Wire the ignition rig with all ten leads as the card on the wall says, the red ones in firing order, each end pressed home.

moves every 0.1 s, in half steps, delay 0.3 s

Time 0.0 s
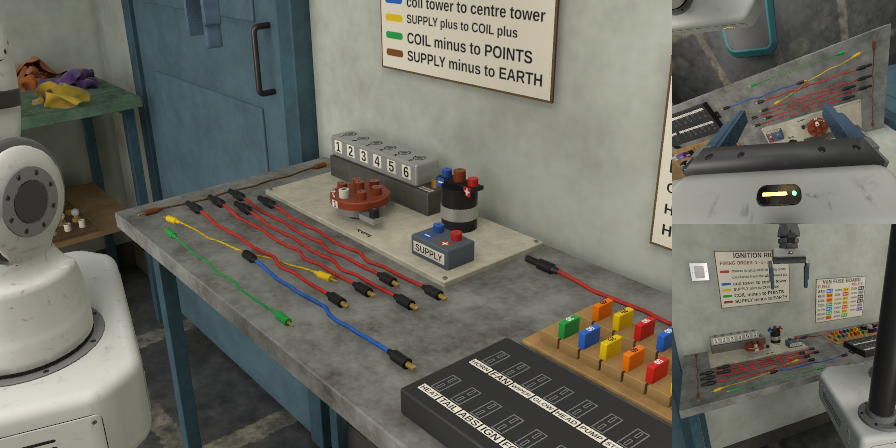C523 R455542504500600500465500594110e418461423

hold
B501500504
B505500515
B510500533
R501502502 B514500552
B518501569
R498498501 B521502583
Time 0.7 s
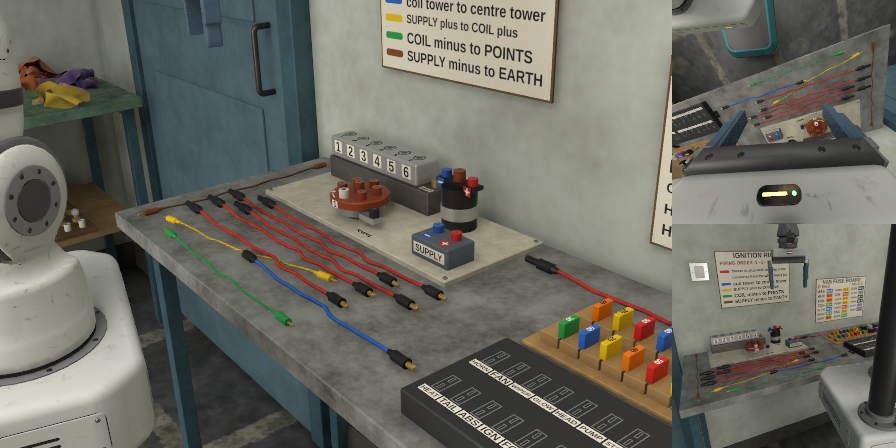C523 R455542506500600500463500593110e419461425

R499500503 B524502592
B524502597
B523502600
B522504595
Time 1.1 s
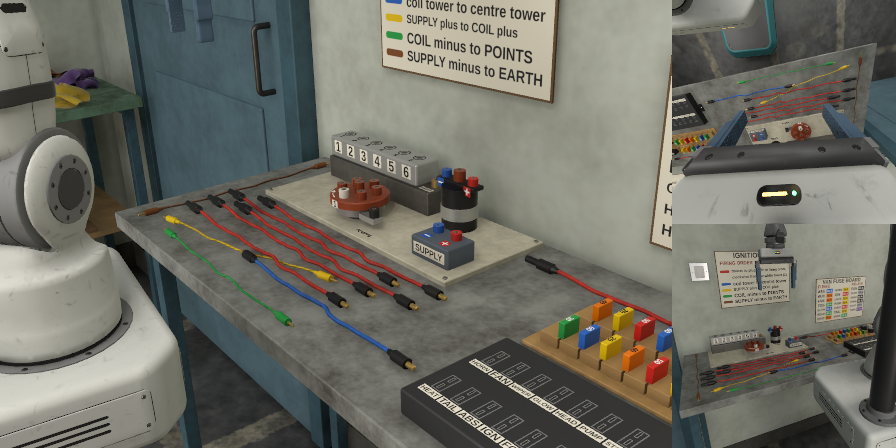C523 R447542518500600500449500586110e425461431

B519505584
B514504569
B508505550
B503507526
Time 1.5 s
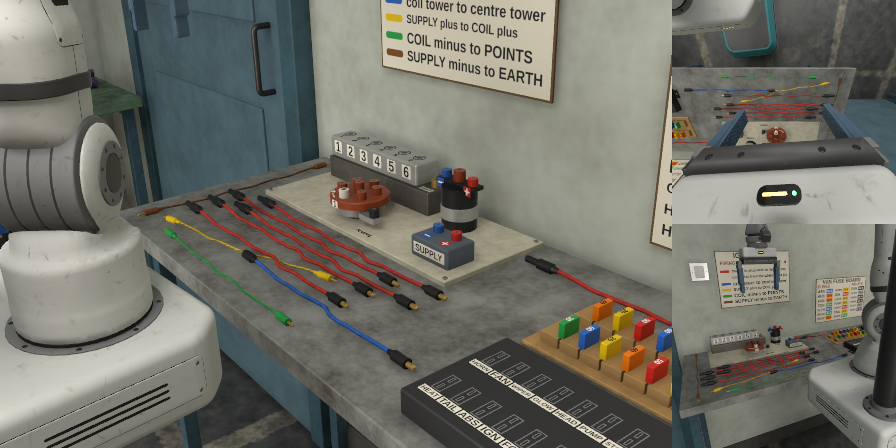C523 R433543529500600500432500573110e430461439

R501502504
R503498497
hold
R500500500
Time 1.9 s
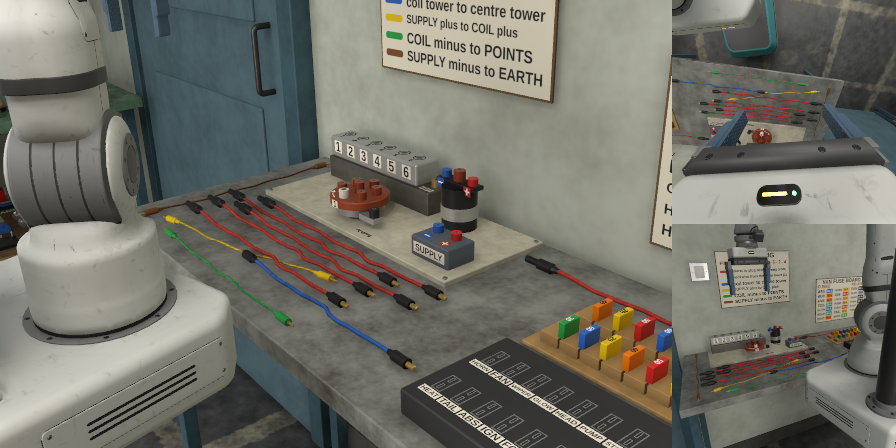C523 R427543530500600500426500568110e431461441

hold
R500500500
hold
hold
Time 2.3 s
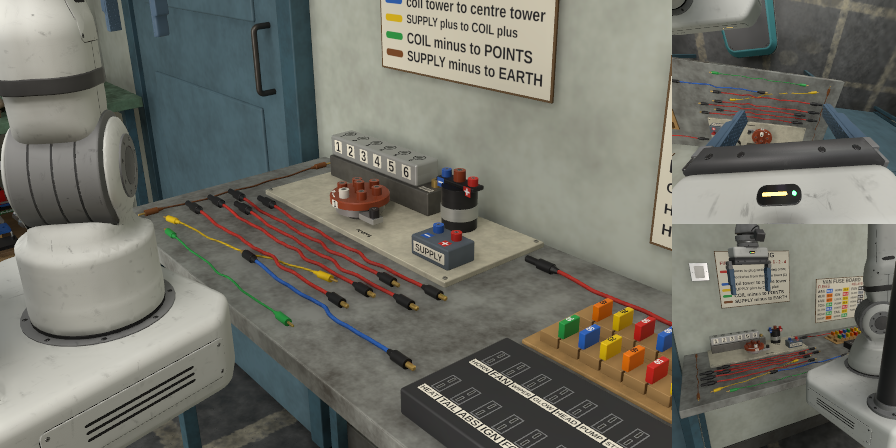C523 R427542529500600500426500568110e430461440

hold
B500500500
R500502500
R499510498e500510500
R500520500e500522500
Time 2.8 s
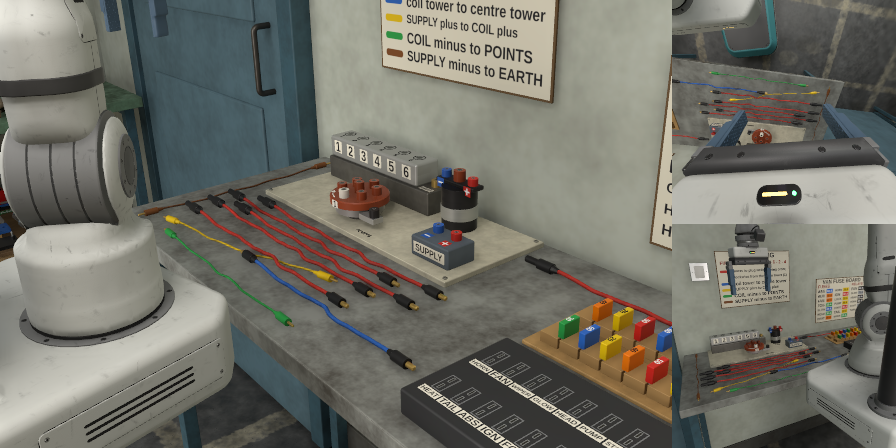C523 R427542529500600500426500568110e430461440

R501528502e500530500
R500532500e500536500
R500540500e500540500
R500548500e501542502
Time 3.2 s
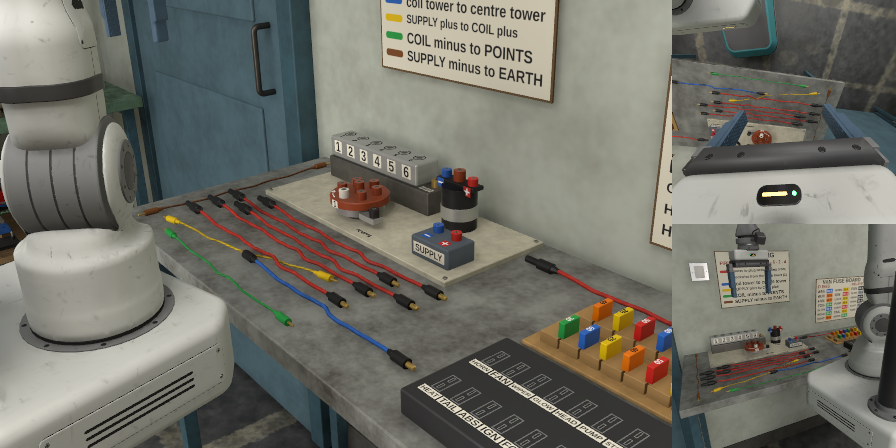C523 R427546529500600500426500568110e430464440

R500550500e501542502
R500548500e500542500
R500542500e500542500
R500540500e500542500
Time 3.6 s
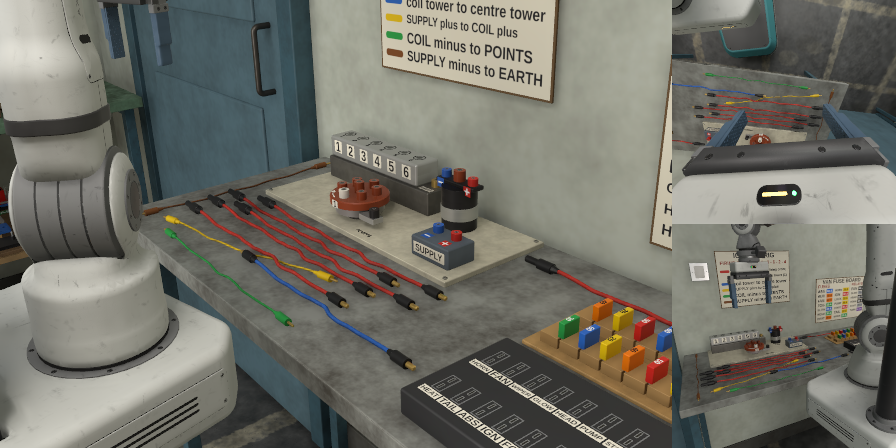C523 R427555529500600500426500568110e430473441

R500540500e500542500
R500540500e500542500
R500542500e500542500
R500540500e500542500
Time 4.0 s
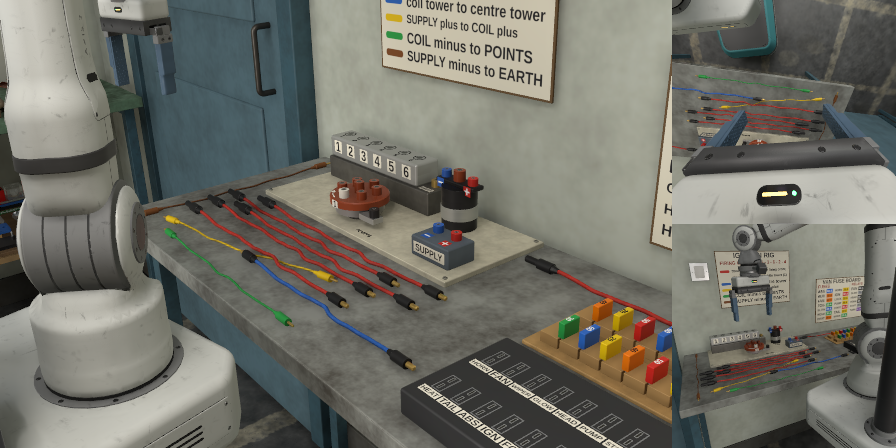C523 R427565529500600500426500568110e430483441

R500542500e500542500
R500540500e500542500
R500542500e500542500
R500540500e500542500
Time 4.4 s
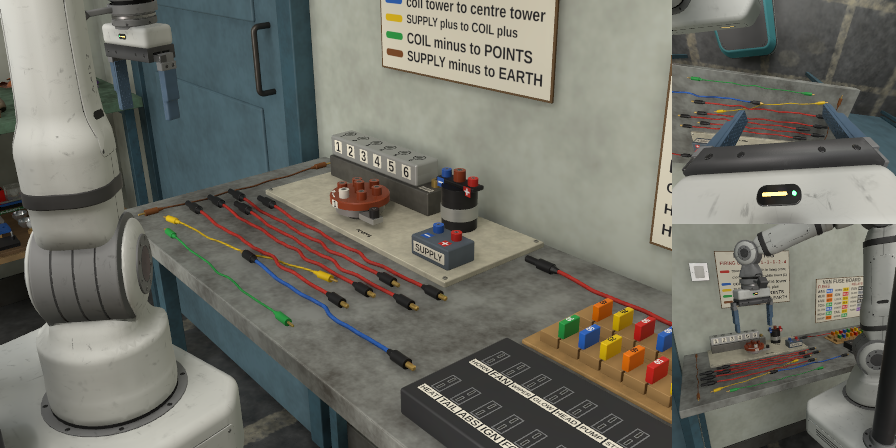C523 R427574529500600500426500568110e430492441

R500540500e500542500
R500542500e500542500
R500544500e500542500
R500540500e500542500
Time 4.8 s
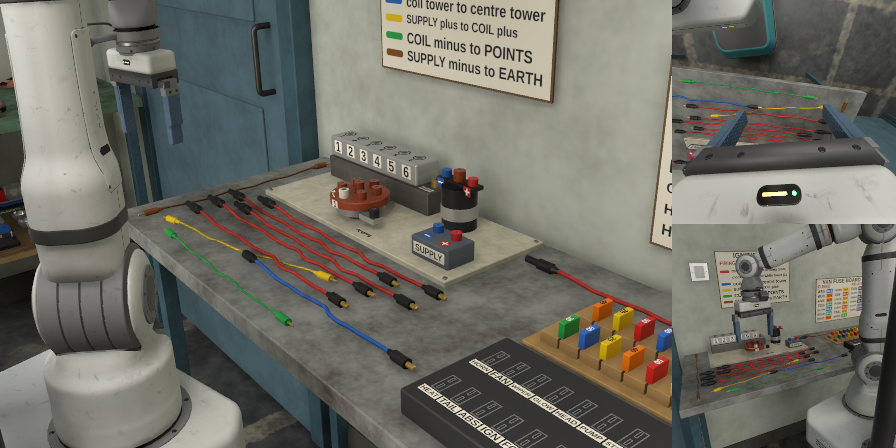C523 R427583529500600500426500568110e430501441

R500540500e500542500
R500540500e500542500
R500542500e500542500
R500542500e500542500
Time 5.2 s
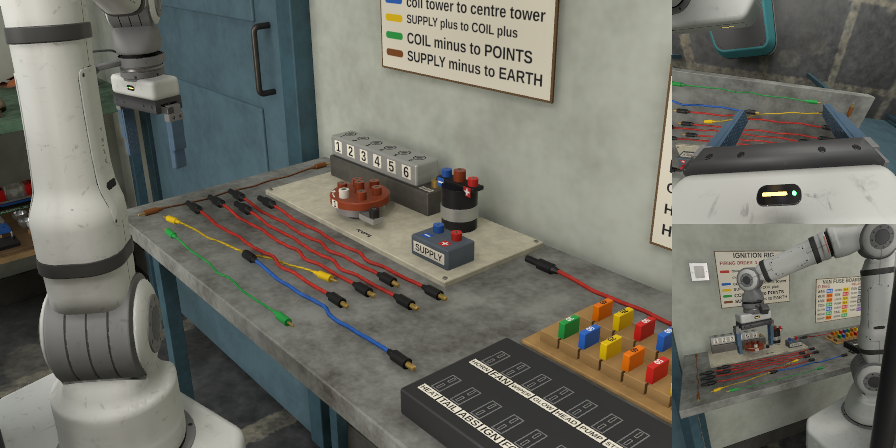C523 R427593529500600500426500568110e430510441

R500542500e500542500
R500540500e500542500
R500540500e500542500
R500538500e499542498
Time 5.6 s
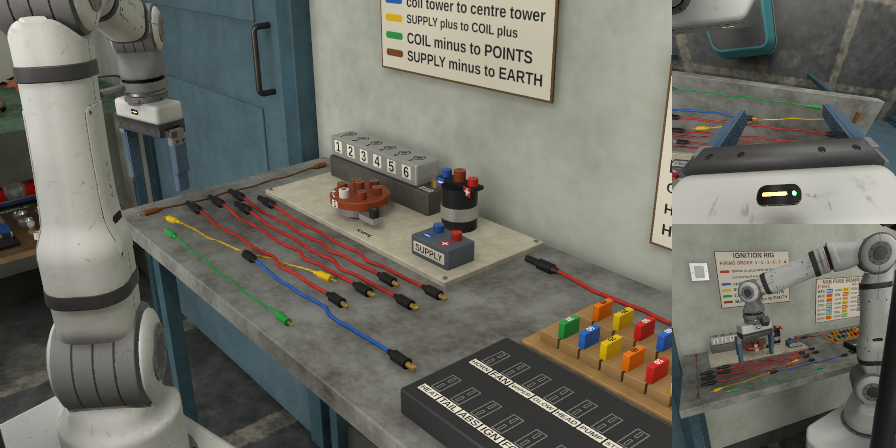C523 R427602529500600500426500568110e430520441

R500532500e501542496
R499522498e501534496
R499514498e499518498
hold
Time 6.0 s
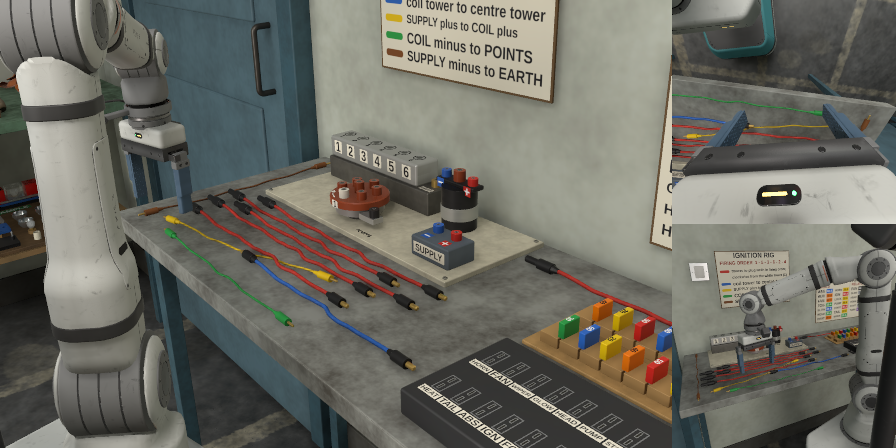C523 R427610529500600500426500568110e430529440

hold
hold
hold
R516500491497494503500
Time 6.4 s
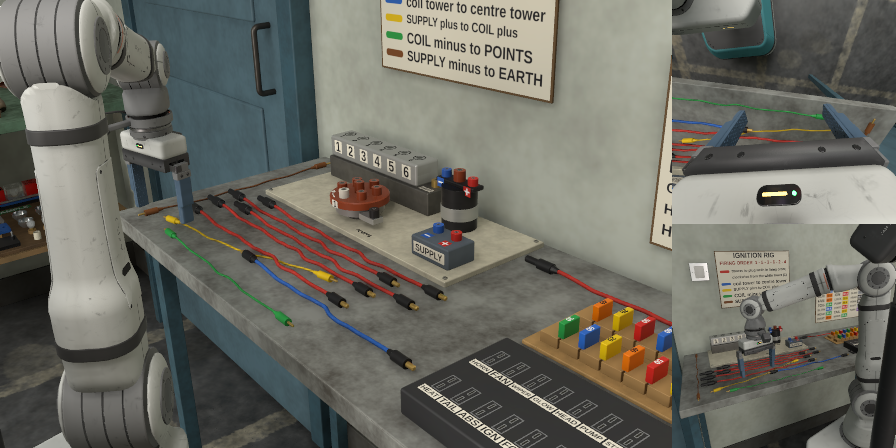C523 R427613529500600500426500568110e430531440

R532496481494486506463
R545492471489476510500
R553488464483466512460
R561486461478460511460
R565486460476456510460
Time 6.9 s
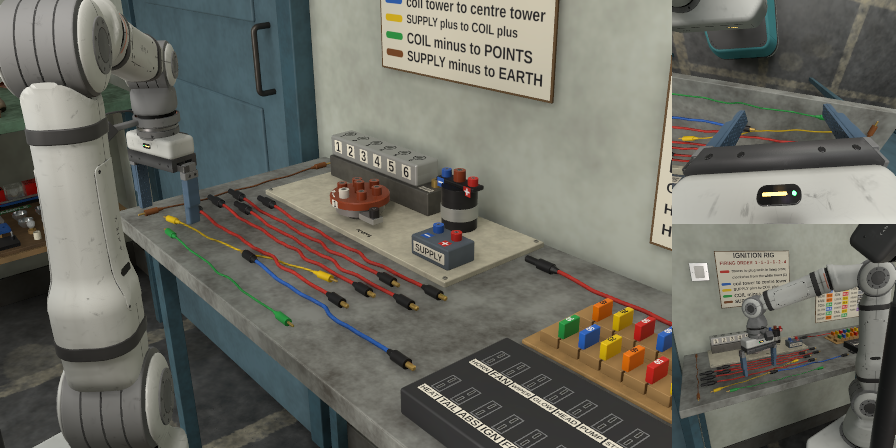C523 R431612527497600497421499562105e431531439

R564484458473456509468
R564484458471456507500
R564484458470456506500
R564486458472456503500
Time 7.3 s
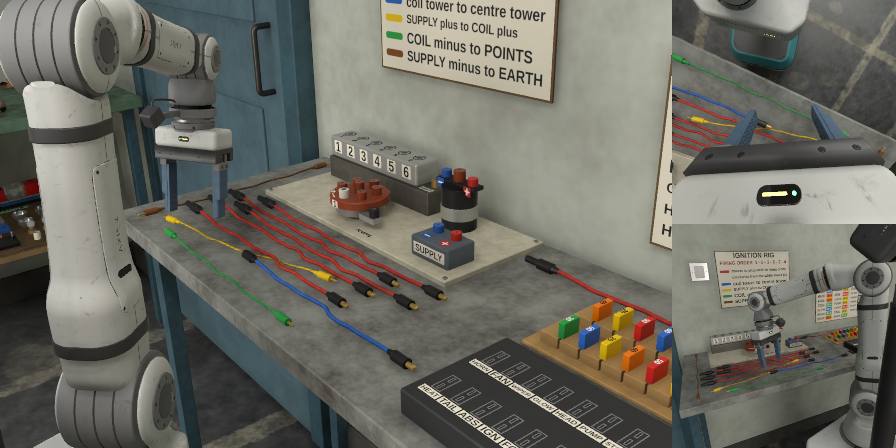C523 R444609518492597479406500535069e432531443

R562490459471456501500
R565494460470454497500
R567502461471454495500
R569510461472456492500
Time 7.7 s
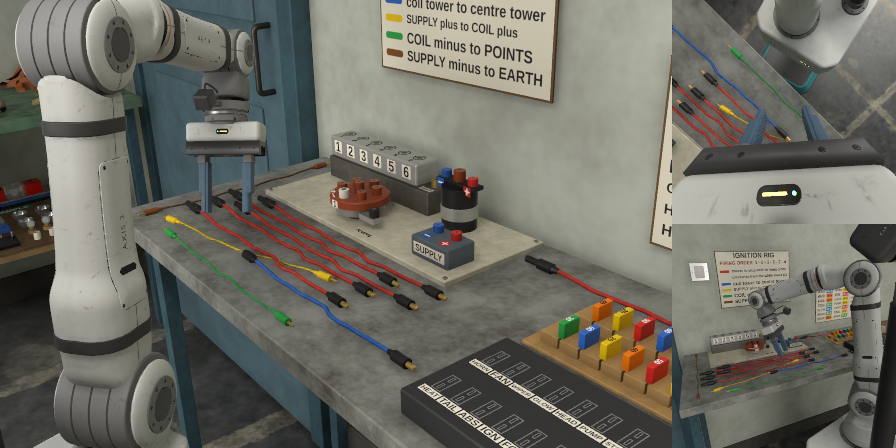C523 R458606509498590457400499503050e435532448

R571520460473456490500
R571528460475456489500
R568536463477460488500
R563542467481466487500
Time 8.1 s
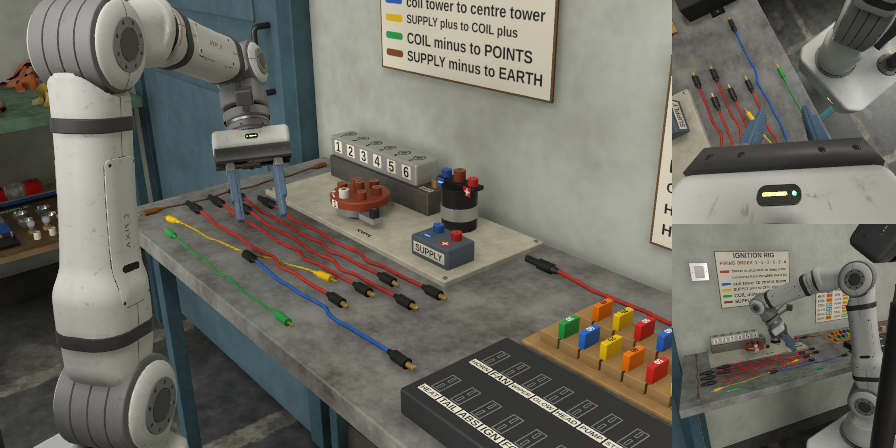C523 R473607500518579442405499470050e436532451

R552544472486474490500
R539542479491482492500
R527536487496490495500
R516528493499494496500
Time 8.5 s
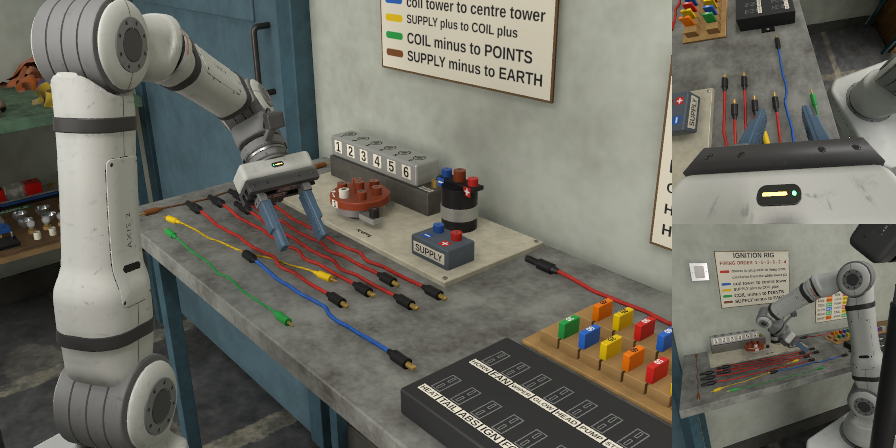C523 R487615492540568438416499445050e437533452

R507516496
hold
hold
hold
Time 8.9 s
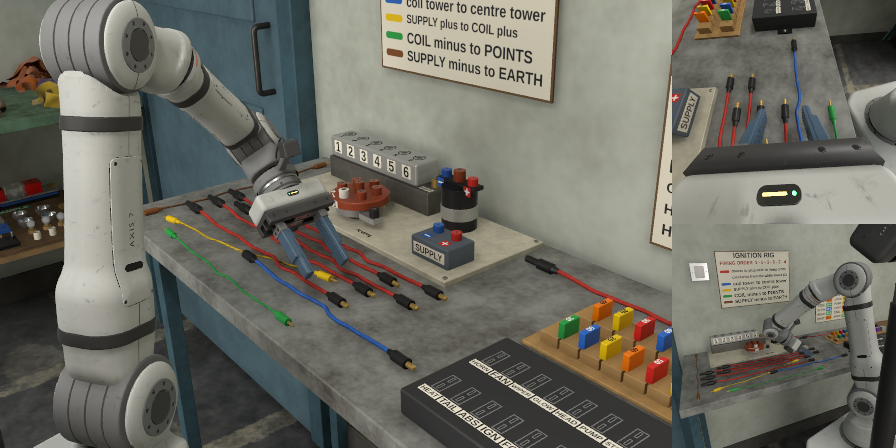C523 R492622489546564439421500439050e438533453

R502500499500500500468
R503504497
R504508494500502500500
R506508492
R506510492
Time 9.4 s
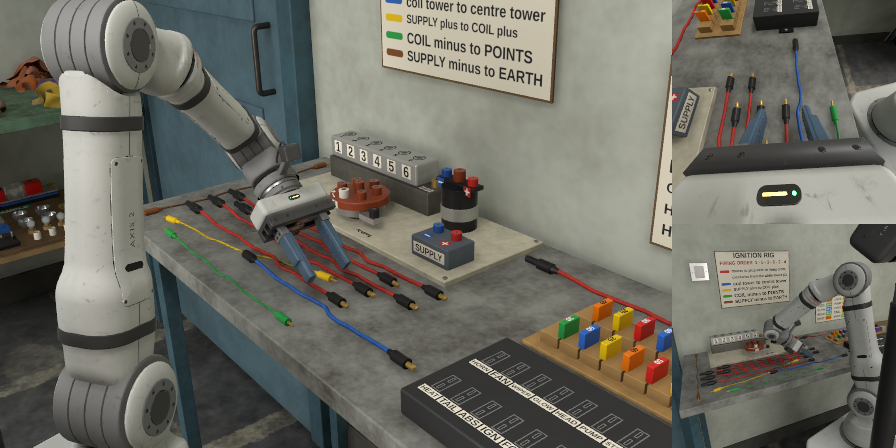C523 R492623489547564439421500439047e438533453

R506510492500502500500
R506510492
R508512491
R506514492500502500500
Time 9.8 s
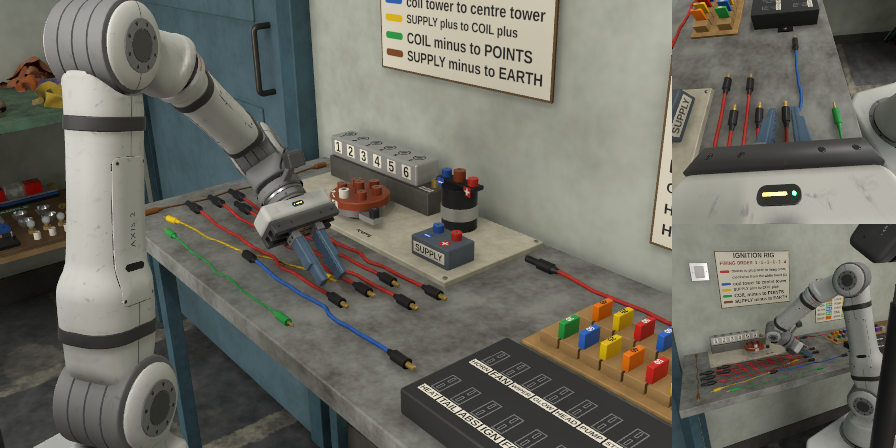C523 R493625487546564438420500440018e438533454

R503514495
R502512499
R502508499
R503504501
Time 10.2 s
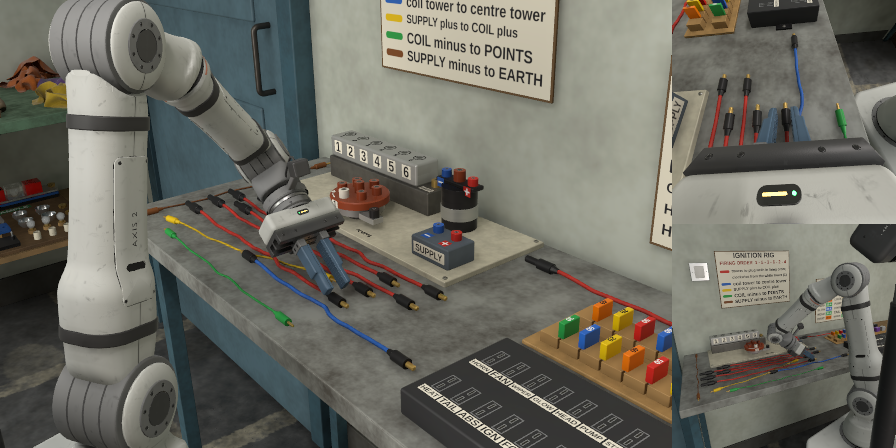C523 R495628485545564438419500441018e439534455

R503502503
R503502503
R502504499
R500506500
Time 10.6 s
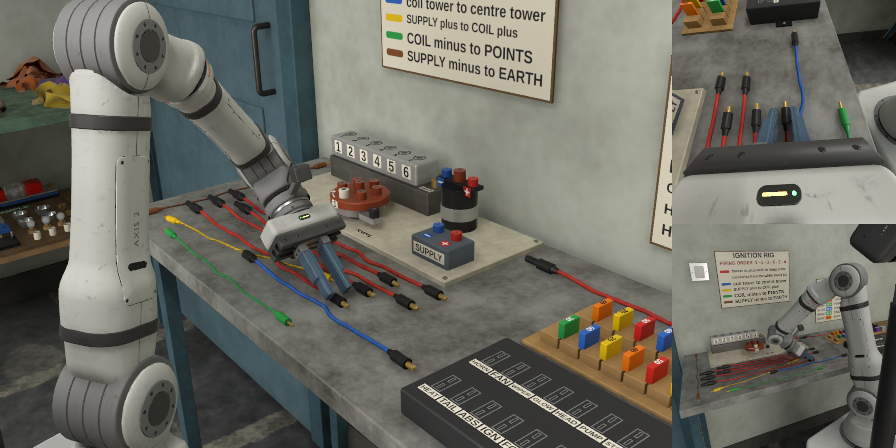C523 R495629486545564438419500441018e440534456

R500508500
R500506500
R500504500
R500504500
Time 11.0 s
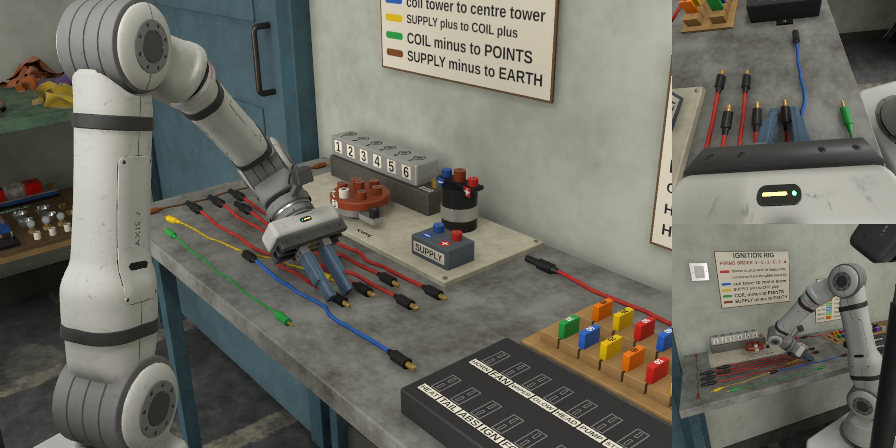C523 R495630486545564438419500441018e440534457

R500502500500500500482
hold
hold
hold
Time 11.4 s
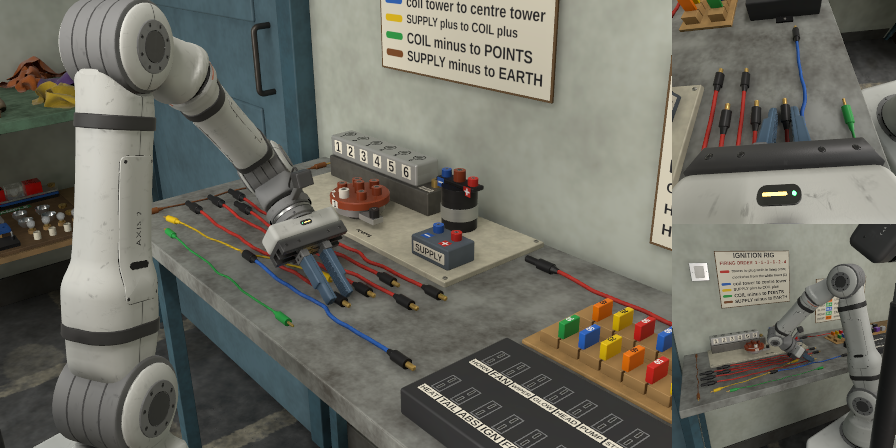C523 R495631486545564438419500441018e441534458

hold
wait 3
R499480504503502501500
R499456511506504504500
R499434523516510510500
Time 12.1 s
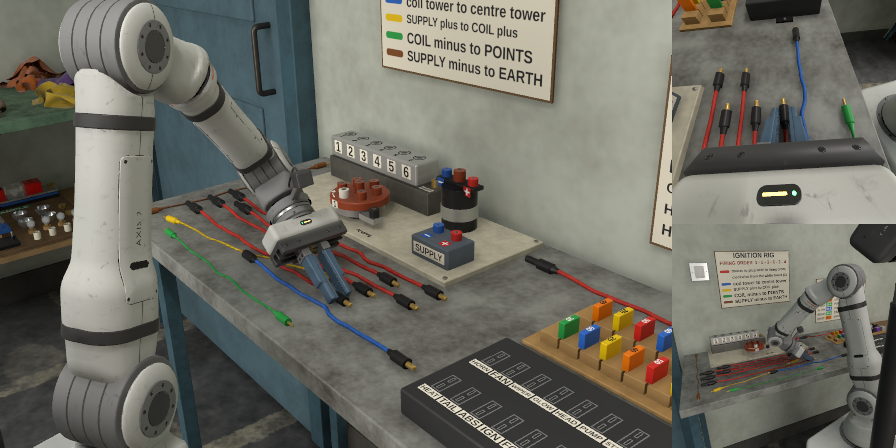C523 R495631486545564438419500441013e441534458

R499422542524516515500
R498418558532522521500
R498422564538524521500
R498430566542526520500
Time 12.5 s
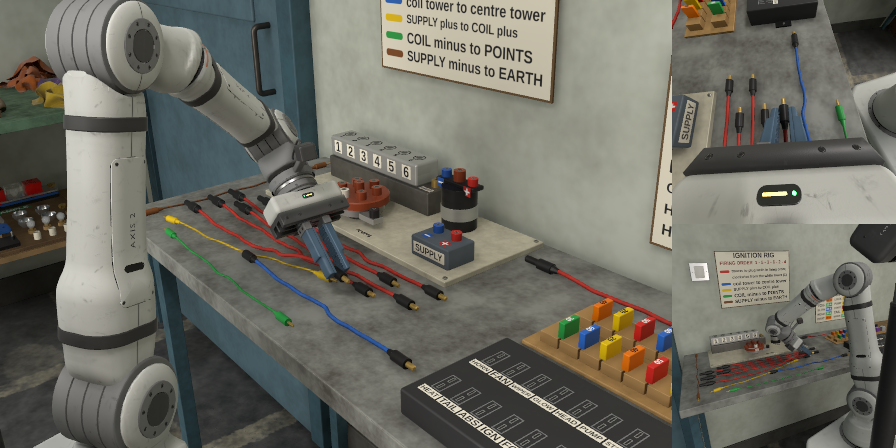C523 R495618491536574442415500447013e439533452

R499436568542526518500
R502444569543526515500
R502450569544526513500
R502456569545526510500
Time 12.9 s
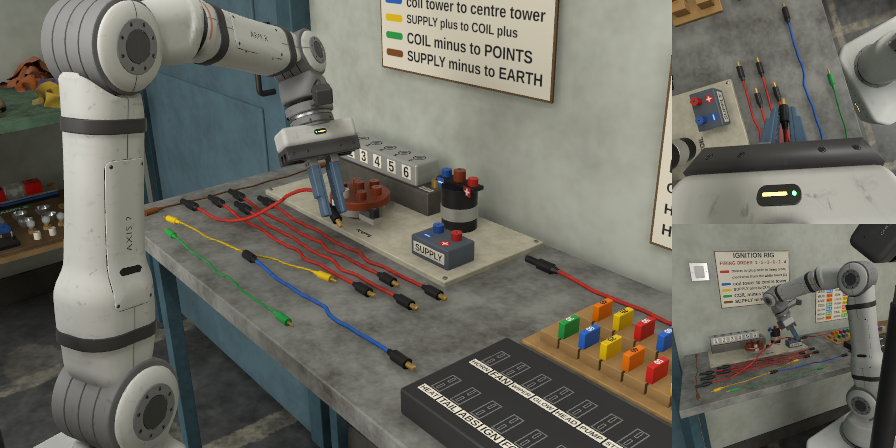C523 R495602506514592463406500465013e440533450

R504466570545526508500
R504476570547526508500
R503486573548526505500
R503500573547526502500
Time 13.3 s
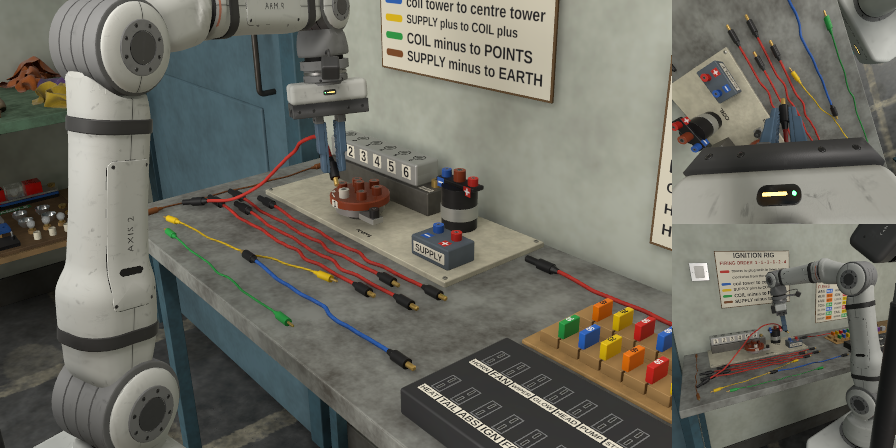C523 R495593522501600494401500484013e441533450

R505514572546524500500
R505526572546524498500
R504534570545524496500
R504538564542522495500
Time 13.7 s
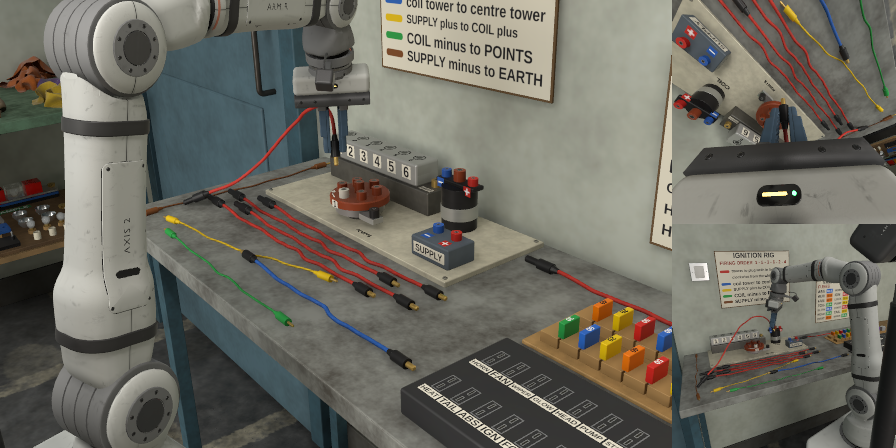C523 R496592538501596529400500504013e440532447

R503542556535520493500
R504546545527516493500
R502546533520510496500
R502538518510504497500
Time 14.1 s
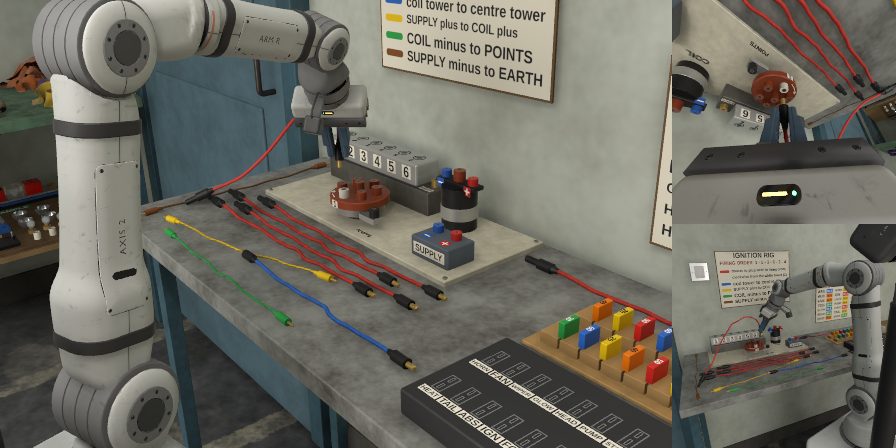C523 R497600552511583555402500521013e439532446

R499526509504502499500
R499512503
hold
hold
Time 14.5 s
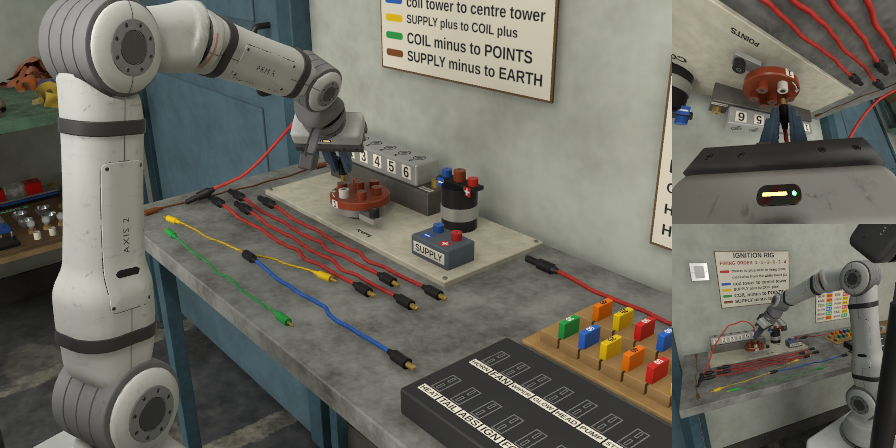C523 R498607557516577562403500526013e440532448

hold
R500502500
R501506502
R501510502
R501512502
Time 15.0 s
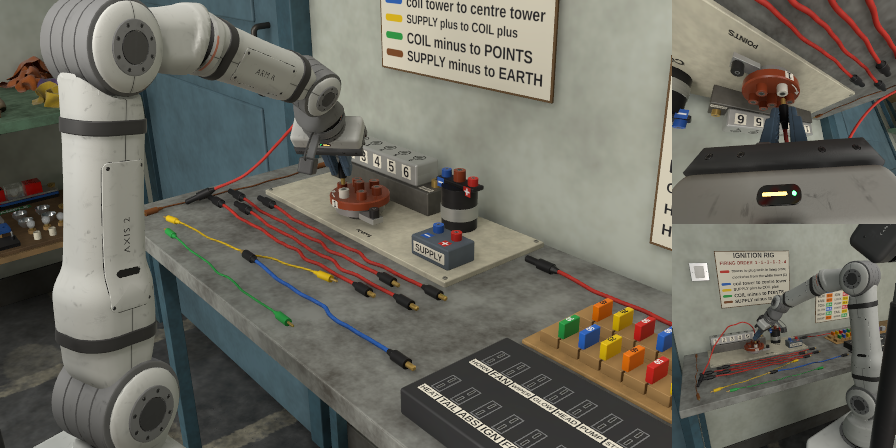C523 R498608556516577562403500526013e440532448

R500512500
R500510500
R500510500
R500512500
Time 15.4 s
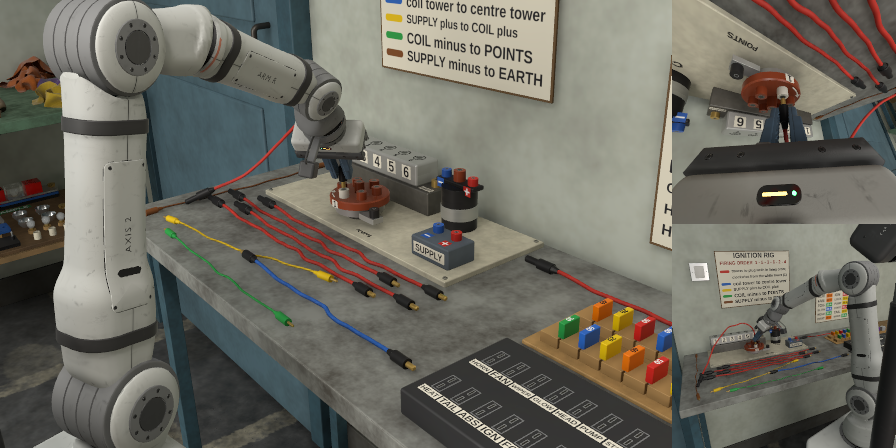C523 R498610557516577562403500526013e440533449

R500514500498500501500
R500514500
R500516500
R500520500
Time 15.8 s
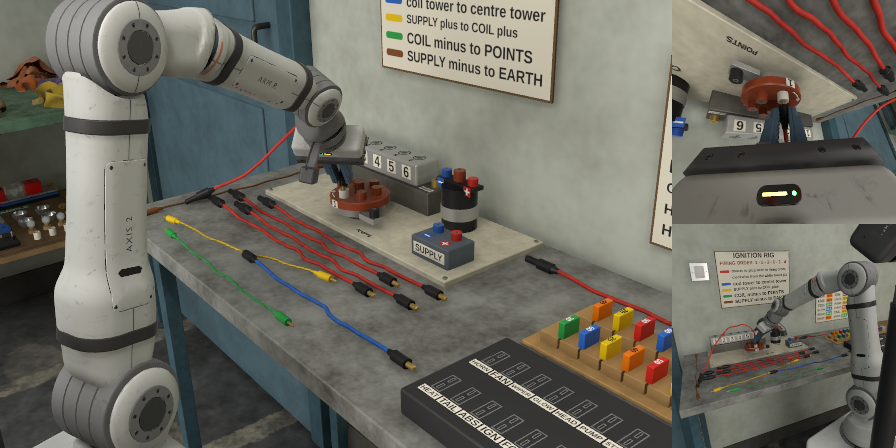C523 R498612557516577562403500526013e441533450

R500524500
R500524500
R500526500
R500530500
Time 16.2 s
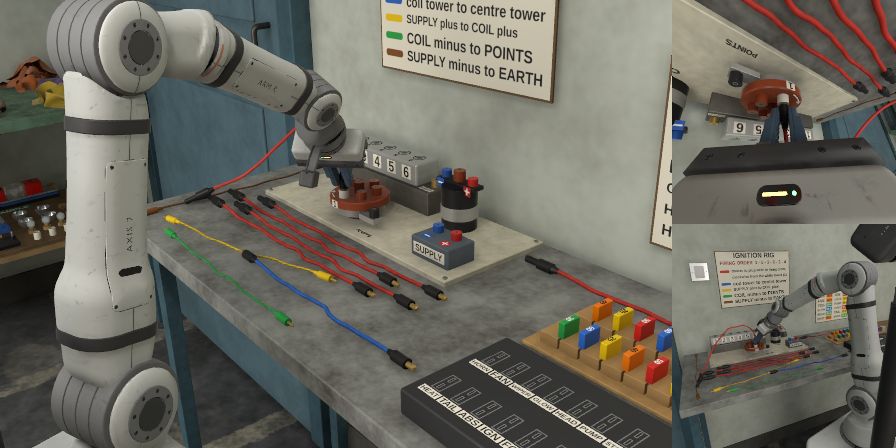C523 R498614557517576562403500526013e441533450

R501502502500500500500
R501502502496500501500
hold
hold
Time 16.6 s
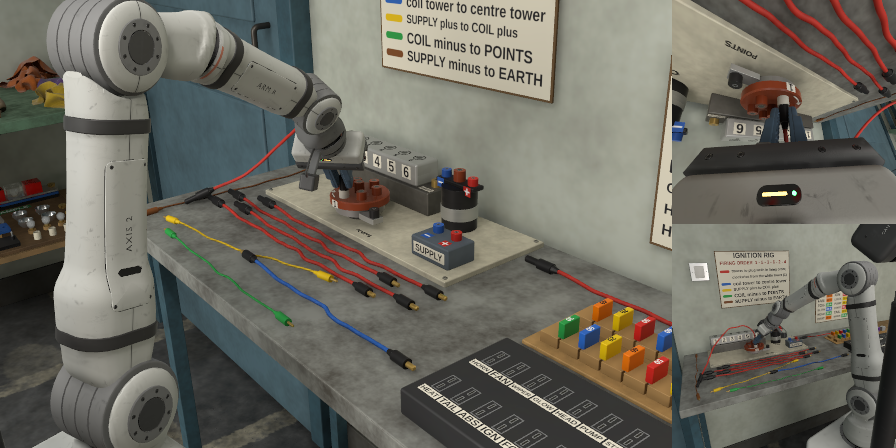C523 R498614557517576563403500526013e441533450

hold
hold
R500498500498500501500
R500496500
hold
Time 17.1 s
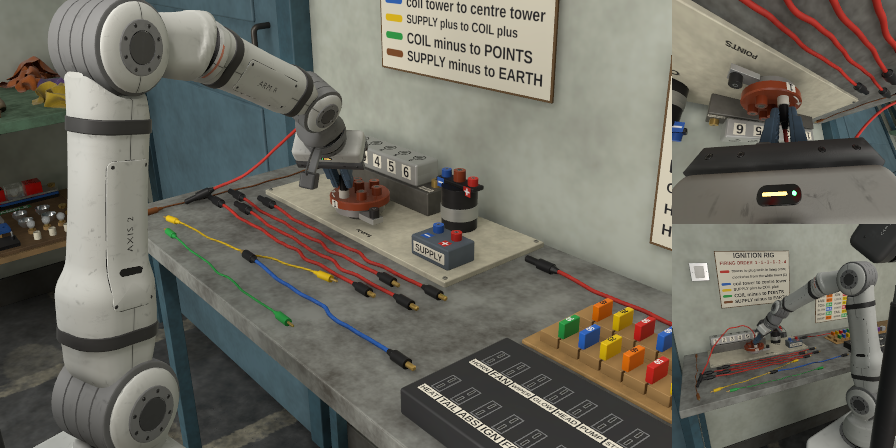C523 R498614557517577562403500526013e441533450

hold
R500494500500500500510
R500494500500500500505
hold
hold
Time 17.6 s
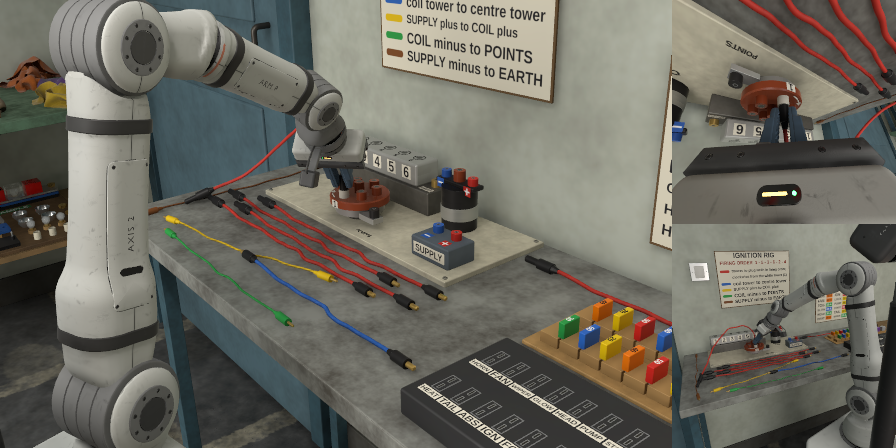C523 R498614557516577561403500526013e441533450

R499500496
R498494492
R496486489
R496478482
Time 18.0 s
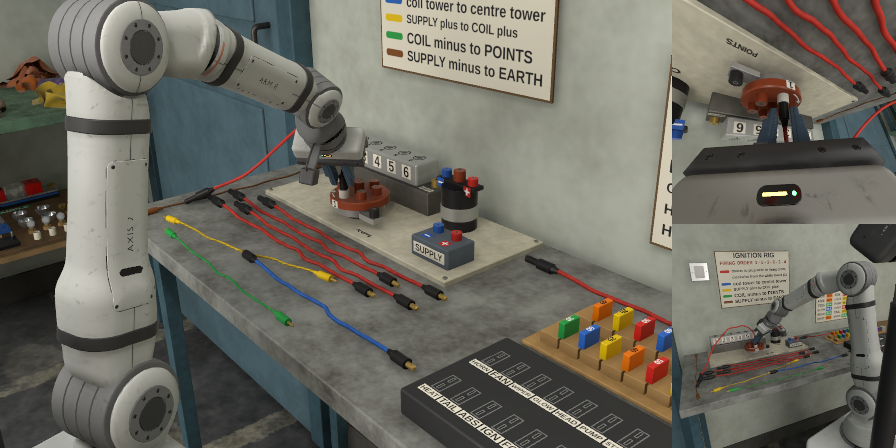C523 R498613557516577561403500526018e441533450

R494470475
R491460467
R486444456496502501517
R478426444490506503500
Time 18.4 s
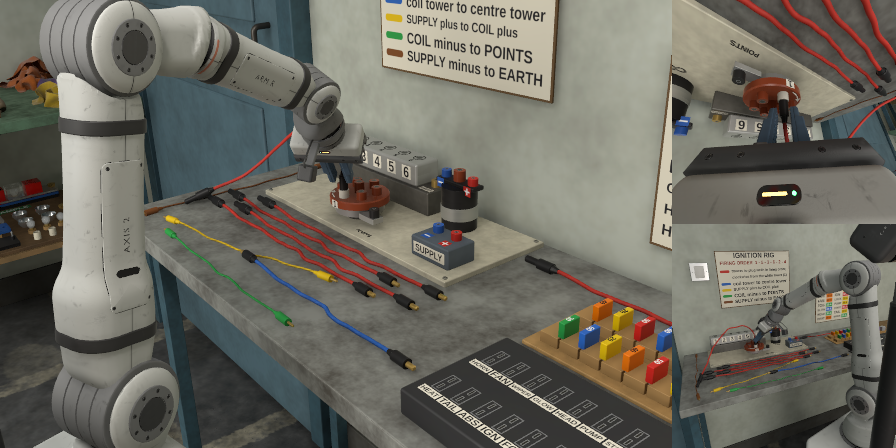C523 R497609554516577561403500526018e438532445

R467424445481514506532
R460440461470522510500
R456460481463528514500
R453476497463532516500
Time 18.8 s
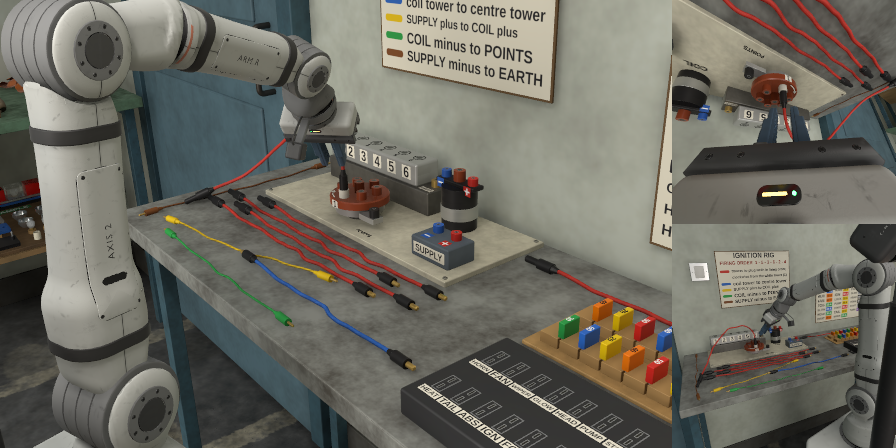C523 R493596543517580557404499529018e431531435

R449488510464532518500
R446498522464532520500
R447506530466534524500
R446512534468534525500
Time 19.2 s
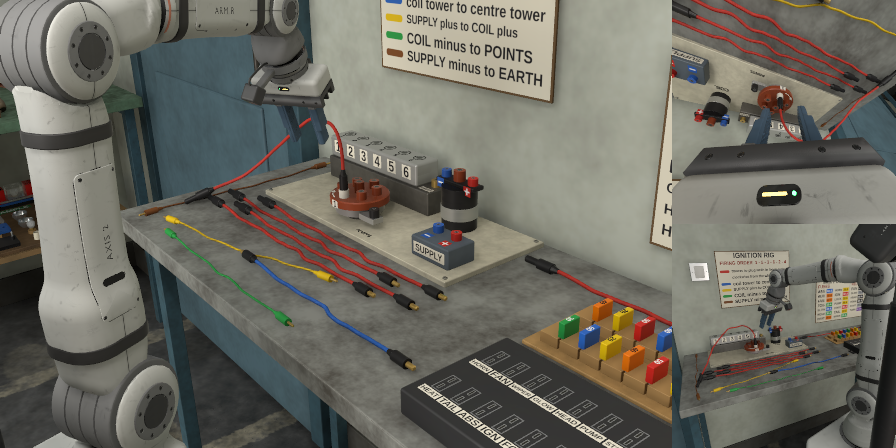C523 R483588540517594531413500549047e434531441

R443518538473534526500
R441526538474534530500
R442532540476534531500
R442540542478534530500
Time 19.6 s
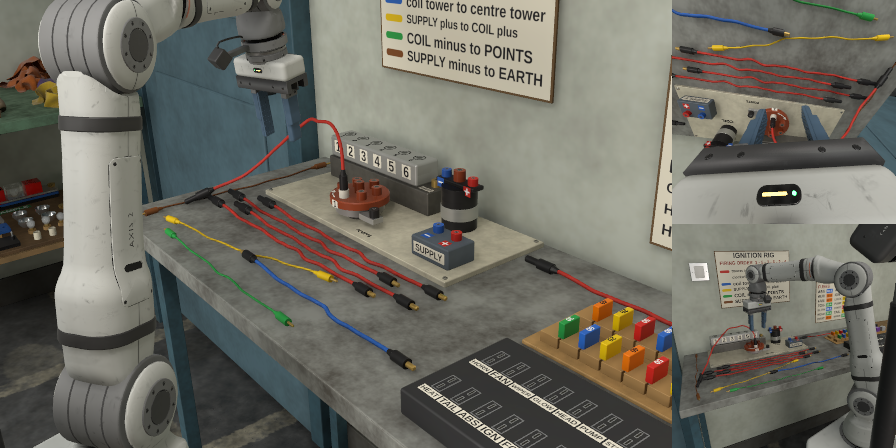C523 R472589546504600504428501569050e439535460

R440542543481534532500
R440546543483534533500
R441548538485530532500
R444548533489526531500
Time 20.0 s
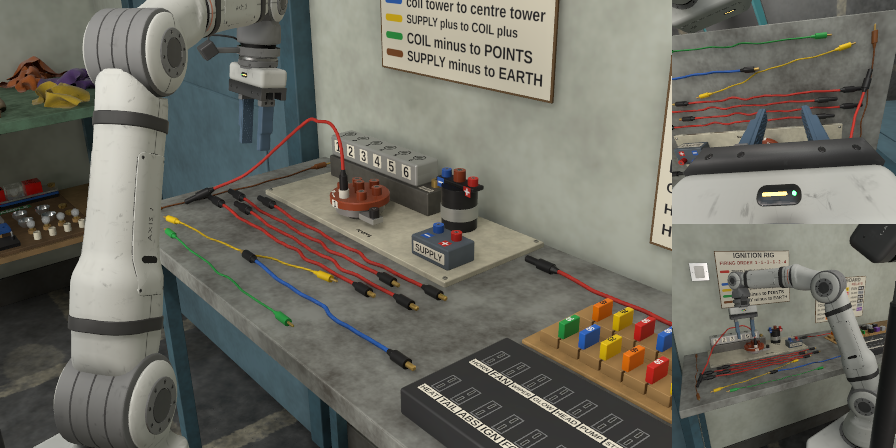C523 R458596555481597488449500586050e443541476

R451548529494522525500
R459546524495518518500
R467540515497512511500
R478530509500506506500
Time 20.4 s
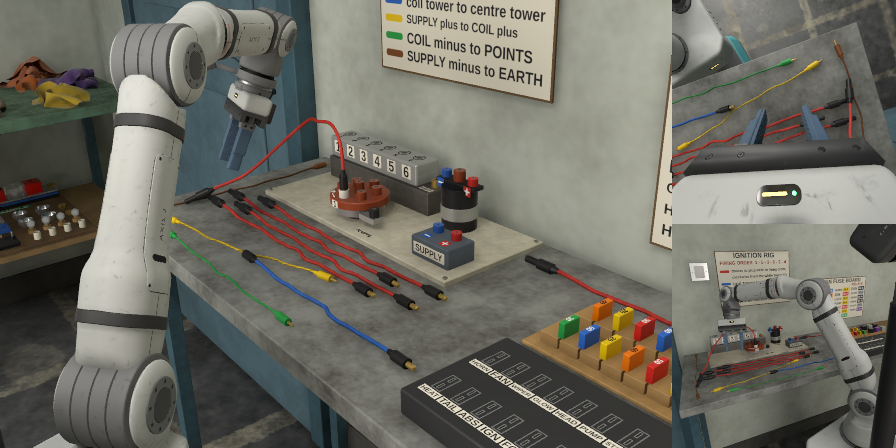C523 R446607564456589485469501595050e446546485

R489518504
R494508502
R498502501500500500500
hold
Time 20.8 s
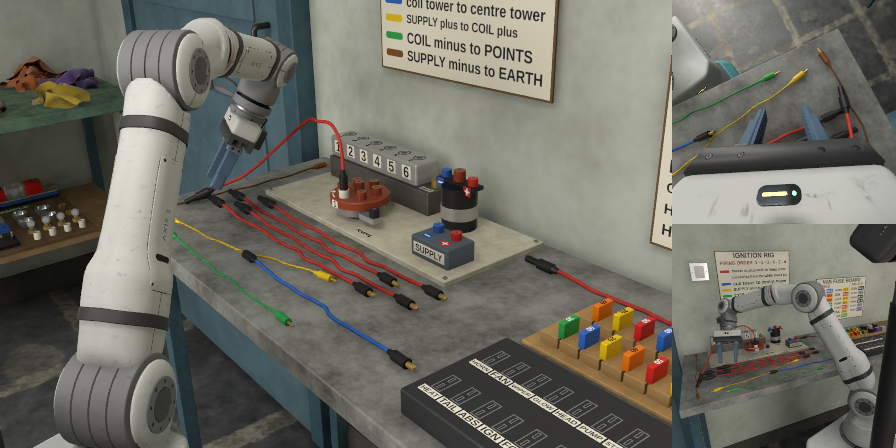C523 R440614567448585487476500597050e445547487

hold
R512480504
R518462515500502500500
R503462541501506496500
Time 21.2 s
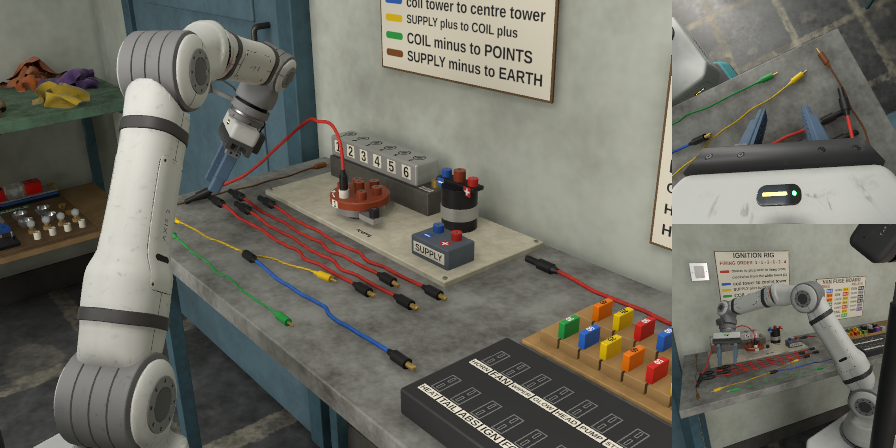C523 R439615567448585487476500597050e445547487

R477480566503510491500
R462514576502508493500
R458542572501504497500
R464548564
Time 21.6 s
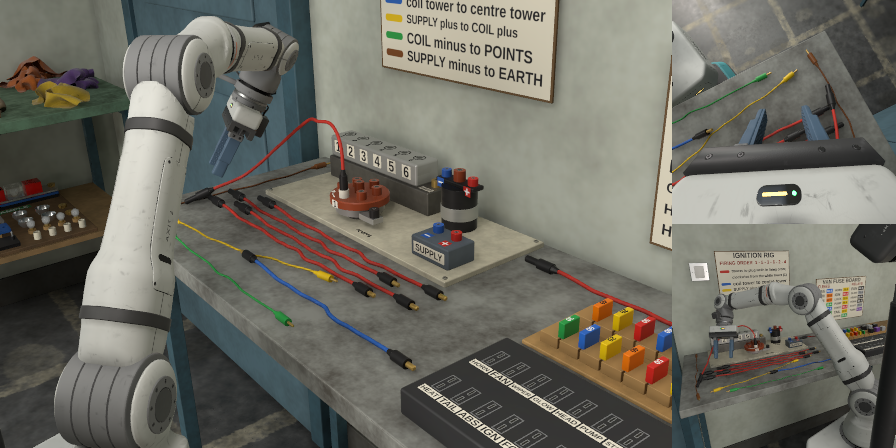C523 R439608575451586490480500598050e445551492

R471536554
R481520538502502499500
R489510525
R496502512
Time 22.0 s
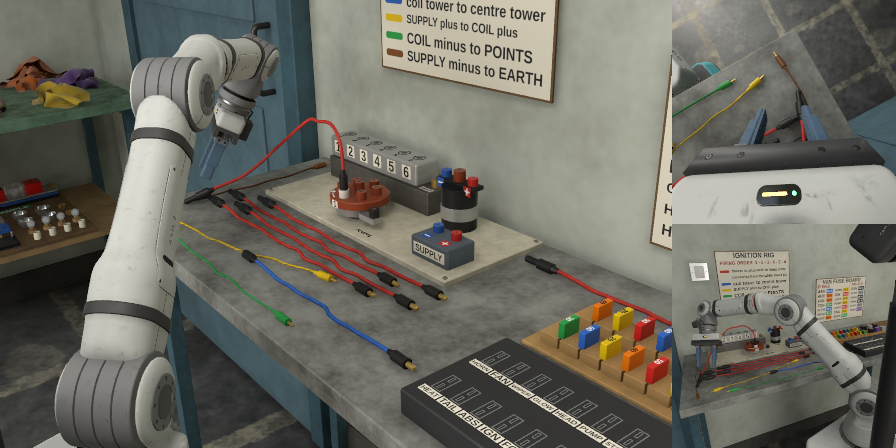C523 R432617590452587491482500598050e443561504

hold
hold
hold
R498506501500498500475
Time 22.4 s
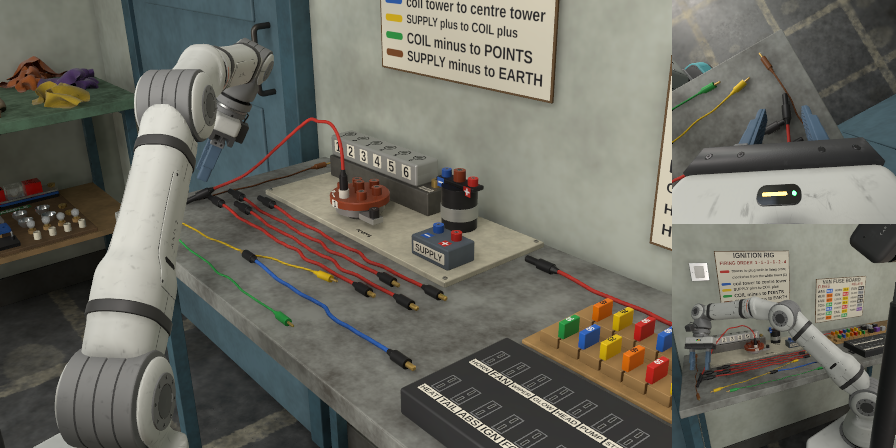C523 R430618593452587492482500598050e443563507

R498512501499498503500
R496524499499498503500
R496532499499498504500
R494532502499496504500
R498528501
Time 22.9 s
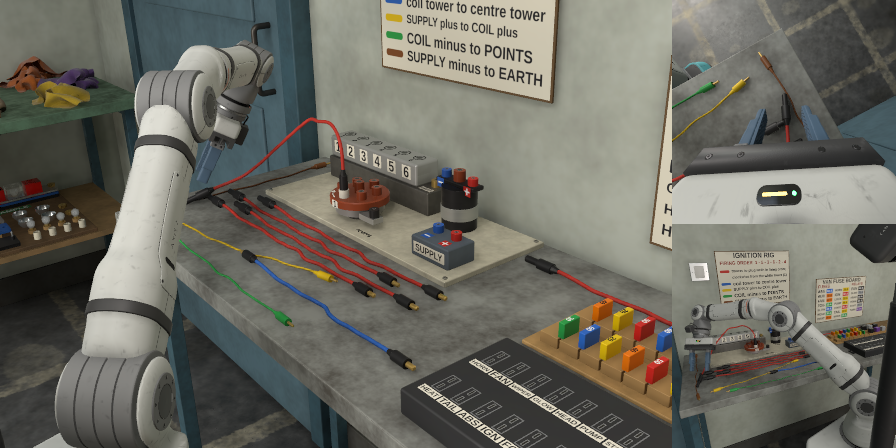C523 R430620593451587491481500598050e443564508

R500522500
R503516501
R504512501
R504506501
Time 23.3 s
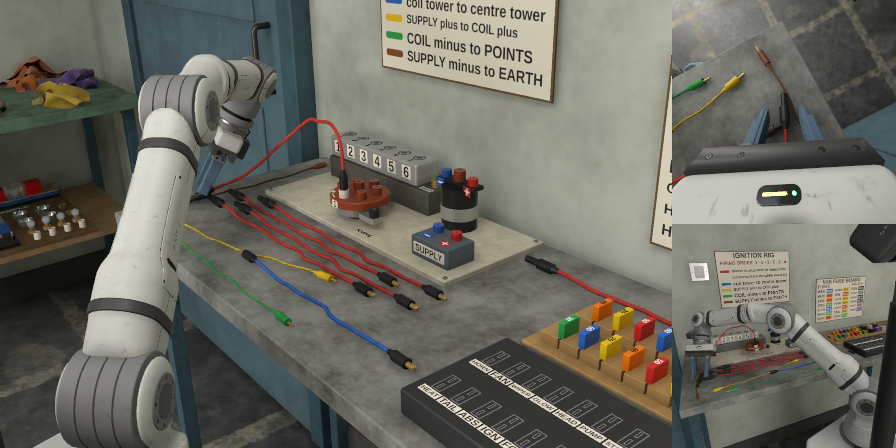C523 R429627593449586489479500598033e443566509

R502502499
hold
hold
R498498501500500500475
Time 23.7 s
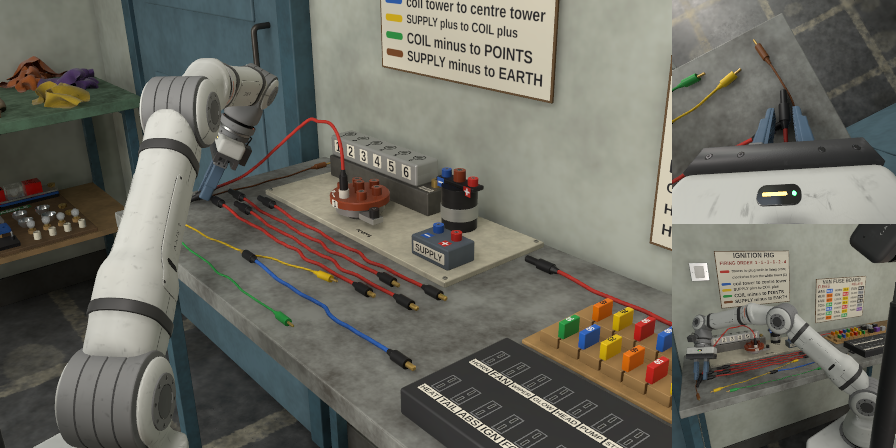C523 R430629594449586490479500598025e444566510

hold
hold
hold
hold
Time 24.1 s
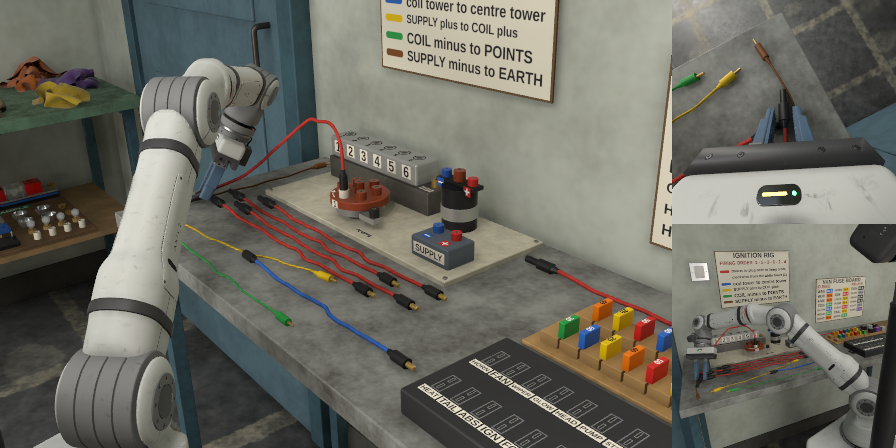C523 R430629594449586489479500598020e444567510

hold
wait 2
R503478497
R509454495501498496500
R524430490505494484500
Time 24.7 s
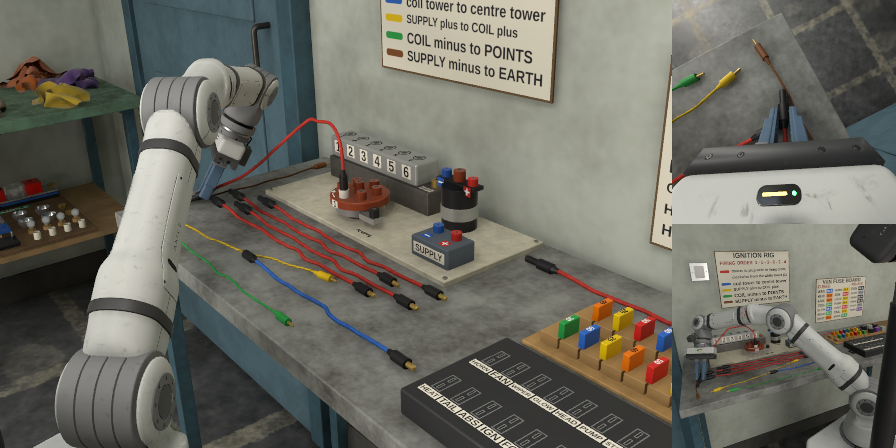C523 R430629594449586489479500598014e444567510

R541416484508490472500
R564412477510488461500
R583420477512486454500
R597430483514484451500
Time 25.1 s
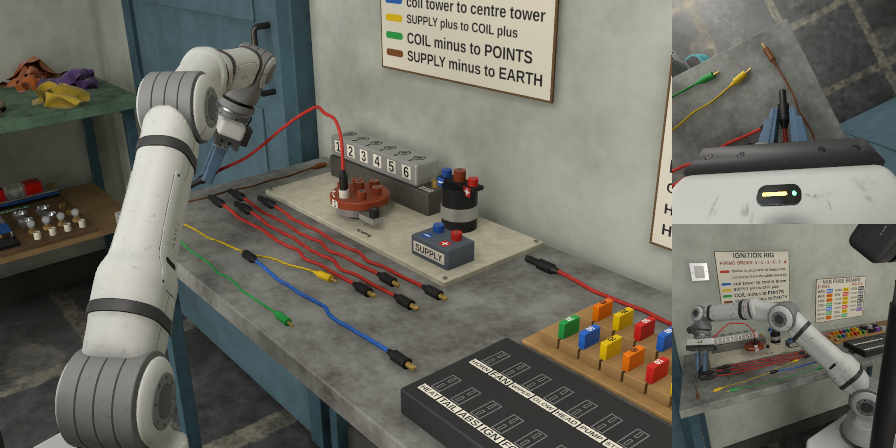C523 R435615592460591491475499597014e443562506

R606438489515482451500
R611444497518482452500
R612450508521480453500
R612462528522480453500
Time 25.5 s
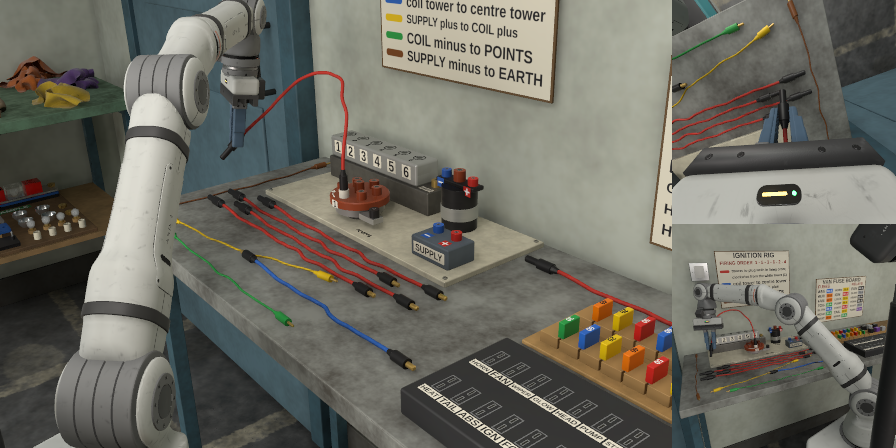C523 R455600588494600498464500593014e442556499

R609472551523480455500
R603484570524480458500
R597496578525480460500
R586504577522482465500
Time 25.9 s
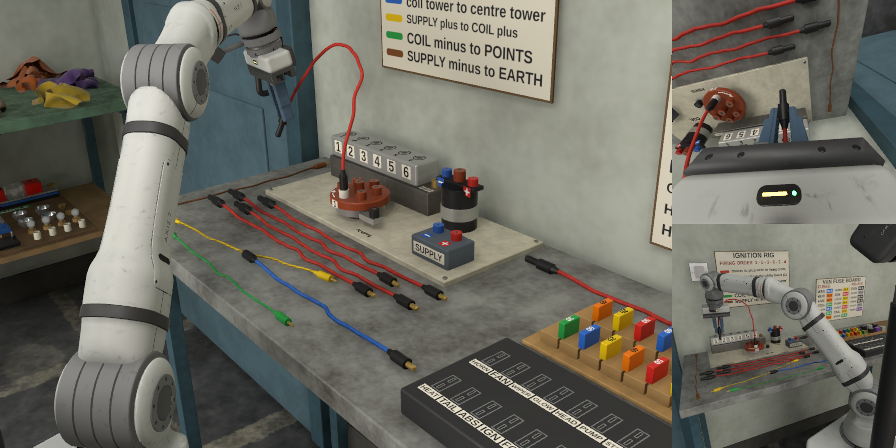C523 R479591594527595516450500587014e444553496

R572514571520484472500
R554524556517488480500
R538528538512492486500
R520526523506494494500
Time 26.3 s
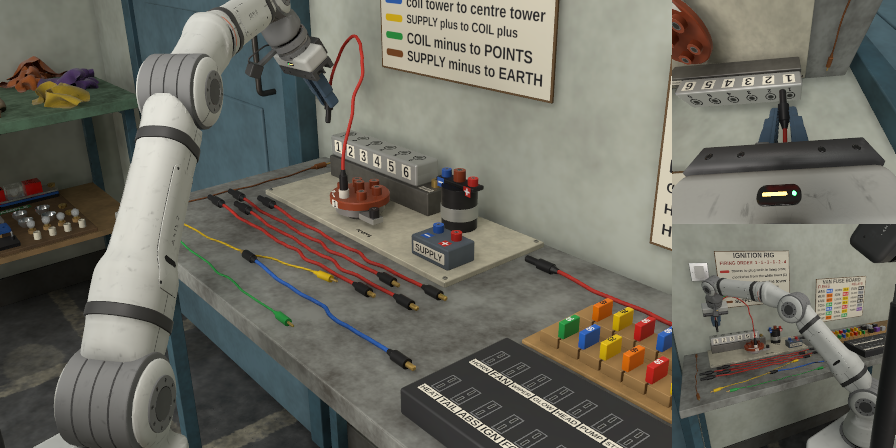C523 R497591610545582535439500579014e448558501

R508522512
R503512503
hold
hold
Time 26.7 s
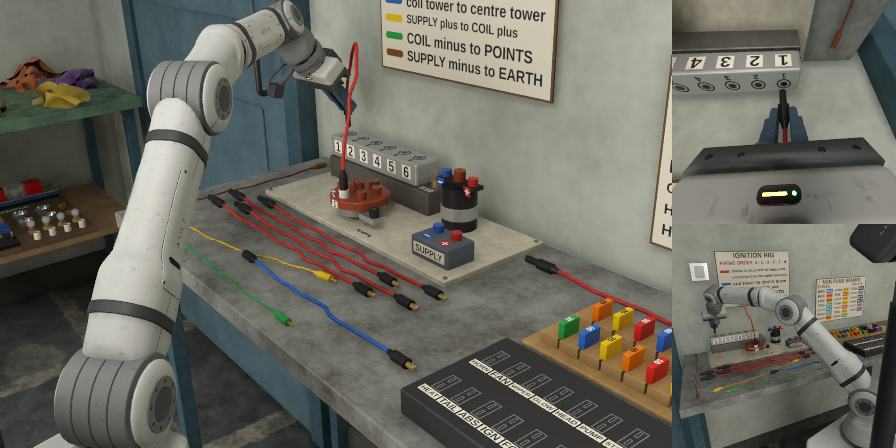C523 R503596615549577541436500577014e449560502

hold
R500500500
R501504504
R502508506498500501500
R502510506
R501510502
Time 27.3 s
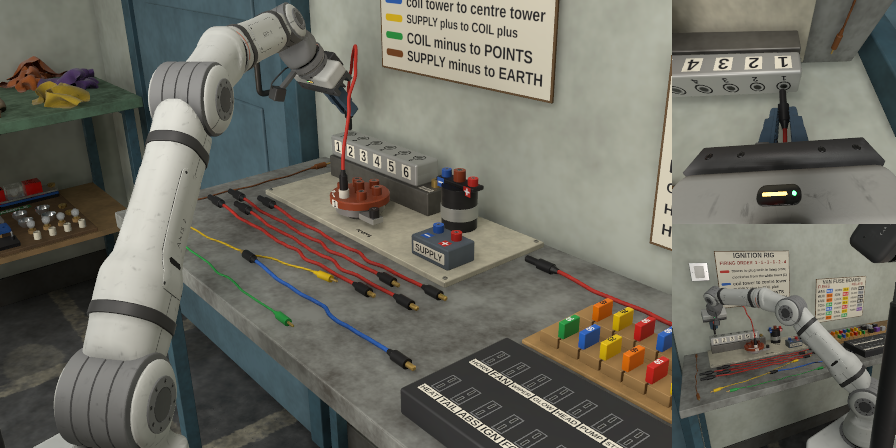C523 R503597616549577541436499577014e450561503

R500510500
R500510500
R500512500
R499512498
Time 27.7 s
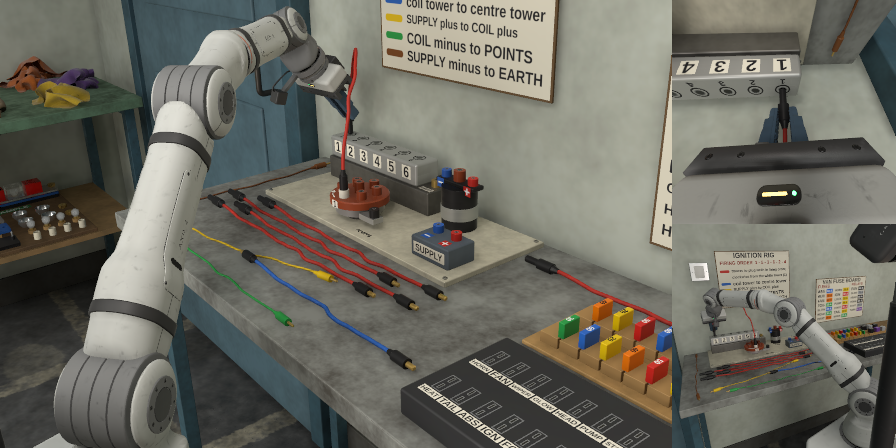C523 R503599616548578541436500577014e450562504

R499510498
R499510498
R500514500
R500518500
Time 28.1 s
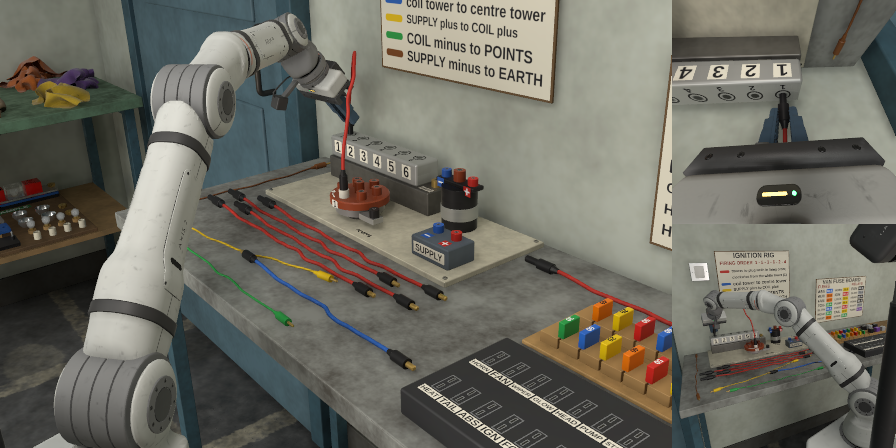C523 R503601616549577541436500577014e450561503

R500516500
R500516500
R500520500
R500522500
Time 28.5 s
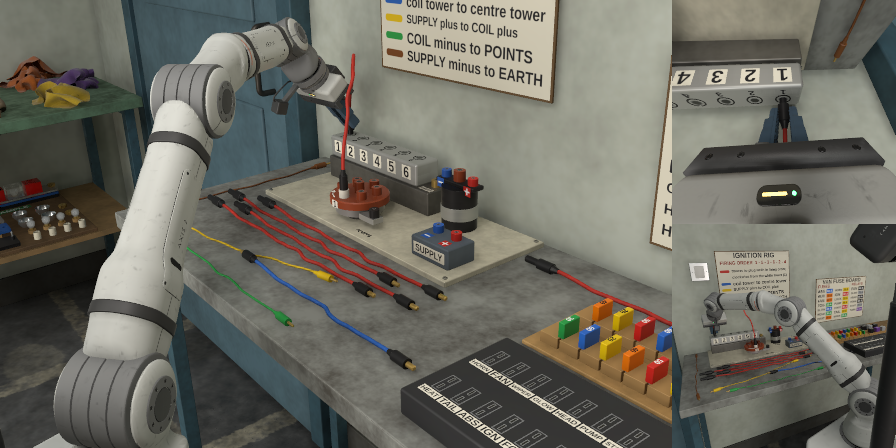C523 R503603616549577541436500577014e450561503

R500526500
R500530500
R500526500
R500526500
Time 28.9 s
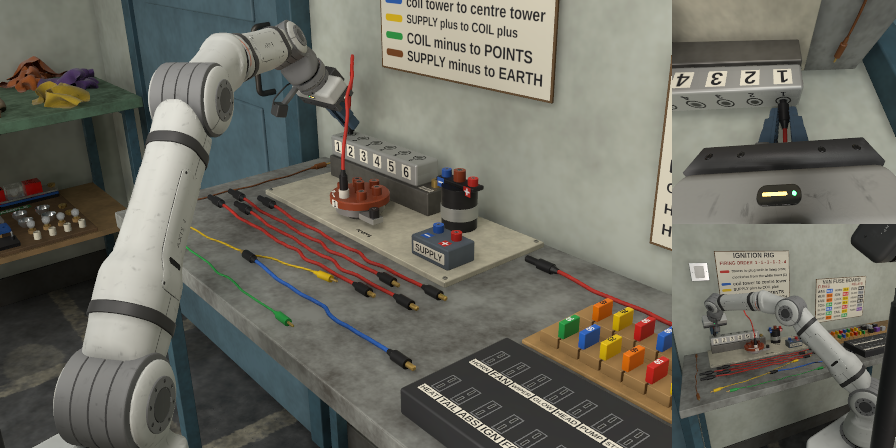C523 R503605616549577542436499577014e450561503

R500530500
R500536500
R500540500
R501504502498500501500
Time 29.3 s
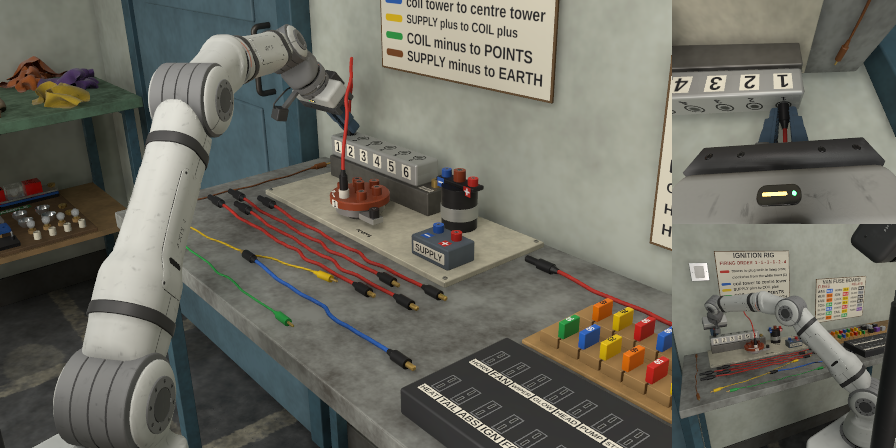C523 R503606616549576542436499576014e450561503

R501504502497500503500
hold
hold
hold
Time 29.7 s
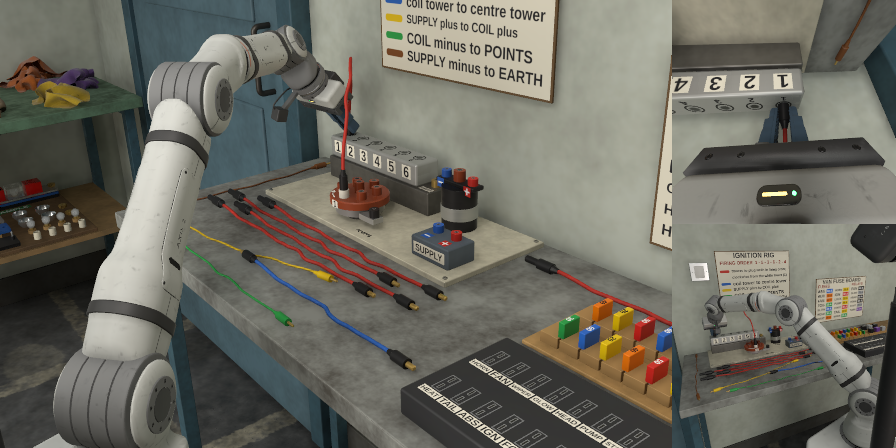C523 R503606616549577542436500577014e450561503

hold
R500500500496500501500
R500496500
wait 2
R500496500500500500510
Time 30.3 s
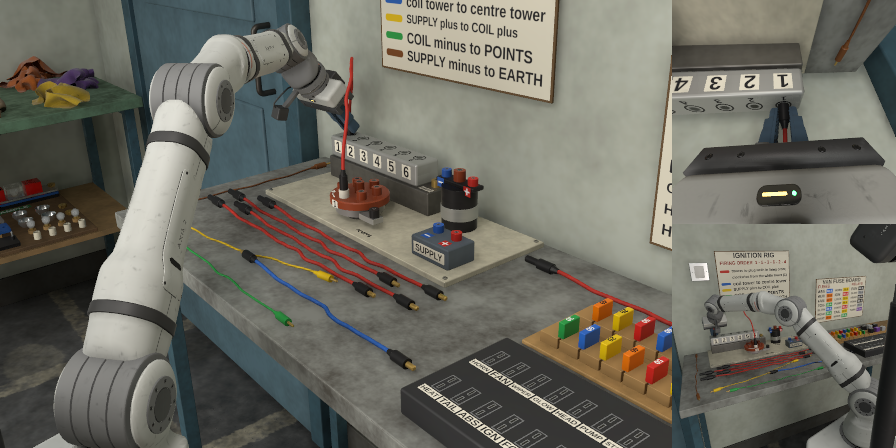C523 R503606616548578541436500577014e450561504

R500496500500500500505
hold
hold
R497498497
R494492494
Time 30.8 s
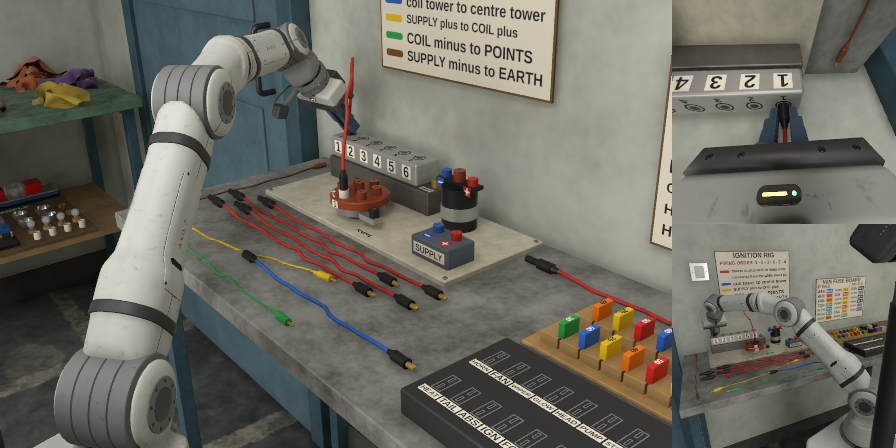C523 R503605616548578540436500577022e450562504

R489484491
R486478490
R482470485
R479464480
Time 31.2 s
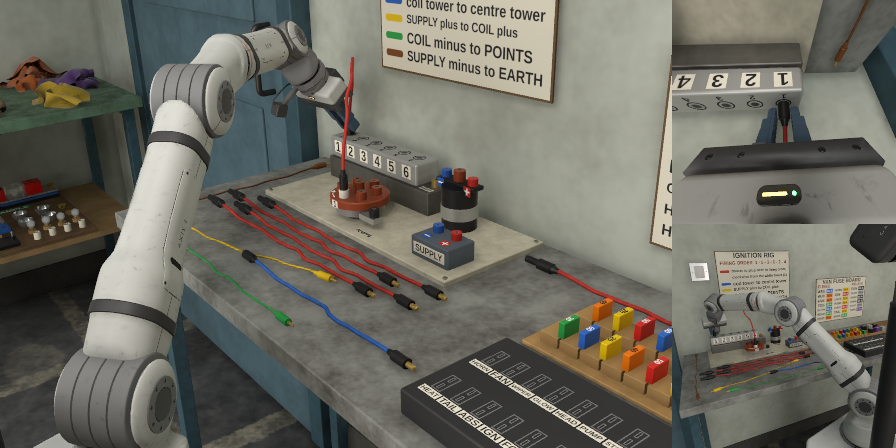C523 R502604616548578540436500577019e449560503

R468446473
R452422461
R441408448500502500508
R442408439499504503500
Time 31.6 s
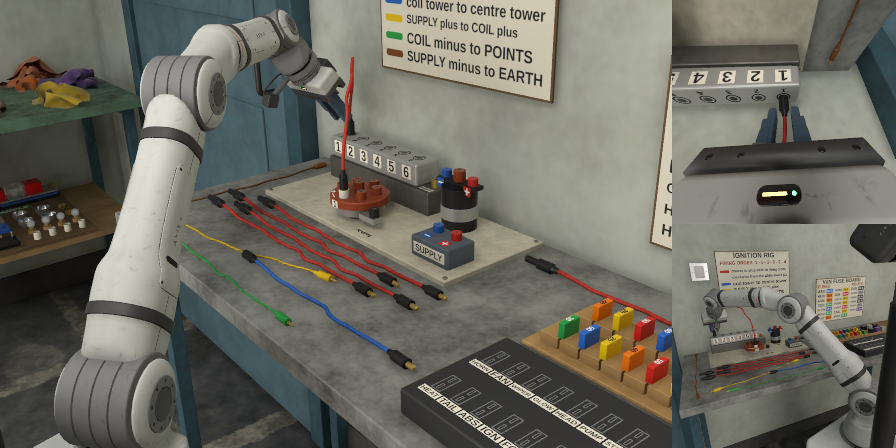C523 R498597612548578540436500577019e446555498

R454422423493512511531
R470440401487524519500
R486458387483532525500
R499474382482538529500
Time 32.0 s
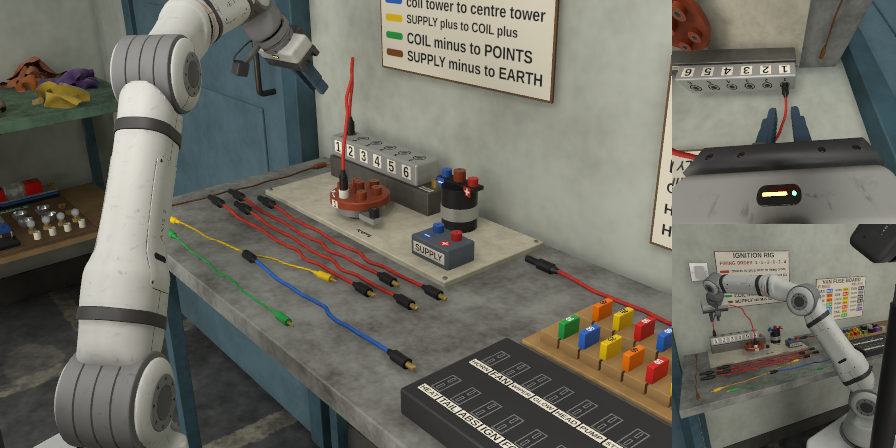C523 R486578600548579539437500578028e440546487

R514484382483540533500
R527490384484538535500
R542498390488538535500
R556506395491540537500
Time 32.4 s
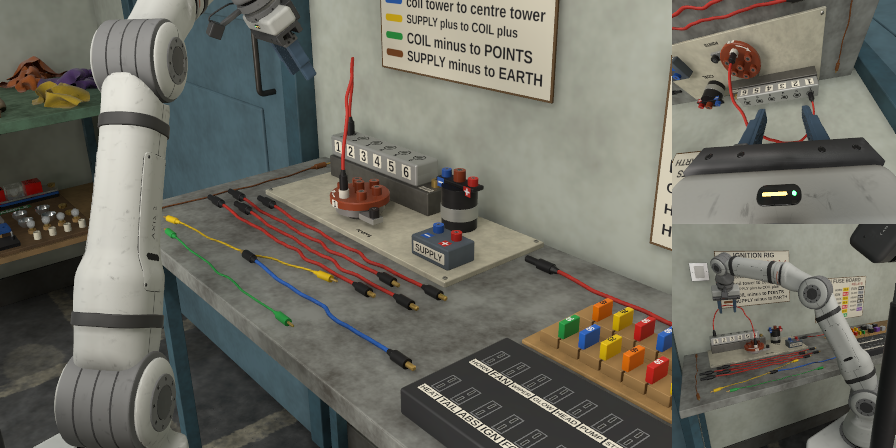C523 R484570576539590518458499591050e441541477

R571512401493540536500
R580520411495538535500
R585528418499538534500
R587538425502538533500
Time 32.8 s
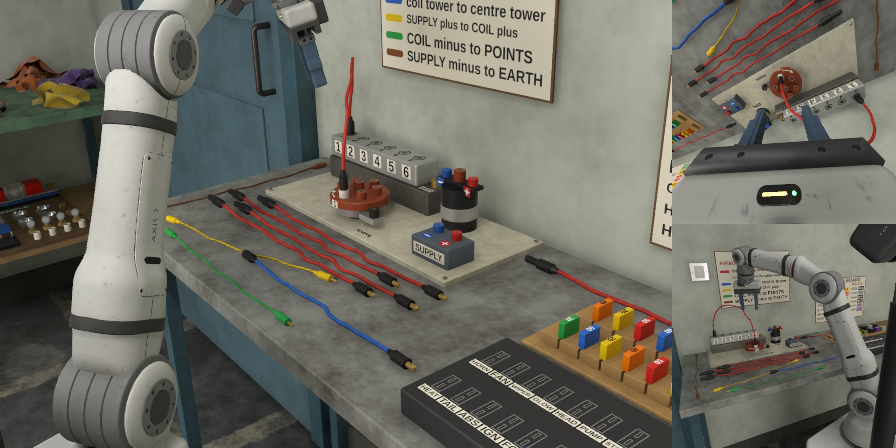C523 R494570552517599503487499599050e448539470

R587544432504536530500
R589550437504536530500
R589554444508538531500
R590556447510538530500
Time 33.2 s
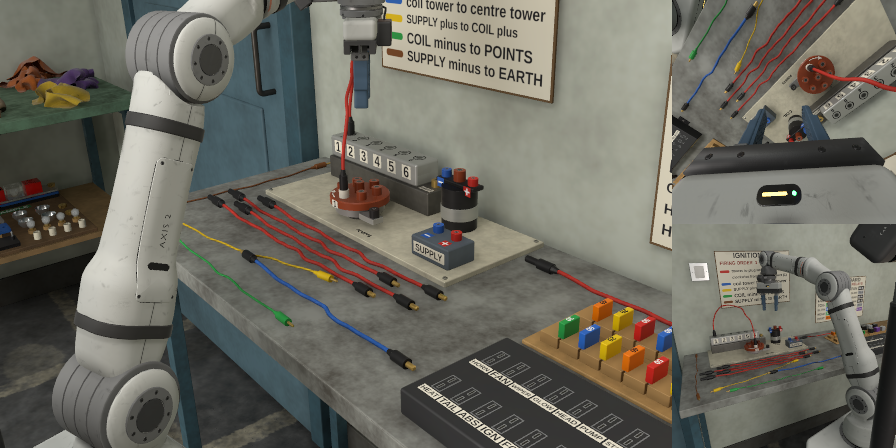C523 R512577535491600502515499599050e460541466

R589556450512536530500
R590558454516536529500
R593560455518536528500
R593560457519536527500
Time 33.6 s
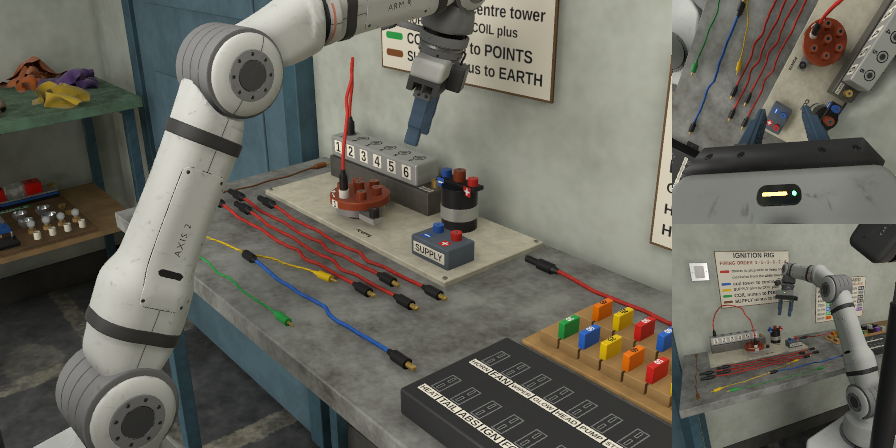C523 R531588523470594514543500590050e475546463

R591560458521534525500
R588560459522532522500
R580558461523530520500
R571556466520526517500
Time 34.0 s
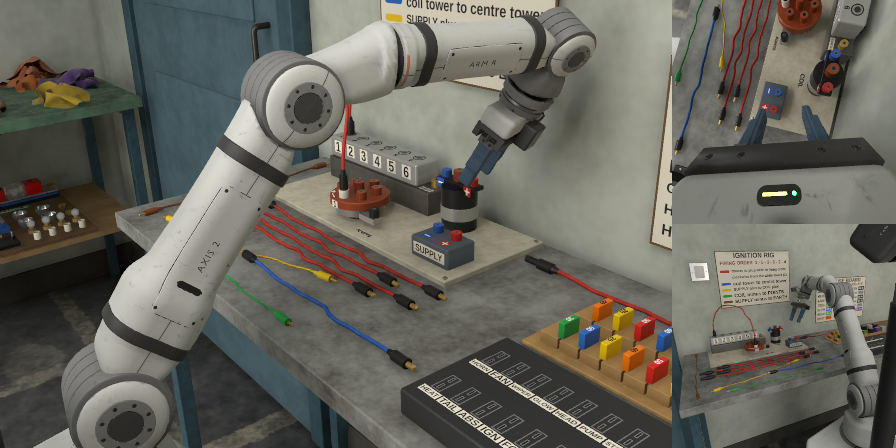C523 R552601513457583537566500575050e493556457

R556550471516520511500
R543544476511514509500
R529536480508510504500
R518528486504506501500
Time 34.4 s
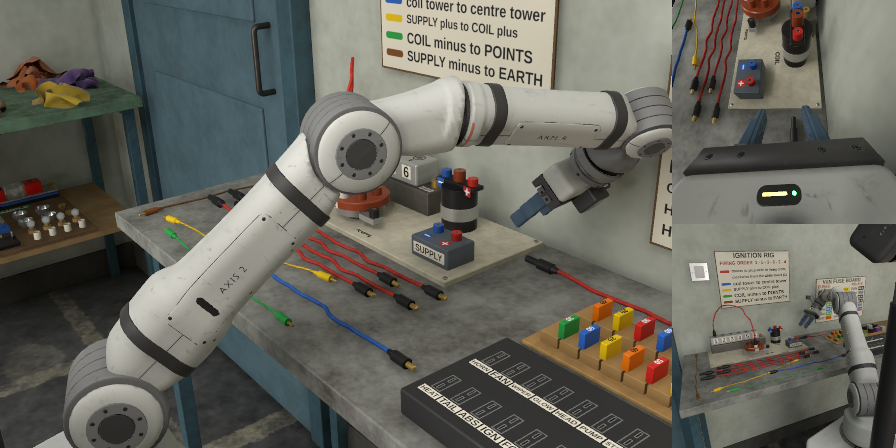C523 R569614505456569558580500560050e505566450

R508518493
R503508497
hold
hold
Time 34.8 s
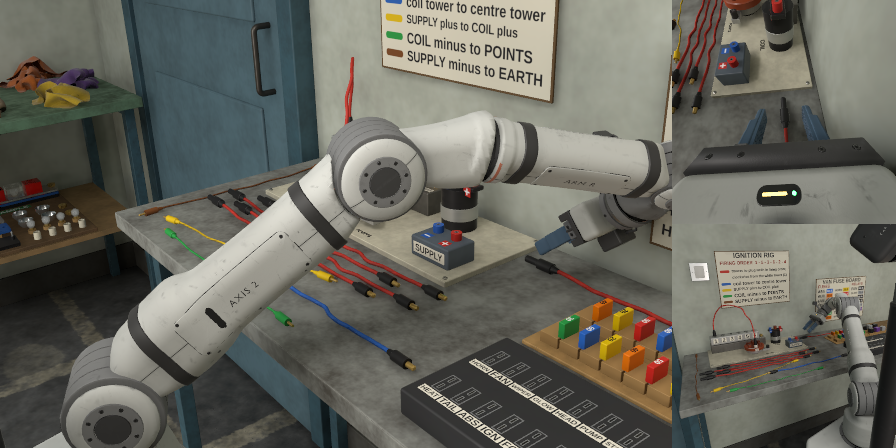C523 R574621501458564564584500555050e509570448

hold
R497504503501500502474
R496510506501498502500
R491520511
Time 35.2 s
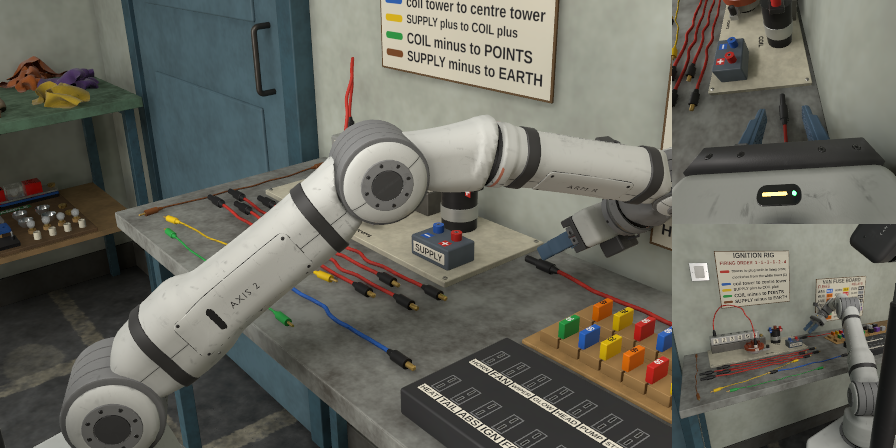C523 R575622501458564564584500555050e509570448

R487526513500498500500
R489526512500498500500
R492524509500498500500
R496520506
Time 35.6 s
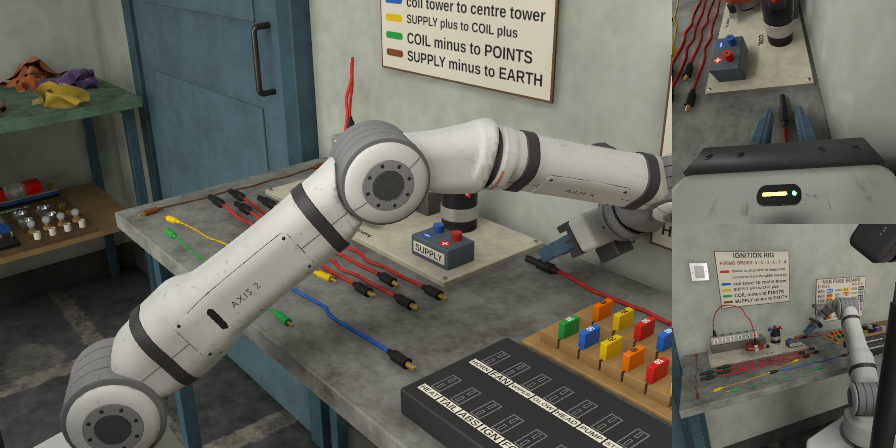C523 R573626503457564564583500556024e509570449

R498516501
R500512500
R500508500
R500504500500500500476
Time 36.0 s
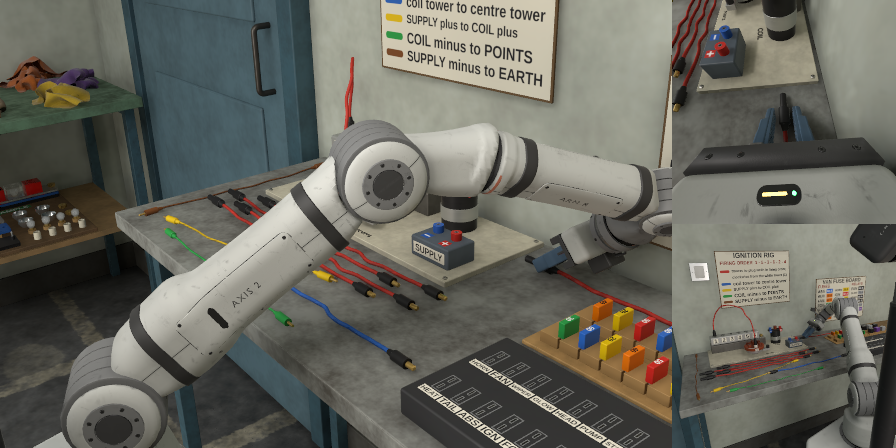C523 R572630504457564563583500556024e509571450

hold
hold
hold
hold
hold
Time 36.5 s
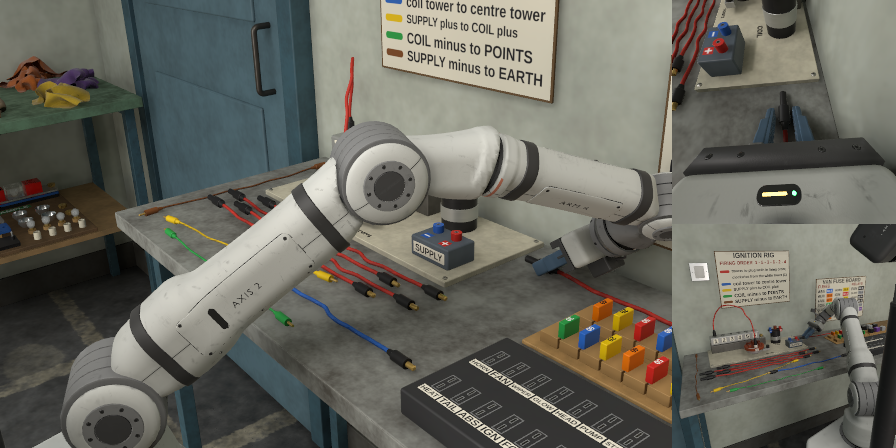C523 R572631504456564564583500556019e509571450

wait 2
R499492503
R495478504497498499500
R484458507492496494500
R471442514486494490500
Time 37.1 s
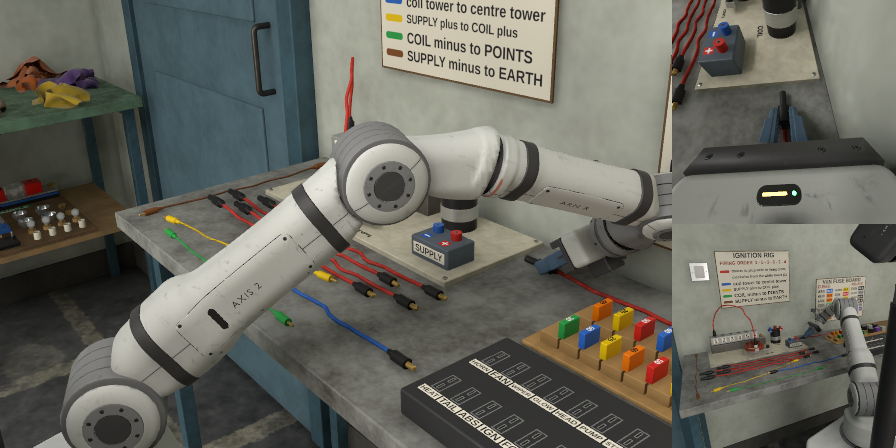C523 R572630504456564564583500556014e509571450

R452428526480490483500
R434420536472488478500
R423422542466484473500
R418428544465482471500
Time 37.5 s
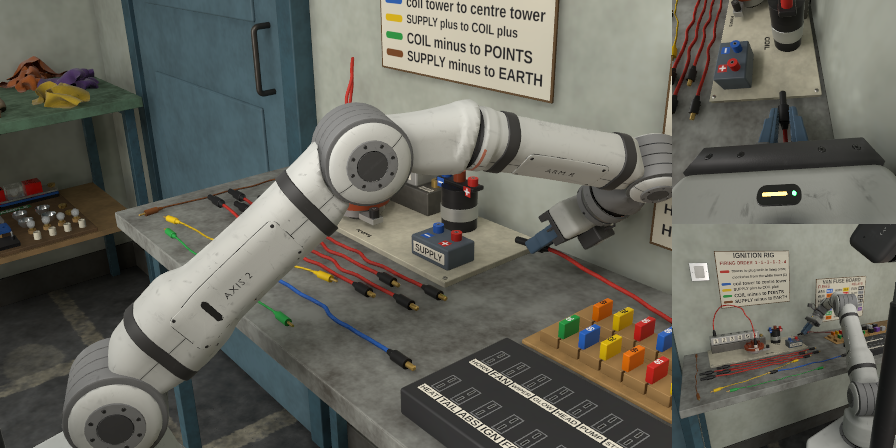C523 R565619508459573555580500560014e501563453

R417434548467482471500
R414436551469482468500
R412442554470480468500
R413448556470480468500
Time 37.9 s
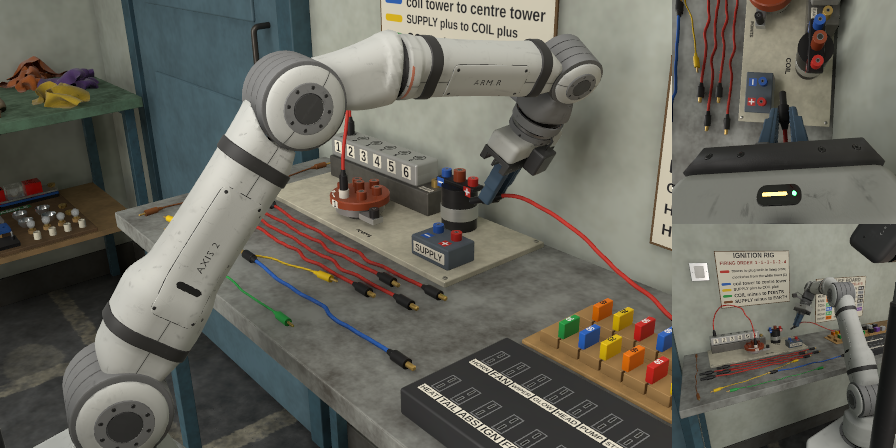C523 R548603517471591529571500570014e482549459

R415450561472478465500
R419452568474476464500
R433454572477472463500
R455458576480468464500
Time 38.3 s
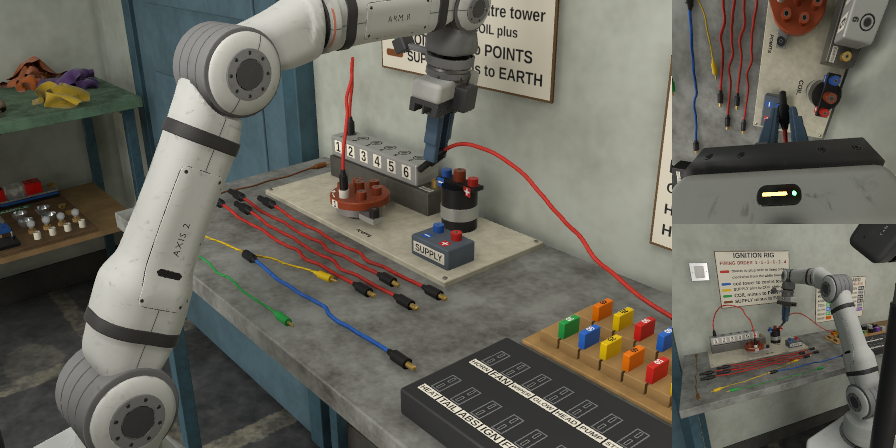C523 R529591530493600505559500580014e465542465

R488462578482464466500
R516470581488462468500
R529486583492460469500
R530502585494458468500
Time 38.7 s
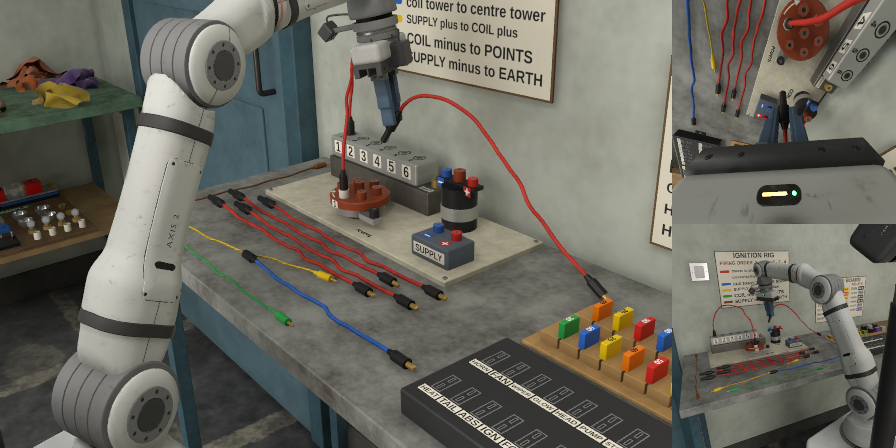C523 R519582546521597491538500592014e457544476

R522520587496458468500
R515536585498460467500
R507546578500464468500
R503552568502470474500
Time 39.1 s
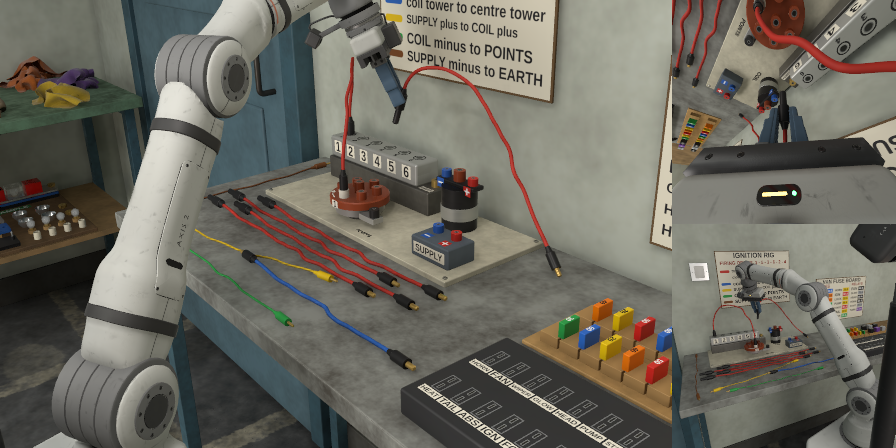C523 R525582565546589496508500600014e457550487

R502550550503478482500
R504544530503486489500
R502532514
R501520504
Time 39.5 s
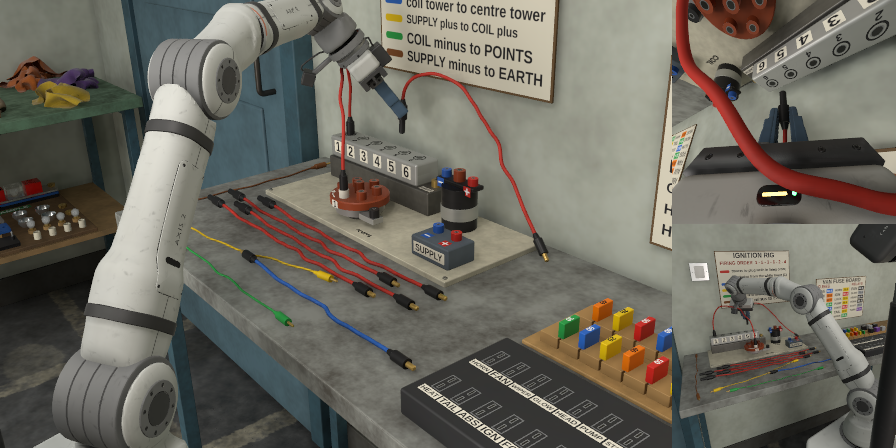C523 R526592580561578508486500599014e454551490

R500510500500498500500
hold
hold
hold
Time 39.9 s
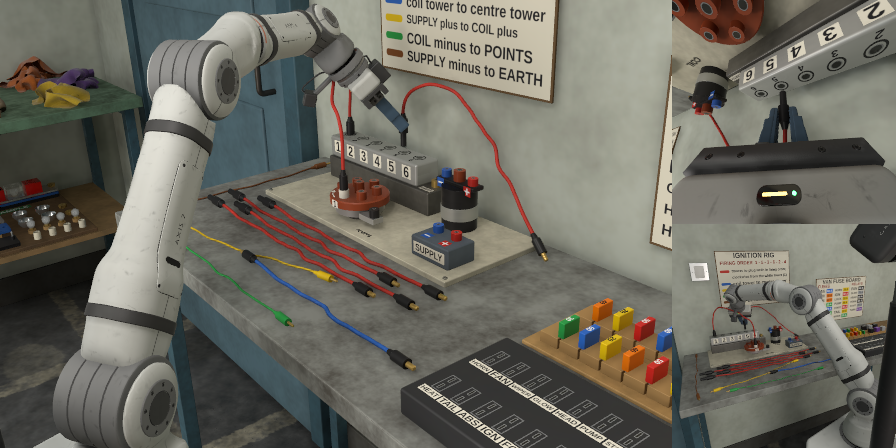C523 R526597582563577511482500598014e454551490

hold
R501504497
R503510497501500502500
R501512497
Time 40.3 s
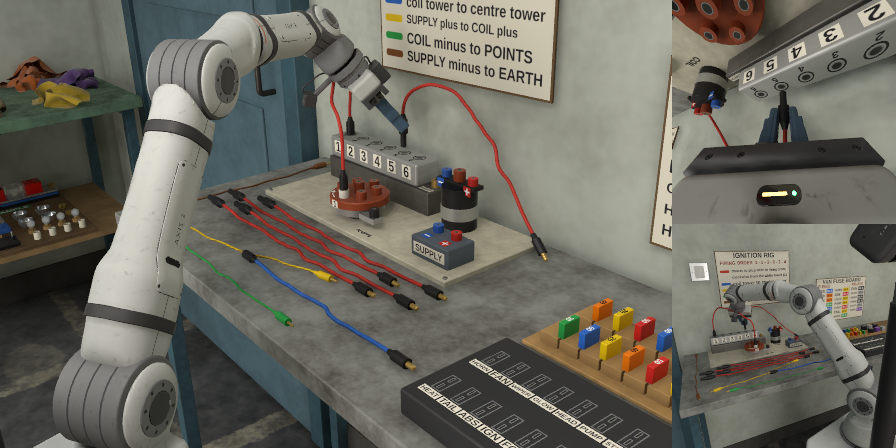C523 R526597582563577511482500598014e454551490

R499512498
R500510500
R500510500500500500500
R500512500
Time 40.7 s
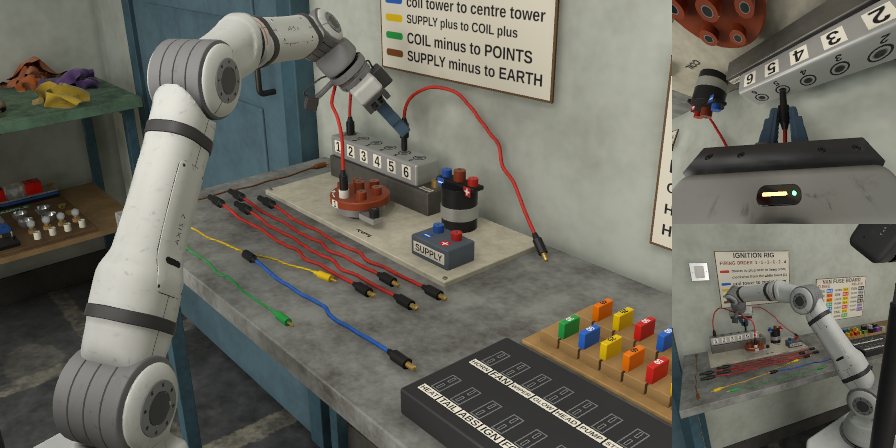C523 R526599581562578511482500598014e454551489

R500512500
R500510500
R499512498
R500514500
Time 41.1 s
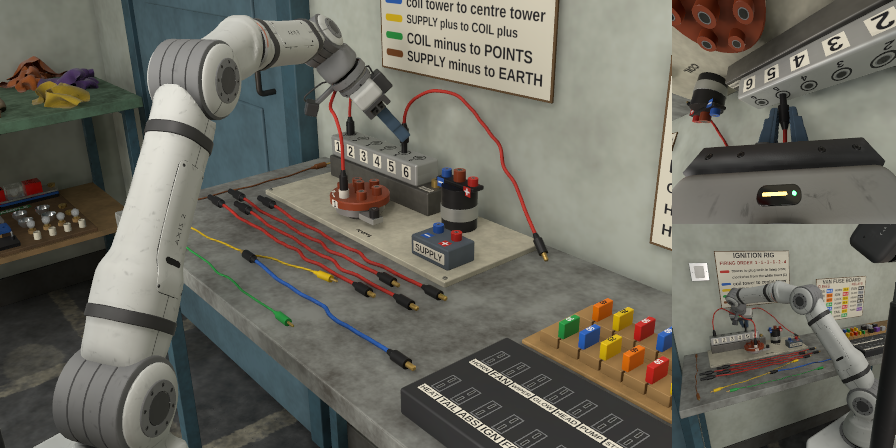C523 R527601581562578511482500598014e454551490

R500518500
R500516500
R500516500
R500520500
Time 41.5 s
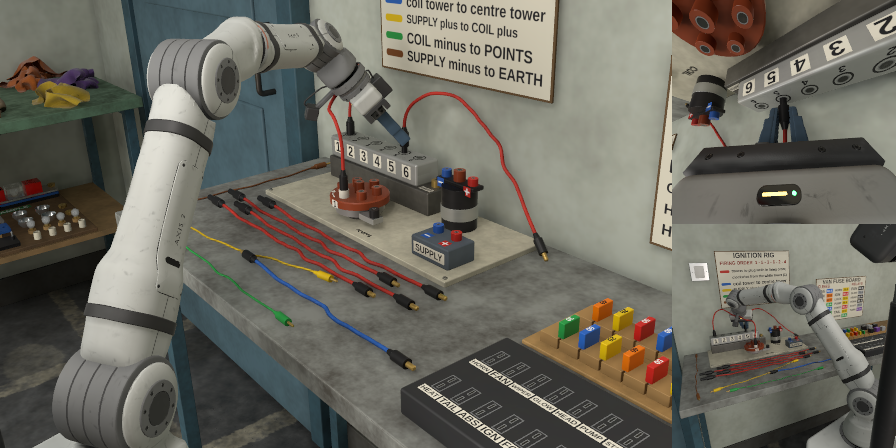C523 R526603581562578512482499598014e454551490

R500524500
R500528500
R502532499
R502528499
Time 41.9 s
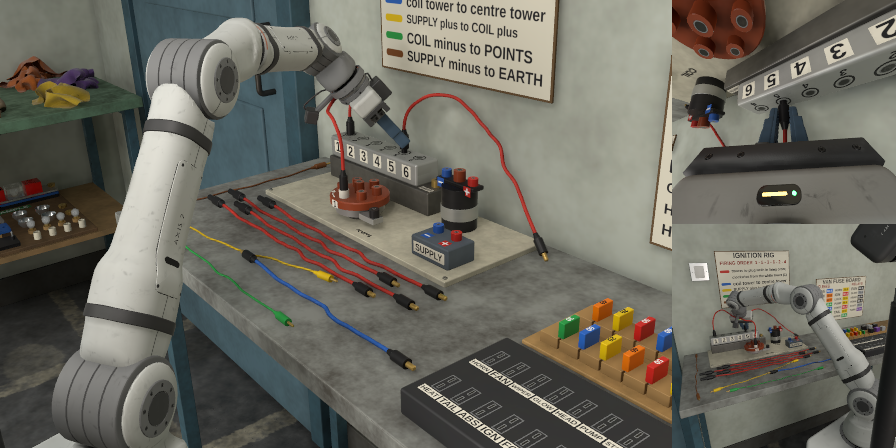C523 R526604581563577512482499598014e454551490

R502526499
R502530499
R502536499
R503502501498500501500
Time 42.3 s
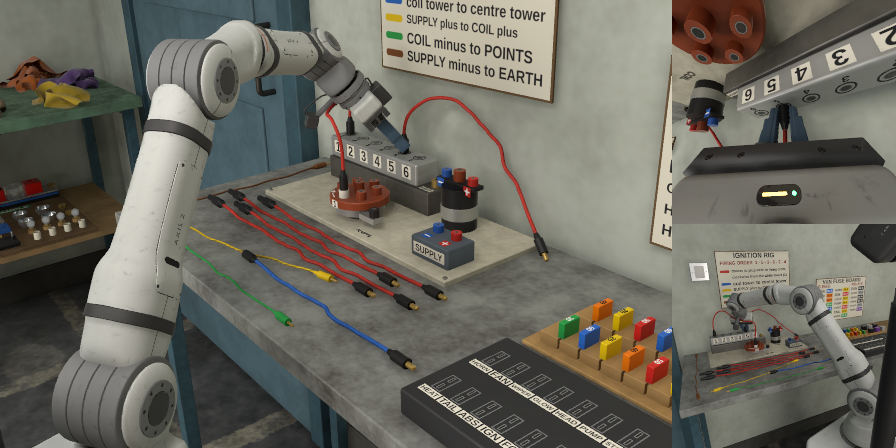C523 R526606581563577512482499598014e454551490

R503502501497500503500
hold
hold
hold
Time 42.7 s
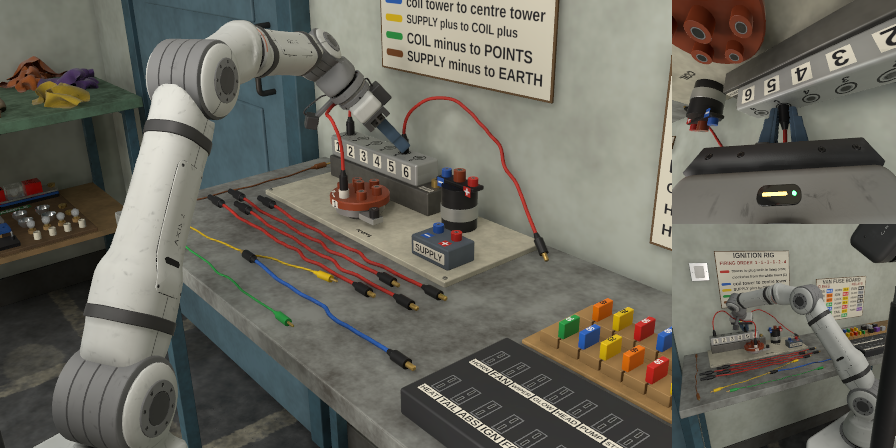C523 R526606581562577511482500598014e454551490

hold
R500500500501502502500
R500496500
R500496500500500500500
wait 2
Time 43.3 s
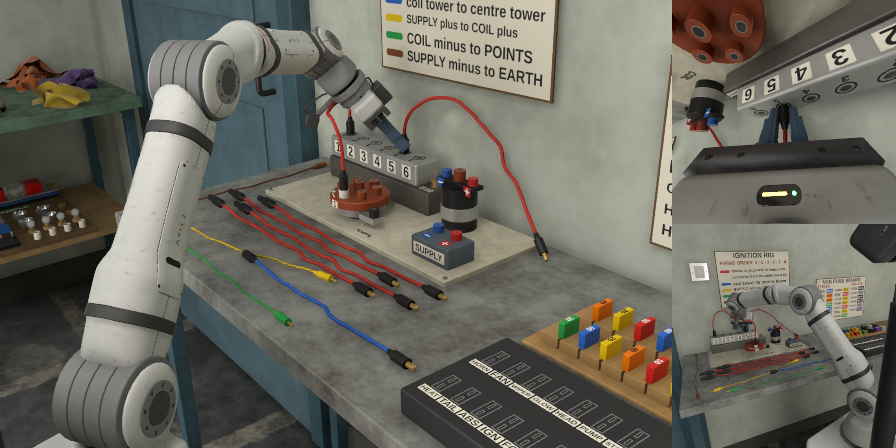C523 R526606581562578511483500599014e454552490

R500496500500500500510
R500496500500500500505
hold
R499498498
R497498499
R493492498
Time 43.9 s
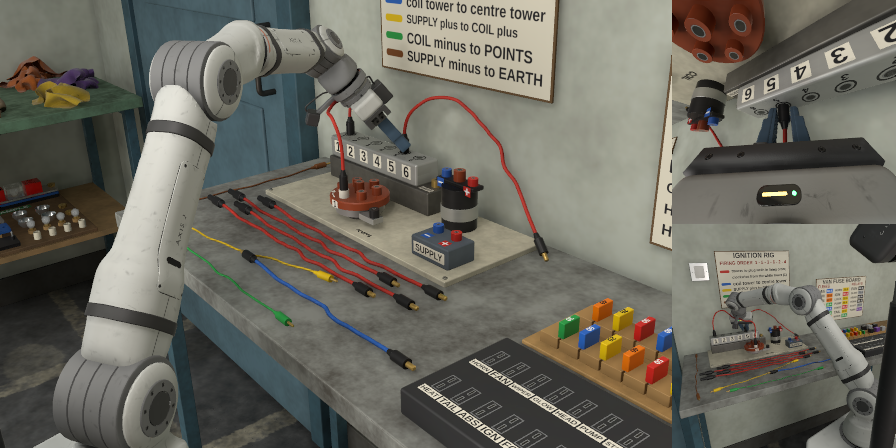C523 R527605581562578511483500599019e454552490

R489486497
R484480497
R475470495
R467458494
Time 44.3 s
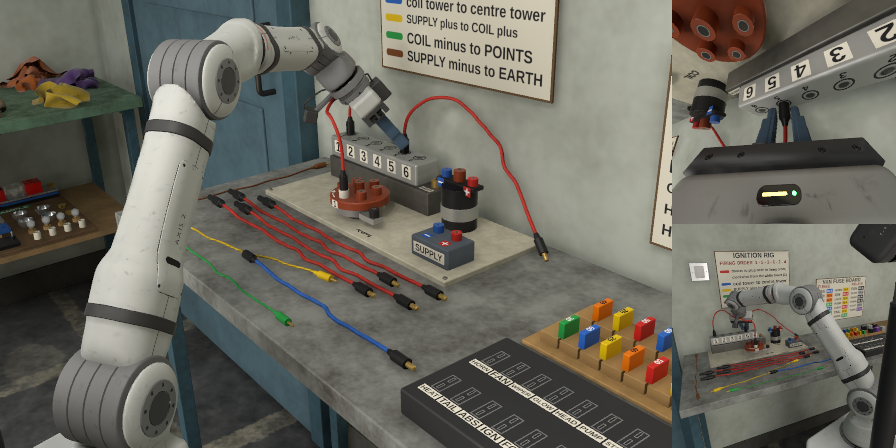C523 R525604581562578511483500599019e454551490

R453438490
R435420488
R424406487
R422402488
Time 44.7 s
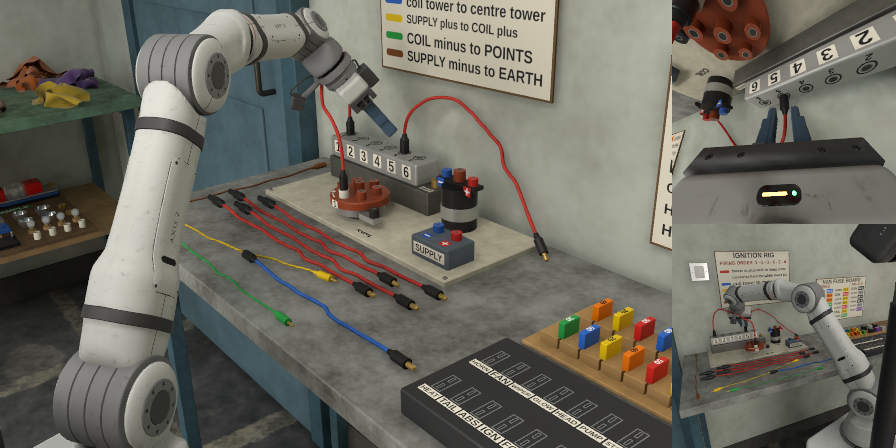C523 R518595580562578511483500598019e450548487

R420392480503494503518
R404362464509484510500
R488488489502500499500
hold
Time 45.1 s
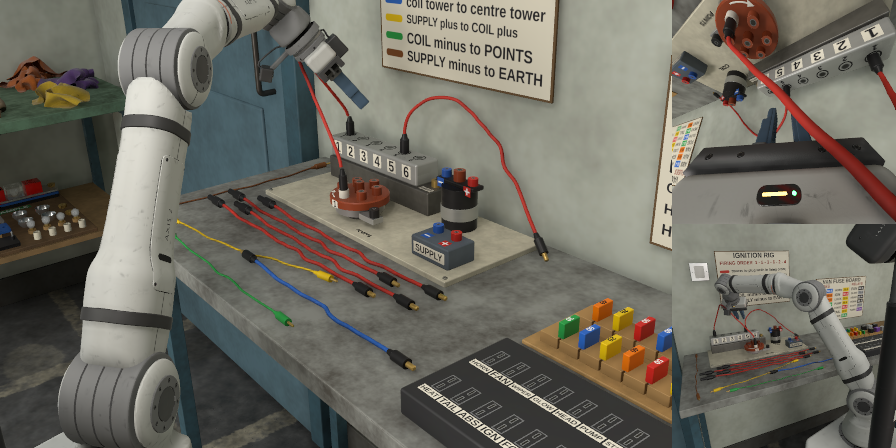C523 R507582577565576503485508598019e444546485

hold
hold
hold
R485482501511494509482
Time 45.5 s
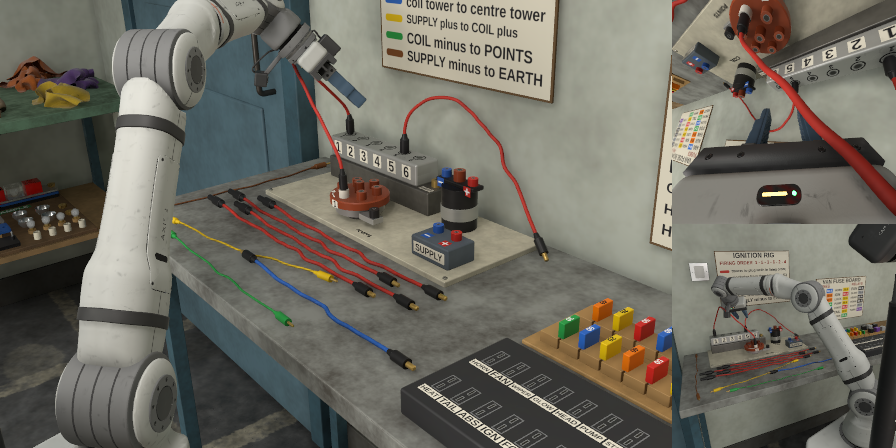C523 R508583575569572499488513598037e444547487

R487482500
R487484500
hold
R489486499
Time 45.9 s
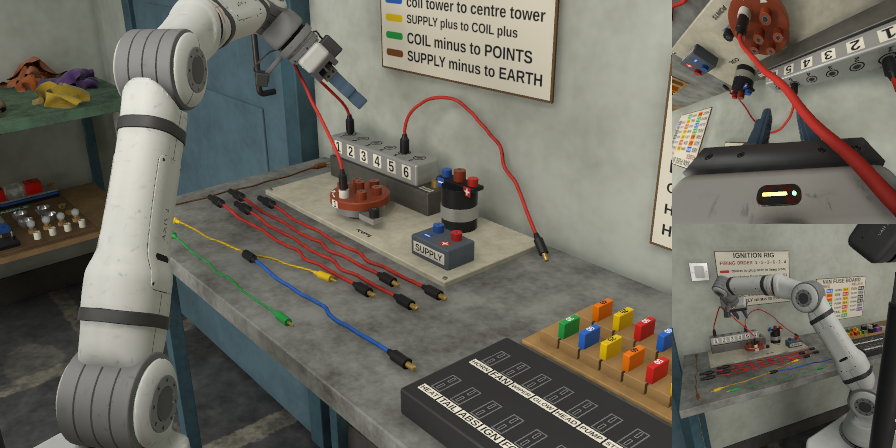C523 R508584575569573499488512598026e444547486

R492486501
R492486501
R492488501
R492490501
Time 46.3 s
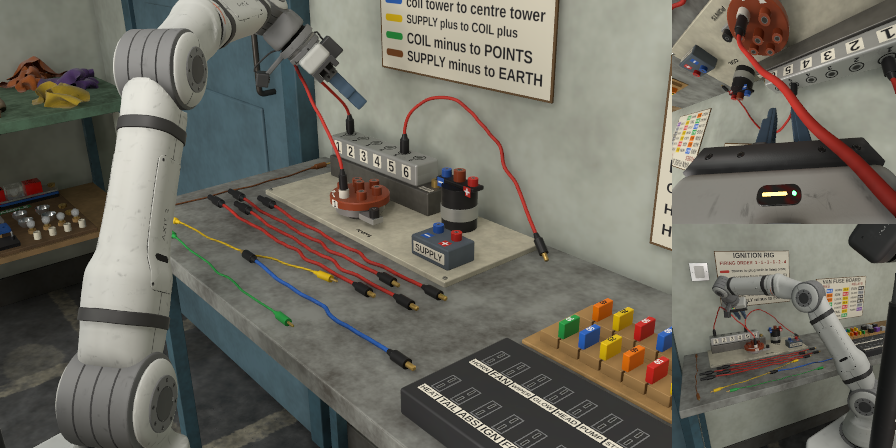C523 R508584576568573500487512598019e444547486

R492490501
R494490500
R497494499
R503500497
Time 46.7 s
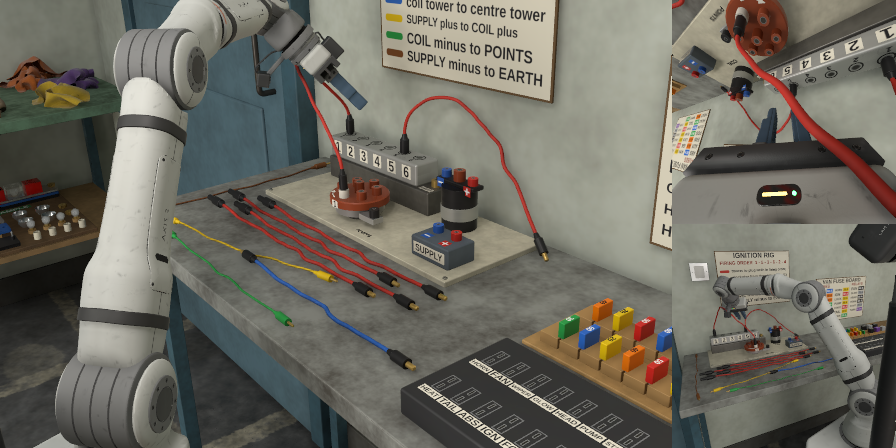C523 R508584576568574501487511599019e444547486

R511508496
R521512493
R525512487
R529504478
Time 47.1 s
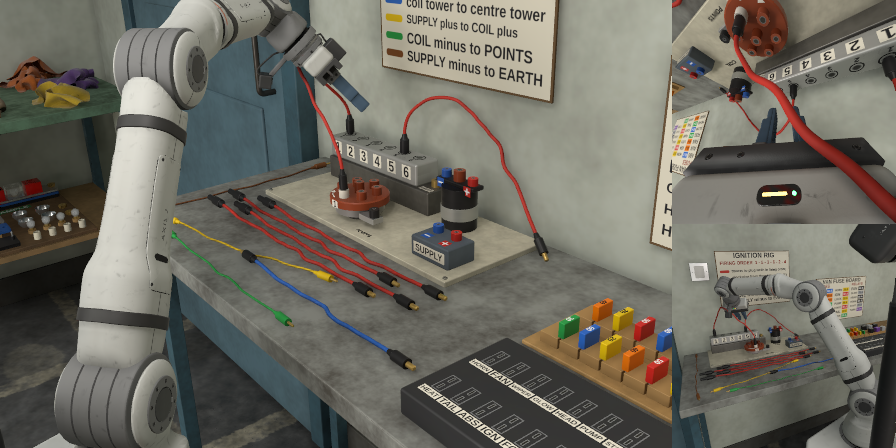C523 R510586575567574502486510599019e445546485

R531494473
R531490471
R529488472
R525490475
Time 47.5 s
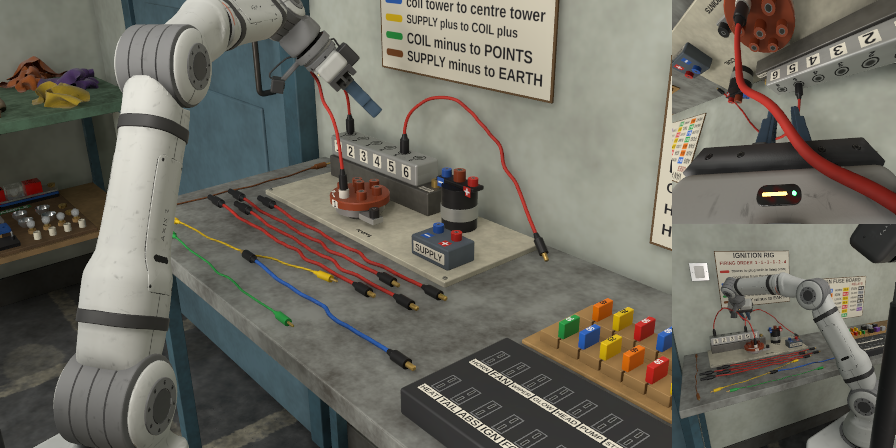C523 R516587571566575504485508599019e447544482

R519492481
R509494489
hold
R501500497
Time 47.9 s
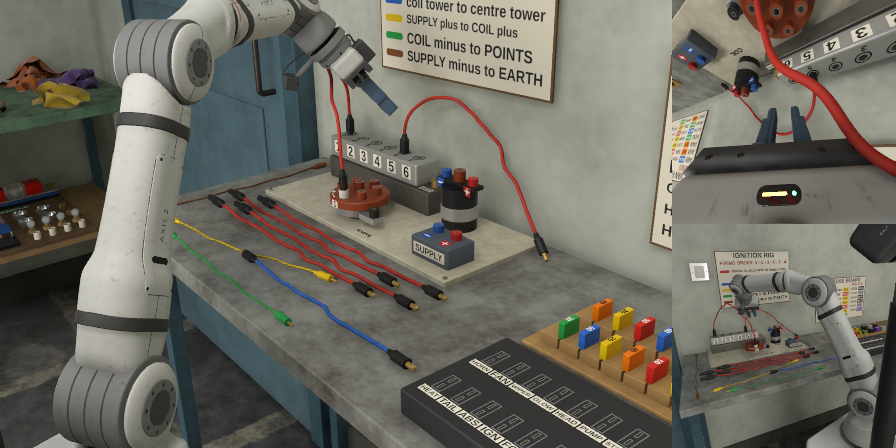C523 R521585566566575504485507599019e448543478

hold
hold
R503492482
R508484461499496503507
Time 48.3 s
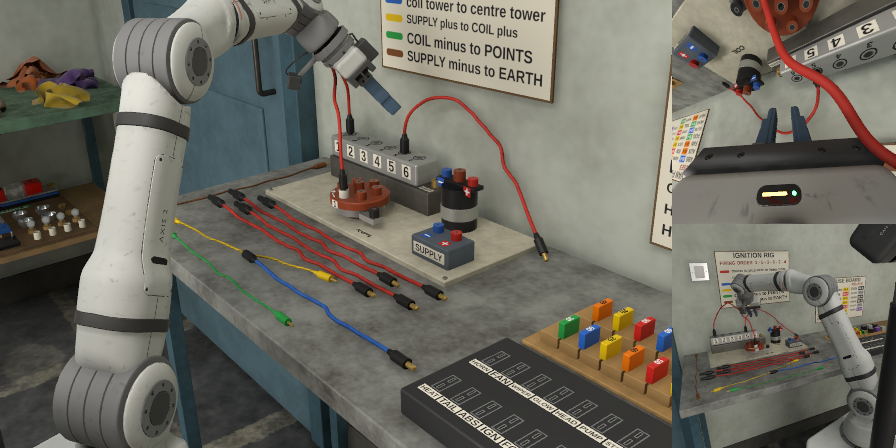C523 R522584565566575504485508599019e448542477

R515476436498486507500
R519474424496478512528
R523476421492470513500
R525482429486464515516
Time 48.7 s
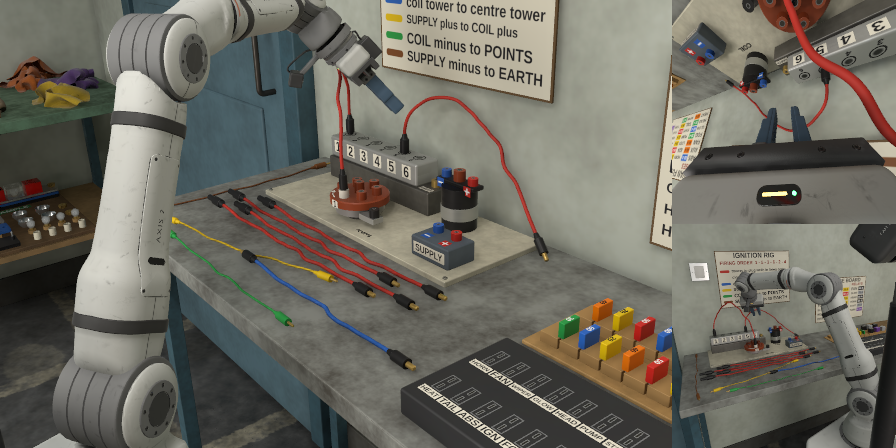C523 R523582557564577507480508598025e447539470

R526488439479466513500
R524494450472470511500
R517500463468472504500
R515506470466472499500
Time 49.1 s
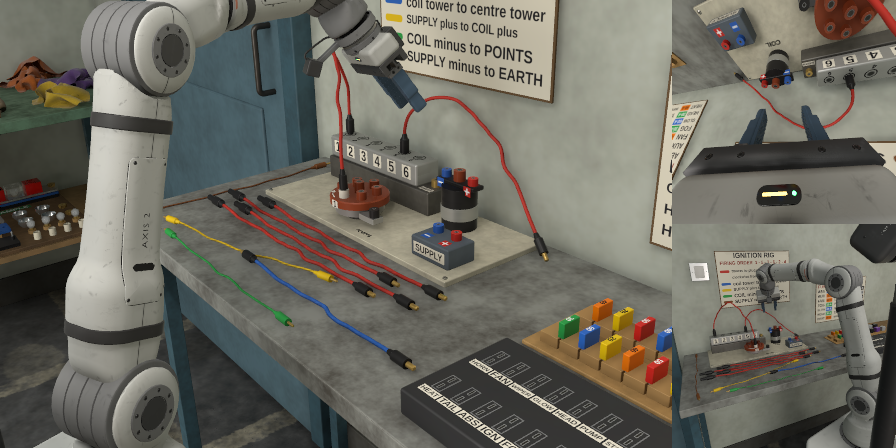C523 R529578542553584513456514589050e446535458

R515508474465470497500
R515512476468468498500
R515516474470466497500
R513522470472462499500
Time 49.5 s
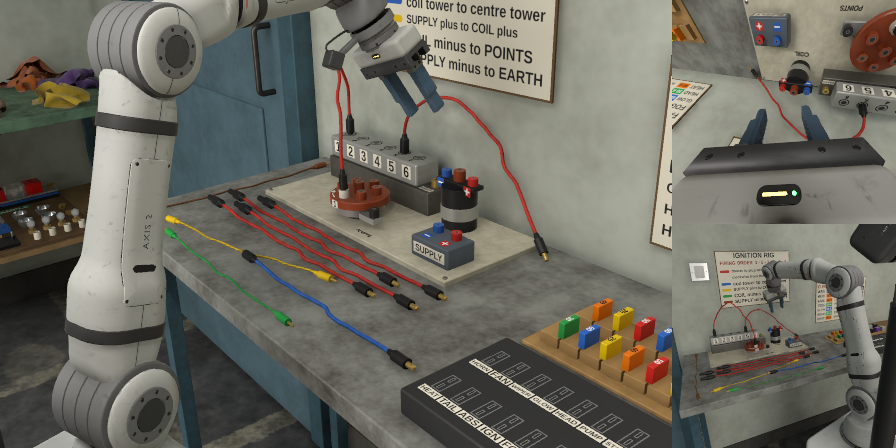C523 R532579535550586503438534571050e448536459

R513532470475460500500
R515538468477458499500
R516546465479458499500
R515550462479460501500
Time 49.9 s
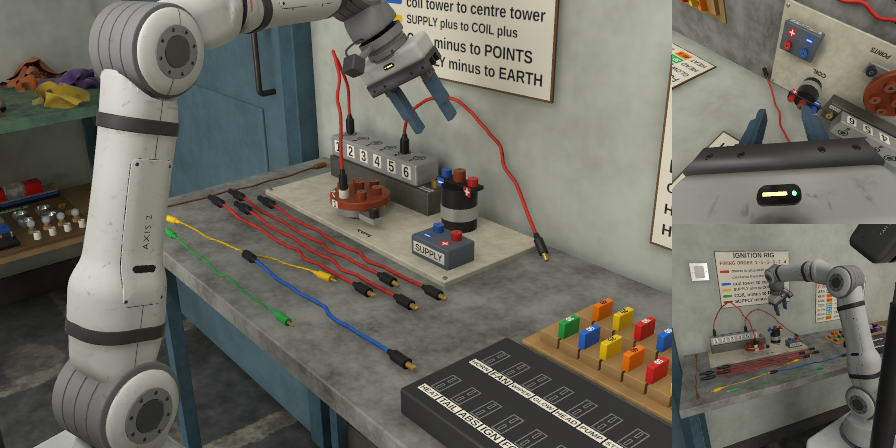C523 R535584528551586499422547542050e448535457

R515552463482462502500
R516554465484466501500
R513552468487476500500
R511548475492484501500
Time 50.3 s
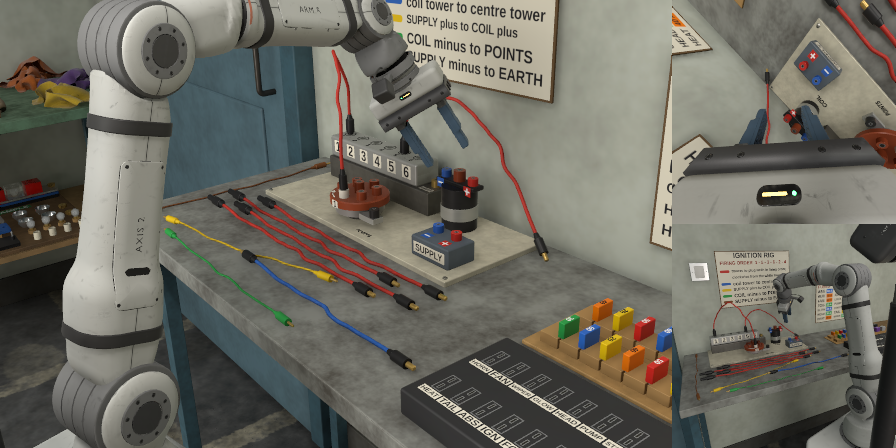C523 R539595521551586502414551509050e447534452

R507538483496490499500
R504528488
R502514493500498500500
hold
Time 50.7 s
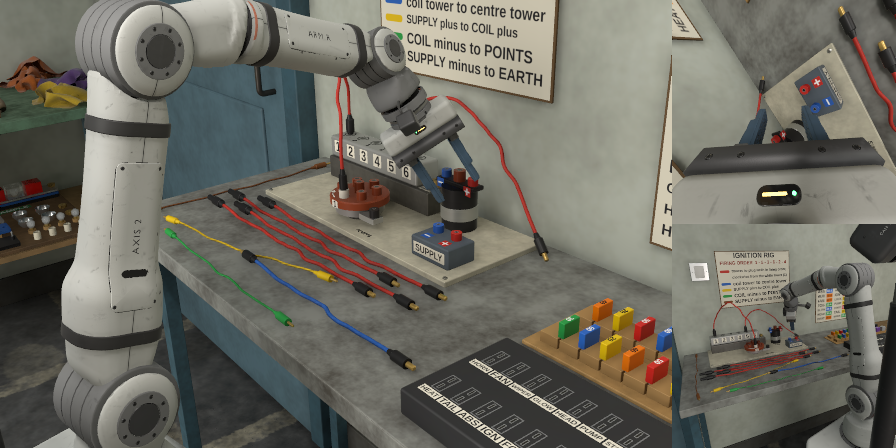C523 R541605515551586503414551493050e447534451

R500500500
hold
hold
hold
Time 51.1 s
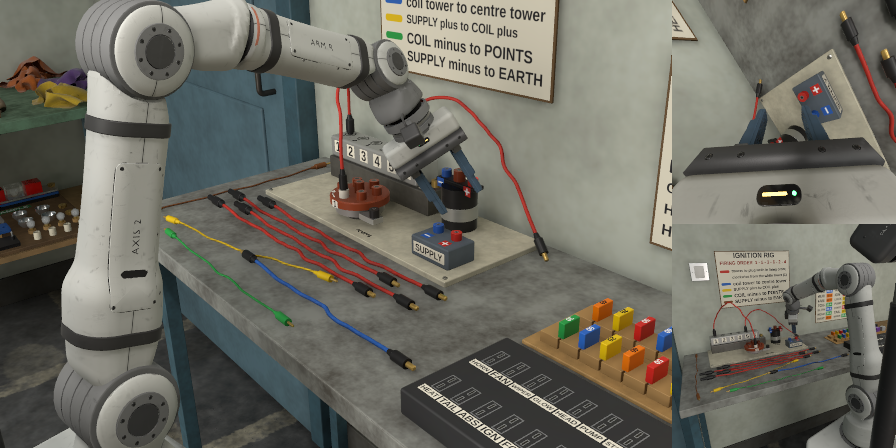C523 R542607514551586503414551492050e447534450

R491480499
R489460497502500499500
R513452496509498501500
R546466493516494503500
R572514493513492502500
R578560493508494499500
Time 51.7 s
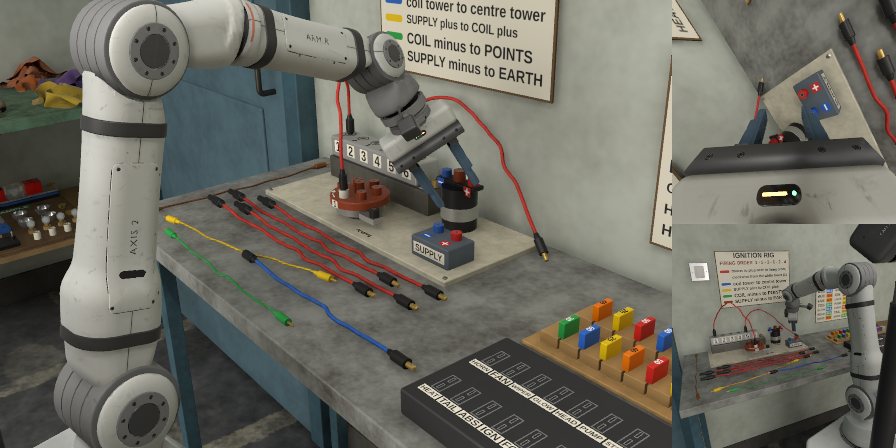C523 R540602514551586505414551493050e446533449

R575582497504496501500
R563574498
R552560500
R544546500501500497500
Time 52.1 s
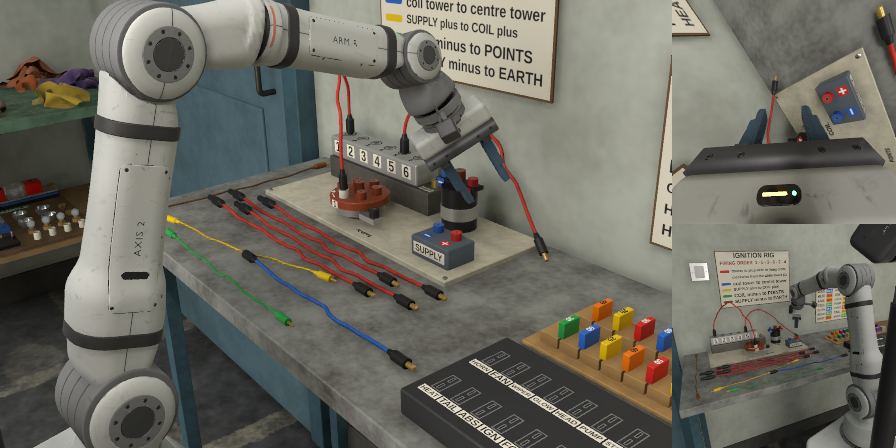C523 R556608513549586514414550493050e456536452

R535530497
R527518498
R515508499
hold
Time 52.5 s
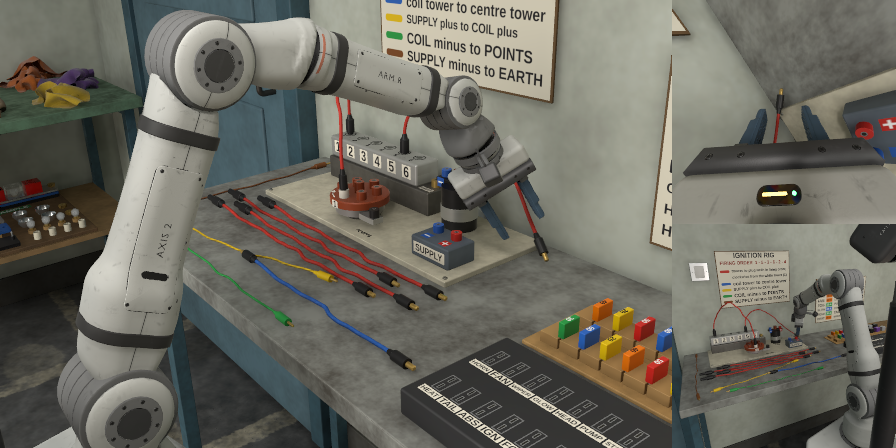C523 R567620513549586515414551493050e465540456

hold
hold
R503504501501498502476
R505510503503498501500
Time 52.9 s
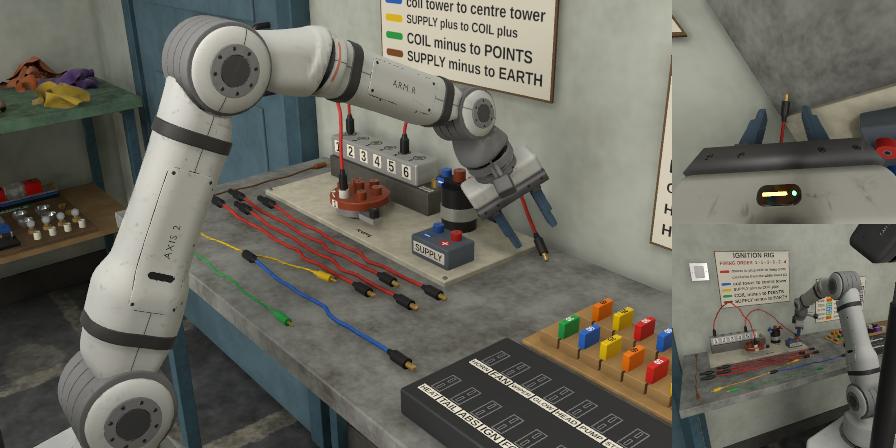C523 R569621512550585515414551493050e467541457

R511518503504496501500
R513524506504496501500
R513524508504496501500
R510520511503496501500
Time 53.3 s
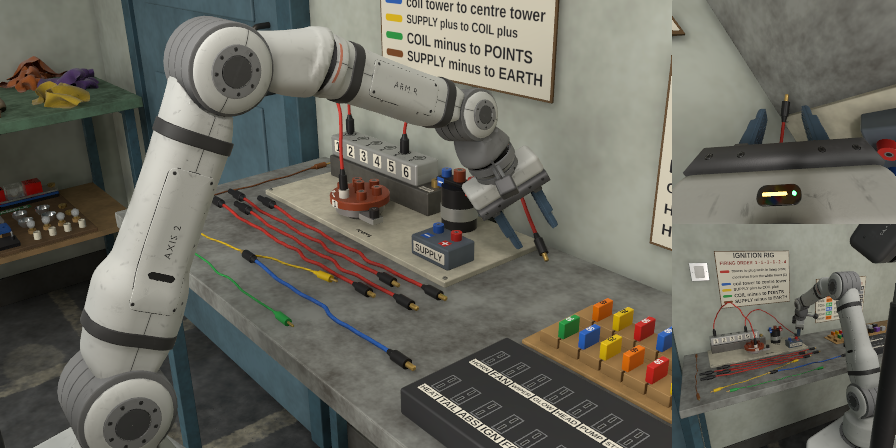C523 R570623513549586517414551493043e468541457

R508514510
R506512511
R502506508
R502502506
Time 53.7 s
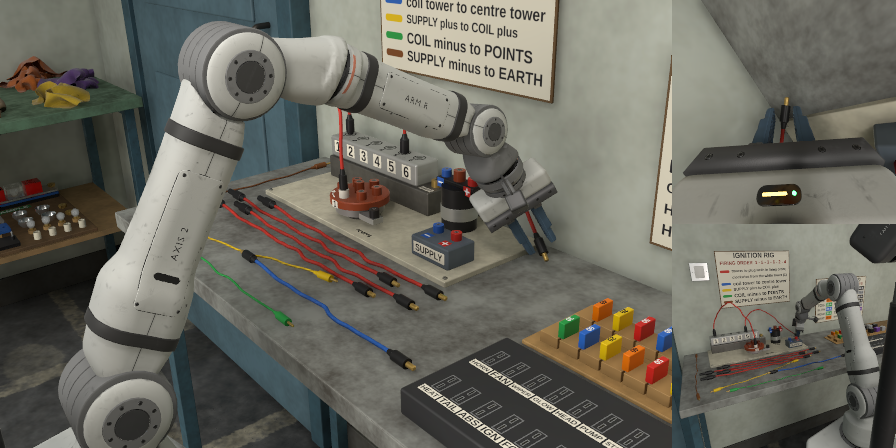C523 R573627515548586520414550492026e472543459

hold
hold
R499500498500500500474
hold
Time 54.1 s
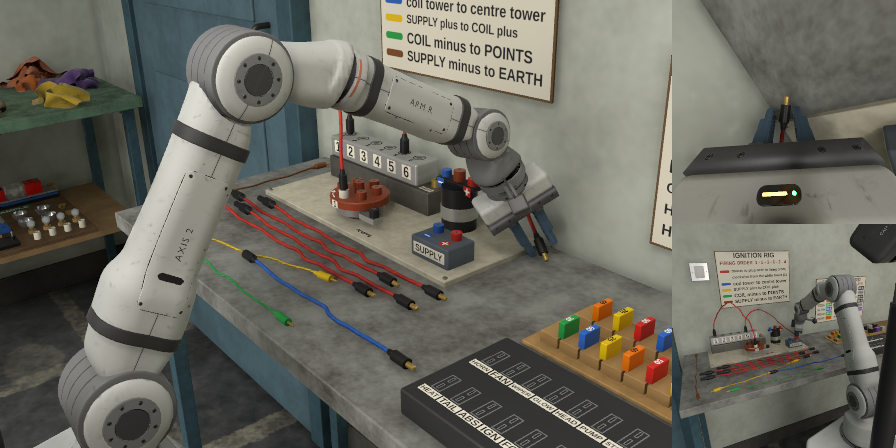C523 R573629516548586520414550492026e473544460

R500500500
hold
hold
hold
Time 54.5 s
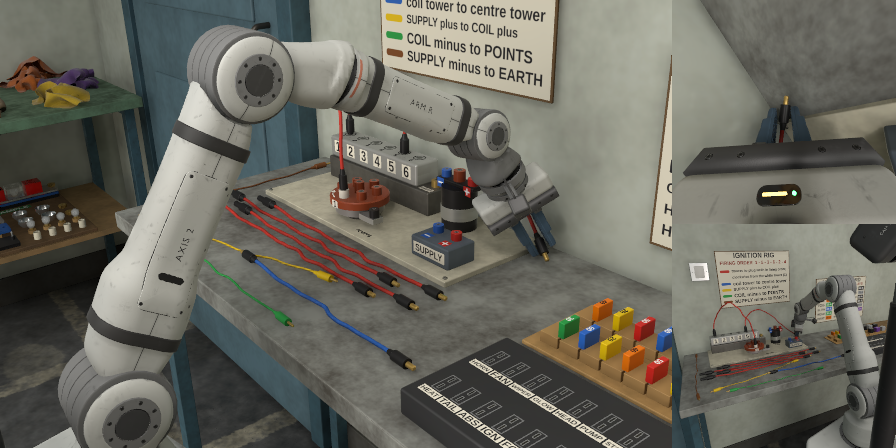C523 R573629516548586520414550492014e473544460

hold
hold
R498492501
R496484501
R490472501502504499500
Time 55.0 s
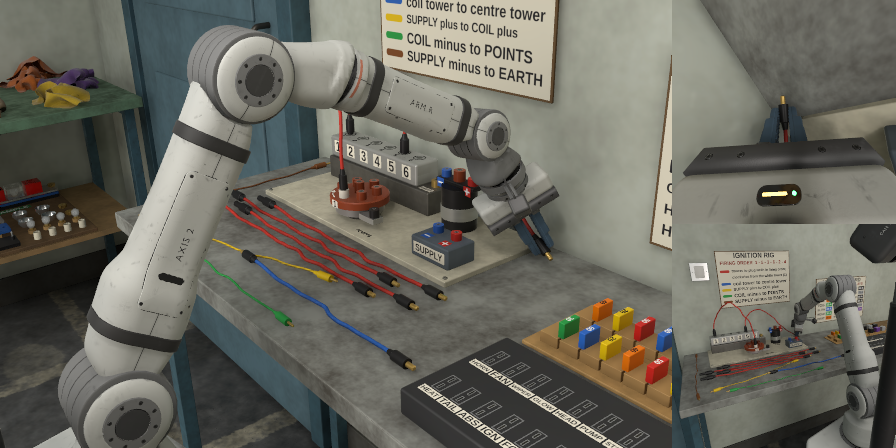C523 R573629516548586520414550492013e473544460

R482462504504508501500
R453444511508520499500
R425430516511532501500
R404426521515538501500
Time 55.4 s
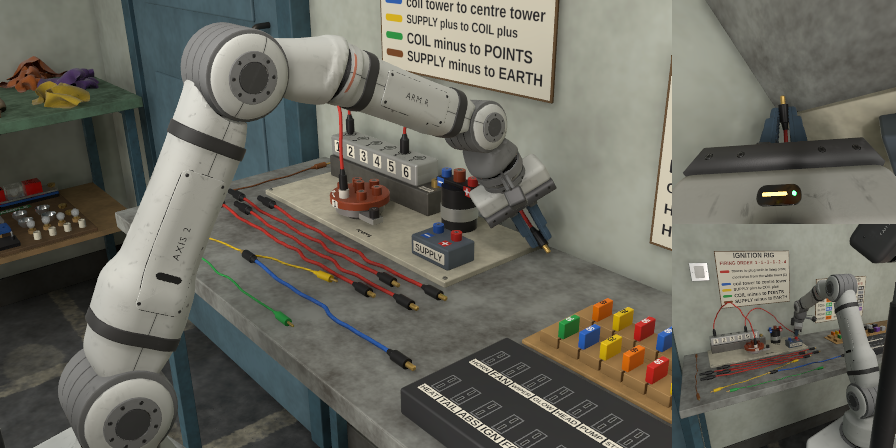C523 R571623517548585520414550495013e470542459

R398436523518542503500
R393446527518544503500
R387452528520546504500
R384462532525546505500
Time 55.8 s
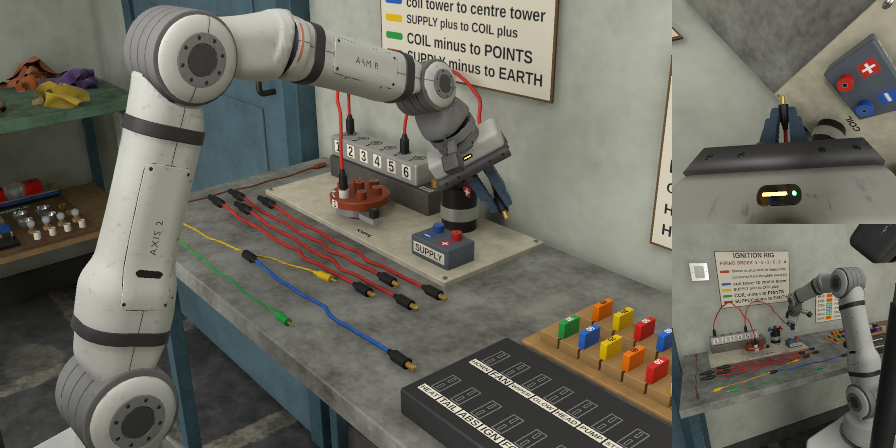C523 R552609521553584516416548524013e454536454

R381472535527544504500
R380486539531540505500
R380498544535538505500
R382504551537534505500
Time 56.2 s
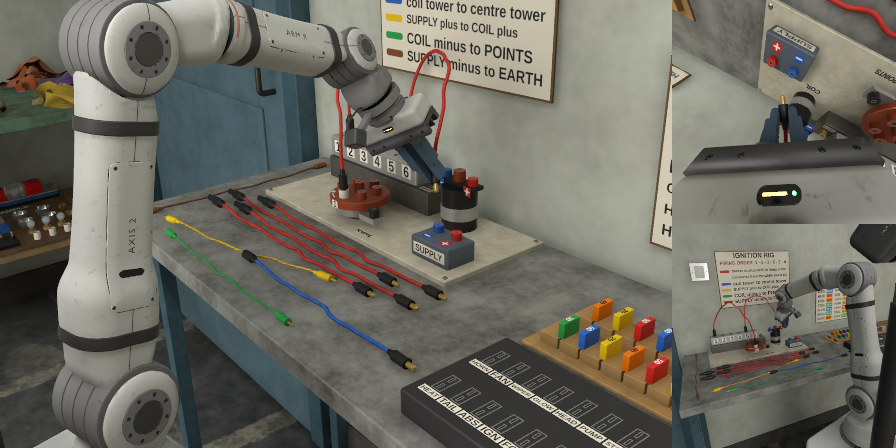C523 R527600528555582512429539558013e441533448

R387506560537530505500
R398504567536526501500
R412500573534526495500
R445498581530528488500
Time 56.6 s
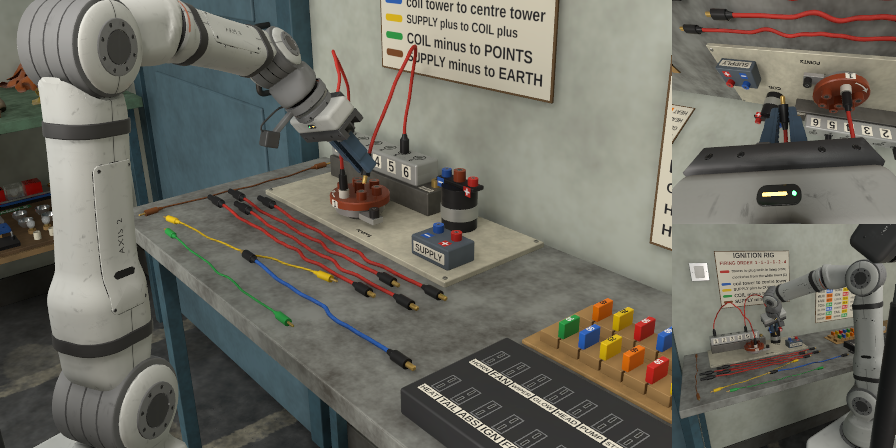C523 R502600538557580519447519583013e434532444

R479498585526530483500
R515506577518530479500
R540512565512528477500
R543522543507520483500
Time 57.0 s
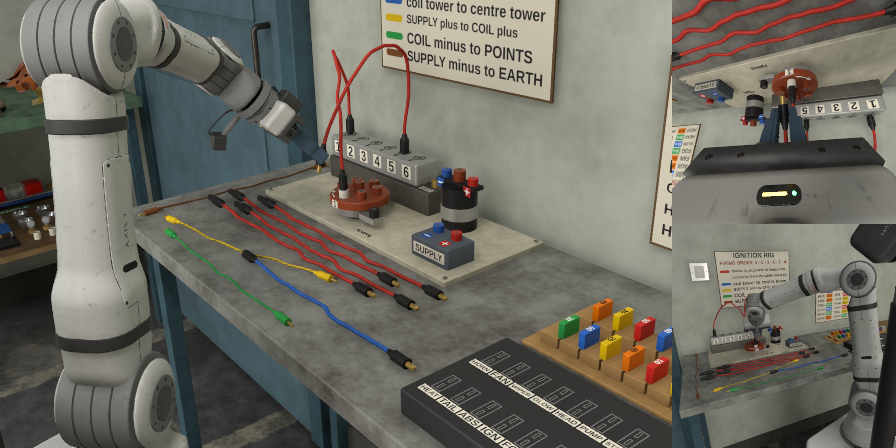C523 R490600555568570522466502594013e434533455

R531528524503510491500
R518524509
R508518506501500497500
R503510501
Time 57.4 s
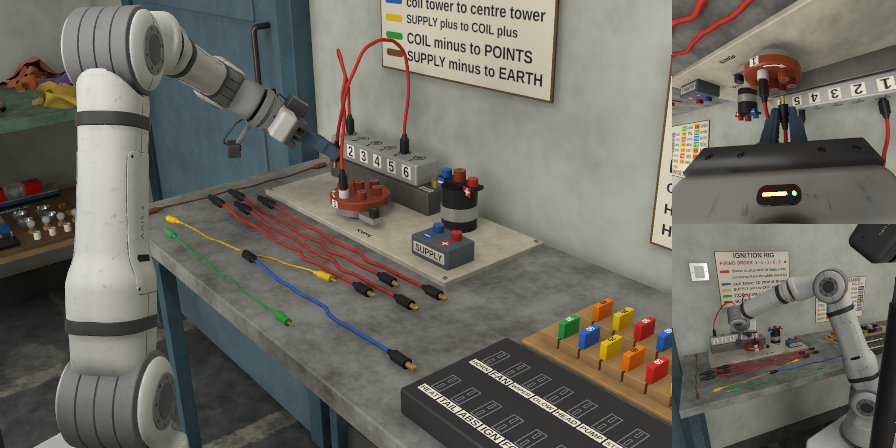C523 R497604565579560515482500598013e437538471

hold
hold
hold
R499502498
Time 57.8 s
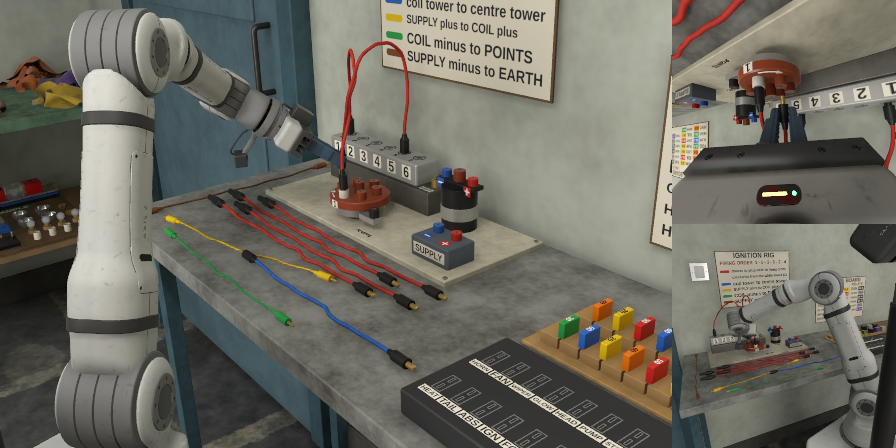C523 R498607566579559515482500598013e437539472

R499506498
R499510498497500499500
R500510500
R500510500
R499510498
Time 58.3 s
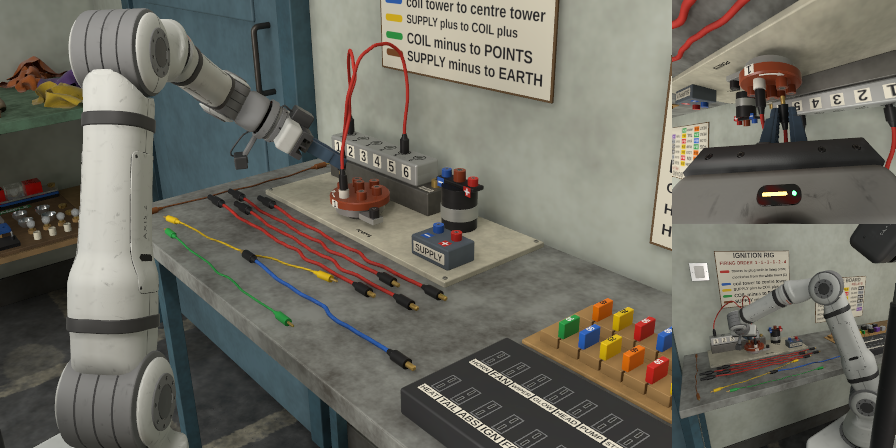C523 R498608565580559515482500598013e437539473

R499510498
R500510500
R500512500
R500514500
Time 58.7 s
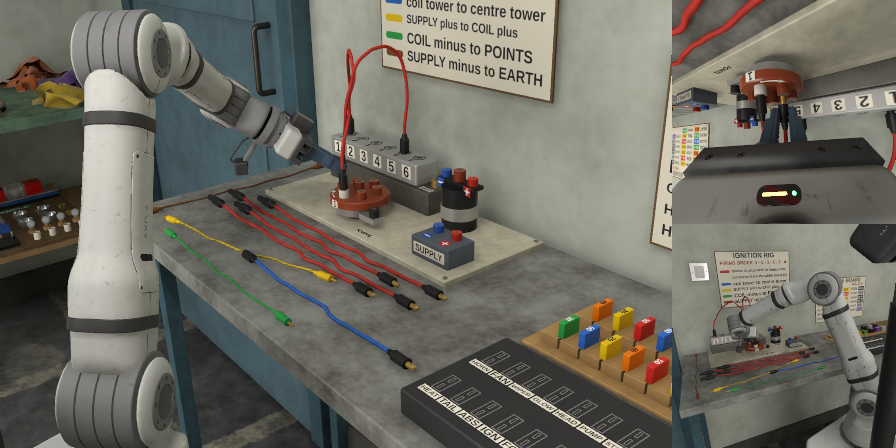C523 R498610565580559514482501598013e437539473

R497518499
R497516499
R497520499
R499524498
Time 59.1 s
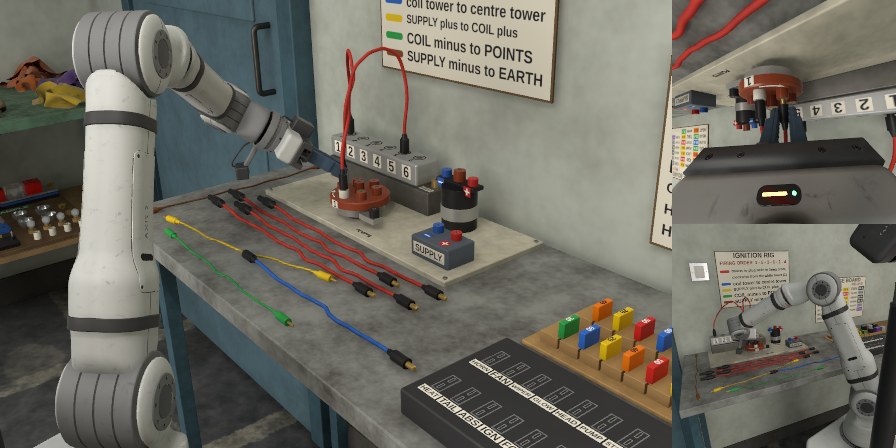C523 R498612566580558515481500598013e437540474

R499528498
R499530498
R499534498
R499534498
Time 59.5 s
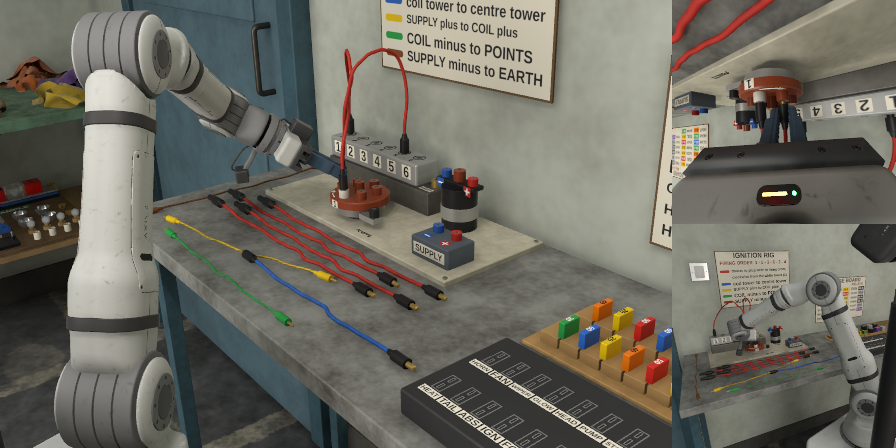C523 R498613565581556516481500598013e437540475

R501502502500500500500
hold
hold
hold
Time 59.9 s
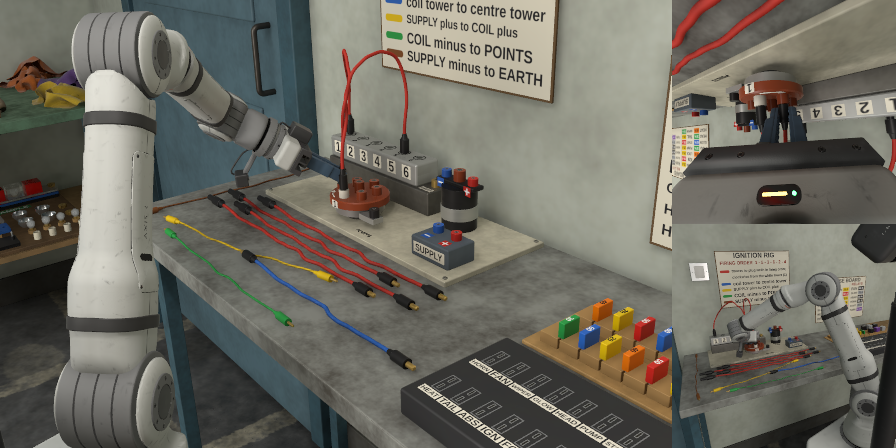C523 R498614565582555516481500598013e437540475

hold
hold
R501498502
R501494502
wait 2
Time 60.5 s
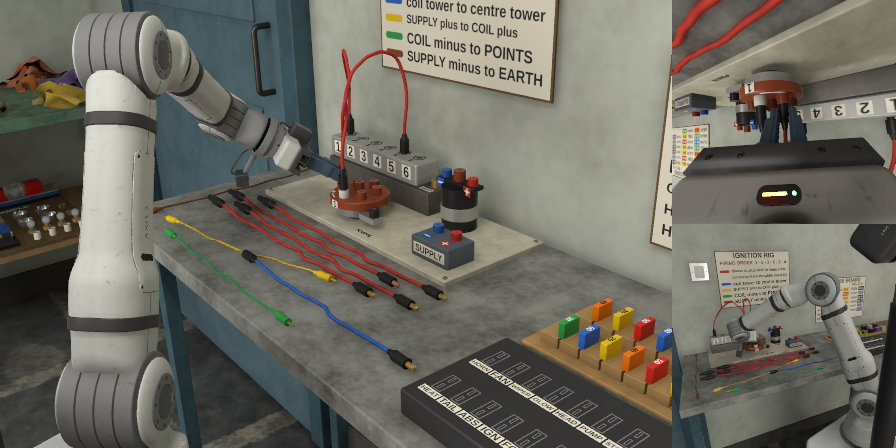C523 R498614565582556515482500598013e437540475

R500500500500500500500
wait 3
R500500500500500500510
R500500500500500500505
hold
hold
R497496499
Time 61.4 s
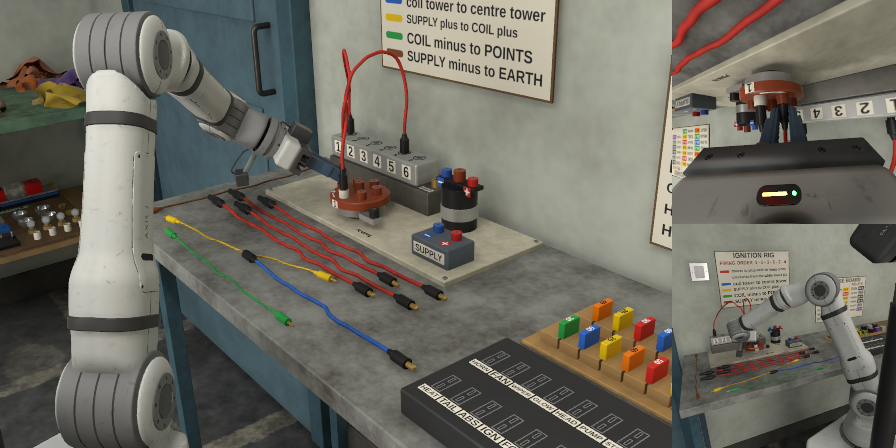C523 R498614565582556515482500598013e437540475

R494490500
R487486500
R480484498
R468476493
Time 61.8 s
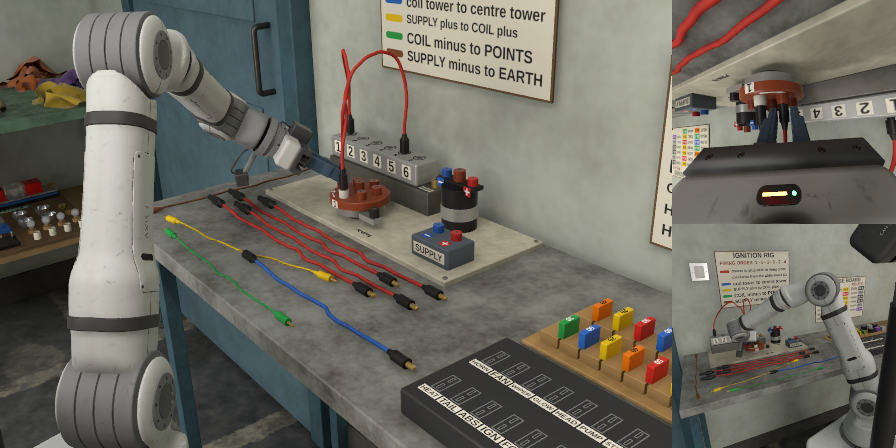C523 R498613565581556515482500598018e437540475

R448464490
R430452493501498502505
R417442510500496506500
R422444538497494511507
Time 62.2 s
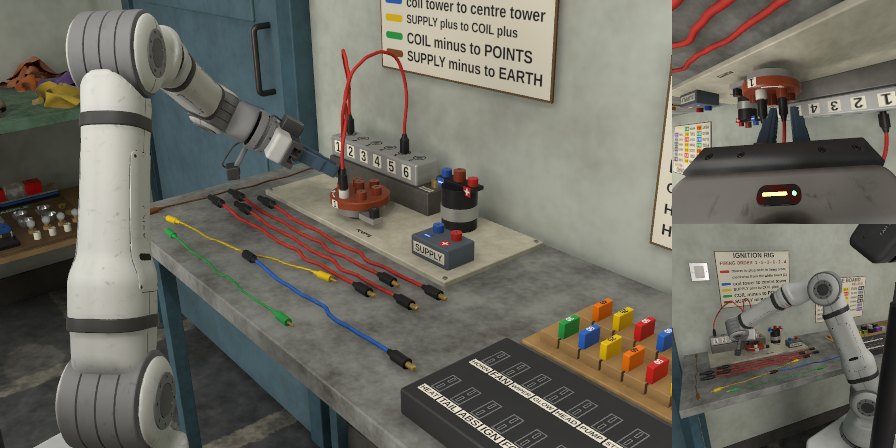C523 R492608565581556515482500598018e434538471

R441460572495490516500
R469480598494486521500
R500500609493482523500
R525514610494480521500
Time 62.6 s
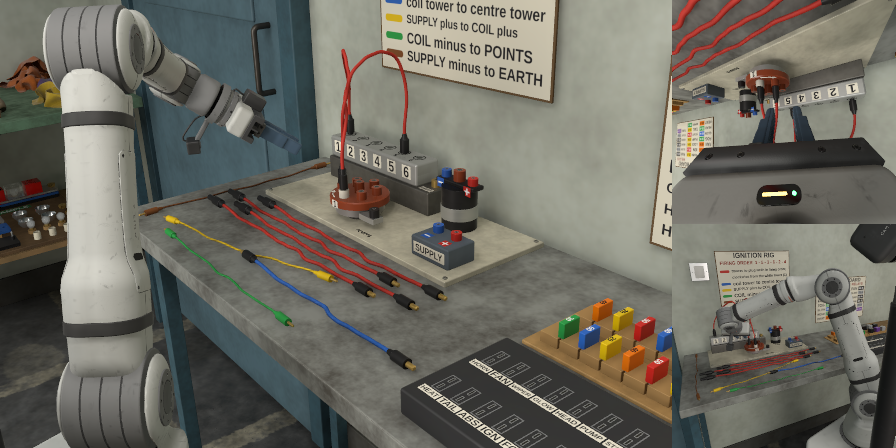C523 R475597570577561518478500598025e430538472

R546520603495480516500
R555522591496482512500
R560520573499488509500
R558516557500492506500
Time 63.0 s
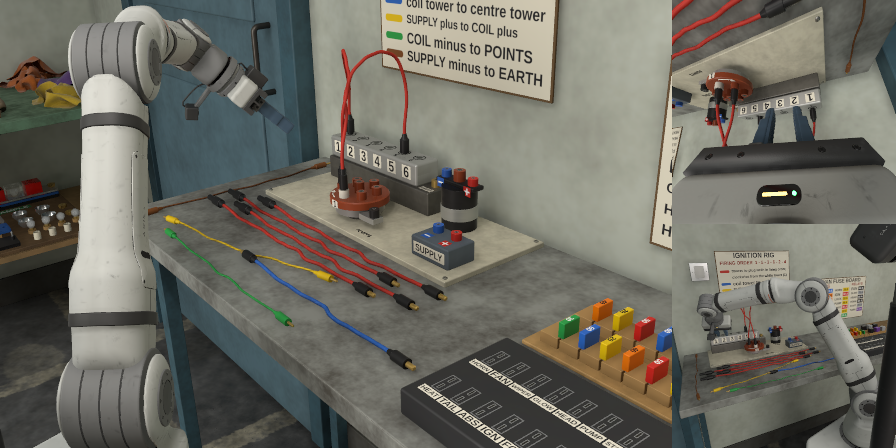C523 R476597593564573523466500594025e434548490

R551510540499494503500
R543506528
R532502519
R523500512
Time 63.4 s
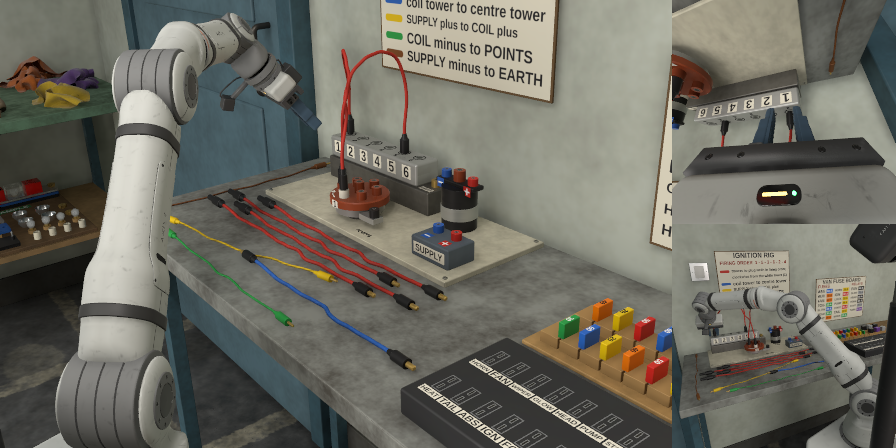C523 R488600608557578527458500591025e441558502

R510500505
hold
hold
R503500501
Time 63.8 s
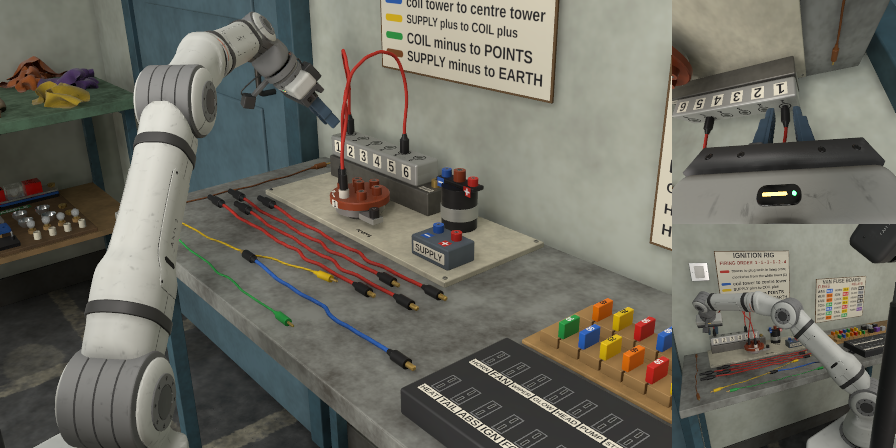C523 R495601612557578527457500590025e444562505

R505502503
R510506505
R515508506
R520510508502498499500
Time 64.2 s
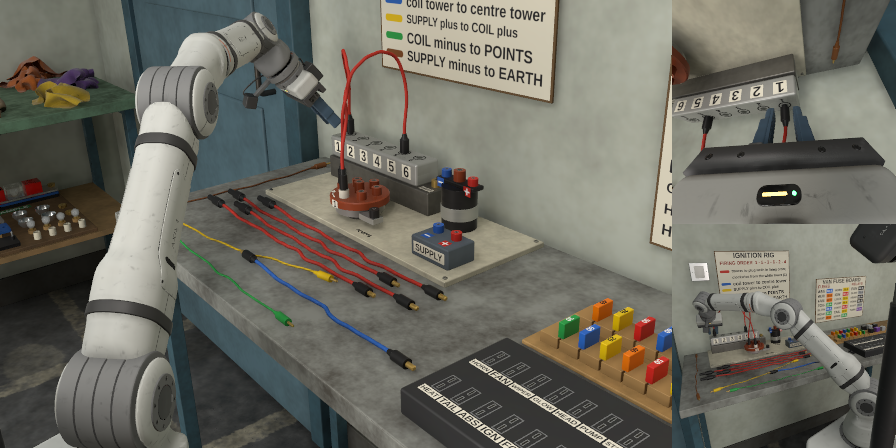C523 R495601612557577527457500590025e444562506

R520510508
R518508509
R516506510
R515504506
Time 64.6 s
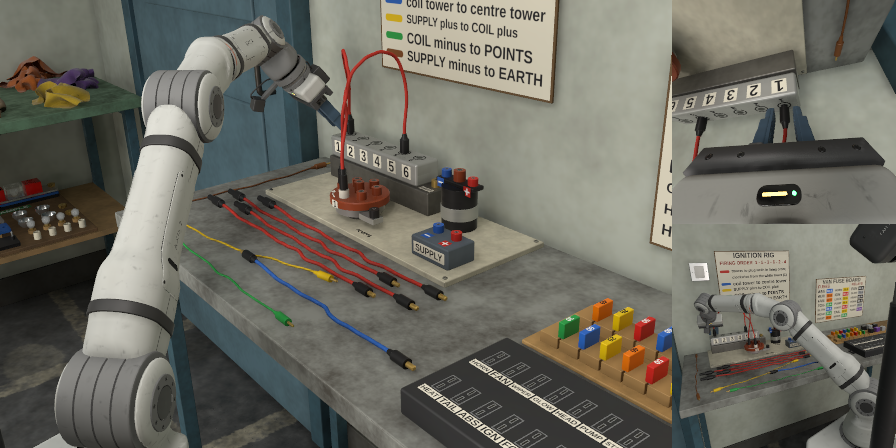C523 R499603614557577528456500590025e446564507

R512500504
R508500504
R505500503
hold
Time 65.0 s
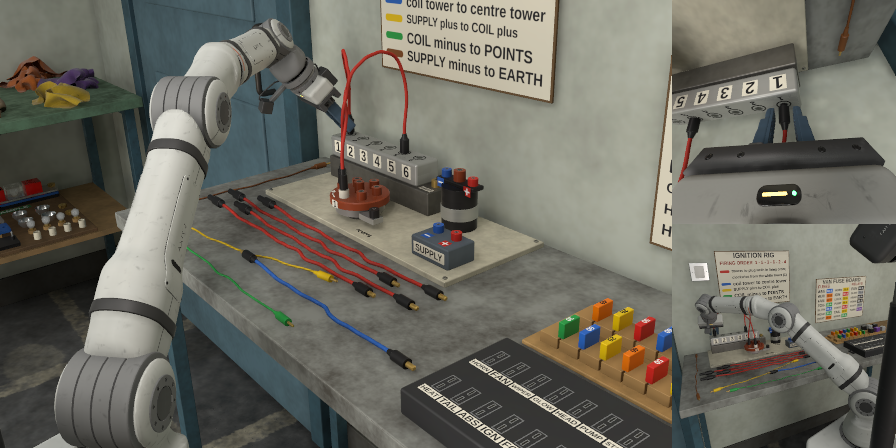C523 R502604615557577528456500590025e448567509

hold
R500500500500500500475
hold
hold
hold
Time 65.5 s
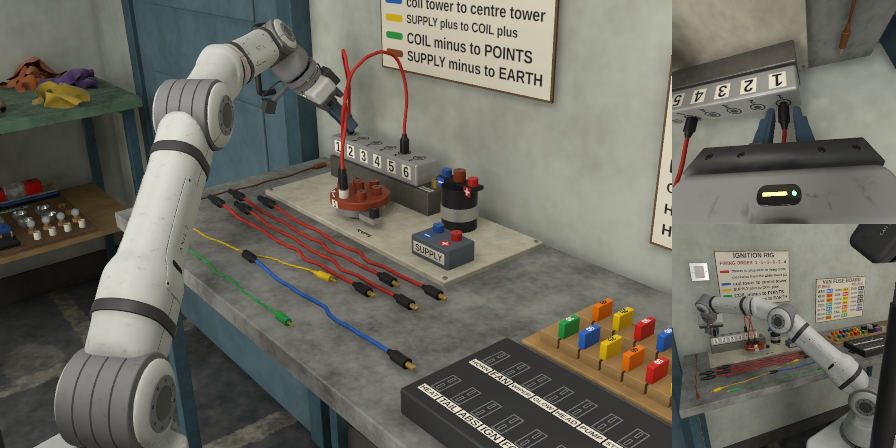C523 R503604616557577528456500590025e448568510

hold
hold
hold
hold
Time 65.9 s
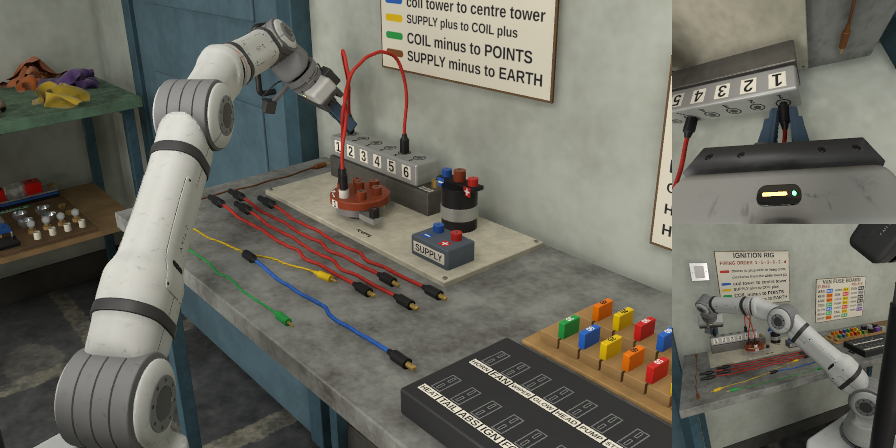C523 R503604616557577528456500590015e448568510

R500502500
R500508500
R500514500
R500520500
R500524500
R500526500
R500528500
R501530502
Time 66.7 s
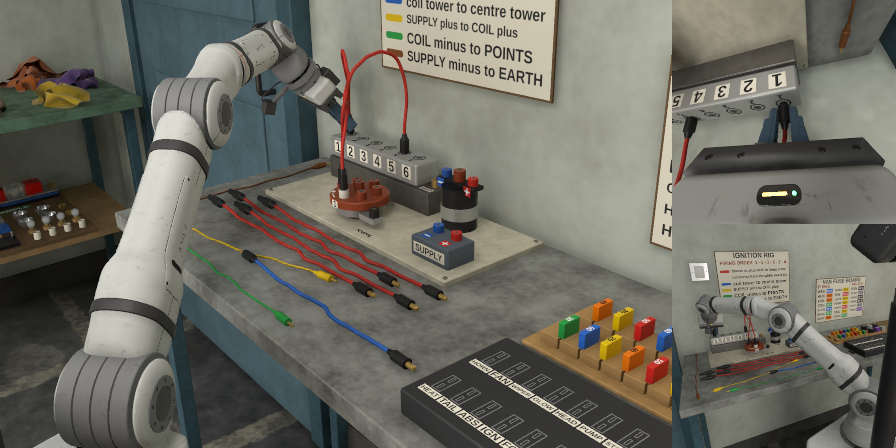C523 R503604616558576529456499590015e448567509

R501532502
hold
hold
hold
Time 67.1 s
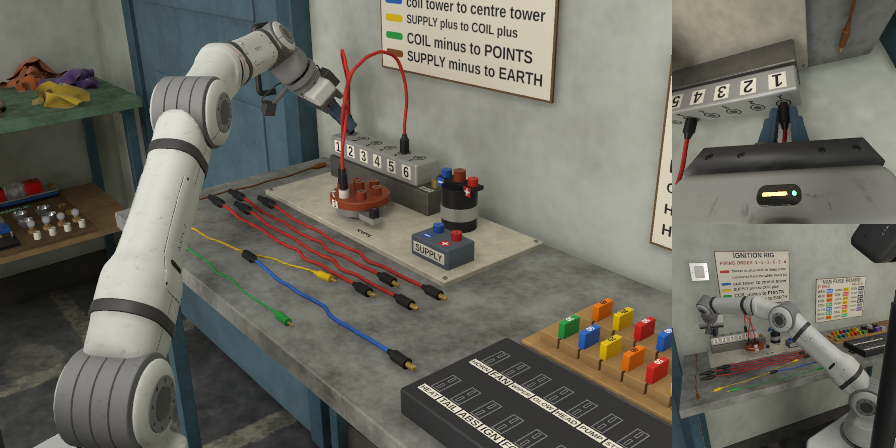C523 R503605616558576529456499590015e448567509

R501512502
R500504500
R500502500
hold
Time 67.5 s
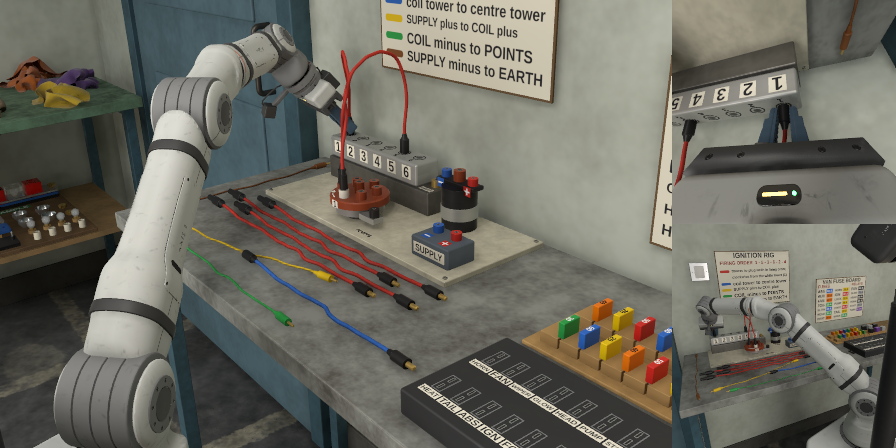C523 R503606616558576529456499590015e448567509

hold
R500500500
R500496500
hold
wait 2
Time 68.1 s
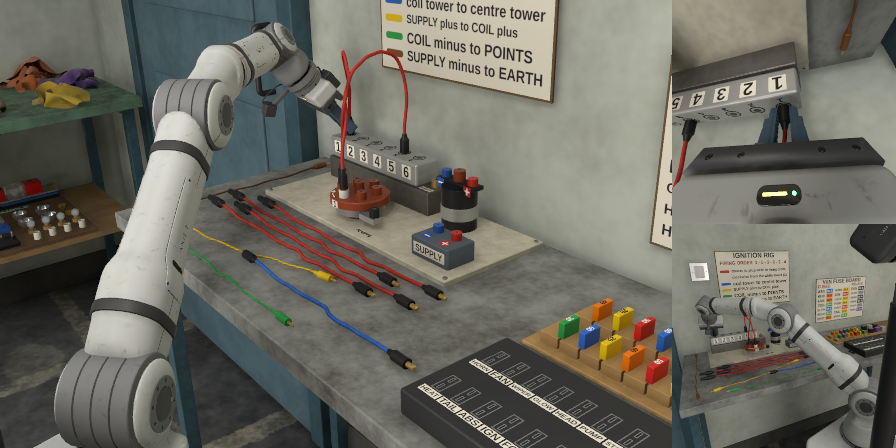C523 R503606616557577528456500590015e448568510

hold
R500494500
R500492500
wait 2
R500492500502500499510
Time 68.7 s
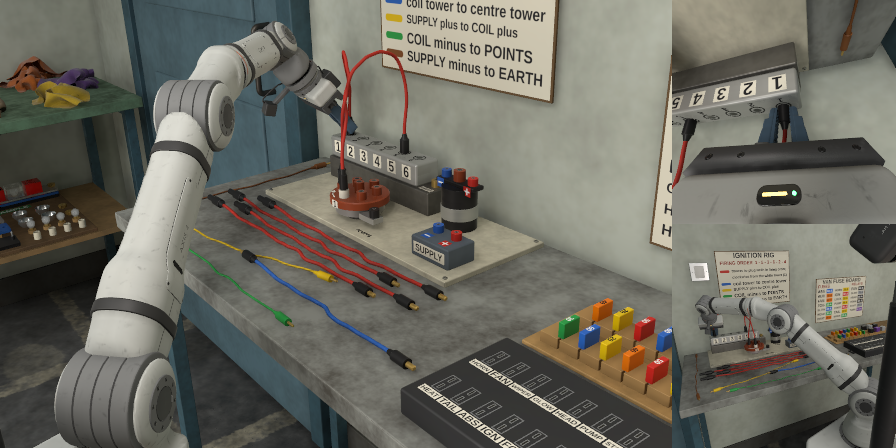C523 R503606616557578527457500590015e448568510

R500492500501500497504
hold
R497498499
R497500499
R492494496
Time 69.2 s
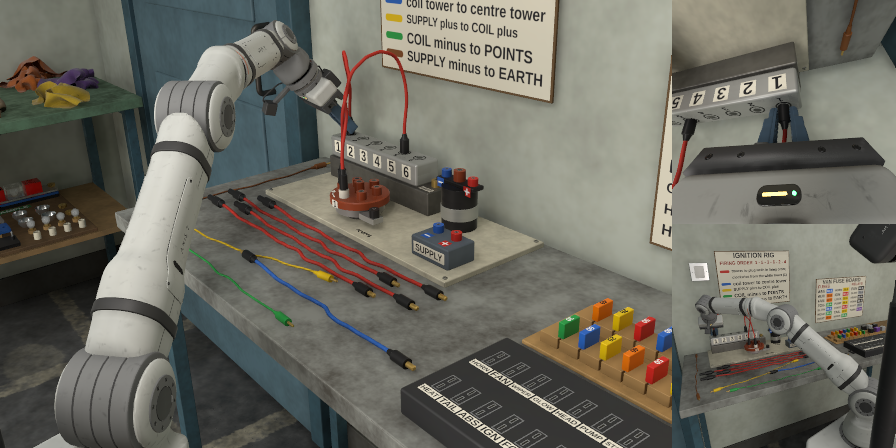C523 R503605616557577528457500590019e448568510

R487486494
R484478490
R479468488
R470462487
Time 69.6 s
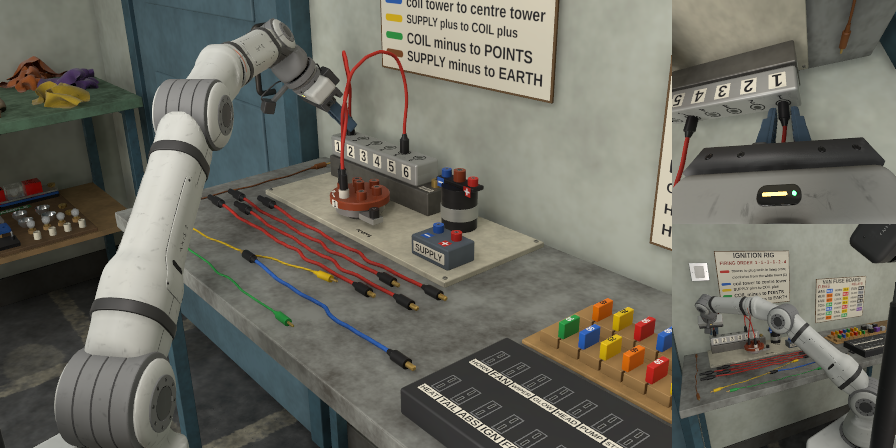C523 R502604616558577528456500590019e447567509

R458444480
R443422472
R435414456499494504521
R438426434494486513500
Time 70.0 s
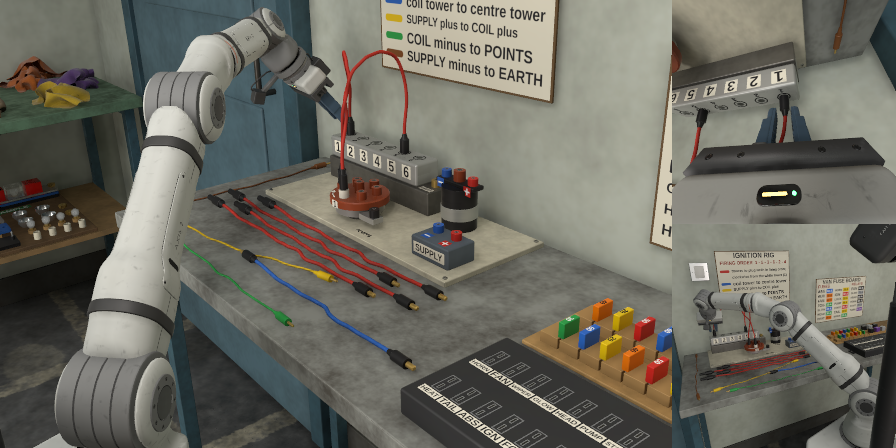C523 R496596613558577528456500590019e444562506

R452444411488476521528
R463466399483466525500
R473482391480462528500
R479490391477460526500
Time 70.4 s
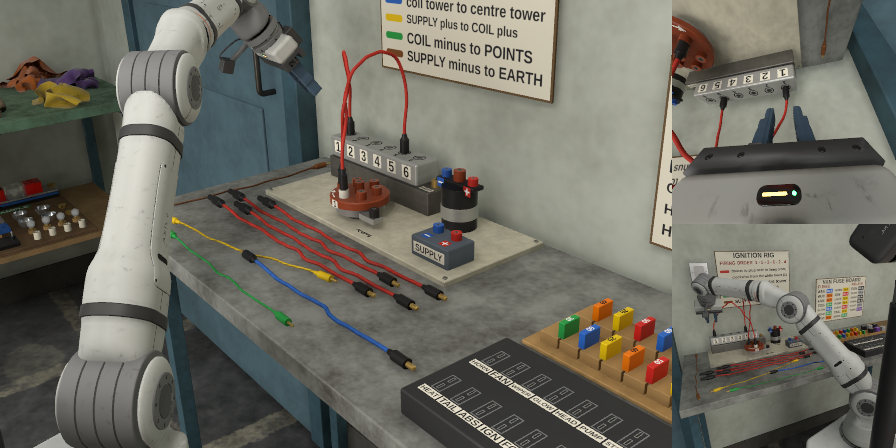C523 R483580601551581530450500587035e440549492

R486496393475460525500
R490500392472460524500
R496506392470460523500
R501510394469462521500
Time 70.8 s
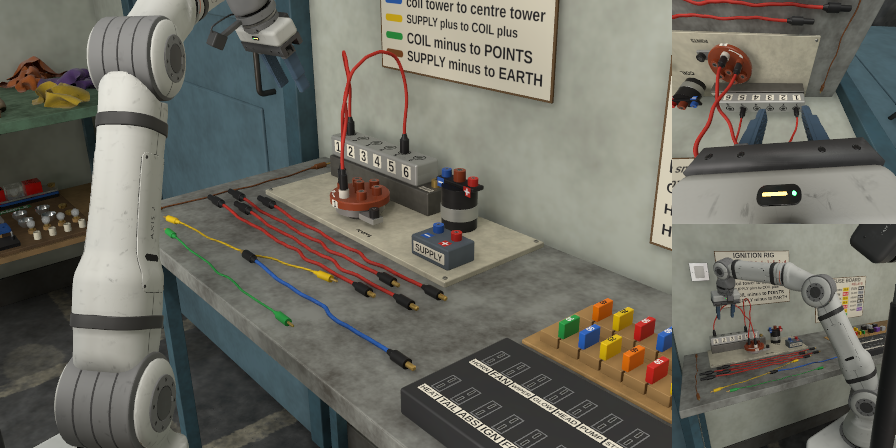C523 R477576578527592528428500569050e440539472

R512516395468462517500
R522522394465462516500
R533530395464462512500
R546538397463462510500
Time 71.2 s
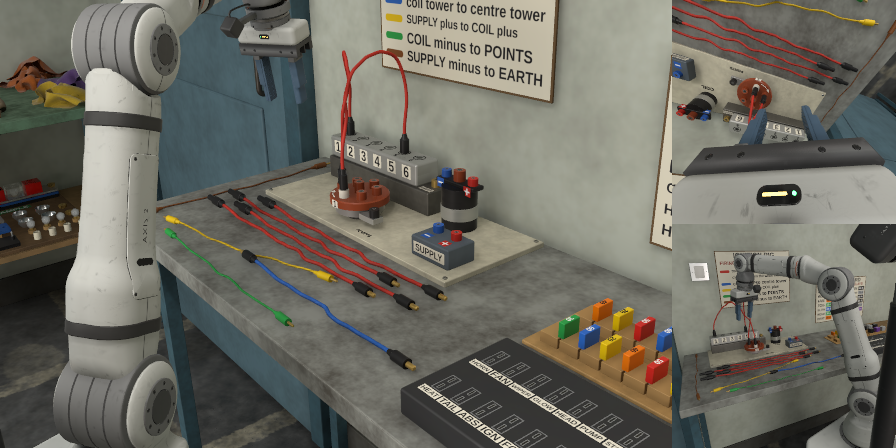C523 R477577555506599511411500545050e441536462

R554544400463462508500
R556548408461462504500
R557550416463462502500
R559552422462462500500
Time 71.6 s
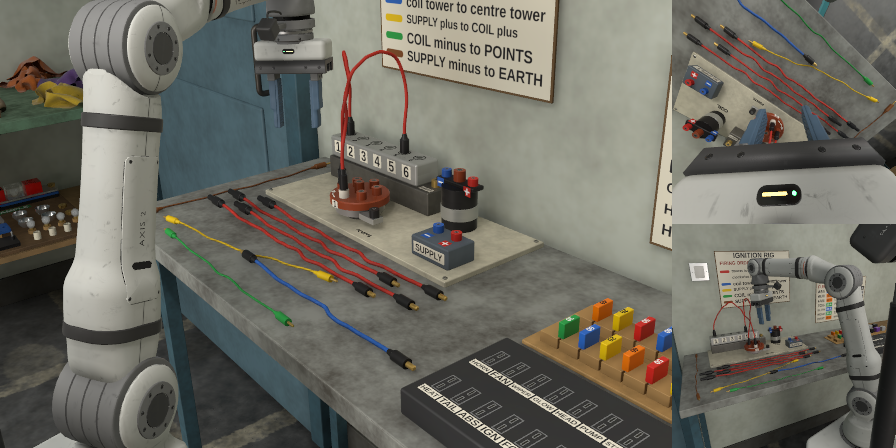C523 R485584532498599486402500518050e444535459

R560554426463462495500
R558556426462462493500
R556556427463464491500
R555558429465464488500
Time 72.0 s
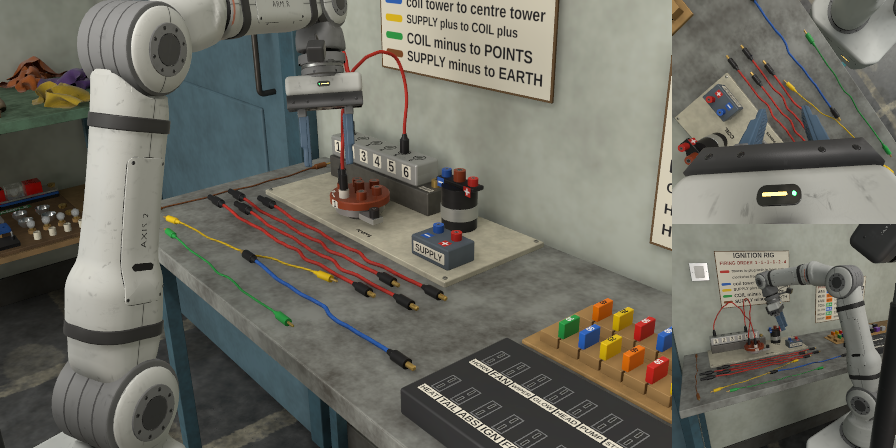C523 R497595514505592460401500489050e446535459

R552558433468466487500
R547556438473468488500
R538552448479474488500
R528548457484480490500
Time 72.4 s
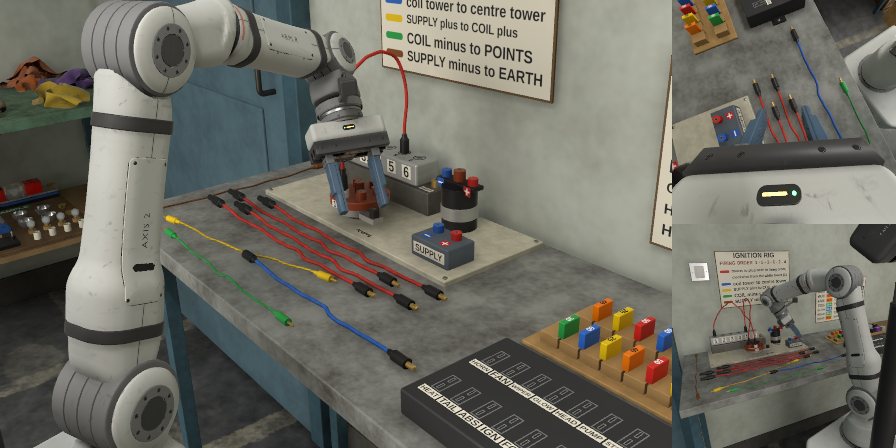C523 R508607498524577442407501463050e446535458

R520540466489486493500
R512532477
R504520488497498499500
R503508495
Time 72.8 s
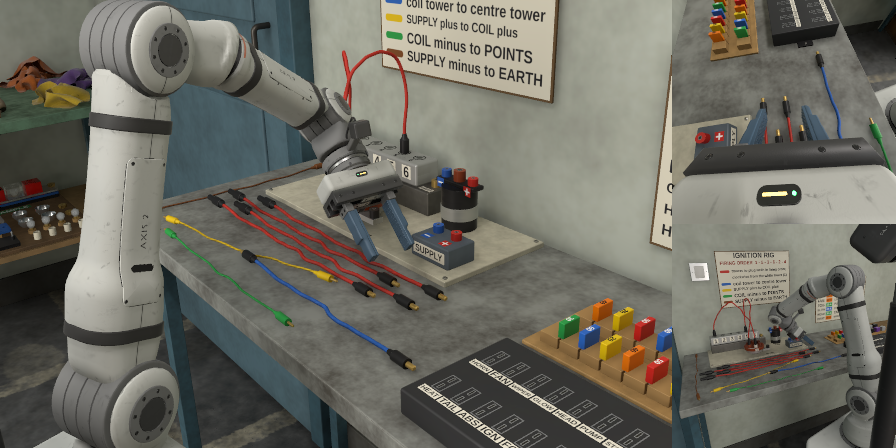C523 R515618487540566437415501447050e446535458

hold
hold
hold
hold
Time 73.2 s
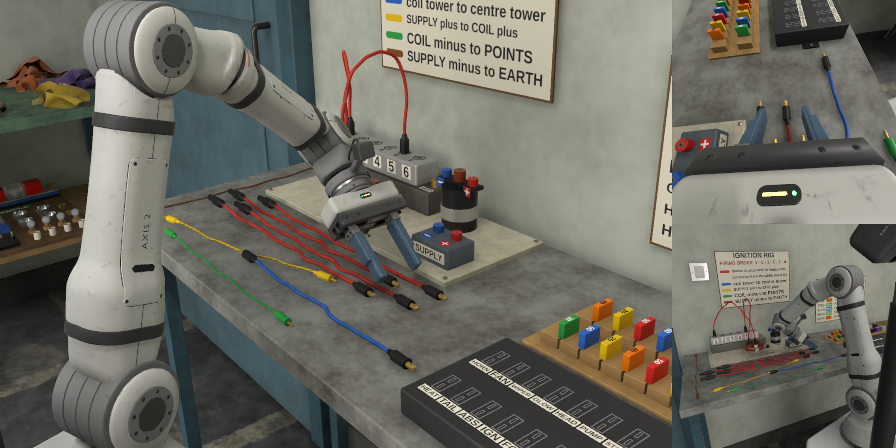C523 R516622485542565436416501445050e447535458

R500500500
R500502500
hold
R500502500
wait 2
R501504497500498500473
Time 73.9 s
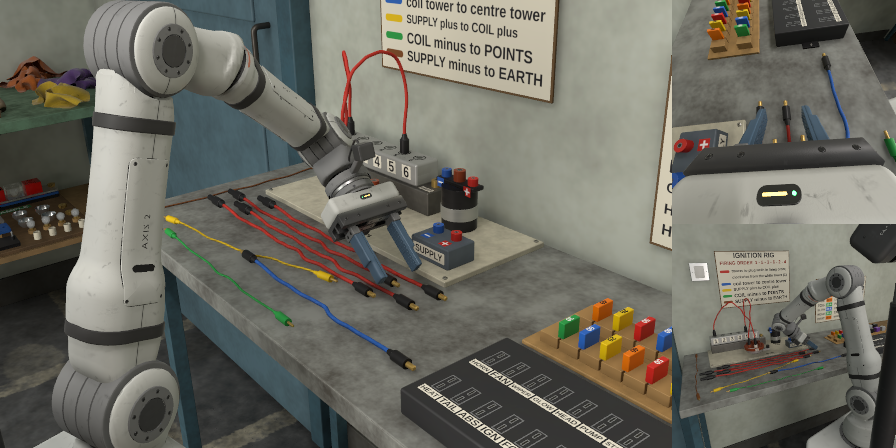C523 R516622485542565436416501445050e447535458

R503510495
R505518490500496500500
R508524485500494500500
R506524485498494501500
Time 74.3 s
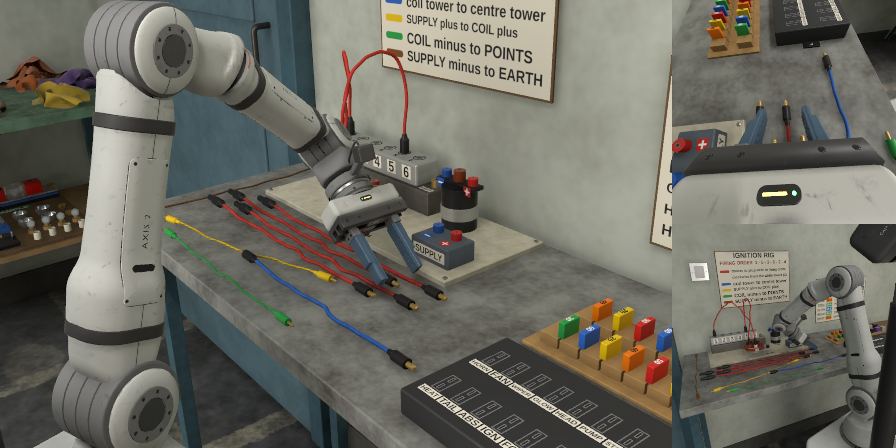C523 R517623484543565437417501444044e447535458

R503522491
R501520496500498500500
R501516497
R500510500
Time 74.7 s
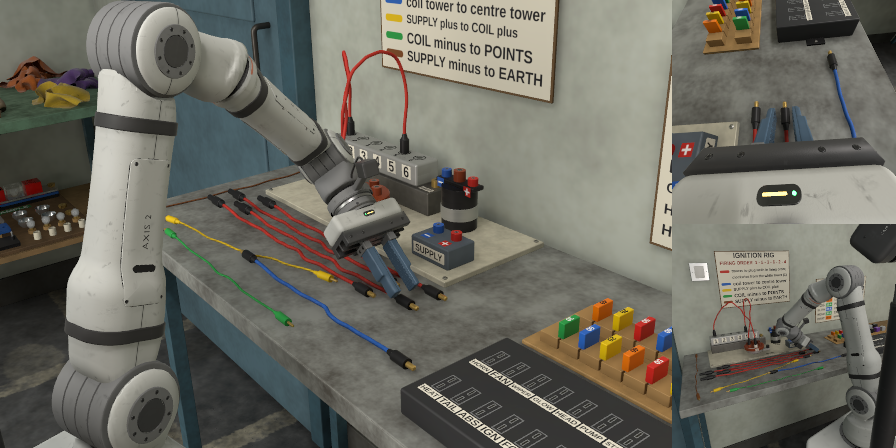C523 R518629482545564438419500441023e448536459

R500506500
R500504500
hold
R500502500500500500477
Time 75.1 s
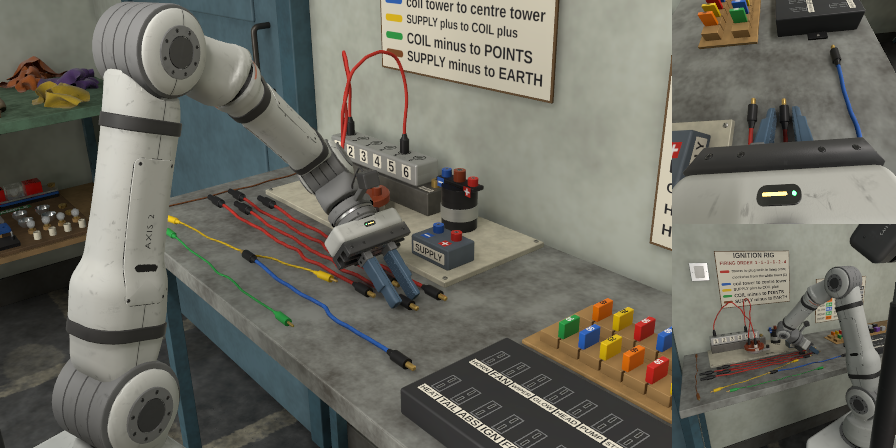C523 R518631481545564438419500441022e449536460

hold
hold
hold
hold
hold
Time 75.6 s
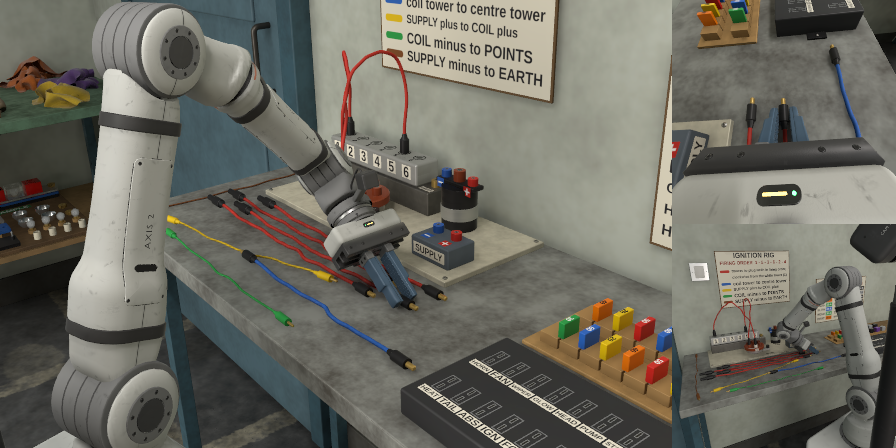C523 R518631481545564438419500441013e449536460

R501480502502502499500
R497456505504506501500
R486432515508518506500
R477420526514532510500
R471422535518540511500
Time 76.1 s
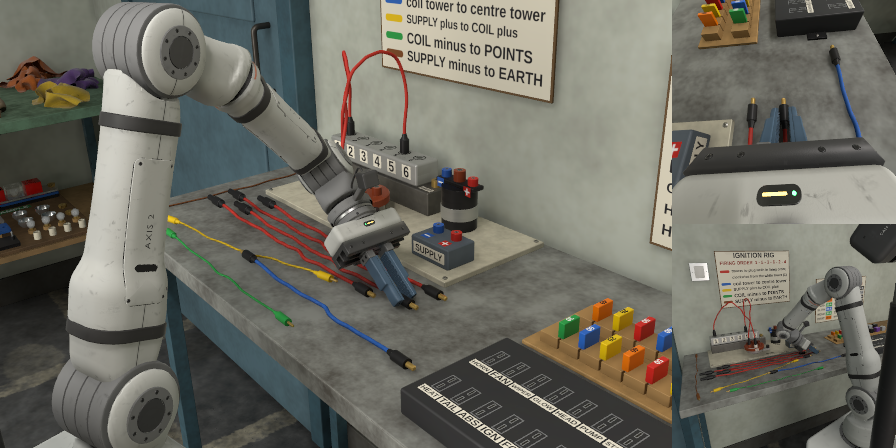C523 R518628482545564438419501442013e447535458

R468434538522546510500
R463448542523548507500
R461456542525548506500
R459464543527546504500
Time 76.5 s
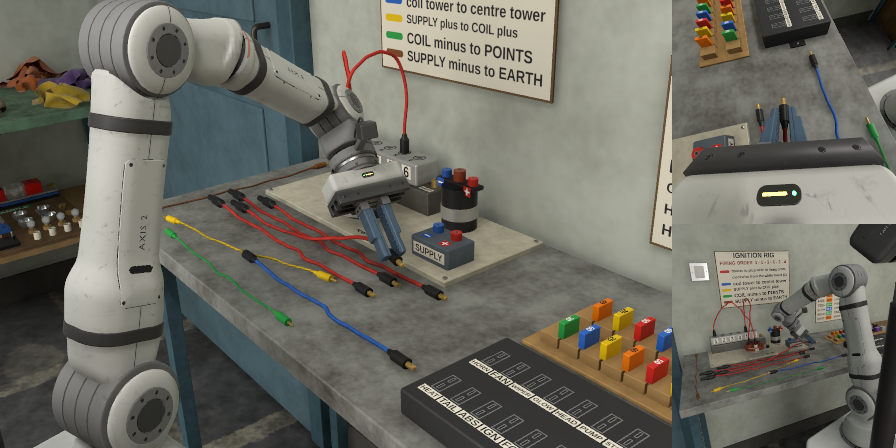C523 R513612488525574438407501464013e447535456

R460472545526546502500
R457478548527546500500
R457482548528546497500
R456486552527546493500
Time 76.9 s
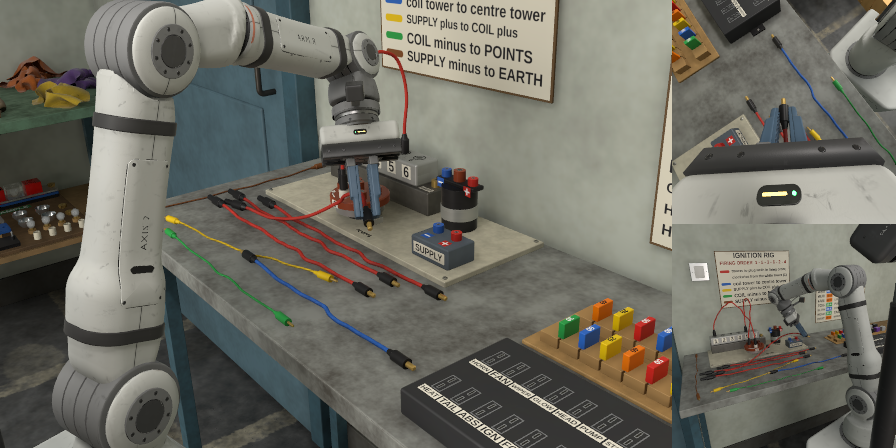C523 R504603497501586449400501499013e448535456

R456490559527546491500
R458494564526546489500
R457498569527546487500
R460504576527544485500
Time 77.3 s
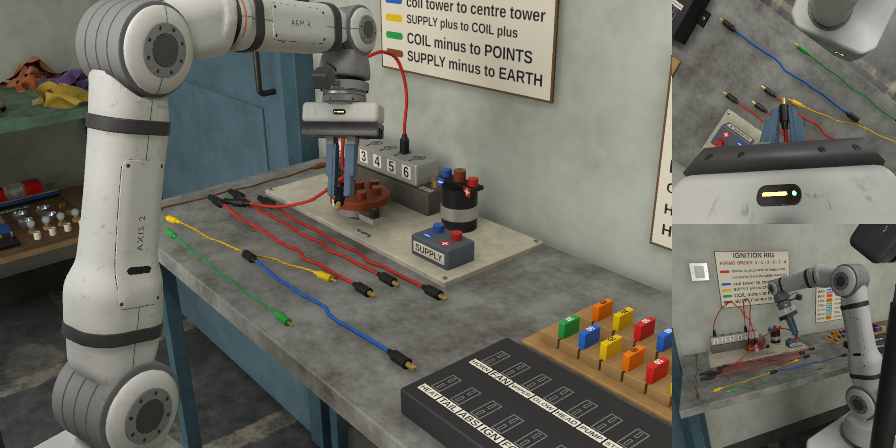C523 R495599509490595469406501534013e445534454

R462506582524544482500
R465510593523544480500
R466516602522544478500
R472518608519544475500
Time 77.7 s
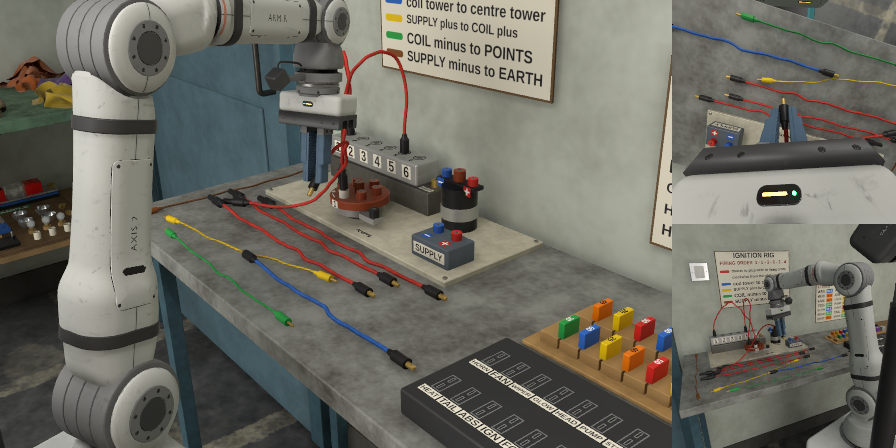C523 R486599525493599491423501564013e441533452

R478520612518544473500
R485522614516544472500
R492520610514544472500
R503518600512546471500
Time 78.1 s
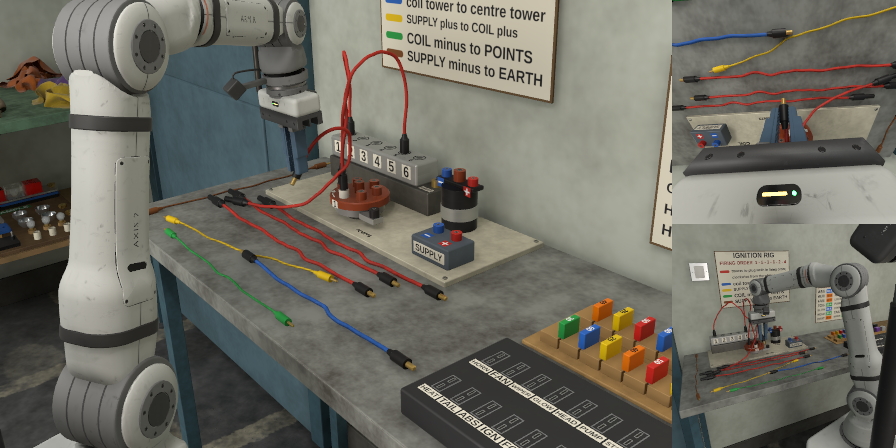C523 R479602547511599505449501586013e440535460

R512514587508546472500
R520508569504548473500
R531502549502548474500
R540496527501548477500
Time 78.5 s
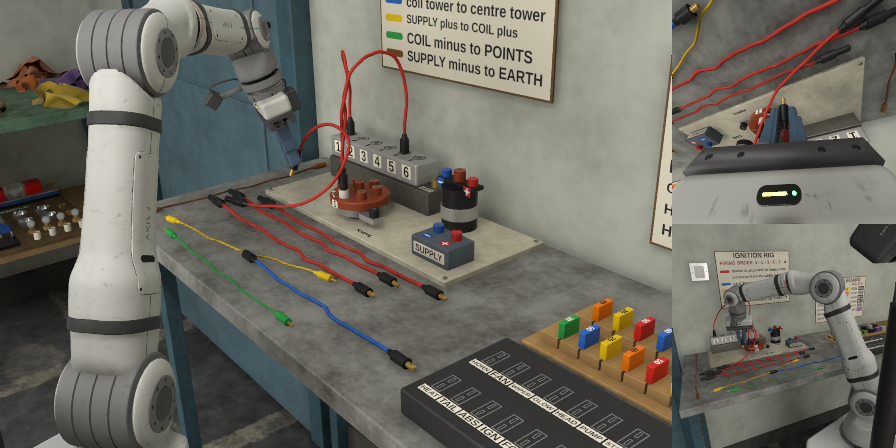C523 R478606570533594506481500598013e439542479

R545490510497550478500
R553488495496550480500
R555488482494548483500
R554488472493544485500
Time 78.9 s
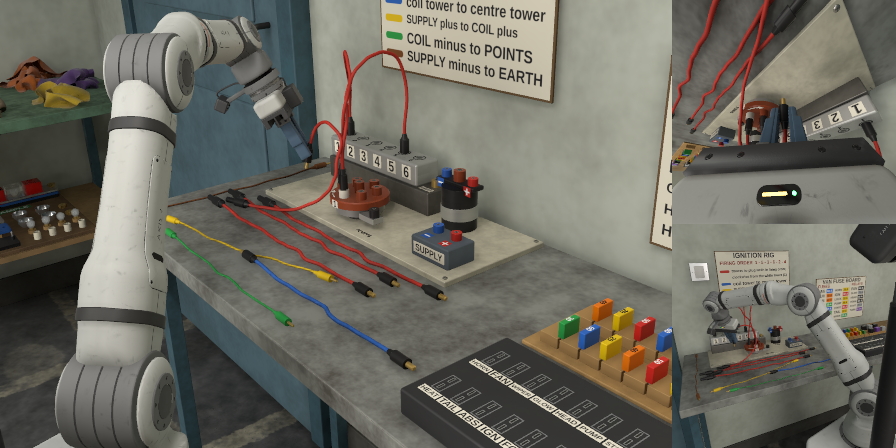C523 R485606579549587492517500599013e441552495

R551494471494540489500
R546502472495532491500
R536510474496524493500
R522516482497514497500
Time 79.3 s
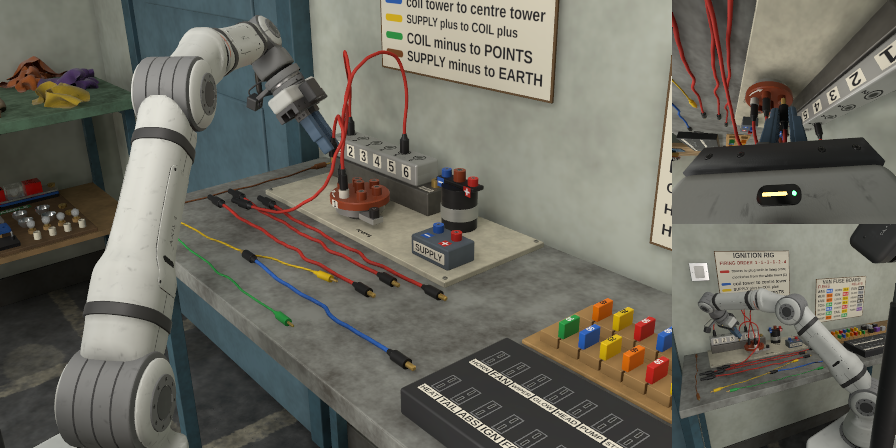C523 R497604575552580470550500587013e447561504

R511516490497506499500
hold
R500502500500500500500
hold
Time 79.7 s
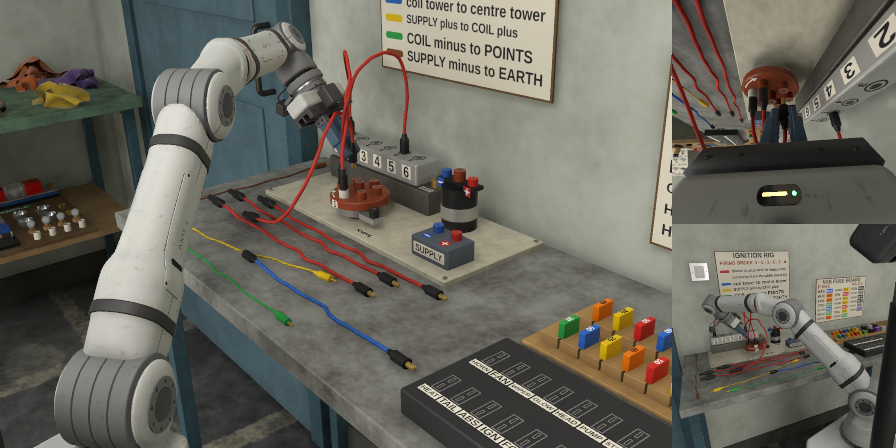C523 R504606571550577460563500578013e450563505

hold
hold
R500502500
R500506500501500504500
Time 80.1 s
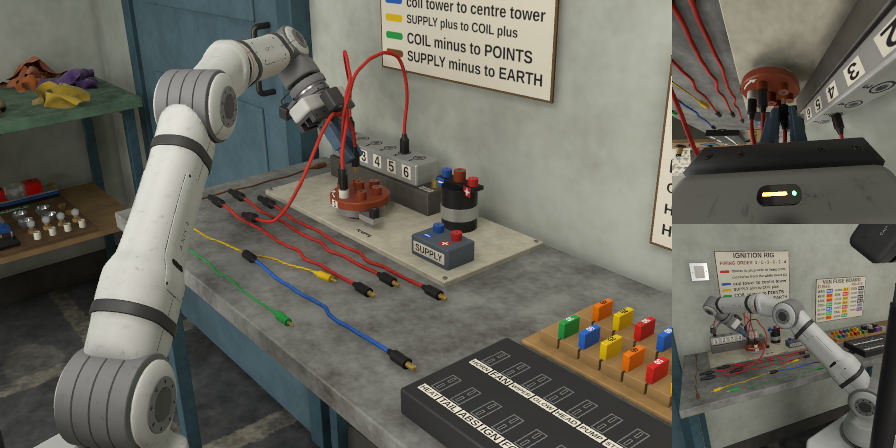C523 R504607571550577459563500577013e450563505

R503510501502500506500
R503512501
R500512500
R499510498
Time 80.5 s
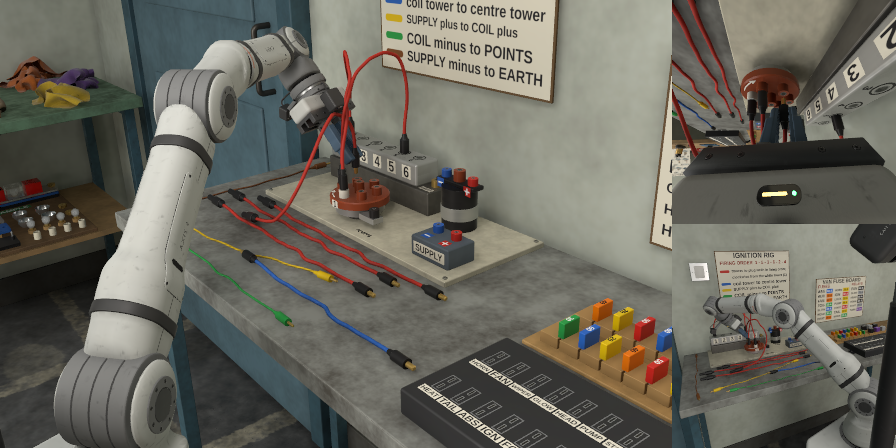C523 R504608571549578460563500577013e451564505

R500510500
R500512500
R498512501
R498514501
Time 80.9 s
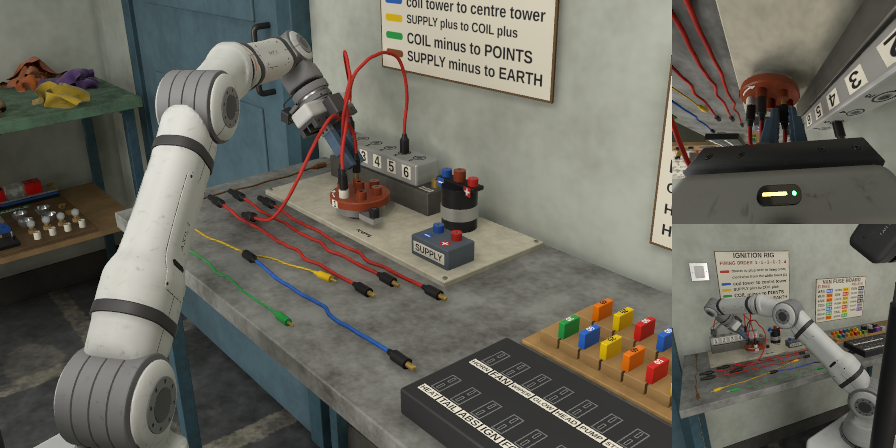C523 R504610571548578460563501577013e451564505

R498514501
R499518503
R499522503
R499522503
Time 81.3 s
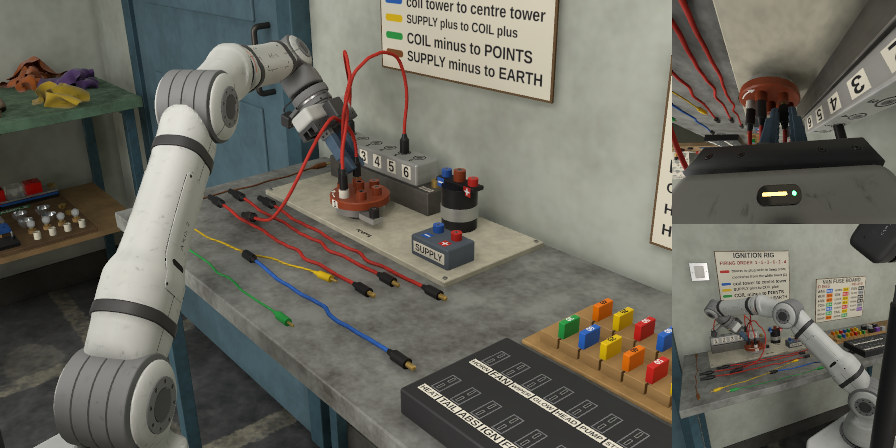C523 R504612571549578460563500577013e451563505

R498522501
R499528503
R499532503
R501502502501500502500
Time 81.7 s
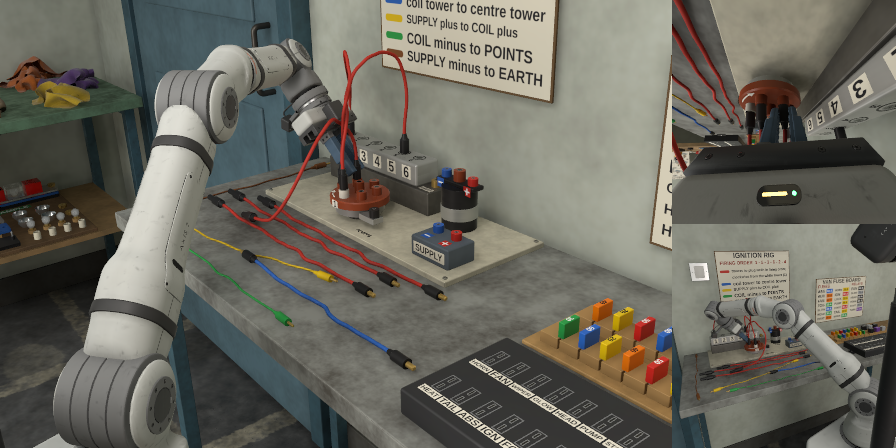C523 R504613571549577460563500577013e451564506

hold
hold
hold
R501502502501500502500
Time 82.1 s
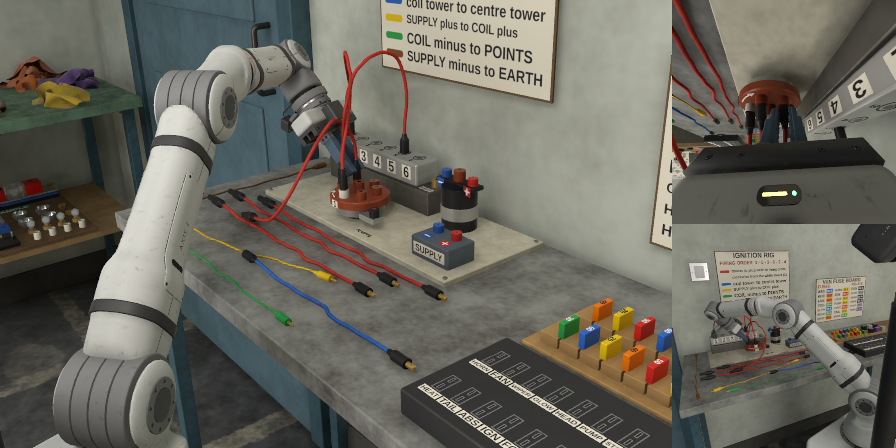C523 R504613571549577459564500577013e451564506

hold
R498500501501500502500
R498496501
R498494501
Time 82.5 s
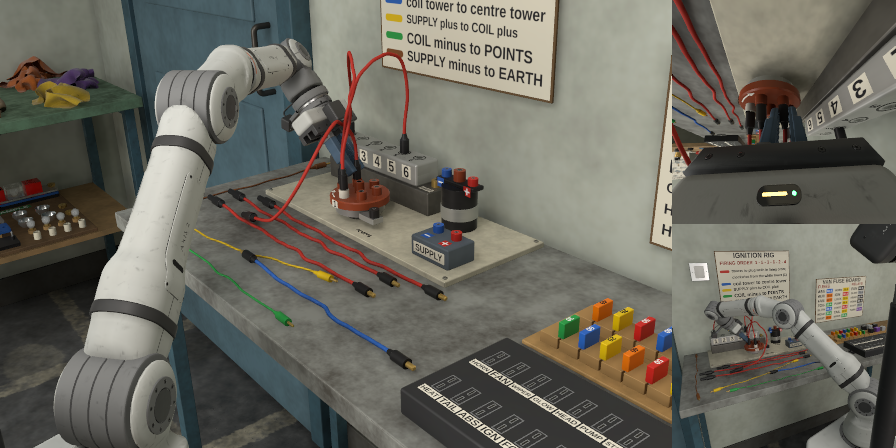C523 R504613571548578460564500577013e451564506

hold
hold
R500498500
hold
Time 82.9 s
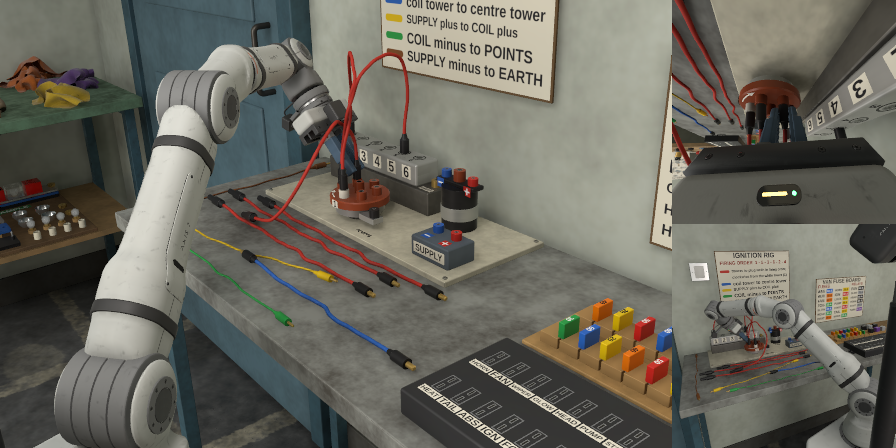C523 R504613571548578460564501577013e451564506

hold
hold
R500500500
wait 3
R500500500500500500510
R500500500500500500505
hold
hold
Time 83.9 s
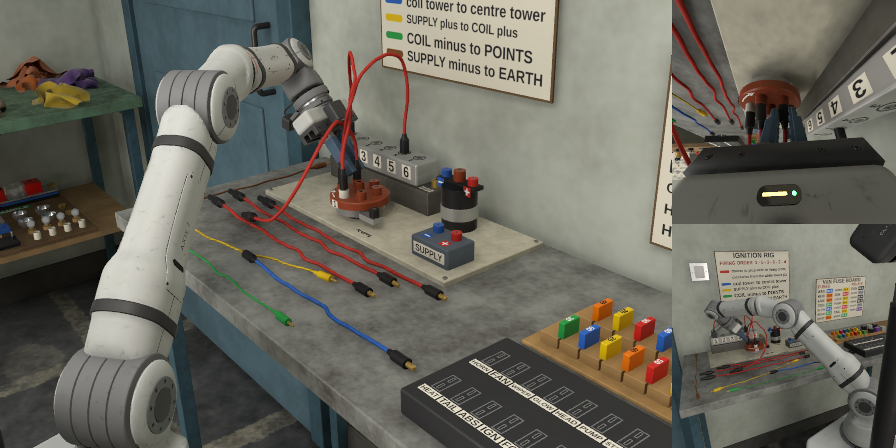C523 R504613571548578460564501577015e451564506

R498498501
R495490504
R492482507
R487478511
R483472512
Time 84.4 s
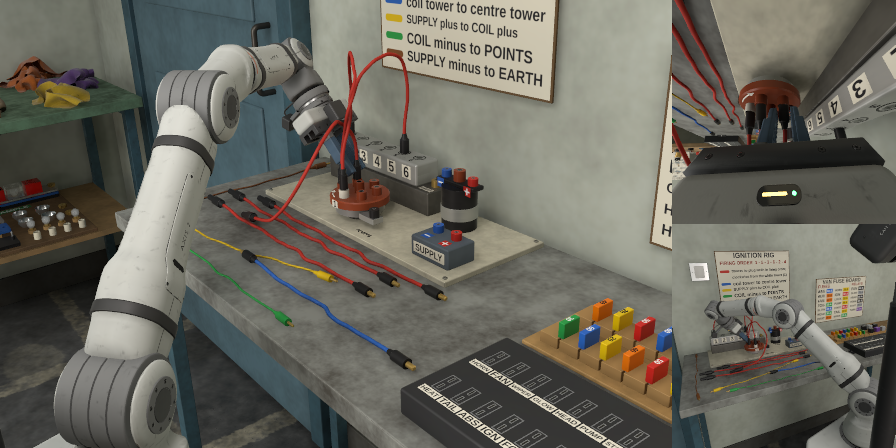C523 R504613571548578460564501577018e451564506

R475460519
R468448525
R463446527501500502500
R461446521503498503515
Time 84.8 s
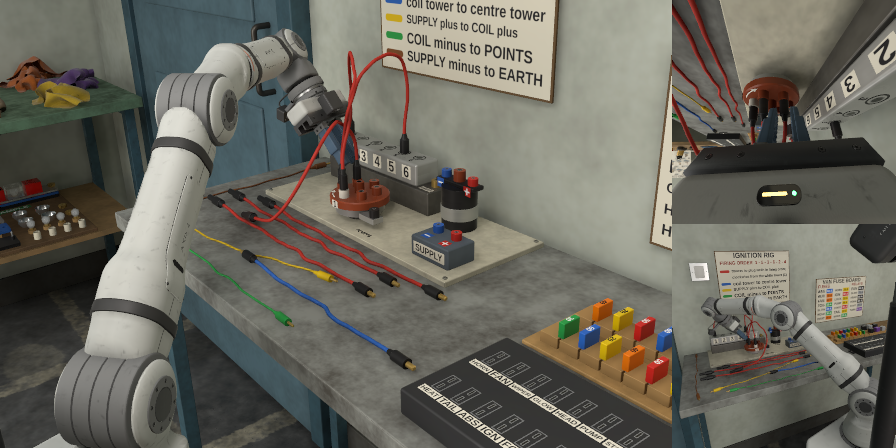C523 R501607573548578460564501577018e449566508

R454460500508496510500
R448476481514496517532
R447486467517494520500
R447498460518494522500
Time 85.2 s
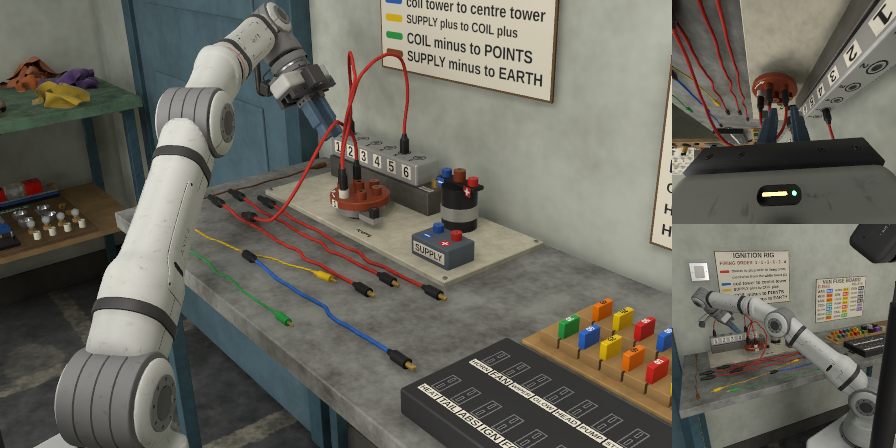C523 R493596579547580462563500578018e446570512

R443504455519494525500
R442504452519494527500
R440506446521494531500
R437510443524494534500
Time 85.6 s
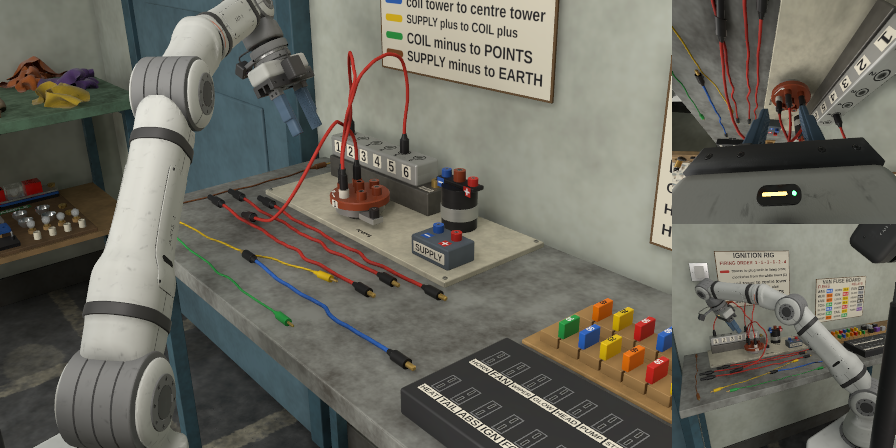C523 R481594571535590474559500580050e442551494

R431512438524494536500
R429514437526496540500
R430516439526500542500
R431516443529504543500
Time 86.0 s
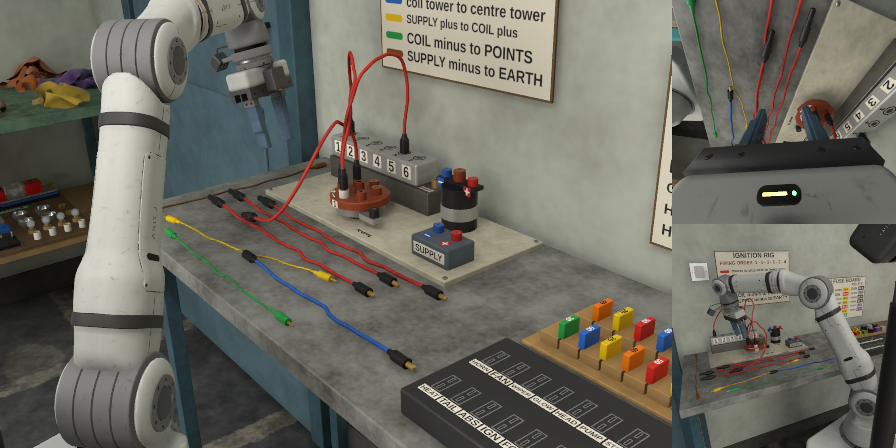C523 R467596559513599491556500583050e439538471

R440514459528514541500
R453508478527522537500
R470504504525532532500
R484498522523540524500
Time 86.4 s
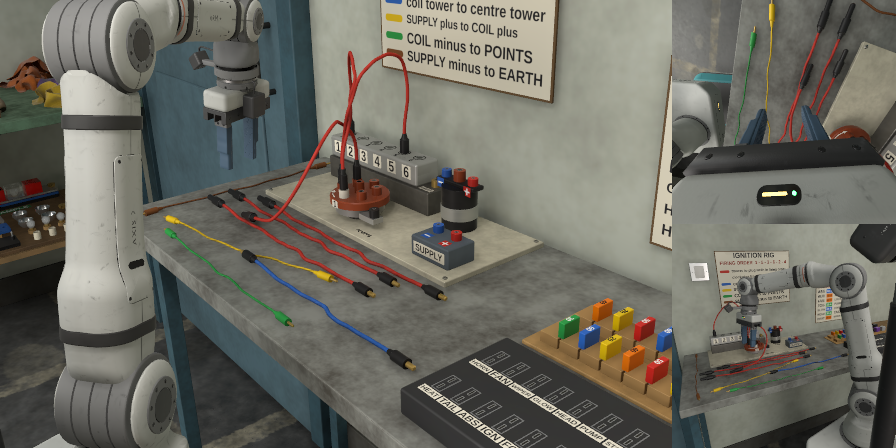C523 R452600546483598513557499582050e435532449

R489496531521544520500
R485500530520544517500
R477518520519540513500
R474536511518534509500
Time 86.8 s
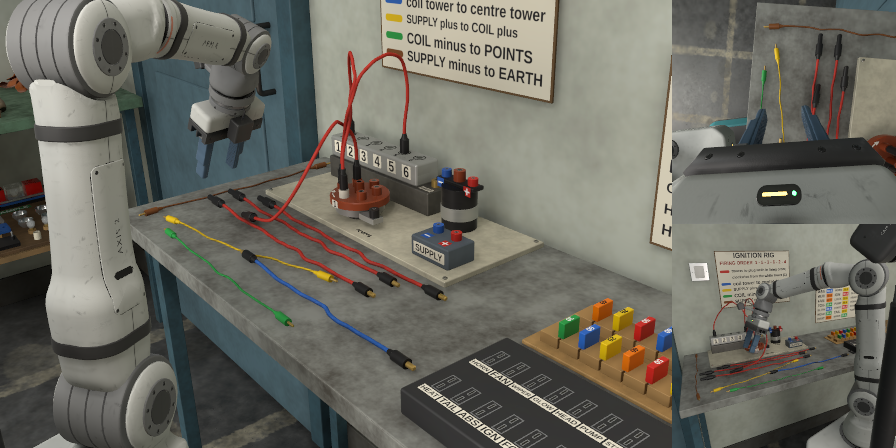C523 R446601548469588537577500564050e433531440

R474546504513524506500
R475550500508514504500
R480544498504508501500
R486530496
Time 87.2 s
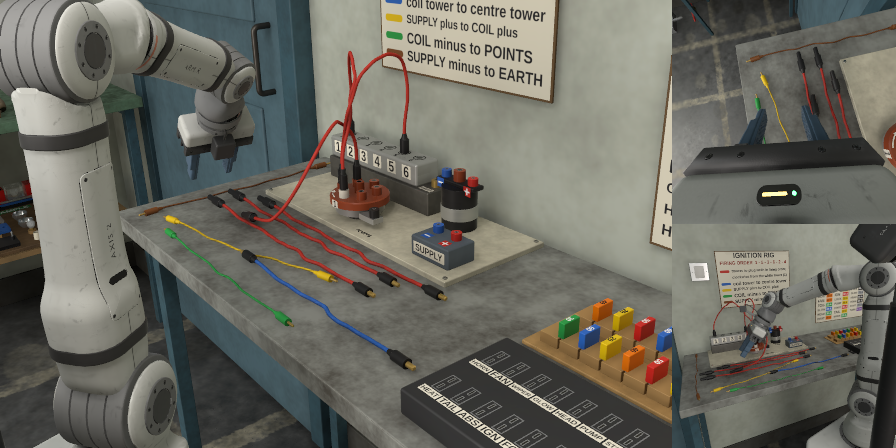C523 R441606551475579556592500540050e430531434

R492514496
hold
R498500501
hold
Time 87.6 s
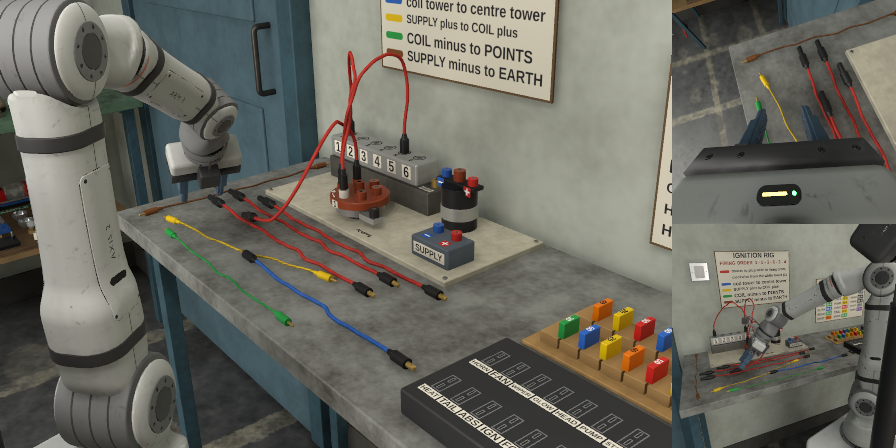C523 R437614551478577560594500535050e430531434

R502496499
R508482487
R517468480503498501500
R537468492505492503500
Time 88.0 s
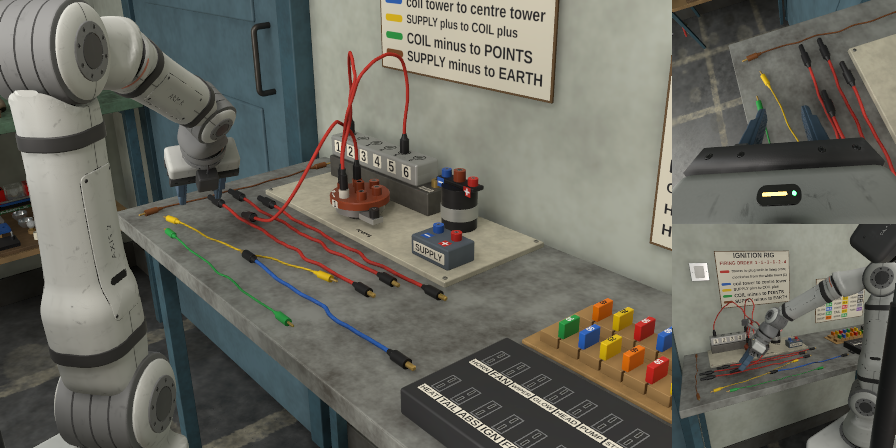C523 R437615551477577560593500536050e430531434

R556482515508486504500
R557518538510484505500
R546550550512486504500
R539556548510492505500
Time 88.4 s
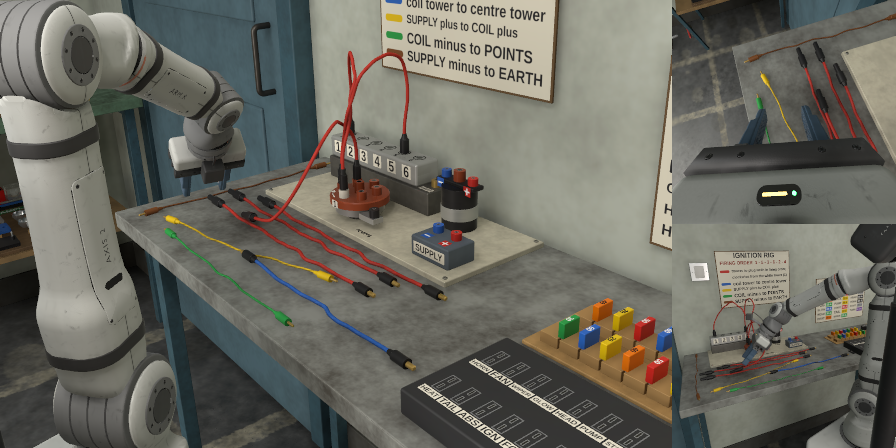C523 R443609549474575561592500539050e430531434

R535546537508496504500
R531530525505498503500
R525518517503498501500
R513506508
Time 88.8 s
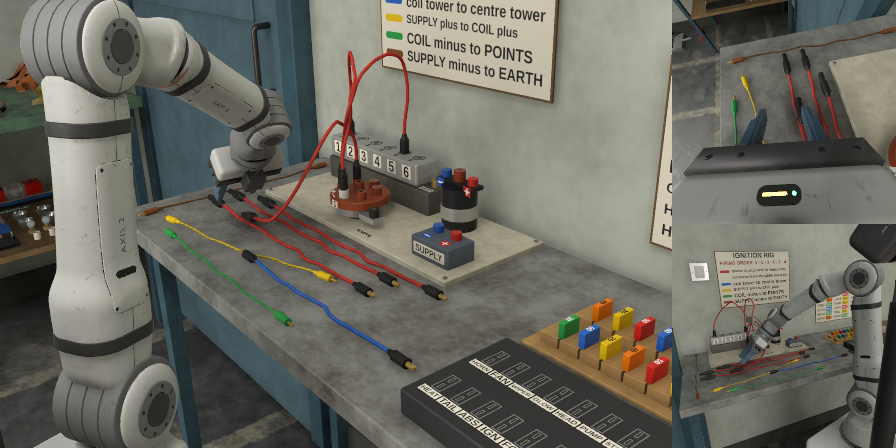C523 R453618559466570563588501547050e438533450

hold
hold
hold
R498506501500500500475
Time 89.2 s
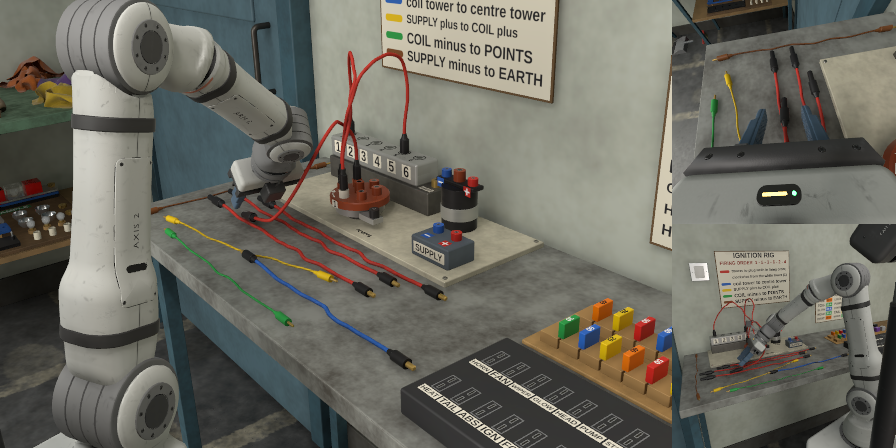C523 R457621562464568564588500548050e441534455

R497512503499502498500
R494520508
R492526509
R494528506499500498500
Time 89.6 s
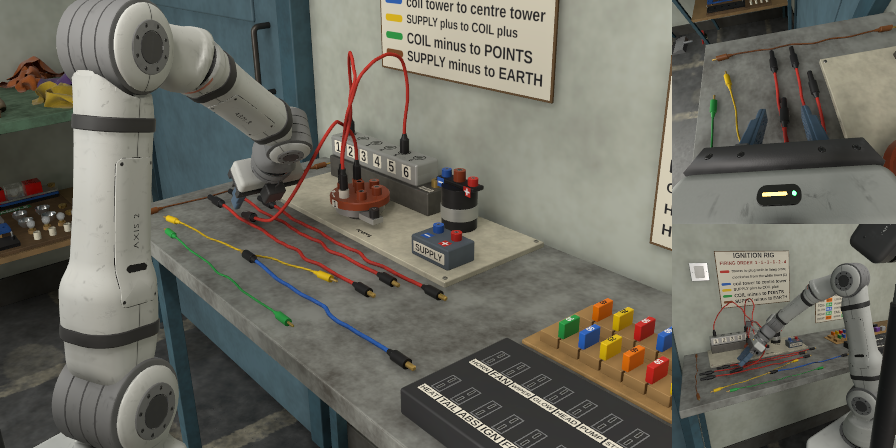C523 R457623562465568564588500548040e441534455

R495524504
R498520501
R502518499
R501512497
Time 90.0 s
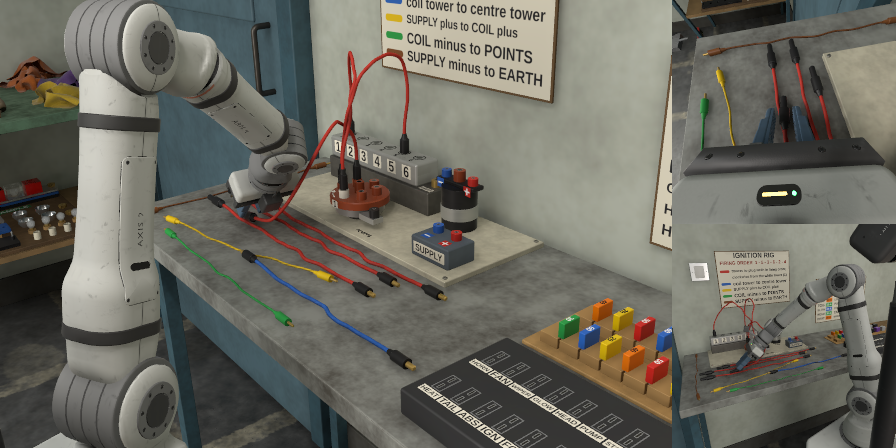C523 R455628564466569564588499548025e442535458

hold
R500502500
R500500500500500500475
R500500500
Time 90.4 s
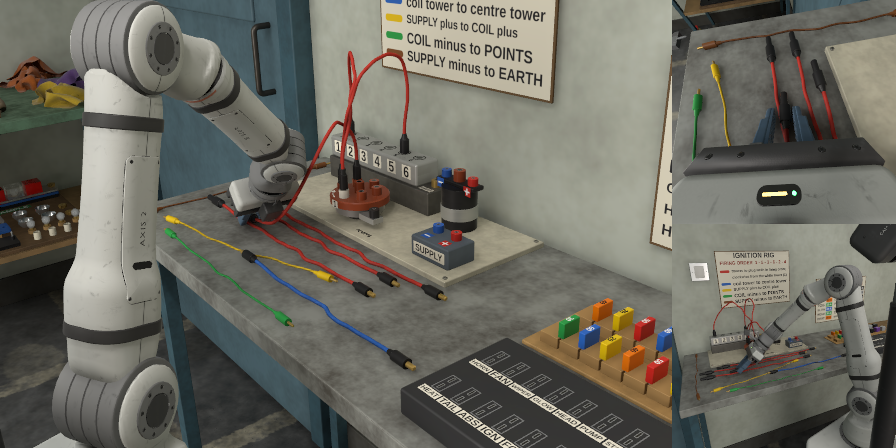C523 R456631563466569564588499547025e443535460

hold
hold
hold
hold
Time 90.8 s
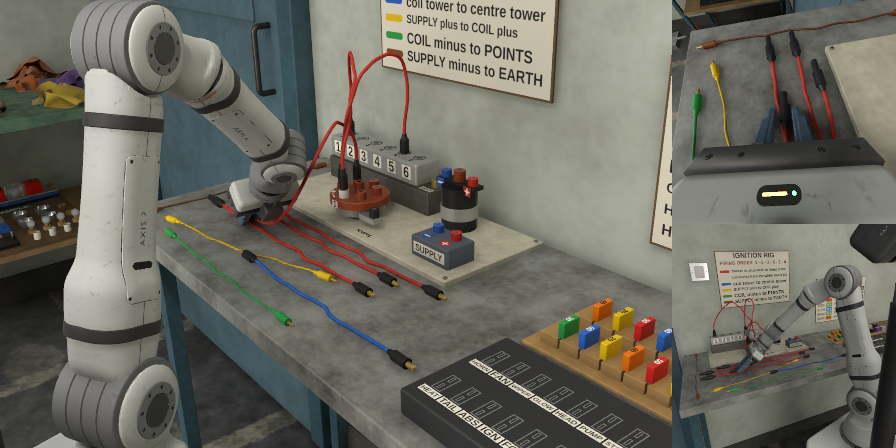C523 R456631563466569564588499547016e443535460

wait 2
R500488500
R500472500
R499460498
R499458498
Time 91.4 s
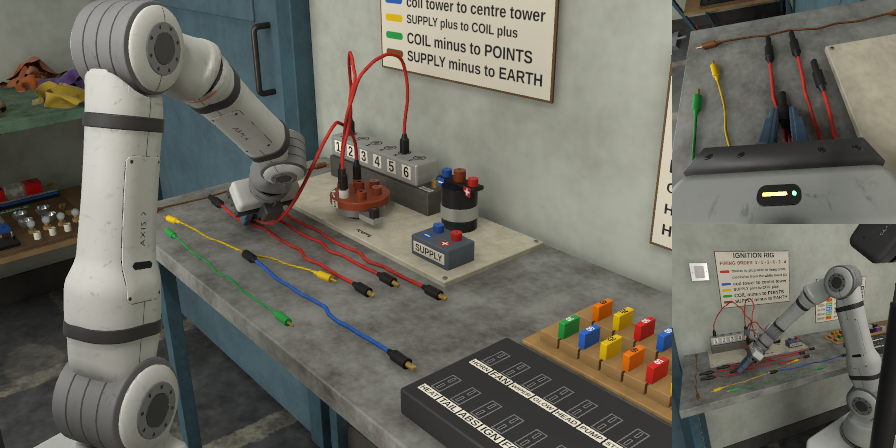C523 R456630563466569564588499547015e443535459

R500462500
R500470500498500501500
R500484500
hold
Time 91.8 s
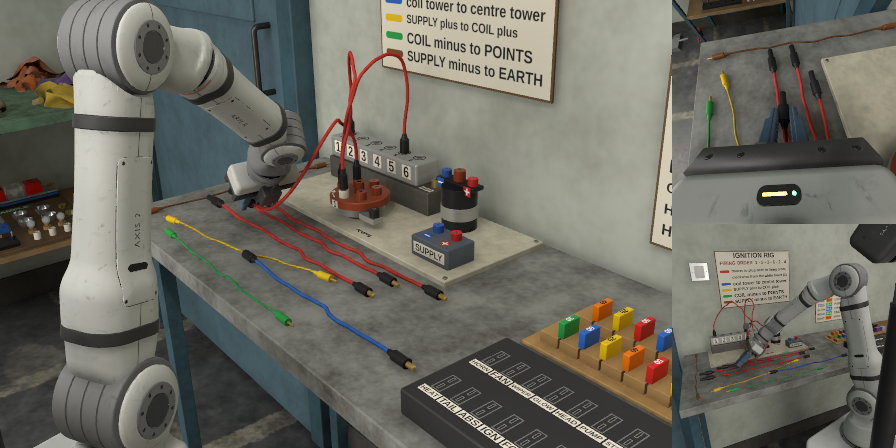C523 R456622563466569564588499547015e441534455

R500500500
hold
R500496500
R500478500499500498500
R500458500495496497500
R503444501487488492500
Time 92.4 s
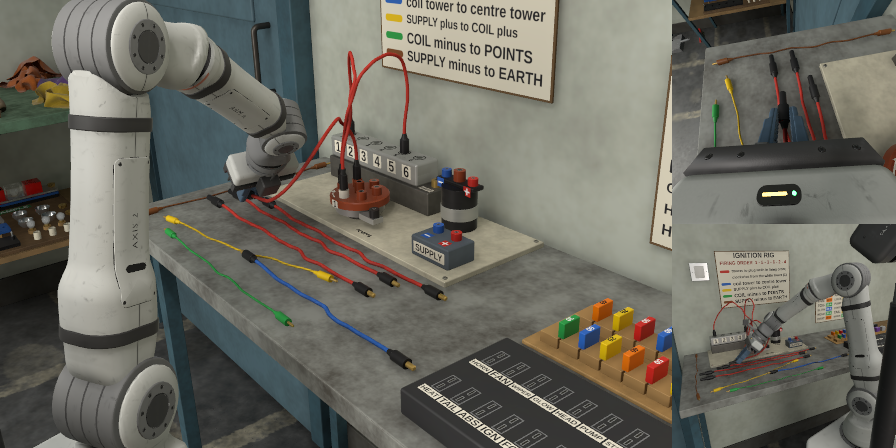C523 R456620563466570563588500547015e440534454

R508442504477482487500
R508450506470476480500
R511462509467470475500
R513474513468468473500
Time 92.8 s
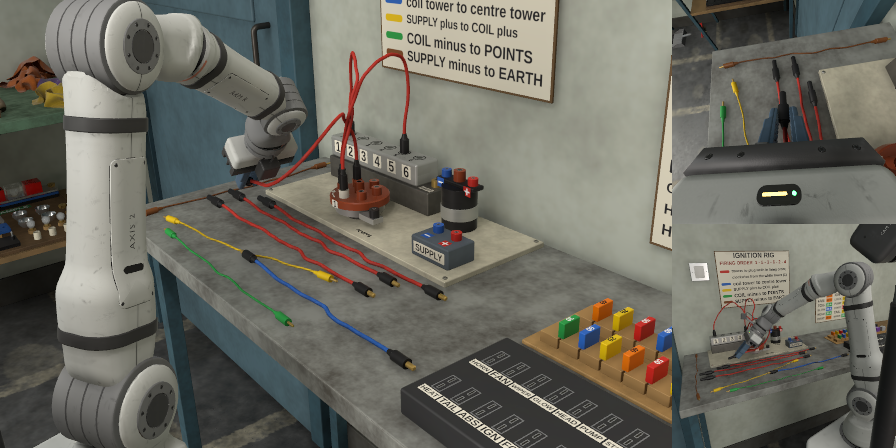C523 R456610564466575556585499553015e439533454

R513484519470468472500
R510496524471468469500
R507508527472470467500
R508514531476472464500
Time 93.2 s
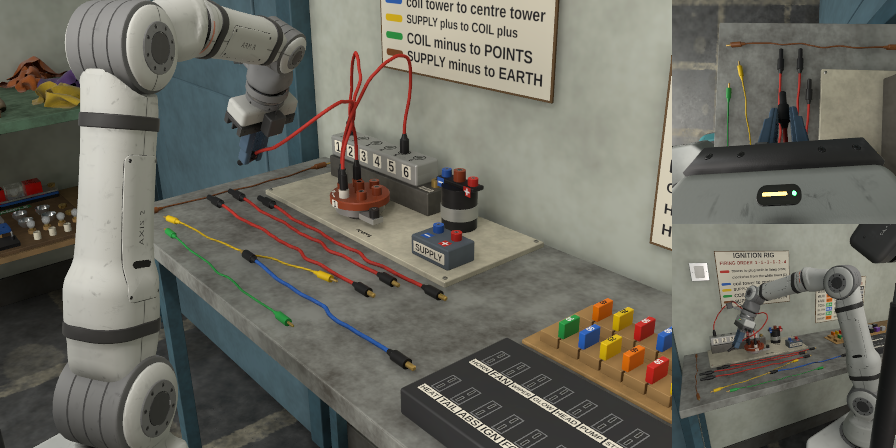C523 R458602566472591529571499570015e442537466

R515514533477470463500
R531510536479468463500
R547502539482466464500
R566492541486464465500
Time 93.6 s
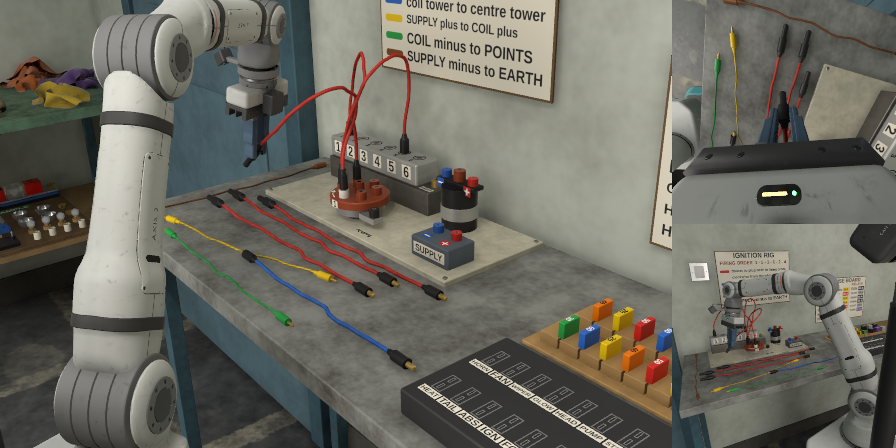C523 R461604573493600506553499585015e442544482

R581484543489462466500
R596474542494460468500
R605468544496458470500
R610466542499458471500
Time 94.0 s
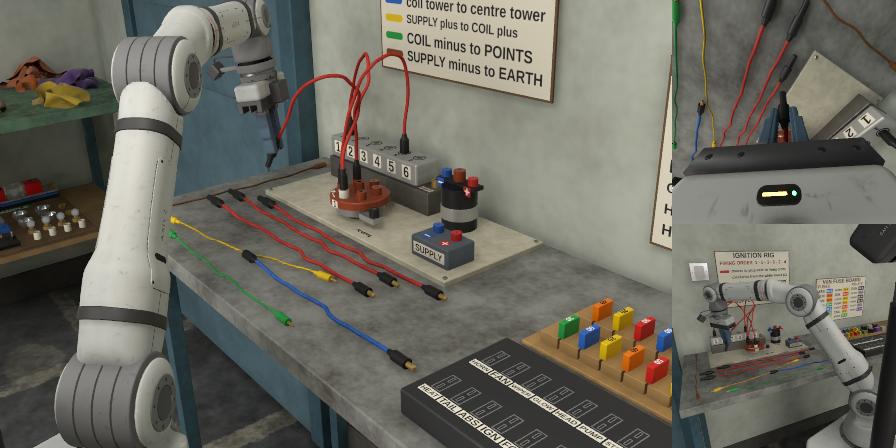C523 R472603582520598495528499596015e443553496

R609468542500460473500
R600476537501464477500
R586484531502470480500
R566496523504476486500
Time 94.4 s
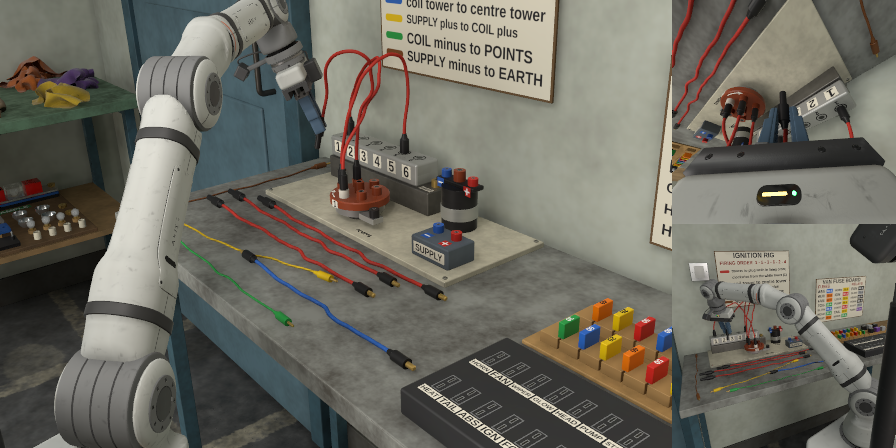C523 R495597591542591502497499600015e449560503

R548504518503484491500
R527510510503492495500
R512512504501496497500
hold
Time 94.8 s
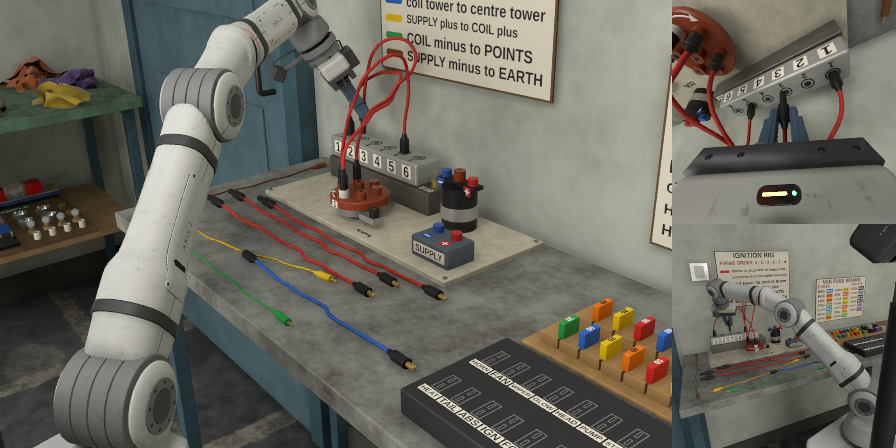C523 R512594597551585512477500597015e454563504

R500502500
hold
hold
hold
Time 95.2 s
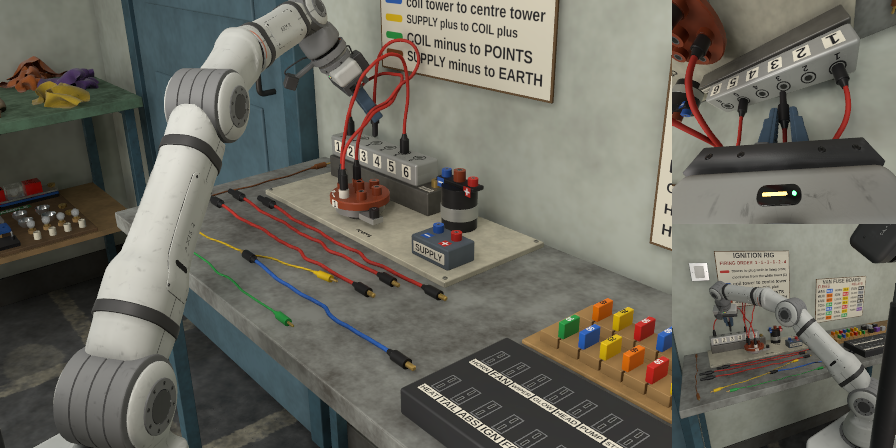C523 R515596598553584515474500596015e454563504

R500504500499500503500
R501508502499500504500
R503510503
R503512501499500503500
R501512502
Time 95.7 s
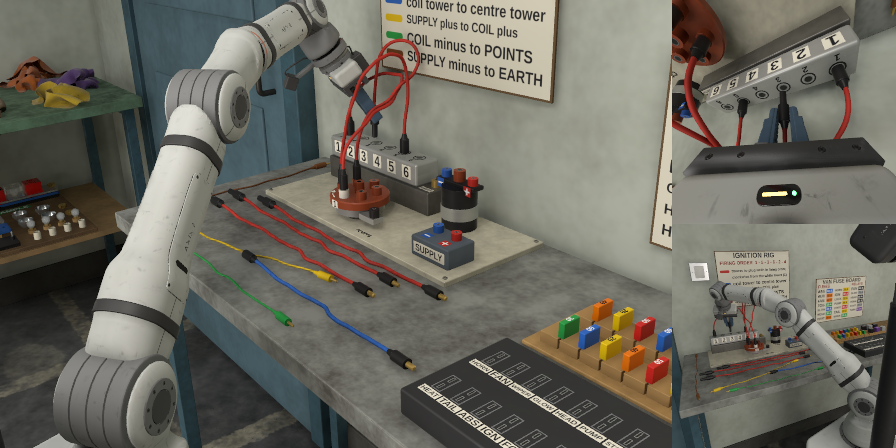C523 R515597599551585514474500597015e455564504

R501512502
R500510500
R499510498
R500512500
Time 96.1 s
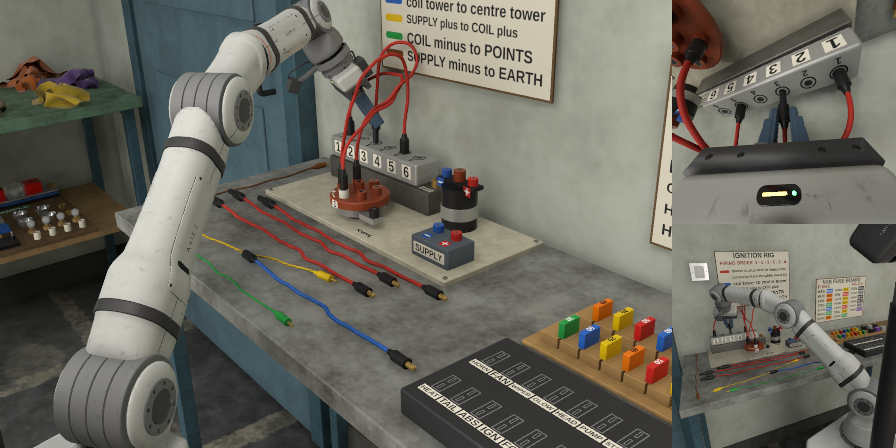C523 R515600599550585514474500597015e455565505

R500516500
R498518501499500503500
R498514501
R498518501
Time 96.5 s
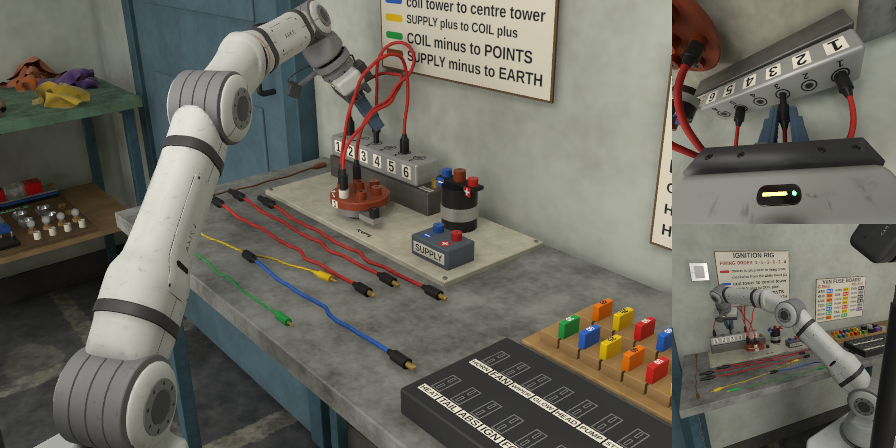C523 R516602599551585514474500597015e455564504

R498520501
R498520501
R498522501
R498526501
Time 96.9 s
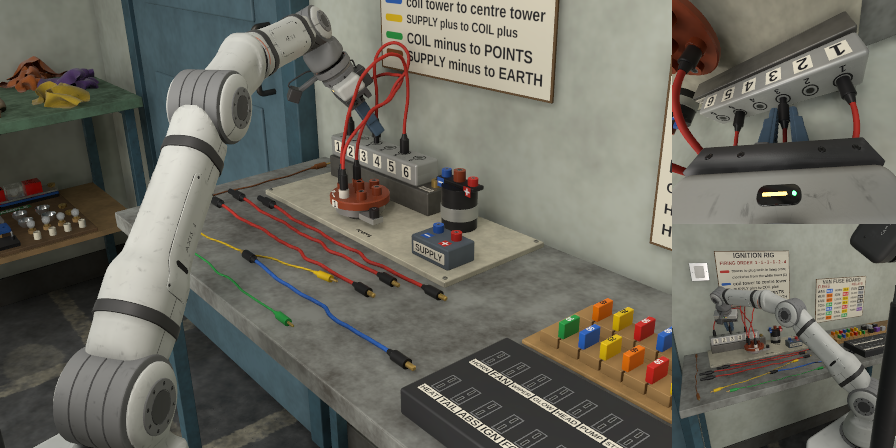C523 R516603599551585514474499597015e455563504

R498528501
R501532502
R501534502
R501534502
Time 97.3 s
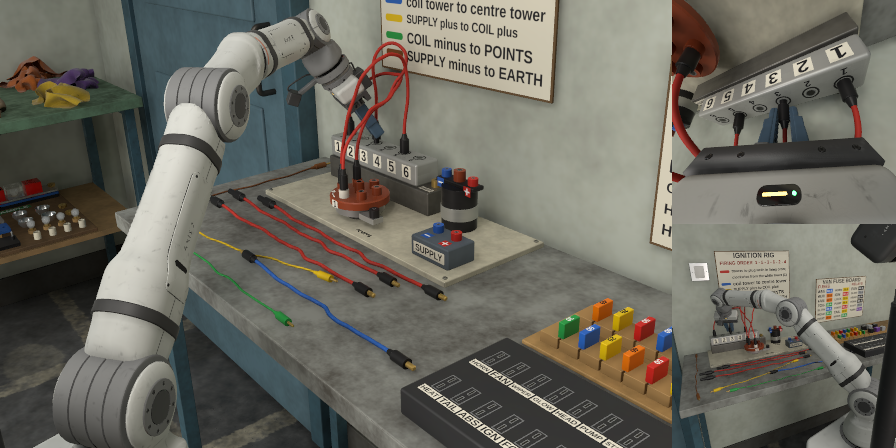C523 R515604599552584515474499597015e455563503

R501532502
R501534502
R501540502
R501504502499500503500
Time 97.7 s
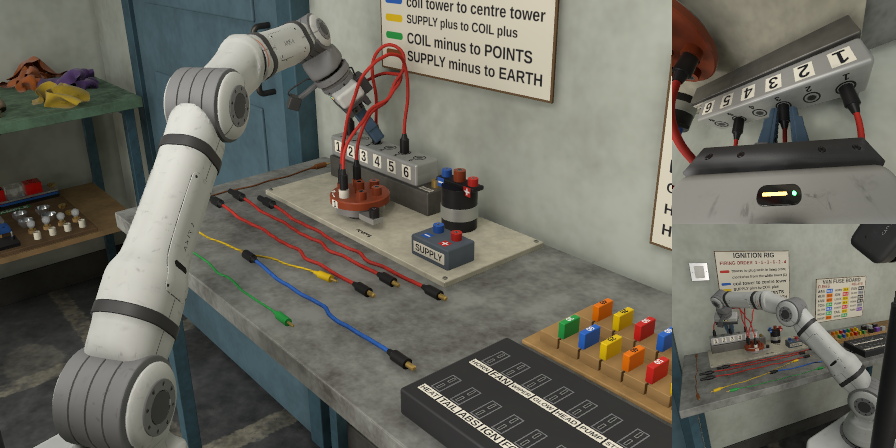C523 R515606599552584515474499597015e455563503

hold
hold
hold
R501504502499500503500
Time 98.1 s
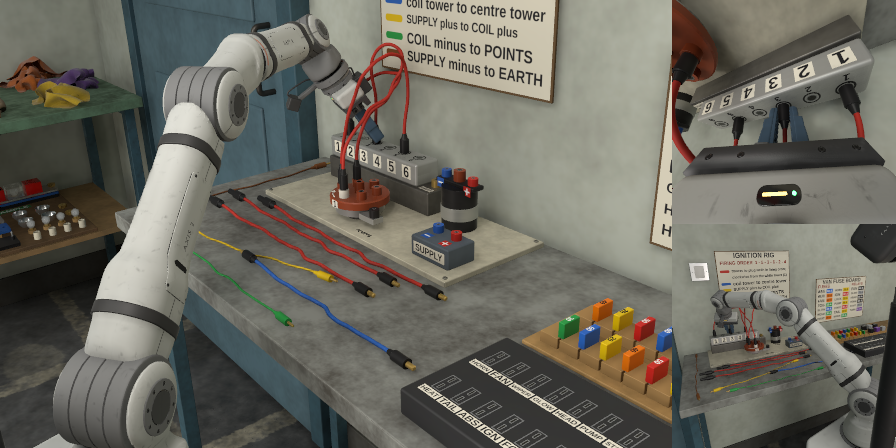C523 R515606599552584515474499597015e454563503

hold
R501502502499500504500
R501500502
R501496502
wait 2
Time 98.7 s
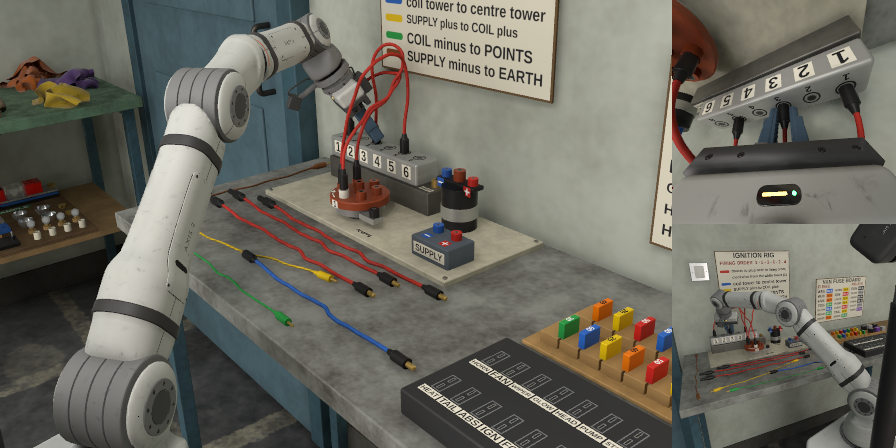C523 R515606599551585514474499597015e455563504

R500500500500500500500
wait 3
R500500500500500500510
R500500500500500500504
hold
hold
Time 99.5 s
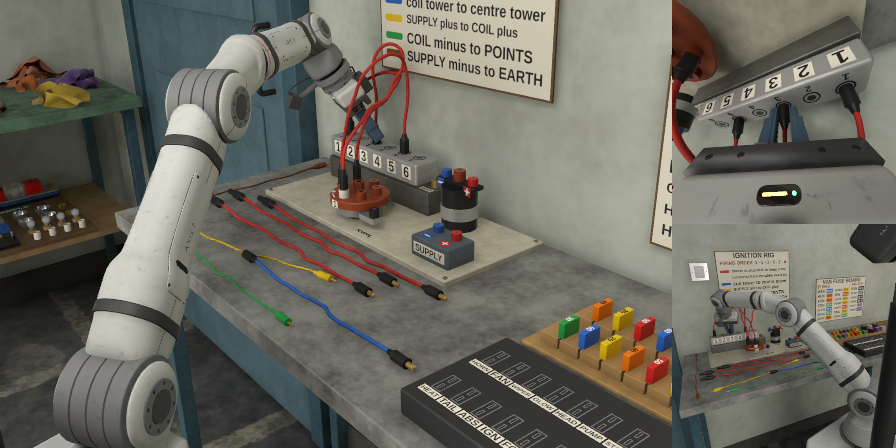C523 R515606599551585514474500597015e455563504

R500498500
R496490499
R491482499499498503500
R486474496
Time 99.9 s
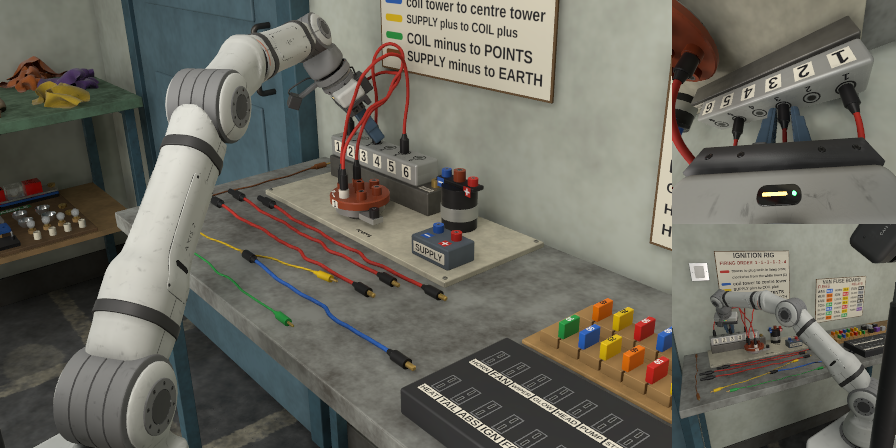C523 R515606599551585514474500597019e455563504

R484470495
R477458493
R470446491
R453424486
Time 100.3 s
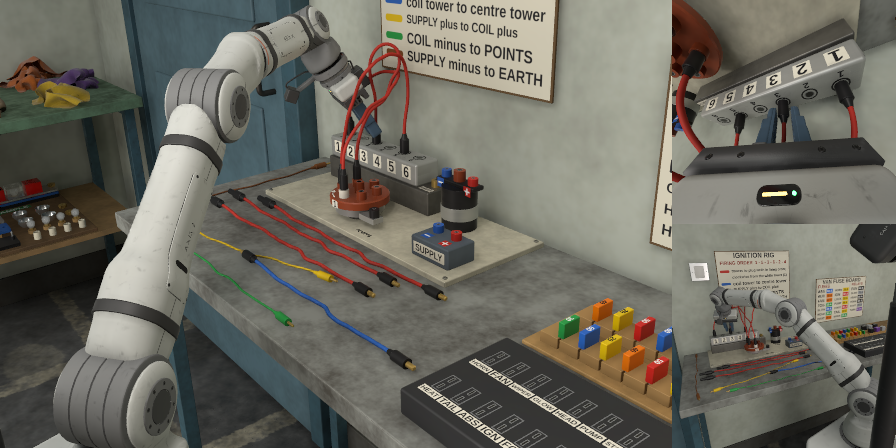C523 R513602598550586514474500596019e454562503

R440402484
R435390481
R436396477501502502523
R426424461498510507500
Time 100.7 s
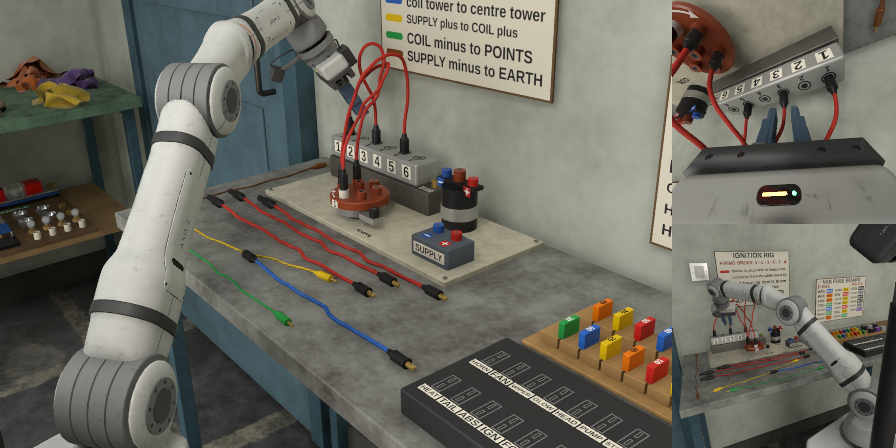C523 R505588596550585514473500596019e449559502

R416456443497520516531
R414494429495530525500
R418524422495538531500
R426540427497540535500
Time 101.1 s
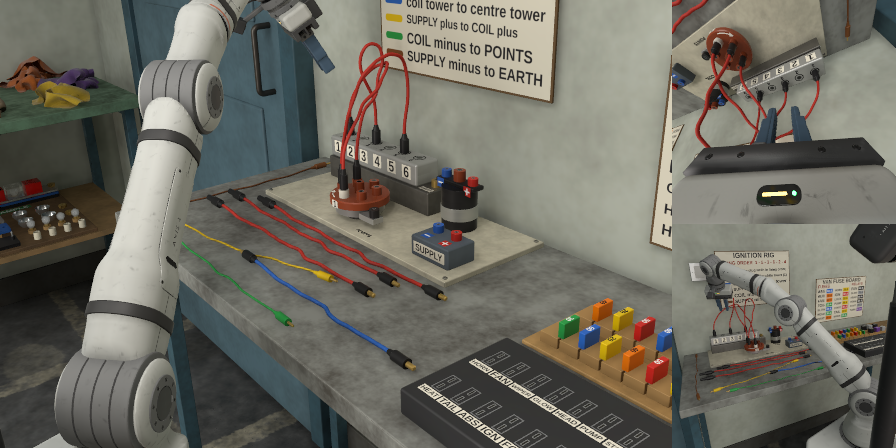C523 R489568589547587511478499598029e444557500

R434544440499540536500
R446542457502540537500
R457538472507540540500
R468536487509538539500
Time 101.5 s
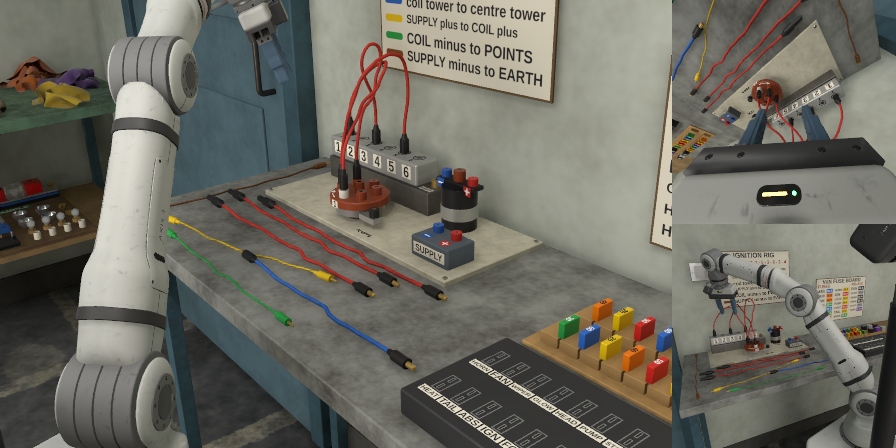C523 R472573574528596499506499600050e440547487

R474532498512536538500
R480530511514536537500
R487526517518536536500
R488528523520536536500
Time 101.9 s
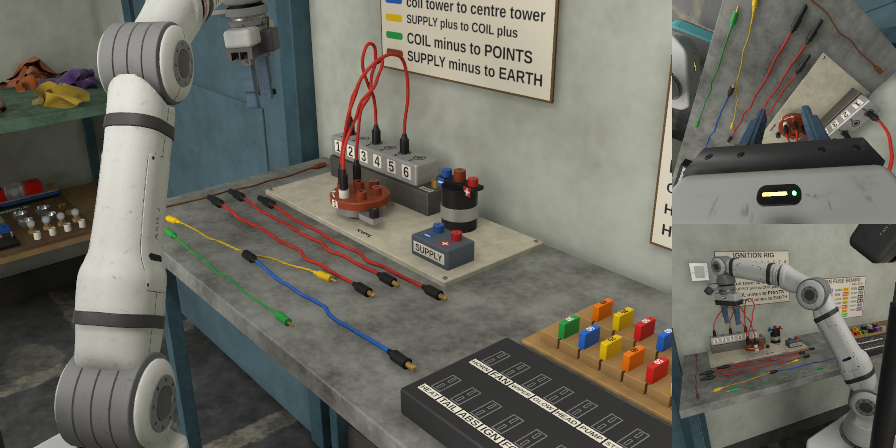C523 R463581568499600500534500594050e442543480

R488530521524534534500
R494540519525534532500
R502550518527534531500
R513560521530534528500
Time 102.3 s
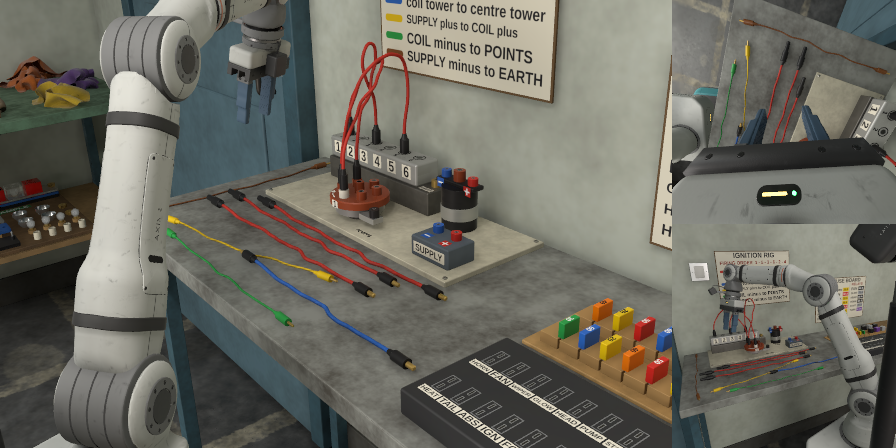C523 R460588572474595518559501581050e445540474

R524568522531532525500
R526572521530528522500
R523572518527524518500
R514566512521520512500
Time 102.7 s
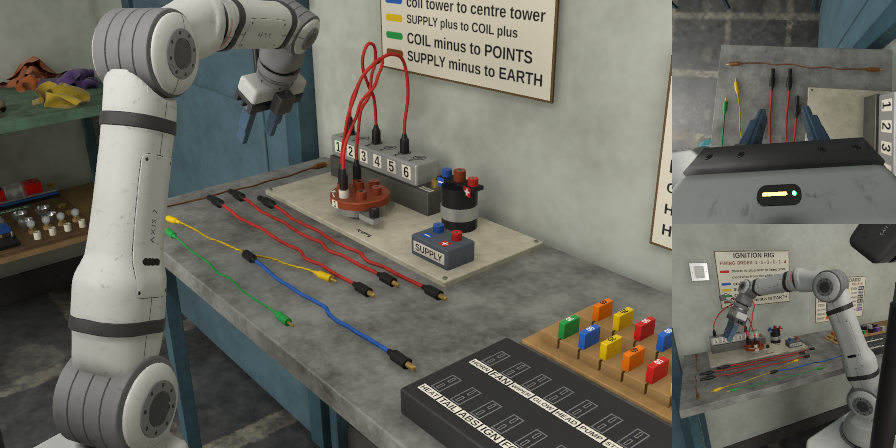C523 R461600577462581545577501563050e446538467

R506560506515514508500
R499546503508508506500
R496532499
R495516497502500499500
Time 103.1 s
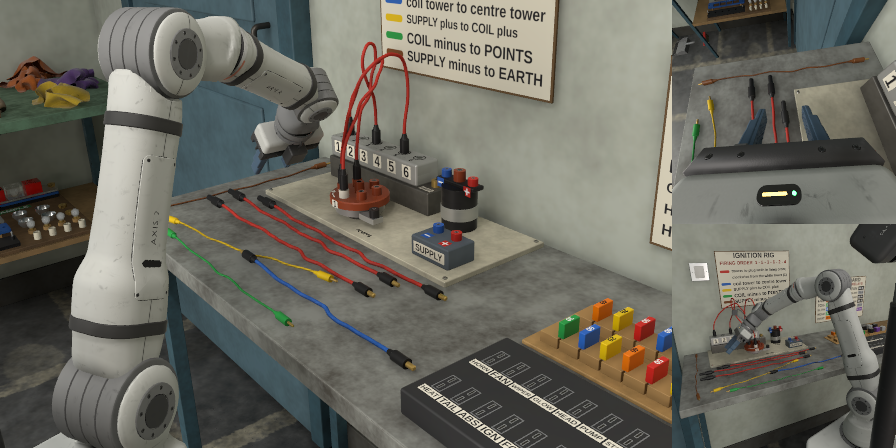C523 R465615580463567565587501549050e448538468

hold
hold
hold
R499502503500500500476
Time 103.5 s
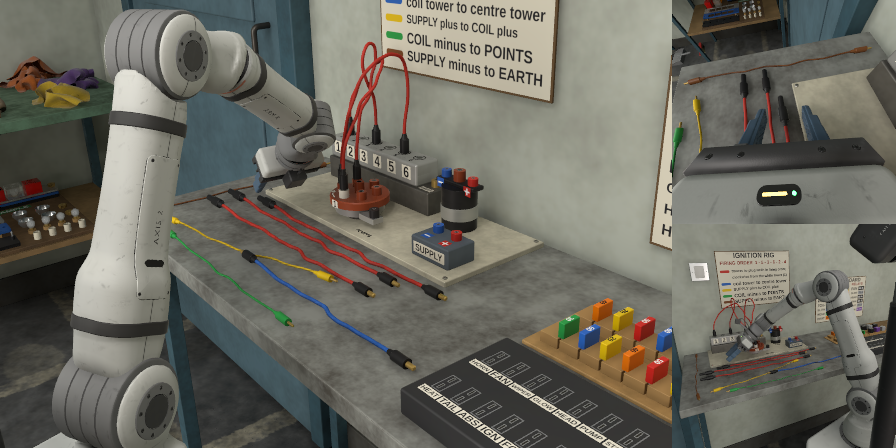C523 R465621580464564568588500547050e449539469

R497504503
R497508505
R497510505500502500500
R498512507
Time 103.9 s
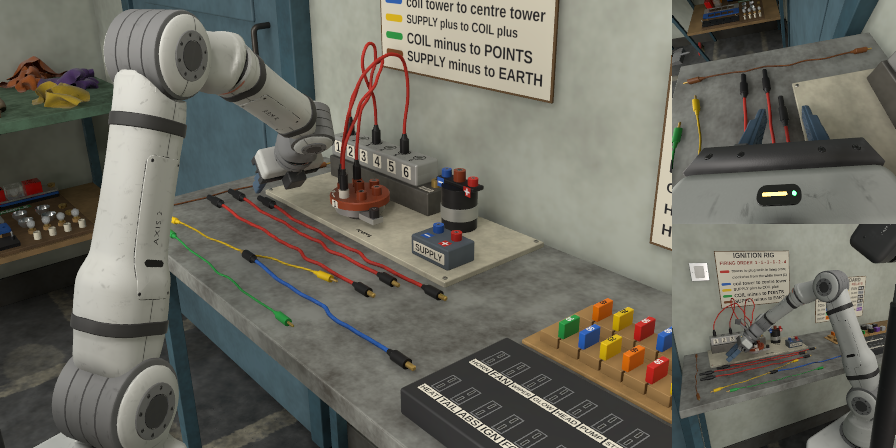C523 R465622580464564568588500547048e449539469

R496512508
R498512507500502500500
R496512506
R496512506
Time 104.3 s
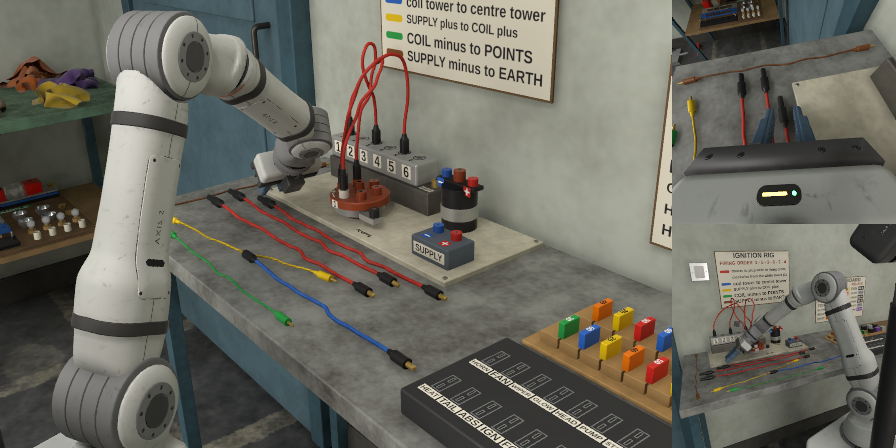C523 R464624581464564568589500546026e449540471

R496514508500502500500
R498514507
R497514505
R499514503
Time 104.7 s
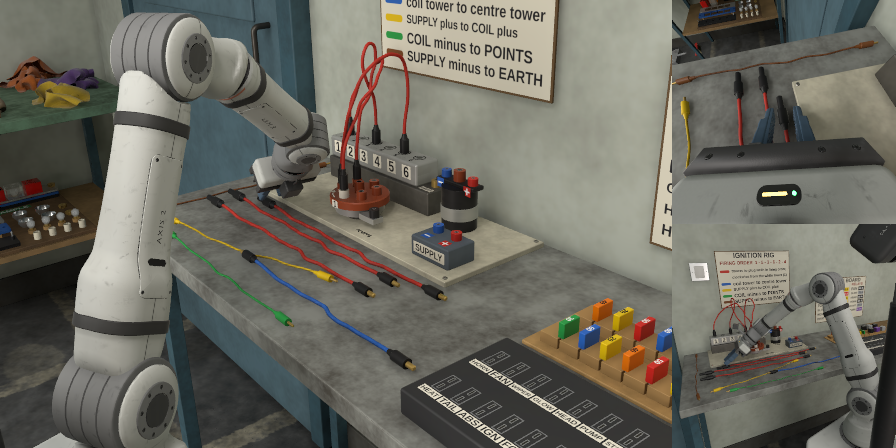C523 R463627583465564568589501545026e449541473

R500516500
R500514500
R500508500
hold
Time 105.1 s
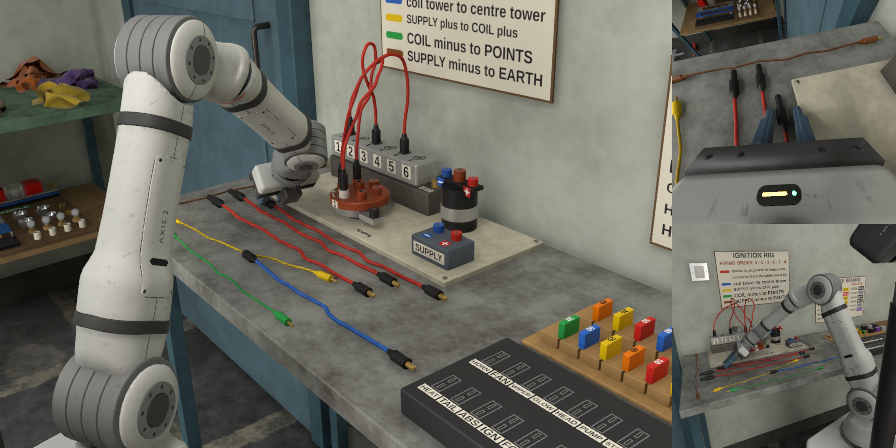C523 R463630584465564568589500545026e450542474

hold
R500502500500500500474
hold
hold
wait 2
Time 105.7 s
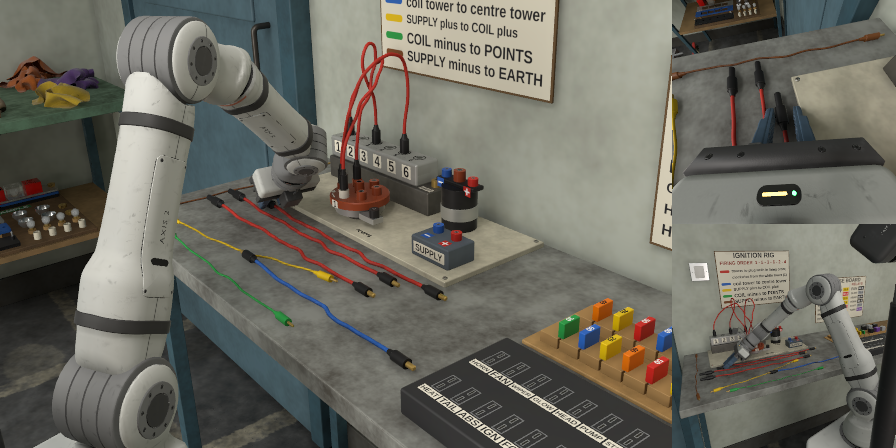C523 R463631584465564569589500545026e450542475

hold
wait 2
R497492497
R496476495497498499500
R490448489494490496500
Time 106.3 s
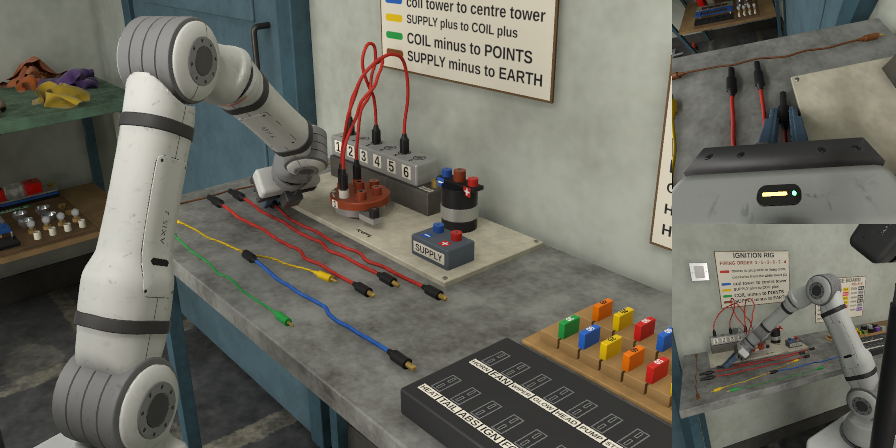C523 R463631584466564569589500545014e450542475

R482428478487480494500
R476418466482470489500
R475418456478462484500
R479426450477458480500
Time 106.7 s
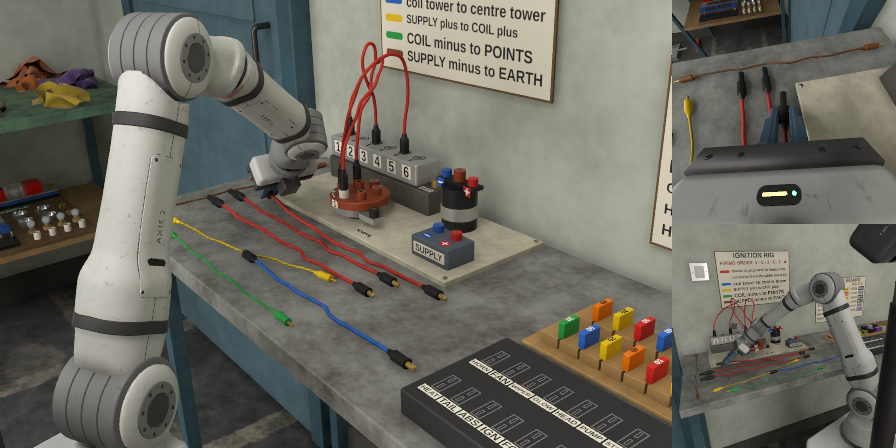C523 R461621581462568563586500551014e448539470

R485436448476456478500
R496444449480456477500
R507448449482456476500
R517454450484454476500
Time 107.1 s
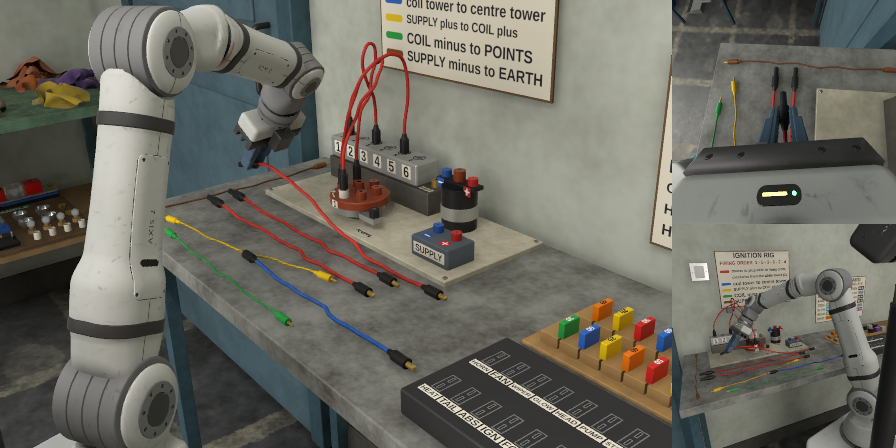C523 R456605571458582538567500575014e445537466

R528460451486454475500
R539464452489454474500
R548468453491454473500
R557472456493454473500
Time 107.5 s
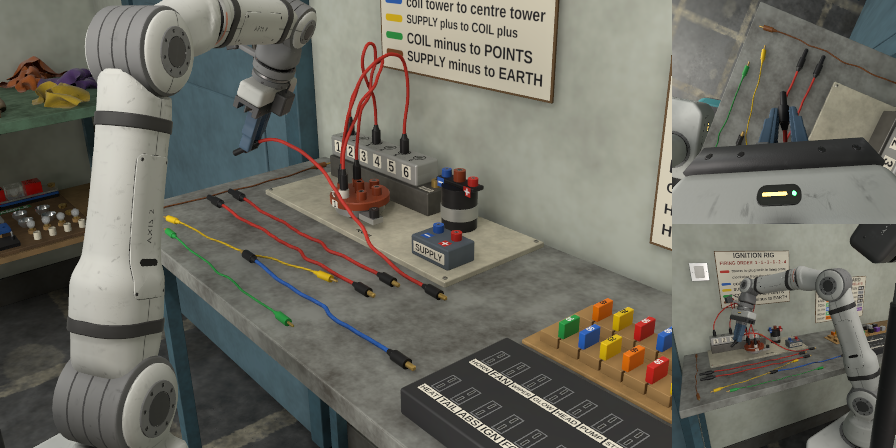C523 R460595560465593515538500592014e444538467

R566474457495454472500
R570476458500456473500
R575478461501456472500
R579480464503456472500
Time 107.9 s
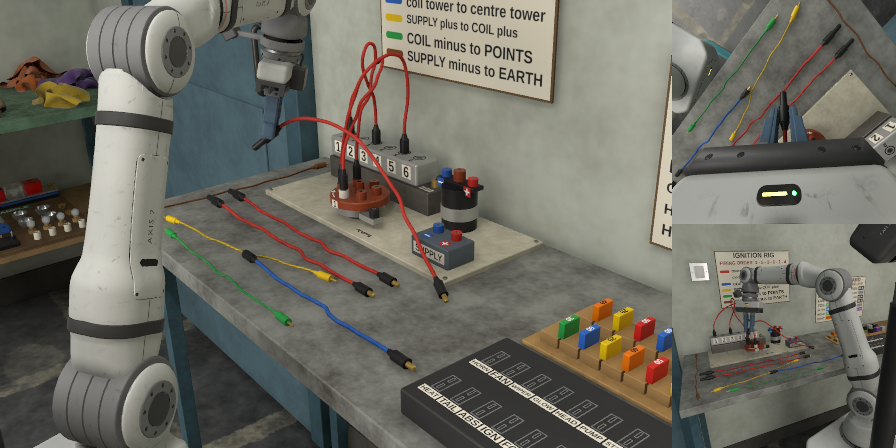C523 R472588550482598501504500600014e445537466

R582482467505456471500
R581484471508456472500
R582484475512456473500
R582486480514456472500
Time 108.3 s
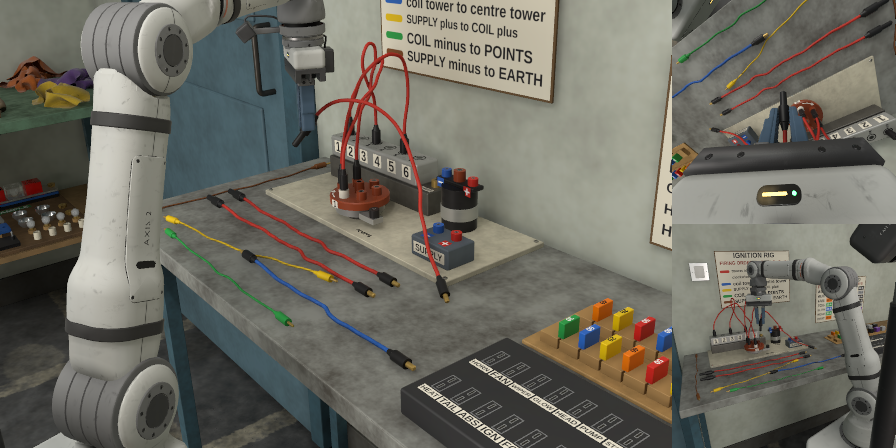C523 R489584542503600501471500596014e445536461

R581488484515456474500
R580492493516456478500
R577496502518454479500
R571498512521454481500
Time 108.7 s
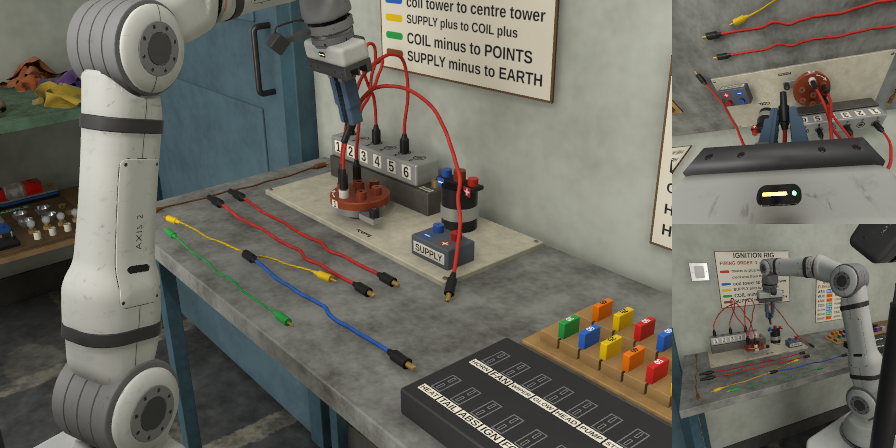C523 R507581538520597515441500581014e444534454

R564502523522454482500
R558510542522454484500
R550516562523454486500
R537524582522454491500
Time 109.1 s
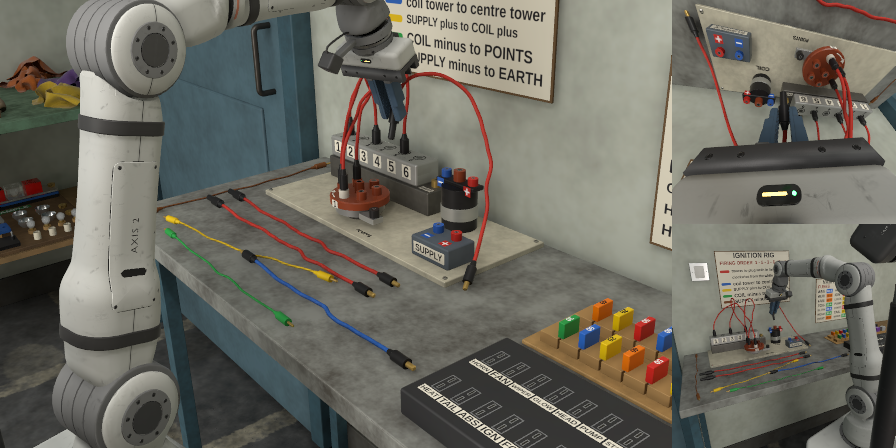C523 R523581540524590537417499556014e446534451

R525534595519456494500
R514542594515462495500
R504544583514470498500
R499538561510480499500
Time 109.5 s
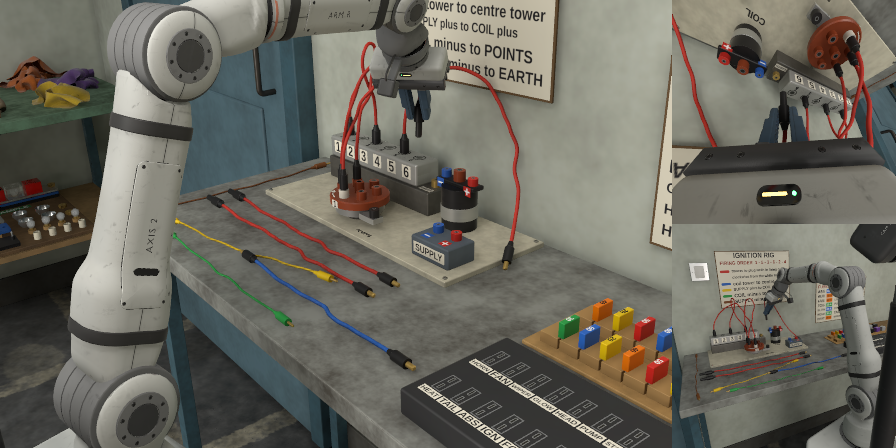C523 R532586557515581557403500525014e457538460

R498534539504488499500
R498524520
R499516509
hold
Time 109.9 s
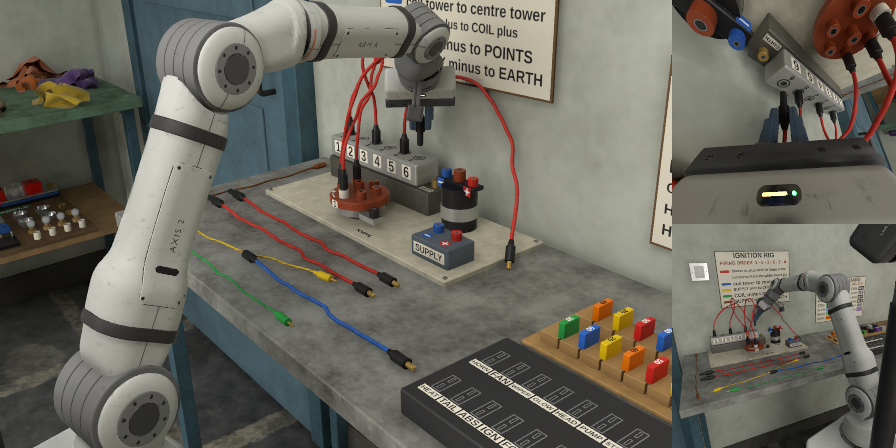C523 R533595571506577564400500509014e464543468

R498502501
hold
hold
hold
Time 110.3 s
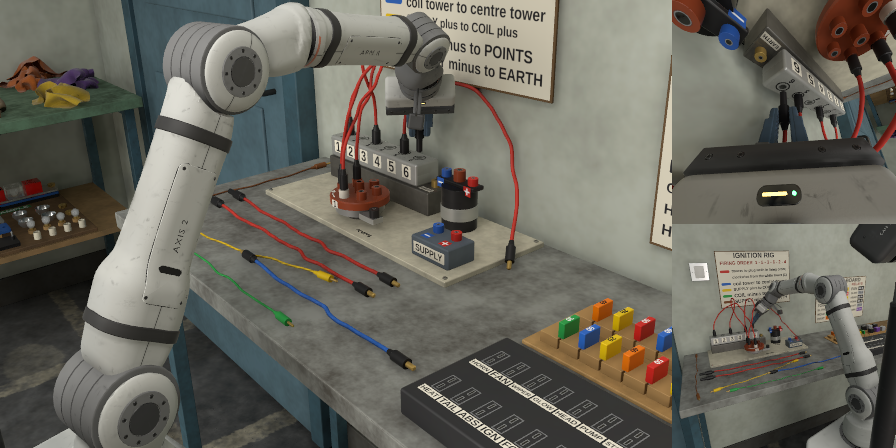C523 R532597572506577564400500509014e465544469

R500504500
R501508502497500499500
R499510504495500497500
R499510504
R501510502498500501500
R502512499
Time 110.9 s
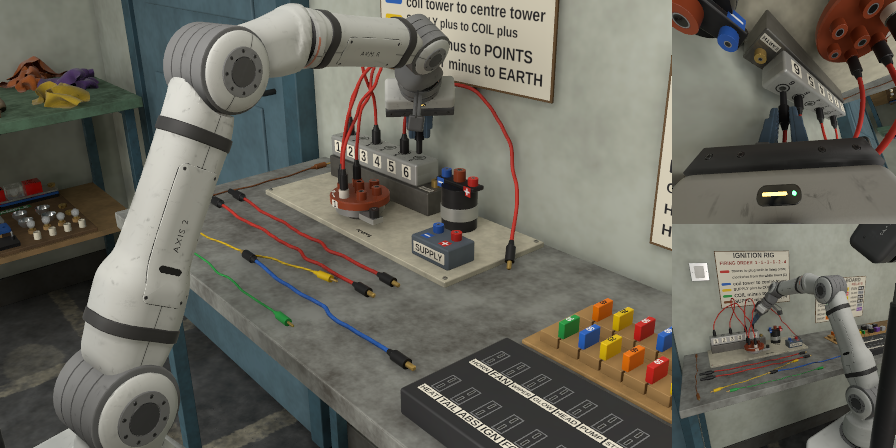C523 R532598572506578563400501509014e465544470

R499512498
R499510498
R499510498
R499512498
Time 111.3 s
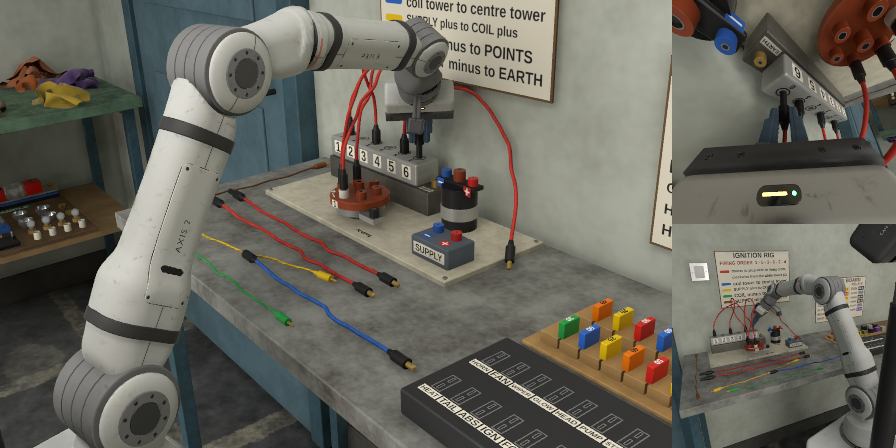C523 R532601573506579562400501509014e465544470

R499512498
R499514498
R499514498
R499514498
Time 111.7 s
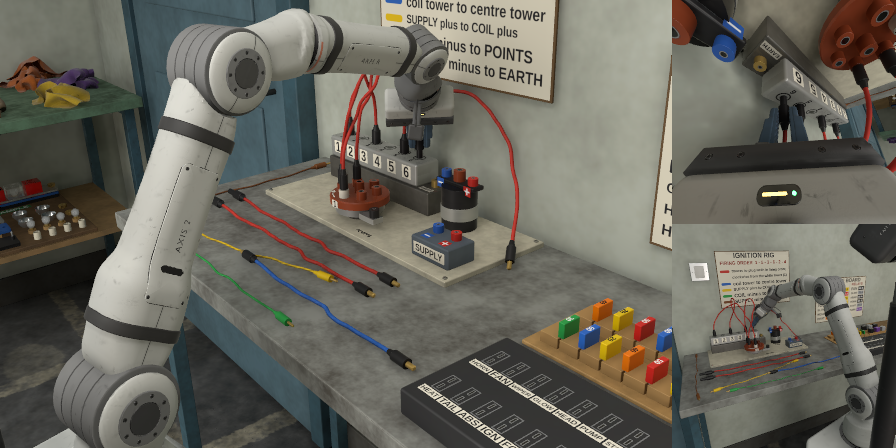C523 R532603573506578562400501509014e465545470

R499518498
R500520500
R500524500
R500524500
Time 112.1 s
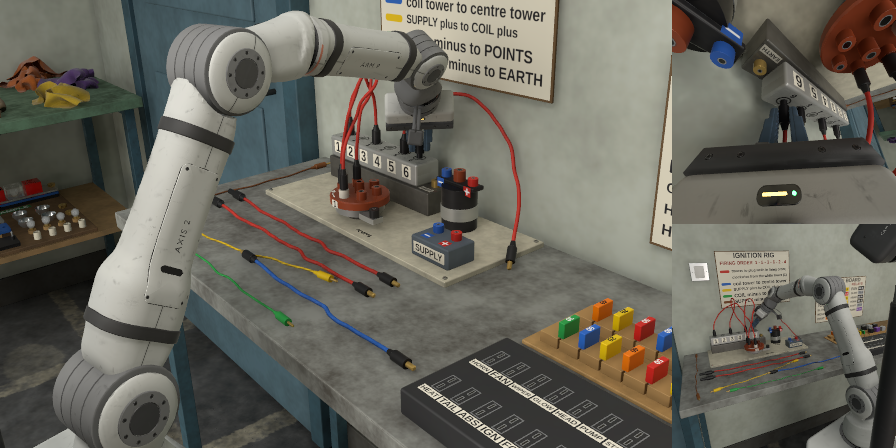C523 R532604573507578563400501509014e465544470

R500524500
R500524500
R500528500
R500532500
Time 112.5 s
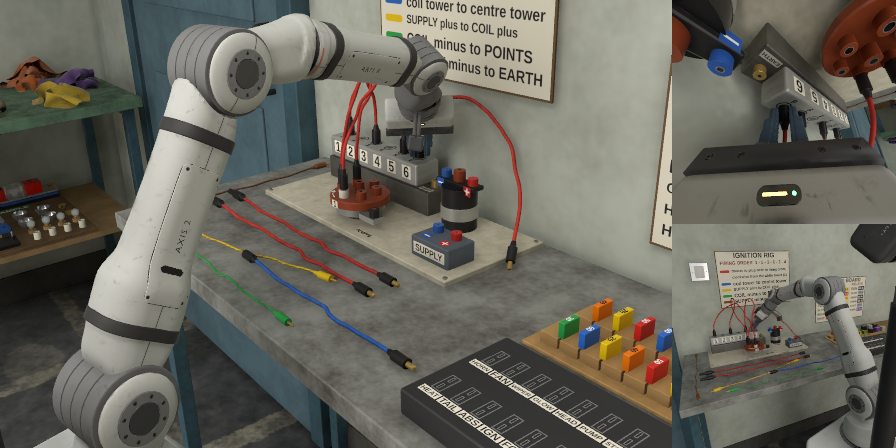C523 R532606572507577563400501509014e466545471

R500538500
R501502502498500501500
R501504502496500501500
hold
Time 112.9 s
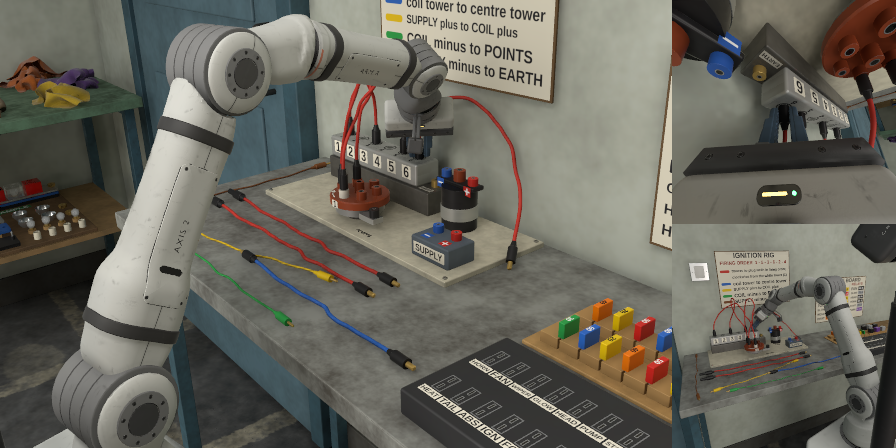C523 R532606572507577564400502509014e466545470

hold
hold
hold
R500500500496498501500
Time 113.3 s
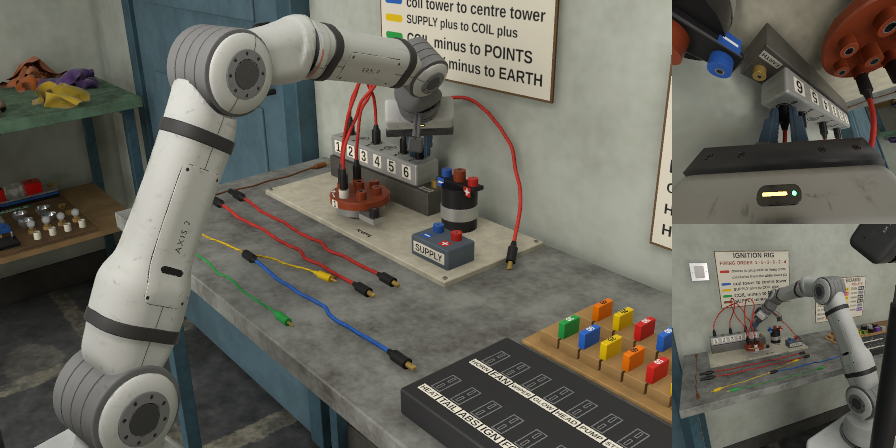C523 R532606572507577563400501509014e465545470

R500496500
hold
hold
R500496500497500499510
R500496500497500499505
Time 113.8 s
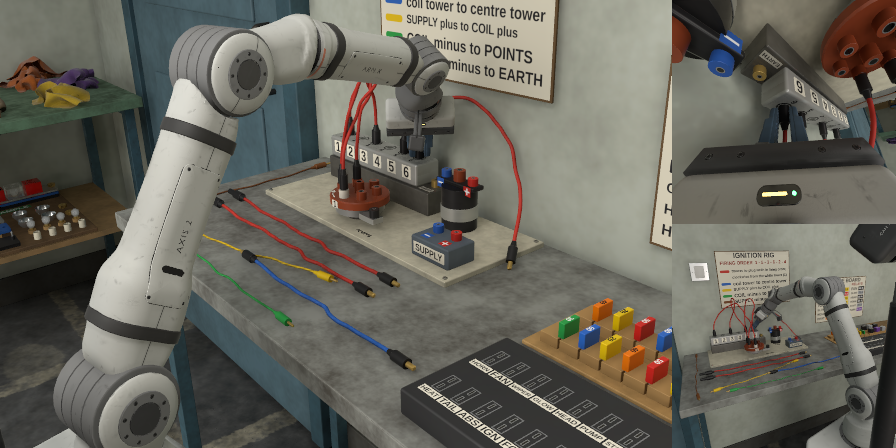C523 R532606572506578562400501508014e466545471

hold
hold
hold
hold
R499498496
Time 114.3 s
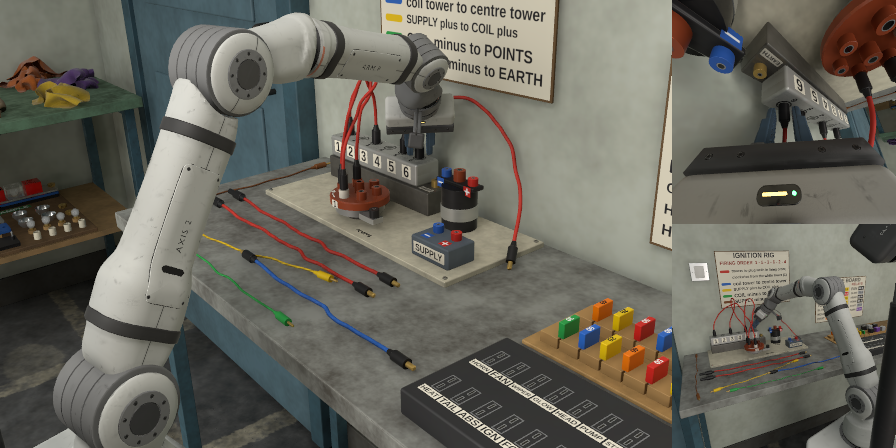C523 R533606573506578562400501508019e466545471

R498492492
R498484488
R499480484
R499472477
R496458468
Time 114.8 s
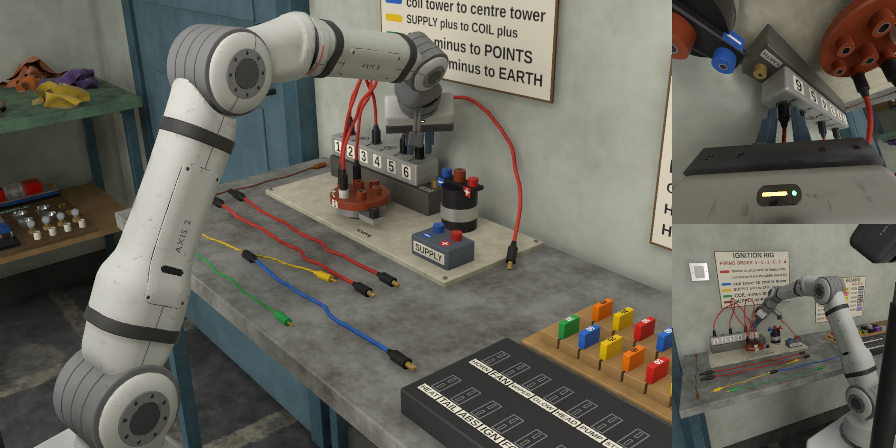C523 R532604571506579562400501508019e465544470

R496440451498502501517
R498428429492504501500
R504436415480510502531
R513462410468516504500
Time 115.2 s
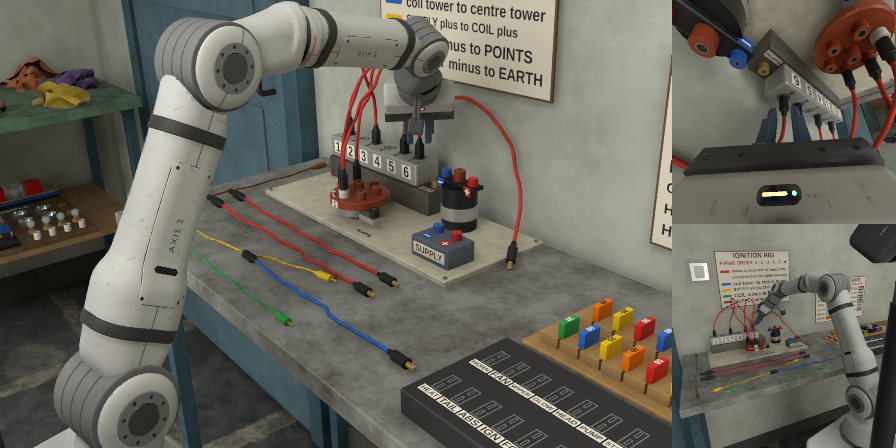C523 R532595564506579561400501509019e462541464

R522496413458520507500
R525524422455522510500
R527544434455522510500
R528556443458520512500
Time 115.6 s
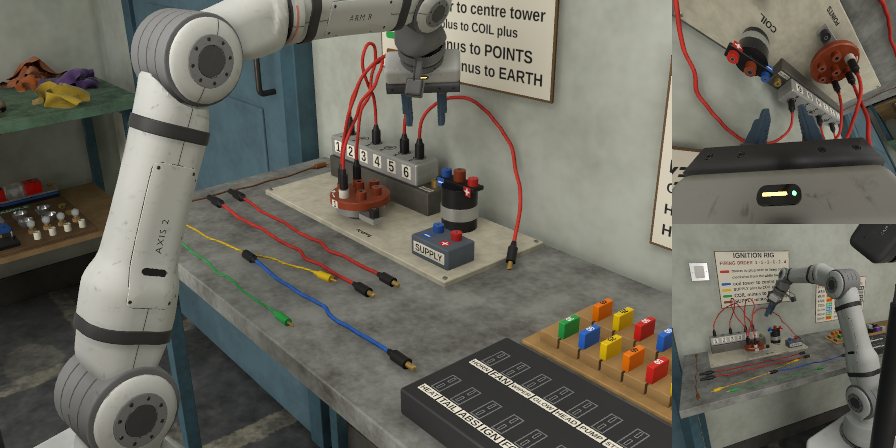C523 R534586545509590542402501519049e459539460

R525560448460518513500
R521562453466516511500
R515560462475512508500
R509552470485508505500
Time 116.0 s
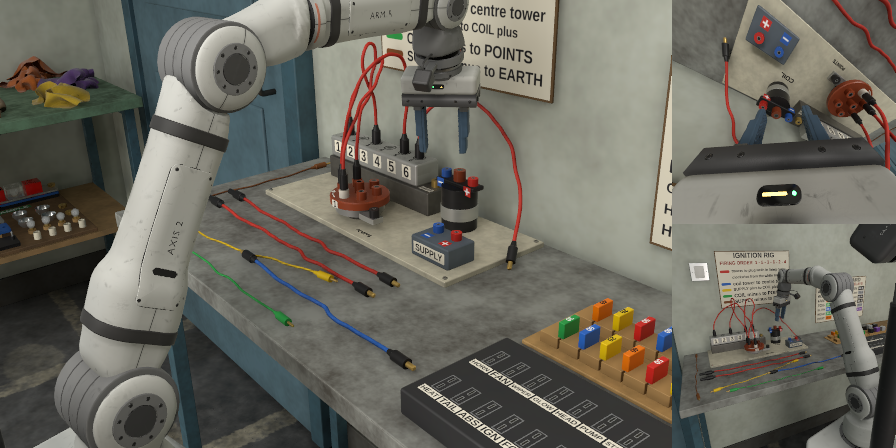C523 R539597532504599512406500533050e467543465

R507542477492504502500
R505532482496502501500
R503520489
R501508497
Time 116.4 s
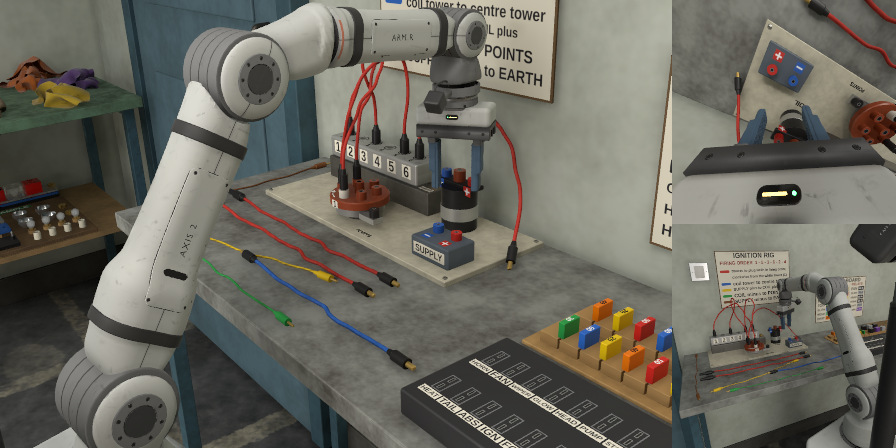C523 R542608525500600499408501539050e471546467

R500502500
hold
hold
R515504487498500501500
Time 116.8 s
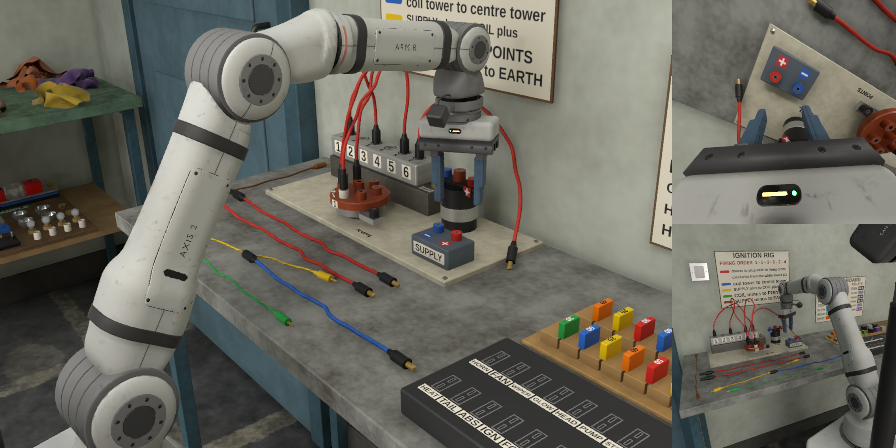C523 R542611524500600498408501539050e471546467

R533510472497500503500
R551518458495498504500
R558524452493496504500
R547530457493496504500
R534532470
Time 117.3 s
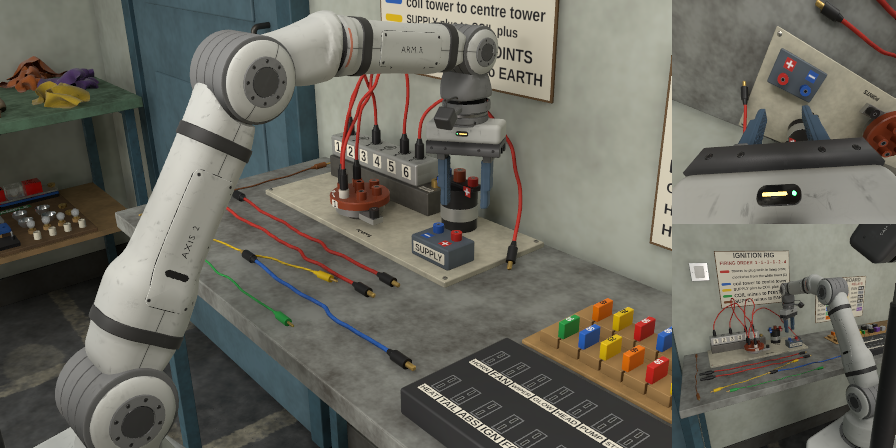C523 R547613520499600496408500539050e475548467

R523522480
R516512484
R508506491
hold
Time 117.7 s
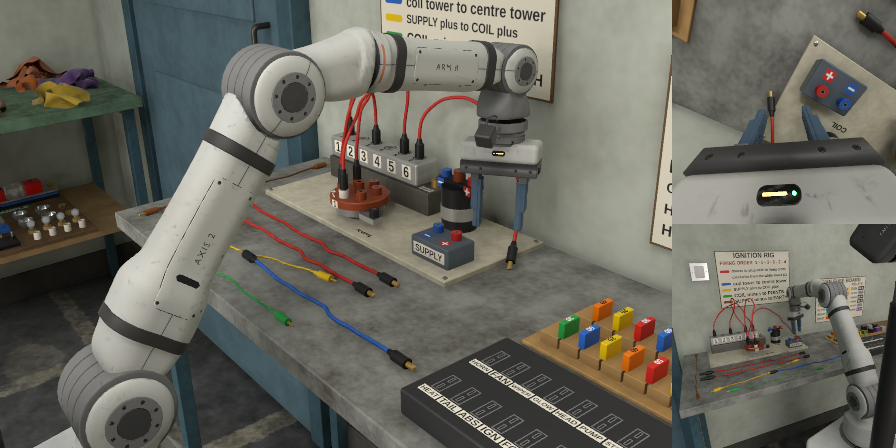C523 R557619511496600492407500537050e482551467

hold
R500498500
R500500500500498500472
R502504499
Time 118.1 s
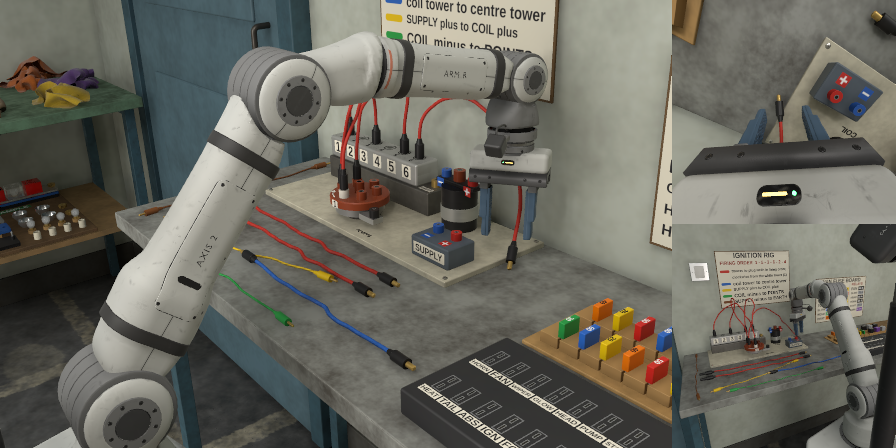C523 R558620510497600492407500537050e482552466

R504510499502498499500
R507520496506498498500
R507526496508496498500
R508526499506496498500
R508524504503498497500
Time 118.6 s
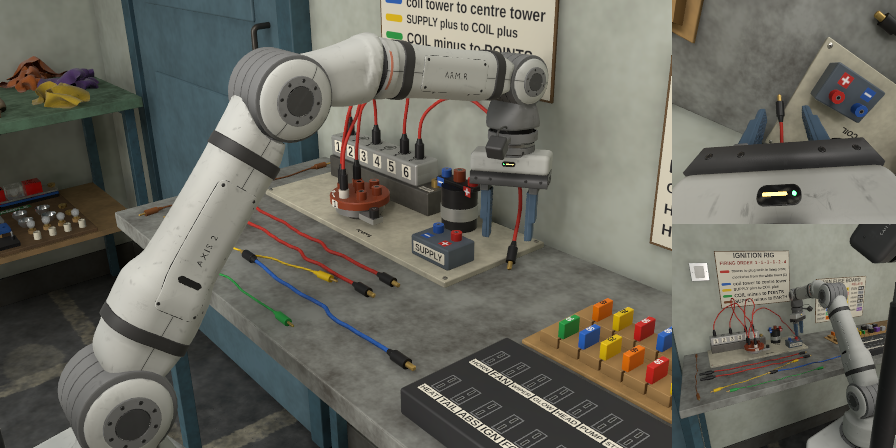C523 R559622510497600493407500536050e482552466

R506520504
R502514506502498499500
R502508506
R501504504500500500500
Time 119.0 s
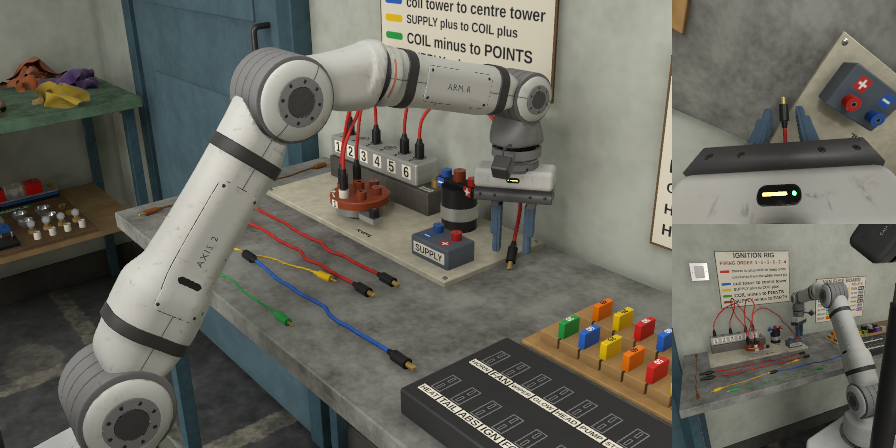C523 R561628510499600497406500534024e483552466

R501502502
hold
R500500500500500500478
hold
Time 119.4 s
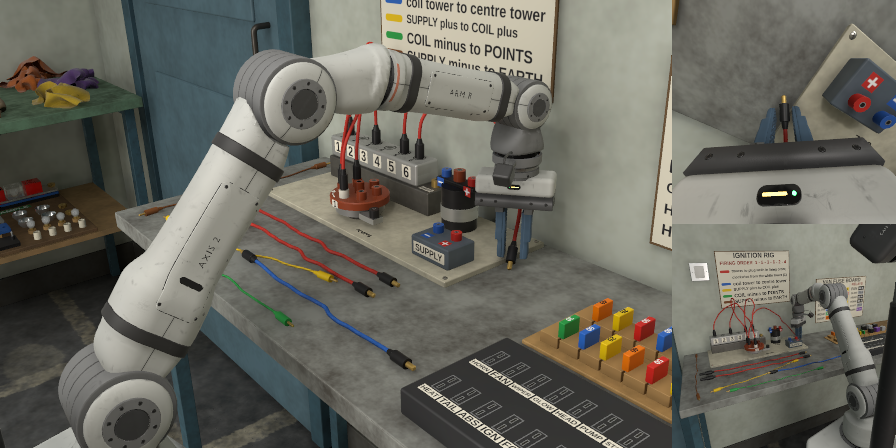C523 R561629511499600497406500533022e484553466

hold
hold
hold
hold
hold
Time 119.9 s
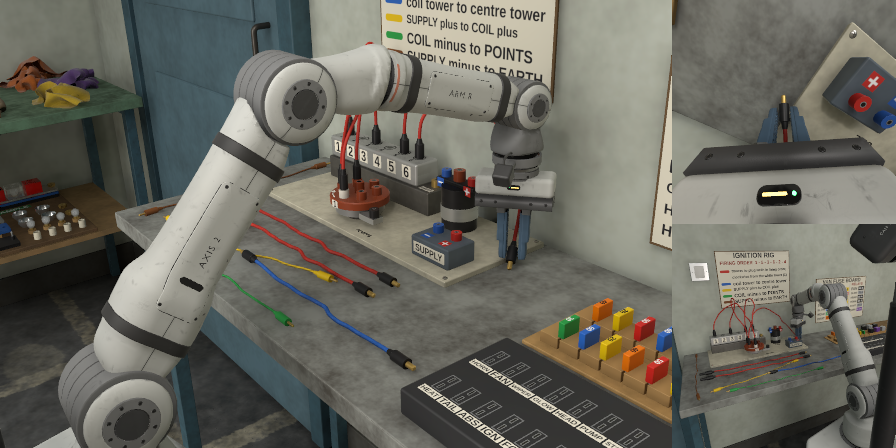C523 R561629511499600497406500533014e484553466

hold
R500492500
R498482501
R495466504502498499500
R491450511506496498500
R480426528517488494500
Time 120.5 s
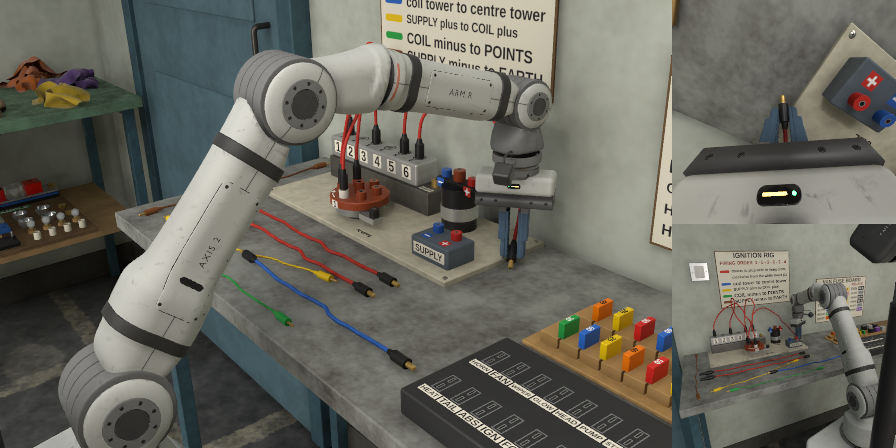C523 R561628511499600497406500533013e484552466

R462410546527482493500
R445412562535476493500
R434426574542472493500
R425444579544472494500
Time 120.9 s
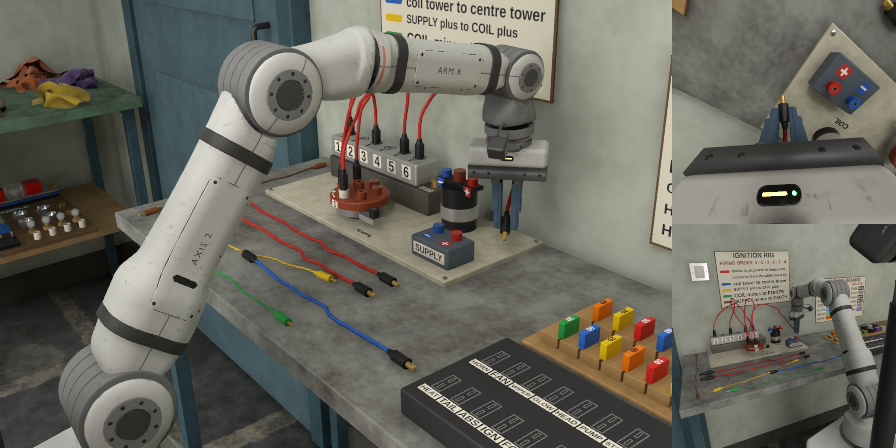C523 R556613517502600509403500525013e477547463

R418458584545472496500
R415476589544472498500
R417490592545474502500
R419500594544474505500
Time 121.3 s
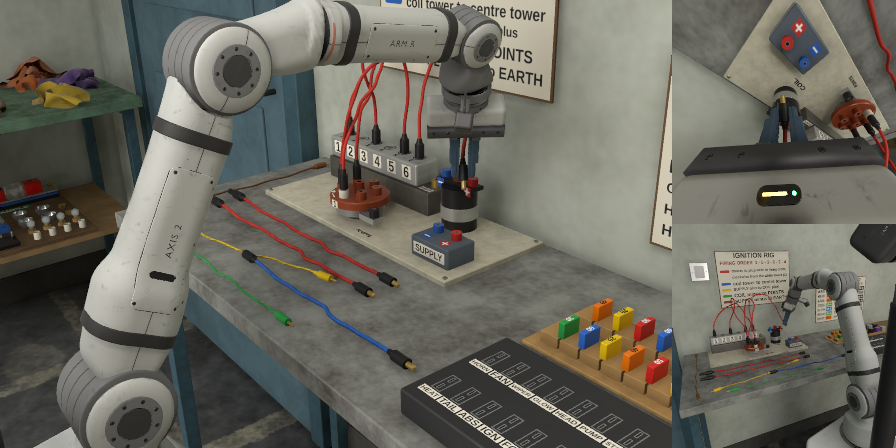C523 R540600534502592540400500505013e464540458

R423506593542474505500
R431512584537478505500
R441518570533482506500
R457524554525486506500
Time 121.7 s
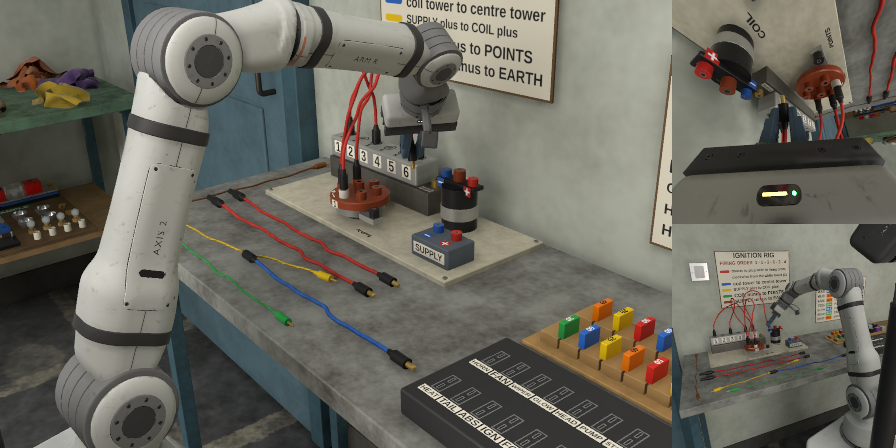C523 R523599554490575566401500485013e459538458

R471530539516490505500
R482526523509494501500
R492518509
R499510503
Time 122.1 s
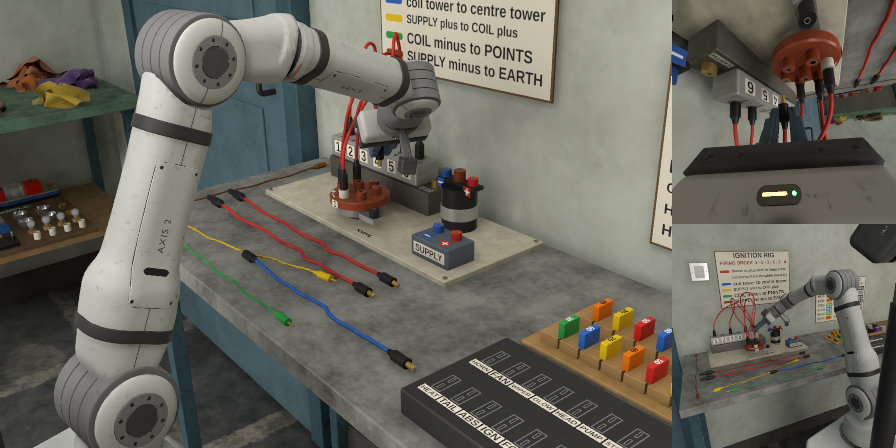C523 R513604566480560577403500475013e460540462

hold
hold
hold
hold
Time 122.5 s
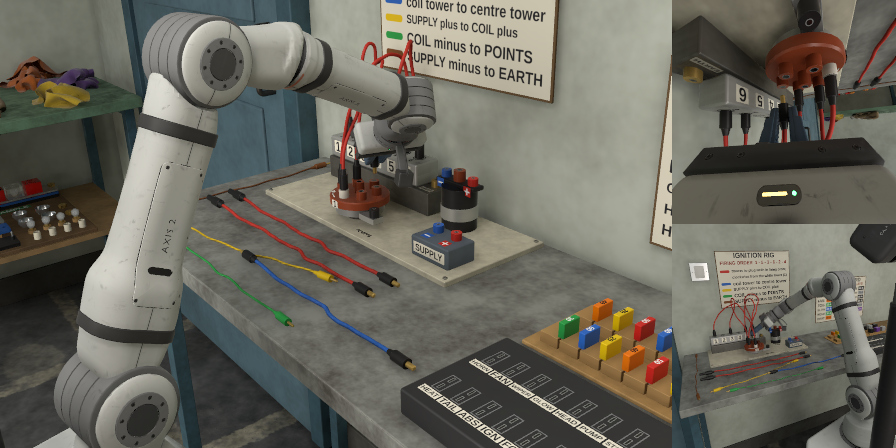C523 R512607567479559578403500474013e461540463

hold
R498504501499500503500
R497510503
R497512503496498501500
R499510503
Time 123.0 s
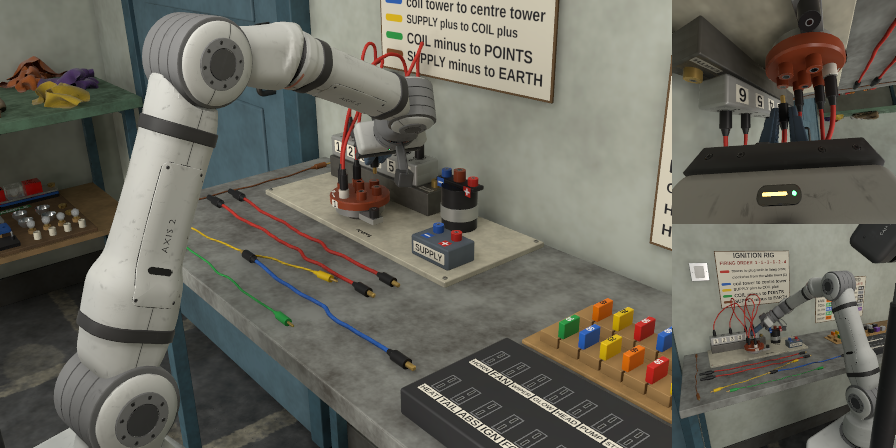C523 R512607567479559578403500474013e461540463

R500510500498500501500
R500512500
R500510500
R500510500
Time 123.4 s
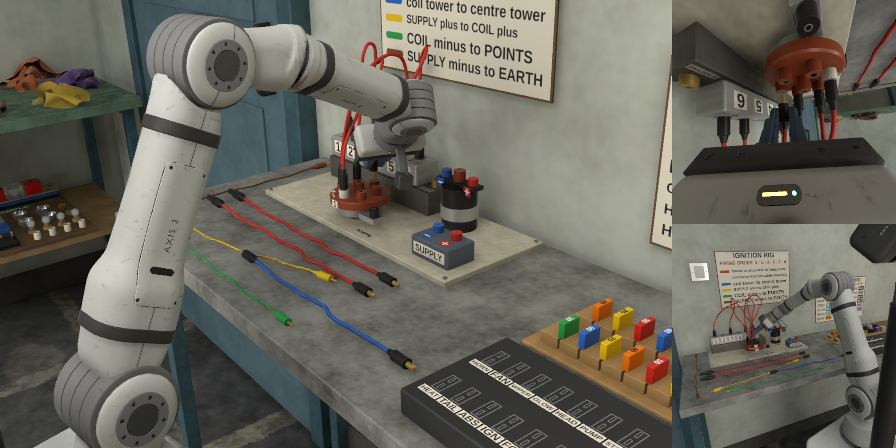C523 R511609568478561576404498473013e462541464

R498512501
R498516501
R498518501
R498518501
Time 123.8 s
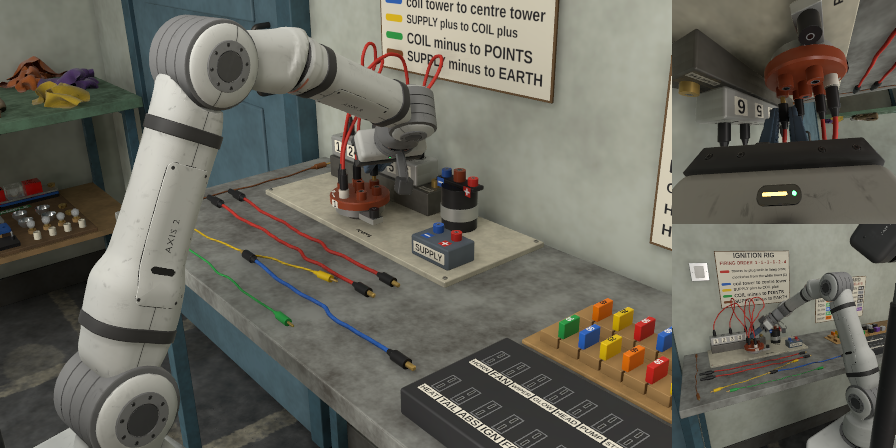C523 R511611568478560577404499474013e462541464

R498524501
R498526501
R498530501
R498532501
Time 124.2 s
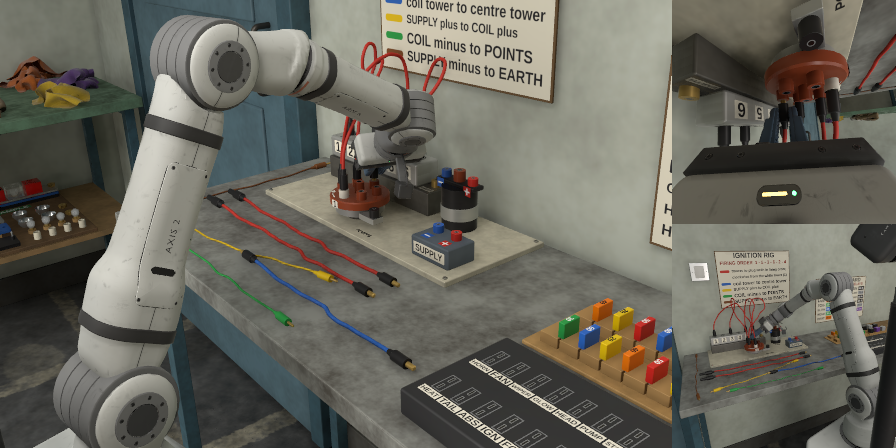C523 R511612568478560577404499474013e463541465

R498532501
R501502502500500500500
R501502502496500501500
hold
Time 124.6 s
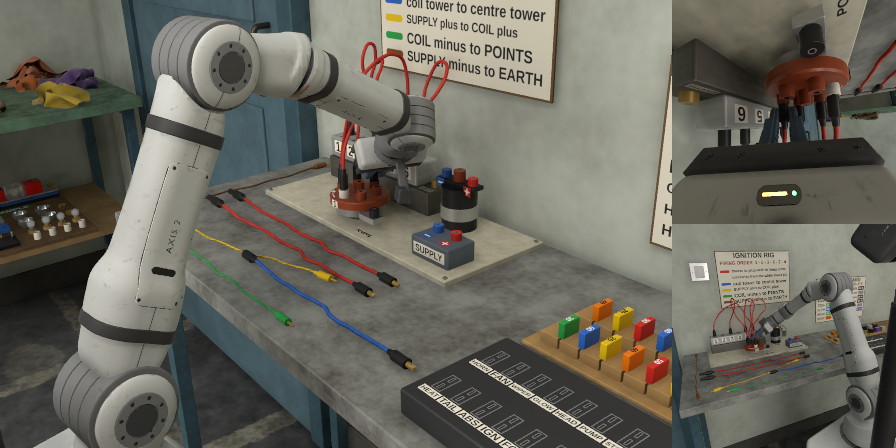C523 R511613568478559578404499474013e463541465

hold
hold
hold
R498502501498500501500
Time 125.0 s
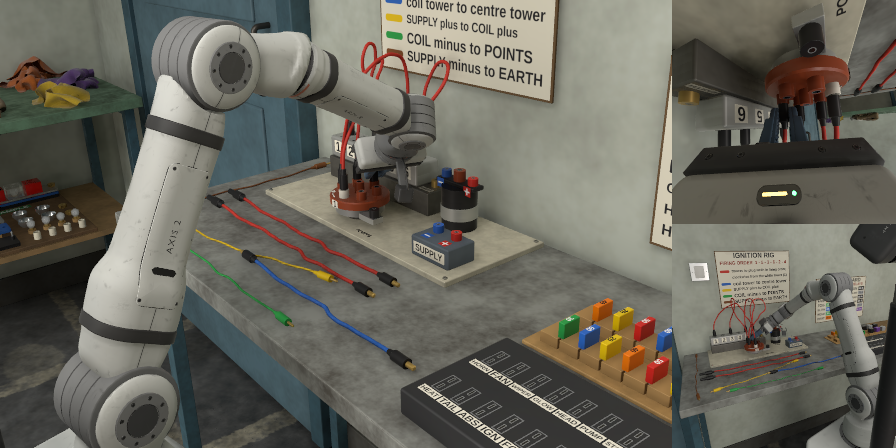C523 R511613568478560577404499474013e463541465

R498500501
R498496501
hold
R498496501498500501500
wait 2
R500498500500500500500
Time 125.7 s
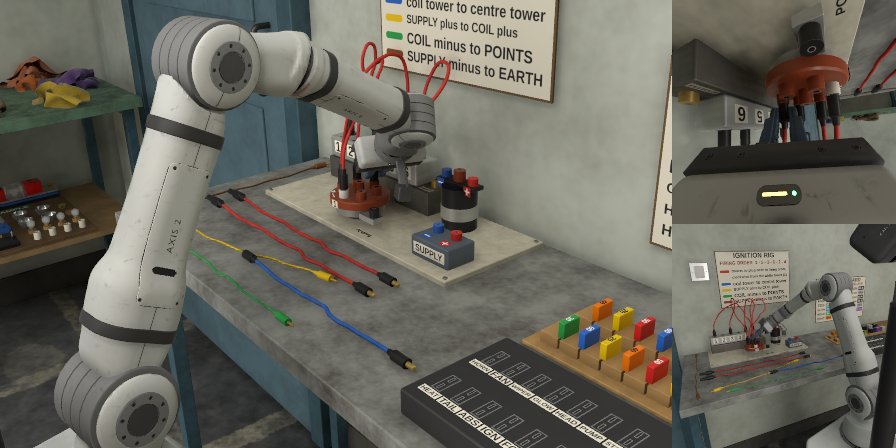C523 R511613568478560577403498474013e463541465

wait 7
R500500500500500500510
R500500500500500500504
hold
hold
hold
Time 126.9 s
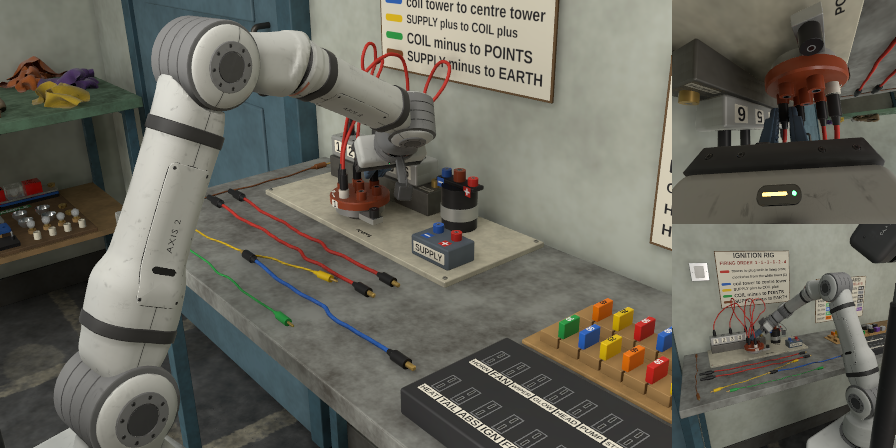C523 R511613568478561576403498474016e463541465

R501496496
R501490489
R503482482
R507480477
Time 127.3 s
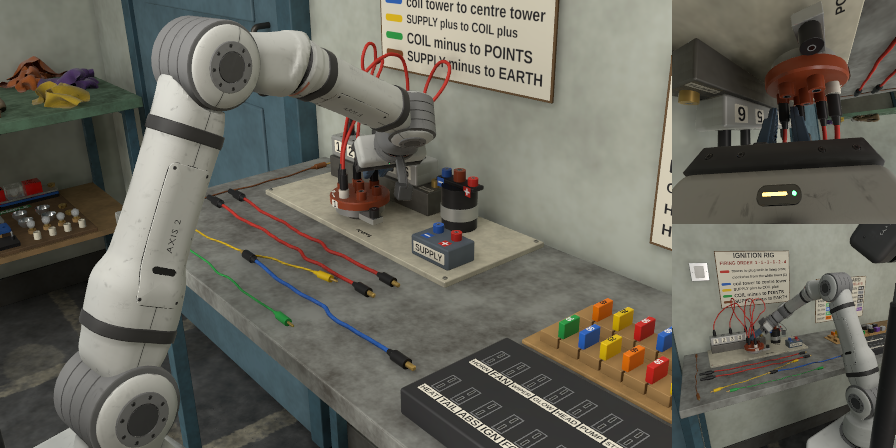C523 R511613568478561576403498474017e463541465

R511470463
R515456444501498502503
R520440426500498500500
R525430410497498499533
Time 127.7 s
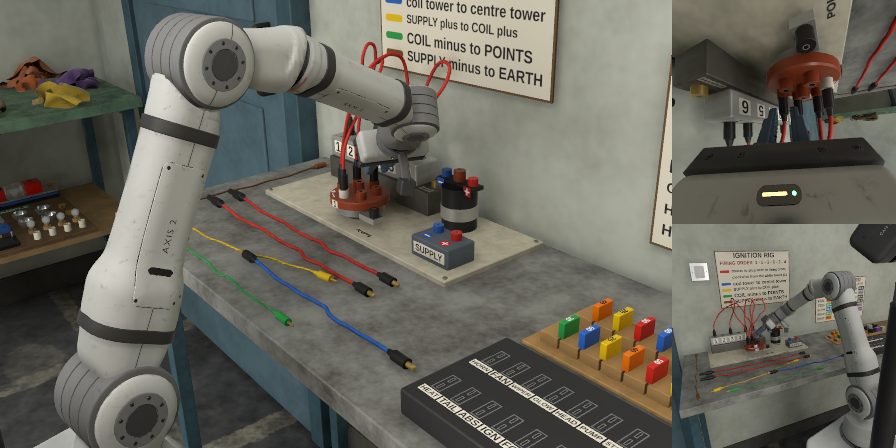C523 R513608562478561576403498474017e461540461

R514434403484496495500
R502446403465490490500
R489462415455484485500
R483476430452482482500
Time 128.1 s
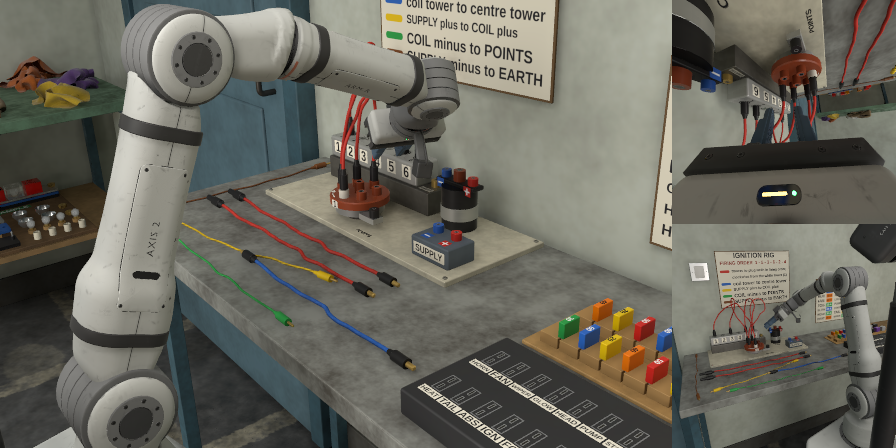C523 R517595544478564573404498472038e456536451

R480488445451482480500
R477494457451484478500
R477500468451484478500
R475506476452482476500
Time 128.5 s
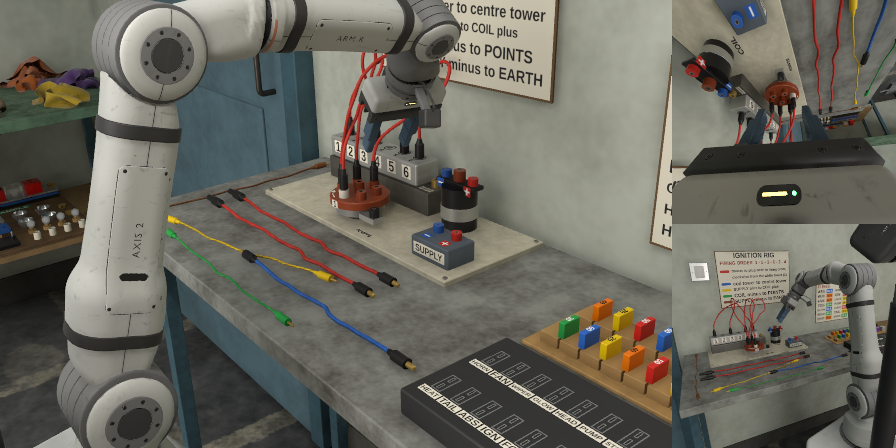C523 R514589528480587545408499461050e451534448

R475512481454482475500
R474512483455484473500
R474516483457484472500
R472524484459484471500
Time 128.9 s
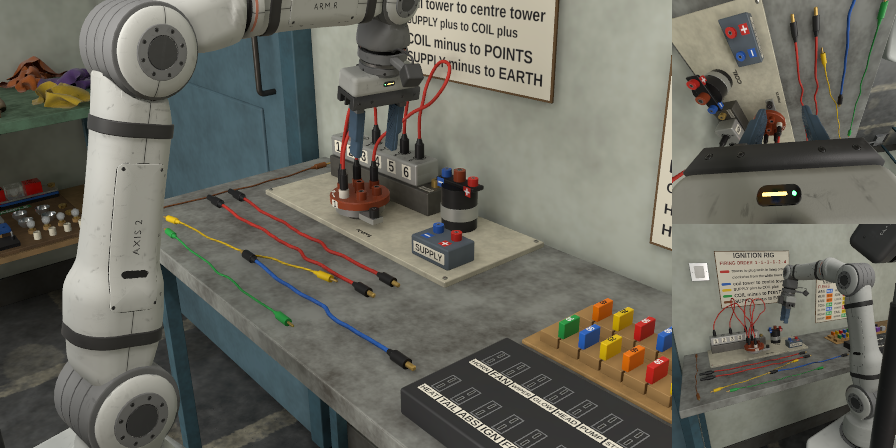C523 R509590522494599509414499450050e447534451

R467532481458484469500
R464540480458484469500
R464548480460484467500
R462556479462484466500
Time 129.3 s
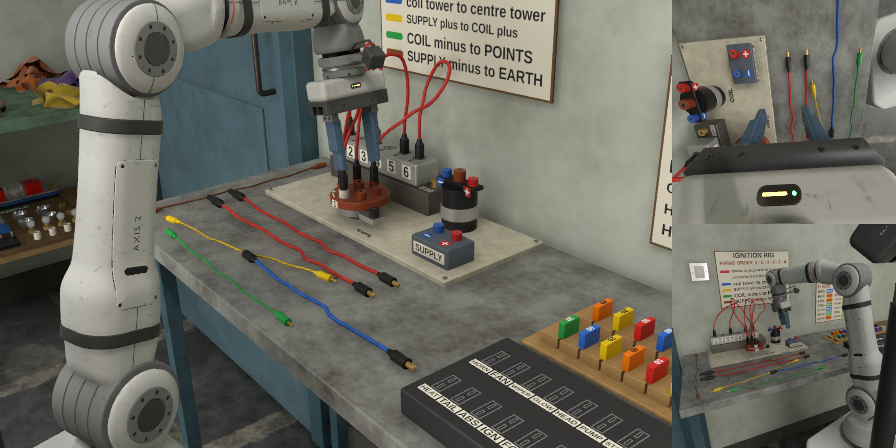C523 R502595518517596478420500440050e443534453

R461560477467486469500
R465562476470488472500
R470560478475492476500
R475556481482494483500
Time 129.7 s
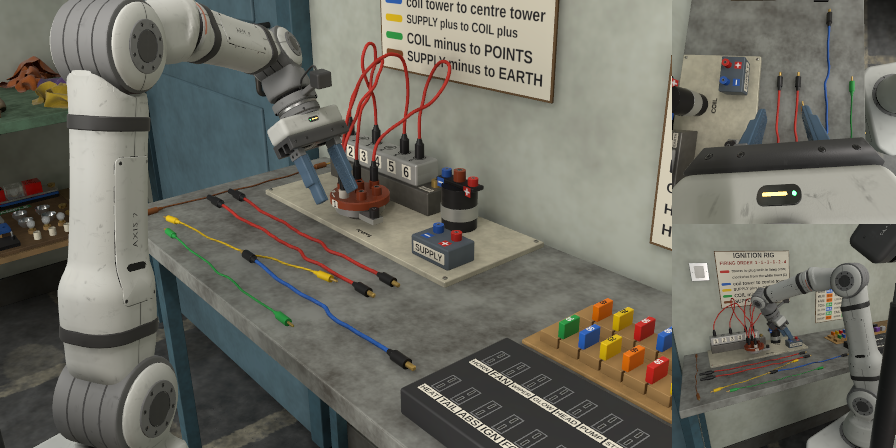C523 R494607513543579456428500431050e438534456

R484546482491496490500
R489536485496498495500
R494522489
hold
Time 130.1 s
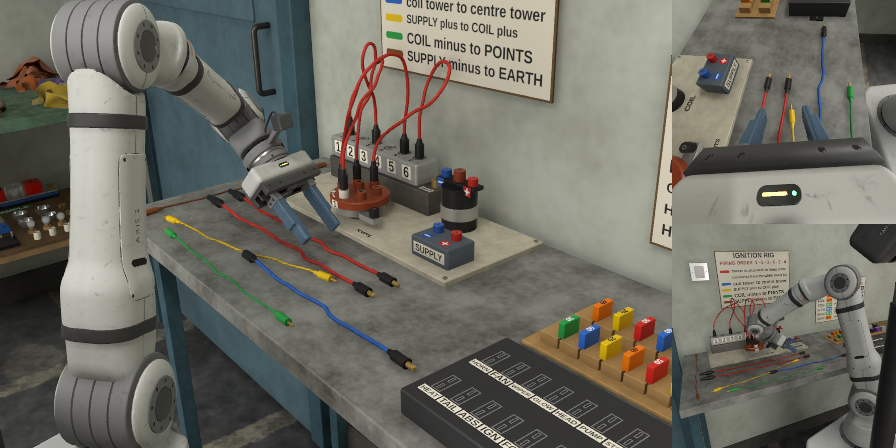C523 R489619508556565449432500427050e437535461

R500500500500500500500
hold
R500500500500500500466
hold
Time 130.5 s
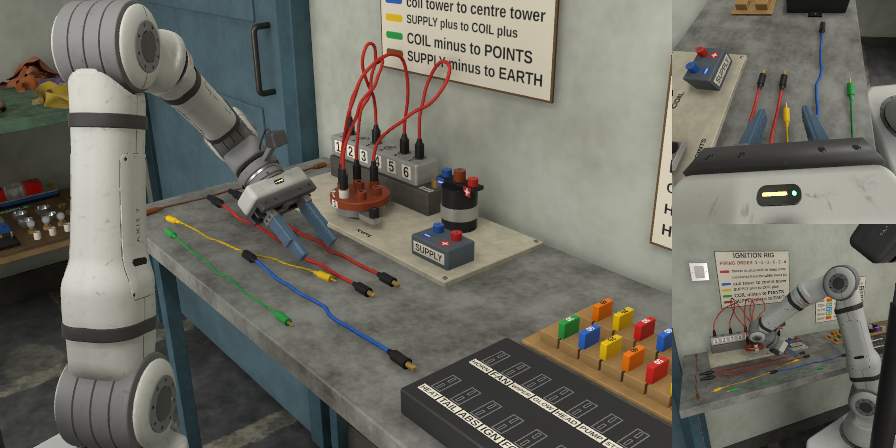C523 R488622507556565448432500426050e437535461

R501502497
R503506495
R504510494498502501500
R504512494
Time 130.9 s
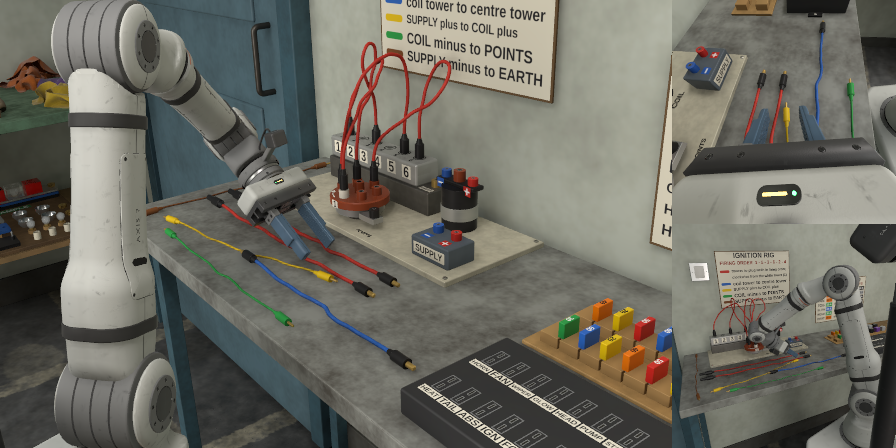C523 R488622507556564448432500426034e437535461

R504514492
R503512491500502500500
R504512492
R504514494
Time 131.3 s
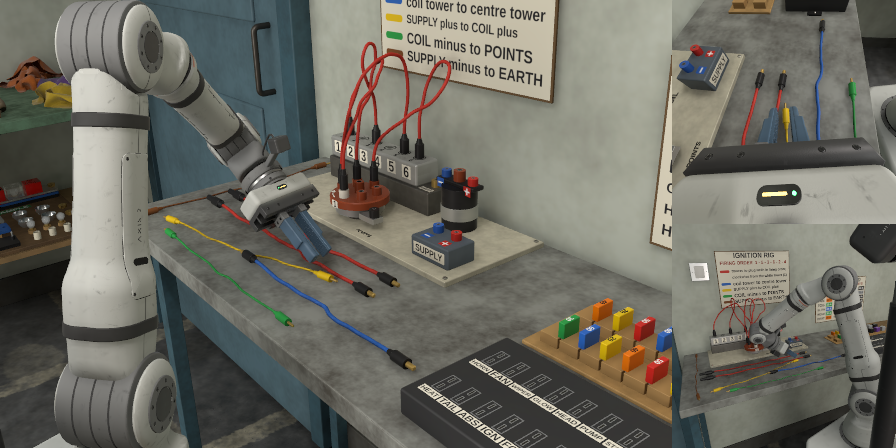C523 R489625505556564447432500427016e438535462

R503516495
R501514497
R501512497
R499506498
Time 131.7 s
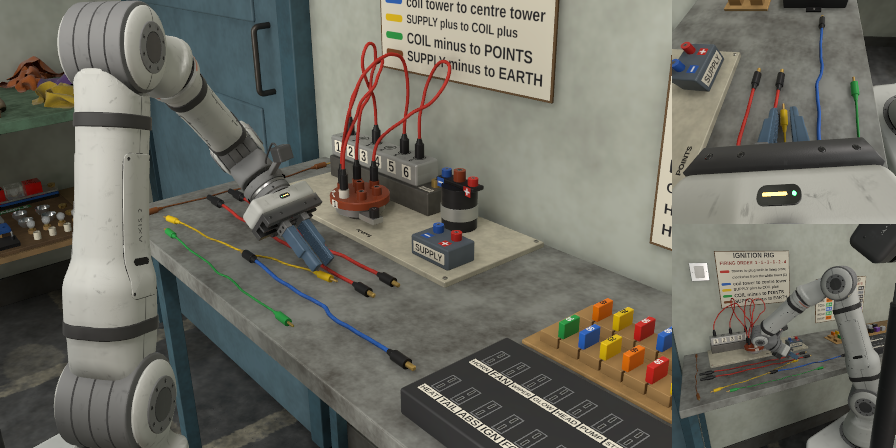C523 R490628504555564447431500428016e438536463

R497502497
R494502496
R497504497
R500506500
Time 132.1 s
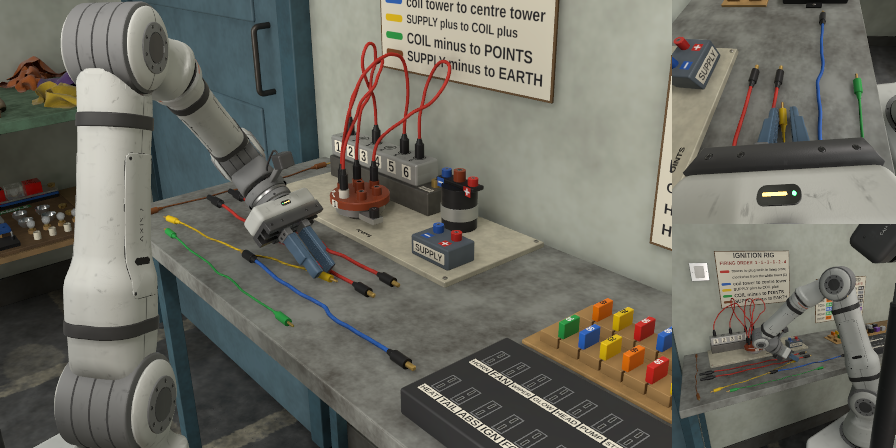C523 R490629504555564447431500428016e438536464

R500510500
R500510500500502500500
R500508500
hold
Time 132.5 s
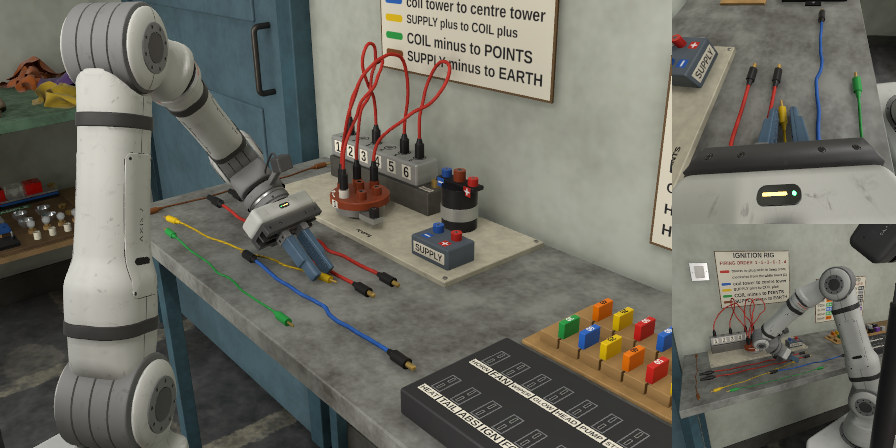C523 R489631503555564447431500428016e438536464

R500508500500500500484
hold
hold
hold
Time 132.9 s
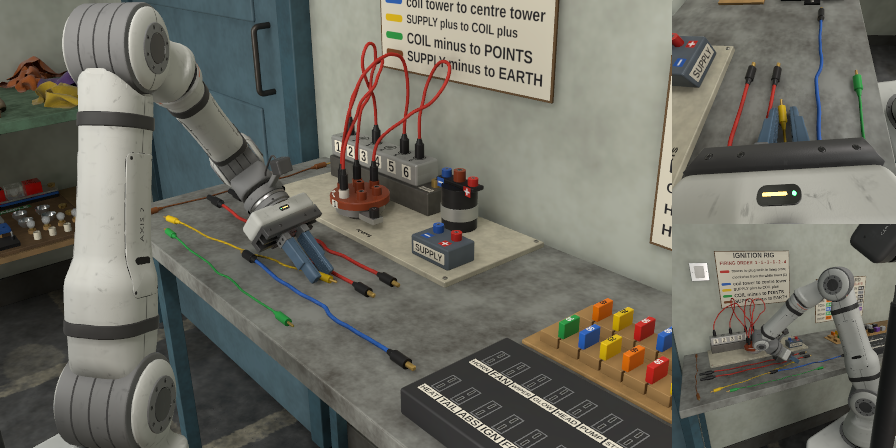C523 R489631503555564446430500428016e439536465

hold
hold
R506488500503500503500
R511466501506504506500
R521438499512510511500
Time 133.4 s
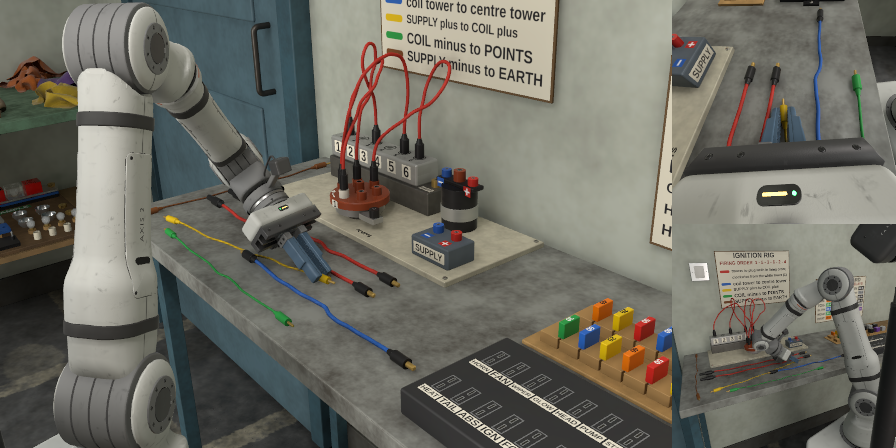C523 R489631503555563446430500428010e439536465

R535424503518516517500
R547420503524522522500
R551422502531526524500
R553428502533528525500
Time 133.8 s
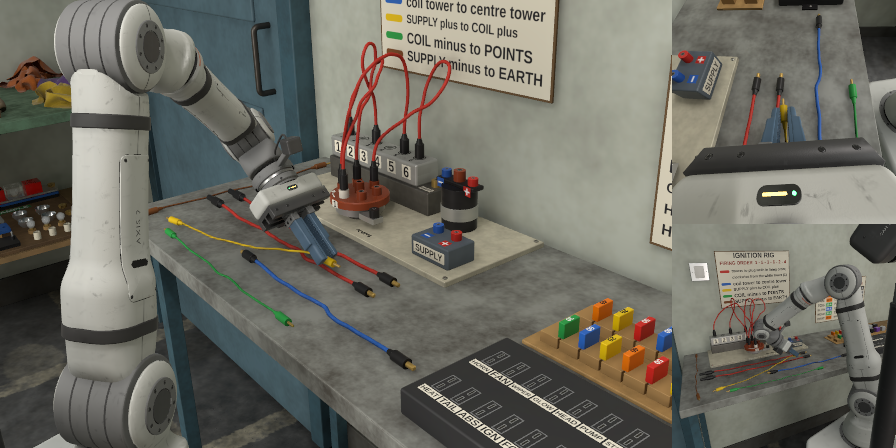C523 R494620504546573448425500433010e439534457

R556436503535528522500
R556444505536528520500
R553448502537528517500
R551456502538528515500
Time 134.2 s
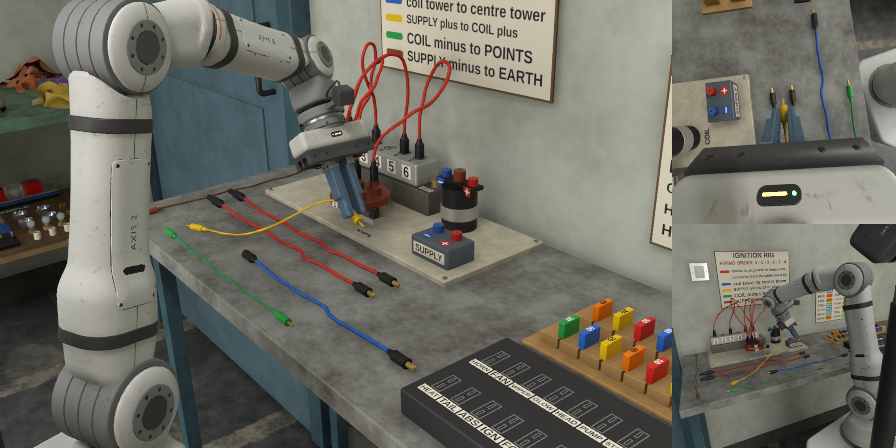C523 R505604505521590462413499450010e442533452

R549466503538528515500
R547476502540528512500
R545484502541528510500
R541490503542528507500
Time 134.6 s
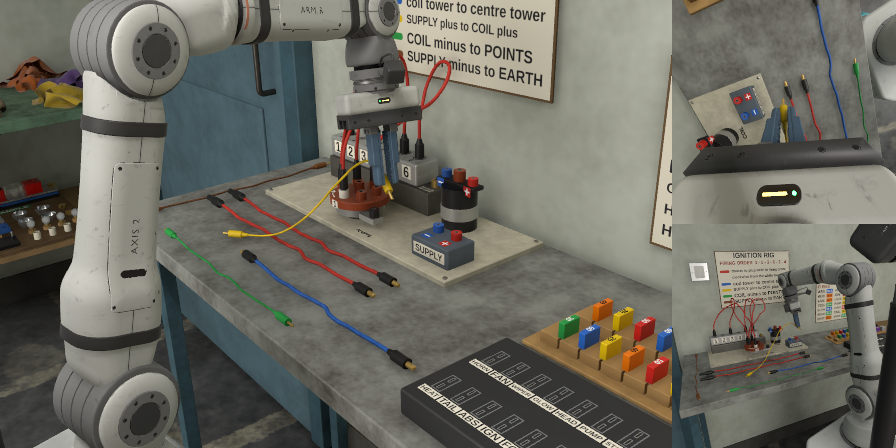C523 R516594505503599487405499470010e447534450

R542496505542528505500
R540502508540528501500
R541512510542528501500
R542524512542528499500
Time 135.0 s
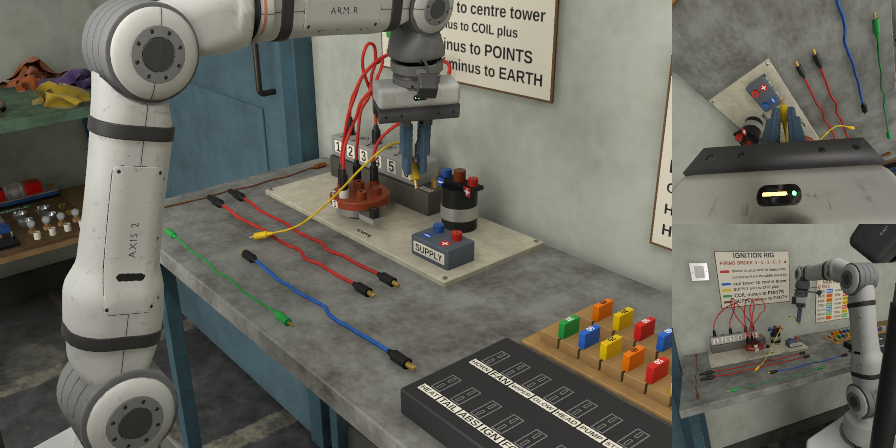C523 R526592506497598519400499491010e450534446

R540536514539526498500
R537544515534524495500
R533550512530522494500
R525552511522516495500
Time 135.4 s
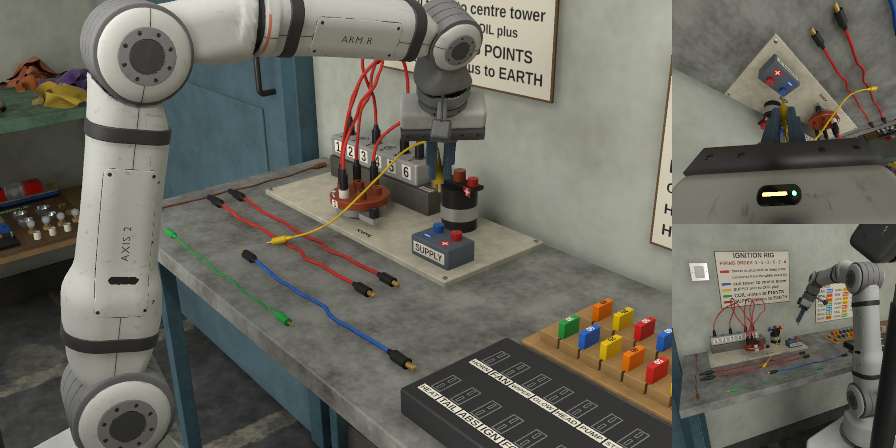C523 R535597509504588547401499512010e449533443

R516548510515510495500
R506536506
R503522503502502499500
R501510502
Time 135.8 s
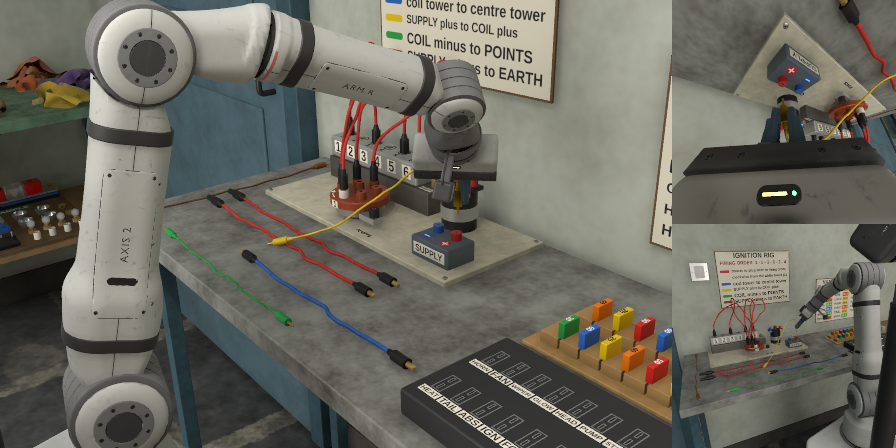C523 R541608511514578561403499524010e451534443

hold
hold
R500500500
hold
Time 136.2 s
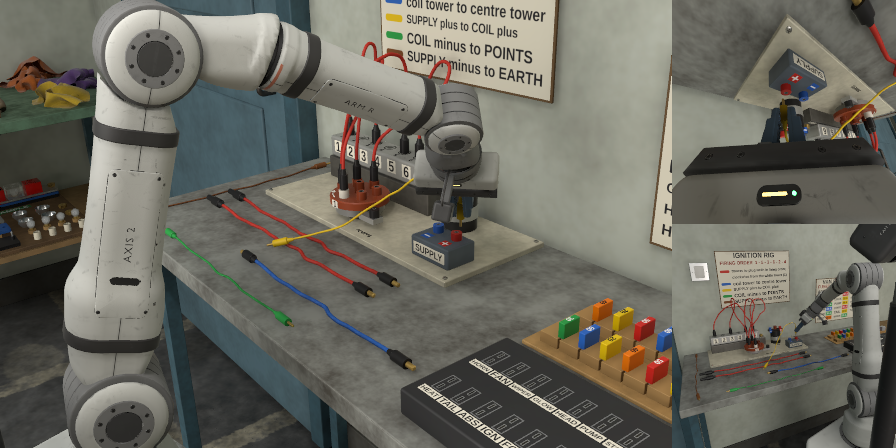C523 R541611512515578561403499525010e452534443

R496502499
R491506499
R491506499499500498500
R493508498
R497508499
R500510500
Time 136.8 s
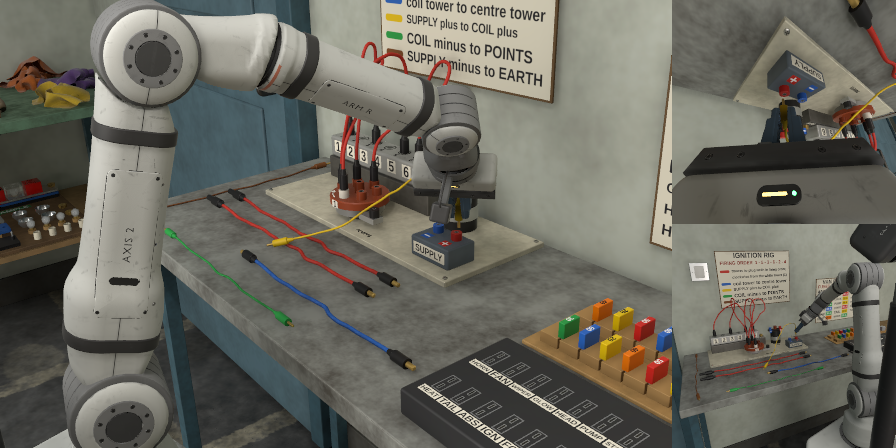C523 R540612512515578561403499525010e451534443

R500512500
R500514500
R501518502
R499516503
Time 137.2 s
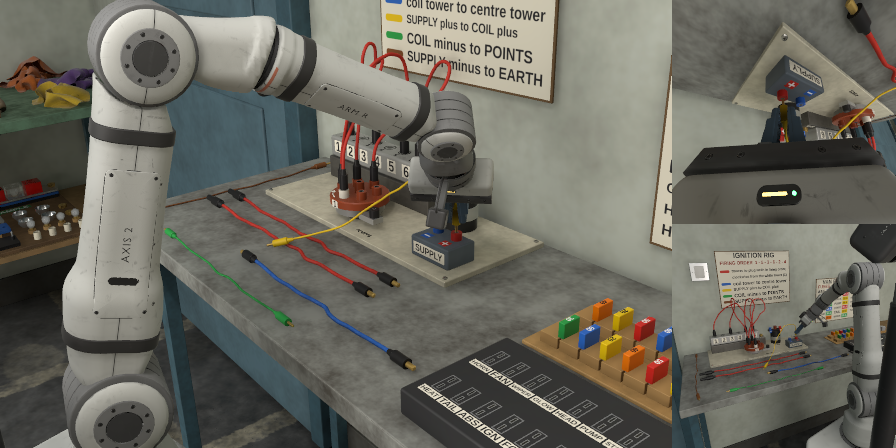C523 R539613511516577561403500525010e451533443

R501518502
R501522502
R501524502
R501528502
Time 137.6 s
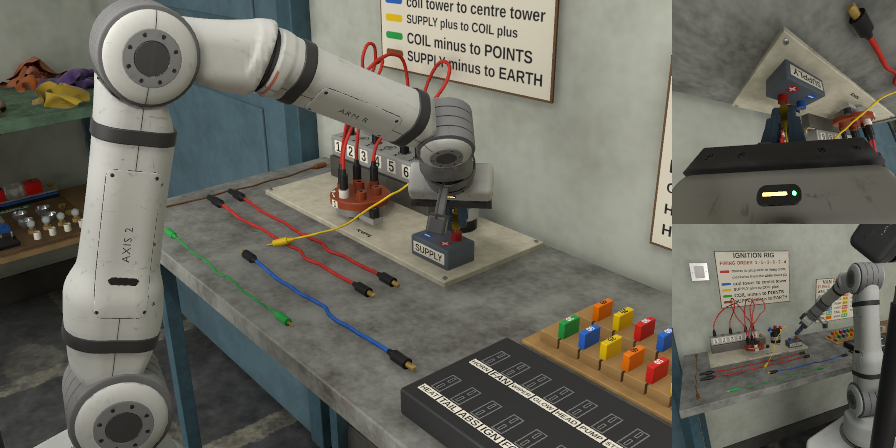C523 R539615511516577562403501525010e452534443

R501528502
R501530502
R503502501500500500500
R501502502497500503500
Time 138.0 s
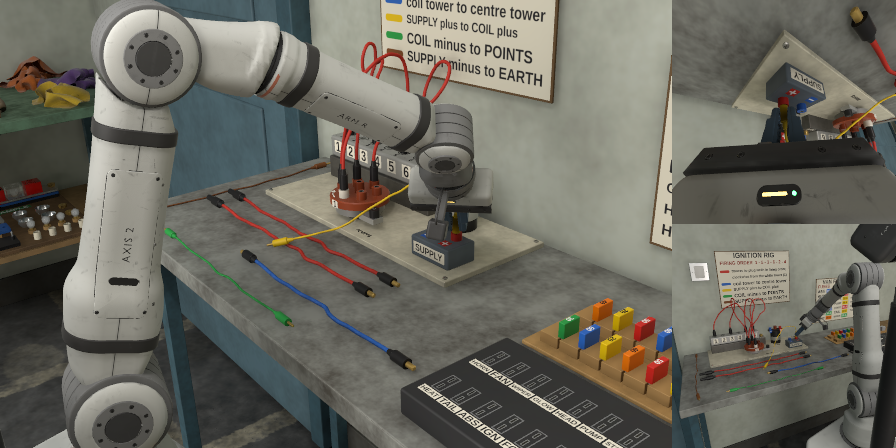C523 R539616511517576562403501525010e452534443

hold
hold
hold
hold
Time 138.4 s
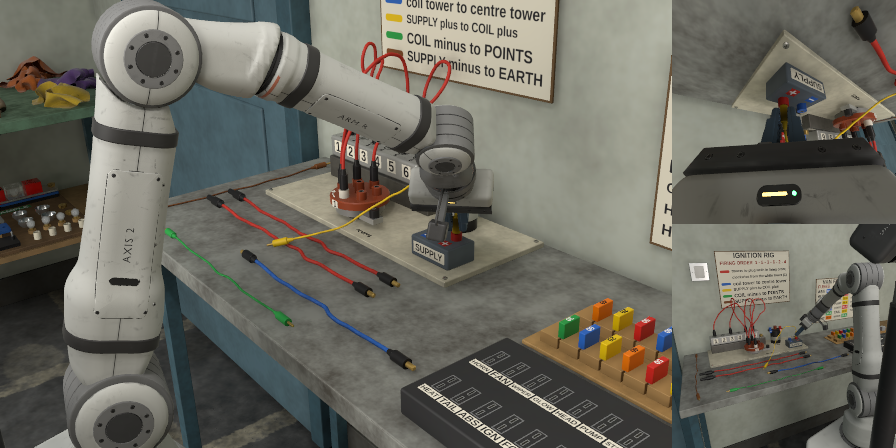C523 R539616511516577562403500525010e452534443

hold
R499500503498500501500
R499496503
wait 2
R500500500500500500500
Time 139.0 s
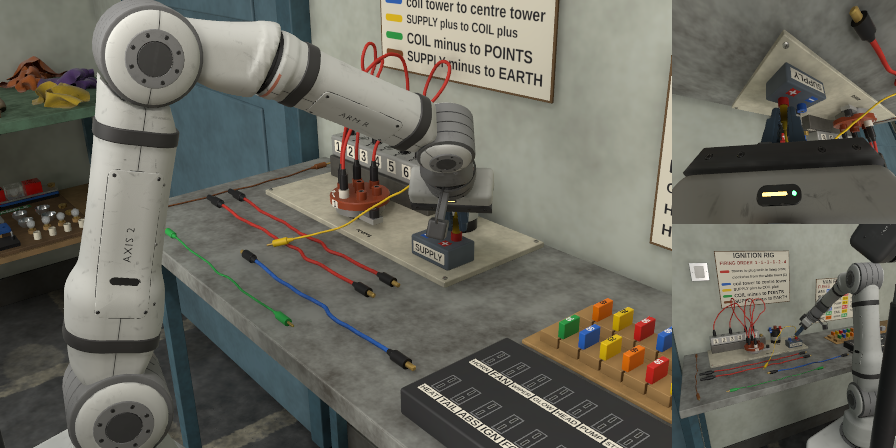C523 R539616511516578561403500525010e452534443

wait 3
R500500500500500500510
R500500500500500500505
hold
hold
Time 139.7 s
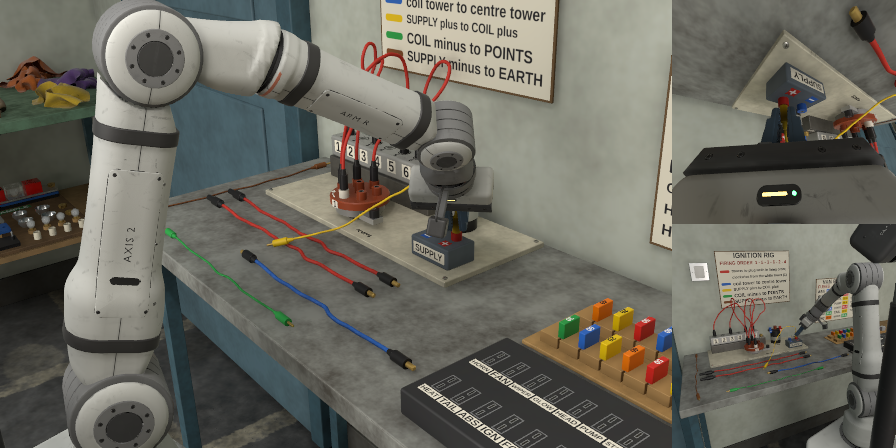C523 R539616511516578561403500525013e452534443

hold
hold
R499496498
R498490494
R496482489
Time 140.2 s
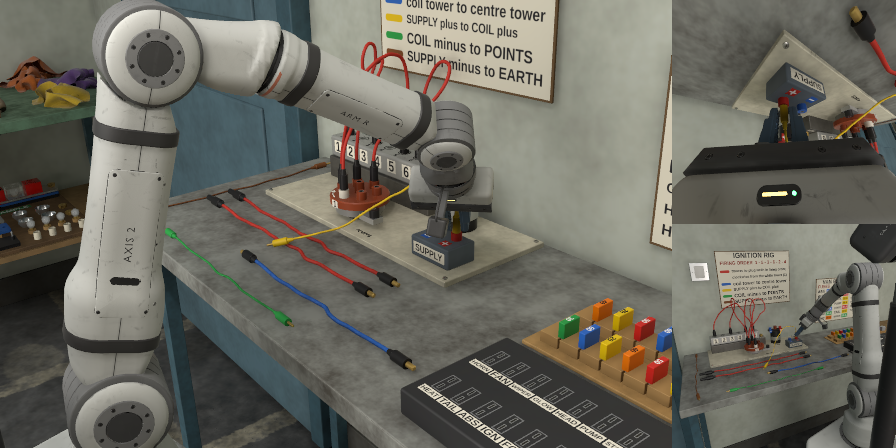C523 R539616511516578561403500525015e452534443

R494476483
R492466475
R489448459
R483434447496504501525
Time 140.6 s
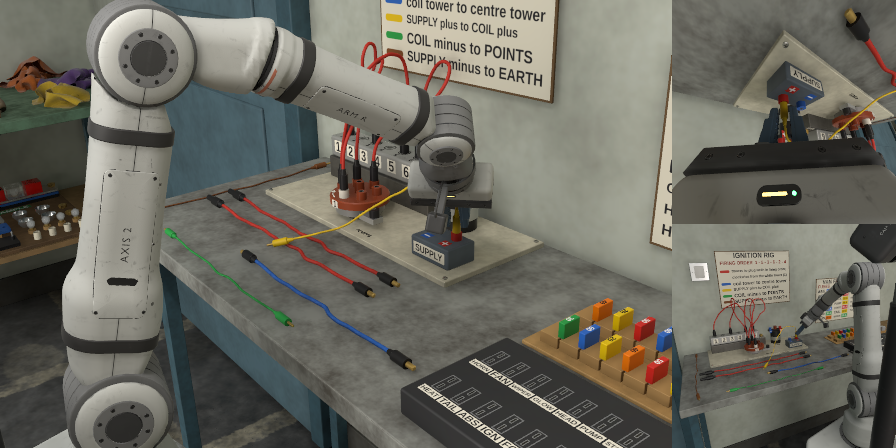C523 R539613509516578561403500525015e450533442

R468426441485516505500
R457428447474526511535
R452440457469534514500
R455454466466538518500
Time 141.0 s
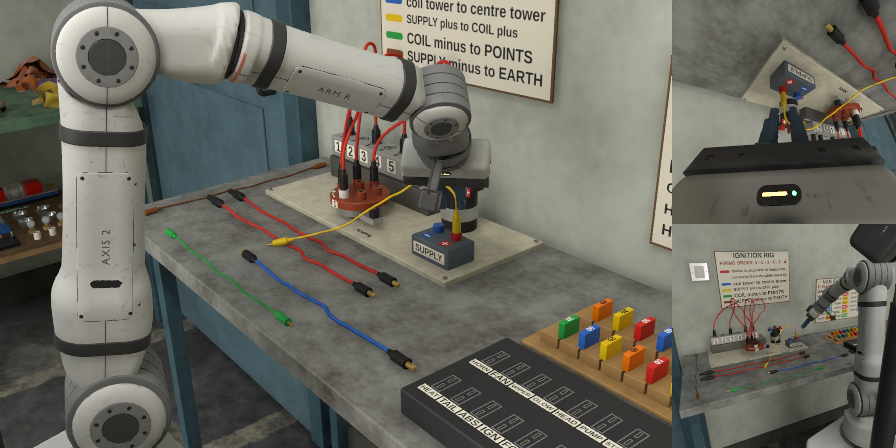C523 R535599499518581556405500530021e439531437

R454464475466538519500
R456472481467540521500
R456478487468540523500
R455486498470540524500
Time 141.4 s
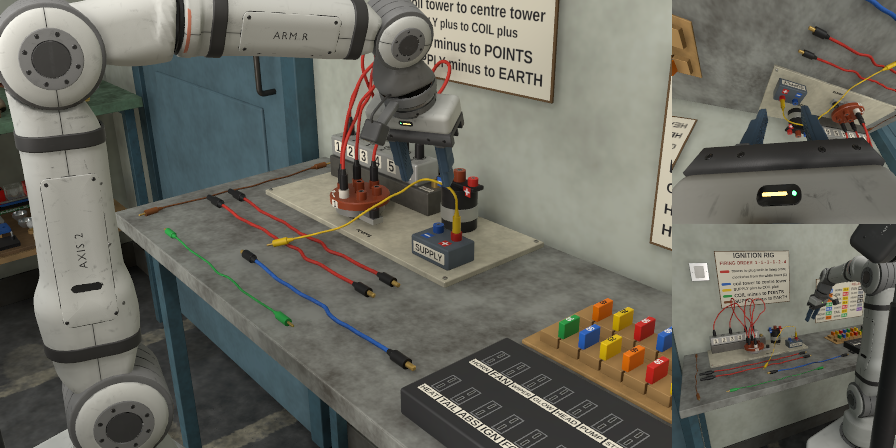C523 R524588491519593531416499554050e430531434

R453498509473540528500
R452506516476538531500
R452512522479538532500
R447518526481540533500
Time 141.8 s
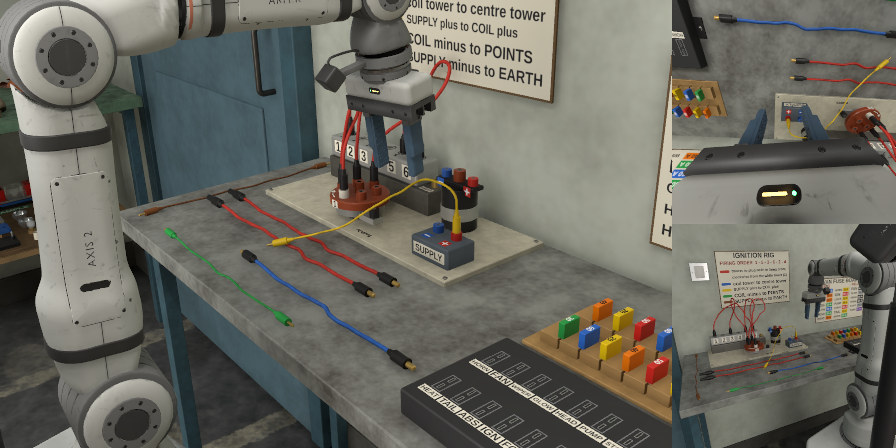C523 R514585490506600505436500577050e434531437

R442528529484540535500
R438534531488540533500
R435542532490540535500
R430546531493538536500
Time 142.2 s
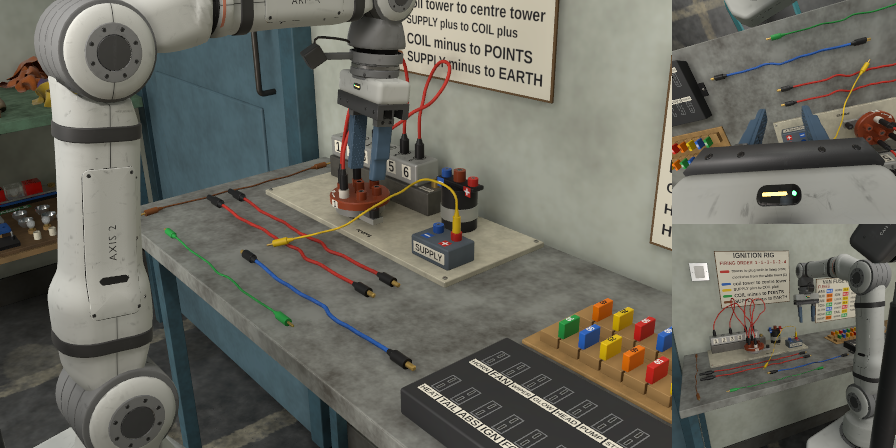C523 R503589495481598492462500593050e442532443

R429552534495538537500
R429554534497536537500
R434554530500532534500
R441552526502528527500
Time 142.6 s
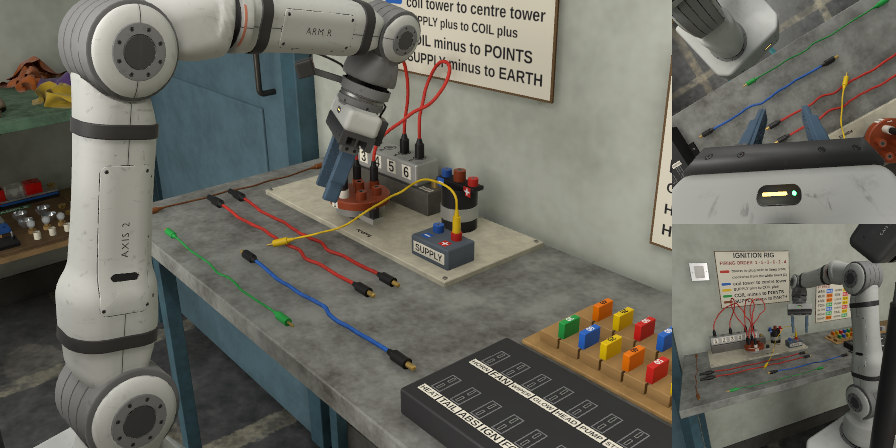C523 R488599502454589496491500600050e445533446

R449550519502522520500
R460544513503516516500
R473536507
R484524503501504504500
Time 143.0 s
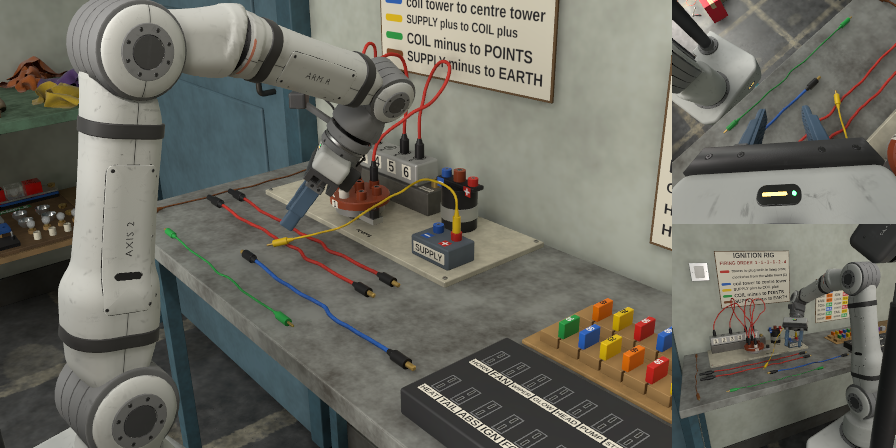C523 R475611507437577508512500599050e446533447

hold
R500502500
hold
hold
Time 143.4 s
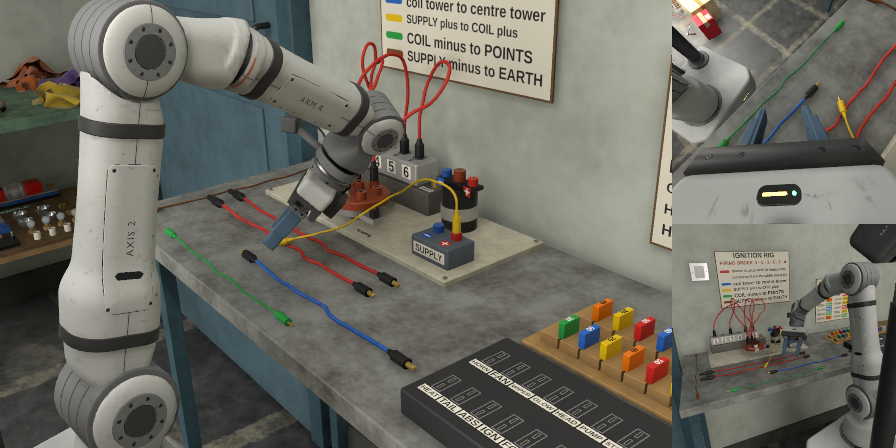C523 R470616509434574511517500599050e446533448

R512486498
R523472501
R530464522499502498500
R526466546499504496500
R503494566501506496500
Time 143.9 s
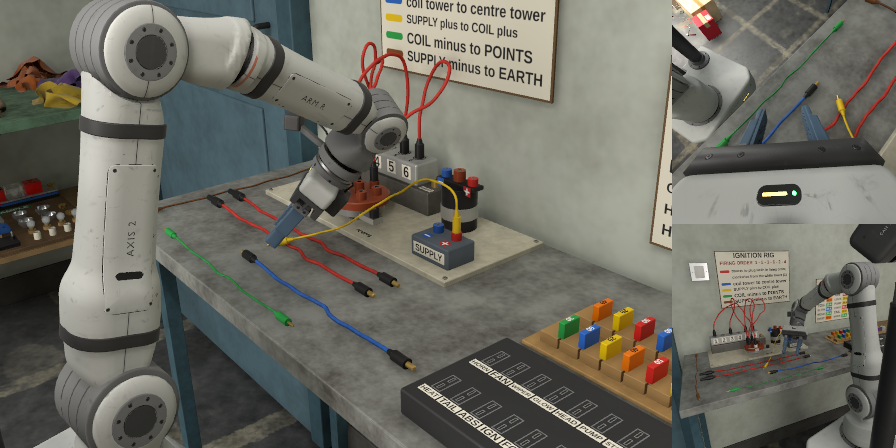C523 R473613509434574511517500599050e447533448

R481526576501506496500
R473542572
R478546562
R487540551
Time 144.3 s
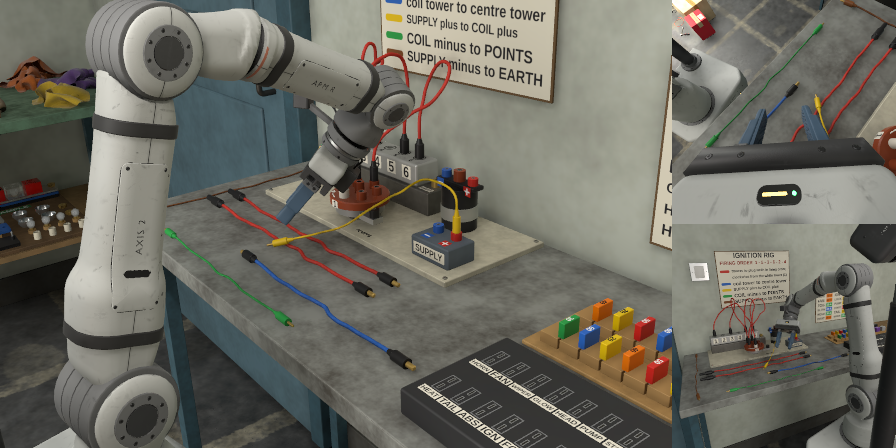C523 R474612521437576513520500598050e450535453

R492528545
R495516535
R498510526
R500504513
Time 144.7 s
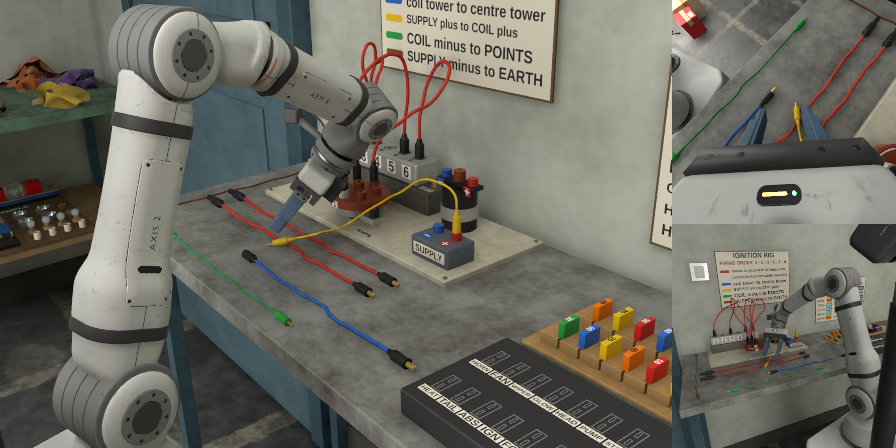C523 R471620533437576513521500598050e454538461

hold
hold
R500500500
R500500500500502500466
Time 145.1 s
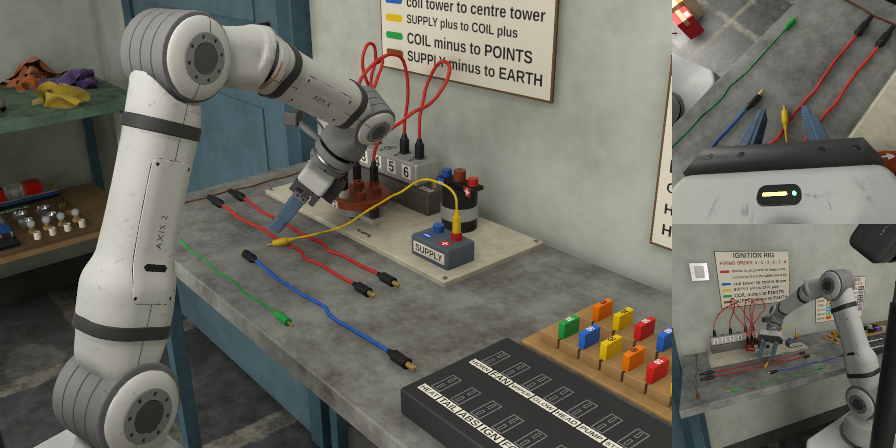C523 R471622537437576514521500598050e455539464

R500502500
R499504498
R497508499
R496512499
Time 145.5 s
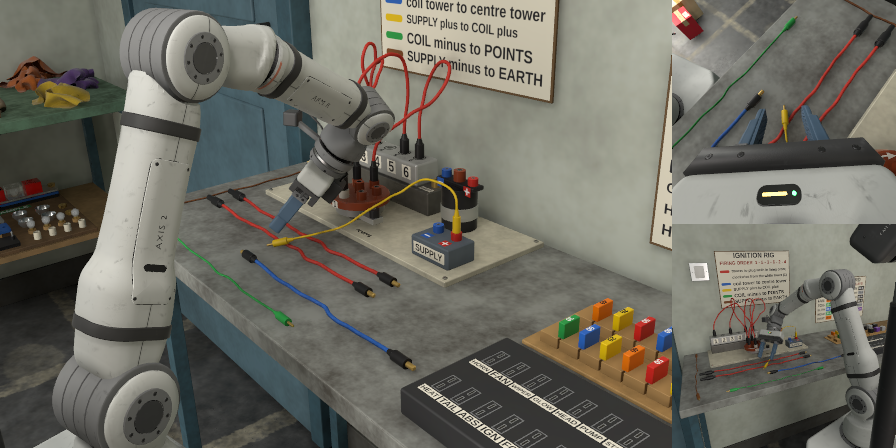C523 R471622537437576514522500598044e455539464

R496514499
R496514501
R494514500
R494514500
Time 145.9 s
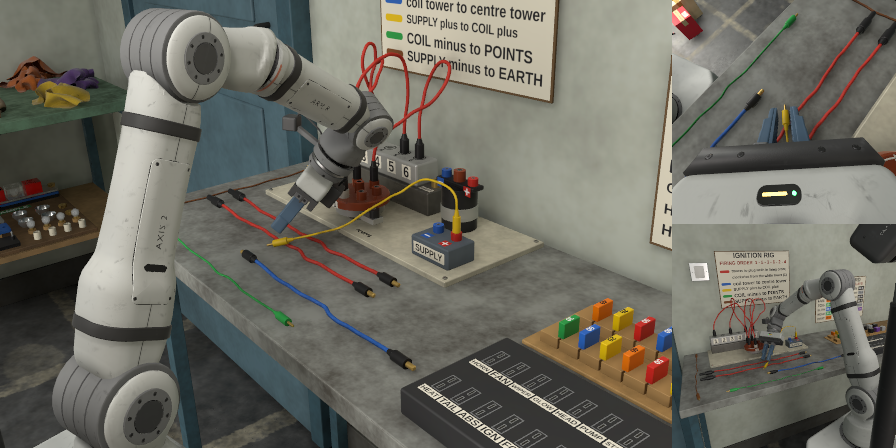C523 R470624537437576514522500598016e455539464

R497514499501500502500
R500514500
R502512499
R501508497
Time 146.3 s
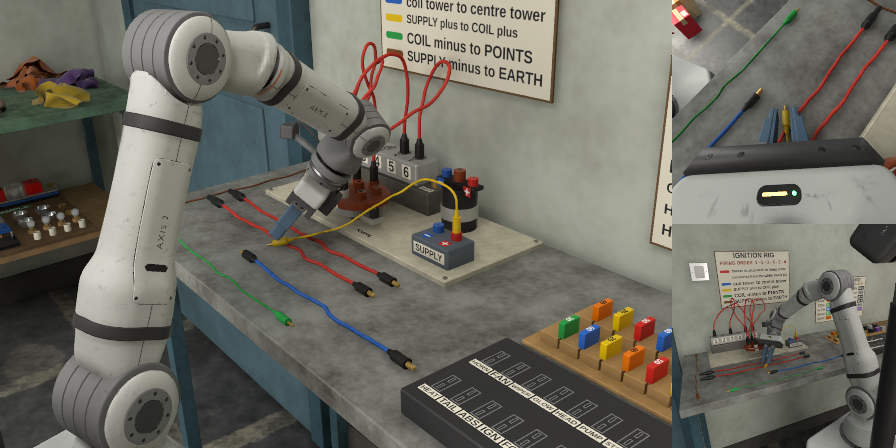C523 R469627537437576514522500598016e455539465

R500504494
R499502490
R498500488
R498500488
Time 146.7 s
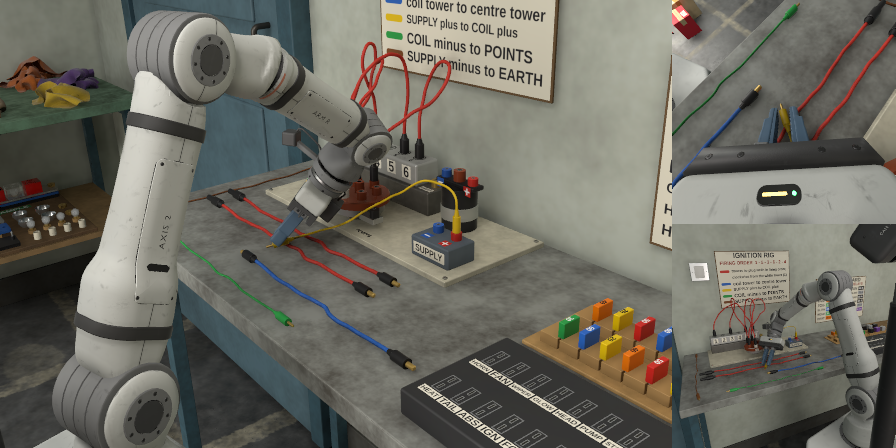C523 R469629536436576514522500598016e456539465

R499502492
R501504496
R502508499
R502510499
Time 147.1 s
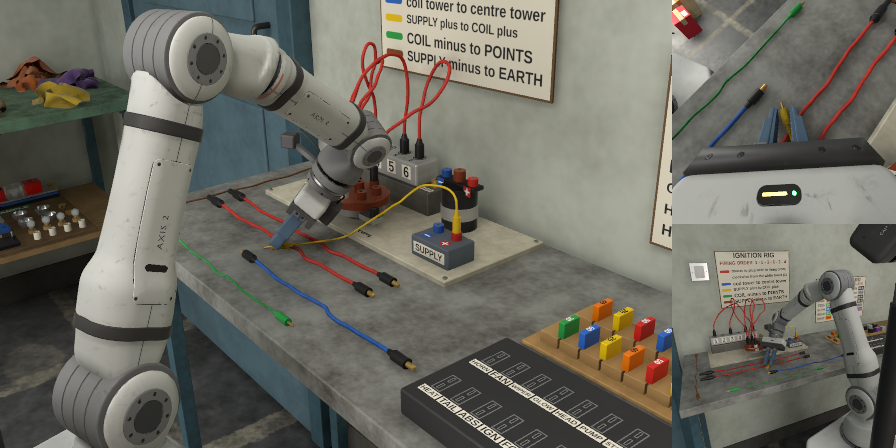C523 R469630534436576515522499598016e455539464

R504510499
R504512499
R504512499497500499484
hold
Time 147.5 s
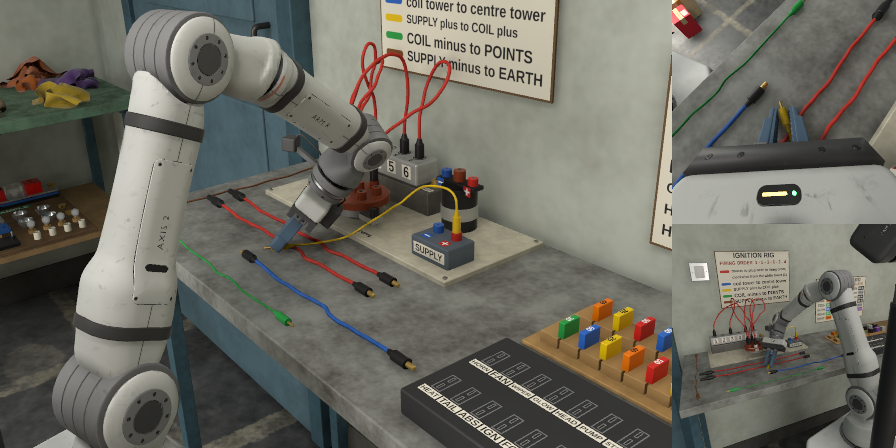C523 R469631534436576515521499598016e456539465

hold
R501508497
hold
hold
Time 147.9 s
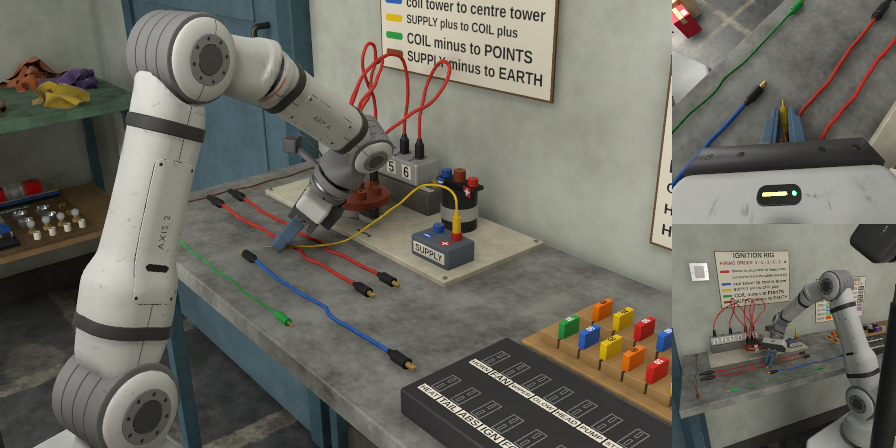C523 R469631534436575515521498598010e456539465

R505488496497498497500
R510464492496496493500
R520434489496490487500
R533416485497482478500
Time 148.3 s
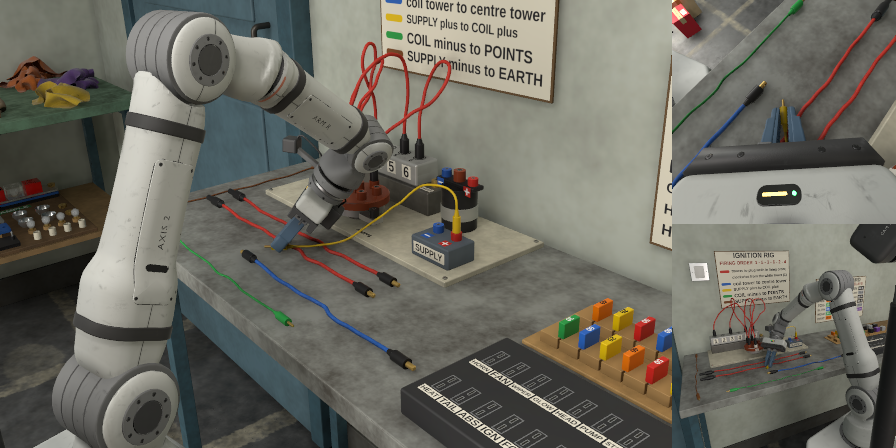C523 R470630534437576514521499598010e456539464

R549408482496474470500
R558406477496468463500
R564410477500466460500
R565416479501466460500
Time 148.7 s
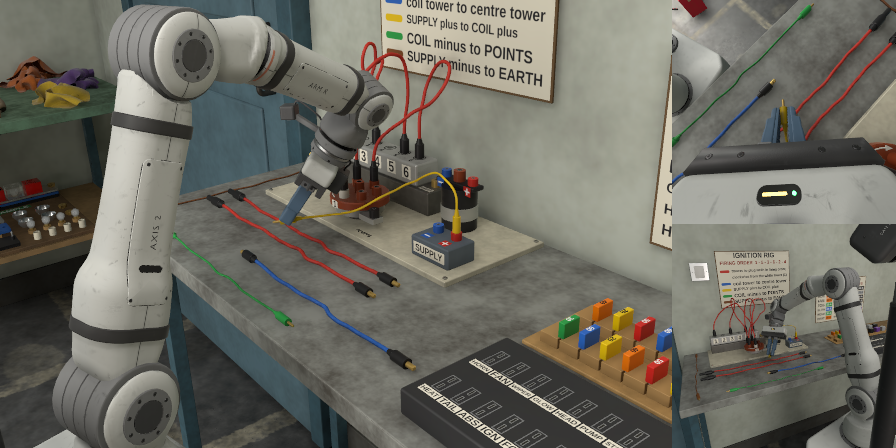C523 R477614531448586505508499600010e451537460

R567424480504466461500
R571432485506466460500
R577440492508468461500
R581448497511468463500
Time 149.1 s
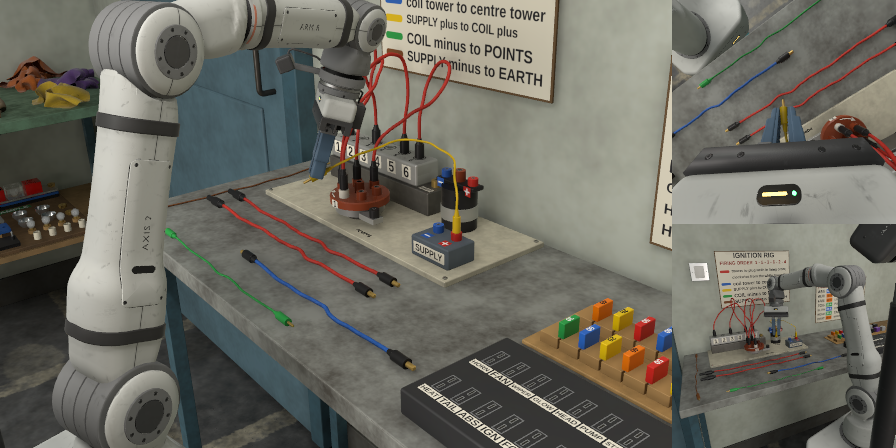C523 R491595526476597496482499598010e448535456

R585462504513468462500
R585474508515468462500
R587492514519468462500
R586506518524468465500
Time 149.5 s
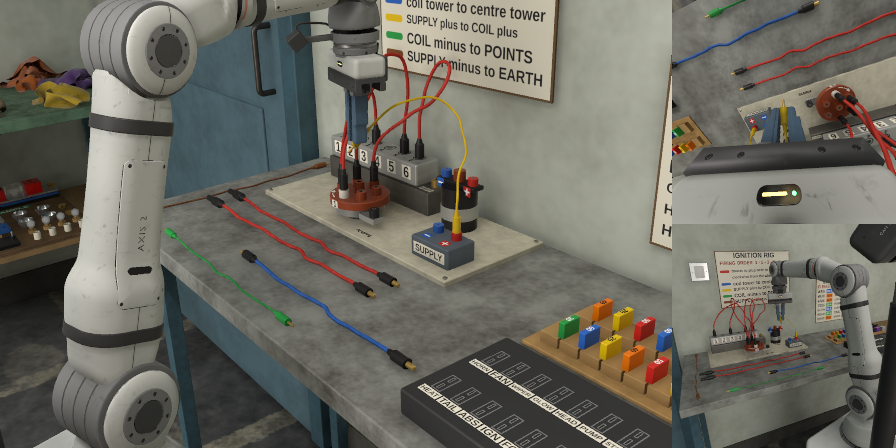C523 R509584525505600502458501591010e447534454

R583518523527468466500
R582526526527470466500
R580532526529470467500
R576536528531470471500
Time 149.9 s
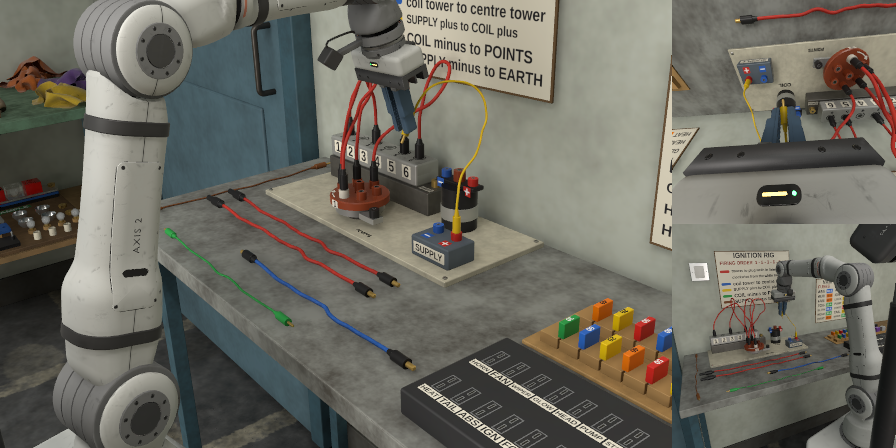C523 R527584529528593522438501578010e447534451

R566536523527476479500
R555538520522482482500
R540536514517486488500
R527532510514490491500
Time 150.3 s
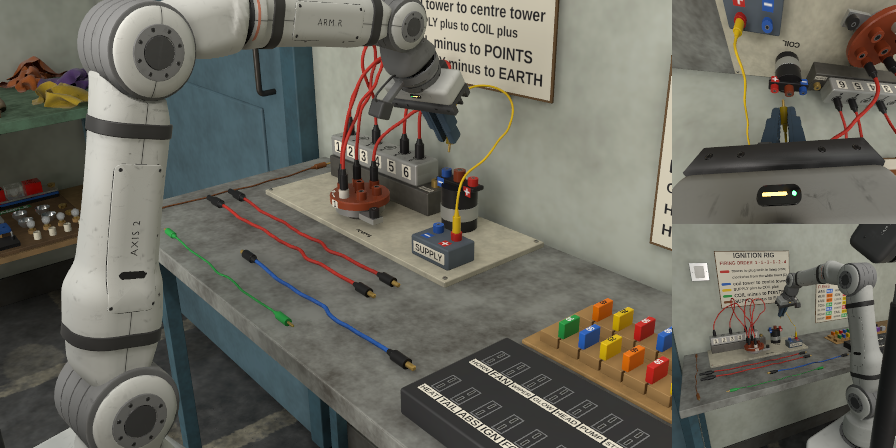C523 R544590535539579546423501563010e449534450

R517528507
R508522504503498497500
R503512501
hold
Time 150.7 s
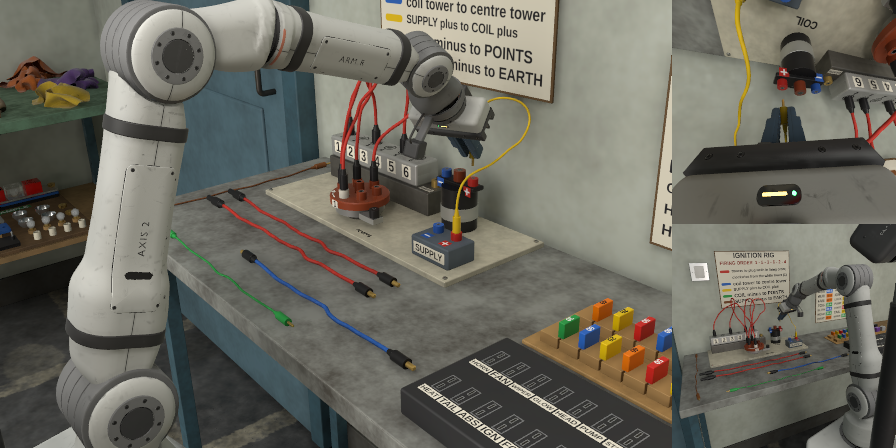C523 R550598537541572557418501557010e454535451

hold
hold
R498502501501500502500
R498506501501500504500
R498510501501500504500
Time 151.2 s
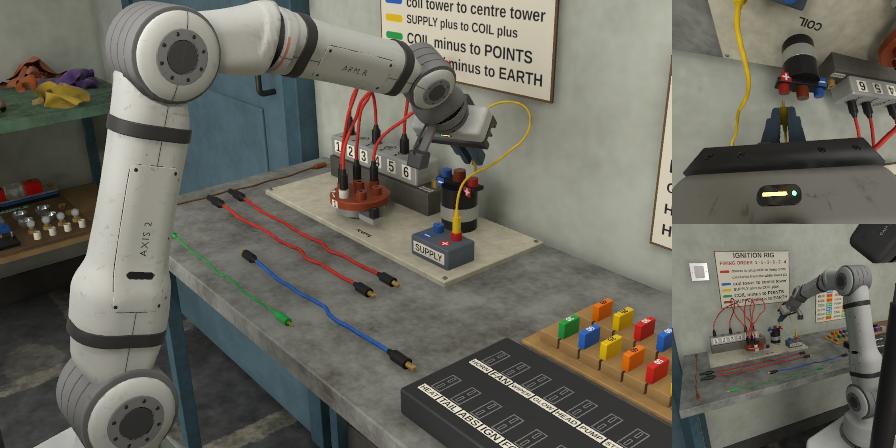C523 R551599537541571557418501557010e454535451

R498512501
R498512501
R498510501
R499514498
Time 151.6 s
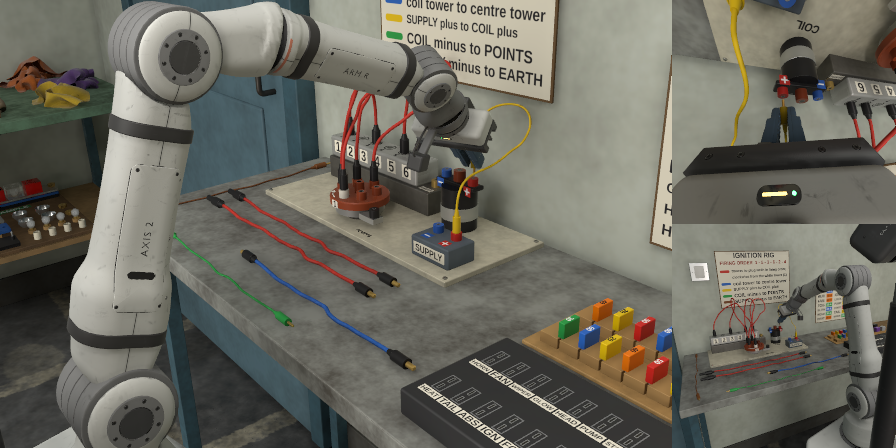C523 R550601537540571558418499557010e455536452

R500518500
R500522500
R500528500
R500532500
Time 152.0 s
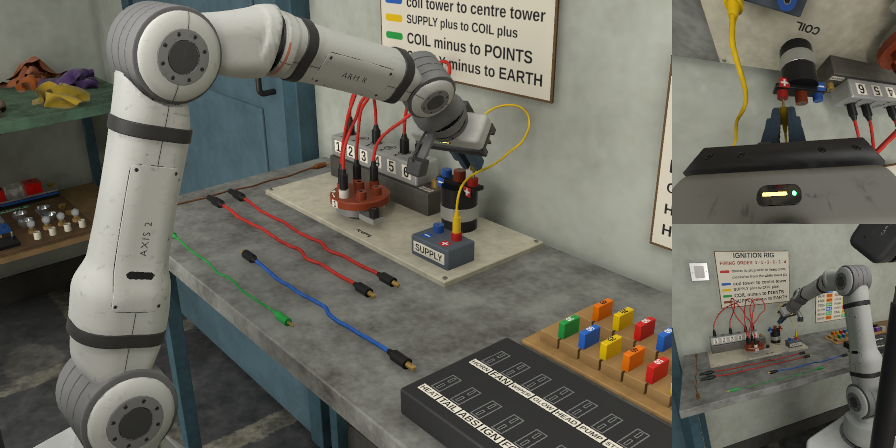C523 R550601537541570559418500557010e455535451

R500538500496500506500
R503502501498500501500
hold
hold
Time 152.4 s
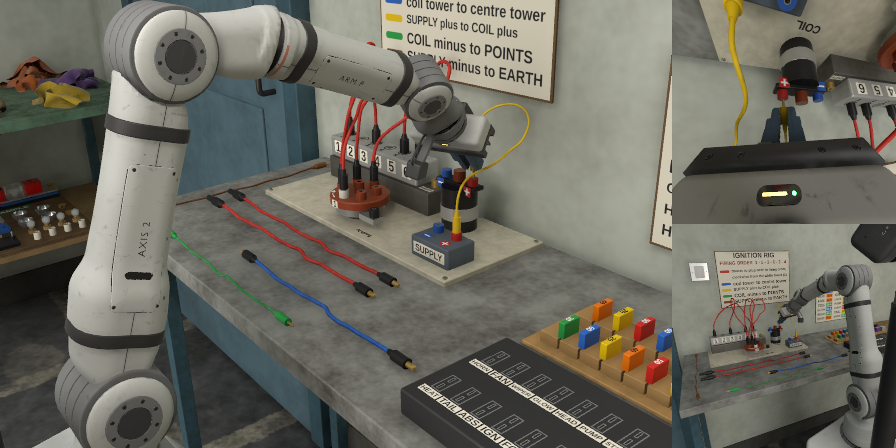C523 R550601537542568560418499557010e454535451

hold
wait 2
R501498502
R501496502
hold
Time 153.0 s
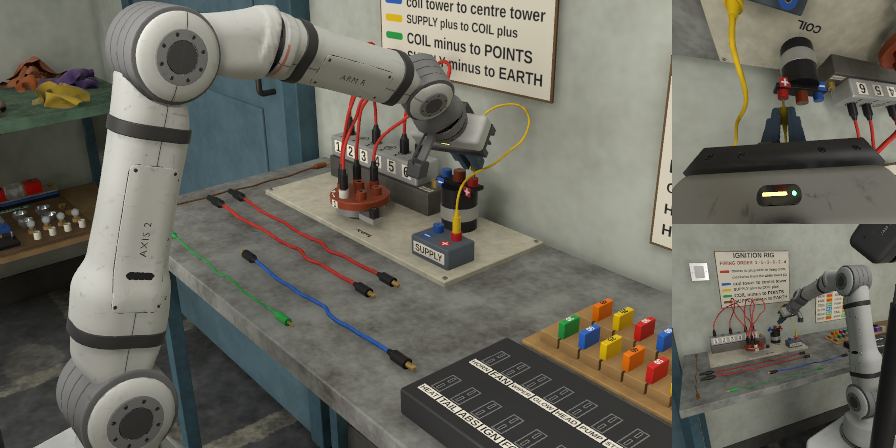C523 R550601537541569559418500557010e454535451

hold
hold
R499500498
R499504498
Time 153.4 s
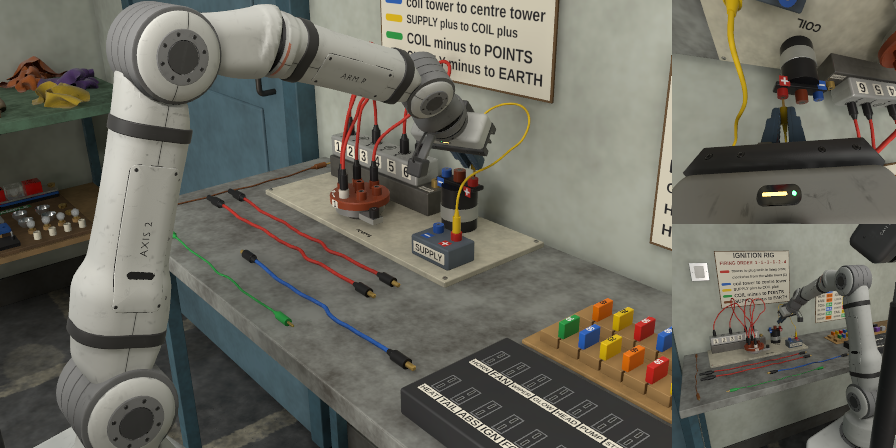C523 R551601538541569559418500557010e454535451

R500506500
R500508500
R500510500
hold
hold
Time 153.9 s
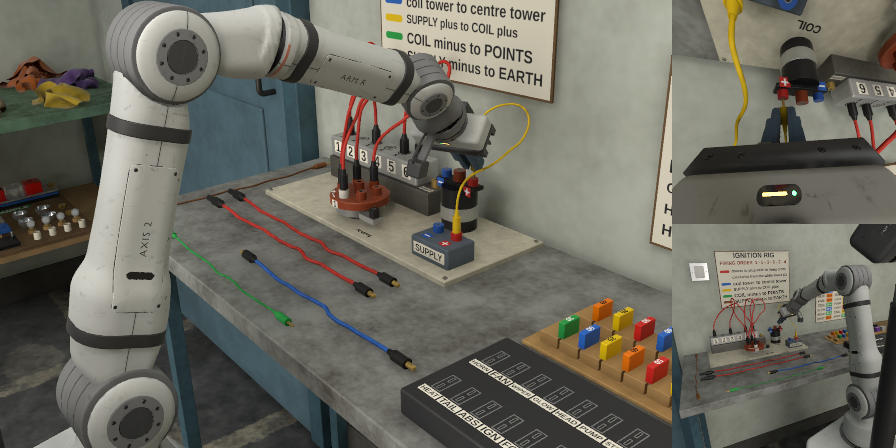C523 R550601537542569559418500557010e454535451

R501508502499500503500
R502508499
R500508500
R498508501
hold
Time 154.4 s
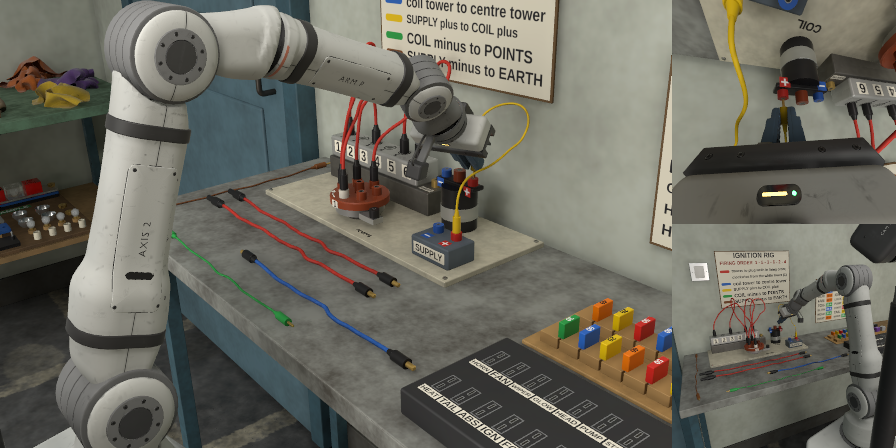C523 R550601537542568560418500557010e454535451

R499510503
R499508504
R501508504
hold
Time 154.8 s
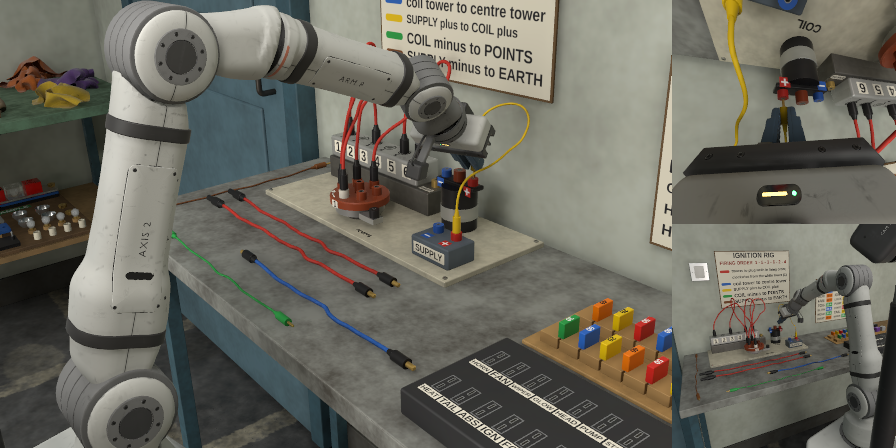C523 R550601537542568560418500557010e454535451

R503510501
hold
R503508501
R504508499
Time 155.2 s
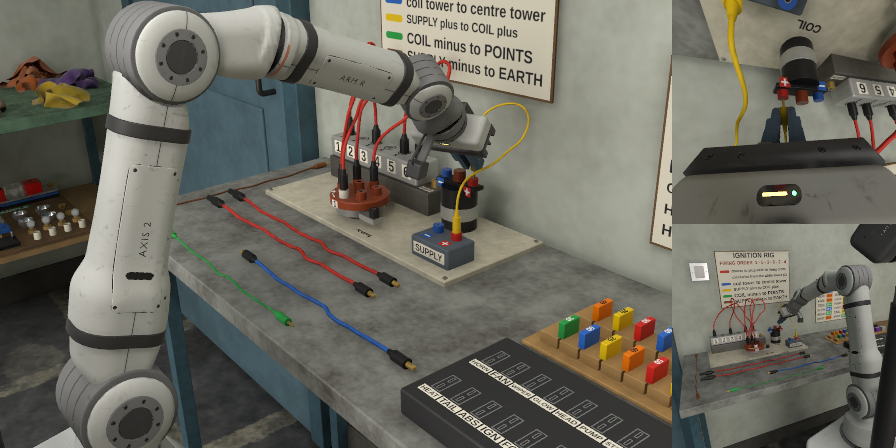C523 R550601537542569560418500557010e454535451

R502508499
R501508497
R499508496
R497508499
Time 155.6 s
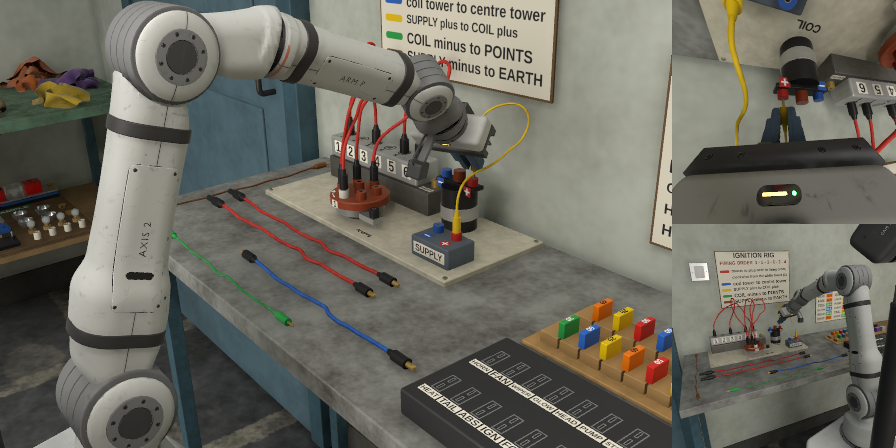C523 R550601537541568560418499557010e454535451

hold
R496508499
hold
R495510504
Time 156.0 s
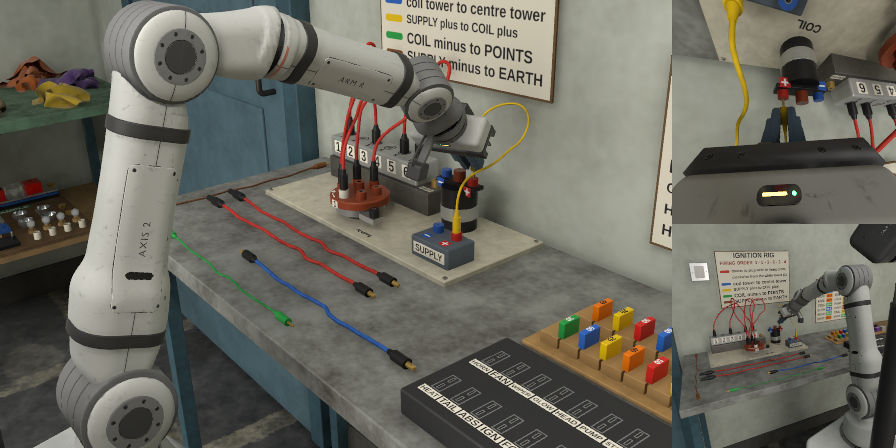C523 R550601537542568560418500557010e454535451

R496508506
R499508503
R500508500
R500508500501502502500
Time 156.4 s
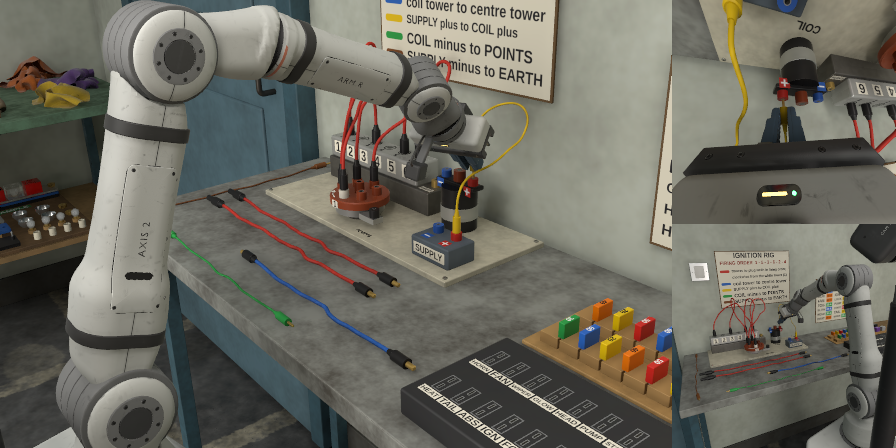C523 R550602537542568559418500558010e454535451

hold
R501506502
R501508502
R500510500
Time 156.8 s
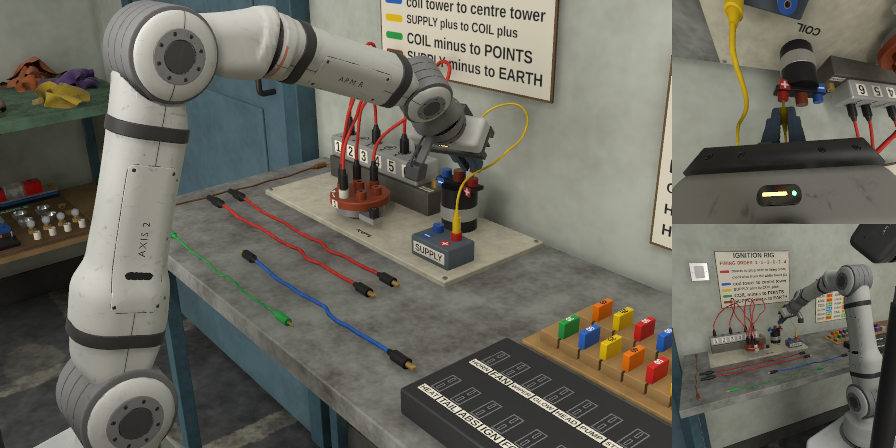C523 R550602537542569559419500558010e454535451

R500512500
R500512500498500501500
R501512502
R501514502
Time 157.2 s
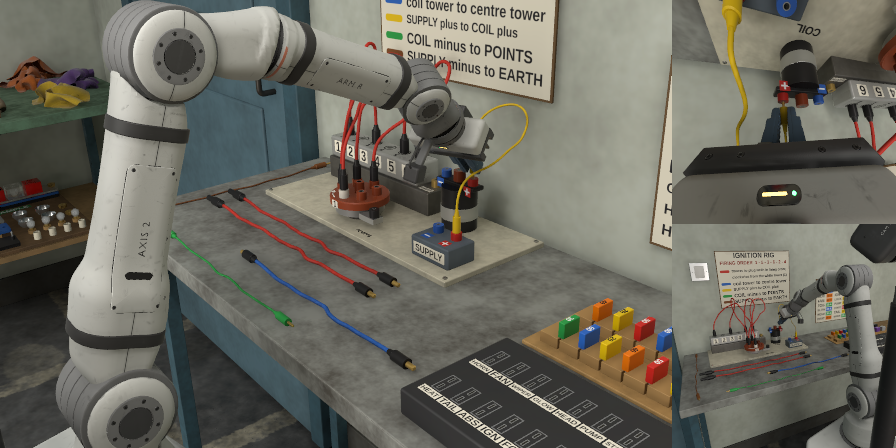C523 R550603537543568559419500558010e454535451

R501518502500500500500
R501520502
R501522502501500502500
hold
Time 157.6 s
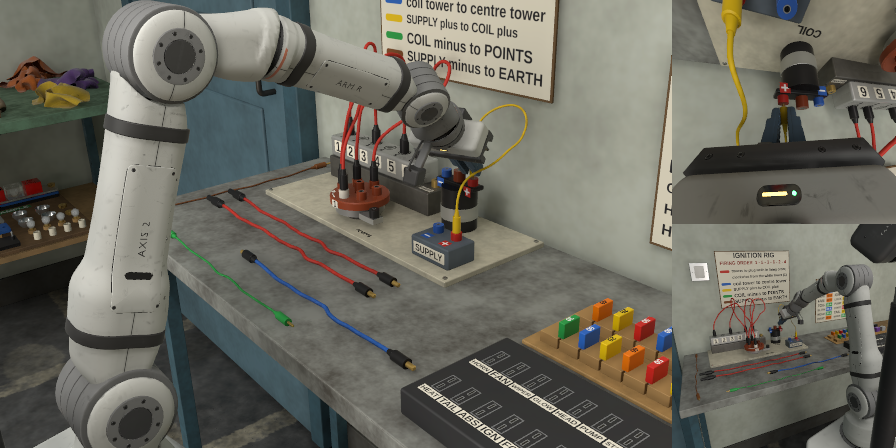C523 R550603537543568560419500559010e454535451

R501522504499500503500
R501524504500500500500
hold
R502522506501498502500
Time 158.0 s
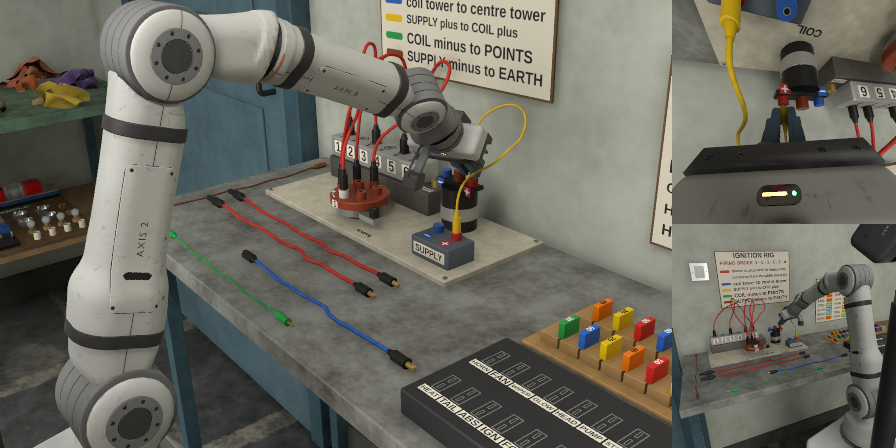C523 R550604537544566561419500559010e453535451

R504520505500498500500
R504520505500500500500
R501522504500500500500
hold
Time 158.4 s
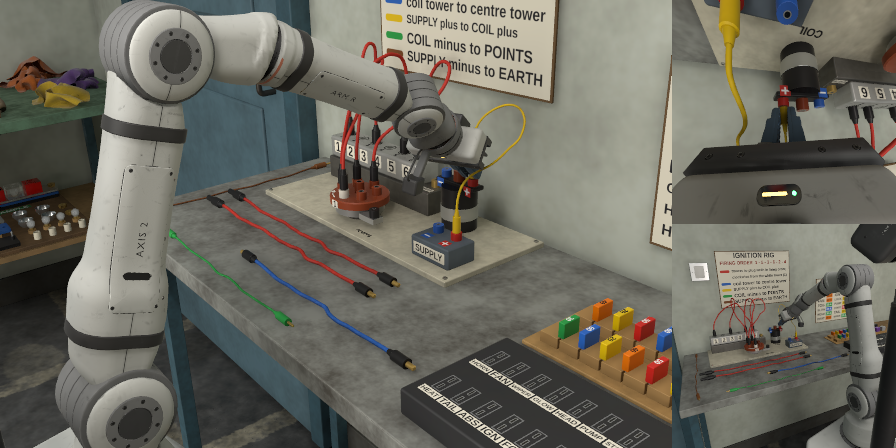C523 R550604536545564563419500559010e453535450

R501524504499500503500
R501524504499500503500
R503502501498500501500
hold
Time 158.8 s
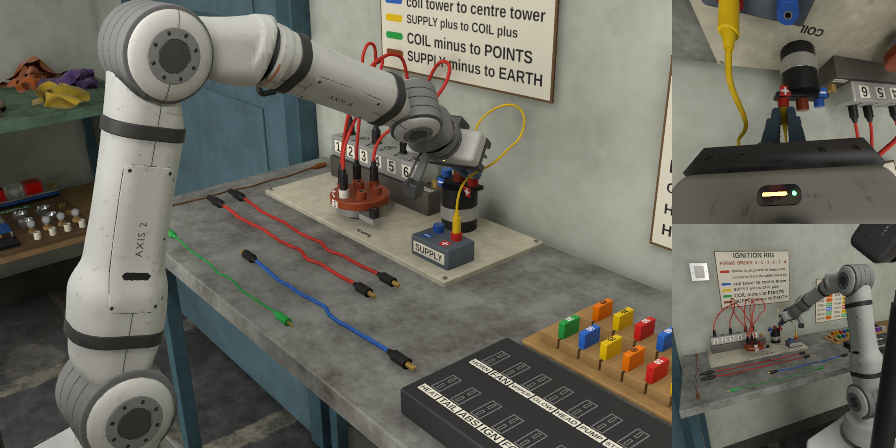C523 R550605536546562563419500559010e453535450

hold
hold
hold
R503498501
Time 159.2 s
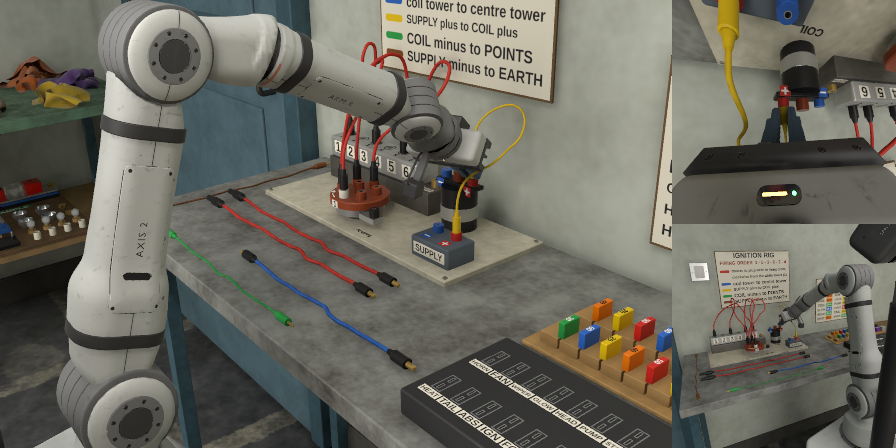C523 R550605536546562563419500559010e453535450

R503496501
hold
hold
R503496501501500497510
R503496501501500497505
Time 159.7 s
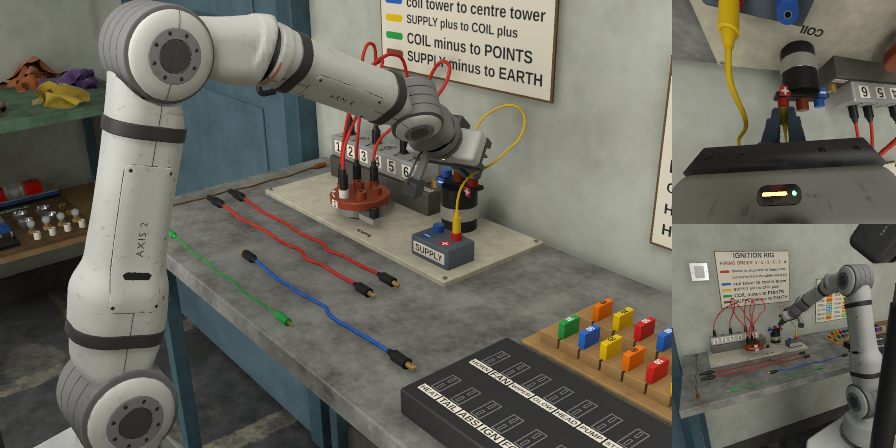C523 R550605536546563563419500559010e453535450

hold
hold
R498498501
R497494497
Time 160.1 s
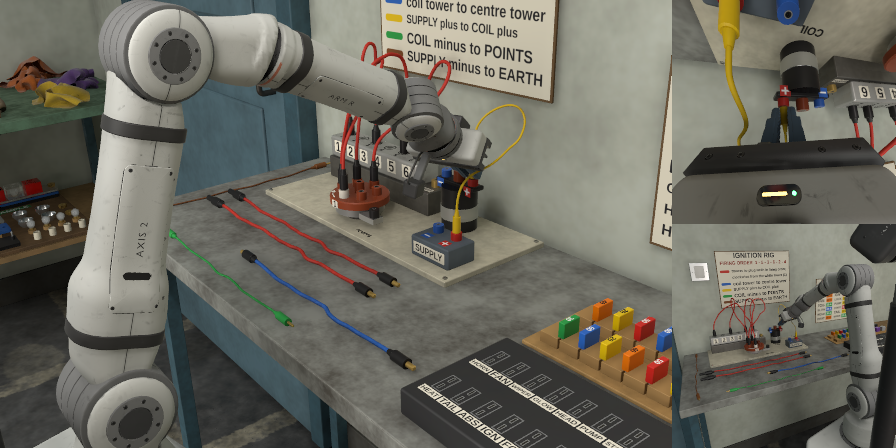C523 R550604537546562563419500559015e453535450

R493490492
R489486485
R484480478
R472460461
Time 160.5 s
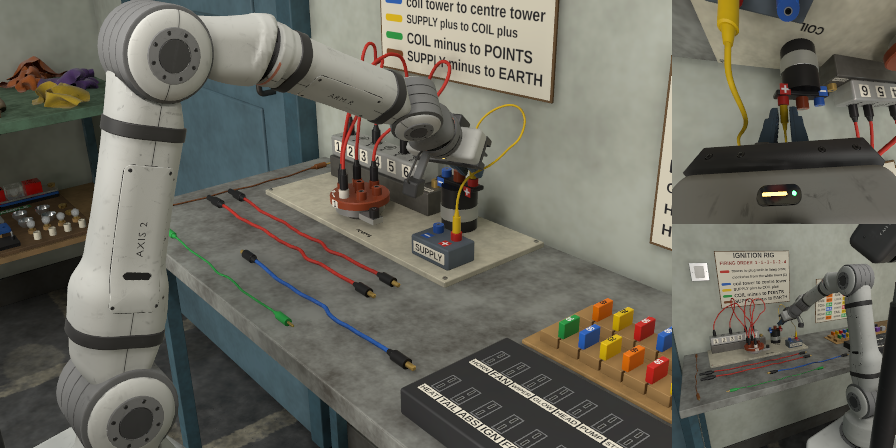C523 R550603536546562563419501559015e452534449

R457442440
R446428425
R442422420
R438420421499498503500
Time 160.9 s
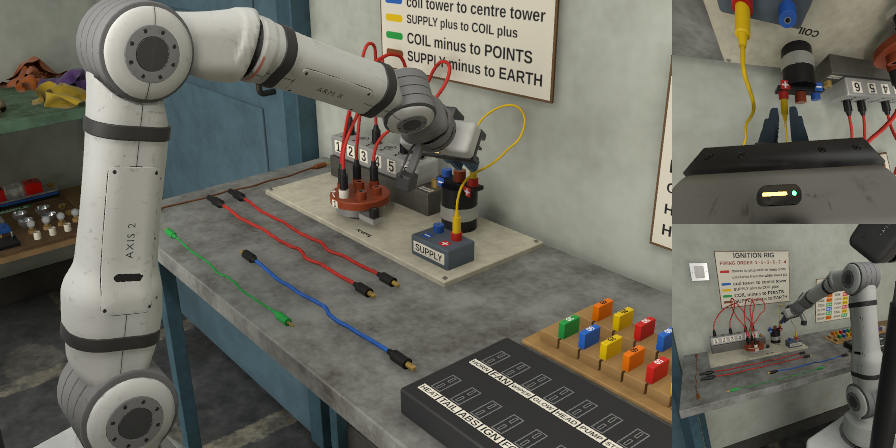C523 R545597529546562563419501559015e442532442

R434422427495494504527
R431440457487480506500
R429458494478464511535
R431476520473456513500
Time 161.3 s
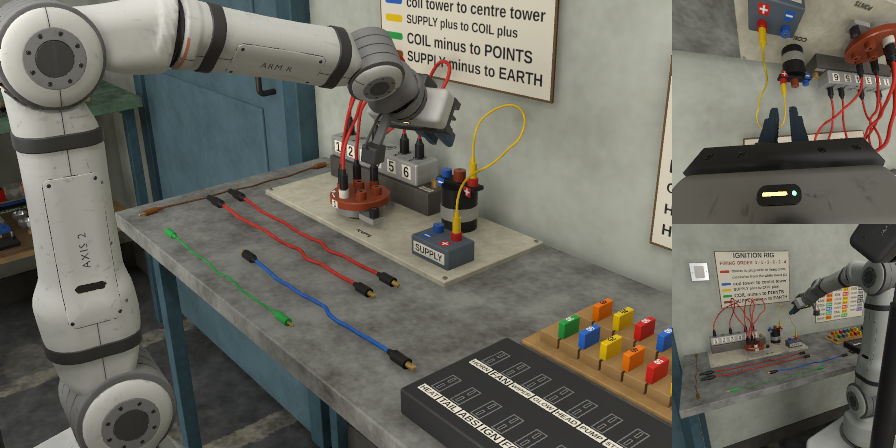C523 R532580513545562564418500558015e423531430

R433484528470456512500
R437486533470456510500
R438490537469454508500
R442492540470454506500
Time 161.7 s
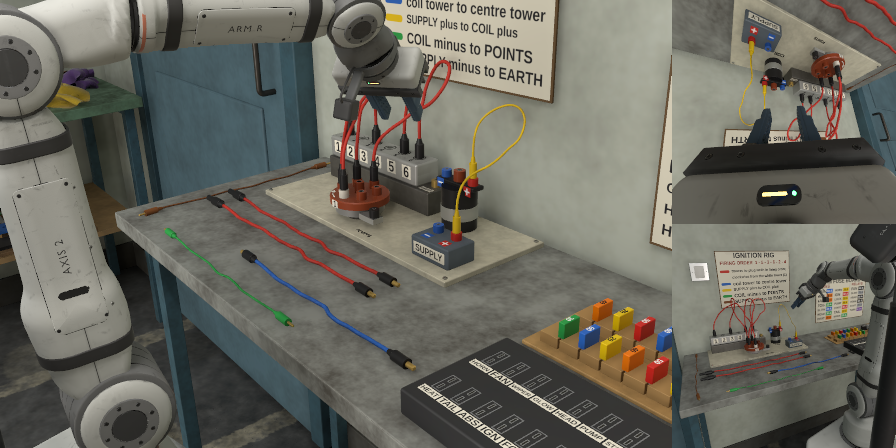C523 R517572512524575562406501535045e424531430

R442492542471454501500
R445494543470454499500
R445496545470456497500
R448498547471456495500
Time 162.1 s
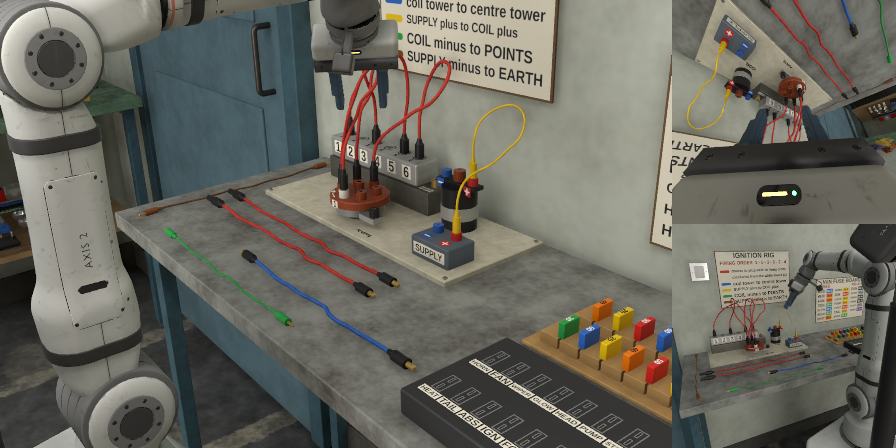C523 R503569519502588547400501502050e432531436

R450500548472454492500
R457504554473456490500
R460510559475456489500
R463518567479454486500
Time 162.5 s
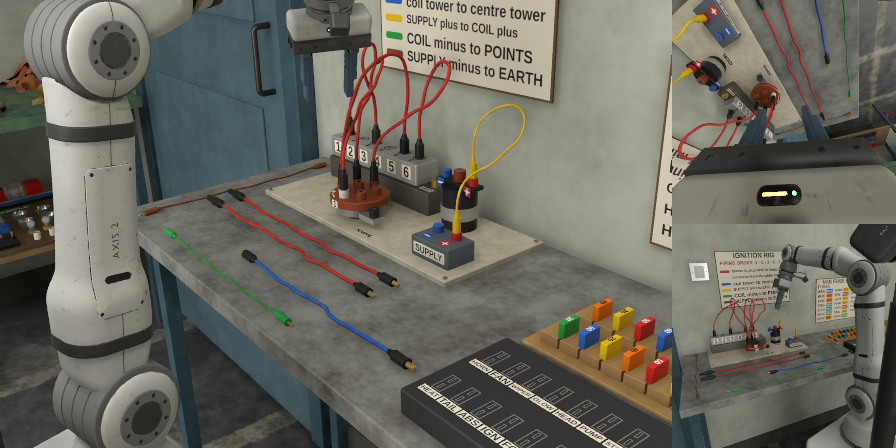C523 R492568529493597524405501467050e440532447

R469528573480454483500
R472540581479454482500
R470550583481454481500
R470552583485456480500
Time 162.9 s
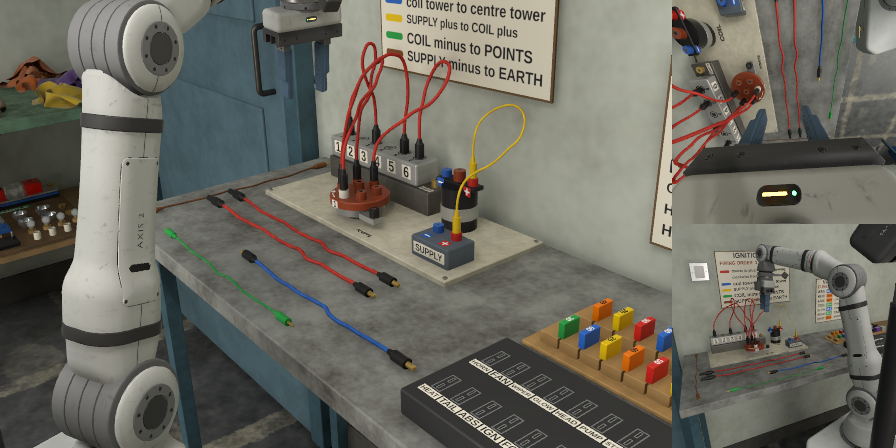C523 R483571543498600504422501437050e444536463

R475552584486456477500
R482552588488454477500
R490552592490454476500
R498548591493456473500
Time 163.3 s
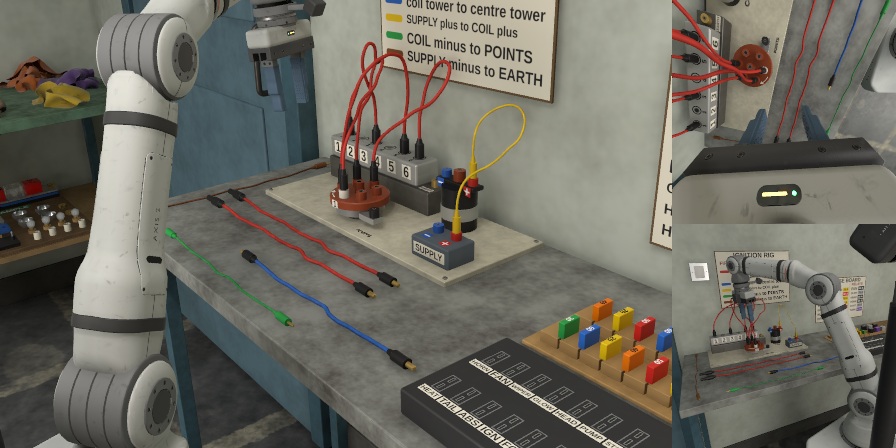C523 R477581561514599492449501414050e443544481

R501546594495456472500
R506544595497454472500
R513544597499454471500
R517544597503454472500
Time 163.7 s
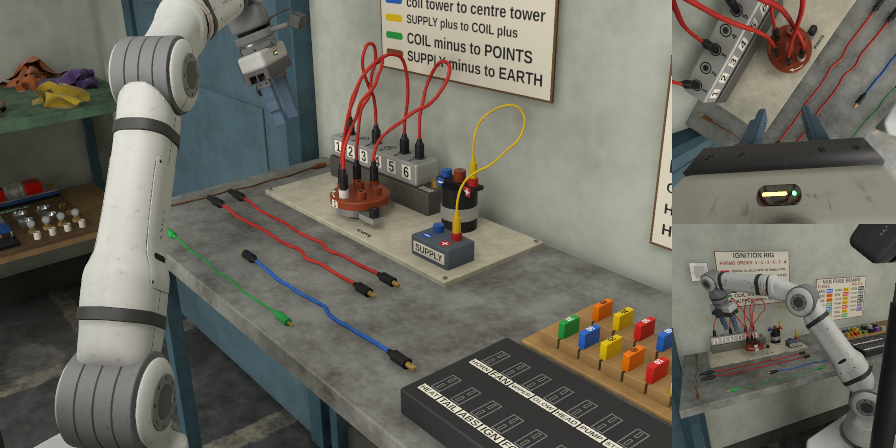C523 R476592581536593494481501402050e440553497

R520546599505456471500
R522546600507456470500
R522546600508456472500
R519544591510460478500
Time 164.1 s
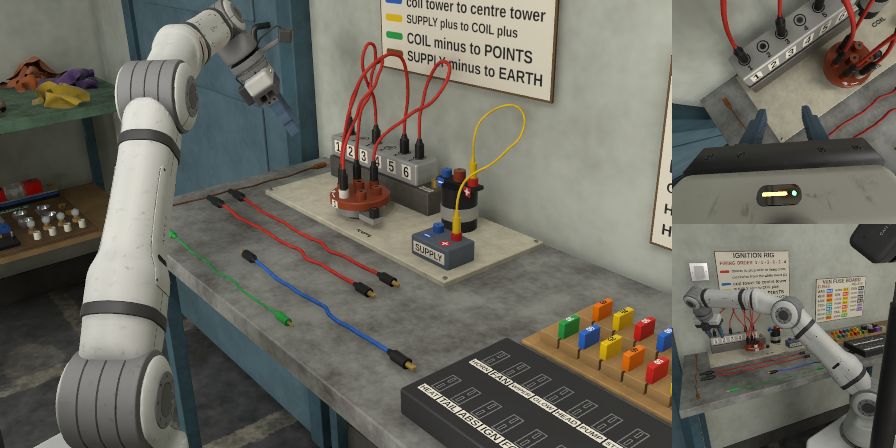C523 R478602603555583509516500401050e437562507

R516542581511466482500
R514540567511474484500
R511538553509480489500
R505532536506486494500
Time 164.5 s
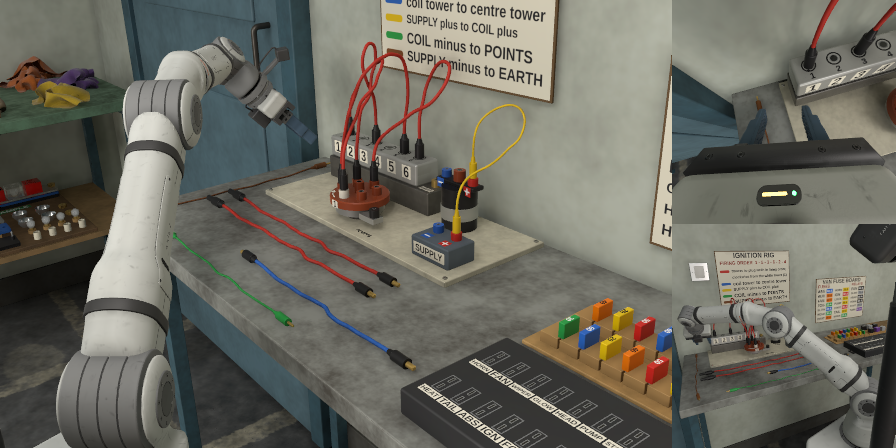C523 R482612623563571531545499411050e437570514

R501524523505492496500
R499514511
hold
R500500500
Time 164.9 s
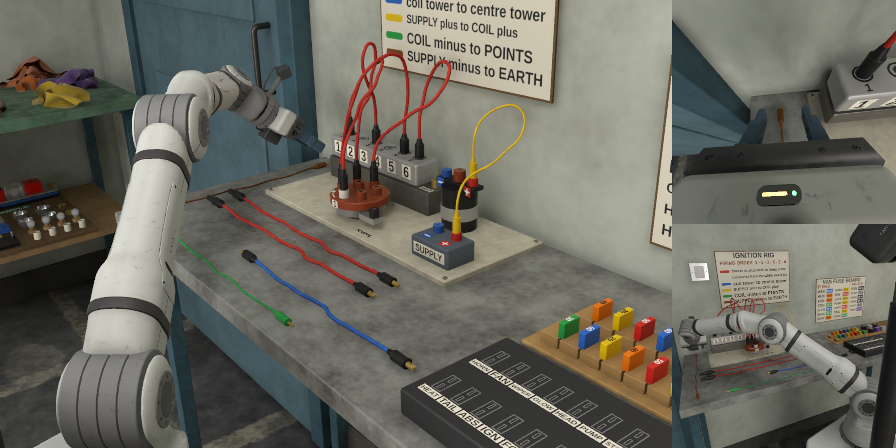C523 R484620634563564543557500418050e438575517

hold
R500500500500500500470
R503502501
R505508503
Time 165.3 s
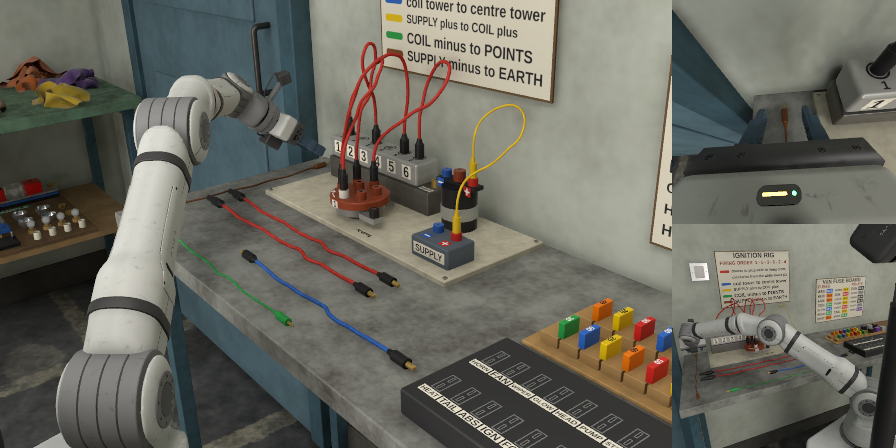C523 R483621635563563544557500418050e438575517

R508520506498498501500
R511528507
R511532507
R508528506501500502500
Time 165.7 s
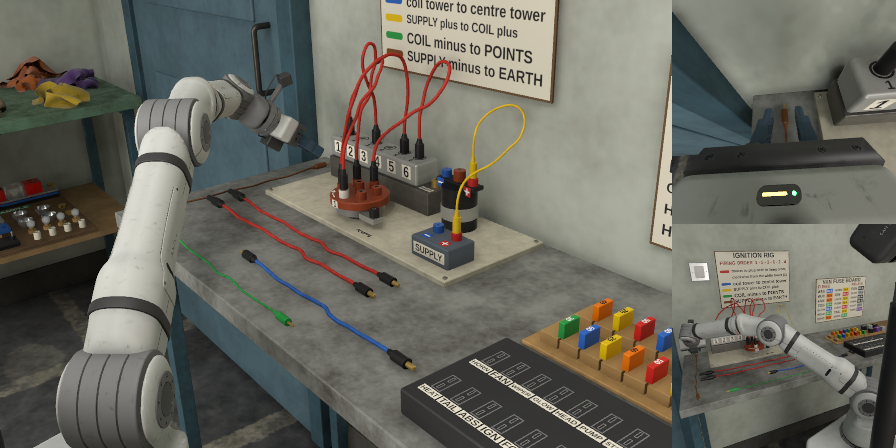C523 R484623636563564544558500418021e439577518

R504522505
R503518501
R500514500
R499510498
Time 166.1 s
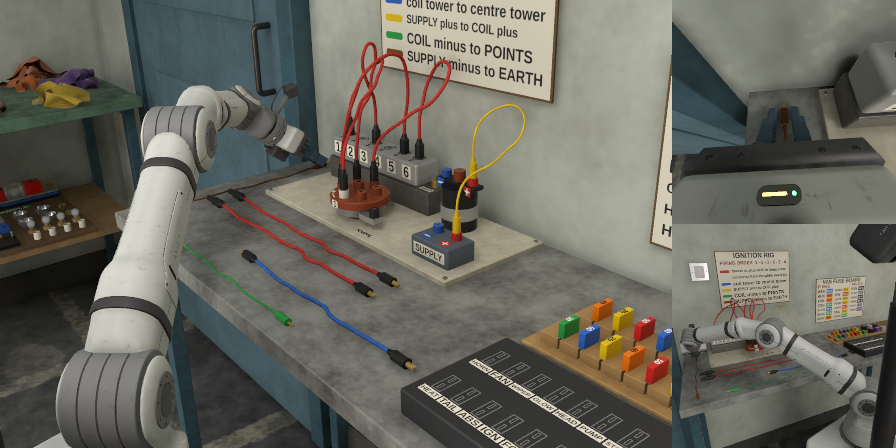C523 R486630637562564544558500419020e440580520

hold
R500510500498500501480
hold
hold
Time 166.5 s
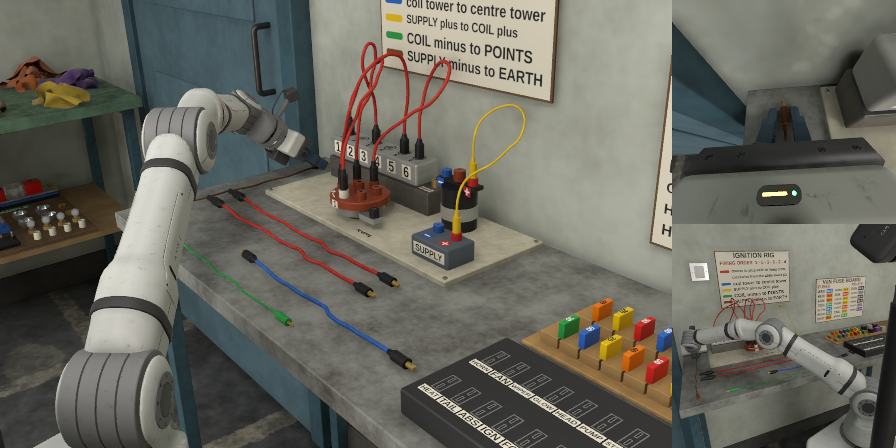C523 R486631637563564545558500419020e440580520

hold
hold
hold
hold
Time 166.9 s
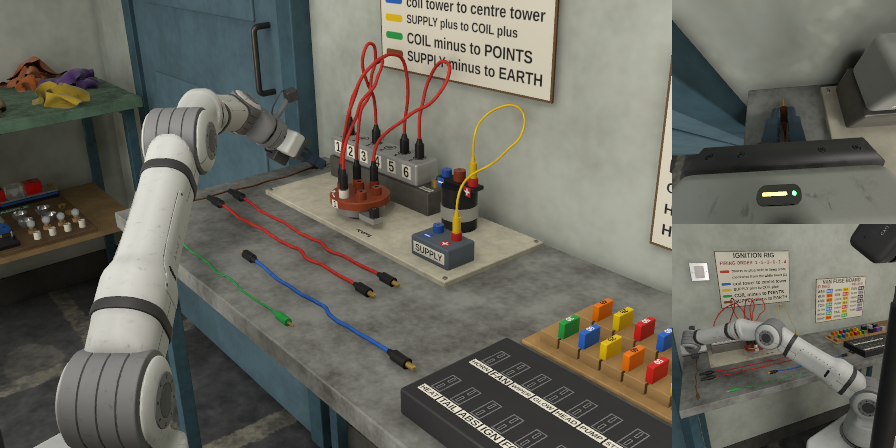C523 R486631637563564545558500419010e440580520

hold
R498492488497504503500
R496474474496510506500
R488456451495522510500
R481450430492534515500
R478454413489540518500
R477458402490544522500
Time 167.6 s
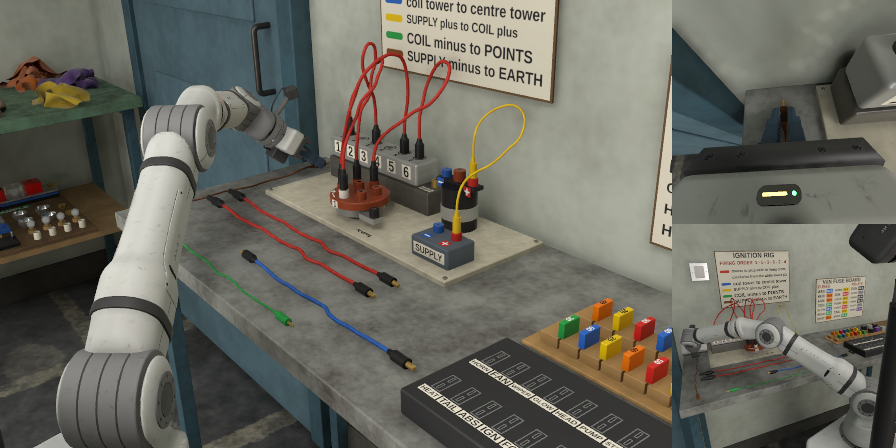C523 R485627633563566540554500416010e439576518

R475464397493548523500
R475468397493548523500
R475472399495546525500
R478472400498548526500
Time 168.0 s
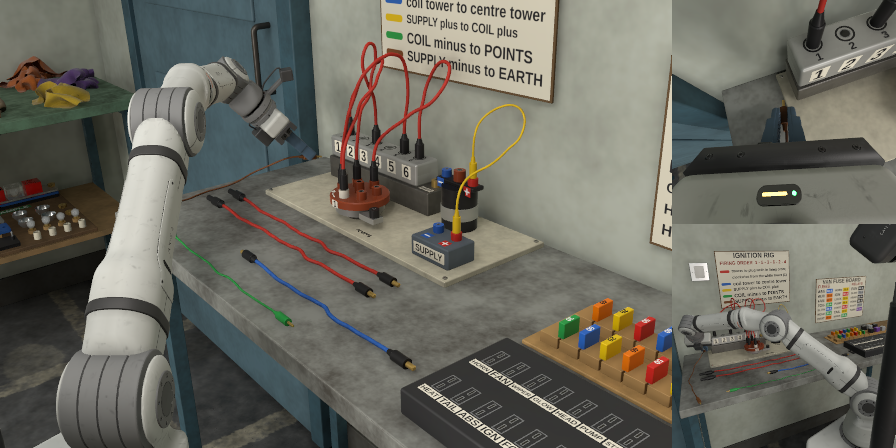C523 R481618614561577517526501403010e437567511

R480474399500548525500
R483476403502548525500
R485476402506548523500
R485478404508546525500
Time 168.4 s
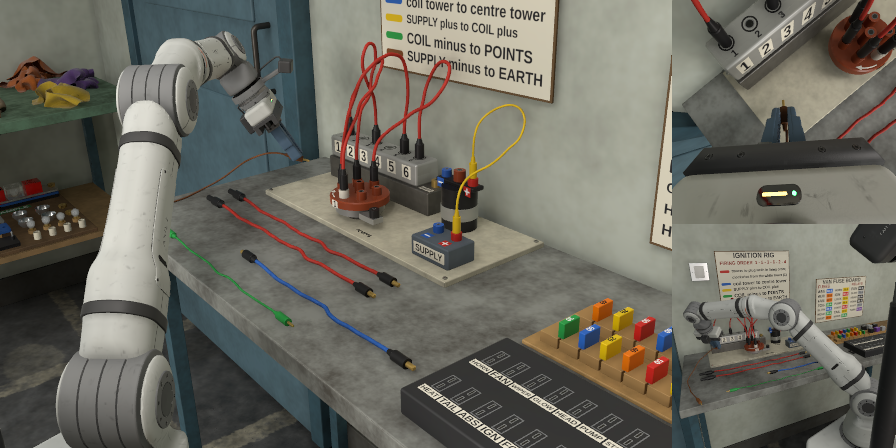C523 R476612592548588496491500400010e438557501

R490480404510546524500
R495480407509546522500
R502482411511546522500
R508488415515546520500
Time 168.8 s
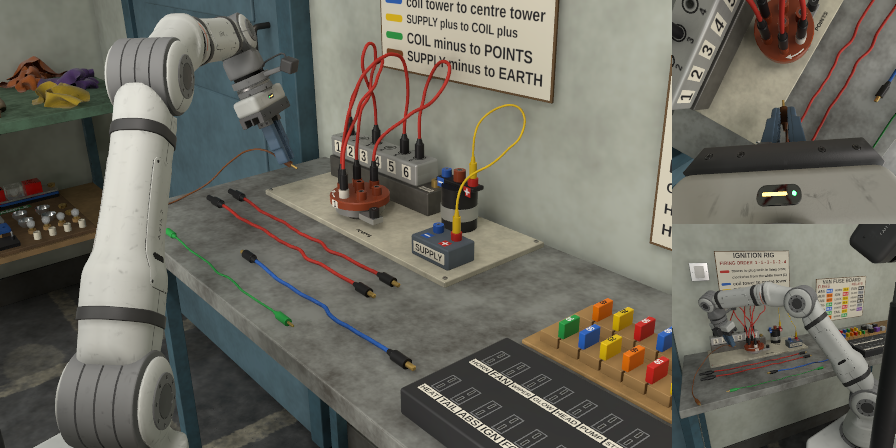C523 R473607571529595487457501409010e440546486

R515496424519546519500
R523502434519544519500
R538504448520544517500
R554504459521544514500
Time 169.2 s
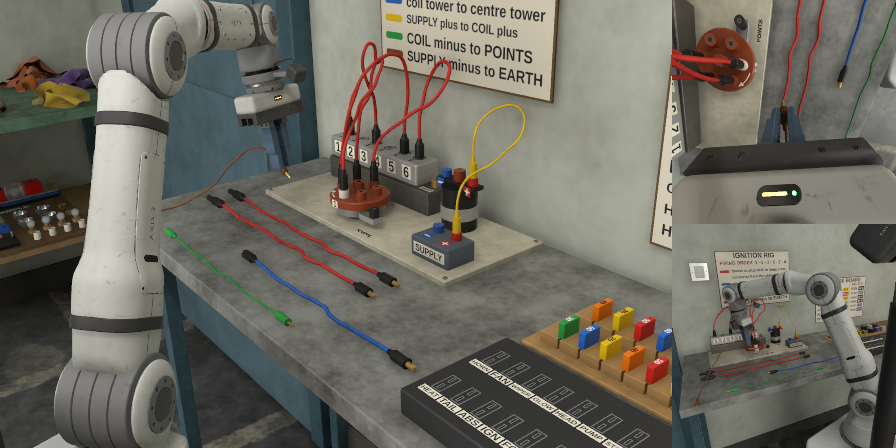C523 R473605552509599491429500430010e441537468

R564500464523544512500
R570498464524544509500
R573498466525544506500
R575498465525544505500
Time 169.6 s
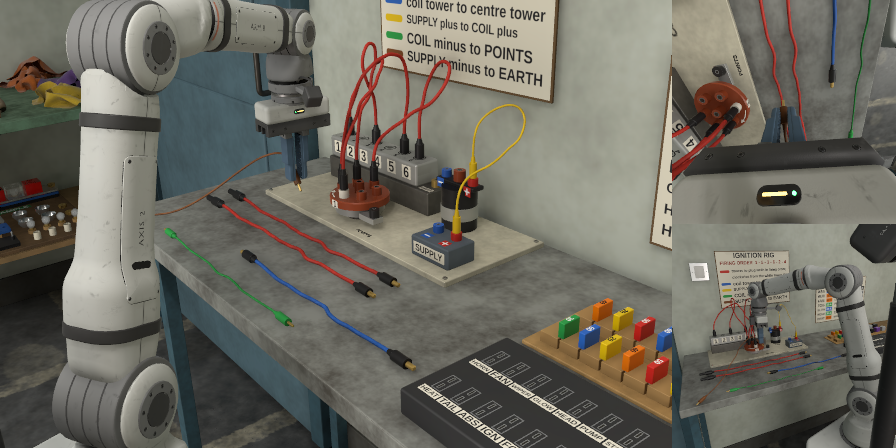C523 R483606542496600507410499457010e443534456

R577496466526544502500
R577496466525546500500
R577498466524546496500
R575500467525544494500
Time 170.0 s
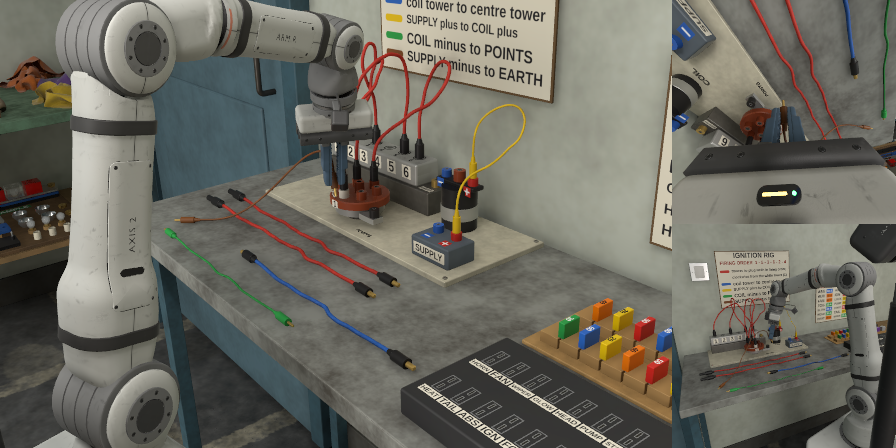C523 R499605534497596527401499490010e442533448

R575502467525542494500
R574504468523542493500
R567508474520538491500
R558508477518534490500
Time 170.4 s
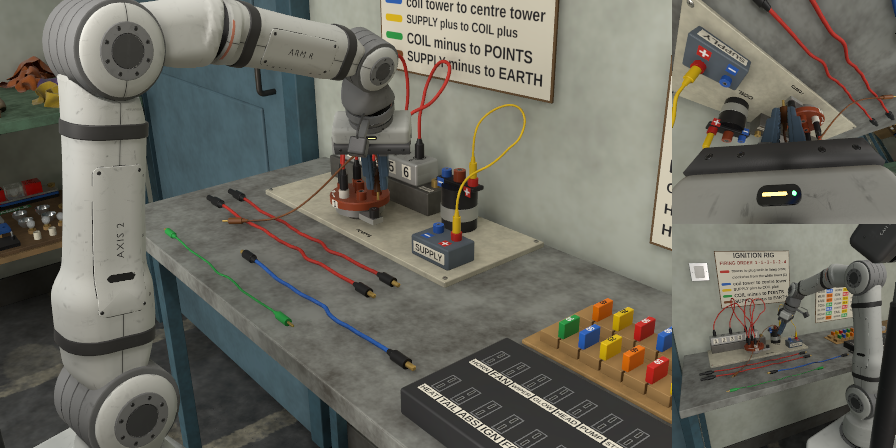C523 R515605527511589544403500524010e441532443

R549512482514528491500
R539516485510522492500
R525520492507514496500
R514516498503508497500
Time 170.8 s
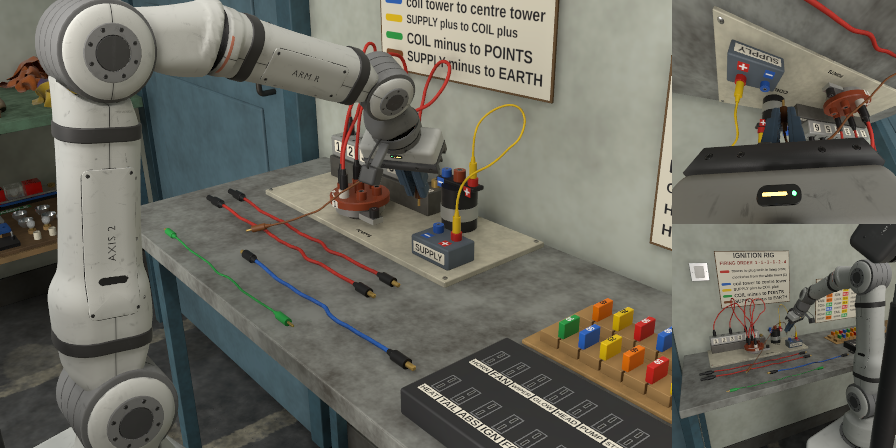C523 R529607521529581551413500550010e440532441

hold
R500502500
hold
hold
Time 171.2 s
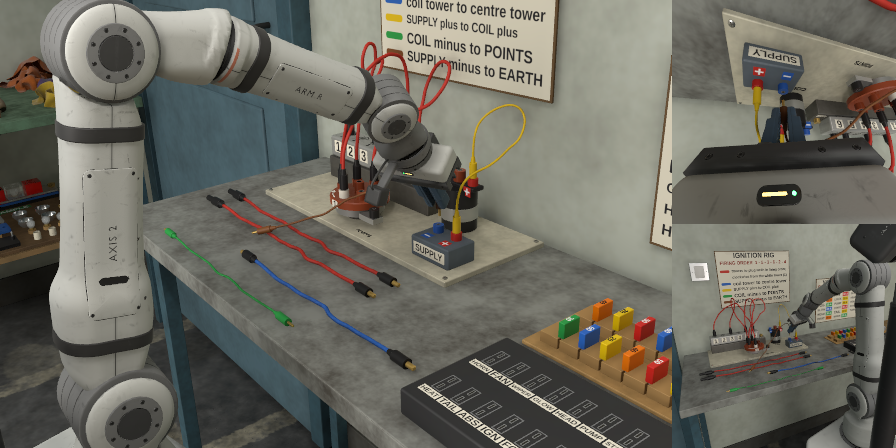C523 R534610520537577552418501558010e441532442

hold
R500502500
R498506501
R496510499501500502500
R496510499
R497510499
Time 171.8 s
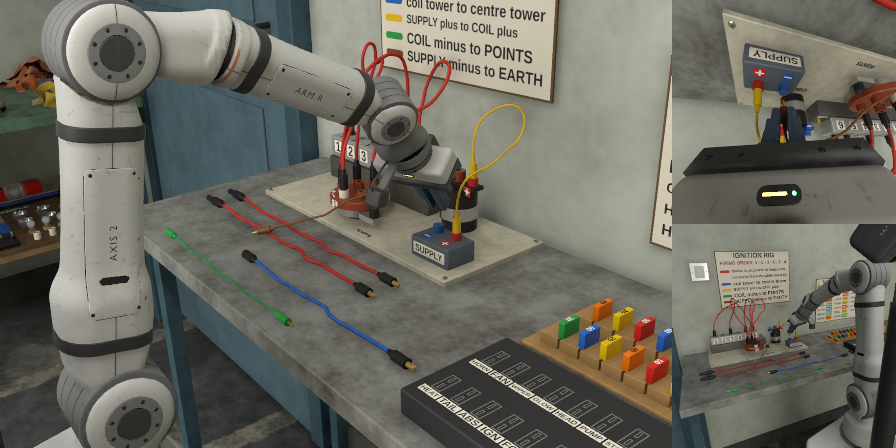C523 R534611519537577551418501558010e441532442

R500512500
R500512500
R500512500
R500514500
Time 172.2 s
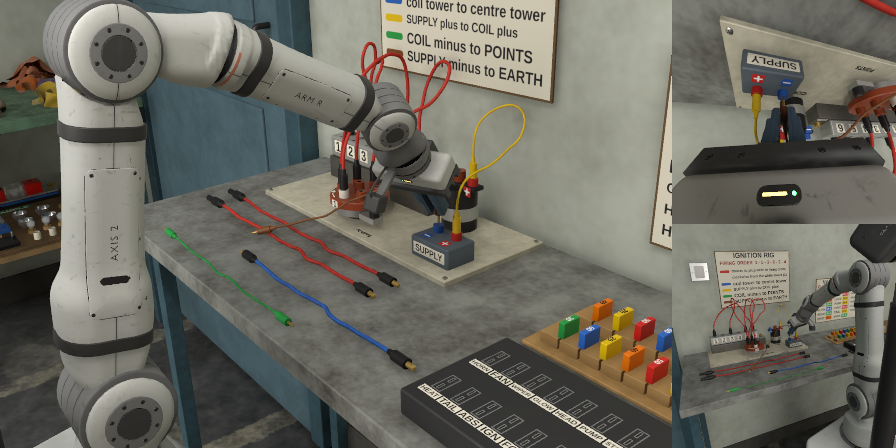C523 R534613519536578552418500558010e442532442

R500514500
R501518502
R501518502
R501522502
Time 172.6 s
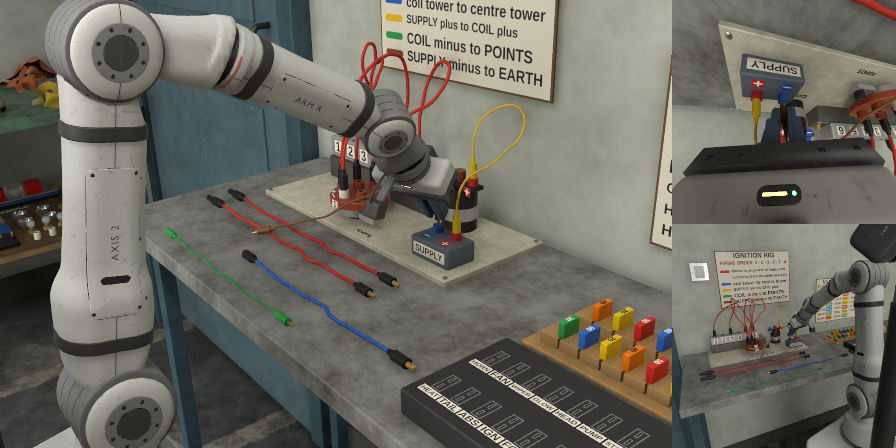C523 R534615519537577552418500558010e442532442

R501526502
R501530502
R501530502
R501532502
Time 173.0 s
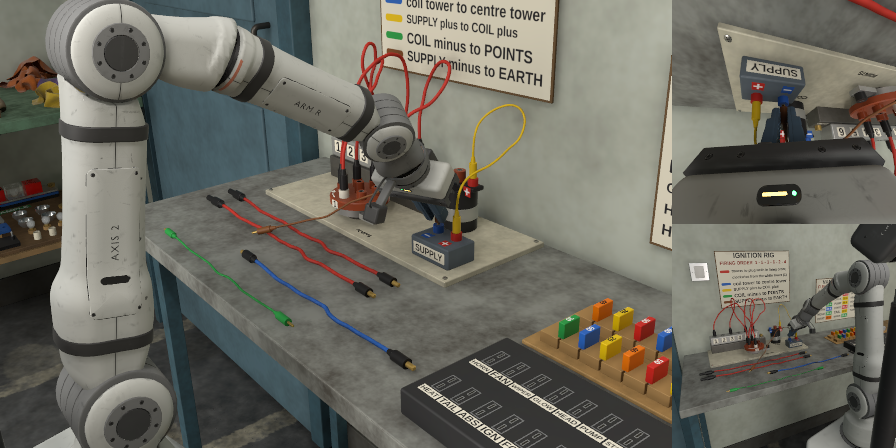C523 R534616519537576553418500558010e443532442

R503502501500500500500
R501502502497500503500
hold
hold
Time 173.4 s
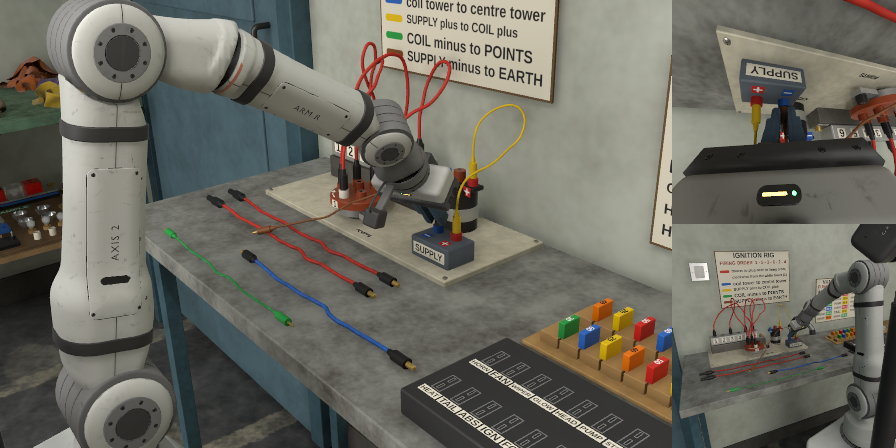C523 R534617519538576553418500558010e442532442

hold
hold
hold
R501500502499498503500
R501496502
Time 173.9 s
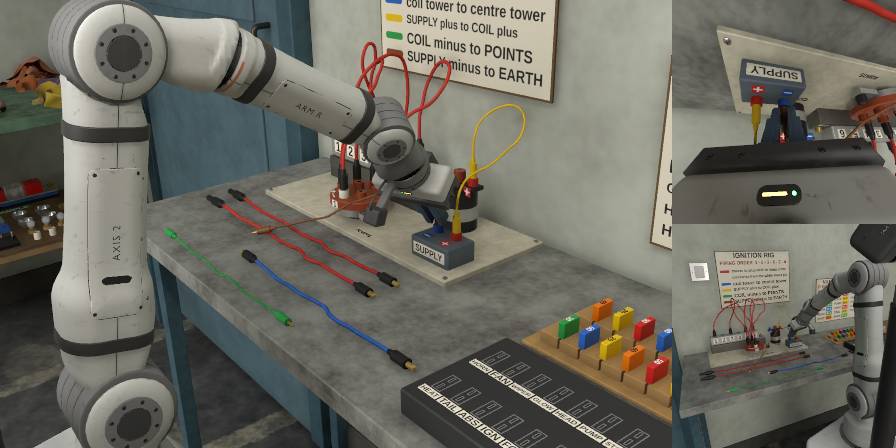C523 R534617519537577552418500558010e443532442

hold
hold
R500500500
hold
hold
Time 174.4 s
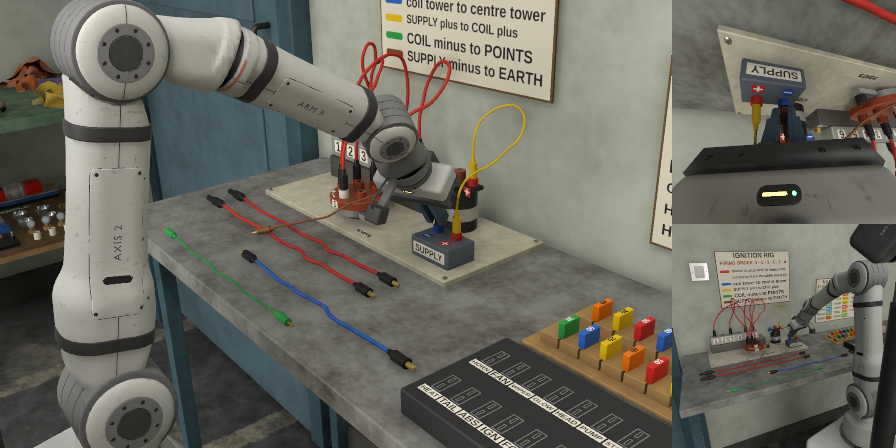C523 R534617519536578552418500557010e443532443

hold
R500500500500500500510
R500500500500500500505
hold
hold
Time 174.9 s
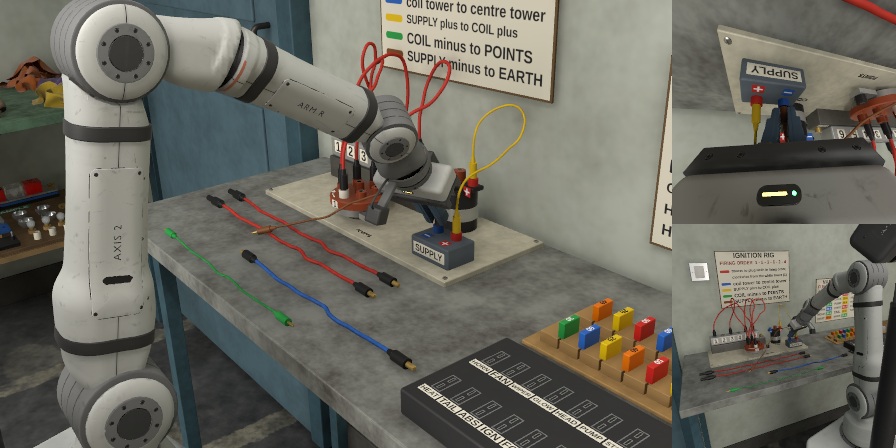C523 R534617519536577552418500557010e443532443

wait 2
R497496499
R496490495
R493484492
R492478488
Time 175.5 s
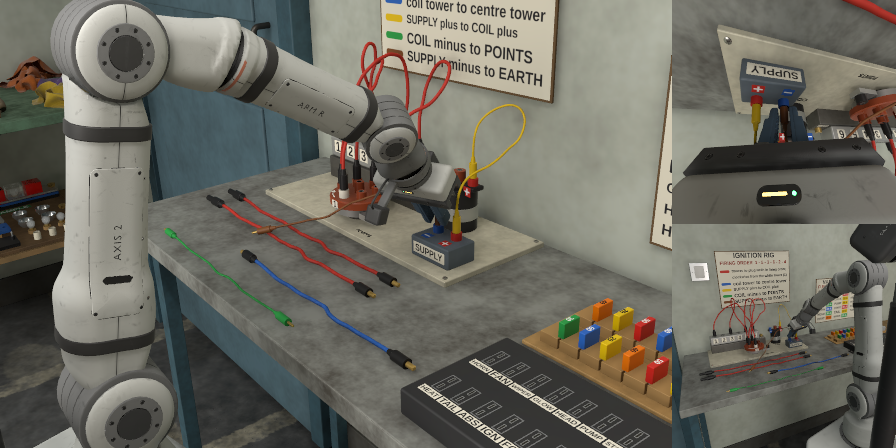C523 R534617519536578552418500557015e443532442

R485468480
R477452468
R469434456498502501514
R459418446495504504500
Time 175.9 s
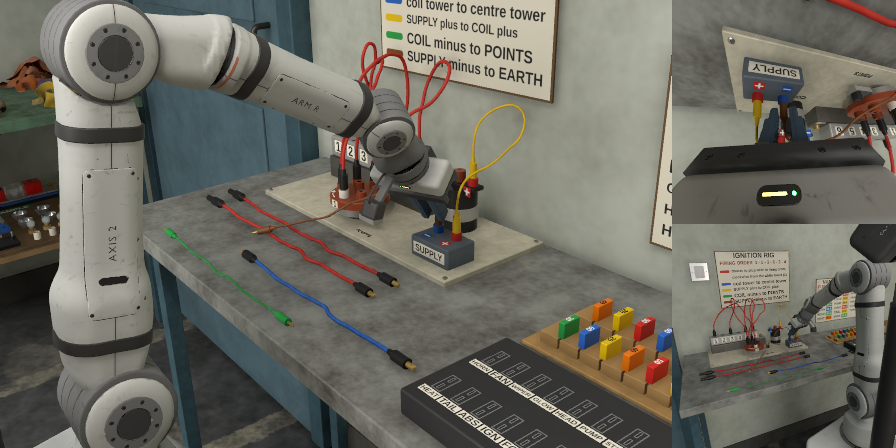C523 R532613517536577552418500557015e439532439

R450416445490510508535
R445428455482518514500
R444444470473526521500
R448460483471532526500
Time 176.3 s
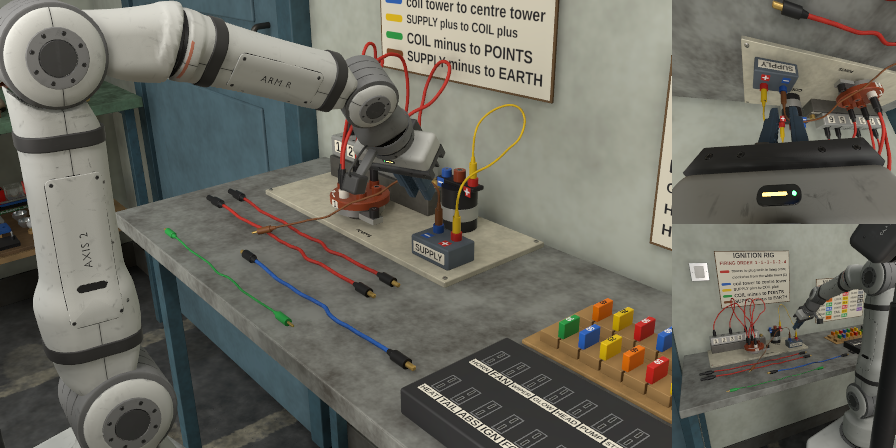C523 R524597507536579550419499559019e424531431

R448472496471534528500
R450484508474536530500
R449494517476536531500
R449502525480536534500
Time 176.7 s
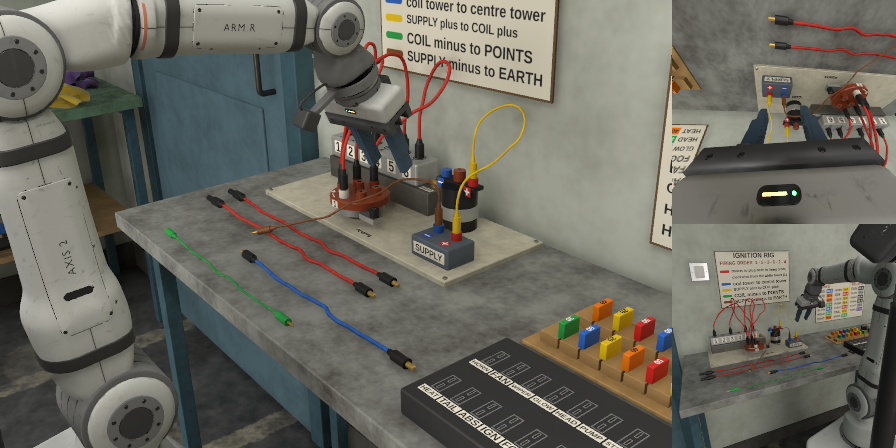C523 R512586501529592527433500574050e424531429

R451508531484536535500
R452514535486536534500
R452520535487536536500
R450528535488536535500
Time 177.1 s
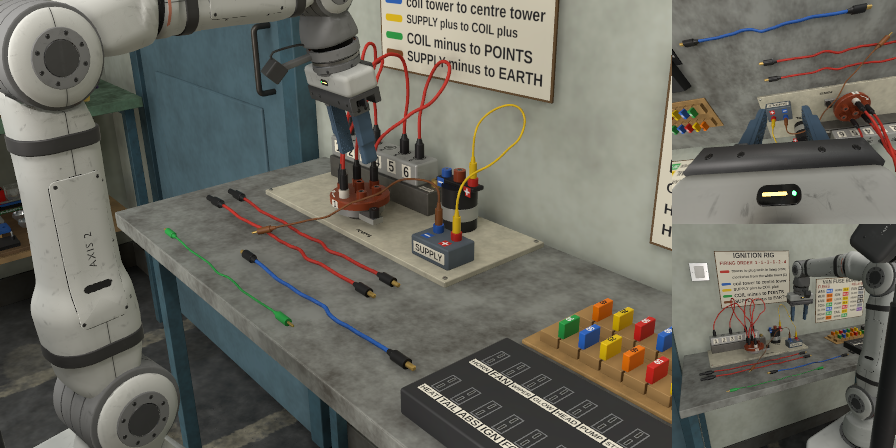C523 R501585505511599506455500589050e432531436

R449534536493538536500
R445540537497538537500
R444546535499536536500
R444548535501536535500
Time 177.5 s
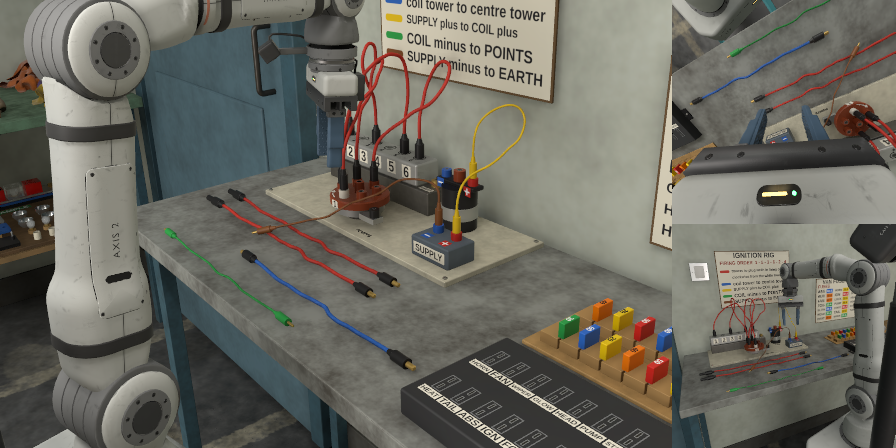C523 R491590512485599497482500598050e440532445

R445550533502534533500
R448552528506530530500
R451552524506526523500
R458548518504520518500
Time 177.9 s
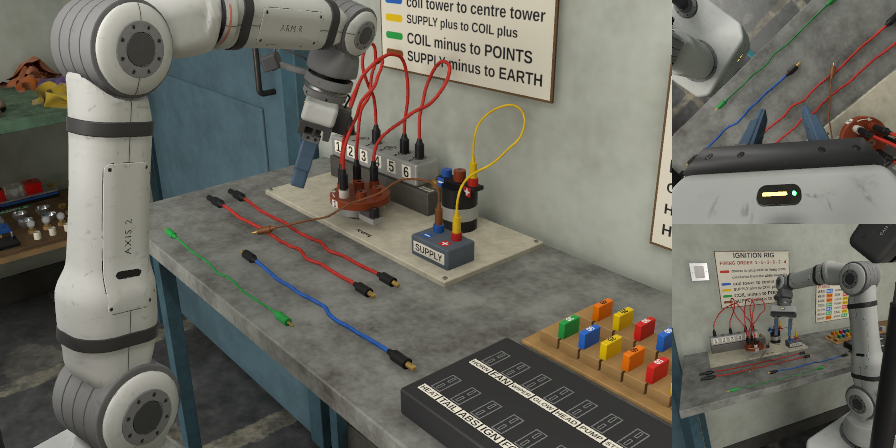C523 R478600520460591504510500599050e443533449

R466542513504512513500
R477534507504506507500
R487524504501504502500
R494510502500502500500
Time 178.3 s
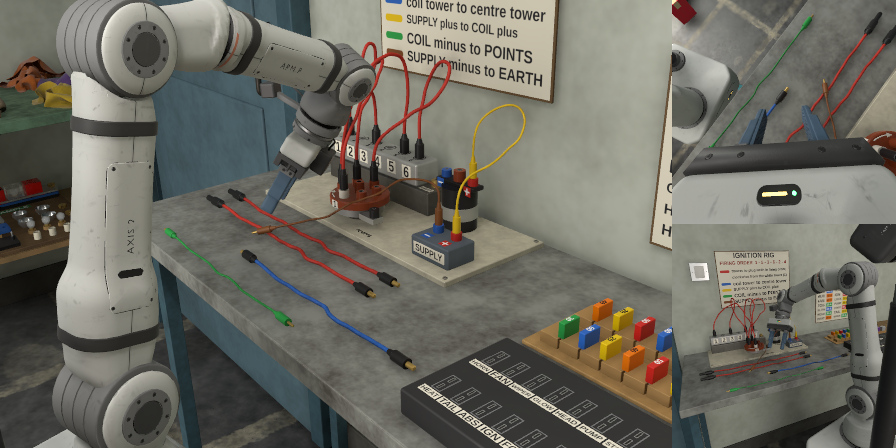C523 R468611525447583515527501596050e443533449

hold
hold
R512480498
R523462501
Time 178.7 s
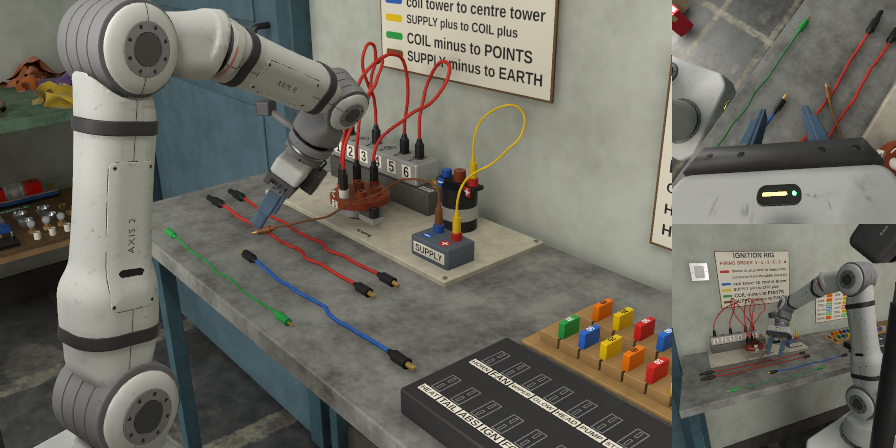C523 R466615526445582517530500595050e443533450

R518460530499502496500
R505472561498502492500
R486512574498502494500
R474548569
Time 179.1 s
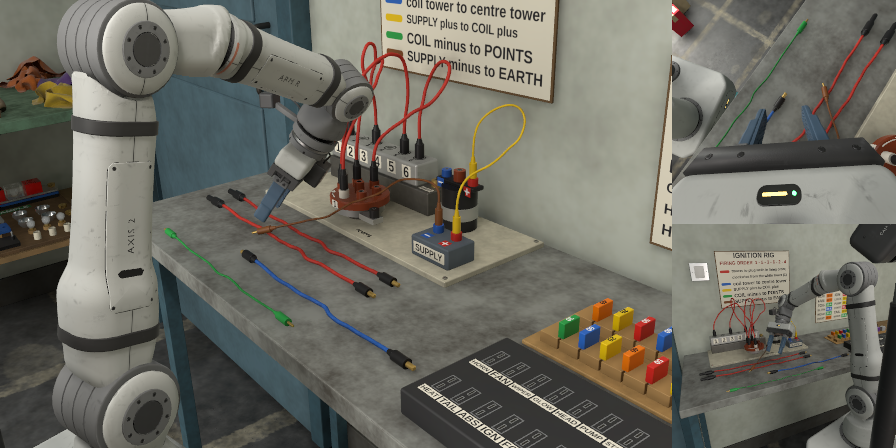C523 R469610526446582517530500595050e444533451

R472556562499502498500
R479546551
R485530538502500499500
R493518530
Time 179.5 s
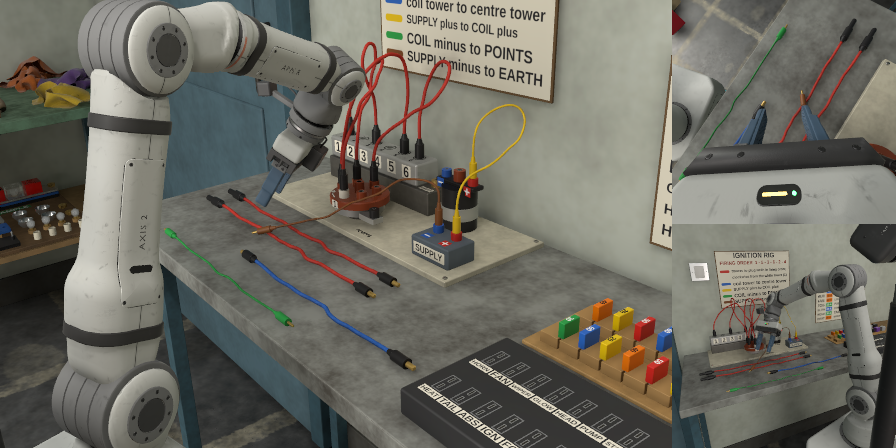C523 R466614542449584517531500595050e447536460

R497506516
R499502504
hold
hold
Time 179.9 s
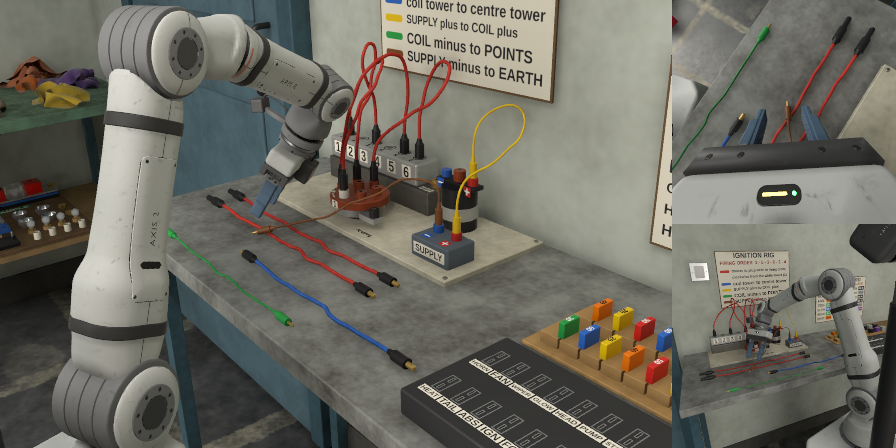C523 R463620549449585517531500595050e449538466

R498504501500500500469
R498512501
R497522503
R494528502499500498500
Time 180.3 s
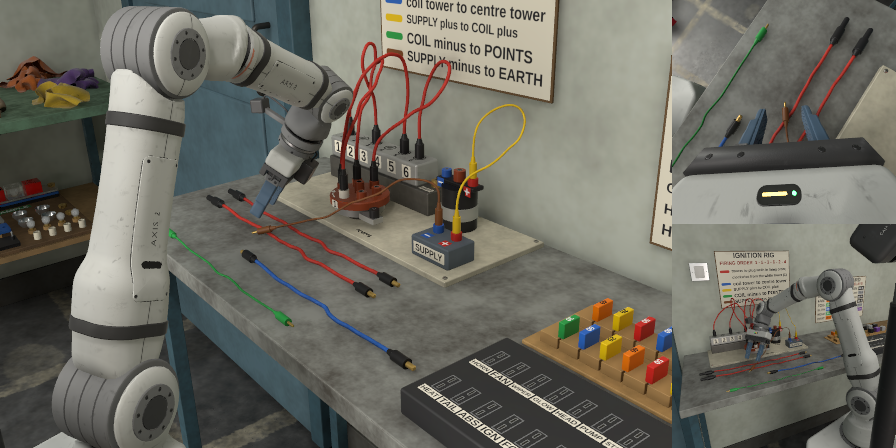C523 R463620550450585517531500595049e449538466

R494528502
R498526501
R502522499
R504516499
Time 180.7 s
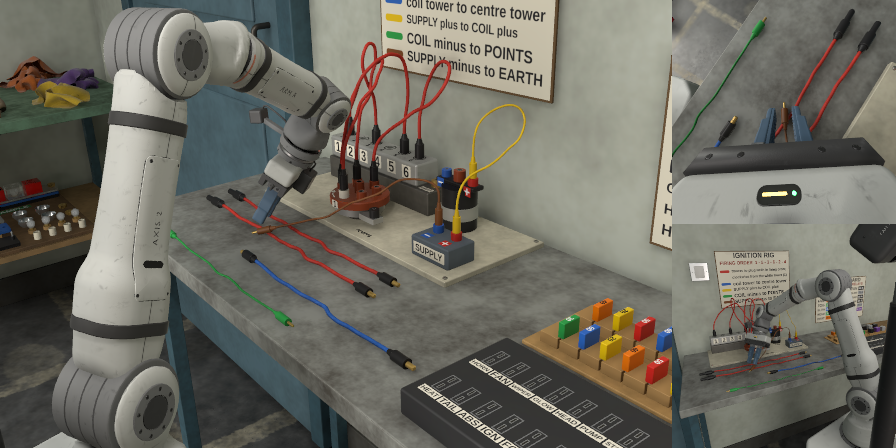C523 R462626550450585517531500595019e449539467

R502510499
R502506499
hold
hold
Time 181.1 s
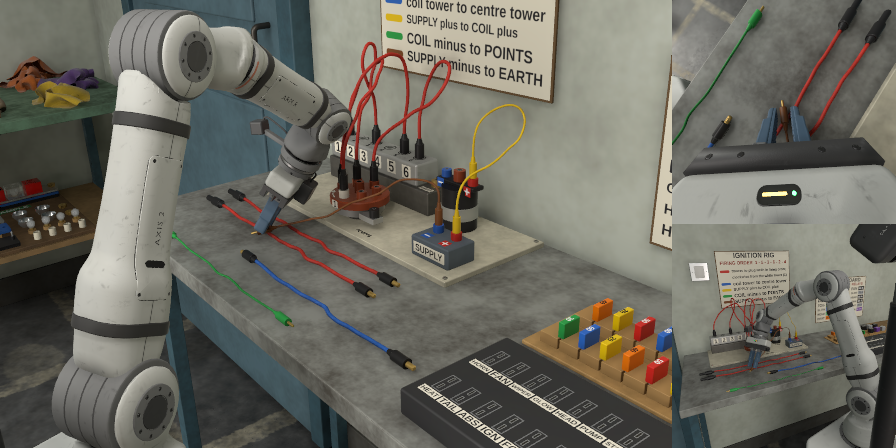C523 R462630550450585517531500595019e450539469

R500500500500502500481
hold
R500498500500500500500
hold
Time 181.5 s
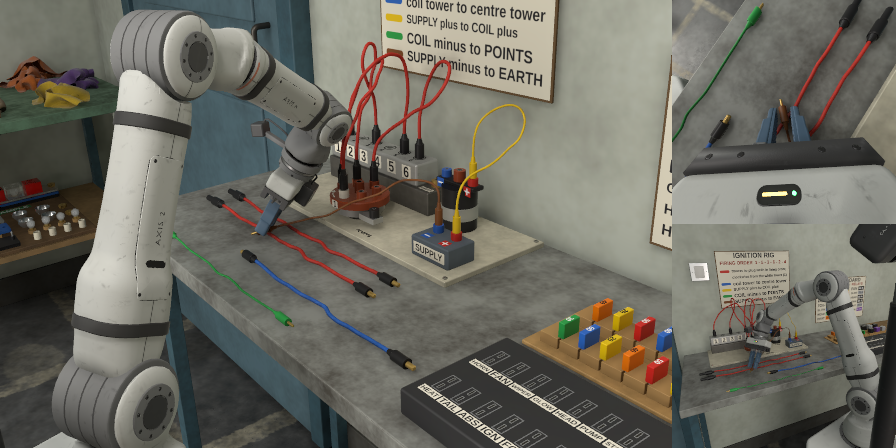C523 R462630550450585517532500595019e450539469

R500500500
hold
hold
hold
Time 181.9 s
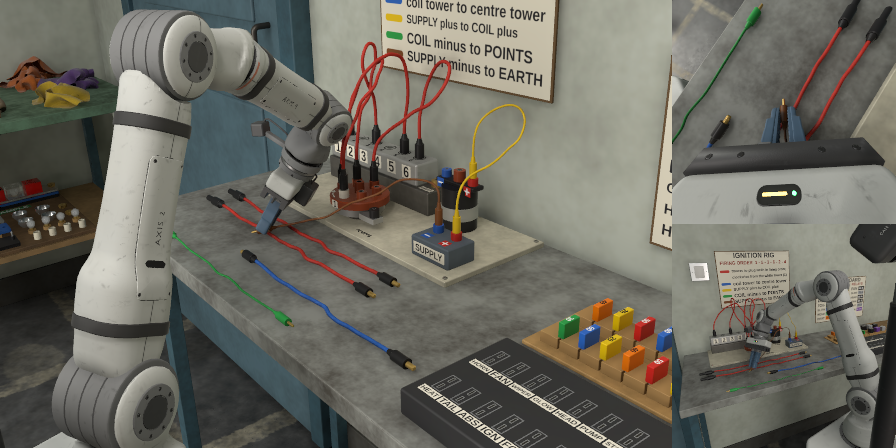C523 R463630550450585517532500595010e450539469

R501478496499498498500
R505454490498494494500
R511432475496484487500
R520422460494474481500
R527420449496466474500
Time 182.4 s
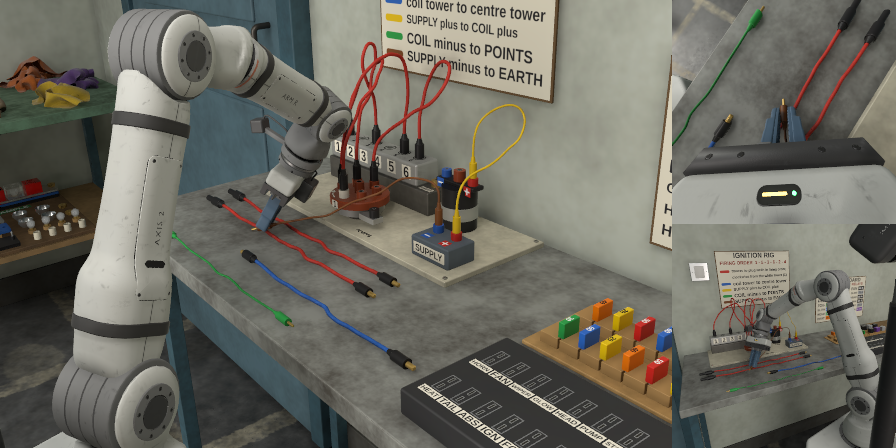C523 R463625549452586516530499595010e449538467

R535426446496460470500
R540436449496458468500
R545444456500456468500
R550454467503456470500
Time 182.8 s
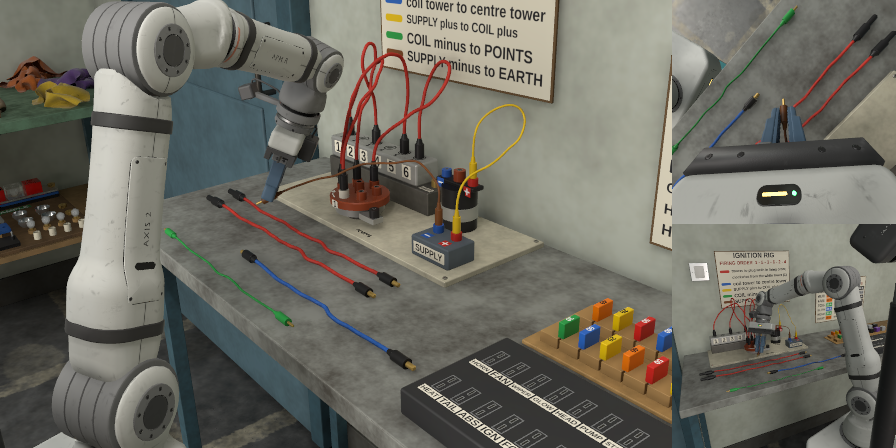C523 R469609539466594503506499600010e444535459

R558462477505456471500
R565474487506454473500
R568480490508454474500
R573488493513454475500
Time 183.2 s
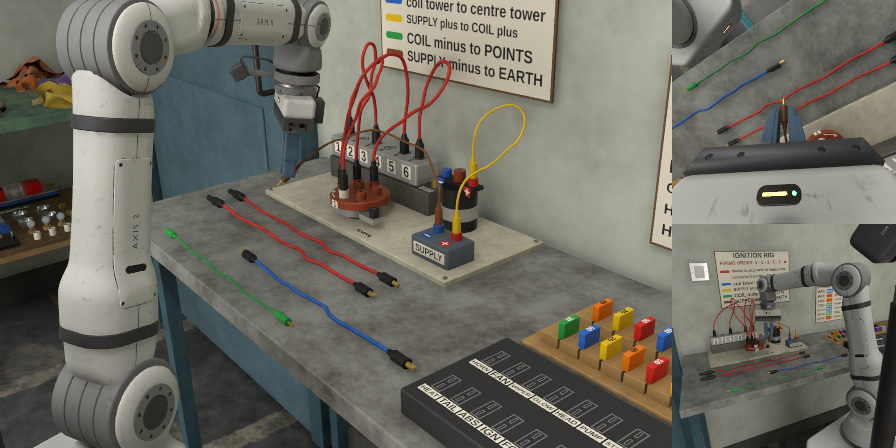C523 R480598532489599497473499596010e441533453

R576494494515454476500
R579500497516456478500
R578504502518456479500
R578506506519454481500
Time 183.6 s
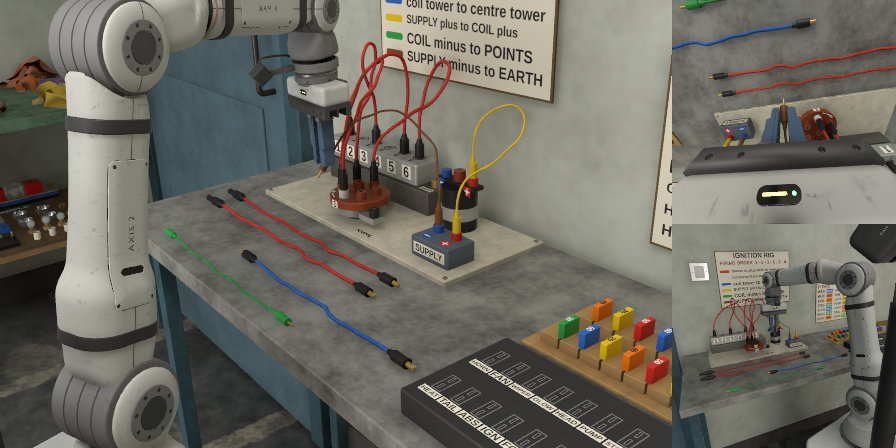C523 R496595530507600506441500581010e441533450

R574506514522454482500
R574508526522454484500
R571508538525454486500
R566508554526454489500
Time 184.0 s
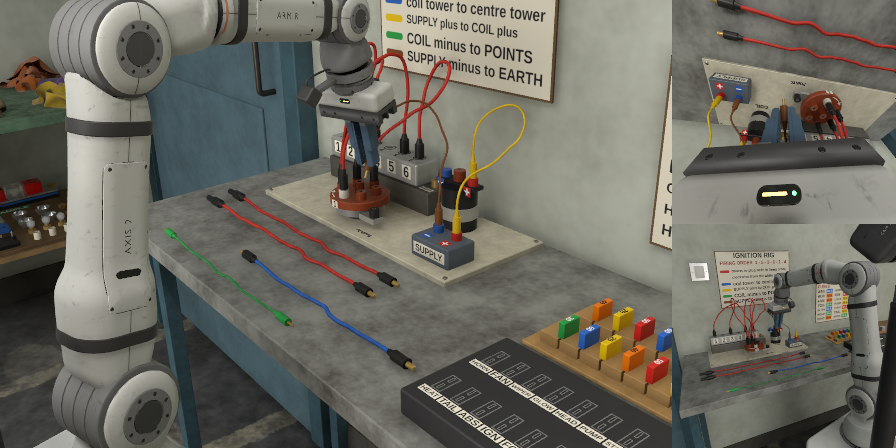C523 R512597532516596524417499556010e443533448

R562508566527454491500
R559512577527454493500
R554516581526456496500
R544522578522462497500
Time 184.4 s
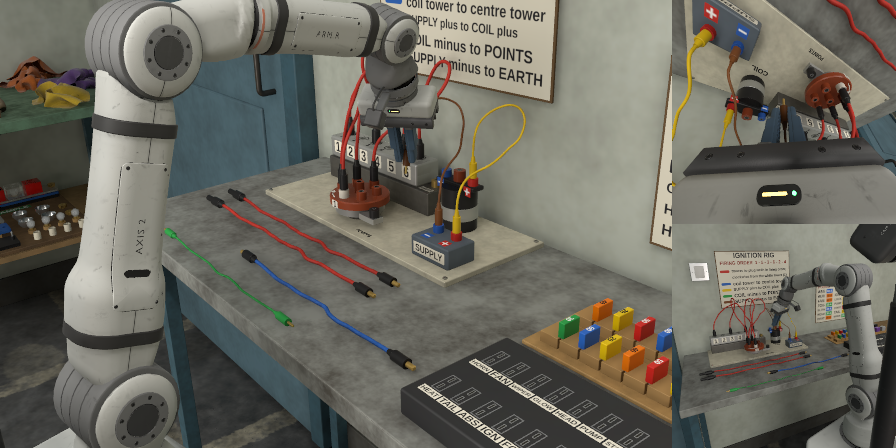C523 R527598543511588546403500524010e453536454

R533526567518470498500
R519524546513480500500
R508522525509490501500
R502516512
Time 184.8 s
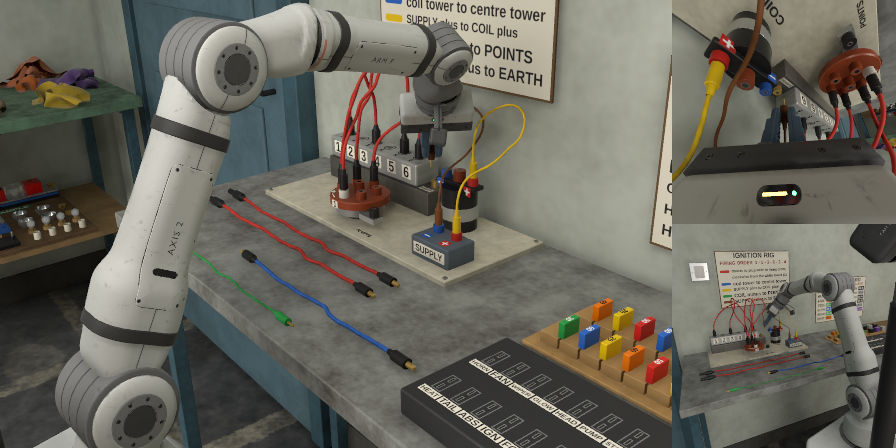C523 R537603559498579561400500496010e468544465

R501512504
R501508502
hold
hold
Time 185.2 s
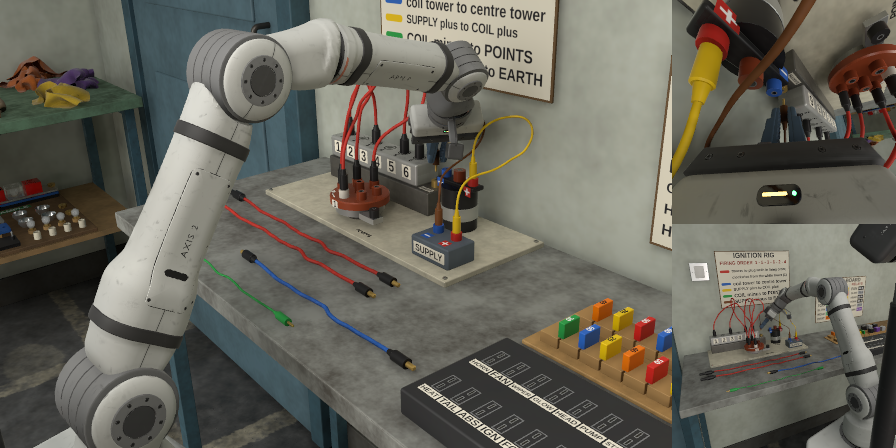C523 R539607563495577564400500492010e471546468

hold
hold
hold
R500504500499498498500
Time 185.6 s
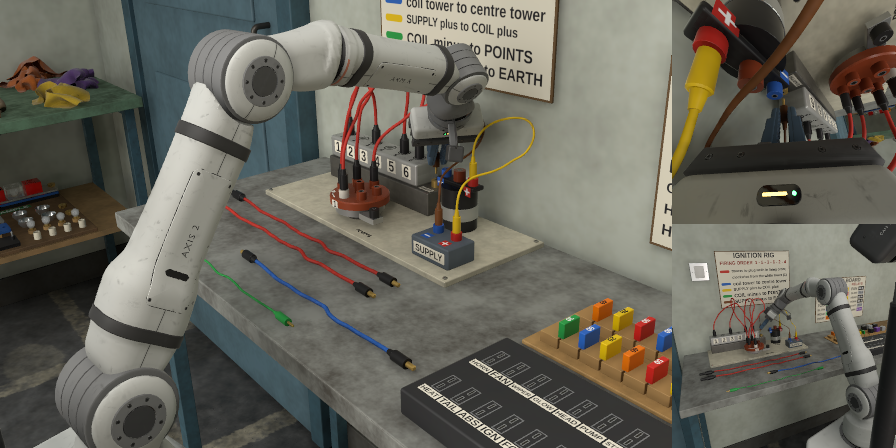C523 R539607563495577564400500492010e472546468

R501508502
R499512503501500497500
R499512503
R500510500
R502510499
R500510500
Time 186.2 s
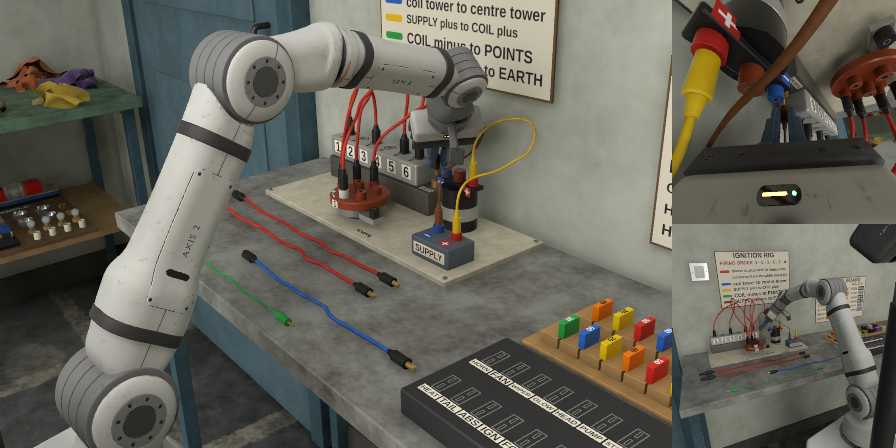C523 R539609563496577564400502491010e472546468

R500512500
R500518500
R500518500
R500516500
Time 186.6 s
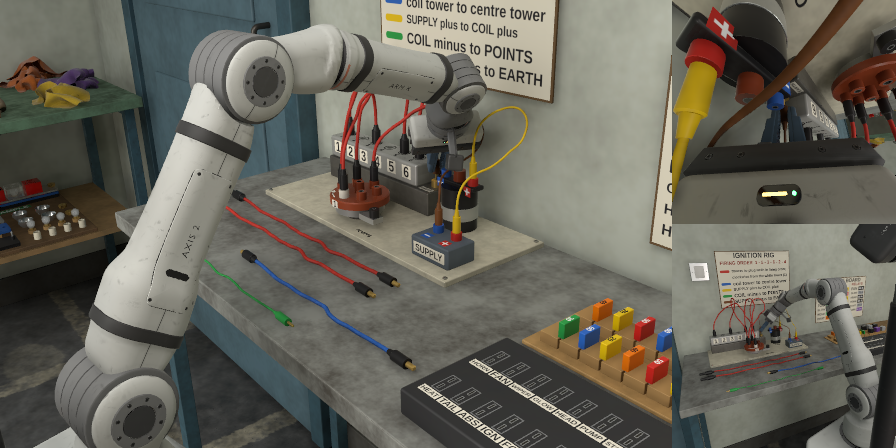C523 R539610563496576565400502492010e472546468

R501520502
R501524502
R501528502
R501530502
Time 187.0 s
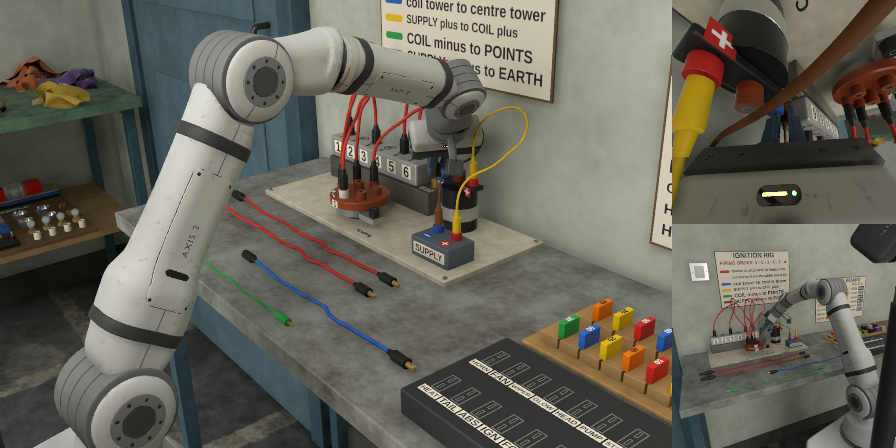C523 R539612563496576565400502492010e472547468

R501528502
R501534502
R501538502
R501504502496500501500
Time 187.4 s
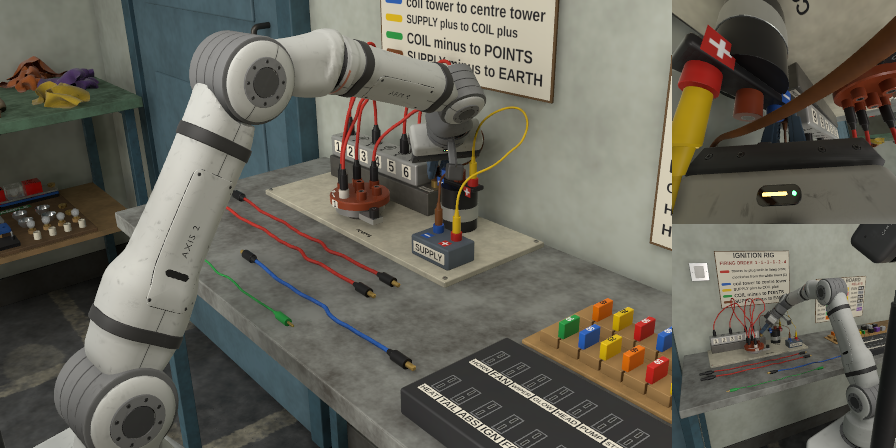C523 R539613563496575566400502492010e472547468

hold
R501504502496500499500
hold
hold
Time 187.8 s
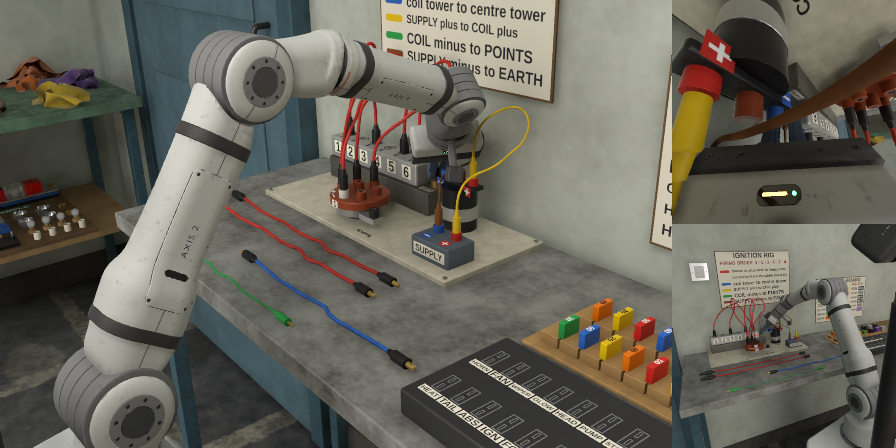C523 R539613563495575566400501491010e472547468

hold
R501500502496500499500
R501498502
hold
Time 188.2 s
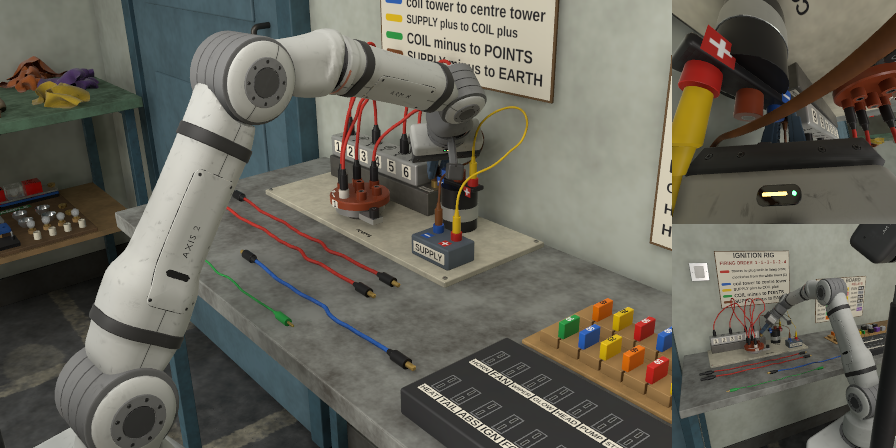C523 R539613563496576565400502491010e472547468

hold
R501498502500500500510
R501498502500500500505
hold
R498498501
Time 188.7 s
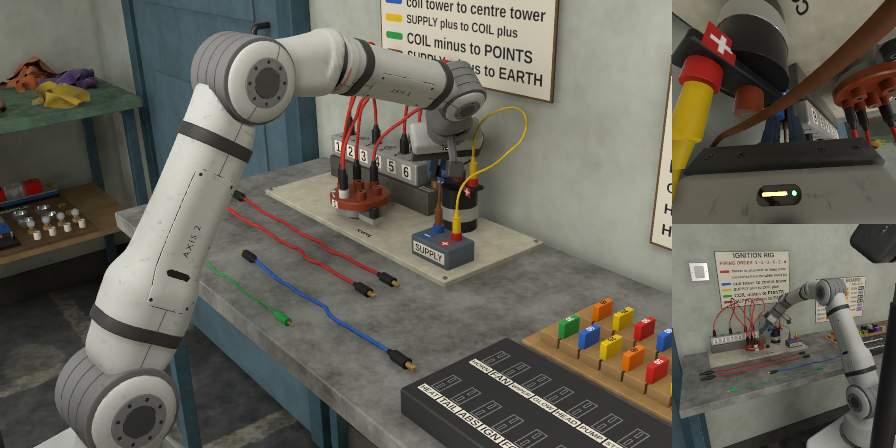C523 R539613563496577564400502491010e472547469

R499496496
R499490492
R502484487
R502478480
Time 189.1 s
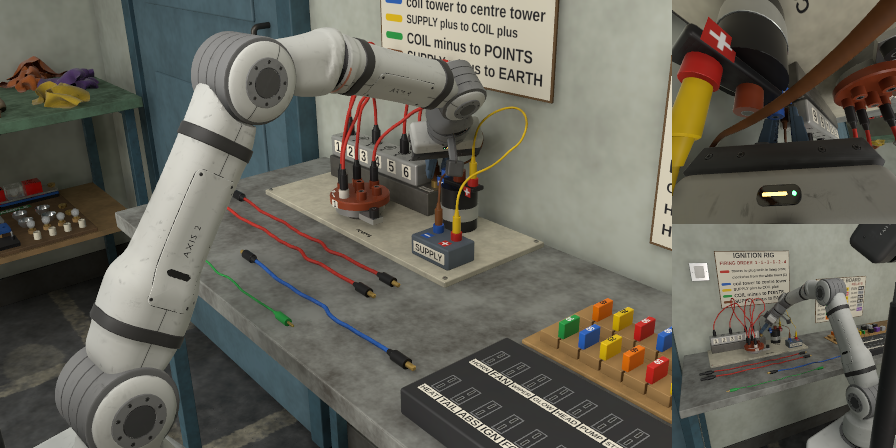C523 R539613563496577564400502491015e472547469

R494474475500500500505
R480474471500502500500
R465474471497504499525
R452474469494508500500
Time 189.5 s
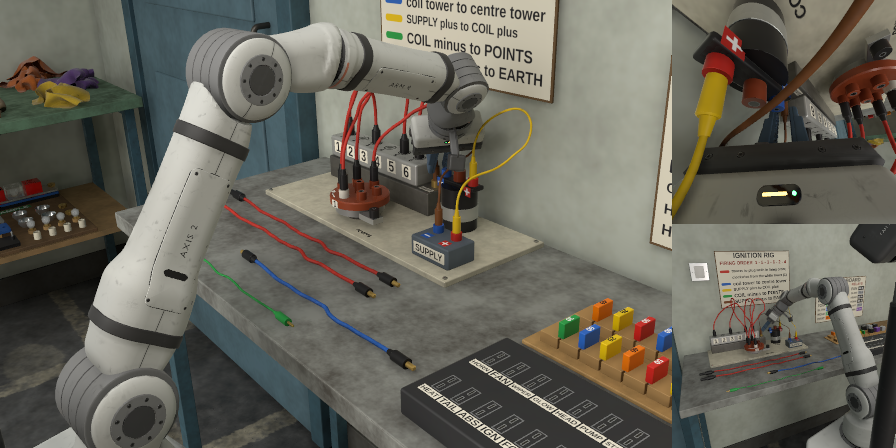C523 R539609559496577564400502491015e470545466

R439466467489514499522
R424454462483522499500
R417446460477530501500
R419446463474536504500
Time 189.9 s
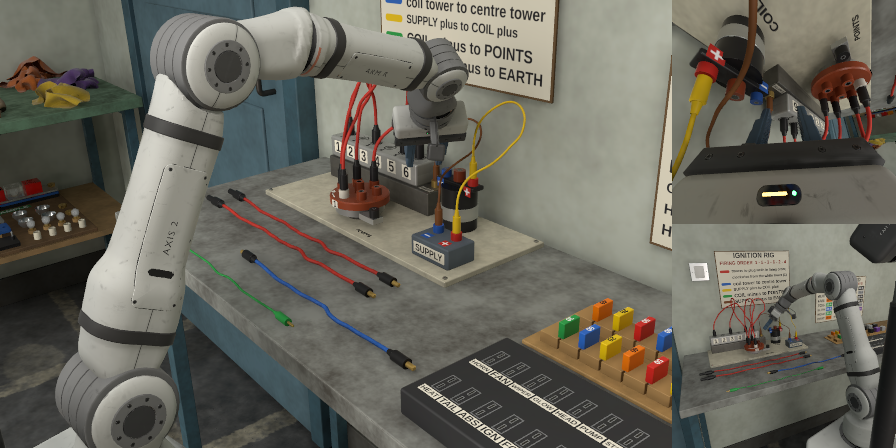C523 R529602552500579561400502498046e459538458

R424450466473538507500
R429456469473542507500
R436466471473544509500
R443478474475546513500
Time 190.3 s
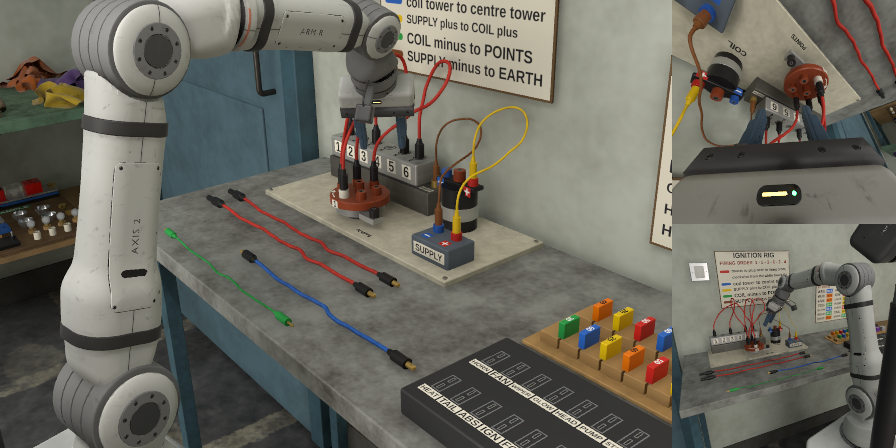C523 R511591544511589544403501523050e444533449

R450490476475548514500
R457500478476548516500
R464510480479546519500
R471518482482546521500
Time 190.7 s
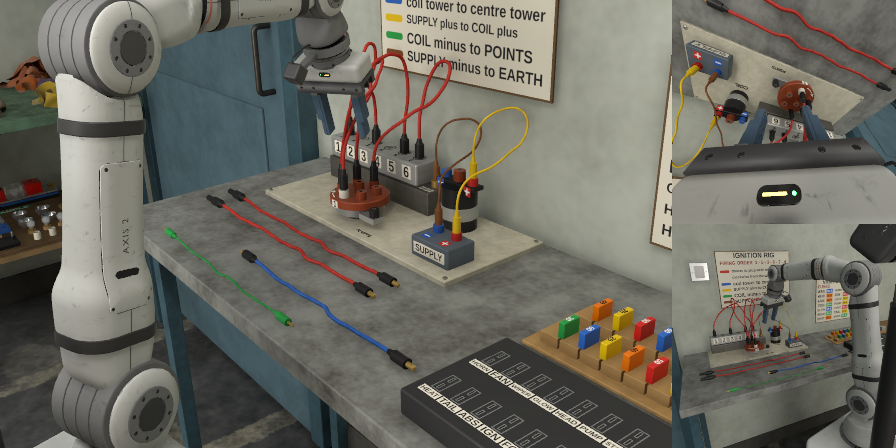C523 R498586538515596522416501554050e439532448

R473518482483548520500
R475516483486548521500
R478514484488548523500
R478510484488548523500
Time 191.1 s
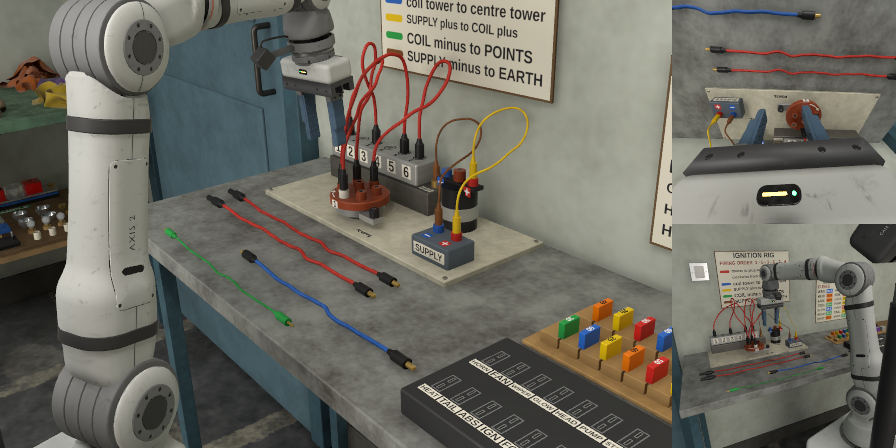C523 R491589534506600503440501580050e441533452

R476508485491546524500
R475510487494546527500
R475512489496546527500
R475516489499546528500
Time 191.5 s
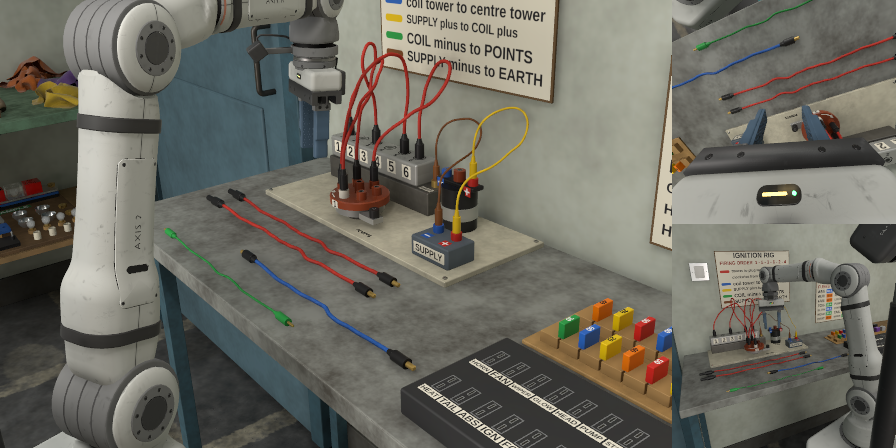C523 R486591530488599496472500596050e444534455

R473518490500546527500
R474522492502546527500
R472526492505544528500
R472528492509544527500
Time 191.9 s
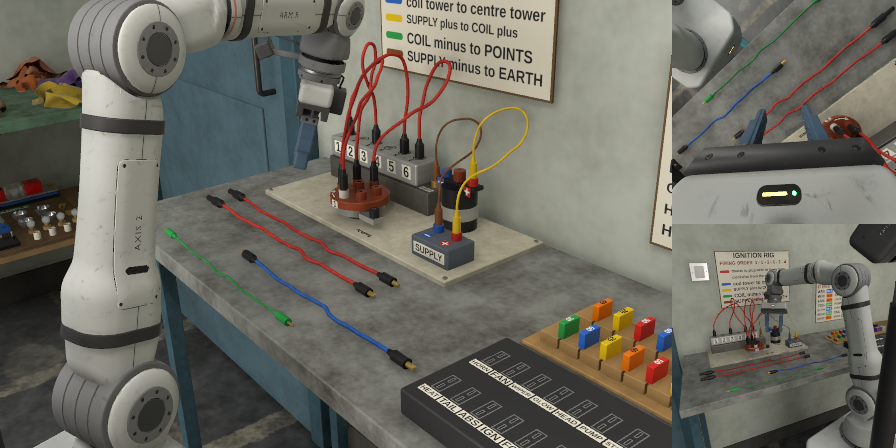C523 R480595528467594503508500600050e444534453

R472532492510546524500
R473534494512546523500
R471538495514546525500
R470540493516544522500
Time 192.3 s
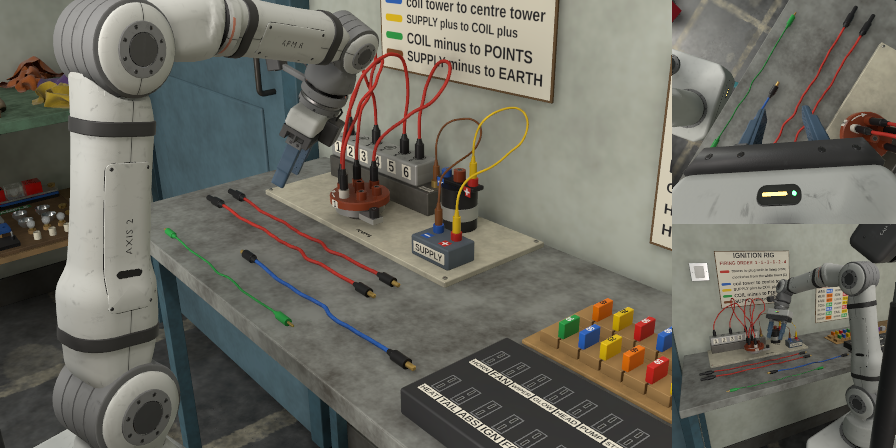C523 R474601526453586522542499591050e441532446

R470542493516540518500
R470542493516538516500
R475540494513532513500
R479538492511524509500
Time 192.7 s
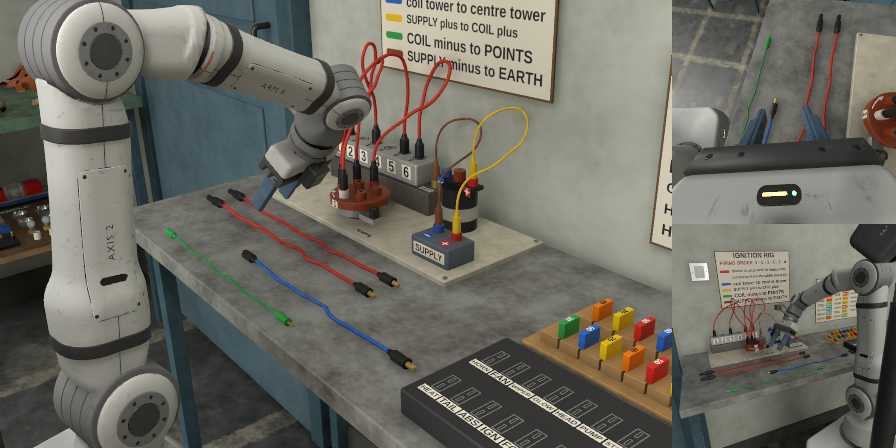C523 R468610525451574547569499572050e435531439

R481534494508516506500
R484528495505510503500
R491520497503504501500
hold
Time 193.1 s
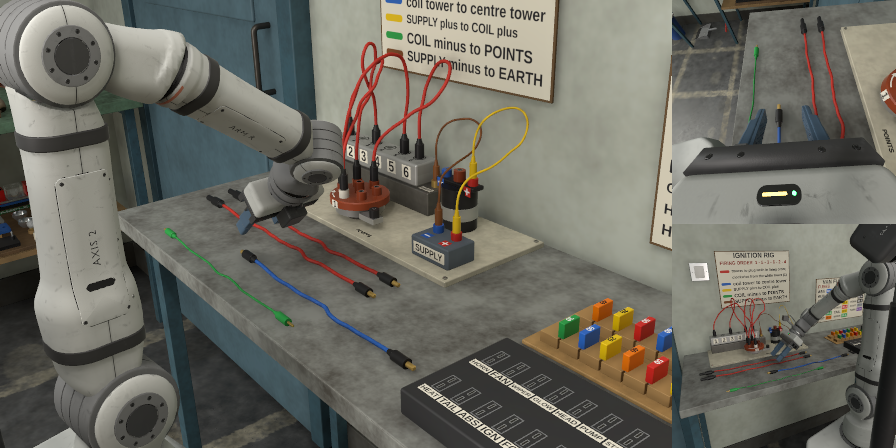C523 R463619523457565562582500557050e430531434

R500502500
hold
hold
R496504501500500500472
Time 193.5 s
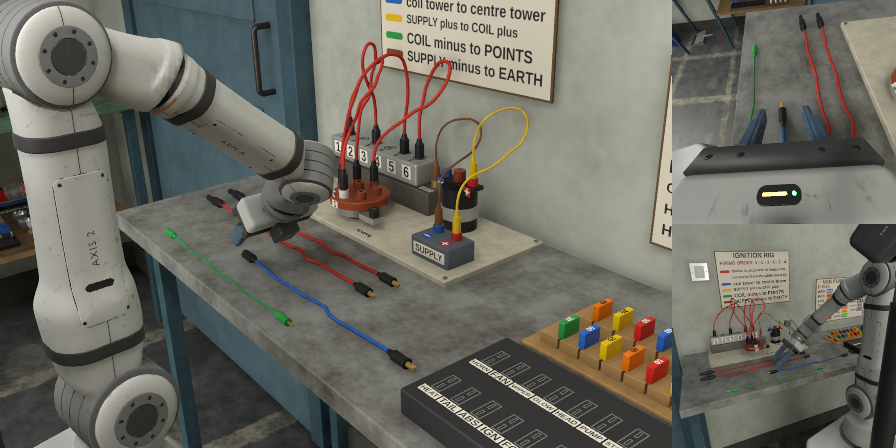C523 R461621523458564564583500556050e430531434

R495510504
R492520507
R489526510
R488526508
R492524507
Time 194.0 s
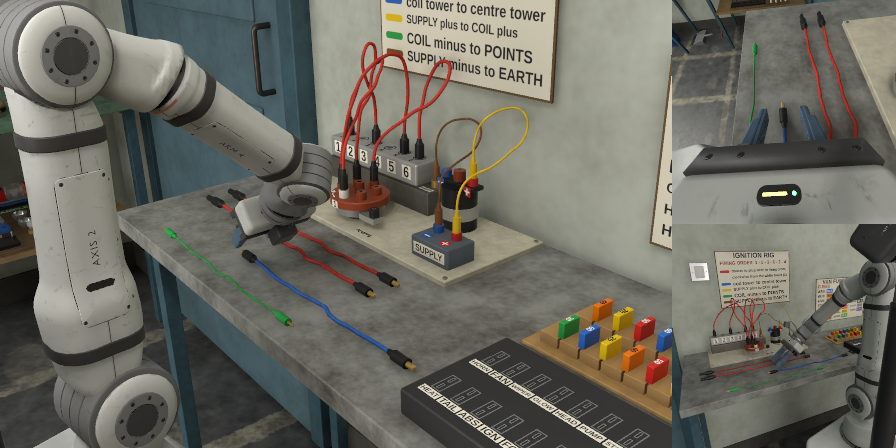C523 R460624524458564564583500556036e431531435

R495522504
R498518501
R500512500
R500506500
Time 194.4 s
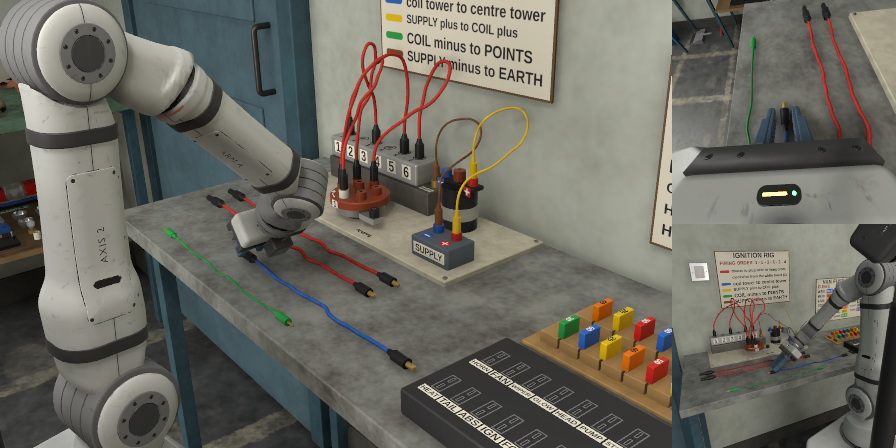C523 R458629525458564564583500556022e434531438

R500502500
hold
R500500500500500500478
hold
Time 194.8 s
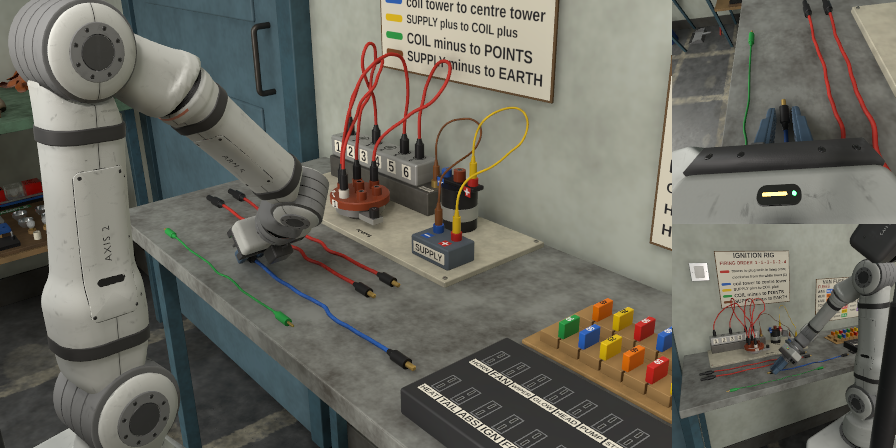C523 R458631525458564564583500556022e435531439

hold
hold
hold
hold
hold
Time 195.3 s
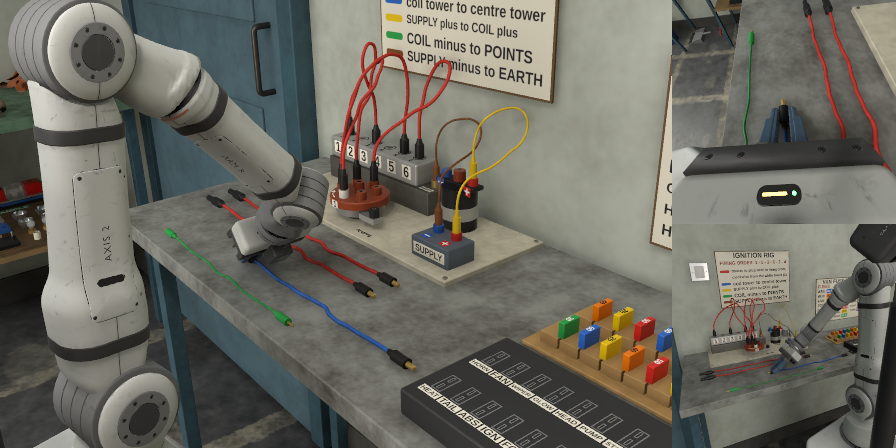C523 R458631525458564564583500556013e435531439

hold
R506480498497494499500
R511460496495488497500
R522452495491478492500
R534454495487468487500
R542458493484460484500
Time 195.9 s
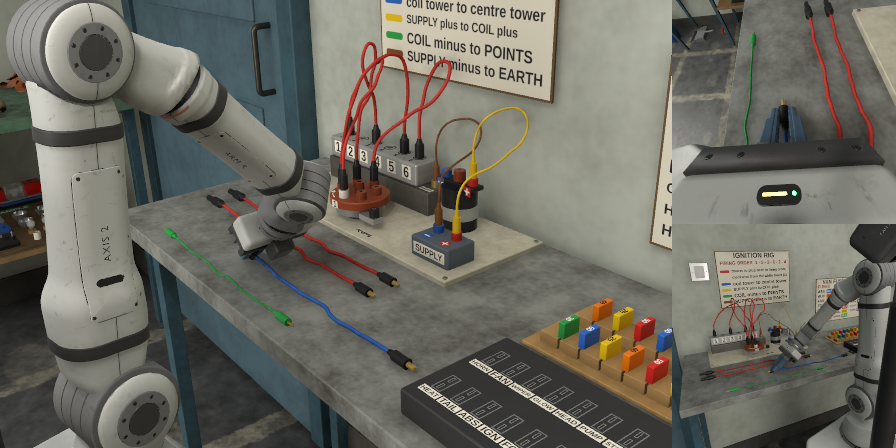C523 R459627525455566561581500559013e434531438

R546464491484456482500
R546470491483454480500
R544472494487454479500
R542474495489454478500
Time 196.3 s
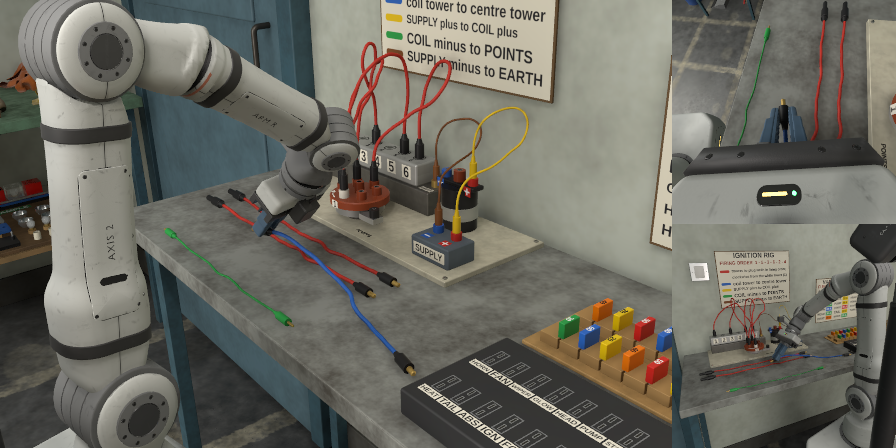C523 R468617523449577539561499580013e439532442

R542476495490454476500
R541478495494456475500
R537478496496456476500
R532478500498454475500
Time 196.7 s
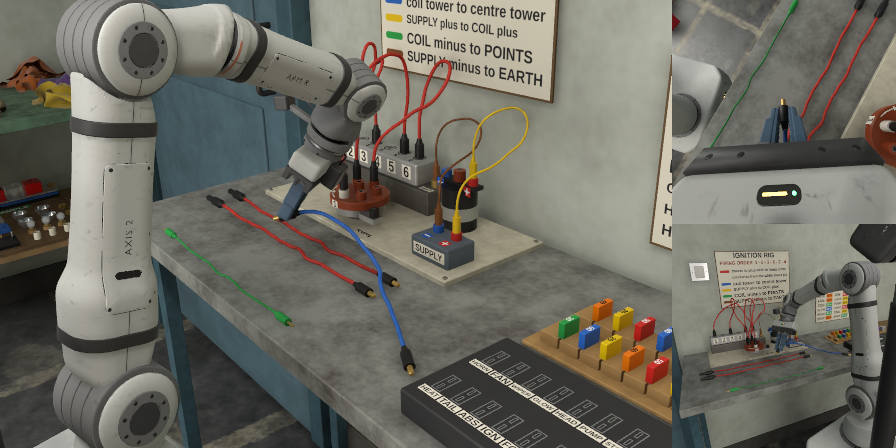C523 R478612522454588514529500596013e445533449

R528482501498454475500
R525486498500454475500
R523494499504454473500
R524500496506456475500
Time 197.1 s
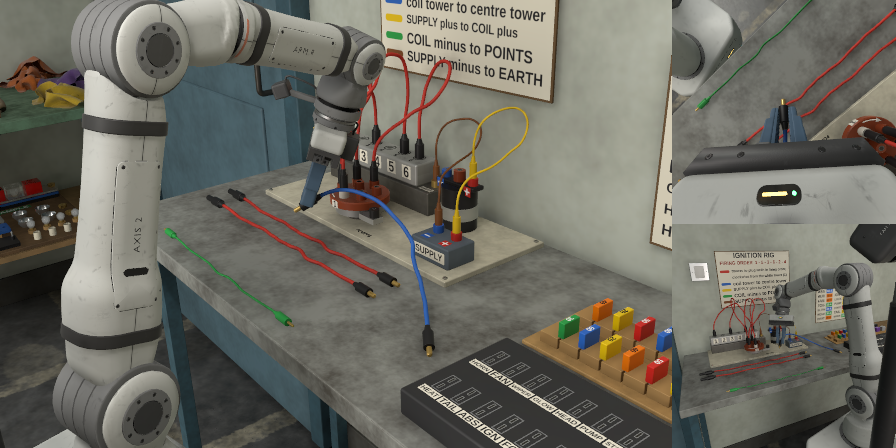C523 R485607522469595499495499600013e446534453

R527506493509456476500
R529510493512454477500
R530510494512454477500
R530508496513456477500
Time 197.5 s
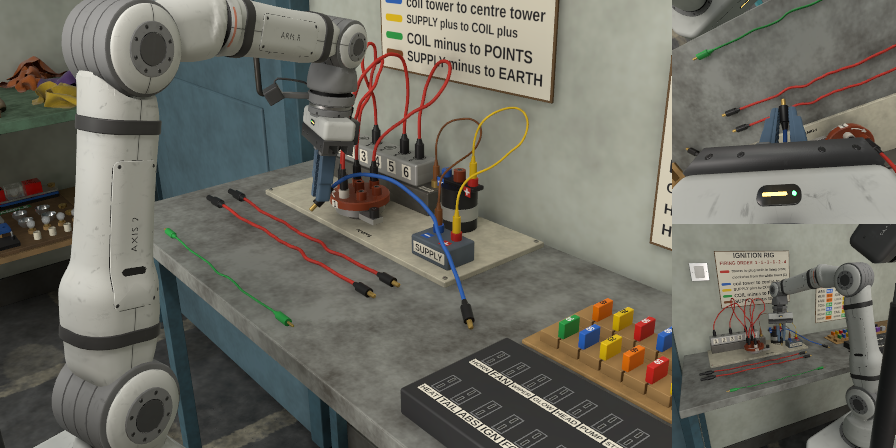C523 R491607521488599496461499592013e443533451

R530506503516456478500
R528502510519456481500
R525502519520454483500
R521498527522454484500
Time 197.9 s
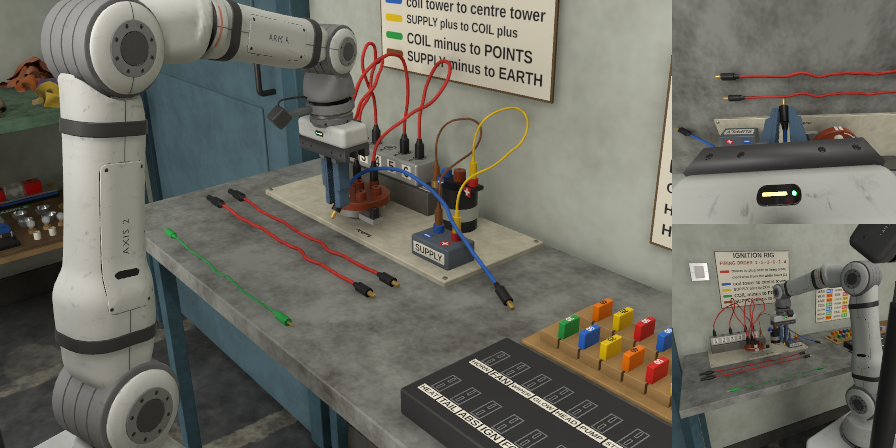C523 R497609520505600505432500573013e439532446

R520492536523456486500
R517488545523456488500
R514488554524454490500
R510484562527454491500
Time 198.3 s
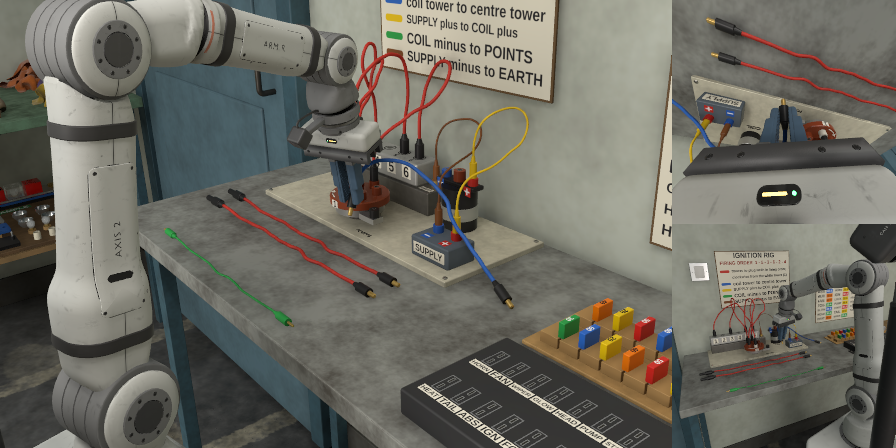C523 R502608526512596524411499546013e438532443

R508482569527454493500
R505482574527456498500
R504484577525458500500
R501488573523460501500
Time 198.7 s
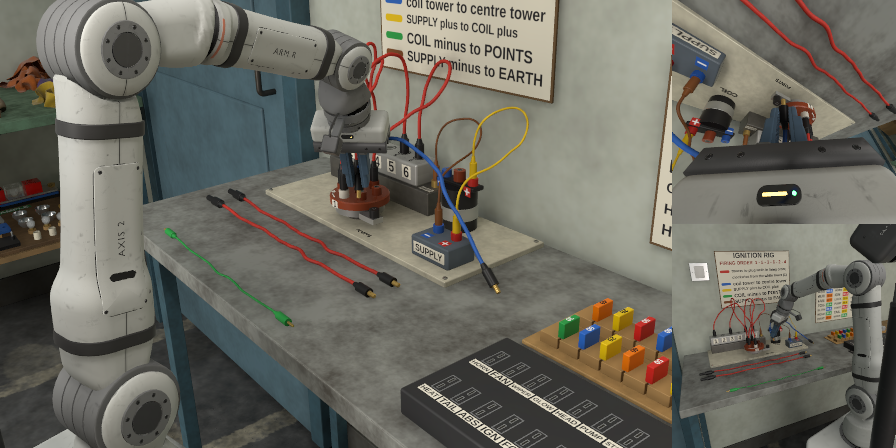C523 R505605539506589545401500513013e441532446

R498494566521464501500
R499502555517474501500
R499510540513482502500
R497514524507488502500
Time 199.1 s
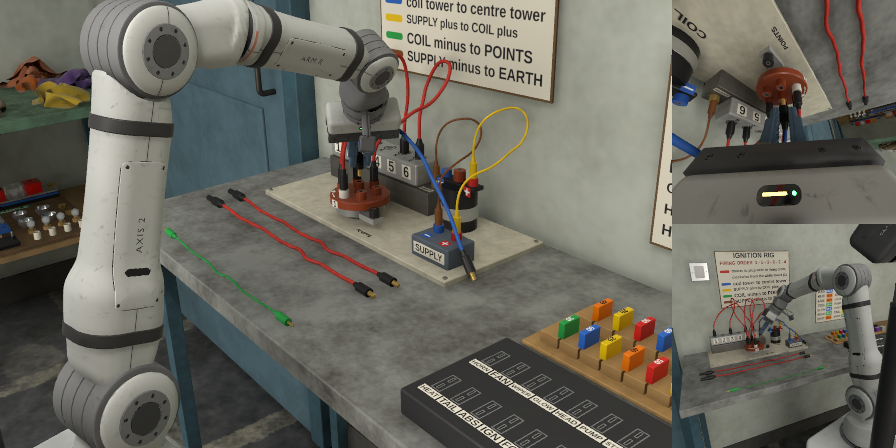C523 R505603555490580559401499484013e450535455

R499514511
R499508504
hold
hold
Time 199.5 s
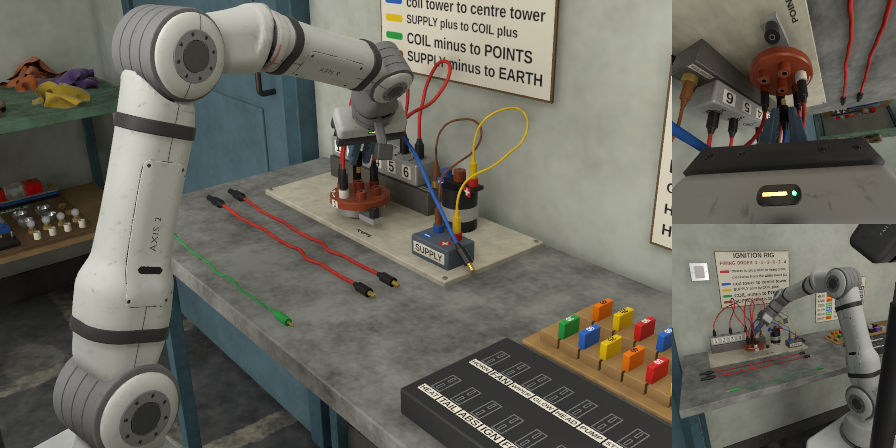C523 R505605562483576562403499474013e454537460

hold
R500502500
R500506500499500498500
R500510500
R498512501497498499500
R500512500
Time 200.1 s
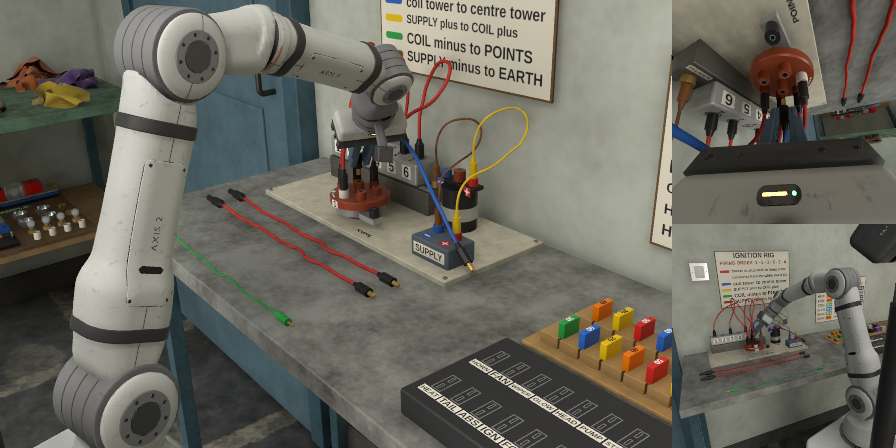C523 R505606562483576562403500475013e454537460

R500510500
R499510498
R500512500
R500514500
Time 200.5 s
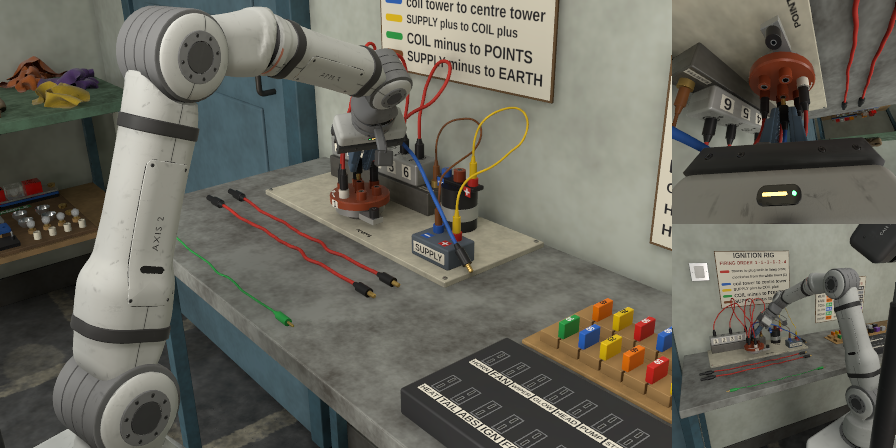C523 R505609562484577561404500474013e455538461

R501514502
R501516502
R501518502
R501522502
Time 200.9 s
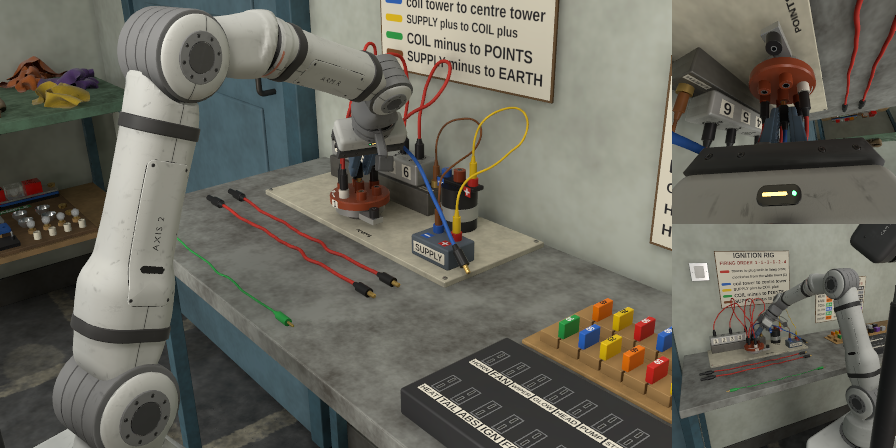C523 R505610562484577561403500474013e455538461

R501526502
R501528502
R501530502
R501530502
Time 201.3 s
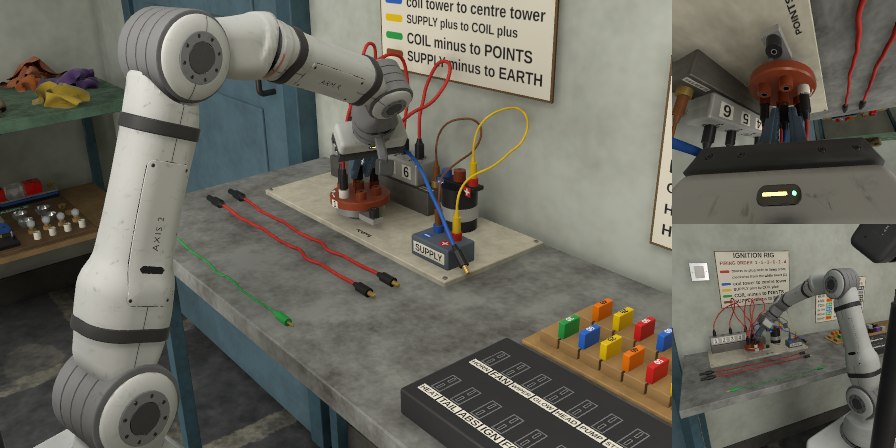C523 R505611561484576563403501474013e455538461

R501502502500500500500
R501502502496500499500
hold
hold
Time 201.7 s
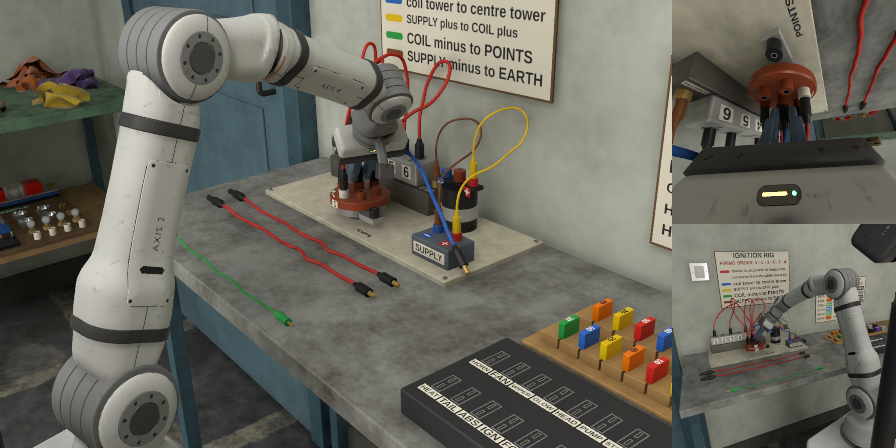C523 R505612561484576563403501474013e455538461

R501502502500500500500
hold
hold
R501500502498500501500
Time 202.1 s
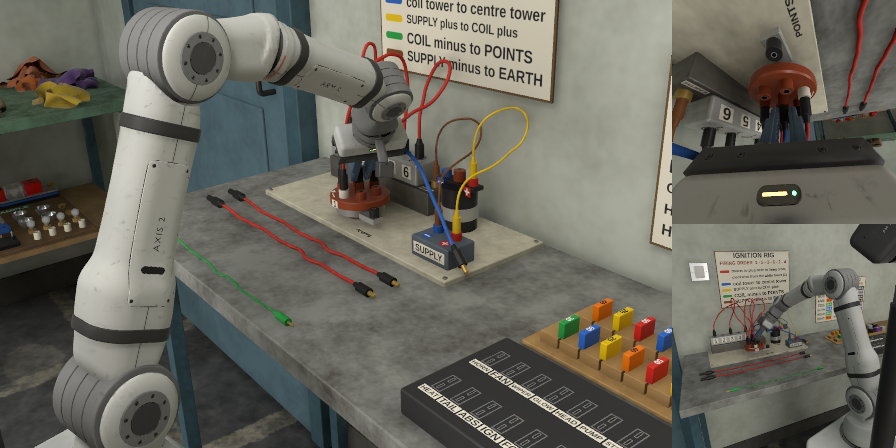C523 R505612561484577562403501474013e455538461

R499496503
hold
hold
hold
R500500500500500500500
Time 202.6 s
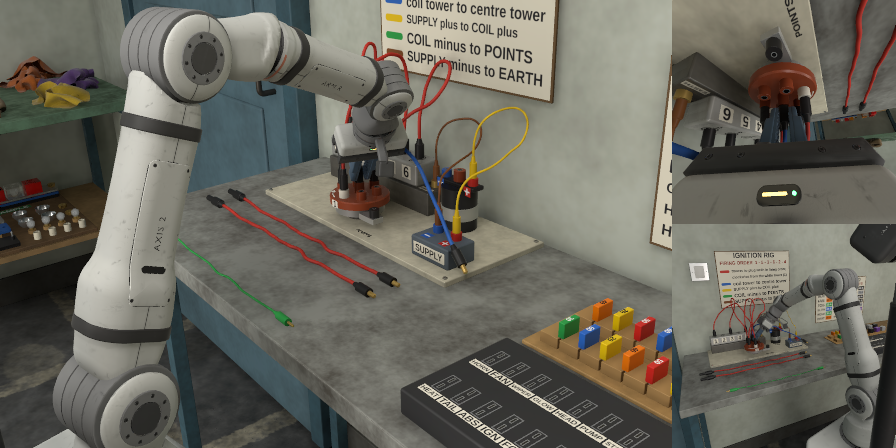C523 R505612562483577561403500474013e455538461

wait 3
R500500500500500500510
R500500500500500500505
hold
hold
R499496498
R501490496
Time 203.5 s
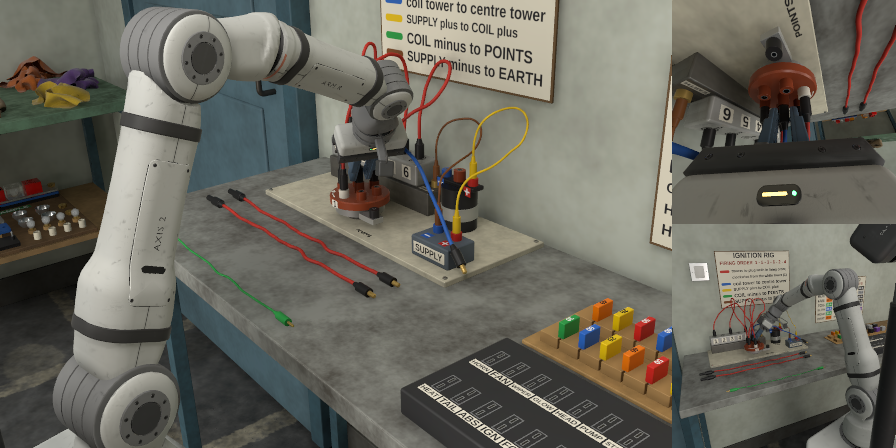C523 R505612562484577561403500474018e455538461

R503482491
R504478486
R505470477
R510456465
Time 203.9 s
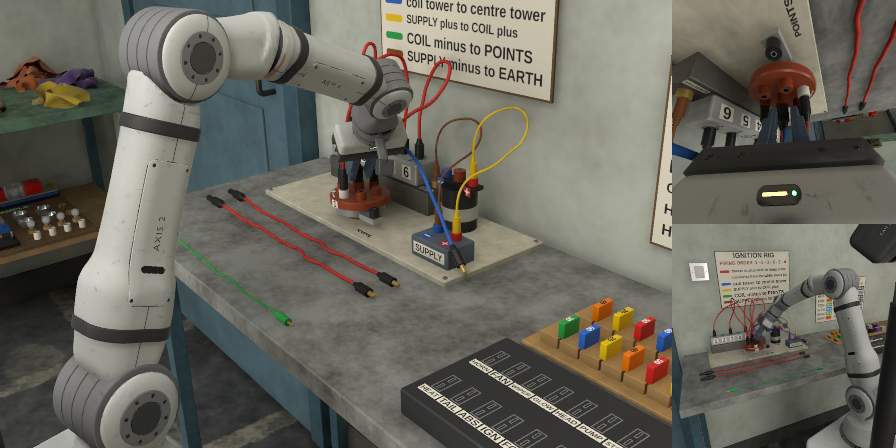C523 R505611561483577561403500474018e455538460

R514438451
R517422437
R518410427
R519406422
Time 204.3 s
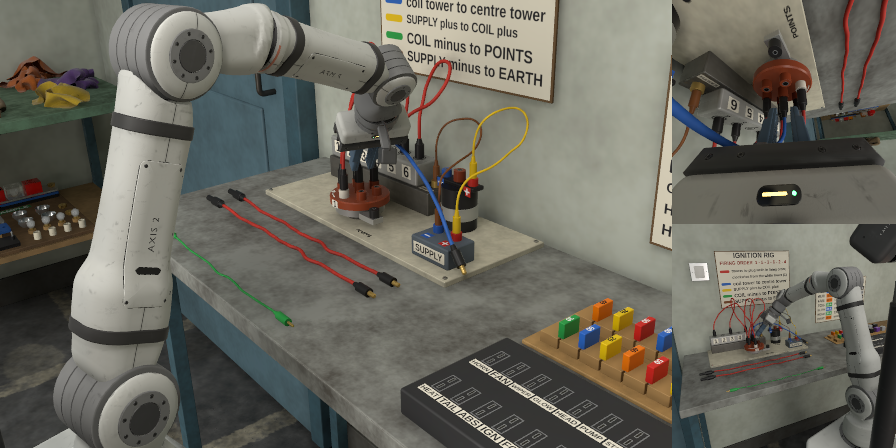C523 R507603555483577561403500474018e452536455

R518414420493500498532
R519432410481496494500
R516458400470492491500
R512492395458490488500
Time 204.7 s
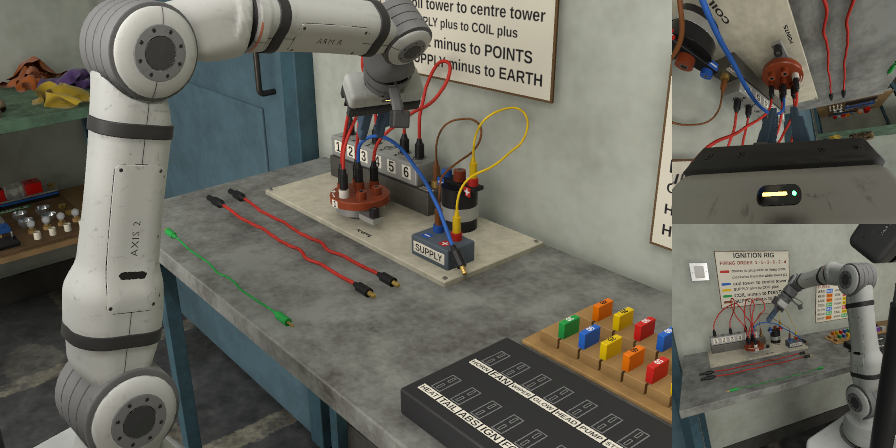C523 R511583539484578561403500474018e447533447

R508522396453490484500
R505548399452490482500
R504566402453488484500
R504574410453488484500
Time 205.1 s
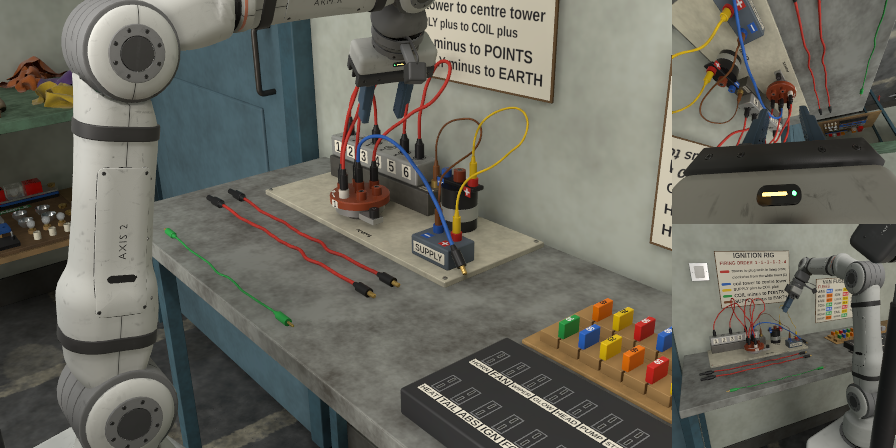C523 R514577517487591539405501468050e444532443

R504576421456490483500
R502572434463490483500
R504566448470492487500
R504558461480496492500
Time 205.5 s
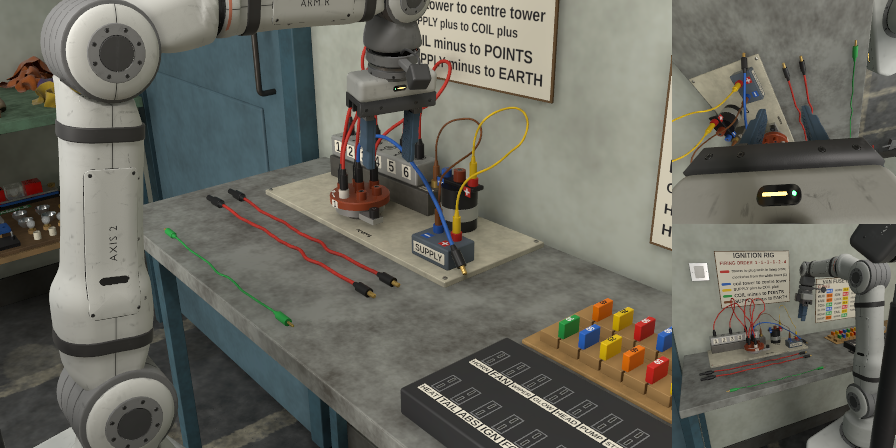C523 R515591497498600506408500461050e440532441

R503548472490498495500
R502534480
R502524487
hold
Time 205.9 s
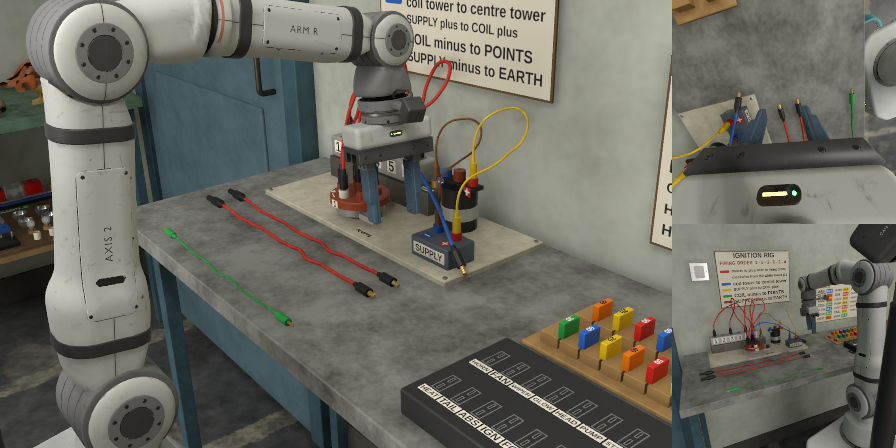C523 R515605486506599488410500456050e438531440

hold
hold
hold
R521506512499498498500
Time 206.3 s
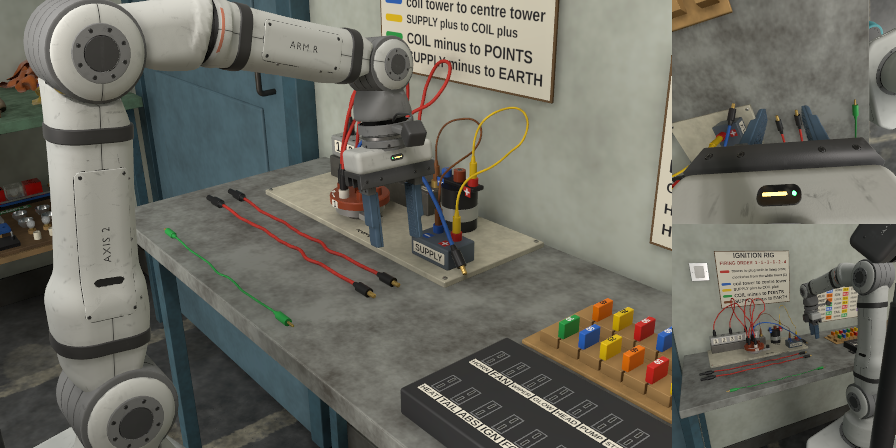C523 R515609484507599487410501456050e438531440

R544514524499496496500
R564522536500492487500
R575522543504488480500
R572520542505488482500
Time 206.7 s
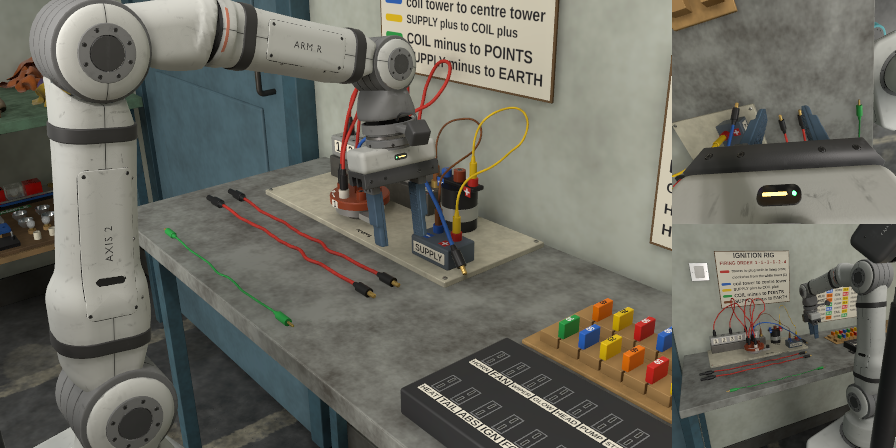C523 R520610487509599487411502455050e442532442

R564518534503492489500
R546514525501496496500
R531510517
R518506509
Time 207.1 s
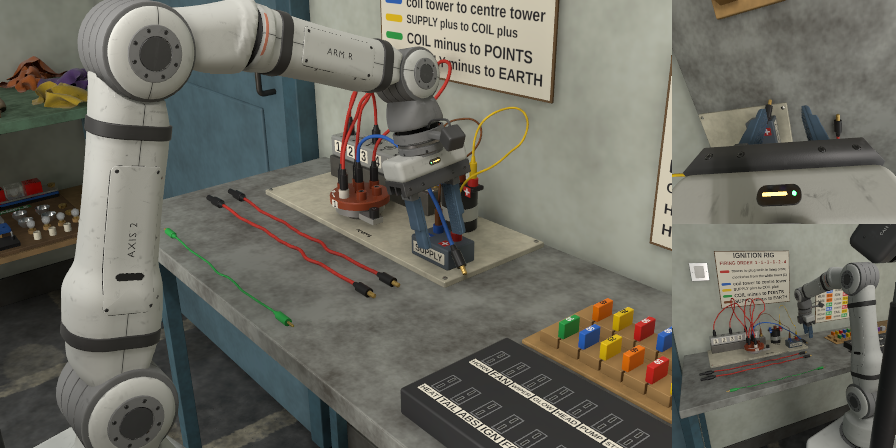C523 R535615495521597490415512448050e451534449

hold
hold
hold
R501504502500500500477
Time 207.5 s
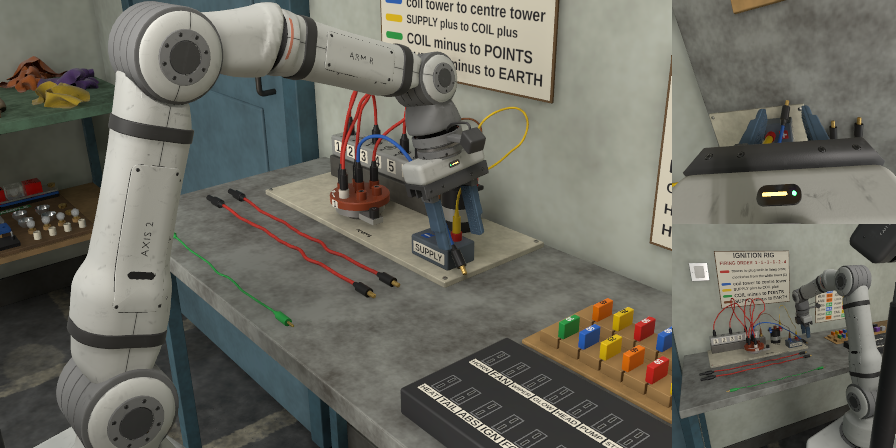C523 R539616497521597490416513448050e455536452

R501512502
R501522504497502499500
R500528506497502497500
R498528507
R498524507
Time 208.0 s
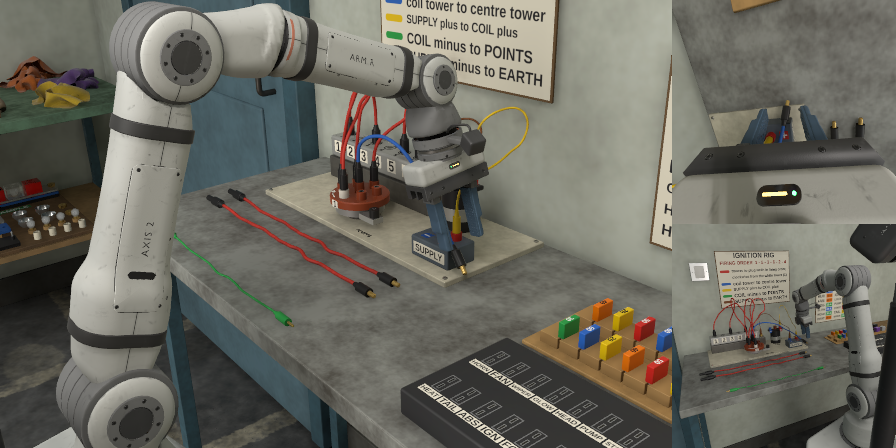C523 R540618498521597489416513448037e456536452

R499520509498502501500
R497516509
R498510507500500500500
R499504503
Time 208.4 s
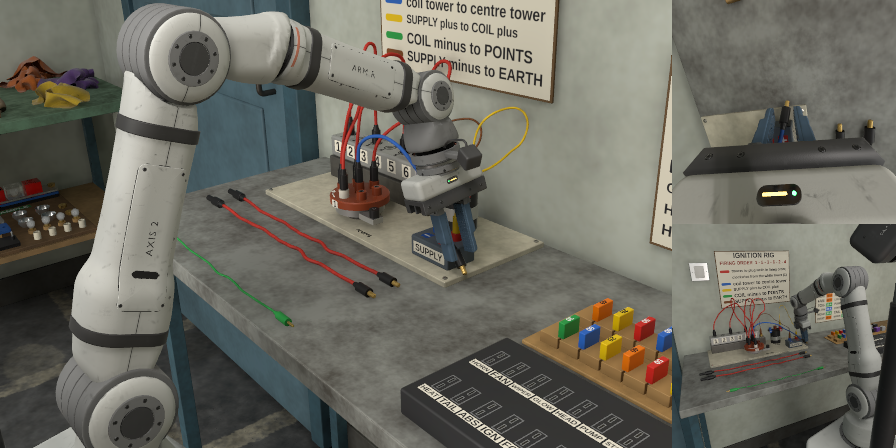C523 R539624499522597488415513449027e457537455

hold
hold
R498500501500500500473
hold
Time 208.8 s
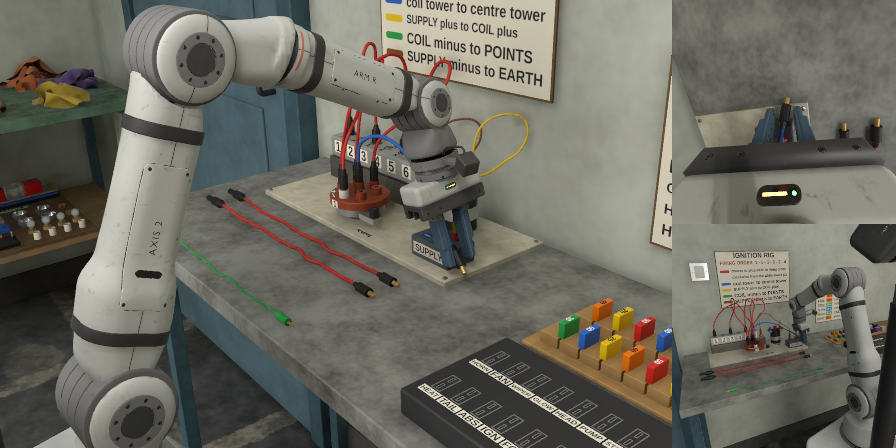C523 R539626500522597487415513449027e458537455

R500500500
hold
hold
hold
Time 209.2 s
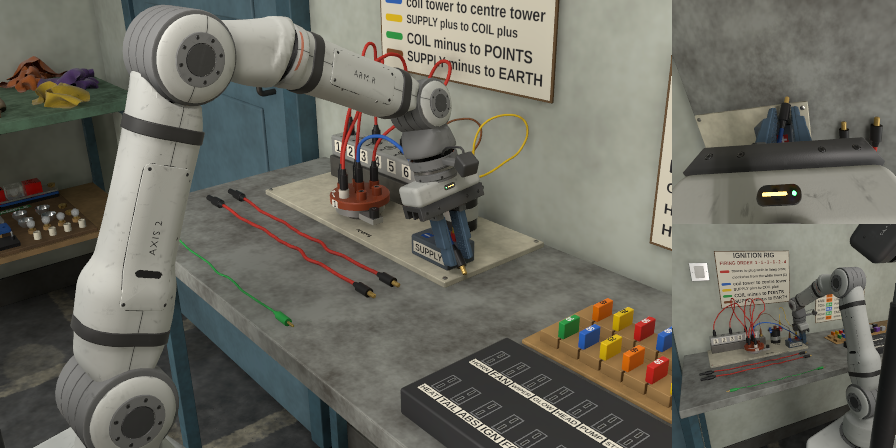C523 R538626500521597487415512449014e457537455

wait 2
R506492504
R506484504
R503472503503502497500
R501460504504504499500
R493446498506510504500
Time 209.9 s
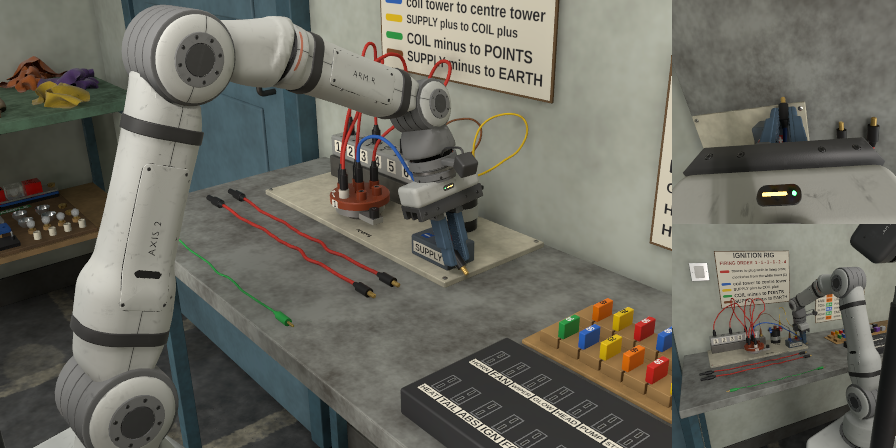C523 R538625500521597487415511449013e457537455

R489430499511518507500
R482414502518528509500
R476410510525538511500
R473418521527542512500
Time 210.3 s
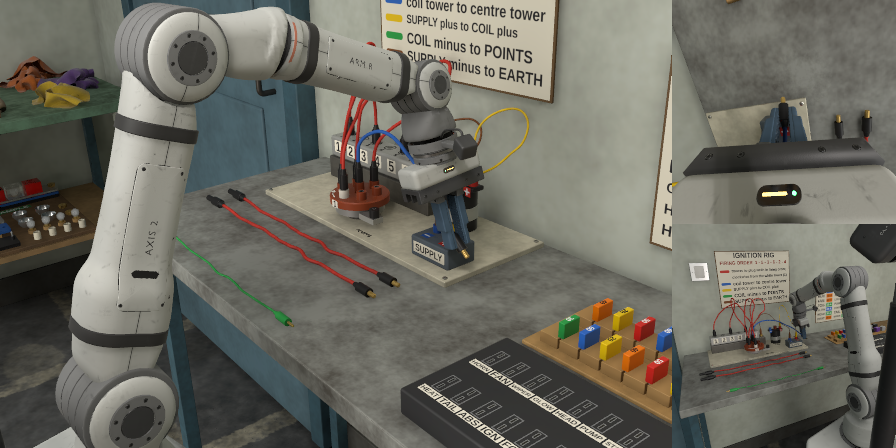C523 R538615501519598490412513454013e454536452

R473428534527542512500
R476440550528540510500
R478450562528540508500
R479460566529540505500
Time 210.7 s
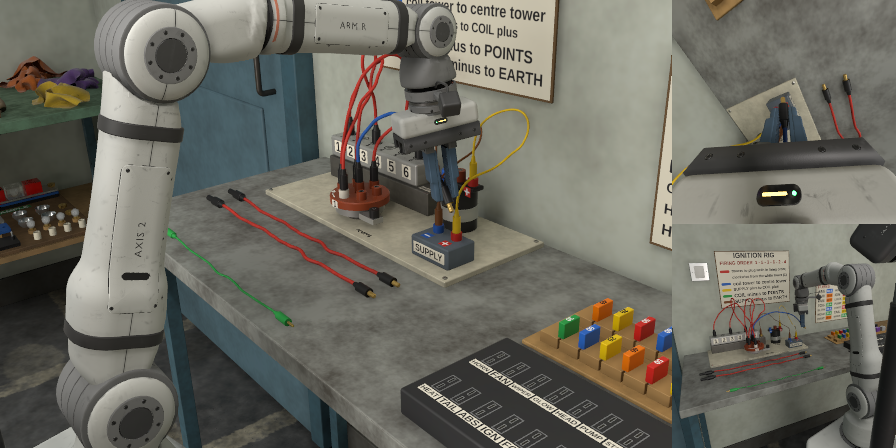C523 R533597504511599503402511483013e451534449

R484470568530540503500
R490476564532540500500
R501484561531540498500
R515494558530540494500
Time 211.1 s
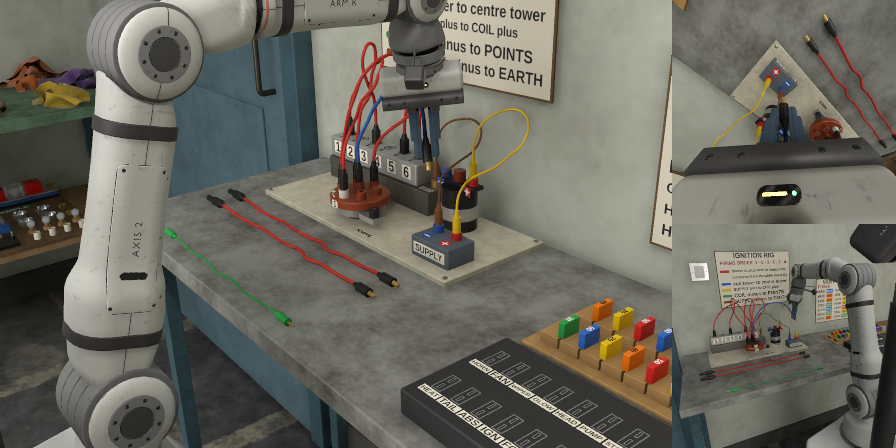C523 R528587517510597521401506516013e449534449

R529500556527540491500
R540508552525540487500
R552514548522540484500
R556522543520538485500
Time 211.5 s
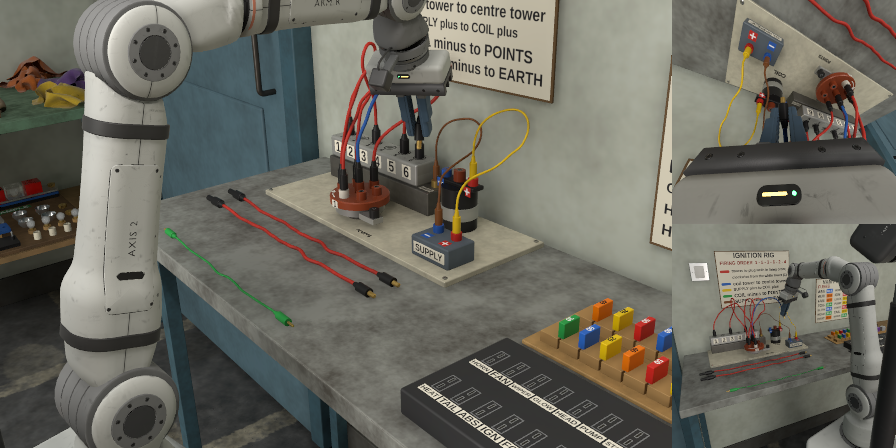C523 R530584530521590538411502546013e447534449

R555532539517532486500
R545534527511524488500
R532536519506516492500
R518528511504508494500
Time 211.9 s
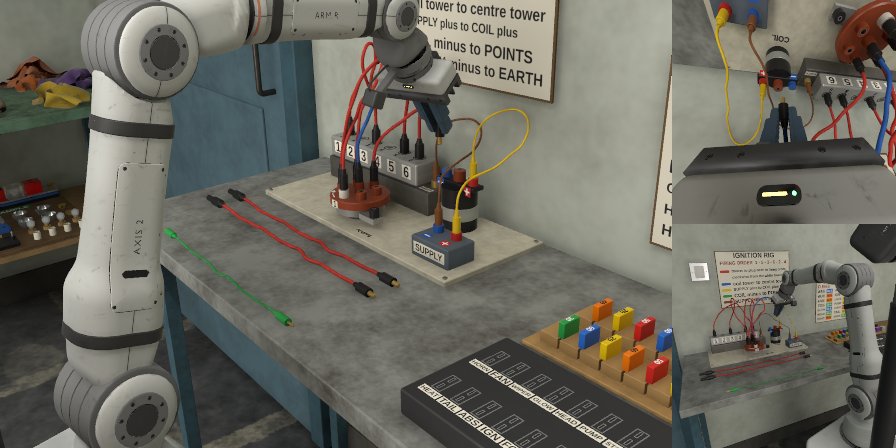C523 R541588541541580543428500570013e450535453

R509520503
R502508499
hold
hold
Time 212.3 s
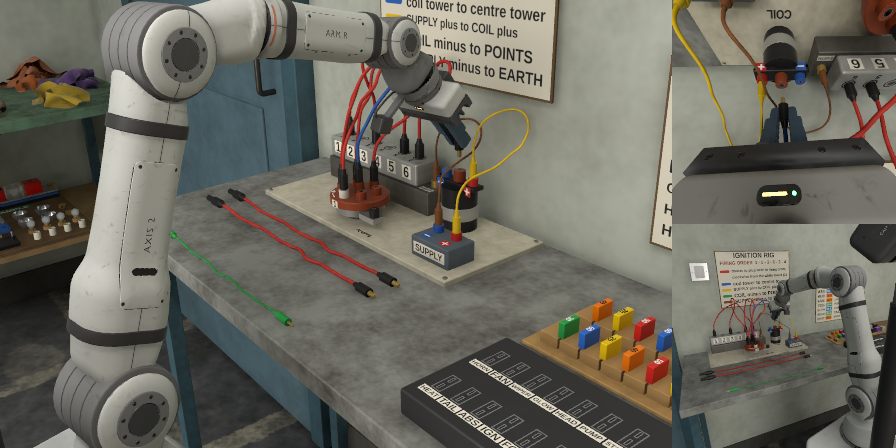C523 R547595545550576542436500577013e453536456

R500500500
hold
R499506498497502503500
R499510498496502506500
R500512500496500508500
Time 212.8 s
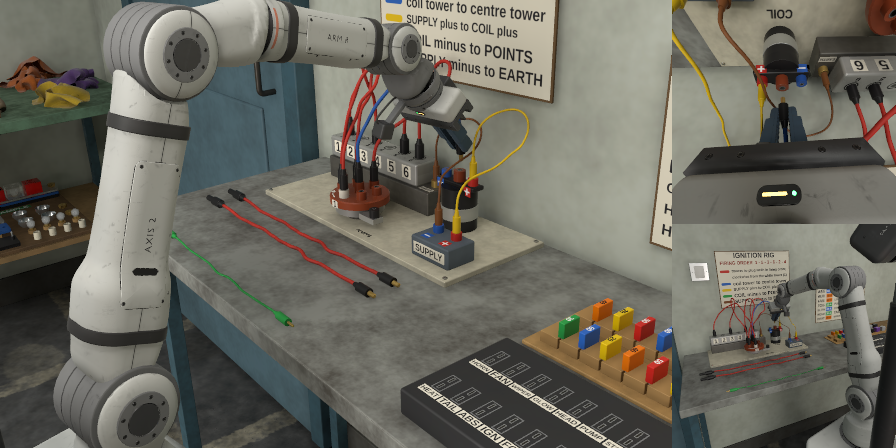C523 R547596544550576542436500576013e453536456

R499512498498500507500
R497512499
R498512501
R500510500
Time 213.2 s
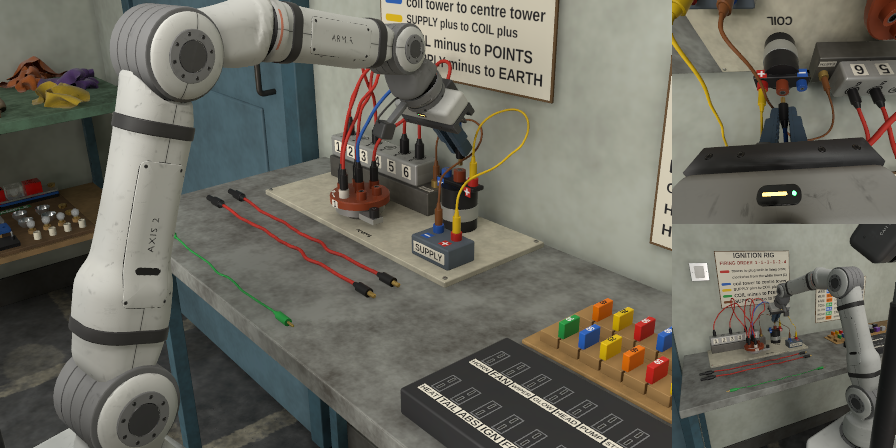C523 R547598544547579539436499577013e454537458

R500510500
R500512500
R500514500
R500514500
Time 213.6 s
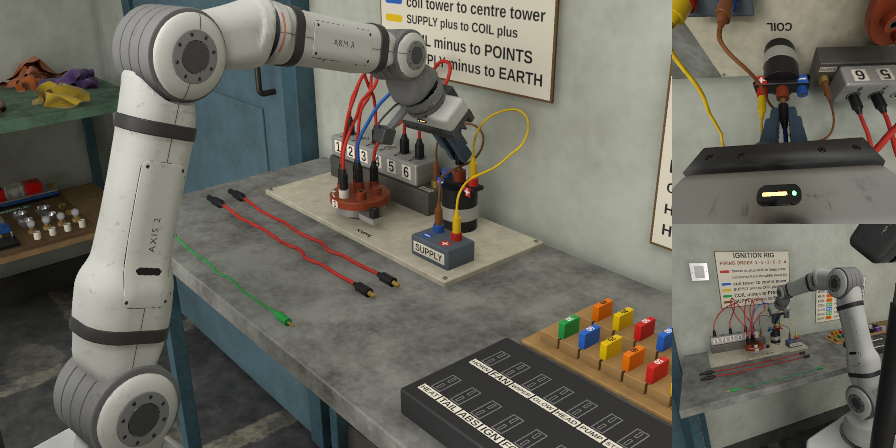C523 R546600544546579539436499577013e454537458

R500516500499500503500
R500520500
R500522500
R500522500
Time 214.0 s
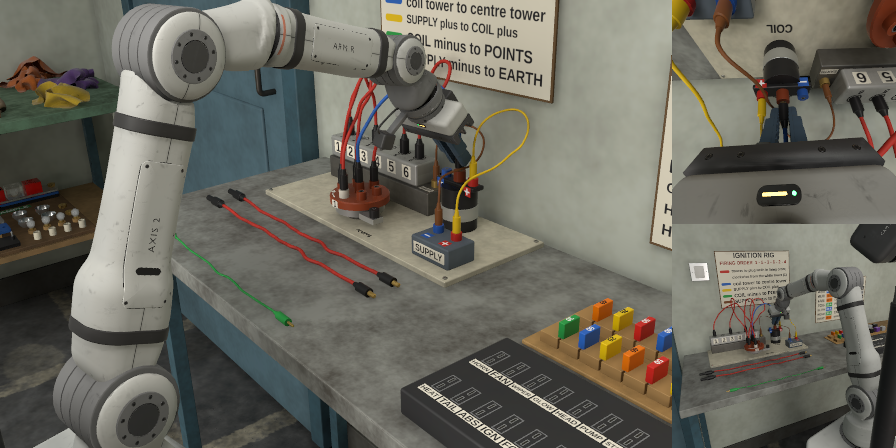C523 R546602544547579540436499577013e455537458

R500526500
R500530500
R500536500
R503502501498500501500
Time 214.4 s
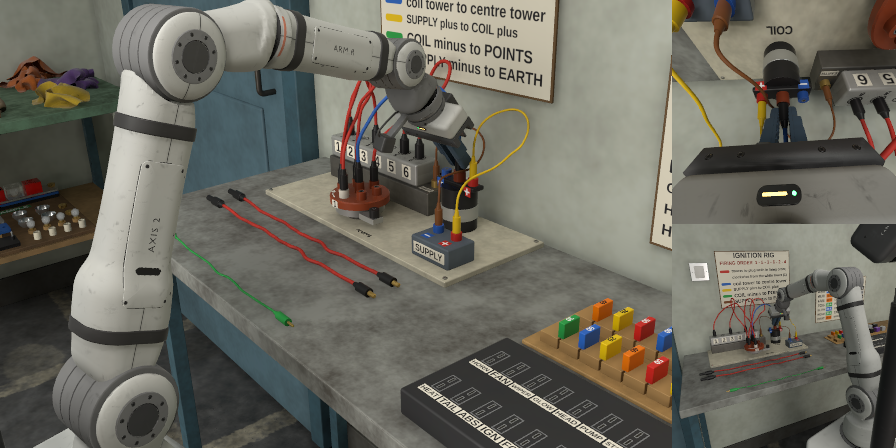C523 R546602544547579540436499577013e455537458

R503502501497500503500
hold
hold
hold
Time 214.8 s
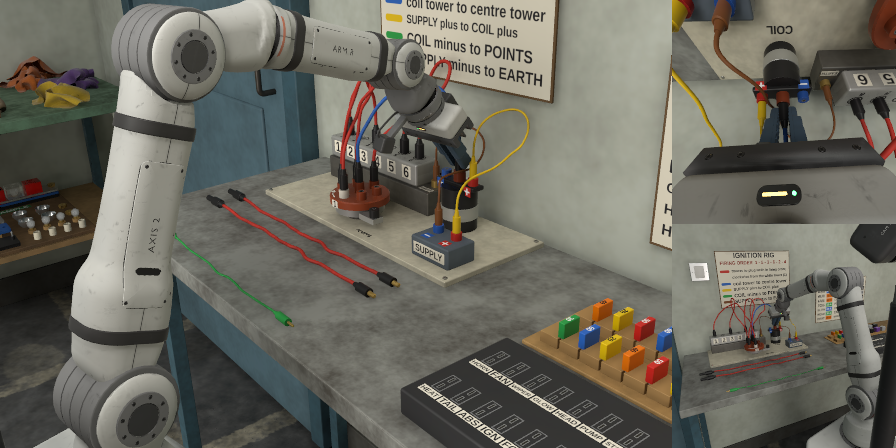C523 R546602544547579540436499577013e455537458

hold
R500498500498500501500
R500496500
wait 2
R500494500502500499510
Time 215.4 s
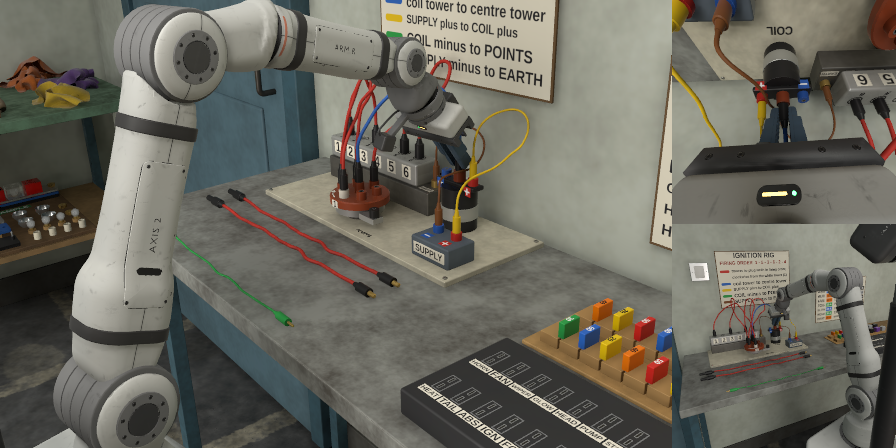C523 R546602544546580539436499577013e455537458

R500494500502500499505
hold
hold
R500502500
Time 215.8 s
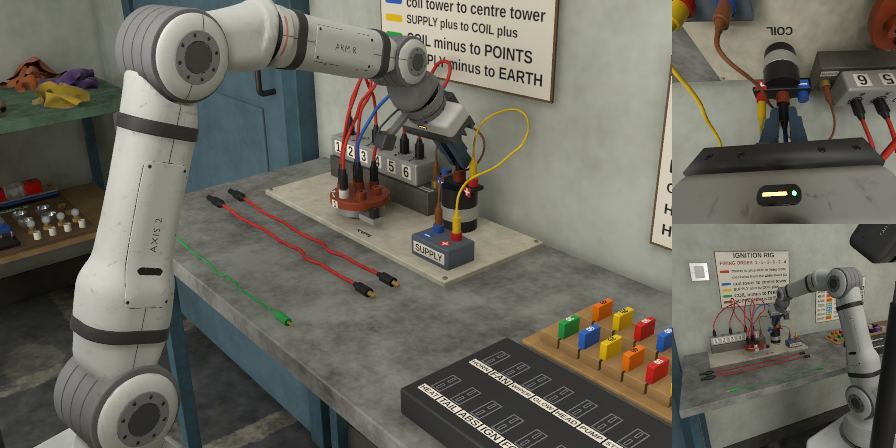C523 R546602544546580539436499577022e455537458

hold
R497498499
R494492496
R491484490
R487478487
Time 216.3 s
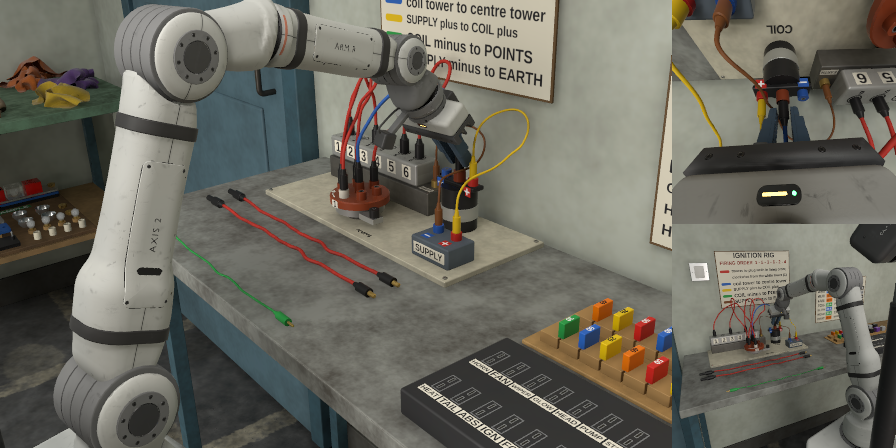C523 R546602544546580539436499577018e455537458

R483470487
R480462483
R463456470497496503521
R440450450490488509500
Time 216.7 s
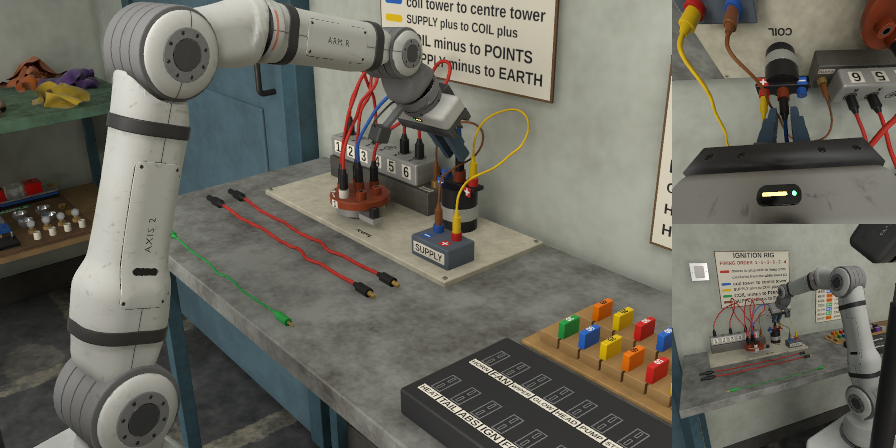C523 R544597542546580539436499577018e452536455

R428452440484478516532
R433464444476468523500
R445478453471464526500
R455488458470464524500
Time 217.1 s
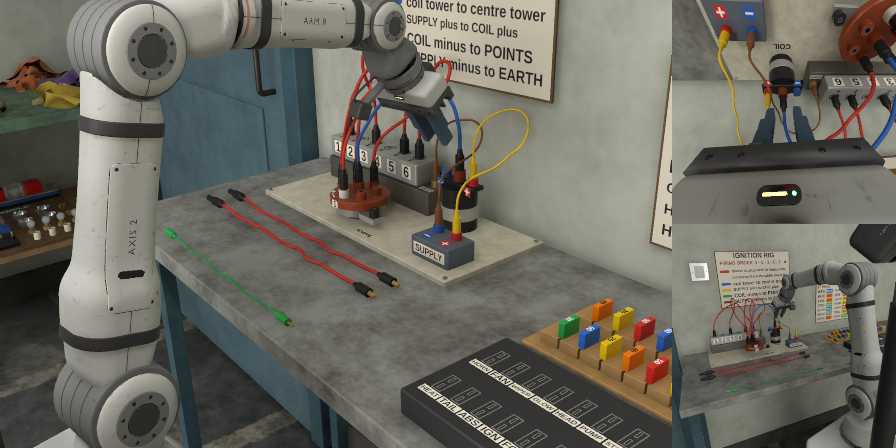C523 R532587532538584538430500571034e443533447

R464494459469462521500
R469502464466462519500
R474508466463462516500
R477512468463462514500
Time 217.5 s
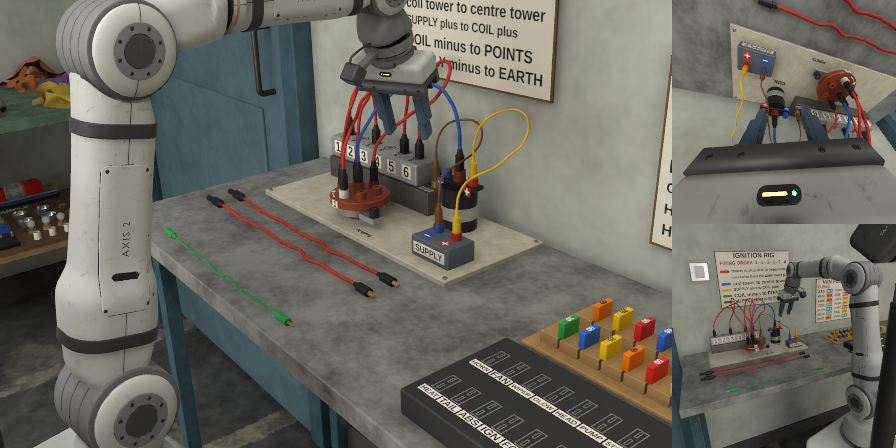C523 R522583523514596525413500549050e445533447

R479514469464462512500
R482516472463464508500
R482520472464464505500
R481526475463464504500
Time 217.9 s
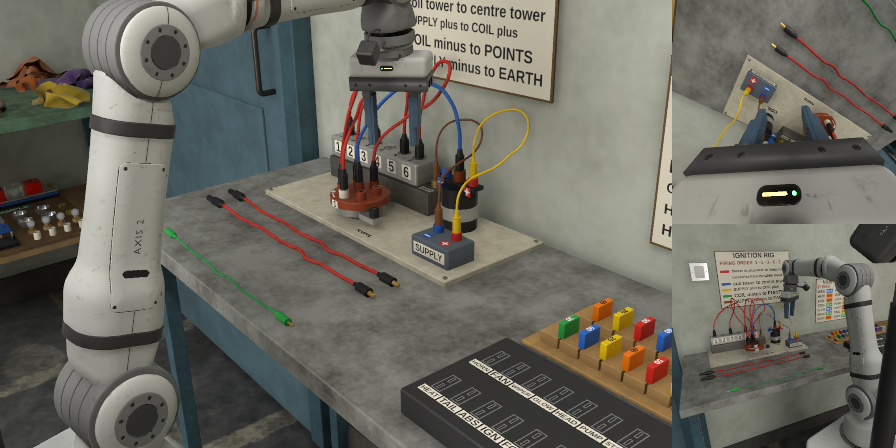C523 R517585515500600500403500523050e450535452

R481532475462464500500
R481538475461464498500
R481542473463464495500
R481548473463464491500
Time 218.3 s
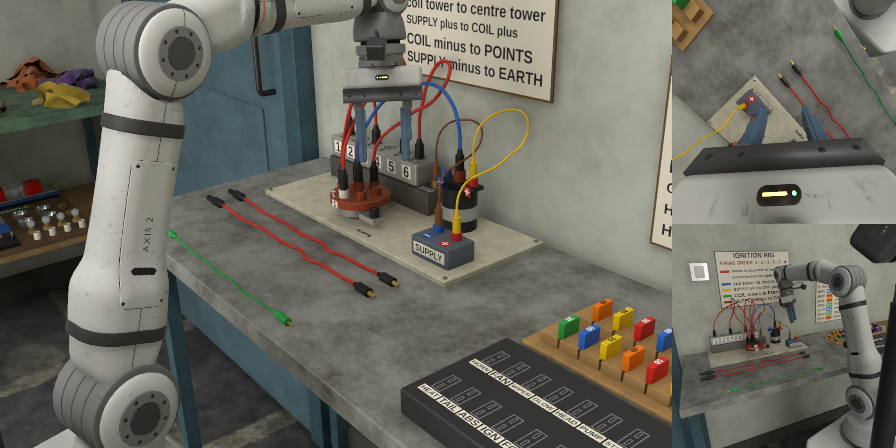C523 R513591510502596472400500495050e451536457

R479552475463464489500
R479554475465466488500
R479554475468468487500
R479554475475472487500
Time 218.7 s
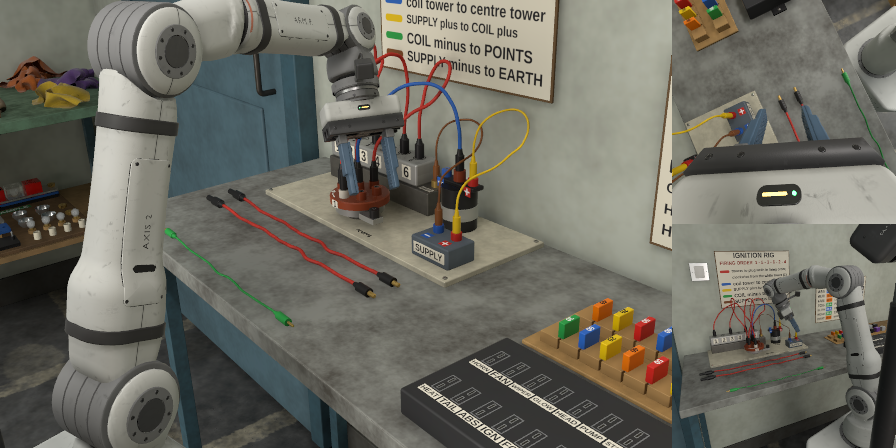C523 R508601503518584449405501468050e447535459

R480552477479476488500
R483548480484482489500
R486542483489488493500
R490534489493494498500
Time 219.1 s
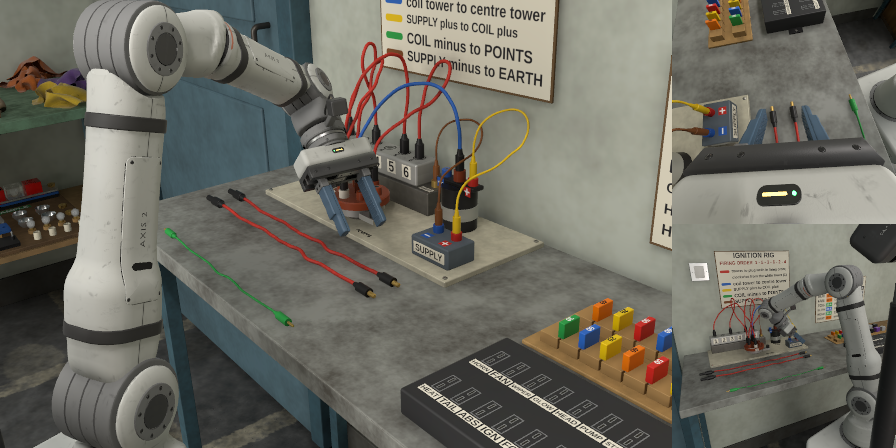C523 R504613498538569439415500448050e443535459

R493522492497498499500
hold
hold
hold
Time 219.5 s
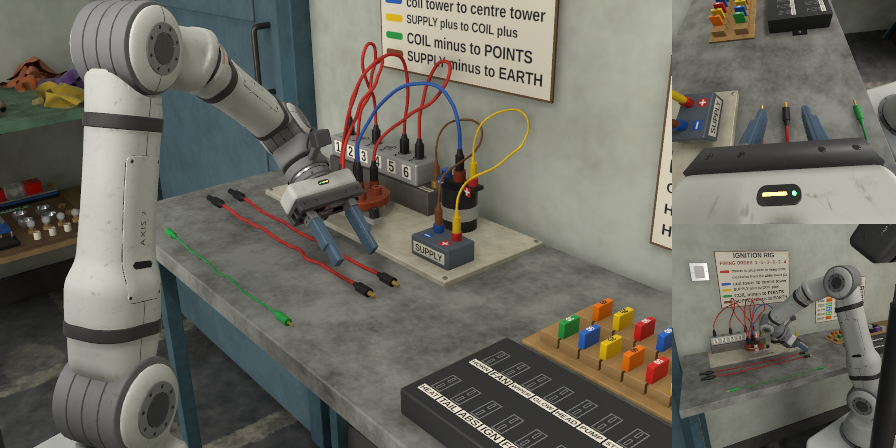C523 R502621495544564437418500442050e443535461

R501506497500500500473
R504512494
R510520491
R511526488
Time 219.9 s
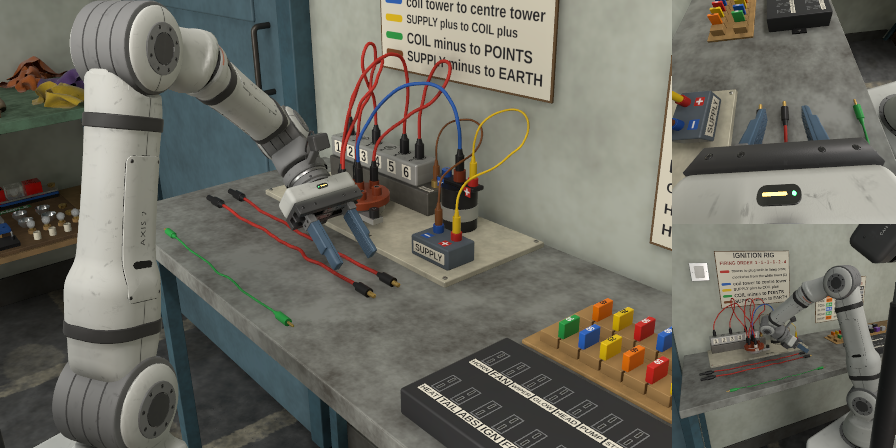C523 R502621495544564437418500442050e443535461

R508526487
R505524490
R503520495
R502518499
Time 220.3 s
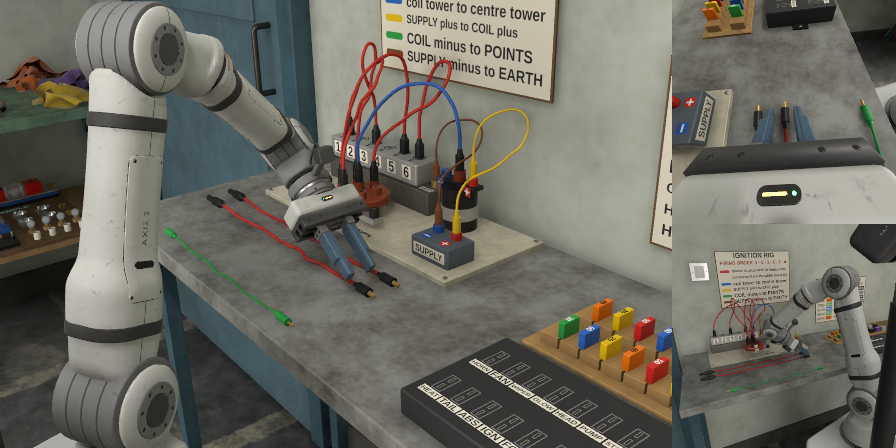C523 R503627492544564437418500442023e444536462

R500512500
R500508500
hold
hold
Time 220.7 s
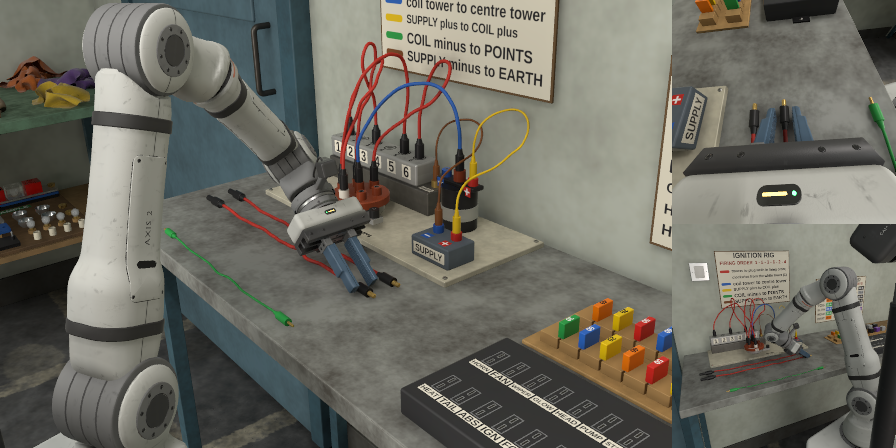C523 R504630492544564437418500442023e445536463

R500498500500500500477
hold
R500500500
hold
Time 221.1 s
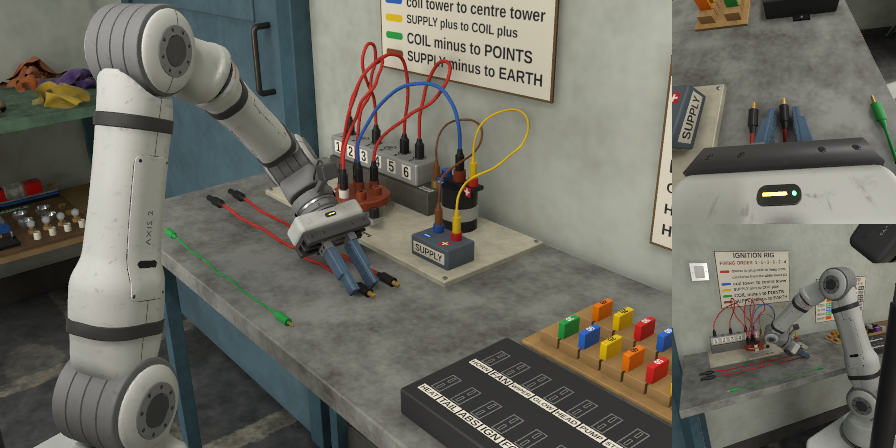C523 R504631492544564437418500442021e445537464

hold
hold
R500480500501502502500
R501458502503502503500
R504434507511506507500
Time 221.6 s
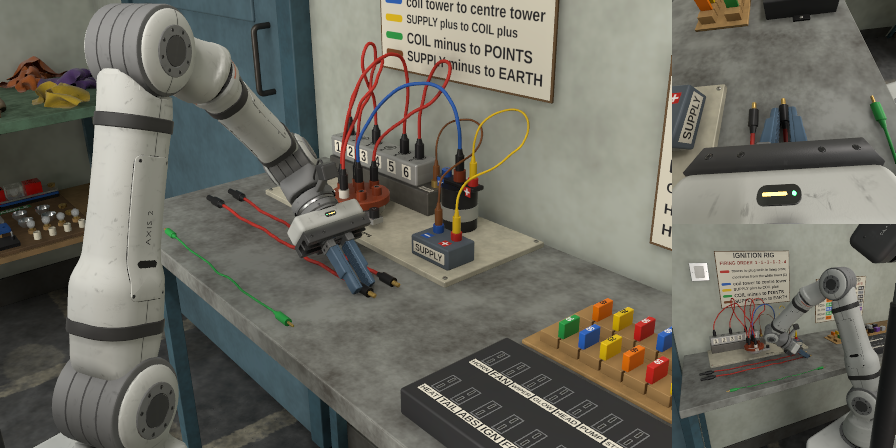C523 R504631492544564437418500442013e445537464

R509420516519510513500
R512422523529516518500
R512432532537518522500
R513448540541518522500
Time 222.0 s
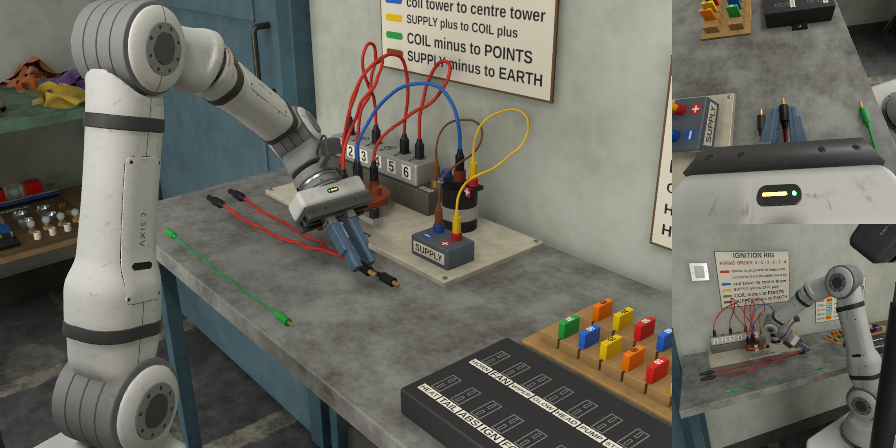C523 R505618494538572441416500446013e443534457

R509464546542518520500
R504474551542518520500
R502480556544518517500
R500486563545518517500
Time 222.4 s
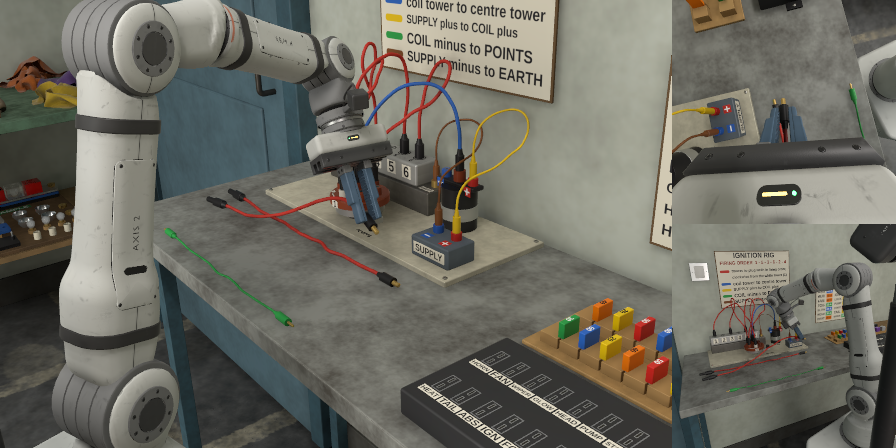C523 R507606502517591461409500459013e444534453

R497490568545518515500
R498492572544518513500
R497494575546518512500
R498494577547518510500
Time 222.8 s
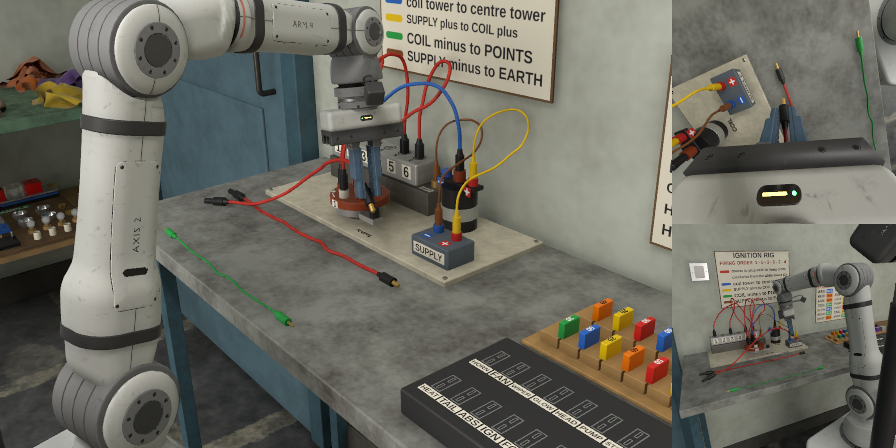C523 R507603516502600492404500472013e446534452

R498496577547518508500
R496500577546518506500
R495504575546516504500
R496506566541514503500
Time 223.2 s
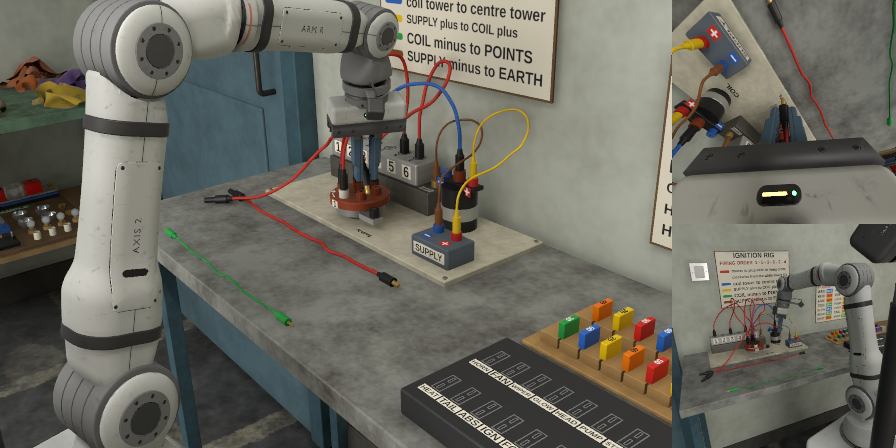C523 R507601533496596526401500485013e446534451

R498510558537512503500
R497516549530512501500
R496522539521510499500
R497522524513504500500
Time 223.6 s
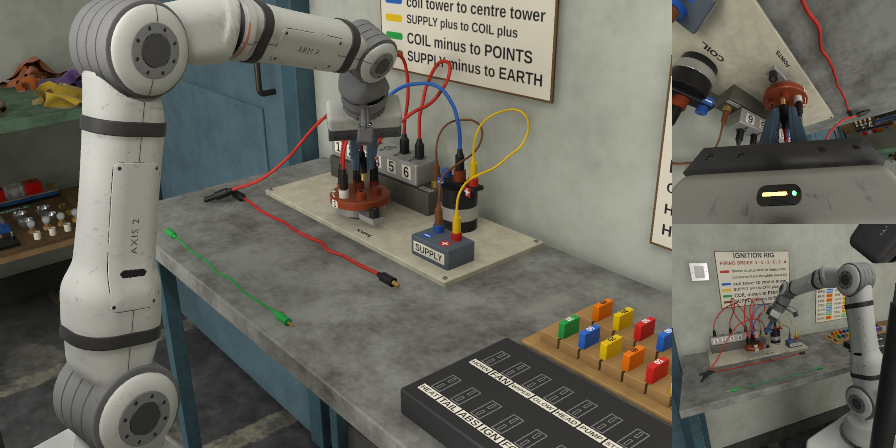C523 R506602548497584554400499496013e446534450

R499518511506502500500
R499510504
hold
hold
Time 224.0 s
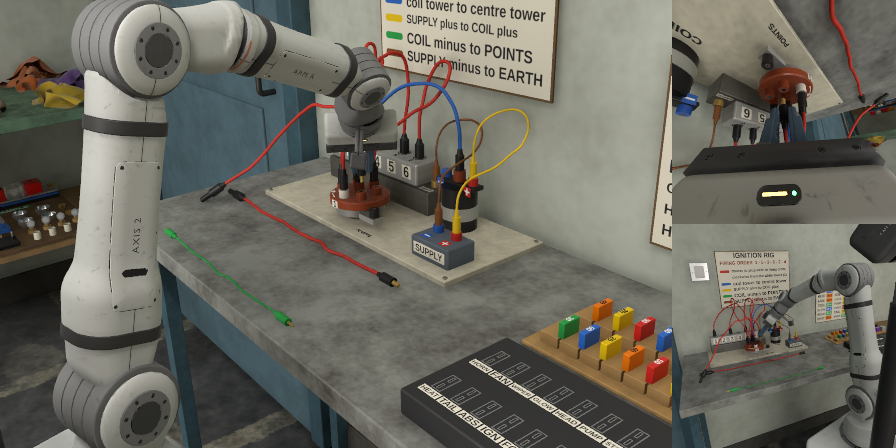C523 R506607553500577563400500501013e446534451

hold
hold
hold
hold
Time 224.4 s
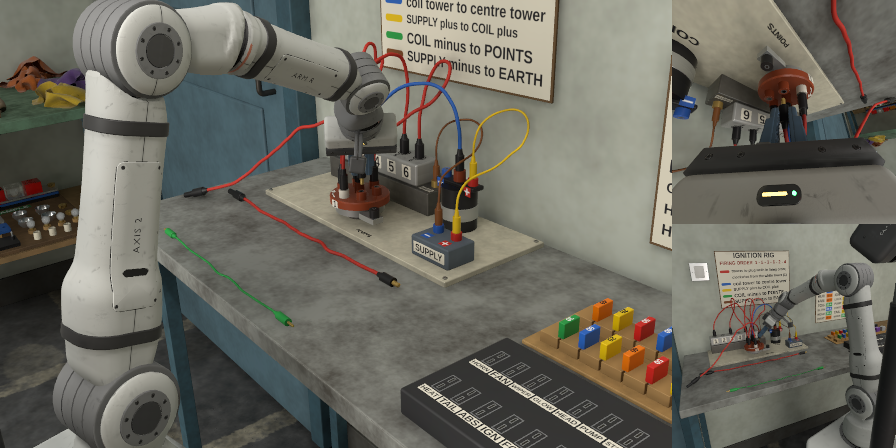C523 R506607554501577563400500501013e446534452

hold
hold
R499502498
R497508499
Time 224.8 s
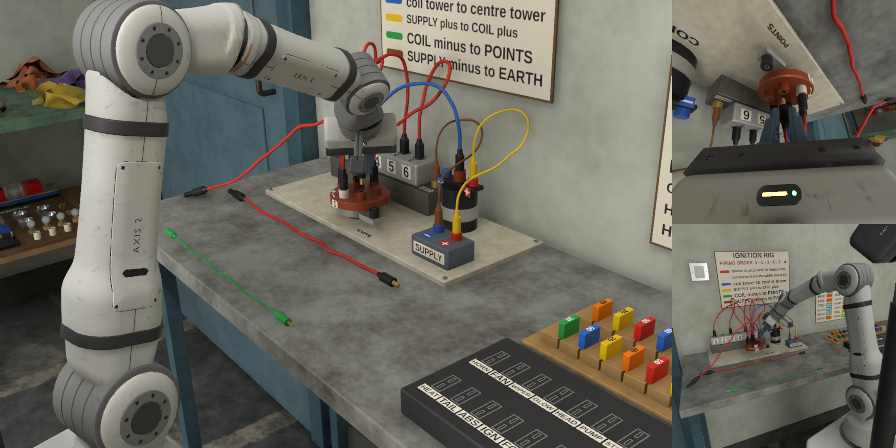C523 R506607554501577563400500501013e446534452

R498510501498500501500
R498510501
R500510500
R500510500
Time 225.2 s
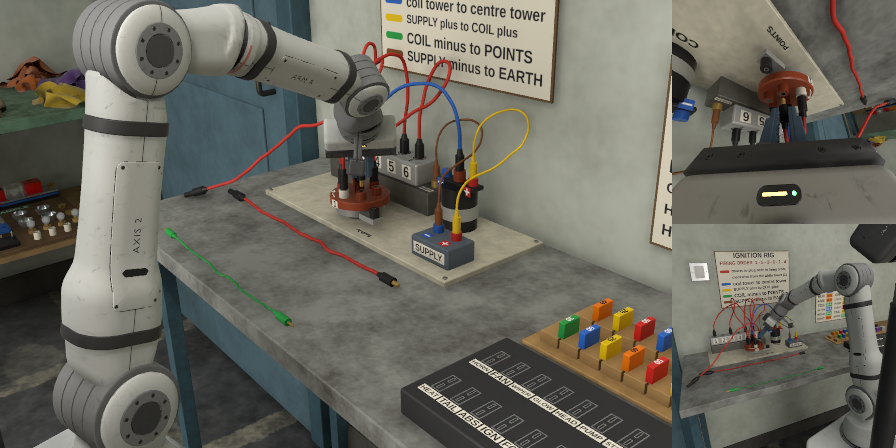C523 R506609553500578563400500501013e447534452

R500512500
R500512500
R501514502
R501516502
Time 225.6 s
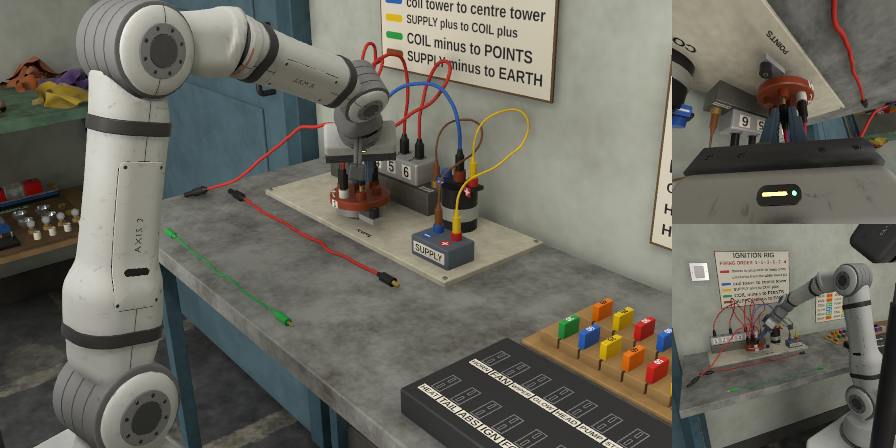C523 R505611553500578563400500501013e447534452

R501520502
R501520502
R501524502
R501526502
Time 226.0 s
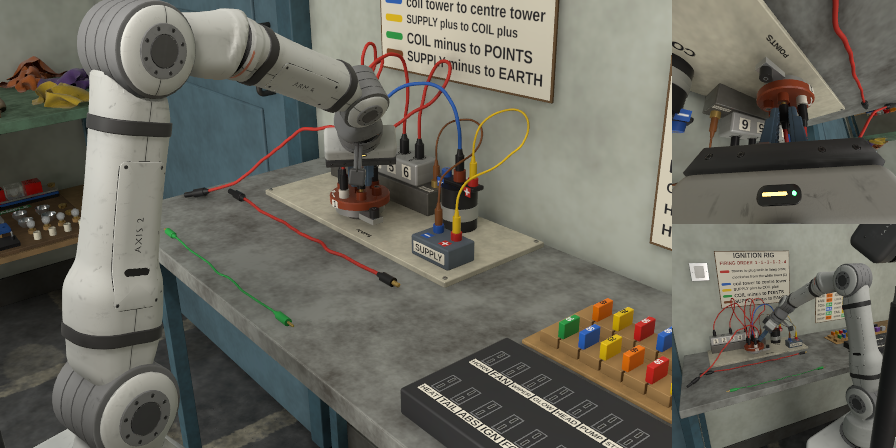C523 R505612553501577563400500501013e447534453

R499530503
R499528503
R499532503
R501502504498500501500
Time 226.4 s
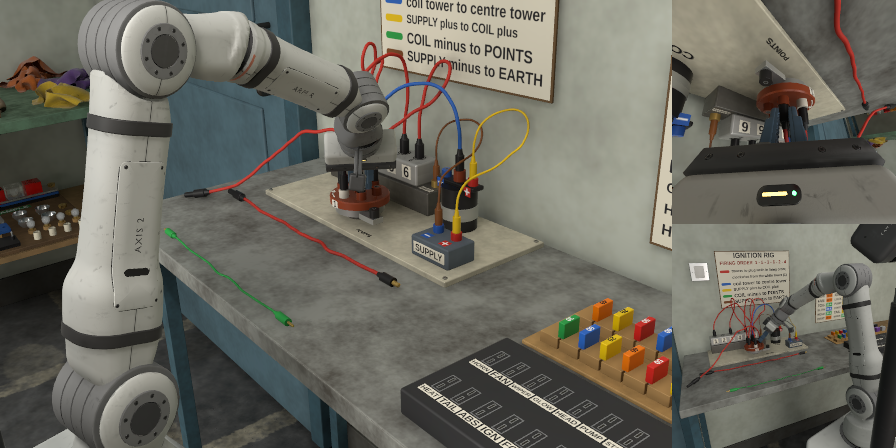C523 R505613553501577564400500501013e447534453

R501502504496500501500
hold
hold
hold
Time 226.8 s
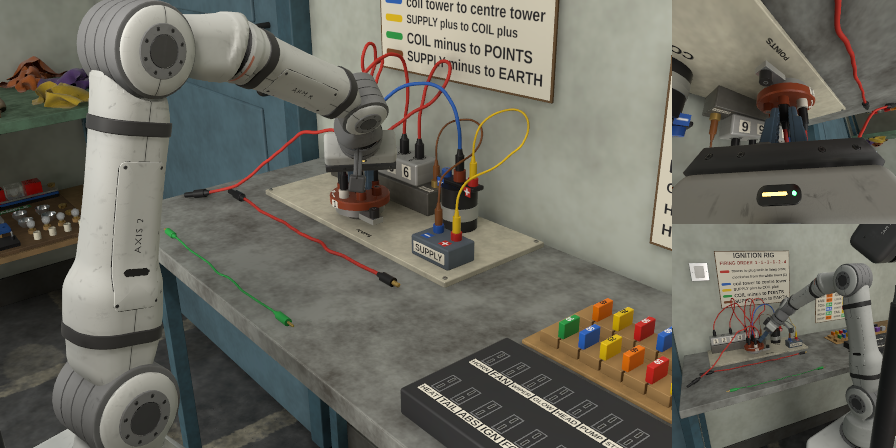C523 R506613553501577564400500501013e447534453

hold
R501500502496498501500
R499496503
hold
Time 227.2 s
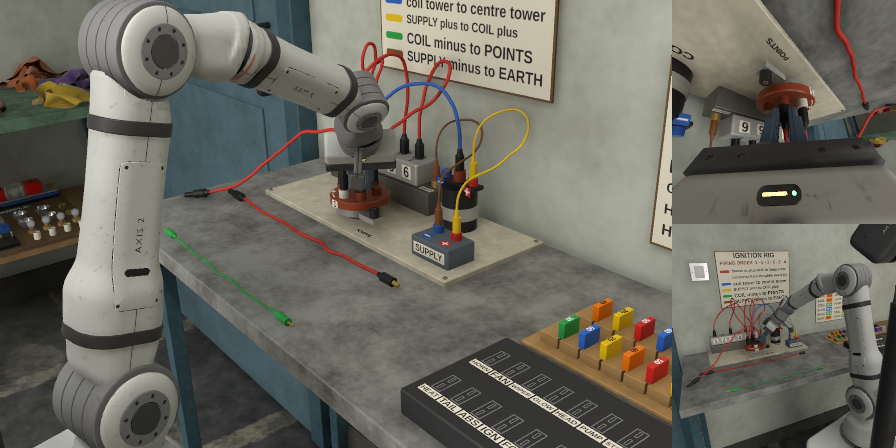C523 R506613553501577564400500501013e447534453

hold
hold
hold
R500500500500500500500
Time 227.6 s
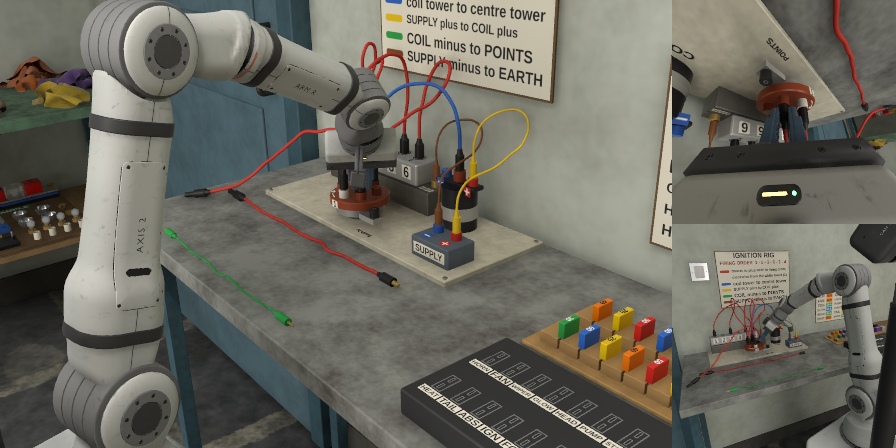C523 R506613553500578562400499501013e448534453

hold
hold
hold
R500500500500500500510
R500500500500500500505
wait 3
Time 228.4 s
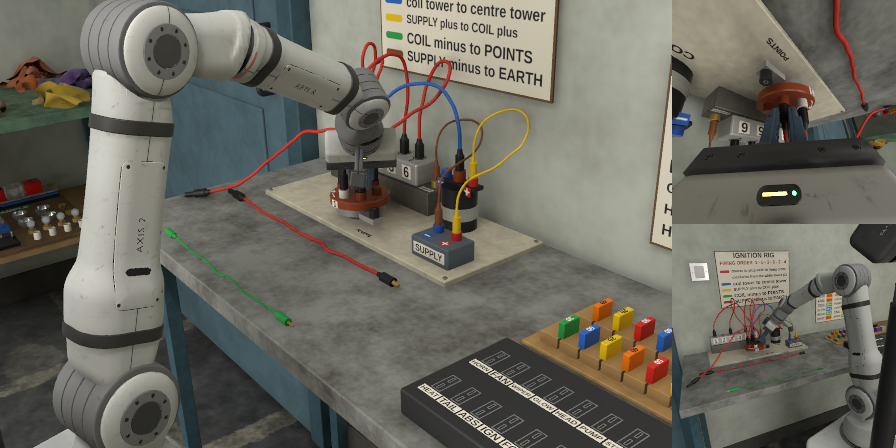C523 R506613553500578562400499501015e448534453

hold
R499498498
R499492496
R499484492
R499476485
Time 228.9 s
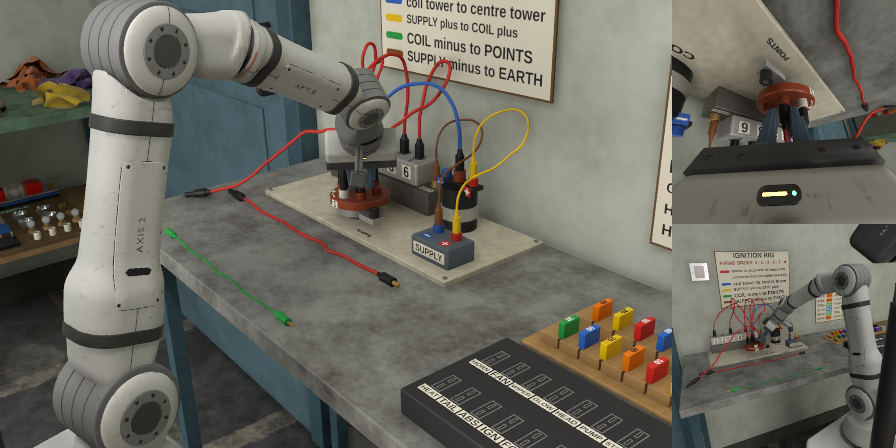C523 R506613553500578562400499501018e448534453

R500470475
R496458461
R490448451498504501522
R472450446487516500500
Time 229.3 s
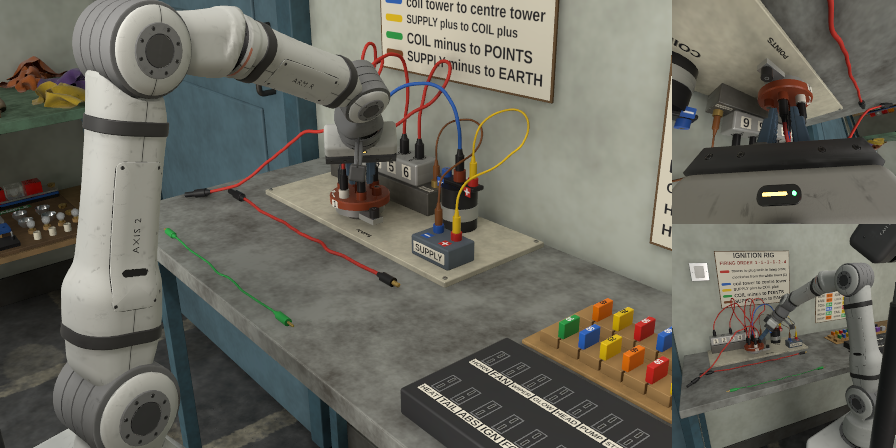C523 R505609550500578562400499501018e445533450

R456458449477528501532
R453466461474532504500
R457472472473534507500
R458476482469538508500
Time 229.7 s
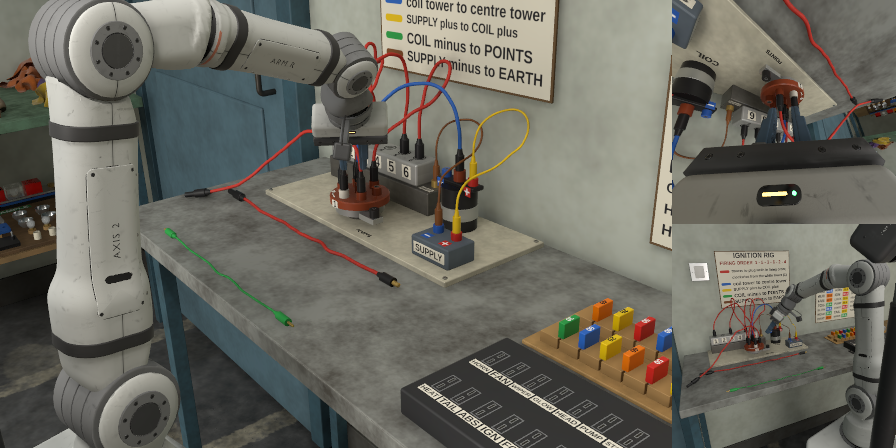C523 R500598539506583555401499512029e435531440

R456478487470542510500
R456482493471544514500
R454486502471544516500
R454492513472544518500
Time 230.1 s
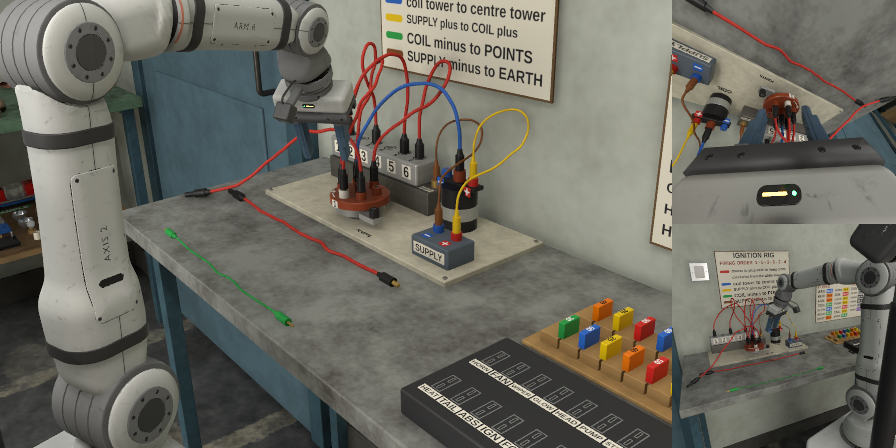C523 R490593534513593533408499539050e433531438

R452494522475544519500
R451498531480544521500
R447502538482544523500
R443506544483546525500
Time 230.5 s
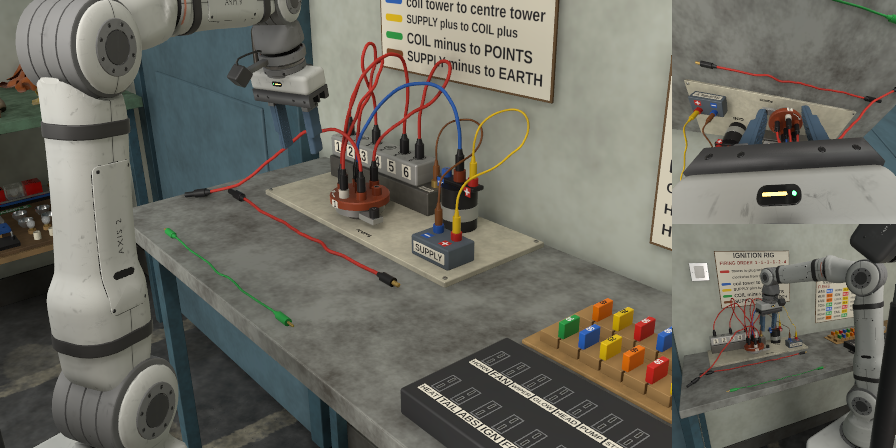C523 R480590536508599509426500567050e436532447

R438508550485546524500
R435508551487544525500
R430512550490544527500
R428518551493544530500
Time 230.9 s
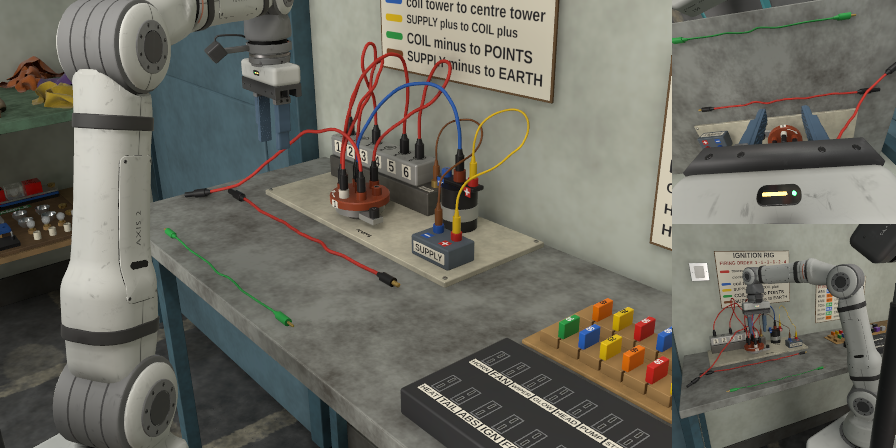C523 R468591546492600496453500588050e441535462

R426524551495544529500
R426530551497544530500
R426538550500544532500
R428542549502544531500
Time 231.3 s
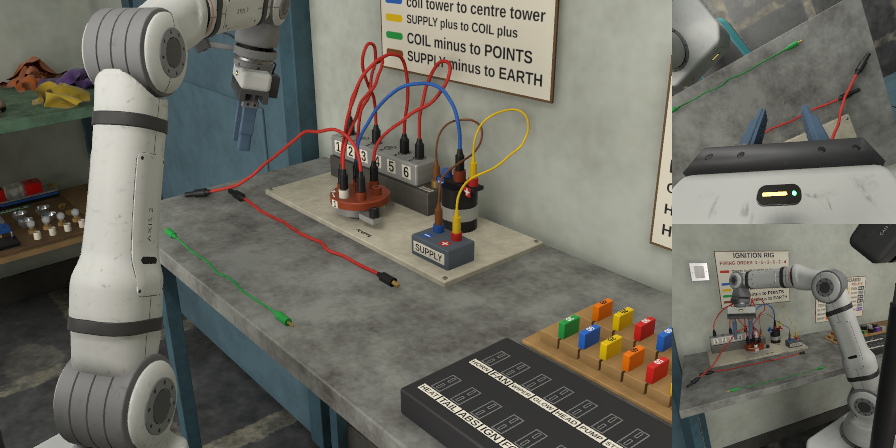C523 R452595557470595496485500599050e442539472

R430544548503542528500
R435548545506538525500
R441548538507534523500
R451546531507528516500
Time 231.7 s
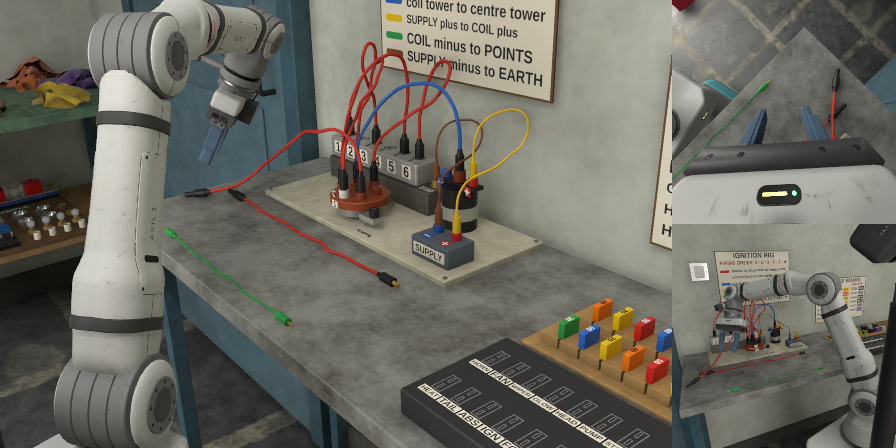C523 R436604568450586509518500598050e441540475

R460542526506520511500
R471534516504512507500
R484526507
R492514502
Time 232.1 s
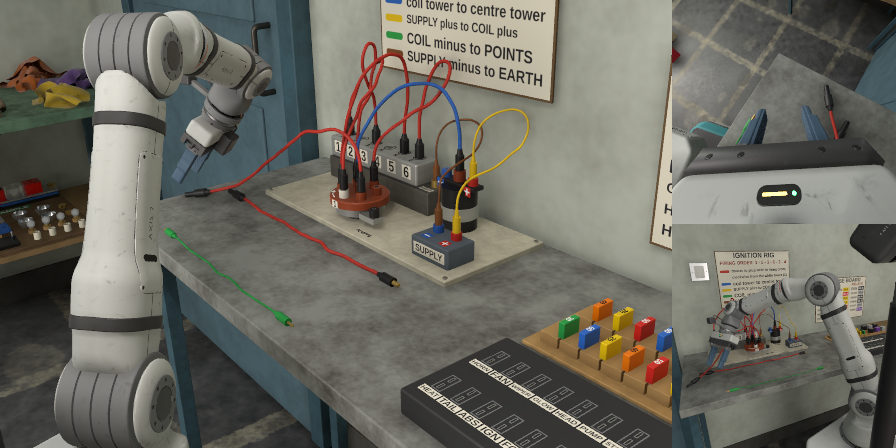C523 R425614575443579523538500593050e440540476

hold
hold
R504496499
R513484496
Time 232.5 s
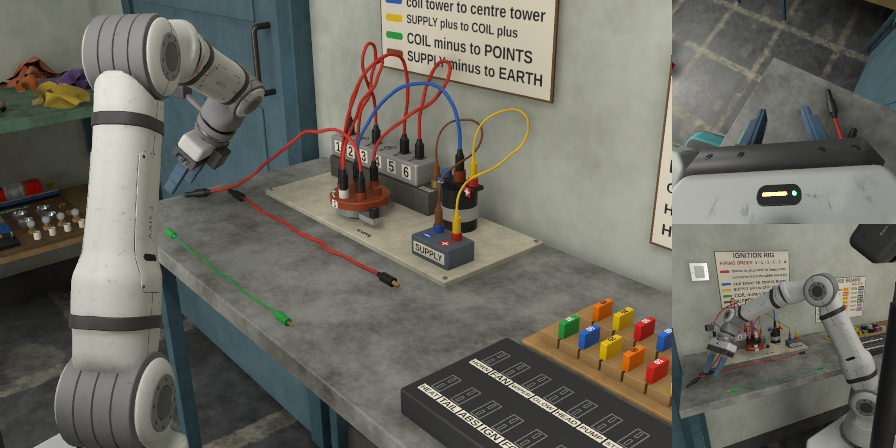C523 R423617576442578525540500592050e439541476

R524468496
R533464519
R536476545
R521510563500498500500
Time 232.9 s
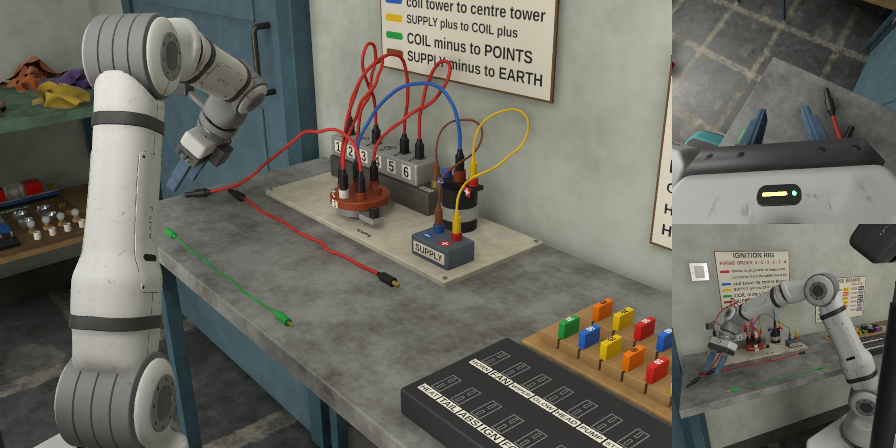C523 R425614576442578525539500592050e440540475

R501536567
R493544563500498500500
R496538552
R502524537
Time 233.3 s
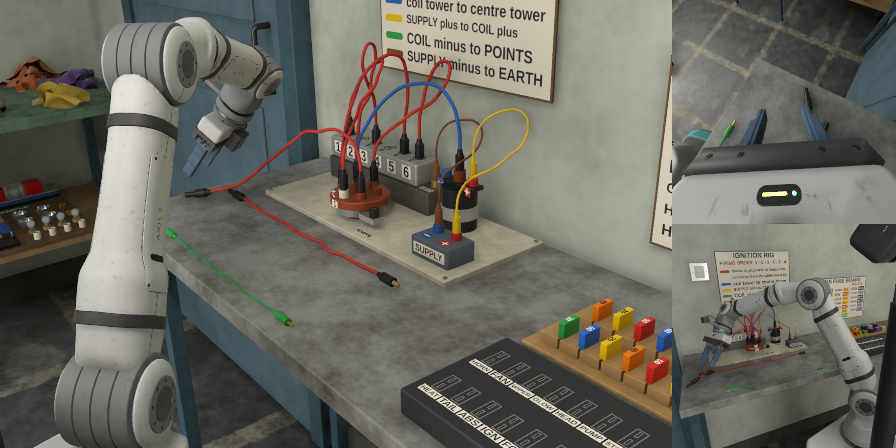C523 R430614588442578525539500592050e443547486

R504512526
R504504513
hold
hold
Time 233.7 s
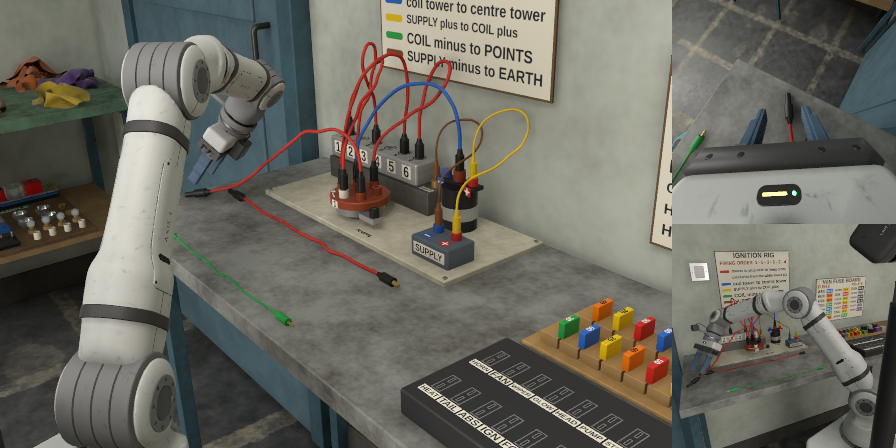C523 R430620597442578524538500593050e444553495

hold
R498504501500500500475
R494512502
R490520503
R489526504
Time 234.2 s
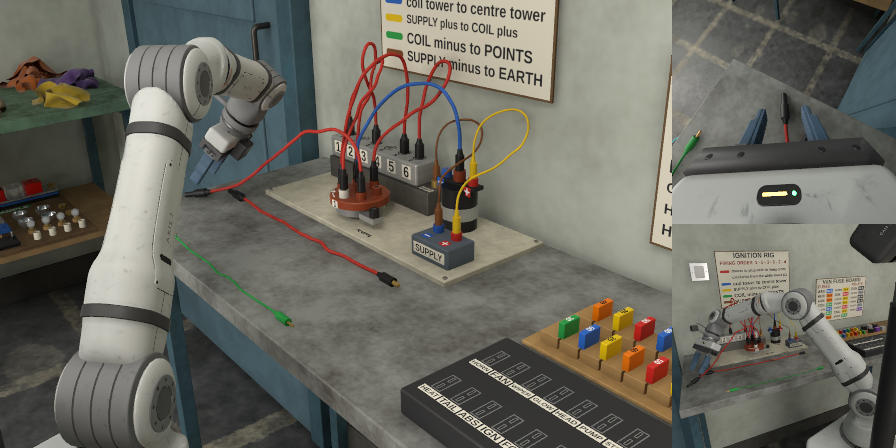C523 R430621597442578524538500592050e444553496

R490528503500498500500
R494526502
R498520501
R499516498
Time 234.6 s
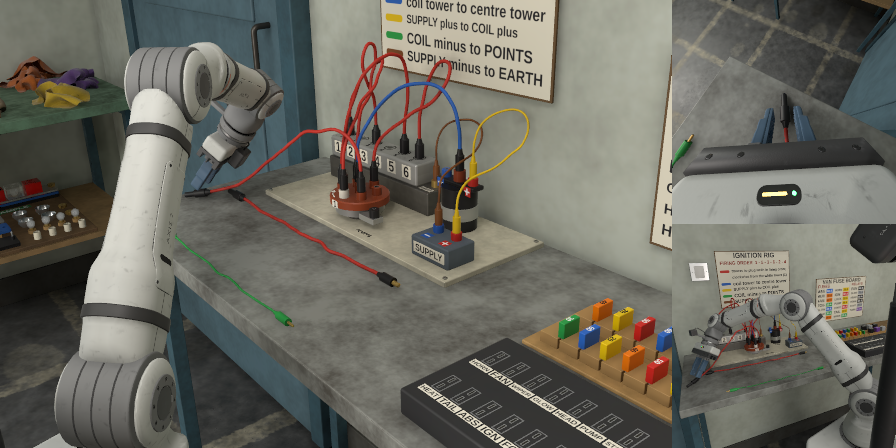C523 R428626598442578524538500593025e444555498

R502512499
R502506499
R500502500
hold
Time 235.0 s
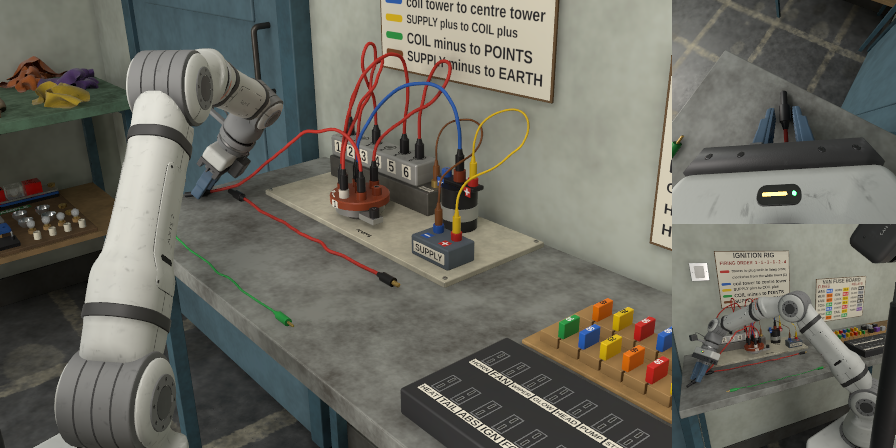C523 R428630598442578524537500593025e444556499

R500500500501500502475
hold
hold
hold
hold
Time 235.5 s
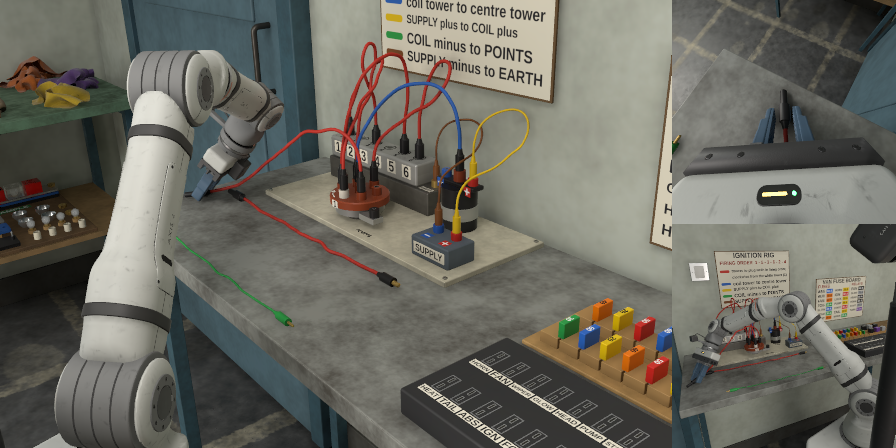C523 R428630598441577524537500593025e444556499

hold
hold
hold
R502478499499500498500
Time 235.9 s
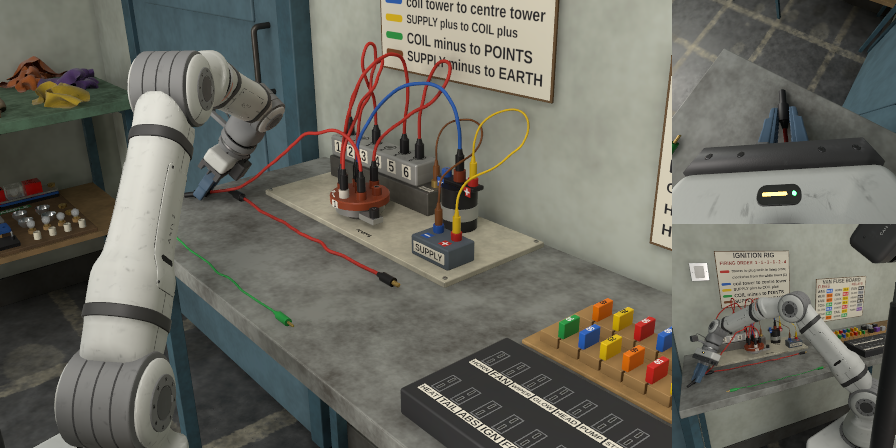C523 R428630598441577524537500593014e444556499

R507454496498498494500
R523432488494494483500
R542422482489492474500
R565420474486488463500
R586432468485484454500
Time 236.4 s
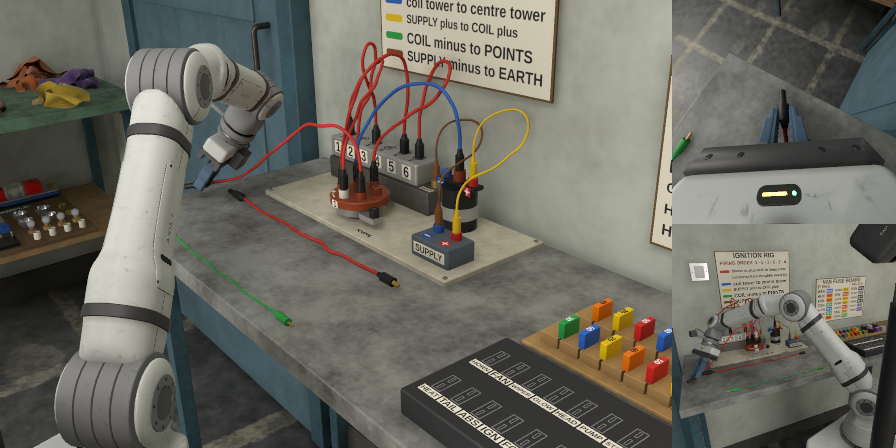C523 R430622597445581521535499593014e444554497

R598448466486482452500
R605462468488482451500
R603478475488482451500
R600488484490482449500
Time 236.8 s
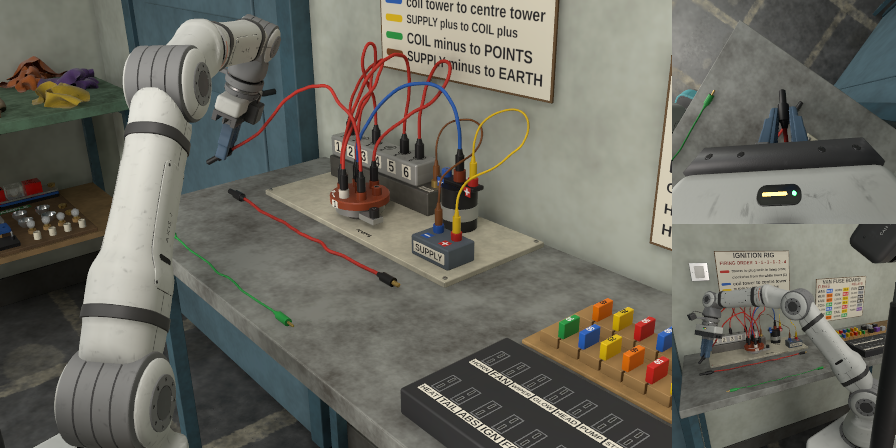C523 R447607591471595508525499597014e444554496

R604486491491482448500
R613480497494482449500
R621476503497484453500
R624472506498486454500
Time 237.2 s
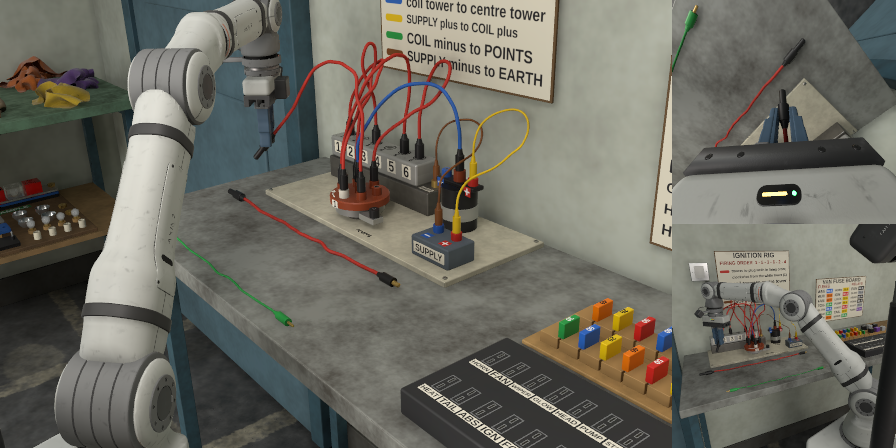C523 R470602587508600499511500599014e445555498

R624470506498486456500
R620474507499488458500
R612480508500490462500
R597490508502490468500
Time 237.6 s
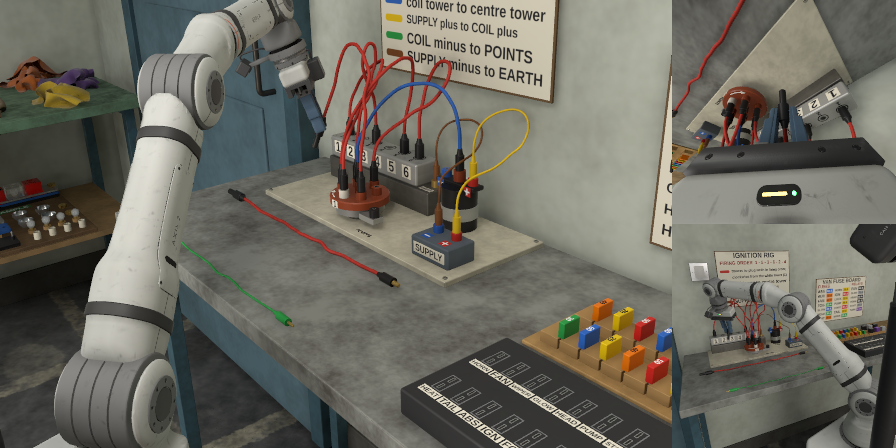C523 R496596588540591500500500600014e448557500

R575502505500492475500
R554510503501494483500
R531514505501496491500
R515514501501498496500
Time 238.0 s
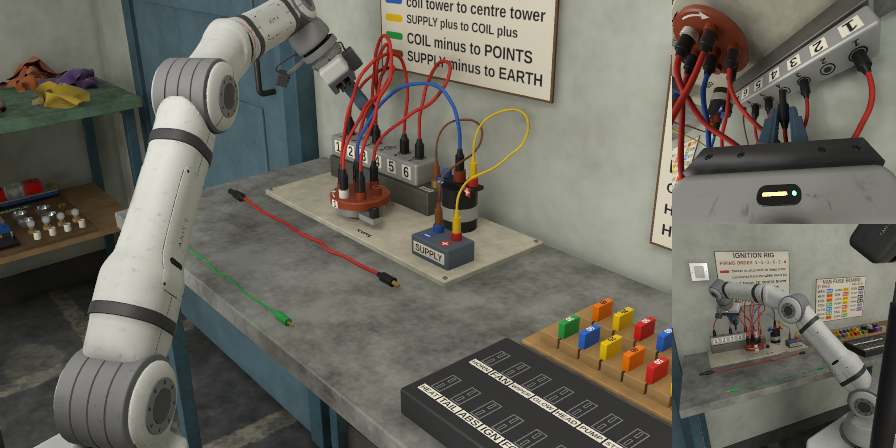C523 R517593589561579504494500600014e452559500

hold
hold
hold
hold
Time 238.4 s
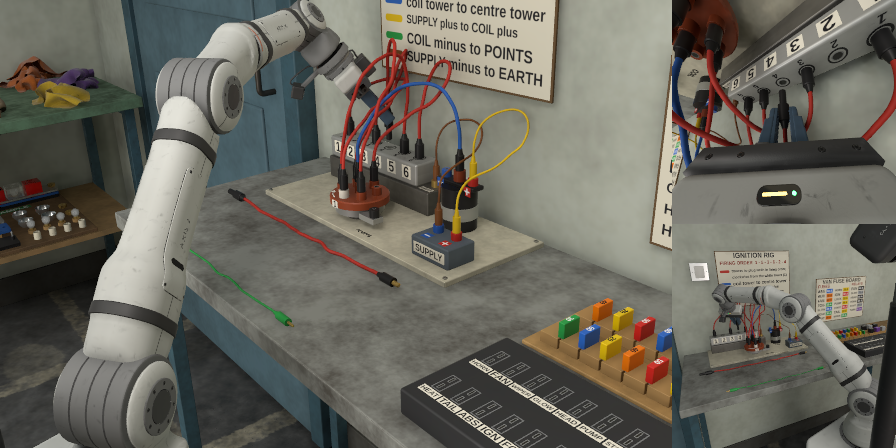C523 R521596590564576505492500600014e453559500

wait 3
R502504499501500502500
R503510501499500504500
R503512501499500504500
R503512501499500504500
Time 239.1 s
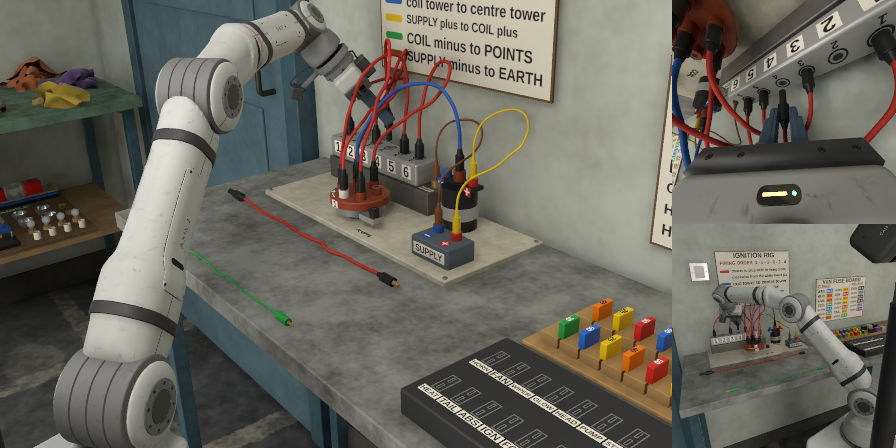C523 R521596590564577506492500600014e453559500

R504510499501500504500
R503512501
R500512500501500502500
R500512500
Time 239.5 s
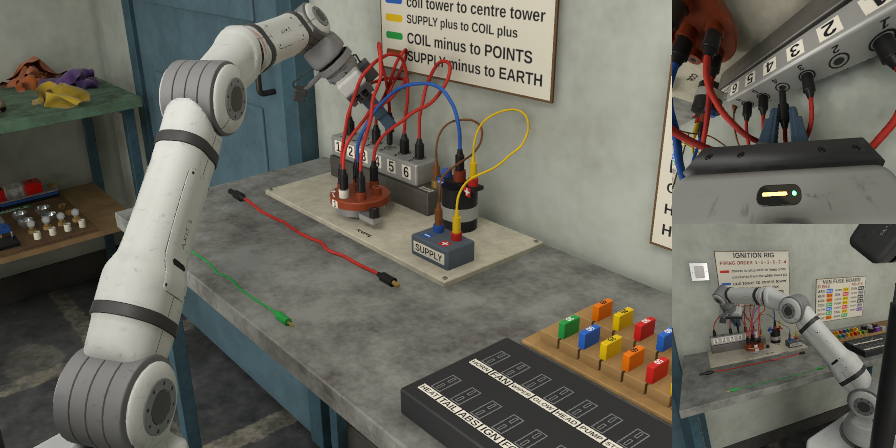C523 R522598590561579505492499600014e454560500

R501510497
R502510499
R500510500
R500514500
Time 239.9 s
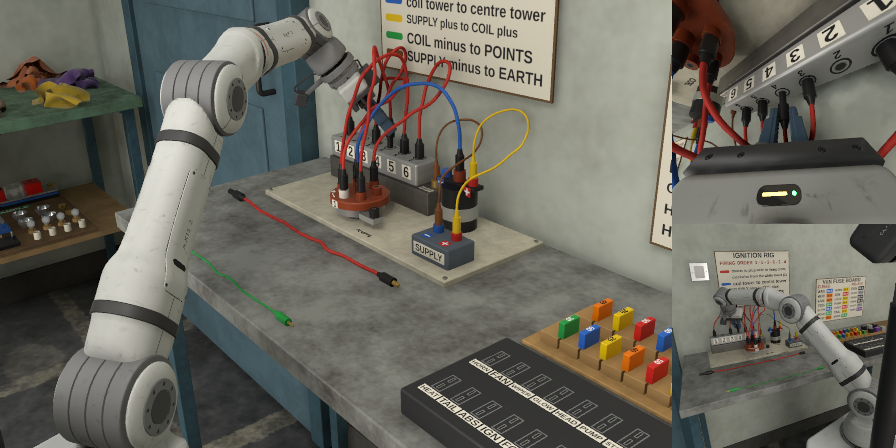C523 R522601590561579506492499600014e454559500

R502516499
R502518499
R502516499
R502520499
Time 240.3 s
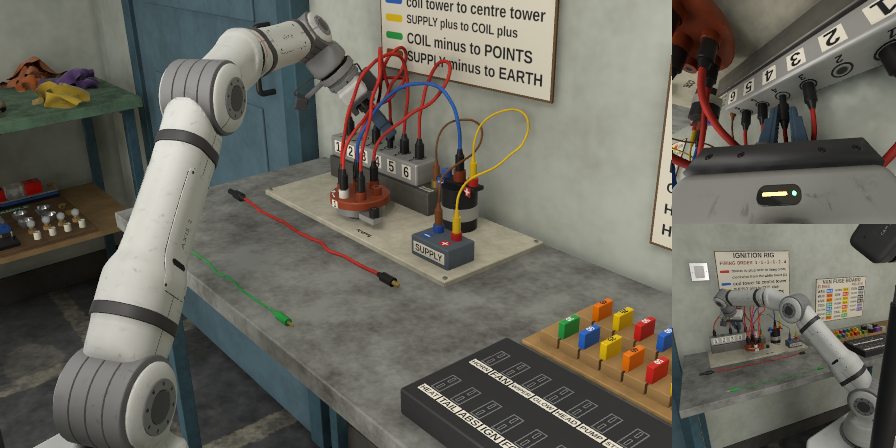C523 R522603590561579506492499600014e454559500

R502524499
R502528499
R502530499
R503532501
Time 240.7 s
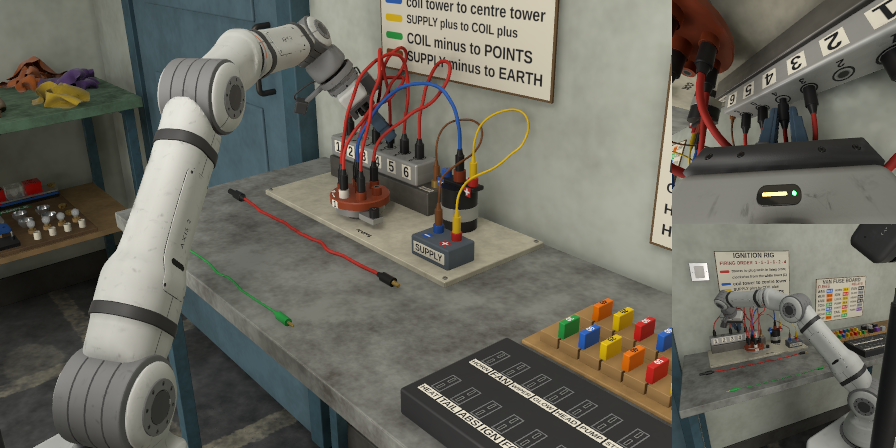C523 R521604590562578507492498600014e454559499

R502528499
R502530499
R502534499
R503538501
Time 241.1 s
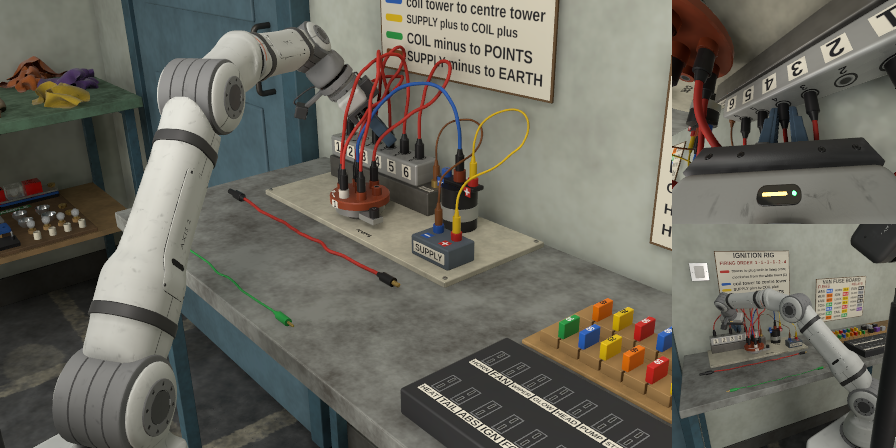C523 R521606590562578507492498600014e454559499

R503504501497500503500
hold
hold
hold
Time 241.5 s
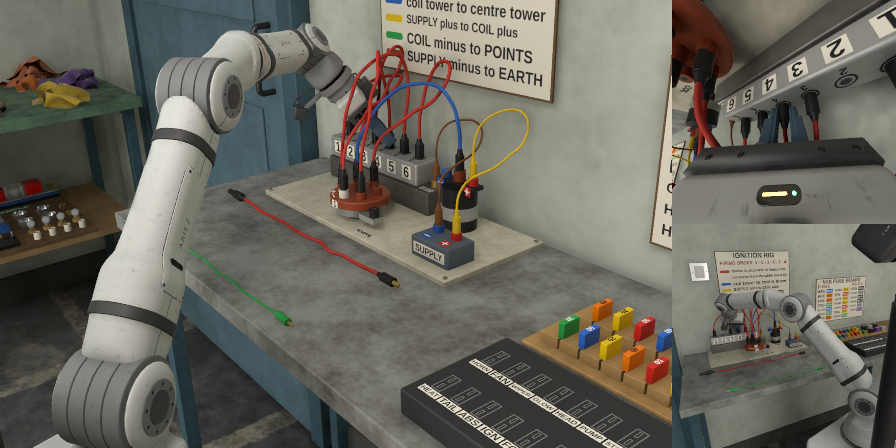C523 R521606590563578506492499600014e454559499

hold
hold
R502500499499500504500
R502496499
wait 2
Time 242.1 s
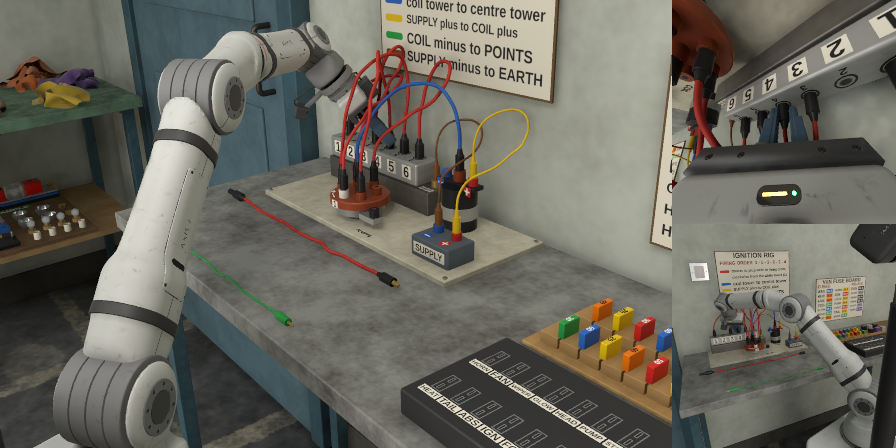C523 R521606590562578506491499600014e454559500

R500500500500500500500
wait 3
R500500500500500500510
R500500500500500500505
hold
hold
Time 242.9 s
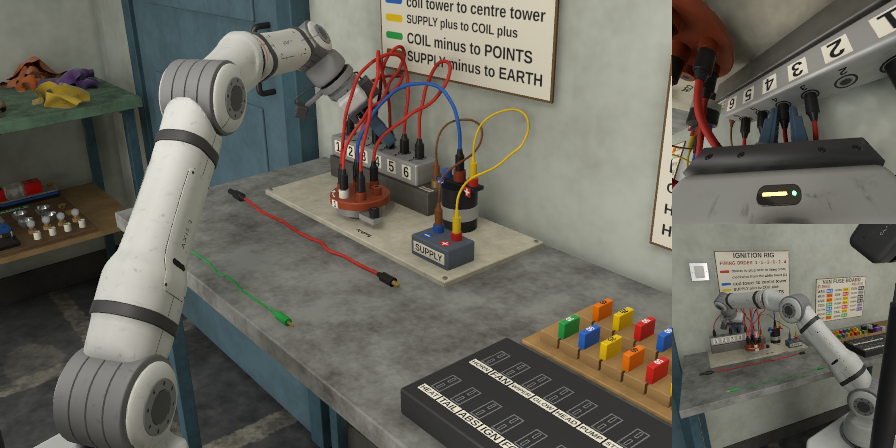C523 R521606590561579506492500600014e454559500

R499496498
R496488499
R489480499501500502500
R483474499
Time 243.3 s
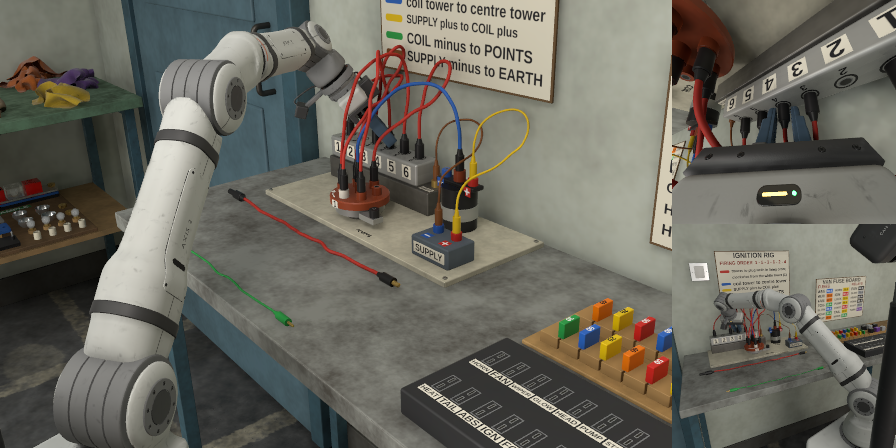C523 R521606590561579505492500600019e454559500

R472474497501502502510
R452478495501504502500
R430482491499506509531
R407486486499514521500
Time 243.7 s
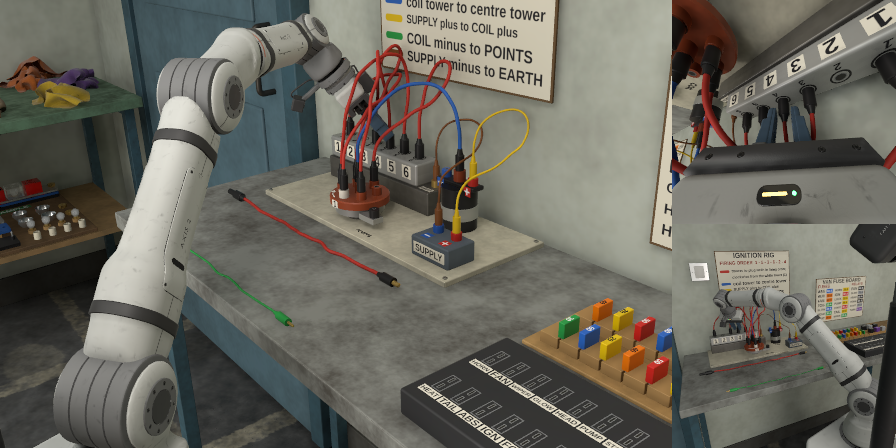C523 R519601590561579506492499600019e452558499

R394490484500522532500
R393494482502528539500
R404498483504532543500
R415502486507532546500
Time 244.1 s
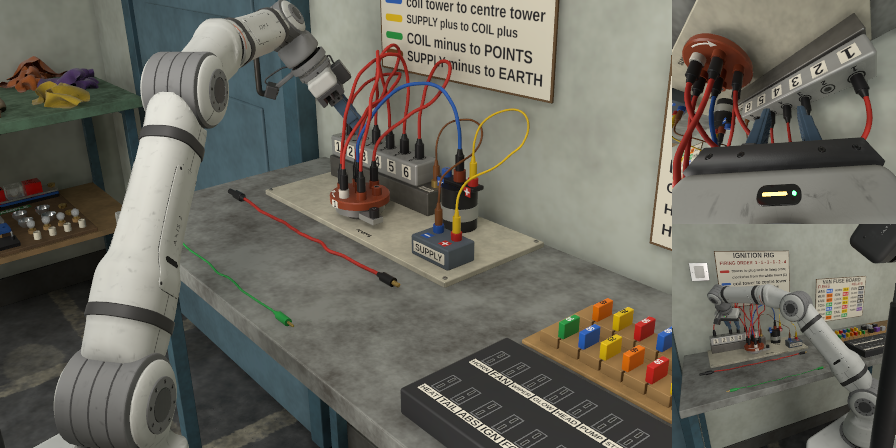C523 R502598587552585501500499600046e447556498

R423504489509530546500
R434504492510530545500
R442506496514532544500
R451506499516532543500
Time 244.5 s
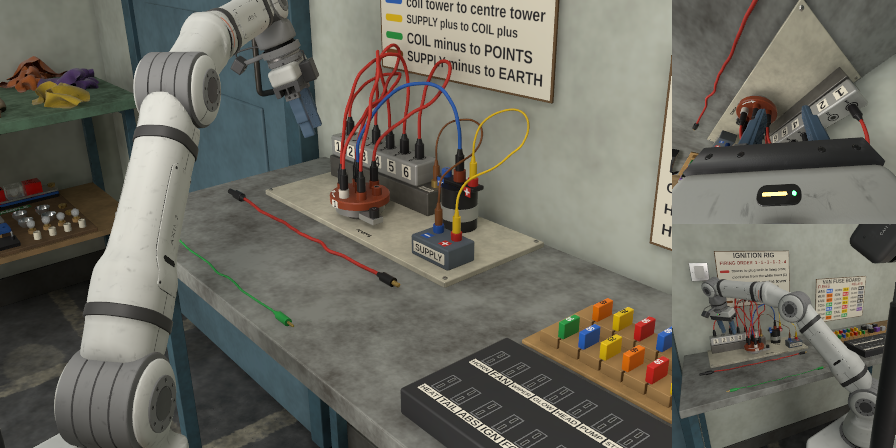C523 R482598584522597496523499597050e447555498

R458504501520530542500
R464506505522530541500
R466508507524532541500
R468516512527530537500
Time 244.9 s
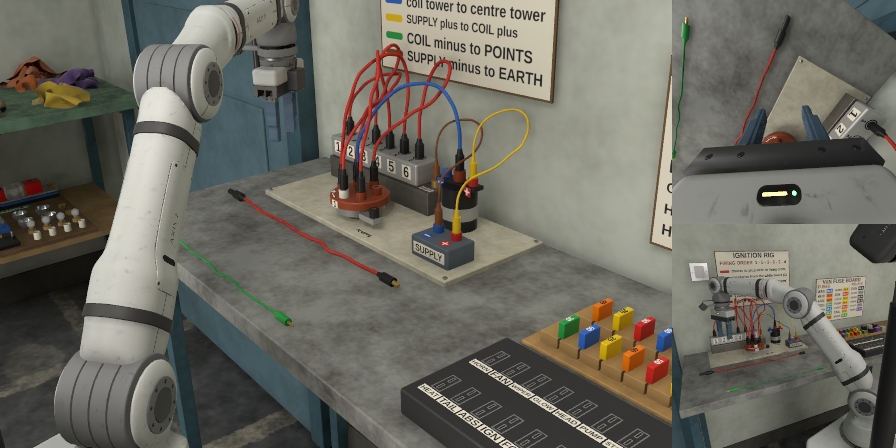C523 R469599584490599505545499589050e448551492

R468526517528528535500
R467534521530528534500
R466538524531528532500
R465542522530526526500
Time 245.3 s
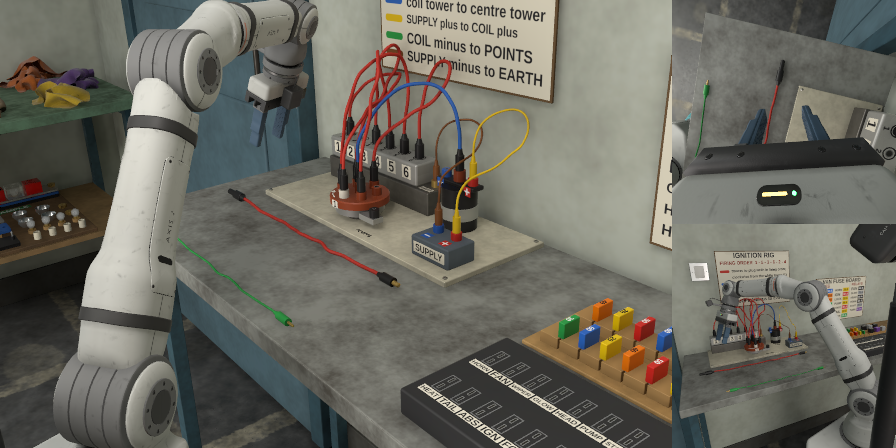C523 R462602586466590529564500576050e449545482

R468546519525522519500
R471548514520516515500
R474542511514510510500
R479534507508506506500
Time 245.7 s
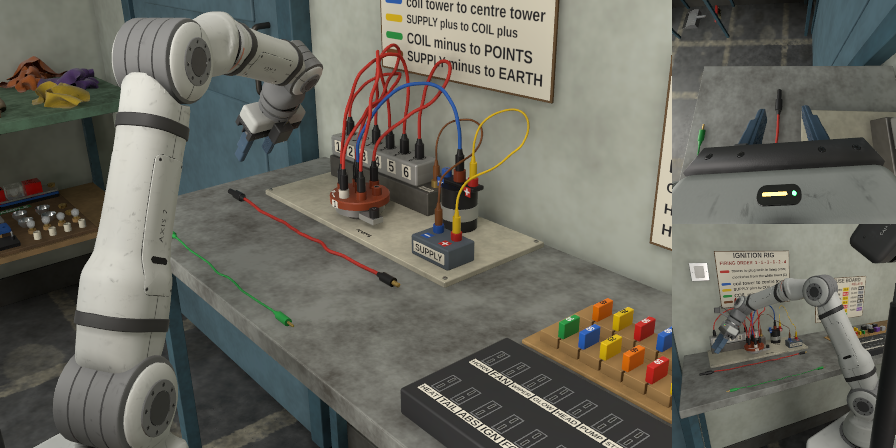C523 R454611590457572554579500562050e447542476

R486526502
R494512500503500501500
hold
hold
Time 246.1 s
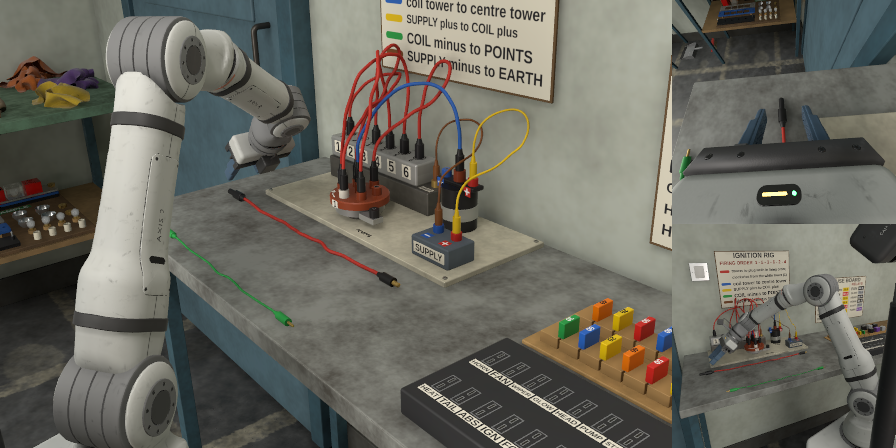C523 R450620592457564564583500556050e446542477

R499504503500500500474
R496512506
R492520507
R492528509499500498500
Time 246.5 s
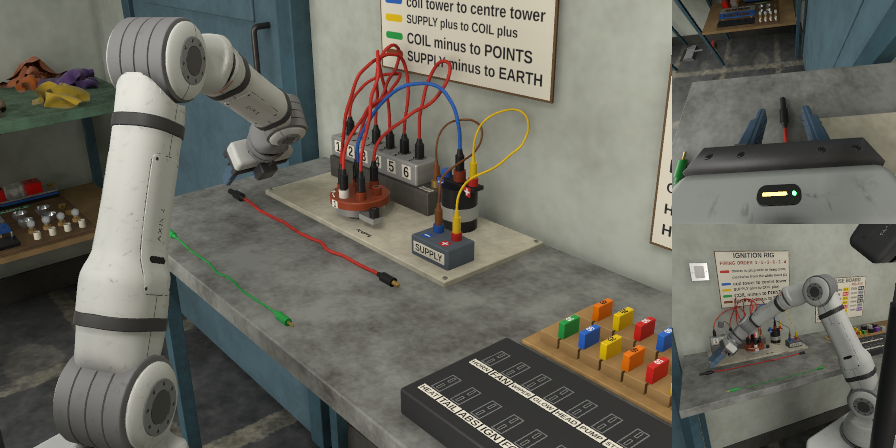C523 R449621592457563564583500556050e446542478

R492530509
R492528507
R494522502
R498518501
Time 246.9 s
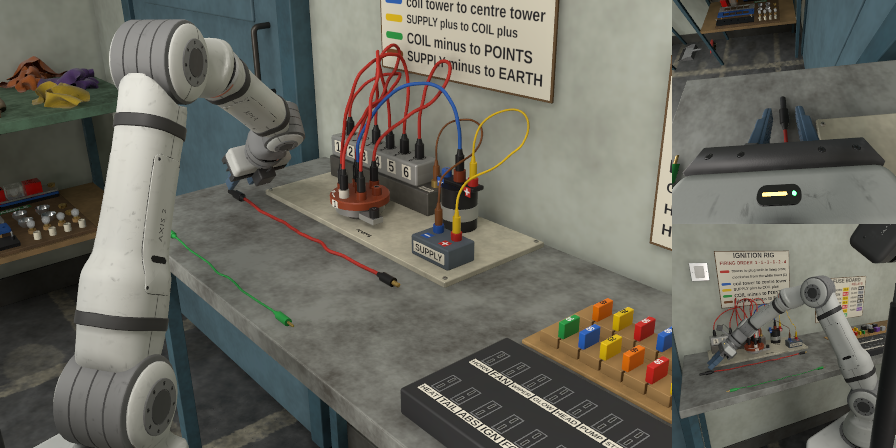C523 R448626594457564564583500556025e446544481

R500512500
R502506499
R502502499
R500500500
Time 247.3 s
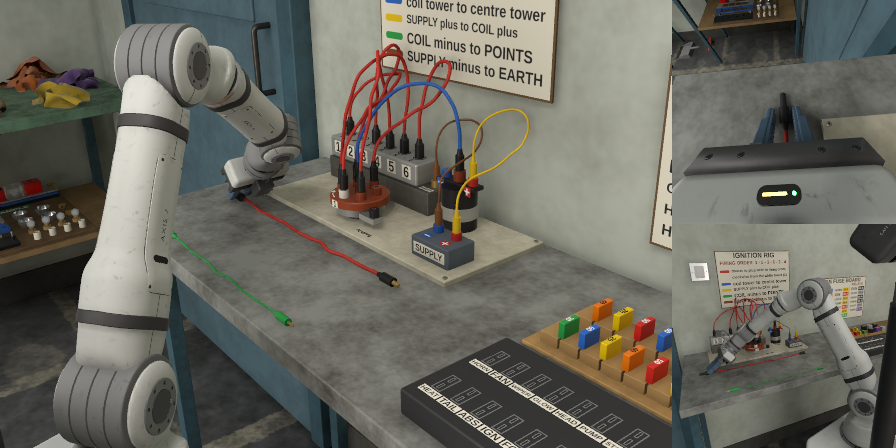C523 R447630595457564564583500556024e447545483

R498500501500500500476
hold
R500500500
hold
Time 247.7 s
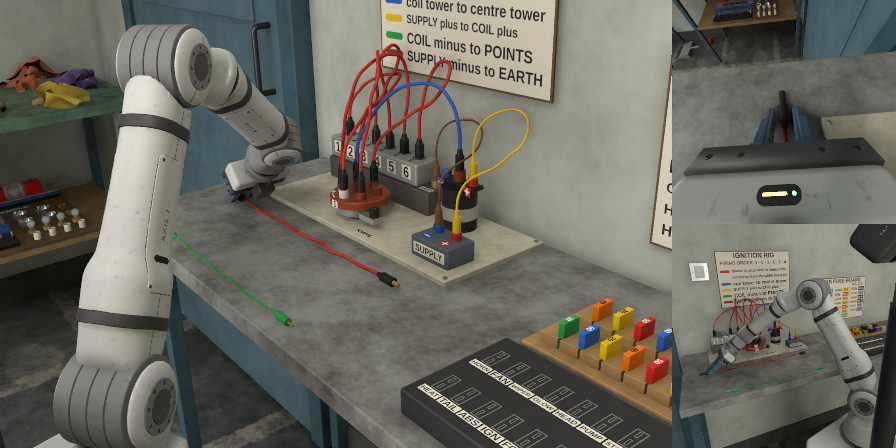C523 R447631595457564564583500556024e447545483

hold
hold
R501480497497498499500
R503458495495496497500
R509434489491488492500
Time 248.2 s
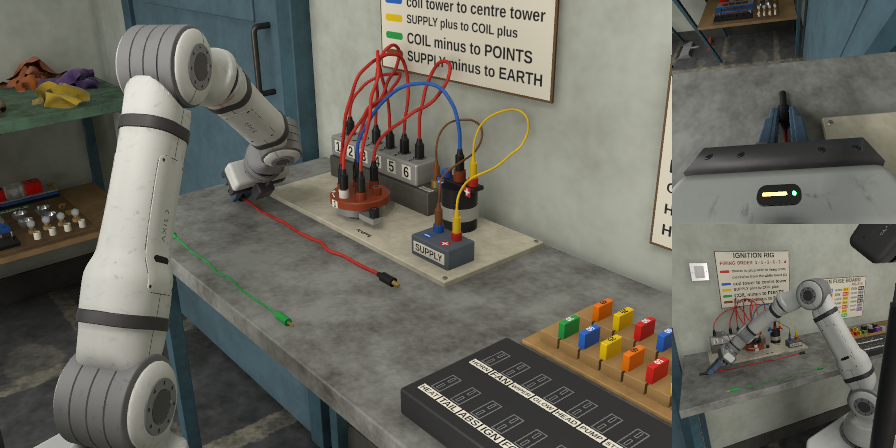C523 R447631595457564564583500556014e447545483

R515422482483480487500
R522422476477472480500
R527432472473468475500
R531448473474466473500
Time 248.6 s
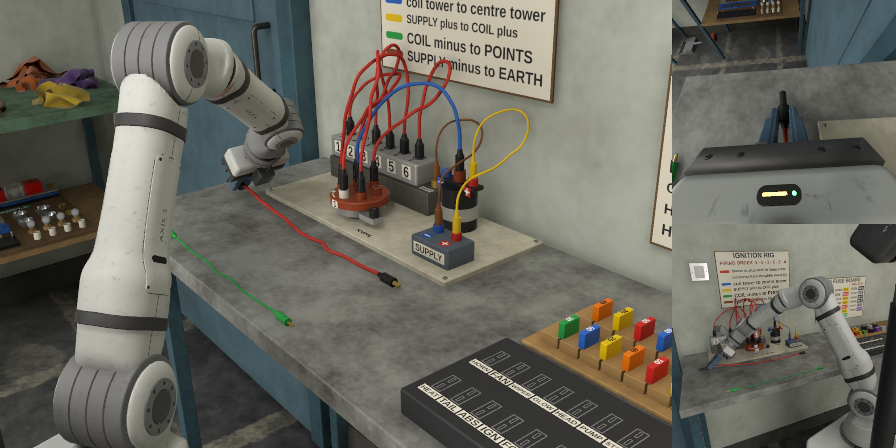C523 R448621593456569558579499561014e446543479

R532458475476466470500
R529470478475466468500
R525478479477466468500
R522488478481468466500
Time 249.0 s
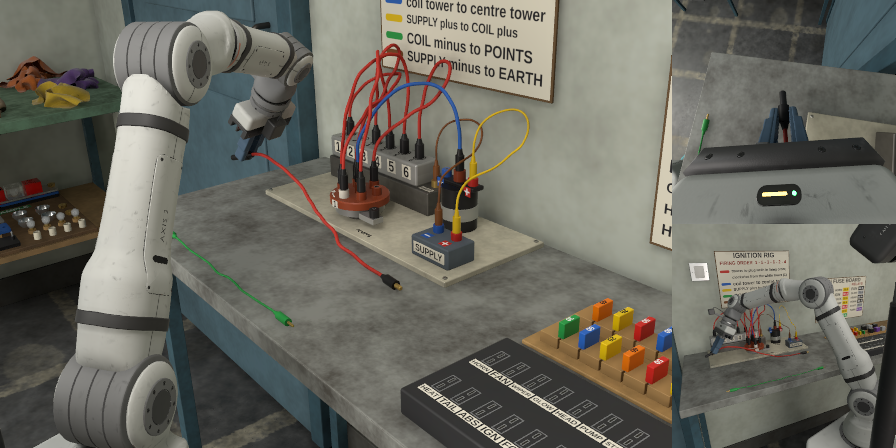C523 R454606587460585533562499578014e447545483

R522492476484468463500
R524492482486466463500
R530492488488466462500
R538490500489466461500
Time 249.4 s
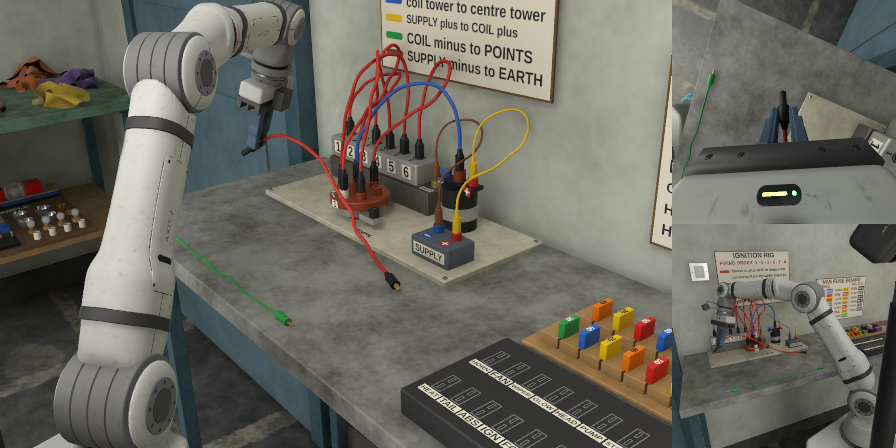C523 R460602583478597510541500591014e446549489

R545486510492466463500
R556486524496466461500
R567482531498466461500
R575480543500466462500
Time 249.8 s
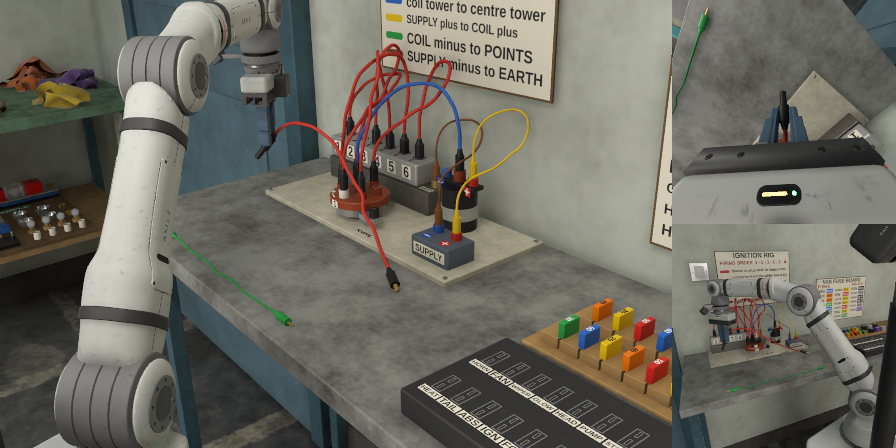C523 R467600581505600499515500599014e444551493

R580478552505466463500
R584480557507466462500
R584482557507466464500
R581488555508470468500
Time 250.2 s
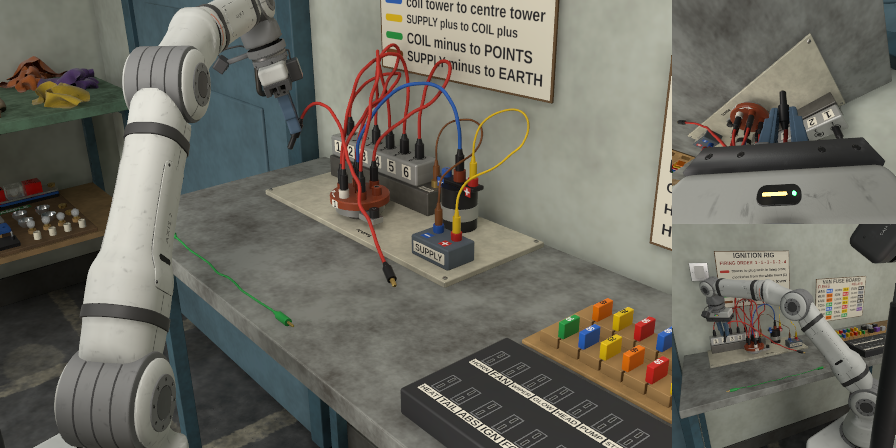C523 R482596589533594503490500599014e444556499

R574496552510474473500
R557504540510480480500
R541512529508486485500
R525514517504492492500
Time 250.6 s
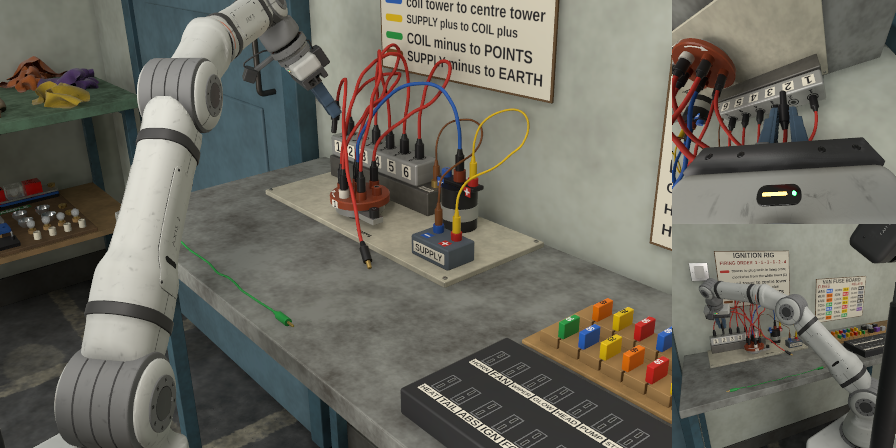C523 R500593601553583518466501594014e448560502

R511514509
R503508503502500499500
hold
hold
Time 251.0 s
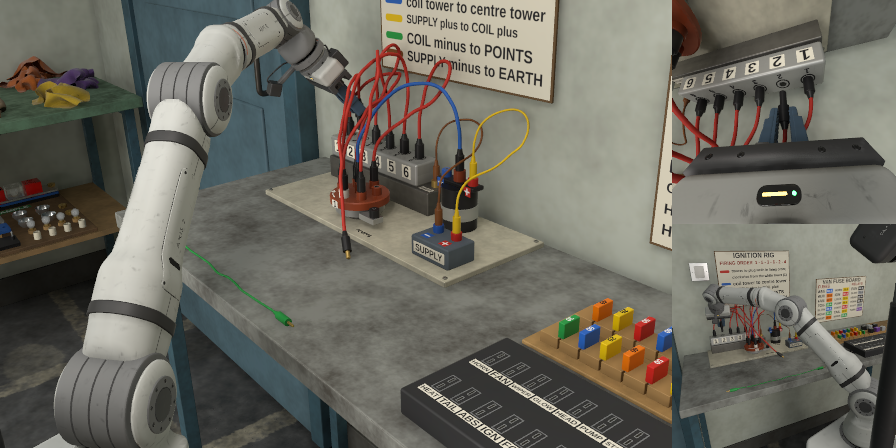C523 R508595607558577526458501591014e450561503

hold
hold
R502504499499500503500
R502510499
R502512499499500503500
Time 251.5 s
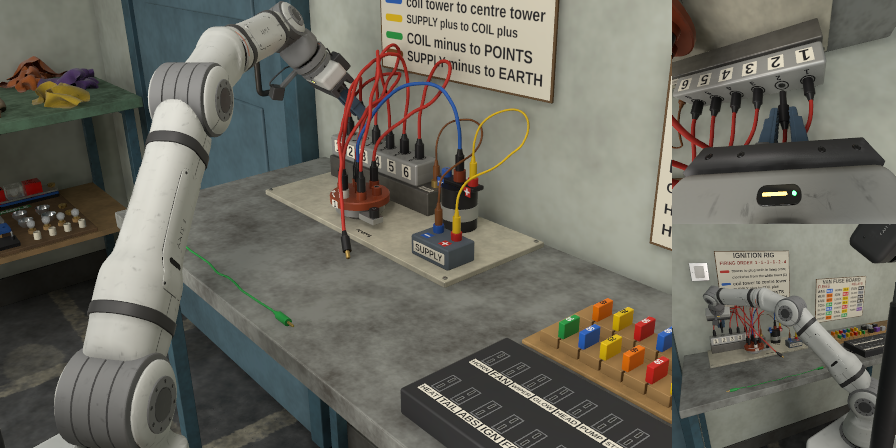C523 R508596607558577527458500591014e449561503

R502510499
R502510499
R500512500
R497510499
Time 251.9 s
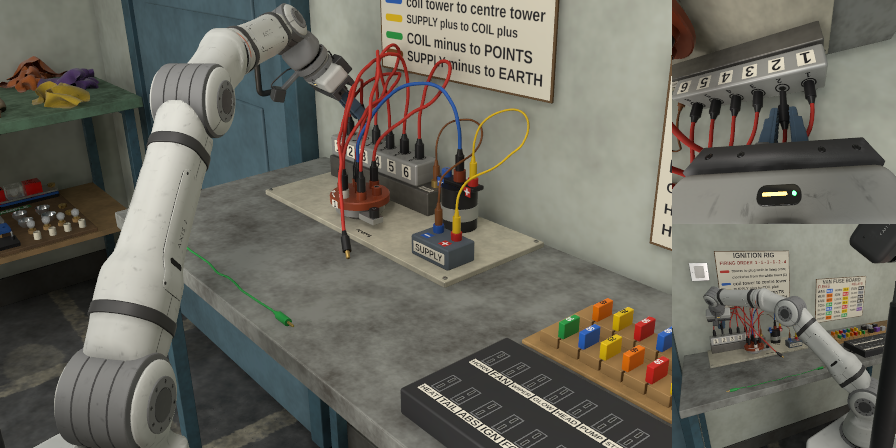C523 R508598607557578526458500591014e450561503

R500510500
R500510500
R500512500
R499512498
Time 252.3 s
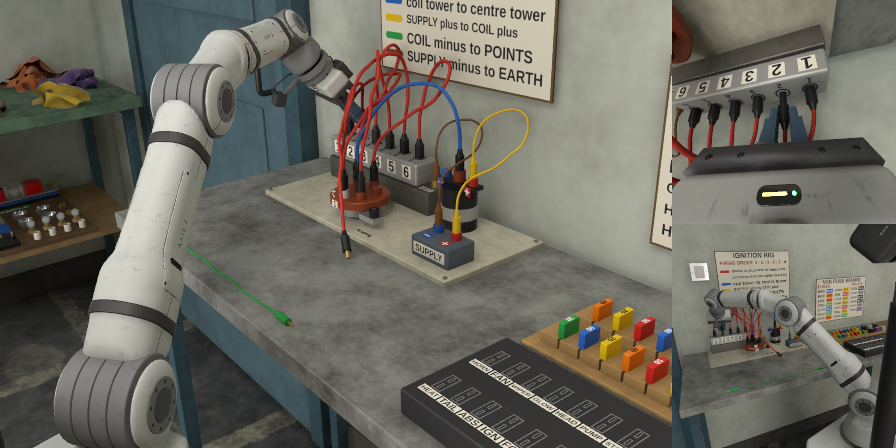C523 R509601607557578526458500591014e450561503

R500514500
R500516500
R500514500499500503500
R500516500
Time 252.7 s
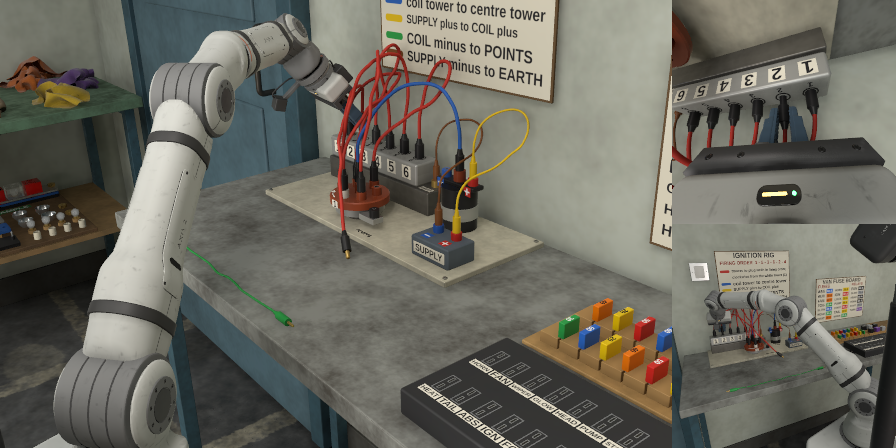C523 R509603607557577527458500591014e450561503

R500520500
R500524500
R500528500
R500526500
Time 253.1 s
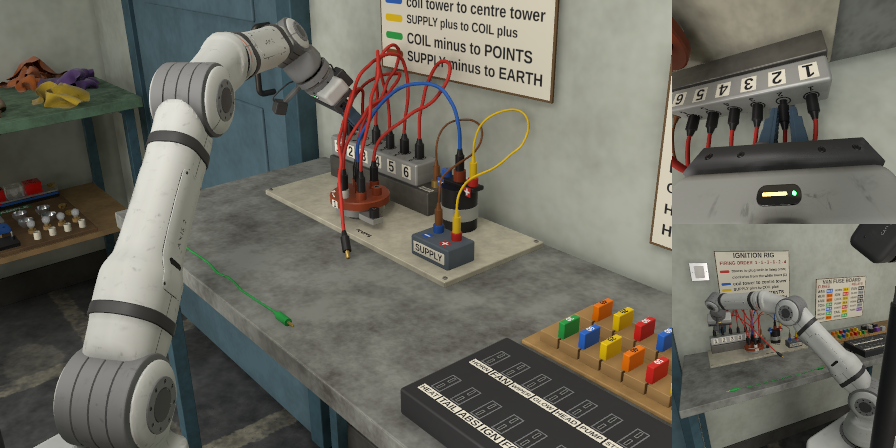C523 R509604607557577527458499591014e450560502

R500524500
R500526500
R500532500
R500536500
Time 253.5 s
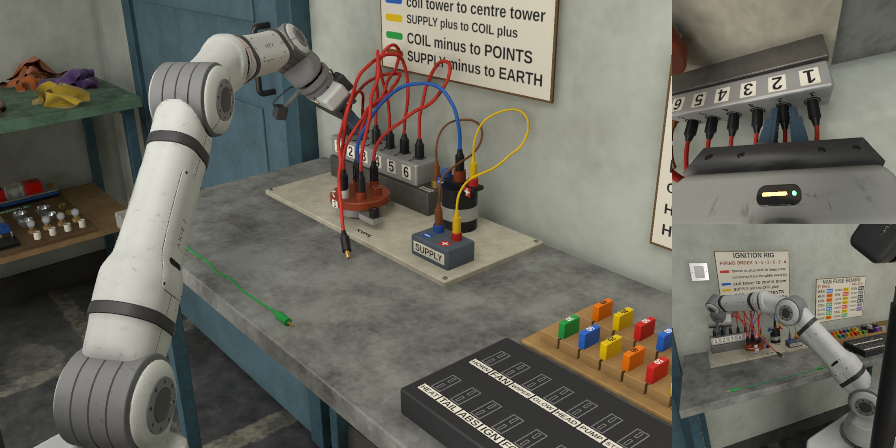C523 R509606607557577527458499591014e450560502

R501502502498500501500
R501504502497500503500
hold
hold
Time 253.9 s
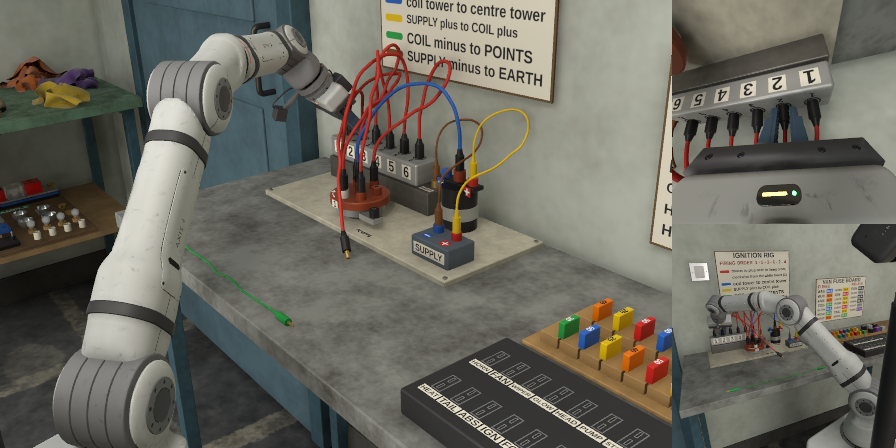C523 R508606607558576528457499590014e449560502

hold
hold
R500500500499500503500
R500496500
hold
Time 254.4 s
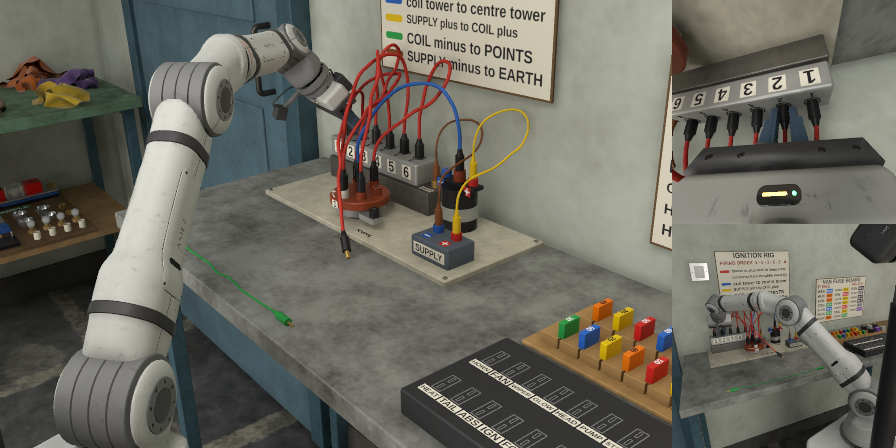C523 R509606607557577527457500590014e450560502

hold
R500496500500500500510
R500496500500500500505
hold
hold
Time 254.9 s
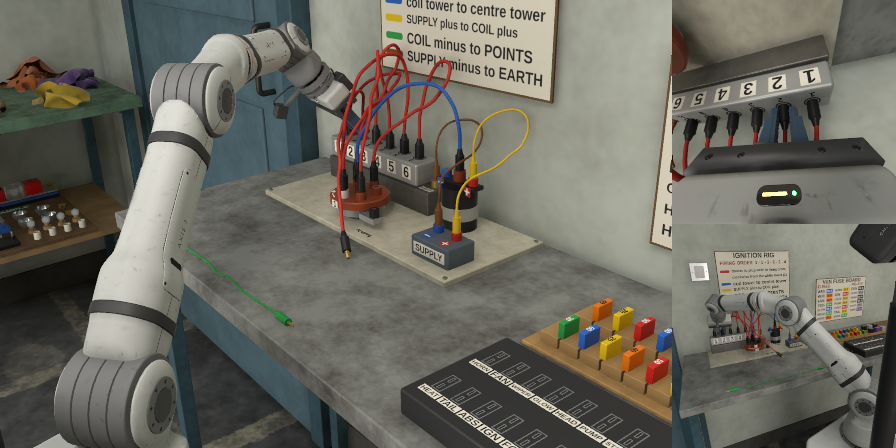C523 R509606607557578526458500591014e450561503

hold
hold
R497498497
R492492496
R487482494
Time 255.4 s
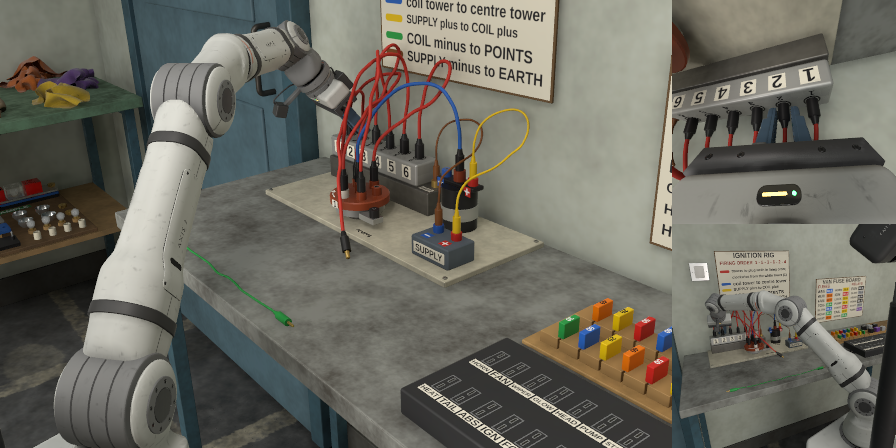C523 R509605607557578527457500591019e450561503

R482474491
R468474485499500503511
R450478476499498503500
R429478462496488506531
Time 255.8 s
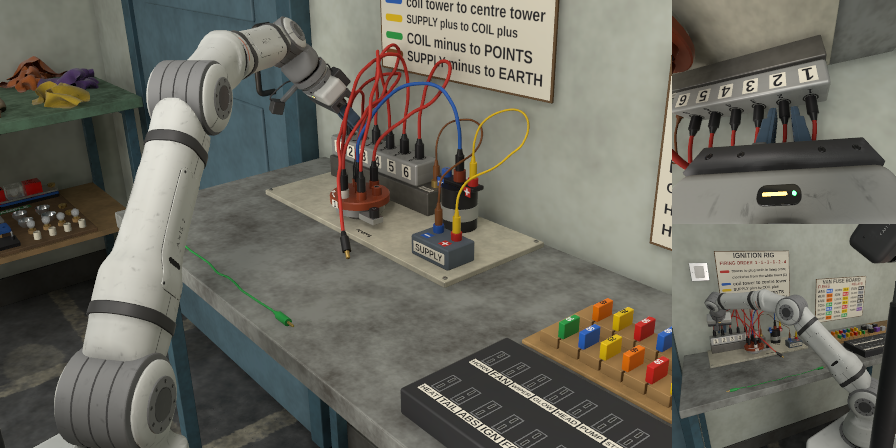C523 R506602606557578527457500590019e449559501

R407478446492474513500
R405480434488466521500
R416482431484460522500
R435486429482454523500
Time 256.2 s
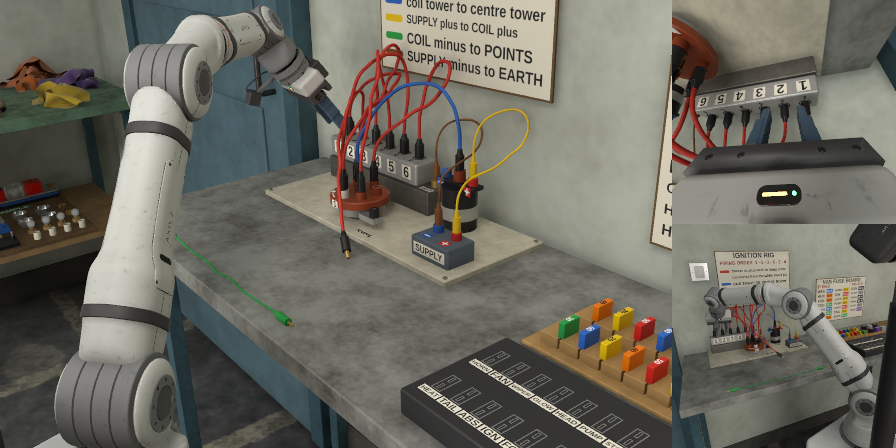C523 R491597598550582529449501586045e443549491

R450486424478454524500
R463484419475454521500
R475486418475454519500
R486488412474456517500
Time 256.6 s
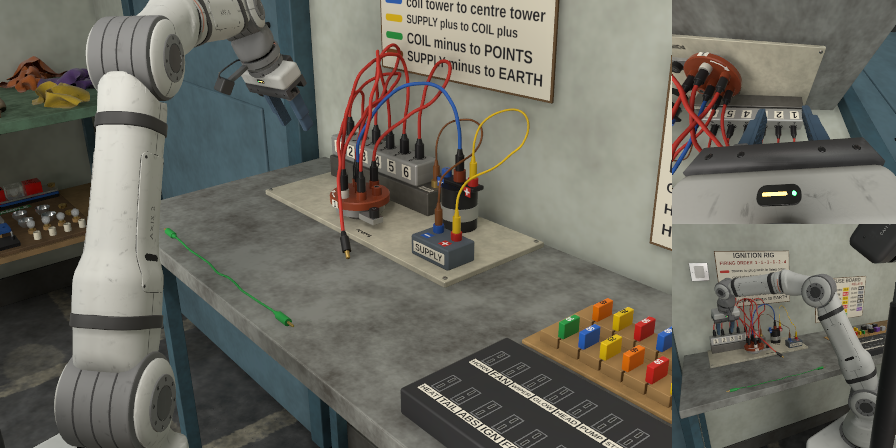C523 R476594582526592530424500565050e440540475

R495490409471456516500
R501496405468456512500
R508504403467456509500
R513514405468456506500
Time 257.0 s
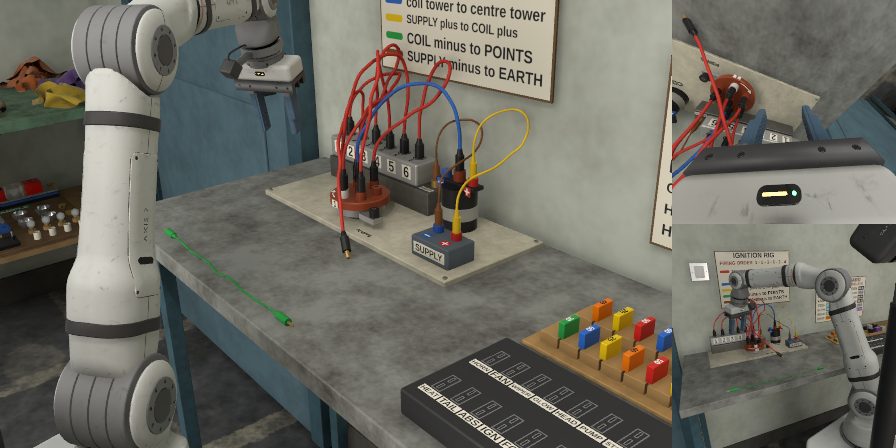C523 R472591563507598517407500537050e440537465

R516526408468458504500
R514538415469460502500
R511546425473464500500
R509550436477472499500
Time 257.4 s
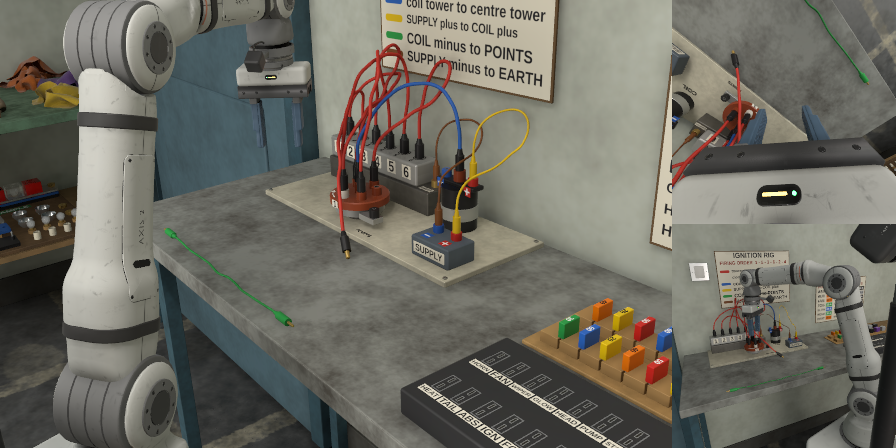C523 R474594543500600495400500505050e441535460

R503550453485480499500
R500542466491488499500
R496532476495494497500
R498522486
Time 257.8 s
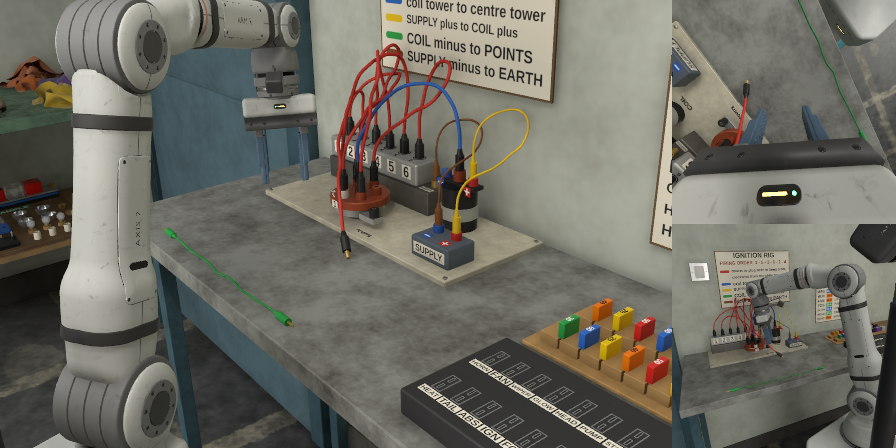C523 R476605529503598479401499483050e440534457

R499510496
hold
hold
hold
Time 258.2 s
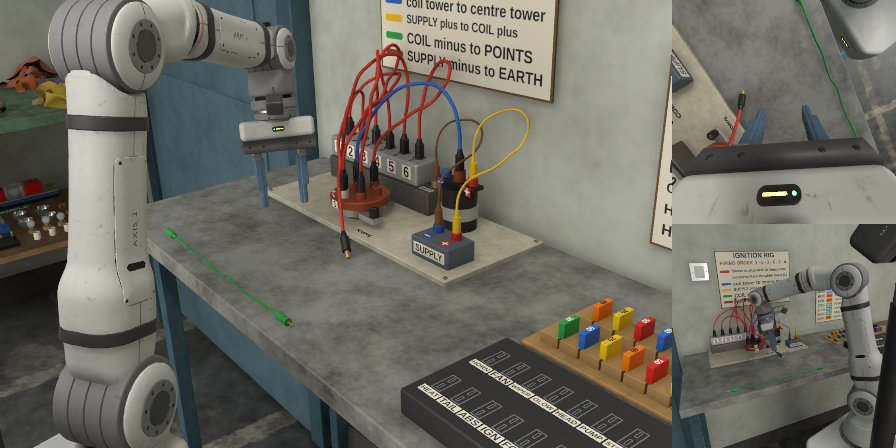C523 R475610525504597477402500480050e439534455

R520508498
R542516495501502502500
R563524492503504501500
R571530492506504500500
R570530494506504500500
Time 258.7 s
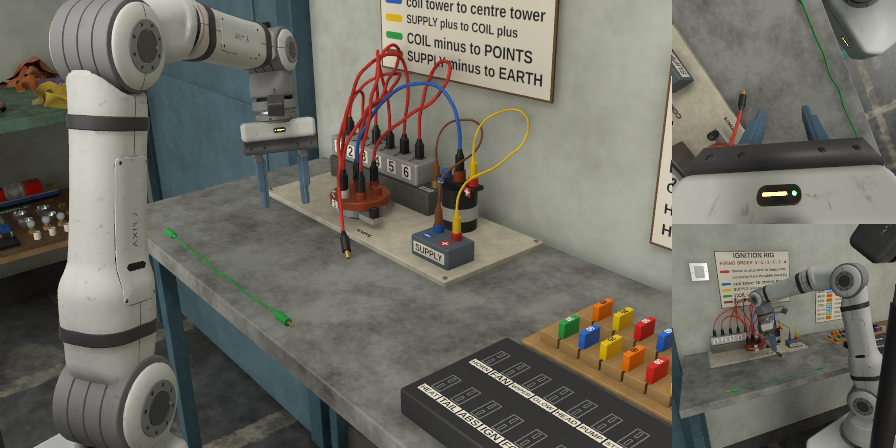C523 R478611525504597477402500480050e440534457

R560524497
R544518500
R531514498
R516506499
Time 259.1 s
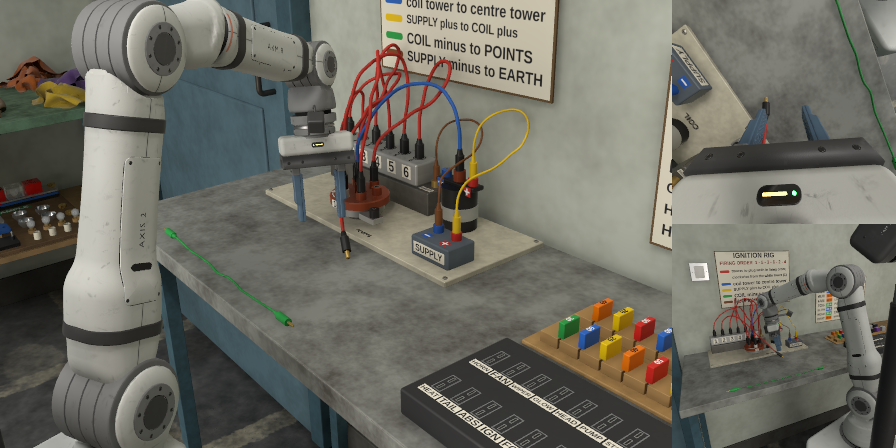C523 R493617524502598481401499483050e446536460

hold
hold
hold
R500506500500500500472
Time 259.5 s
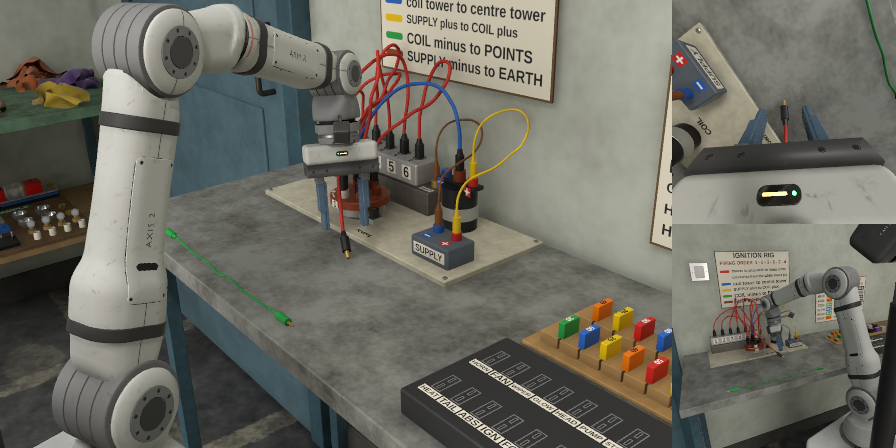C523 R498620524503598481401499483050e448536461

R498512501
R499520503502500499500
R499526503
R497528505
R499526509
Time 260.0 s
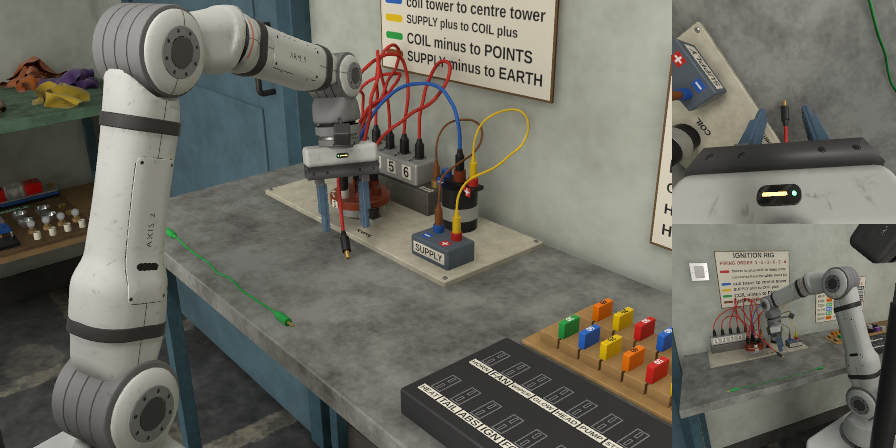C523 R498621524503598481401500483043e448537462

R499518509502500499500
R498512507
R497508505
R499506504
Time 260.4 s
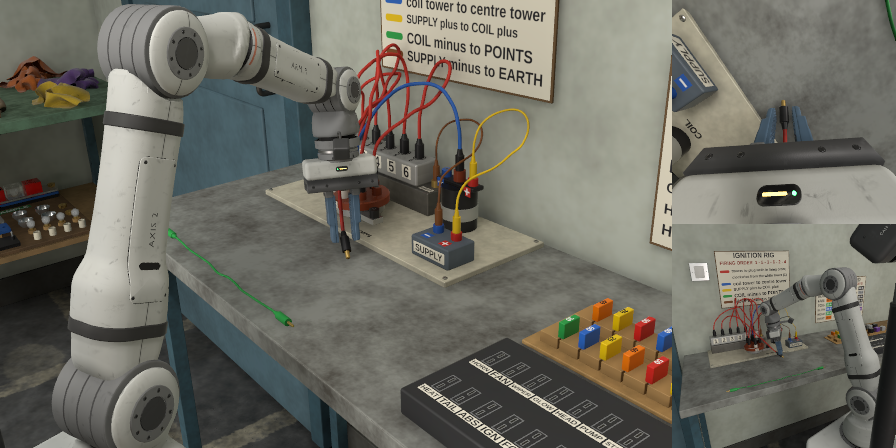C523 R498627525503598481401500483022e449537464

hold
hold
R500500500500500500478
hold
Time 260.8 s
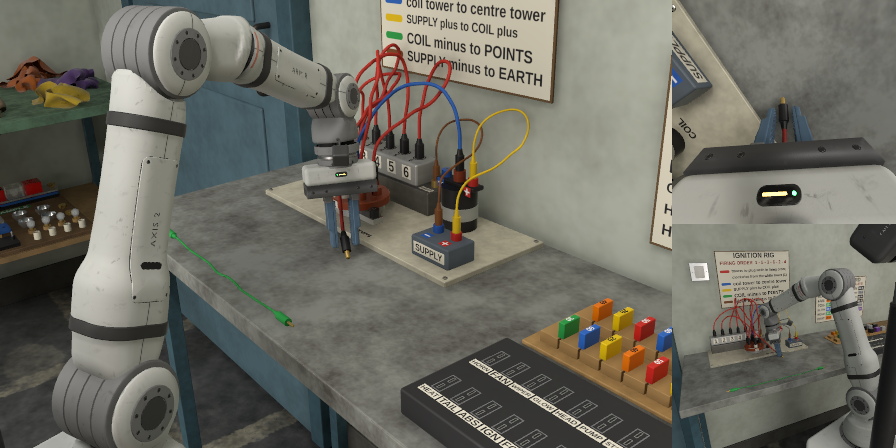C523 R498629526503598482401500483022e450538464

hold
hold
hold
hold
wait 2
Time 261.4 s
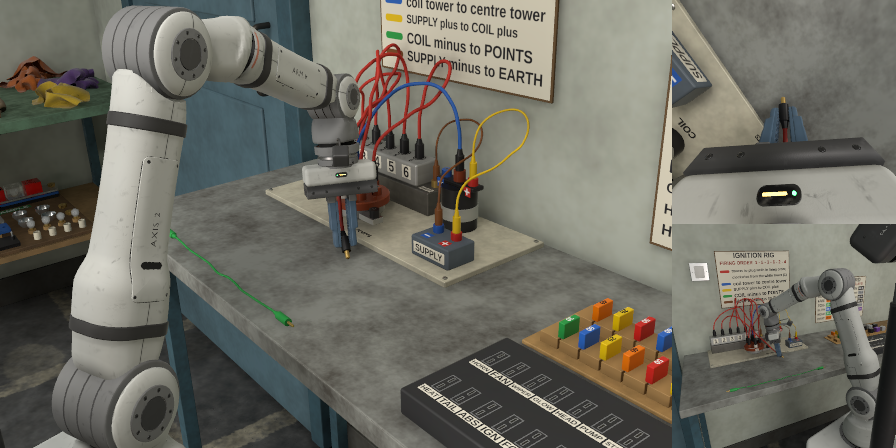C523 R498629526503598482401500483013e450538464

R500478500
R504454501504500501500
R515434499518500503500
R525424500530498507500
R533430506541494510500
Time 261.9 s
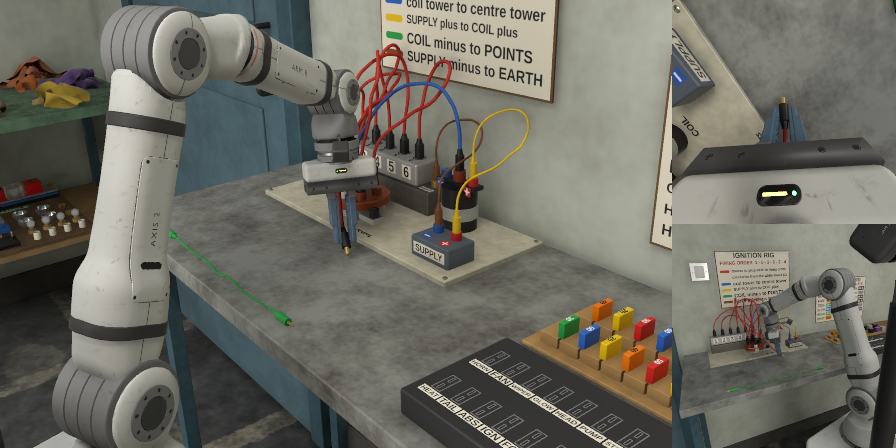C523 R498624526503599483401500483013e449537463

R542446520547494510500
R550466536552492510500
R549480553552490510500
R539482574550488511500
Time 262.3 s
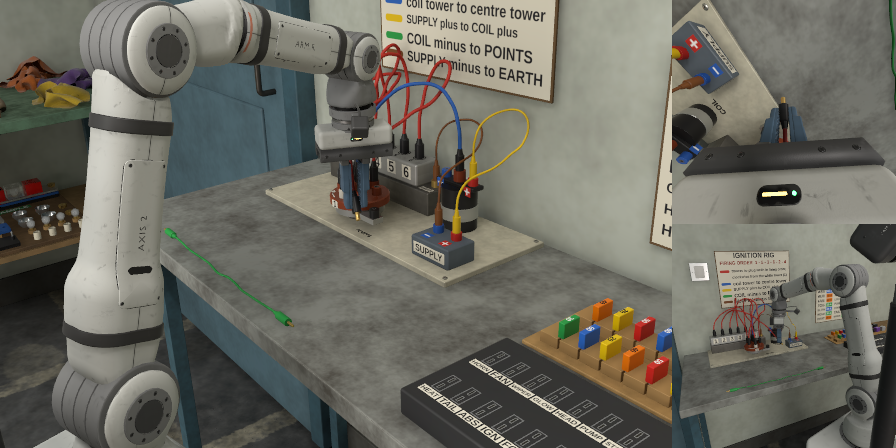C523 R505610528497599512402499481013e447534454

R524478587546488512500
R509478592539488510500
R496484585532490508500
R490500566521492508500
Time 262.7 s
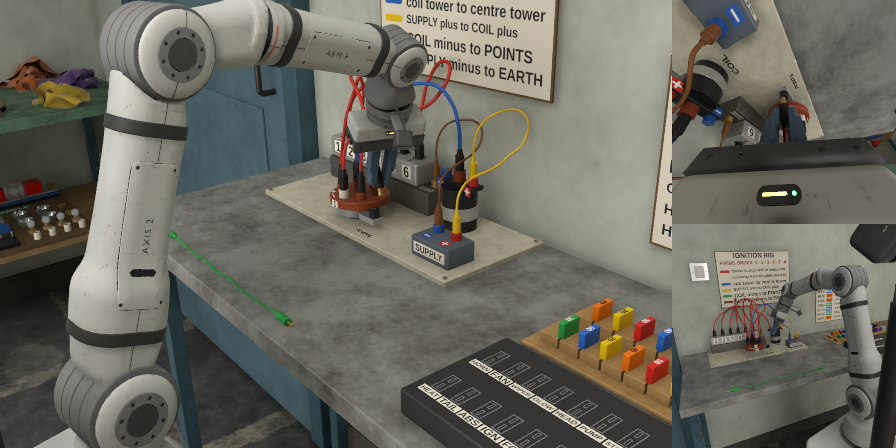C523 R513605543486588546404499472013e454536456

R491514543513496506500
R495520523507498502500
R497516509
R496510501
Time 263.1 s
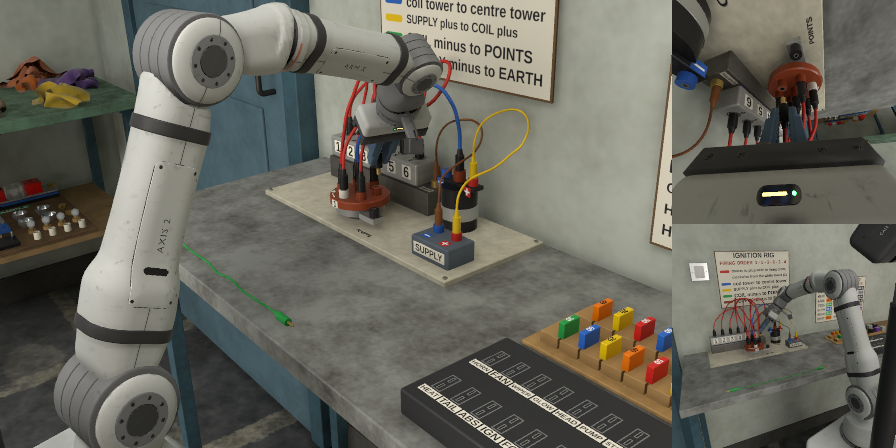C523 R513605558478578559406499467013e460539462

hold
hold
hold
R501500502
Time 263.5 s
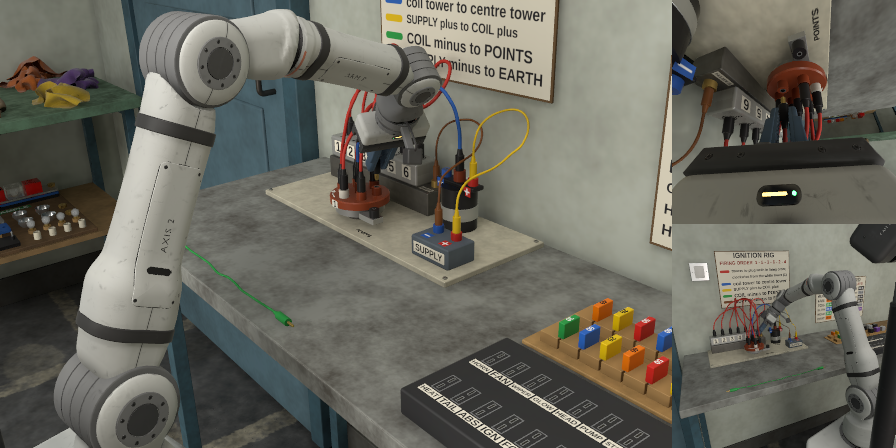C523 R512607559478577560406500466013e460540462

R501504502
R501510502498500501500
R499512503
R499512503
R500510500
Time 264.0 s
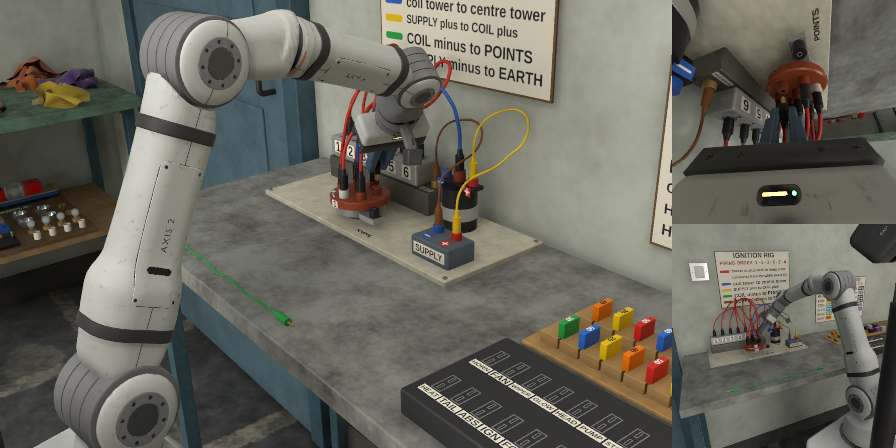C523 R512608559478577560406500466013e460540463

R500510500
R500512500
R500514500
R500518500
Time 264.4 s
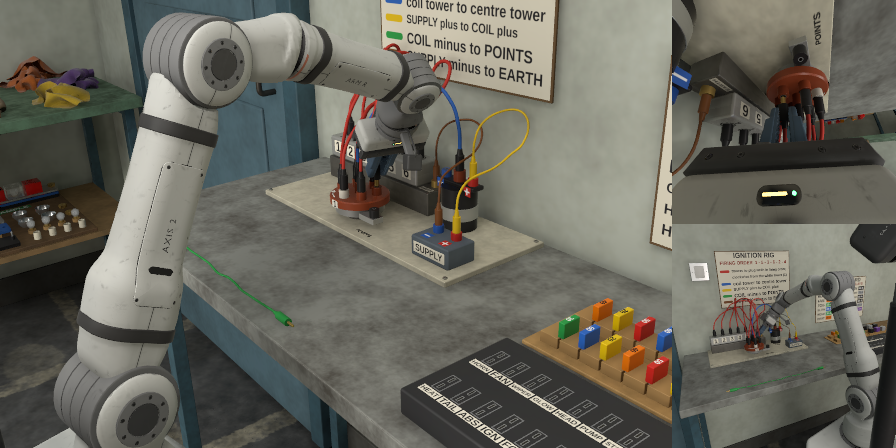C523 R512610560478577560406500466013e461540463

R499518503
R501516502
R501520502498500501500
R501524504
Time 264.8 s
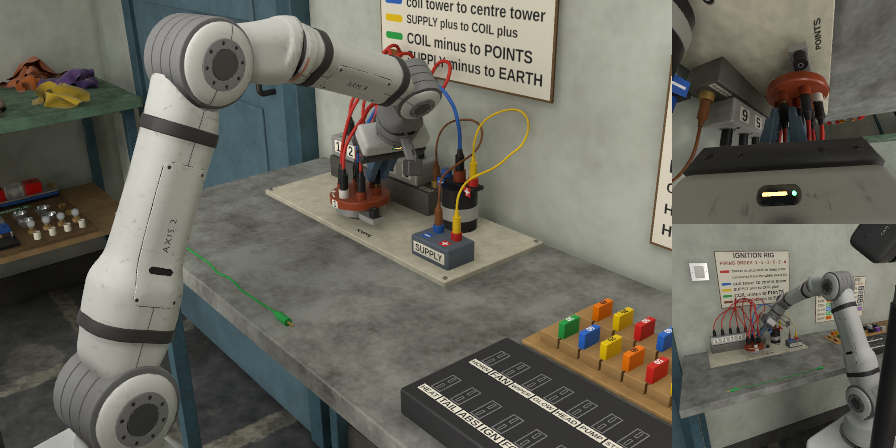C523 R512612559478577560406500466013e461540463

R499528504
R499532504
R499532504
R499534504
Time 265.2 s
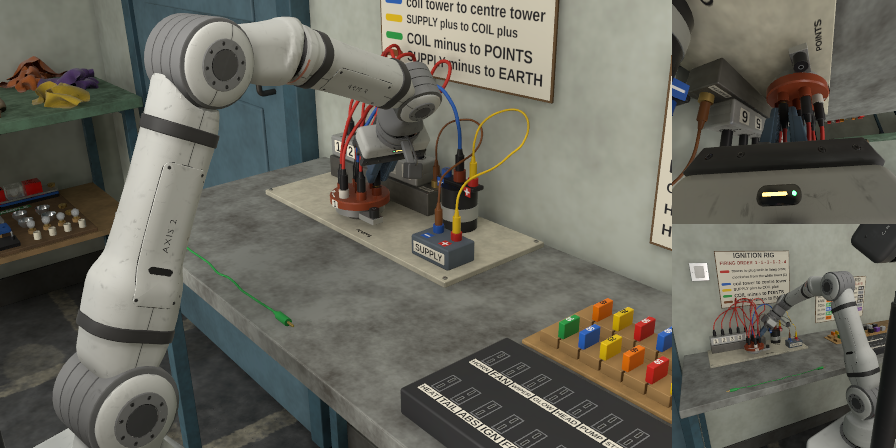C523 R512613559478577560406500466013e462541464

R501502504498500501500
hold
hold
hold
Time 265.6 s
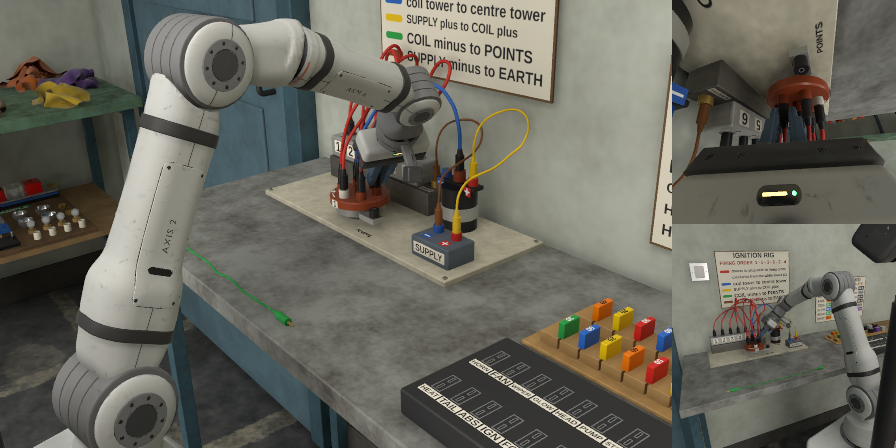C523 R512613559478576561406500466013e461541463

hold
hold
R499500504497500499500
R499496504
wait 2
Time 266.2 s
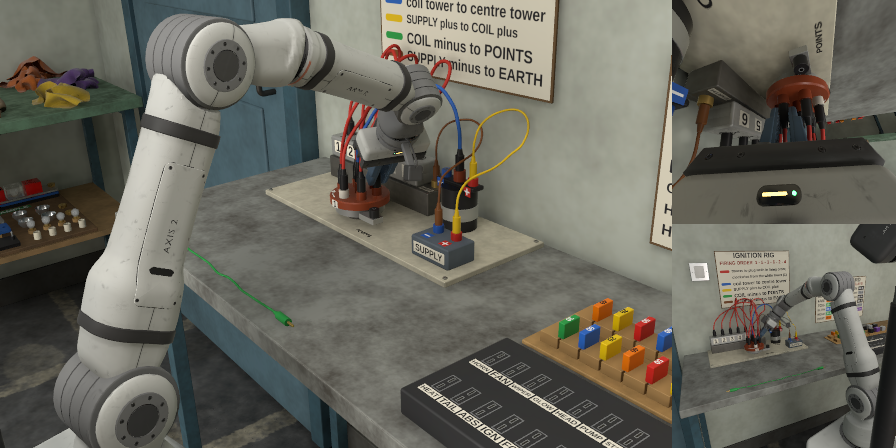C523 R512613559478577560406499466013e461541464

R500500500500500500500
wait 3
R500500500500500500510
R500500500500500500505
hold
hold
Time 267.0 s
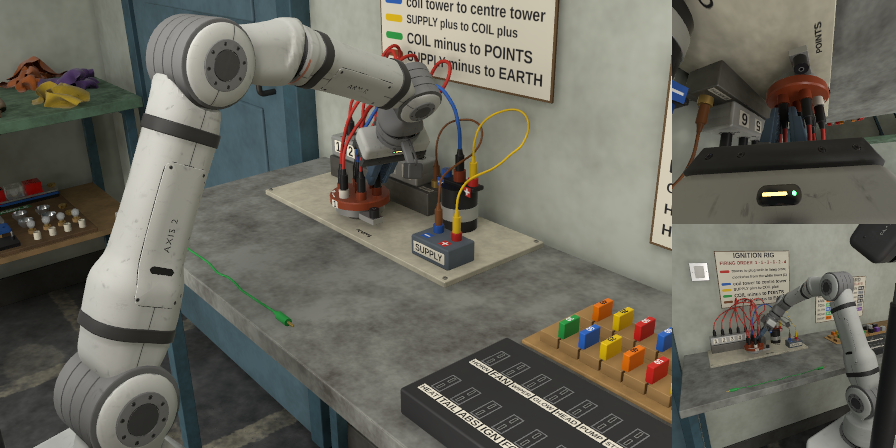C523 R512613559478578559406499466013e461541464

hold
hold
R499496498
R503488495
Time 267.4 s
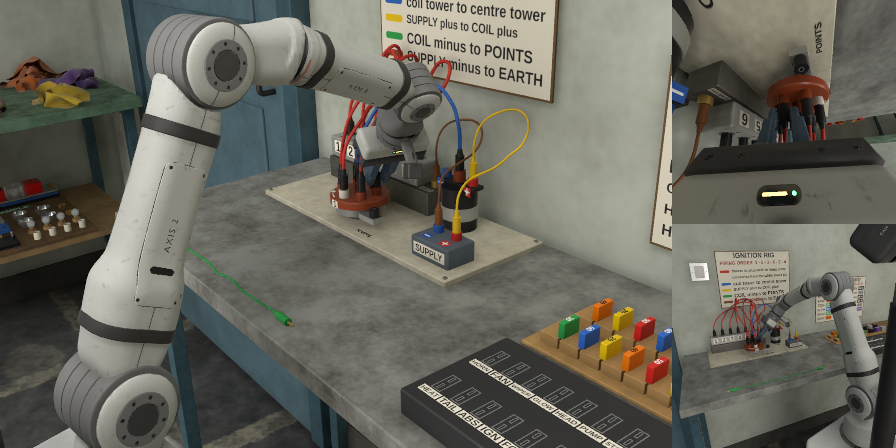C523 R512613559478578559406499466018e461541464

R505482490
R506476485
R505474475500500500504
R503476459
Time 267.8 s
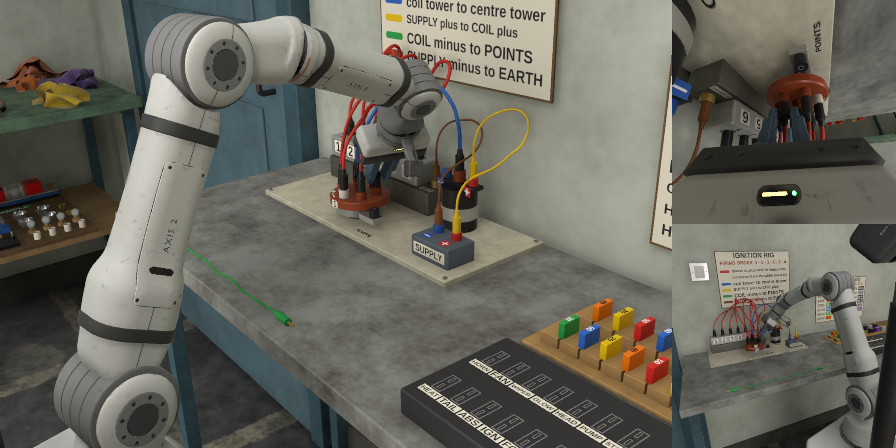C523 R513611558478578559406499466018e461540463

R495478439495500497529
R480478414481498494500
R466476397468496487500
R459478400458494482500
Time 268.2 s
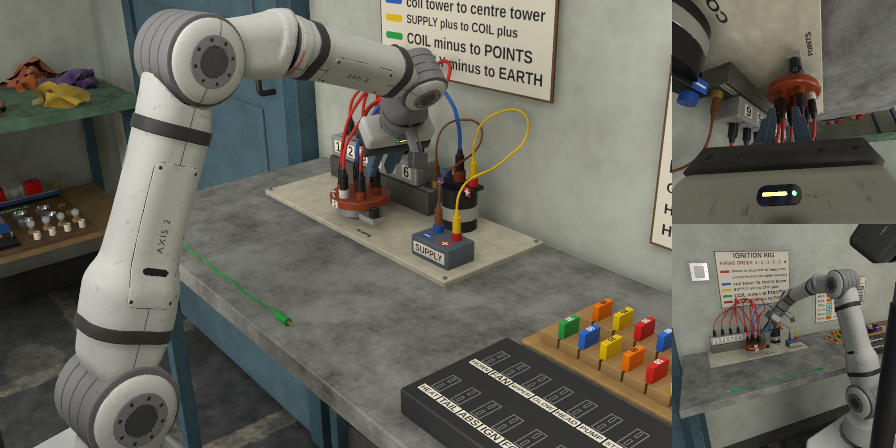C523 R513606549479579558406499466030e457538457

R455482407451492480500
R455484414450490481500
R454486418449490479500
R454490424450490476500
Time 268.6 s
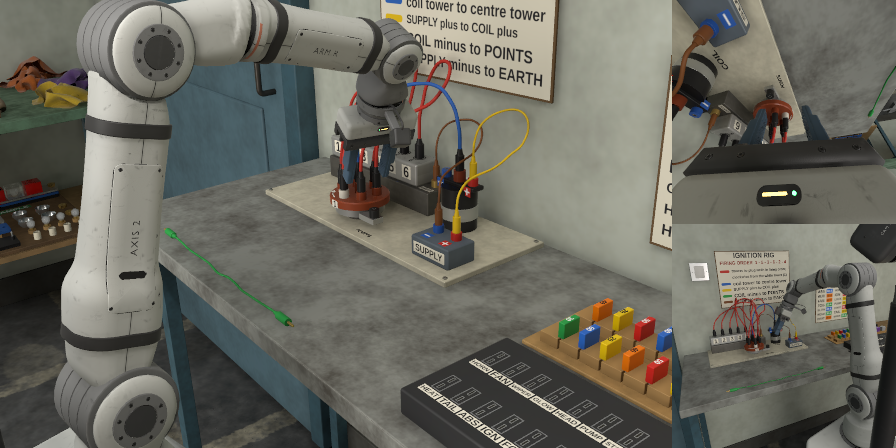C523 R504602528487594533407500462050e445533448

R454496431452490476500
R455506433452490476500
R455516435452490476500
R456524437452490476500
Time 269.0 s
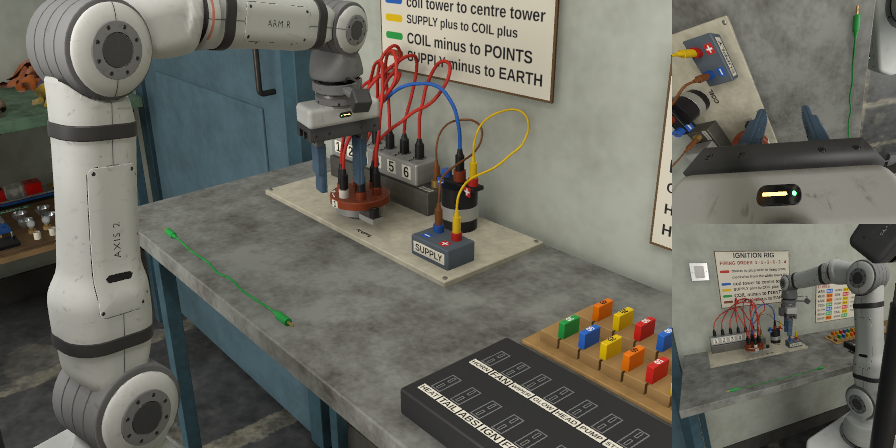C523 R495600511502600497411501455050e436531442

R456528437454490475500
R456534437456492474500
R459540438458494474500
R464542442463494476500
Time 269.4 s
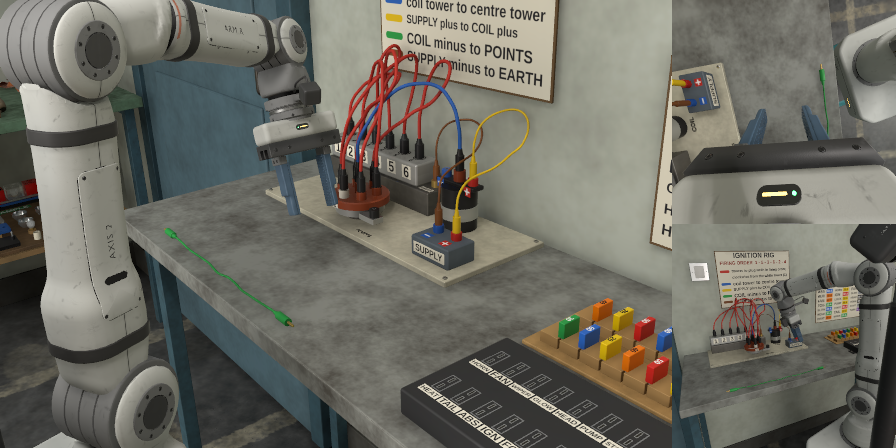C523 R485605497522591464415500448050e432531438

R468544447468494481500
R472544454476496485500
R479540467484498490500
R486532477492500494500
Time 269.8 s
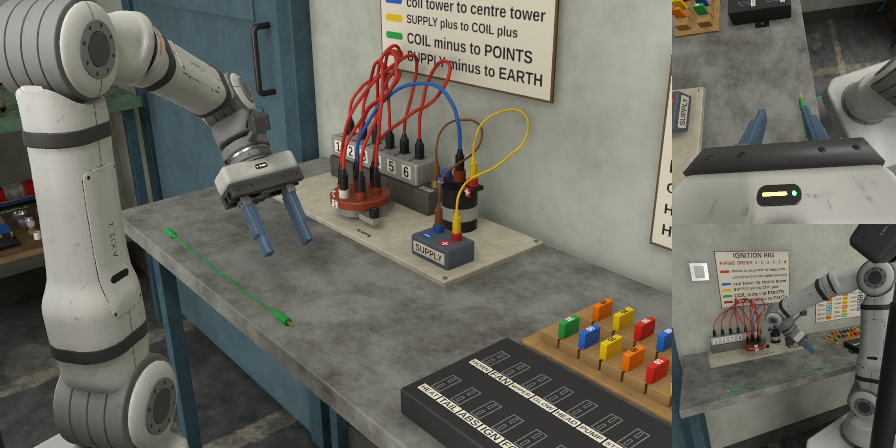C523 R477614484540572443417501444050e431531438

R491524486
R496512495498500501500
hold
hold
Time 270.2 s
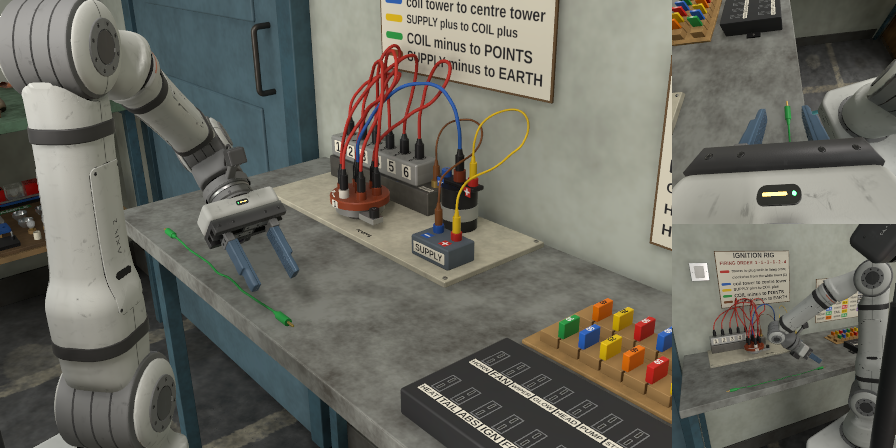C523 R474621478544564438418501443050e432531440

hold
R501504496500500500470
R504510492
R506520487
R510526484
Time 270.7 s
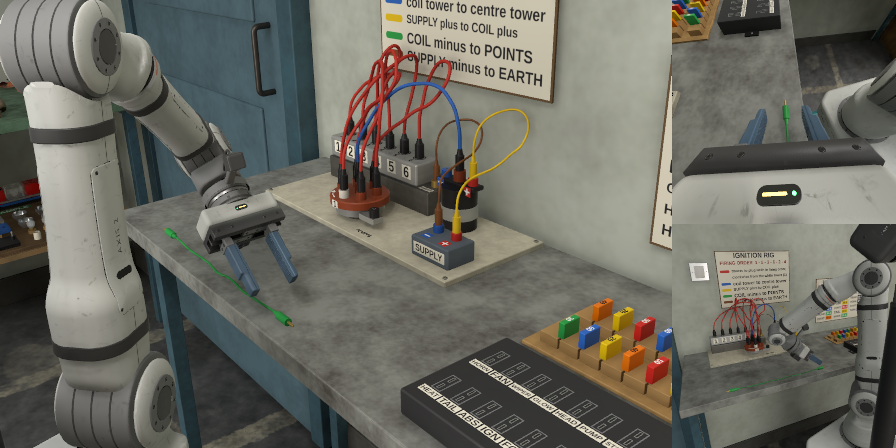C523 R474622478544564437418500443050e432531441

R510526484500502500500
R507526489
R503522495
R501518497
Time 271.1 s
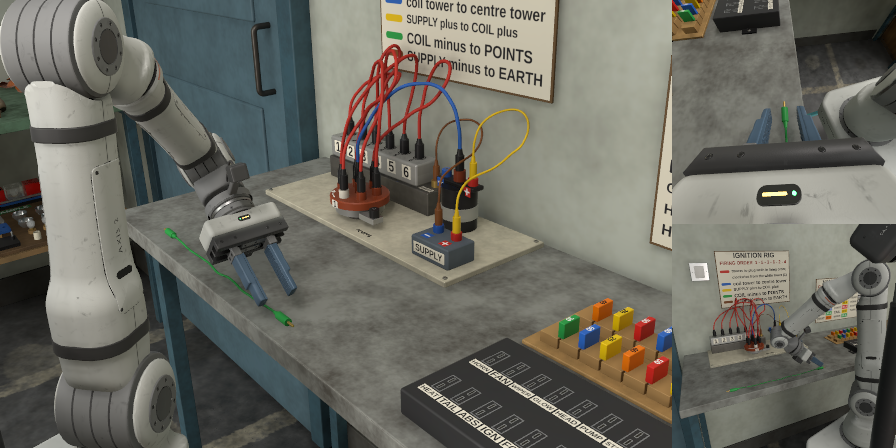C523 R475626475544564437418500443027e432531442

R500512500
R501508502
R500504500
hold
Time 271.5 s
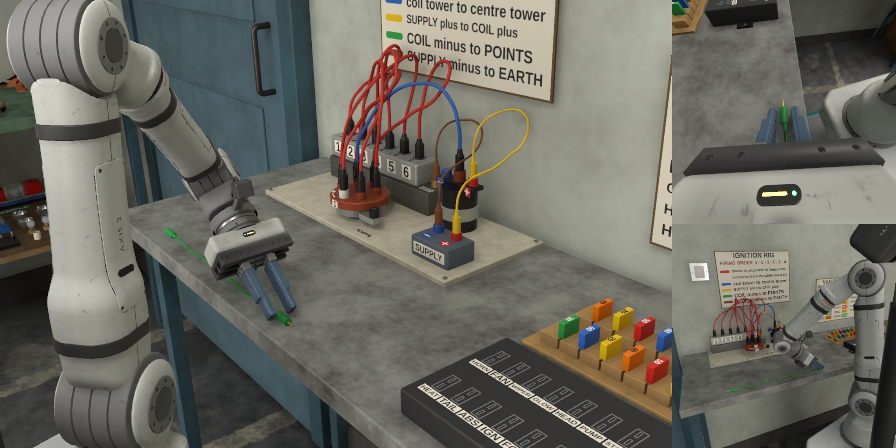C523 R476631474543564437418500443020e433532445

R500500500500500500480
hold
hold
hold
hold
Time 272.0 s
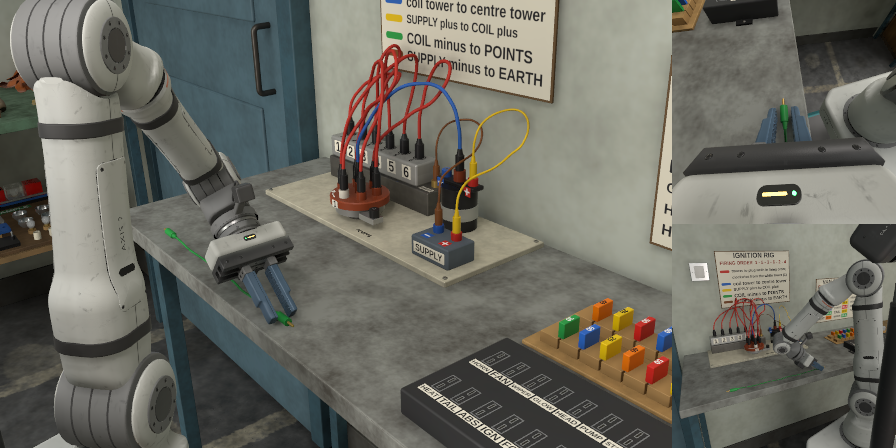C523 R476631474544564437418500443020e433532445

hold
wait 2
R503480501503502501500
R504456505506504504500
R507436516513514508500
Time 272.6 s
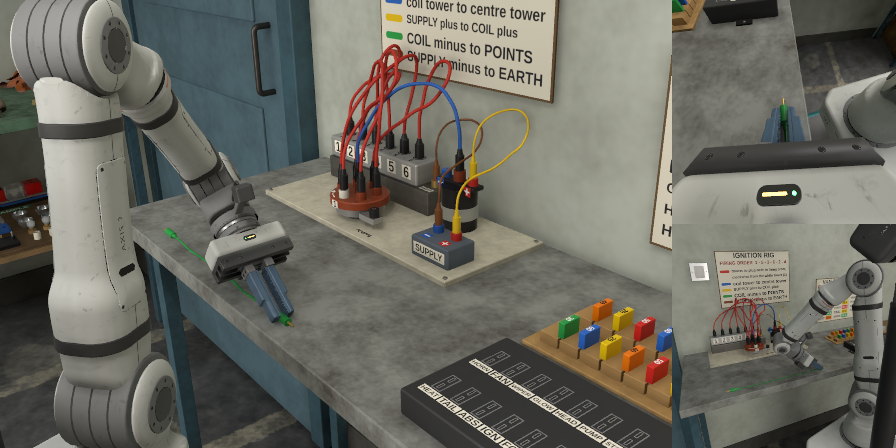C523 R476631474543564437418500443010e433532445

R514422529518524511500
R521420537525530513500
R523424543530534513500
R523432545533536512500
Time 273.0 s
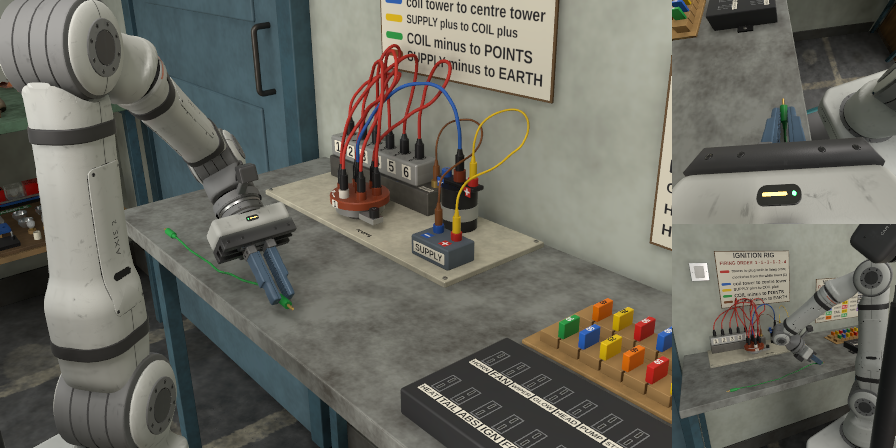C523 R477621477536571439414500450010e432531438

R524440547535536510500
R525450551536536507500
R528460554537536505500
R533472556537536503500
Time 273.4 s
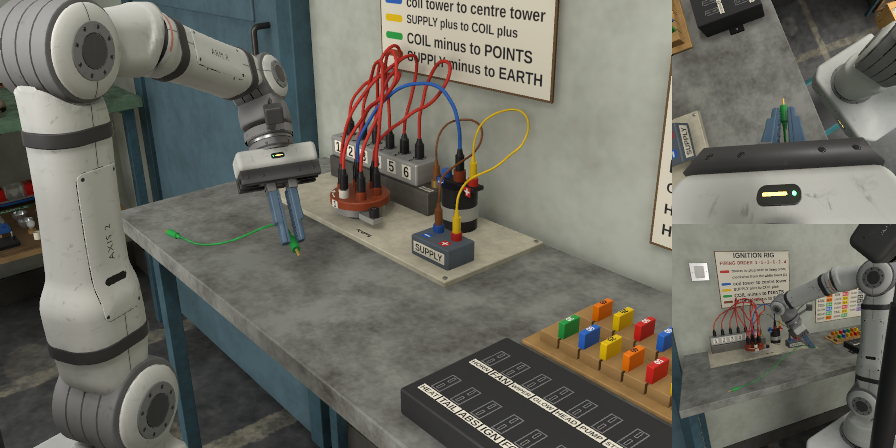C523 R482605487513586451403500474010e432531437

R538480559536536501500
R548486564537536498500
R559490565539534496500
R568492566539534491500
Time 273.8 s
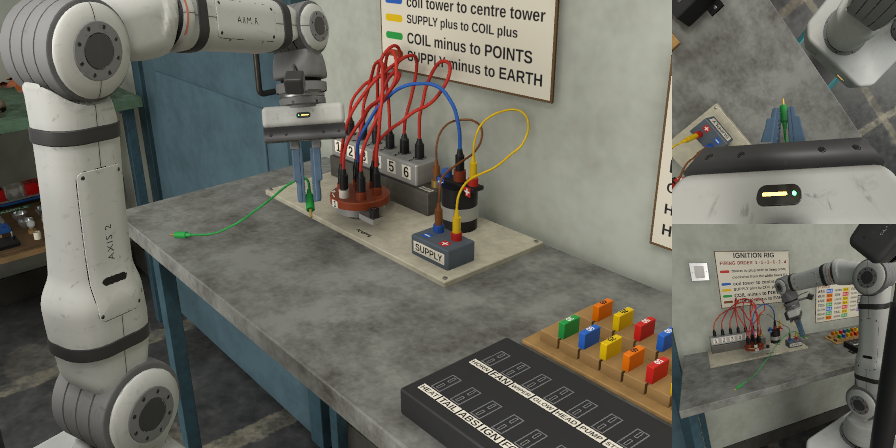C523 R489597499500597475400500502010e435531440

R571492569538534488500
R574490573537534486500
R576492572537536484500
R578496571534536482500
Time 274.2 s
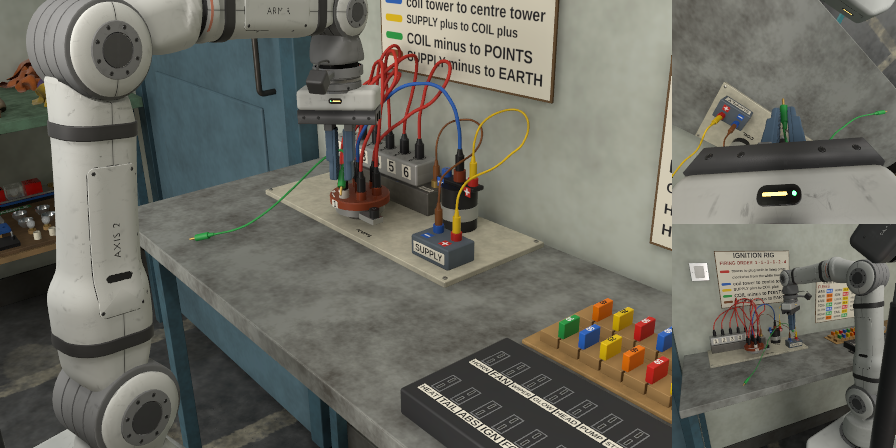C523 R502594513500600503404500528010e440532444

R579496573534534481500
R579498573532532477500
R575502570530532476500
R569506564526530477500
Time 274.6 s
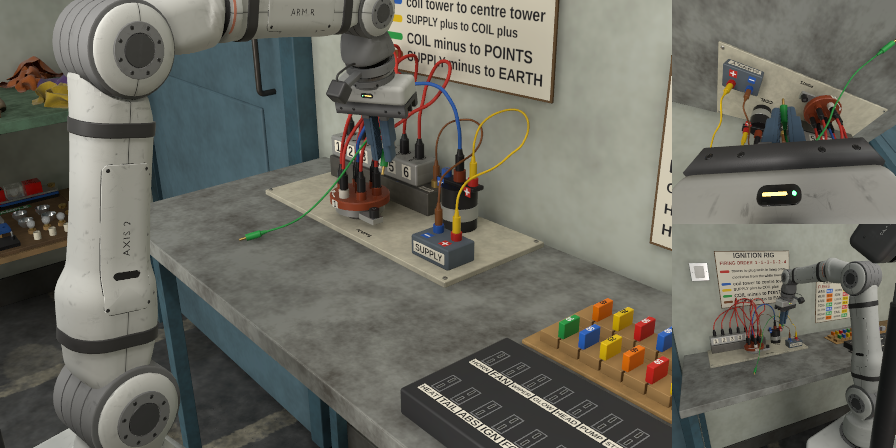C523 R519593529516595527415499553010e445533449

R560510556522524478500
R545514542515518482500
R531516530510514486500
R516518518506508492500
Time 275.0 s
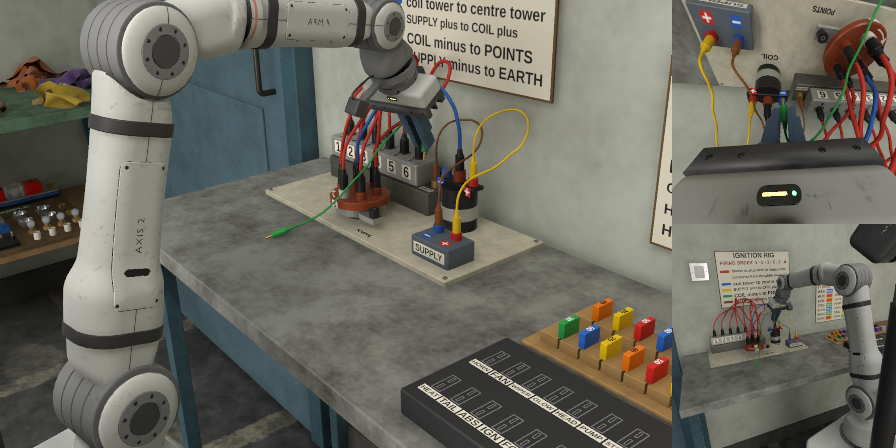C523 R535593544538584539429499571010e450535455

R508516510
R503510503501500497500
hold
hold
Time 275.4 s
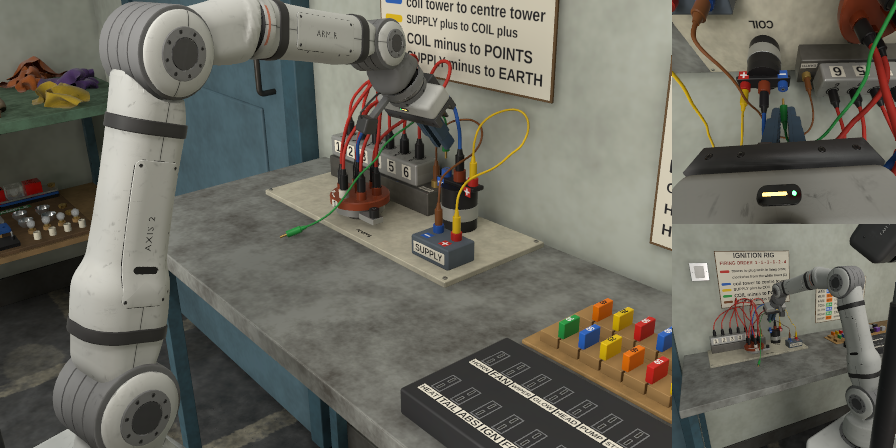C523 R541596549548577541436500577010e452536458

hold
hold
R500504500499500503500
R500510500
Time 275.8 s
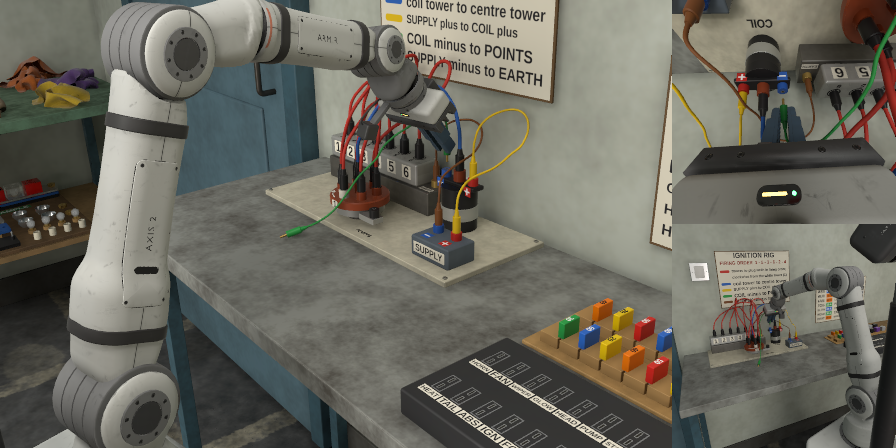C523 R541597550549577542435500576010e452536458

R500512500499500503500
R499512498
R499512498
R500510500
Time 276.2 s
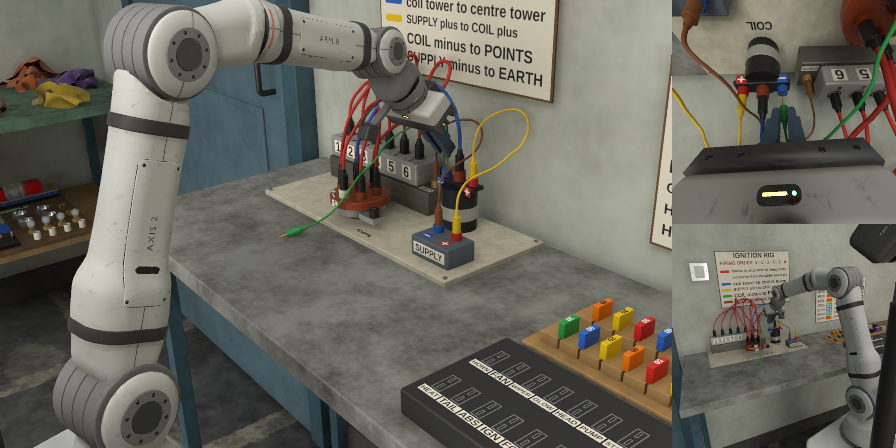C523 R541599550548578541436499576010e452536458

R500510500
R500512500
R500512500
R500516500
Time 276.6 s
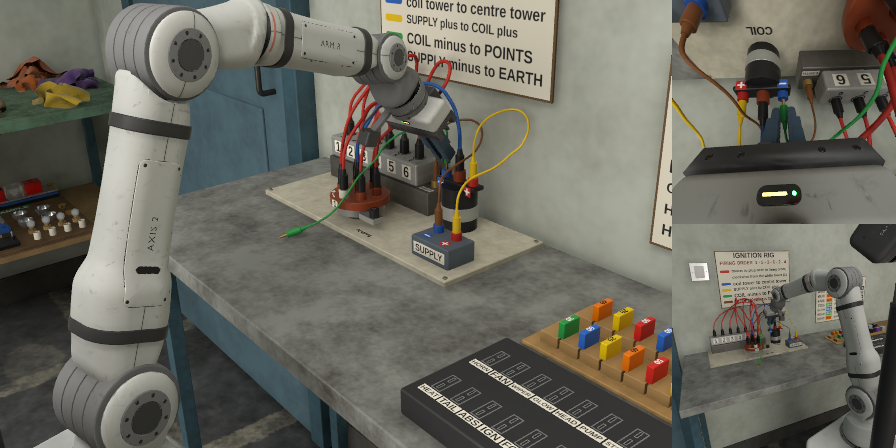C523 R541601550548578541435499576010e452537459

R500516500
R500518500
R500522500
R500524500
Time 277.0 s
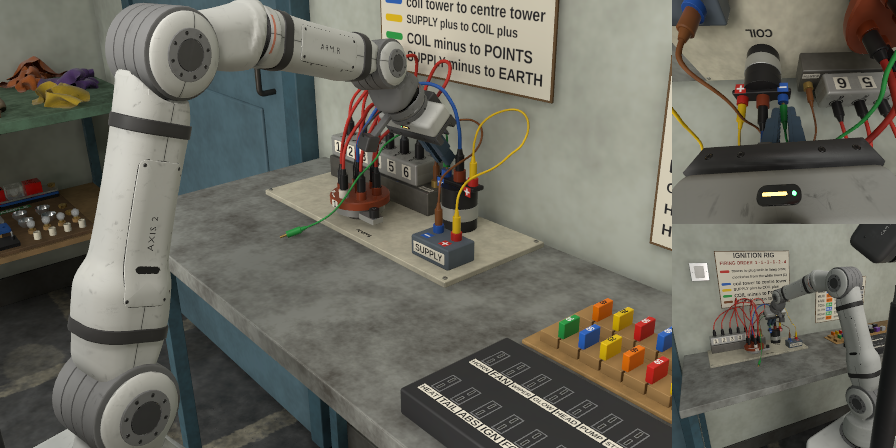C523 R541603549548577542435499576010e452537459

R500524500
R500528500
R500534500496502506500
R500538500
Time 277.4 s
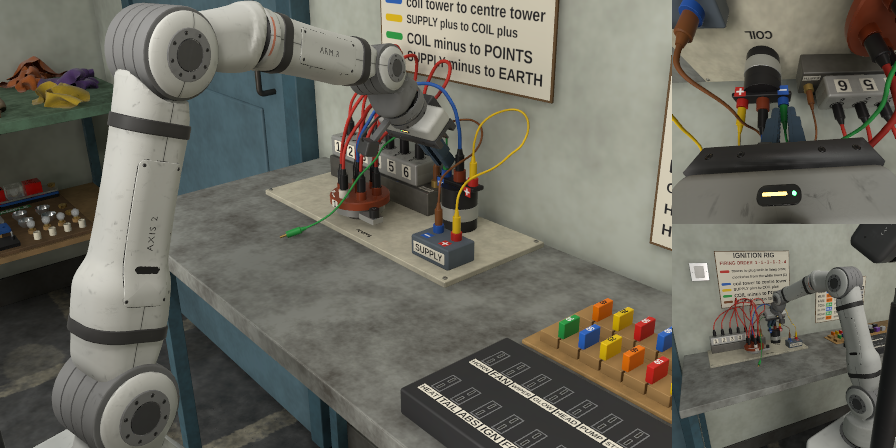C523 R541604549549576542435499576010e452537459

R503502501500500500500
hold
hold
hold
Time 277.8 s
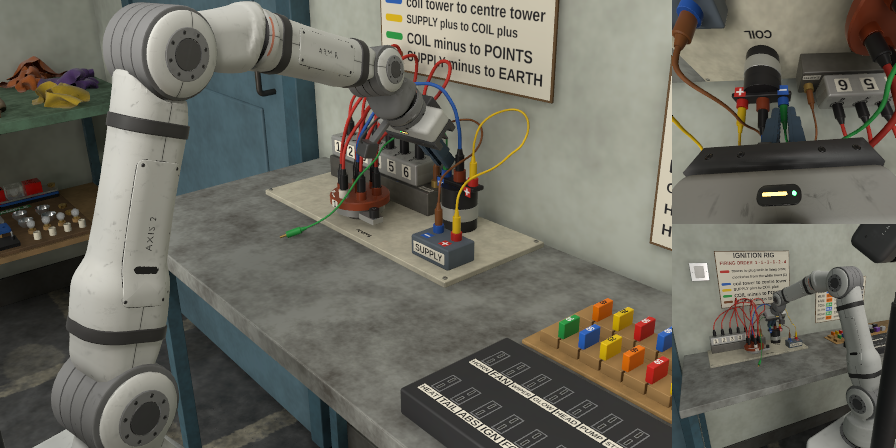C523 R541604549550575543436499577010e452536458

hold
hold
R503498501
R503496501
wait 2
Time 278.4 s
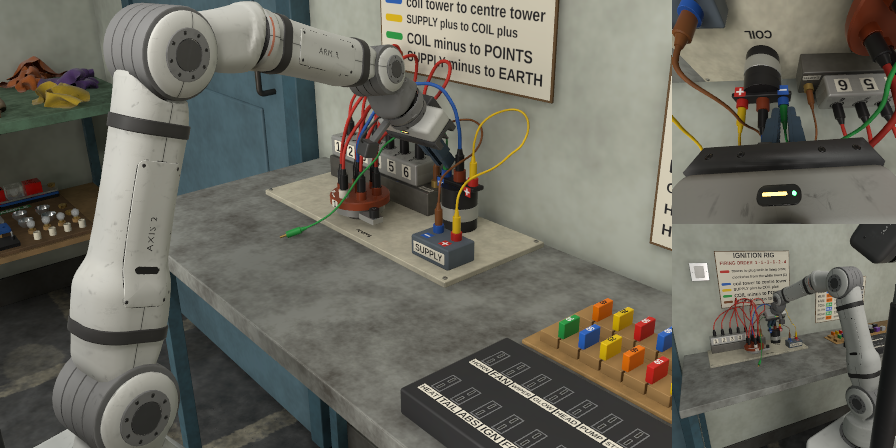C523 R541604549549576542436499577010e452536458

R500500500500500500500
hold
hold
hold
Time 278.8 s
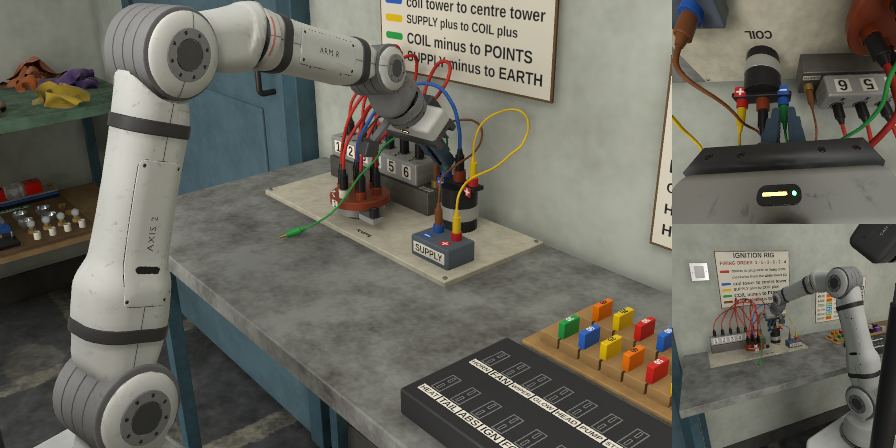C523 R541604549549576542436499577010e452536458

R500500500500500500510
R500500500500500500505
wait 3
R497494499
R494486496
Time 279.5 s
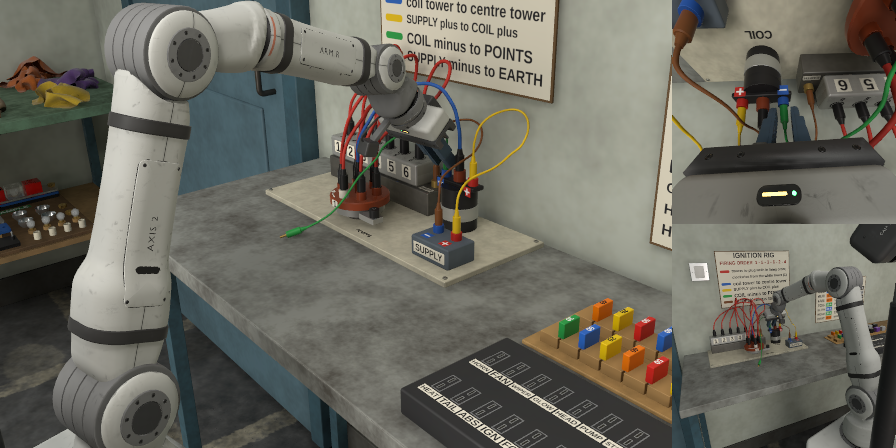C523 R541604550549576542436499577015e452536458

R491478492
R486474488500500500512
R469468475
R448460456499502503535
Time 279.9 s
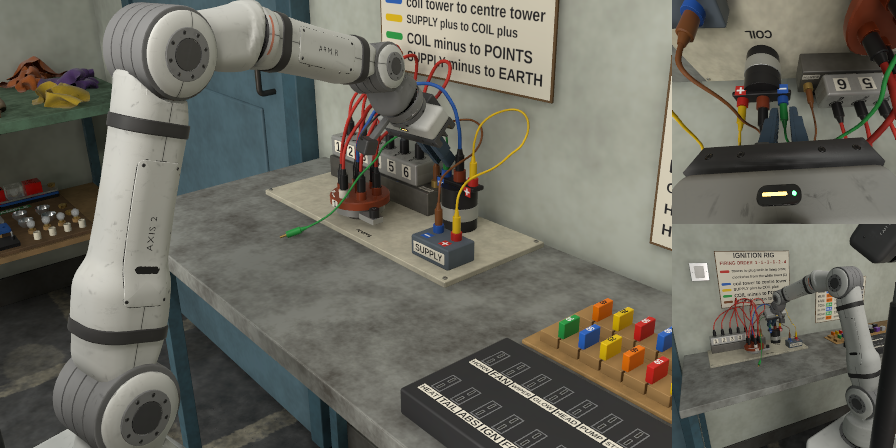C523 R540602549549576542436499577015e451536457

R428456441493508511500
R416462437484516522500
R419474445481520532500
R429484456481522538500
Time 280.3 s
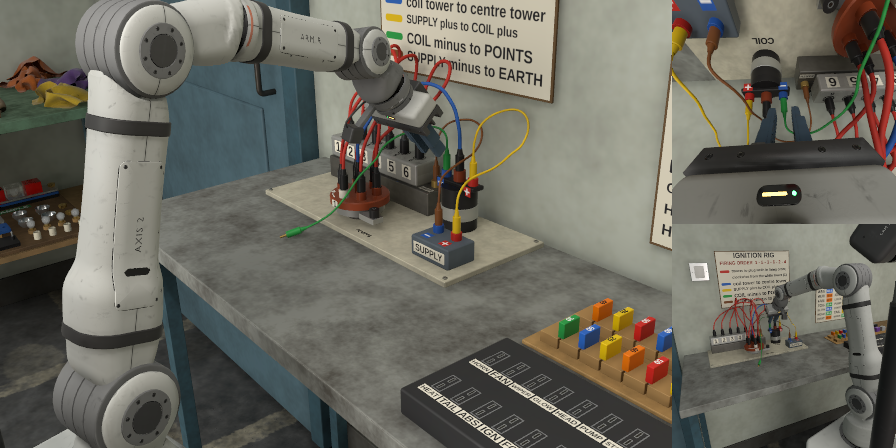C523 R531594542548577541437499577030e442533448

R437494468484522541500
R441498475487520544500
R447502479492520545500
R455506483494520546500
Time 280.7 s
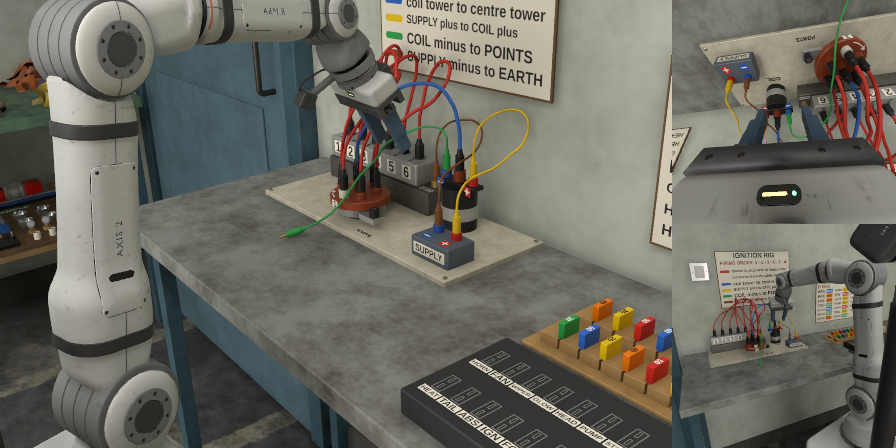C523 R515589531533591524450496586050e439532445

R458510488498522547500
R459514490502524546500
R457522491502524546500
R457530491504526545500
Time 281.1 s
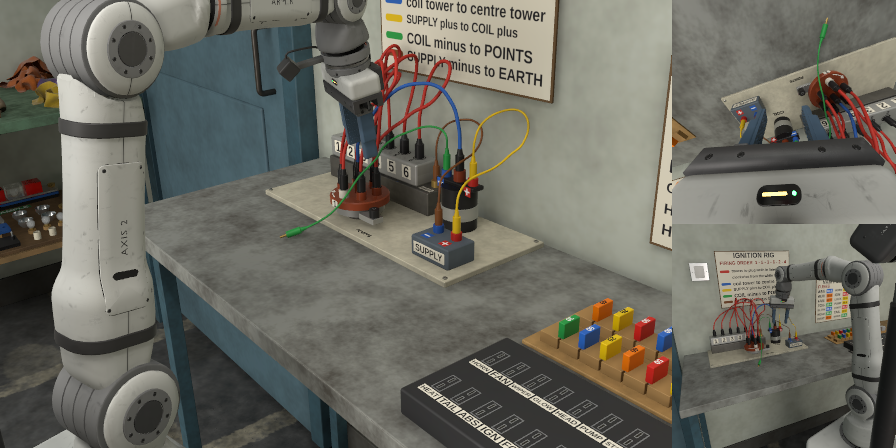C523 R504590526504599516466486593050e442533447

R457536491506528544500
R453542490505528542500
R453548490507526540500
R455552490507524535500
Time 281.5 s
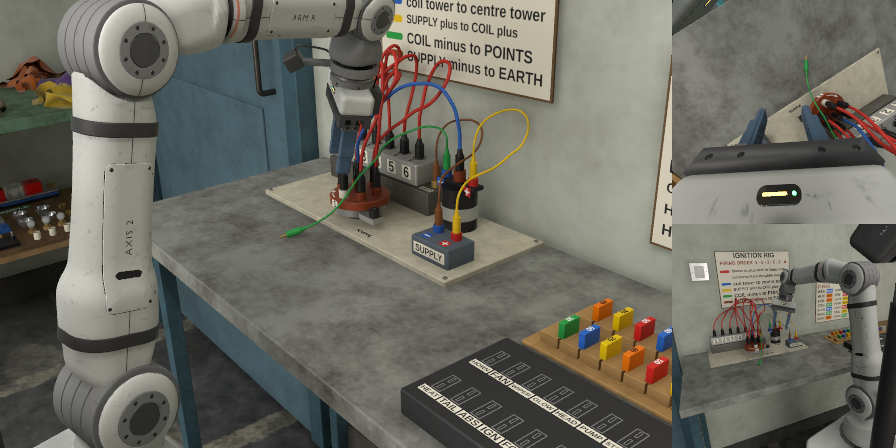C523 R495595524475594521492476597050e444533447

R461552490506520530500
R465552490503516522500
R472544492502510514500
R480534492502504508500
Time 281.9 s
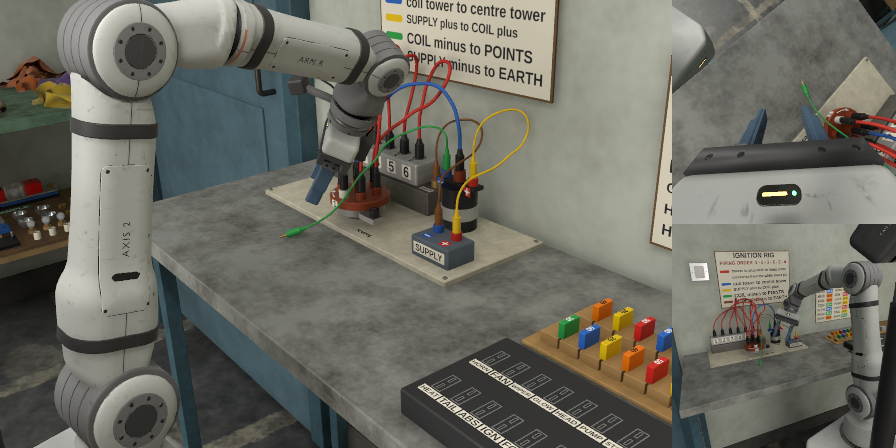C523 R484606522454583532518473595050e444533446

R490522495
hold
hold
hold
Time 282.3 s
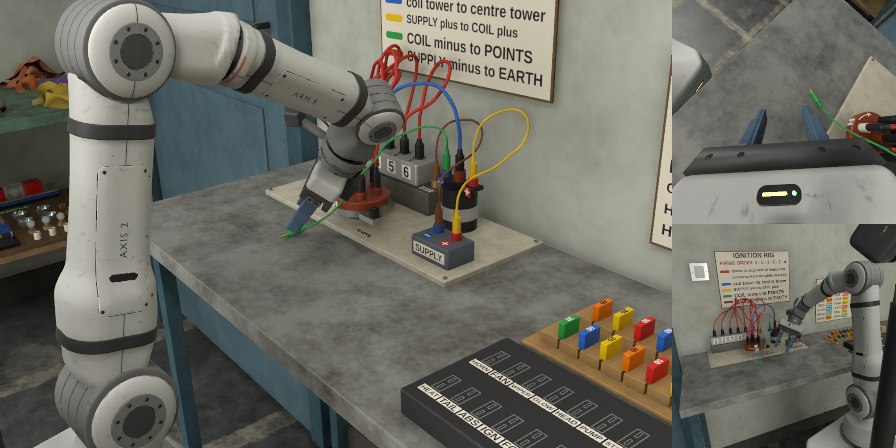C523 R479615520448577537527473593050e444533445

R502496499
R513482494
R521466493499498496500
R516470522492496490500
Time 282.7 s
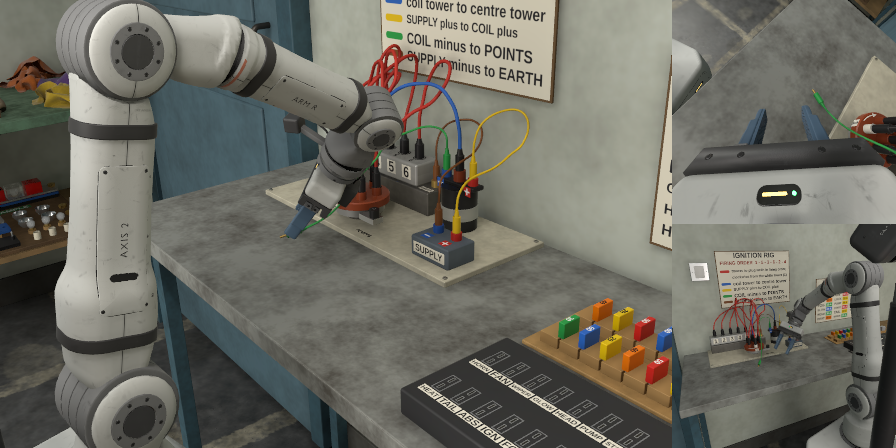C523 R479615520448577537526473593050e444533445

R502486558487492485500
R487520576486492490500
R474544576492494494500
R474548568
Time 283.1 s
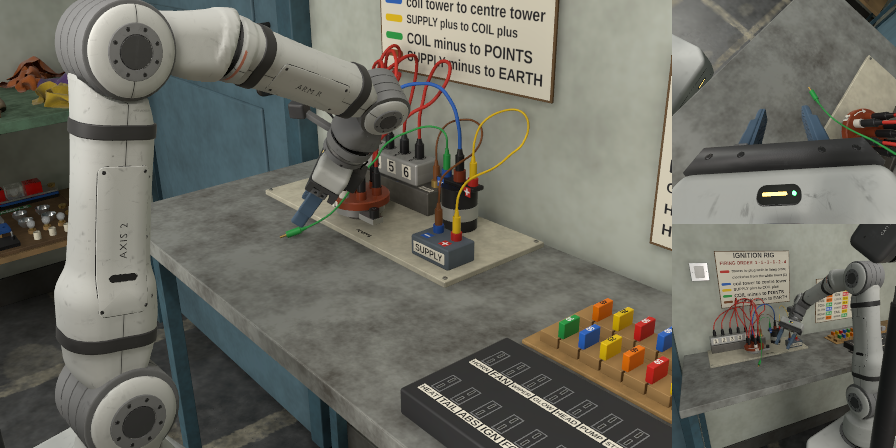C523 R482610523452581533523476594050e445533448

R479540557500498500500
R487526544
R492514532
R495506516
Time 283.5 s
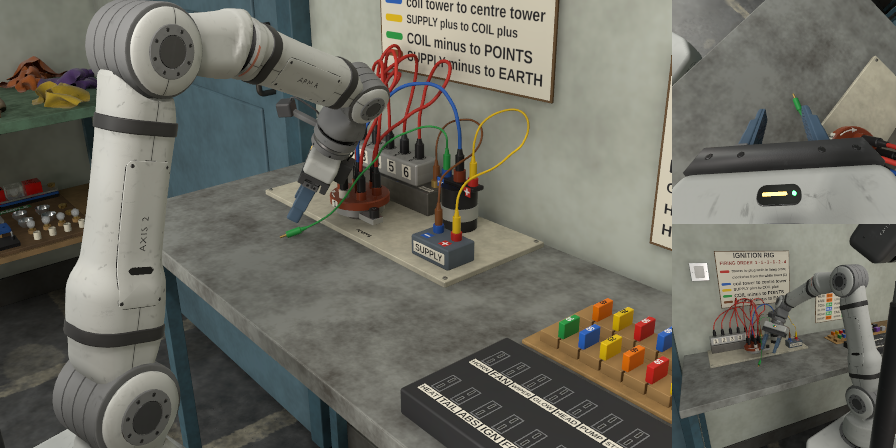C523 R477618539454585526518480596050e450536458

hold
hold
R500498500
R500500500500500500474
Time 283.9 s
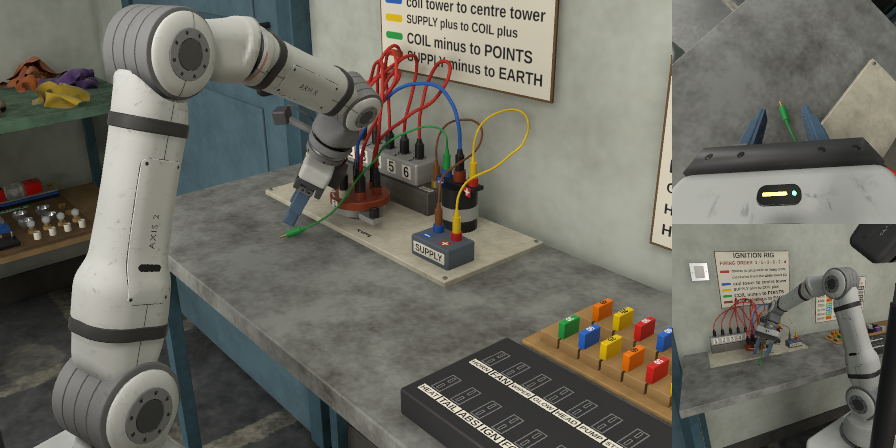C523 R476621545454585526518480596050e451537461

R500504500
R499512503
R496522506497500499500
R494530506497500497500
R496530506497500497500
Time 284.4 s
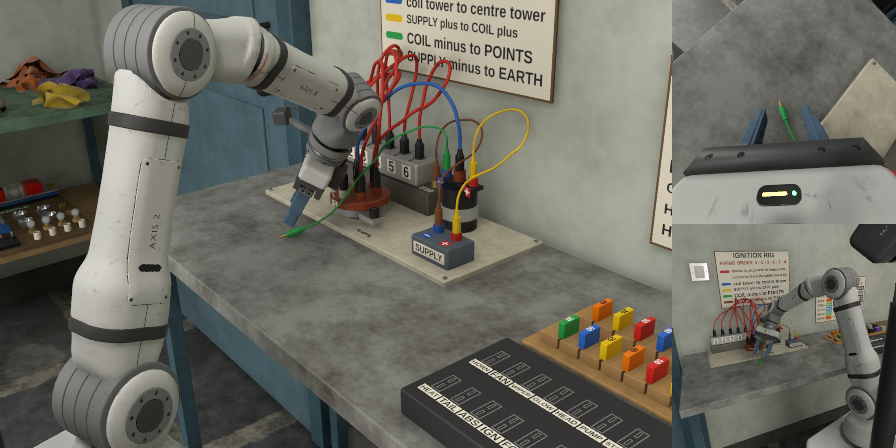C523 R476622545454585526518480596040e451537462

R499526504
R503522503
R504516501
R504510501
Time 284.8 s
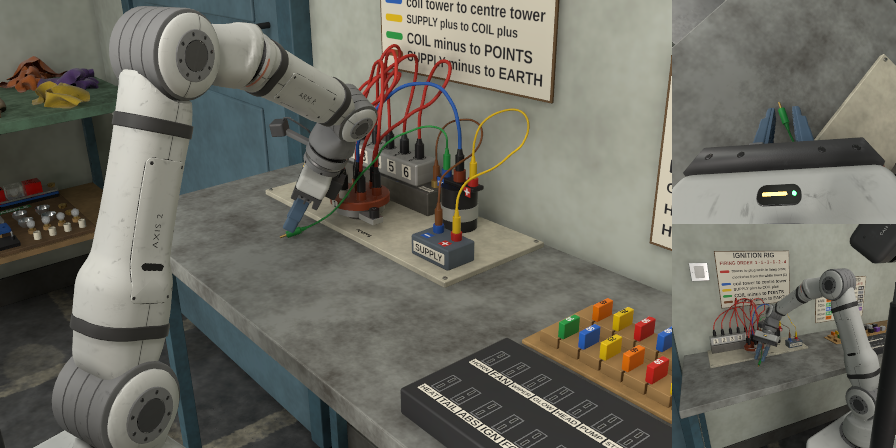C523 R475628546455586524517482597024e452538465

R503506501
R500504500
R500504500500498500476
hold
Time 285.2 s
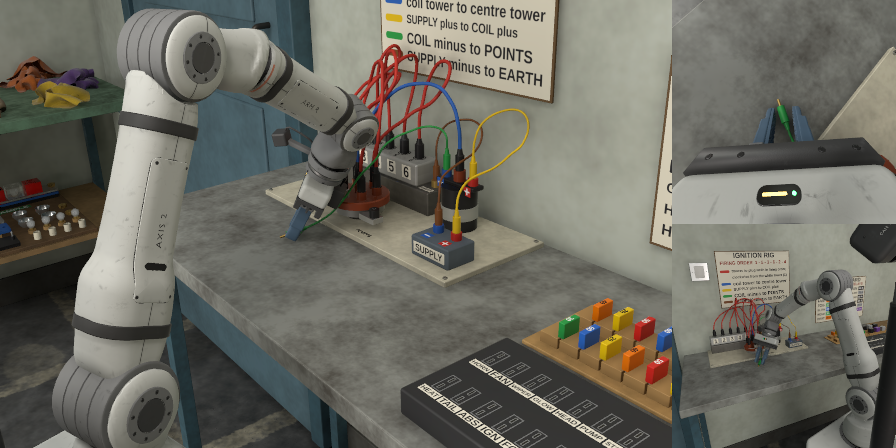C523 R475631546455586524517482597024e453539466

hold
hold
R501502502
hold
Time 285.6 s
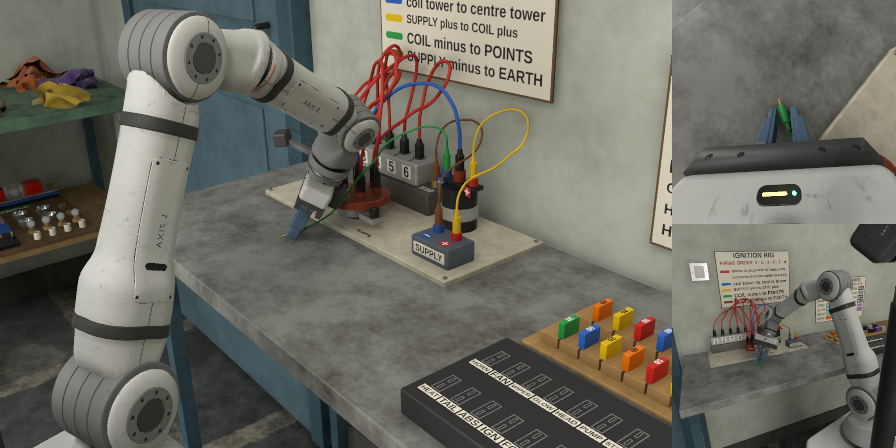C523 R475631546455586523517482597011e454539466

hold
hold
R500490500
R502474499499500496500
R503450491499498490500
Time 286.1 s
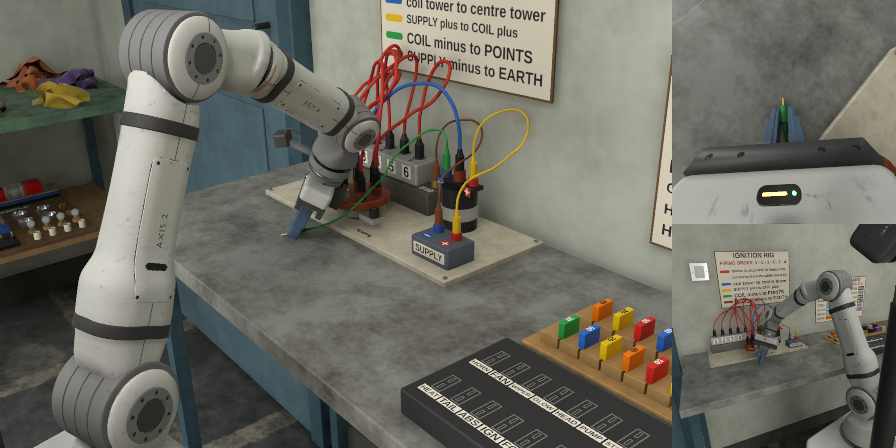C523 R475631546454586524516482597010e454539466

R507432483497492484500
R517422469495486472500
R526422462491480461500
R532430462492476456500
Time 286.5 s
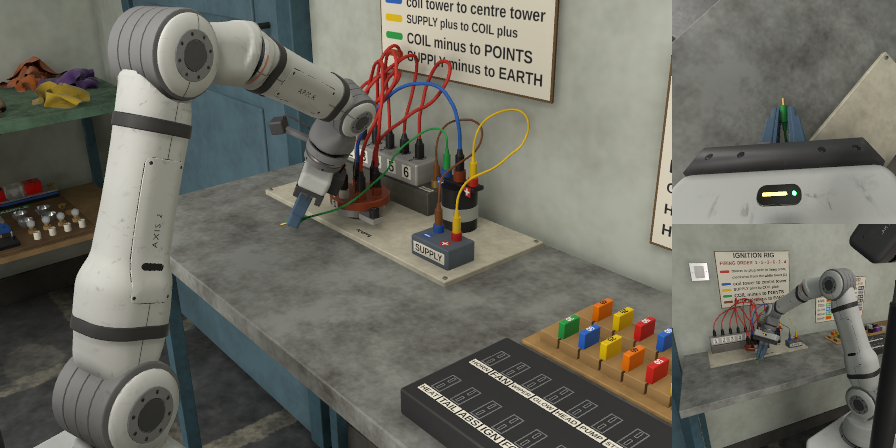C523 R476621544460589522513482598010e450537462

R537444471493476454500
R539456479493478454500
R541464483496478455500
R546474487498478454500
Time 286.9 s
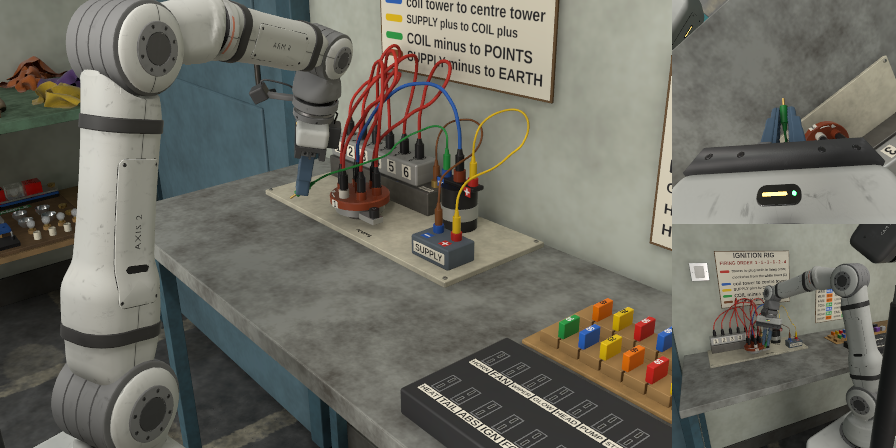C523 R483607537487598512491486599010e442534453

R547480491500478456500
R547490497502478455500
R549498501507478456500
R549506514512478458500
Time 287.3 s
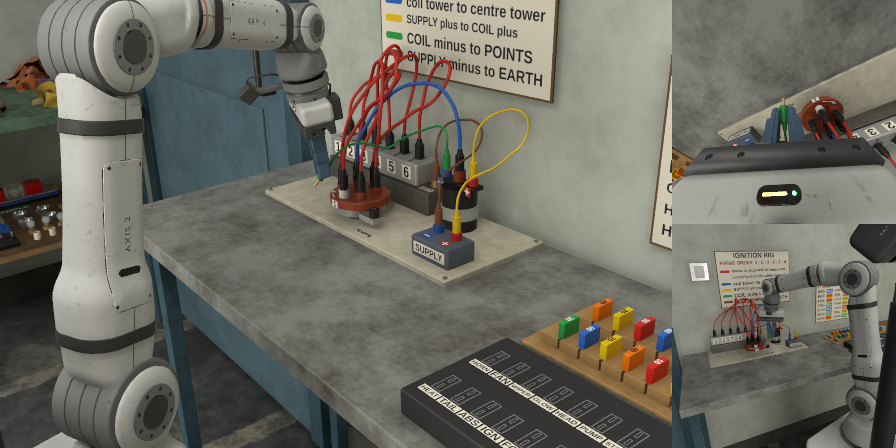C523 R493601534519598511471495596010e438532447

R547512527514478460500
R544522538515480463500
R539530542515480470500
R531540538512484479500
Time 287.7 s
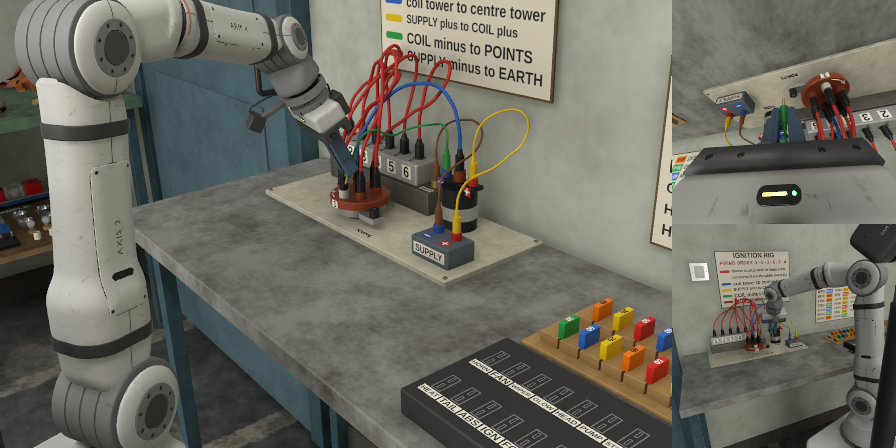C523 R504602537546586523455500589010e435532443

R523546530508488487500
R512538517506494494500
R506524506
R503510501
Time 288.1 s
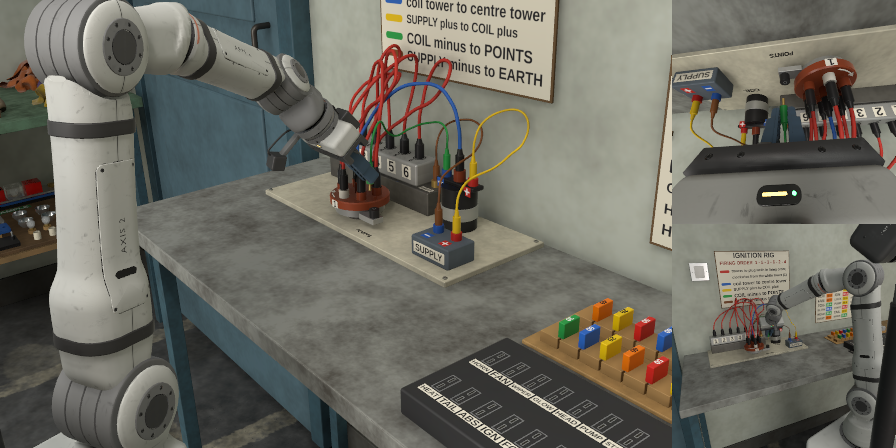C523 R510609545556575537444501583010e437532447

R500504500500500500500
hold
R500500500
hold
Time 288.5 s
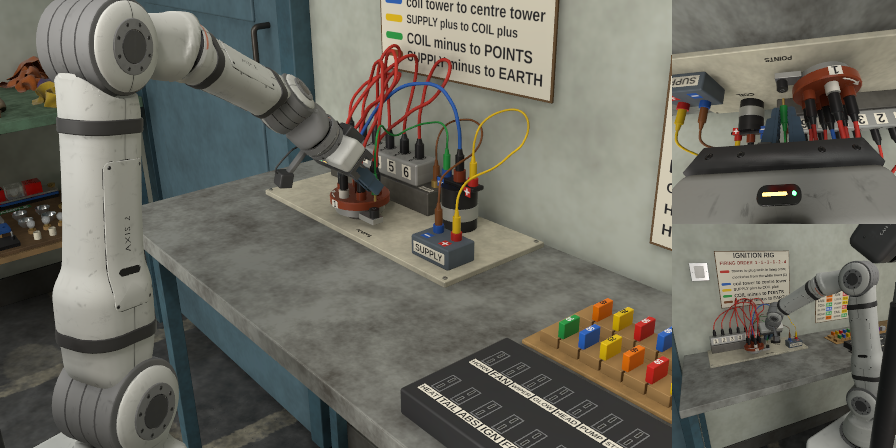C523 R511613546556574538443500582010e438532449

R500504500499500498500
R502508499501500496500
R502510499
R500512500501500497500
R500512500
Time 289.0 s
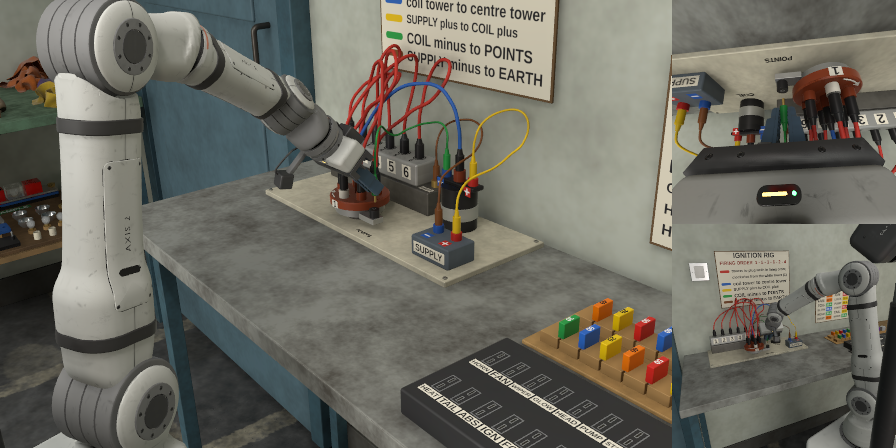C523 R511613546557573538443501582010e438533449

R500510500
R500510500
R500514500
R500520500
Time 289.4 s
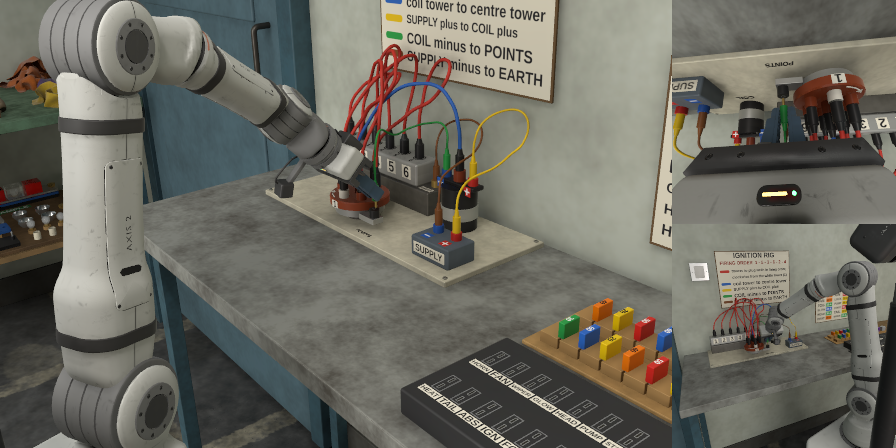C523 R511616546558572539443501582010e439533450

R500524500
R500530500
R500534500
R501502502497500503500
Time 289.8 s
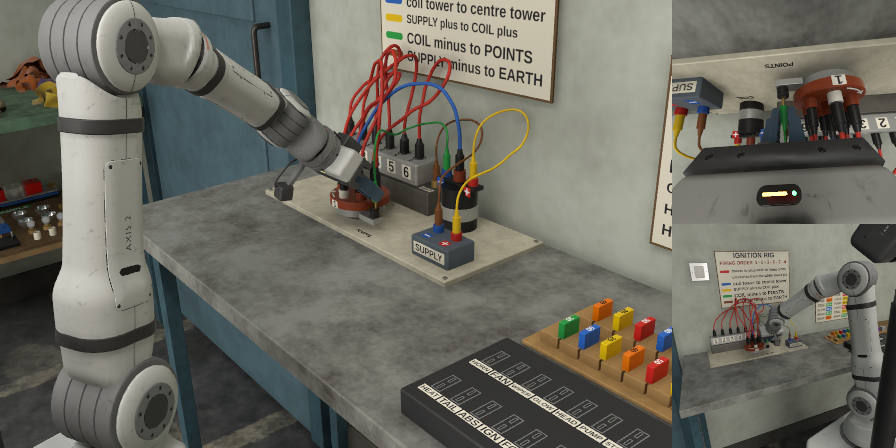C523 R511616546559570540443501582010e439533450

hold
hold
hold
hold
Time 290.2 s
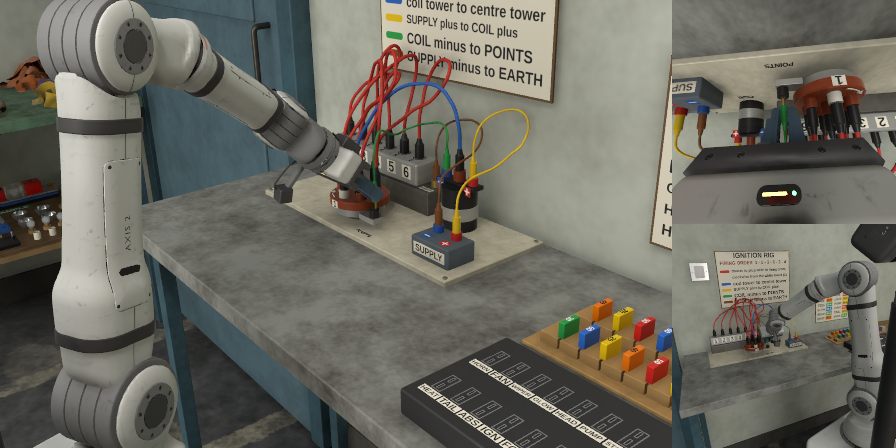C523 R511616546559570540443501582010e439533450

hold
R501500497499500503500
R501496497
hold
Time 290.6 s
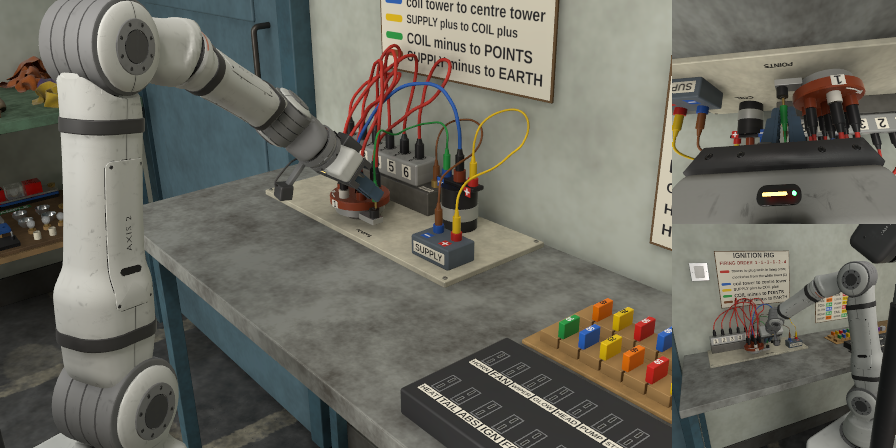C523 R511616546559571540443501582010e439533450

hold
hold
R500500500
R500504500
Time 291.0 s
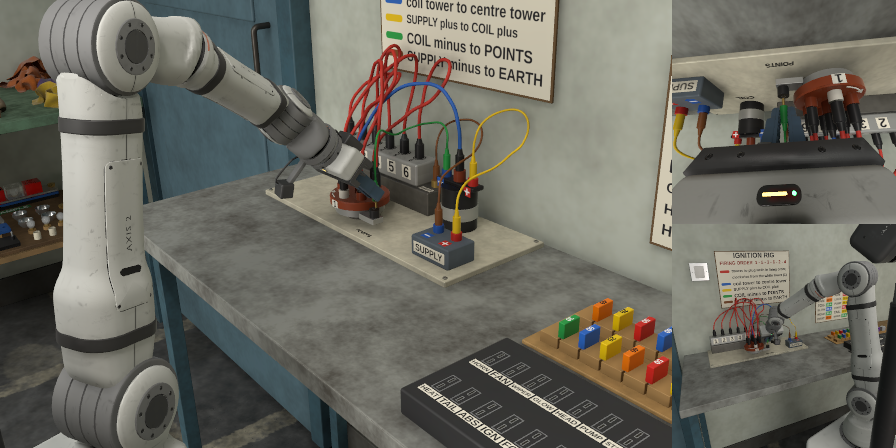C523 R511615546558572539443501582010e439533450

R500506500
R500506500
R500508500
hold
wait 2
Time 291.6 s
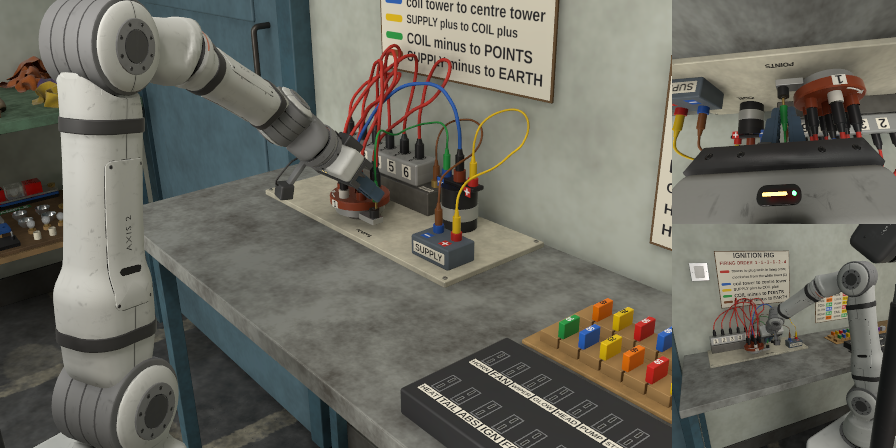C523 R511616546558571540443501582010e439533450

hold
R499508498
hold
R498508501
R499508503
R501508502
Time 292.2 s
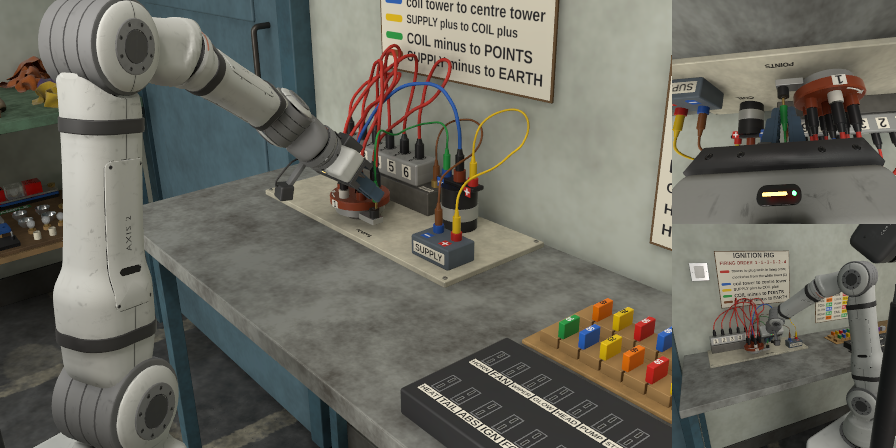C523 R511616546558571540443501582010e439533450

hold
hold
R503508501
R504508501
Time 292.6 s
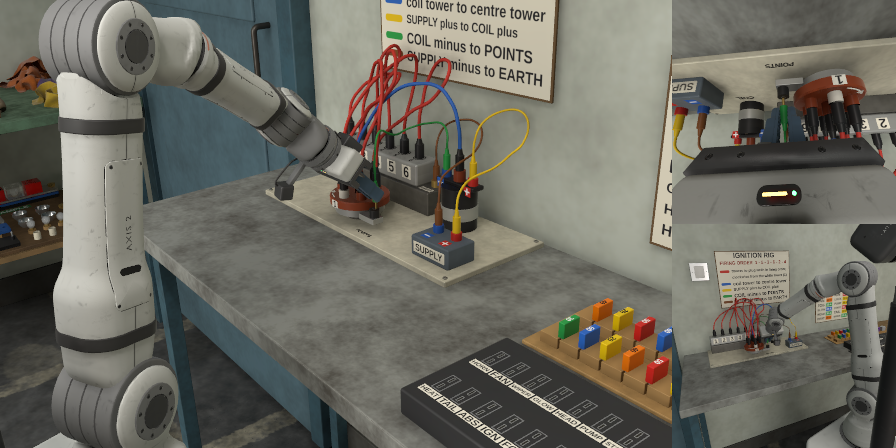C523 R511616546558571539443501582010e439533450

R504508499
hold
R503506497
R503508495
R501508496
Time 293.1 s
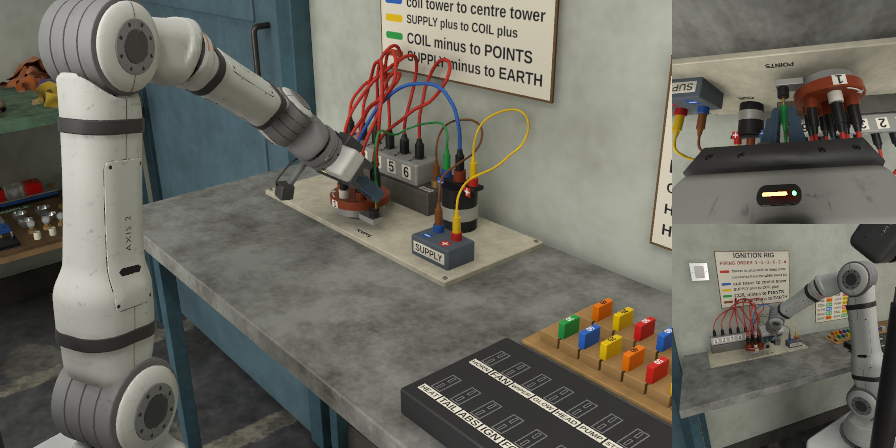C523 R511616546558571540443500582010e439533450

R499508496
R497508499
R496508499
hold
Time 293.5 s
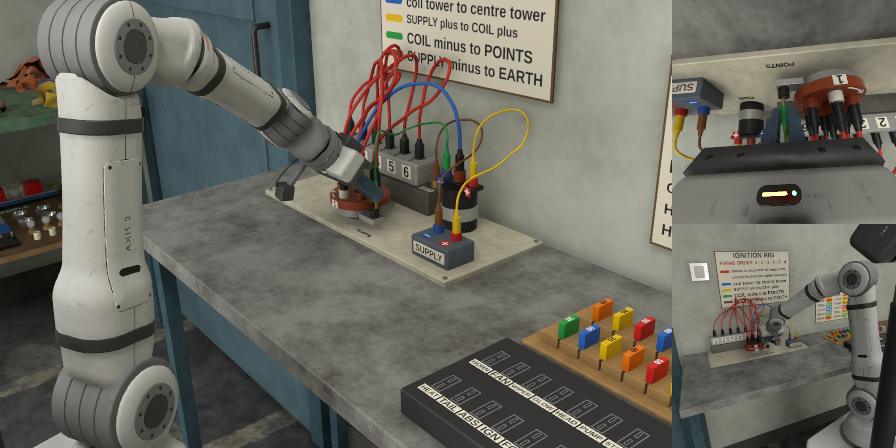C523 R511616545558571540443500582010e439533449

R494508502
R496508506
hold
R500508506499500503500
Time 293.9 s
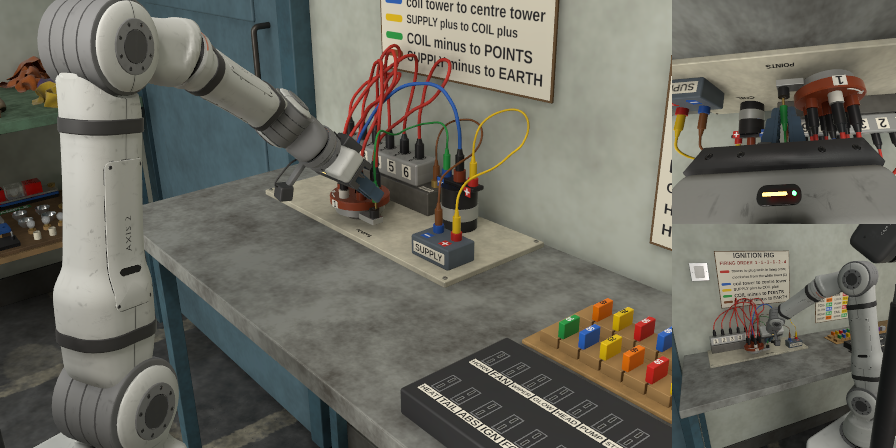C523 R511616545559571540443501582010e438533450

R504508505
R506508506
R508508506
R509508501
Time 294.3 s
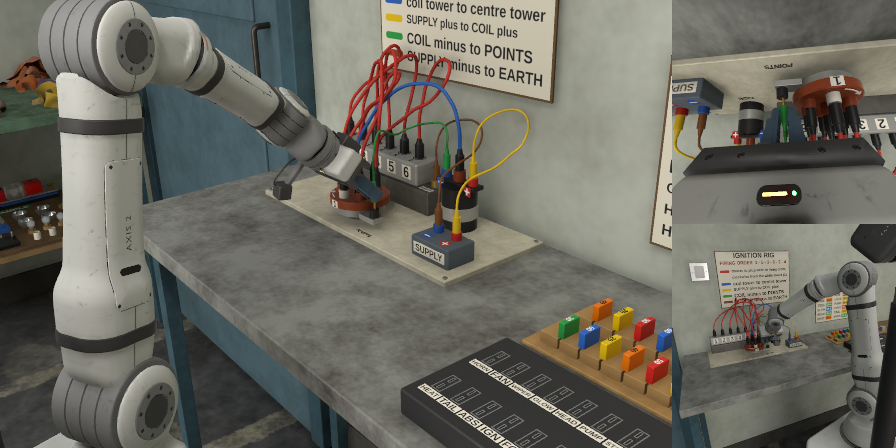C523 R511616546558571539443501582010e439533450

R510508499
R510506497
hold
R504506494
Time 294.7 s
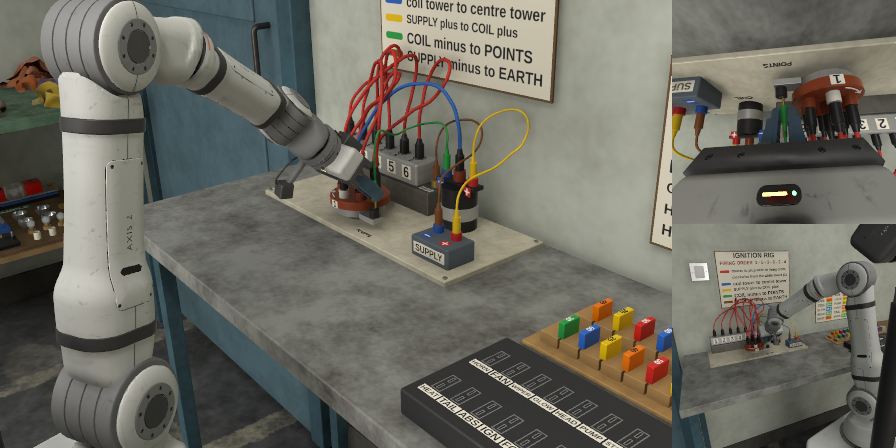C523 R511616546558571539443501582010e439533451

R504506492
R502508493
R500506494
R498506492
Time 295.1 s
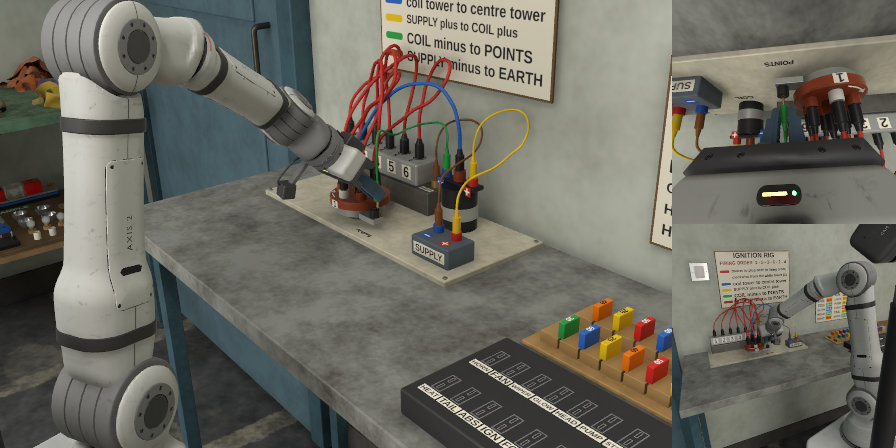C523 R512616546558571540443501582010e439533450

R496508493
hold
R495508497
R493508498
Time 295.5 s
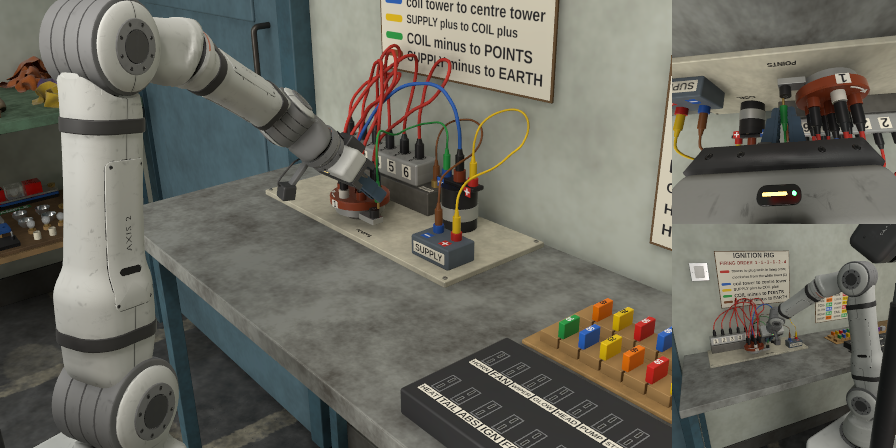C523 R512616545558571540443501582010e439533449

R491508499
hold
R494508502
R495508504
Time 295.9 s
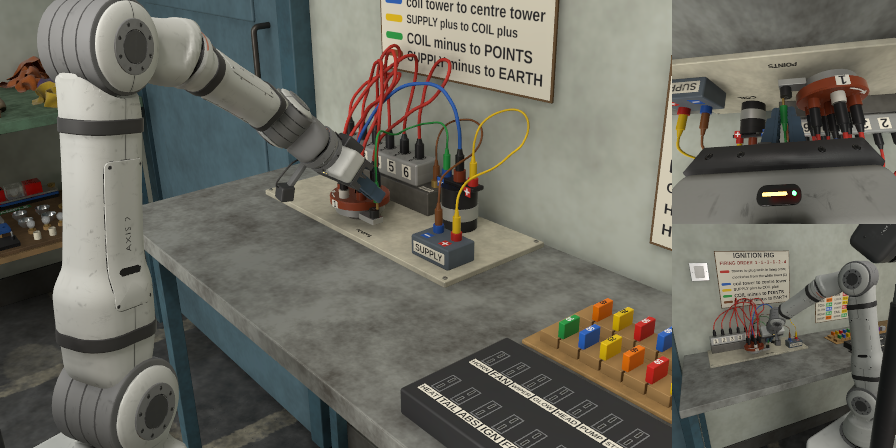C523 R511616545559571539443501582010e438532449

R496508506
R496508506
R496508508
R501504502
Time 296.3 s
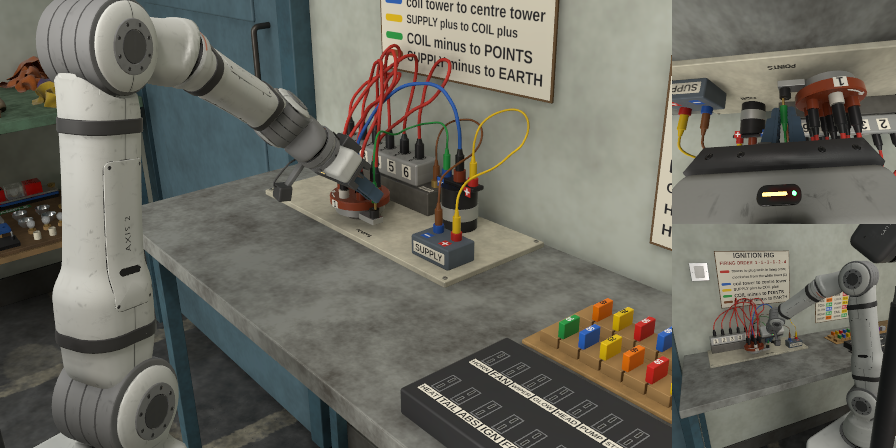C523 R511616545559571539444502582010e438533449

R502502499
R502504499500500500500
R502506499
R502508499
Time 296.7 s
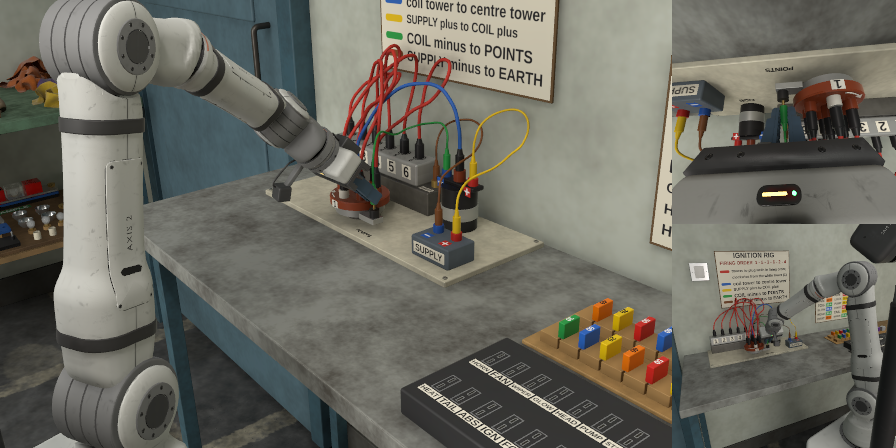C523 R510617545558572538443502582010e439533450

R502508499
R502510499
R502512499
R502512499
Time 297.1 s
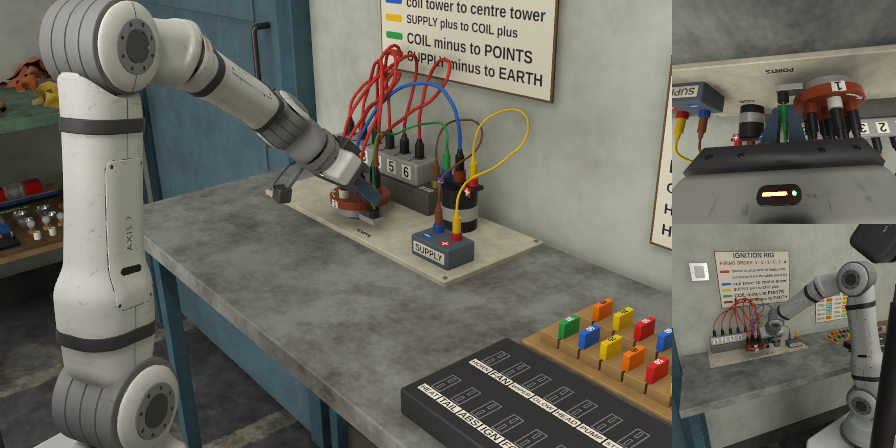C523 R510618545558572539443502582010e439533450

R502514499500502500500
R502516499
R502516499500500500500
R502514499
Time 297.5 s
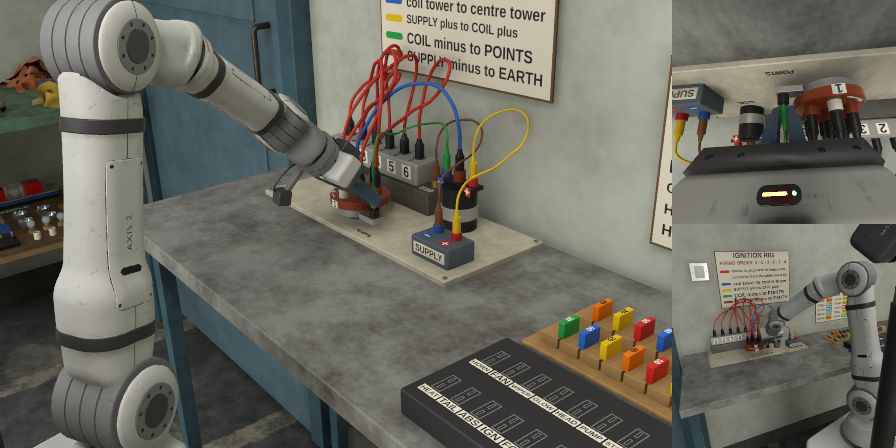C523 R510619545559571539443501582010e439533451

R503516501498500501500
R503518501500500500500
R503520501
R503522501498500501500
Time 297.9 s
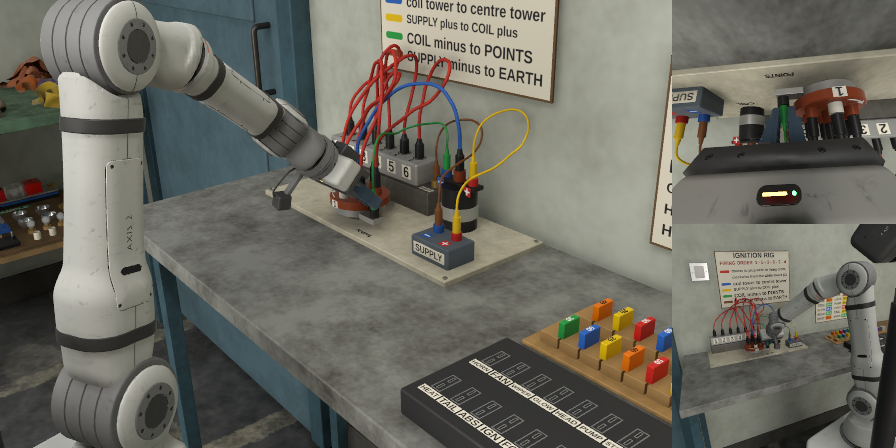C523 R510619545559570540444501583010e439533451

R503520501498500501500
R504520501498502501500
R501502502500500500500
hold
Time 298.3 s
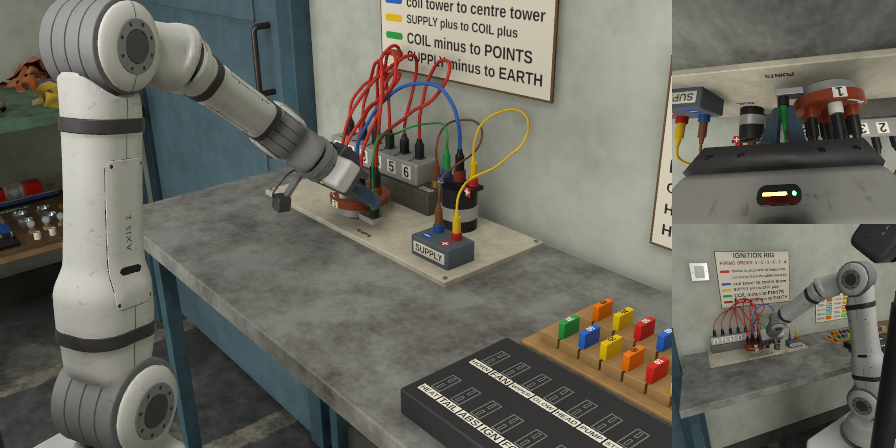C523 R510619545560569541444501583010e439533451

hold
hold
hold
R503498501
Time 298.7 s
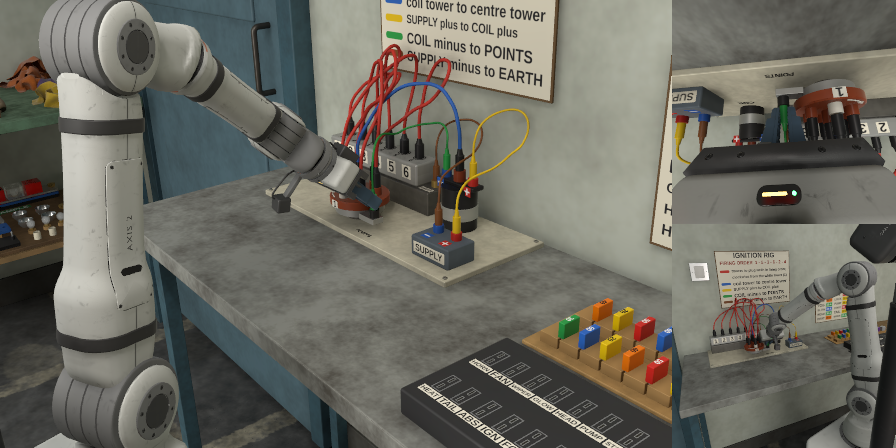C523 R510619545561568541444501583010e439533450

R501496502
hold
hold
R501494502500500500510
R501494502500500500505
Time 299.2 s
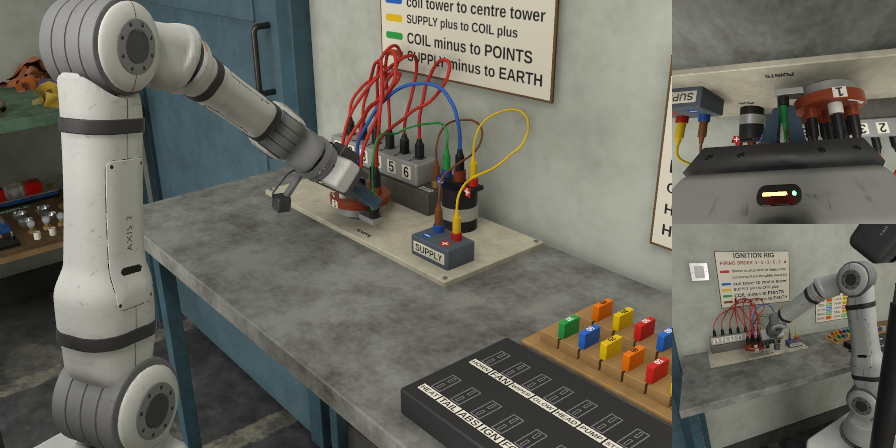C523 R510619545560569540444501583010e439533450

hold
hold
R499498498
R494494496
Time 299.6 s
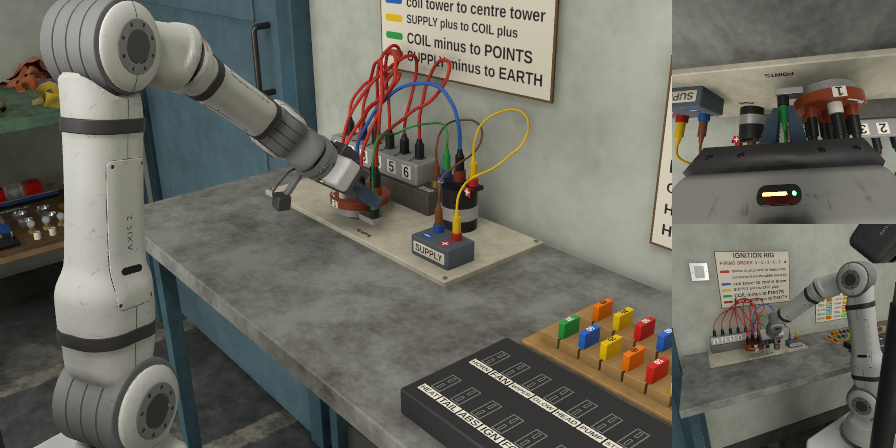C523 R510619545560569540444501583015e439533450

R489488493
R484482490
R475472483
R462456473
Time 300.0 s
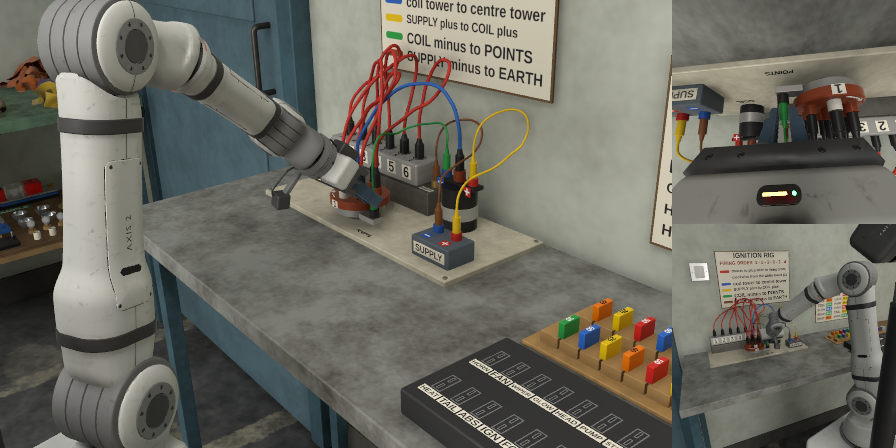C523 R509618545560569540444501583015e438532449

R446440465500500500515
R436426458499500503500
R438418459494500508540
R448418469489502518540
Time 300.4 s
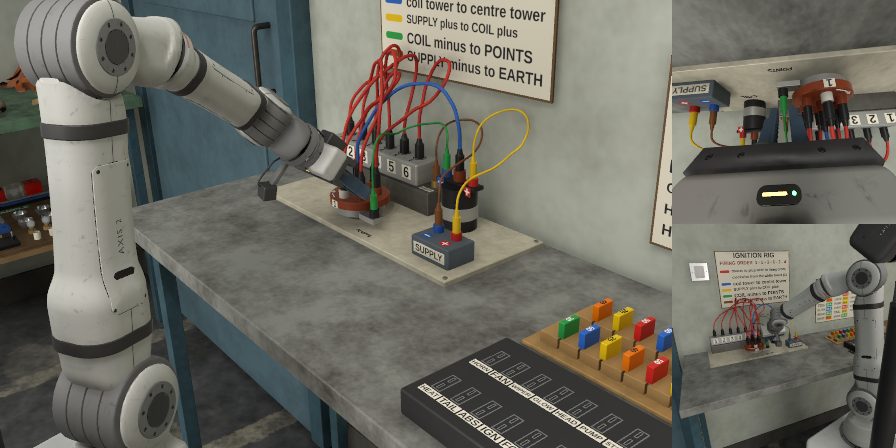C523 R503610540560569540444501583015e432531438

R455426479483500526538
R460436480481498532500
R461448477483498526500
R463460476490498516500
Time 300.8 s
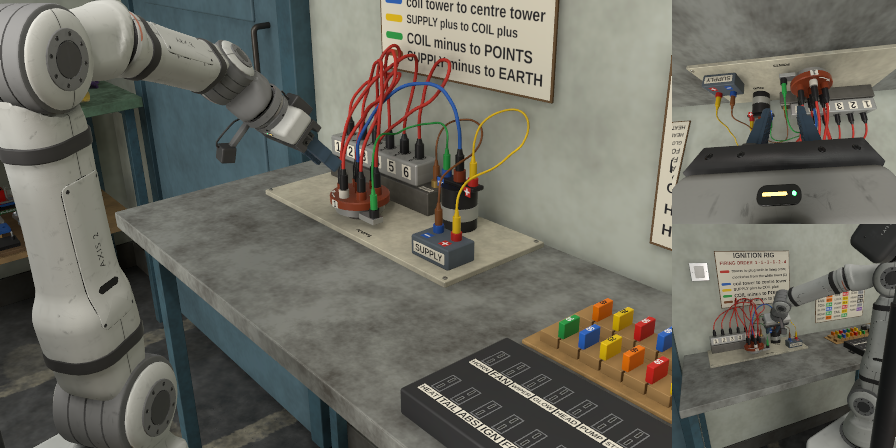C523 R490593533555576536444500583045e427531426

R467470477496498508500
R475480481497500503500
R484490490
R492496496
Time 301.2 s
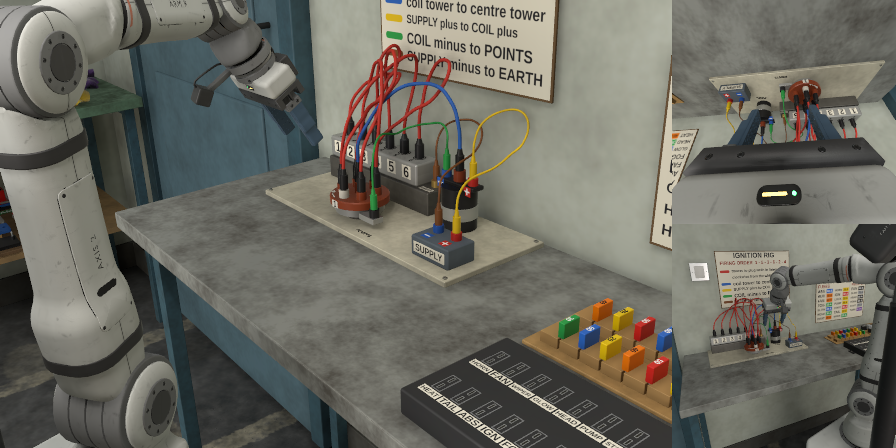C523 R482582528541586529443500582070e426532423

hold
hold
hold
hold
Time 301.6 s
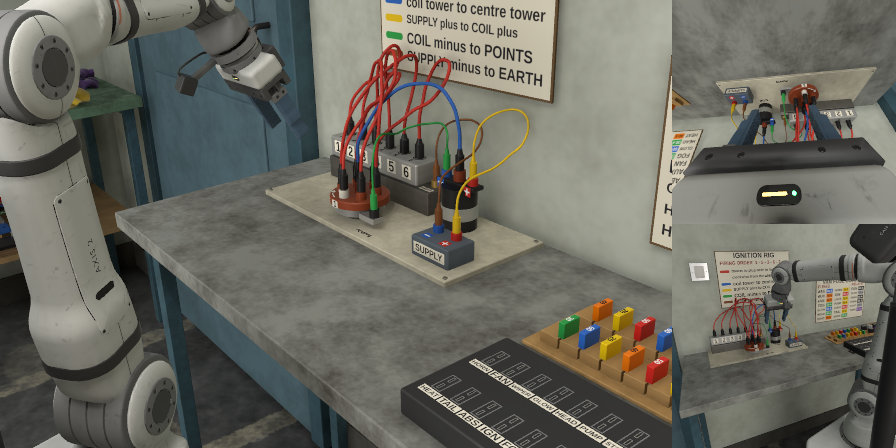C523 R479580525541587528443500582070e426532421

hold
hold
hold
hold
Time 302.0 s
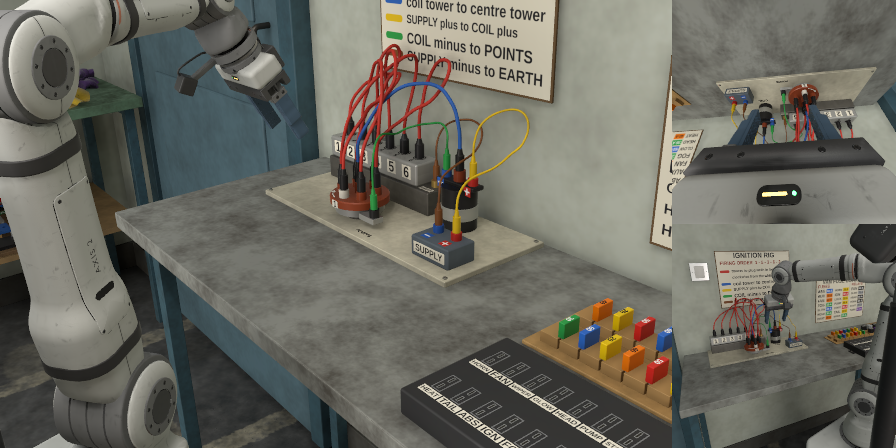C523 R479580525541587528443500582070e426532422

hold
hold
hold
hold
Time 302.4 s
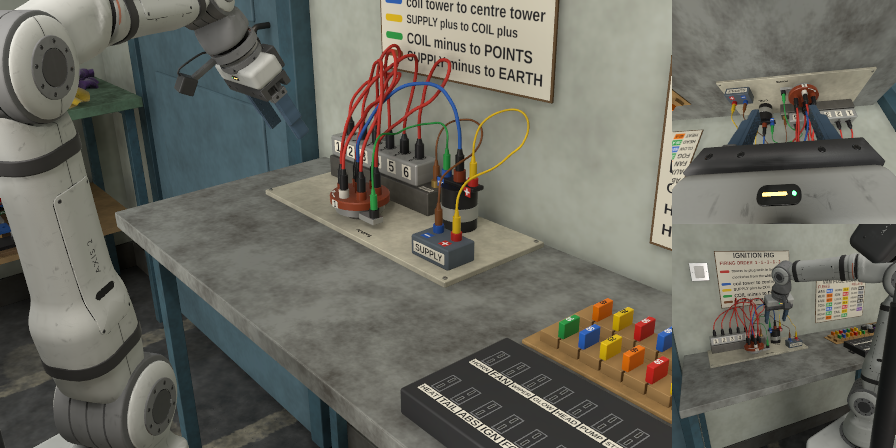C523 R479580525541587528443500582070e426532422

done
